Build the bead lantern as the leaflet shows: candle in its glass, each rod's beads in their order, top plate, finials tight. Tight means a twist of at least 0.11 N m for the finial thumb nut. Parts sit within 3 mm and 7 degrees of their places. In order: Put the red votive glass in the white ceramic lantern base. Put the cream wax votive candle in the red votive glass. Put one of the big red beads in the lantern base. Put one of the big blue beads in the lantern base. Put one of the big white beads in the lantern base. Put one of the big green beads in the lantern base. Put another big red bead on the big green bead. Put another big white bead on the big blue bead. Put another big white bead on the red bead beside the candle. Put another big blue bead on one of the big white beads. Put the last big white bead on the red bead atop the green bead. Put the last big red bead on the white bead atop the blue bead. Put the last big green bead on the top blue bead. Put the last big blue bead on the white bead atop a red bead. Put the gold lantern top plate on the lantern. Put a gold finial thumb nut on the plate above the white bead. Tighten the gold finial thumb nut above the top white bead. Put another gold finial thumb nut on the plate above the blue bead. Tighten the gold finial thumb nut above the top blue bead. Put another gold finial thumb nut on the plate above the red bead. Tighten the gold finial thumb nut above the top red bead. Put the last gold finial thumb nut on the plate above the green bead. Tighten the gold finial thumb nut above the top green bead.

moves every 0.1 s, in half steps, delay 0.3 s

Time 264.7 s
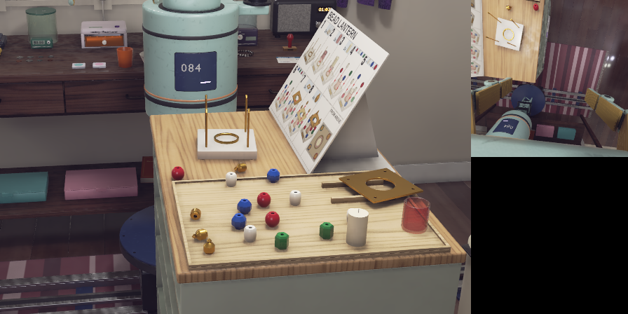C523 R434594690500600500401500483176e456427772

hold
R511494491
R528488479500500500460
R550488460500500500460
R570496442500498500460
R585506431500498500460
R588512427499496498460
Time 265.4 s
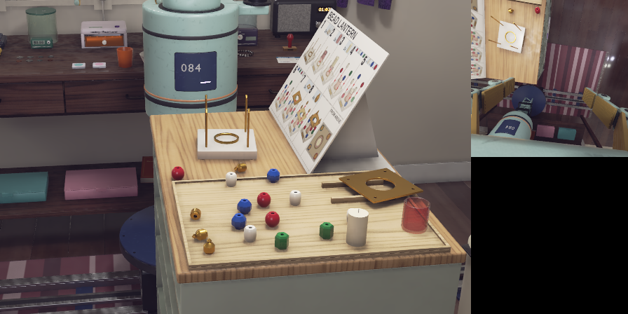C523 R438592687500600500401500484160e457427771

R588516427498496496460
R586520428496496495460
R587524430496494495470
R587526430496494495500
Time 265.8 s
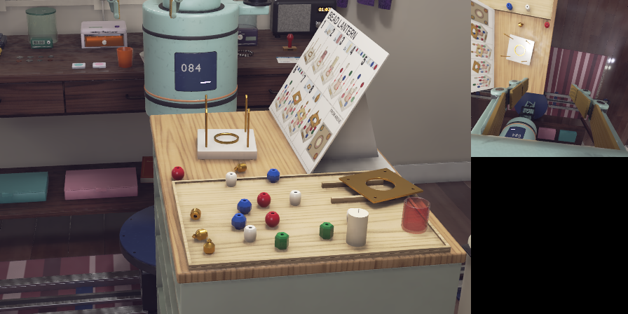C523 R456593673499600501402499482103e464430762

R586528428496494495500
R587528430
R585530431496496495500
R585532431495494498500
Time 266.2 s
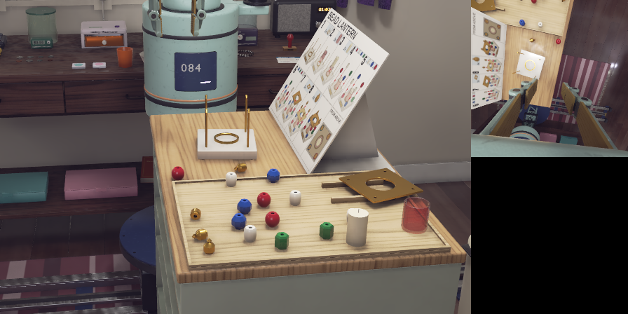C523 R474598658499600500402499478065e472436749

R584532429495494498500
R587532430496494495500
R584534429496494495500
R582536430494496496500
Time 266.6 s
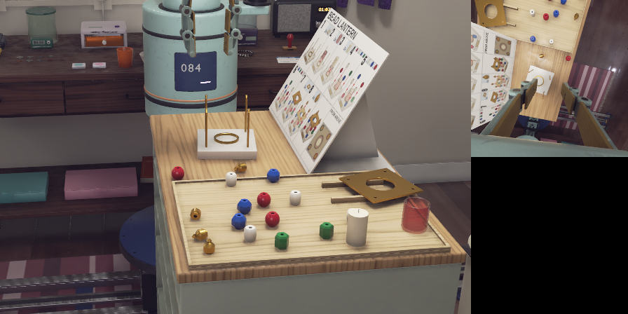C523 R493605643499600500403499475065e481444735

R585536431494496496500
R585538431494494496500
R582538430
R583536432494496496500
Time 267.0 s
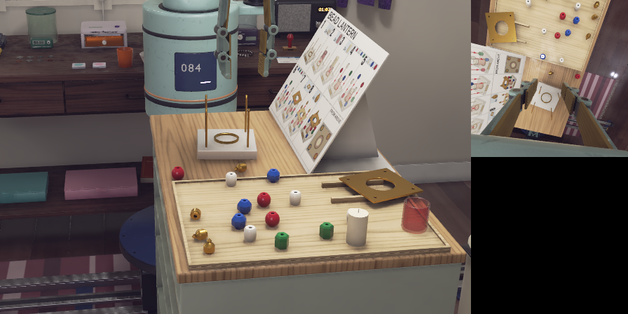C523 R511612628500600499404499471065e491455723

R582536430494494496500
R585538431
R584538429497494497500
R584538429495494498500
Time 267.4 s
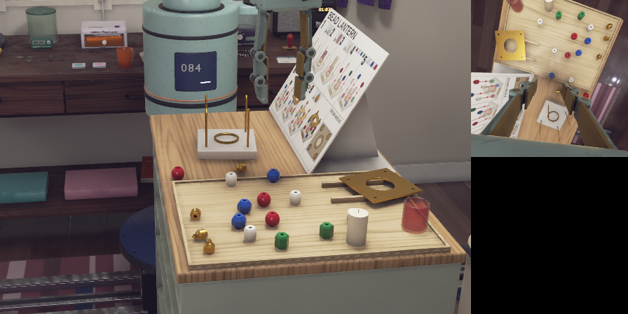C523 R529619613500600498405500468065e501467711

R584538429494496496500
R583536432494496496500
R582538430494494496500
R584538429494494496500
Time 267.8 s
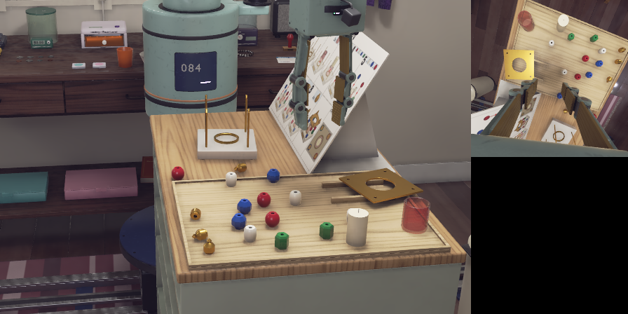C523 R547627599500600499407499464065e512484700

R584536429494496496500
R582534430494496496500
R574532436
R561526446495498498500
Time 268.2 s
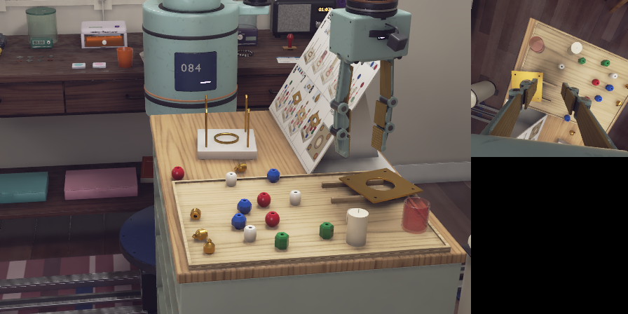C523 R565634584501600498408500461065e523504690

R553522452
R545522458
R537522466
R524516476
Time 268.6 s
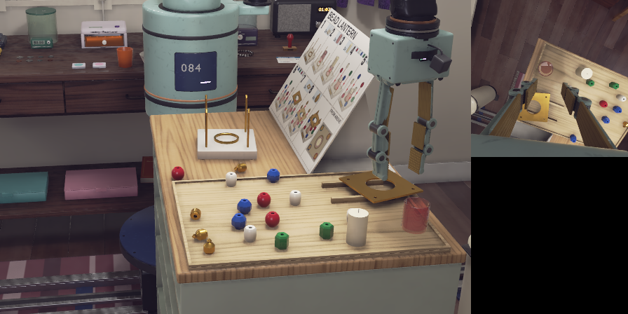C523 R580639573501600497409499459065e532531682

hold
hold
hold
hold
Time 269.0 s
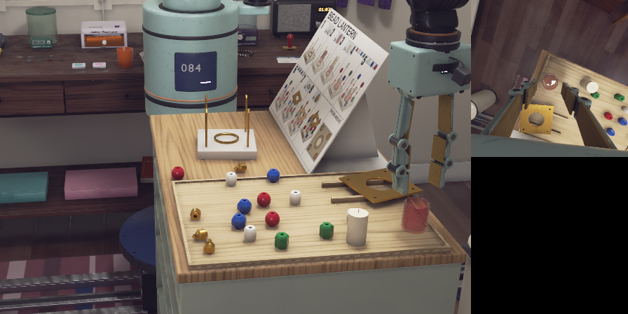C523 R587643567501600496409499459065e537555678

hold
hold
R499498498
hold
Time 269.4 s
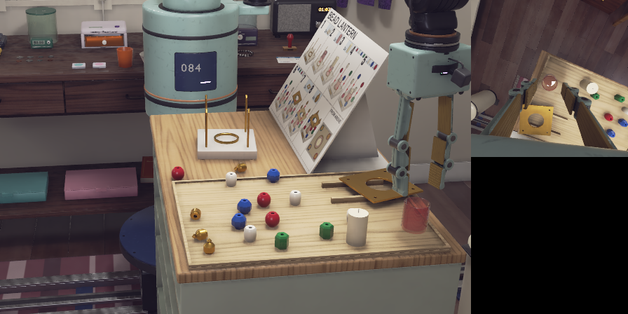C523 R586643567502600495409500459065e537556678

hold
hold
R501514497
R500530496
R501556497
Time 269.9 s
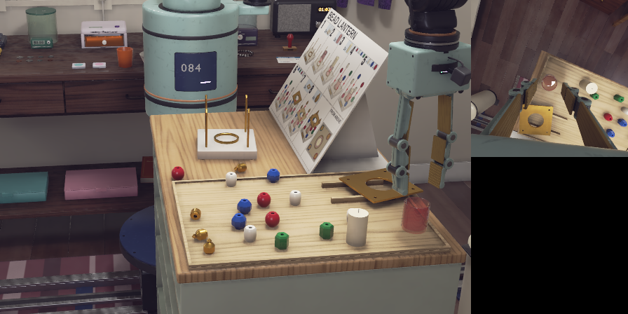C523 R586642566502600495409500459065e537555678

R500566500
R502550499
R501524497
R501504497
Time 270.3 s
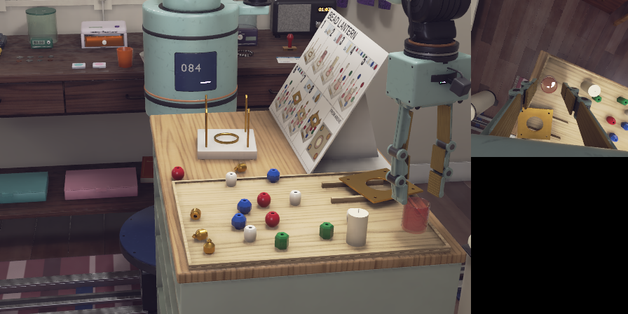C523 R586648566502600496409500459065e537560678

hold
R500502500
R500500500499500498460
R500500500500500500460
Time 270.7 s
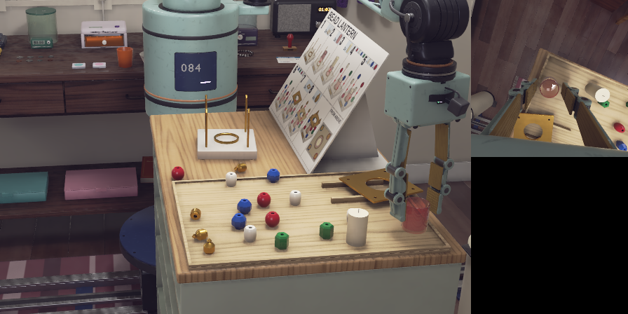C523 R587655566502600495409500459066e537563677

R498498501500500500460
R502502499500500500460
R500500500500500500490
R500502500500500500490
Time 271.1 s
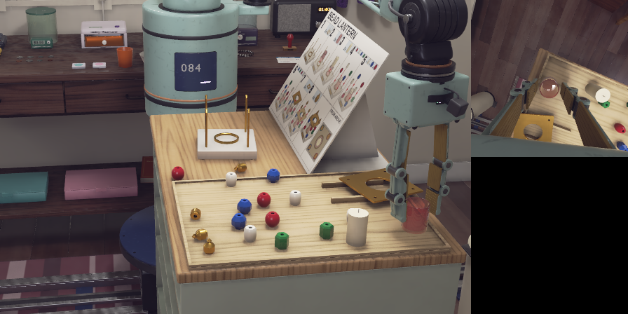C523 R586655566502600495409500459055e537562677

R499498503500500500490
R500500500
hold
hold
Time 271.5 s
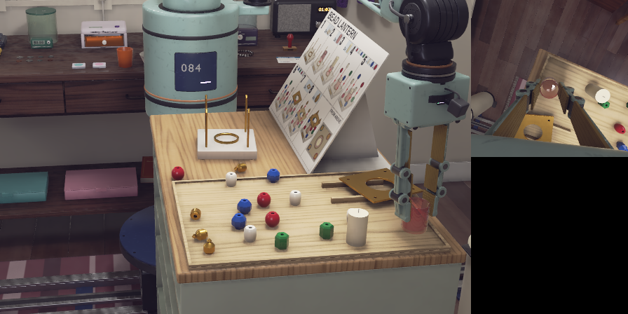C523 R586655566502600495409500459045e537561677

hold
hold
hold
hold
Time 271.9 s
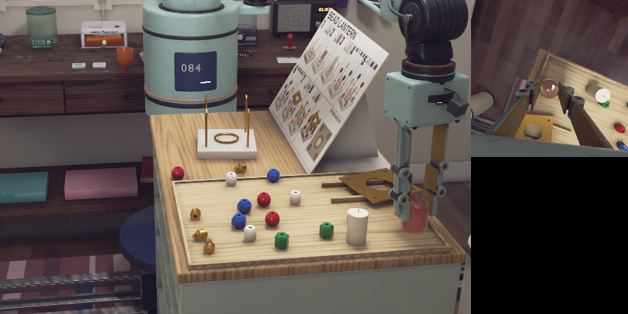C523 R586655566502600495409500459045e537561677

hold
R501500502
hold
hold
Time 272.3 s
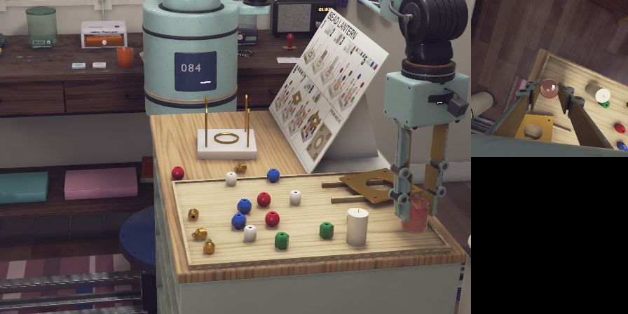C523 R586655566502600495409500459045e537561677

hold
R498480501
R495460504
R485452516
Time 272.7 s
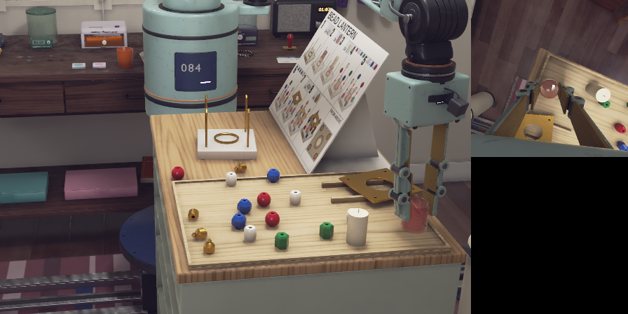C523 R587655566502600495409500459045e537560678

R477464526
R470468531
R469466534
R461466544
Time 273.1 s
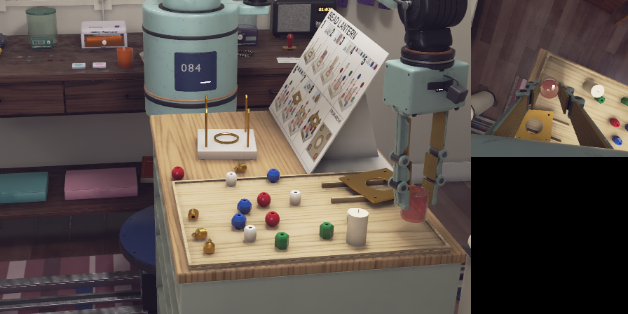C523 R585649567502600495409500459045e536550679

R450468553503502501500
R440466562
R435466569503502501500
R429468576
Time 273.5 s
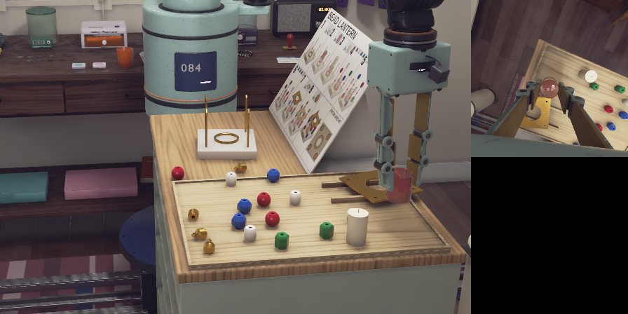C523 R578643575503600494409500459045e531526684

R426470579505502502500
R426474579
R425476578506504504500
R425476578
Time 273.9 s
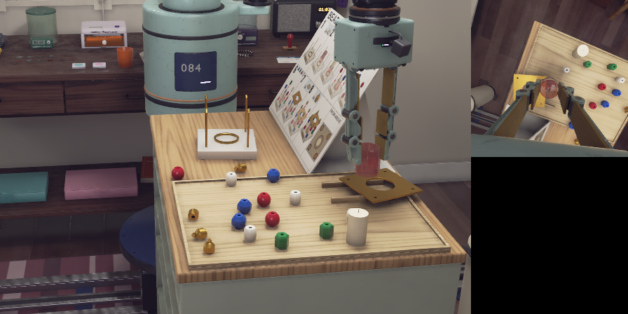C523 R565637589503600492408500461045e523499694

R428478579505502502500
R426480579505502502500
R425482578
R425484578506502504500
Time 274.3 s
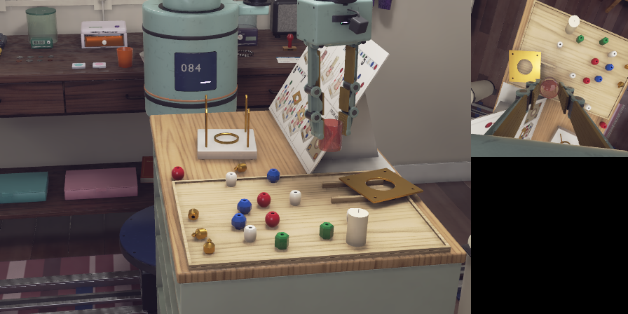C523 R549631606503600492407500463045e514479704

R425484578
R425486578505502502500
R423488578505502502500
R423490578505504502500
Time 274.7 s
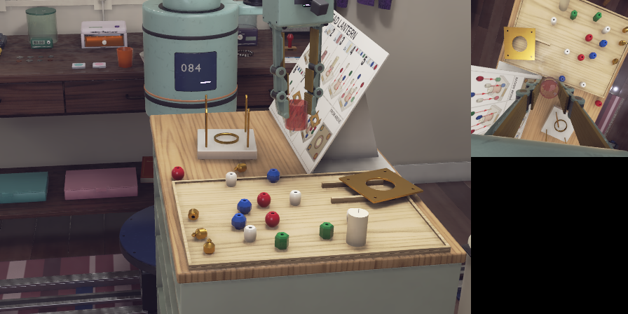C523 R533628624503600493407500464045e504465715

R425490578
R427494577
R430500573
R440506562
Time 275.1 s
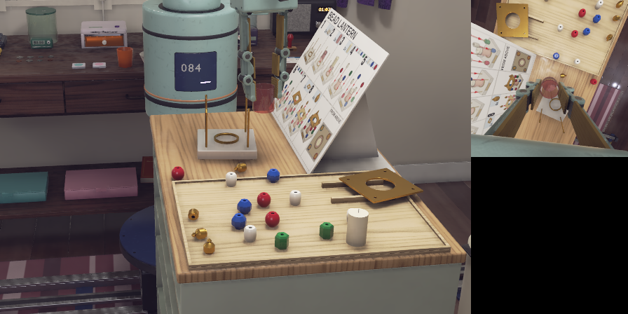C523 R517625641503600493406501466045e495454725

R459508540503502503500
R477510521
hold
R500502500
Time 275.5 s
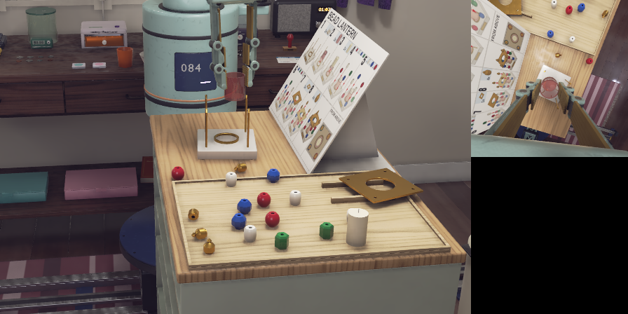C523 R502625657503600493406501466045e487446733

hold
hold
hold
R501518497
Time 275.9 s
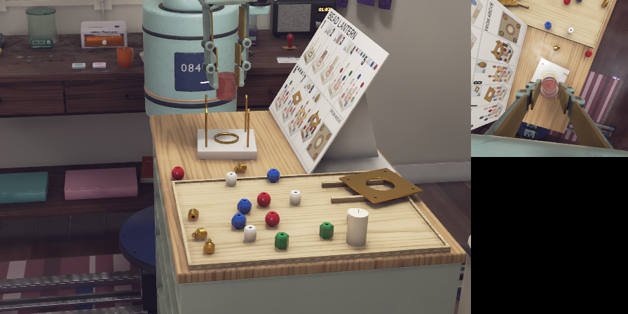C523 R499626660502600494406500467045e486446733

R501540497501500502500
R501564497
R502574499500500500500
R500580500
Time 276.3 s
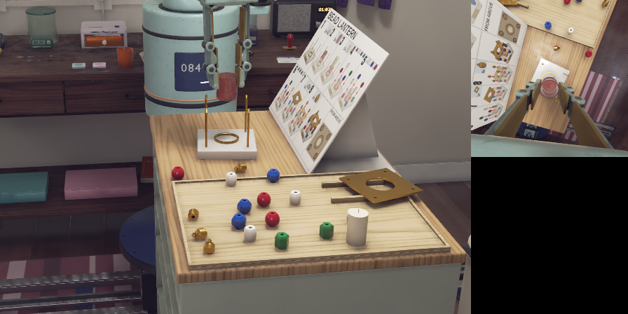C523 R499627659502600494406500467045e486447732

R500576500
R499554503
R499528503
R499510503
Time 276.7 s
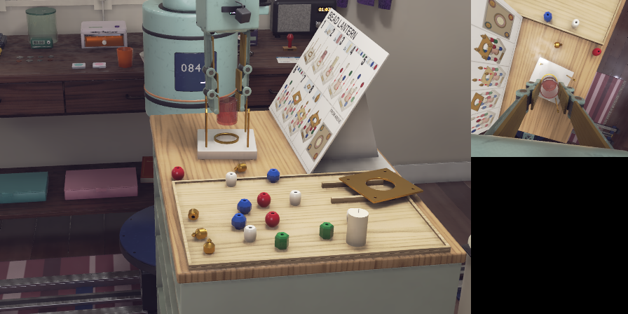C523 R499642659501600496406500467045e488456721

R502506499500500500512
R502504499
hold
hold
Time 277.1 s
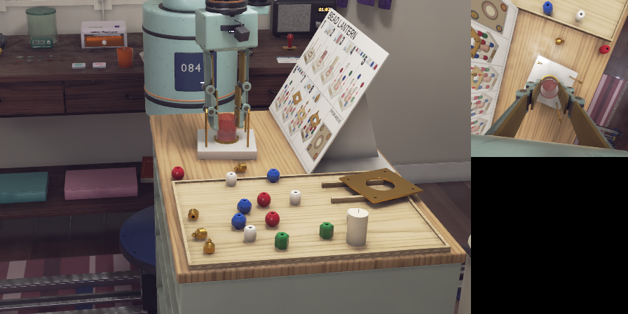C523 R499650659502600495406500467045e489460716

hold
hold
hold
hold
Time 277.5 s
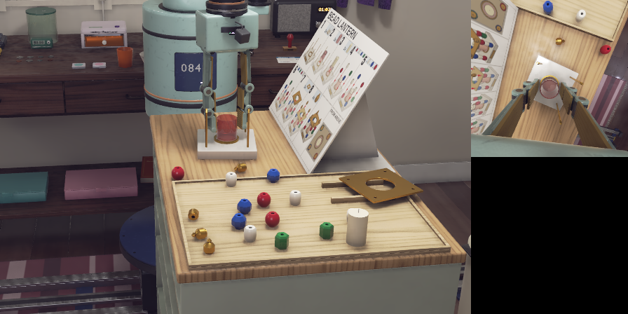C523 R500651659502600495406500467057e489461715

R500476500
R500452500
R498428501
R499422498
R505434491
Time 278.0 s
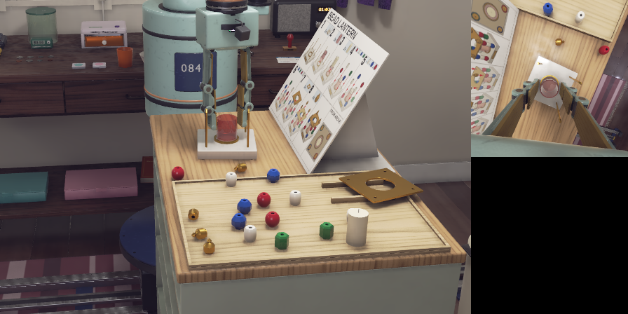C523 R500648659502600495406500467057e489460717

R513452476502500499493
R530474445
R542484422
R550494407500500500500
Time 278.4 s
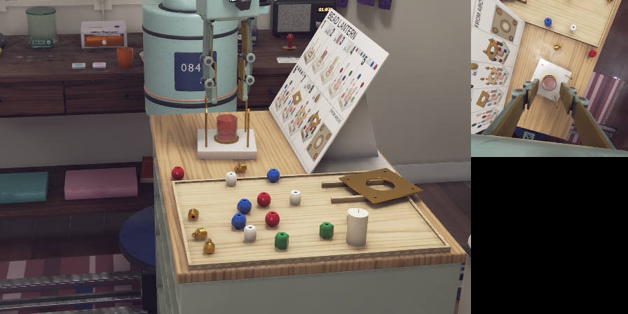C523 R500633658502600494406500467057e487451727

R553498404
R555502403496500500500
R554504401
R552506402495502498500
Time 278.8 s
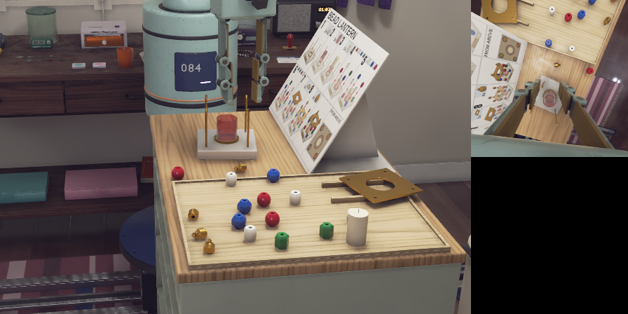C523 R509629641502600496406500467050e491455722

R554508401
R555510403492502497500
R555510403
R553510404
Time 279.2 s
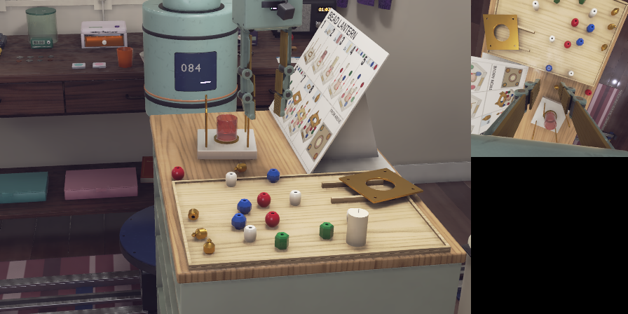C523 R520630621501600496405500468050e498466712

R554512401
R554514401
R554512401492500497500
R554516401
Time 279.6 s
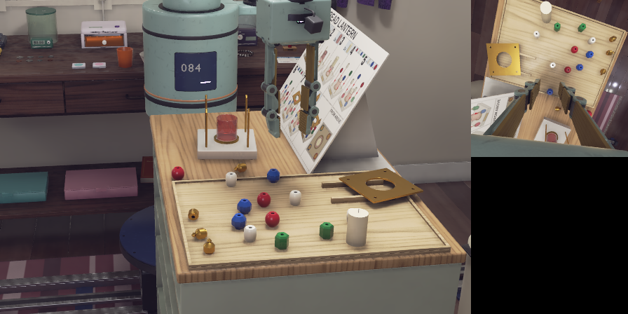C523 R532631600501600495405500468050e504480701

R552514402492502497500
R551516404492502497500
R551518409
R545516420
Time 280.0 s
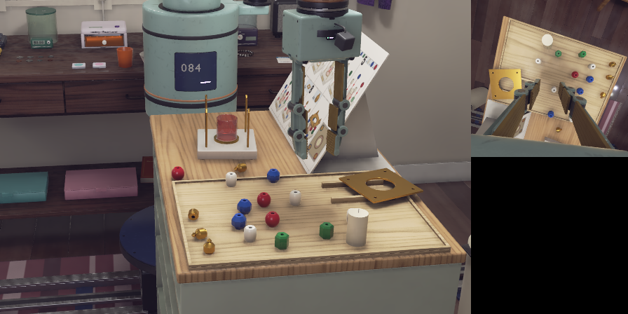C523 R543633579502600494405500469050e510498690

R537518431
R530514440
R525518449
R521520460495500498500
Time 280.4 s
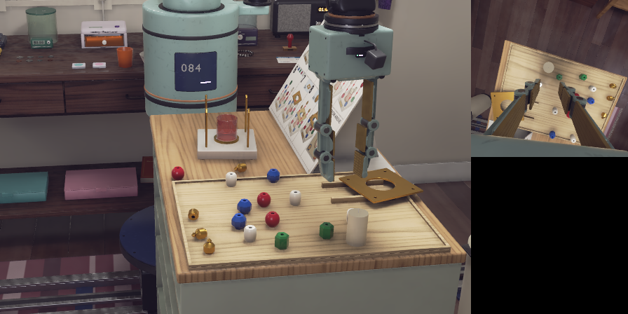C523 R553636562502600493405500469050e516524679

R513514475
hold
R500502496
hold
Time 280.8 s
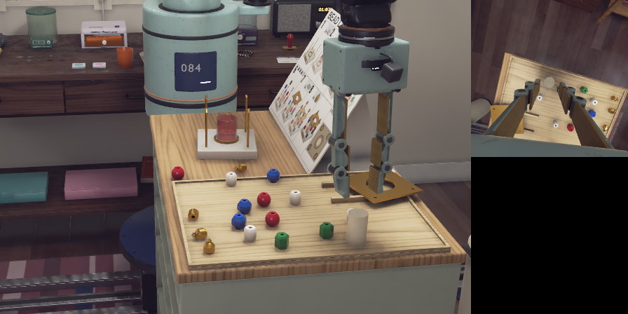C523 R558638553503600491405500469050e519548673

hold
hold
R502512499
R502528499
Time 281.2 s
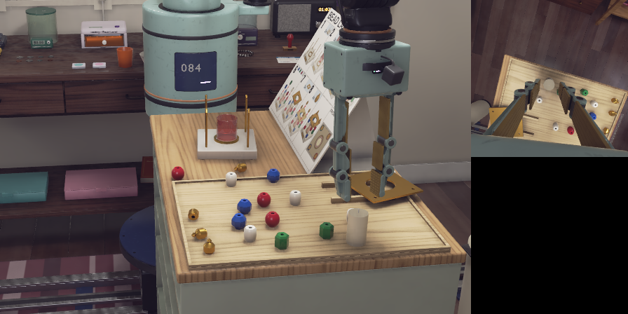C523 R558639552503599490405500469050e520550673

R501544497
R499546498
R500534500
R500518500
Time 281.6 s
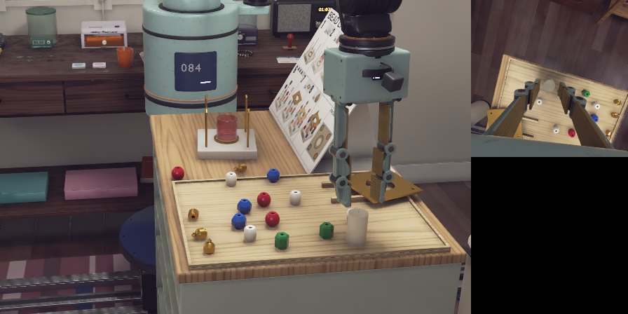C523 R558643552503599490405500469050e520551673

hold
hold
R500500500
R500500500500500500460
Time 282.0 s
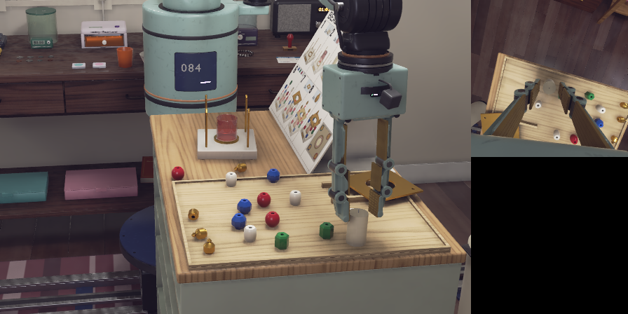C523 R558649552503599490405500469050e520553672

R500500500500500500460
R500500500500500500460
R500500500500500500460
R500502500500500500490
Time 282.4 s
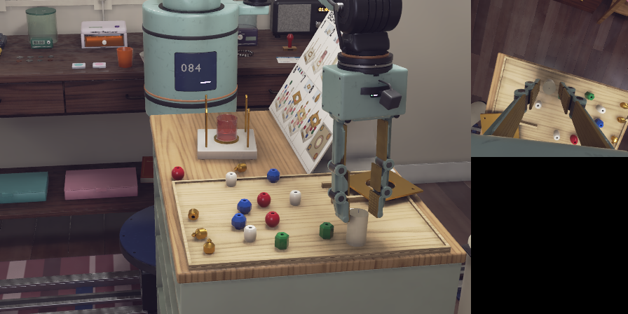C523 R558649552503599490405500469049e520553672

R500500500500500500490
R500500500500500500490
hold
hold
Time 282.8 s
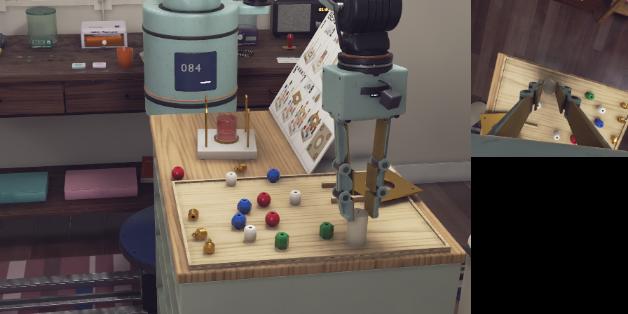C523 R558649552503599490405500469034e520553672

hold
hold
R497478503
R493458510
R487448525
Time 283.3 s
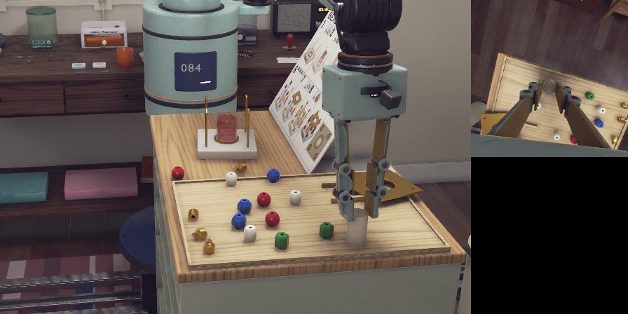C523 R558649552503599490405500469034e520553672

R480460538
R476464544
R472462550
R466464561
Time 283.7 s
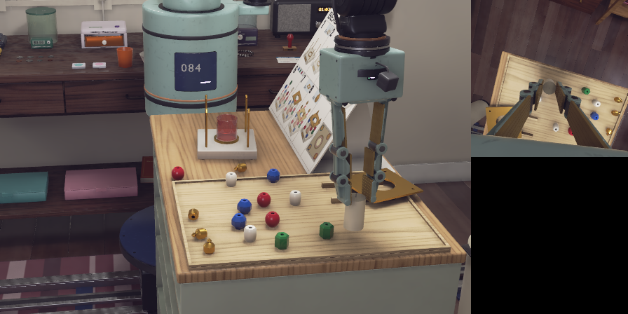C523 R556642555503599490405500469034e519541674

R459466575
R455466584
R450466593
R448468598
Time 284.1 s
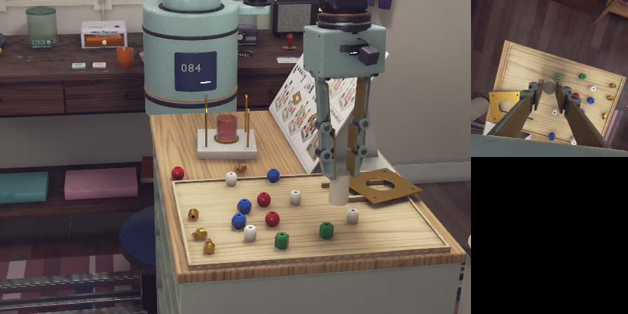C523 R549634569504599488405500469034e513508685

R446470599
R447474596
R445476597
R446476599
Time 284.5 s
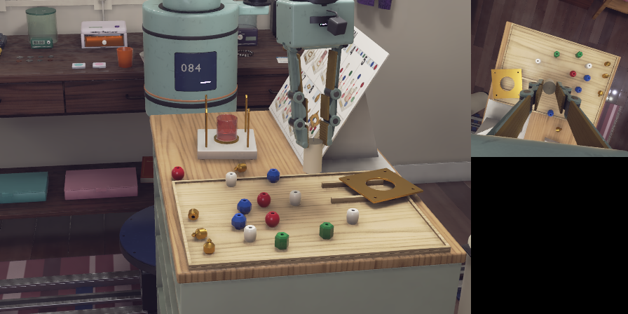C523 R539628587504599487405500469034e508489695

R446478599
R446482599
R446482599
R446484599
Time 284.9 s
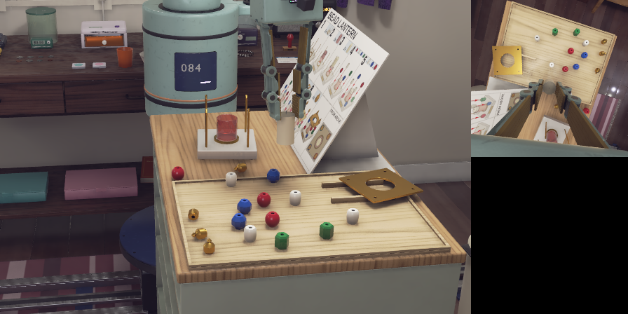C523 R527623608504599487405500469034e501470709

R445486597505498502500
R445488597
R446490599
R448494594
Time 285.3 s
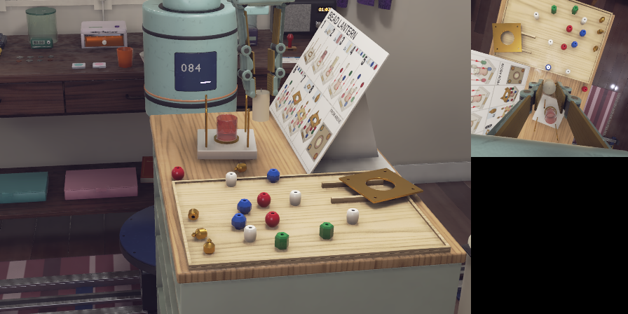C523 R516619630504599487405500469034e494456722

R452500588
R461506568
R474512545
R488510521
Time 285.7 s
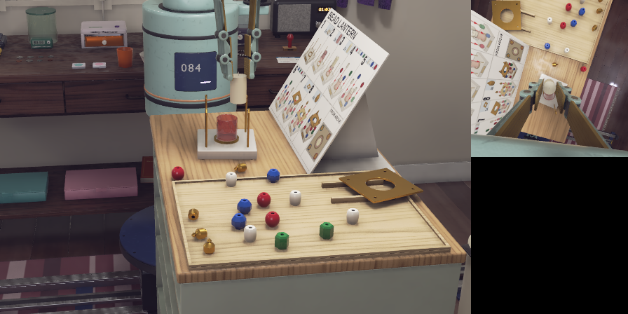C523 R504618650504599487405500469034e488445735

hold
hold
hold
hold
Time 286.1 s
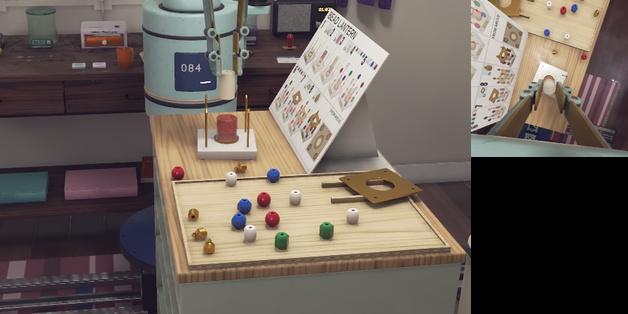C523 R499619660504599489405500469034e484442740

hold
R500520500
R502540499
R501552497
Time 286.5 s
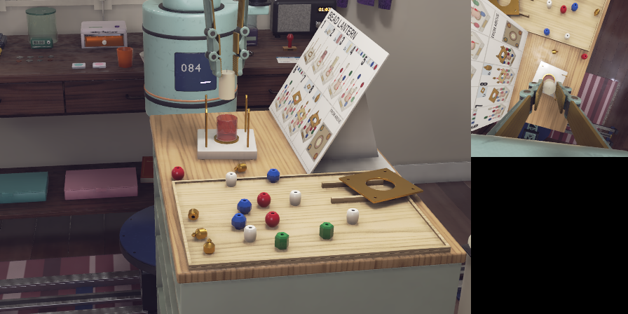C523 R499619659503599490405500469034e485442739

R500546500
R500536500
R500528500
R501526502
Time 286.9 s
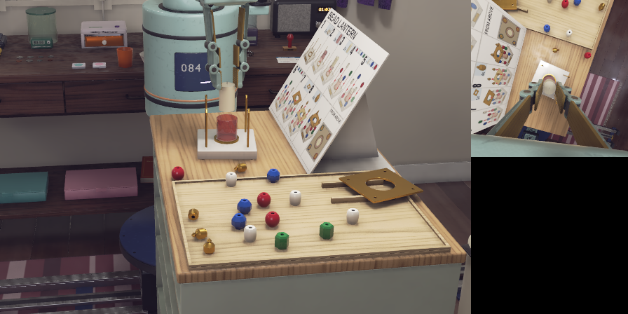C523 R499628659503599490405500469034e486446734

R500532500
R500544500
R498550501
R500538500
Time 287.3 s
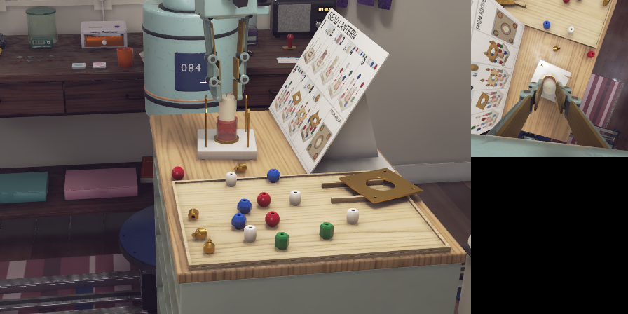C523 R499634659503599490405500469034e487449729

R501516502500500500512
R500502500
hold
hold
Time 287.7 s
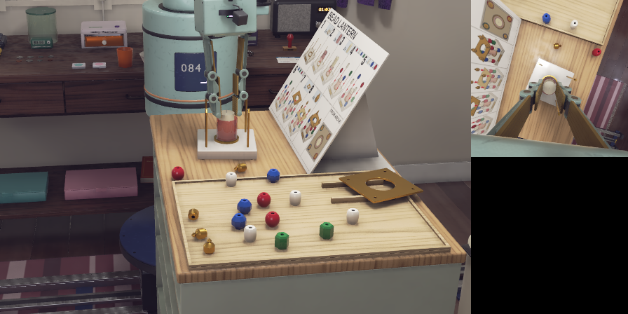C523 R499643659503599490405500469034e488454722

R500500500
hold
hold
hold
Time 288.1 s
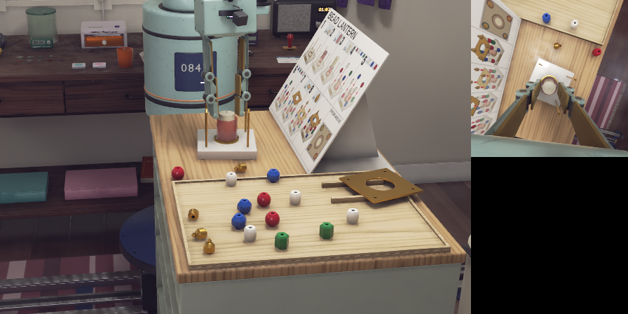C523 R499643659503599490405500469046e488455722

R500478500
R500456500
R498432496
R492428488501502502493
R479446468503504501500
R467474447504506500500
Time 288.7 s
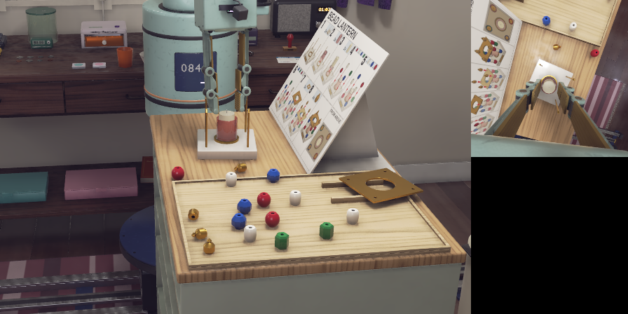C523 R499639659503599490405500469046e487452726

R456512428509508500500
R453534420507510501500
R452548418505510502500
R452556423503510503500
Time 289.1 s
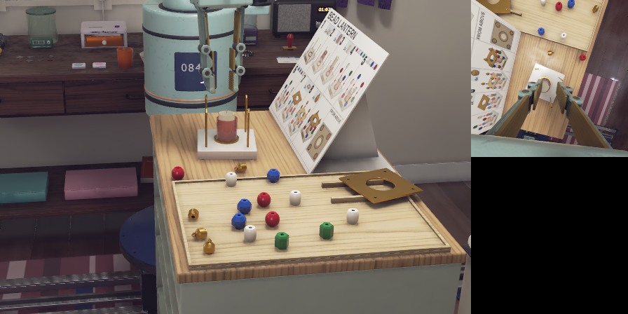C523 R495627652503600491404500471039e484448730

R454560427503510503500
R456562428502510504500
R458560431501510502500
R461554438499508503500
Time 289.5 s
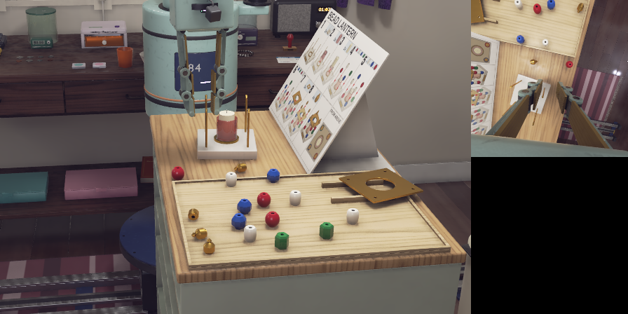C523 R486636636502600497403501478039e479461714

R471544456
R486532473496502502500
R492514488
hold
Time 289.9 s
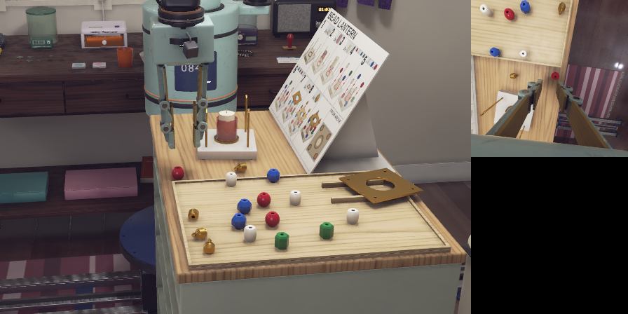C523 R477648621501600501401501484039e474476700

hold
hold
R500516500
R502530499
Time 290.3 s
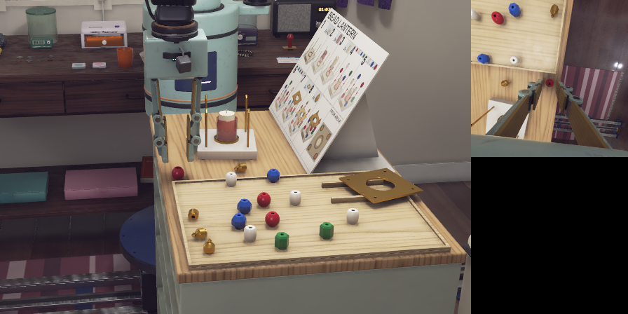C523 R475652618501600501401501485039e473480696

R501542497
R500544500
R498534501
R500518500
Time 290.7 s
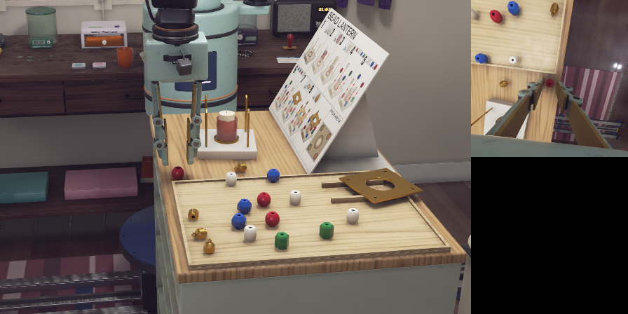C523 R475655618500600500401500485039e473481695

R500504500
R500500500500500500461
hold
hold
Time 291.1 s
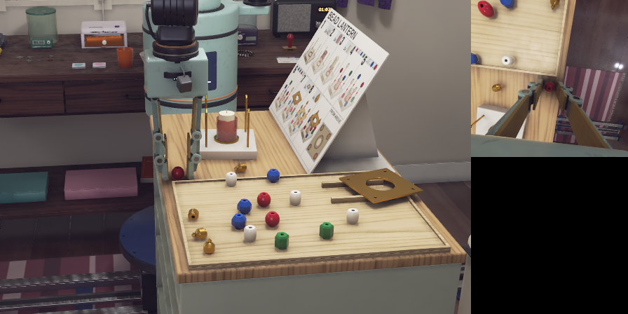C523 R475662618500600500401500485039e473486692

hold
hold
hold
R499484503
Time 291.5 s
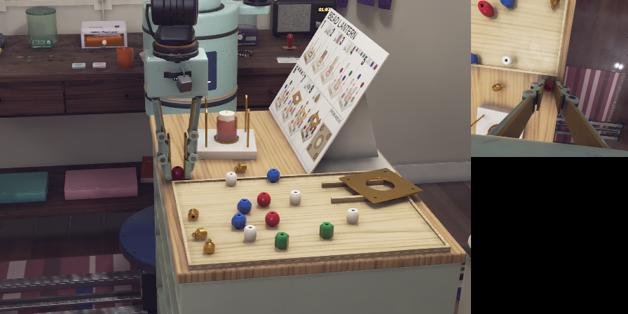C523 R475662618500600500401500485026e473486692

R495468509
R485454529
R475452551
R475446571
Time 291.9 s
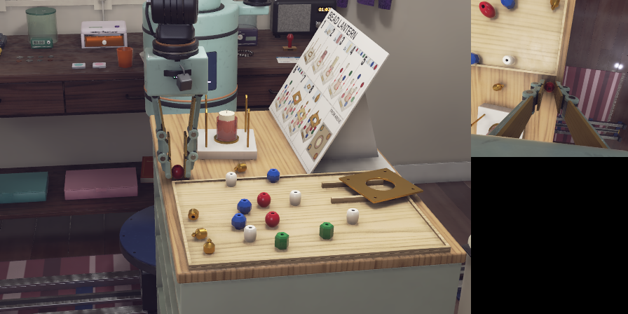C523 R474660618500600500401500485026e473485693

R486444581
R499446586
R512446585505498502500
R524448583
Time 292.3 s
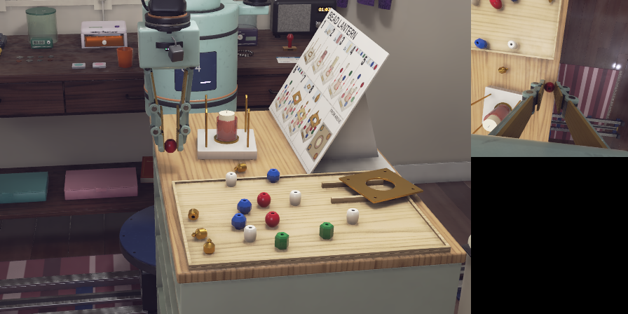C523 R470649630501600498401500485026e470473702

R537452582
R547456580
R551460580
R552470575
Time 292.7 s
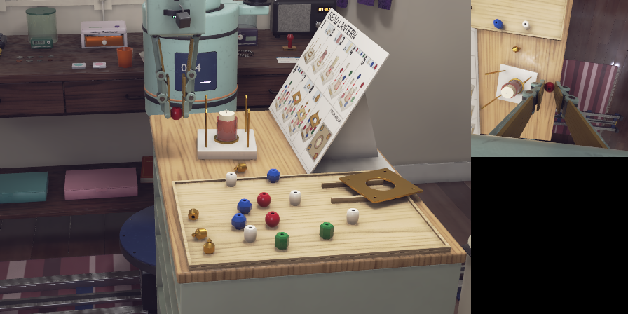C523 R473638648500600498401499485026e472458716

R546482567
R533496549
R521508532
R510510513
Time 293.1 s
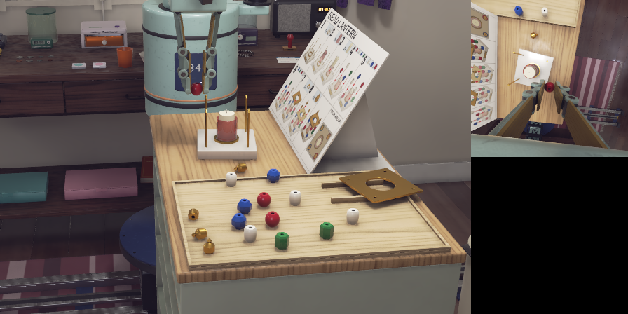C523 R484630664499600498401499485026e478448730

hold
hold
R500504500
R500508500
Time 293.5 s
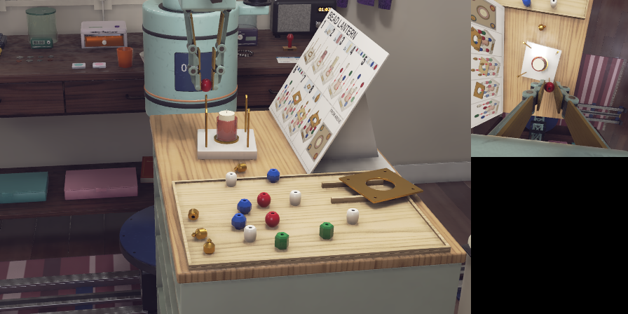C523 R487631670500600500401500484026e481446733

R500514500498500501500
R502520499
R502534499
R500546500
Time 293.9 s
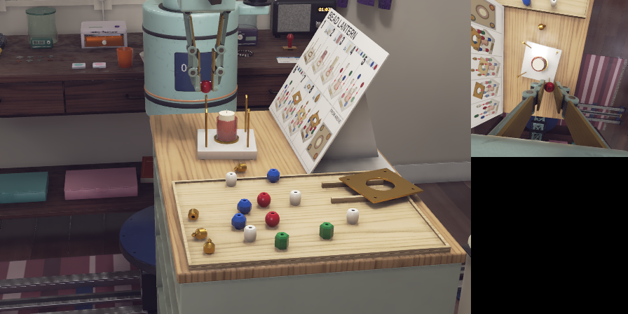C523 R487632670500600500401500484026e481447732

R500564500
R500574500
R500574500
R500562500
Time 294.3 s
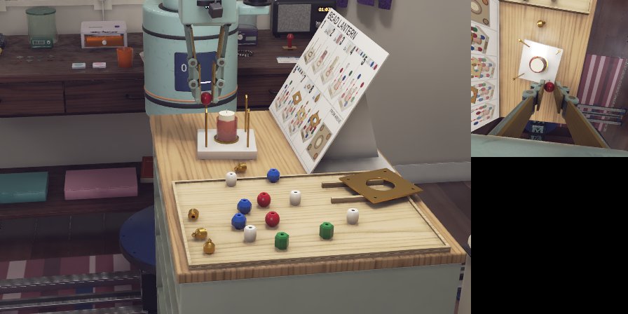C523 R487640670500600500401500485026e482451727

R500538500497500499500
R500518500499500498510
R498502501500500500509
R500500500
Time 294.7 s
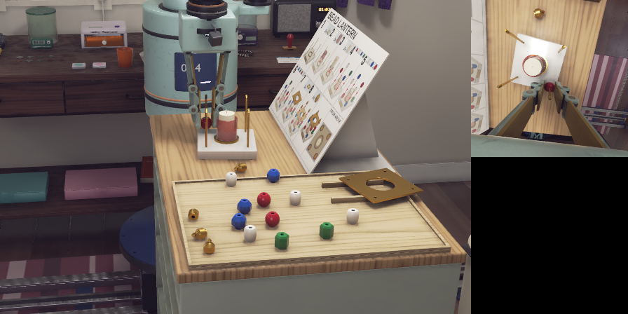C523 R487655670500600500401500485025e483460715

hold
hold
hold
R500476500
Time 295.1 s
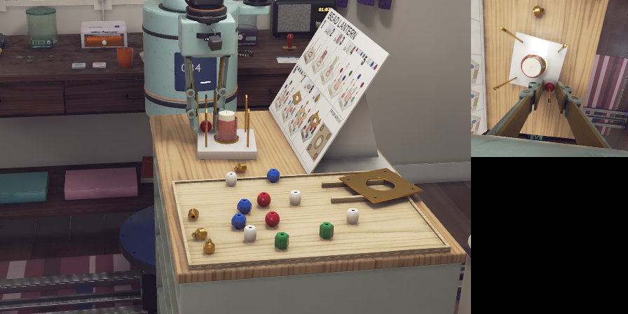C523 R487656670500600500401500484035e483462714

R500450500
R499420503
R500406500
R501404493
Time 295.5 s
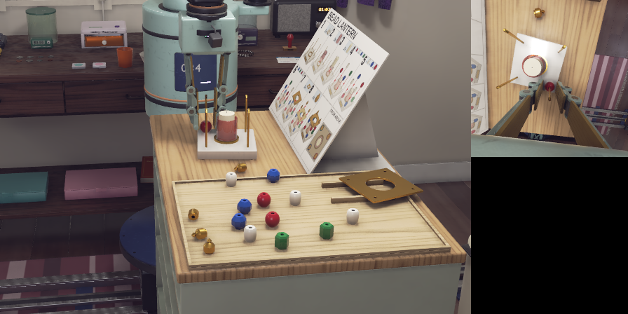C523 R487653670500600500401500485035e483461715

R504418480500500500505
R513444450502504499500
R519466421502510499500
R524490397503514501500
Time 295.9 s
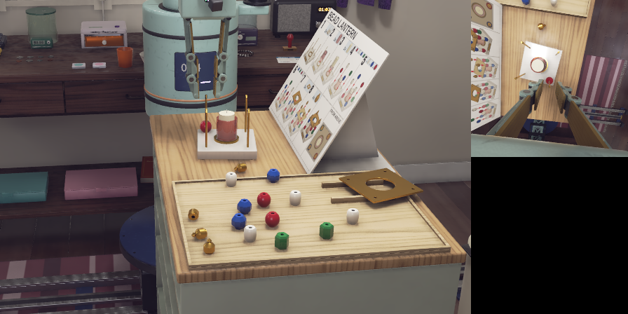C523 R488633669500600499401500484035e481449729

R524506393502516499500
R525516390500518500500
R525524390497518499500
R526530392496518500500
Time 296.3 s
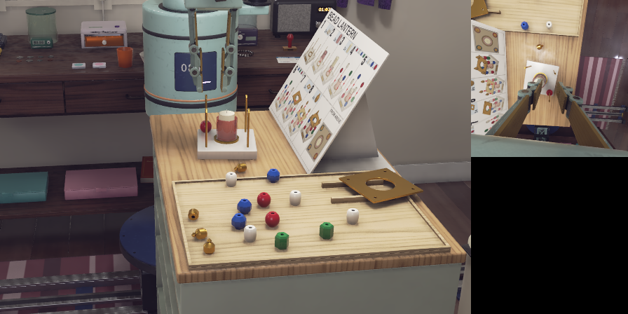C523 R492627652500600500400500492040e482450728

R525534394496518500500
R525536394496518500500
R525536394495518498500
R526538396495518498500
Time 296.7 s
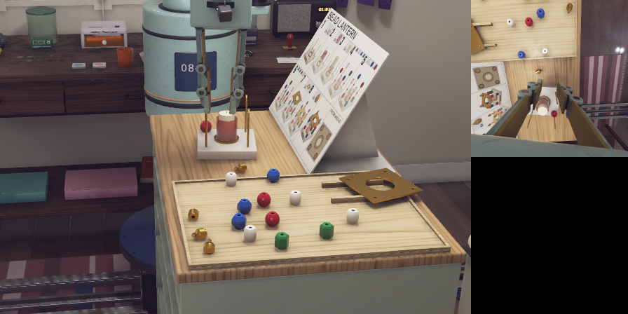C523 R497632629499600502400499506040e486462713

R526540396493518499500
R527542394494518501500
R524540397494518501500
R523538400495514498500
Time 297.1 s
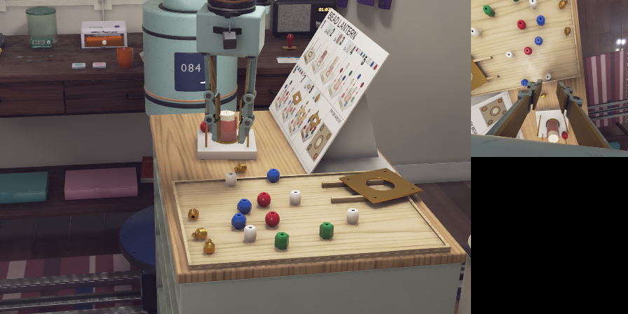C523 R502639608500600503402499519040e489479699

R521536410495510498500
R515532432493506499500
R512526457
R504514480
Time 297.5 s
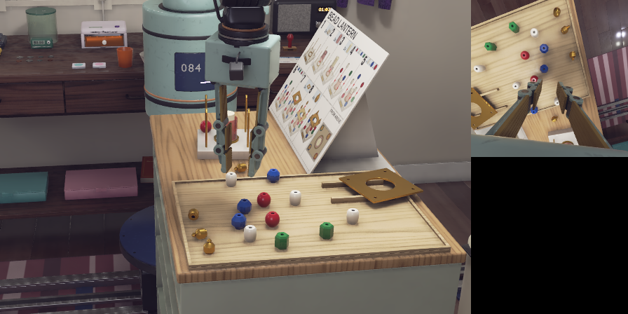C523 R507646586500600503405499530040e492498686

R501506493
hold
hold
R501514497
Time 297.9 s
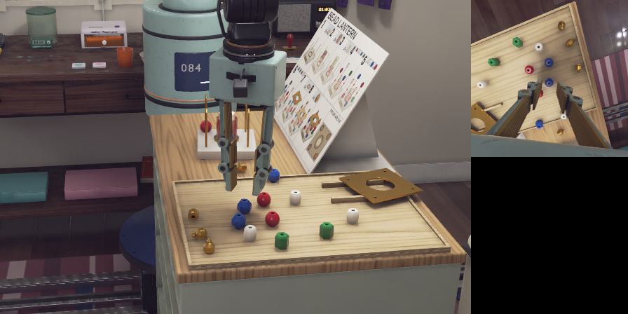C523 R509650578500600501405499532040e493509680

R501530497
R501544497
R500544500
R500532500
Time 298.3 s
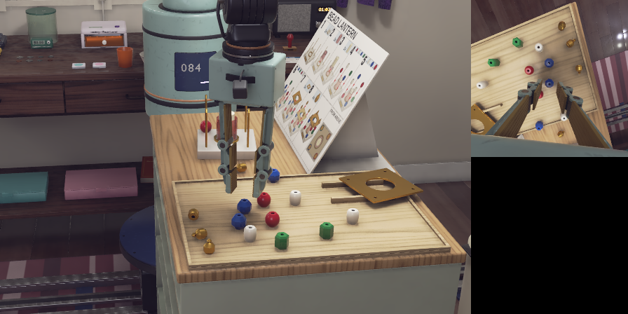C523 R509652578500600500405500532040e493509680

R500518500
R500506500
hold
hold
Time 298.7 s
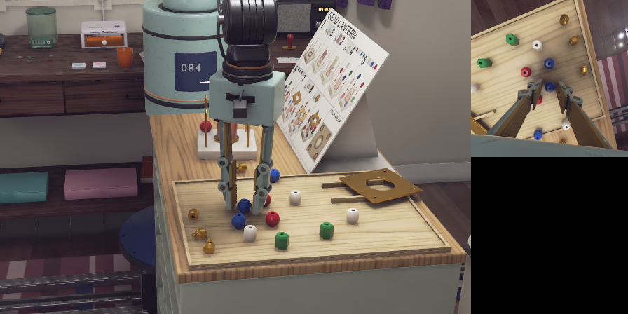C523 R509660578500600500405500532040e493514678

R500500500500500500460
hold
hold
hold
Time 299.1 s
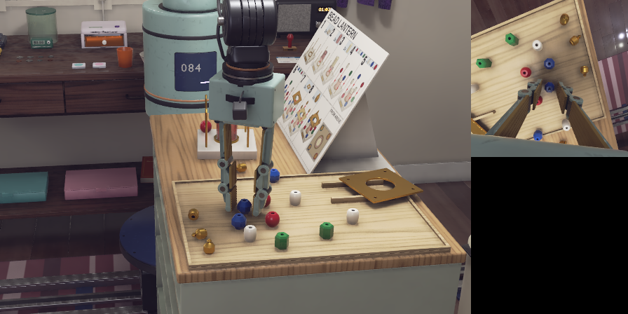C523 R509661578500600500405500532040e494514678

hold
hold
R499480503
R497458508
R492436530
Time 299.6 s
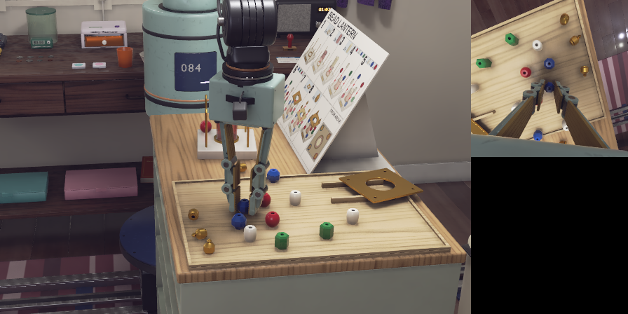C523 R509661578500600500405500532025e494514678

R484432553
R478434573
R474444584504502500500
R472454589
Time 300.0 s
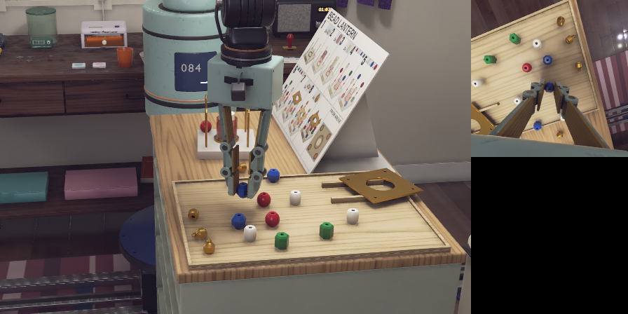C523 R508652582500600499405500532025e493507681

R473458591
R473462591505502502500
R472468594
R471470596
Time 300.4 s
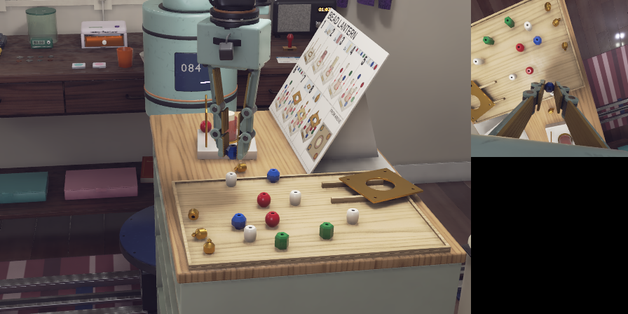C523 R502640600500600498405501532025e489486694

R471472596
R472476598
R472482598506502499500
R473490591
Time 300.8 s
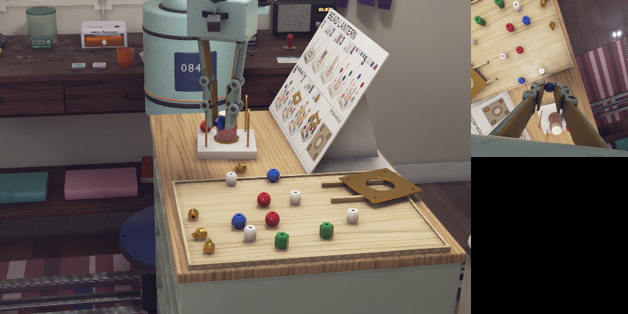C523 R496633620500600497406501533025e486469706

R475496581
R482504558505500502500
R489512538
R494510516
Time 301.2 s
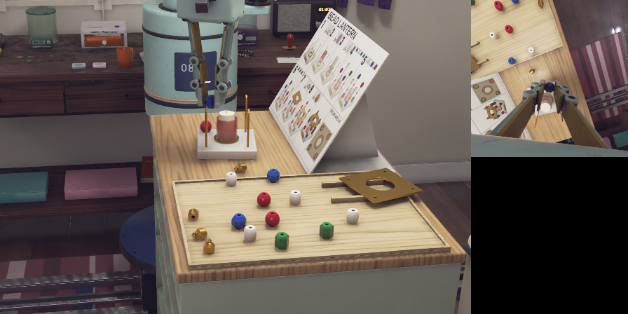C523 R490630640501600497406502534025e482457719

hold
hold
R502500499
hold
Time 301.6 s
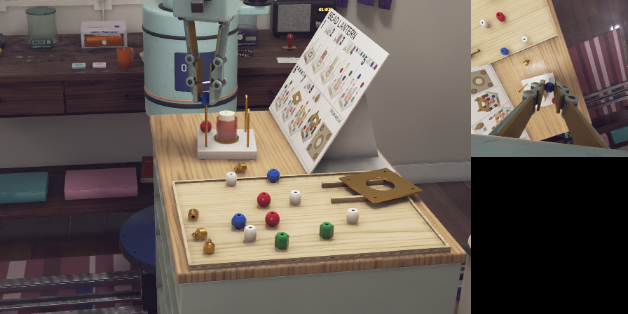C523 R488631647500600499406500534025e481454722

hold
R500504500
R500508500497500499500
R500514500
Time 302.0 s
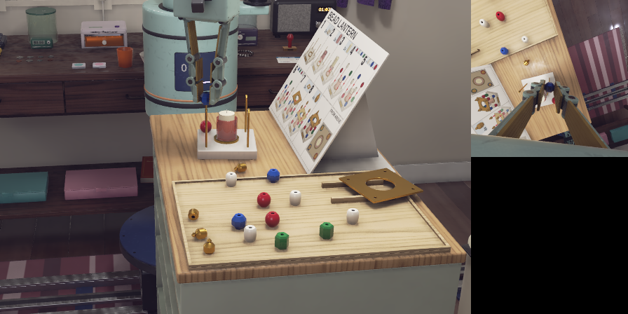C523 R488631647500600500406500534025e481455721

R500520500
R500534500
R500548500
R500564500
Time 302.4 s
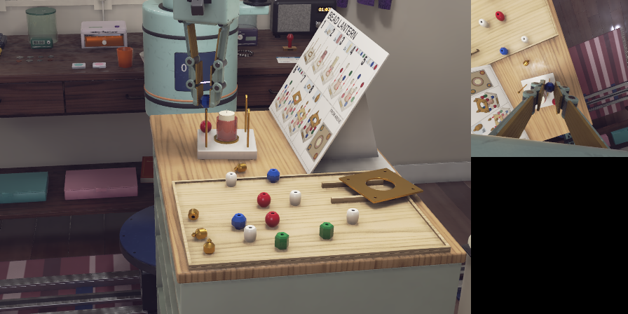C523 R488633647500600499406501534025e481455721

R500574500
R500574500
R500562500
R501538502
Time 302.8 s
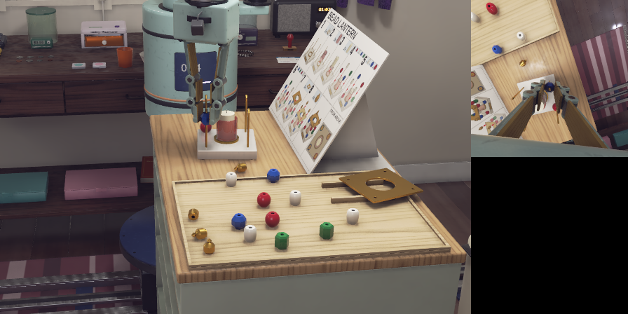C523 R488647647500600500406500534025e482463712

R501516502498500501510
R500502500498500501509
hold
hold
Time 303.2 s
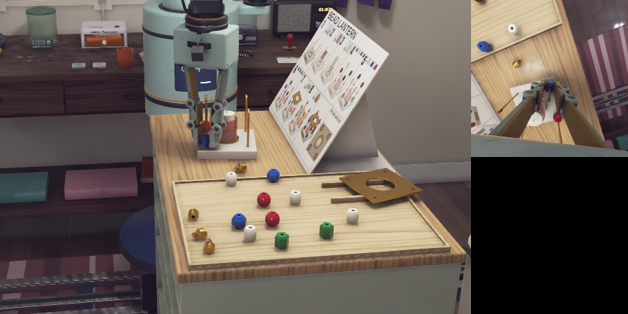C523 R488656647500600499406500534025e482469707

R500500500
hold
hold
hold
hold
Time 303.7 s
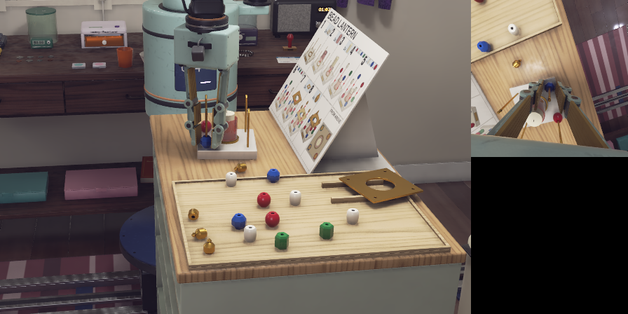C523 R488656647500600498406500534034e483469707

hold
R500476500
R500450500
R501420502
R500410500
R501414497
R502430490
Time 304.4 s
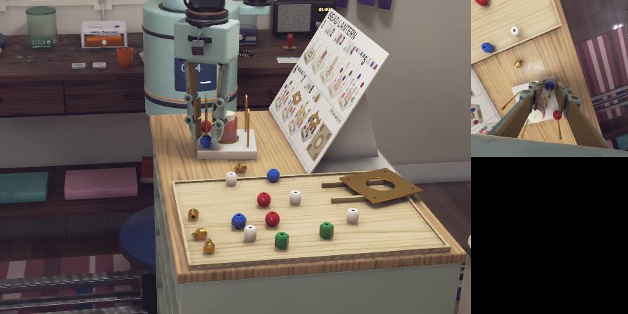C523 R488651647500600498406500534034e482465710

R512462464503490501500
R522490437503480501500
R532520415504472500500
R533540408503466501500
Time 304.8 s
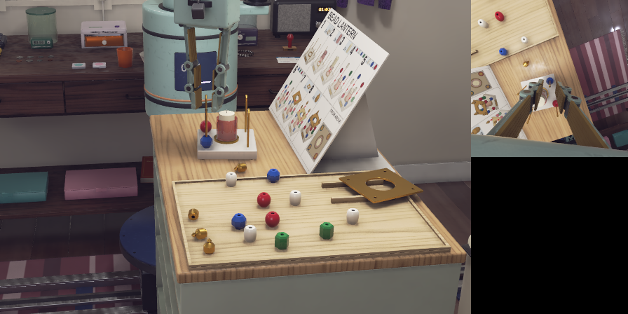C523 R489633646500600497406501534034e481455721

R532552406500462500500
R531558409499462498500
R530558416497464499500
R527556424495468498500
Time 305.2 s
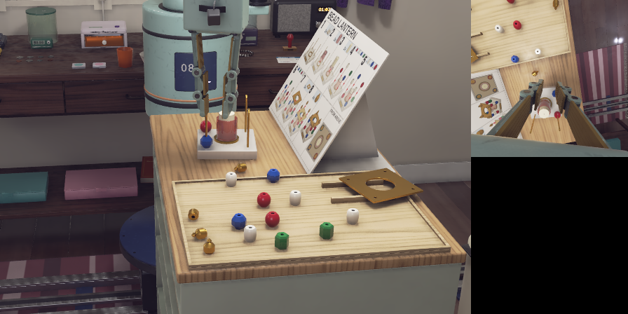C523 R494635631499600500401499515034e485464711

R521544444495480498500
R511534466
R506520484
hold
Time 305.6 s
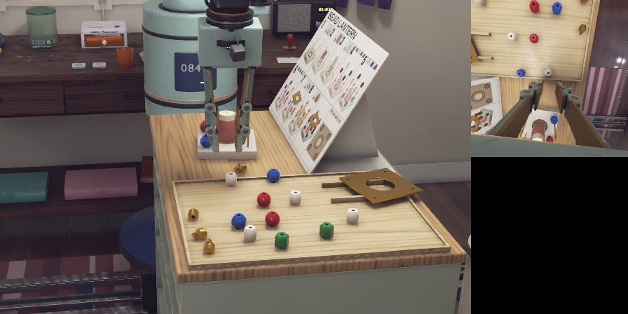C523 R501646613499600502401500489034e489481697

hold
hold
R500514500
R500528500
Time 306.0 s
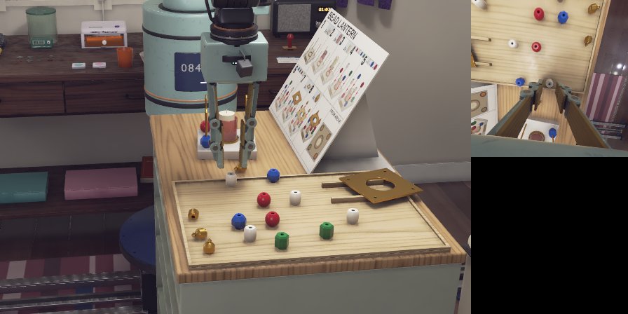C523 R502651608500600501401500486034e490486693

R500542500
R500544500
R500532500
R500518500
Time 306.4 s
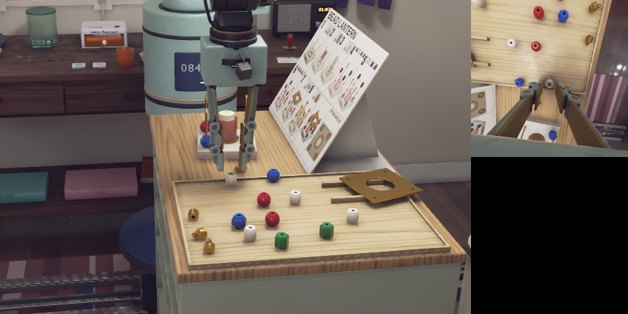C523 R502653608500600500401500486034e490487693

R500506500
hold
hold
R500500500500500500466
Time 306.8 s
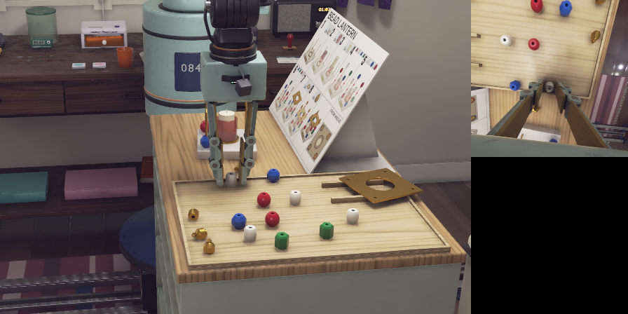C523 R502660608500600500401500486034e490491690

R500500500
hold
hold
hold
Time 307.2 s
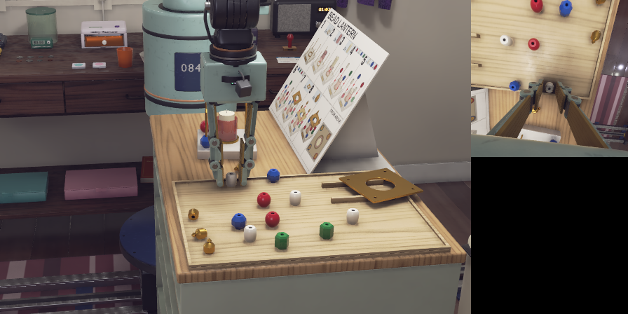C523 R502661608500600500401500486034e490492690

hold
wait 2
R501478502
R502452510
R505428535500502500500
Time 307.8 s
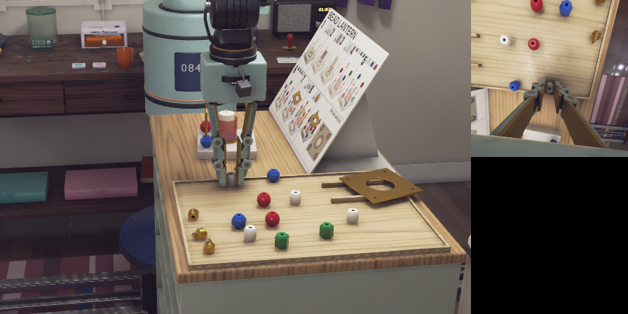C523 R502661608500600500401500486021e490491690

R507424560500504500500
R509426579503506501500
R510434590503508501500
R512442595504508500500
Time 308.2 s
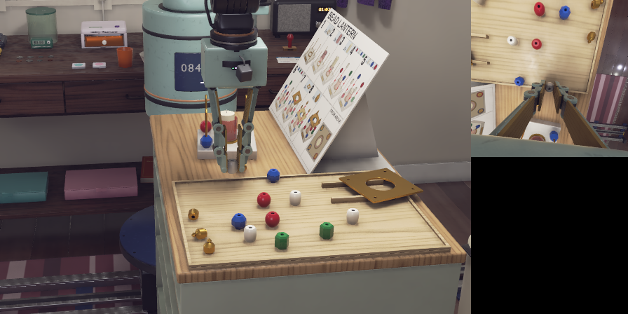C523 R503652611500600499401500487021e490484695

R514446599504508500500
R512452600506508499500
R513458602507508501500
R514462603506508499500
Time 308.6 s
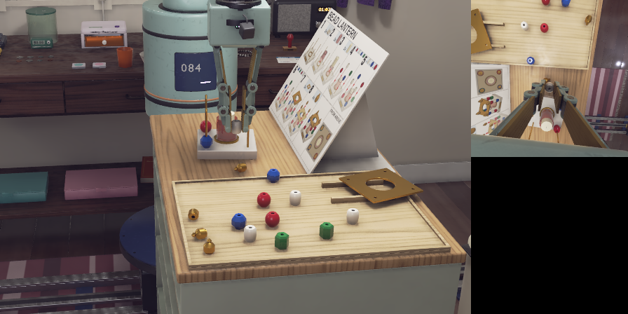C523 R505638630500600497400500492021e491466711

R515472605506508499500
R511490602506508499500
R511508594504506500500
R508524562
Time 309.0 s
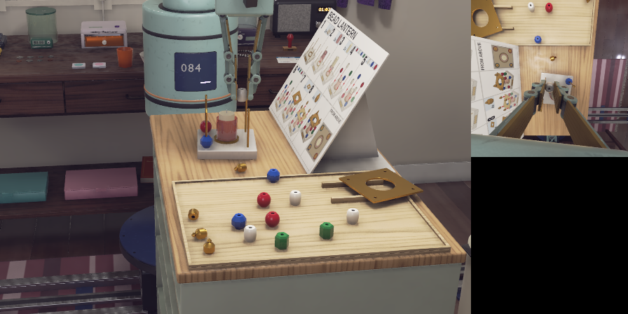C523 R508628651500600497400500498021e492452727

R504528533
R502520510506500499500
R501508502
hold
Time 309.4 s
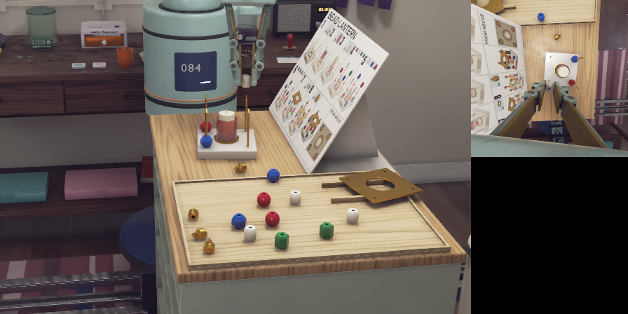C523 R510628670500600497400500502021e494446736

hold
R500502500
R502506499
R502514499
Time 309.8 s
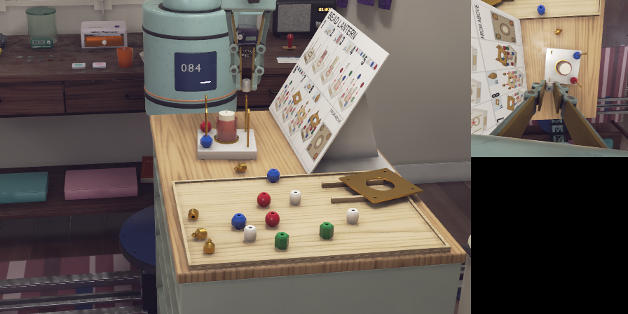C523 R510631671500600499400500502021e494447734

R500522500
R500534500
R500546500
R500562500
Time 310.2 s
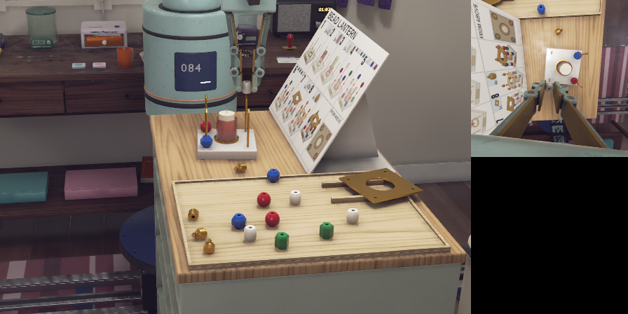C523 R510633671500600499400500502021e495448732

R500574500
R500574500
R500562500
R500538500
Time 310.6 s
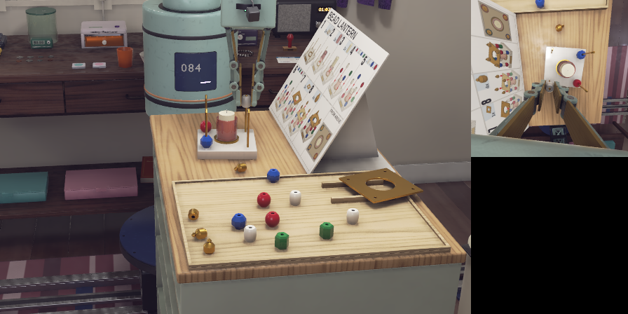C523 R510642671500600500400500502021e496454725

R500518500498500501510
R501502502500500500509
hold
R500500500
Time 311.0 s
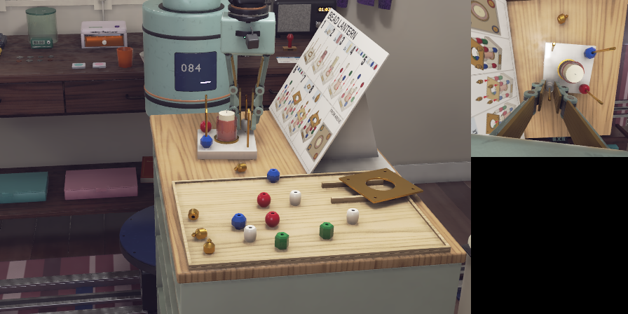C523 R510656671500600500400500502021e499462716

hold
hold
R500476500
R500448500
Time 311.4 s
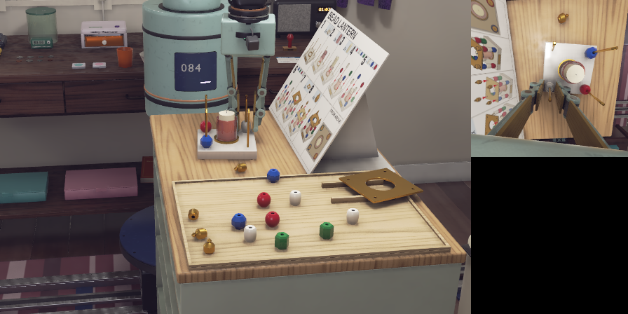C523 R511656671500600500400500502030e499462716

R498418501
R500408500
R501416497
R503436488501500502507
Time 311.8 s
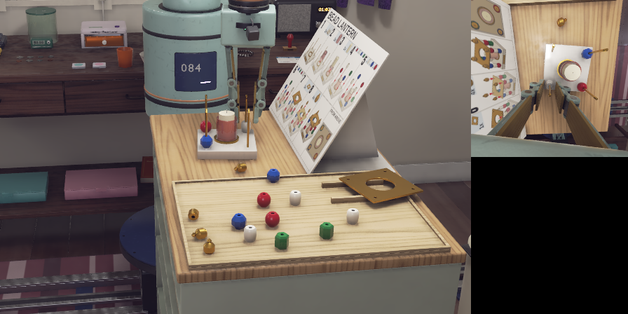C523 R510649671500600499400500502030e498459719

R513462455
R523478424503502501500
R530492401
R533500393
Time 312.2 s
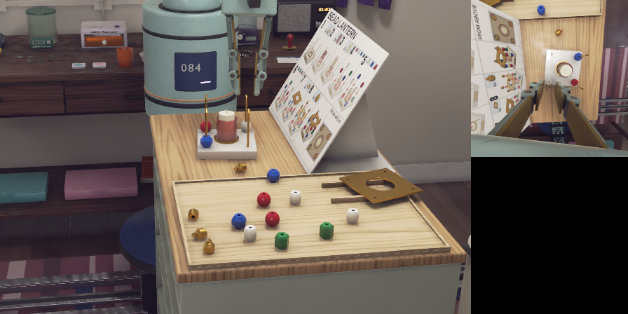C523 R511632669500600499400500502031e495449732

R534504390499502498500
R533508389
R534510386496502500500
R535512388496502500500
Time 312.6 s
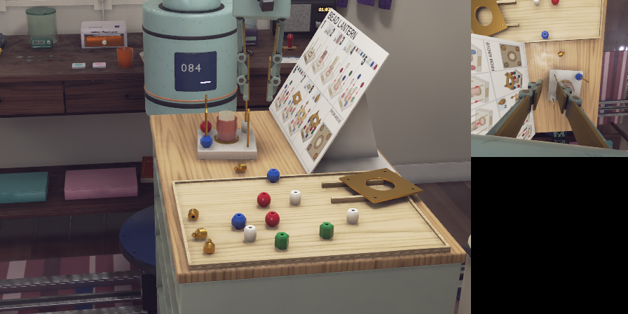C523 R517630649499600501400499503037e497455724

R534514390
R533518389495502498500
R533520389
R533520389495502498500
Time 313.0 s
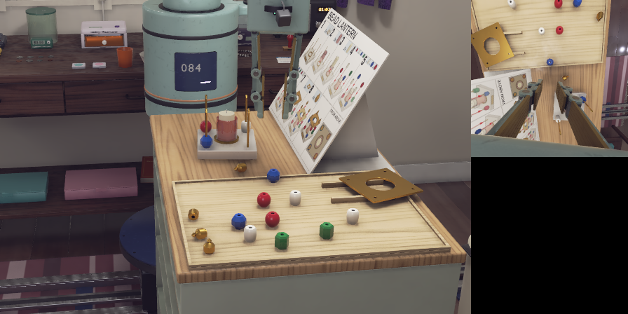C523 R524632625499600502400499505037e501468711

R534522390
R534524390495502498500
R533526389493504499500
R532526391
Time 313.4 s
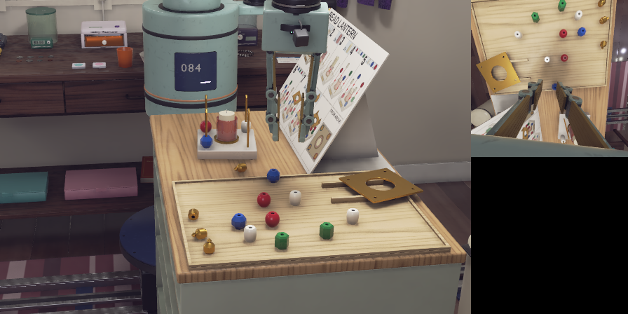C523 R531635602499600503400499507037e505484698

R530528401
R528528406495502498500
R525528419
R520528432
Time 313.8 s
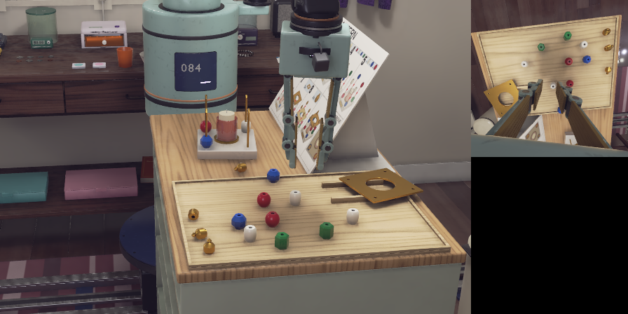C523 R538639580499600502400499508037e509507685

R516526442
R516526447
R512532457
R508534468
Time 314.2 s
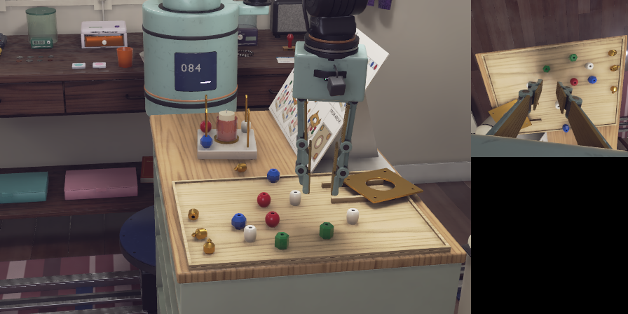C523 R543644564500600502400499509037e512534675

R504524480
hold
R501502497
hold
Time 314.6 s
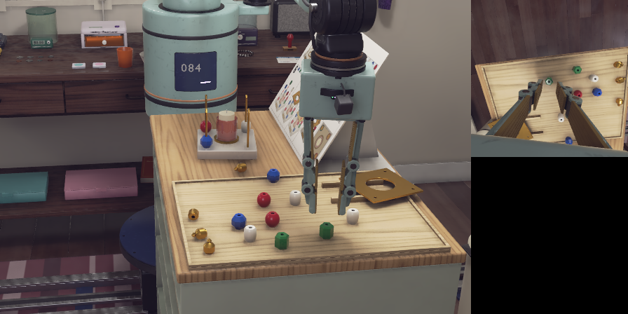C523 R545650556500600501400500509037e514557670

hold
hold
R499512498
R499528498
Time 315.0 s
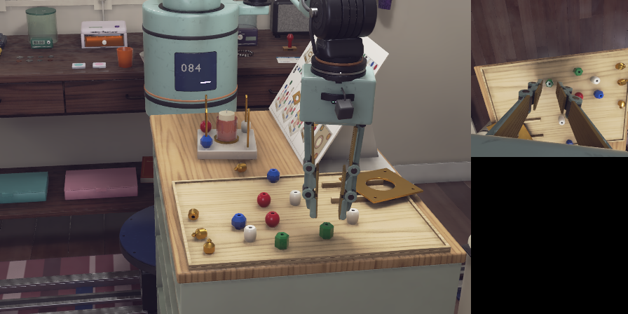C523 R545651556500600501400500509037e514560669

R500544500
R500546500
R502534499
R501520497
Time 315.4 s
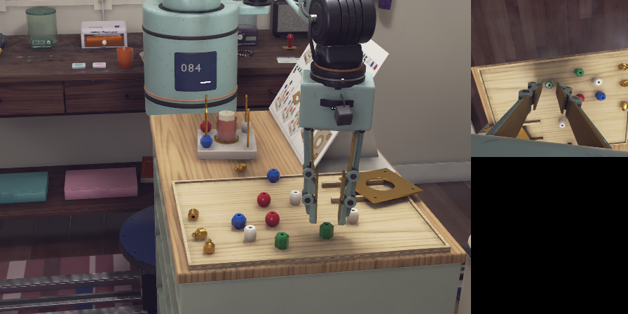C523 R545655556500600500400500509037e514561669

hold
hold
R500500500
R500500500500500500463
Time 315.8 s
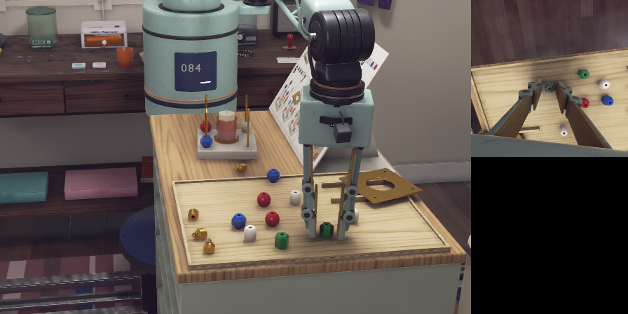C523 R545661556500600500400500509037e514565669

hold
hold
hold
hold
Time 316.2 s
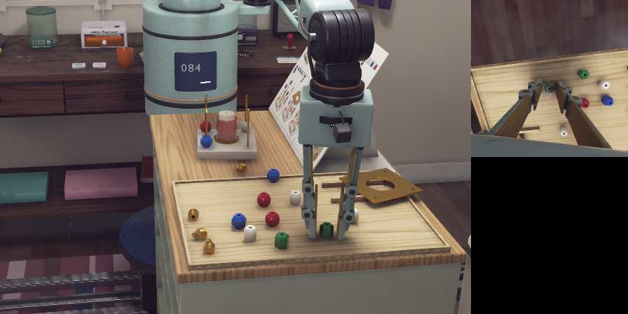C523 R545661556500600500400500509032e514565669

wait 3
R498482505
R497466512
R491458524498496501500
R487472534500494500500
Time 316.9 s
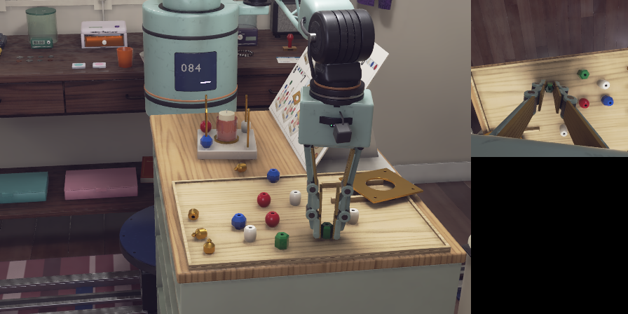C523 R545661556500600500400500509021e514565669

R483474545500492500500
R482472548500488500500
R477468561503478501500
R474468573503470501500
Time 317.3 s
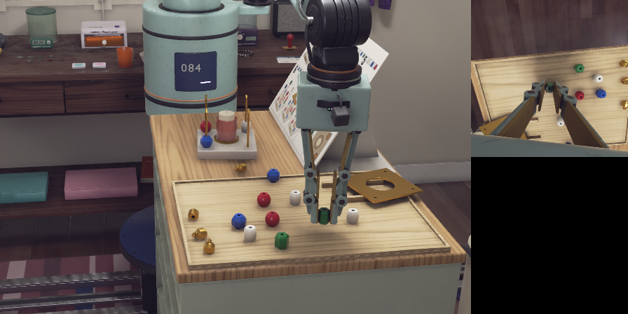C523 R544655560500600500400500507021e513545672

R470464584503466501500
R470462588503464501500
R468466589505462502500
R466468590507460501500
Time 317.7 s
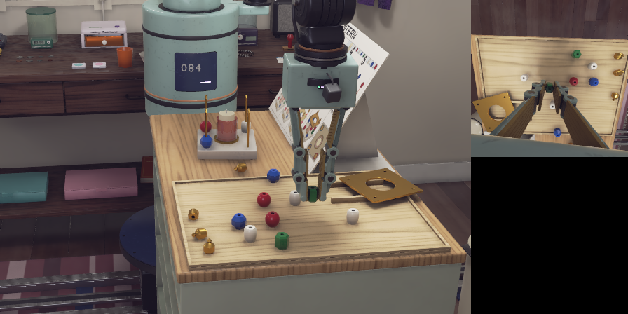C523 R539649573500600498400500491021e510518680

R466468590507460501500
R469470591505460502500
R469472591506462504500
R467472592506462504500
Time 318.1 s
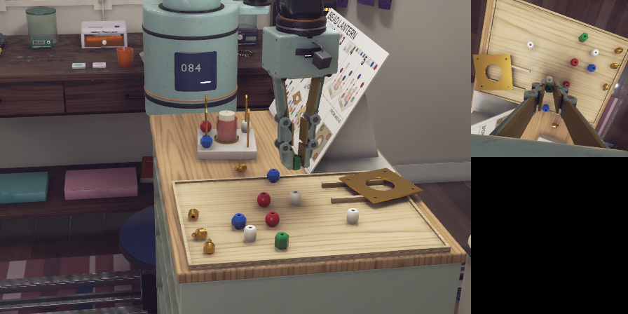C523 R532642592501600497407500464021e506494691

R466474590505460502500
R467476592505460502500
R467480592507462501500
R467482592508462503500
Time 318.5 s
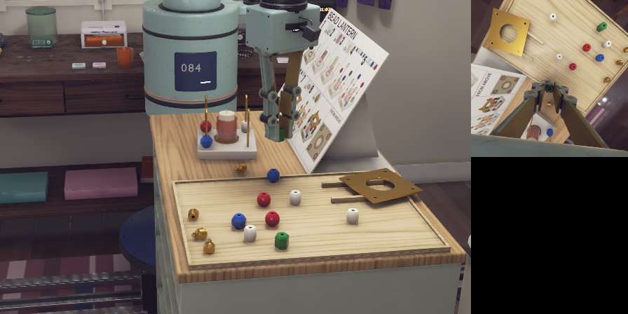C523 R525636612500600497421499439021e502476703

R464486591505466502500
R466492590505474502500
R473500571505484502500
R484508547
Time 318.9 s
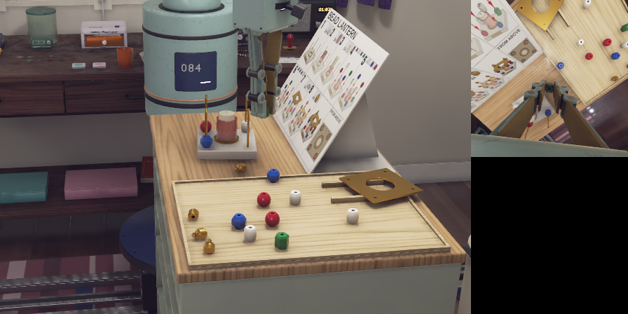C523 R518631632501600498442499418021e497463715

R493510523
hold
hold
hold
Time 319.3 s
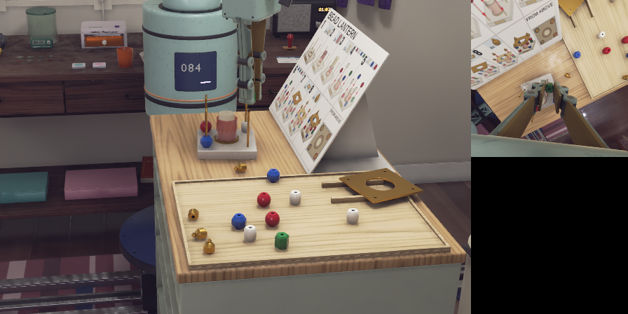C523 R512631648500600498454499411021e494455723

hold
hold
R500504500
R500508500
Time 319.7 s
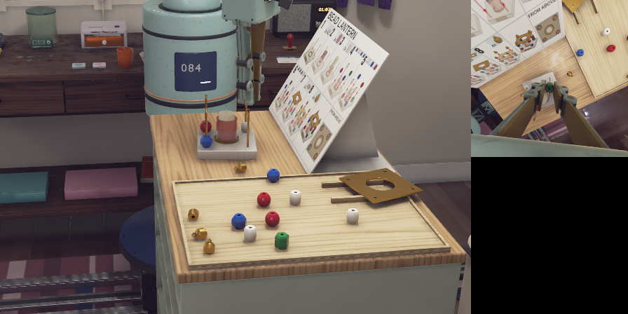C523 R511631648500600500454500411021e495456722

R500514500
R500520500
R500534500
R500548500
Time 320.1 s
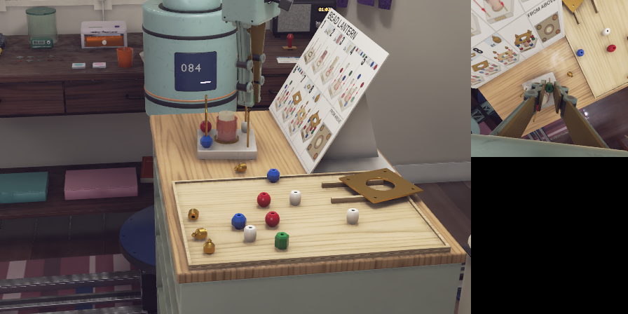C523 R511633648500600500454500411021e495457721

R498566501
R499574503
R500574500
R499564503
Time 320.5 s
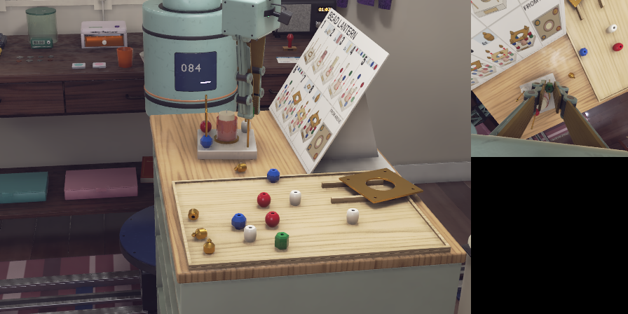C523 R511641648500600501454500411021e496460717

R500540500
R499516503498500501510
R501502502498500501509
hold
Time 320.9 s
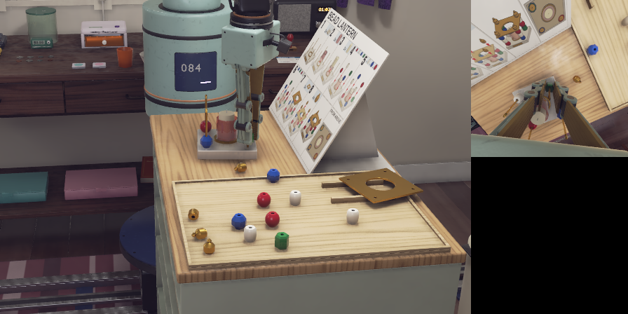C523 R511655648500600501454501411021e498469709

hold
hold
hold
R500478500
R500450500
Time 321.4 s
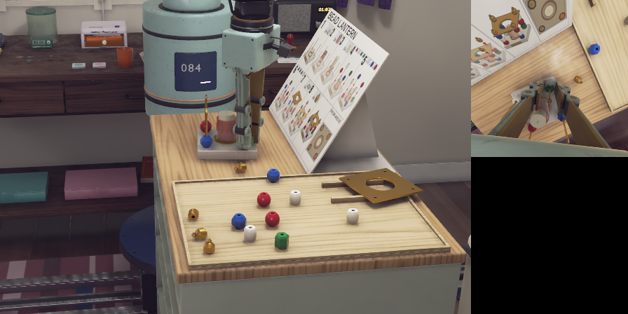C523 R511656648499600500454500411030e498470708

R498420501
R499408498
R500414496
R501434488502500499509
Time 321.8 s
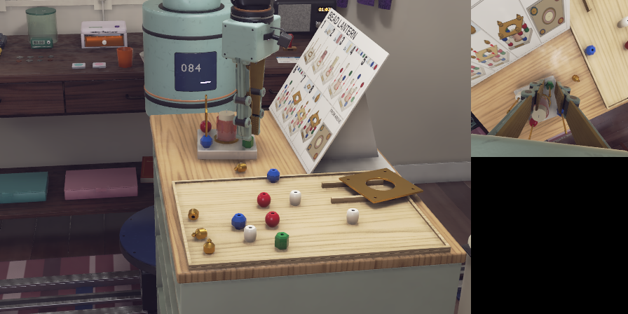C523 R511649648499600499454499411030e498467711

R504462461503508501500
R508482431503518501500
R510504410502528499500
R511518403500534500500
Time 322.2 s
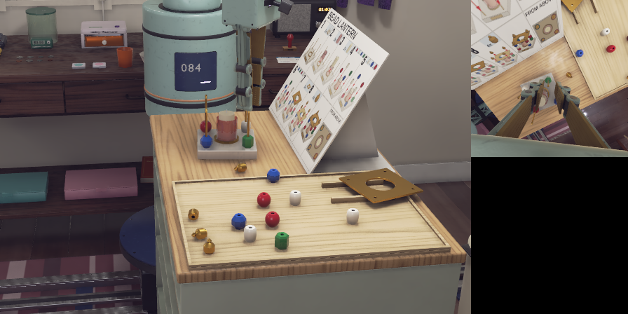C523 R511633646500600499453499412031e495457720

R510528401500538500500
R511534403497540499500
R509536404496538500500
R510536406496538500500
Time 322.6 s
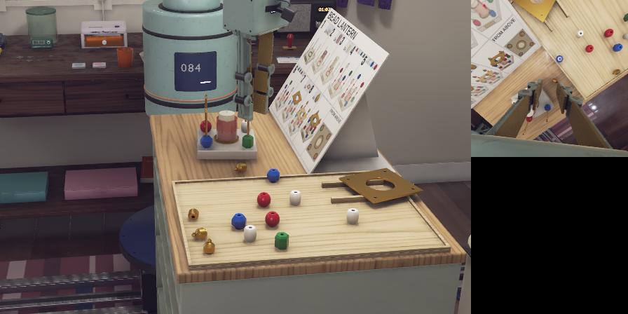C523 R514633628499600501435501424039e496465712

R512540405496538500500
R510542406495538498500
R510540410493536499500
R508540415493530499500
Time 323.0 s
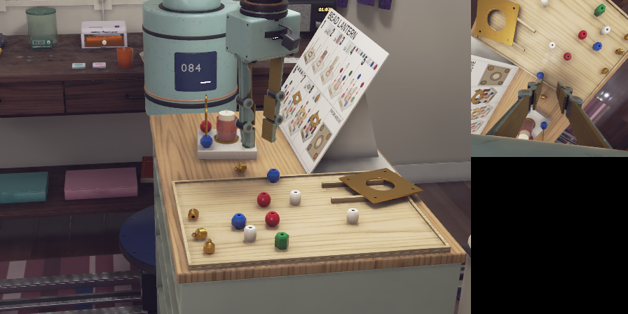C523 R516640608499600503416501445039e497481698

R507534438496518500500
R505528458496508500500
R503516481
R501506493
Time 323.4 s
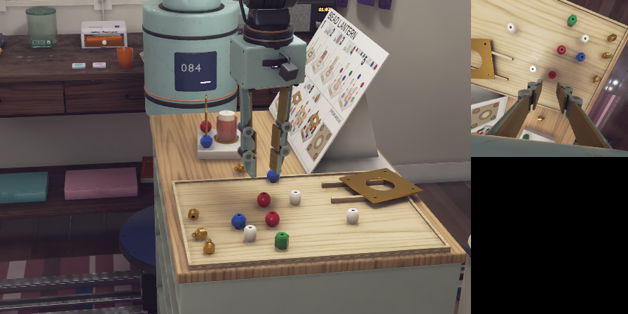C523 R518648589500600502406500466039e498498687

hold
R500502500
hold
hold
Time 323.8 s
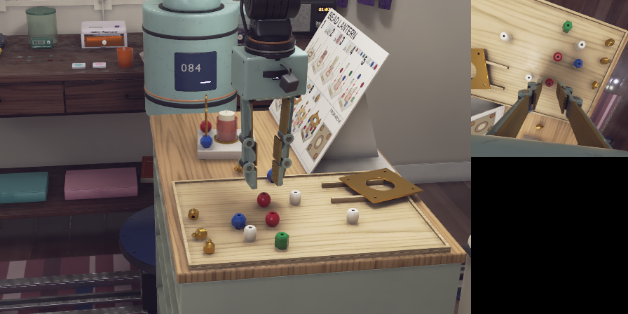C523 R518650585500600501405500468039e499505683

R500514500
R500528500
R500544500
R500546500
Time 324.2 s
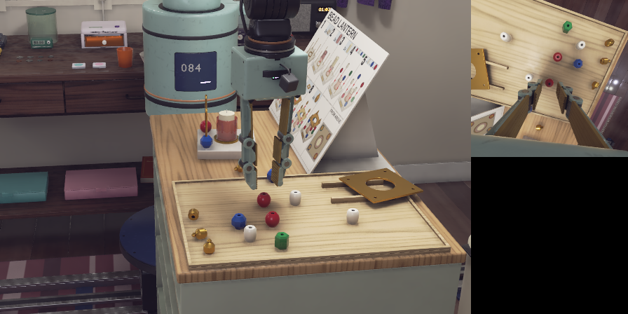C523 R518651586500600500405500468039e499504684

R500532500
R500516500
R500504500
hold
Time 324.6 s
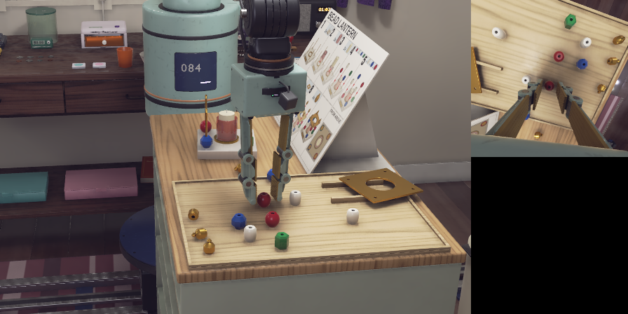C523 R518659586500600501405500468039e499508682

hold
R500500500500500500461
hold
hold
hold
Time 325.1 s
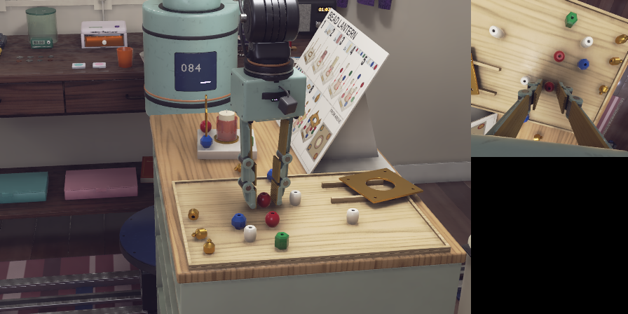C523 R518661586500600500405500468039e499509681

hold
hold
hold
hold
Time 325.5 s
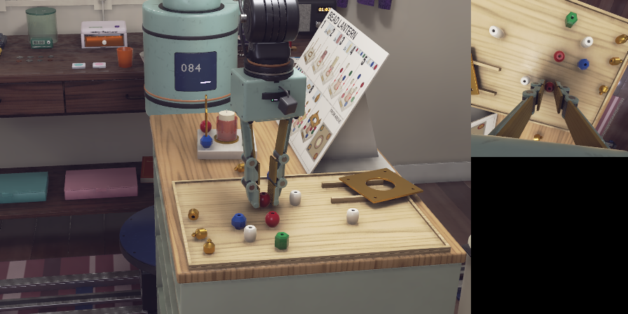C523 R518661586500600500405500468025e499510681

R500482504
R499462512
R497446537
R494446564500500500500
R491446583
R490444590
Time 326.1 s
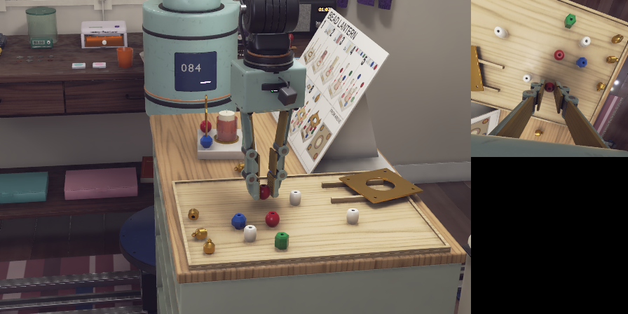C523 R518656587500600500405500468025e499506683

R489450593
R490452594
R488454595
R488456595507498501500
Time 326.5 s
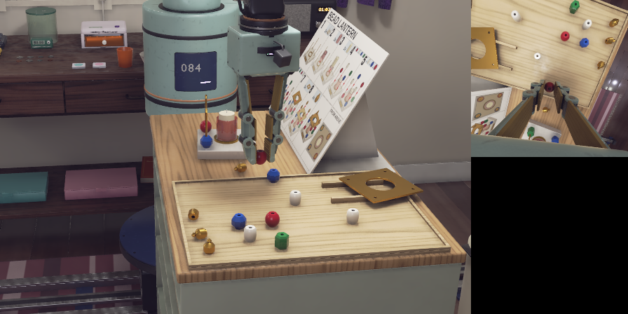C523 R516644605500600497405499468025e498486695

R487460598
R490466599
R490474594
R490484586
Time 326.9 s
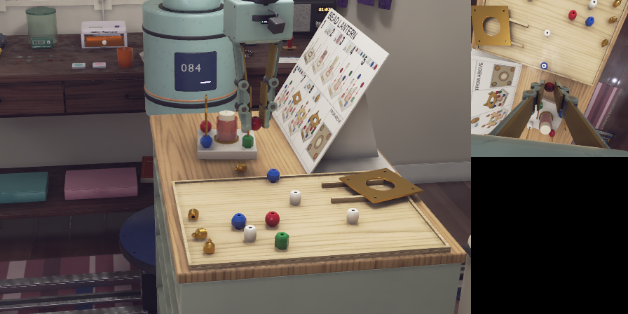C523 R514635626500600497406499467025e496469708

R491498563
R496508539
R498512516
R500504504503500501500
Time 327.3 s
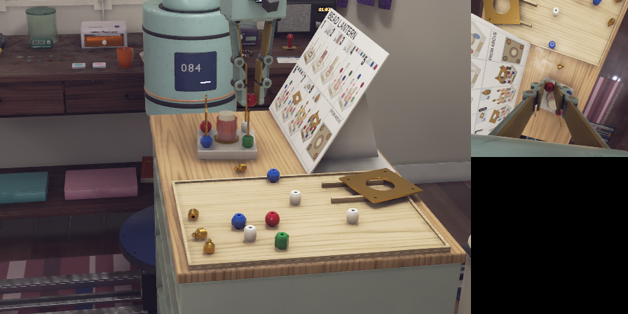C523 R512630645500600498406499467025e495457721

hold
hold
R499504498
R500508500
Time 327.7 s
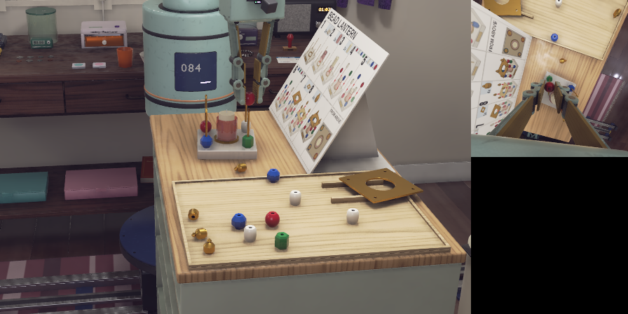C523 R511631649500600500406500467025e495456722

R500514500
R500522500
R500534500
R500548500
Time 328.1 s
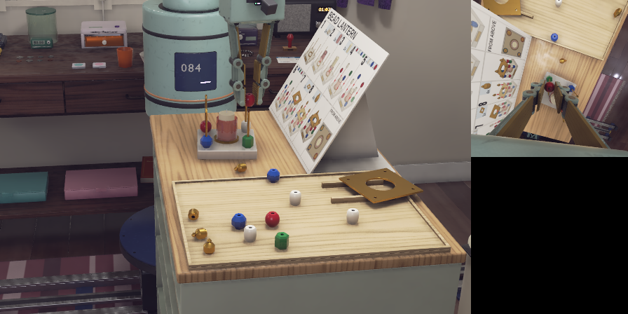C523 R511632648500600500406500467025e495456722

R500564500497500499500
R500572500
R500552500
R501522502498500501510
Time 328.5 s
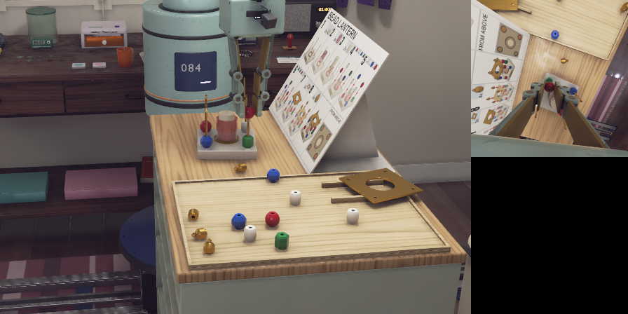C523 R511641648500600500406500467025e496460718

hold
R500500500
hold
hold
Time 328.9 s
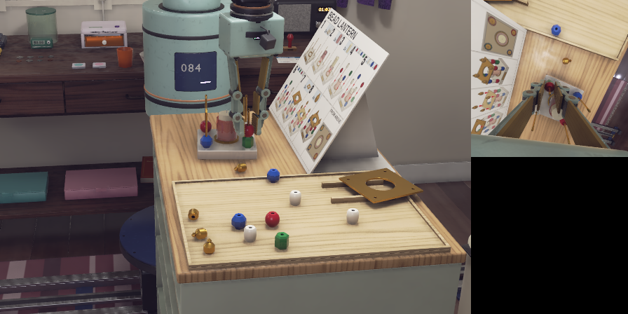C523 R511650649499600499406499467034e497466712

hold
R500476500
R500450500
R500428500
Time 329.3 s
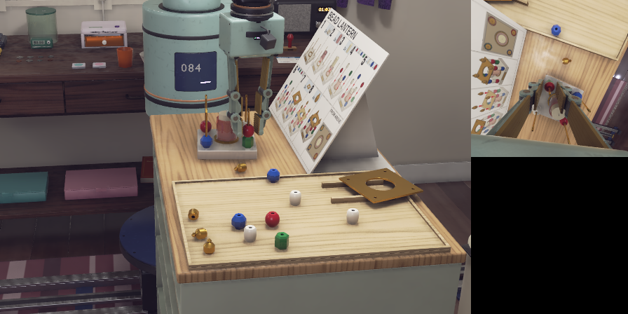C523 R511650648499600499406499467035e497466712

R501426497
R507438481
R515460460
R527488429502502499500
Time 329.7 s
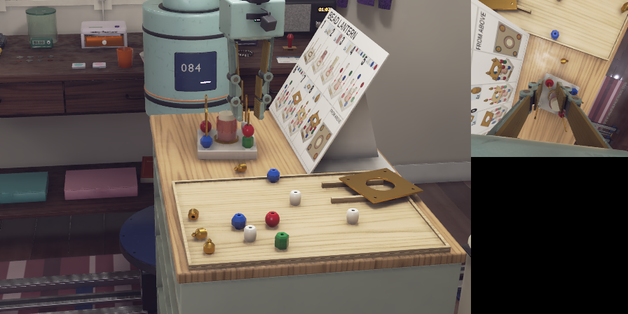C523 R511639648500600498406499467035e496460717

R533508408502504499500
R537522398502504499500
R538534395500504500500
R537538398497504499500
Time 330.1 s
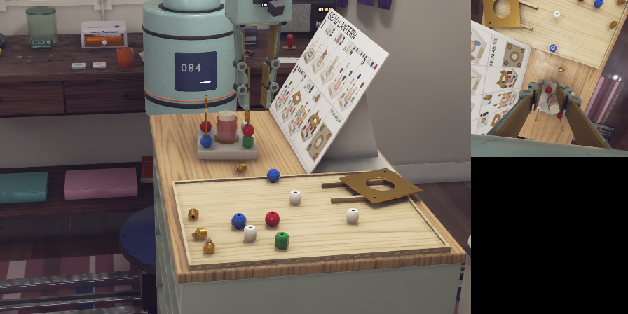C523 R516631635500600500405500468035e497462715

R537540398497504499500
R538544399495504498500
R536546400495506498500
R535544407
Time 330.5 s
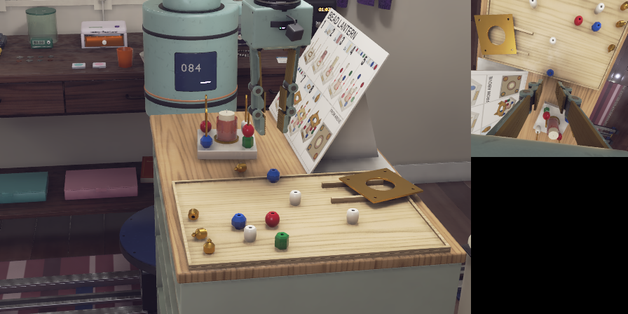C523 R523637616499600502404500471035e501475704

R531542414495502498500
R524538437495502498500
R515530460
R509516481
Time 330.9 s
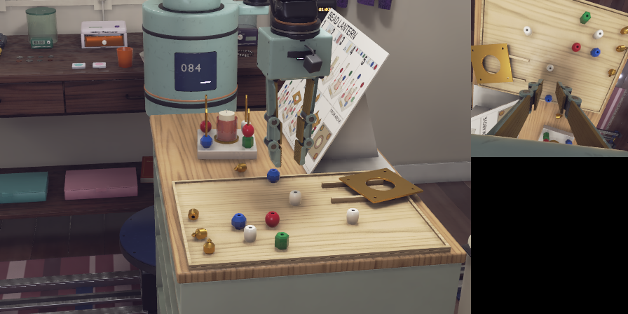C523 R531647594499600503404500474035e507499688

hold
hold
hold
R500514500
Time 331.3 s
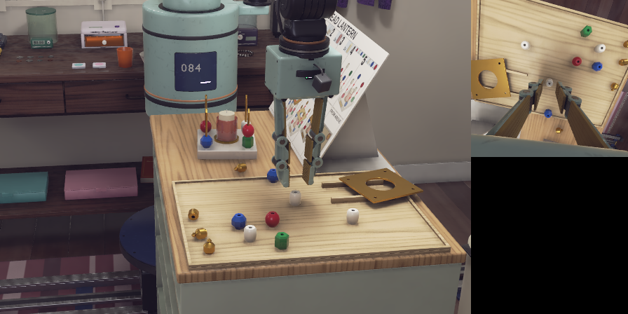C523 R534651588500600502403500474035e508506685

R500530500
R500542500
R500544500
R500532500
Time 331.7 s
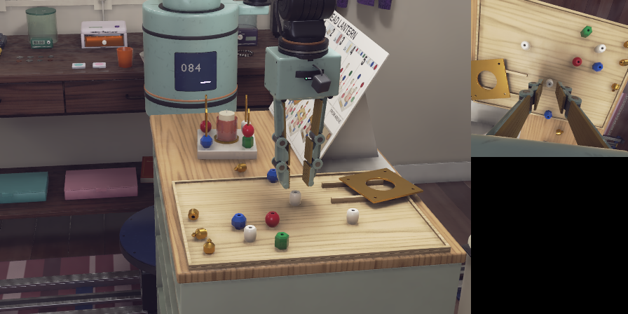C523 R534652588500600500403500474035e508505685

R500520500
hold
hold
hold
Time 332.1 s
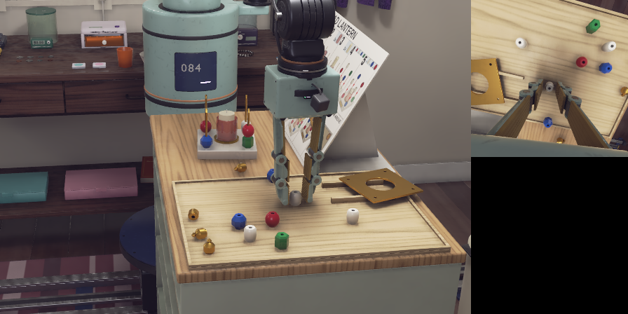C523 R534660588500600501403500474035e508510683

R500500500500500500465
hold
hold
hold
hold
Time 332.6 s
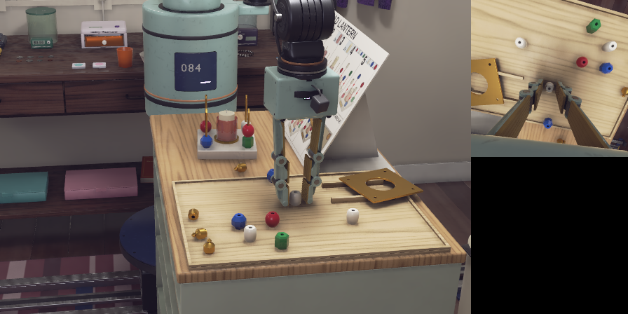C523 R534661588500600500403500474035e508510683

hold
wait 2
R499482503
R493464510
R478452530
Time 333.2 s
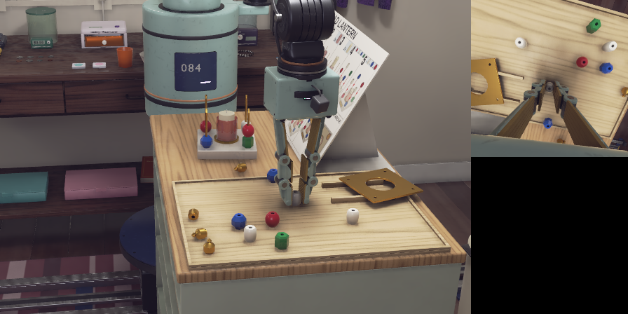C523 R534661588500600500403500474021e508510683

R461452550
R449450567
R443450574503500501500
R440456577
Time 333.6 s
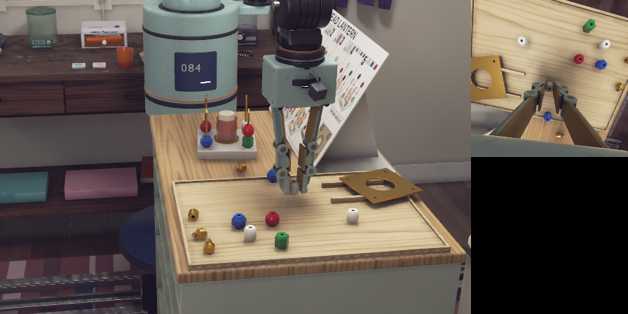C523 R532655591500600499403500474021e507503686

R440458577
R440458577
R440460577
R439462578505498502500
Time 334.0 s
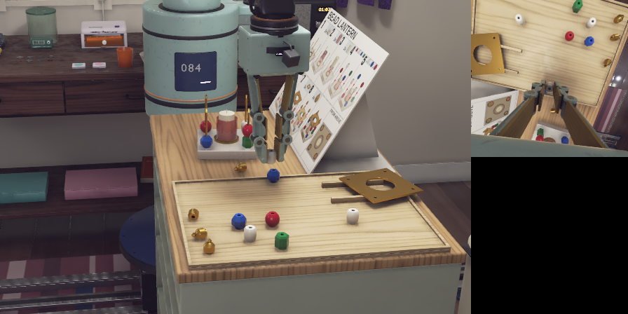C523 R520645606501600498403500474021e500484696

R439466578
R437470579
R439472580
R442480576
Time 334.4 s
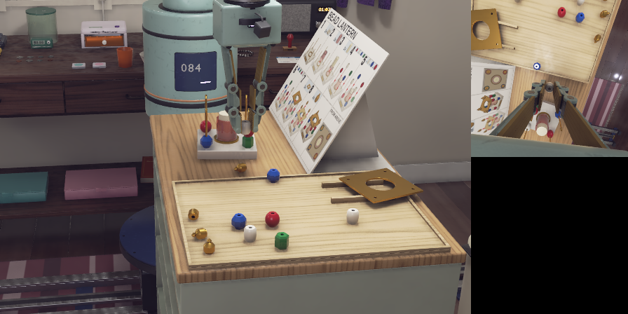C523 R506635625501600497404500473021e490465711

R445490569
R459502551
R475508531
R489508514
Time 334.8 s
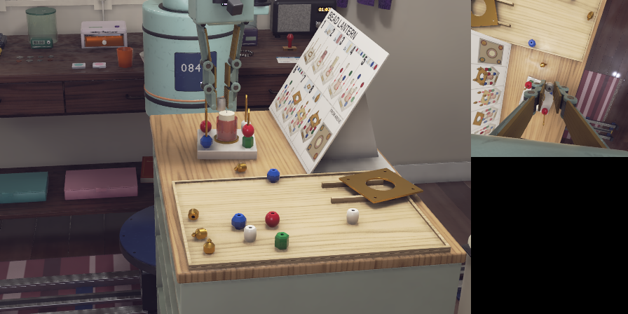C523 R495630640501600498404500473021e484457719

hold
hold
hold
R499504498
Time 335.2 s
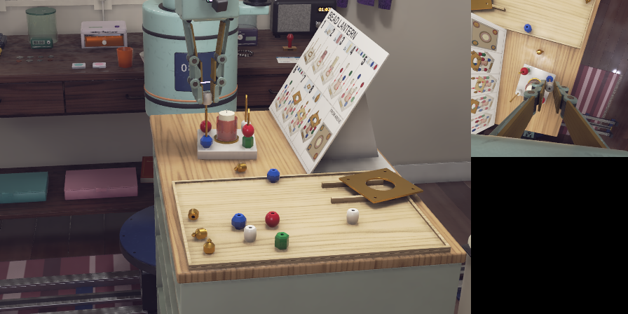C523 R488631648500600499404500473021e481454722

R499508498
R499514498
R500520500
R500534500
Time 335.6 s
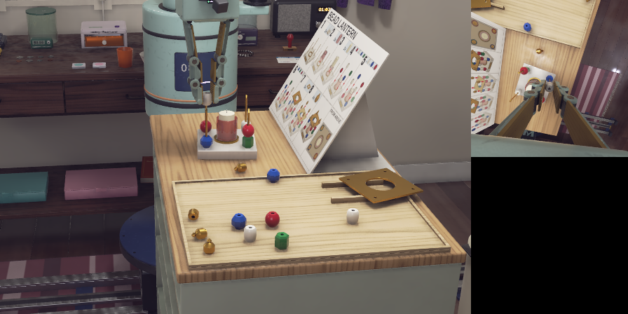C523 R488631647500600500404500473021e481455721

R500548500
R500566500
R500572500497500499500
R500554500
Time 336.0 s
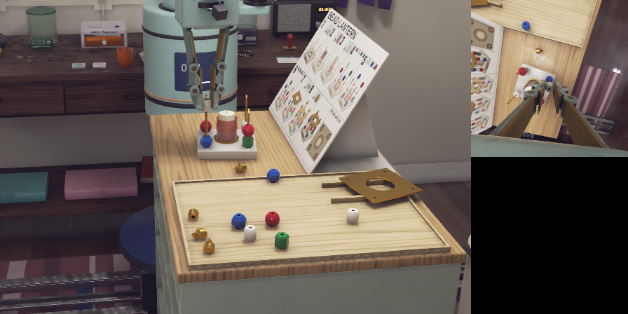C523 R488636647500600500404500473021e481457718

R501522502498500501510
R501502502500500500509
hold
hold
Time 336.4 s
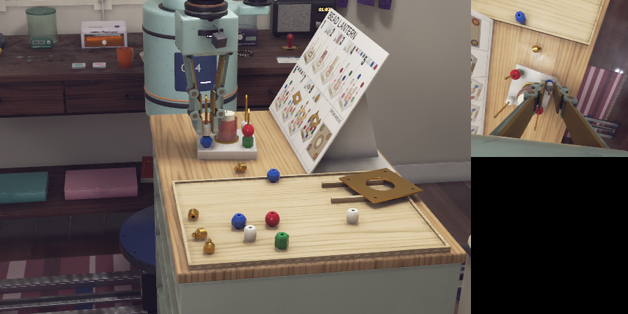C523 R488650647500600500404500473021e482465710

hold
hold
hold
hold
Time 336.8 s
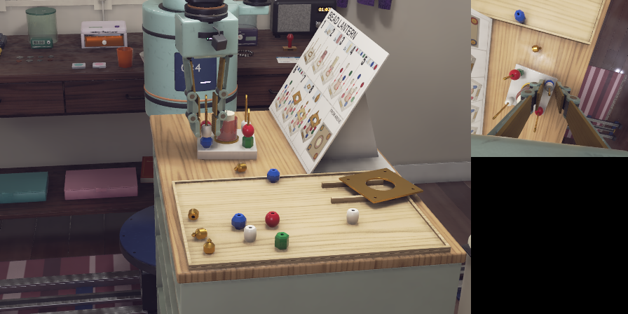C523 R488650647500600500404500473030e482465710

hold
R500476500
R500452500
R500430500
R501428497500500500500
R504440485
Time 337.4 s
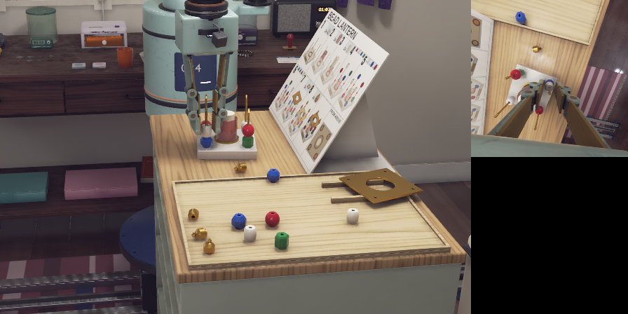C523 R488647647500600500404500473030e482464711

R509458465500500500505
R515482432
R521494410503502501500
R525506394502504499500
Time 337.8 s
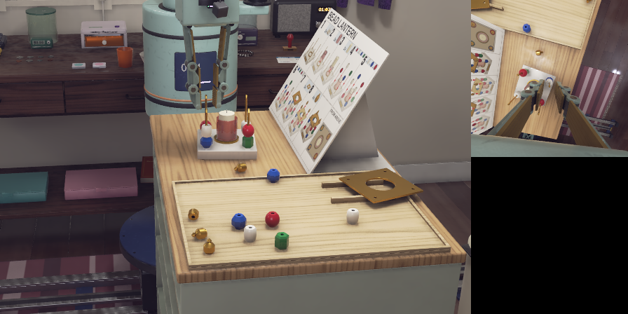C523 R489632645500600499404500473030e481456720

R526514392500506500500
R526518392
R526524392496504500500
R524526393496506500500
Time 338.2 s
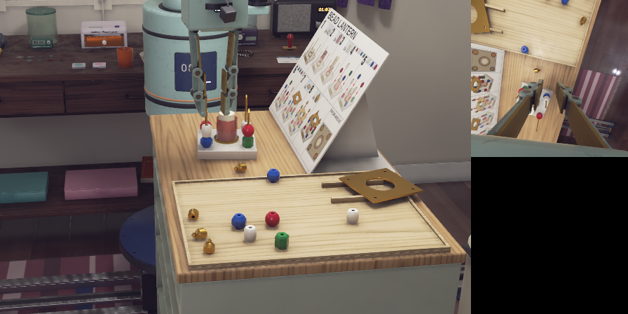C523 R493631626500600501403501475035e483463712

R524526393
R526528392495504498500
R527530394493504499500
R527532394493506499500
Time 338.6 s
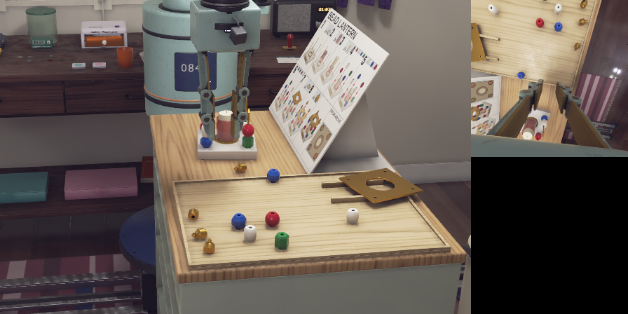C523 R499635604500600502402500479035e487479698

R527532394
R523532395496504500500
R523532400496504500500
R522532409493504499500
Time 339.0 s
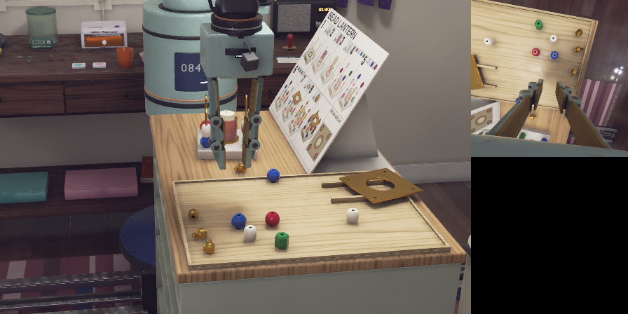C523 R504641581500600502402500482035e490499685

R519528421
R516524434493502499500
R511524447
R508522464
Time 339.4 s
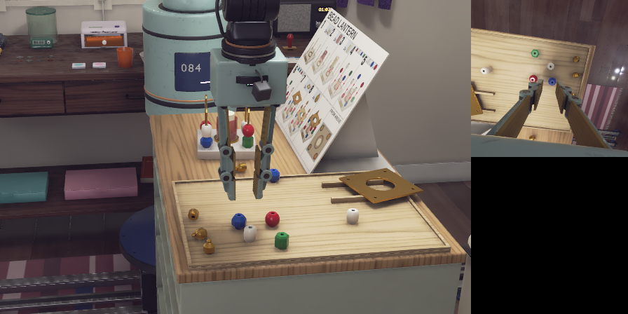C523 R509646562500600503401500485035e493526673

R503512481
hold
hold
hold
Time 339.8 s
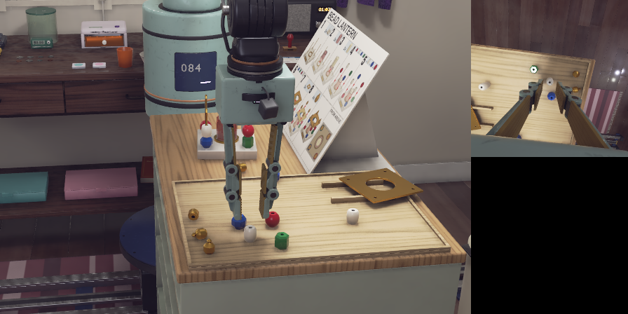C523 R511650552500600501401500485035e494547667

hold
R500514500
R500528500
R502544499
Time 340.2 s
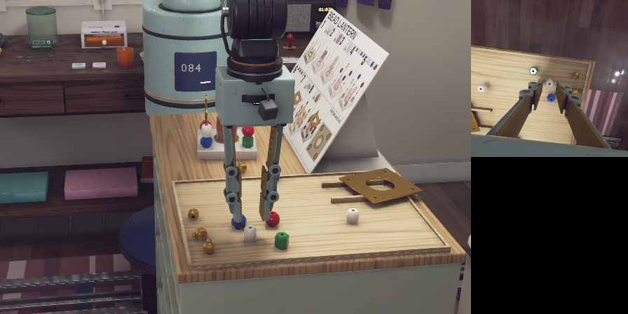C523 R511651552500600500401500485035e494547667

R500546500
R500534500
R500516500
hold
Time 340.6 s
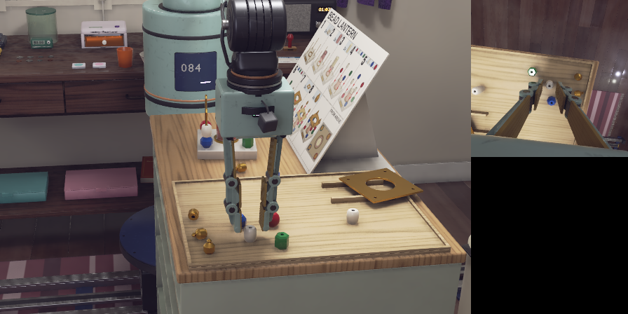C523 R511657552500600500401500485035e494549667

hold
R499502498
R500500500500500500465
hold
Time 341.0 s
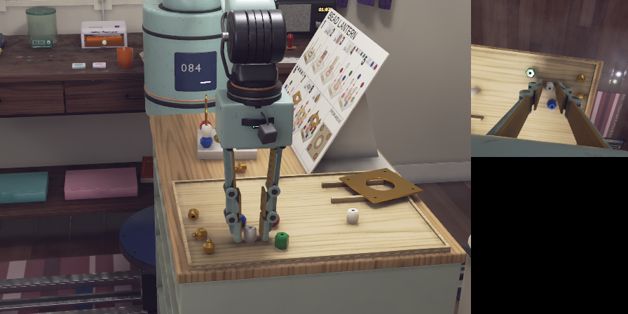C523 R511661552500600500401500485035e494551667

hold
hold
hold
hold
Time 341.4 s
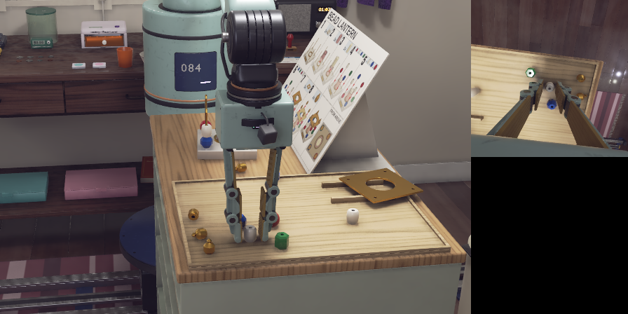C523 R511661552500600500401500485028e494551667

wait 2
R499480503
R497460508
R494448527
R491454548
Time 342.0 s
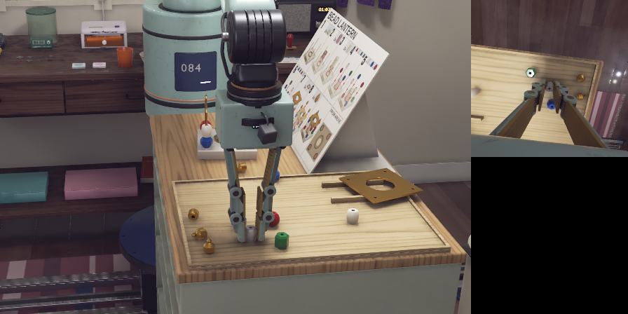C523 R511661552500600500401500485021e494551667

R488456560
R485454573
R483460580
R481460590
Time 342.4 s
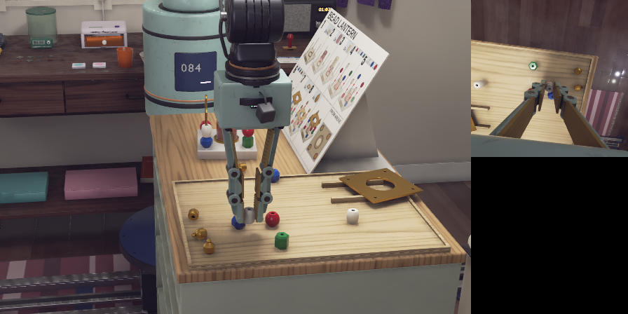C523 R510652557500600499401500485021e494534670

R482462596
R482464600
R481466599
R479468599
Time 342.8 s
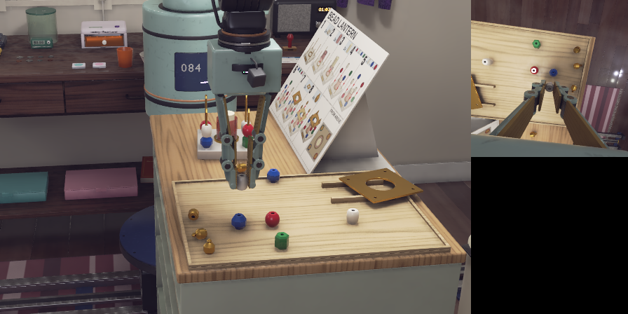C523 R507644574500600497401500485021e491506681

R479470599
R480472601
R480474601
R480476601504498500500
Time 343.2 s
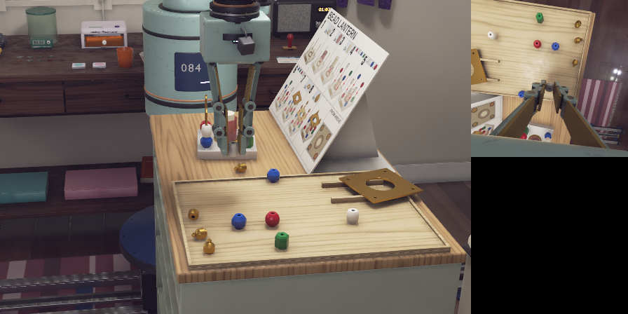C523 R502636598500600497401500485021e488480698

R482476600
R480478601
R480482601
R480486601
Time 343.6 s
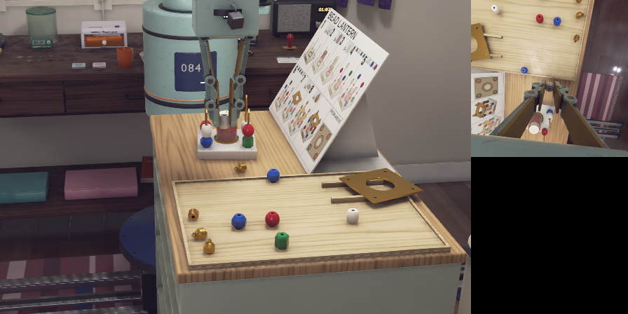C523 R498631618501600497401500485021e486468708

R481486603
R479492604
R478498602
R481508594
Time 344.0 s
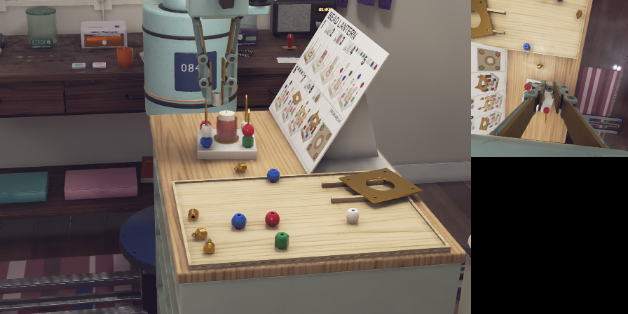C523 R493627640501600497401500484021e483455721

R483516584
R488524560
R493524534
R497518512
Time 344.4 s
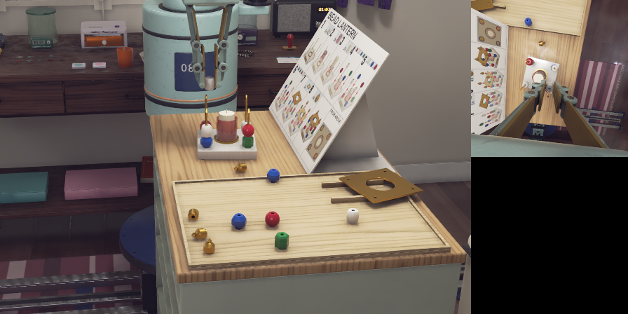C523 R489626662501600497401500485021e481446733

hold
hold
hold
R502502499
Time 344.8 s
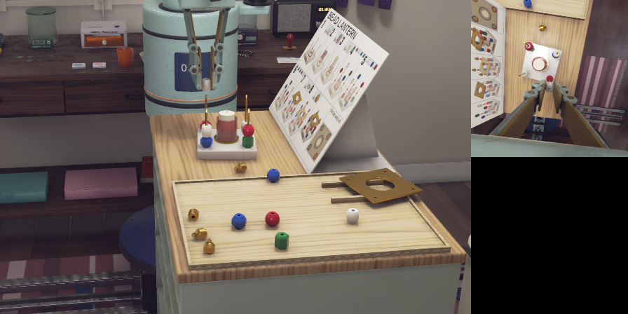C523 R487631671501600499401500484021e480446733

R500506500
R500514500
R500522500
R500534500
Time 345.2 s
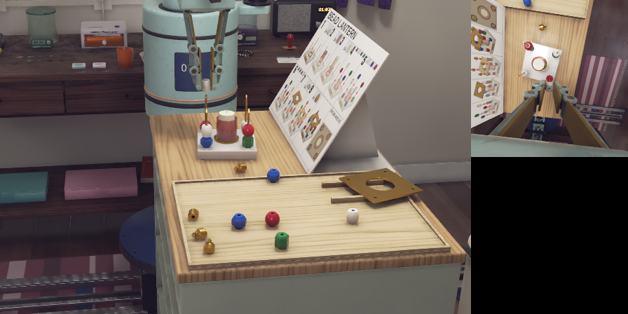C523 R487631671500600499401500484021e480446733

R500548500
R499564498
R500572500
R500552500
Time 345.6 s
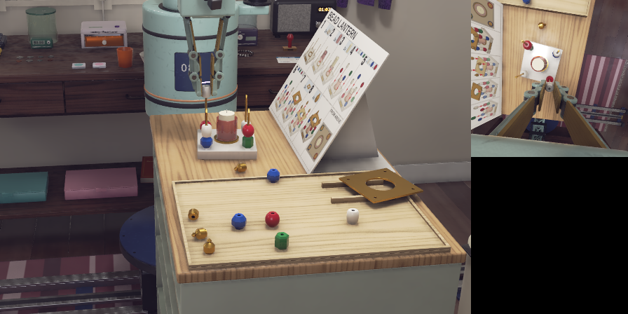C523 R487636671500600499401500484021e481449729

R500522500498500501510
hold
hold
hold
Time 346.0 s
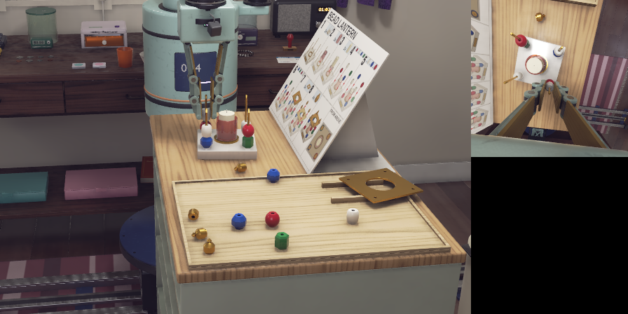C523 R487649670500600500401500484020e482457719

hold
hold
R501478502
R500452500
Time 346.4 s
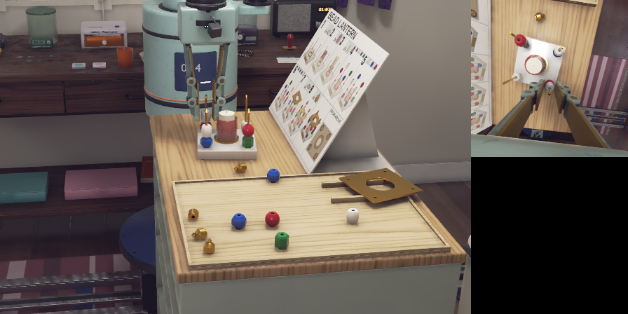C523 R487650670500600499401500484031e482457719

R500430500
R501426497
R503440483502500499500
R506460464502500499509
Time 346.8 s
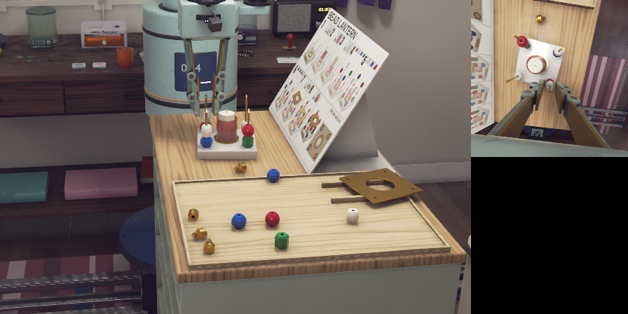C523 R487645671500600499401500484031e482454723

R510480430502504499500
R517490407502506499500
R520498392500510500500
R521504390500512500500
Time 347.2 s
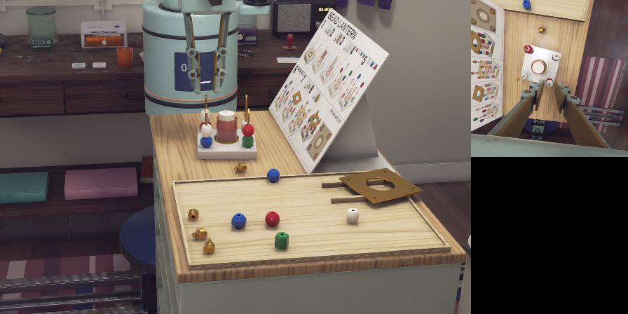C523 R488632667500600499401500484031e481447731

R519506391498512501500
R518512389498512501500
R519516391496512500500
R519516391496514500500
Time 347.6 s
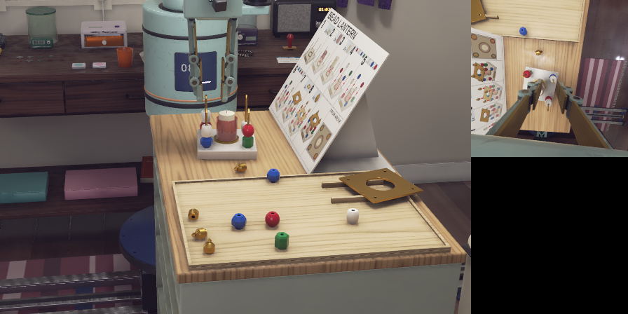C523 R492630646500600501400501491040e483455721

R520518392496514500500
R519520391495512498500
R519522391493512499500
R519522391494512501500
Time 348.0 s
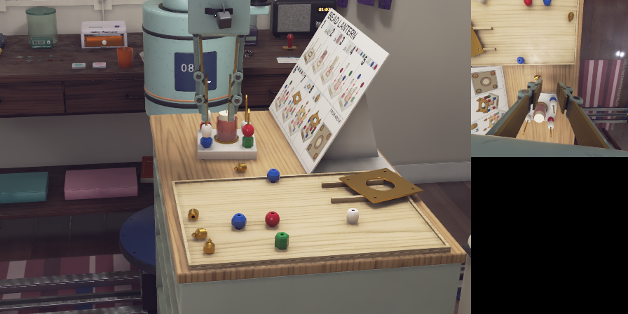C523 R496633623500600502400500501040e485468707

R521524392494512501500
R520528392496514500500
R520530392495514498500
R520534394493512499500
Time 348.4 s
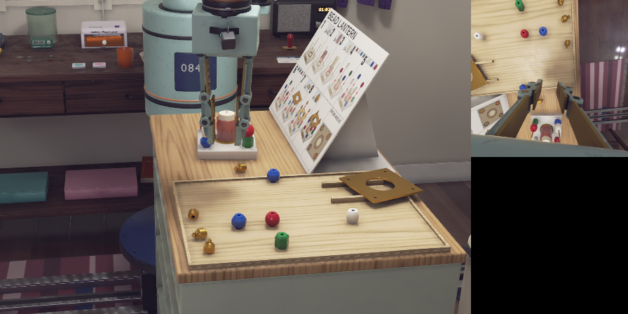C523 R500636600500600502400500510040e488485694

R517538402493508499500
R516542414494506501500
R511542438
R508536464
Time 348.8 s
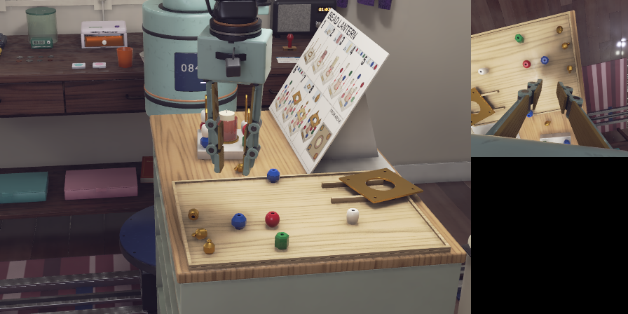C523 R504642577500600503402499519040e490507681

R502520484
hold
hold
hold
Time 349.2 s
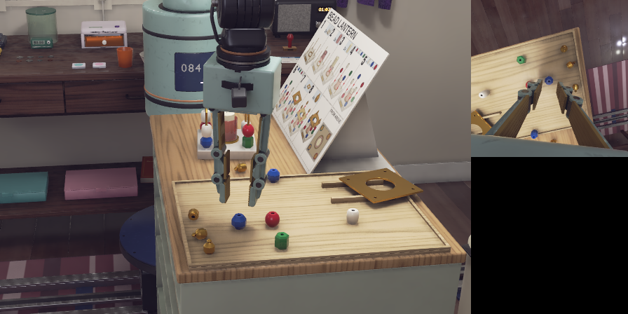C523 R506650564499600503402499522040e492527673

R502514499
R502528499
R502542499
R500544500
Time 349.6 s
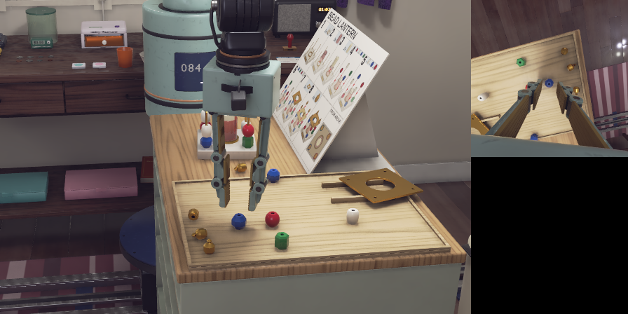C523 R506651563500600500402500522040e492526673

R500534500
R499518498
R500504500
hold
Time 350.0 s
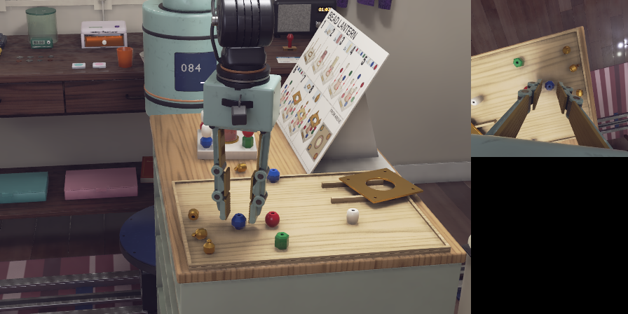C523 R506658563500600500402499522040e492530672

hold
R500498500499500498460
hold
hold
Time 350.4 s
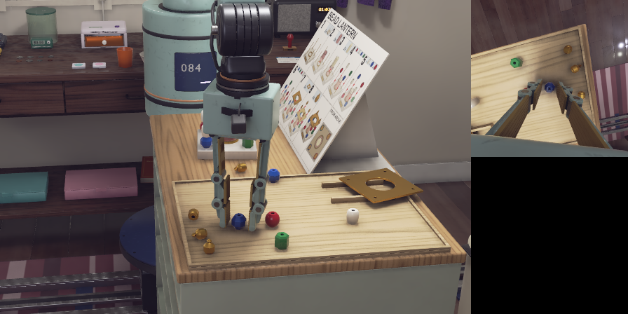C523 R506661563500600500402500522040e492531671

hold
hold
hold
hold
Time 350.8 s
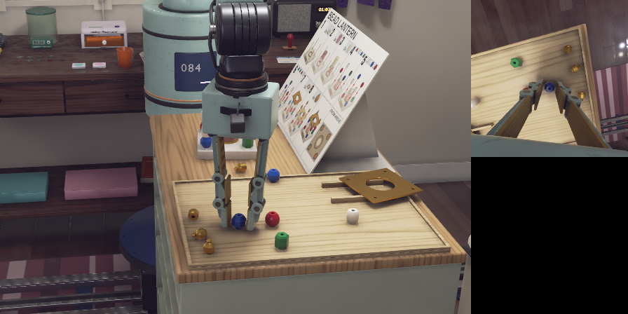C523 R506661563500600500402500522028e491530671

hold
R499484503
R500468511
R502456539
R504458566501502502500
R502456587
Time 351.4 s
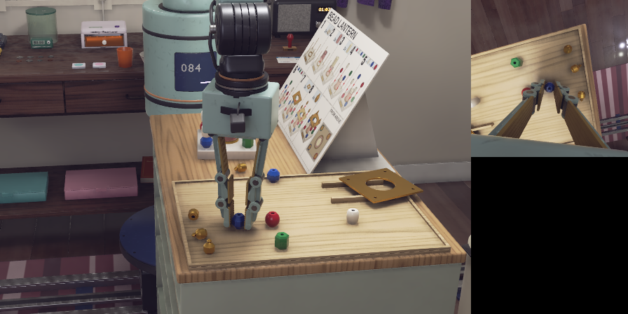C523 R506659564500600500402500522025e491527673

R502454598503504501500
R503460599506504499500
R503460599507504501500
R503462599507504501500
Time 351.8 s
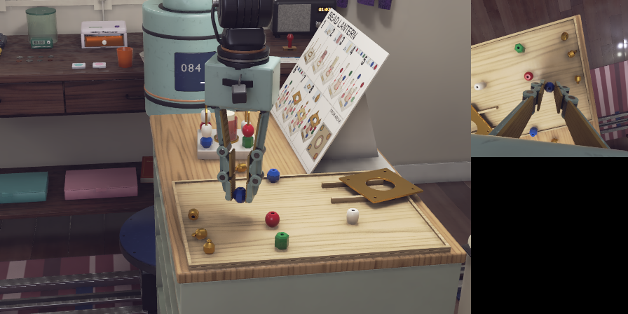C523 R507651576500600498403501523025e492509680

R504464601507504501500
R504464601506504499500
R503466599
R503466599507504501500
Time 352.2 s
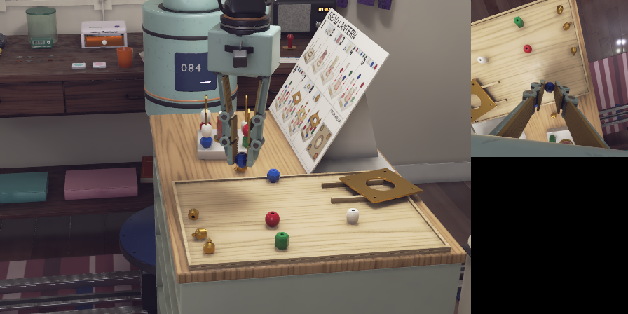C523 R508642597500600497403501526025e492487693

R504468601507504501500
R504470601507504501500
R502470602506504499500
R504474601506504499500
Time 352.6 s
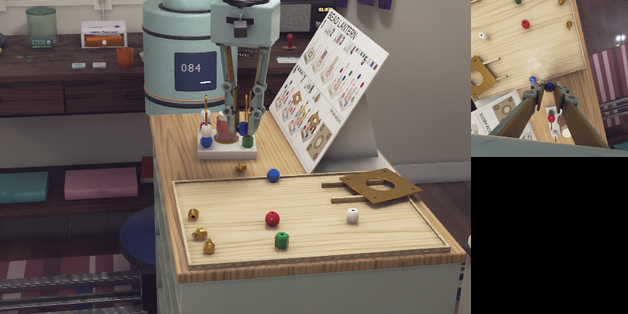C523 R508635619500600497404501528025e493470706

R505478603506504499500
R505484603
R503490604507504501500
R504502597
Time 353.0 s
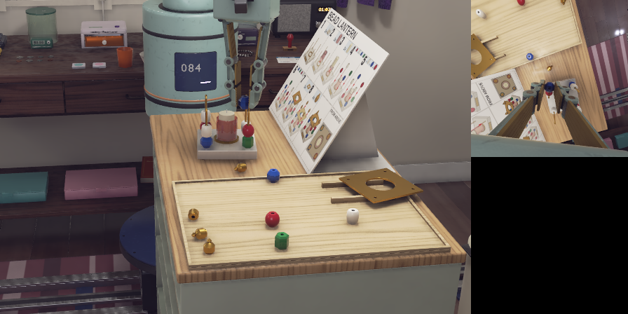C523 R509629641500600497405501531025e493457721

R504514586
R502522558
R501524530
R500516511
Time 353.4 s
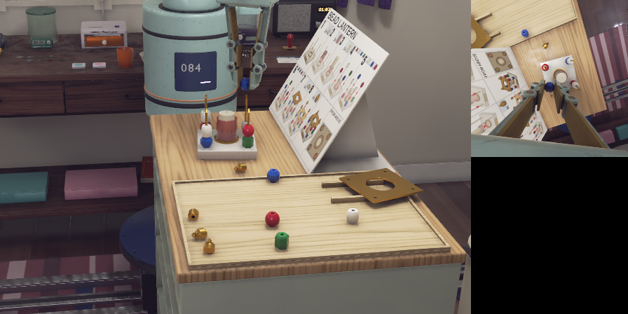C523 R510627663500600498406501534025e493447733

R501508502
hold
hold
hold
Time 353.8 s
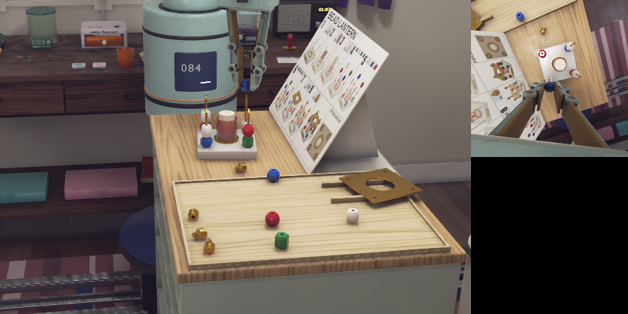C523 R510631671500600500406500534025e494447734

hold
R500502500497502499500
R500506500
R500514500
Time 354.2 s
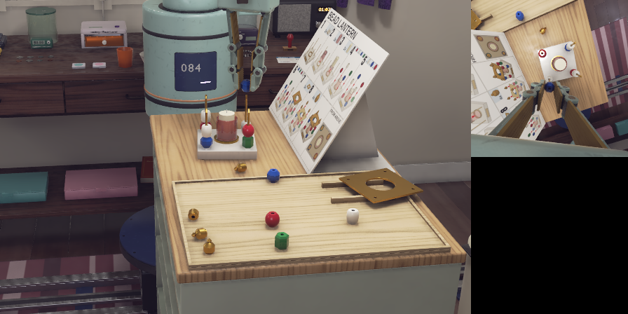C523 R510631671500600501406500534025e494447733

R500522500
R500534500498500501500
R500546500
R500564500
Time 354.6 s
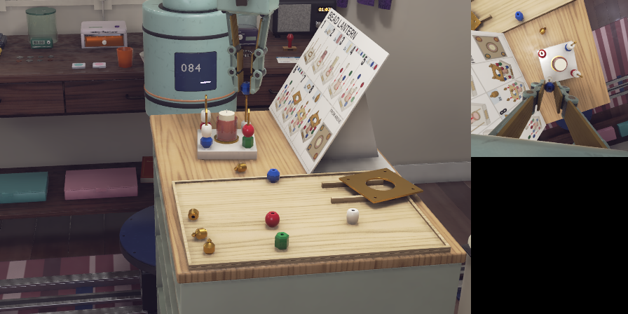C523 R510633671500600500406500534025e494448732

R500572500
R500552500
R500522500500500500510
R499502503500500500509
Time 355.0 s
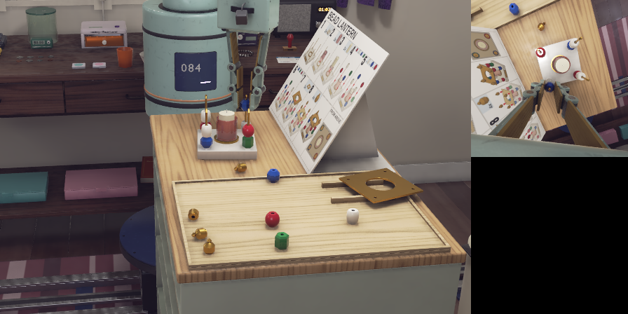C523 R510645671500600499406500534025e497454725

R500502500
hold
hold
hold
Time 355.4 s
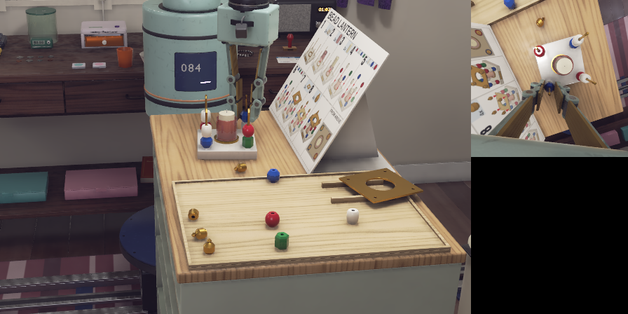C523 R510650671500600500406500534032e498458720

hold
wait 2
R500476500
R500452500
R501426502
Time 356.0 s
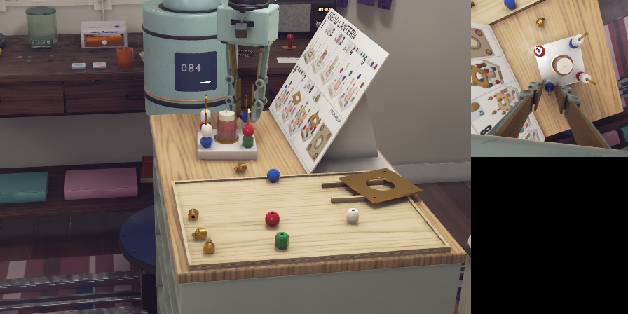C523 R510650671500600499406500534034e498458720

R503418497
R512424477500498500500
R522442453500496500500
R535468423503490501500
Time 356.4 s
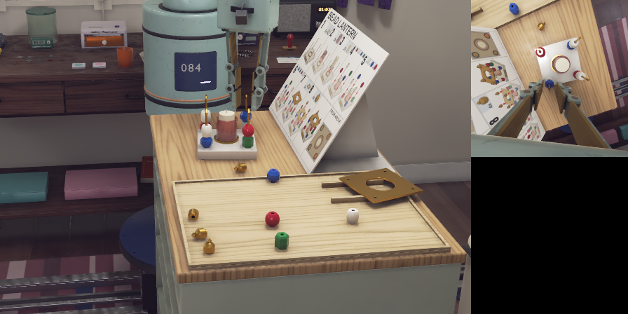C523 R510640671500600499406500534034e496452727

R544486408503484501500
R549502399500480500500
R549512399499478498500
R548516397497478499500
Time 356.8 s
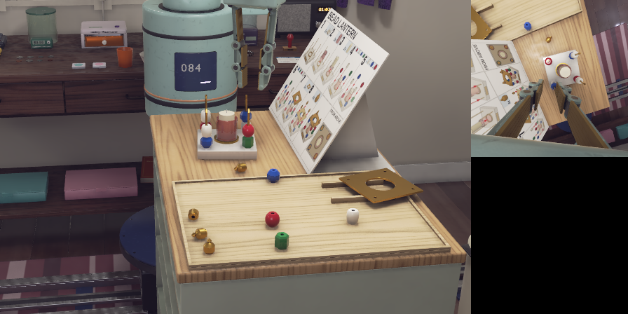C523 R515627662500600499405500531034e496449732

R548522397497478499500
R548524402497478499500
R548528402495478498500
R548530402495478498500
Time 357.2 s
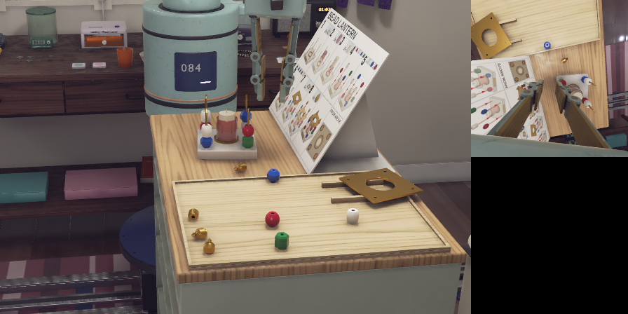C523 R525628641499600501401499516034e502459720

R547532400495478498500
R547534400495480498500
R548534402495480498500
R548534402495478498500
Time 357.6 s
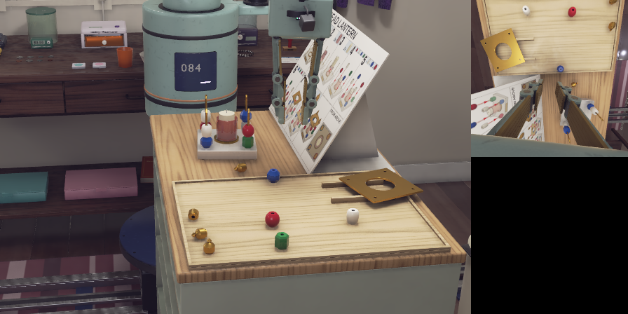C523 R535633621499600502400499500034e508474707

R548536402495478498500
R546536402495478498500
R546536402494480496500
R545536405494484496500
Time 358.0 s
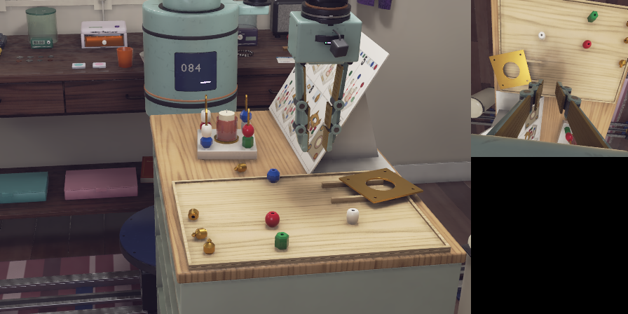C523 R545639600499600502401499484034e514493694

R541534416495488498500
R532528435
R520526458
R508516479
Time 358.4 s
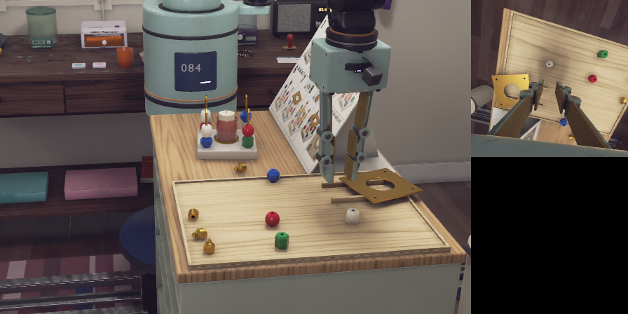C523 R554646580499600502405500470034e519519682

hold
hold
hold
R501512497
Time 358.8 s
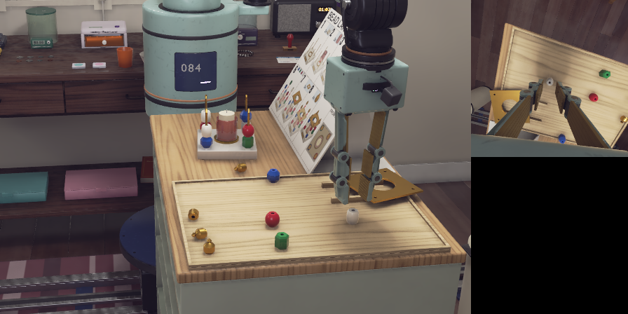C523 R559651570499600502405500467034e522536677

R499528498
R500544500
R500544500
R500532500
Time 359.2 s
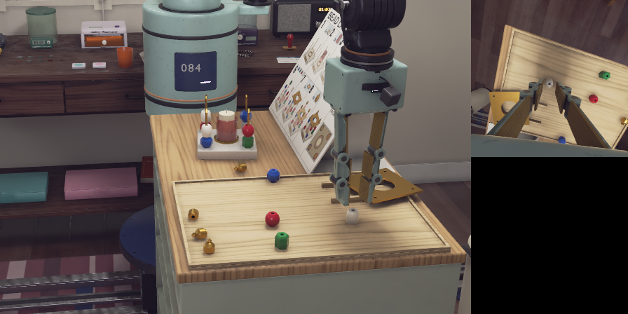C523 R559651570500600500405500468034e522534677

R500520500
hold
hold
R500500500
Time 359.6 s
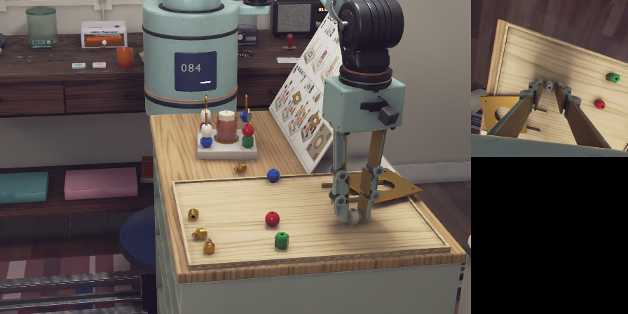C523 R559660570500600500405500468034e522539676

R500500500500500500466
hold
hold
hold
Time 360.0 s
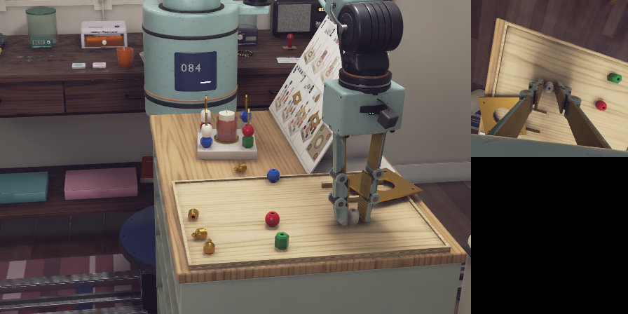C523 R559661570500600500405500468034e522539676

hold
hold
R497482503
R494466511
R480454533
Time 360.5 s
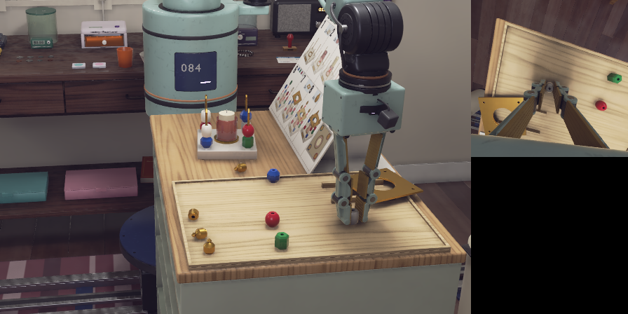C523 R559661570500600500405500468021e522539676

R467458554
R456454573
R449454582
R448458589
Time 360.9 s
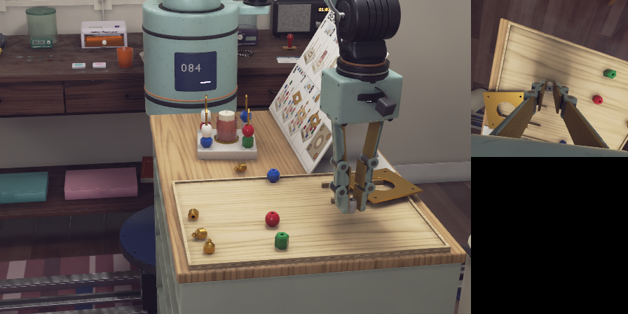C523 R557655573500600499405500468021e521530679

R446460590
R446462590
R445462588
R445464588505498502500
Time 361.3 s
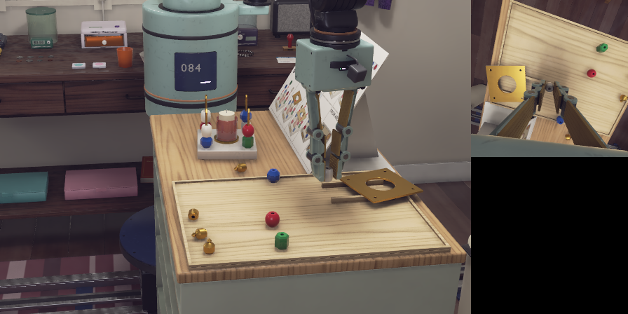C523 R547646590501600497405500468021e515502689

R445466588
R446470590
R446470590
R446474590
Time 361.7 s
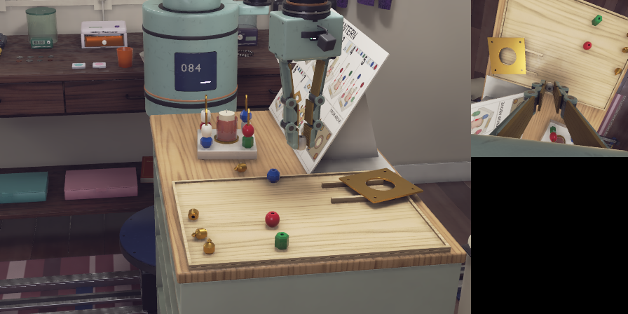C523 R535638609501600497406500467021e508481701

R444478591506500504500
R447484587
R451490581
R461500564
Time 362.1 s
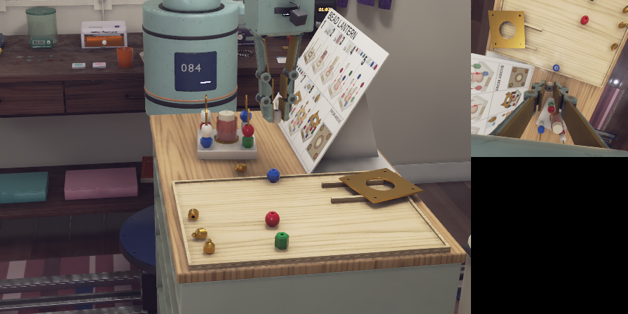C523 R523632629501600497406500467021e501465713

R474510540
R489510518
R497504503
hold
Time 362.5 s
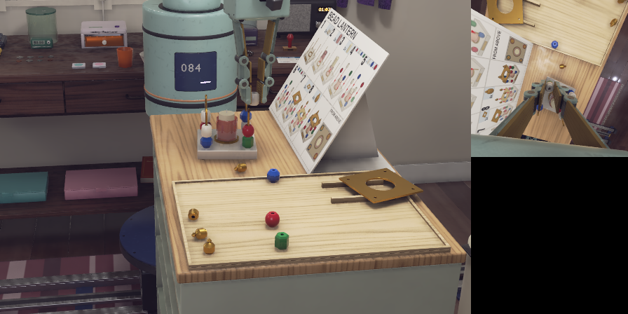C523 R513630646500600497406499467021e495455723

hold
hold
R500504500
R500508500
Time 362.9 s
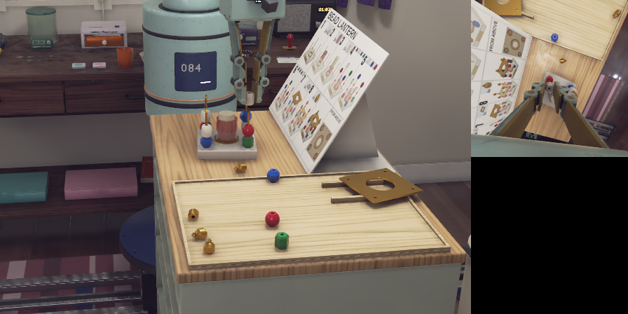C523 R511631649499600500406499467021e495456723

R500514500
R500520500
R500524500
R500528500
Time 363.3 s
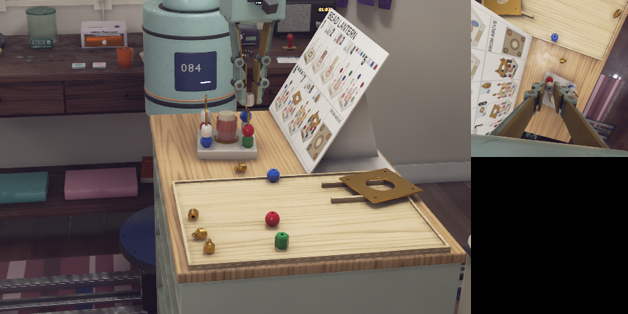C523 R511632648499600500406499467021e495456722

R500534500
R500540500
R500532500
R500516500497500499510
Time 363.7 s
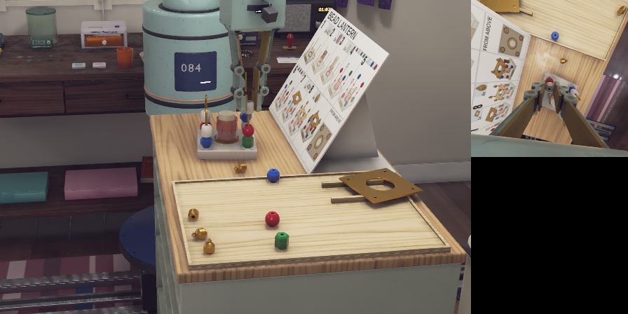C523 R511637648499600499406499467021e496459719

R501504502497500499509
hold
R500500500
hold
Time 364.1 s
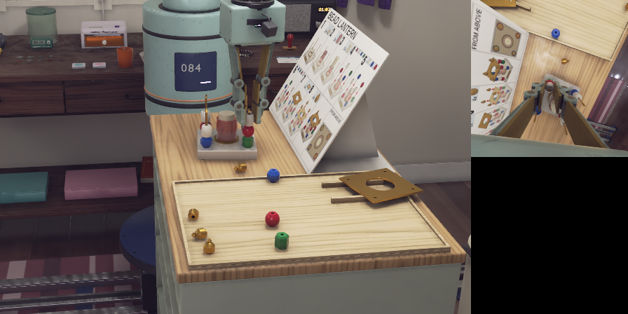C523 R511643648499600499406499467022e496462715

hold
hold
R500476500
R499454498
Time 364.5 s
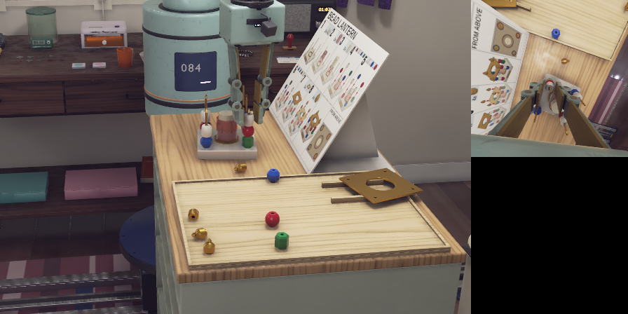C523 R511643649500600499406499467031e496462716

R501444493
R503454481502500499508
R506470451503502501500
R510484421
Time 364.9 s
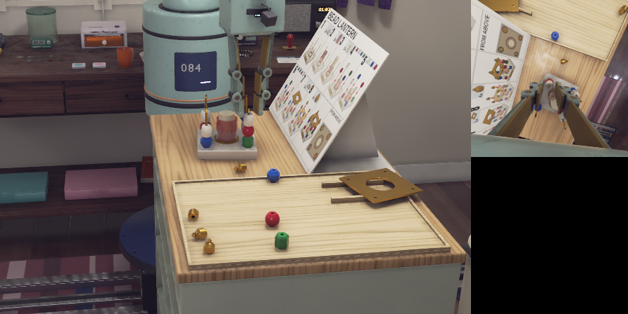C523 R511635648500600498406499467031e495458720

R513504398502504499500
R512514391500506500500
R512522389497506499500
R516528390497506499500
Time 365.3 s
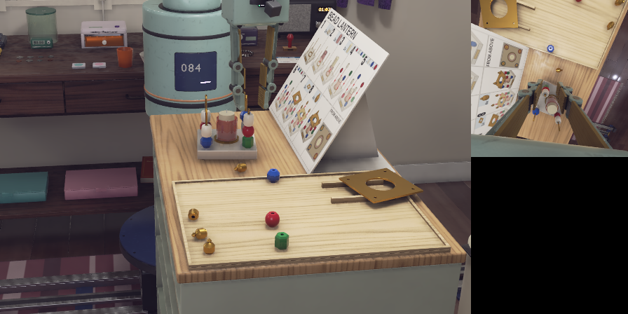C523 R513631636499600500405499468039e495460718

R512530391496508500500
R512532391496508500500
R512534391495506498500
R512536391495506498500
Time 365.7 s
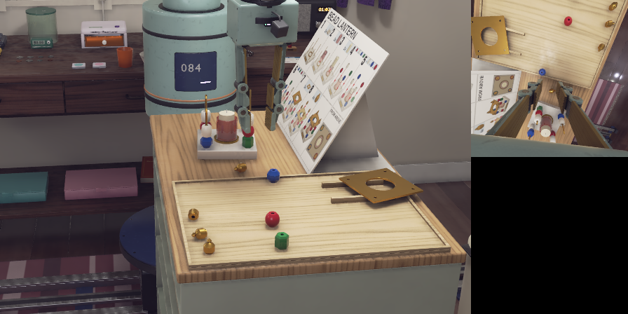C523 R516635613499600502404500472039e497475704

R513538393495506498500
R513538393495506498500
R513536398493506499500
R513536407494504501500
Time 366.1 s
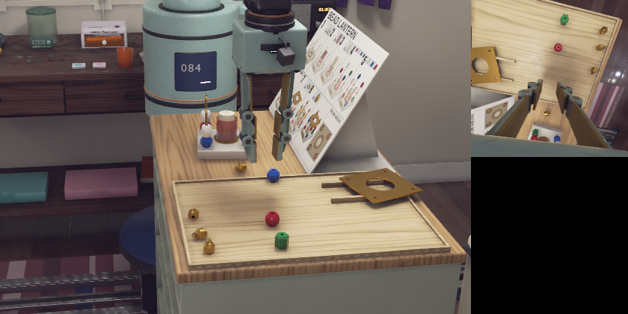C523 R518641590500600503403500477039e498494690

R510532430
R505528454493502499500
R504514479
hold
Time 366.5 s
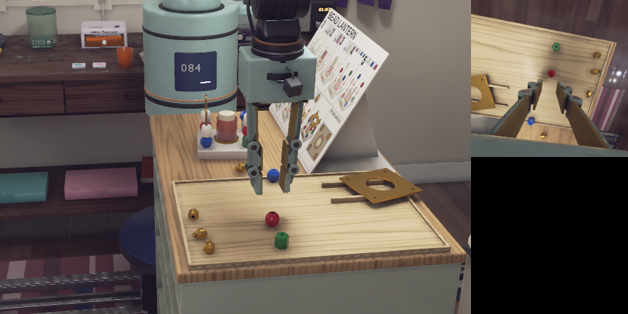C523 R521648570499600503402500480039e500518677

hold
hold
R500514500
R500530500
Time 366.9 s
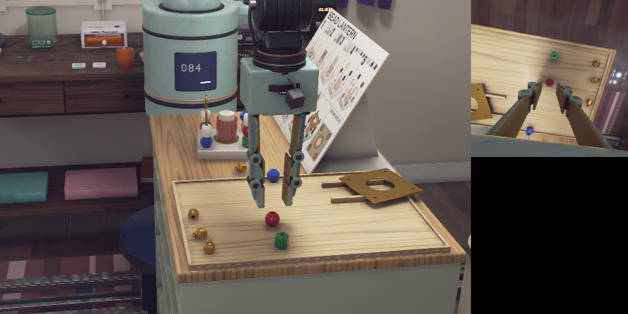C523 R522650566500600501402500481039e500526674

R500544500
R500544500
R500534500
R502520499
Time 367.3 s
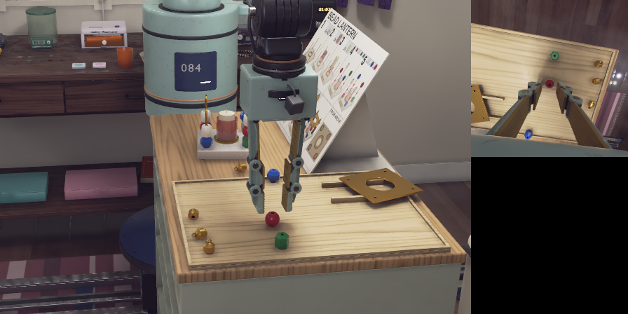C523 R522655566500600500402500481039e500526674

hold
hold
hold
R500500500500500500461
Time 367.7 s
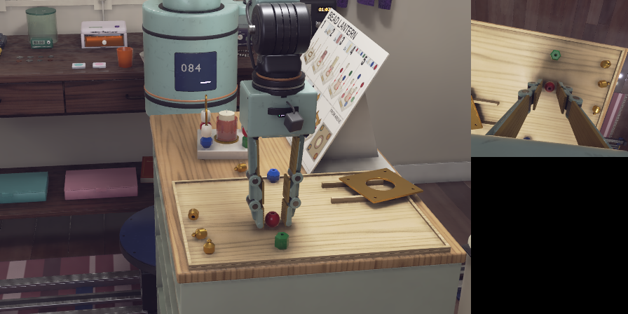C523 R522661566500600500402500481039e501530673

hold
hold
hold
hold
hold
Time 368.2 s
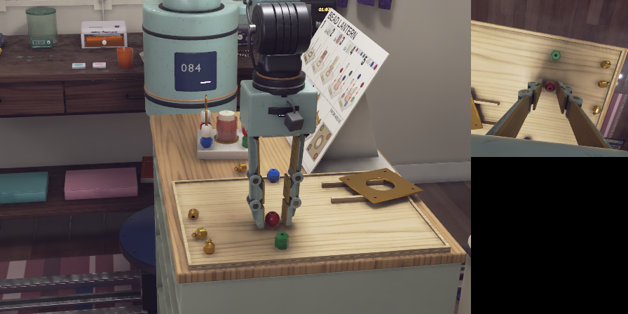C523 R522661566500600500402500481034e501530673

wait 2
R497484503
R494466511
R485452535
R475454562
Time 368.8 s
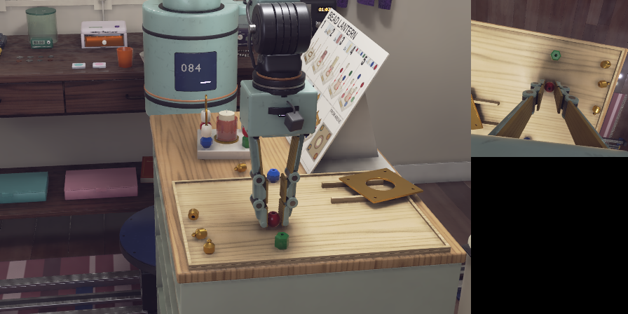C523 R522661566500600500402500481026e501530673

R466454581
R464454591
R462458592
R460460592
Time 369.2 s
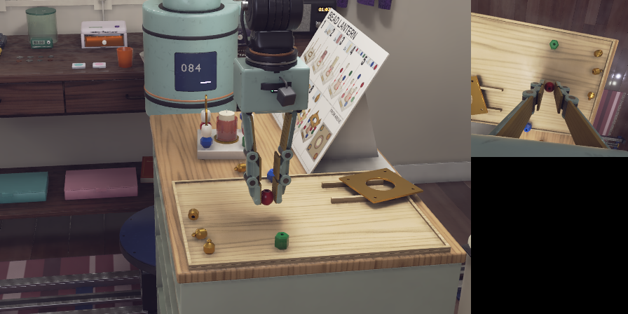C523 R518651575500600498402500481026e499515678

R460462592
R461464594507498501500
R461466594
R461468594
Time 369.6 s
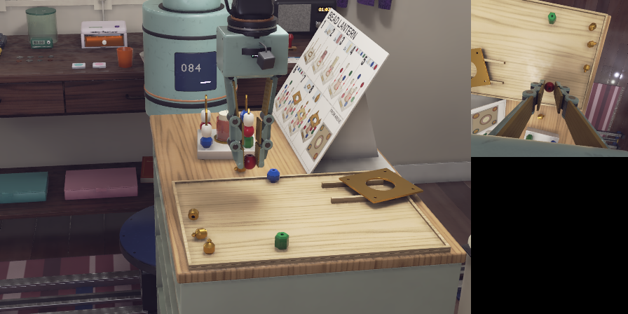C523 R510643595501600497402500481026e494491690

R461470594
R459470595
R459474595
R459478595
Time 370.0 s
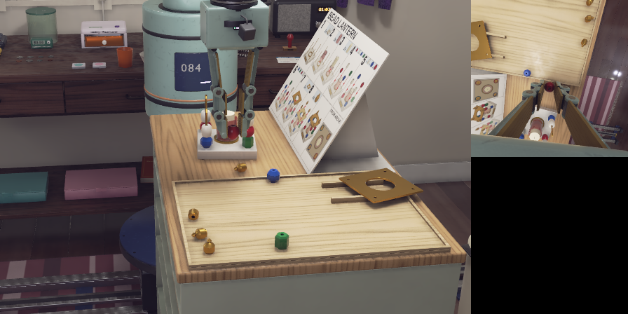C523 R502636615501600497402500480026e489474703

R462486592
R466492581
R473502558
R484510538
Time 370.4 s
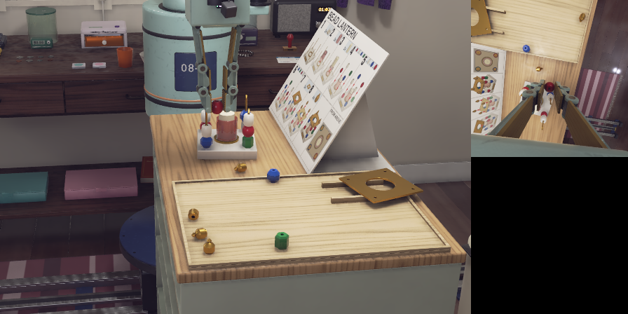C523 R493630636501600497402500480026e484460716

R492510517
hold
hold
hold
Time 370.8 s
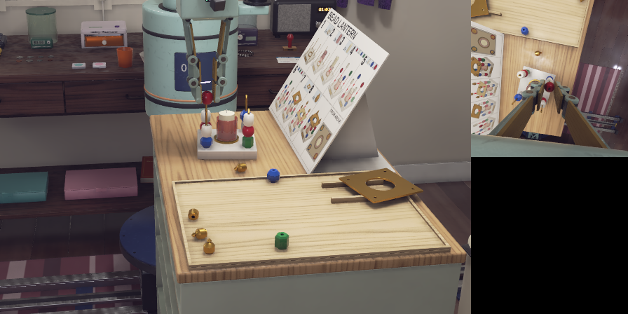C523 R488631648501600499402500480026e481454722

R502502499
R499506498
R499514498
R500520500
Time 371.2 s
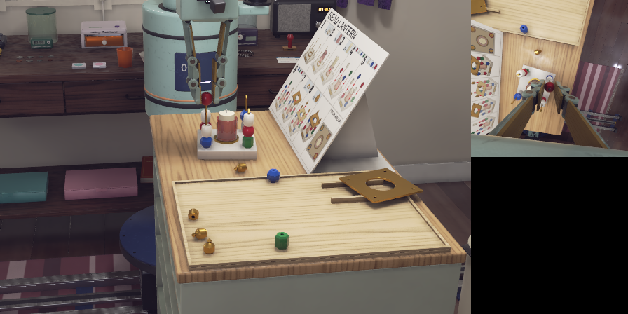C523 R488631647500600500402500480026e481455721

R500526500
R500528500
R500536500
R500540500
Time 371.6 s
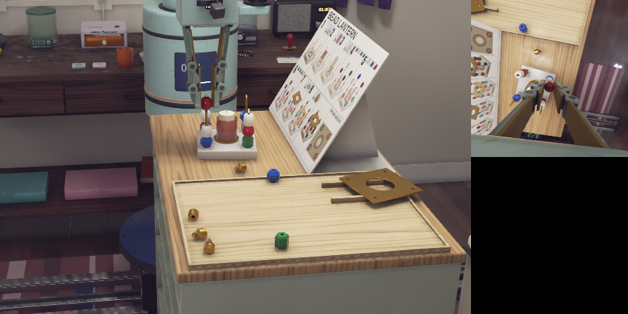C523 R488634647500600500402500480026e481456720

R500530500
R500516500500500500510
R500502500498500501509
R500500500
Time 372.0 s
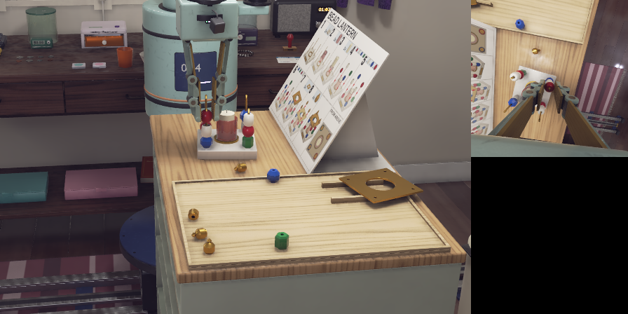C523 R488642647500600500402500480026e482460715

hold
hold
hold
R500478500
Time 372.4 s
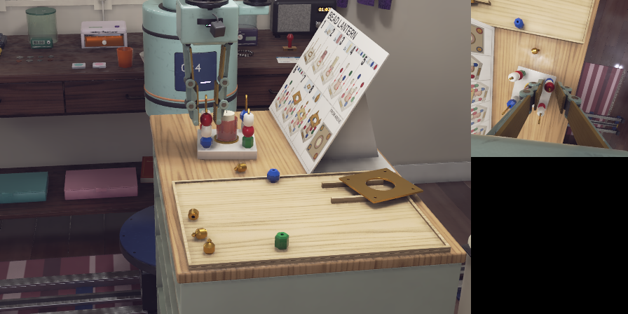C523 R488643647500600500402500480035e482461714

R500456500
R502444495
R506454484500500500503
R516470453
R527482424
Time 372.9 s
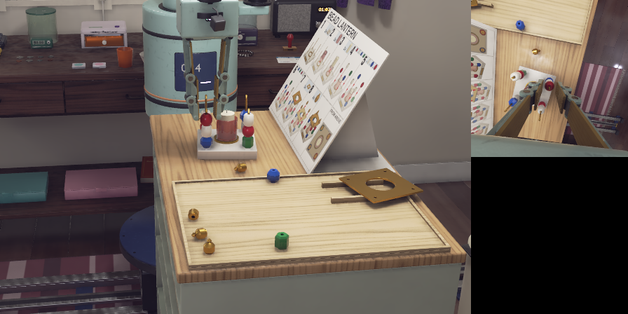C523 R488638647500600499402500480035e482458717

R535498403
R537508398499502498500
R537514393
R537518393
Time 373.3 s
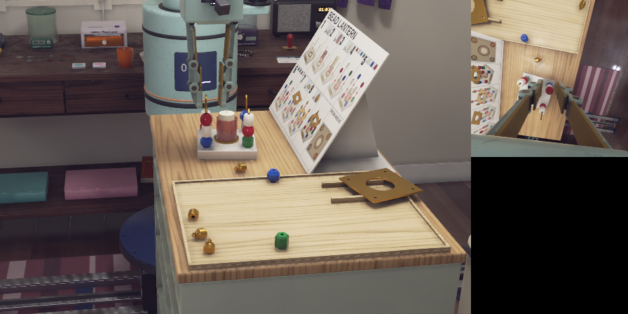C523 R492631638500600499402500480038e483458717

R540520394493500499500
R538522395
R537524393493502499500
R537526393
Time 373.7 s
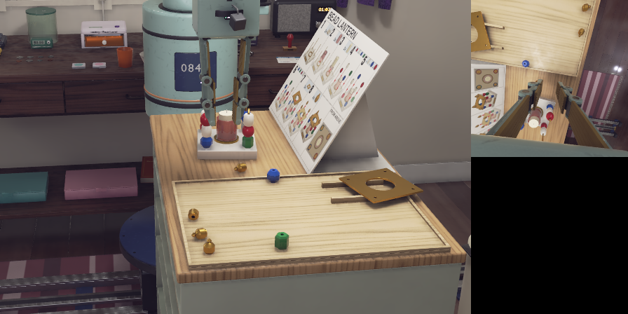C523 R499633617500600501402500481038e487471705

R538526395493502499500
R538528395
R538530395490502498500
R536532396
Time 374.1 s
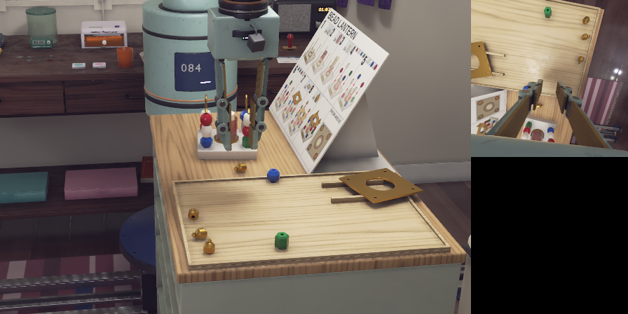C523 R507637594500600500402500482038e492488692

R534528401
R533528404
R528526417
R523524430
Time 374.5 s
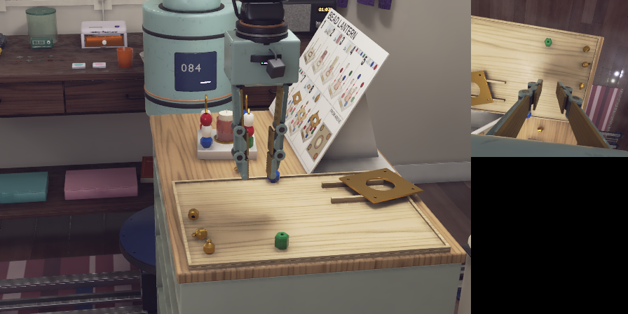C523 R515642573500600499401500483038e496510680

R521522440493502499500
R519522445
R515522456495500498500
R510518469
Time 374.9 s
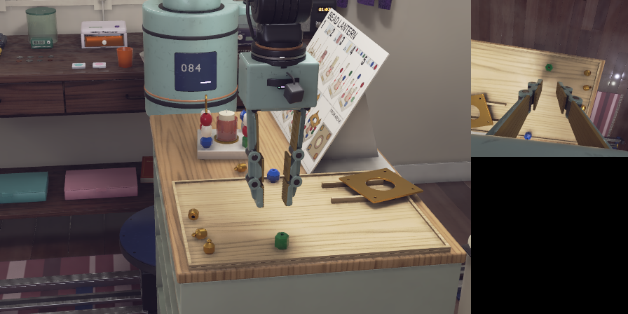C523 R521646556500600498401500483038e500536671

hold
hold
R501500497
hold
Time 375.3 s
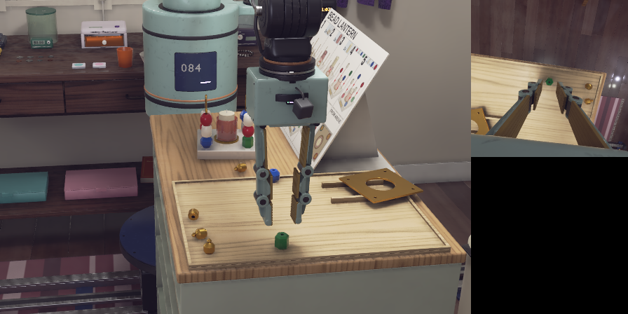C523 R524650547501600496401500483038e501560666

R501508497
R500518500
R500536500
R500546500
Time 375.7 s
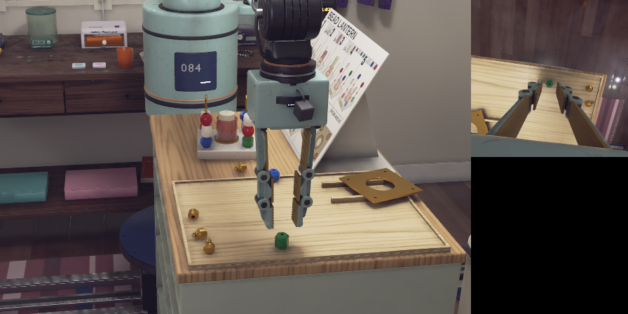C523 R525651546501600495401500483038e502561666

R501544497
R500530500
R499510498
R499500498
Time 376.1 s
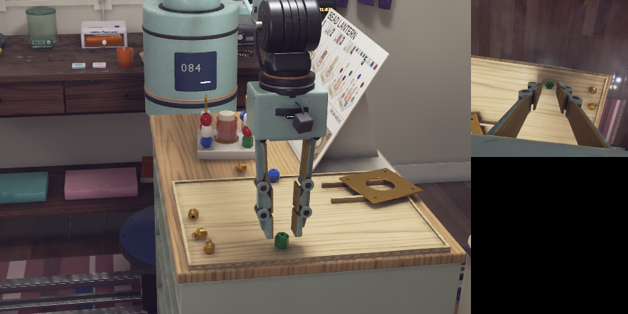C523 R525657547501600495401500483038e502563666

hold
hold
R502498499498500501462
hold
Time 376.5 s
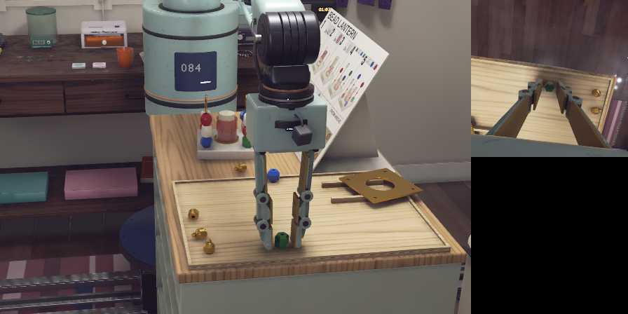C523 R525661546501600495401500483038e501565666

R500498500500500500500
hold
hold
hold
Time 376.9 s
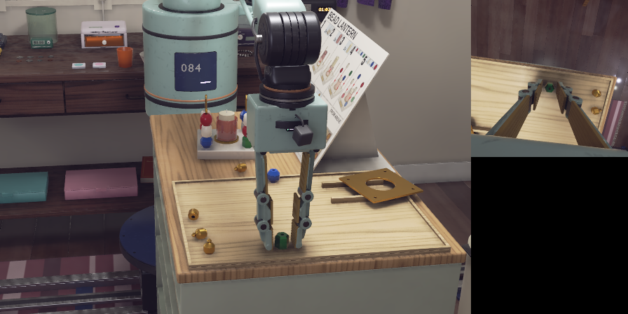C523 R525661546501600494401500483038e502563666

hold
hold
R500484504
R499470512
R498464525
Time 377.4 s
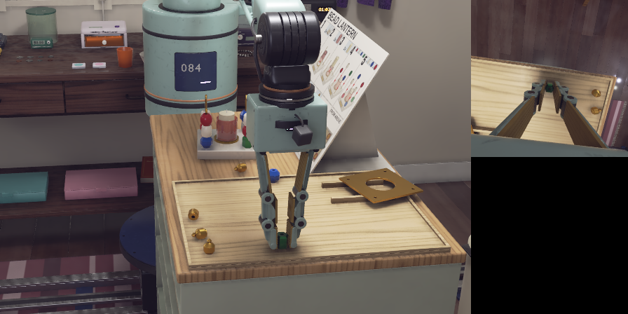C523 R525661546501600495401500483021e502564666

R497472537
R496476546
R494472551
R491472563503502501500
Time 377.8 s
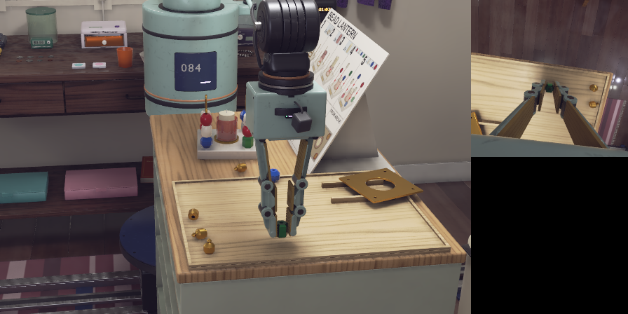C523 R524656550501600495401500483021e501552668

R490470575
R489466588503502501500
R489464597504504500500
R488464604
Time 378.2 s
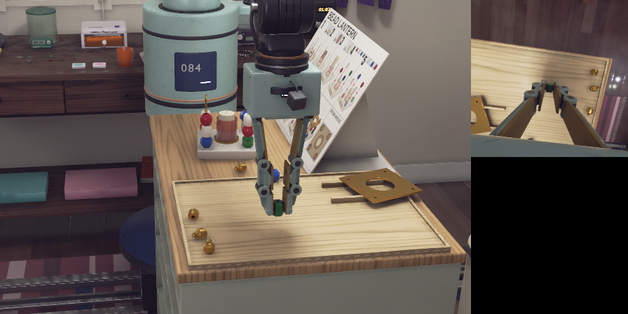C523 R523651562501600493401500484021e501526674

R488464604507504501500
R488466604
R488466604507504501500
R488468604
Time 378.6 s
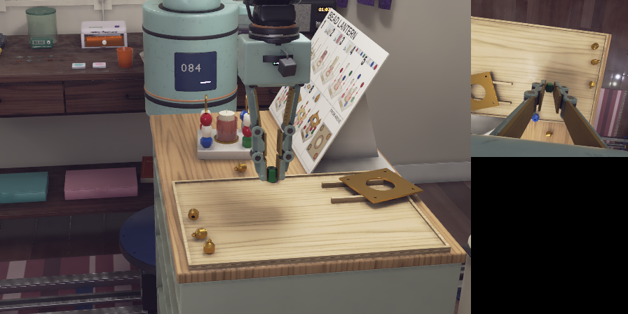C523 R521644583501600492401500486021e499500686

R488468604507504501500
R486470605
R486472605507504501500
R488474604
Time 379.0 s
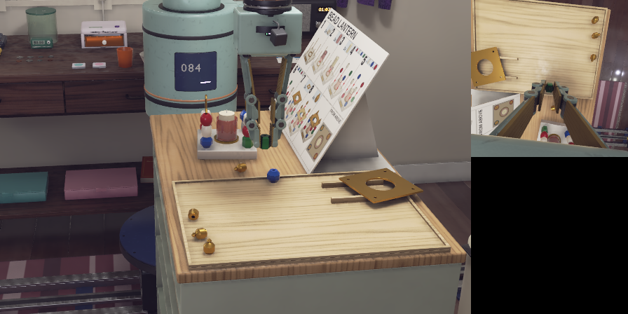C523 R518636605501600492401500489021e498479700

R488476604505504502500
R488478604
R489480606505502502500
R487484607507504501500
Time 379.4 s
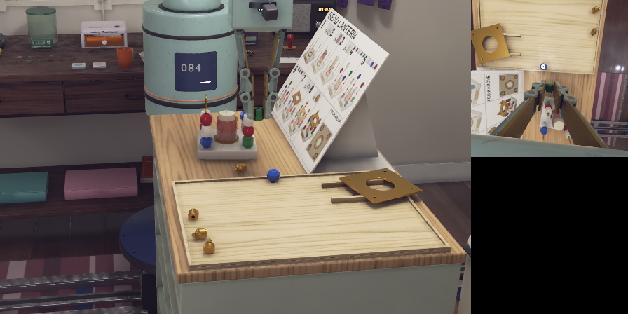C523 R515631628501600492400500492021e496464714

R487488607
R487498602506504499500
R488510595
R492520574
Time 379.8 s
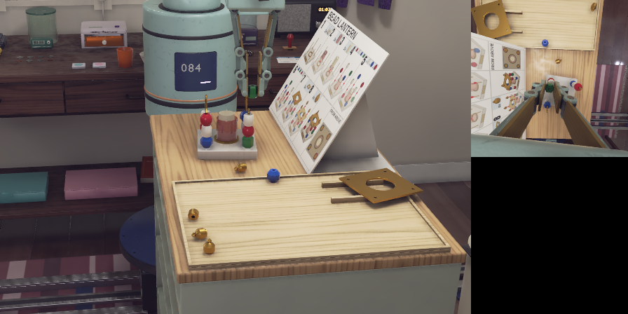C523 R512626655500600492400500494021e494449731

R496526544
R498522521505500502500
hold
hold
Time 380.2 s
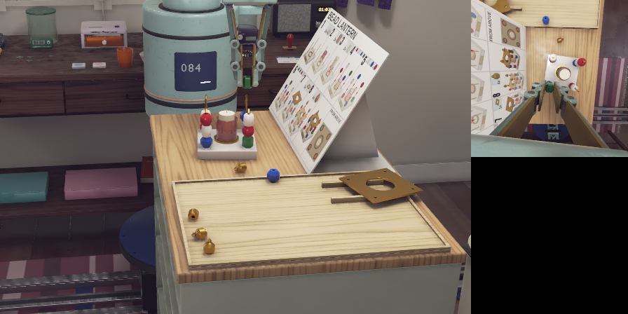C523 R510629670501600493400500495021e494445737

hold
hold
hold
R500504500
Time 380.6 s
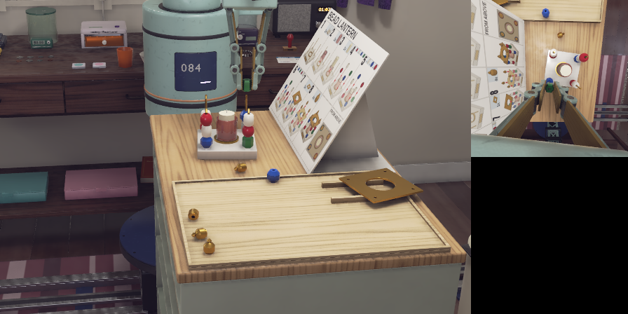C523 R510631672500600495400500496021e495446736

R499508498
R499514498
R500518500
R500524500
R500528500
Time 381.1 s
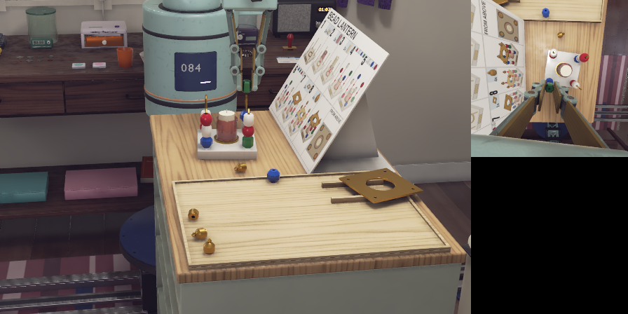C523 R510632671500600495400500495021e495446735

R500536500
R500540500
R500532500497500499500
R500514500497500499510
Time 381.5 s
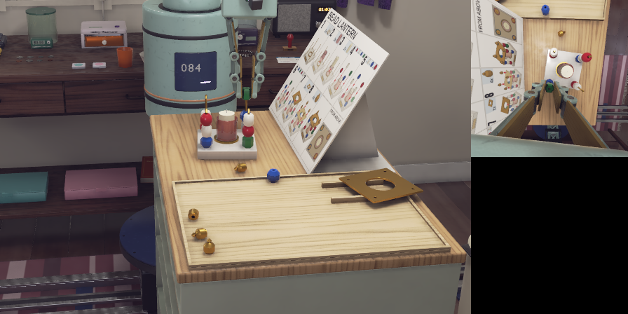C523 R510637671500600495400500496021e496449731

R501502502499500498509
hold
hold
hold
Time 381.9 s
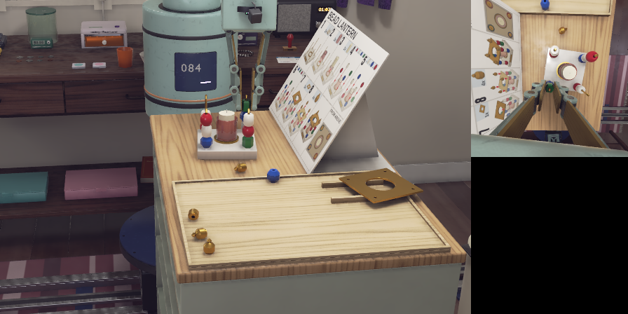C523 R510643671500600494400500496021e497453727

hold
hold
hold
R500478500
R500458500
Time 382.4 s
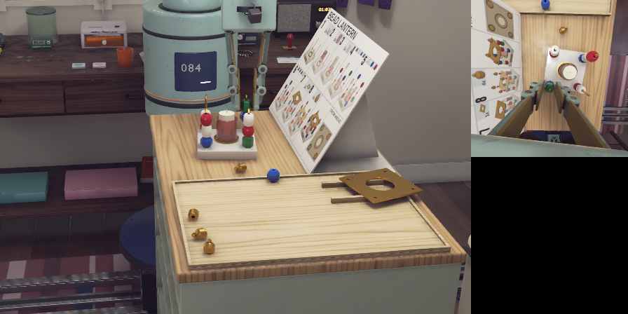C523 R510643671501600494400500496030e497453727

R501444497
R502450486501500502510
R509460456503502501500
R516472429503506501500
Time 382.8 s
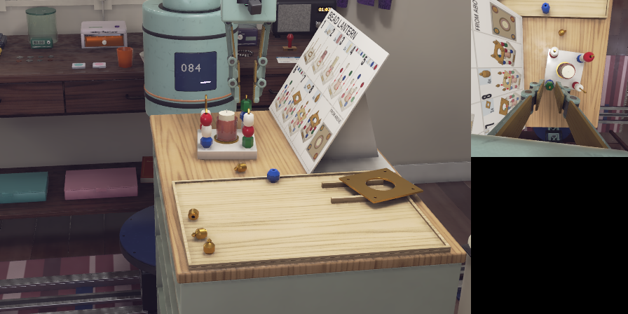C523 R510636671501600494400501496030e495448732

R522490407504510500500
R525498399502512499500
R525506394502512499500
R526512396500512500500
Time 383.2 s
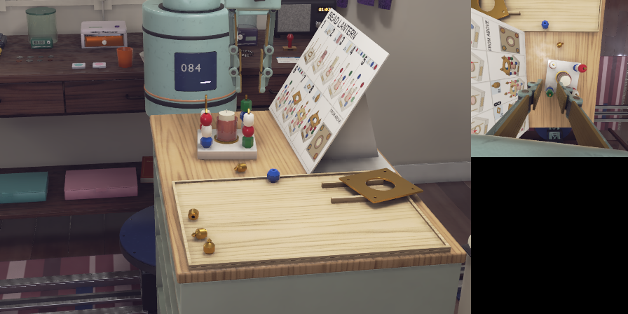C523 R513629661500600495400500498040e495448733

R524520397499512498500
R523528400497512499500
R523540404497512499500
R523552411497512499500
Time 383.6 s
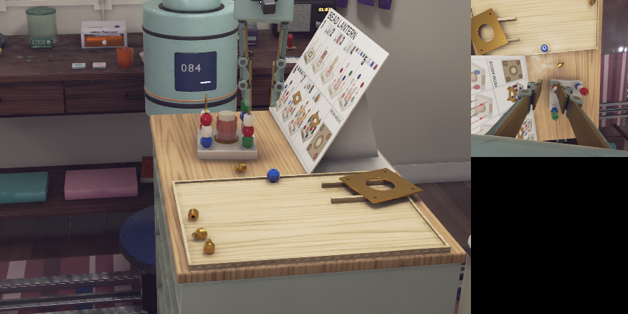C523 R518630639499600499400500508040e498458720

R517564426497510499500
R513570446497508499500
R506560469
R501544487
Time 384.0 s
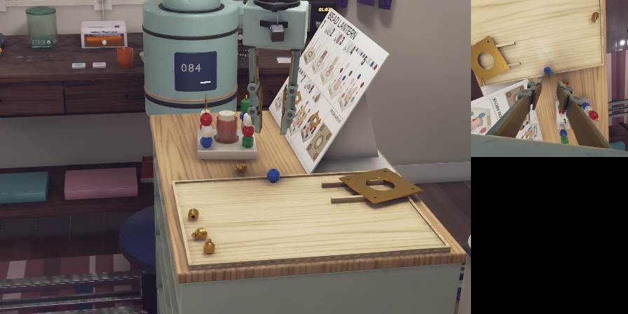C523 R523639619499600502401499516040e501474705

R499522498
R500508500
hold
hold
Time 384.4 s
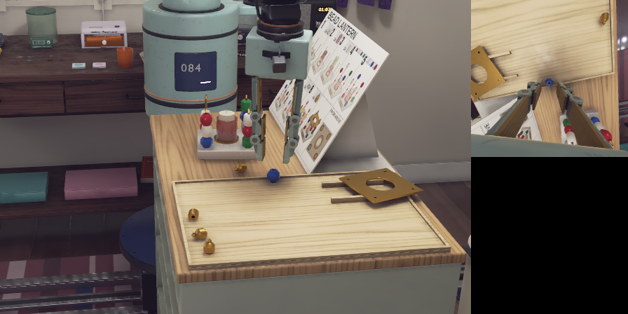C523 R524650613499600502402499519040e503485696

R500514500
R500528500
R499542498
R500546500
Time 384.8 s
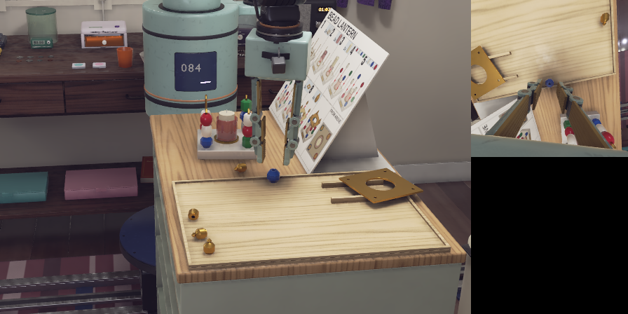C523 R524651613500600500402500519040e503485697

R500534500
R500518500
hold
hold
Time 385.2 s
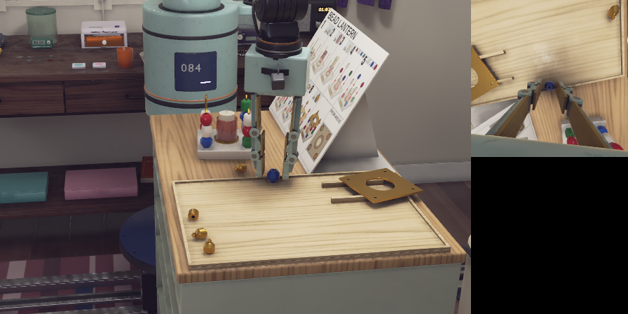C523 R524659613500600501402500519040e504490694

hold
R500500500500500500460
hold
hold
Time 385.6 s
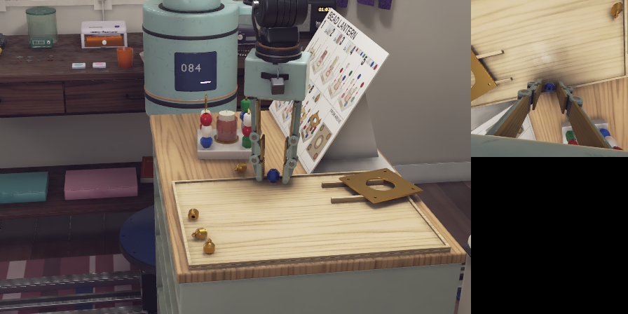C523 R524661613500600500402500519040e504491693

hold
hold
hold
hold
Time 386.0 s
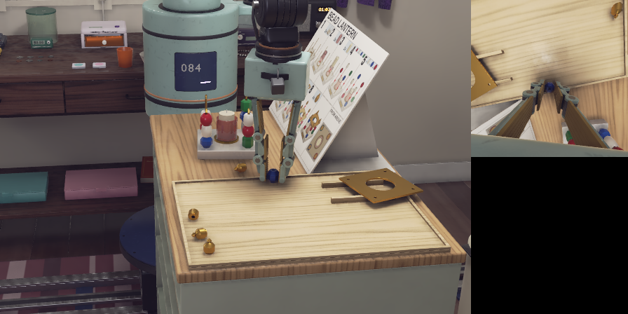C523 R524661613500600500402500519025e504491693

hold
R499476503
R493450510500502500500
R480426533500504500500
R464422556500504500500
R452426574502506499500
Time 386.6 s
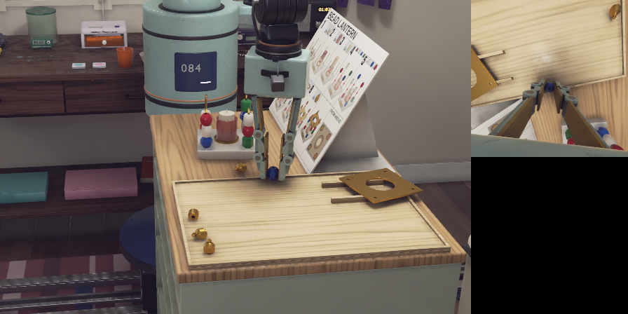C523 R524658614500600500402500519025e504490693

R448434578504508500500
R446444584505508502500
R445448586505506502500
R442452590505506502500
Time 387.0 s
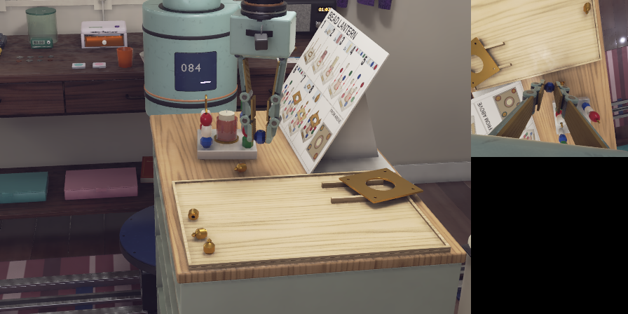C523 R516642626501600497403501523025e498473705

R440458591507508501500
R441464593505508502500
R439472593506508504500
R442490590505506502500
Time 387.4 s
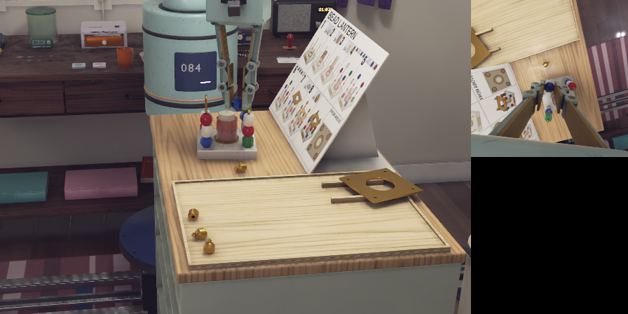C523 R504631645501600497404502528025e491457720

R447508581505506502500
R464522556
R481528531
R493522510
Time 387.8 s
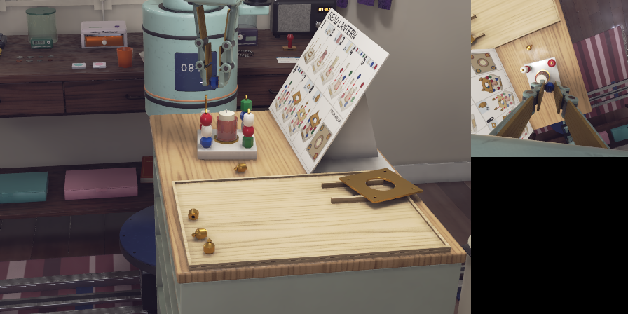C523 R491627664501600497406502533025e483446733

hold
hold
R500500500
hold
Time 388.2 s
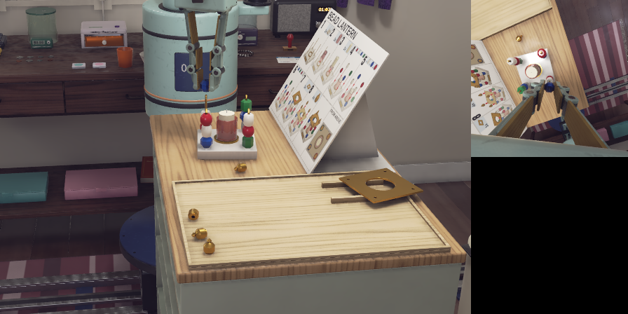C523 R487631670500600500406500534025e481446733

R498504501
R500508500
R500514500
R500518500
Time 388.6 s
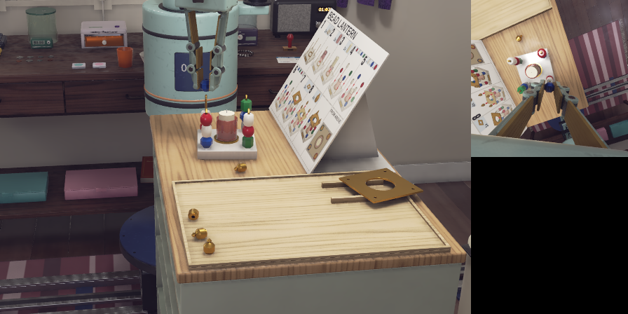C523 R487631670500600499406500534025e481446733

R500524500
R500528500
R500536500497500499500
R500540500
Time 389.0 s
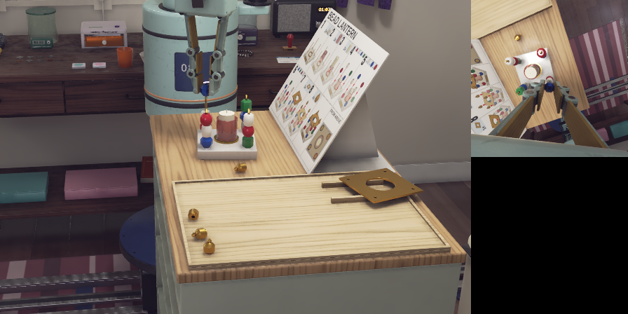C523 R487634670500600500406500534025e481448730

R500530500
R500514500498500501510
R500502500500500500509
R500502500
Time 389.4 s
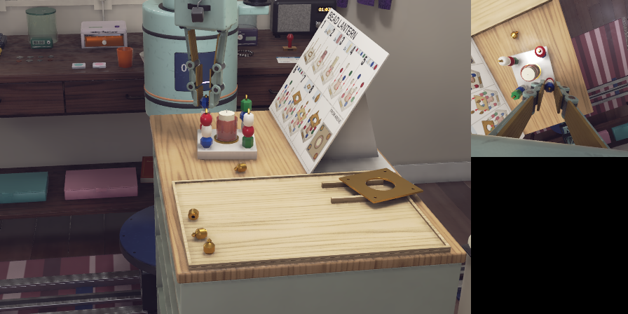C523 R487642670500600499406500534025e481452725

hold
hold
hold
R500476500
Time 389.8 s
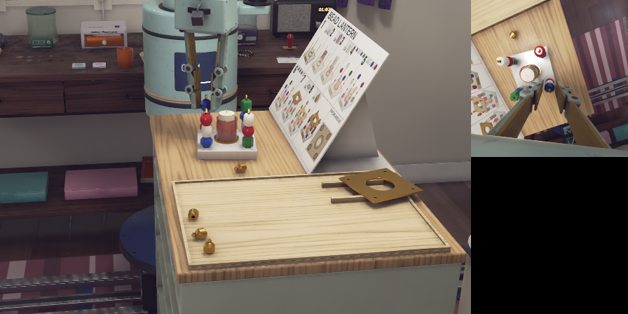C523 R487643670500600499406500534034e482453723

R501454497
R501444493
R504456480500500500540
R514470452501496502540
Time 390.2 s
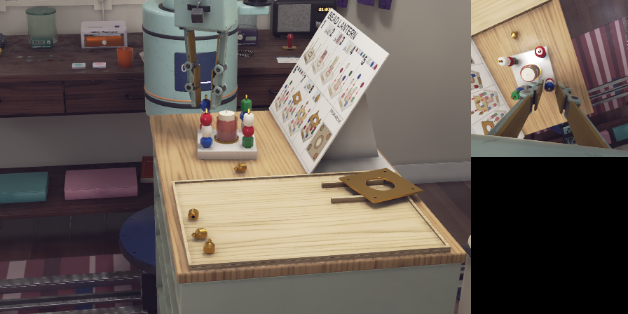C523 R487640670500600499406500534034e481452725

R525482423503492501540
R536496400505486502540
R543504395505480502540
R551510398503476501540
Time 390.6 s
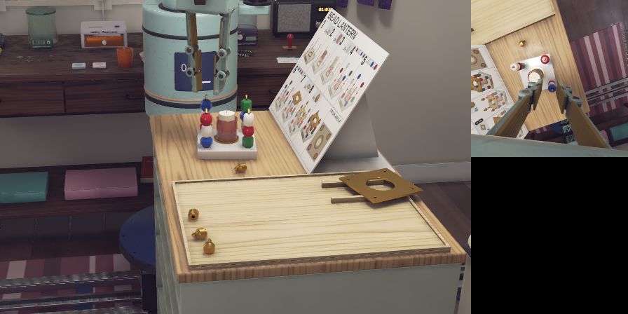C523 R489631663500600499405500532044e481448730

R557516402503474501540
R564518408500474500540
R572522411500476500528
R577522417500476500500
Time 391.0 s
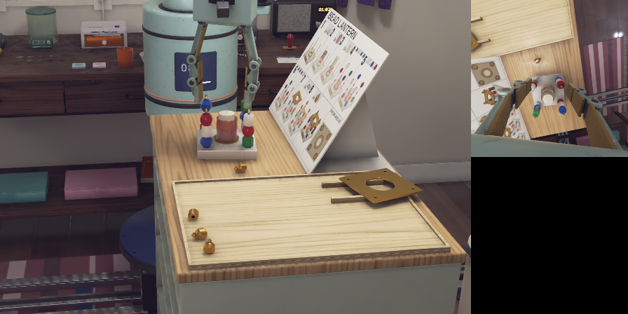C523 R499632642498600504402497518101e487458718

R581526422502474499500
R587528430502474499500
R592528437501476497500
R597528448501476497500
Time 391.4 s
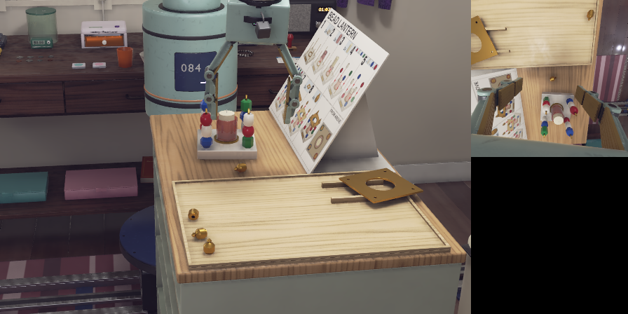C523 R514636623496600508400496499137e496472706

R600528455501474497500
R605530461501474497500
R608530471501476497500
R610528481503476497500
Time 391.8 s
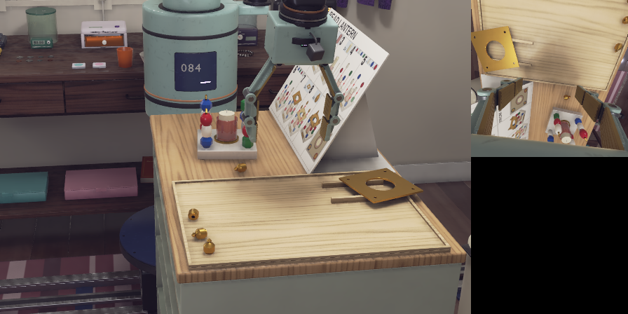C523 R534641611494599511402497480137e508488696

R610528490503476497500
R607526498501482497500
R599524506501488497500
R575520510
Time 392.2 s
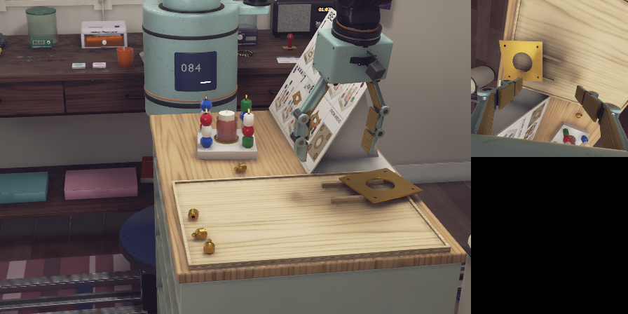C523 R557646605493599514407498462137e523504690

R546518510498498496500
R520510506
R507504501
hold
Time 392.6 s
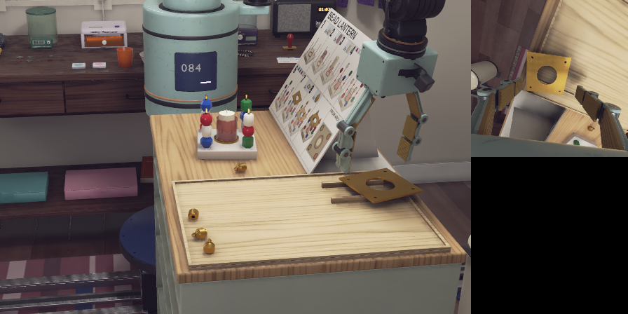C523 R575651606491599515411499455137e535516690

hold
R500512500
R500528500
R500542500
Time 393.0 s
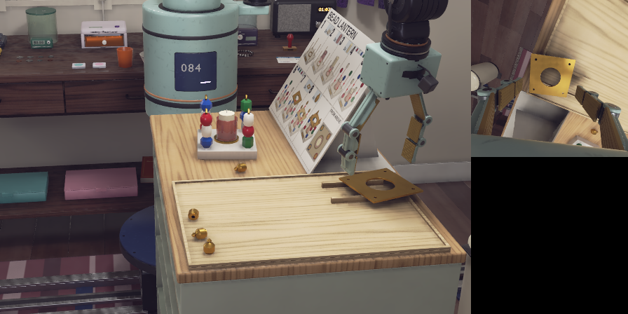C523 R576652607493599514411500455137e536516690

R500544500
R500534500
R500518500
R500504500
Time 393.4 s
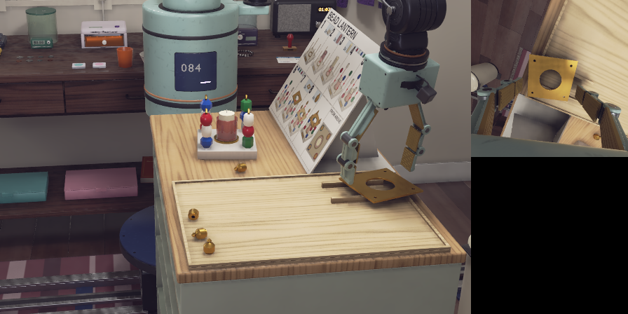C523 R576658607493599514411500455137e537519689

hold
hold
R500500500500500500460
R500500500500500500460
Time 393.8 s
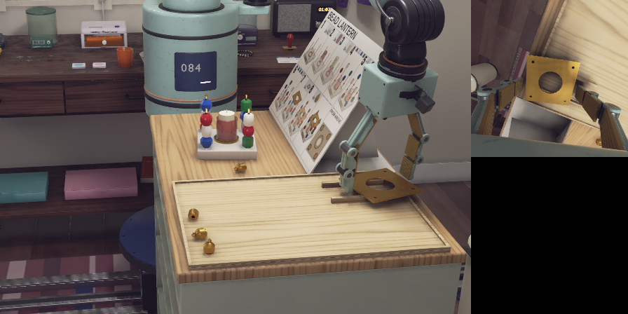C523 R576662607493599514411500455137e537521688

R500500500500500500460
hold
R500500500500500500460
R500500500500500500490
R500500500500500500490
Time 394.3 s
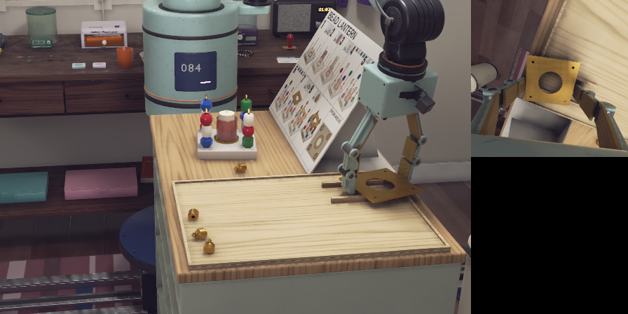C523 R576661607493599514411500455120e537521688

R500500500500500500490
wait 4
R500478500
R495454498
R474428492
R452422486500504500500
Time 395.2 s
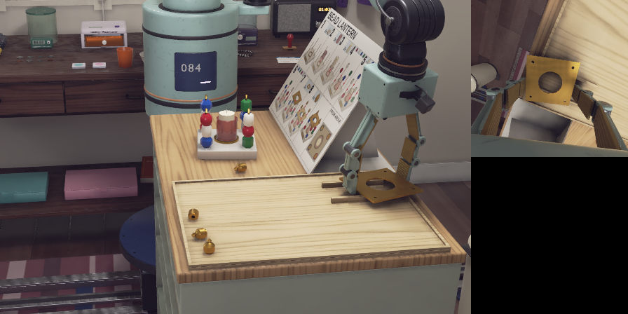C523 R576661607493599514411500455119e537521688

R428426486502508499500
R414436488503512501500
R406448496503512501500
R401456505503512501500
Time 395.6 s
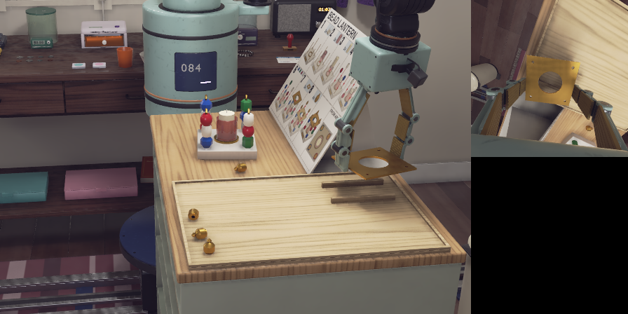C523 R570647605493599513410500457119e533512691

R401460518501514502500
R402466527501514502500
R404470541502512504500
R408474550503512503500
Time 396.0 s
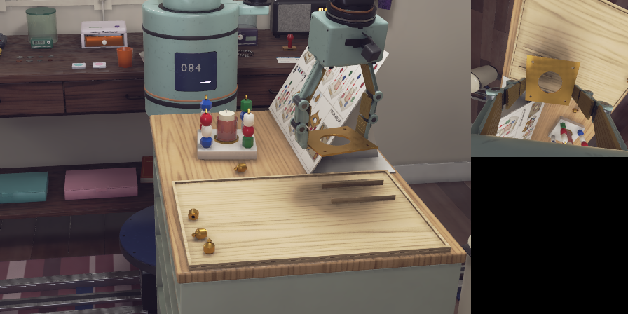C523 R549636605496599514406501465119e519500692

R416478562503512503500
R420482571503512503500
R428486579503512503500
R432490583503514503500
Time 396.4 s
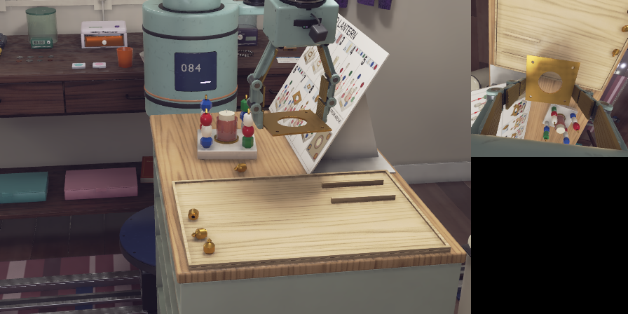C523 R529630614497599514403501475119e507485698

R439494589503514503500
R445498593503512503500
R451502597503512503500
R456508597505512502500
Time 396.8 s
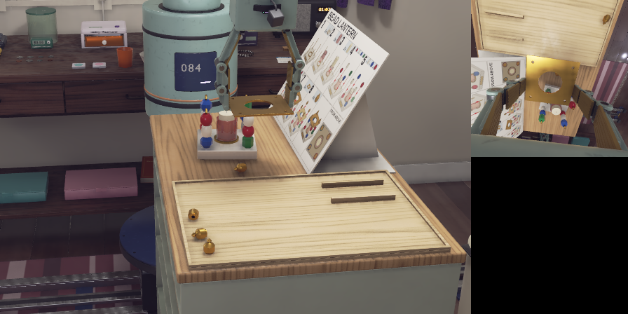C523 R514628631498599514401500485119e497470707

R462516592505508502500
R468524580505506502500
R479528556
R488526532
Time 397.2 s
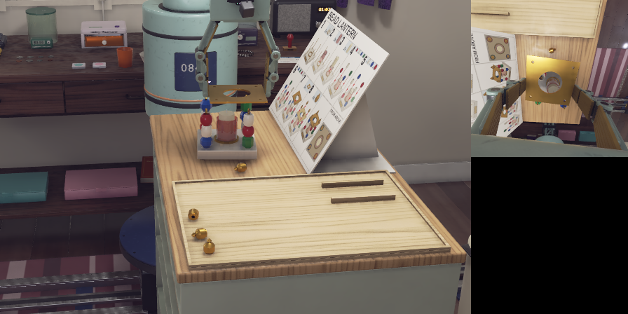C523 R503629651499599514400500494119e490459717

R497518512
hold
hold
hold
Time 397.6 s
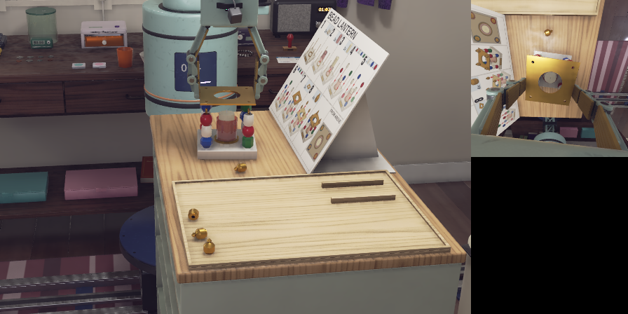C523 R499635662499599515400500496119e488457720

R500502500
R500506500499500498500
R499512498
R499516498
R500518500
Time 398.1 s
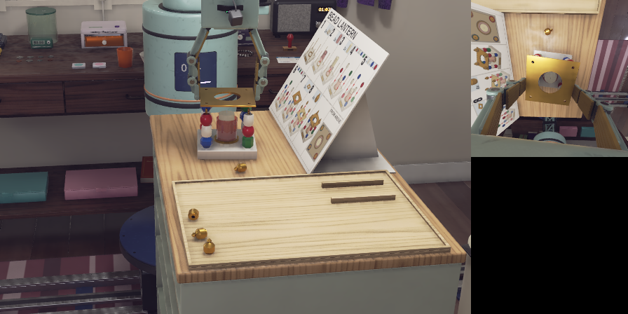C523 R499635662499599516400499496119e489458719

R500516500
R500512500
R500508500
R501504502
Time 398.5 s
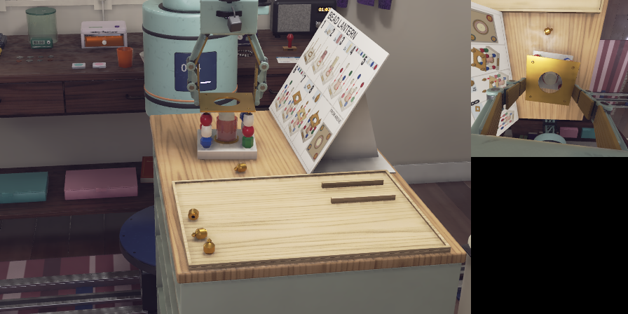C523 R499639662499599516400500496119e488459717

hold
R500502500
hold
hold
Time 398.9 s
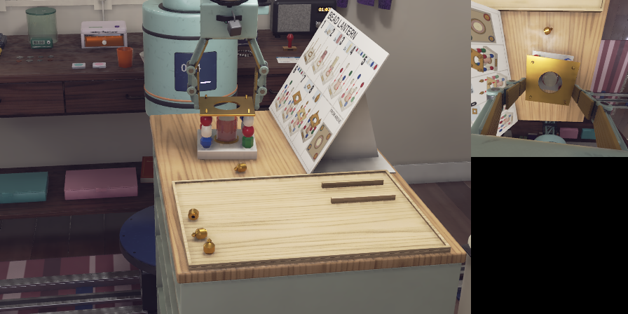C523 R499640662499599516400500496119e489460716

hold
R500502500500500500515
hold
hold
hold
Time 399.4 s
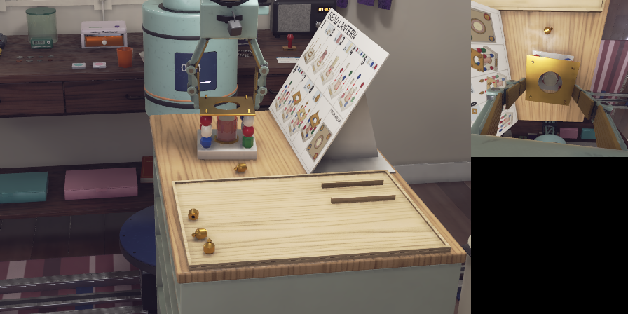C523 R499640662499599516400500496119e489460716

R500496500
R500478500
R499458494500500500460
R495448469500500500460
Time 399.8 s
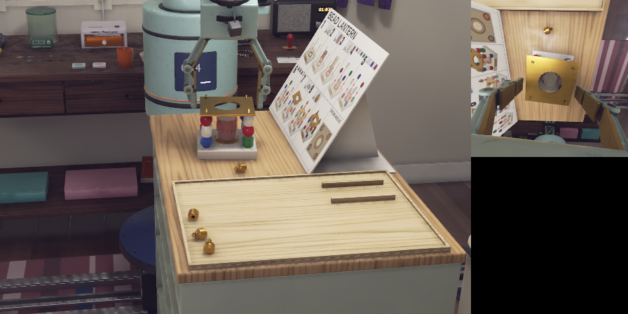C523 R499641662499599516400500496134e489460716

R490454439498500501460
R486474414498502501460
R483492400496504500460
R481510390494504501460
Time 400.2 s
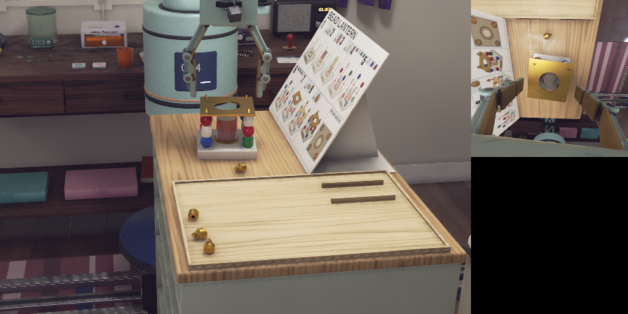C523 R499632658499599515400500496127e488457719

R481518390494504501460
R483524389491504500460
R482530392489502500470
R481532395489502500500
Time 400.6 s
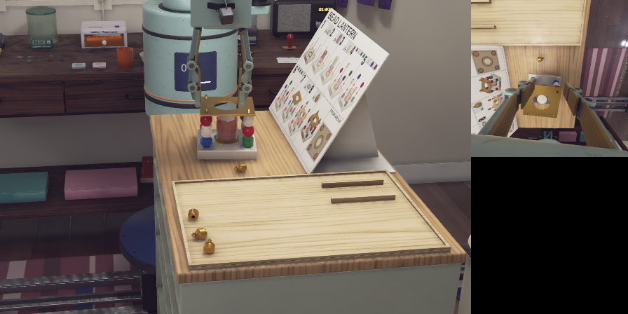C523 R495630637499599513400500498070e485464712

R483534394489504500500
R483536394487504501500
R483536394487504499500
R483536394487504499500
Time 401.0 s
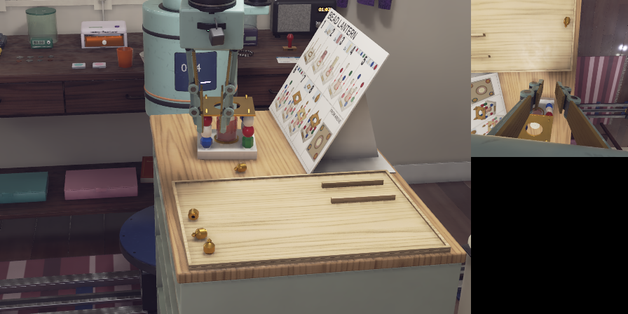C523 R492636614500600510400500500033e483477699

R481538395487504501500
R483538400489502500500
R488536409491502500500
R489530432491502500500
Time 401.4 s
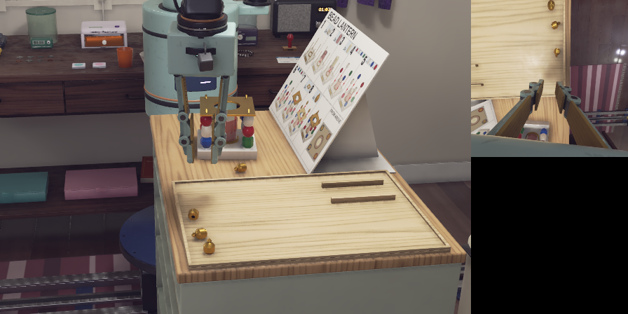C523 R488643592500600505400500503033e481493688

R494524457
R495514480
R499506492
hold
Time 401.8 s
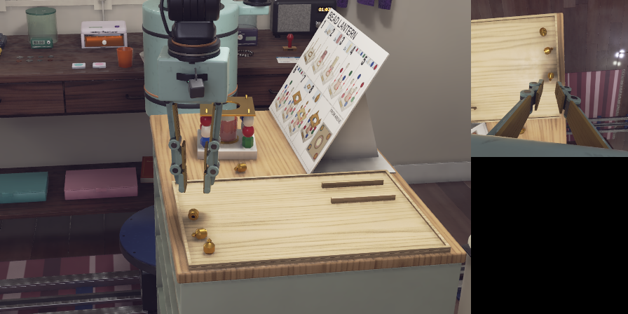C523 R486650575500600503400500505033e479510678

hold
hold
hold
R500512500500492500500
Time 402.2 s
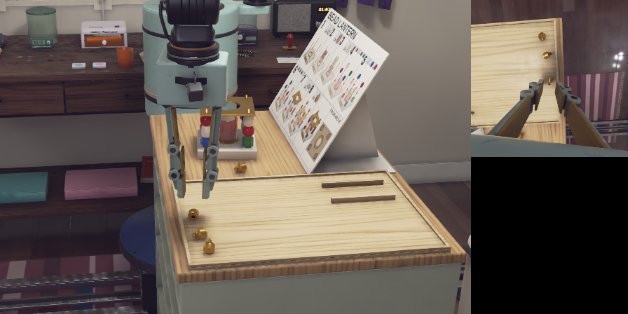C523 R485651573500600500400500505033e479511678

R500528500500486500500
R499542498500490500500
R500546500
R500534500
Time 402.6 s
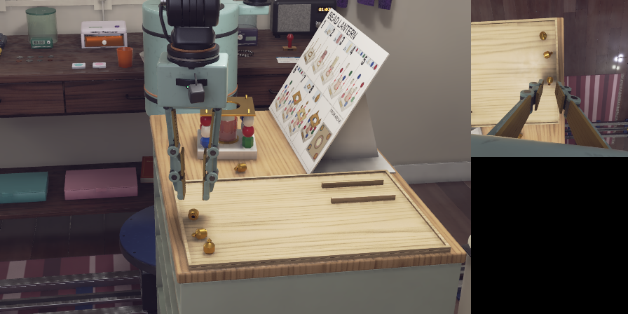C523 R485652573500600500400500501033e479512677

R500518500
hold
R500502500
hold
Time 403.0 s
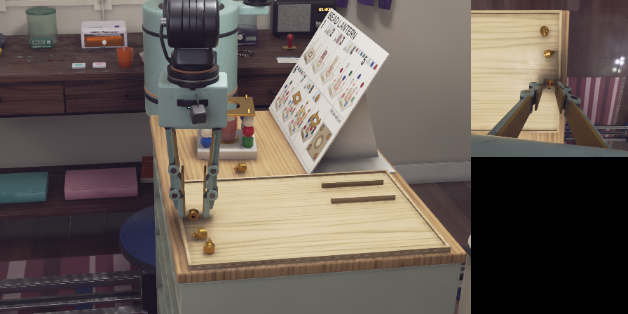C523 R485661573500600501400500498033e479517675

R500500500500500500467
hold
hold
hold
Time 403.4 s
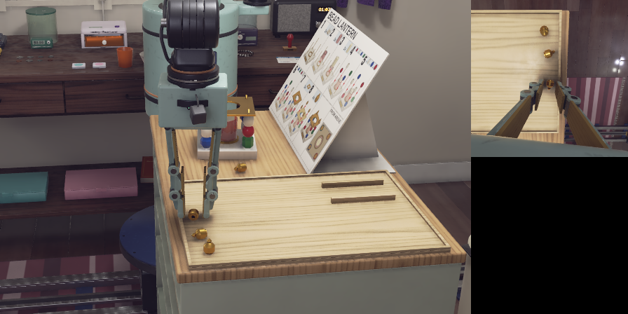C523 R485661573500600500400500498033e479517675

hold
hold
R502482504
R503464512
R510454531506506493500
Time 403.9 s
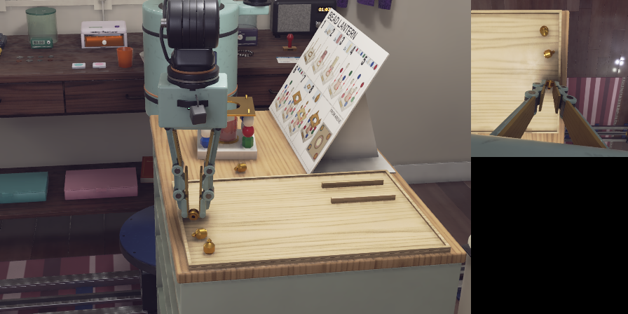C523 R485661573500600500400500498018e479517675

R515460548513512485500
R515470553519516478500
R514474551523518474500
R514480546526520471500
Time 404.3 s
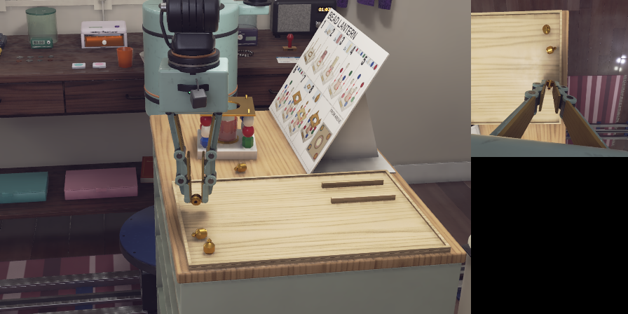C523 R487654578503600501400503501018e479511678

R514482546527520472500
R514480546527520472500
R514482546530520473500
R514482546530518473500
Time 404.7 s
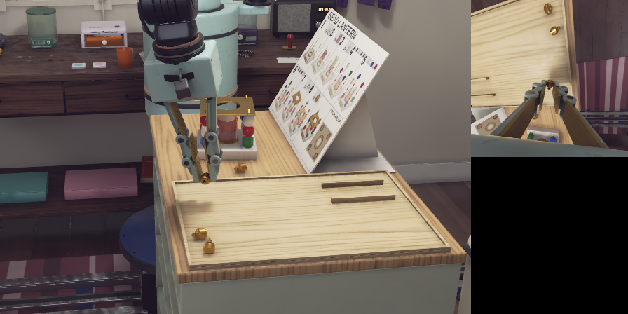C523 R490648588520597514403518516018e473507679

R514484546531518475500
R515484548531518475500
R514484546533516476500
R513482549533516476500
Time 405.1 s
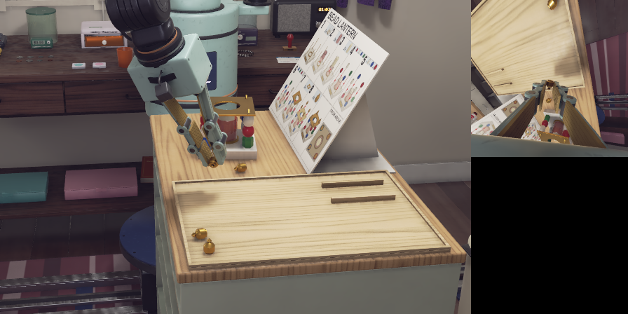C523 R493644598538589526410529534018e466510678

R515484548534516478500
R513484549534514478500
R514486546536512477500
R513486549536512477500
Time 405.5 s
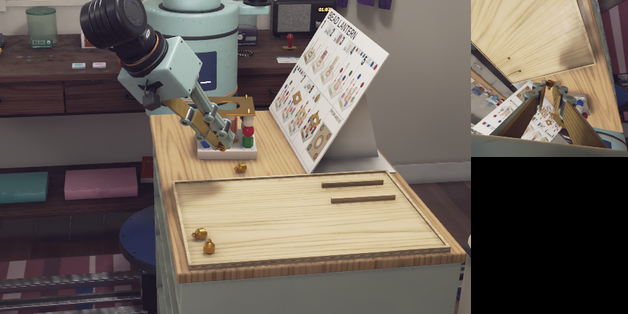C523 R496640608554575538420532551018e459514677

R513486549537512479500
R513486549537510481500
R514486546537508481500
R515488548537506481500
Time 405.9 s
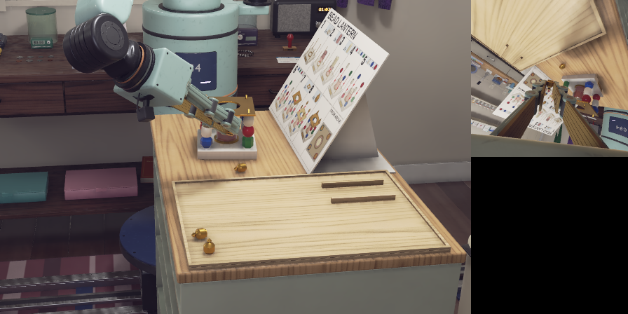C523 R499637618568557547430528566018e454520675

R513488549537506481500
R513490549537506481500
R513492549537504481500
R516494554536502484500
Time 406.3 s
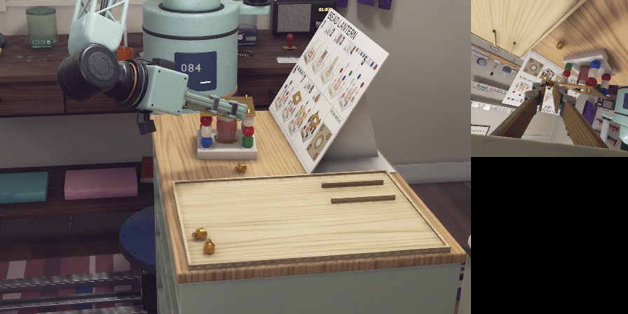C523 R503634628577536553438518577018e450527673

R516498559531500486500
R514504551520500491500
R509510535
R505508520
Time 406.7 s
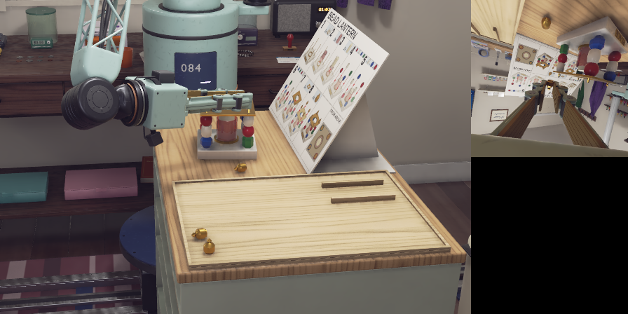C523 R506632639582513556443505582018e448533671

hold
R500500500500498500500
hold
R500502500
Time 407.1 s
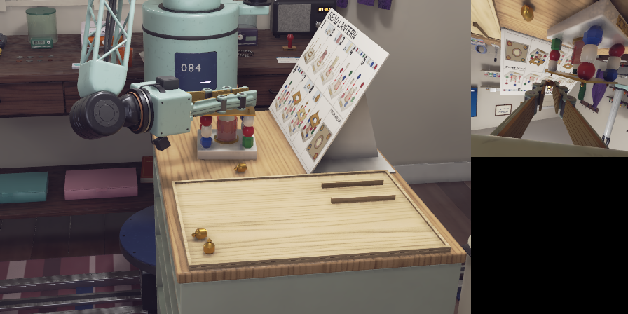C523 R508634646582507557443501582018e449535670

R497504499
R497508497499500498500
R498514496
R500518500
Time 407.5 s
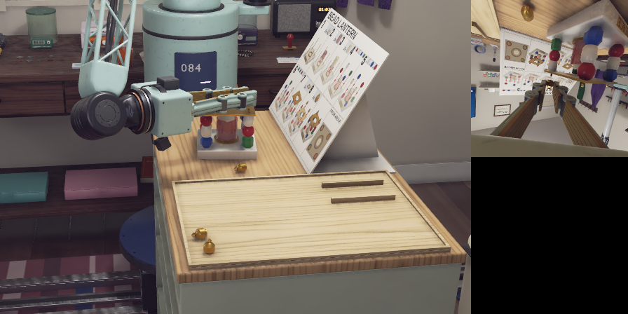C523 R508634646582507557442501582018e449535670

R501516502
R500512500
R500508500
hold
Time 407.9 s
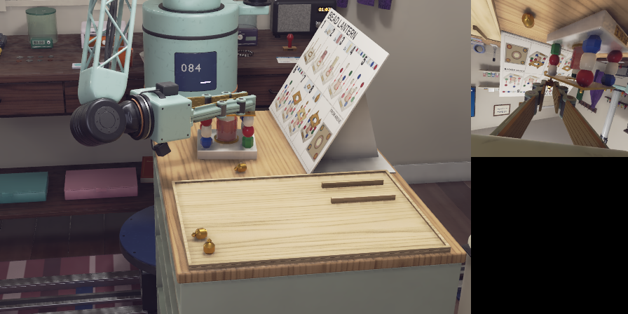C523 R507637645581506558442502582018e449538669

hold
R500502500498500501512
hold
hold
hold
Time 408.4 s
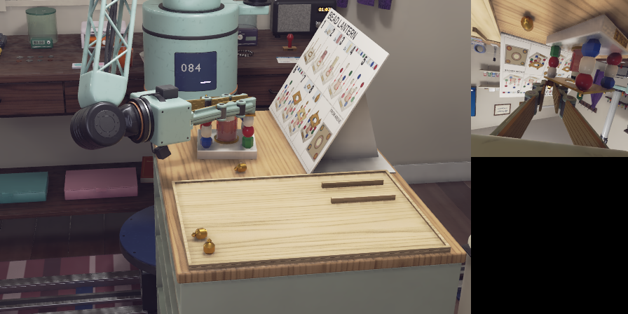C523 R507638645582506557442502582018e449540669

R500500500
hold
R500488500
R500466500
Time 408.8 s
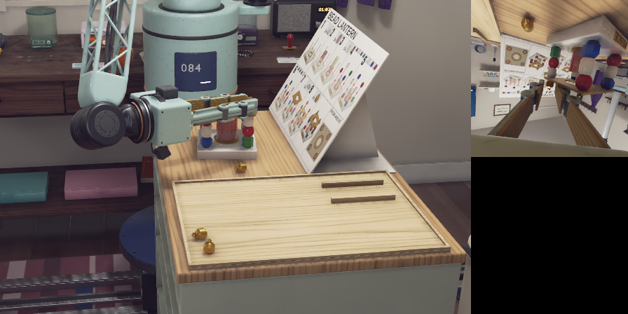C523 R507638645582506557442503582031e449540669

R500456500497500503500
R500460500492500506500
R500472500484498509503
R500482500476496515500
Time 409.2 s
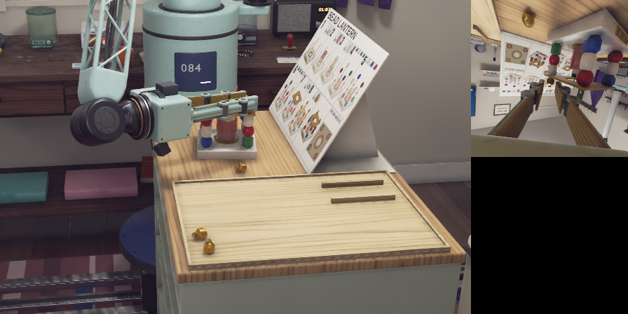C523 R507635645582506557442503582031e449537670

R500488500470496520500
R500490500466496522500
R500492500466494522500
R500490500467492524500
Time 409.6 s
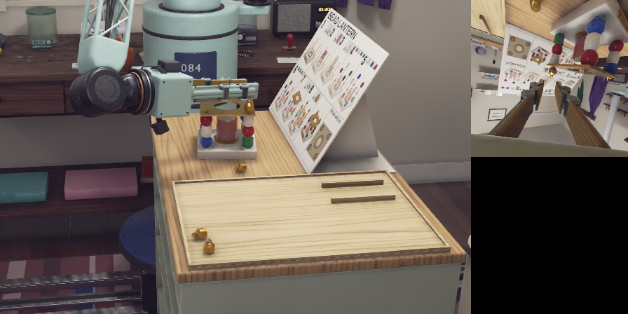C523 R508629645581518556442508581031e450524674

R502488499467492524500
R503490501467492524500
R501492502468490526500
R501490502468490526500
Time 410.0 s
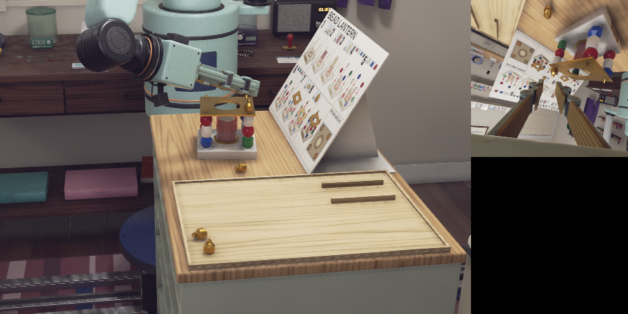C523 R508627646575542552437517576034e454505681

R503490501468488526500
R504490500470488527500
R505492502470488527500
R506492504470486527500
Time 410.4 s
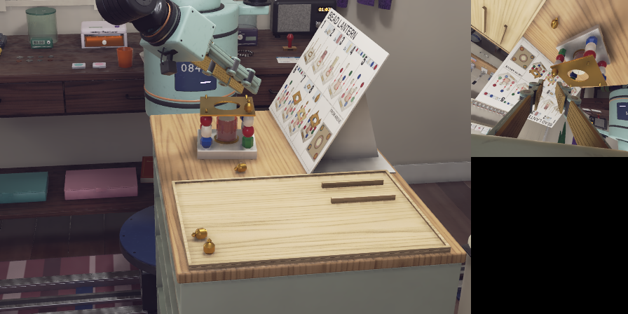C523 R508625646563564544430524567034e461487692

R507494506471486528500
R507498506471486528500
R507500506473486528500
R506502504474486529500
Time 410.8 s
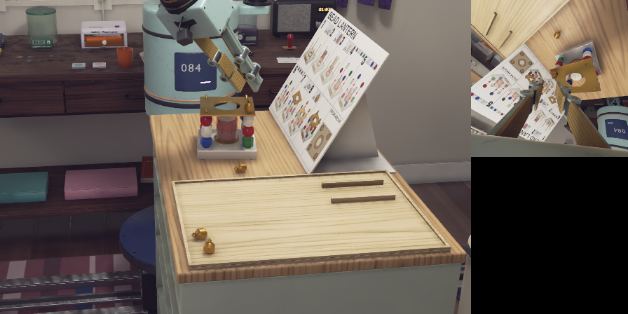C523 R509623646548581533420524555034e469472703

R506506504475486531500
R507506506476484530500
R503508503478484530500
R503508501480486529500
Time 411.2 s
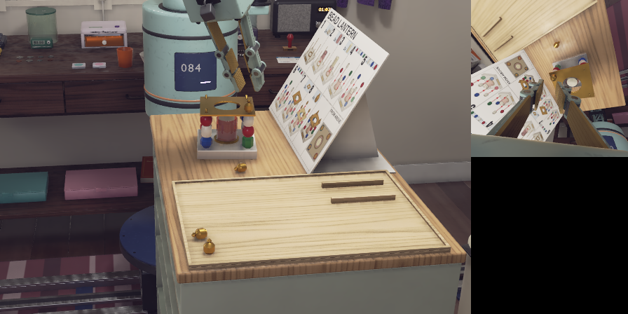C523 R510624647529594519411518542034e479461714

R503510503482490523500
R503512501488492517500
R501510502493496510500
R500506500
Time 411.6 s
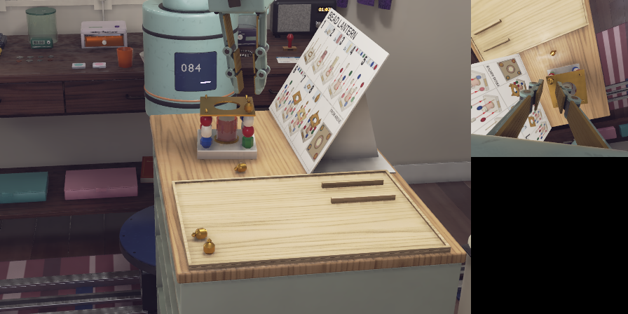C523 R511625648508599506405506530034e489455722

hold
hold
hold
R500500500501466502500
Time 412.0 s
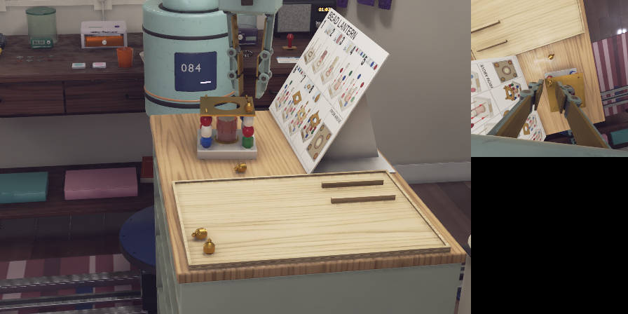C523 R511627648501600500404501527034e494454724

R500500500500430500500
R500500500500416500500
R498500501500418500500
R500500500500418500500
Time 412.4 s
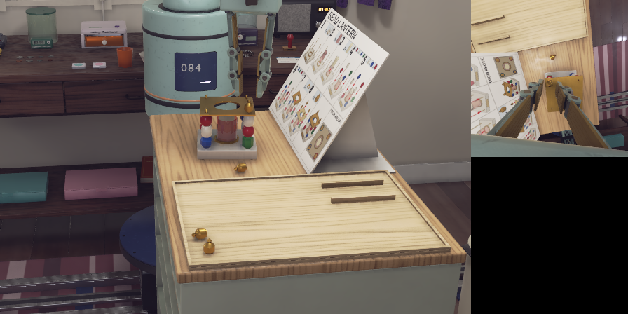C523 R512627648500600500400500502034e494454724

R500500500500418500500
R500500500500418500500
R500500500500418500500
R500500500500418500500
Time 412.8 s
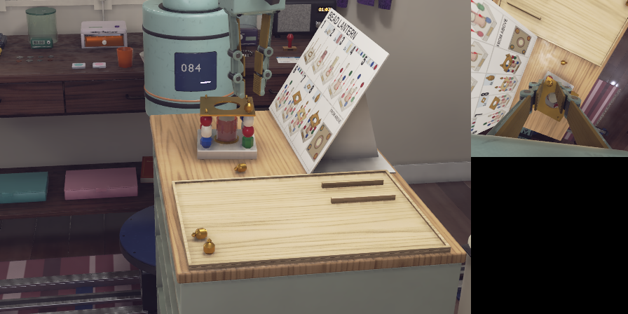C523 R511627648500600500414500450034e494454724

R500500500500418500500
R500500500500418500500
R500502500500418500500
R500500500500420500500
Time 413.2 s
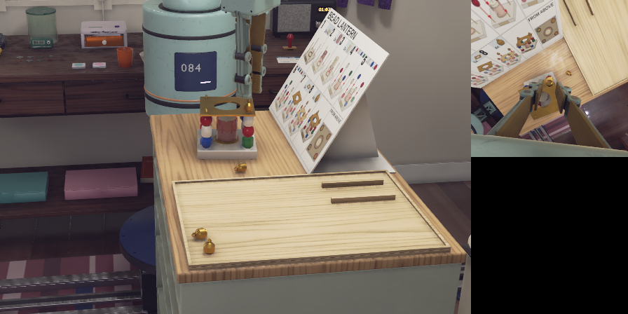C523 R511627648500600500459500409034e494454724

R500500500500418500500
R500500500500418500500
R500500500500418500500
R500500500500418500500
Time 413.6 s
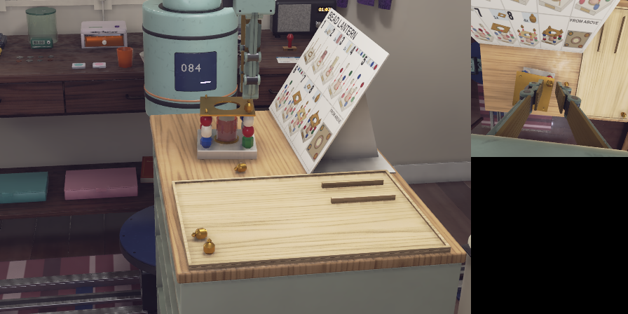C523 R511627648500600500519500402034e494454724

R500500500500418500500
R500500500500418500500
R500500500500418500500
R501500502500418500500
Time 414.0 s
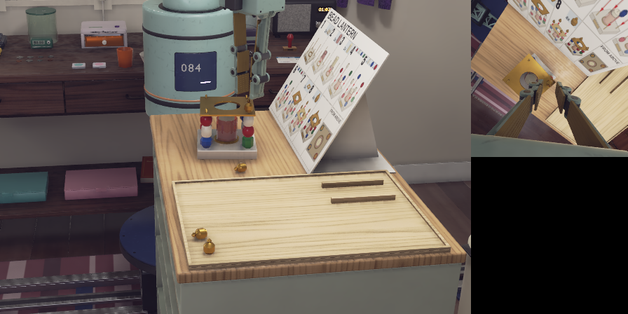C523 R511627648500600500573500432034e494454724

R500502500500424500497
R500512500500454500500
R500524500500484500497
R500532500
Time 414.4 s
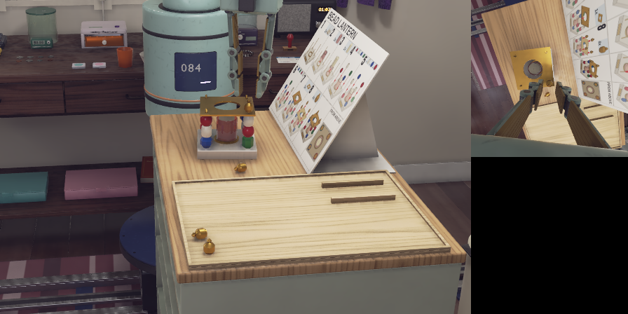C523 R511627648500600500599500486034e494454724

R499532498
R499524498
R500514500
hold
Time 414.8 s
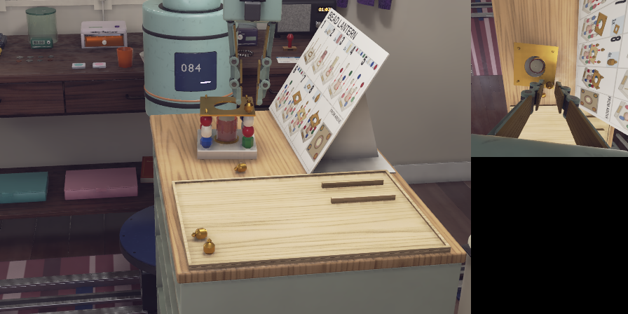C523 R511632648500600500600500500030e495456722

hold
hold
R500500500500500500470
hold
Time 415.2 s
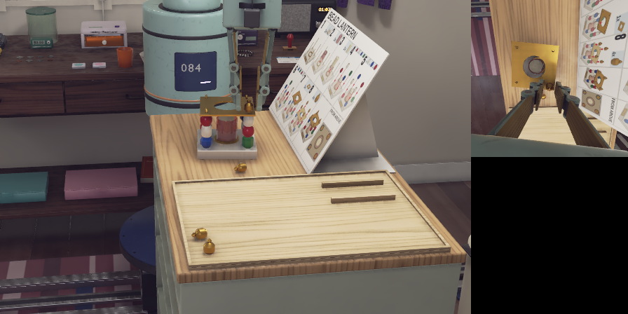C523 R511635648500600500600500500030e495458720

hold
hold
hold
hold
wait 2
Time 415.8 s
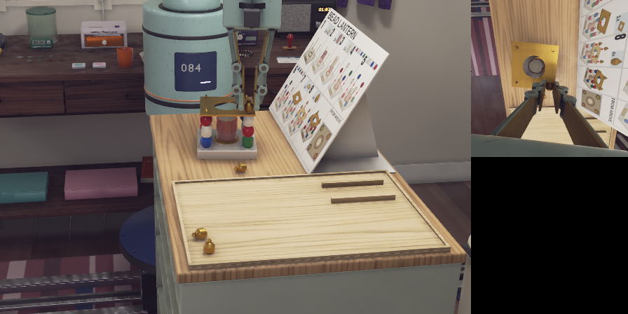C523 R511635648500600500600500500019e495458720

R500500500500534500500
R500500500500568500500
R500500500500580500500
R500500500500580500500
R500500500500580500500
R500500500500580500500
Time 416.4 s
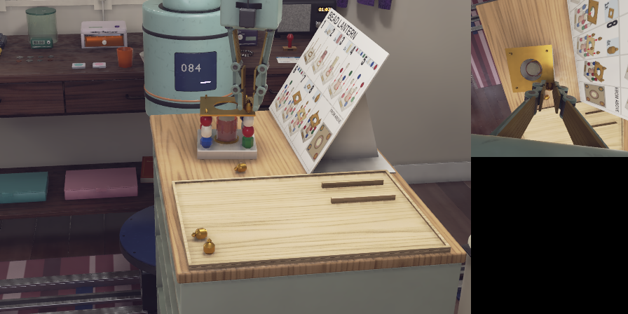C523 R511635648500600500595500468019e495458720

R500500500500580500500
R500500500500580500500
R500500500500580500500
R500500500500580500500
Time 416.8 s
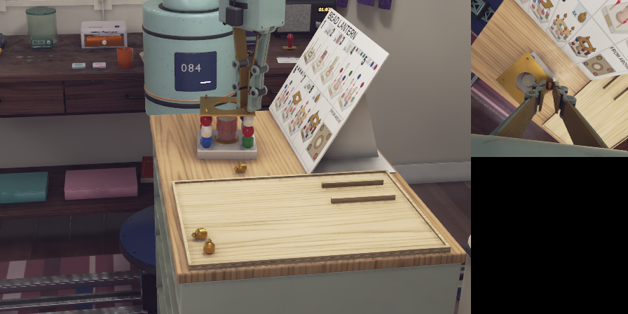C523 R511635648500600500566500425019e495458720

R500500500500580500500
R500500500500580500500
R500500500500580500500
R500500500498580501500
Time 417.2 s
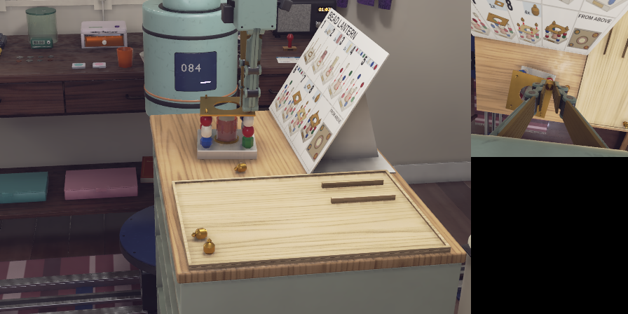C523 R511635648500600500511500401019e495458720

R500500500498580501500
R500500500500580500500
R500500500502580499500
R500500500500582500500
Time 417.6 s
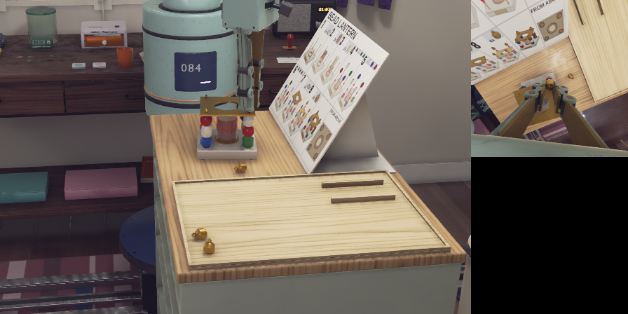C523 R511635648500600500452500412019e495458720

R500500500500582500500
R500500500500580500500
R500500500500580500500
R500500500500580500500
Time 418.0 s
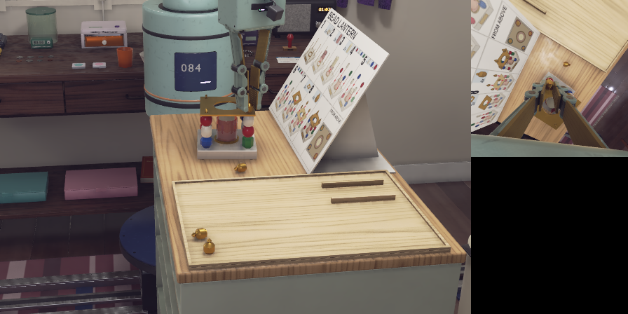C523 R511635648500600500411500455019e495458720

R500500500499580498500
R500500500500580500500
R500500500500580500500
R500500500500580500500
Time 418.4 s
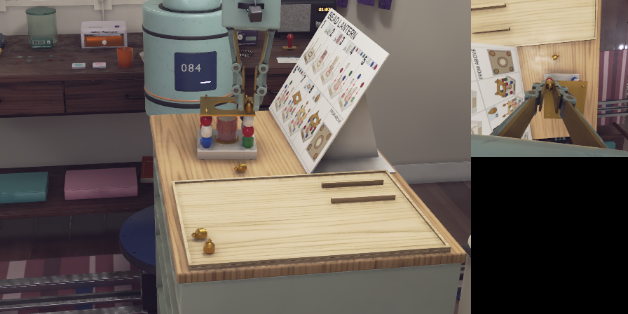C523 R511635648500600500401500514018e495458720

R500500500500580500500
R500500500500580500500
R500500500500582500500
R500500500500582500500
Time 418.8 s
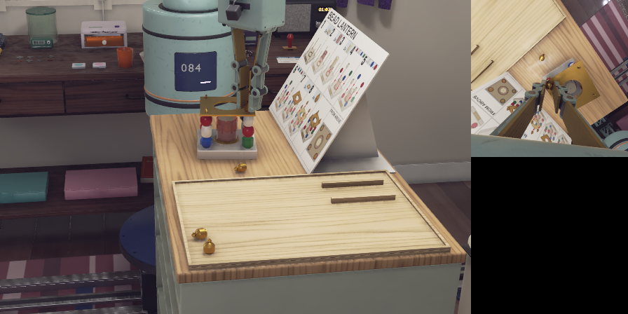C523 R511635648500600500427500568018e495458720

R500500500500580500500
R500500500500580500500
R500500500500580500500
R500500500500580500500
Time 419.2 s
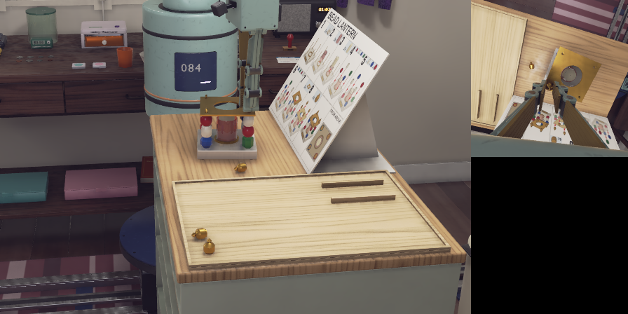C523 R511635648500600500479500598018e495458720

R500500500498580501500
R500500500500580500500
R500500500500576500500
R500500500499566498500
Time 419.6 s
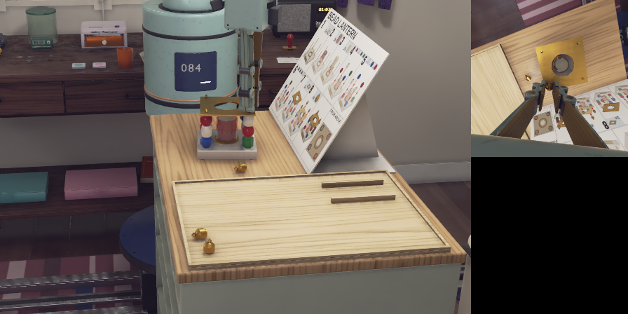C523 R511635648500600500538500592018e495458720

R500500500500552500500
R500500500500534500500
R500500500500520500510
R500500500500512500508
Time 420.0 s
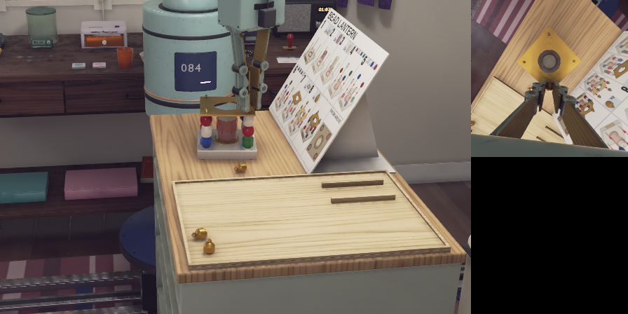C523 R511635648500600500584500554018e495458720

R500500500500506500500
hold
hold
hold
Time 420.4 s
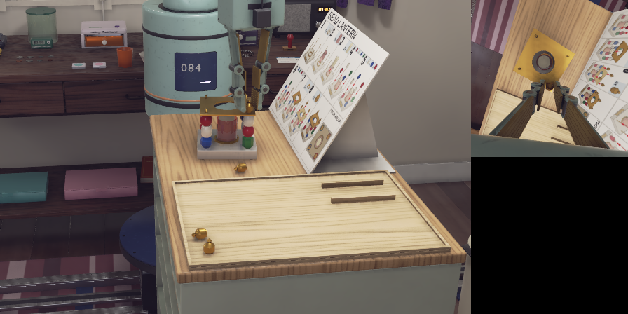C523 R511635648500600500591500541028e495458720

hold
hold
R500500500500466500500
R500500500500432500500
R500500500500420500500
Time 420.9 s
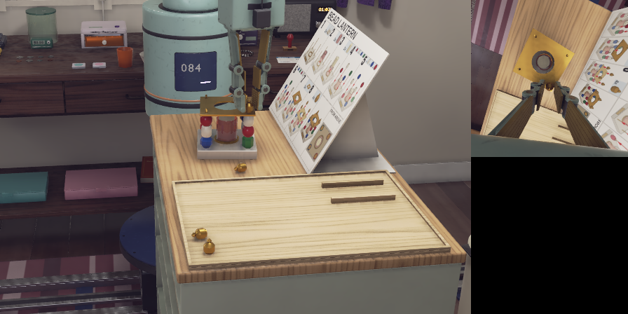C523 R511635648500600500591500541027e495458720

R502500499500420500500
R500500500500418500500
R500500500500418500500
R500500500500420500500
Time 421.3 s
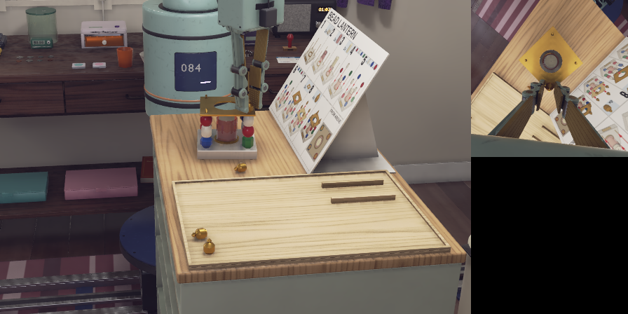C523 R511635648500600500569500573027e495458720

R500500500500420500500
R500500500500420500500
R500500500500420500500
R500500500500418500500
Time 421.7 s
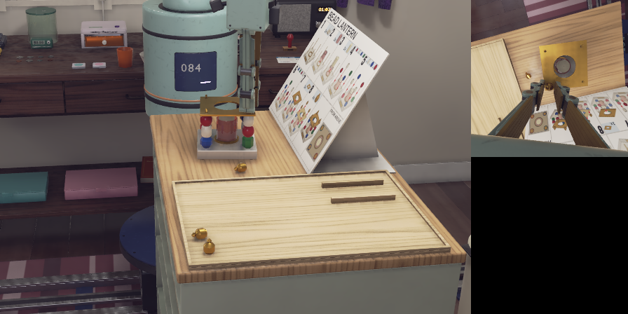C523 R511635648500600500514500599027e495458720

R500500500500418500500
R500500500500420500500
R500500500500420500500
R500500500500420500500
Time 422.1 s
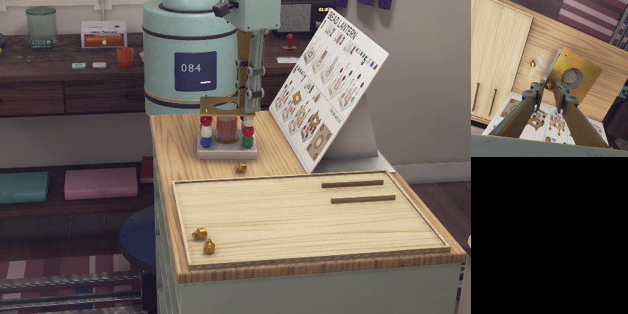C523 R511635648500600500455500589027e495458720

R500500500500420500500
R500500500500420500500
R500500500500418500500
R500500500500418500500
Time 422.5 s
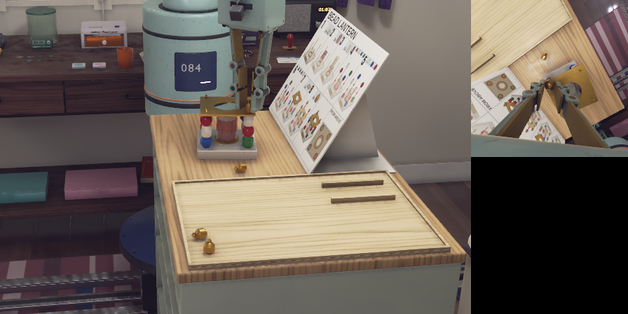C523 R511635648500600500412500547027e495458720

R500500500500420500500
R500500500500420500500
R500500500500420500500
R500500500500418500500
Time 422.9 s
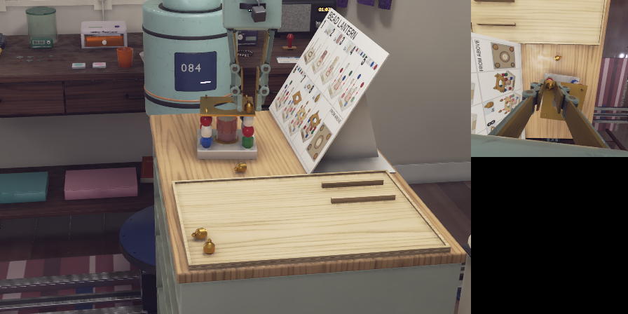C523 R511635648500600500401500488027e495458720

R500500500500418500500
R500500500500420500500
R500500500500420500500
R500500500500420500500
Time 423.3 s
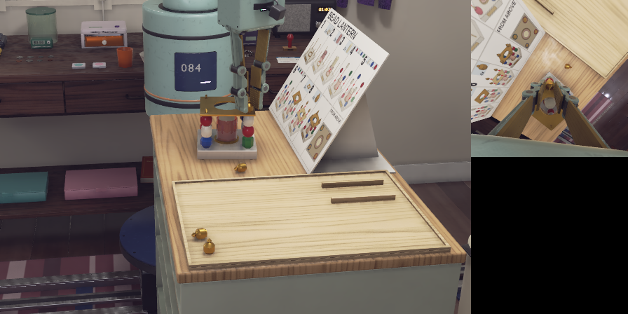C523 R511635648500600500426500433027e495458720

R500500500500420500500
R500500500500420500500
R500500500500418500500
R500500500500418500500
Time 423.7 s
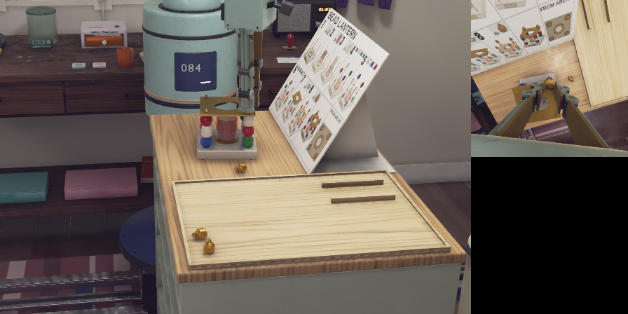C523 R511635648500600500477500403027e495458720

R500500500500420500500
R500500500500420500500
R500500500500420500500
R500500500500418500500
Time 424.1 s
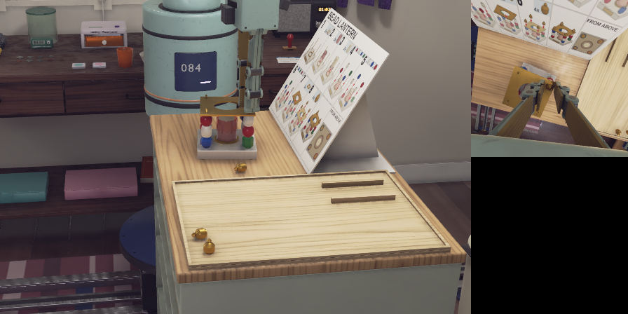C523 R511635648500600500537500407027e495458720

R500500500500418500500
R500500500500424500500
R500500500500434500500
R500498500499448498500
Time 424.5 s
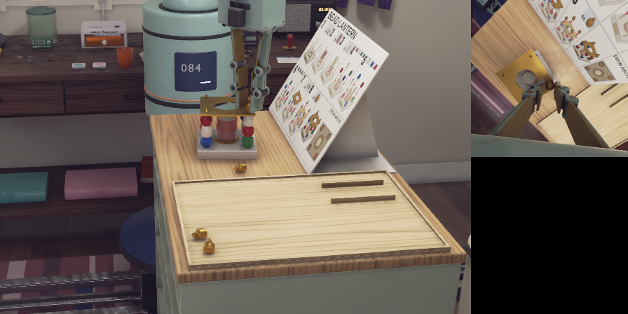C523 R511635648500600500584500445027e495458720

R500498500499466498500
R499500498500480500473
R500502500500488500500
hold
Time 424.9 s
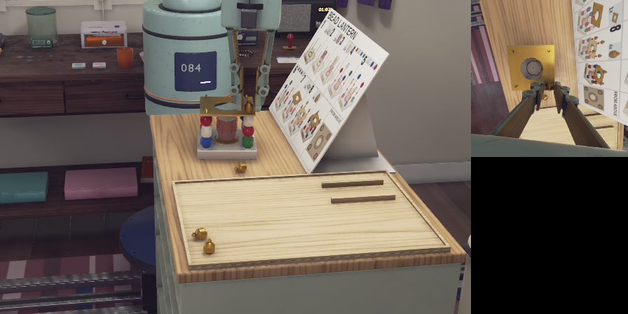C523 R511635648500600500600500493027e495458720

R500498500
hold
hold
hold
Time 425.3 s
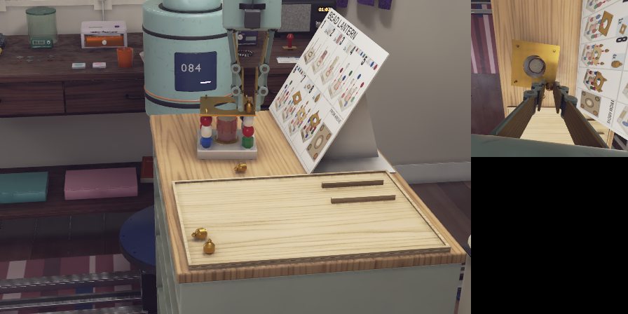C523 R511635648500600500600500503019e495458720

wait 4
R500498500500534500500
R500498500500568500500
R500498500500580500500
R500498500500580500500
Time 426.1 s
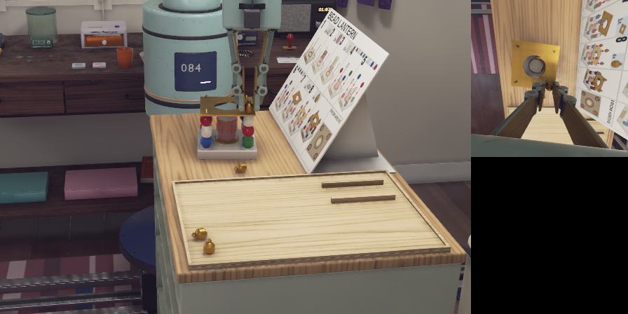C523 R511635648500600500600500500019e495458720

R500498500500580500500
R499498498500580500500
R499498498500580500500
R500498500500582500500
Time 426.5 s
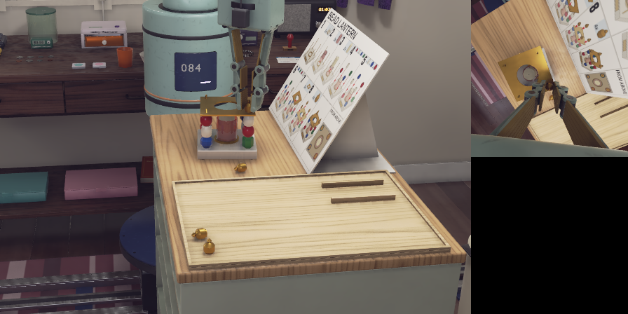C523 R511635648500600500587500450019e495458720

R500498500500582500500
R500498500500580500500
R500498500500580500500
R500498500500580500500
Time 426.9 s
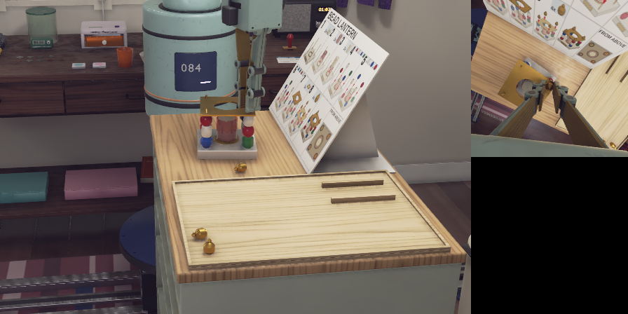C523 R511635648500600500542500409019e495458720

R500498500500582500500
R500498500500582500500
R500498500500580500500
R498498501500580500500
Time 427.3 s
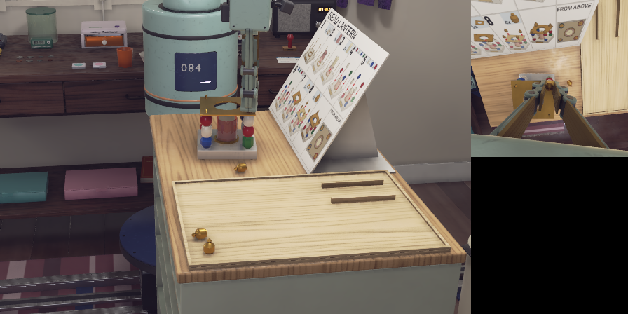C523 R511635648500600500483500401019e495458720

R498498501500580500500
R500500500500582500500
R500500500500582500500
R500498500500580500500
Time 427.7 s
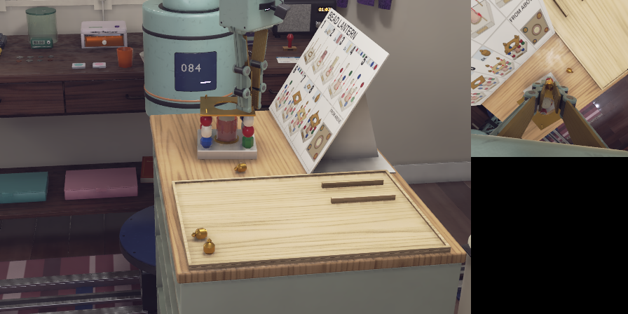C523 R511635648500600500430500429019e495458720

R500498500500580500500
R500498500500582500500
R500498500500582500500
R500498500500580500500
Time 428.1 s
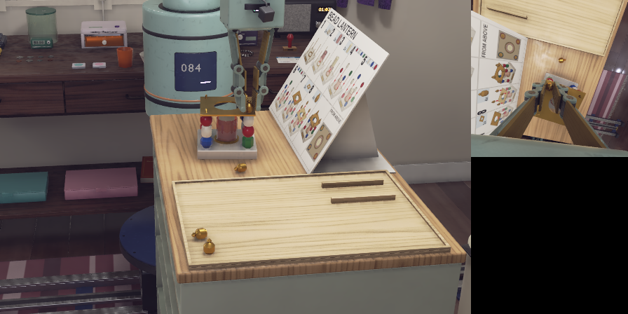C523 R511635648500600500402500482019e495458720

R500498500500580500500
R500498500500580500500
R500498500500580500500
R500498500500582500500
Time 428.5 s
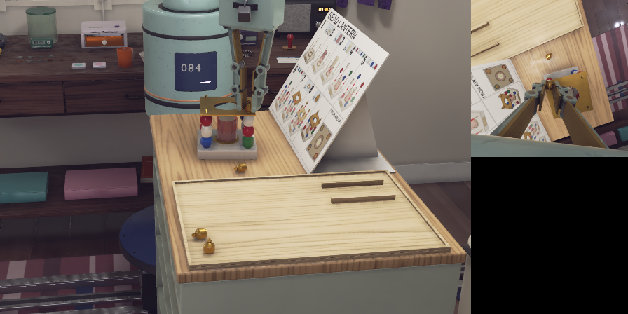C523 R511635648500600500409500542019e495458720

R500498500500582500500
R500498500500580500500
R500498500500580500500
R500498500500582500500
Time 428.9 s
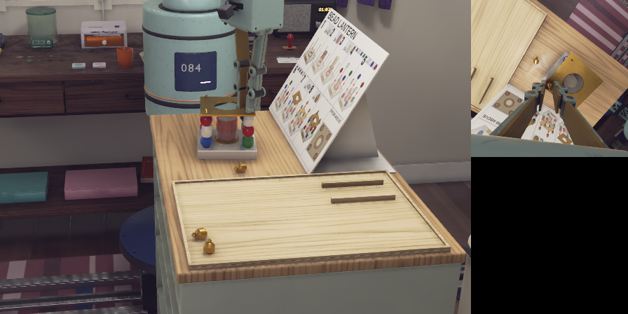C523 R511635648500600500450500586019e495458719

R500498500500582500500
R500498500500580500500
R502498499500580500500
R502498499498580501500
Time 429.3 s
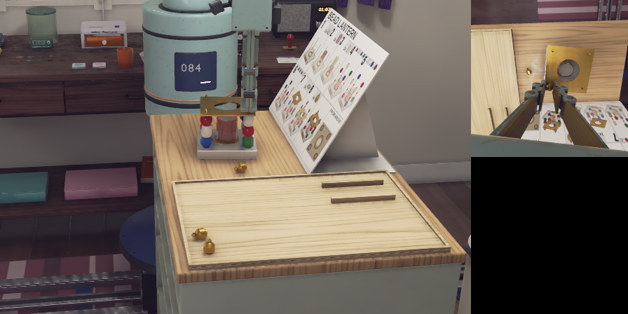C523 R511635648500600500516500599019e495458719

R500498500498576501500
R500498500499566498500
R500498500499552498500
R500500500500536500500
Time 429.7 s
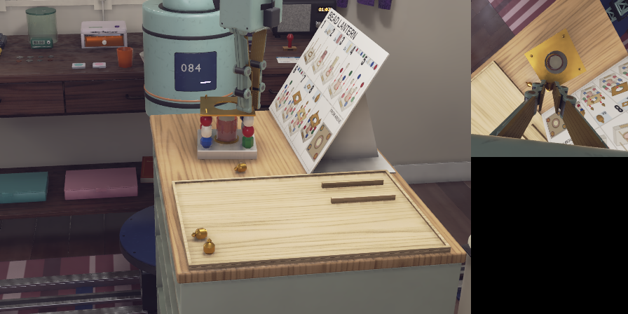C523 R511635648499600500569500572019e495458720

R502500499501522502510
R500500500500512500508
hold
hold
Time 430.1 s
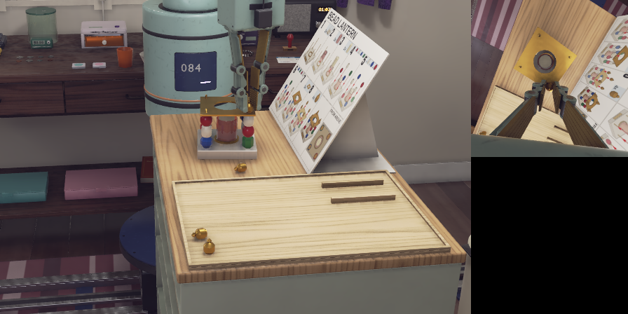C523 R511635648500600500589500546019e495458720

R502500499500500500500
hold
R500500500
hold
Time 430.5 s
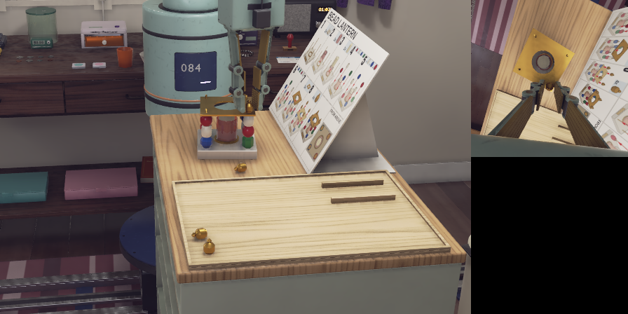C523 R511635648500600500591500541027e495458720

hold
R500500500500466500500
R500500500500432500500
R500500500500420500500
R500500500500418500500
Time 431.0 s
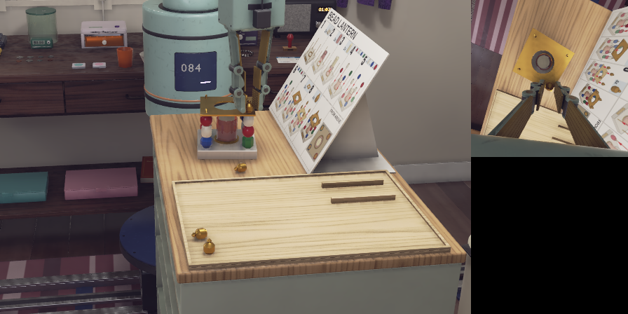C523 R511635648500600500590500543027e495458720

R500500500500418500500
R500500500500418500500
R500500500500420500500
R500500500500420500500
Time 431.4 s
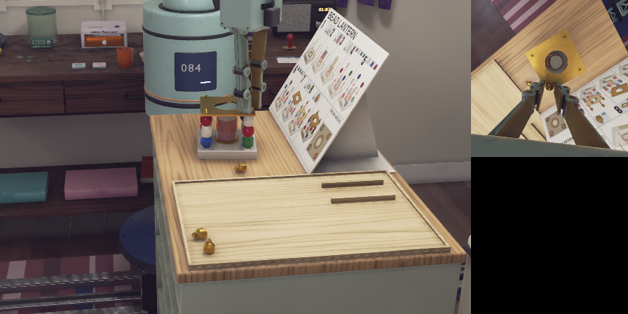C523 R511635648500600500550500587027e495458720

R500500500500420500500
R500500500500420500500
R500500500500420500500
R500500500500420500500
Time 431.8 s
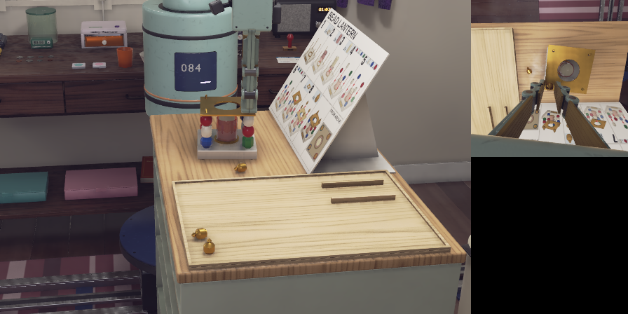C523 R511635648500600500491500600027e495458720

R500500500500418500500
R500500500500418500500
R500500500500418500500
R500500500500420500500
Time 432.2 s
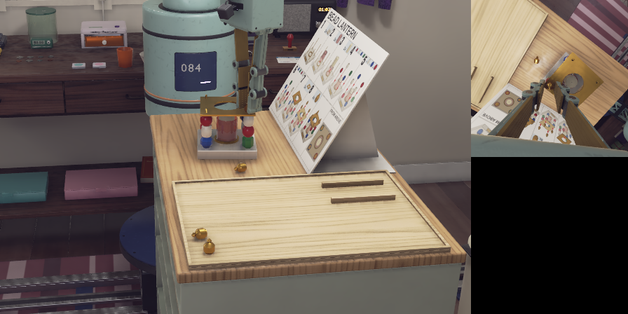C523 R511635648500600500436500577027e495458720

R500500500500420500500
R500500500500420500500
R500500500500420500500
R500500500500418500500
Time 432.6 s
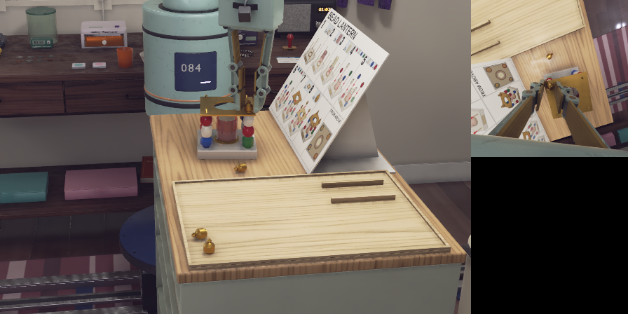C523 R511635648500600500403500526027e495458720

R500500500500418500500
R500500500500420500500
R500500500500420500500
R500500500500420500500
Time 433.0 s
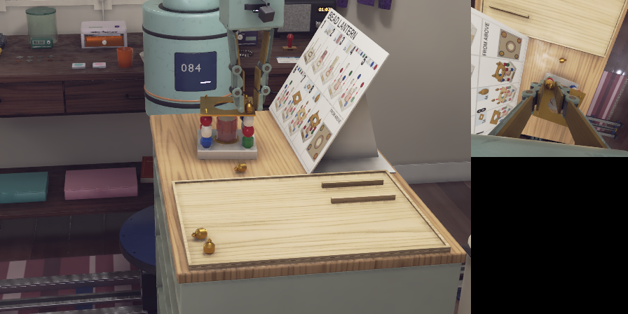C523 R511635648500600500406500466027e495458720

R500500500500420500500
R500500500500418500500
R499498498500418500500
R499498498500420500500
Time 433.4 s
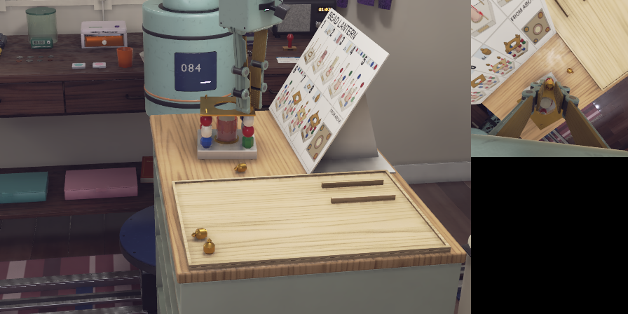C523 R511635648500600500442500418027e495458719

R500500500500420500500
R501502502500420500500
R500500500500420500500
R500500500500420500500
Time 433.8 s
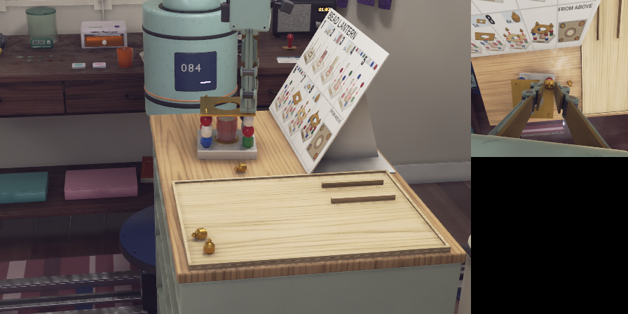C523 R511635648500600500500500400027e495458719

R500500500500420500500
R500500500500418500500
R500500500499418498500
R500500500499420498500
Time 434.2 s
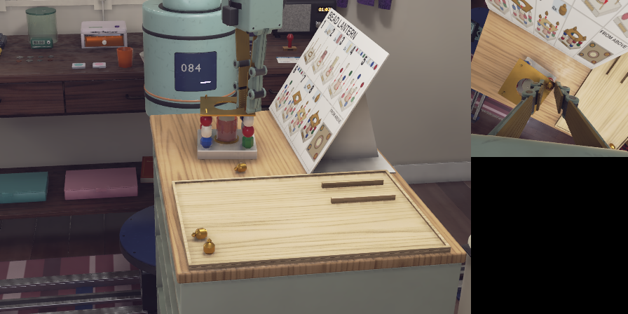C523 R511635648500600500557501418027e495458719

R500500500500424500500
R500500500500434500500
R500500500500448500500
R500500500500466500500
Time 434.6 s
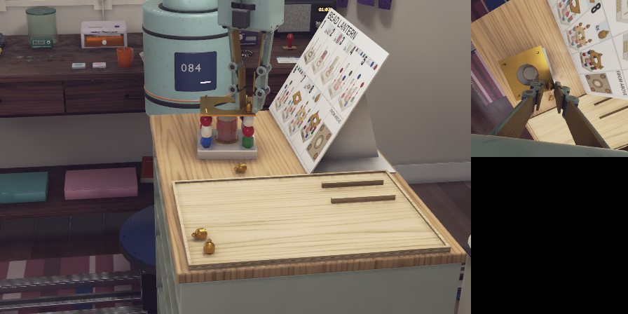C523 R511635648500600500594500465027e495458719

R500500500500480500473
R500500500500490500500
R500500500500494500500
hold
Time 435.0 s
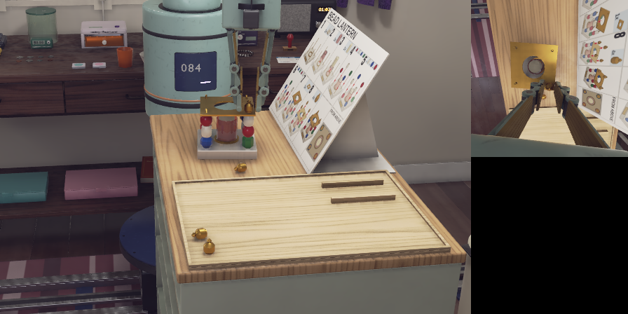C523 R511635648500600500600500499027e495458720

hold
hold
hold
hold
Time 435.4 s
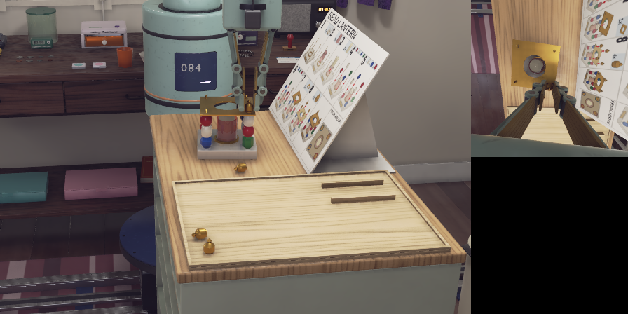C523 R511635648500600500600500503018e495458719

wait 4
R500500500500534500500
R500500500500568500500
R500500500500582500500
R500500500500580500500
R500500500500580500500
R500500500500582500500
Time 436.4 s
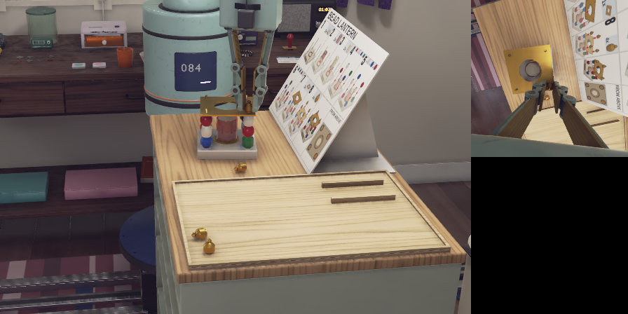C523 R511635648500600500596500471018e495458719

R500500500500582500500
R500500500500580500500
R500500500500580500500
R500500500500580500500
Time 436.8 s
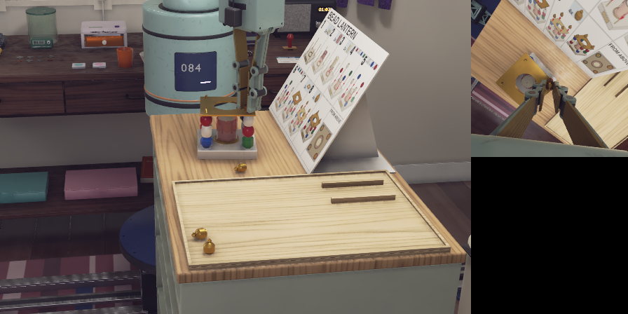C523 R511635648500600500562500421018e495458719

R500500500500582500500
R500500500500582500500
R500500500500580500500
R500500500500580500500
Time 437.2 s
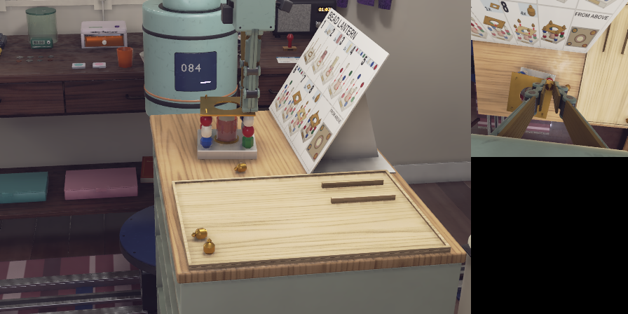C523 R511635648500600500506500400018e495458720

R500500500500580500500
R500500500500582500500
R500500500500582500500
R500500500500580500500
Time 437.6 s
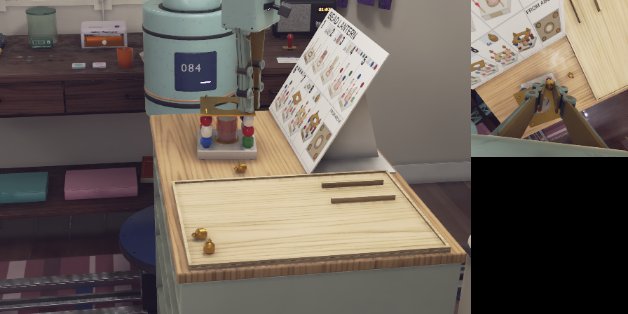C523 R511635648500600500448500415018e495458720

R500500500500580500500
R500500500500580500500
R500500500500580500500
R500500500500582500500
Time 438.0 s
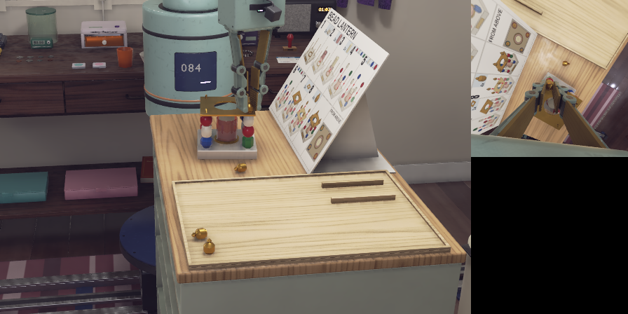C523 R511635648500600500408500460018e495458720

R500500500500582500500
R500500500500580500500
R500500500500580500500
R500500500500582500500
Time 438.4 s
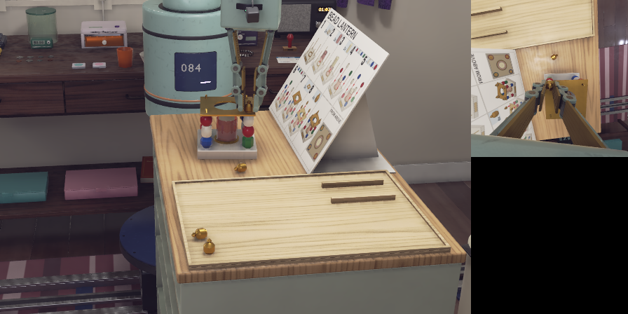C523 R511635648500600500402500521018e495458720

R500500500500580500500
R500500500500580500500
R500500500500582500500
R500500500500582500500
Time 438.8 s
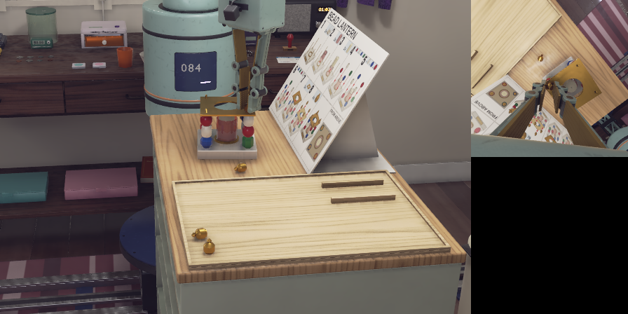C523 R511636648500600500432500573018e495458719

R500500500500580500500
R500500500500580500500
R500500500500580500500
R500500500500580500500
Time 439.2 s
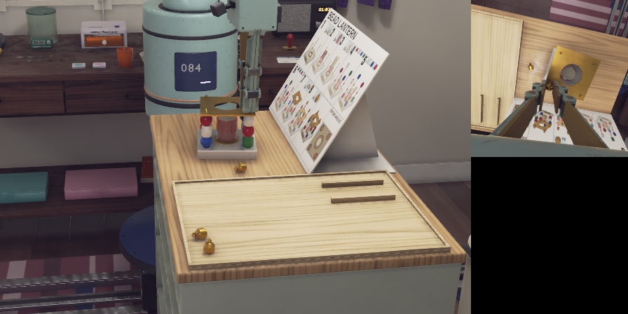C523 R511636648500600500486500599018e495458719

R500500500500582500500
R500500500500582500500
R500500500500576500500
R500500500500566500500
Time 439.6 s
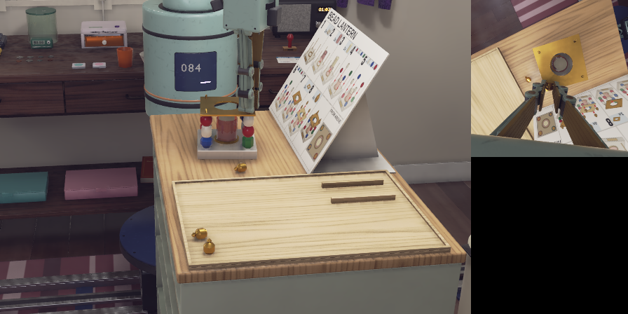C523 R511636648500600500545500589018e495458719

R500500500500552500500
R500500500500534500500
R500500500500520500510
R500500500500512500508
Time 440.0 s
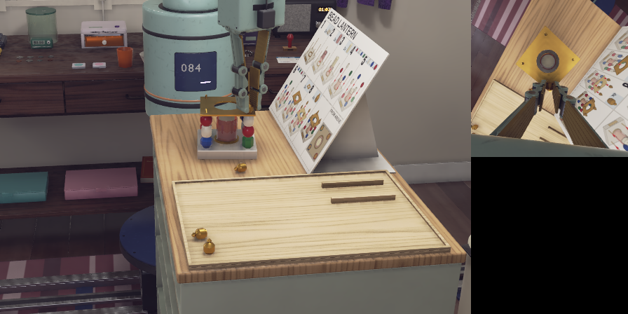C523 R511636648500600500584500554018e495458719

R500500500500506500500
hold
hold
hold
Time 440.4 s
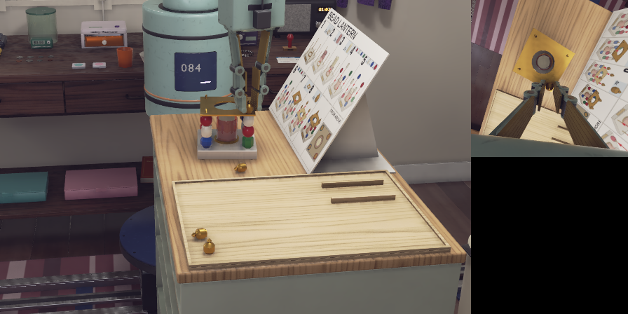C523 R511636648500600500591500541026e495458719

hold
R500500500500466500500
R500500500500434500500
R500500500500420500500
R500500500500418500500
R500500500500418500500
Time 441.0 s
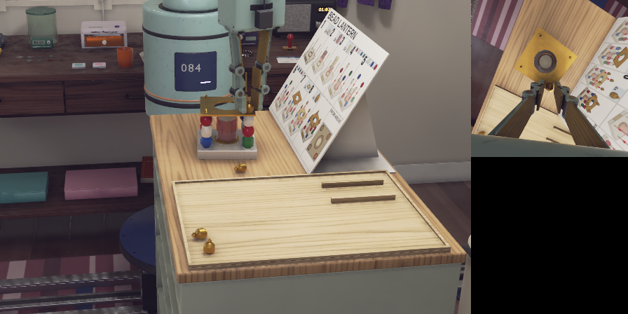C523 R511636648500600500583500555026e495458719

R500500500500418500500
R500500500500418500500
R500500500500420500500
R500500500500420500500
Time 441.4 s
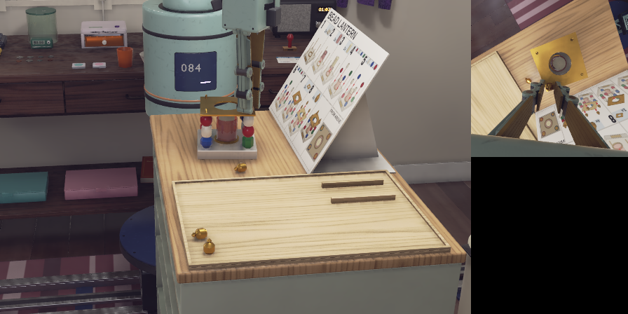C523 R511636648500600500536500593026e495458719

R500500500500420500500
R500500500500420500500
R500500500500418500500
R500500500500418500500
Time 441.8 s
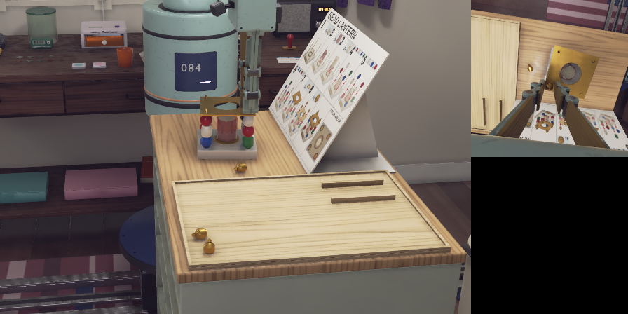C523 R511636648500600500469500595026e495458719

R500500500500420500500
R500500500500420500500
R500500500500420500500
R500500500500420500500
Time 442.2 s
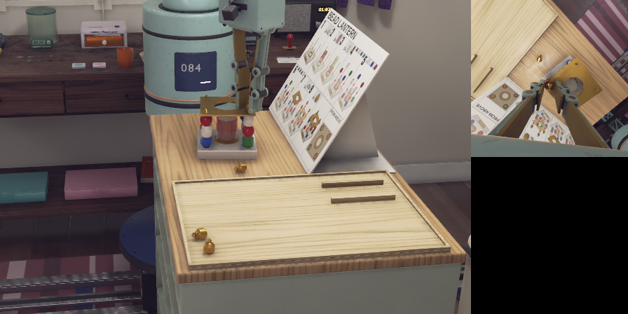C523 R511636648500600500425500566026e495458720

R500500500500420500500
R500500500500418500500
R500500500500418500500
R500500500500420500500
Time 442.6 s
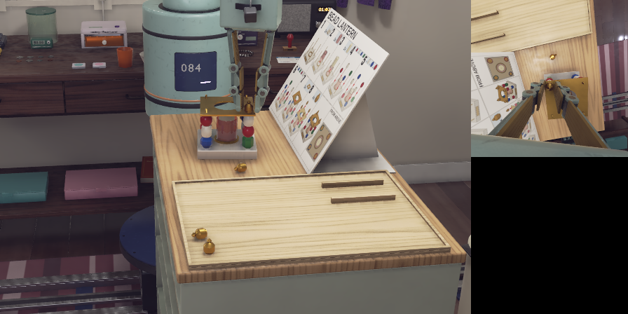C523 R511636648500600500401500511026e495458720

R500500500500420500500
R500500500501420502500
R500500500501420502500
R500500500500420500500
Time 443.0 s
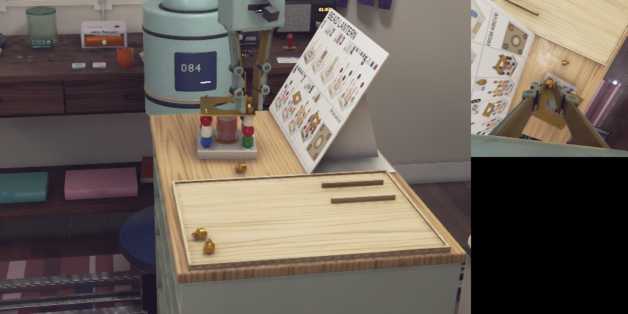C523 R511636648500600500412500452026e495458720

R500500500500418500500
R500498500500418500500
R502500499500420500500
R500500500500420500500
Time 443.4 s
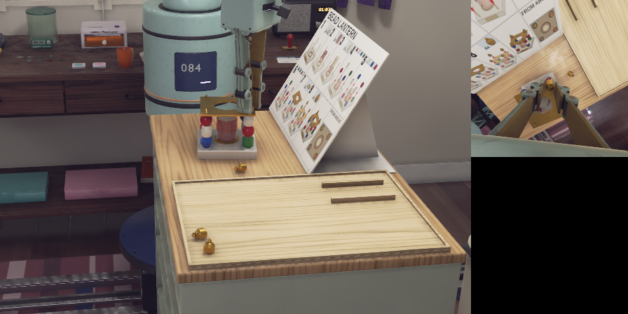C523 R511636648500600500456500410026e495458719

R500500500500420500500
R500500500500420500500
R500500500500418500500
R500500500500418500500
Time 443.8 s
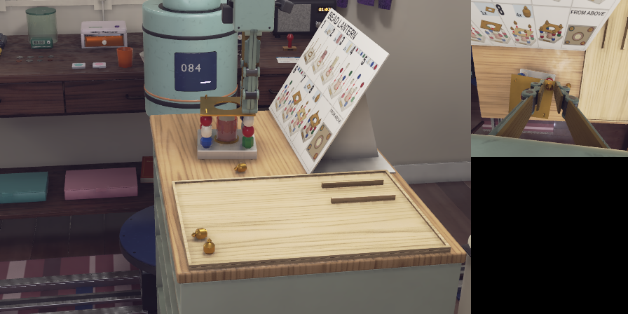C523 R511636648500600500515500401026e495458719

R500500500500420500500
R500500500500420500500
R500500500500420500500
R500500500500422500500
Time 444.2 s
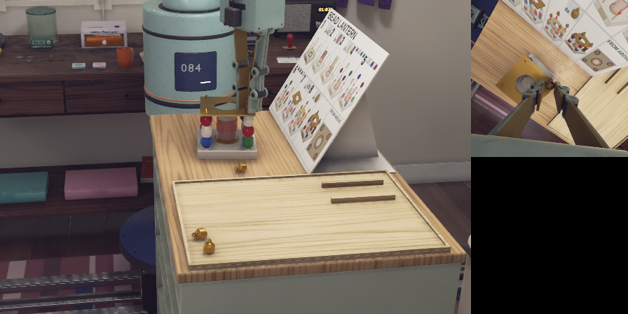C523 R511635648500600500569500428026e495458719

R500500500500434500500
R500500500500450500500
R500500500500466500500
R500500500500478500473
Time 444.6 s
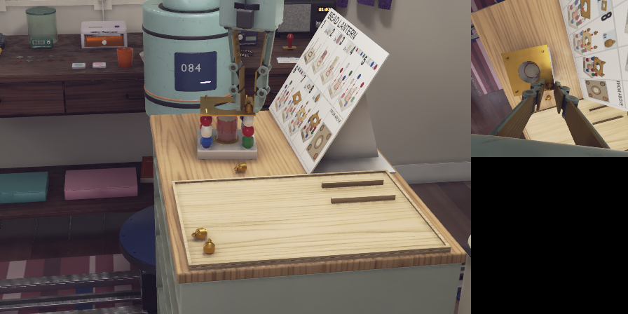C523 R511636648500600500598500478026e495458720

R500500500500488500500
hold
hold
R500500500500500500500
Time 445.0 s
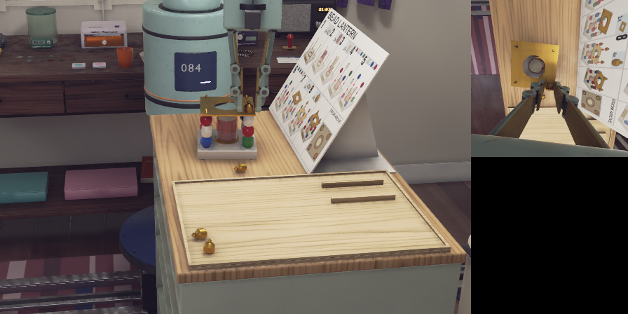C523 R511636648500600500600500502025e495458720

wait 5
R500500500500534500500
R500500500500568500500
R500500500500580500500
R500500500500580500500
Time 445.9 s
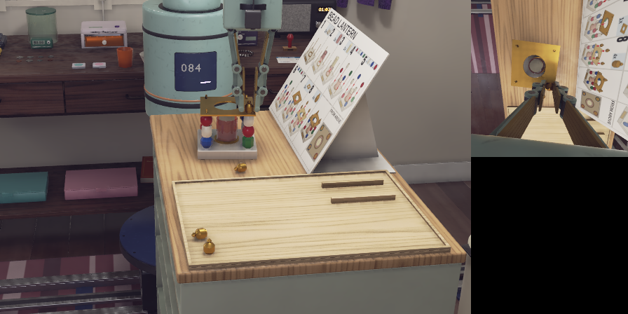C523 R511636648500600500600500501019e495458720

R500500500500580500500
R500500500500580500500
R500500500500582500500
R500500500499582498500
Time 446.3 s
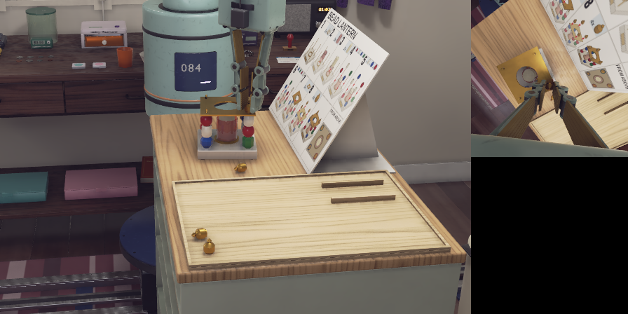C523 R511636648500600500583500444019e495458719

R500500500499580498500
R500500500500580500500
R500500500501580502500
R500500500500582500500
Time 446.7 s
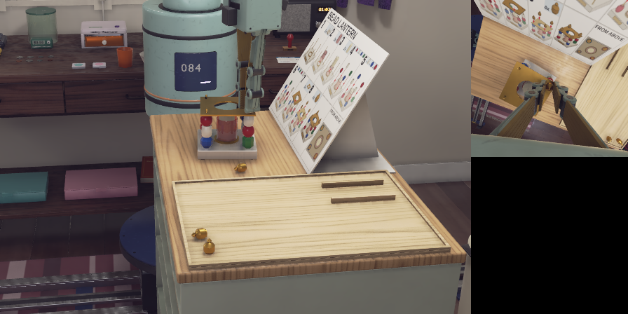C523 R511636648500600500535500406019e495458719

R500500500499582498500
R500500500499582498500
R500500500501580502500
R500500500501580502500
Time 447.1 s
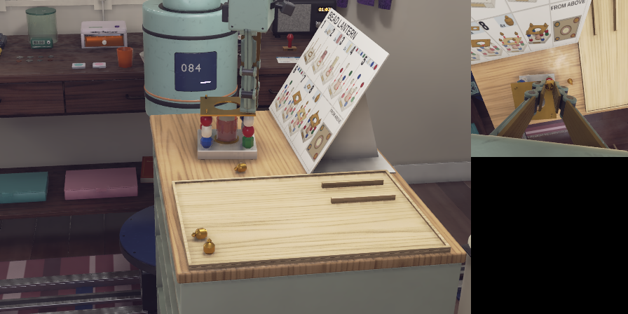C523 R511636648500600500475500403019e495458719

R500500500500580500500
R500500500499582498500
R500500500499582498500
R500500500500580500500
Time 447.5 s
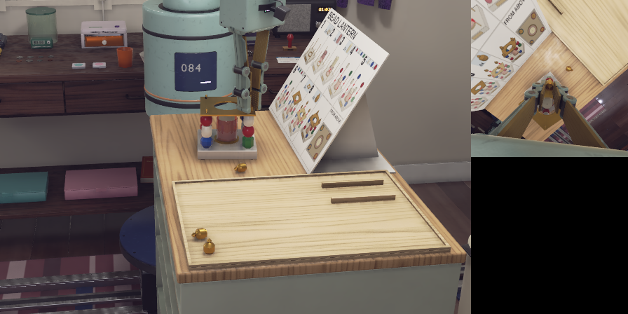C523 R511636648499600500424499435019e496458719

R500500500500580500500
R500500500500582500500
R500500500499580498500
R500500500499580498500
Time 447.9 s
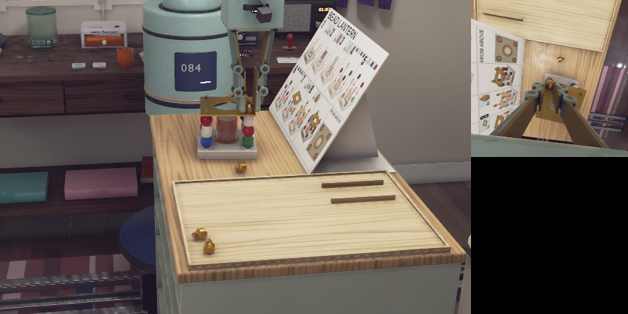C523 R511636648500600500401499490019e495458719

R500500500500580500500
R500500500502582499500
R500500500500582500500
R500500500500580500500
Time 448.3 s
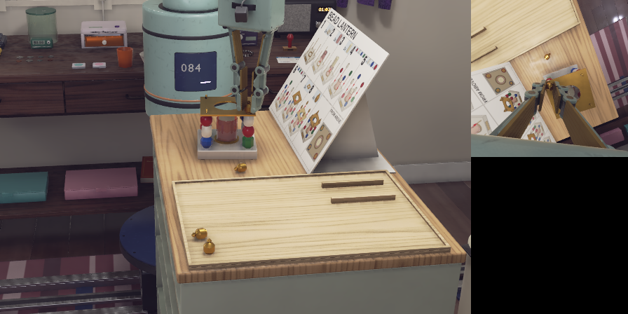C523 R511636648500600500413500549019e495458719

R500500500500580500500
R500500500499580498500
R500500500500582500500
R500500500500582500500
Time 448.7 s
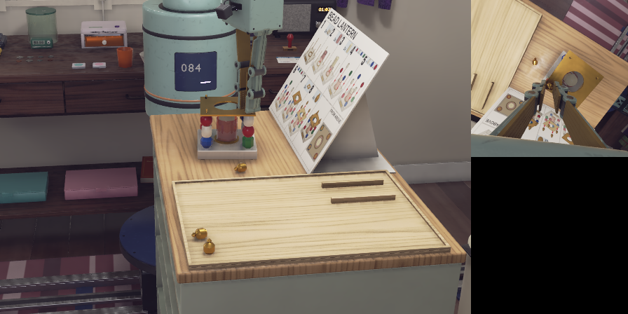C523 R511636648499600500456500590019e495458719

R500500500500580500500
R500500500499580498500
R500500500500580500500
R500500500501580502500
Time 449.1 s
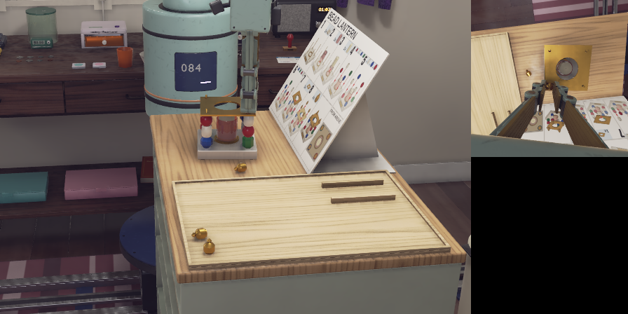C523 R511636648500600500516500599019e495458719

R500500500500578500500
R500500500499566498500
R500500500499552498500
R500500500501534502500
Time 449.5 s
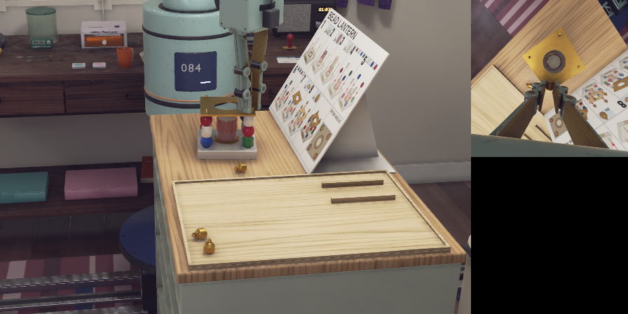C523 R511636648499600500569500572019e495458719

R500500500501520502510
R500500500500512500508
hold
R500500500500502500500
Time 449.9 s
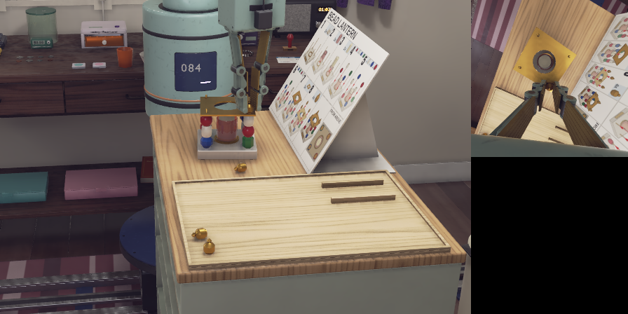C523 R511636648500600500590500544019e495458719

hold
hold
hold
hold
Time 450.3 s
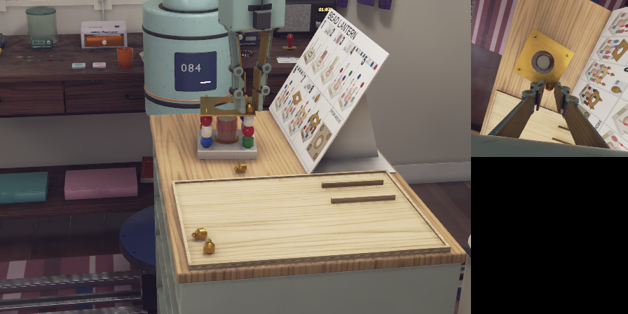C523 R511636648500600500592500540027e495458719

R500500500500466500500
R500500500500432500500
R500500500500418500500
R500500500500418500500
R500500500500420500500
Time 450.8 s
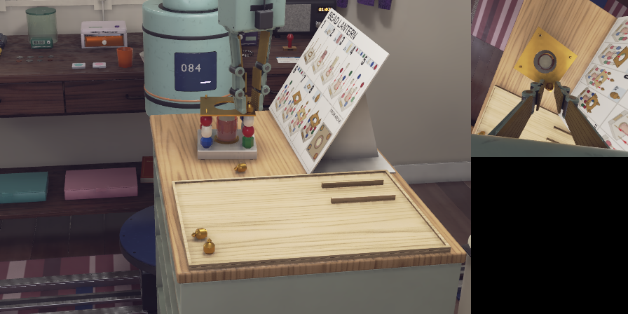C523 R511636648500600500583500555027e495458719

R500500500500420500500
R500500500500420500500
R500500500500418500500
R500500500500418500500
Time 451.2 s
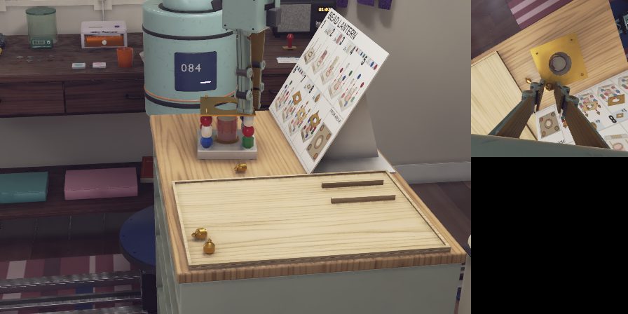C523 R511636648500600500536500593027e495458719

R500500500500420500500
R500498500500420500500
R500498500500418500500
R500500500500420500500
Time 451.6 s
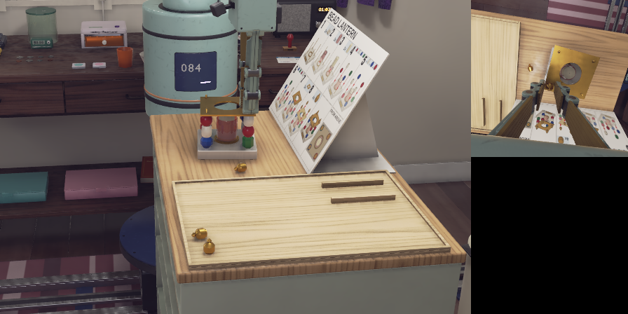C523 R511636648500600500469500595027e495458719

R500502500500420500500
R500500500500420500500
R500500500500418500500
R500500500500418500500
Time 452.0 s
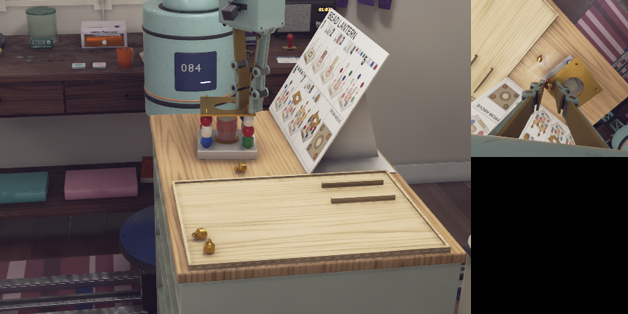C523 R511636648500600500425500566027e495458720

R500500500501420502500
R500500500501420502500
R500500500500420500500
R500500500500420500500
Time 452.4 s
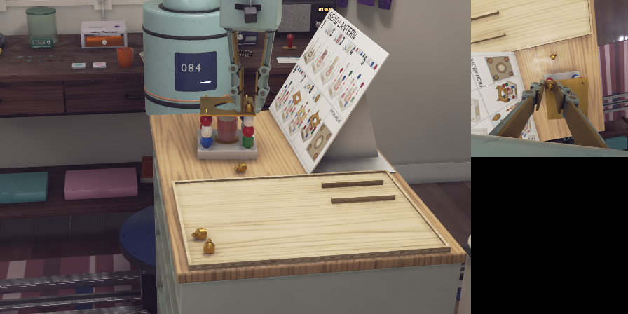C523 R511636648500600500401500511027e495458719

R500500500500418500500
R500500500500418500500
R500500500500420500500
R500500500500420500500
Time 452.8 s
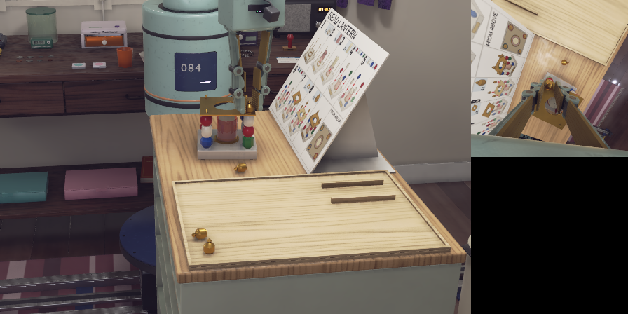C523 R511636648500600500416500445027e495458719

R500500500500420500500
R500500500500420500500
R500500500500418500500
R500500500500418500500
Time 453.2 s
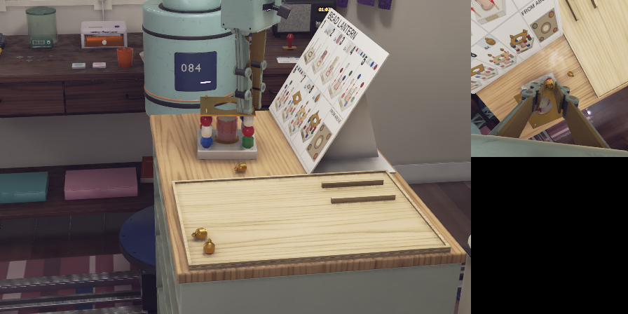C523 R511636648500600500456500410027e495458719

R500500500500420500500
R500500500500420500500
R500500500500420500500
R500500500500420500500
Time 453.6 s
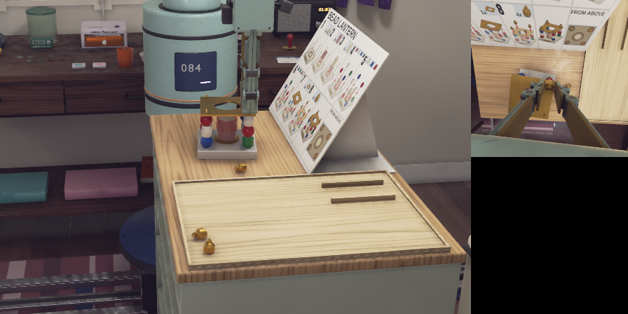C523 R511636648500600500515500401027e495458719

R500500500500418500500
R500500500500418500500
R500500500500420500500
R500500500500424500500
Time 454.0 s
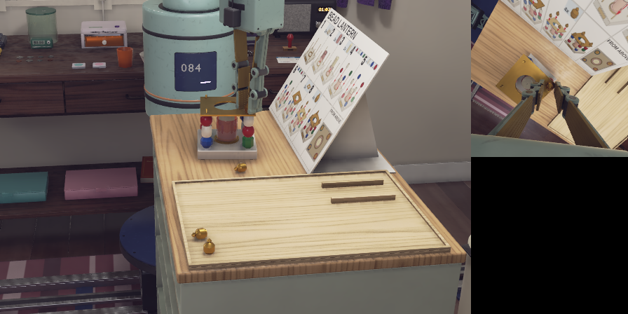C523 R511636648500600500569500428027e495458719

R500500500500434500500
R500500500500448500500
R500498500500466500500
R500500500500480500473
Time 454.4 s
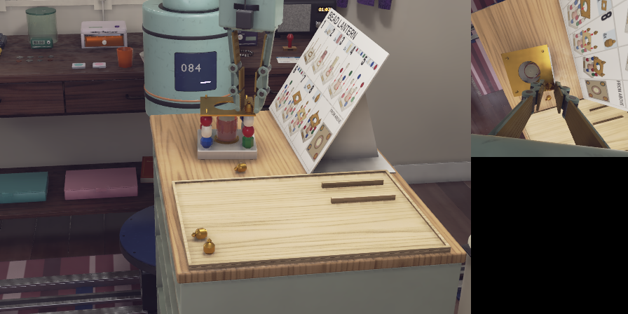C523 R511636648500600500598500478027e495458719

R500500500500488500500
hold
hold
R500500500500500500500
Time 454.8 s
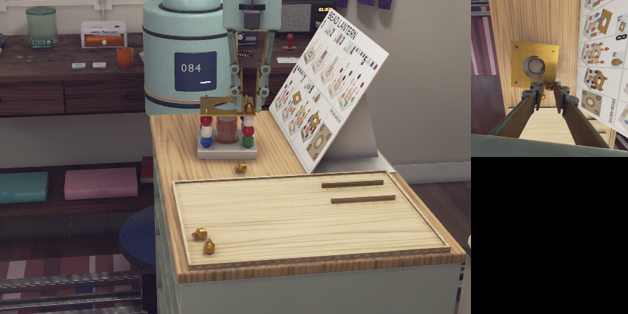C523 R511636648500600500600500502027e495458719

hold
hold
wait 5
R500500500500534500500
R500500500500566500500
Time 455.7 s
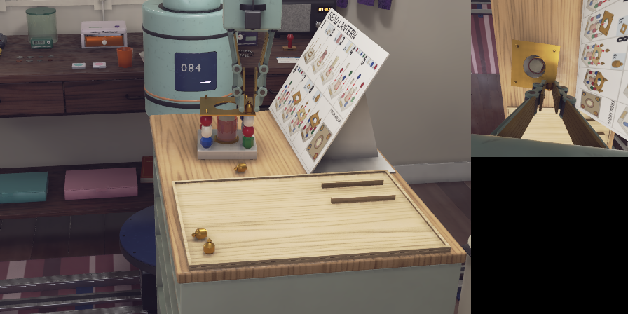C523 R511636648500600500600500503018e495458719

R500500500500580500500
R500500500500580500500
R500500500500580500500
R500500500500580500500
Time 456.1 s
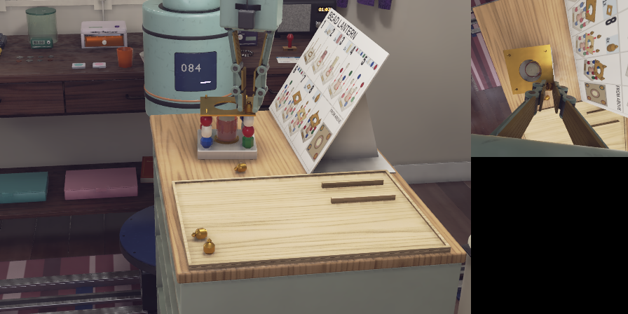C523 R511636648500600500593500464018e495458719

R500500500500580500500
R500500500500578500500
R500500500500578500500
R500500500500580500500
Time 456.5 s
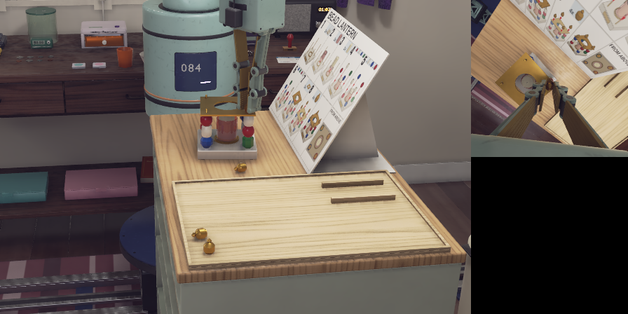C523 R511636648500600500557500418018e495458719

R498500501500580500500
R498500501500580500500
R498500501500580500500
R500500500500580500500
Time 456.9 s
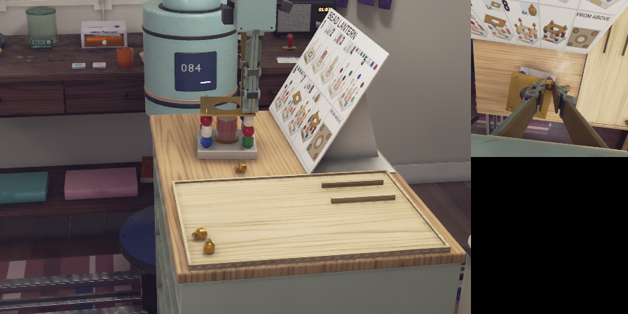C523 R512636648500600500508500400018e495458719

R500500500500580500500
R500500500500582500500
R500500500500582500500
R500500500500580500500
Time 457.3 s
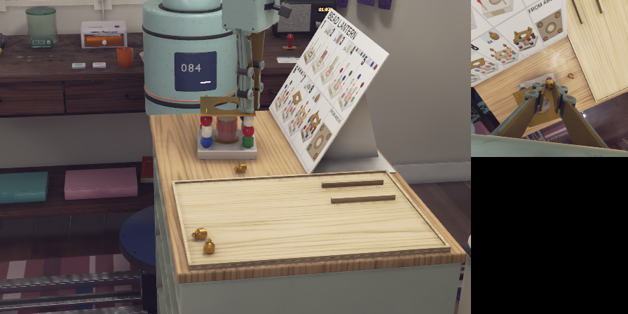C523 R511636648500600500450500413018e495458719

R500500500500580500500
R500500500500580500500
R500500500500580500500
R500500500500580500500
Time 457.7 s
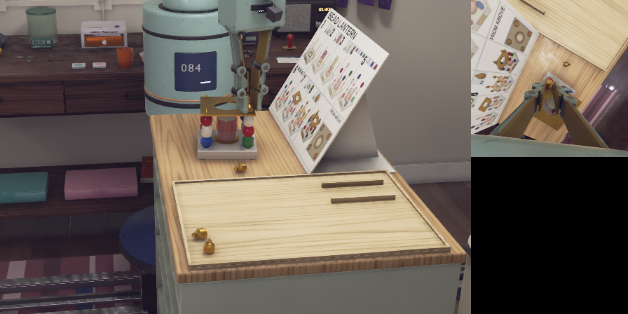C523 R511636648500600500410500457020e495458719

R500500500500582500500
R500500500500582500500
R500500500500570500500
R500500500499558498500
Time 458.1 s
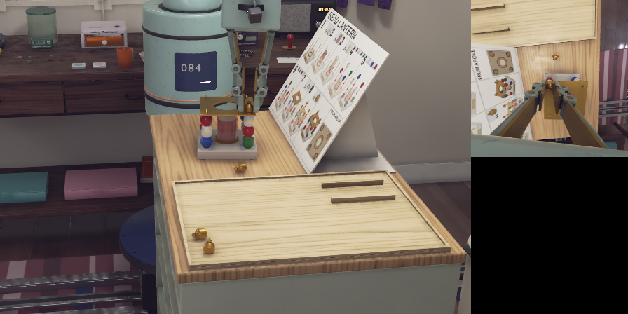C523 R511636648500600500401500515019e495458719

R500500500499542498500
R500500500500526500500
R500500500501514502500
R500500500500510500500
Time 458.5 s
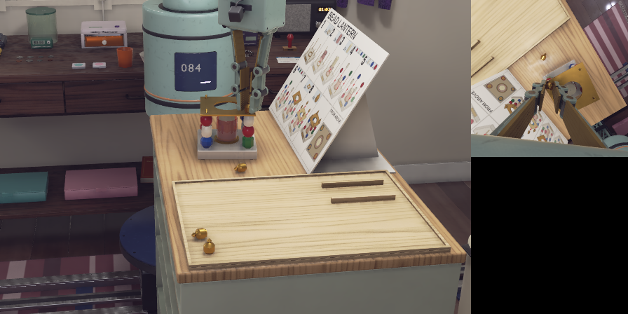C523 R511636648500600500420500560018e495458719

hold
hold
R500500500501500502511
hold
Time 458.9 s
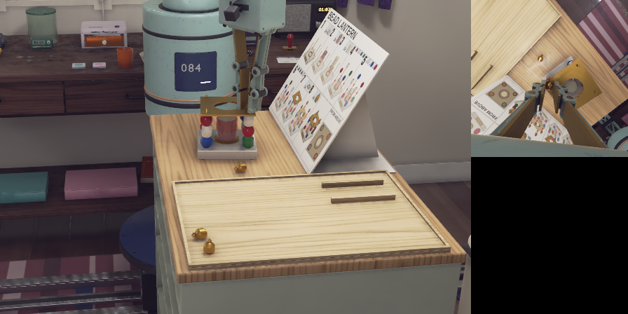C523 R511636648500600500427500568018e495458719

hold
hold
R500492500
R500472500
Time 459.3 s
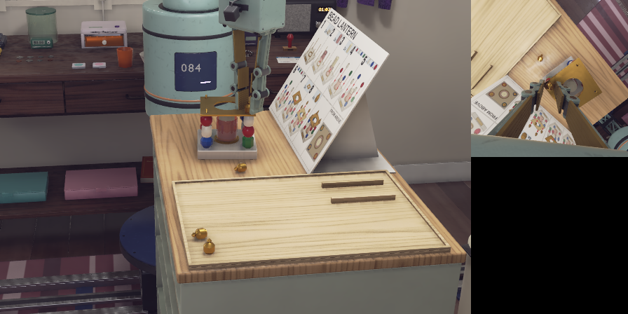C523 R511636648500600500427500568029e495458719

R498456495499502498500
R494454483501504497500
R490474463503508497503
R483506438505516496500
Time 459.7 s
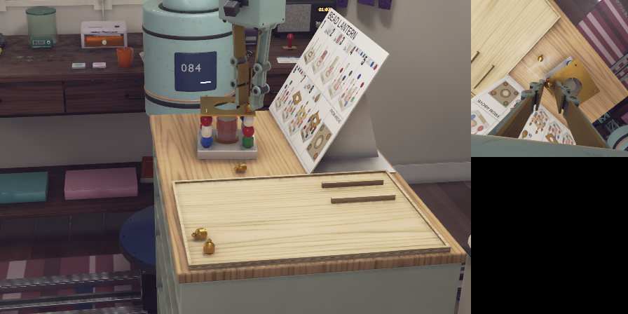C523 R511632648500600500427500568030e495457721

R477540425506522495500
R479570428506524493500
R483584444505524491500
R489588461503522492500
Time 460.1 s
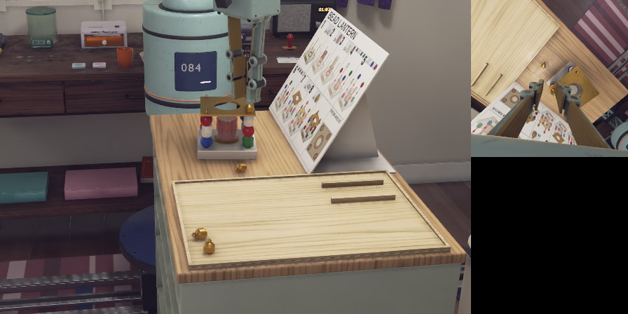C523 R509629638502600502433500574032e492457720

R493582475500518496500
R498560490498512496500
R498536496
R498518501
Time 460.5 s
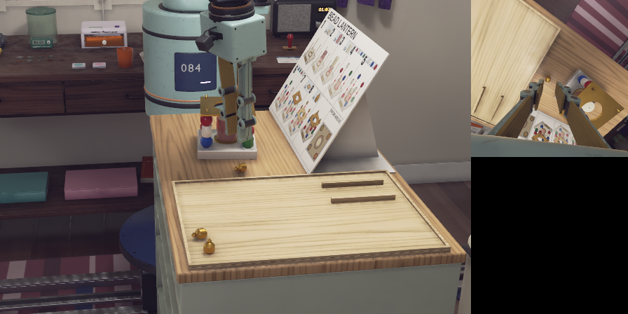C523 R506646627508599507446498584033e488473703

hold
R500500500
hold
hold
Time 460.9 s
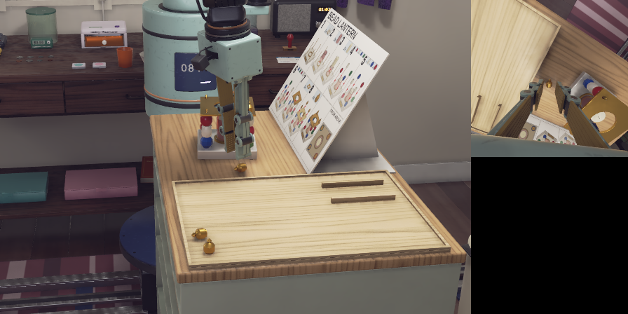C523 R505653627509599506449499586033e487479698

R500514500
R499528498
R499542498
R500542500
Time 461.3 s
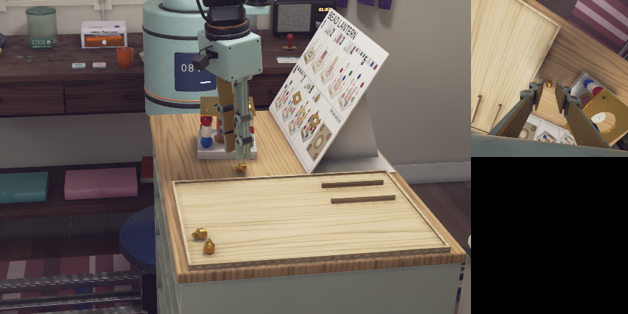C523 R505653627509599505449500586033e487479698

R500532500
R500520500
hold
hold
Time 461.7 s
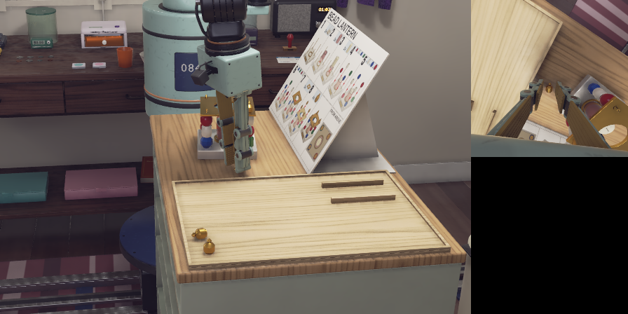C523 R505661626509599506449500586033e488484695

hold
R500500500500500500467
hold
hold
hold
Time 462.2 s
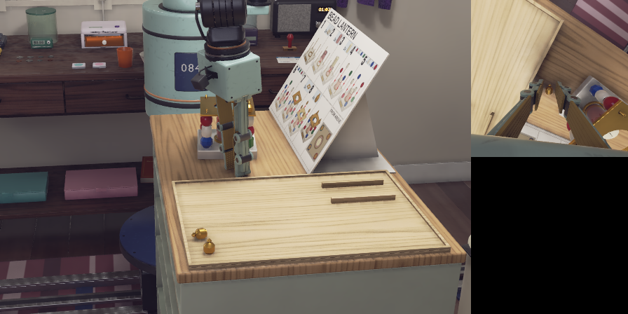C523 R505663627509599505449500586033e488485694

hold
hold
hold
hold
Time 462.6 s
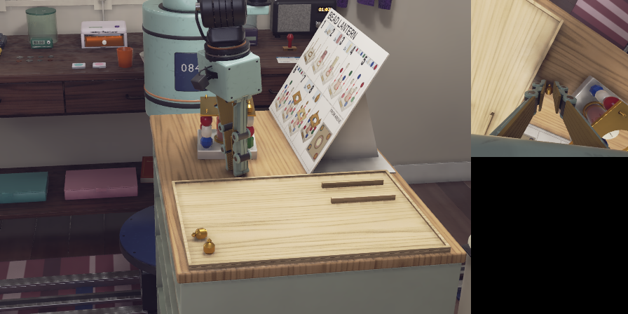C523 R505663626509599506449500586019e488485694

R500472500500496500500
R500444500501488497500
R499438503505474491500
R499456503508464488500
R499468503510458484500
R497470503510458482500
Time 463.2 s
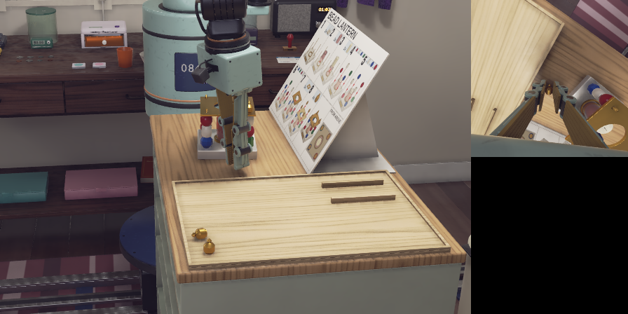C523 R505657627510599506446501584019e487482696

R498474501507458481500
R500476504506458480500
R498474505505458478500
R495476504505458478500
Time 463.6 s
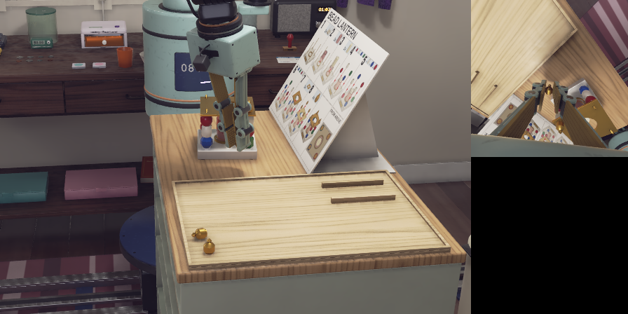C523 R505648627516598514424503565019e483480697

R496476506505460478500
R499478507503460477500
R497478508502460475500
R495476509501460473500
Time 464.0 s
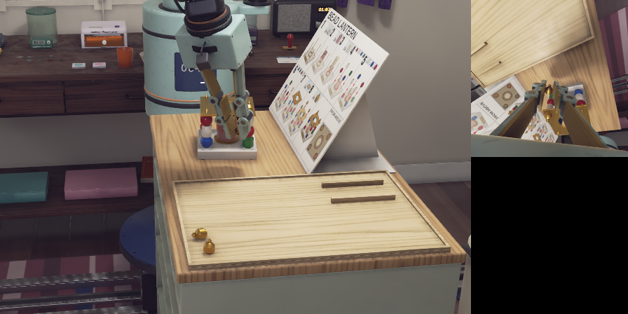C523 R504643628524594524409514538019e479483695

R495476509501462473500
R494476511501462473500
R494478511500464471500
R494480511499464470500
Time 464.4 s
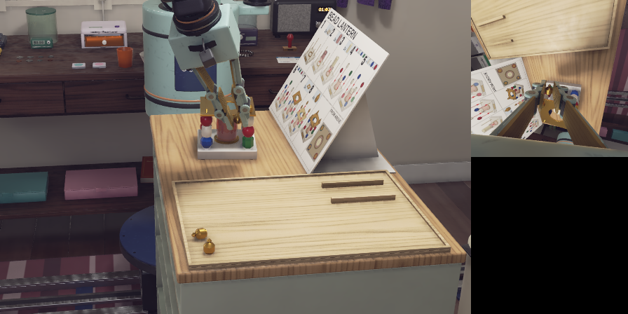C523 R504637630531589532405530510019e475485693

R493482514498464470500
R494482516498464470500
R490480518497466469500
R489482518497466469500
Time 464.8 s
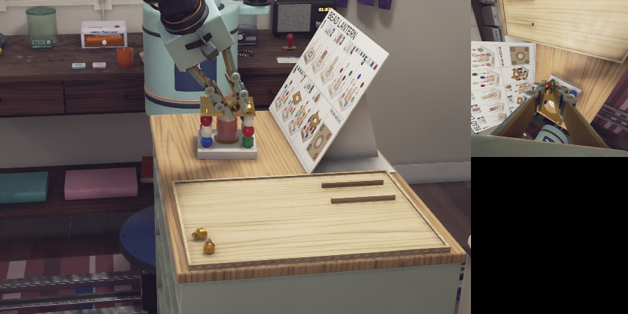C523 R503632632538583541414548483019e471488690

R489486520496468467500
R492488521496468467500
R490490522495470465500
R488490523495470465500
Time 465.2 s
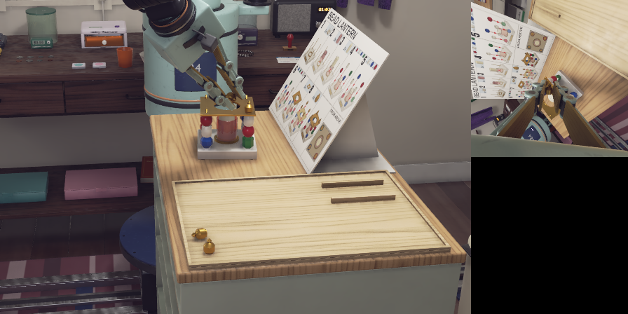C523 R501628636544576548434564461019e467491688

R488494523495470465500
R488496523493472464500
R488498523493474464500
R487498524492474462500
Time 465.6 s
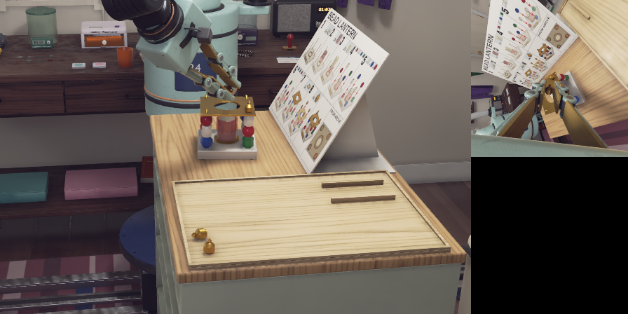C523 R499625640550567555462574444019e462495686

R488500523492474462500
R487502524492476462500
R487504524491478460500
R487504524491478460500
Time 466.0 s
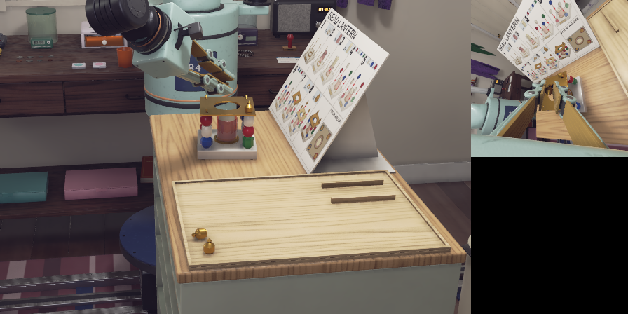C523 R496625645555557561495575434019e458500683

R488506523491480460500
R490504522489480461500
R488506523488482459500
R488508523488484459500
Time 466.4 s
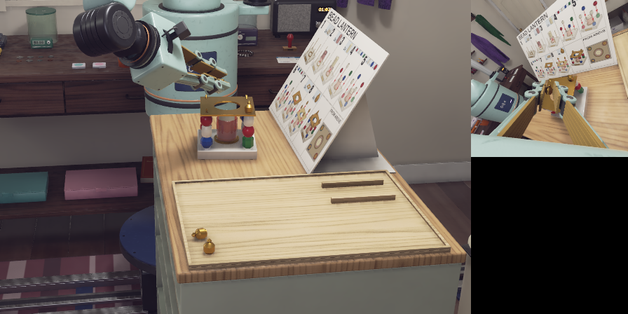C523 R493625650559546567528566430019e454507681

R488508523487484457500
R488508521487486457500
R488508521487488457500
R488510523487488457500
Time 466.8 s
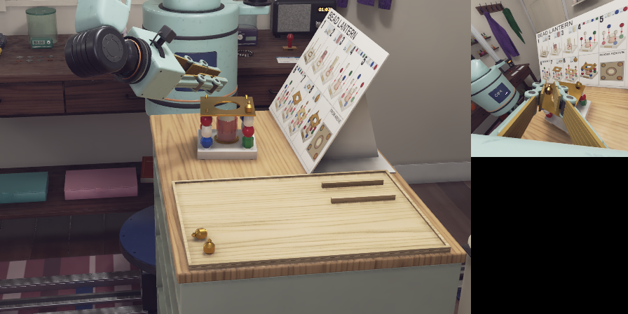C523 R491626655561534571554547430019e451513678

R487512525488490459500
R486514528490490463500
R483520530493494475500
R486524528496498486500
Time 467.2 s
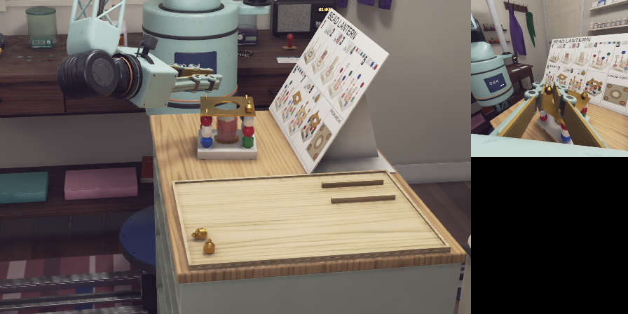C523 R488628660564523574571519433019e447521675

R490516518
hold
R500500500
hold
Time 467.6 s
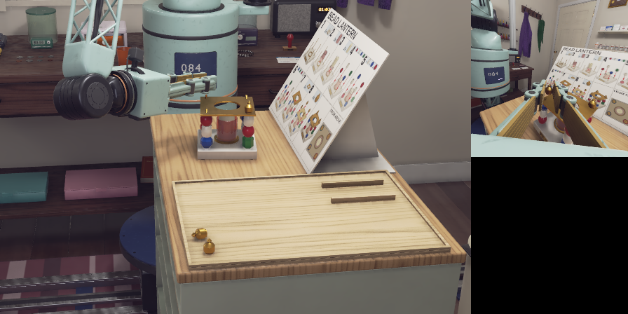C523 R485632666564513575576500435019e444527673

R500500500500498500500
R500504500
R500508500
R498512501
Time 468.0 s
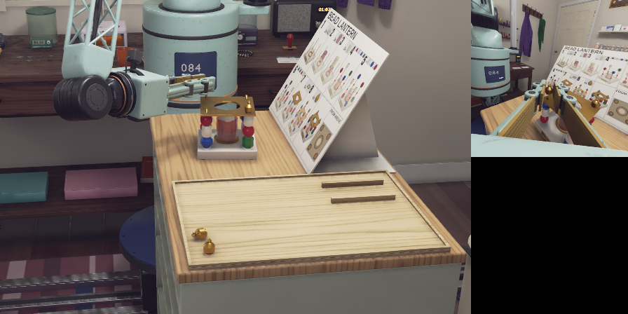C523 R485633667564514575576500435019e443527674

R498516501
R500516500
R500512500
R500506500
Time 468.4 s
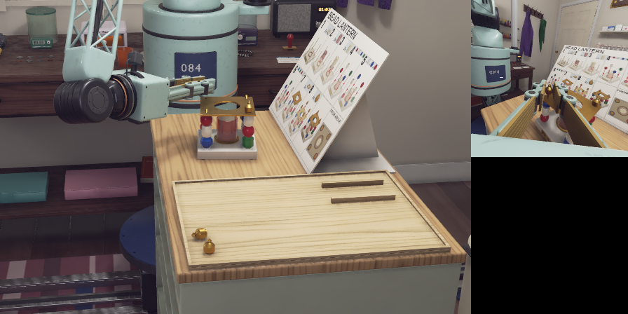C523 R485635667564514576577500436019e444529673

hold
hold
R500504500500500500511
hold
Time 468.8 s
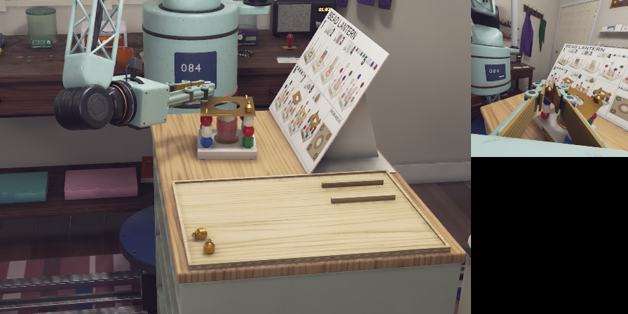C523 R485637667564513576577500436019e443531672

hold
hold
R500488500
R500468500
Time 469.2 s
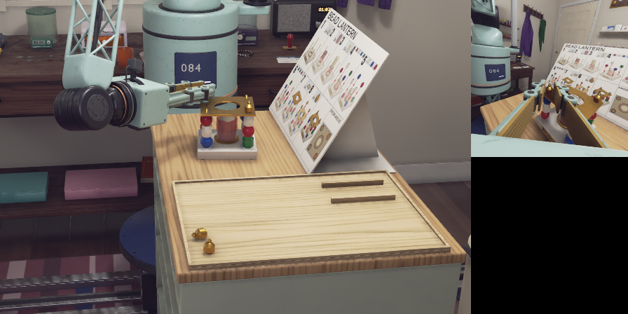C523 R485637667564513576577500436028e443531672

R500456500497500503500
R500464500494500505500
R500478500491500509503
R500488500484500514500
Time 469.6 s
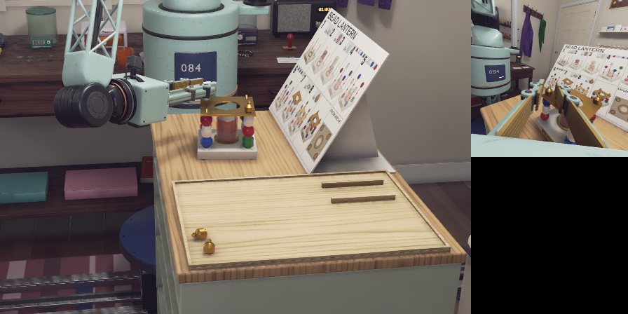C523 R485635667564513576577500436030e443529673

R500492500479500516500
R500494500475498518500
R499496498473498519500
R500494500471498519500
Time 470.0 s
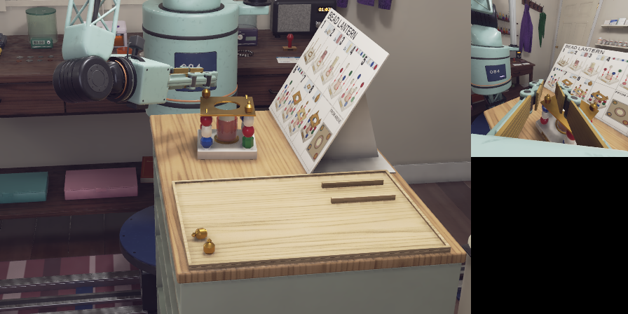C523 R485629667563523574576500435033e444517677

R501494502471498519500
R500496500471496519500
R502494499471496519500
R503494501469494518500
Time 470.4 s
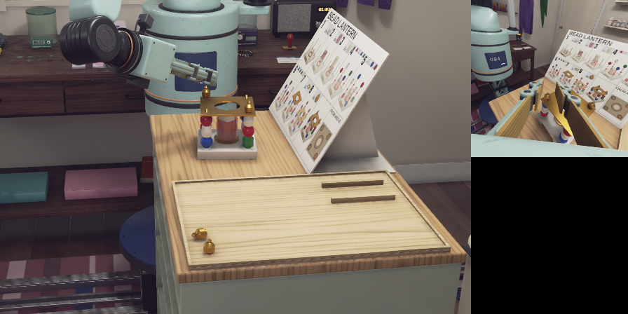C523 R485628667559543569577498436033e448501684

R502494504469494518500
R501494502471492518500
R501494502471492518500
R503496501470490516500
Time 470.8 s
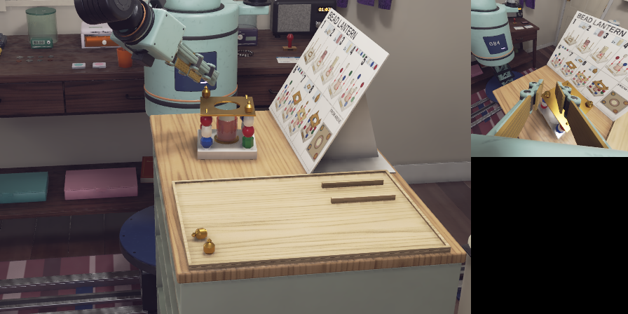C523 R485627667550563559579494439033e453485694

R502496504470490516500
R503496501471488518500
R503496503469488518500
R503498503469486518500
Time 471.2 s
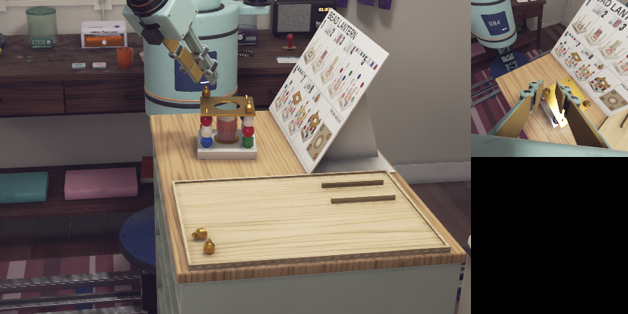C523 R486626668540579547583491445033e459470705

R502498504471484518500
R503498503472484517500
R504498505472482517500
R502498505471482519500
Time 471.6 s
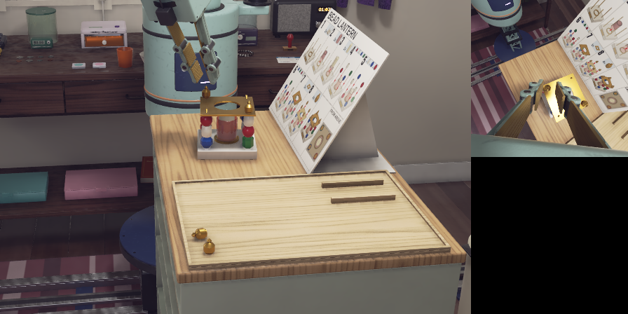C523 R486626669527591531588490455033e467458717

R503500503473482519500
R503500503476482520500
R503502503481484517500
R504504505488488512500
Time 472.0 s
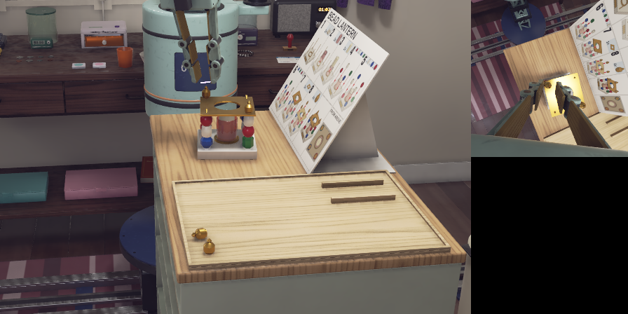C523 R487626669513598514595492468033e474449728

R501504502494494505500
hold
hold
hold
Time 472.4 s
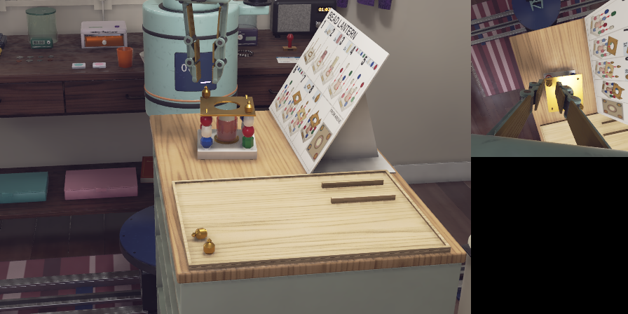C523 R487627670501600501598499480033e480444735

R498514501501500502497
R498526501
R499534498500500500500
R500530500
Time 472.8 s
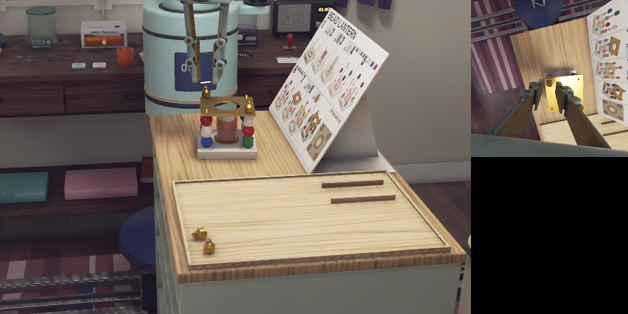C523 R487627670500600500598500481033e480444735

R498522501
R500514500
R500506500
hold
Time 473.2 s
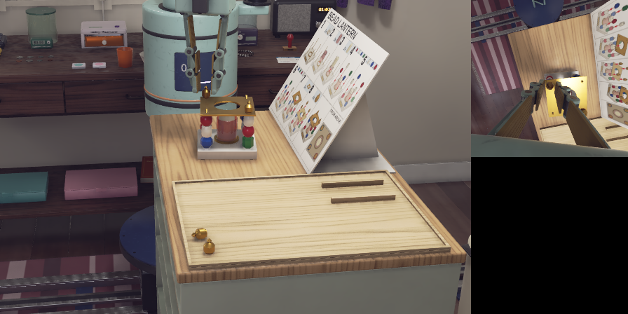C523 R487634670500600501598500481030e481447731

hold
R501498502500500500470
hold
R500500500
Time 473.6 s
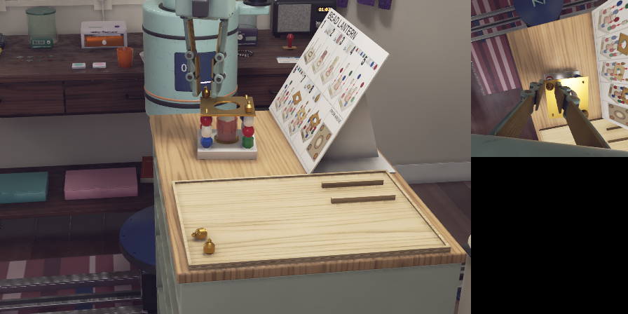C523 R487635670500600500598500481030e481449729

hold
hold
hold
R498500501500534500500
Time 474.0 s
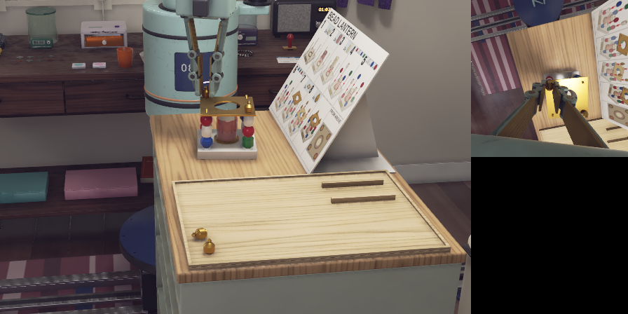C523 R487635670500600500598500481018e481448729

R498500501500568500500
R498500501500584500500
R498500501500584500500
R498500501500584500500
R498500501500584500500
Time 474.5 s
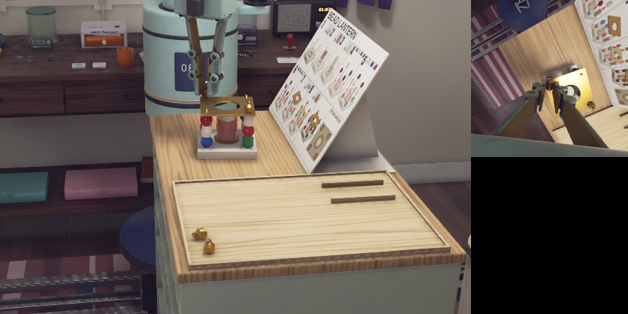C523 R487635670500600500587500451018e481448729

R497500499501584502500
R498500501501584502500
R498500501500584500500
R498500501500584500500
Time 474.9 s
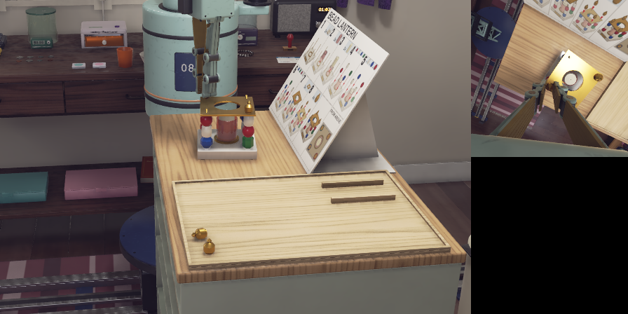C523 R487635670500600500541500409018e481448730

R498500501500584500500
R500500500501584502500
R500500500500584500500
R500500500500584500500
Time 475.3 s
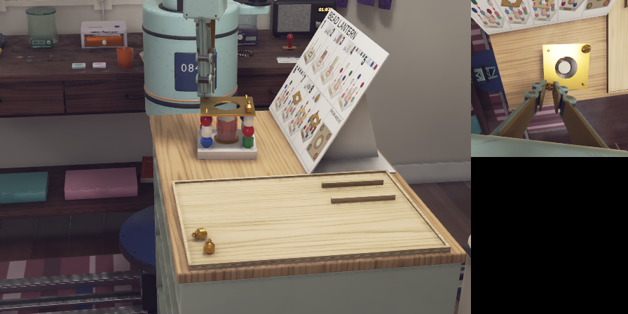C523 R487635670500600500480500402018e481448729

R497500499499584498500
R499500498500582500500
R499500498500582500500
R499500498500584500500
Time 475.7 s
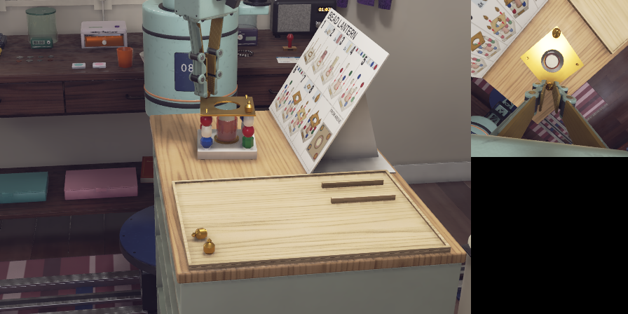C523 R487635670500600500426500433018e481448729

R499500498500584500500
R499500498500584500500
R499500498500582500500
R497500499500582500500
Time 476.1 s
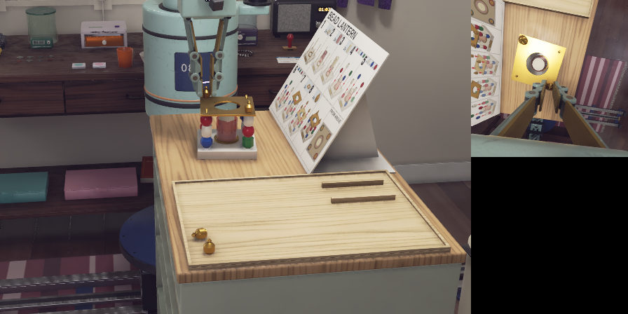C523 R487635670500600500401500489018e481448729

R497500499500584500500
R499500498498584501500
R500500500498584501500
R499500498500584500500
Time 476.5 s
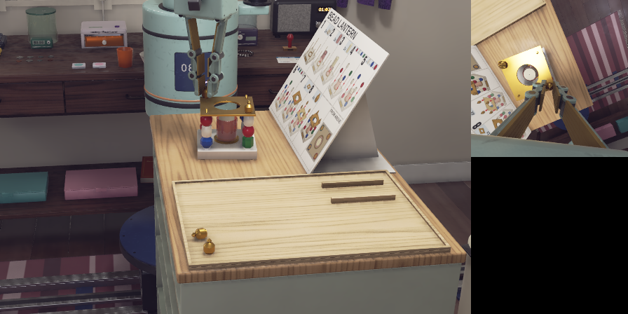C523 R487635670500600501413500549018e481449729

R497500499500582500500
R497500499500582500500
R498500501500584500500
R500500500500584500500
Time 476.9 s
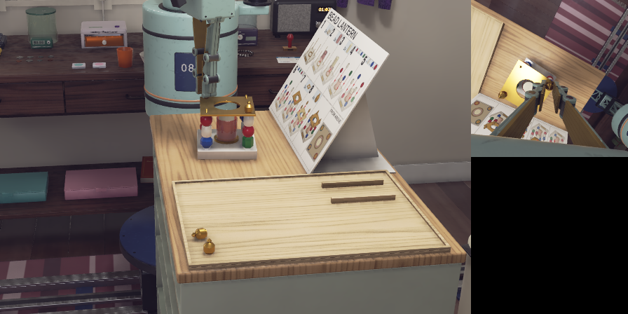C523 R487635670500600500459500591018e481448729

R500500500500582500500
R500500500500582500500
R498500501500584500500
R498500501500584500500
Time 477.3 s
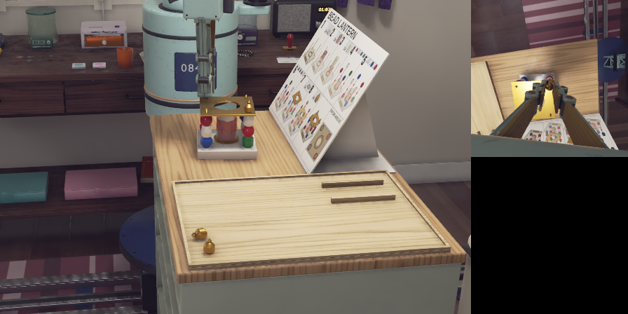C523 R487635670500600500520500598018e481448729

R498500501500582500500
R500500500500572500500
R500500500501558502500
R500500500500542500500
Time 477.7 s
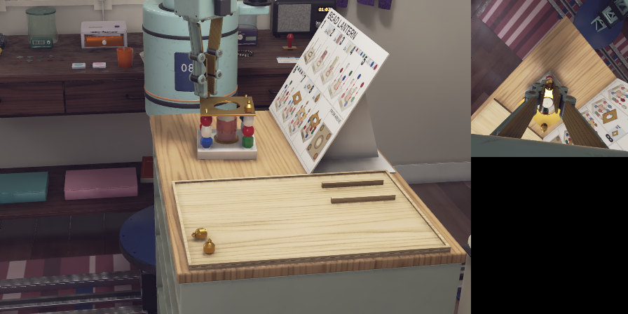C523 R487635670500600500573500568018e481448729

R500500500500528500510
R498500501500514500509
R500500500500506500500
hold
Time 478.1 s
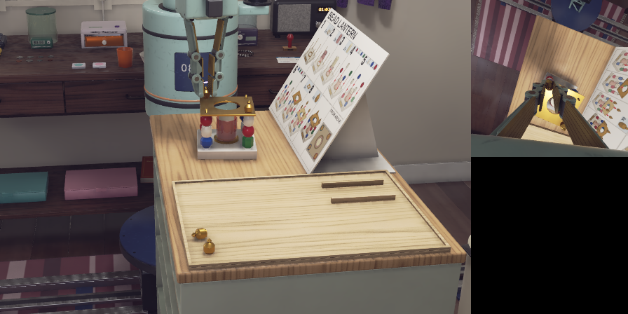C523 R487635670500600500594500534018e481449729

R500500500500502500500
hold
hold
hold
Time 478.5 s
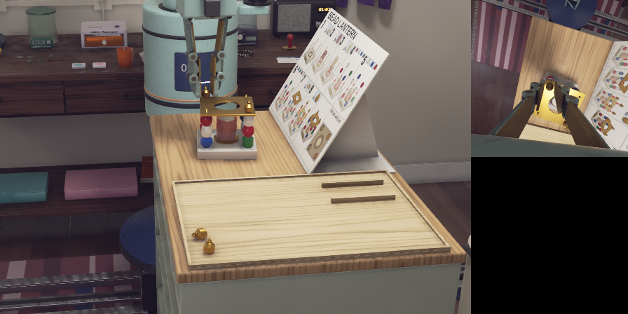C523 R487635670500600500596500529027e481448729

hold
R500500500500466500500
R500500500500432500500
R500500500500418500500
R501500502500418500500
R500500500500418500500
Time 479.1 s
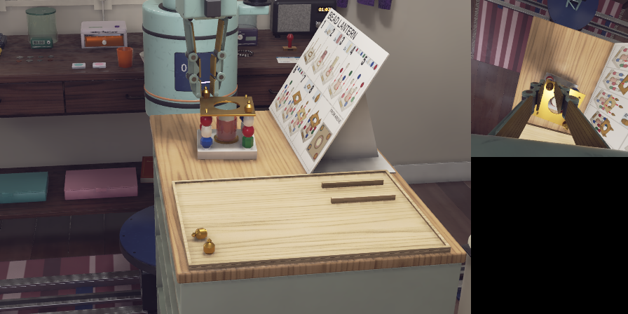C523 R487635670500600500593500538027e481449729

R500500500500420500500
R500500500500420500500
R500500500500418500500
R500500500500418500500
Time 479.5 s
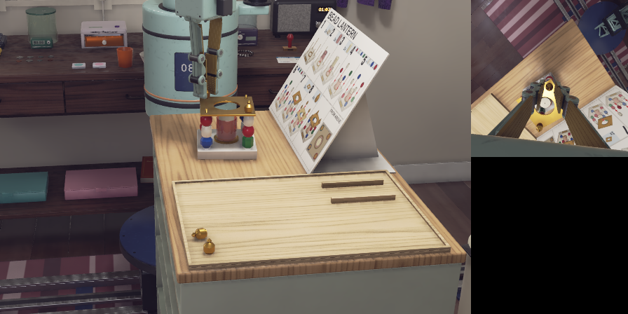C523 R487635670500600500554500584027e481448729

R500500500500420500500
R500500500500420500500
R500500500500420500500
R500500500500420500500
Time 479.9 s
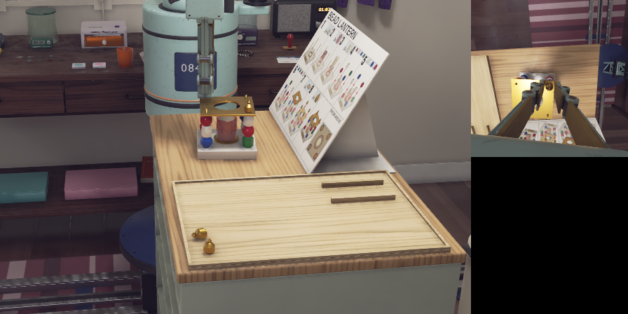C523 R487635670500600500495500600027e481448729

R500500500500420500500
R500500500500418500500
R500500500500418500500
R500500500500420500500
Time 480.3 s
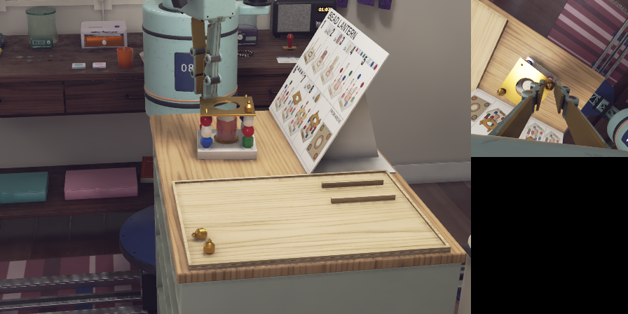C523 R487635670500600500439500579027e481448729

R500500500501420502500
R500500500501420502500
R500500500500420500500
R500500500500420500500
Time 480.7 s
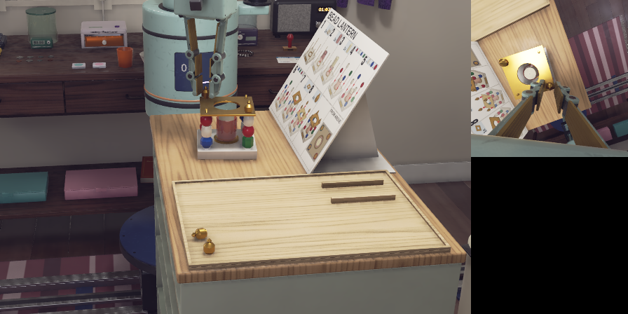C523 R487635670500600500405500530027e481448729

R500500500500420500500
R500500500500418500500
R500500500500418500500
R500500500500420500500
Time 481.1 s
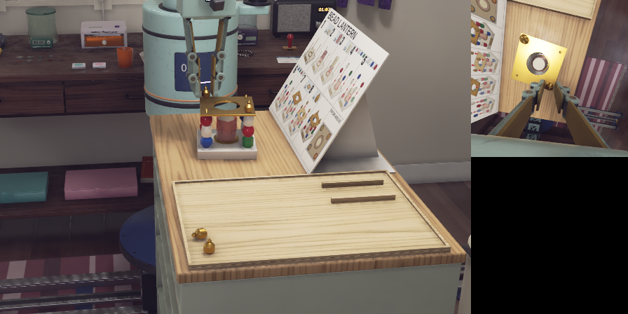C523 R487635670500600500405500470027e481448729

R500500500500420500500
R500500500500420500500
R500500500500420500500
R500500500500418500500
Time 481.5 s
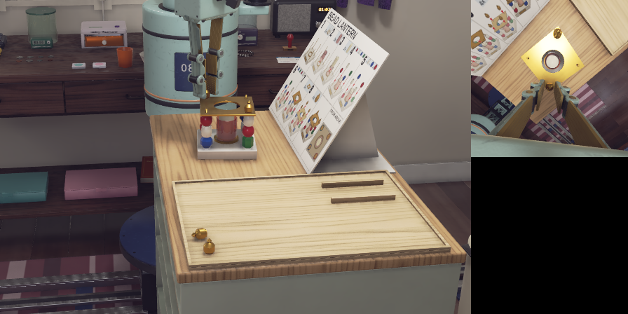C523 R487635670500600500439500421027e481448729

R500500500500418500500
R500500500500420500500
R500500500500420500500
R500500500500420500500
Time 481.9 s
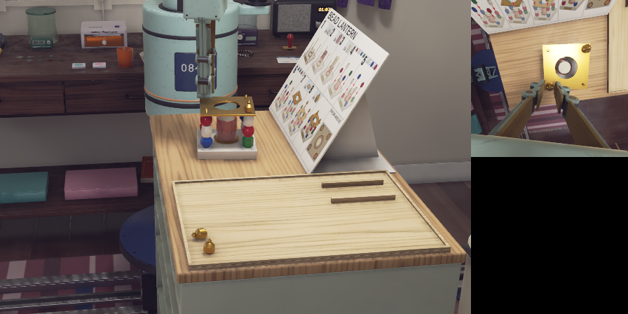C523 R487635670500600500504500400027e481448729

R500500500500420500500
R500500500500418500500
R500500500500418500500
R500500500500424500500
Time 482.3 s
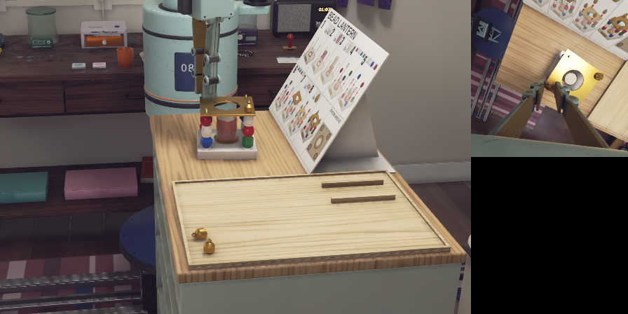C523 R487635670500600500554500416027e481449729

R500500500500436500500
R500500500500450500500
R500500500500466500500
R500500500500478500473
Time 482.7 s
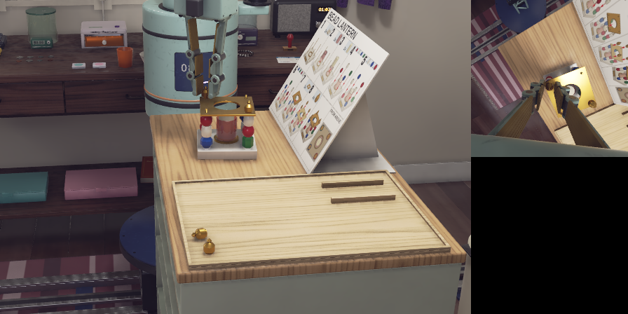C523 R487635670500600500592500461027e481449729

R500500500500488500500
R500500500500494500500
hold
hold
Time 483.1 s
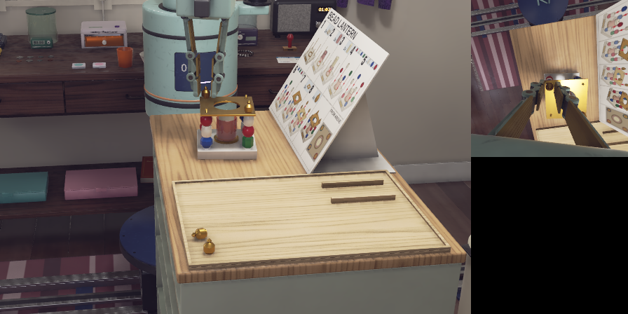C523 R487635670500600500599500489027e481449729

hold
hold
R500500500500534500500
R500500500500568500500
R500500500500582500500
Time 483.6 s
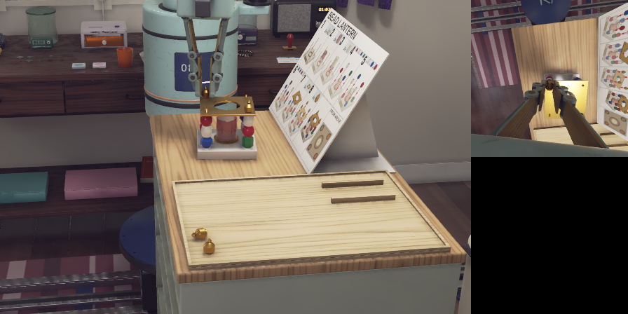C523 R487635670500600500600500492019e481449729

R500500500500582500500
R500500500500580500500
R500500500500580500500
R500500500500580500500
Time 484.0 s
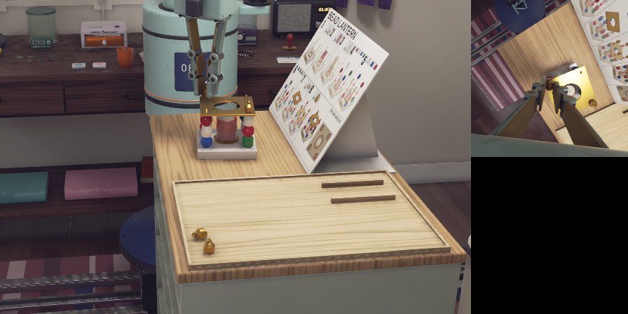C523 R487635670500600500584500446019e481449729

R500500500500582500500
R500500500500582500500
R500500500500580500500
R500500500500580500500
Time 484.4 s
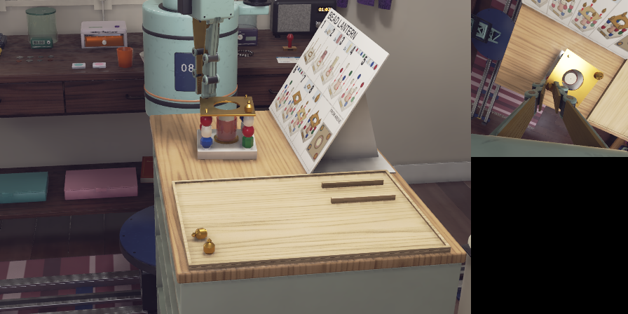C523 R487635670500600500539500408019e481449729

R500500500500580500500
R500500500500582500500
R500500500500582500500
R500500500500580500500
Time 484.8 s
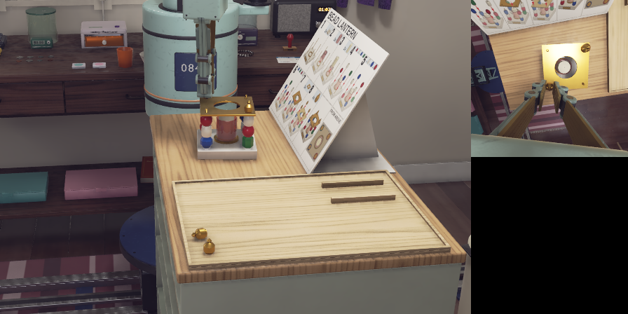C523 R487635670500600500479500402019e481449729

R500500500500580500500
R500500500500580500500
R500500500500580500500
R500500500500582500500
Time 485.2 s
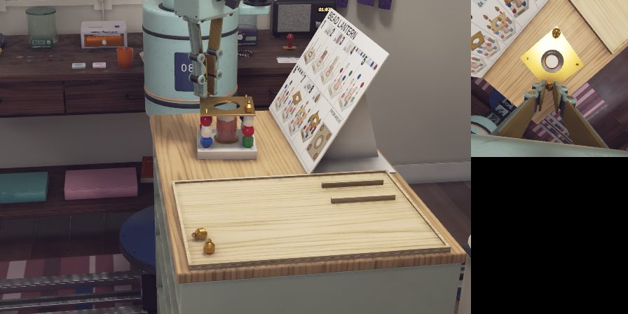C523 R487635670500600500426500432019e481449729

R500500500500582500500
R500500500500580500500
R500500500500580500500
R500500500500580500500
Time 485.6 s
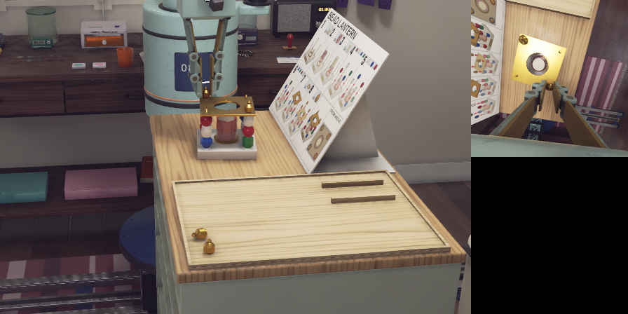C523 R487635670500600500401500487019e481449729

R500500500500580500500
R500500500500582500500
R500500500500582500500
R500500500500580500500
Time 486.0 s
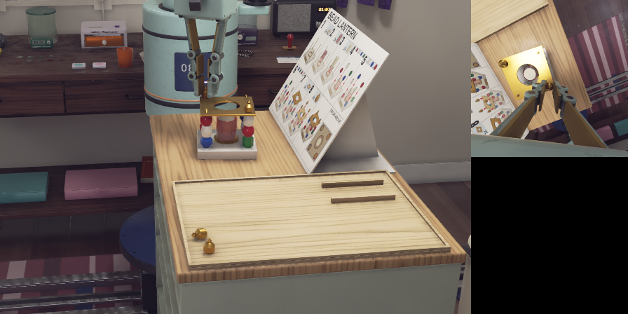C523 R487635670500600500411500546019e481449729

R500500500500580500500
R500500500500580500500
R500500500500580500500
R500500500500582500500
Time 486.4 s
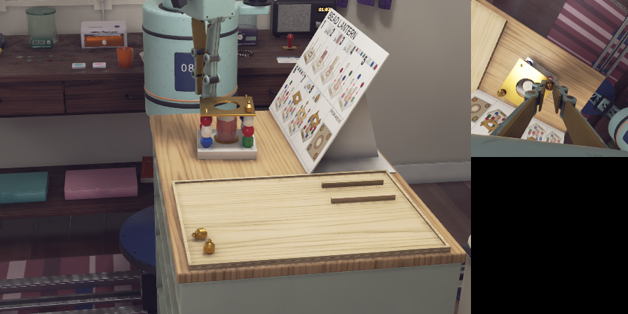C523 R487635670500600500453500588019e481448729

R500500500500582500500
R500500500500580500500
R500500500500580500500
R500500500500582500500
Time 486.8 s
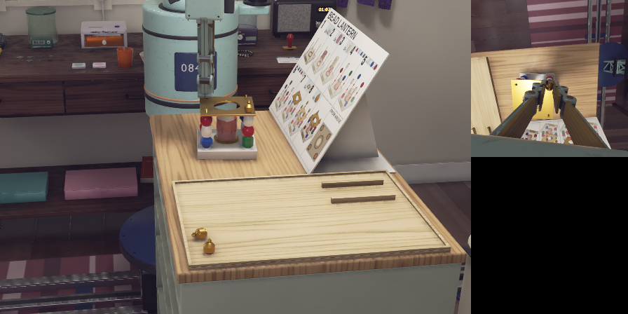C523 R487635670500600500513500599019e481449729

R500500500499582498500
R500500500499576498500
R500500500500566500500
R500500500501552502500
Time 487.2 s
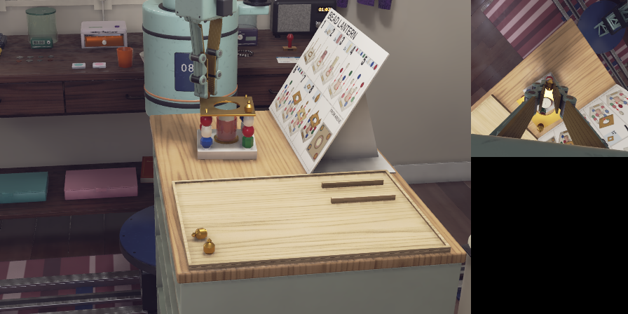C523 R487635670500600500568500574019e481449729

R500500500500534500500
R500500500499520498510
R500500500500512500508
R500500500500506500500
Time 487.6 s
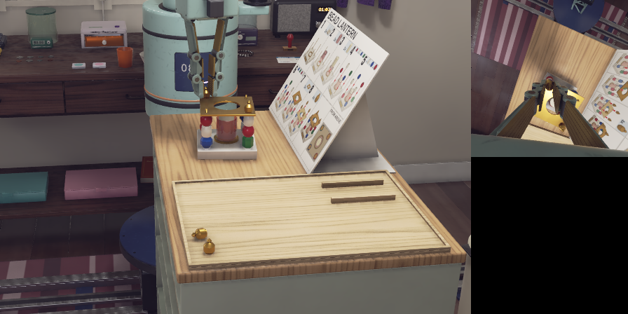C523 R487635670499600500593501537019e481449729

hold
hold
hold
hold
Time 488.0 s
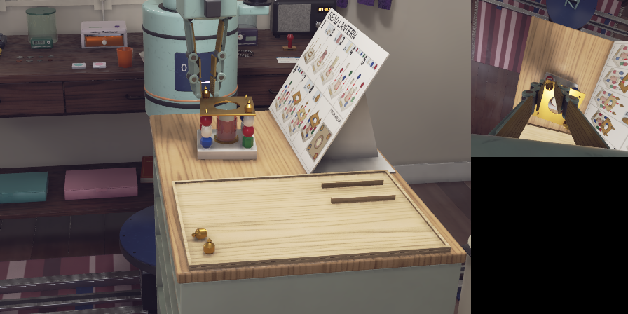C523 R487635670500600500596500529027e481449729

hold
R500500500500466500500
R500500500500432500500
R500500500500420500500
R500500500500418500500
R500500500500418500500
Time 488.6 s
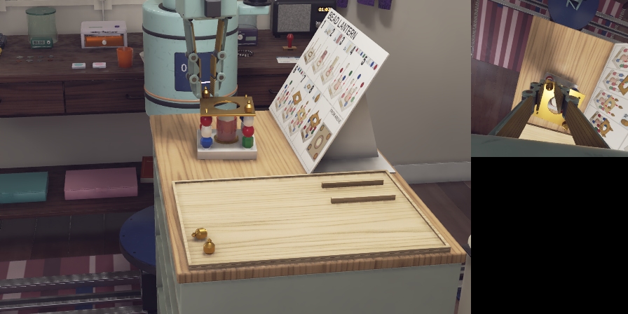C523 R487635670500600500592500538027e481449729

R500500500500420500500
R500500500500420500500
R500500500500420500500
R500500500500420500500
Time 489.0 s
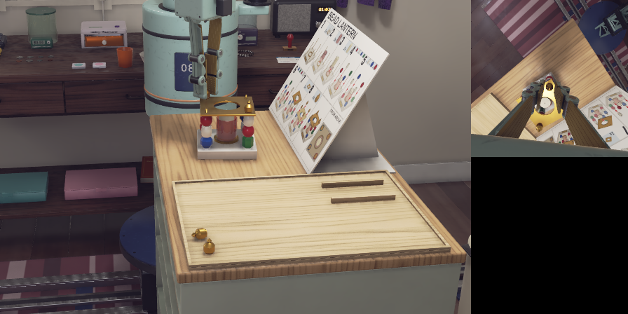C523 R487635670500600500553500585027e481449729

R500500500500418500500
R500500500500418500500
R500500500501420502500
R500500500501420502500
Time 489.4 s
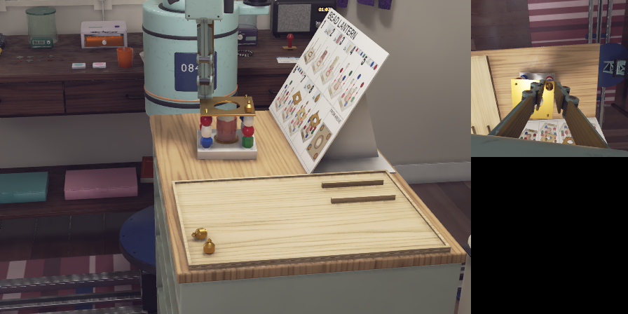C523 R487635670500600500496500600027e481449729

R500500500500420500500
R500500500500418500500
R500500500500418500500
R500500500500420500500
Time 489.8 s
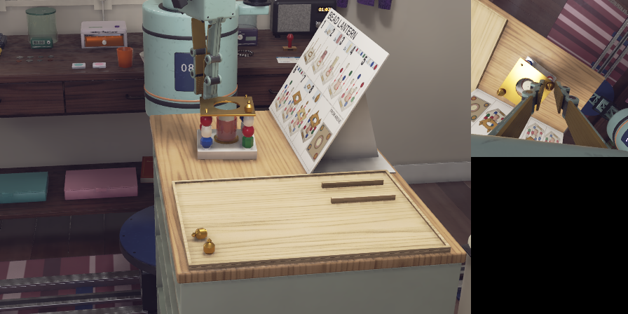C523 R487635670500600500439500579027e481449729

R498500501500420500500
R500500500500420500500
R500500500500420500500
R500500500500420500500
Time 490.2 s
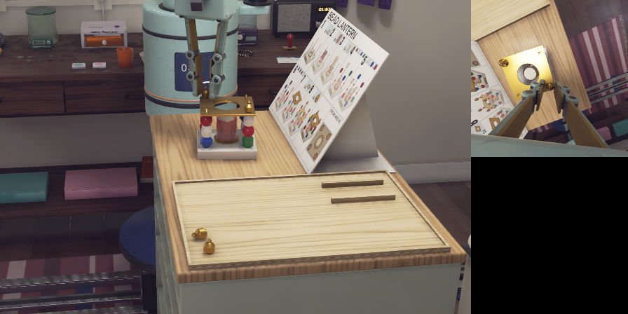C523 R487635670500600500405500530027e481449729

R500500500500418500500
R500500500500418500500
R500500500500420500500
R500500500500420500500
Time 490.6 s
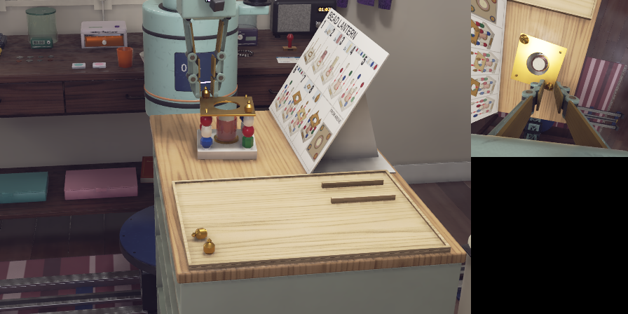C523 R487635670500600500405500470027e481449729

R500500500500420500500
R500500500500420500500
R500500500500420500500
R500500500500418500500
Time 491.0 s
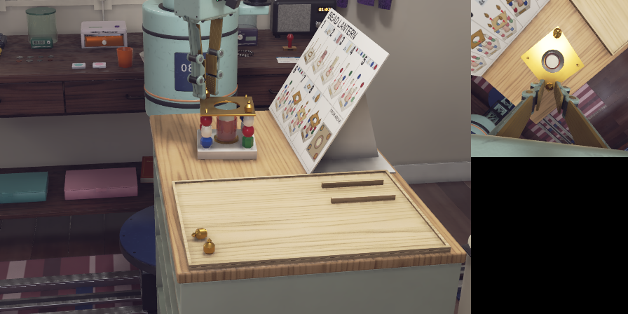C523 R487635670500600500445500416027e481449729

R500500500500418500500
R500500500500420500500
R500500500500420500500
R500500500500420500500
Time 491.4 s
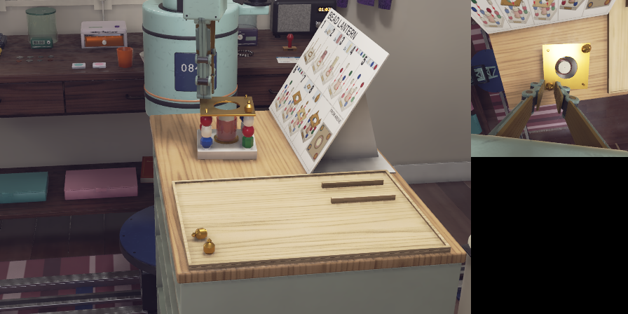C523 R487635670500600500496500400027e481449729

R500500500500420500500
R500500500500418500500
R500500500500418500500
R500500500500422500500
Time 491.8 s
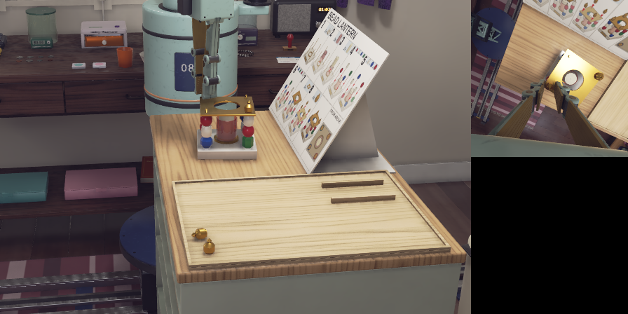C523 R487635670500600500553500415027e481449729

R500500500500436500500
R500500500500450500500
R500500500500466500500
R500500500500478500473
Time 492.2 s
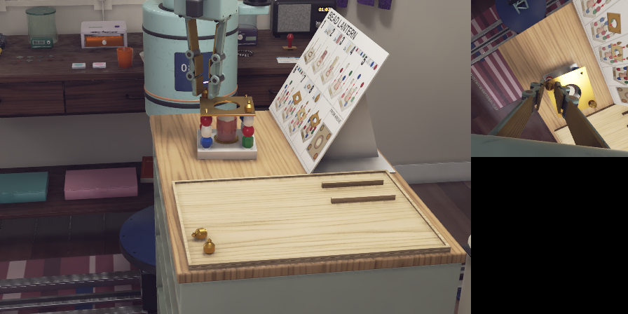C523 R487635670500600500592500461027e481449729

R500500500500488500500
hold
hold
R500500500500500500500
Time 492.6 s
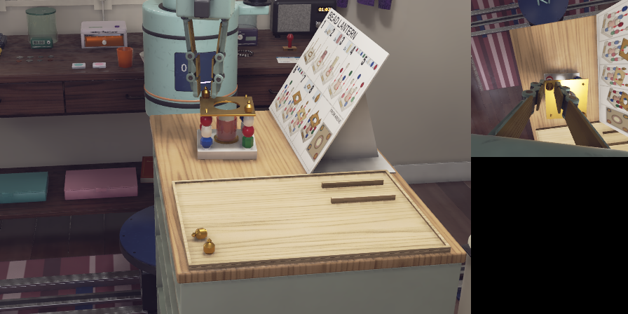C523 R487635670500600500599500489027e481449729

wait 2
R500500500500534500500
R500500500500568500500
R500500500500580500500
R500500500500580500500
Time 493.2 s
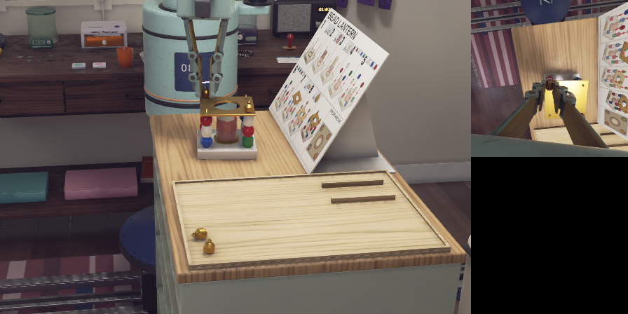C523 R487635670500600500600500491018e481449729

R500500500500582500500
R500500500500582500500
R500500500500580500500
R500500500500580500500
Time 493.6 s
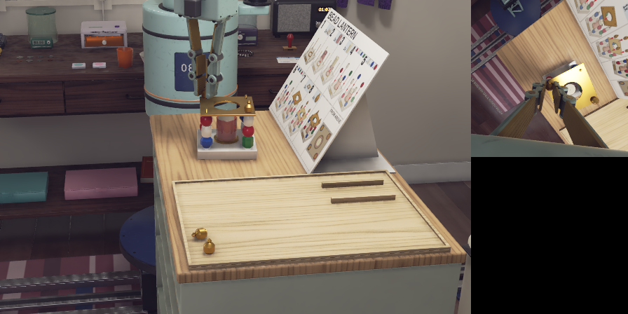C523 R487635670500600500580500440018e481449729

R500500500500582500500
R500500500500580500500
R500500500500580500500
R500500500500582500500
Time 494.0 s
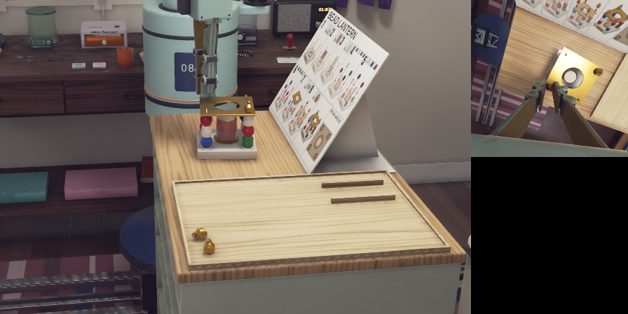C523 R487635670500600500531500405018e481449729

R500500500500582500500
R500500500500580500500
R500500500500580500500
R500500500500580500500
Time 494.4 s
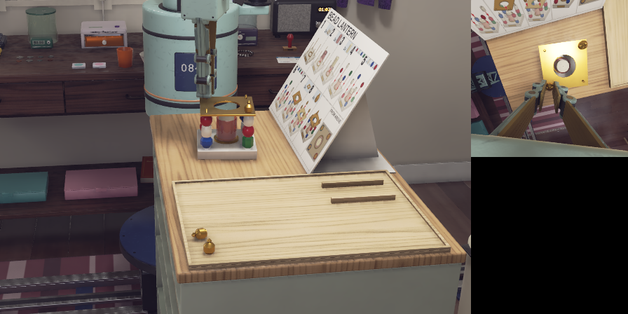C523 R487635670500600500471500404018e481449729

R500500500500580500500
R500500500500580500500
R500500500500582500500
R500500500500582500500
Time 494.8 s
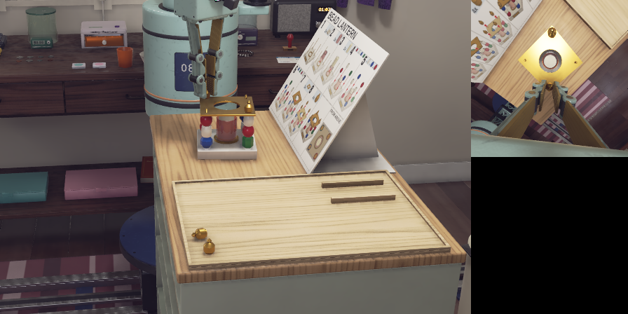C523 R487635670500600500422500438018e481449729

R500500500500580500500
R500500500500580500500
R500500500500580500500
R500500500500582500500
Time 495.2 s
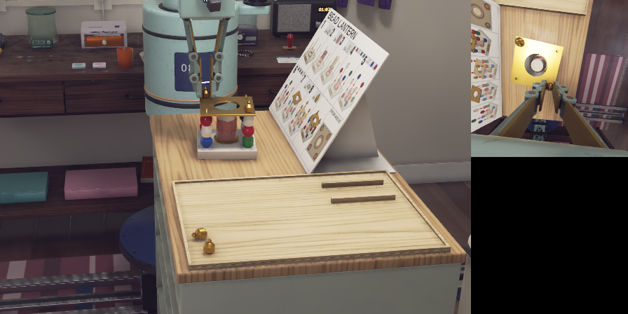C523 R487635670500600500400500495018e481449729

R500500500500582500500
R500500500500580500500
R500500500500580500500
R500500500500580500500
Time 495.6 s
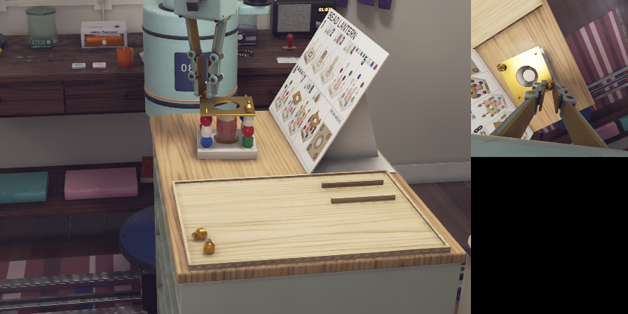C523 R487635670500600500415500553018e481449729

R500500500500580500500
R500500500500582500500
R500500500500582500500
R500500500500580500500
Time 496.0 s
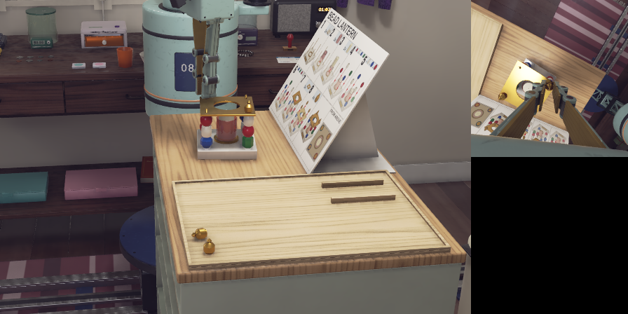C523 R487636670500600500460500592018e481449729

R500500500500580500500
R500500500500580500500
R500500500500582500500
R500500500500582500500
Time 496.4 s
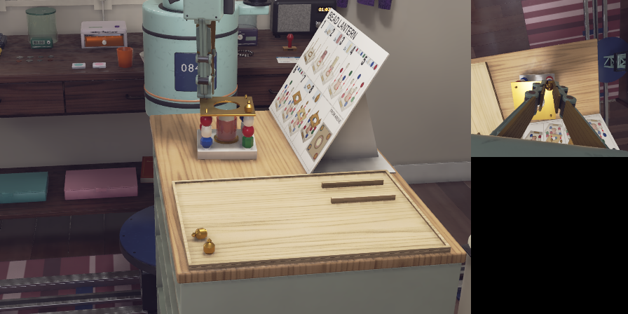C523 R487636670500600500520500598018e481449729

R500500500500576500500
R500500500500566500500
R500500500500552500500
R500500500500534500500
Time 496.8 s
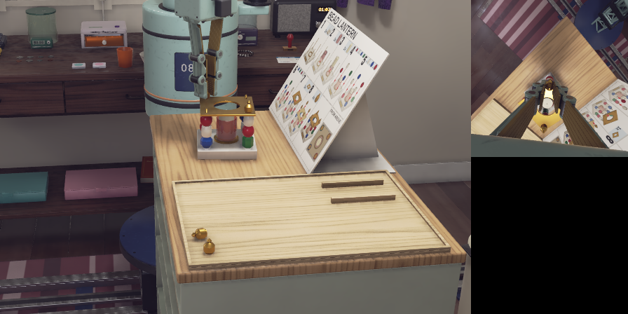C523 R487636670500600500573500568018e481449729

R500500500500520500510
R500500500500512500508
R500500500500506500500
hold
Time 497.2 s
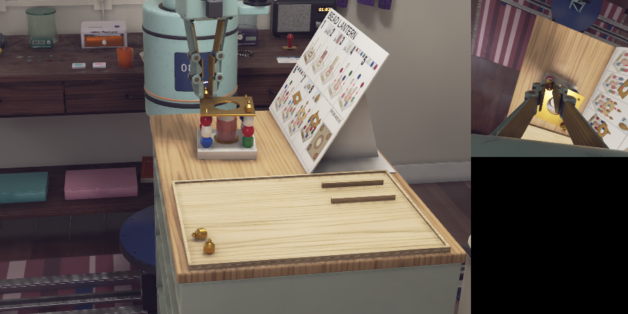C523 R487636670500600500594500535018e481449729

hold
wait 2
R500500500500466500500
R500500500500432500500
R500500500500418500500
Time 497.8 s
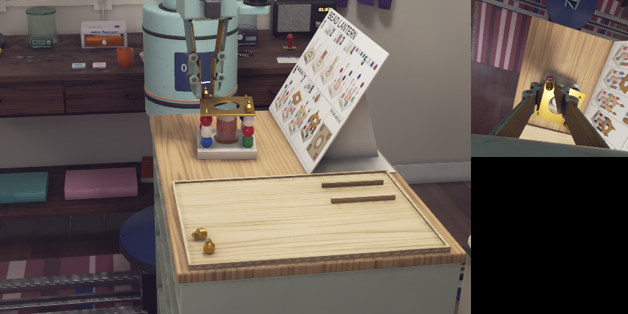C523 R487636670500600500596500529027e481449729

R500500500500418500500
R500500500500420500500
R500500500500420500500
R500500500500420500500
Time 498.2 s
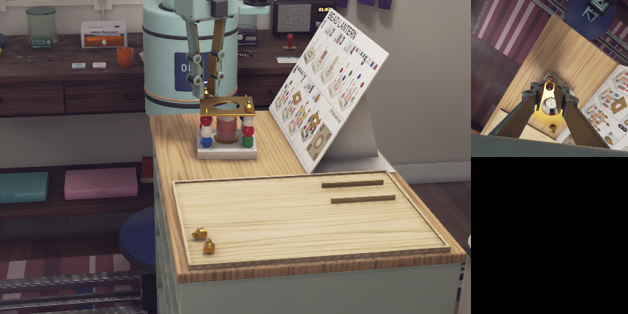C523 R487636670500600500577500564026e481449729

R500500500500418500500
R500500500500418500500
R500500500502420499500
R500500500502420499500
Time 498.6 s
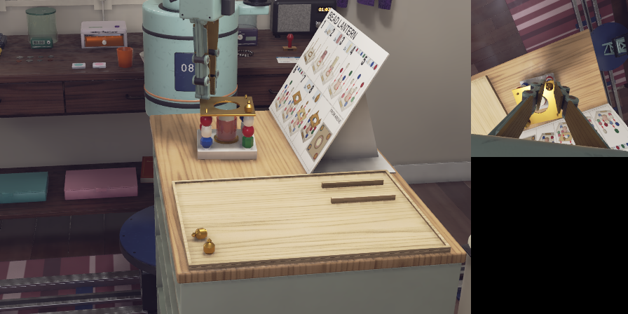C523 R487636670500600500526500597026e481449729

R500500500500420500500
R500500500500420500500
R500500500500420500500
R500500500500418500500
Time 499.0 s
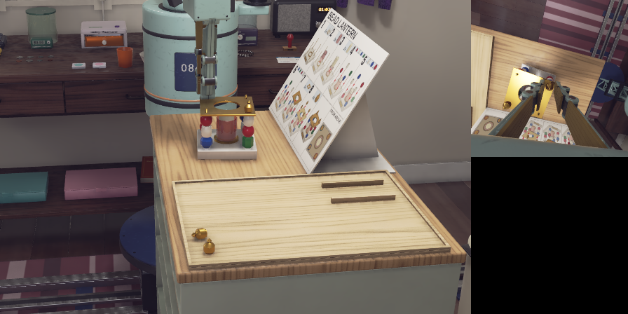C523 R487636670500600500466500594026e481449729

R501500502500418500500
R500500500500420500500
R500500500500420500500
R500498500500420500500
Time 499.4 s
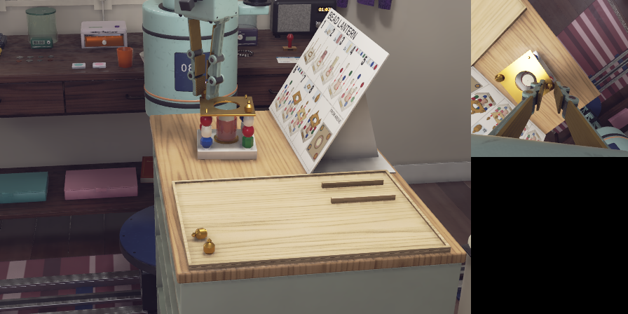C523 R487636670500600500418500557026e481449729

R500500500500420500500
R500500500500420500500
R500500500500418500500
R500500500500418500500
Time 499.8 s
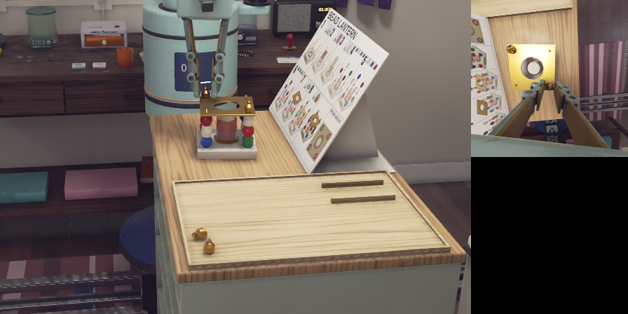C523 R487635670500600500400500500026e481449729

R500500500500420500500
R500500500500420500500
R500500500500420500500
R499500498500420500500
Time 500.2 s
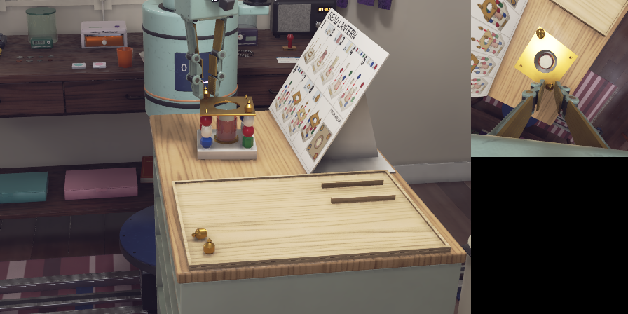C523 R487635670500600500418500442026e481449729

R500500500500418500500
R500500500500418500500
R500500500500420500500
R500500500500420500500
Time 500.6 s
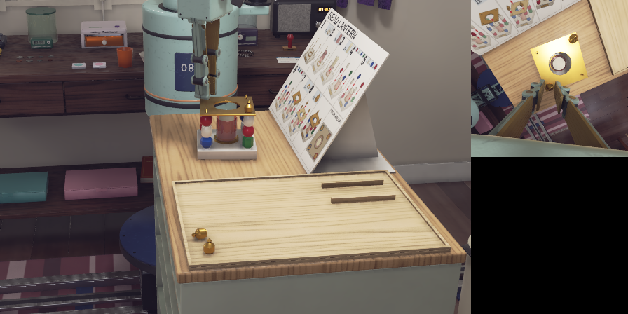C523 R487636670500600500465500406026e481449729

R500500500500420500500
R500500500500420500500
R500500500500420500500
R500500500500418500500
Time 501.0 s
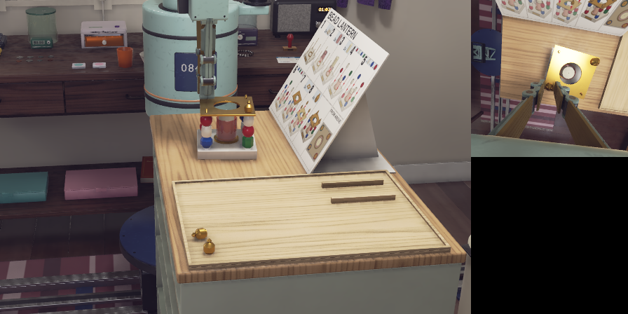C523 R487635670500600500526500403026e481449729

R500500500500418500500
R500500500500424500500
R500500500500434500500
R500500500500448500500
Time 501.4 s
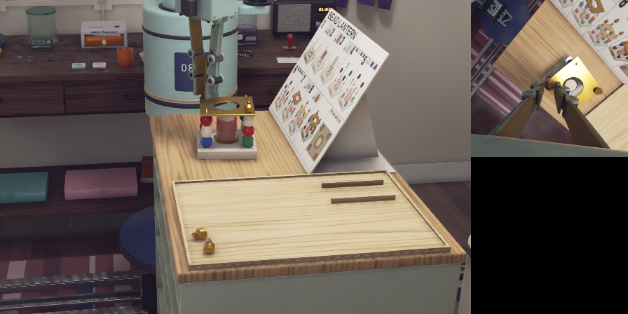C523 R487635670500600500577500436026e481449729

R500500500500466500500
R498500501500480500473
R500500500500488500500
hold
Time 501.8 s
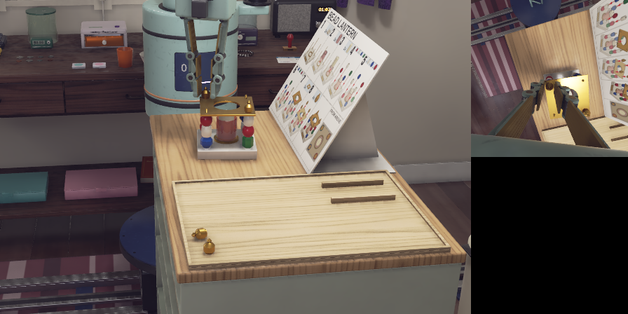C523 R487636670500600500598500480026e481449729

hold
R500500500
hold
hold
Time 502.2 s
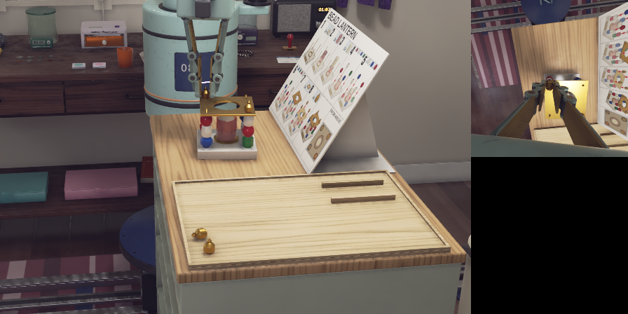C523 R487636670500600500600500491019e481449729

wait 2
R500500500500534500500
R500500500500568500500
R500500500500580500500
R500500500500580500500
R500500500500580500500
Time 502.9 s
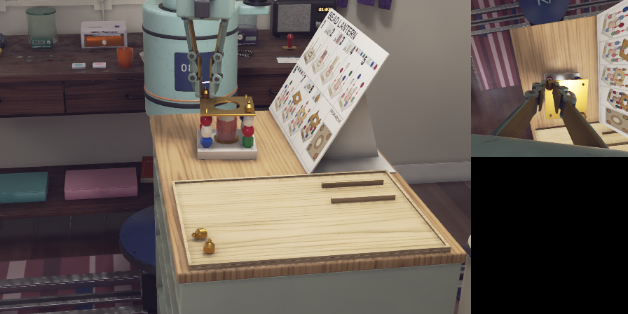C523 R487636670500600500598500481019e481449729

R500500500500580500500
R500500500500580500500
R500500500500582500500
R500500500500582500500
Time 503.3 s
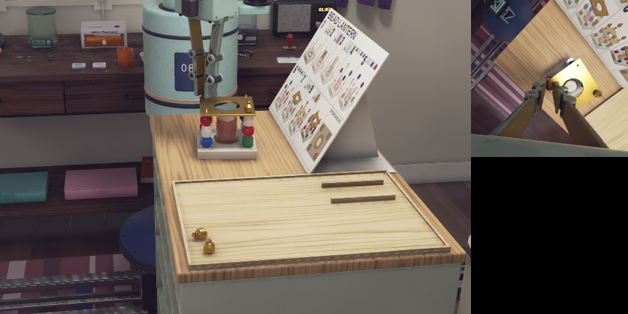C523 R487636670500600500570500429019e481449729

R500500500500580500500
R500500500500580500500
R500500500500582500500
R500500500500582500500
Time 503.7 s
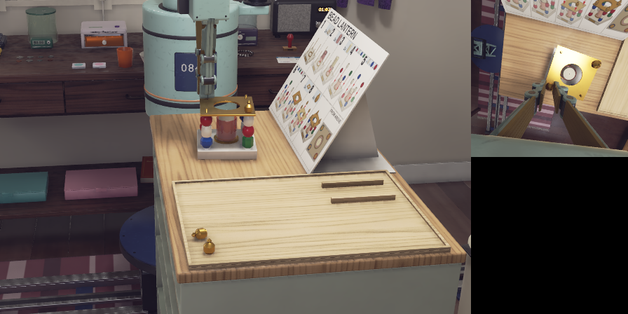C523 R487636670500600500516500401019e481449729

R500500500500580500500
R500500500500580500500
R500500500500580500500
R500500500500580500500
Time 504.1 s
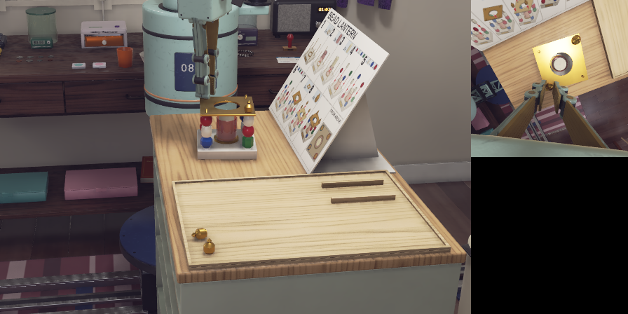C523 R487636670500600500457500410019e481449729

R500500500500582500500
R500500500500582500500
R500500500500580500500
R500500500500580500500
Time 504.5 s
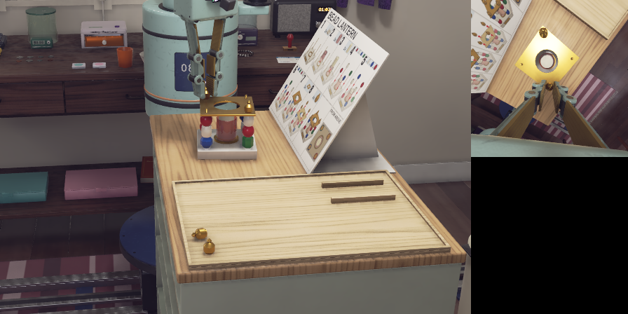C523 R487636670500600500413500451019e481449729

R500500500500580500500
R500500500500580500500
R500500500500582500500
R500500500500582500500
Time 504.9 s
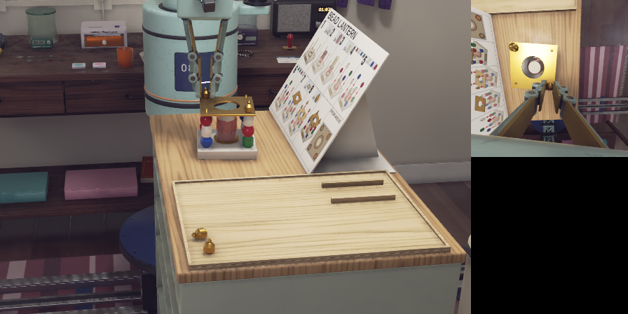C523 R487636670500600500400500510019e481449729

R500500500500580500500
R500500500500580500500
R500500500500580500500
R500500500500580500500
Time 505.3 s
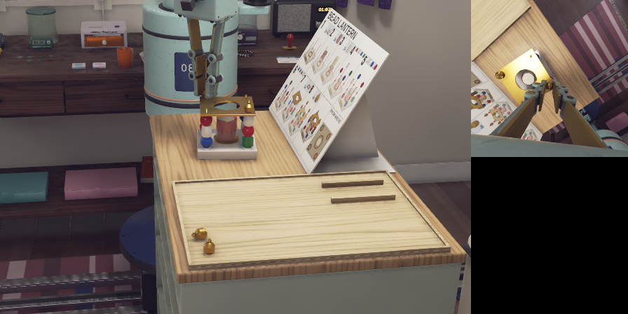C523 R487636670500600500424500565019e481449729

R500500500500582500500
R500500500502582499500
R500500500502582499500
R500500500500580500500
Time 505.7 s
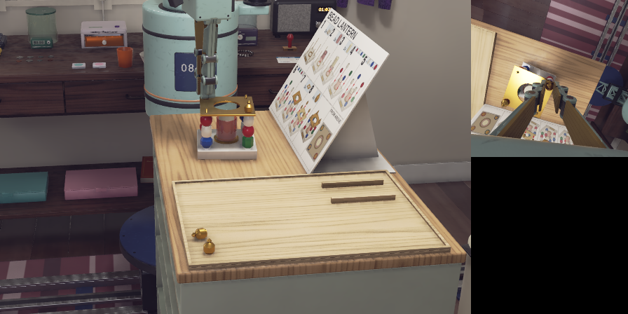C523 R487636670500600500474500597019e481449729

R500500500498580501500
R500500500500582500500
R500500500500582500500
R500500500500576500500
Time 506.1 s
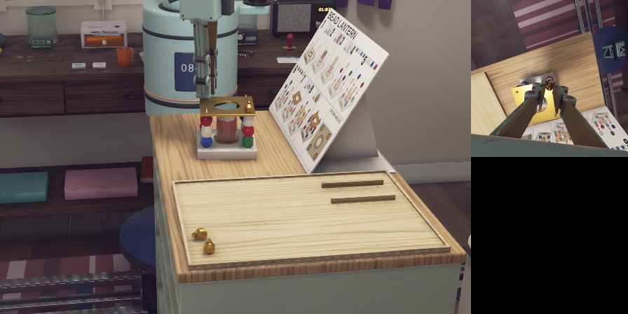C523 R487636670500600500535500594019e481449729

R500500500500564500500
R500500500500552500500
R500500500500536500500
R500500500500522500510
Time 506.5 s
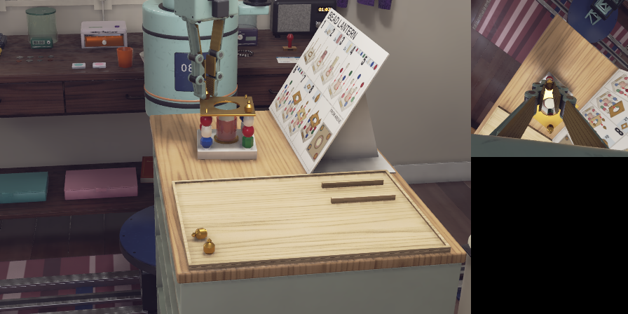C523 R487636670500600500582500558019e481449729

R500500500500512500508
hold
hold
R500500500500500500500
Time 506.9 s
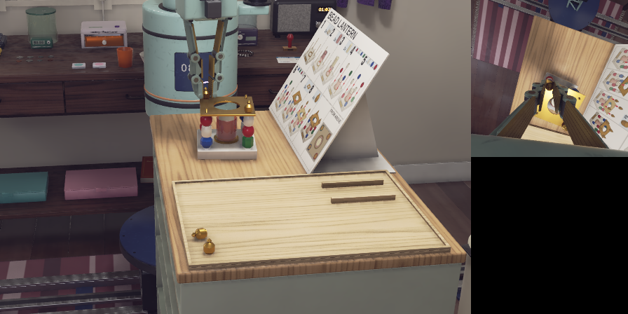C523 R487636670500600500595500531019e481449729

hold
hold
R500500500500466500500
R500500500500432500500
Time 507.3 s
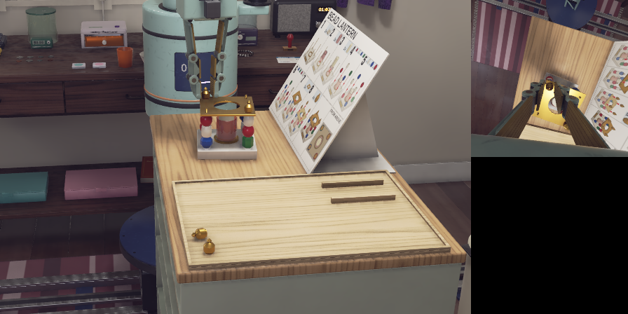C523 R487636670500600500596500529027e481449729

R500500500500420500500
R500500500500420500500
R500500500500418500500
R500500500500418500500
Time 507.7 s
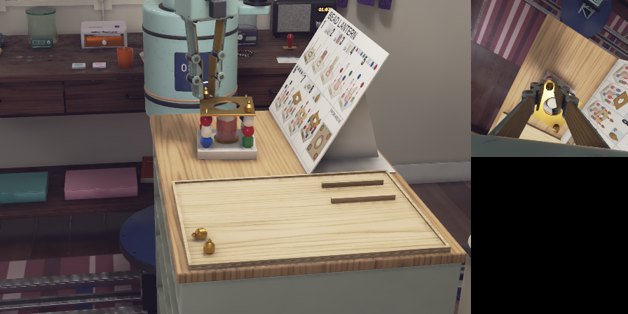C523 R487636670500600500581500558027e481449729

R500500500500418500500
R500500500500420500500
R500500500500420500500
R500500500500420500500
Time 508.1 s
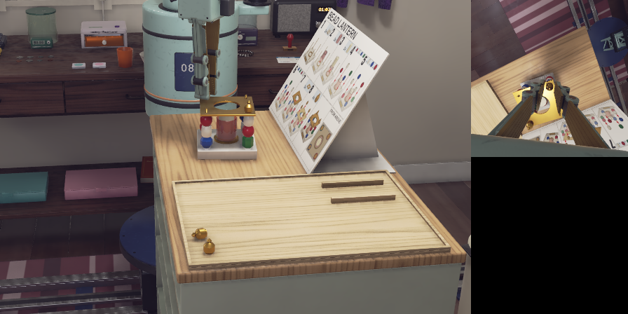C523 R487636670500600500533500594027e481449729

R500500500500420500500
R500500500500418500500
R500500500500418500500
R500500500500420500500
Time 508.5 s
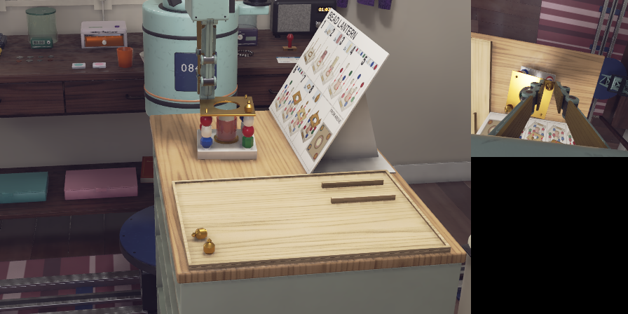C523 R487636670500600500473500596027e481449729

R500500500500420500500
R500500500500420500500
R500500500500420500500
R500500500500418500500
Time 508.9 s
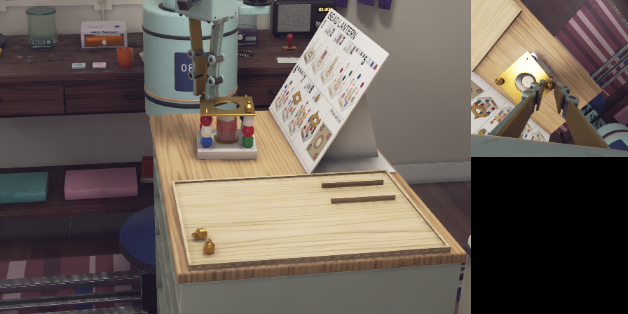C523 R487636670500600500423500563027e481449729

R500500500500418500500
R500500500500420500500
R500500500501420502500
R500500500501420502500
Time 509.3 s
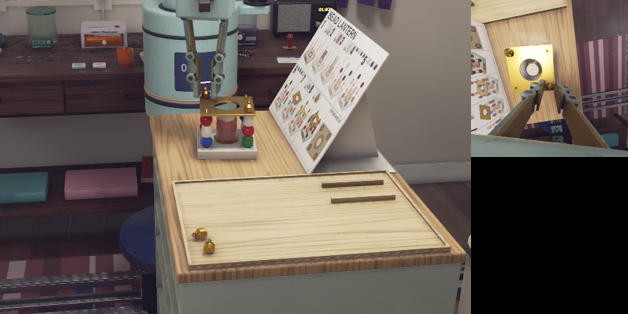C523 R487636670500600500400500507027e481449729

R500500500500418500500
R498500501500420500500
R500500500500420500500
R502500499500420500500
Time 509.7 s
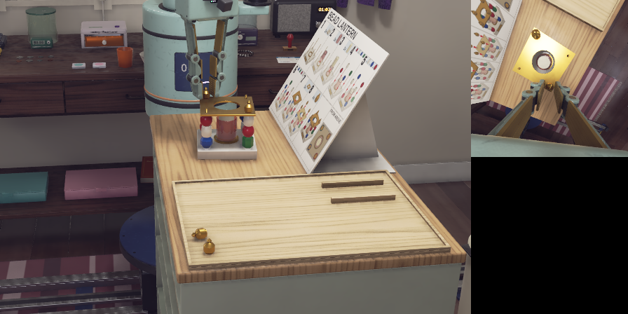C523 R487636670500600500414500449027e481449729

R500500500500418500500
R500500500500418500500
R500500500500420500500
R500500500500420500500
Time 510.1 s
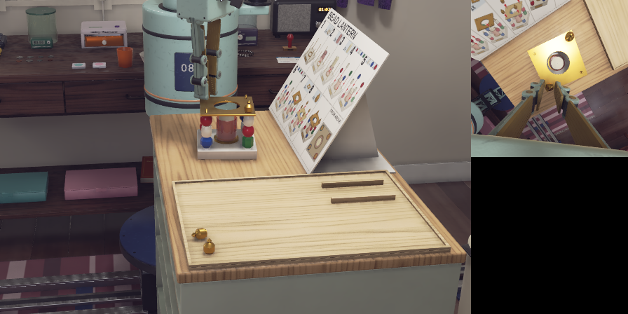C523 R487636670500600500459500409027e481449729

R500500500500420500500
R500500500500418500500
R500500500500418500500
R500500500500420500500
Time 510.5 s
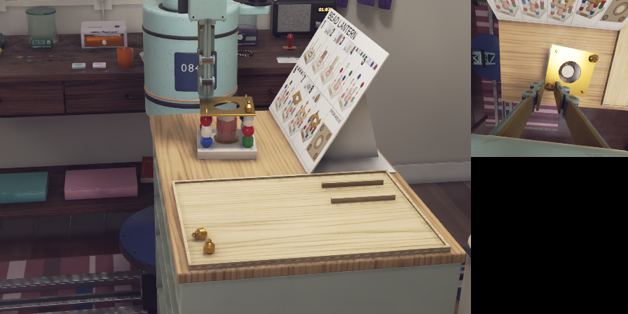C523 R487636670500600500518500402027e481449729

R500500500500420500500
R500500500500420500500
R500500500500422500500
R500500500500434500500
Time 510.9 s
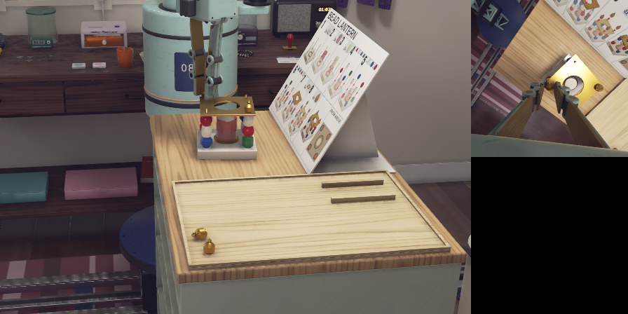C523 R487636670500600500571500430027e481449729

R500500500500448500500
R500500500500466500500
R500500500500480500473
R500500500500490500500
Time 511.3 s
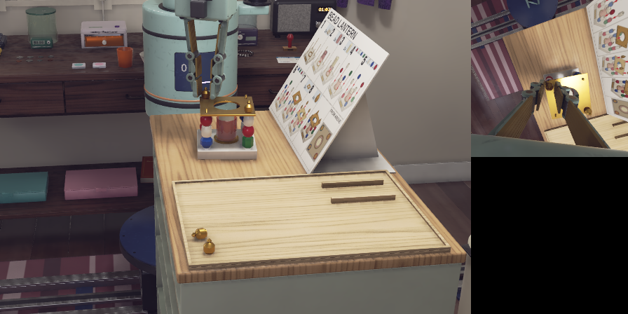C523 R487636670500600500597500476027e481449729

R500500500500494500500
hold
hold
hold
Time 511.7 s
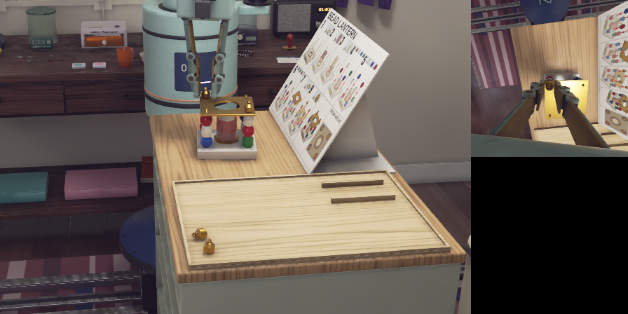C523 R487636670500600500600500491027e481449729

hold
R500500500
hold
hold
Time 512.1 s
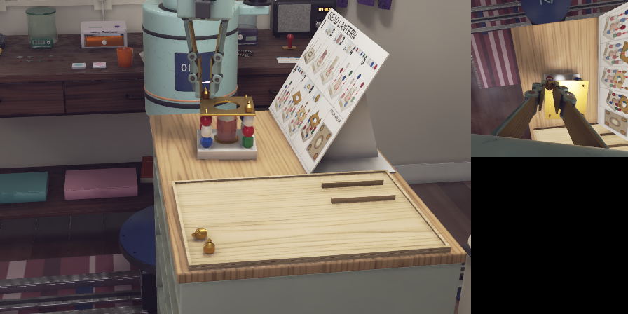C523 R487636670500600500600500491019e481449729

R500500500500534500500
R500500500500568500500
R500500500500582500500
R500500500500582500500
R500500500500582500500
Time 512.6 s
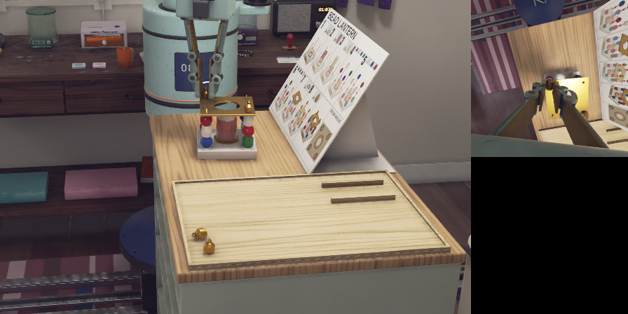C523 R487636670500600500597500474018e481449729

R500500500500582500500
R500500500500580500500
R500500500500580500500
R500500500500582500500
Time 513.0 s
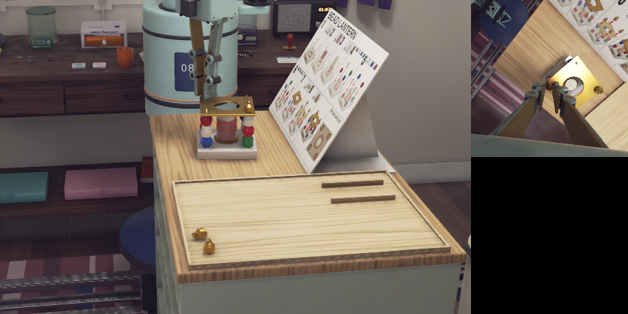C523 R487636670500600500558500418018e481449729

R500500500500582500500
R500500500500582500500
R500500500500582500500
R500500500500582500500
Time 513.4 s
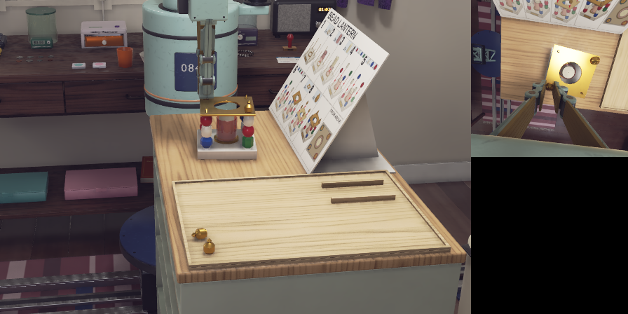C523 R487636670500600500508500400018e481449729

R500500500500582500500
R500500500500580500500
R500500500500580500500
R500500500500582500500
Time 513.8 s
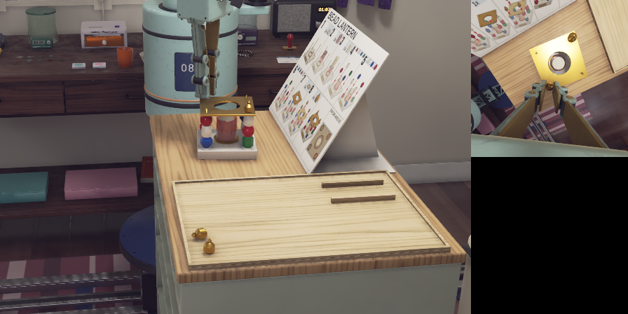C523 R487636670500600500449500414018e481449729

R500500500500584500500
R500500500500582500500
R500500500500582500500
R500500500500582500500
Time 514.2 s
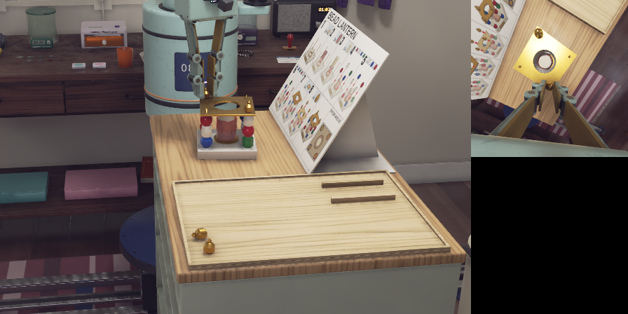C523 R487636670500600500409500458020e481449729

R499500498500582500500
R499500498500582500500
R500500500500582500500
R500500500500572500500
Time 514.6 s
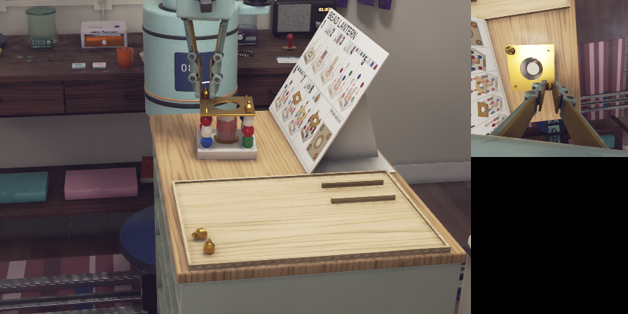C523 R487636670500600500402500518019e481449729

R500500500500558500500
R500500500500542500500
R500500500500528500500
R500500500500516500500
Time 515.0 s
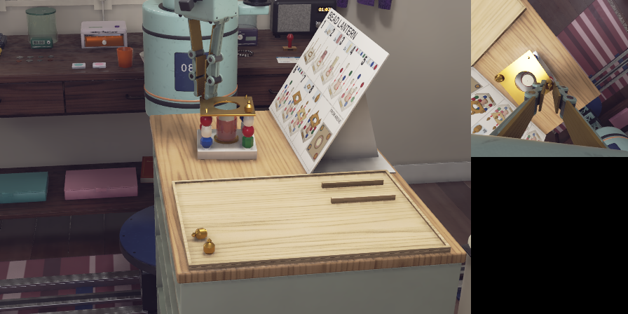C523 R487636670500600500427500568019e481449729

R500500500500508500500
hold
R500500500500502500500
hold
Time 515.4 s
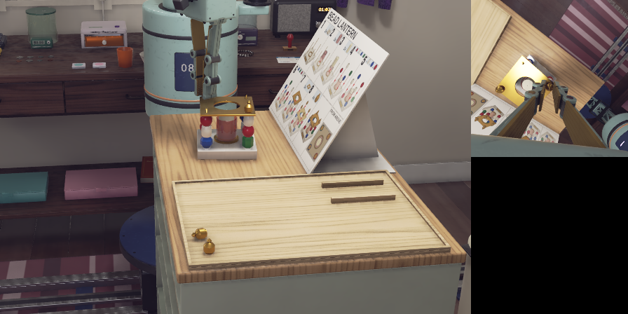C523 R487636670500600500440500580019e481449729

hold
R500500500500502500511
hold
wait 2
R500492500
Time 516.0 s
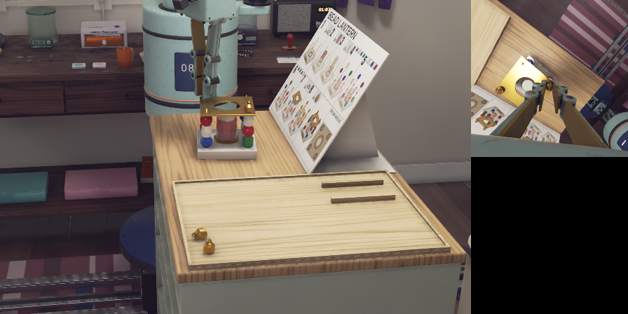C523 R487636670500600500441500581024e481449729

R500472500
R501452493
R502446475
R501456449502500499503
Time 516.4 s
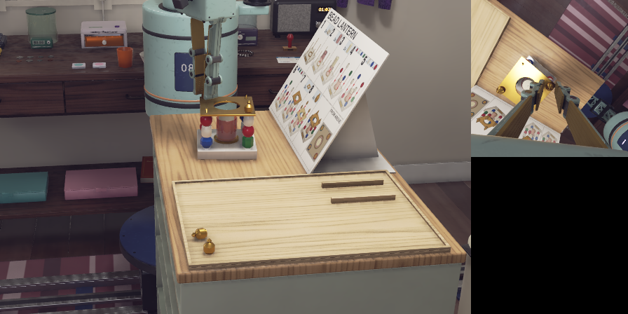C523 R487635670500600500441500581030e481449729

R499472419502502499500
R499488400500504500500
R501502390500504500500
R502512392498504501500
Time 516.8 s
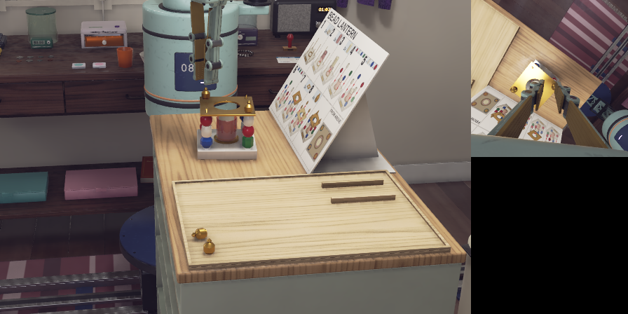C523 R487624663500600500442500581032e480445734

R499520391498506501500
R500524393496506500500
R500526393496506500500
R501528394496506500500
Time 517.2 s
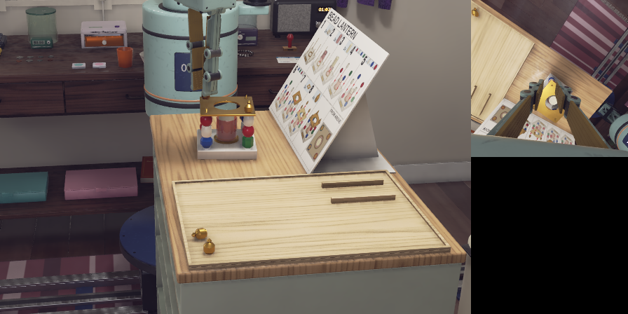C523 R487625640500600502444498583033e480454722

R500530393494506501500
R498532393494504501500
R499532395494504501500
R501536394496506500500
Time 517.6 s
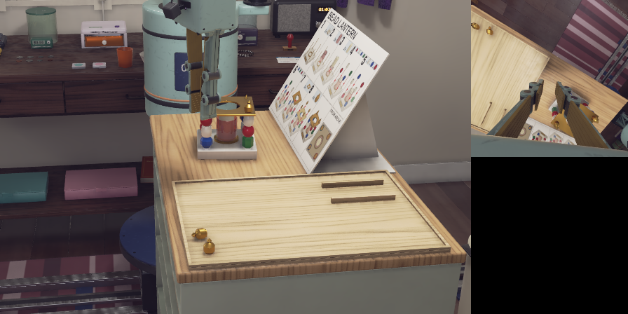C523 R487630615500600503448498586033e480471704

R501536396495506498500
R501538394493506499500
R500536397
R501538396494504501500
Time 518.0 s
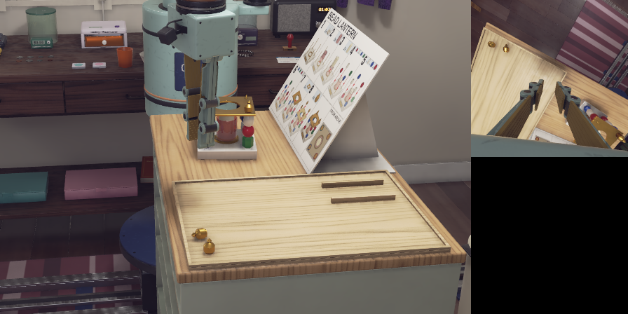C523 R487636596500600503451497587033e480484694

R501538394494506501500
R500536399494506501500
R500534408
R501530419
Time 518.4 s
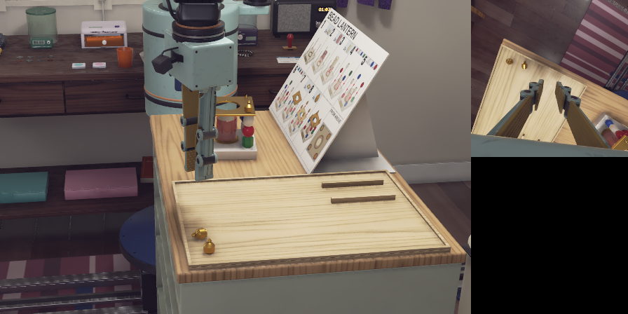C523 R487643574500600503454497589033e480506680

R501528438
R500524461
R500514480
hold
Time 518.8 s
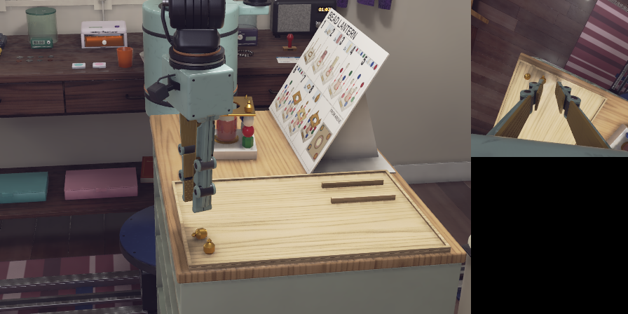C523 R487649556500600502456498590033e481533669

hold
R499502498
R500514496499494498500
R500526496500486500500
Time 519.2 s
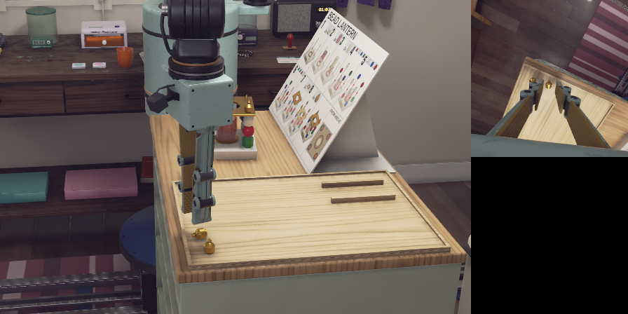C523 R487651552500600501456499590033e481542667

R501542497
R502546499
R500534500
R500518500
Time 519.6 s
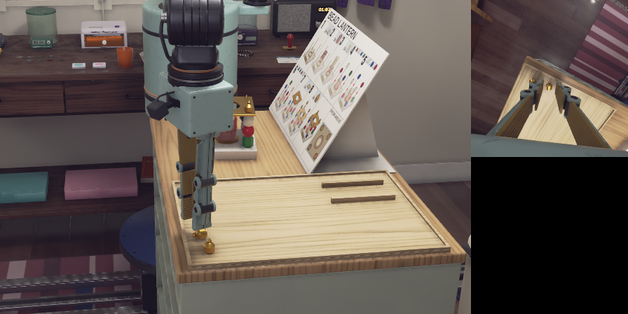C523 R488656552500600501451499587033e481546666

R500504500
hold
hold
R500502500499500498467
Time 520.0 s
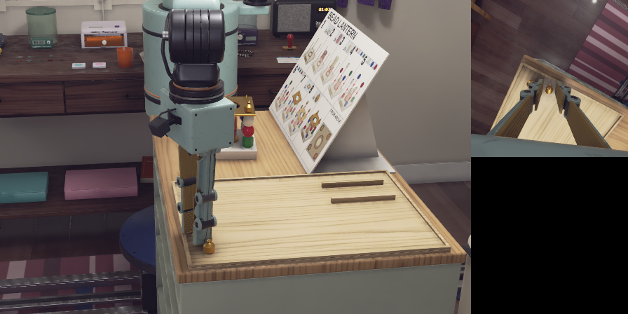C523 R488661552500600501451499587033e481548666

hold
hold
hold
R500500500
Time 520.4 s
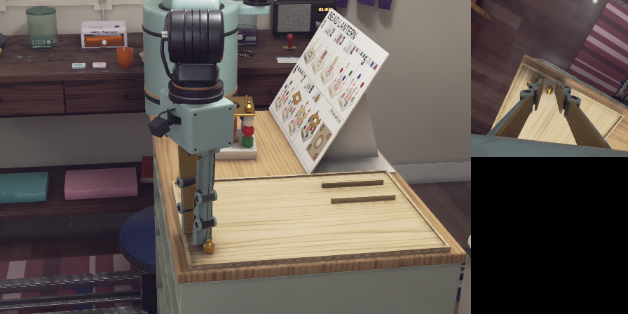C523 R487661552500600500451500587029e481547666

hold
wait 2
R500480509
R500460520500496500500
R498452538502484495500
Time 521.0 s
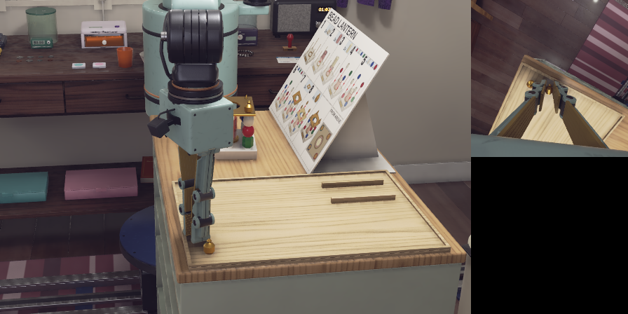C523 R488661552500600500451500587018e480547666

R497464552506472489500
R497476552510464482500
R497480543511462480500
R499486536511460480500
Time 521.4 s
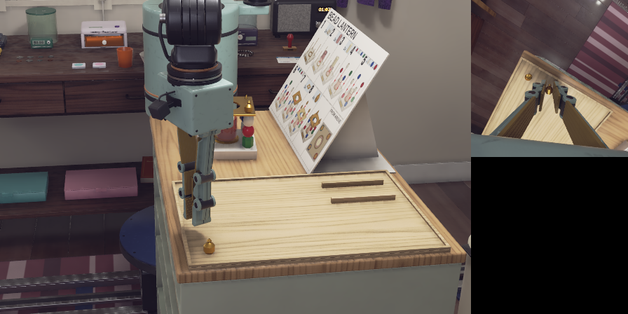C523 R488654557502600500444501583018e480535669

R500490535510460478500
R499488536507460477500
R498488534505460476500
R499488536503460477500
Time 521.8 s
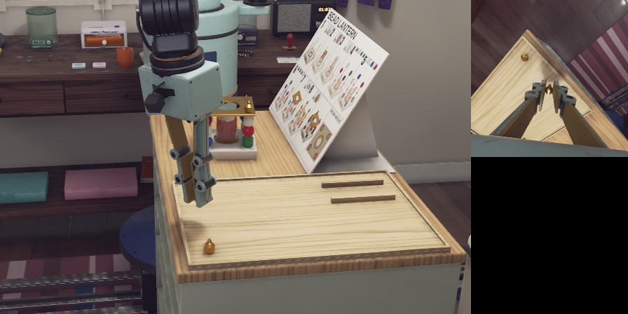C523 R487650567514599507423506564018e474526671

R499488536502460475500
R499488536502462475500
R499488536501462473500
R499490536498462472500
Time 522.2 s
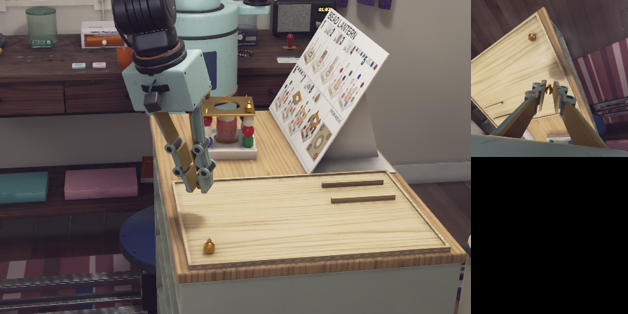C523 R487648574526596514410519539018e468524672

R498490534497462473500
R499490536497464473500
R499490536496464471500
R499490536495464469500
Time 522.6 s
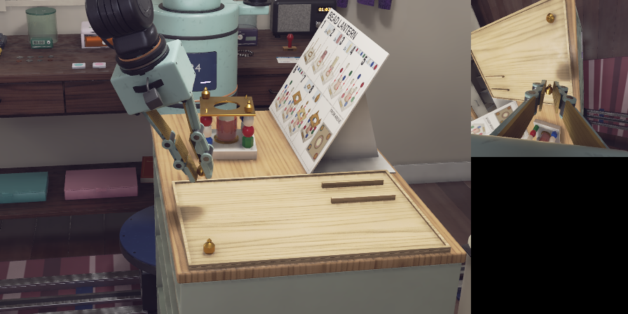C523 R487645582539589522408538508018e461523673

R499490536493466470500
R499492536490466469500
R497490537490466469500
R496490535490468469500
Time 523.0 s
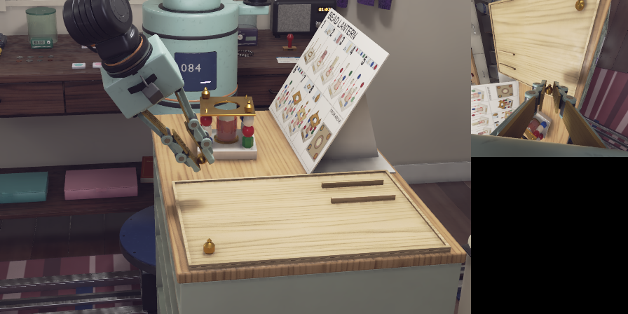C523 R487643589548583528416553486018e457524673

R499490536490470467500
R499492538489470466500
R499492536487470466500
R498490534485472467500
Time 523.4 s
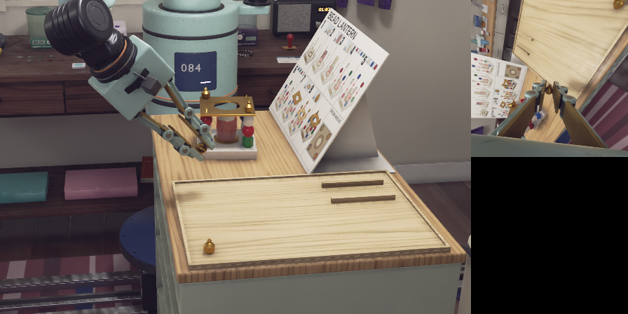C523 R486640597558574533436567462018e452524673

R499490536485474467500
R499490536484474465500
R497490537484476465500
R497490537484476465500
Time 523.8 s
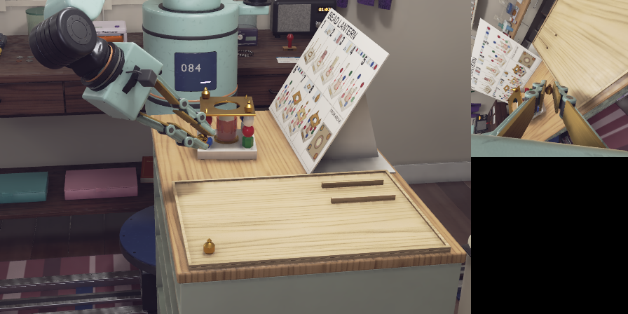C523 R486638604567564538462573443018e447526673

R499492536482478464500
R500494535482478464500
R499492536482480464500
R497492537480482465500
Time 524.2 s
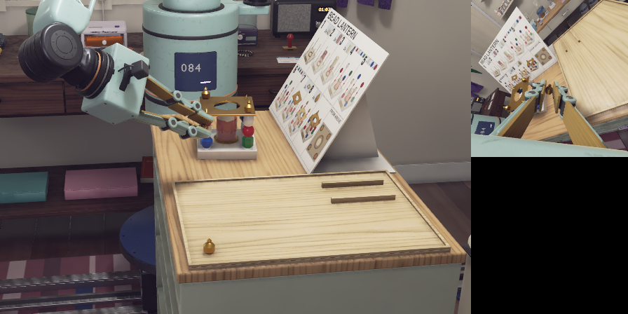C523 R486636612574552543492570429018e442527674

R497492537479484463500
R499492536479484463500
R498494534479484463500
R499494536479486463500
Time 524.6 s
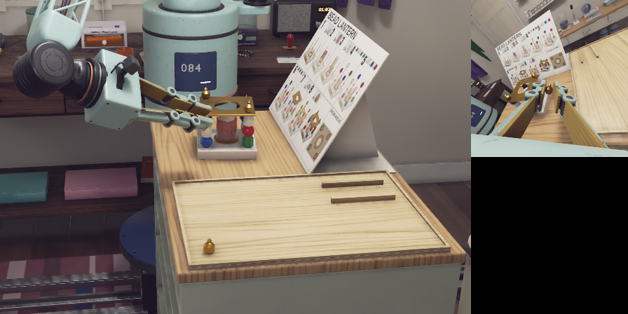C523 R486635620580539546519556419018e439530673

R499494536479488463500
R498496538478490462500
R498496538476492462500
R498496545477492464500
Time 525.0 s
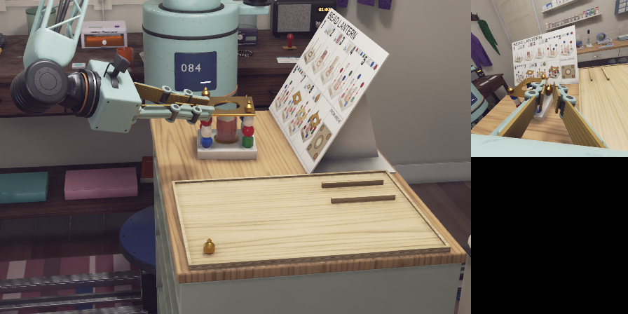C523 R485633628584526548539534414018e435533673

R499496551480494470500
R497504552488494479500
R496510546496496491500
R499508527499496498500
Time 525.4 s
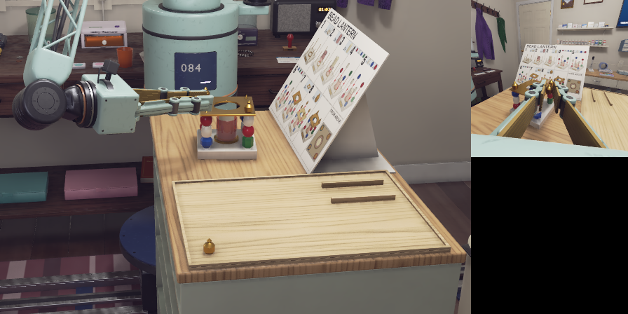C523 R485632637586511549549506413018e432536673

R499502512
hold
hold
R500504500
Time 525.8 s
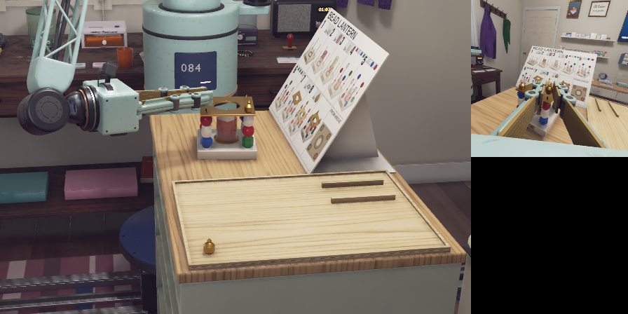C523 R485634645587506550550499413018e430536674

R498508501502500499500
R498514501
R498518501
R500516500
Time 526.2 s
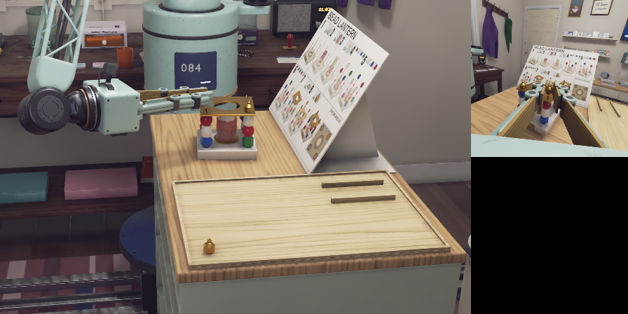C523 R484634645586507551551499414018e431536674

R500514500
hold
hold
R499504503499500503511
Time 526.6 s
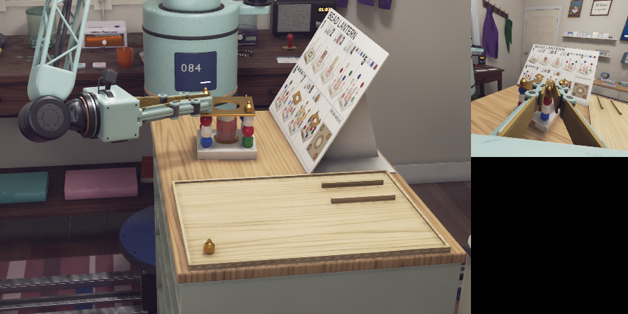C523 R484637645586506551551499414018e430539673

hold
hold
R500502500
hold
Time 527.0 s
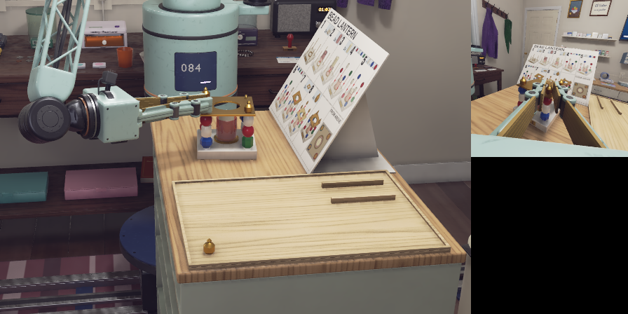C523 R484637645586506550551499414019e430539673

hold
R500488500
R500466500
R500456500497500503500
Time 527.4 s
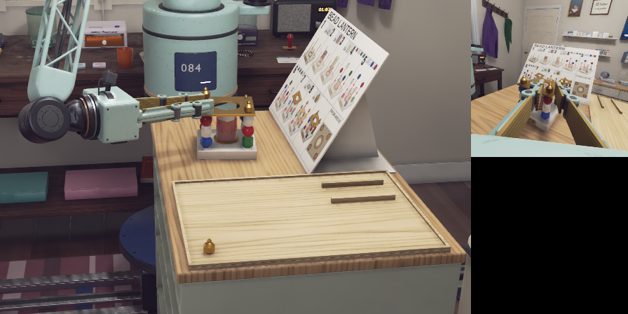C523 R484638645586507551551499414029e430539673

R500462500491500509500
R500472500482498513504
R500484500475496518500
R499490498470496522500
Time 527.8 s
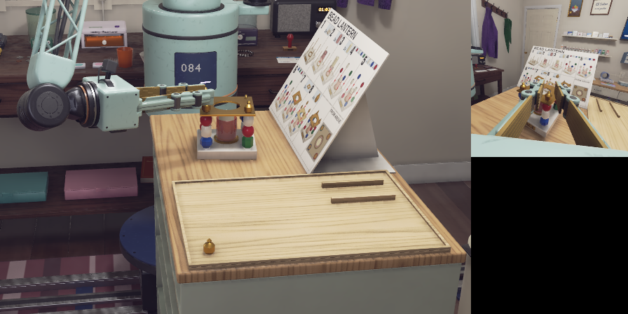C523 R484631645586509550551499414029e431534674

R500492500469494525500
R500492500468494526500
R502492499468494526500
R500490500470492527500
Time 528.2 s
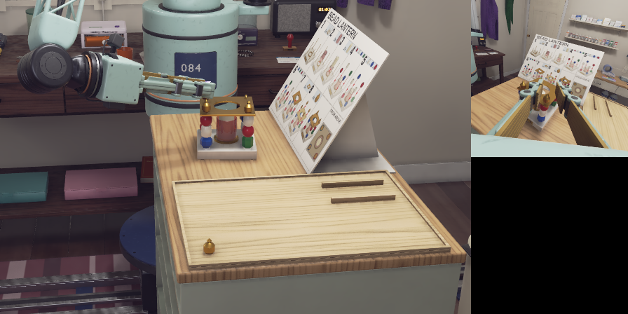C523 R484628645583528548553490416033e433518679

R500490500471492528500
R500492500470490527500
R501492502470488527500
R502494499471488528500
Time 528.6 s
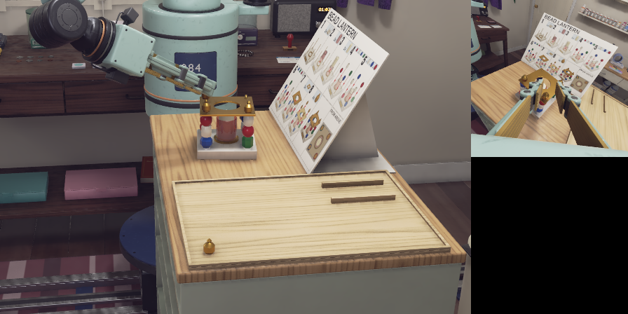C523 R484627645572555542560481422033e441495689

R504490500472490530500
R505492502472488530500
R505494502474486529500
R505496502474486529500
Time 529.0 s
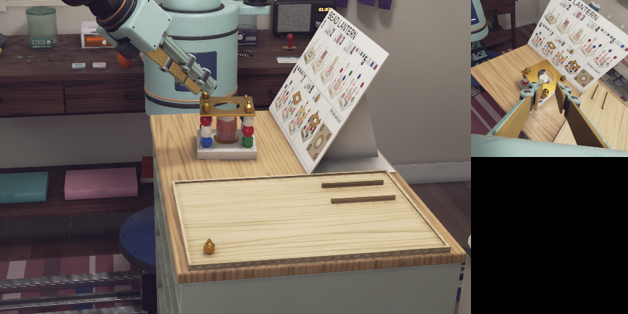C523 R485625645560572535568477431033e447483696

R506498504476486529500
R506500504476486530500
R505502502476486530500
R506502504476486530500
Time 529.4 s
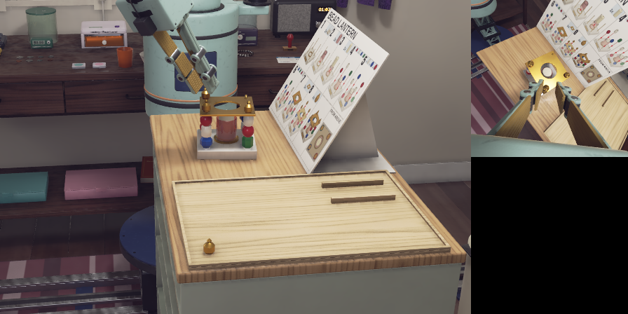C523 R486625646542588524578479442033e458468707

R506504504477486532500
R506506504481486531500
R506504504483486530500
R503506503487490524500
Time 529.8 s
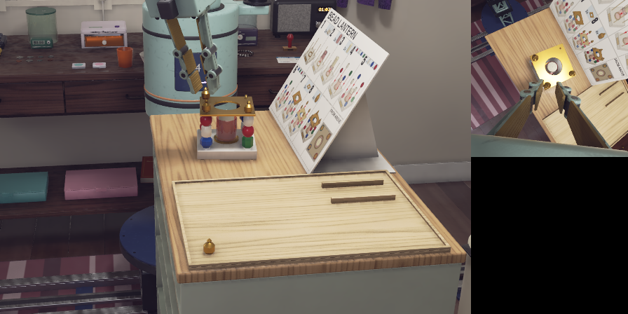C523 R487625646521597512587486453033e468458717

R505506502490492518500
R503508501496496511500
hold
hold
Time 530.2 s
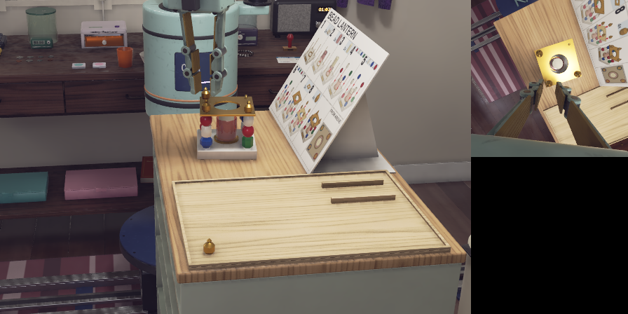C523 R488626647503600501592497462033e478453723

hold
hold
R500514500500500500497
R498526501
R498534501
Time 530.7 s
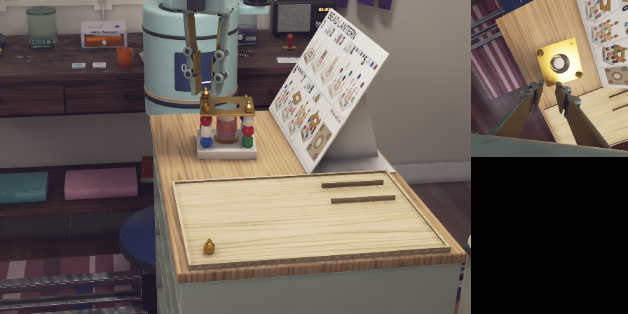C523 R488627647500600500593500463033e481453724

R498530501
R500522500
R500514500
R500506500
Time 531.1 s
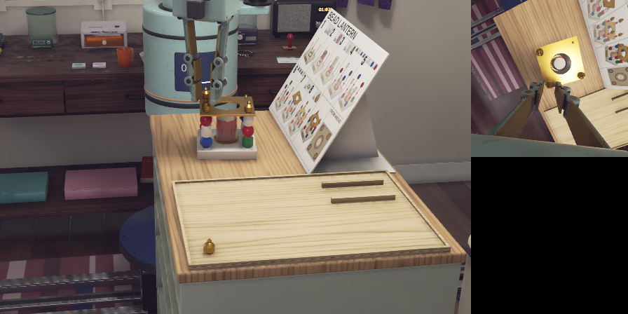C523 R488632647500600500593500463030e481456720

hold
hold
R500500500500500500470
hold
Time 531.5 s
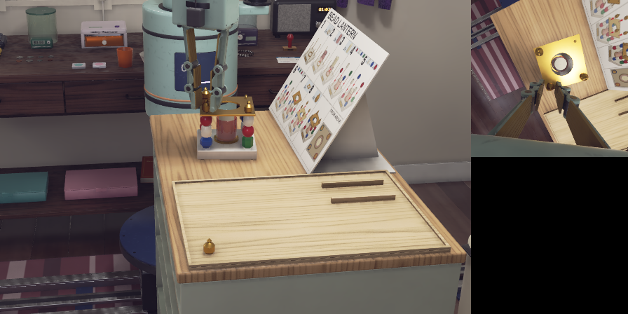C523 R488635647500600500593500463030e481457719

hold
hold
hold
hold
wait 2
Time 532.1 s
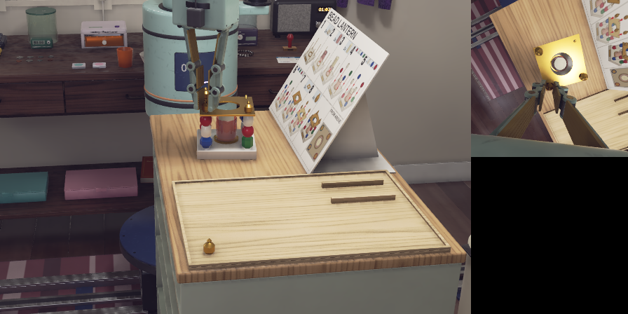C523 R488635647500600500593500463019e481457719

R500500500500534500500
R500500500500568500500
R500500500500580500500
R500500500500580500500
R500500500500580500500
R500500500500580500500
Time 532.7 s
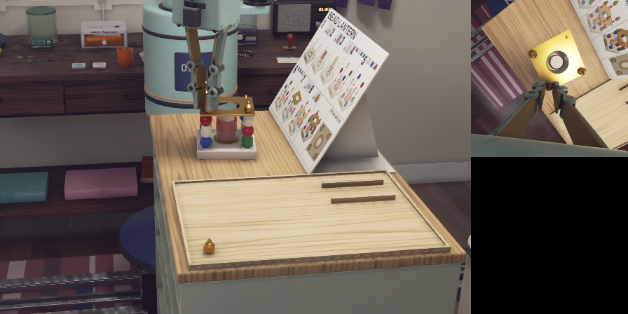C523 R488635647500600500581500441018e481457719

R500500500500580500500
R500500500500580500500
R500500500500580500500
R500500500500580500500
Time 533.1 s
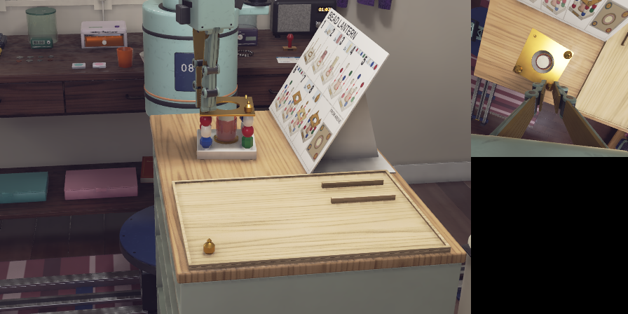C523 R488635647500600500533500406018e481457719

R500500500500580500500
R500500500500580500500
R500500500500580500500
R500500500500582500500
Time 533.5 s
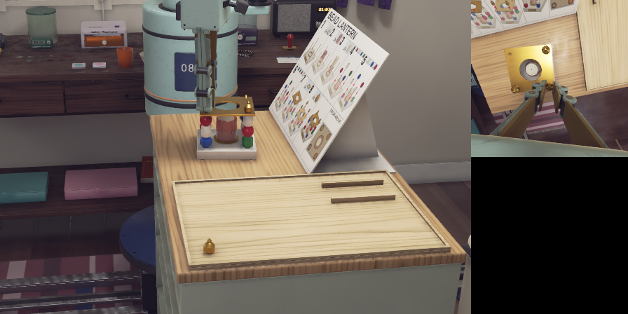C523 R488635647500600500474500403018e481457719

R500500500500580500500
R500500500500580500500
R500500500500580500500
R500500500500580500500
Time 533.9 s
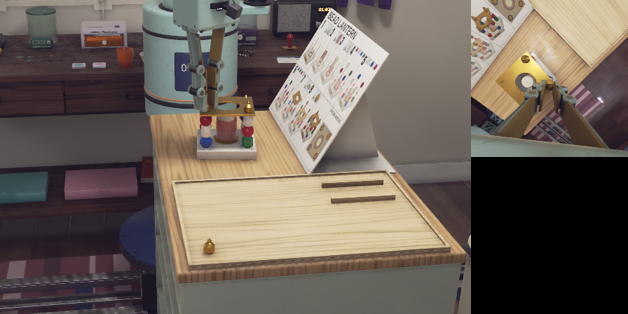C523 R488635647500600500423500436018e481457719

R500500500500580500500
R500500500500580500500
R500500500500580500500
R498500501500580500500
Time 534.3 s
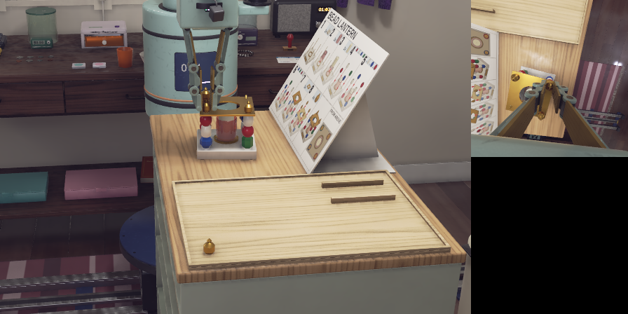C523 R488635647500600500400500491018e481457719

R498500501500580500500
R498500501500580500500
R500500500500580500500
R500500500500582500500
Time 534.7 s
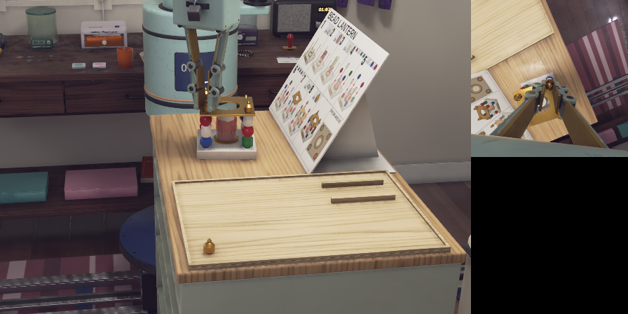C523 R488635647500600500413500549018e481457719

R498500501500580500500
R498500501500580500500
R498500501500580500500
R498500501500580500500
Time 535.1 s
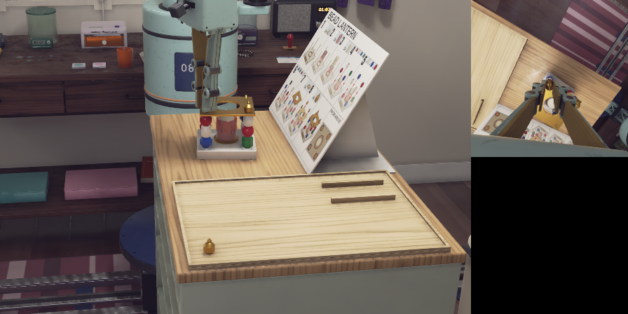C523 R488635647500600500457500590018e481457719

R498500501500580500500
R498500501500580500500
R498500501500580500500
R498500501501580502500
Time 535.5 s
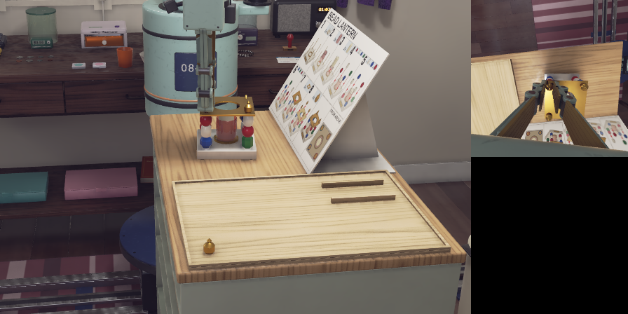C523 R488635647500600500516500599018e481457719

R498500501501580502500
R498500501500570500500
R500500500497558499500
R500500500500542500500
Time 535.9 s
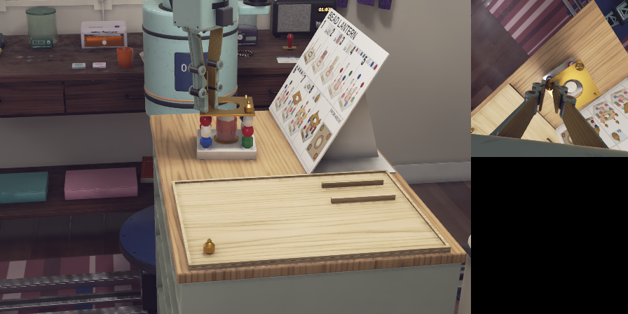C523 R488635647500600500569500572018e481457719

R500500500503526501510
R500500500500514500508
R500500500500508500500
hold
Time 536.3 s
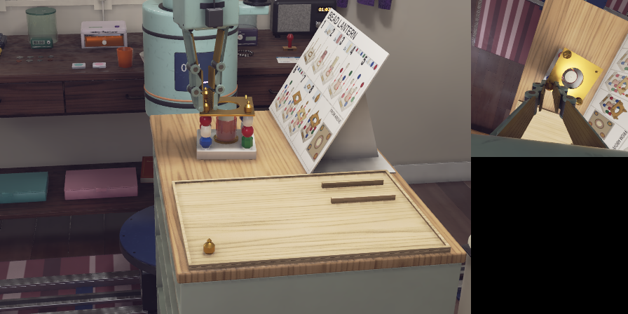C523 R488635647500600500594500535018e481457719

hold
hold
hold
hold
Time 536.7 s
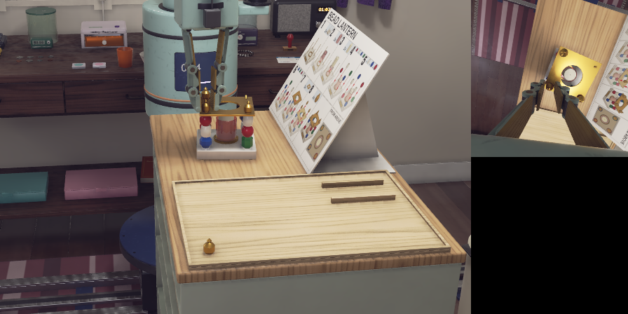C523 R488635647500600500596500528027e481457719

hold
R500500500500466500500
R500500500500432500500
R500500500500418500500
R500500500500418500500
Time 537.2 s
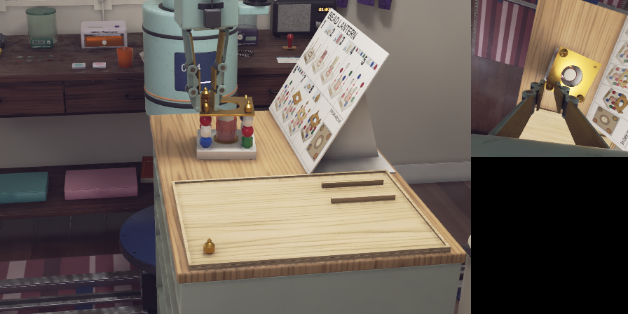C523 R488635647500600500596500528027e481457719

R500500500500420500500
R500500500500420500500
R500500500500418500500
R500500500500418500500
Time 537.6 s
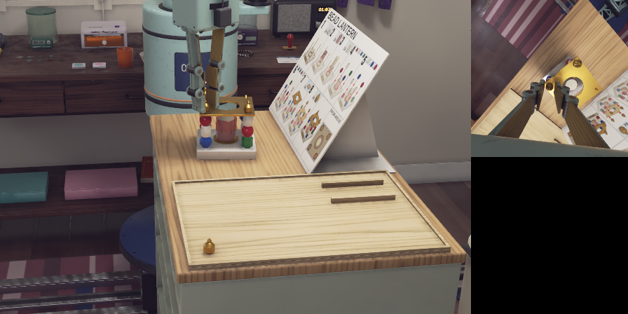C523 R488635647500600500566500575027e481457719

R500500500500420500500
R500500500500420500500
R500500500500420500500
R500500500500420500500
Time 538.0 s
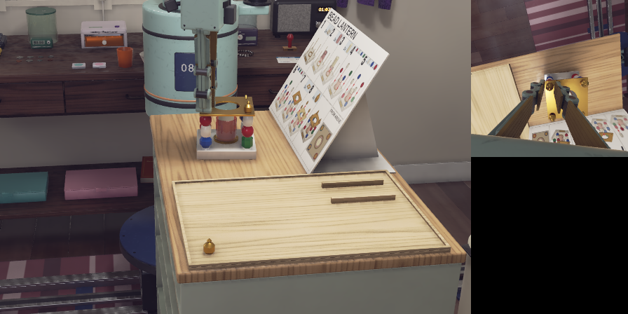C523 R488635647500600500511500599027e481457719

R500500500500420500500
R500500500500418500500
R500500500500418500500
R500500500500420500500
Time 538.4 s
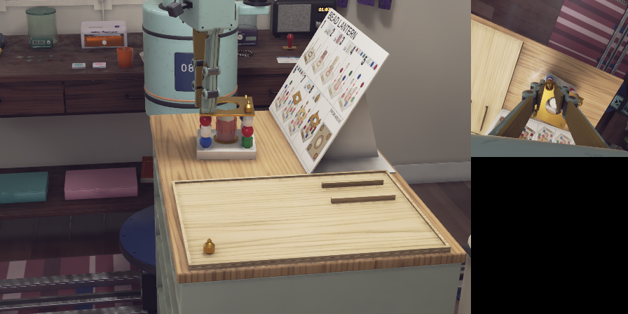C523 R488635647500600500453500588027e481457719

R500500500500420500500
R500500500500420500500
R500500500500420500500
R500500500500420500500
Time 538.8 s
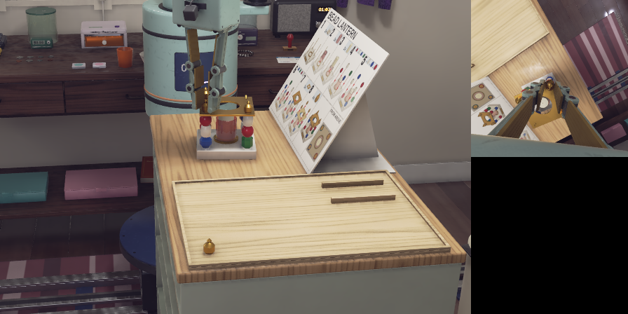C523 R488635647500600500411500545027e481457719

R500500500500418500500
R500500500500418500500
R500500500500420500500
R500500500500420500500
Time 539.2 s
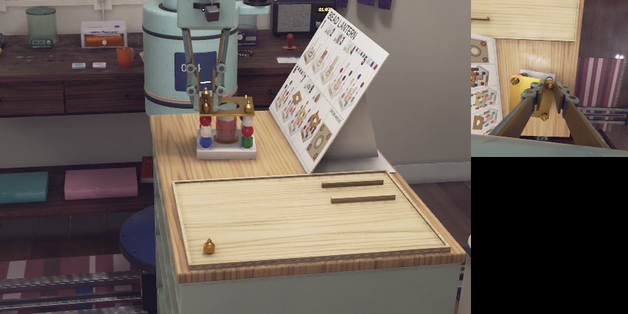C523 R488635647500600500401500486027e481457719

R500500500500420500500
R500500500500418500500
R500500500500418500500
R500500500500420500500
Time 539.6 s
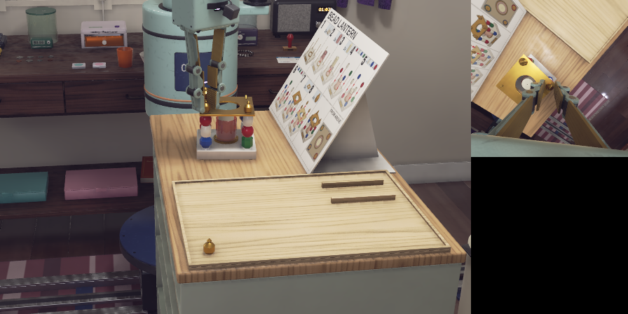C523 R488635647500600500427500432027e481457719

R500500500500420500500
R500500500500420500500
R500500500500420500500
R500500500498420501500
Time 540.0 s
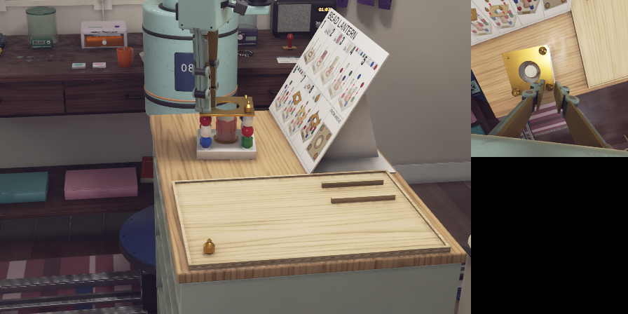C523 R488635647500600500480500402027e481457719

R500500500498418501500
R500500500500418500500
R500500500500420500500
R500500500500420500500
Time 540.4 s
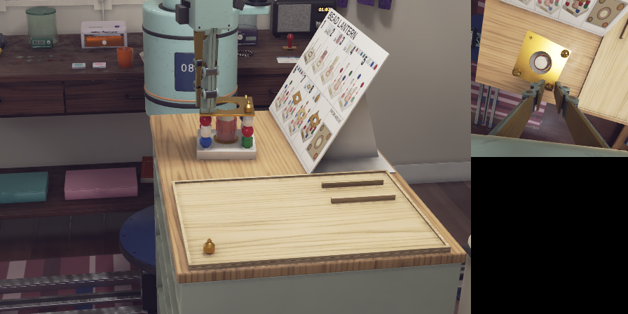C523 R488635647500600500539500408027e481457719

R500498500500424500500
R499500498500434500500
R500500500500448500500
R500500500500466500500
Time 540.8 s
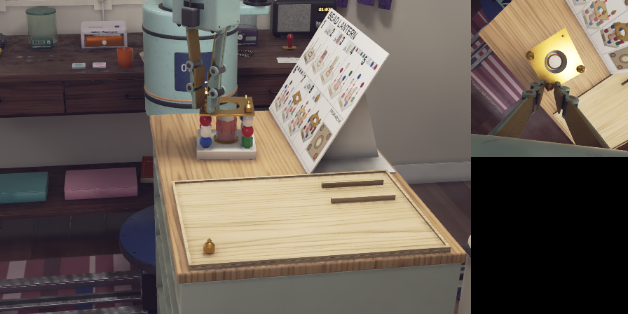C523 R488635647500600500585500447027e481457719

R500500500500480500473
R500500500500490500500
R500500500500494500500
hold
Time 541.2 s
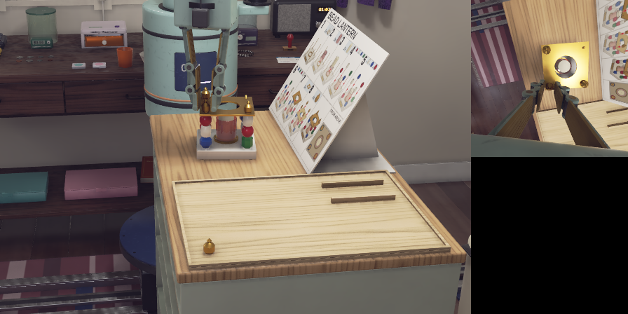C523 R488635647500600500599500485027e481457719

hold
hold
hold
R500500500500534500500
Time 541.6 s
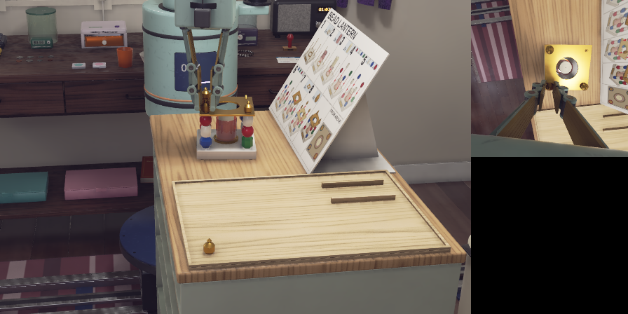C523 R488635647500600500600500491019e481457719

R500500500500568500500
R500500500500582500500
R500500500500582500500
R500500500500580500500
R500500500500580500500
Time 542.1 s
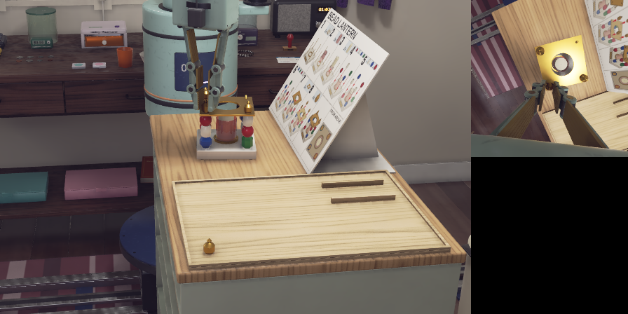C523 R488635647500600500591500459019e481457719

R500500500500582500500
R500500500500582500500
R500500500500580500500
R500500500500580500500
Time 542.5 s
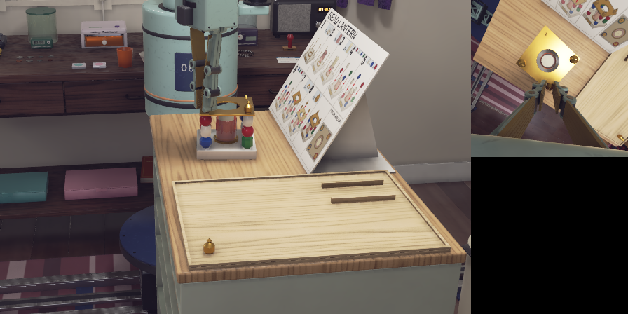C523 R488635647500600500551500414019e481457719

R502500499500580500500
R502500499500580500500
R500500500500580500500
R500500500499582498500
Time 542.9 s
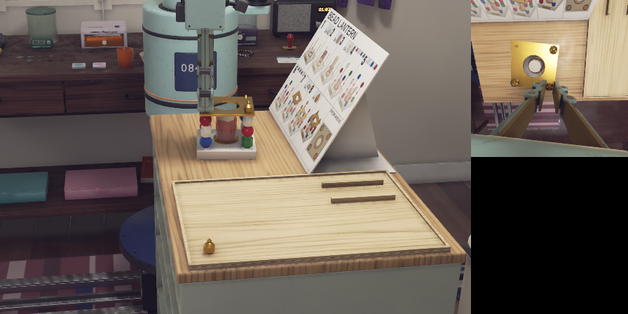C523 R488635647500600500485500401019e481457719

R500500500499582498500
R502500499500580500500
R502500499501580502500
R502500499500582500500
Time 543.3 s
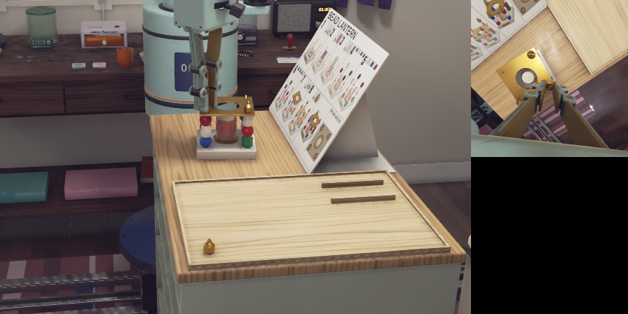C523 R488635647500600500437500423019e481457719

R500500500499582498500
R499500498499580498500
R499500498500580500500
R499500498500580500500
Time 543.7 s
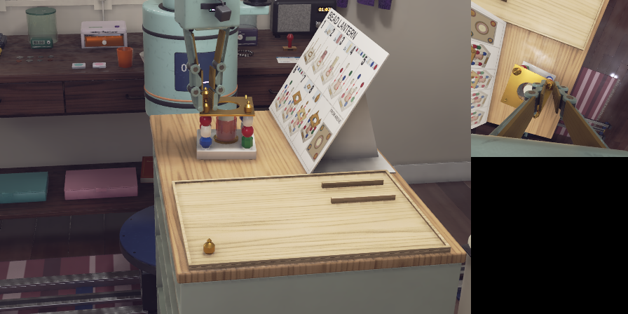C523 R488635647500600500402500481019e481457719

R500500500500580500500
R500500500500580500500
R500500500500580500500
R500500500500580500500
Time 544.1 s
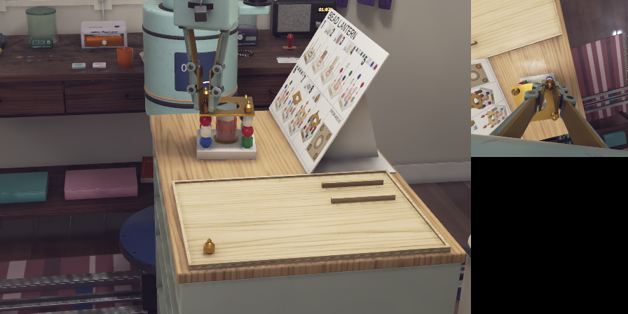C523 R488635647500600500405500533019e481457719

R500500500500582500500
R500500500500582500500
R500500500500580500500
R500500500500580500500
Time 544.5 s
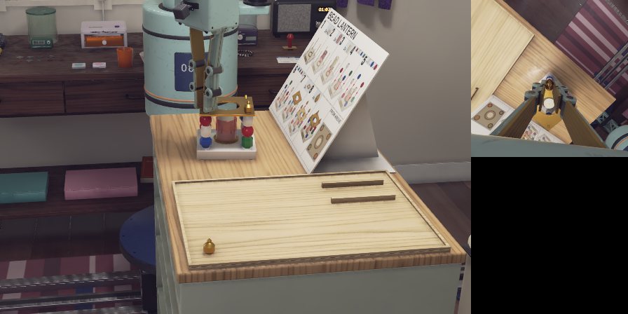C523 R488635647500600500441500581019e481457719

R500500500500580500500
R500500500500582500500
R500500500500582500500
R500500500500580500500
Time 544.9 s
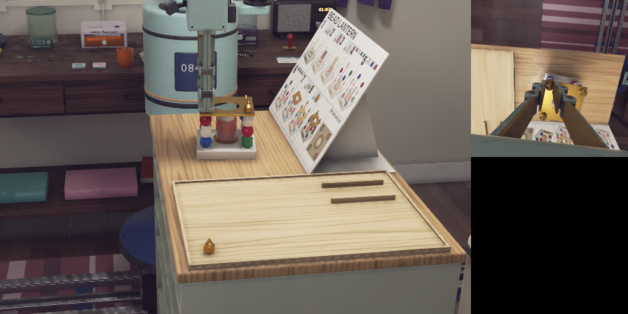C523 R488635647500600500498500600019e481457719

R500500500500580500500
R500500500500580500500
R500500500500578500500
R500500500500566500500
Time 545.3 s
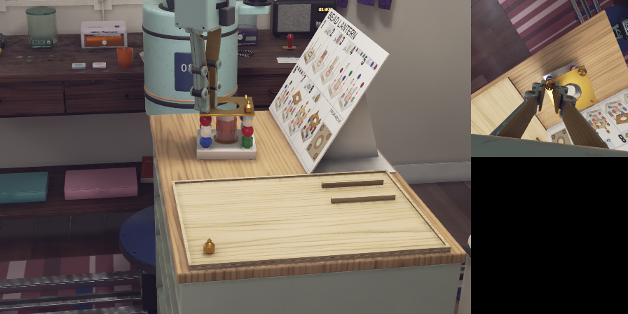C523 R488635647500600500556500583019e481457719

R500500500500552500500
R500500500500536500500
R500500500500522500510
R500500500500510500508
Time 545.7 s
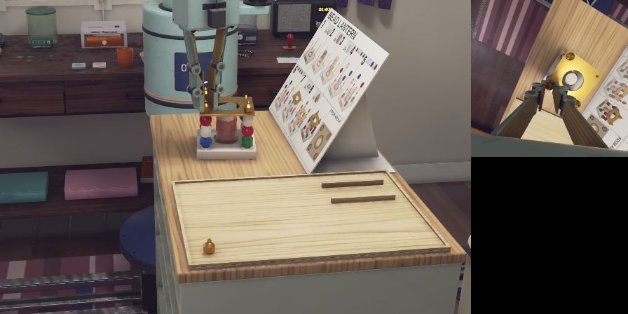C523 R488635647500600500590500543019e481457719

R500500500500504500500
R500500500500502500500
hold
hold
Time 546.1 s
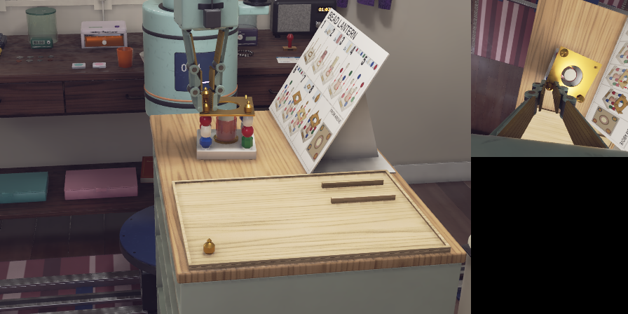C523 R488635647500600500596500529019e481457719

hold
hold
hold
R500500500500466500500
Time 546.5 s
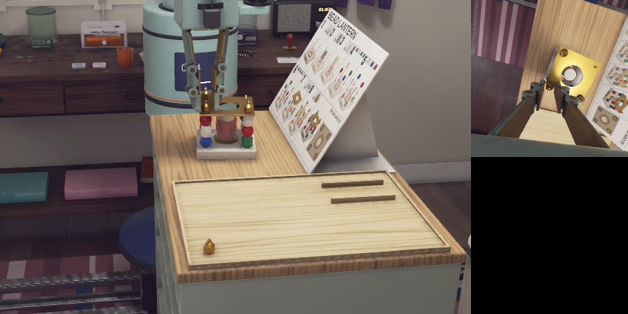C523 R488635647500600500596500528027e481457719

R500500500500432500500
R500500500500418500500
R500500500500418500500
R500500500500420500500
R500500500500420500500
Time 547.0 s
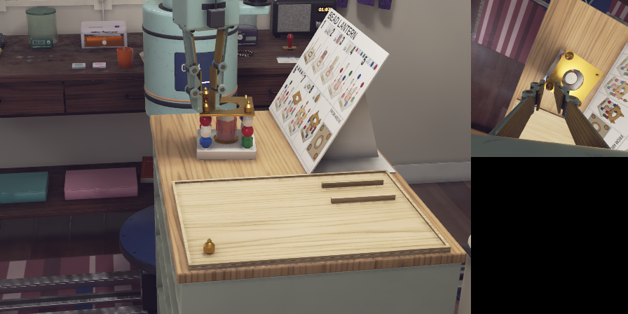C523 R488635647500600500586500551027e481457719

R500500500500420500500
R500500500500420500500
R500500500500418500500
R500500500500418500500
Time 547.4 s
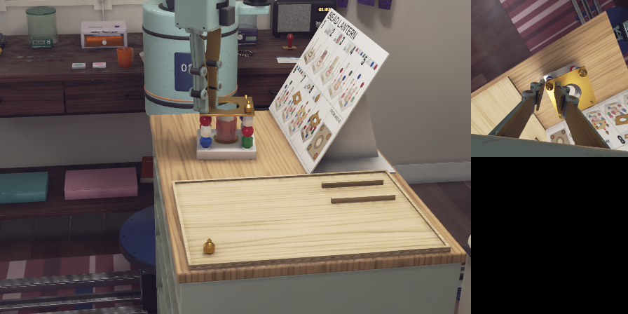C523 R488635647500600500541500591027e481457719

R500500500500420500500
R500500500500420500500
R500500500500420500500
R500500500500420500500
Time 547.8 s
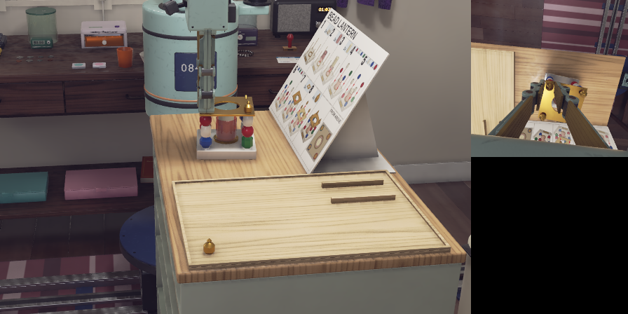C523 R488635647500600500481500598027e481457719

R500500500500418500500
R500500500500418500500
R500500500500420500500
R500500500500420500500
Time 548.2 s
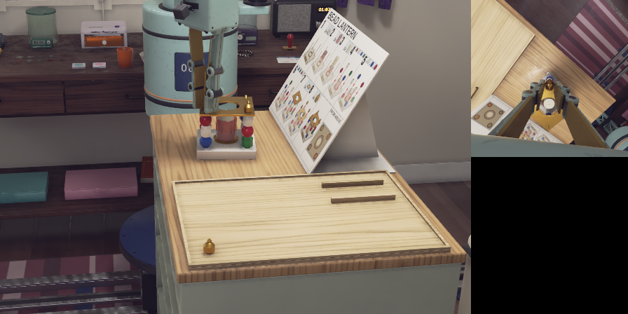C523 R488635647500600500429500570027e481457719

R500500500500418500500
R500500500500418500500
R500500500500420500500
R500500500500420500500
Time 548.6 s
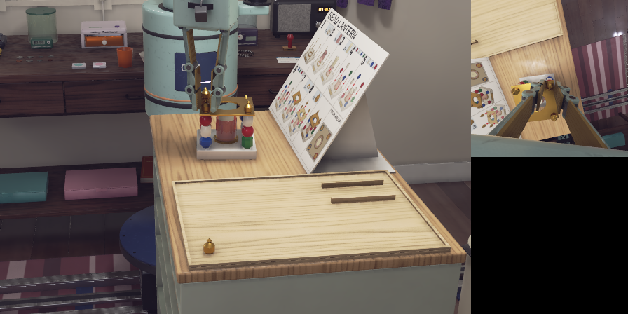C523 R488635647500600500401500516027e481457719

R500500500500420500500
R500500500500420500500
R500500500500420500500
R500500500500418500500
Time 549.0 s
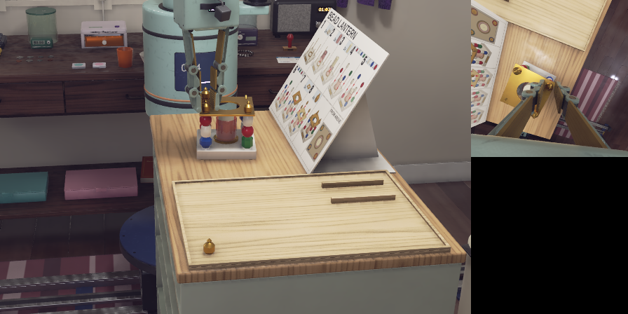C523 R488635647500600500410500456027e481457719

R500500500500418500500
R500500500500420500500
R500500500500420500500
R500500500500420500500
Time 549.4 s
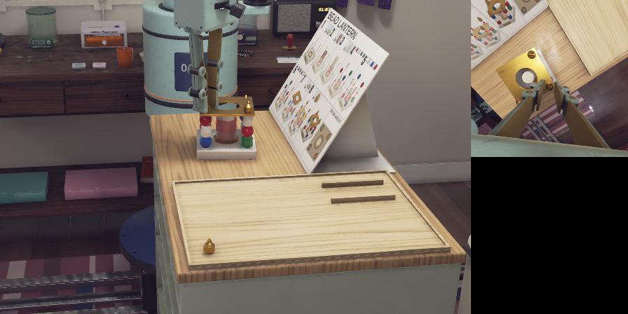C523 R488635647500600500451500413027e481457719

R500500500500420500500
R500500500500420500500
R500500500500418500500
R500500500500418500500
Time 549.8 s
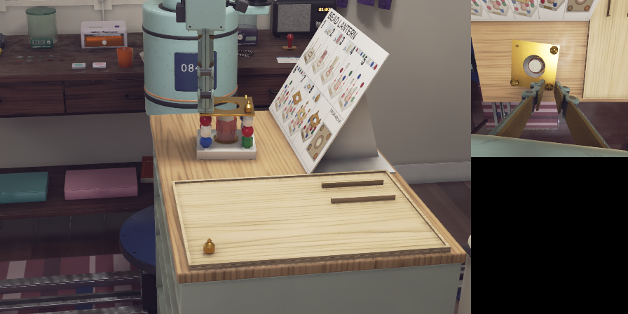C523 R488635647500600500510500400027e481457719

R500500500500420500500
R500500500500420500500
R500500500500422500500
R500500500500434500500
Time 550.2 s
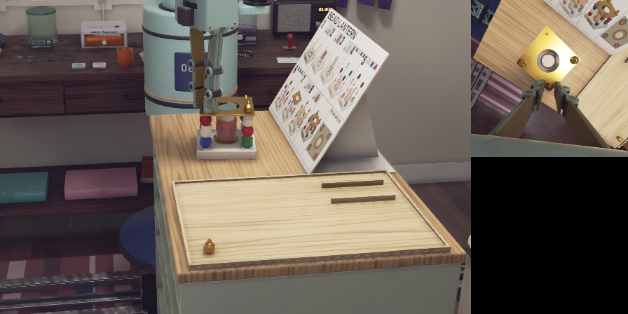C523 R488635647500600500565500424027e481457719

R500500500500450500500
R500500500500466500500
R500500500500478500473
R500500500500488500500
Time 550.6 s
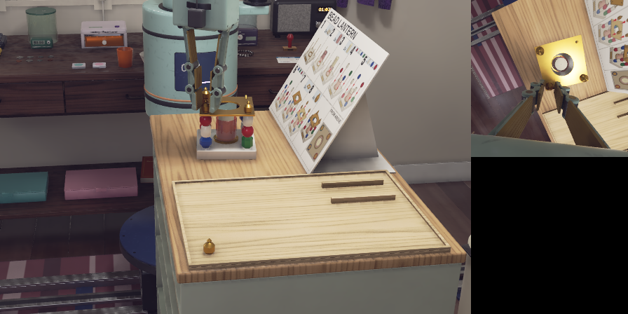C523 R488635647500600500596500471027e481457719

hold
hold
hold
hold
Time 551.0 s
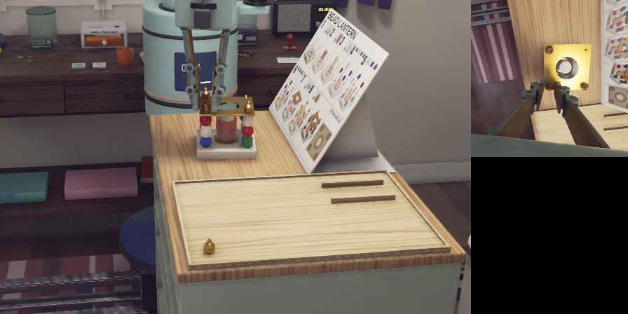C523 R488635647500600500600500490027e481457719

hold
R500500500500532500500
R500500500500566500500
R500500500500582500500
R500500500500582500500
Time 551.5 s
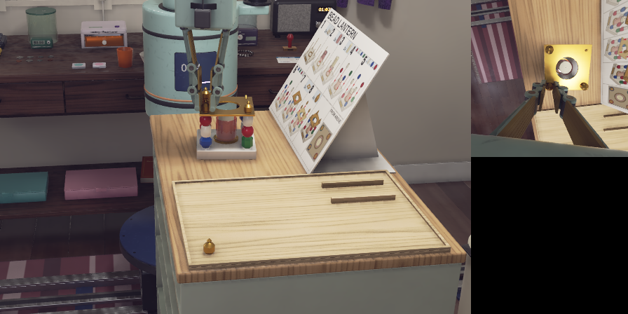C523 R488635647500600500599500490018e481457719

R500500500500580500500
R500500500500580500500
R500500500500582500500
R500500500500582500500
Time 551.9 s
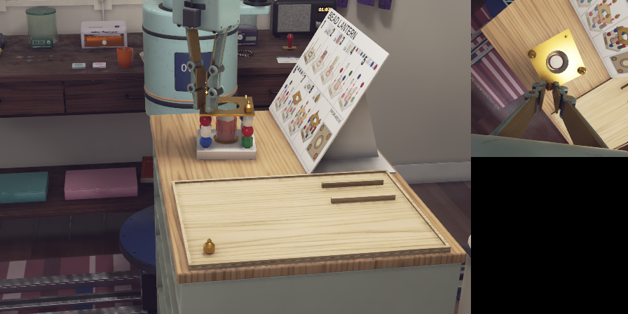C523 R488635647500600500580500439018e481457719

R500500500500580500500
R500500500500580500500
R500500500500580500500
R500500500500580500500
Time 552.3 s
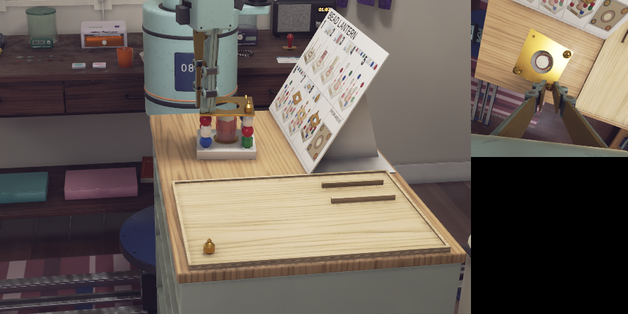C523 R488635647500600500530500405018e481457719

R500500500500582500500
R502500499500582500500
R502500499500580500500
R500500500500580500500
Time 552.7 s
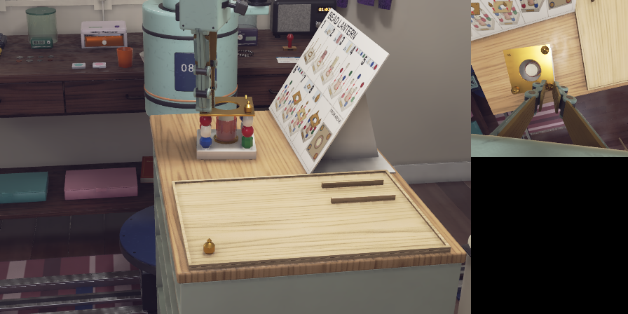C523 R488635647500600500463500407018e481457719

R500500500500582500500
R500500500500582500500
R500500500500580500500
R500500500500580500500
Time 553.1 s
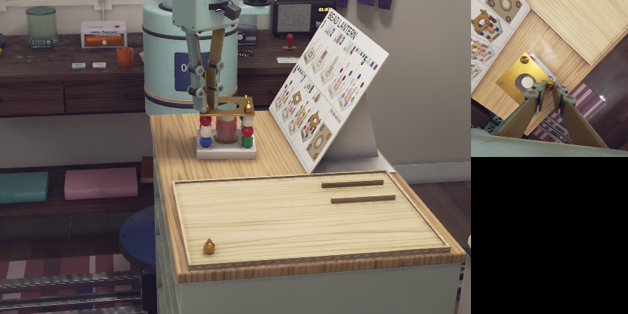C523 R488635647500600500421500439018e481457719

R500500500500580500500
R500500500500580500500
R500500500500582500500
R499500498500582500500
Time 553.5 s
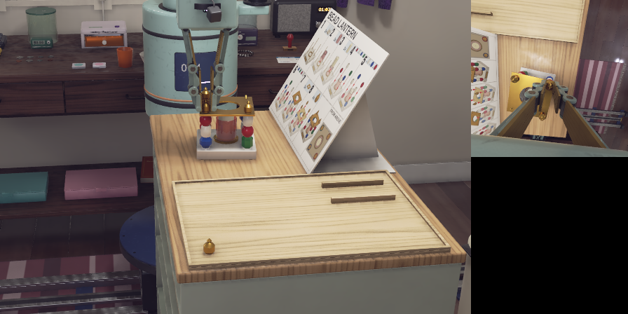C523 R488635647500600500400500495018e481457719

R499500498500580500500
R500500500500580500500
R500500500500582500500
R500500500500580500500
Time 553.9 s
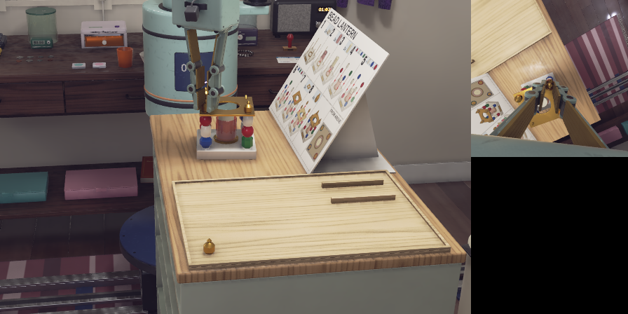C523 R488635647500600500416500554018e481457719

R500500500500580500500
R500500500500582500500
R500500500500582500500
R500500500500580500500
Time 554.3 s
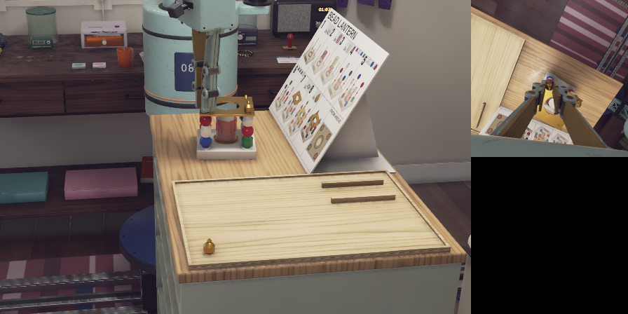C523 R488635647500600500461500592018e481457719

R500500500500580500500
R500500500500580500500
R500500500500580500500
R500500500500582500500
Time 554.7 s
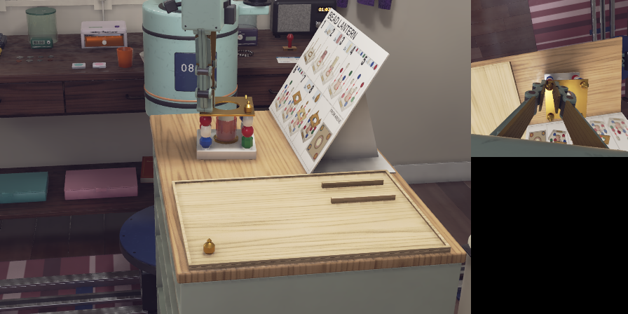C523 R488635647500600500521500598018e481457719

R500500500500578500500
R500500500500566500500
R500500500500550500500
R500500500500534500500
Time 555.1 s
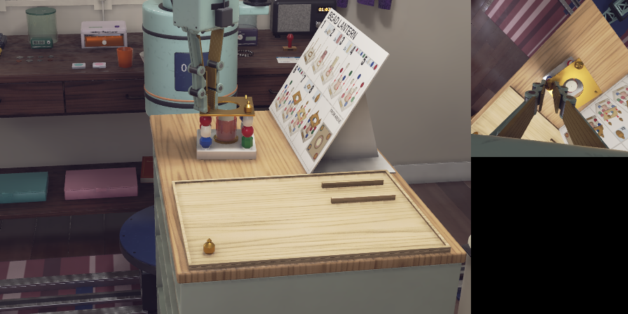C523 R488635647500600500578500562018e481457719

R500500500500522500510
R500500500500512500508
R500500500500506500500
hold
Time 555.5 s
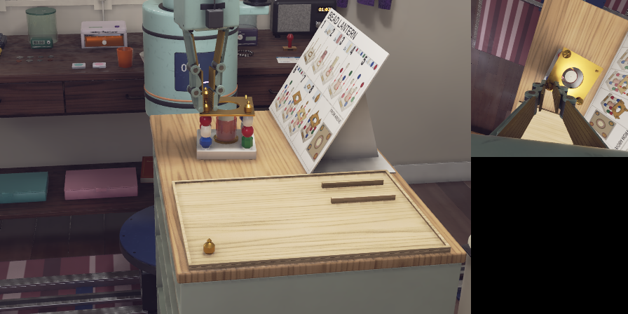C523 R488636647500600500594500534018e481457719

hold
hold
hold
R500500500500466500500
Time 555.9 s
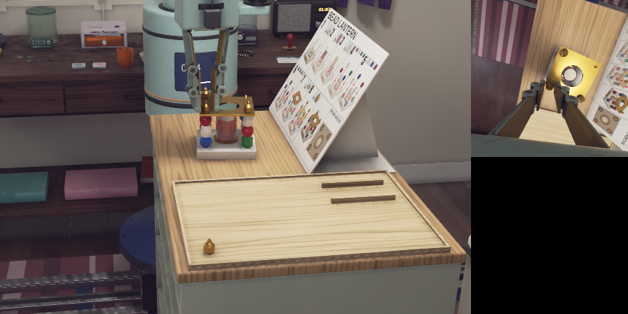C523 R488636647500600500596500528027e481457719

R500500500500432500500
R500500500500418500500
R500500500500418500500
R500500500500420500500
R500500500500420500500
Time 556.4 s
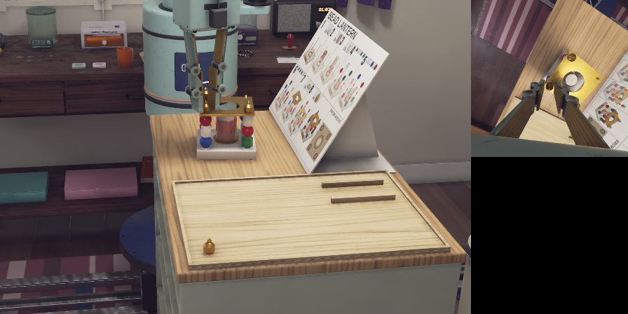C523 R488636647500600500582500557027e481457719

R500500500500418500500
R500500500500418500500
R500500500500420500500
R500500500500420500500
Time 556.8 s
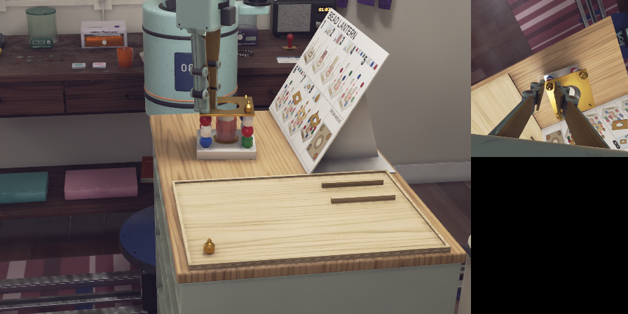C523 R488636647500600500534500594027e481457719

R500500500500420500500
R500500500500420500500
R500500500500420500500
R500500500501420502500
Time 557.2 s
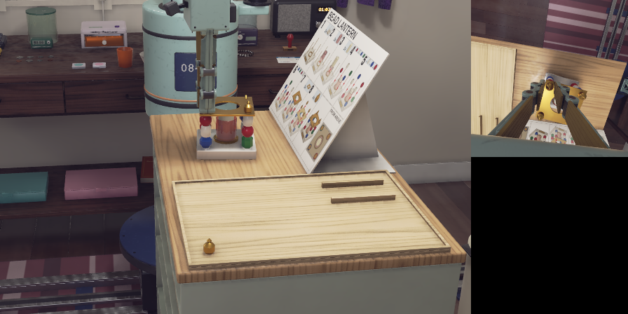C523 R488636647500600500474500597027e481457719

R500500500501418502500
R500500500500418500500
R500500500500420500500
R500500500500420500500
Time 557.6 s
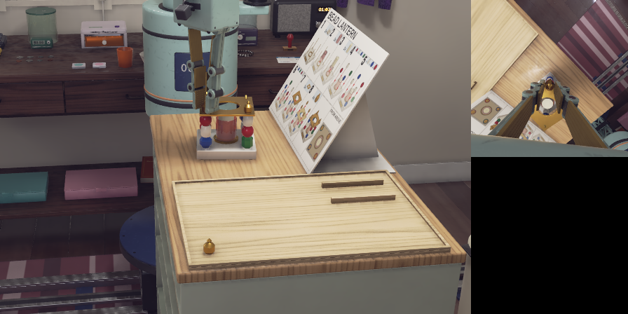C523 R488635647500600500423500564027e481457719

R500500500500420500500
R498500501500420500500
R500500500500418500500
R500500500500418500500
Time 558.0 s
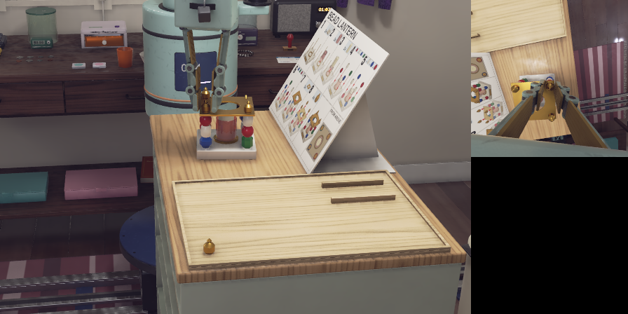C523 R488636647500600500400500508027e481457719

R500500500500420500500
R500500500500420500500
R500500500500420500500
R500500500500420500500
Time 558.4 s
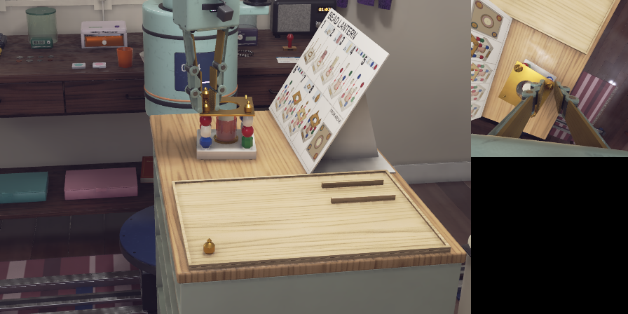C523 R488636647500600500414500450027e481457719

R500500500500420500500
R500500500500418500500
R500500500500418500500
R500500500500420500500
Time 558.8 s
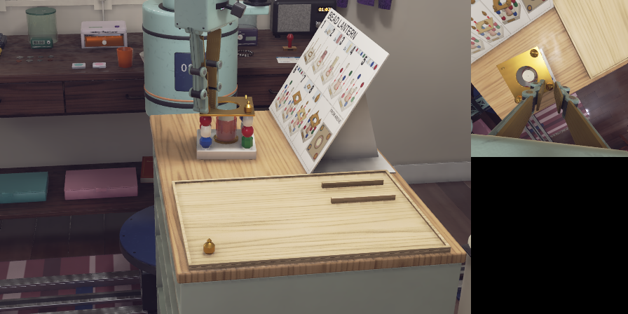C523 R488635647500600500458500409027e481457719

R500500500500420500500
R500500500500420500500
R500500500500420500500
R500500500500418500500
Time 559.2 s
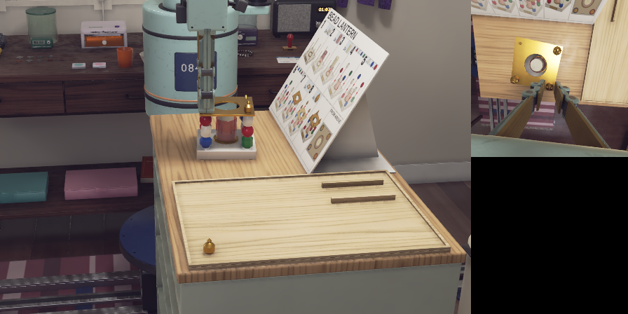C523 R488636647500600500525500403027e481457718

R500500500500418500500
R500500500500420500500
R500500500500424500500
R500500500500434500500
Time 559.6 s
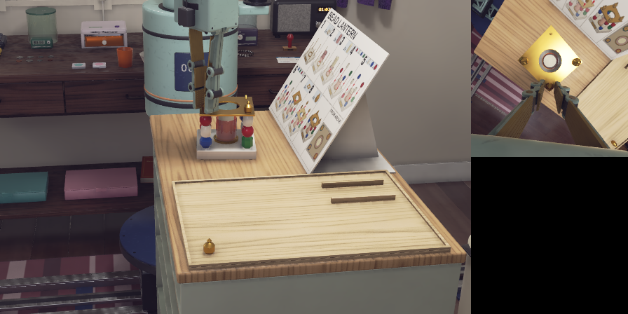C523 R488636647500600500571500430027e481457718

R500500500500448500500
R500500500500466500500
R500500500500480500473
R500500500500490500500
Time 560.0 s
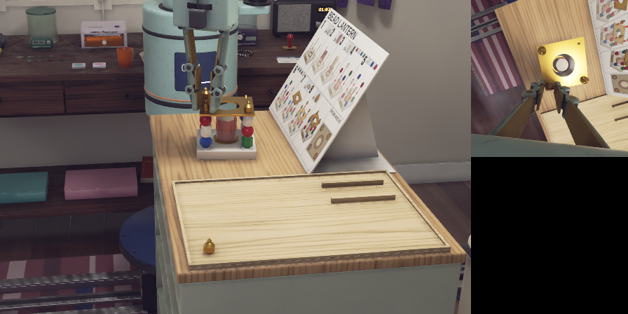C523 R488635647500600500597500476027e481457718

R500500500500494500500
hold
hold
hold
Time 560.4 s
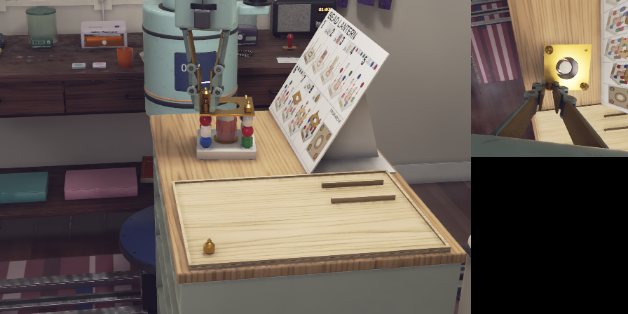C523 R488636647500600500599500490019e481457718

hold
R500500500500534500500
R500500500500568500500
R500500500500582500500
R500500500500580500500
R500500500500580500500
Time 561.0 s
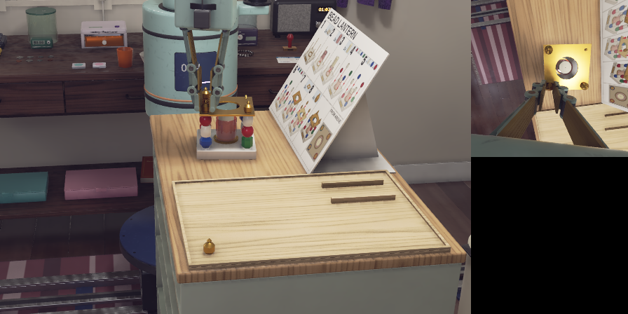C523 R488636647500600500598500481019e481457718

R500500500500580500500
R500500500500582500500
R500500500500582500500
R500500500500580500500
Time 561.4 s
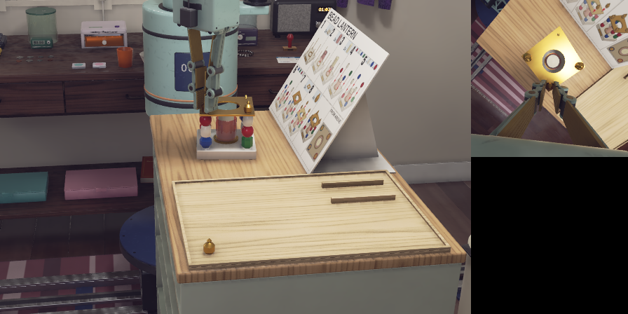C523 R488636647500600500570500428019e481457718

R500500500500580500500
R500500500500582500500
R500500500500582500500
R500500500500580500500
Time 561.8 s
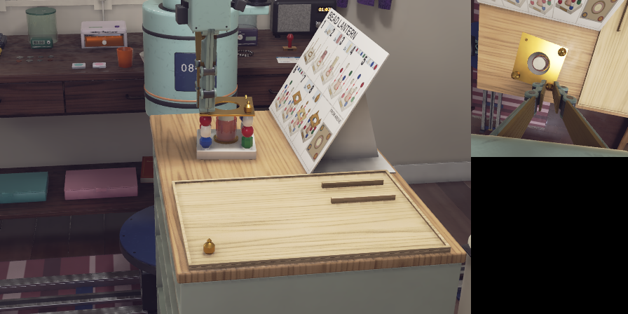C523 R488636647500600500516500401019e481457718

R500500500500580500500
R500500500500580500500
R500500500500580500500
R500500500500582500500
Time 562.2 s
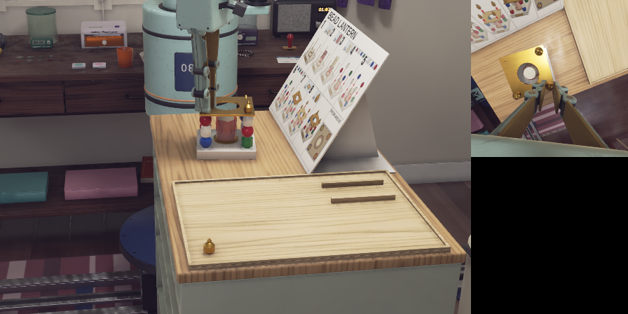C523 R488636647500600500456500410019e481457718

R500500500500582500500
R500500500500580500500
R500500500500580500500
R500500500500580500500
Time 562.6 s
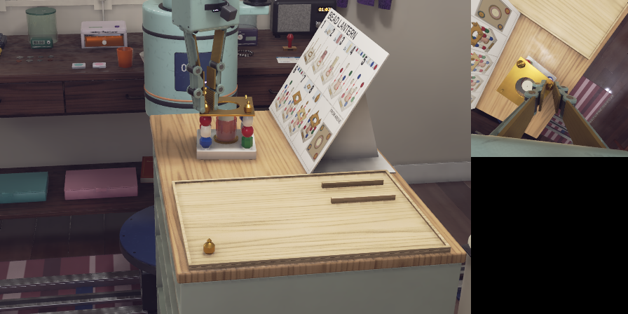C523 R488636647500600500413500452019e481457718

R500500500500582500500
R500500500500582500500
R500500500500580500500
R500500500500580500500
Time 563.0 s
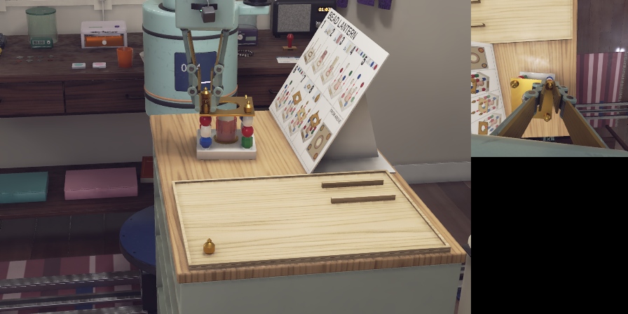C523 R488636647500600500401500510019e481457719

R500500500500580500500
R500500500500580500500
R500500500500582500500
R500500500500582500500
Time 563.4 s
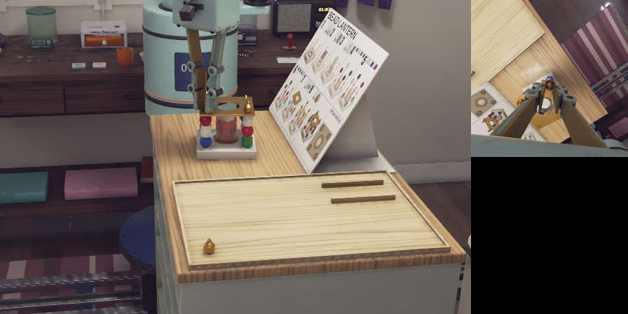C523 R488636647500600500424500566019e481457719

R500500500502580499500
R500500500502580499500
R500500500500582500500
R500500500498582501500
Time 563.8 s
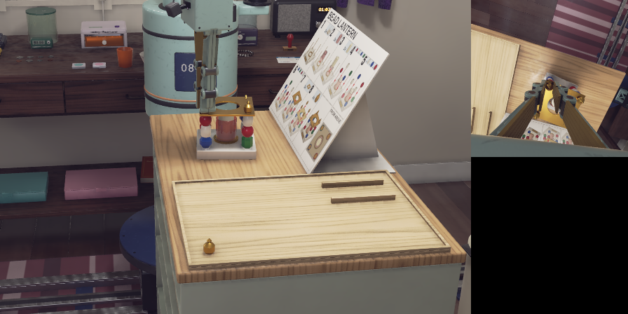C523 R488636647500600500476500597019e481457719

R500500500500580500500
R500500500500580500500
R500500500500582500500
R500500500500576500500
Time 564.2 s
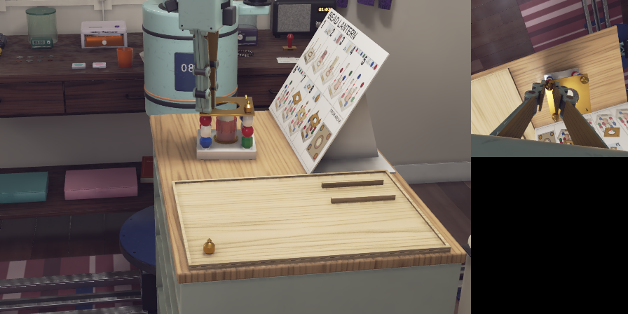C523 R488636647500600500536500593019e481457718

R500500500500564500500
R500500500500552500500
R500500500500536500500
R500500500500522500510
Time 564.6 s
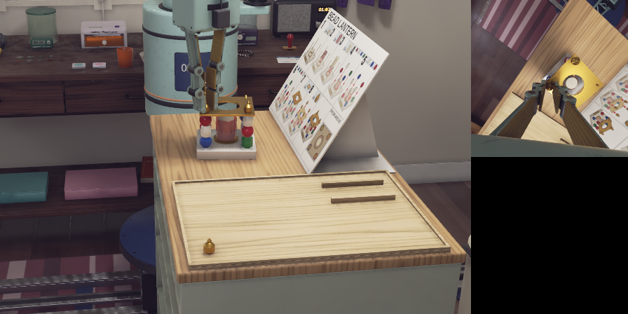C523 R488636647500600500582500557019e481457718

R500500500500512500508
hold
hold
hold
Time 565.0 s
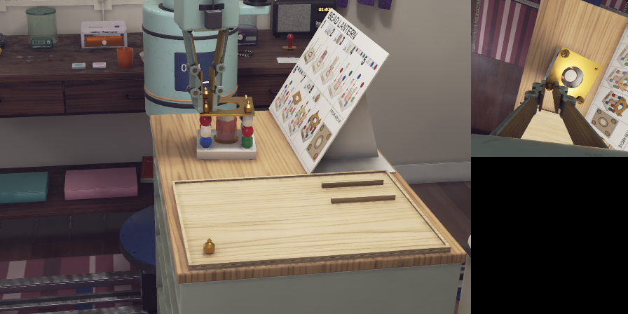C523 R488636647500600500595500531019e481457718

hold
hold
R500500500500466500500
R500500500500434500500
R500500500500420500500
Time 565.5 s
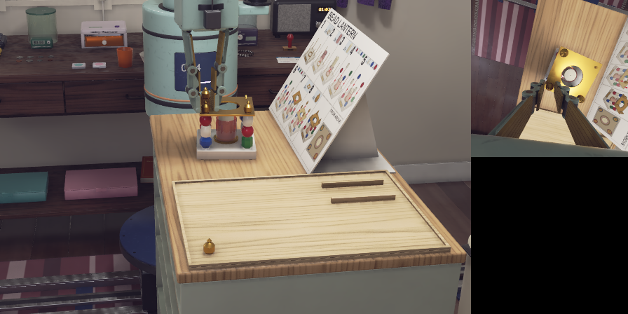C523 R488636647500600500596500529027e481457718

R500500500500418500500
R500500500500418500500
R500500500500418500500
R500500500500420500500
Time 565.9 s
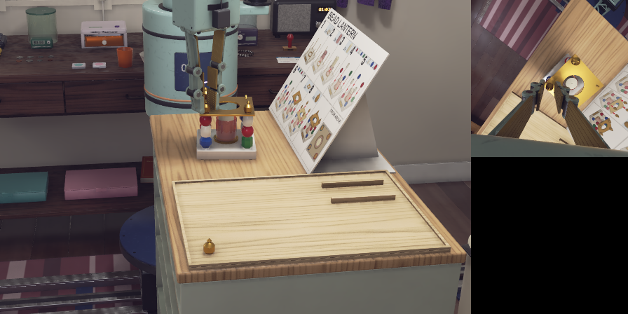C523 R488636647500600500572500569027e481457718

R500500500500420500500
R500500500500420500500
R500500500500418500500
R500500500500418500500
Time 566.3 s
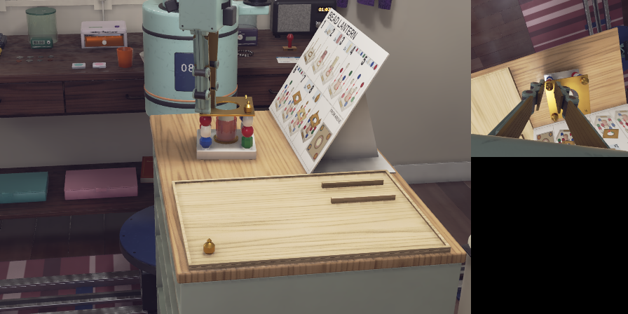C523 R488636647500600500520500598027e481457718

R500500500500420500500
R500500500500420500500
R500500500500420500500
R500500500500420500500
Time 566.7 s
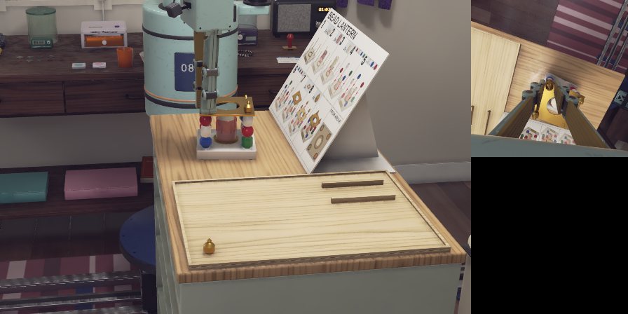C523 R488636647500600500459500591027e481457718

R500500500500420500500
R500500500500420500500
R500500500500418500500
R500500500500418500500
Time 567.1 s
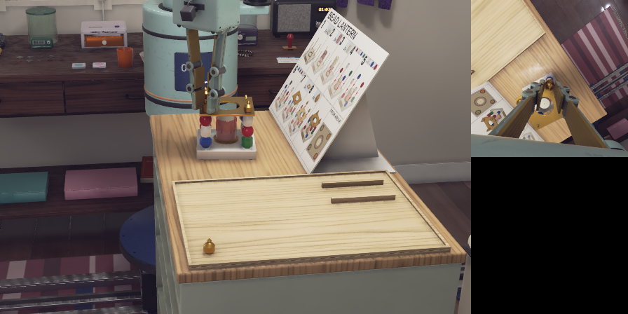C523 R488636647500600500414500552027e481457719

R500500500500420500500
R500500500500420500500
R500500500501420502500
R500500500501418502500
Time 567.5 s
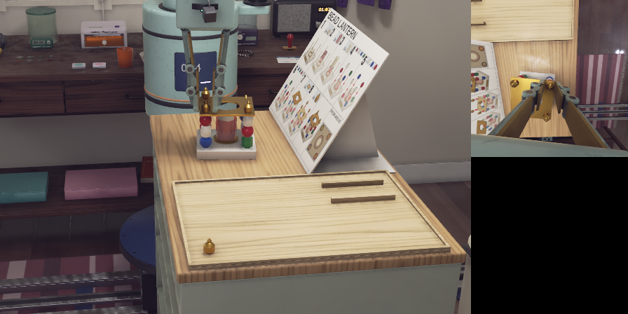C523 R488636647500600500401500486027e481457719

R502500499500420500500
R500500500500420500500
R500500500500420500500
R500500500500418500500
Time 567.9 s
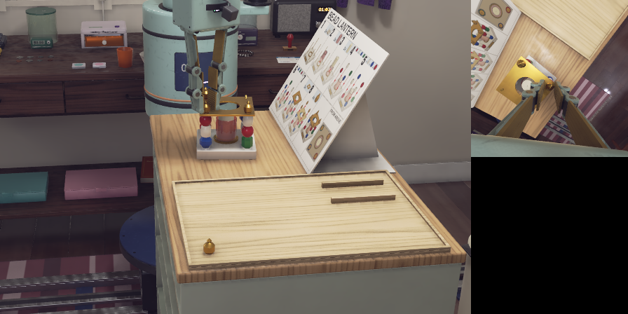C523 R488636647500600500422500437027e481457718

R500500500500418500500
R500500500500420500500
R500500500500420500500
R500500500500420500500
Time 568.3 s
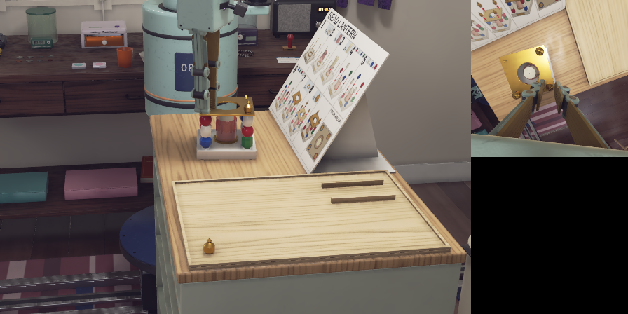C523 R488636647500600500472500404027e481457718

R500500500500420500500
R500500500500418500500
R500500500500418500500
R500500500500420500500
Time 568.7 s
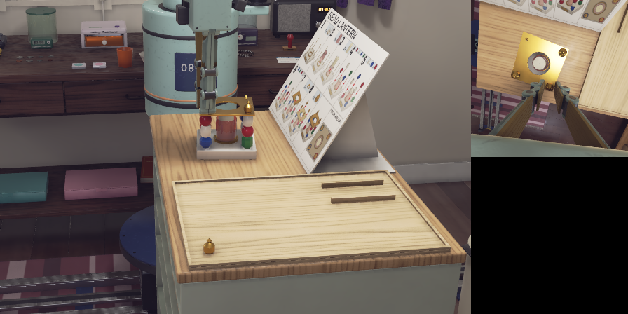C523 R488636647500600500532500405027e481457718

R500500500500420500500
R500500500500424500500
R500500500500434500500
R500500500500448500500
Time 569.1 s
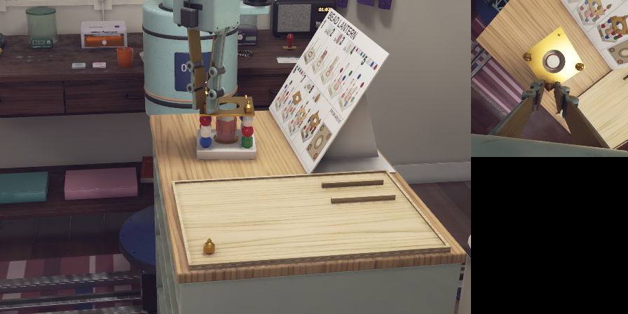C523 R488636647500600500581500441027e481457718

R500500500500466500500
R500500500500480500473
R500500500500488500500
hold
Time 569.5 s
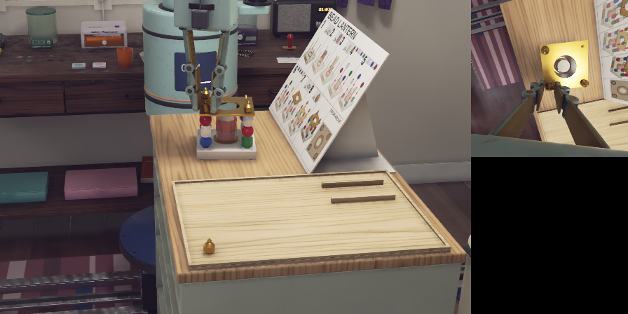C523 R488636647500600500598500483027e481457718

hold
R500500500500500500500
hold
hold
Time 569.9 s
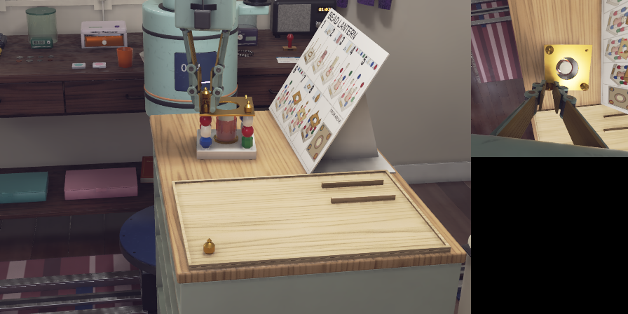C523 R488636647500600500600500490019e481457718

R500500500500534500500
R500500500500568500500
R500500500500582500500
R500500500500582500500
R500500500500582500500
R500500500500582500500
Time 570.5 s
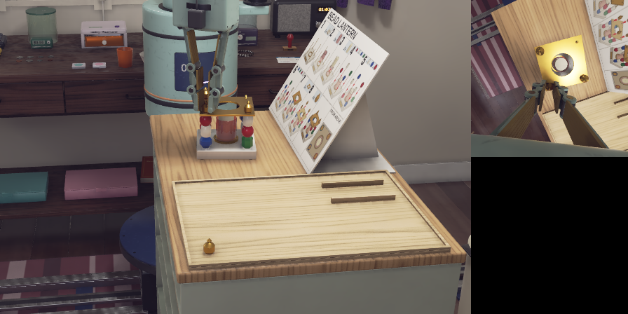C523 R488636647500600500591500459019e481457718

R500500500500582500500
R500500500500582500500
R500500500500580500500
R500500500500580500500
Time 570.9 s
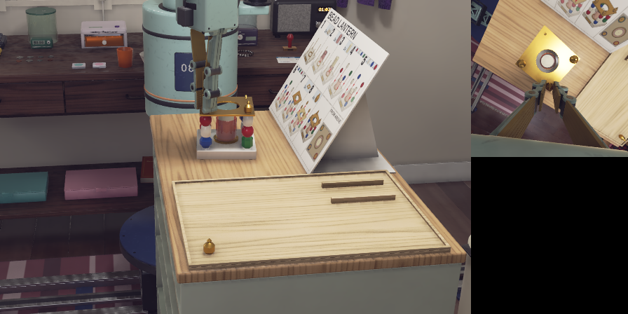C523 R488636647500600500550500414019e481457718

R500500500500582500500
R500500500500582500500
R500500500500582500500
R500500500500582500500
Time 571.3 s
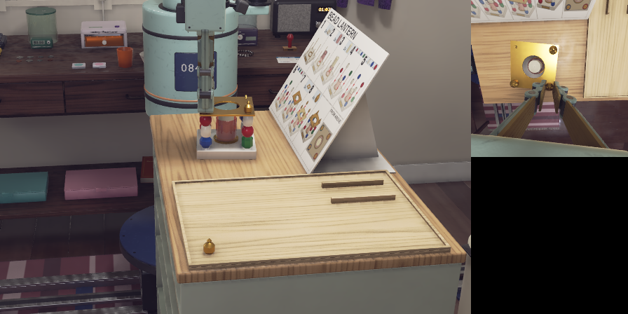C523 R488636647500600500492500400019e481457718

R500500500500582500500
R500500500500582500500
R500500500500582500500
R500500500500582500500
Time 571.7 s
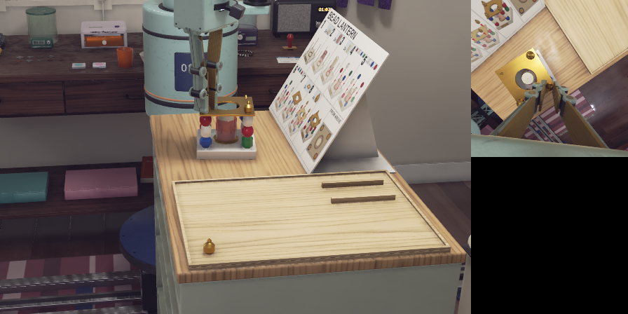C523 R488636647500600500436500424019e481457718

R500500500500582500500
R500500500500582500500
R500500500500582500500
R500500500500582500500
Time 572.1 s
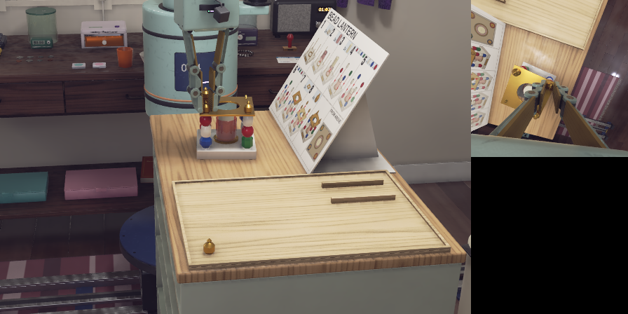C523 R488636647500600500403500475019e481457718

R500500500500582500500
R500500500500582500500
R500500500500582500500
R500500500500574500500
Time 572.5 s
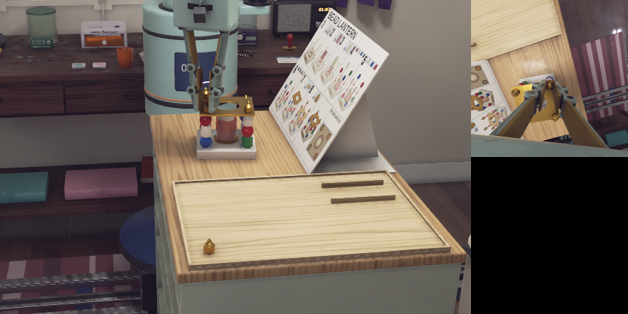C523 R488636647500600500406500535020e481457718

R500500500500560500500
R500500500500544500500
R500500500500530500500
R500500500500516500500
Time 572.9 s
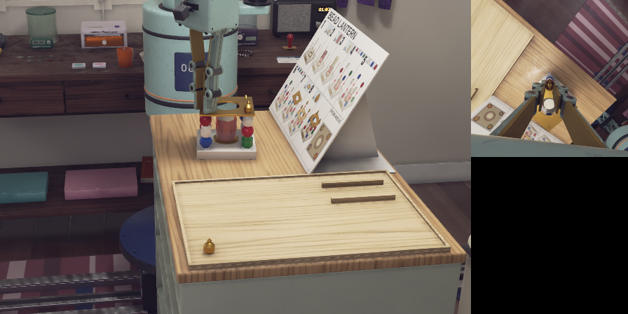C523 R488636647500600500440500580019e481457718

R500500500500508500500
R500500500500504500500
hold
hold
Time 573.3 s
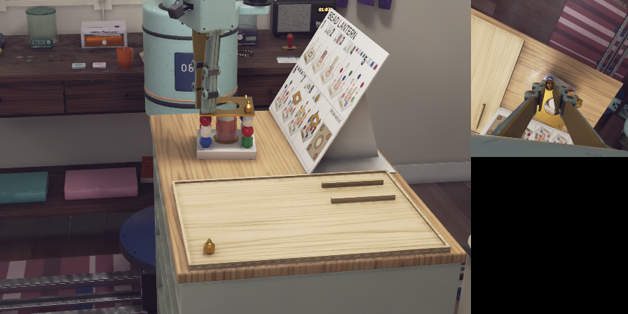C523 R488636647500600500456500590019e481457718

R500500500500502500511
hold
hold
hold
R500492500
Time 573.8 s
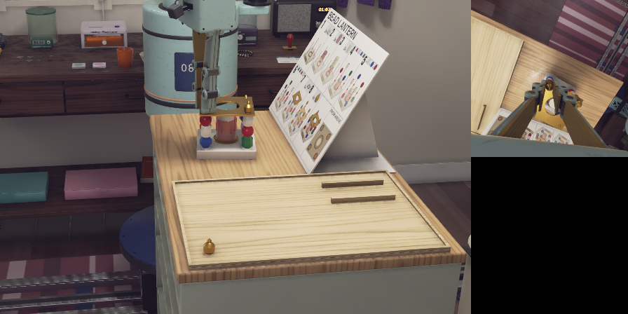C523 R488636647500600500457500590020e481457718

R500472500
R499454494500498500503
R501446473
R504452446500492500500
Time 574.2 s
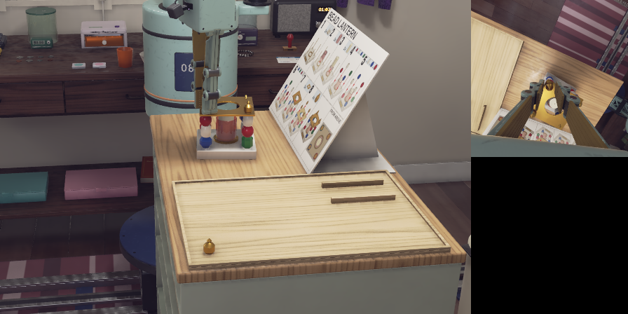C523 R488635647500600500458500591030e481457719

R505470419500480500500
R505492399497470499500
R505508390496464500500
R505516395496462500500
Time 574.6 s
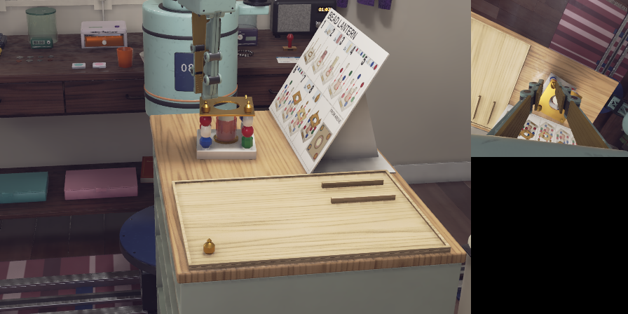C523 R488625641500600500455500589033e481454722

R505522395494462501500
R505528395492462501500
R506530396492462501500
R504532397491462500500
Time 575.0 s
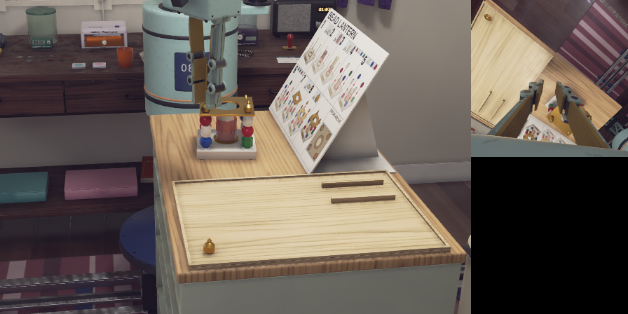C523 R490624620500600500434500575033e481464711

R504534397491462500500
R504536397489462500500
R504538397490462502500
R504538397490462502500
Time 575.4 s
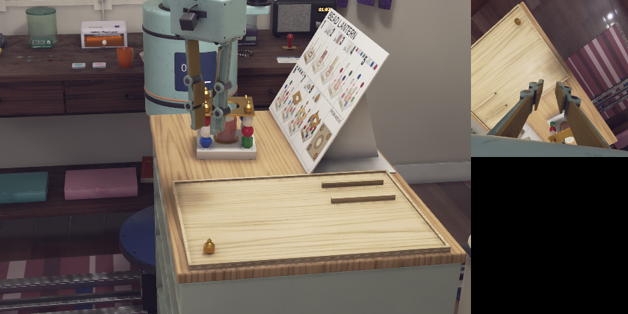C523 R491630598500600498416501554033e482479697

R504538397490462502500
R505540399490462502500
R504540397490462502500
R503540400490466502500
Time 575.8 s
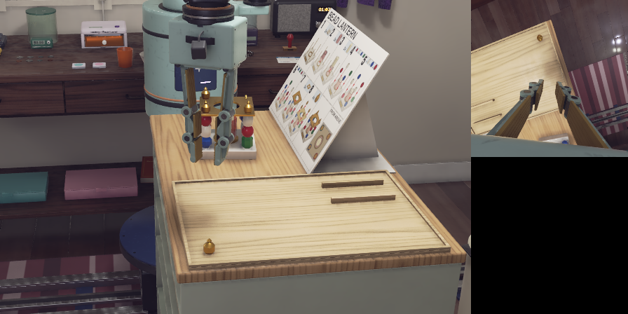C523 R492637577500600495404502528033e483498685

R504536411492474501500
R503532420492482501500
R503528433492490501500
R502526451
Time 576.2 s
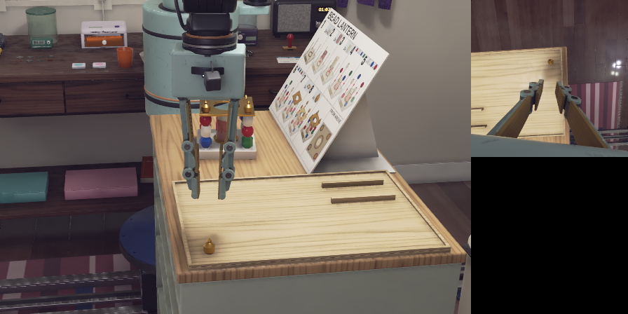C523 R493644556500600493400500501033e483522673

R502518471
R500510485
hold
R499500498497500499500
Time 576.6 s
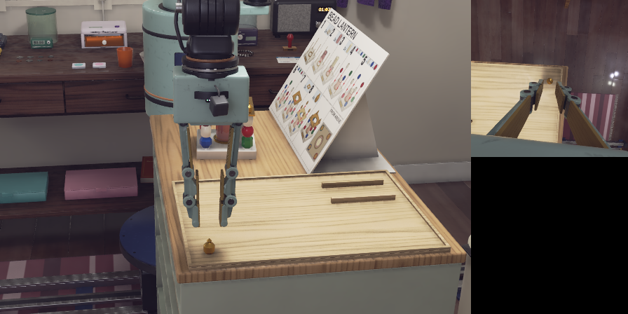C523 R494649543500600492400500492033e484547666

hold
hold
R500510500
R500524500
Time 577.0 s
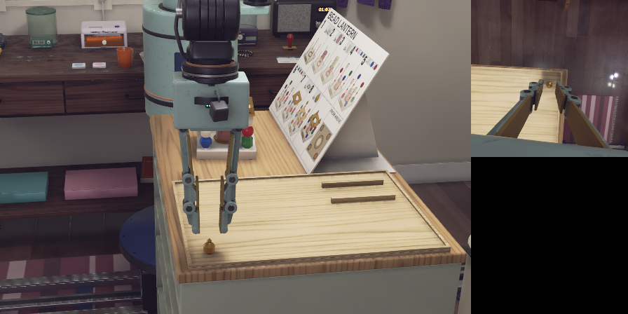C523 R494651541500599490400500492033e484549666

R500540500
R500546500
R500536500
R500522500
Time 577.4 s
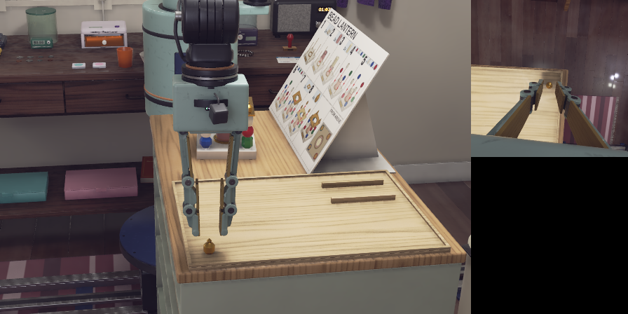C523 R494653541501599490400500492033e484550666

R500508500
hold
hold
R500500500500500500467
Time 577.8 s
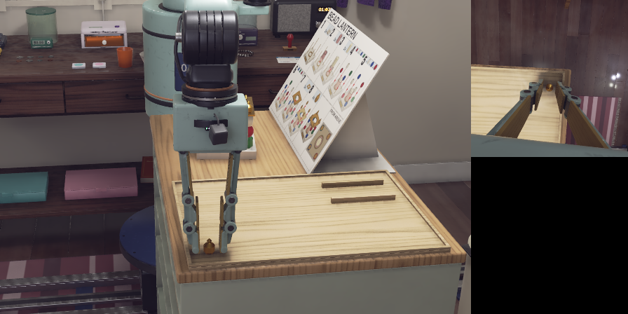C523 R494660541501599490400500492033e484553665

hold
hold
hold
hold
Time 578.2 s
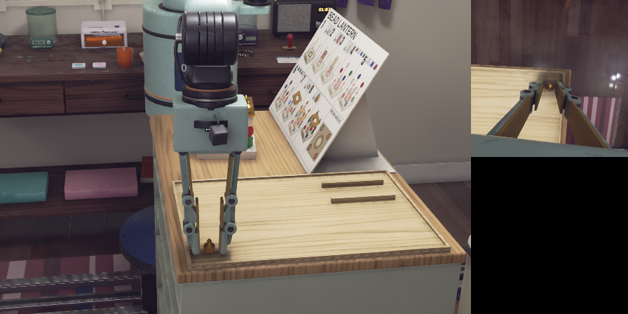C523 R494661541501599490400500492033e484553665

hold
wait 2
R502482504
R501466513
R502460534500496500500
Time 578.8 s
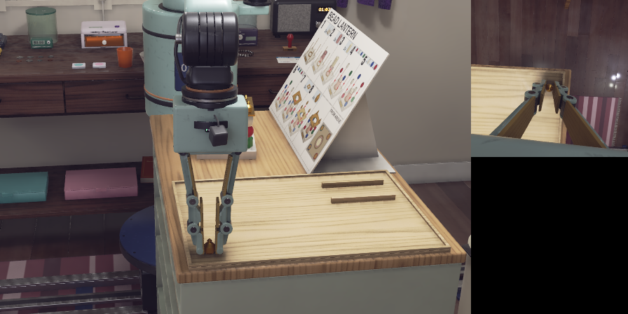C523 R494661541501599490400500492019e484553665

R502468554500494500500
R502472567503490501500
R500468583504480500500
R498468593507470501500
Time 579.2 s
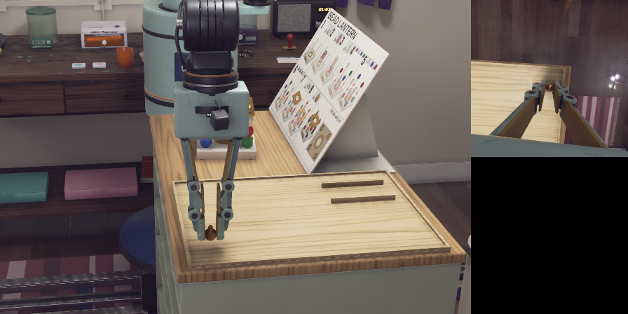C523 R494655545501599489400500490019e484542667

R499468599507464501500
R499472599507460501500
R498476597510460502500
R496474598510460502500
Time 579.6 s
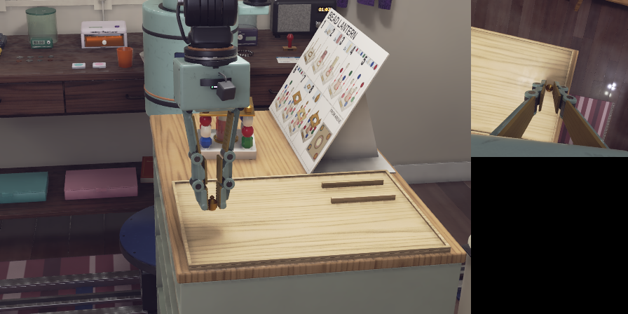C523 R494649563502599488404499474019e484514677

R498474597509460500500
R499476599507460501500
R501476598507460501500
R501478598509460500500
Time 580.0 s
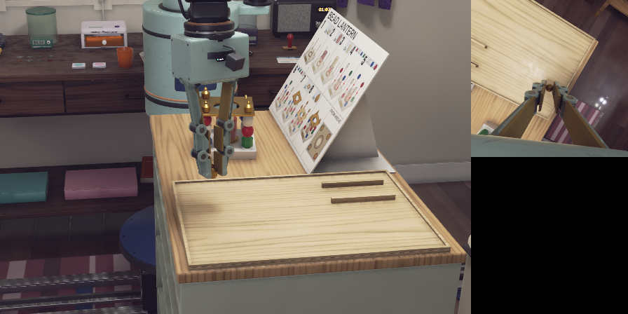C523 R494644585504599490416498446019e483493688

R502478598508460499500
R504480597506460499500
R507480598506460499500
R509480597506460499500
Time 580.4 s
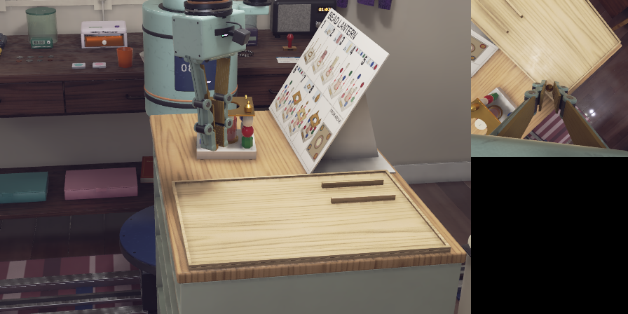C523 R494639606505600493435498424019e482477699

R509480599506460499500
R513482597506460499500
R519484597506460499500
R524486597505460498500
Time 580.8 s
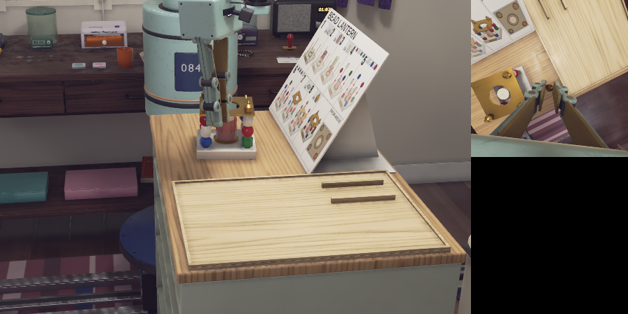C523 R495634627507600494460498408019e481465710

R528488597505460498500
R532490595504462498500
R541494591504470498500
R545498585505478498500
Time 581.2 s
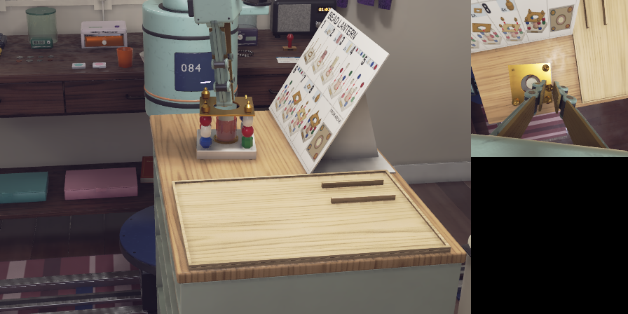C523 R499631649509600497488498401019e483455722

R540506563
R530510537
R517508514
R507504501
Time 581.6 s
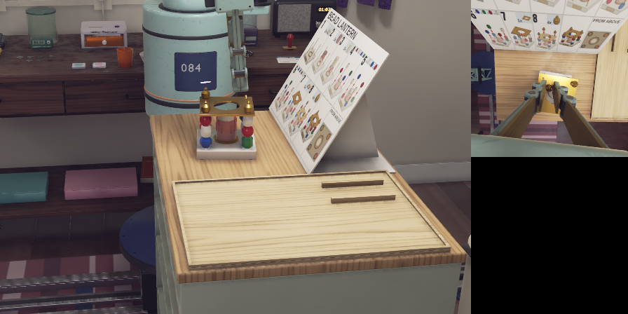C523 R507630668510600499508498400019e487447732

hold
hold
hold
hold
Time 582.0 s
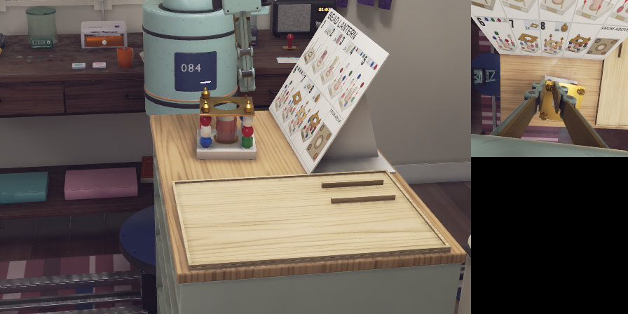C523 R510631671510599501508500400019e489447732

R501502502
R501506502
R500512500
R500518500
R500516500
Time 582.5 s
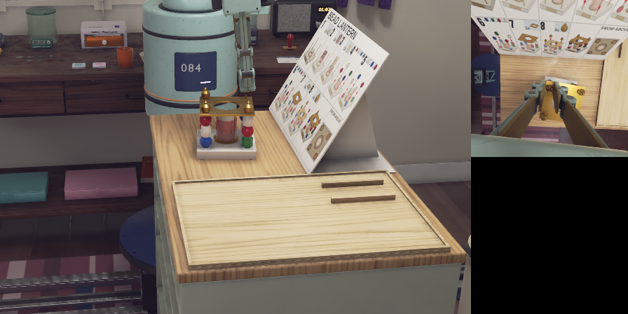C523 R510632671511599501508500400019e489447732

R500512500
hold
hold
R500504500500500500511
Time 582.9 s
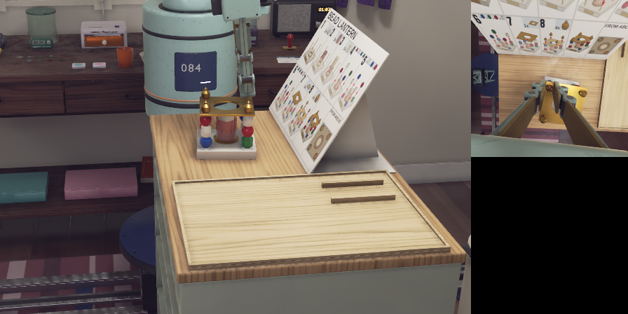C523 R510635671511599501508500400019e490449730

hold
hold
hold
hold
hold
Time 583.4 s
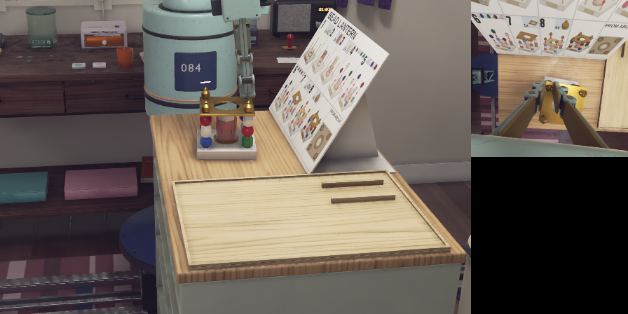C523 R510635671511599501508500400019e490449729

R500496500
R500480500
R500464500
R498464501498498501500
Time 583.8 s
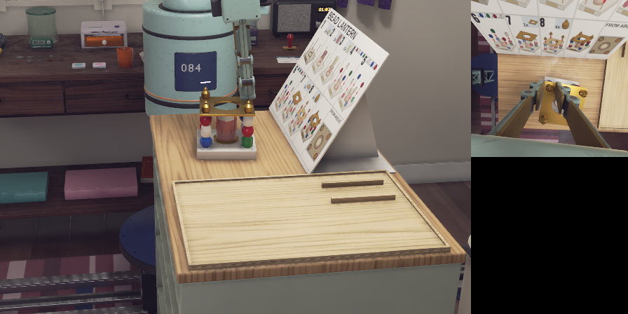C523 R510636671511599501508500400030e490450729

R500474500498494501503
R500486500499486503500
R500492500500476504500
R500496500499470507500
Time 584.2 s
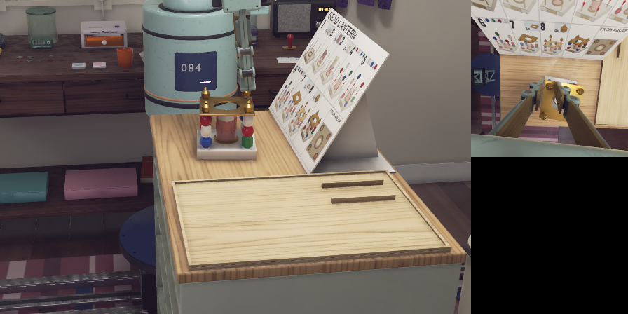C523 R510630671510599500508499400030e489446734

R500496500497466508500
R500496500497466508500
R500496500499466507500
R500498500499470507500
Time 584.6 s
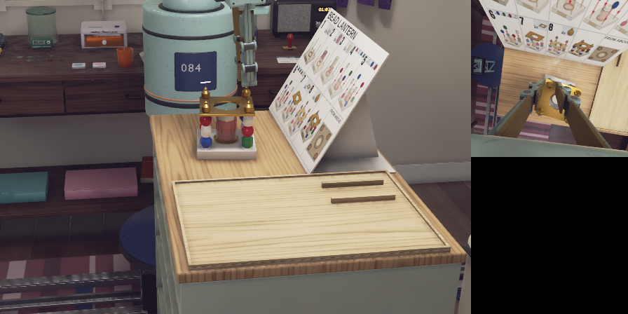C523 R510628671508600501524499403033e490445735

R500498500498476505500
R499500498500484504500
R499504498500488504500
hold
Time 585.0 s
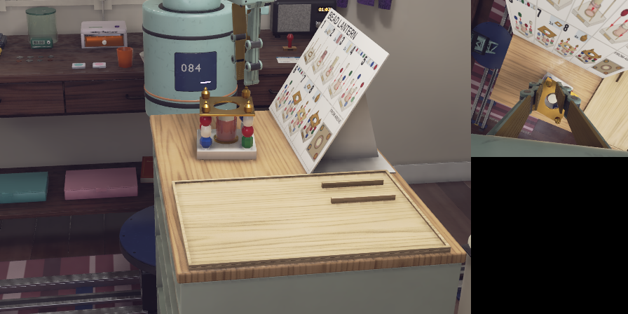C523 R510627671502600500547499412033e492445736

R501500502500498500500
hold
hold
R500500500500468500500
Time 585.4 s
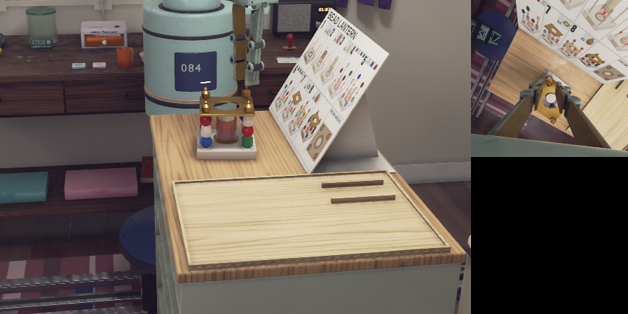C523 R510627671500600500556500417033e494445736

R499500498500434500500
R500500500500420500500
R500500500500418500500
R500500500500418500500
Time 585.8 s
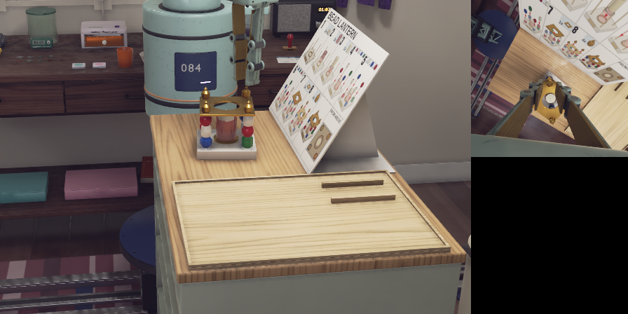C523 R510627671500600500563500422033e493445736

R500500500500420500500
R500506500500436500497
R500516500500466500500
R500528500
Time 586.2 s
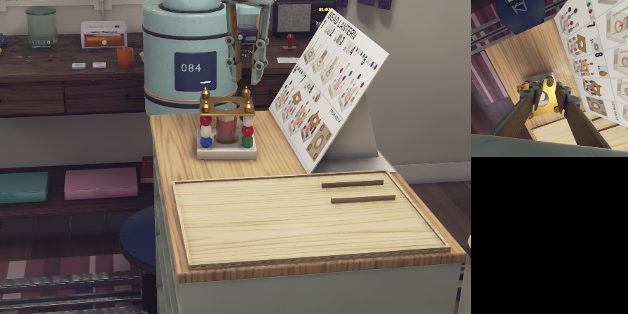C523 R510627671500600500596500473033e493445736

R499532503
R499530503
R500520500
R500510500
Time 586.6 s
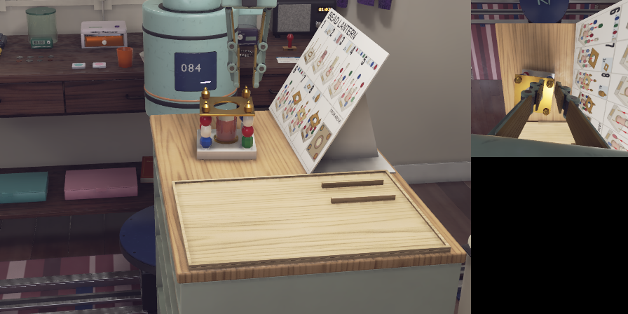C523 R510630671500600500600500503030e494447734

hold
hold
hold
R500500500500500500470
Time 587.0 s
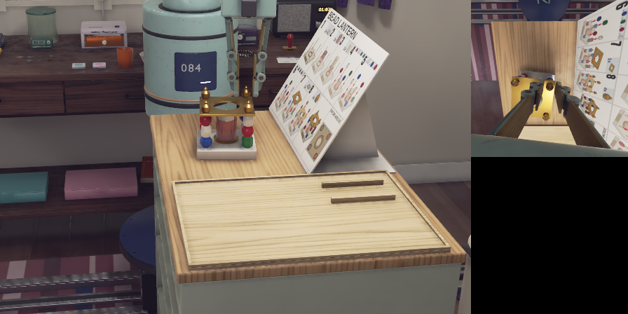C523 R510635671500600500600500502030e495449731

hold
hold
hold
hold
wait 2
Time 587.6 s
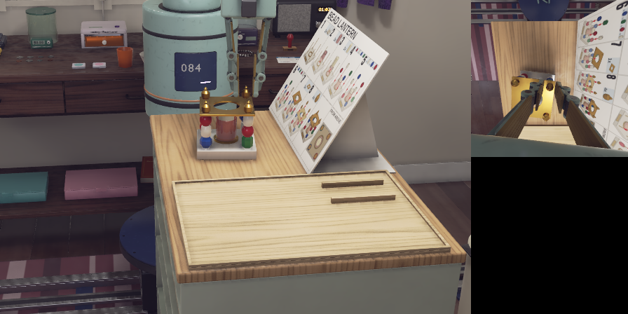C523 R510635671500600500600500502030e495449731

hold
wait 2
R500500500500534500500
R500500500500568500500
R499500498500580500500
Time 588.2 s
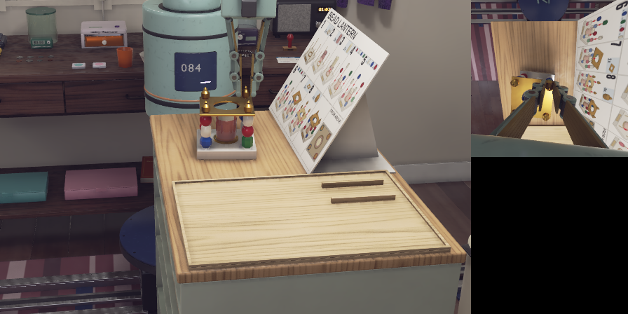C523 R510635671500600500600500502019e495449731

R499500498500580500500
R499500498500580500500
R500500500498580501500
R498500501498580501500
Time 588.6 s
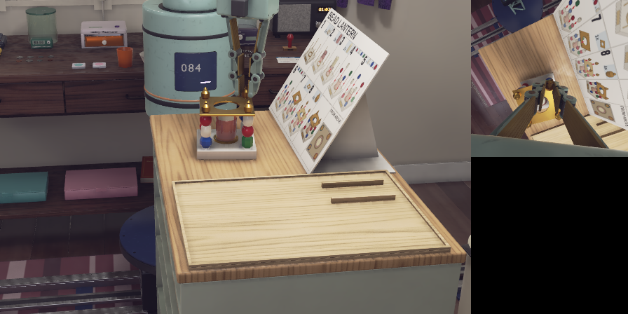C523 R510635671500600500590500456019e495449730

R498500501500580500500
R498500501502580499500
R498500501500582500500
R498500501500582500500
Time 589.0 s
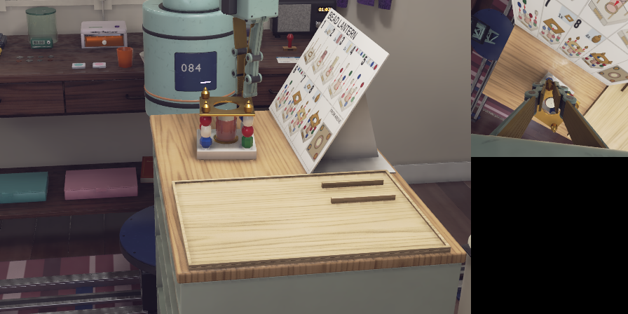C523 R510635671500600499549499413019e495449731

R498500501500580500500
R498500501503580501500
R500500500501580502500
R500500500500580500500
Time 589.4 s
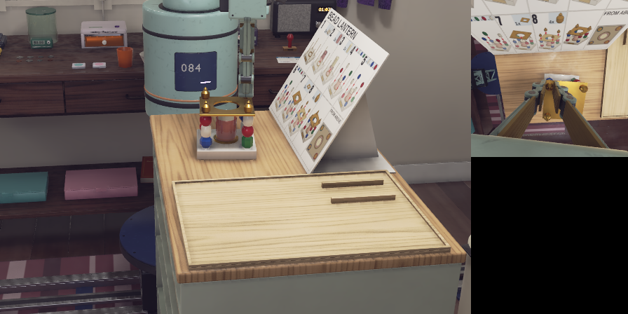C523 R510635671501600500490500400019e495449731

R500500500500580500500
R500500500500580500500
R500500500500580500500
R500500500500580500500
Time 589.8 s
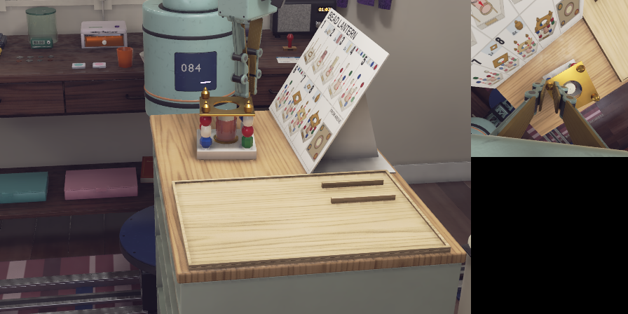C523 R510635671500600500435500424018e495449731

R500500500500580500500
R500500500500580500500
R500500500500580500500
R500500500500582500500
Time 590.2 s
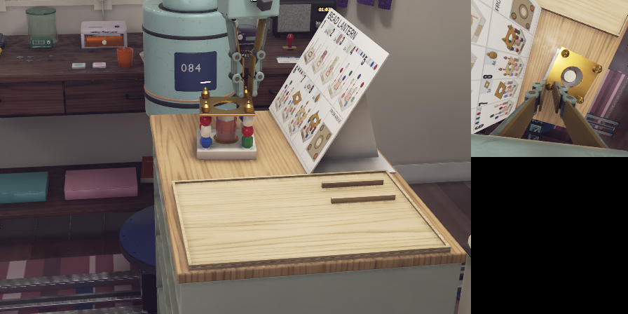C523 R510635671500600500403500474018e495449731

R500500500500582500500
R498500501500580500500
R498500501500580500500
R500500500500580500500
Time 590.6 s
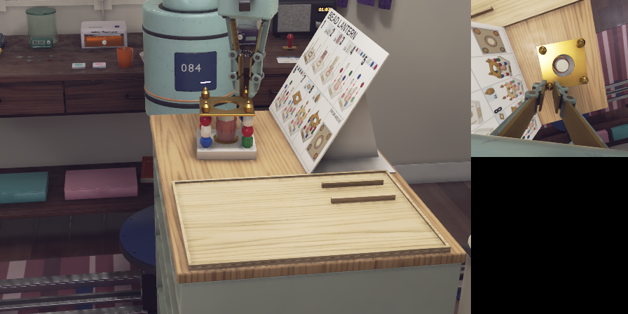C523 R510635671500600500406499534018e495450730

R500500500500580500500
R498500501500580500500
R498500501500580500500
R498500501500580500500
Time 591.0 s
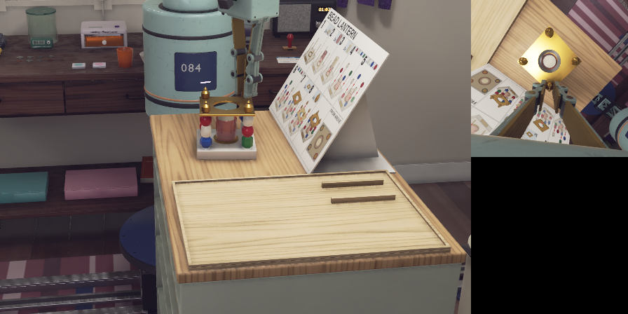C523 R510635671500600500442500582018e495450730

R500500500500580500500
R498500501500580500500
R498500501500580500500
R498500501500582500500
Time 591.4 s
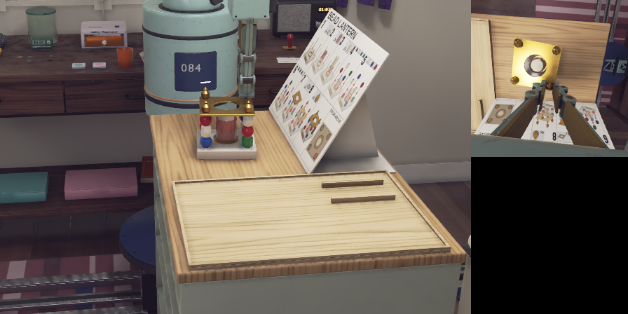C523 R510635671500600500499500600018e495449730

R500500500500582500500
R500500500500576500500
R500500500500564500500
R500500500500552500500
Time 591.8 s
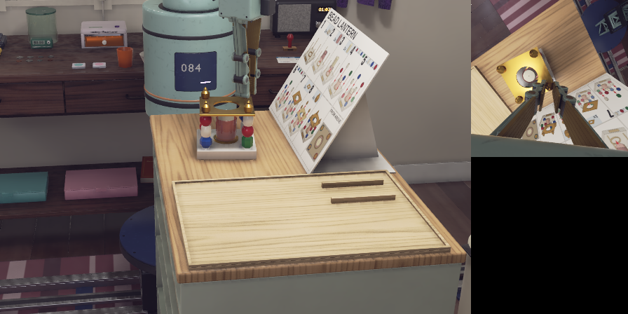C523 R510635671500600500556500583018e495449730

R500500500500536500500
R500500500500522500510
R500500500500512500509
hold
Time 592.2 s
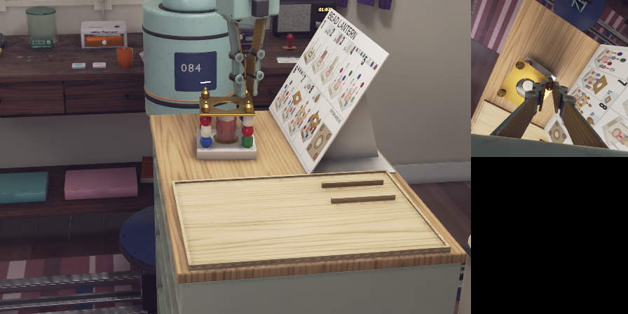C523 R510635671500600500587500550018e495449730

hold
hold
hold
hold
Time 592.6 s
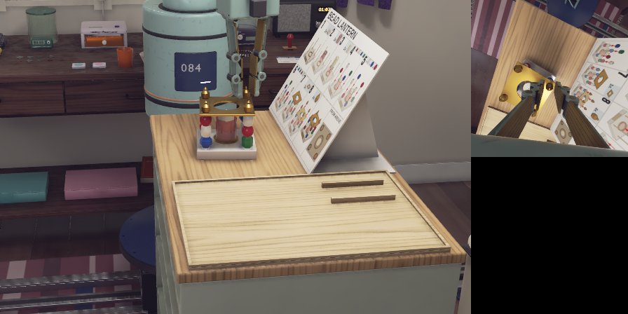C523 R510635671500600500590500543027e495449731

R500500500500468500500
R500500500500434500500
R500500500500418500500
R500500500500418500500
R500500500500418500500
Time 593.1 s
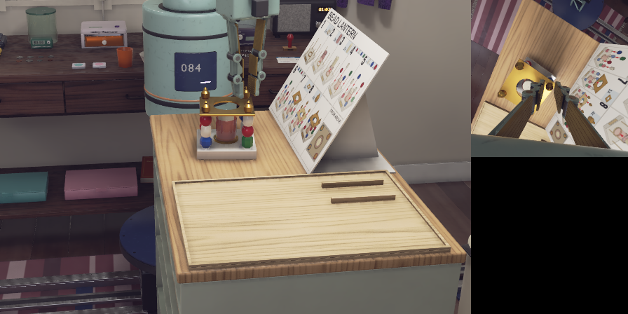C523 R510635671500600500582500557027e495449731

R500500500500418500500
R500500500500420500500
R500500500500420500500
R500500500500420500500
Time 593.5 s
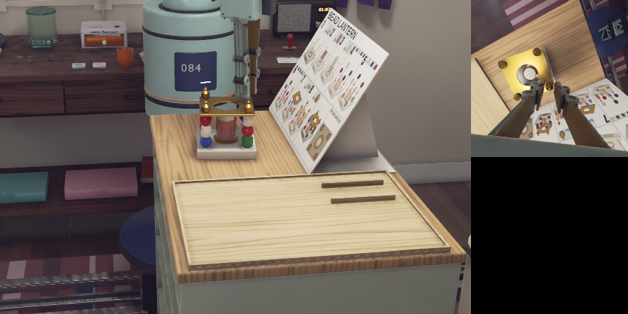C523 R510635671500600500534500594027e495449730

R500500500500420500500
R500500500500420500500
R500500500500418500500
R500500500500418500500
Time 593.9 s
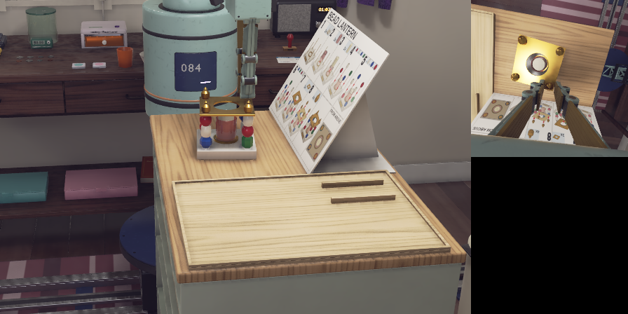C523 R510635671500600500474500597027e495449730

R500500500500420500500
R500500500500420500500
R500500500500418500500
R500500500500418500500
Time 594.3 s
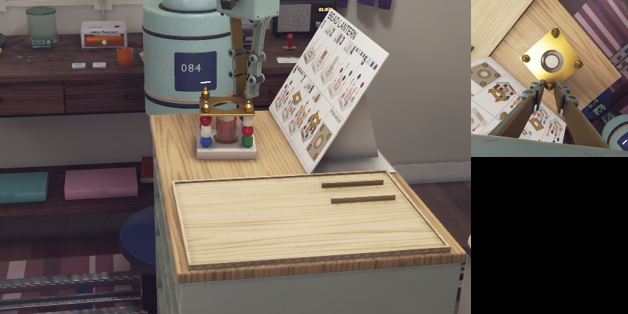C523 R510635671500600500423500564027e495449730

R500500500500420500500
R500500500500420500500
R500500500500420500500
R500500500500420500500
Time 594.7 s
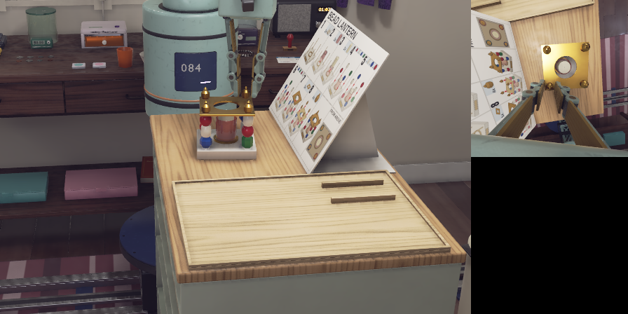C523 R510635671500600500400500508027e495449730

R500500500500420500500
R500500500500418500500
R500500500500418500500
R500500500500420500500
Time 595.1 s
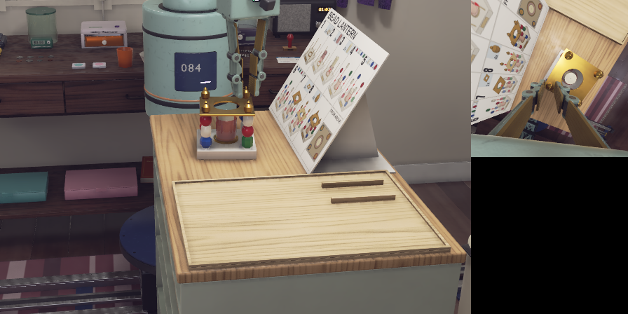C523 R510635671500600500413500450027e495449730

R500500500500420500500
R500500500500420500500
R500500500500420500500
R500500500500418500500
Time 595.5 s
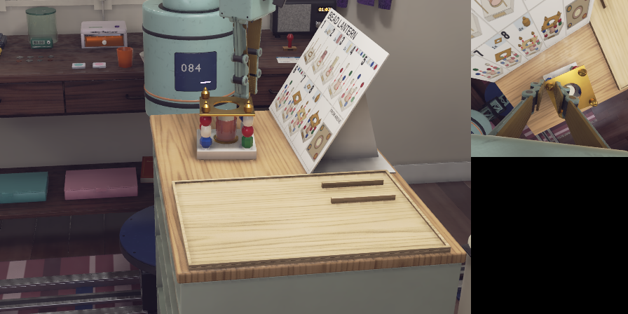C523 R510635671500600500458500409027e495449730

R500500500500418500500
R500500500500420500500
R500500500500420500500
R500500500499420498500
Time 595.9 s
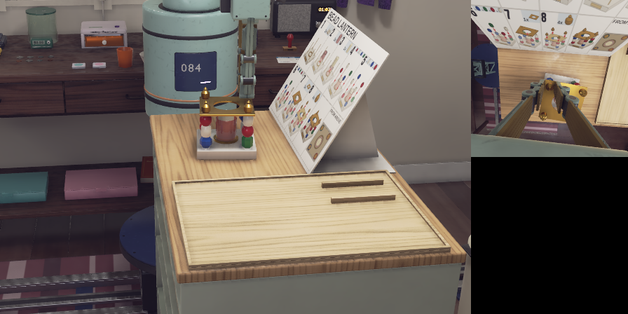C523 R510635671500600500518500402027e495450730

R500500500499420498500
R498500501500418500500
R500500500500418500500
R500500500500424500500
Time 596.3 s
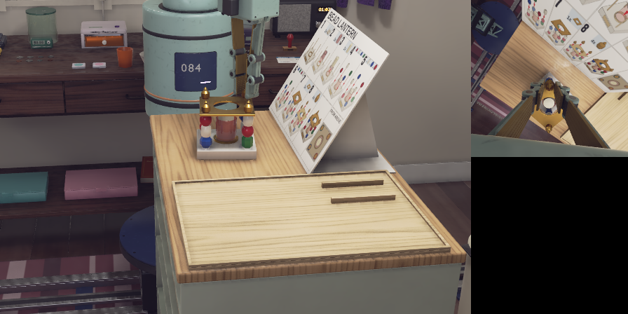C523 R510635671500600500571500429027e495449730

R499500498500436500500
R500500500500448500500
R500500500500464500500
R500500500500480500473
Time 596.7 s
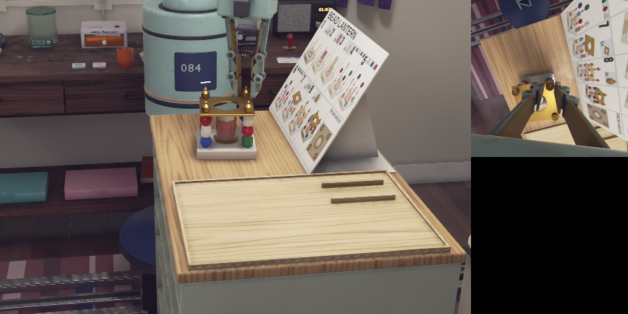C523 R510635671500600500598500480027e495449730

R500500500500490500500
R500500500500494500500
hold
hold
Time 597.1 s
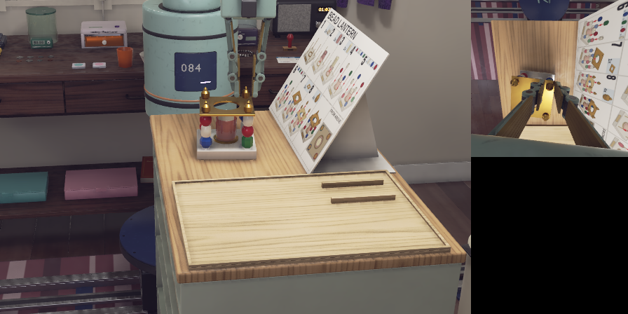C523 R510635671500600500600500504027e495449730

hold
hold
R500500500500534500500
R500500500500568500500
R500500500500582500500
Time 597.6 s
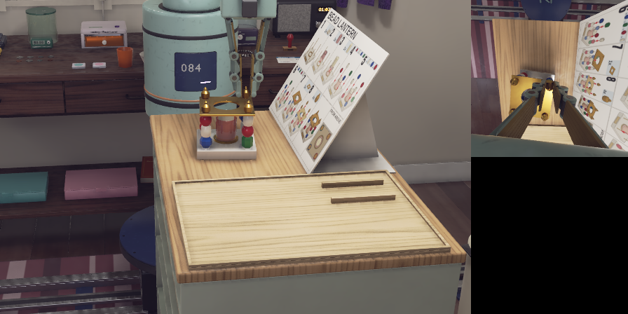C523 R510635671500600500600500506019e495449730

R500500500500582500500
R500500500500580500500
R500500500500580500500
R500500500500580500500
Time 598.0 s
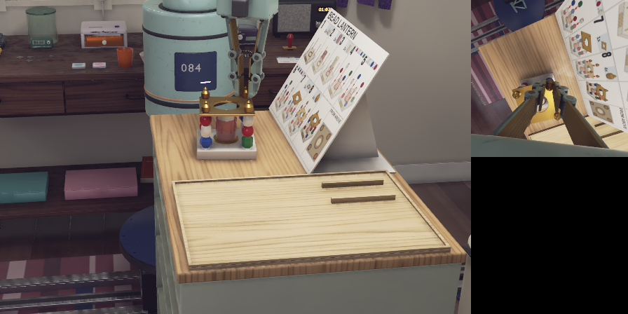C523 R510635671500600500591500459019e495449730

R500500500500582500500
R500500500500582500500
R498500501500582500500
R498500501500580500500
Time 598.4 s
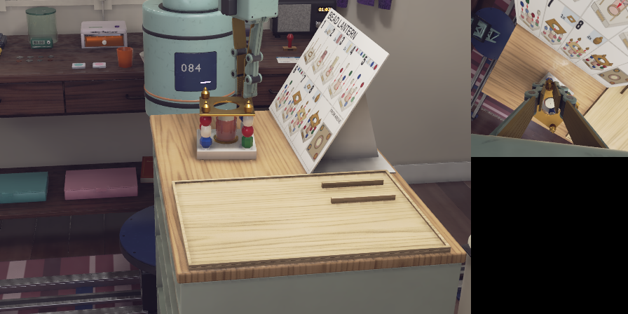C523 R510635671500600500552500414019e495449730

R498500501500580500500
R500500500500580500500
R498500501500582500500
R498500501500582500500
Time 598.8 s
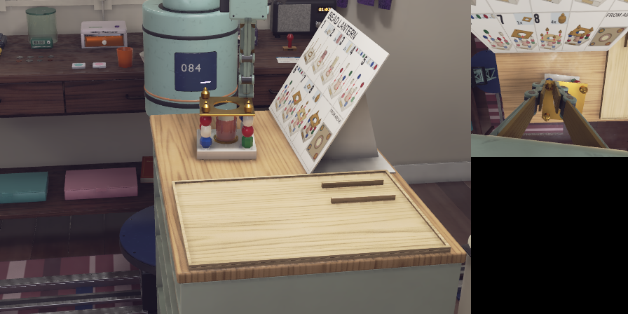C523 R510635671500600500493500400019e495449731

R498500501500580500500
R498500501500580500500
R498500501502582499500
R498500501502582499500
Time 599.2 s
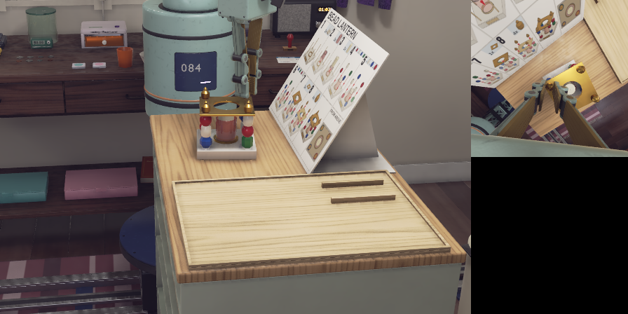C523 R510635671500600499437500422019e495449731

R498500501503580501500
R498500501501580502500
R500500500500580500500
R500500500500582500500
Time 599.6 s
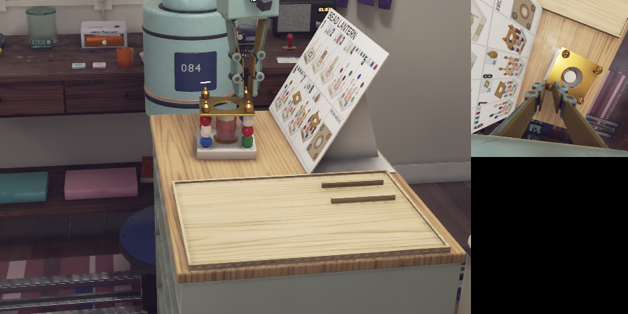C523 R510635671500600500404500473019e495449730

R500500500500582500500
R500500500500582500500
R500500500500580500500
R500500500500580500500
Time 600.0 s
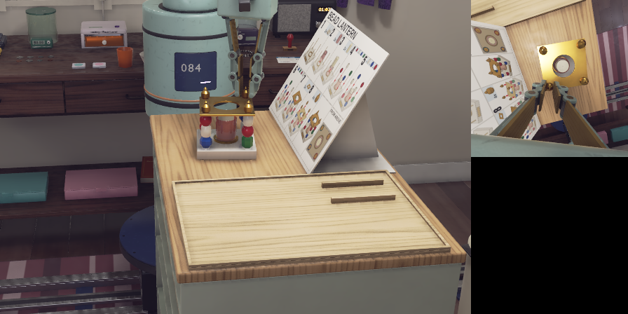C523 R510635671500600500406500533019e495450730

R500500500500580500500
R500500500500582500500
R500500500500582500500
R500500500500580500500
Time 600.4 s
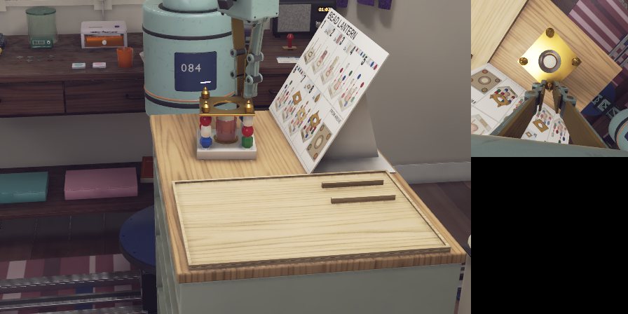C523 R510635671500600500441500581019e495450730

R500500500500580500500
R500500500500580500500
R500500500500582500500
R500500500500582500500
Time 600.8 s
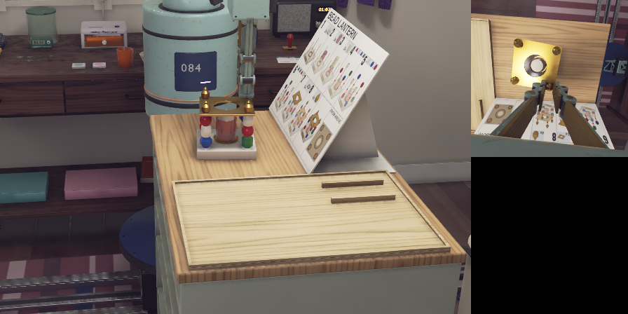C523 R510635671500600500498500600019e495450730

R500500500500580500500
R500500500500576500500
R500500500500566500500
R500500500500552500500
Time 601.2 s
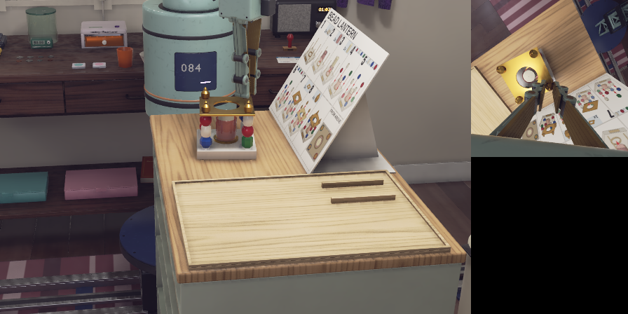C523 R510635671500600500556500583019e495450730

R500500500500534500500
R500500500500520500510
R500500500500512500508
R500500500500506500500
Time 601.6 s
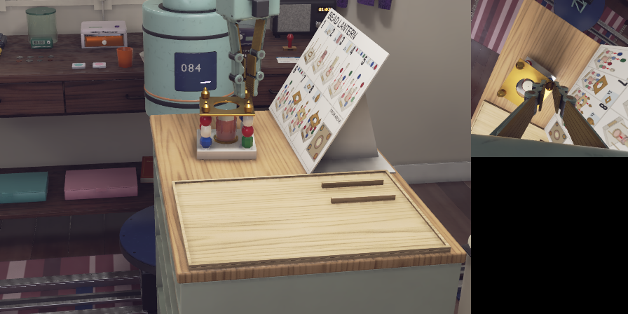C523 R510635671500600500587500550019e495450730

R500500500500502500500
hold
hold
hold
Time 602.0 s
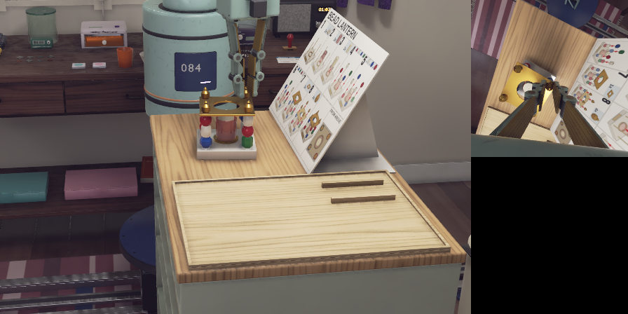C523 R510635671500600500590500543019e495450730

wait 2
R500500500500466500500
R500500500500432500500
R500500500500418500500
R500500500500418500500
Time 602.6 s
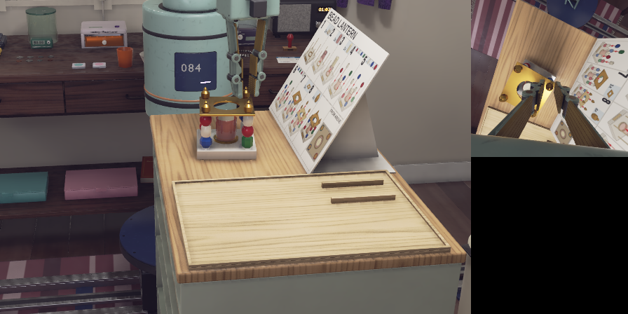C523 R510635671500600500590500543027e495450730

R500500500500420500500
R500500500500420500500
R500500500500420500500
R500500500500420500500
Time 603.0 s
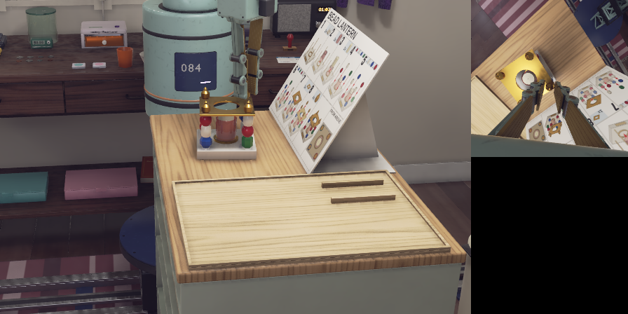C523 R510635671500600500554500584027e495450730

R500500500500418500500
R500500500500418500500
R500500500500420500500
R500500500500420500500
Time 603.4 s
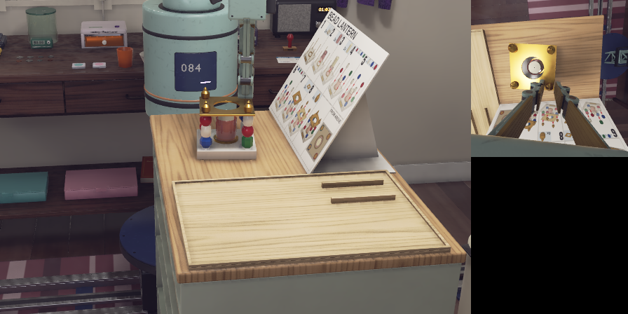C523 R510635671500600500497500600027e495449730

R500500500500420500500
R500500500500420500500
R500500500500418500500
R500500500500418500500
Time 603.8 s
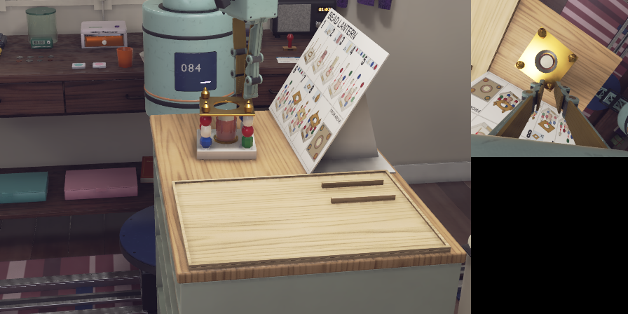C523 R510635671500600500440500580027e495449730

R500500500500420500500
R500500500500420500500
R500500500500420500500
R500500500500418500500
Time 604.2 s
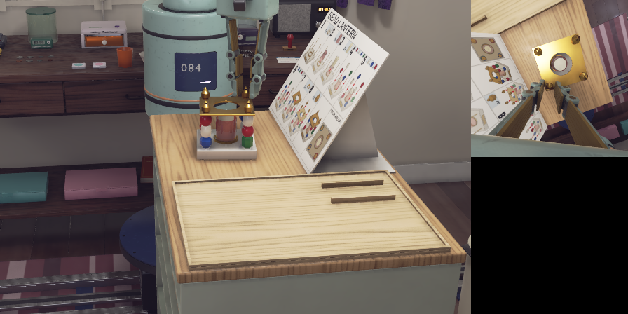C523 R510635671500600500405500531027e495449730

R500500500500418500500
R500500500500420500500
R499500498500420500500
R499500498500420500500
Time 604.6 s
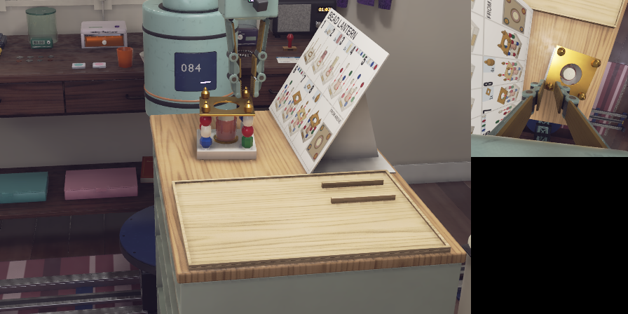C523 R510635671500600500404500471027e495449730

R500500500500420500500
R501500502498420501500
R500500500498418501500
R500500500500418500500
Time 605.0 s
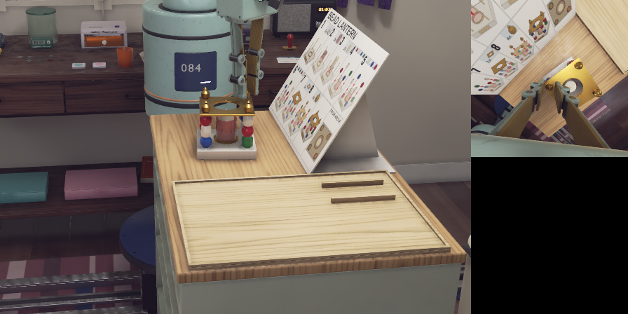C523 R510635671500600500438500421027e495450730

R500500500500420500500
R500500500500420500500
R500500500500420500500
R500500500500418500500
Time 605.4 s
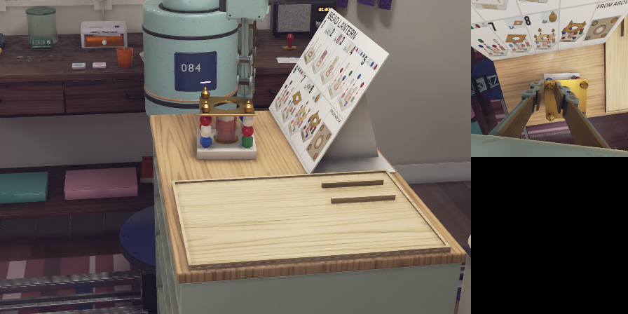C523 R510635671500600500495500400027e495449730

R500500500500418500500
R500500500500420500500
R500500500500420500500
R500500500500420500500
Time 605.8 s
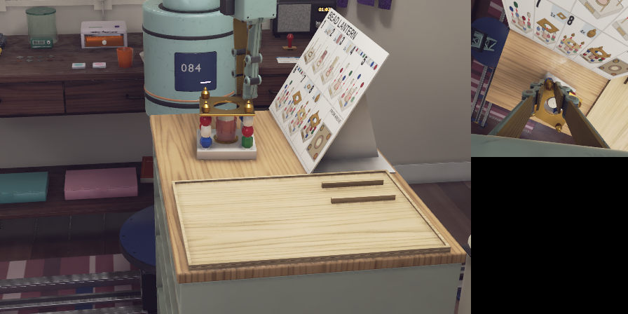C523 R510635671500600500553500415027e495449730

R500500500500424500500
R500500500500434500500
R500500500500448500500
R500500500500466500500
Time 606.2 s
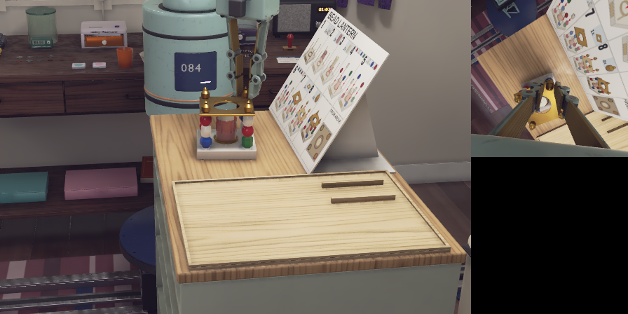C523 R510635671500600500592500461027e495449730

R500502500500480500473
R500500500500488500500
hold
R500500500500498500500
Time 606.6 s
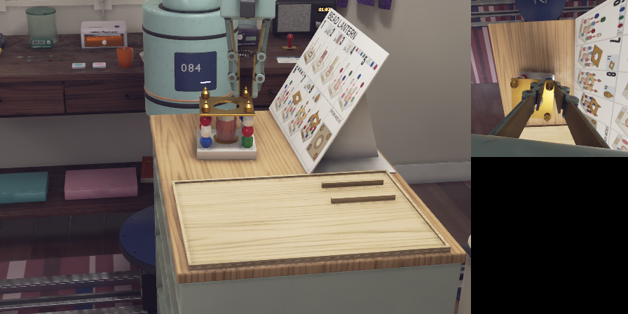C523 R510635671500600500600500500027e495450730

hold
hold
hold
hold
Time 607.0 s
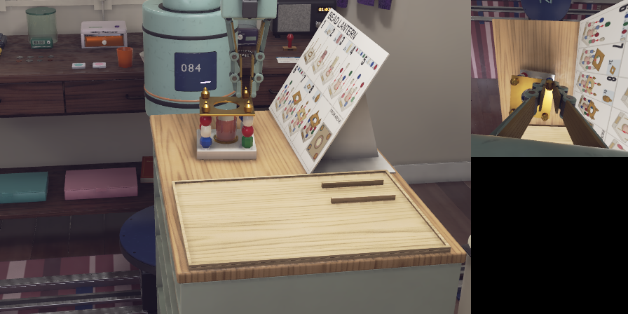C523 R510635671500600500600500506018e495450730

R500500500500534500500
R500500500500568500500
R500500500500582500500
R500500500500582500500
R500500500500580500500
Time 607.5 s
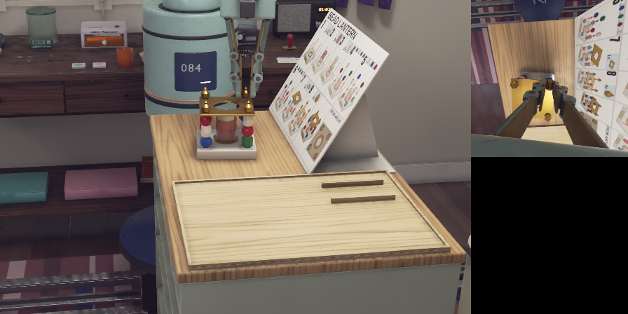C523 R510635671500600500599500489018e495450730

R500500500500580500500
R500500500500582500500
R500500500500582500500
R500500500500580500500
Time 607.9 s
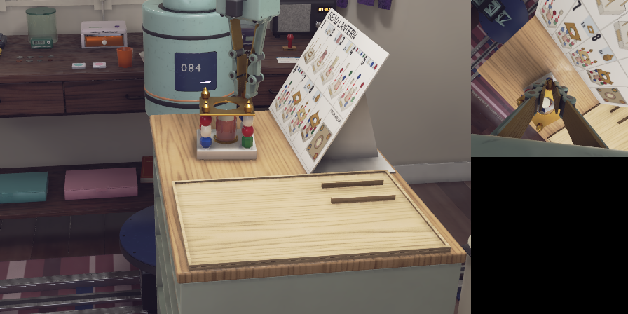C523 R510635671500600500575500434018e495450730

R500500500500580500500
R500500500500580500500
R500500500500580500500
R500500500500580500500
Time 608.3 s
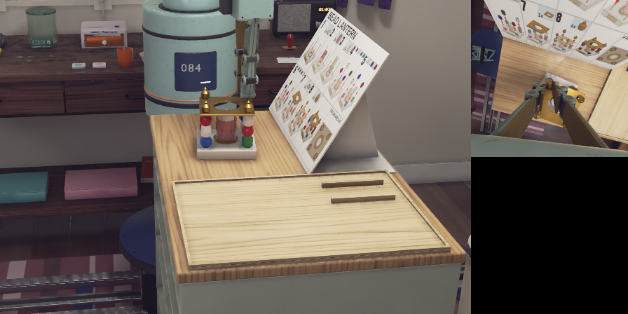C523 R510635671500600500523500403018e495450730

R500500500500582500500
R500500500500582500500
R500500500500580500500
R500500500500580500500
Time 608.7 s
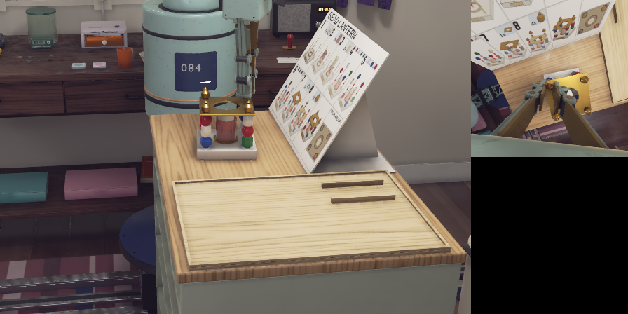C523 R510635671500600500463500407018e495450730

R500500500500580500500
R500500500500582500500
R500500500500582500500
R500500500500580500500
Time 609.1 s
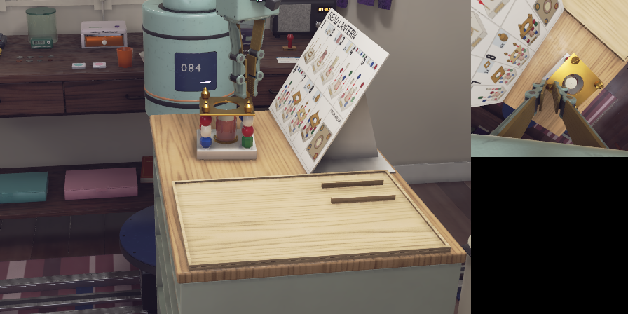C523 R510635671500600500417500445018e495450730

R500500500500580500500
R500500500500582500500
R500500500500582500500
R500500500500580500500
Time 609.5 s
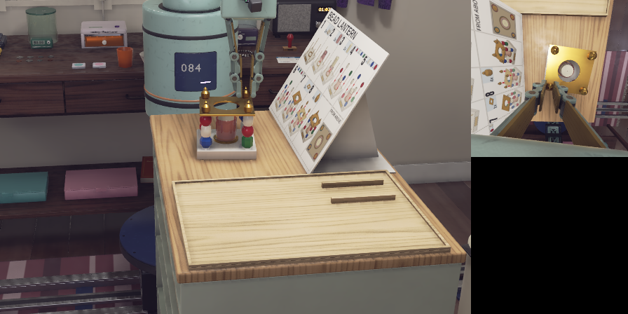C523 R510635671500600500400500503018e495450730

R500500500500580500500
R500500500500580500500
R500500500500580500500
R500500500500582500500
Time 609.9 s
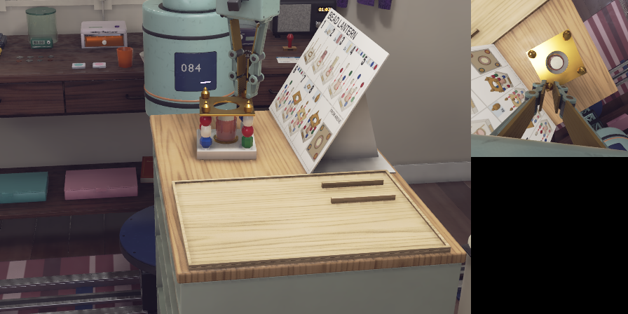C523 R510636671500600500420500560018e495450730

R500500500500582500500
R500500500500580500500
R500500500500580500500
R500500500500580500500
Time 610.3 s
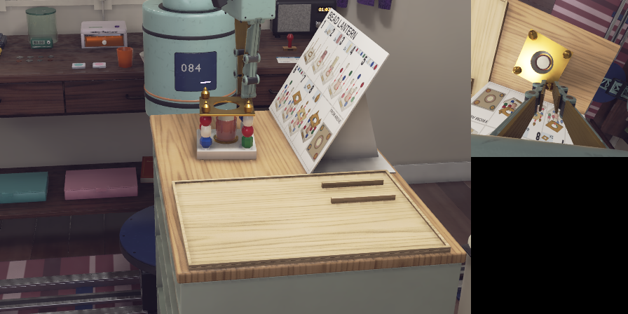C523 R510636671500600500469500595018e495450730

R500500500500582500500
R500500500500582500500
R500500500500580500500
R500500500500576500500
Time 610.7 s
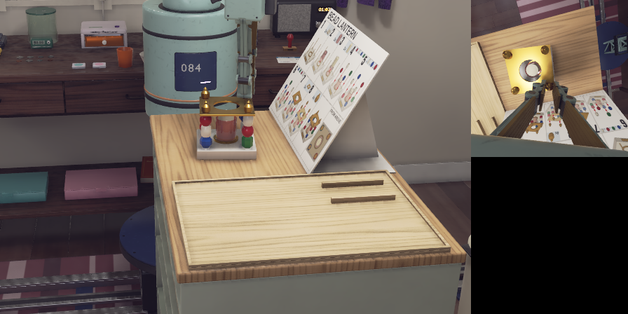C523 R510636671500600500528500596018e495450730

R500500500500566500500
R500500500500552500500
R500500500500534500500
R500500500500522500510
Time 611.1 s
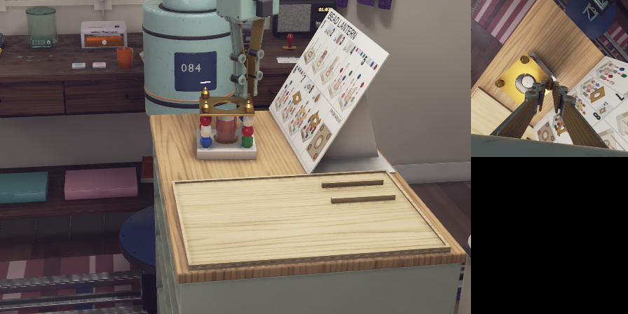C523 R510636671500600500577500564018e495450730

R500500500500512500509
R500500500500506500500
hold
hold
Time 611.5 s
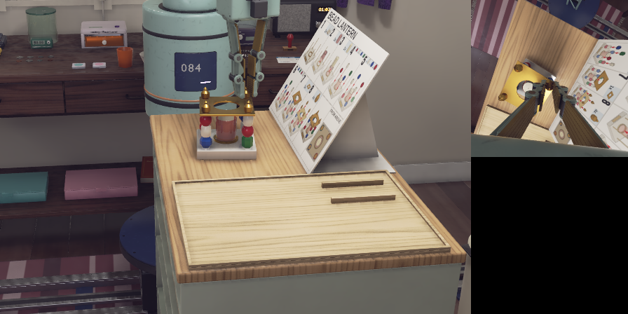C523 R510636671500600500590500544018e495450730

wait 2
R500500500500466500500
R500500500500432500500
R500500500500418500500
R500500500500418500500
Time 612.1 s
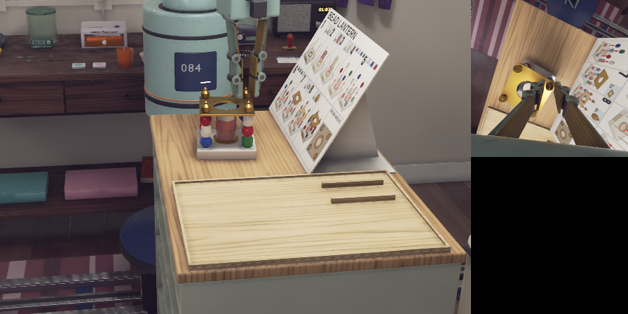C523 R510636671500600500591500542027e495450730

R500500500500418500500
R500500500500418500500
R500500500500420500500
R500500500500420500500
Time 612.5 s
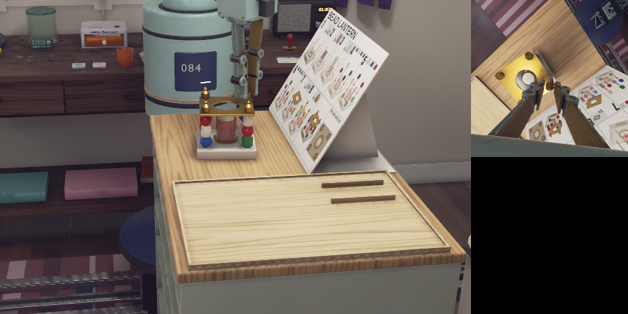C523 R510636671500600500555500584027e495450730

R500500500500420500500
R500500500500420500500
R500500500500420500500
R500500500500418500500
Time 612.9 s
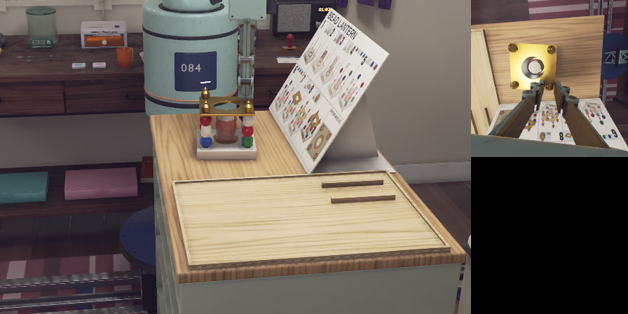C523 R510636671500600500497500600027e495450730

R500500500500418500500
R500500500500420500500
R498500501500420500500
R498500501500420500500
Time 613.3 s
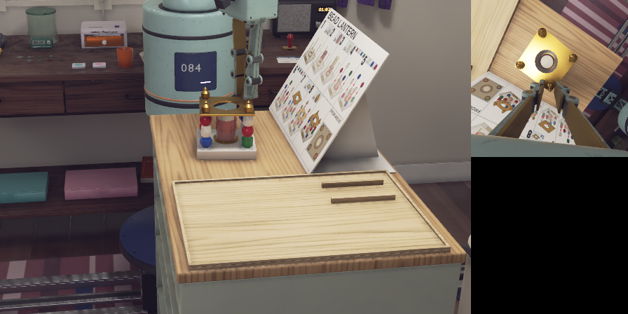C523 R510636671500600500440500580027e495450730

R500500500501418502500
R500500500501418502500
R502500499500420500500
R500500500500420500500
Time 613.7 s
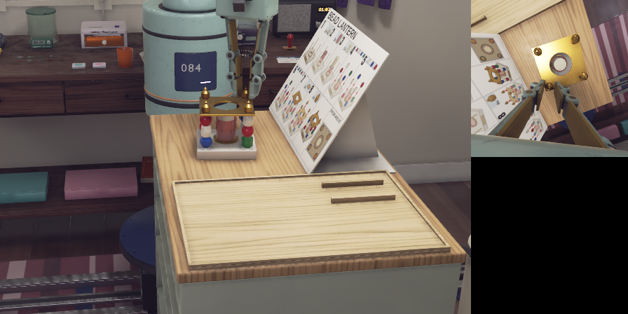C523 R510636671500600500405500531027e495450730

R500500500500420500500
R500500500500418500500
R500500500500420500500
R500500500500420500500
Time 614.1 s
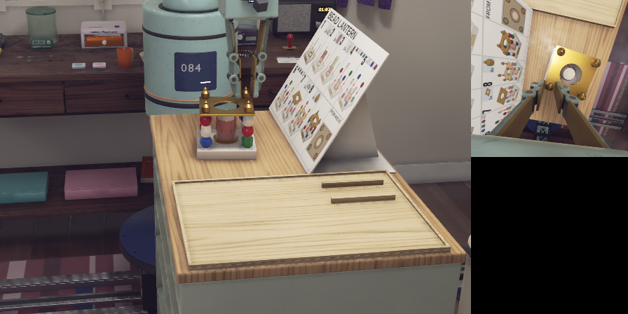C523 R510636671500600500404500471027e495450730

R500500500500420500500
R500500500500418500500
R500500500500418500500
R500500500500420500500
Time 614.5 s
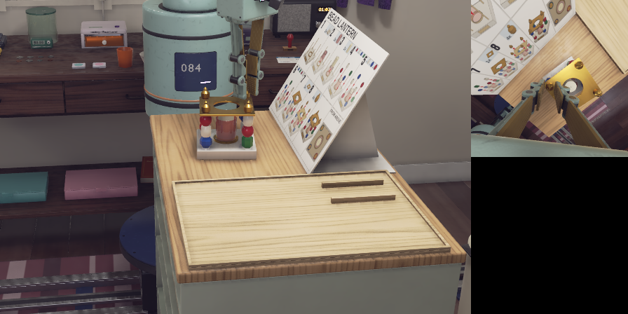C523 R510636671500600500444500417027e495450730

R500500500500420500500
R500500500500420500500
R500500500500420500500
R500500500500420500500
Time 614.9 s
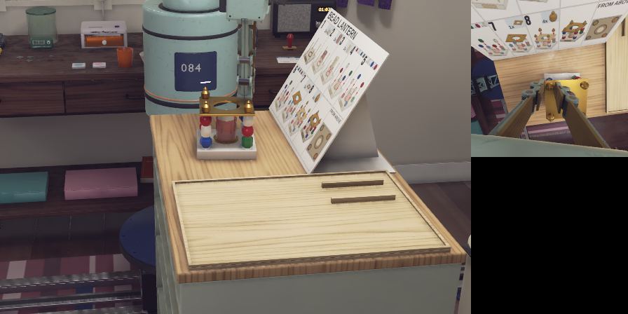C523 R510636671500600500495500400027e495450730

R500500500500418500500
R500500500500418500500
R500500500500420500500
R500500500500420500500
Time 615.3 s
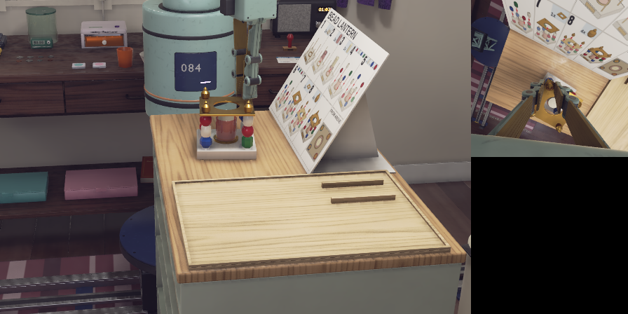C523 R510636671500600500553500415027e495450730

R500500500500422500500
R500500500500434500500
R500500500500450500500
R500500500500466500500
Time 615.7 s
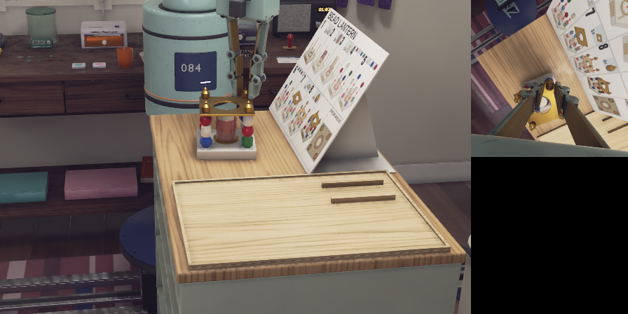C523 R510636671500600500592500461027e495450730

R500500500500478500473
R500500500500488500500
hold
hold
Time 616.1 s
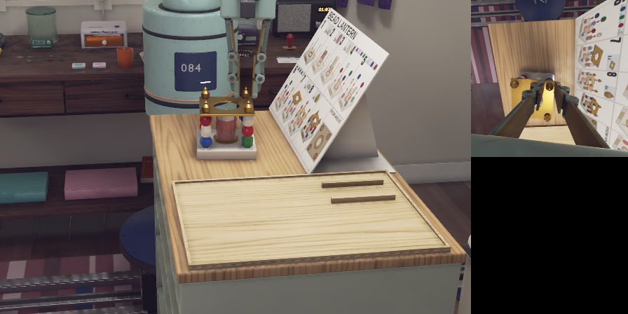C523 R510636671500600500600500500027e495450730

R500500500500500500500
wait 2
R500500500500534500500
R500500500500568500500
R500500500500580500500
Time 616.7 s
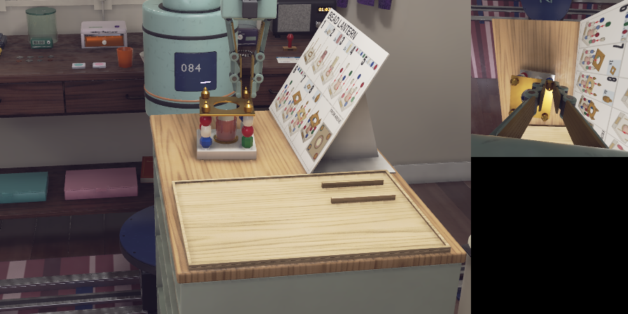C523 R510636671500600500600500506019e495450730

R500500500500580500500
R500500500500582500500
R500500500500582500500
R500500500500580500500
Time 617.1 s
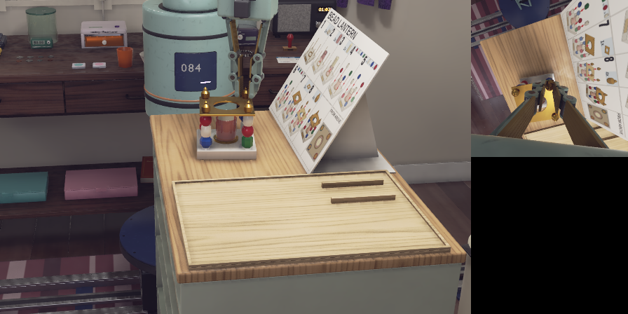C523 R510636671500600500594500466019e495450730

R500500500500580500500
R500500500500582500500
R500500500500582500500
R500500500500580500500
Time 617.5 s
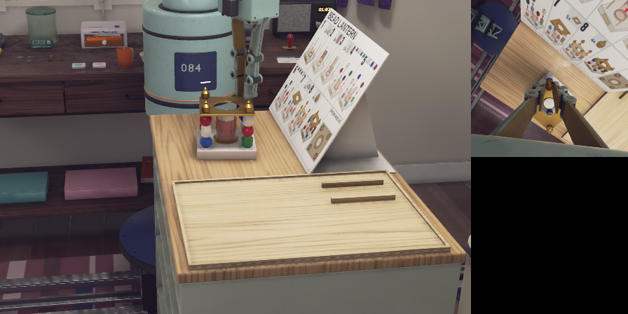C523 R510636671500600500558500418019e495450730

R498500501500580500500
R498500501500580500500
R500500500500580500500
R500500500500582500500
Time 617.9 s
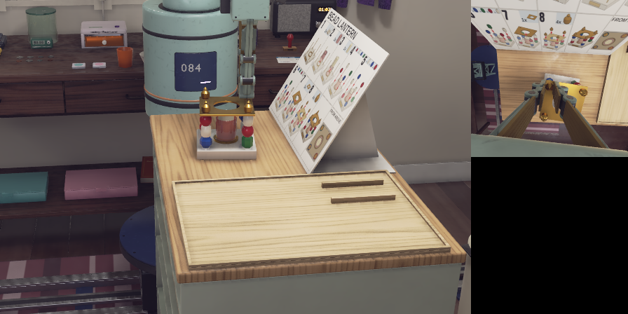C523 R510636671500600500500500400019e495450730

R500500500500582500500
R498500501500580500500
R498500501500580500500
R500500500500582500500
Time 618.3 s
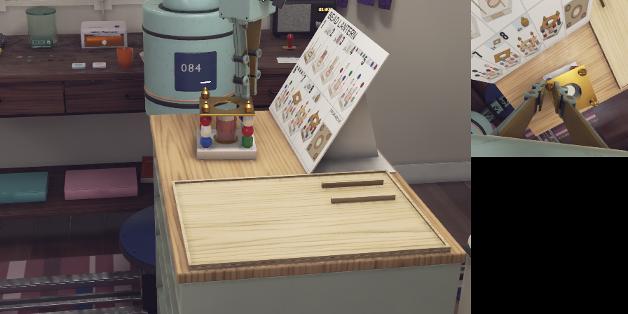C523 R510636671500600500443500418019e495450730

R500500500500580500500
R500500500500580500500
R500500500500582500500
R500500500500582500500
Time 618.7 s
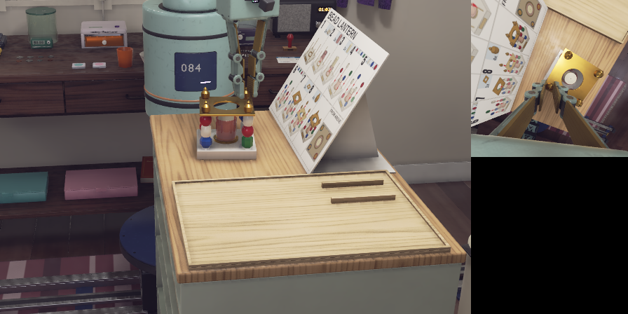C523 R510636671500600500406500466019e495450730

R500500500500580500500
R500500500500580500500
R500500500500580500500
R500500500500582500500
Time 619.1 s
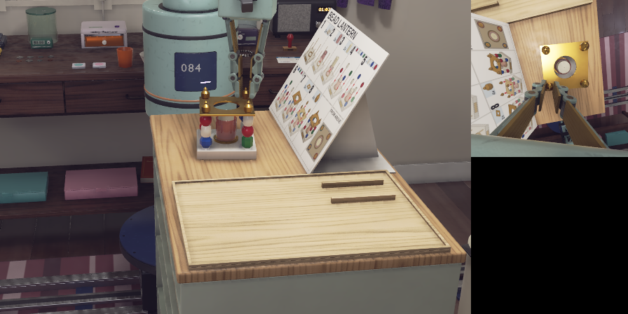C523 R510636671500600500403500526019e495450730

R500500500500582500500
R500500500500580500500
R500500500500580500500
R500500500500580500500
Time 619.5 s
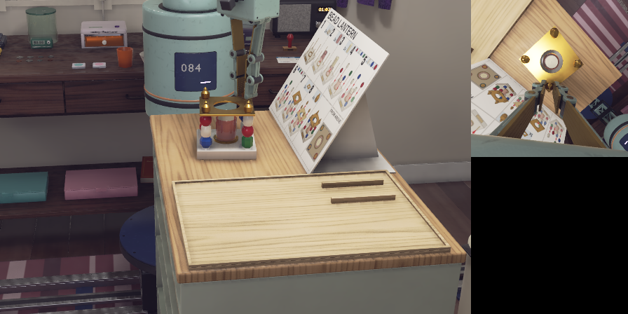C523 R510636671500600500436500576019e495450730

R500500500500582500500
R500500500500582500500
R500500500499580498500
R500500500499580498500
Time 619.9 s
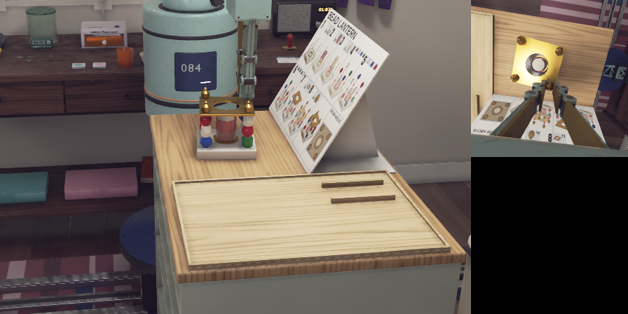C523 R510636671500600500491500600019e495450730

R500500500500582500500
R500500500501578502500
R500500500500566500500
R500500500499550498500
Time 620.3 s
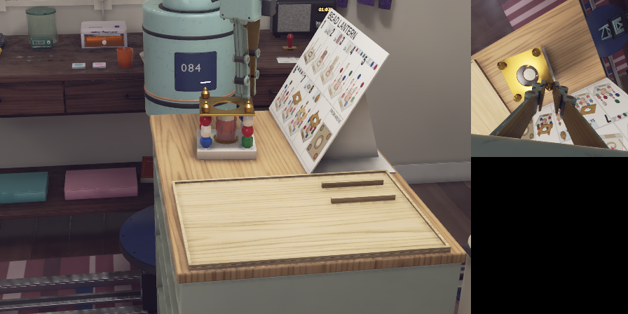C523 R510636671501600500550500587019e495450730

R500500500499534498500
R500500500503522501510
R500500500501512502508
R500500500500506500500
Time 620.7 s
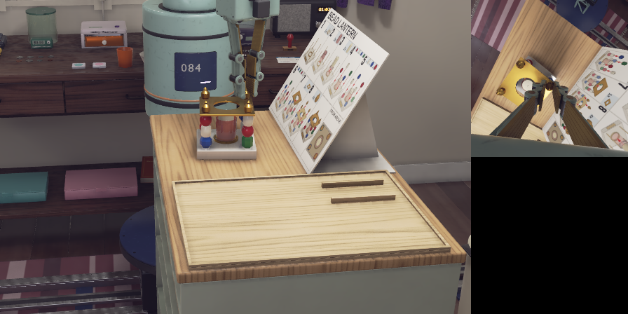C523 R510636671500600499585500553019e495450730

hold
hold
hold
hold
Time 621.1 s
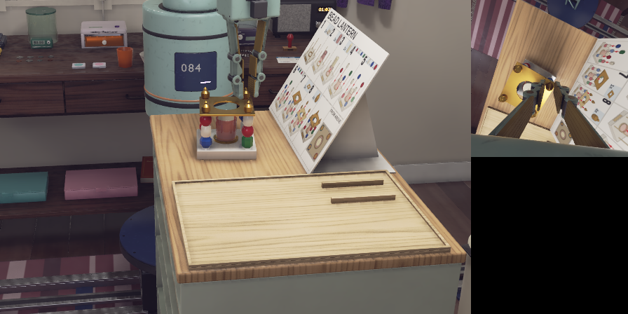C523 R510636671500600500590500543027e495450730

hold
hold
R500500500500466500500
R500500500500432500500
R500500500500418500500
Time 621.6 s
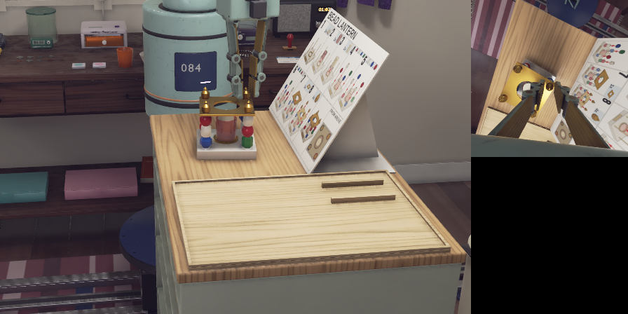C523 R510636671500600500590500543027e495450730

R500500500500418500500
R500500500500420500500
R500500500500420500500
R500500500500418500500
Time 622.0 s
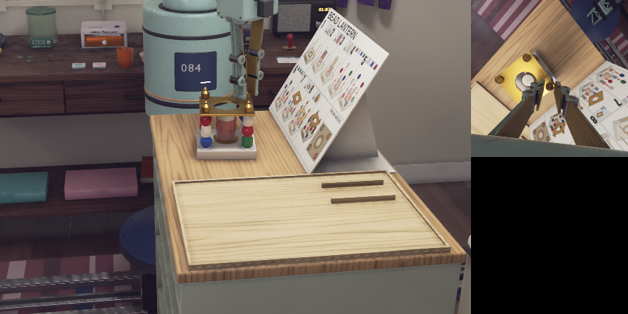C523 R510636671500600500561500580027e495450730

R500500500500420500500
R500500500500420500500
R500500500500420500500
R500500500500418500500
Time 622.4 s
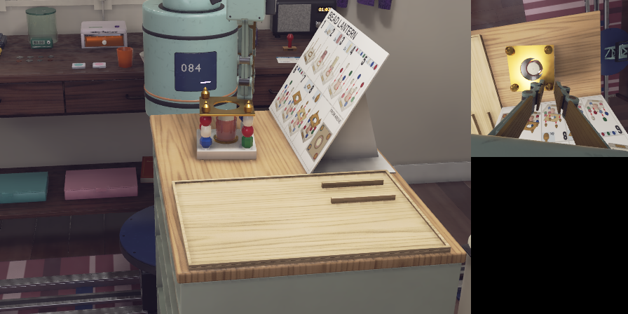C523 R510636671500600500504500600027e495450730

R500500500500420500500
R500500500500420500500
R500500500500420500500
R500500500500418500500
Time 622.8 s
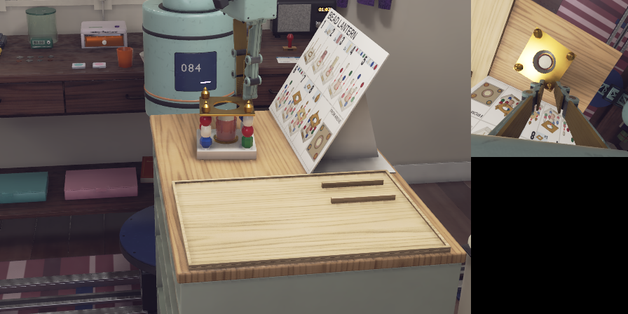C523 R510636671500600500446500584027e495450730

R500500500500418500500
R500500500500420500500
R500500500500420500500
R500500500500420500500
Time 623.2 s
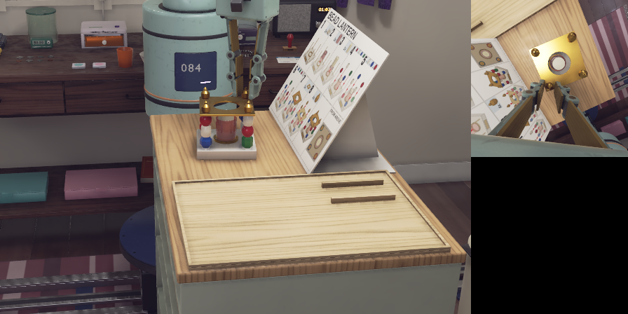C523 R510636671500600500407500538027e495450730

R500500500500418500500
R500500500500418500500
R499500498500420500500
R499500498500420500500
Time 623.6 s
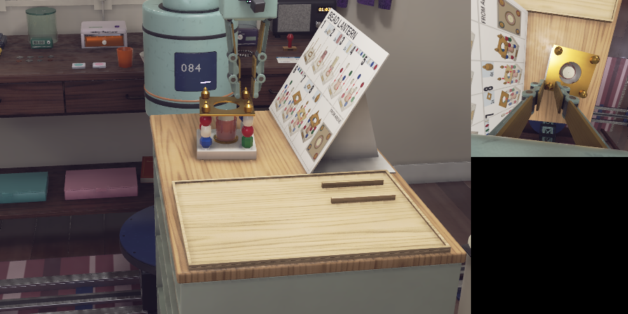C523 R510636671500600500402500478027e495450730

R500500500500420500500
R501500502498420501500
R500500500498418501500
R500500500500418500500
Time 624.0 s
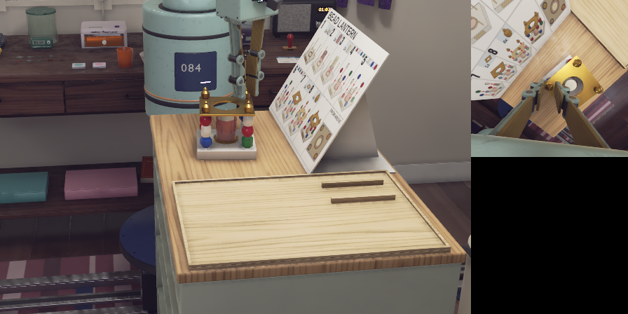C523 R510636671500600500433500426027e495450730

R500500500500420500500
R500500500500420500500
R500500500500420500500
R500500500500420500500
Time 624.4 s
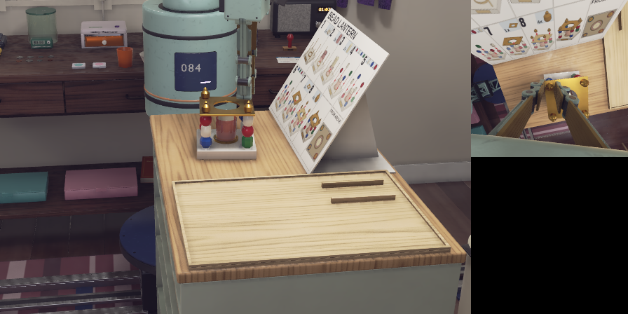C523 R510636671500600500487500401027e495450730

R500500500500420500500
R500500500500418500500
R500500500500418500500
R500500500500420500500
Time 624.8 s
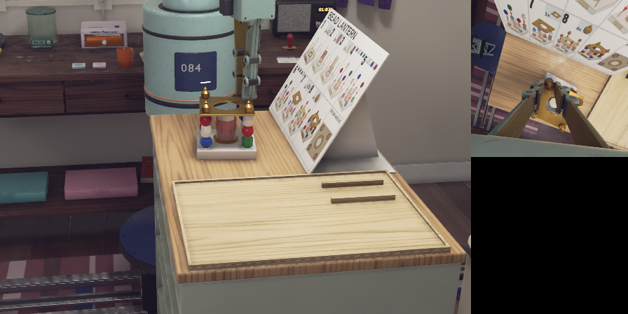C523 R510636671500600500546500411027e495450730

R500500500500420500500
R500500500500422500500
R500500500500434500500
R500500500500450500500
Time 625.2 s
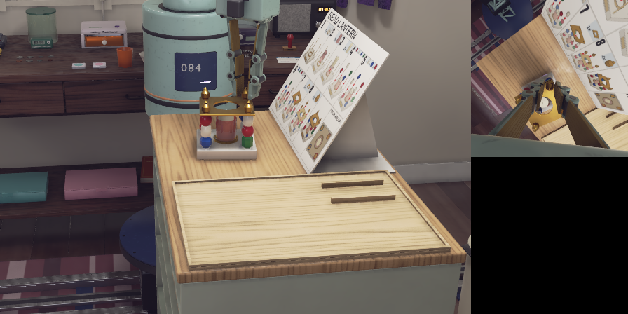C523 R510636671500600500589500454027e495450730

R500500500500466500500
R500500500500480500473
R500500500500488500500
hold
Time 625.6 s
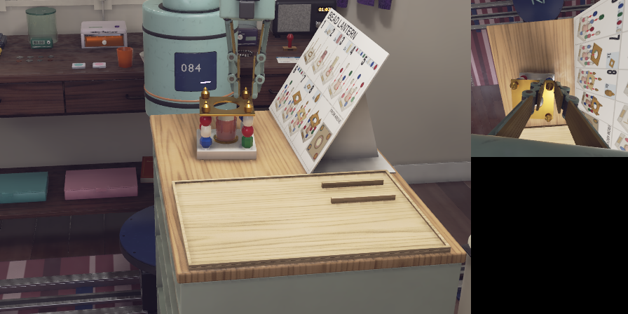C523 R510636671500600500600500498027e495450730

hold
hold
hold
hold
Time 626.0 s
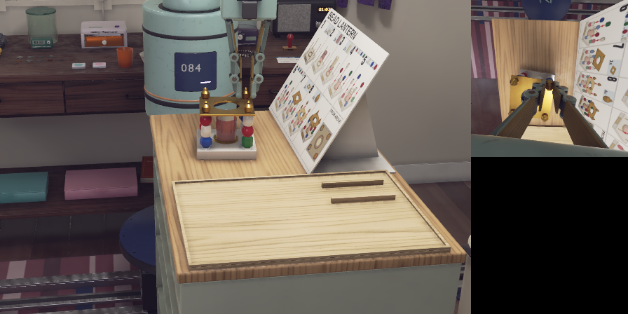C523 R510636671500600500600500506018e495450730

R500500500500532500500
R500500500500566500500
R500500500500580500500
R500500500500580500500
R500500500500580500500
R500500500500580500500
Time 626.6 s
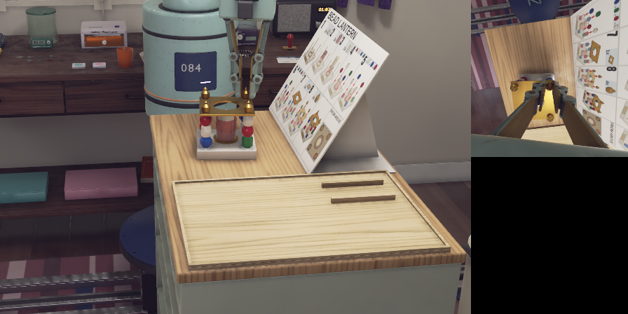C523 R510636671500600500598500482018e495450730

R500500500500580500500
R500500500500580500500
R500500500500580500500
R500500500500580500500
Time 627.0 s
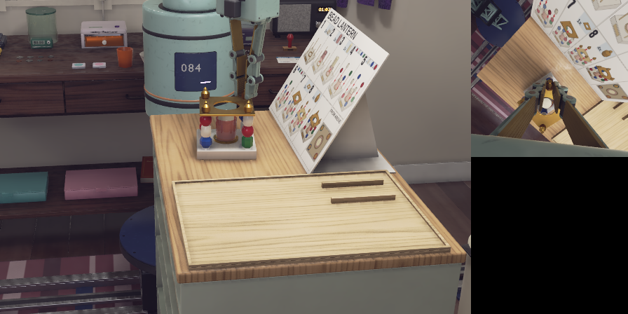C523 R510636671500600500570500429018e495450730

R500500500500580500500
R500500500500578500500
R500498500500578500500
R500498500500580500500
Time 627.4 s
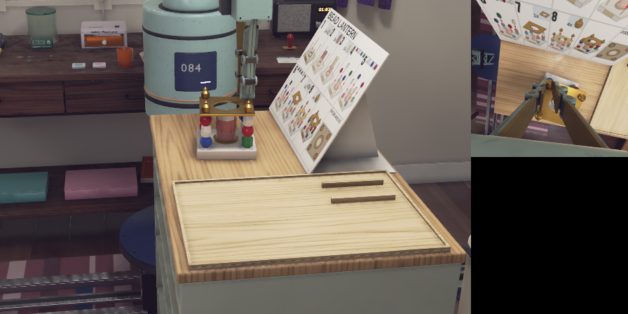C523 R510636671500600500517500401018e495450730

R500498500500580500500
R500498500500580500500
R500498500500580500500
R500498500500582500500
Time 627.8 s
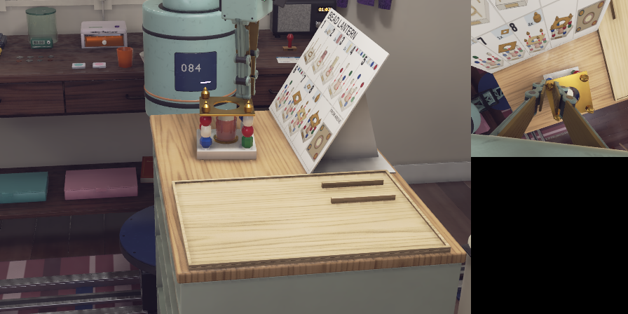C523 R510636671500600500459500409018e495450730

R500500500500582500500
R500500500500580500500
R500500500500580500500
R500500500500580500500
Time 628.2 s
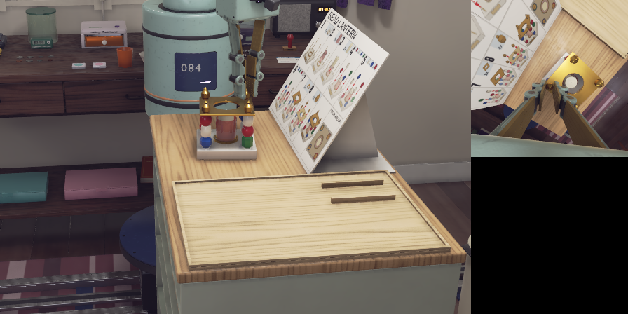C523 R510636671500600500415500448019e495450730

R500500500500580500500
R500500500500580500500
R500500500500572500500
R500500500500558500500
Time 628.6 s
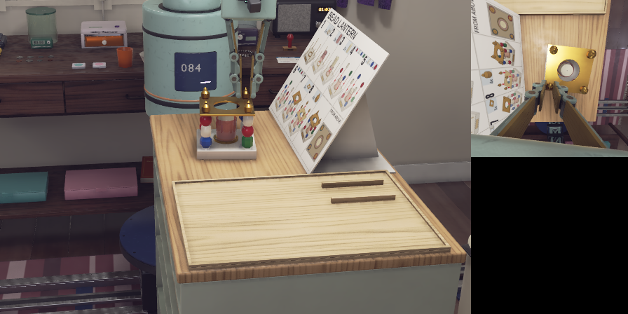C523 R510636671500600500401500513019e495450730

R500500500499542498500
R500500500499528498500
R500500500500516500500
R500500500503508501500
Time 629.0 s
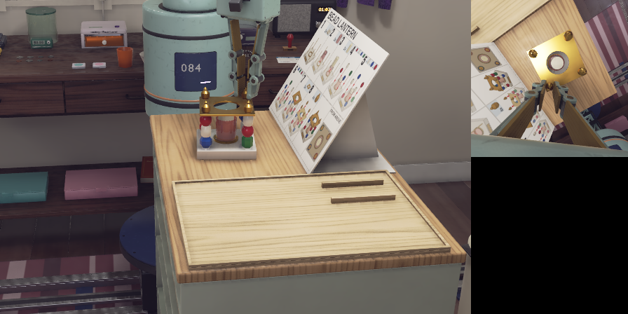C523 R510636671499600500419500558019e495450730

hold
hold
R500500500498500501511
hold
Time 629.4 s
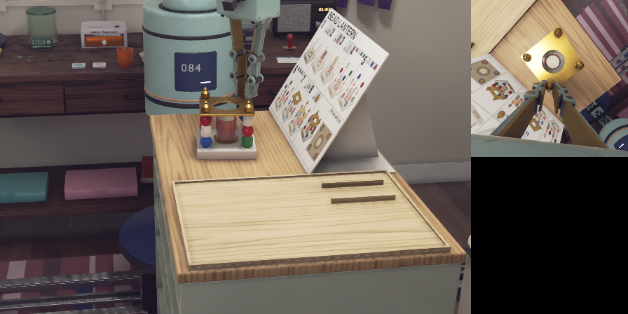C523 R510636671500600500425500566018e495450730

hold
hold
R500494500
R500480500
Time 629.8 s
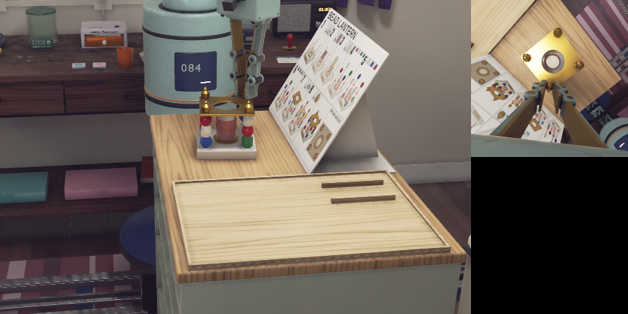C523 R510636671500600500425500567029e495450730

R500462500500500500531
R500440500
R500420500
R498406501
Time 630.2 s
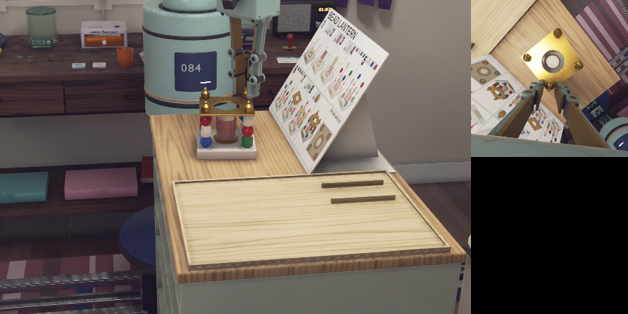C523 R510633671500600500425500567032e494448733

R500406500
R500422500
R500446500
R499474498
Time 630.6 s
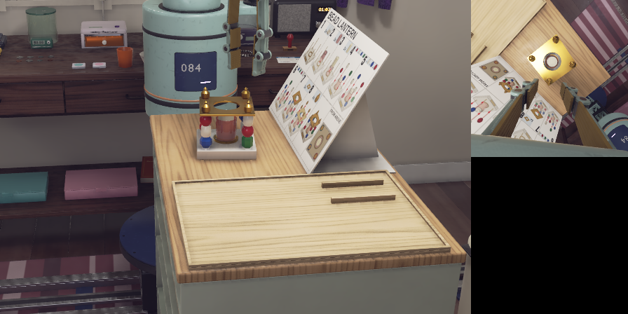C523 R510618671500600499425500567060e492441743

hold
hold
hold
hold
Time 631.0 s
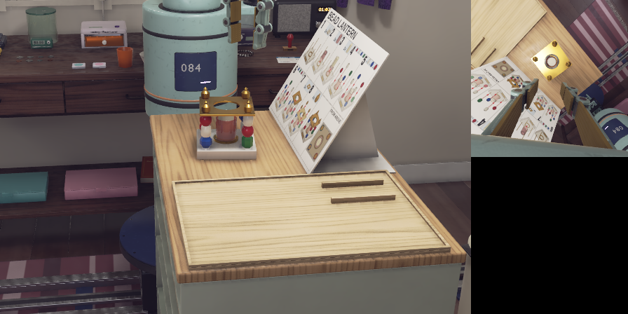C523 R510605671500600499425500567060e490436751

hold
hold
hold
hold
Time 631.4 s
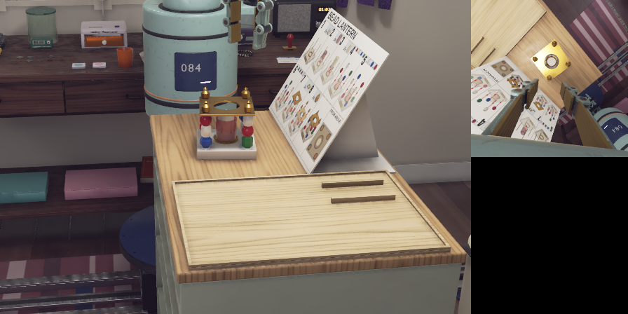C523 R510606671500600500425500567060e490436751

hold
hold
hold
hold
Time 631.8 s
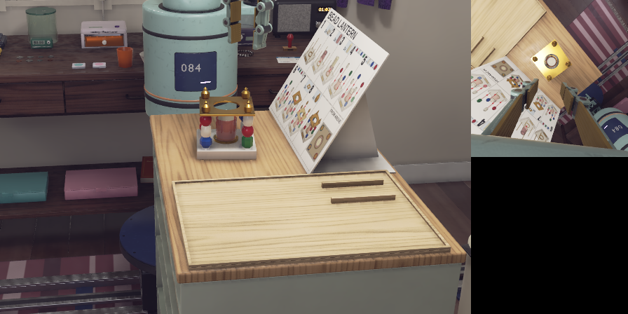C523 R510606671500600500425500567060e490436751

hold
hold
hold
hold
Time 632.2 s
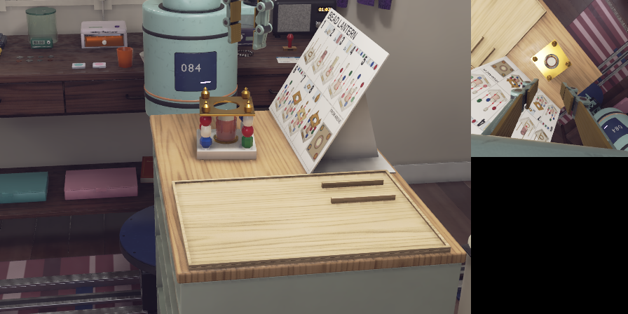C523 R510606671500600500425500567060e490436751

done
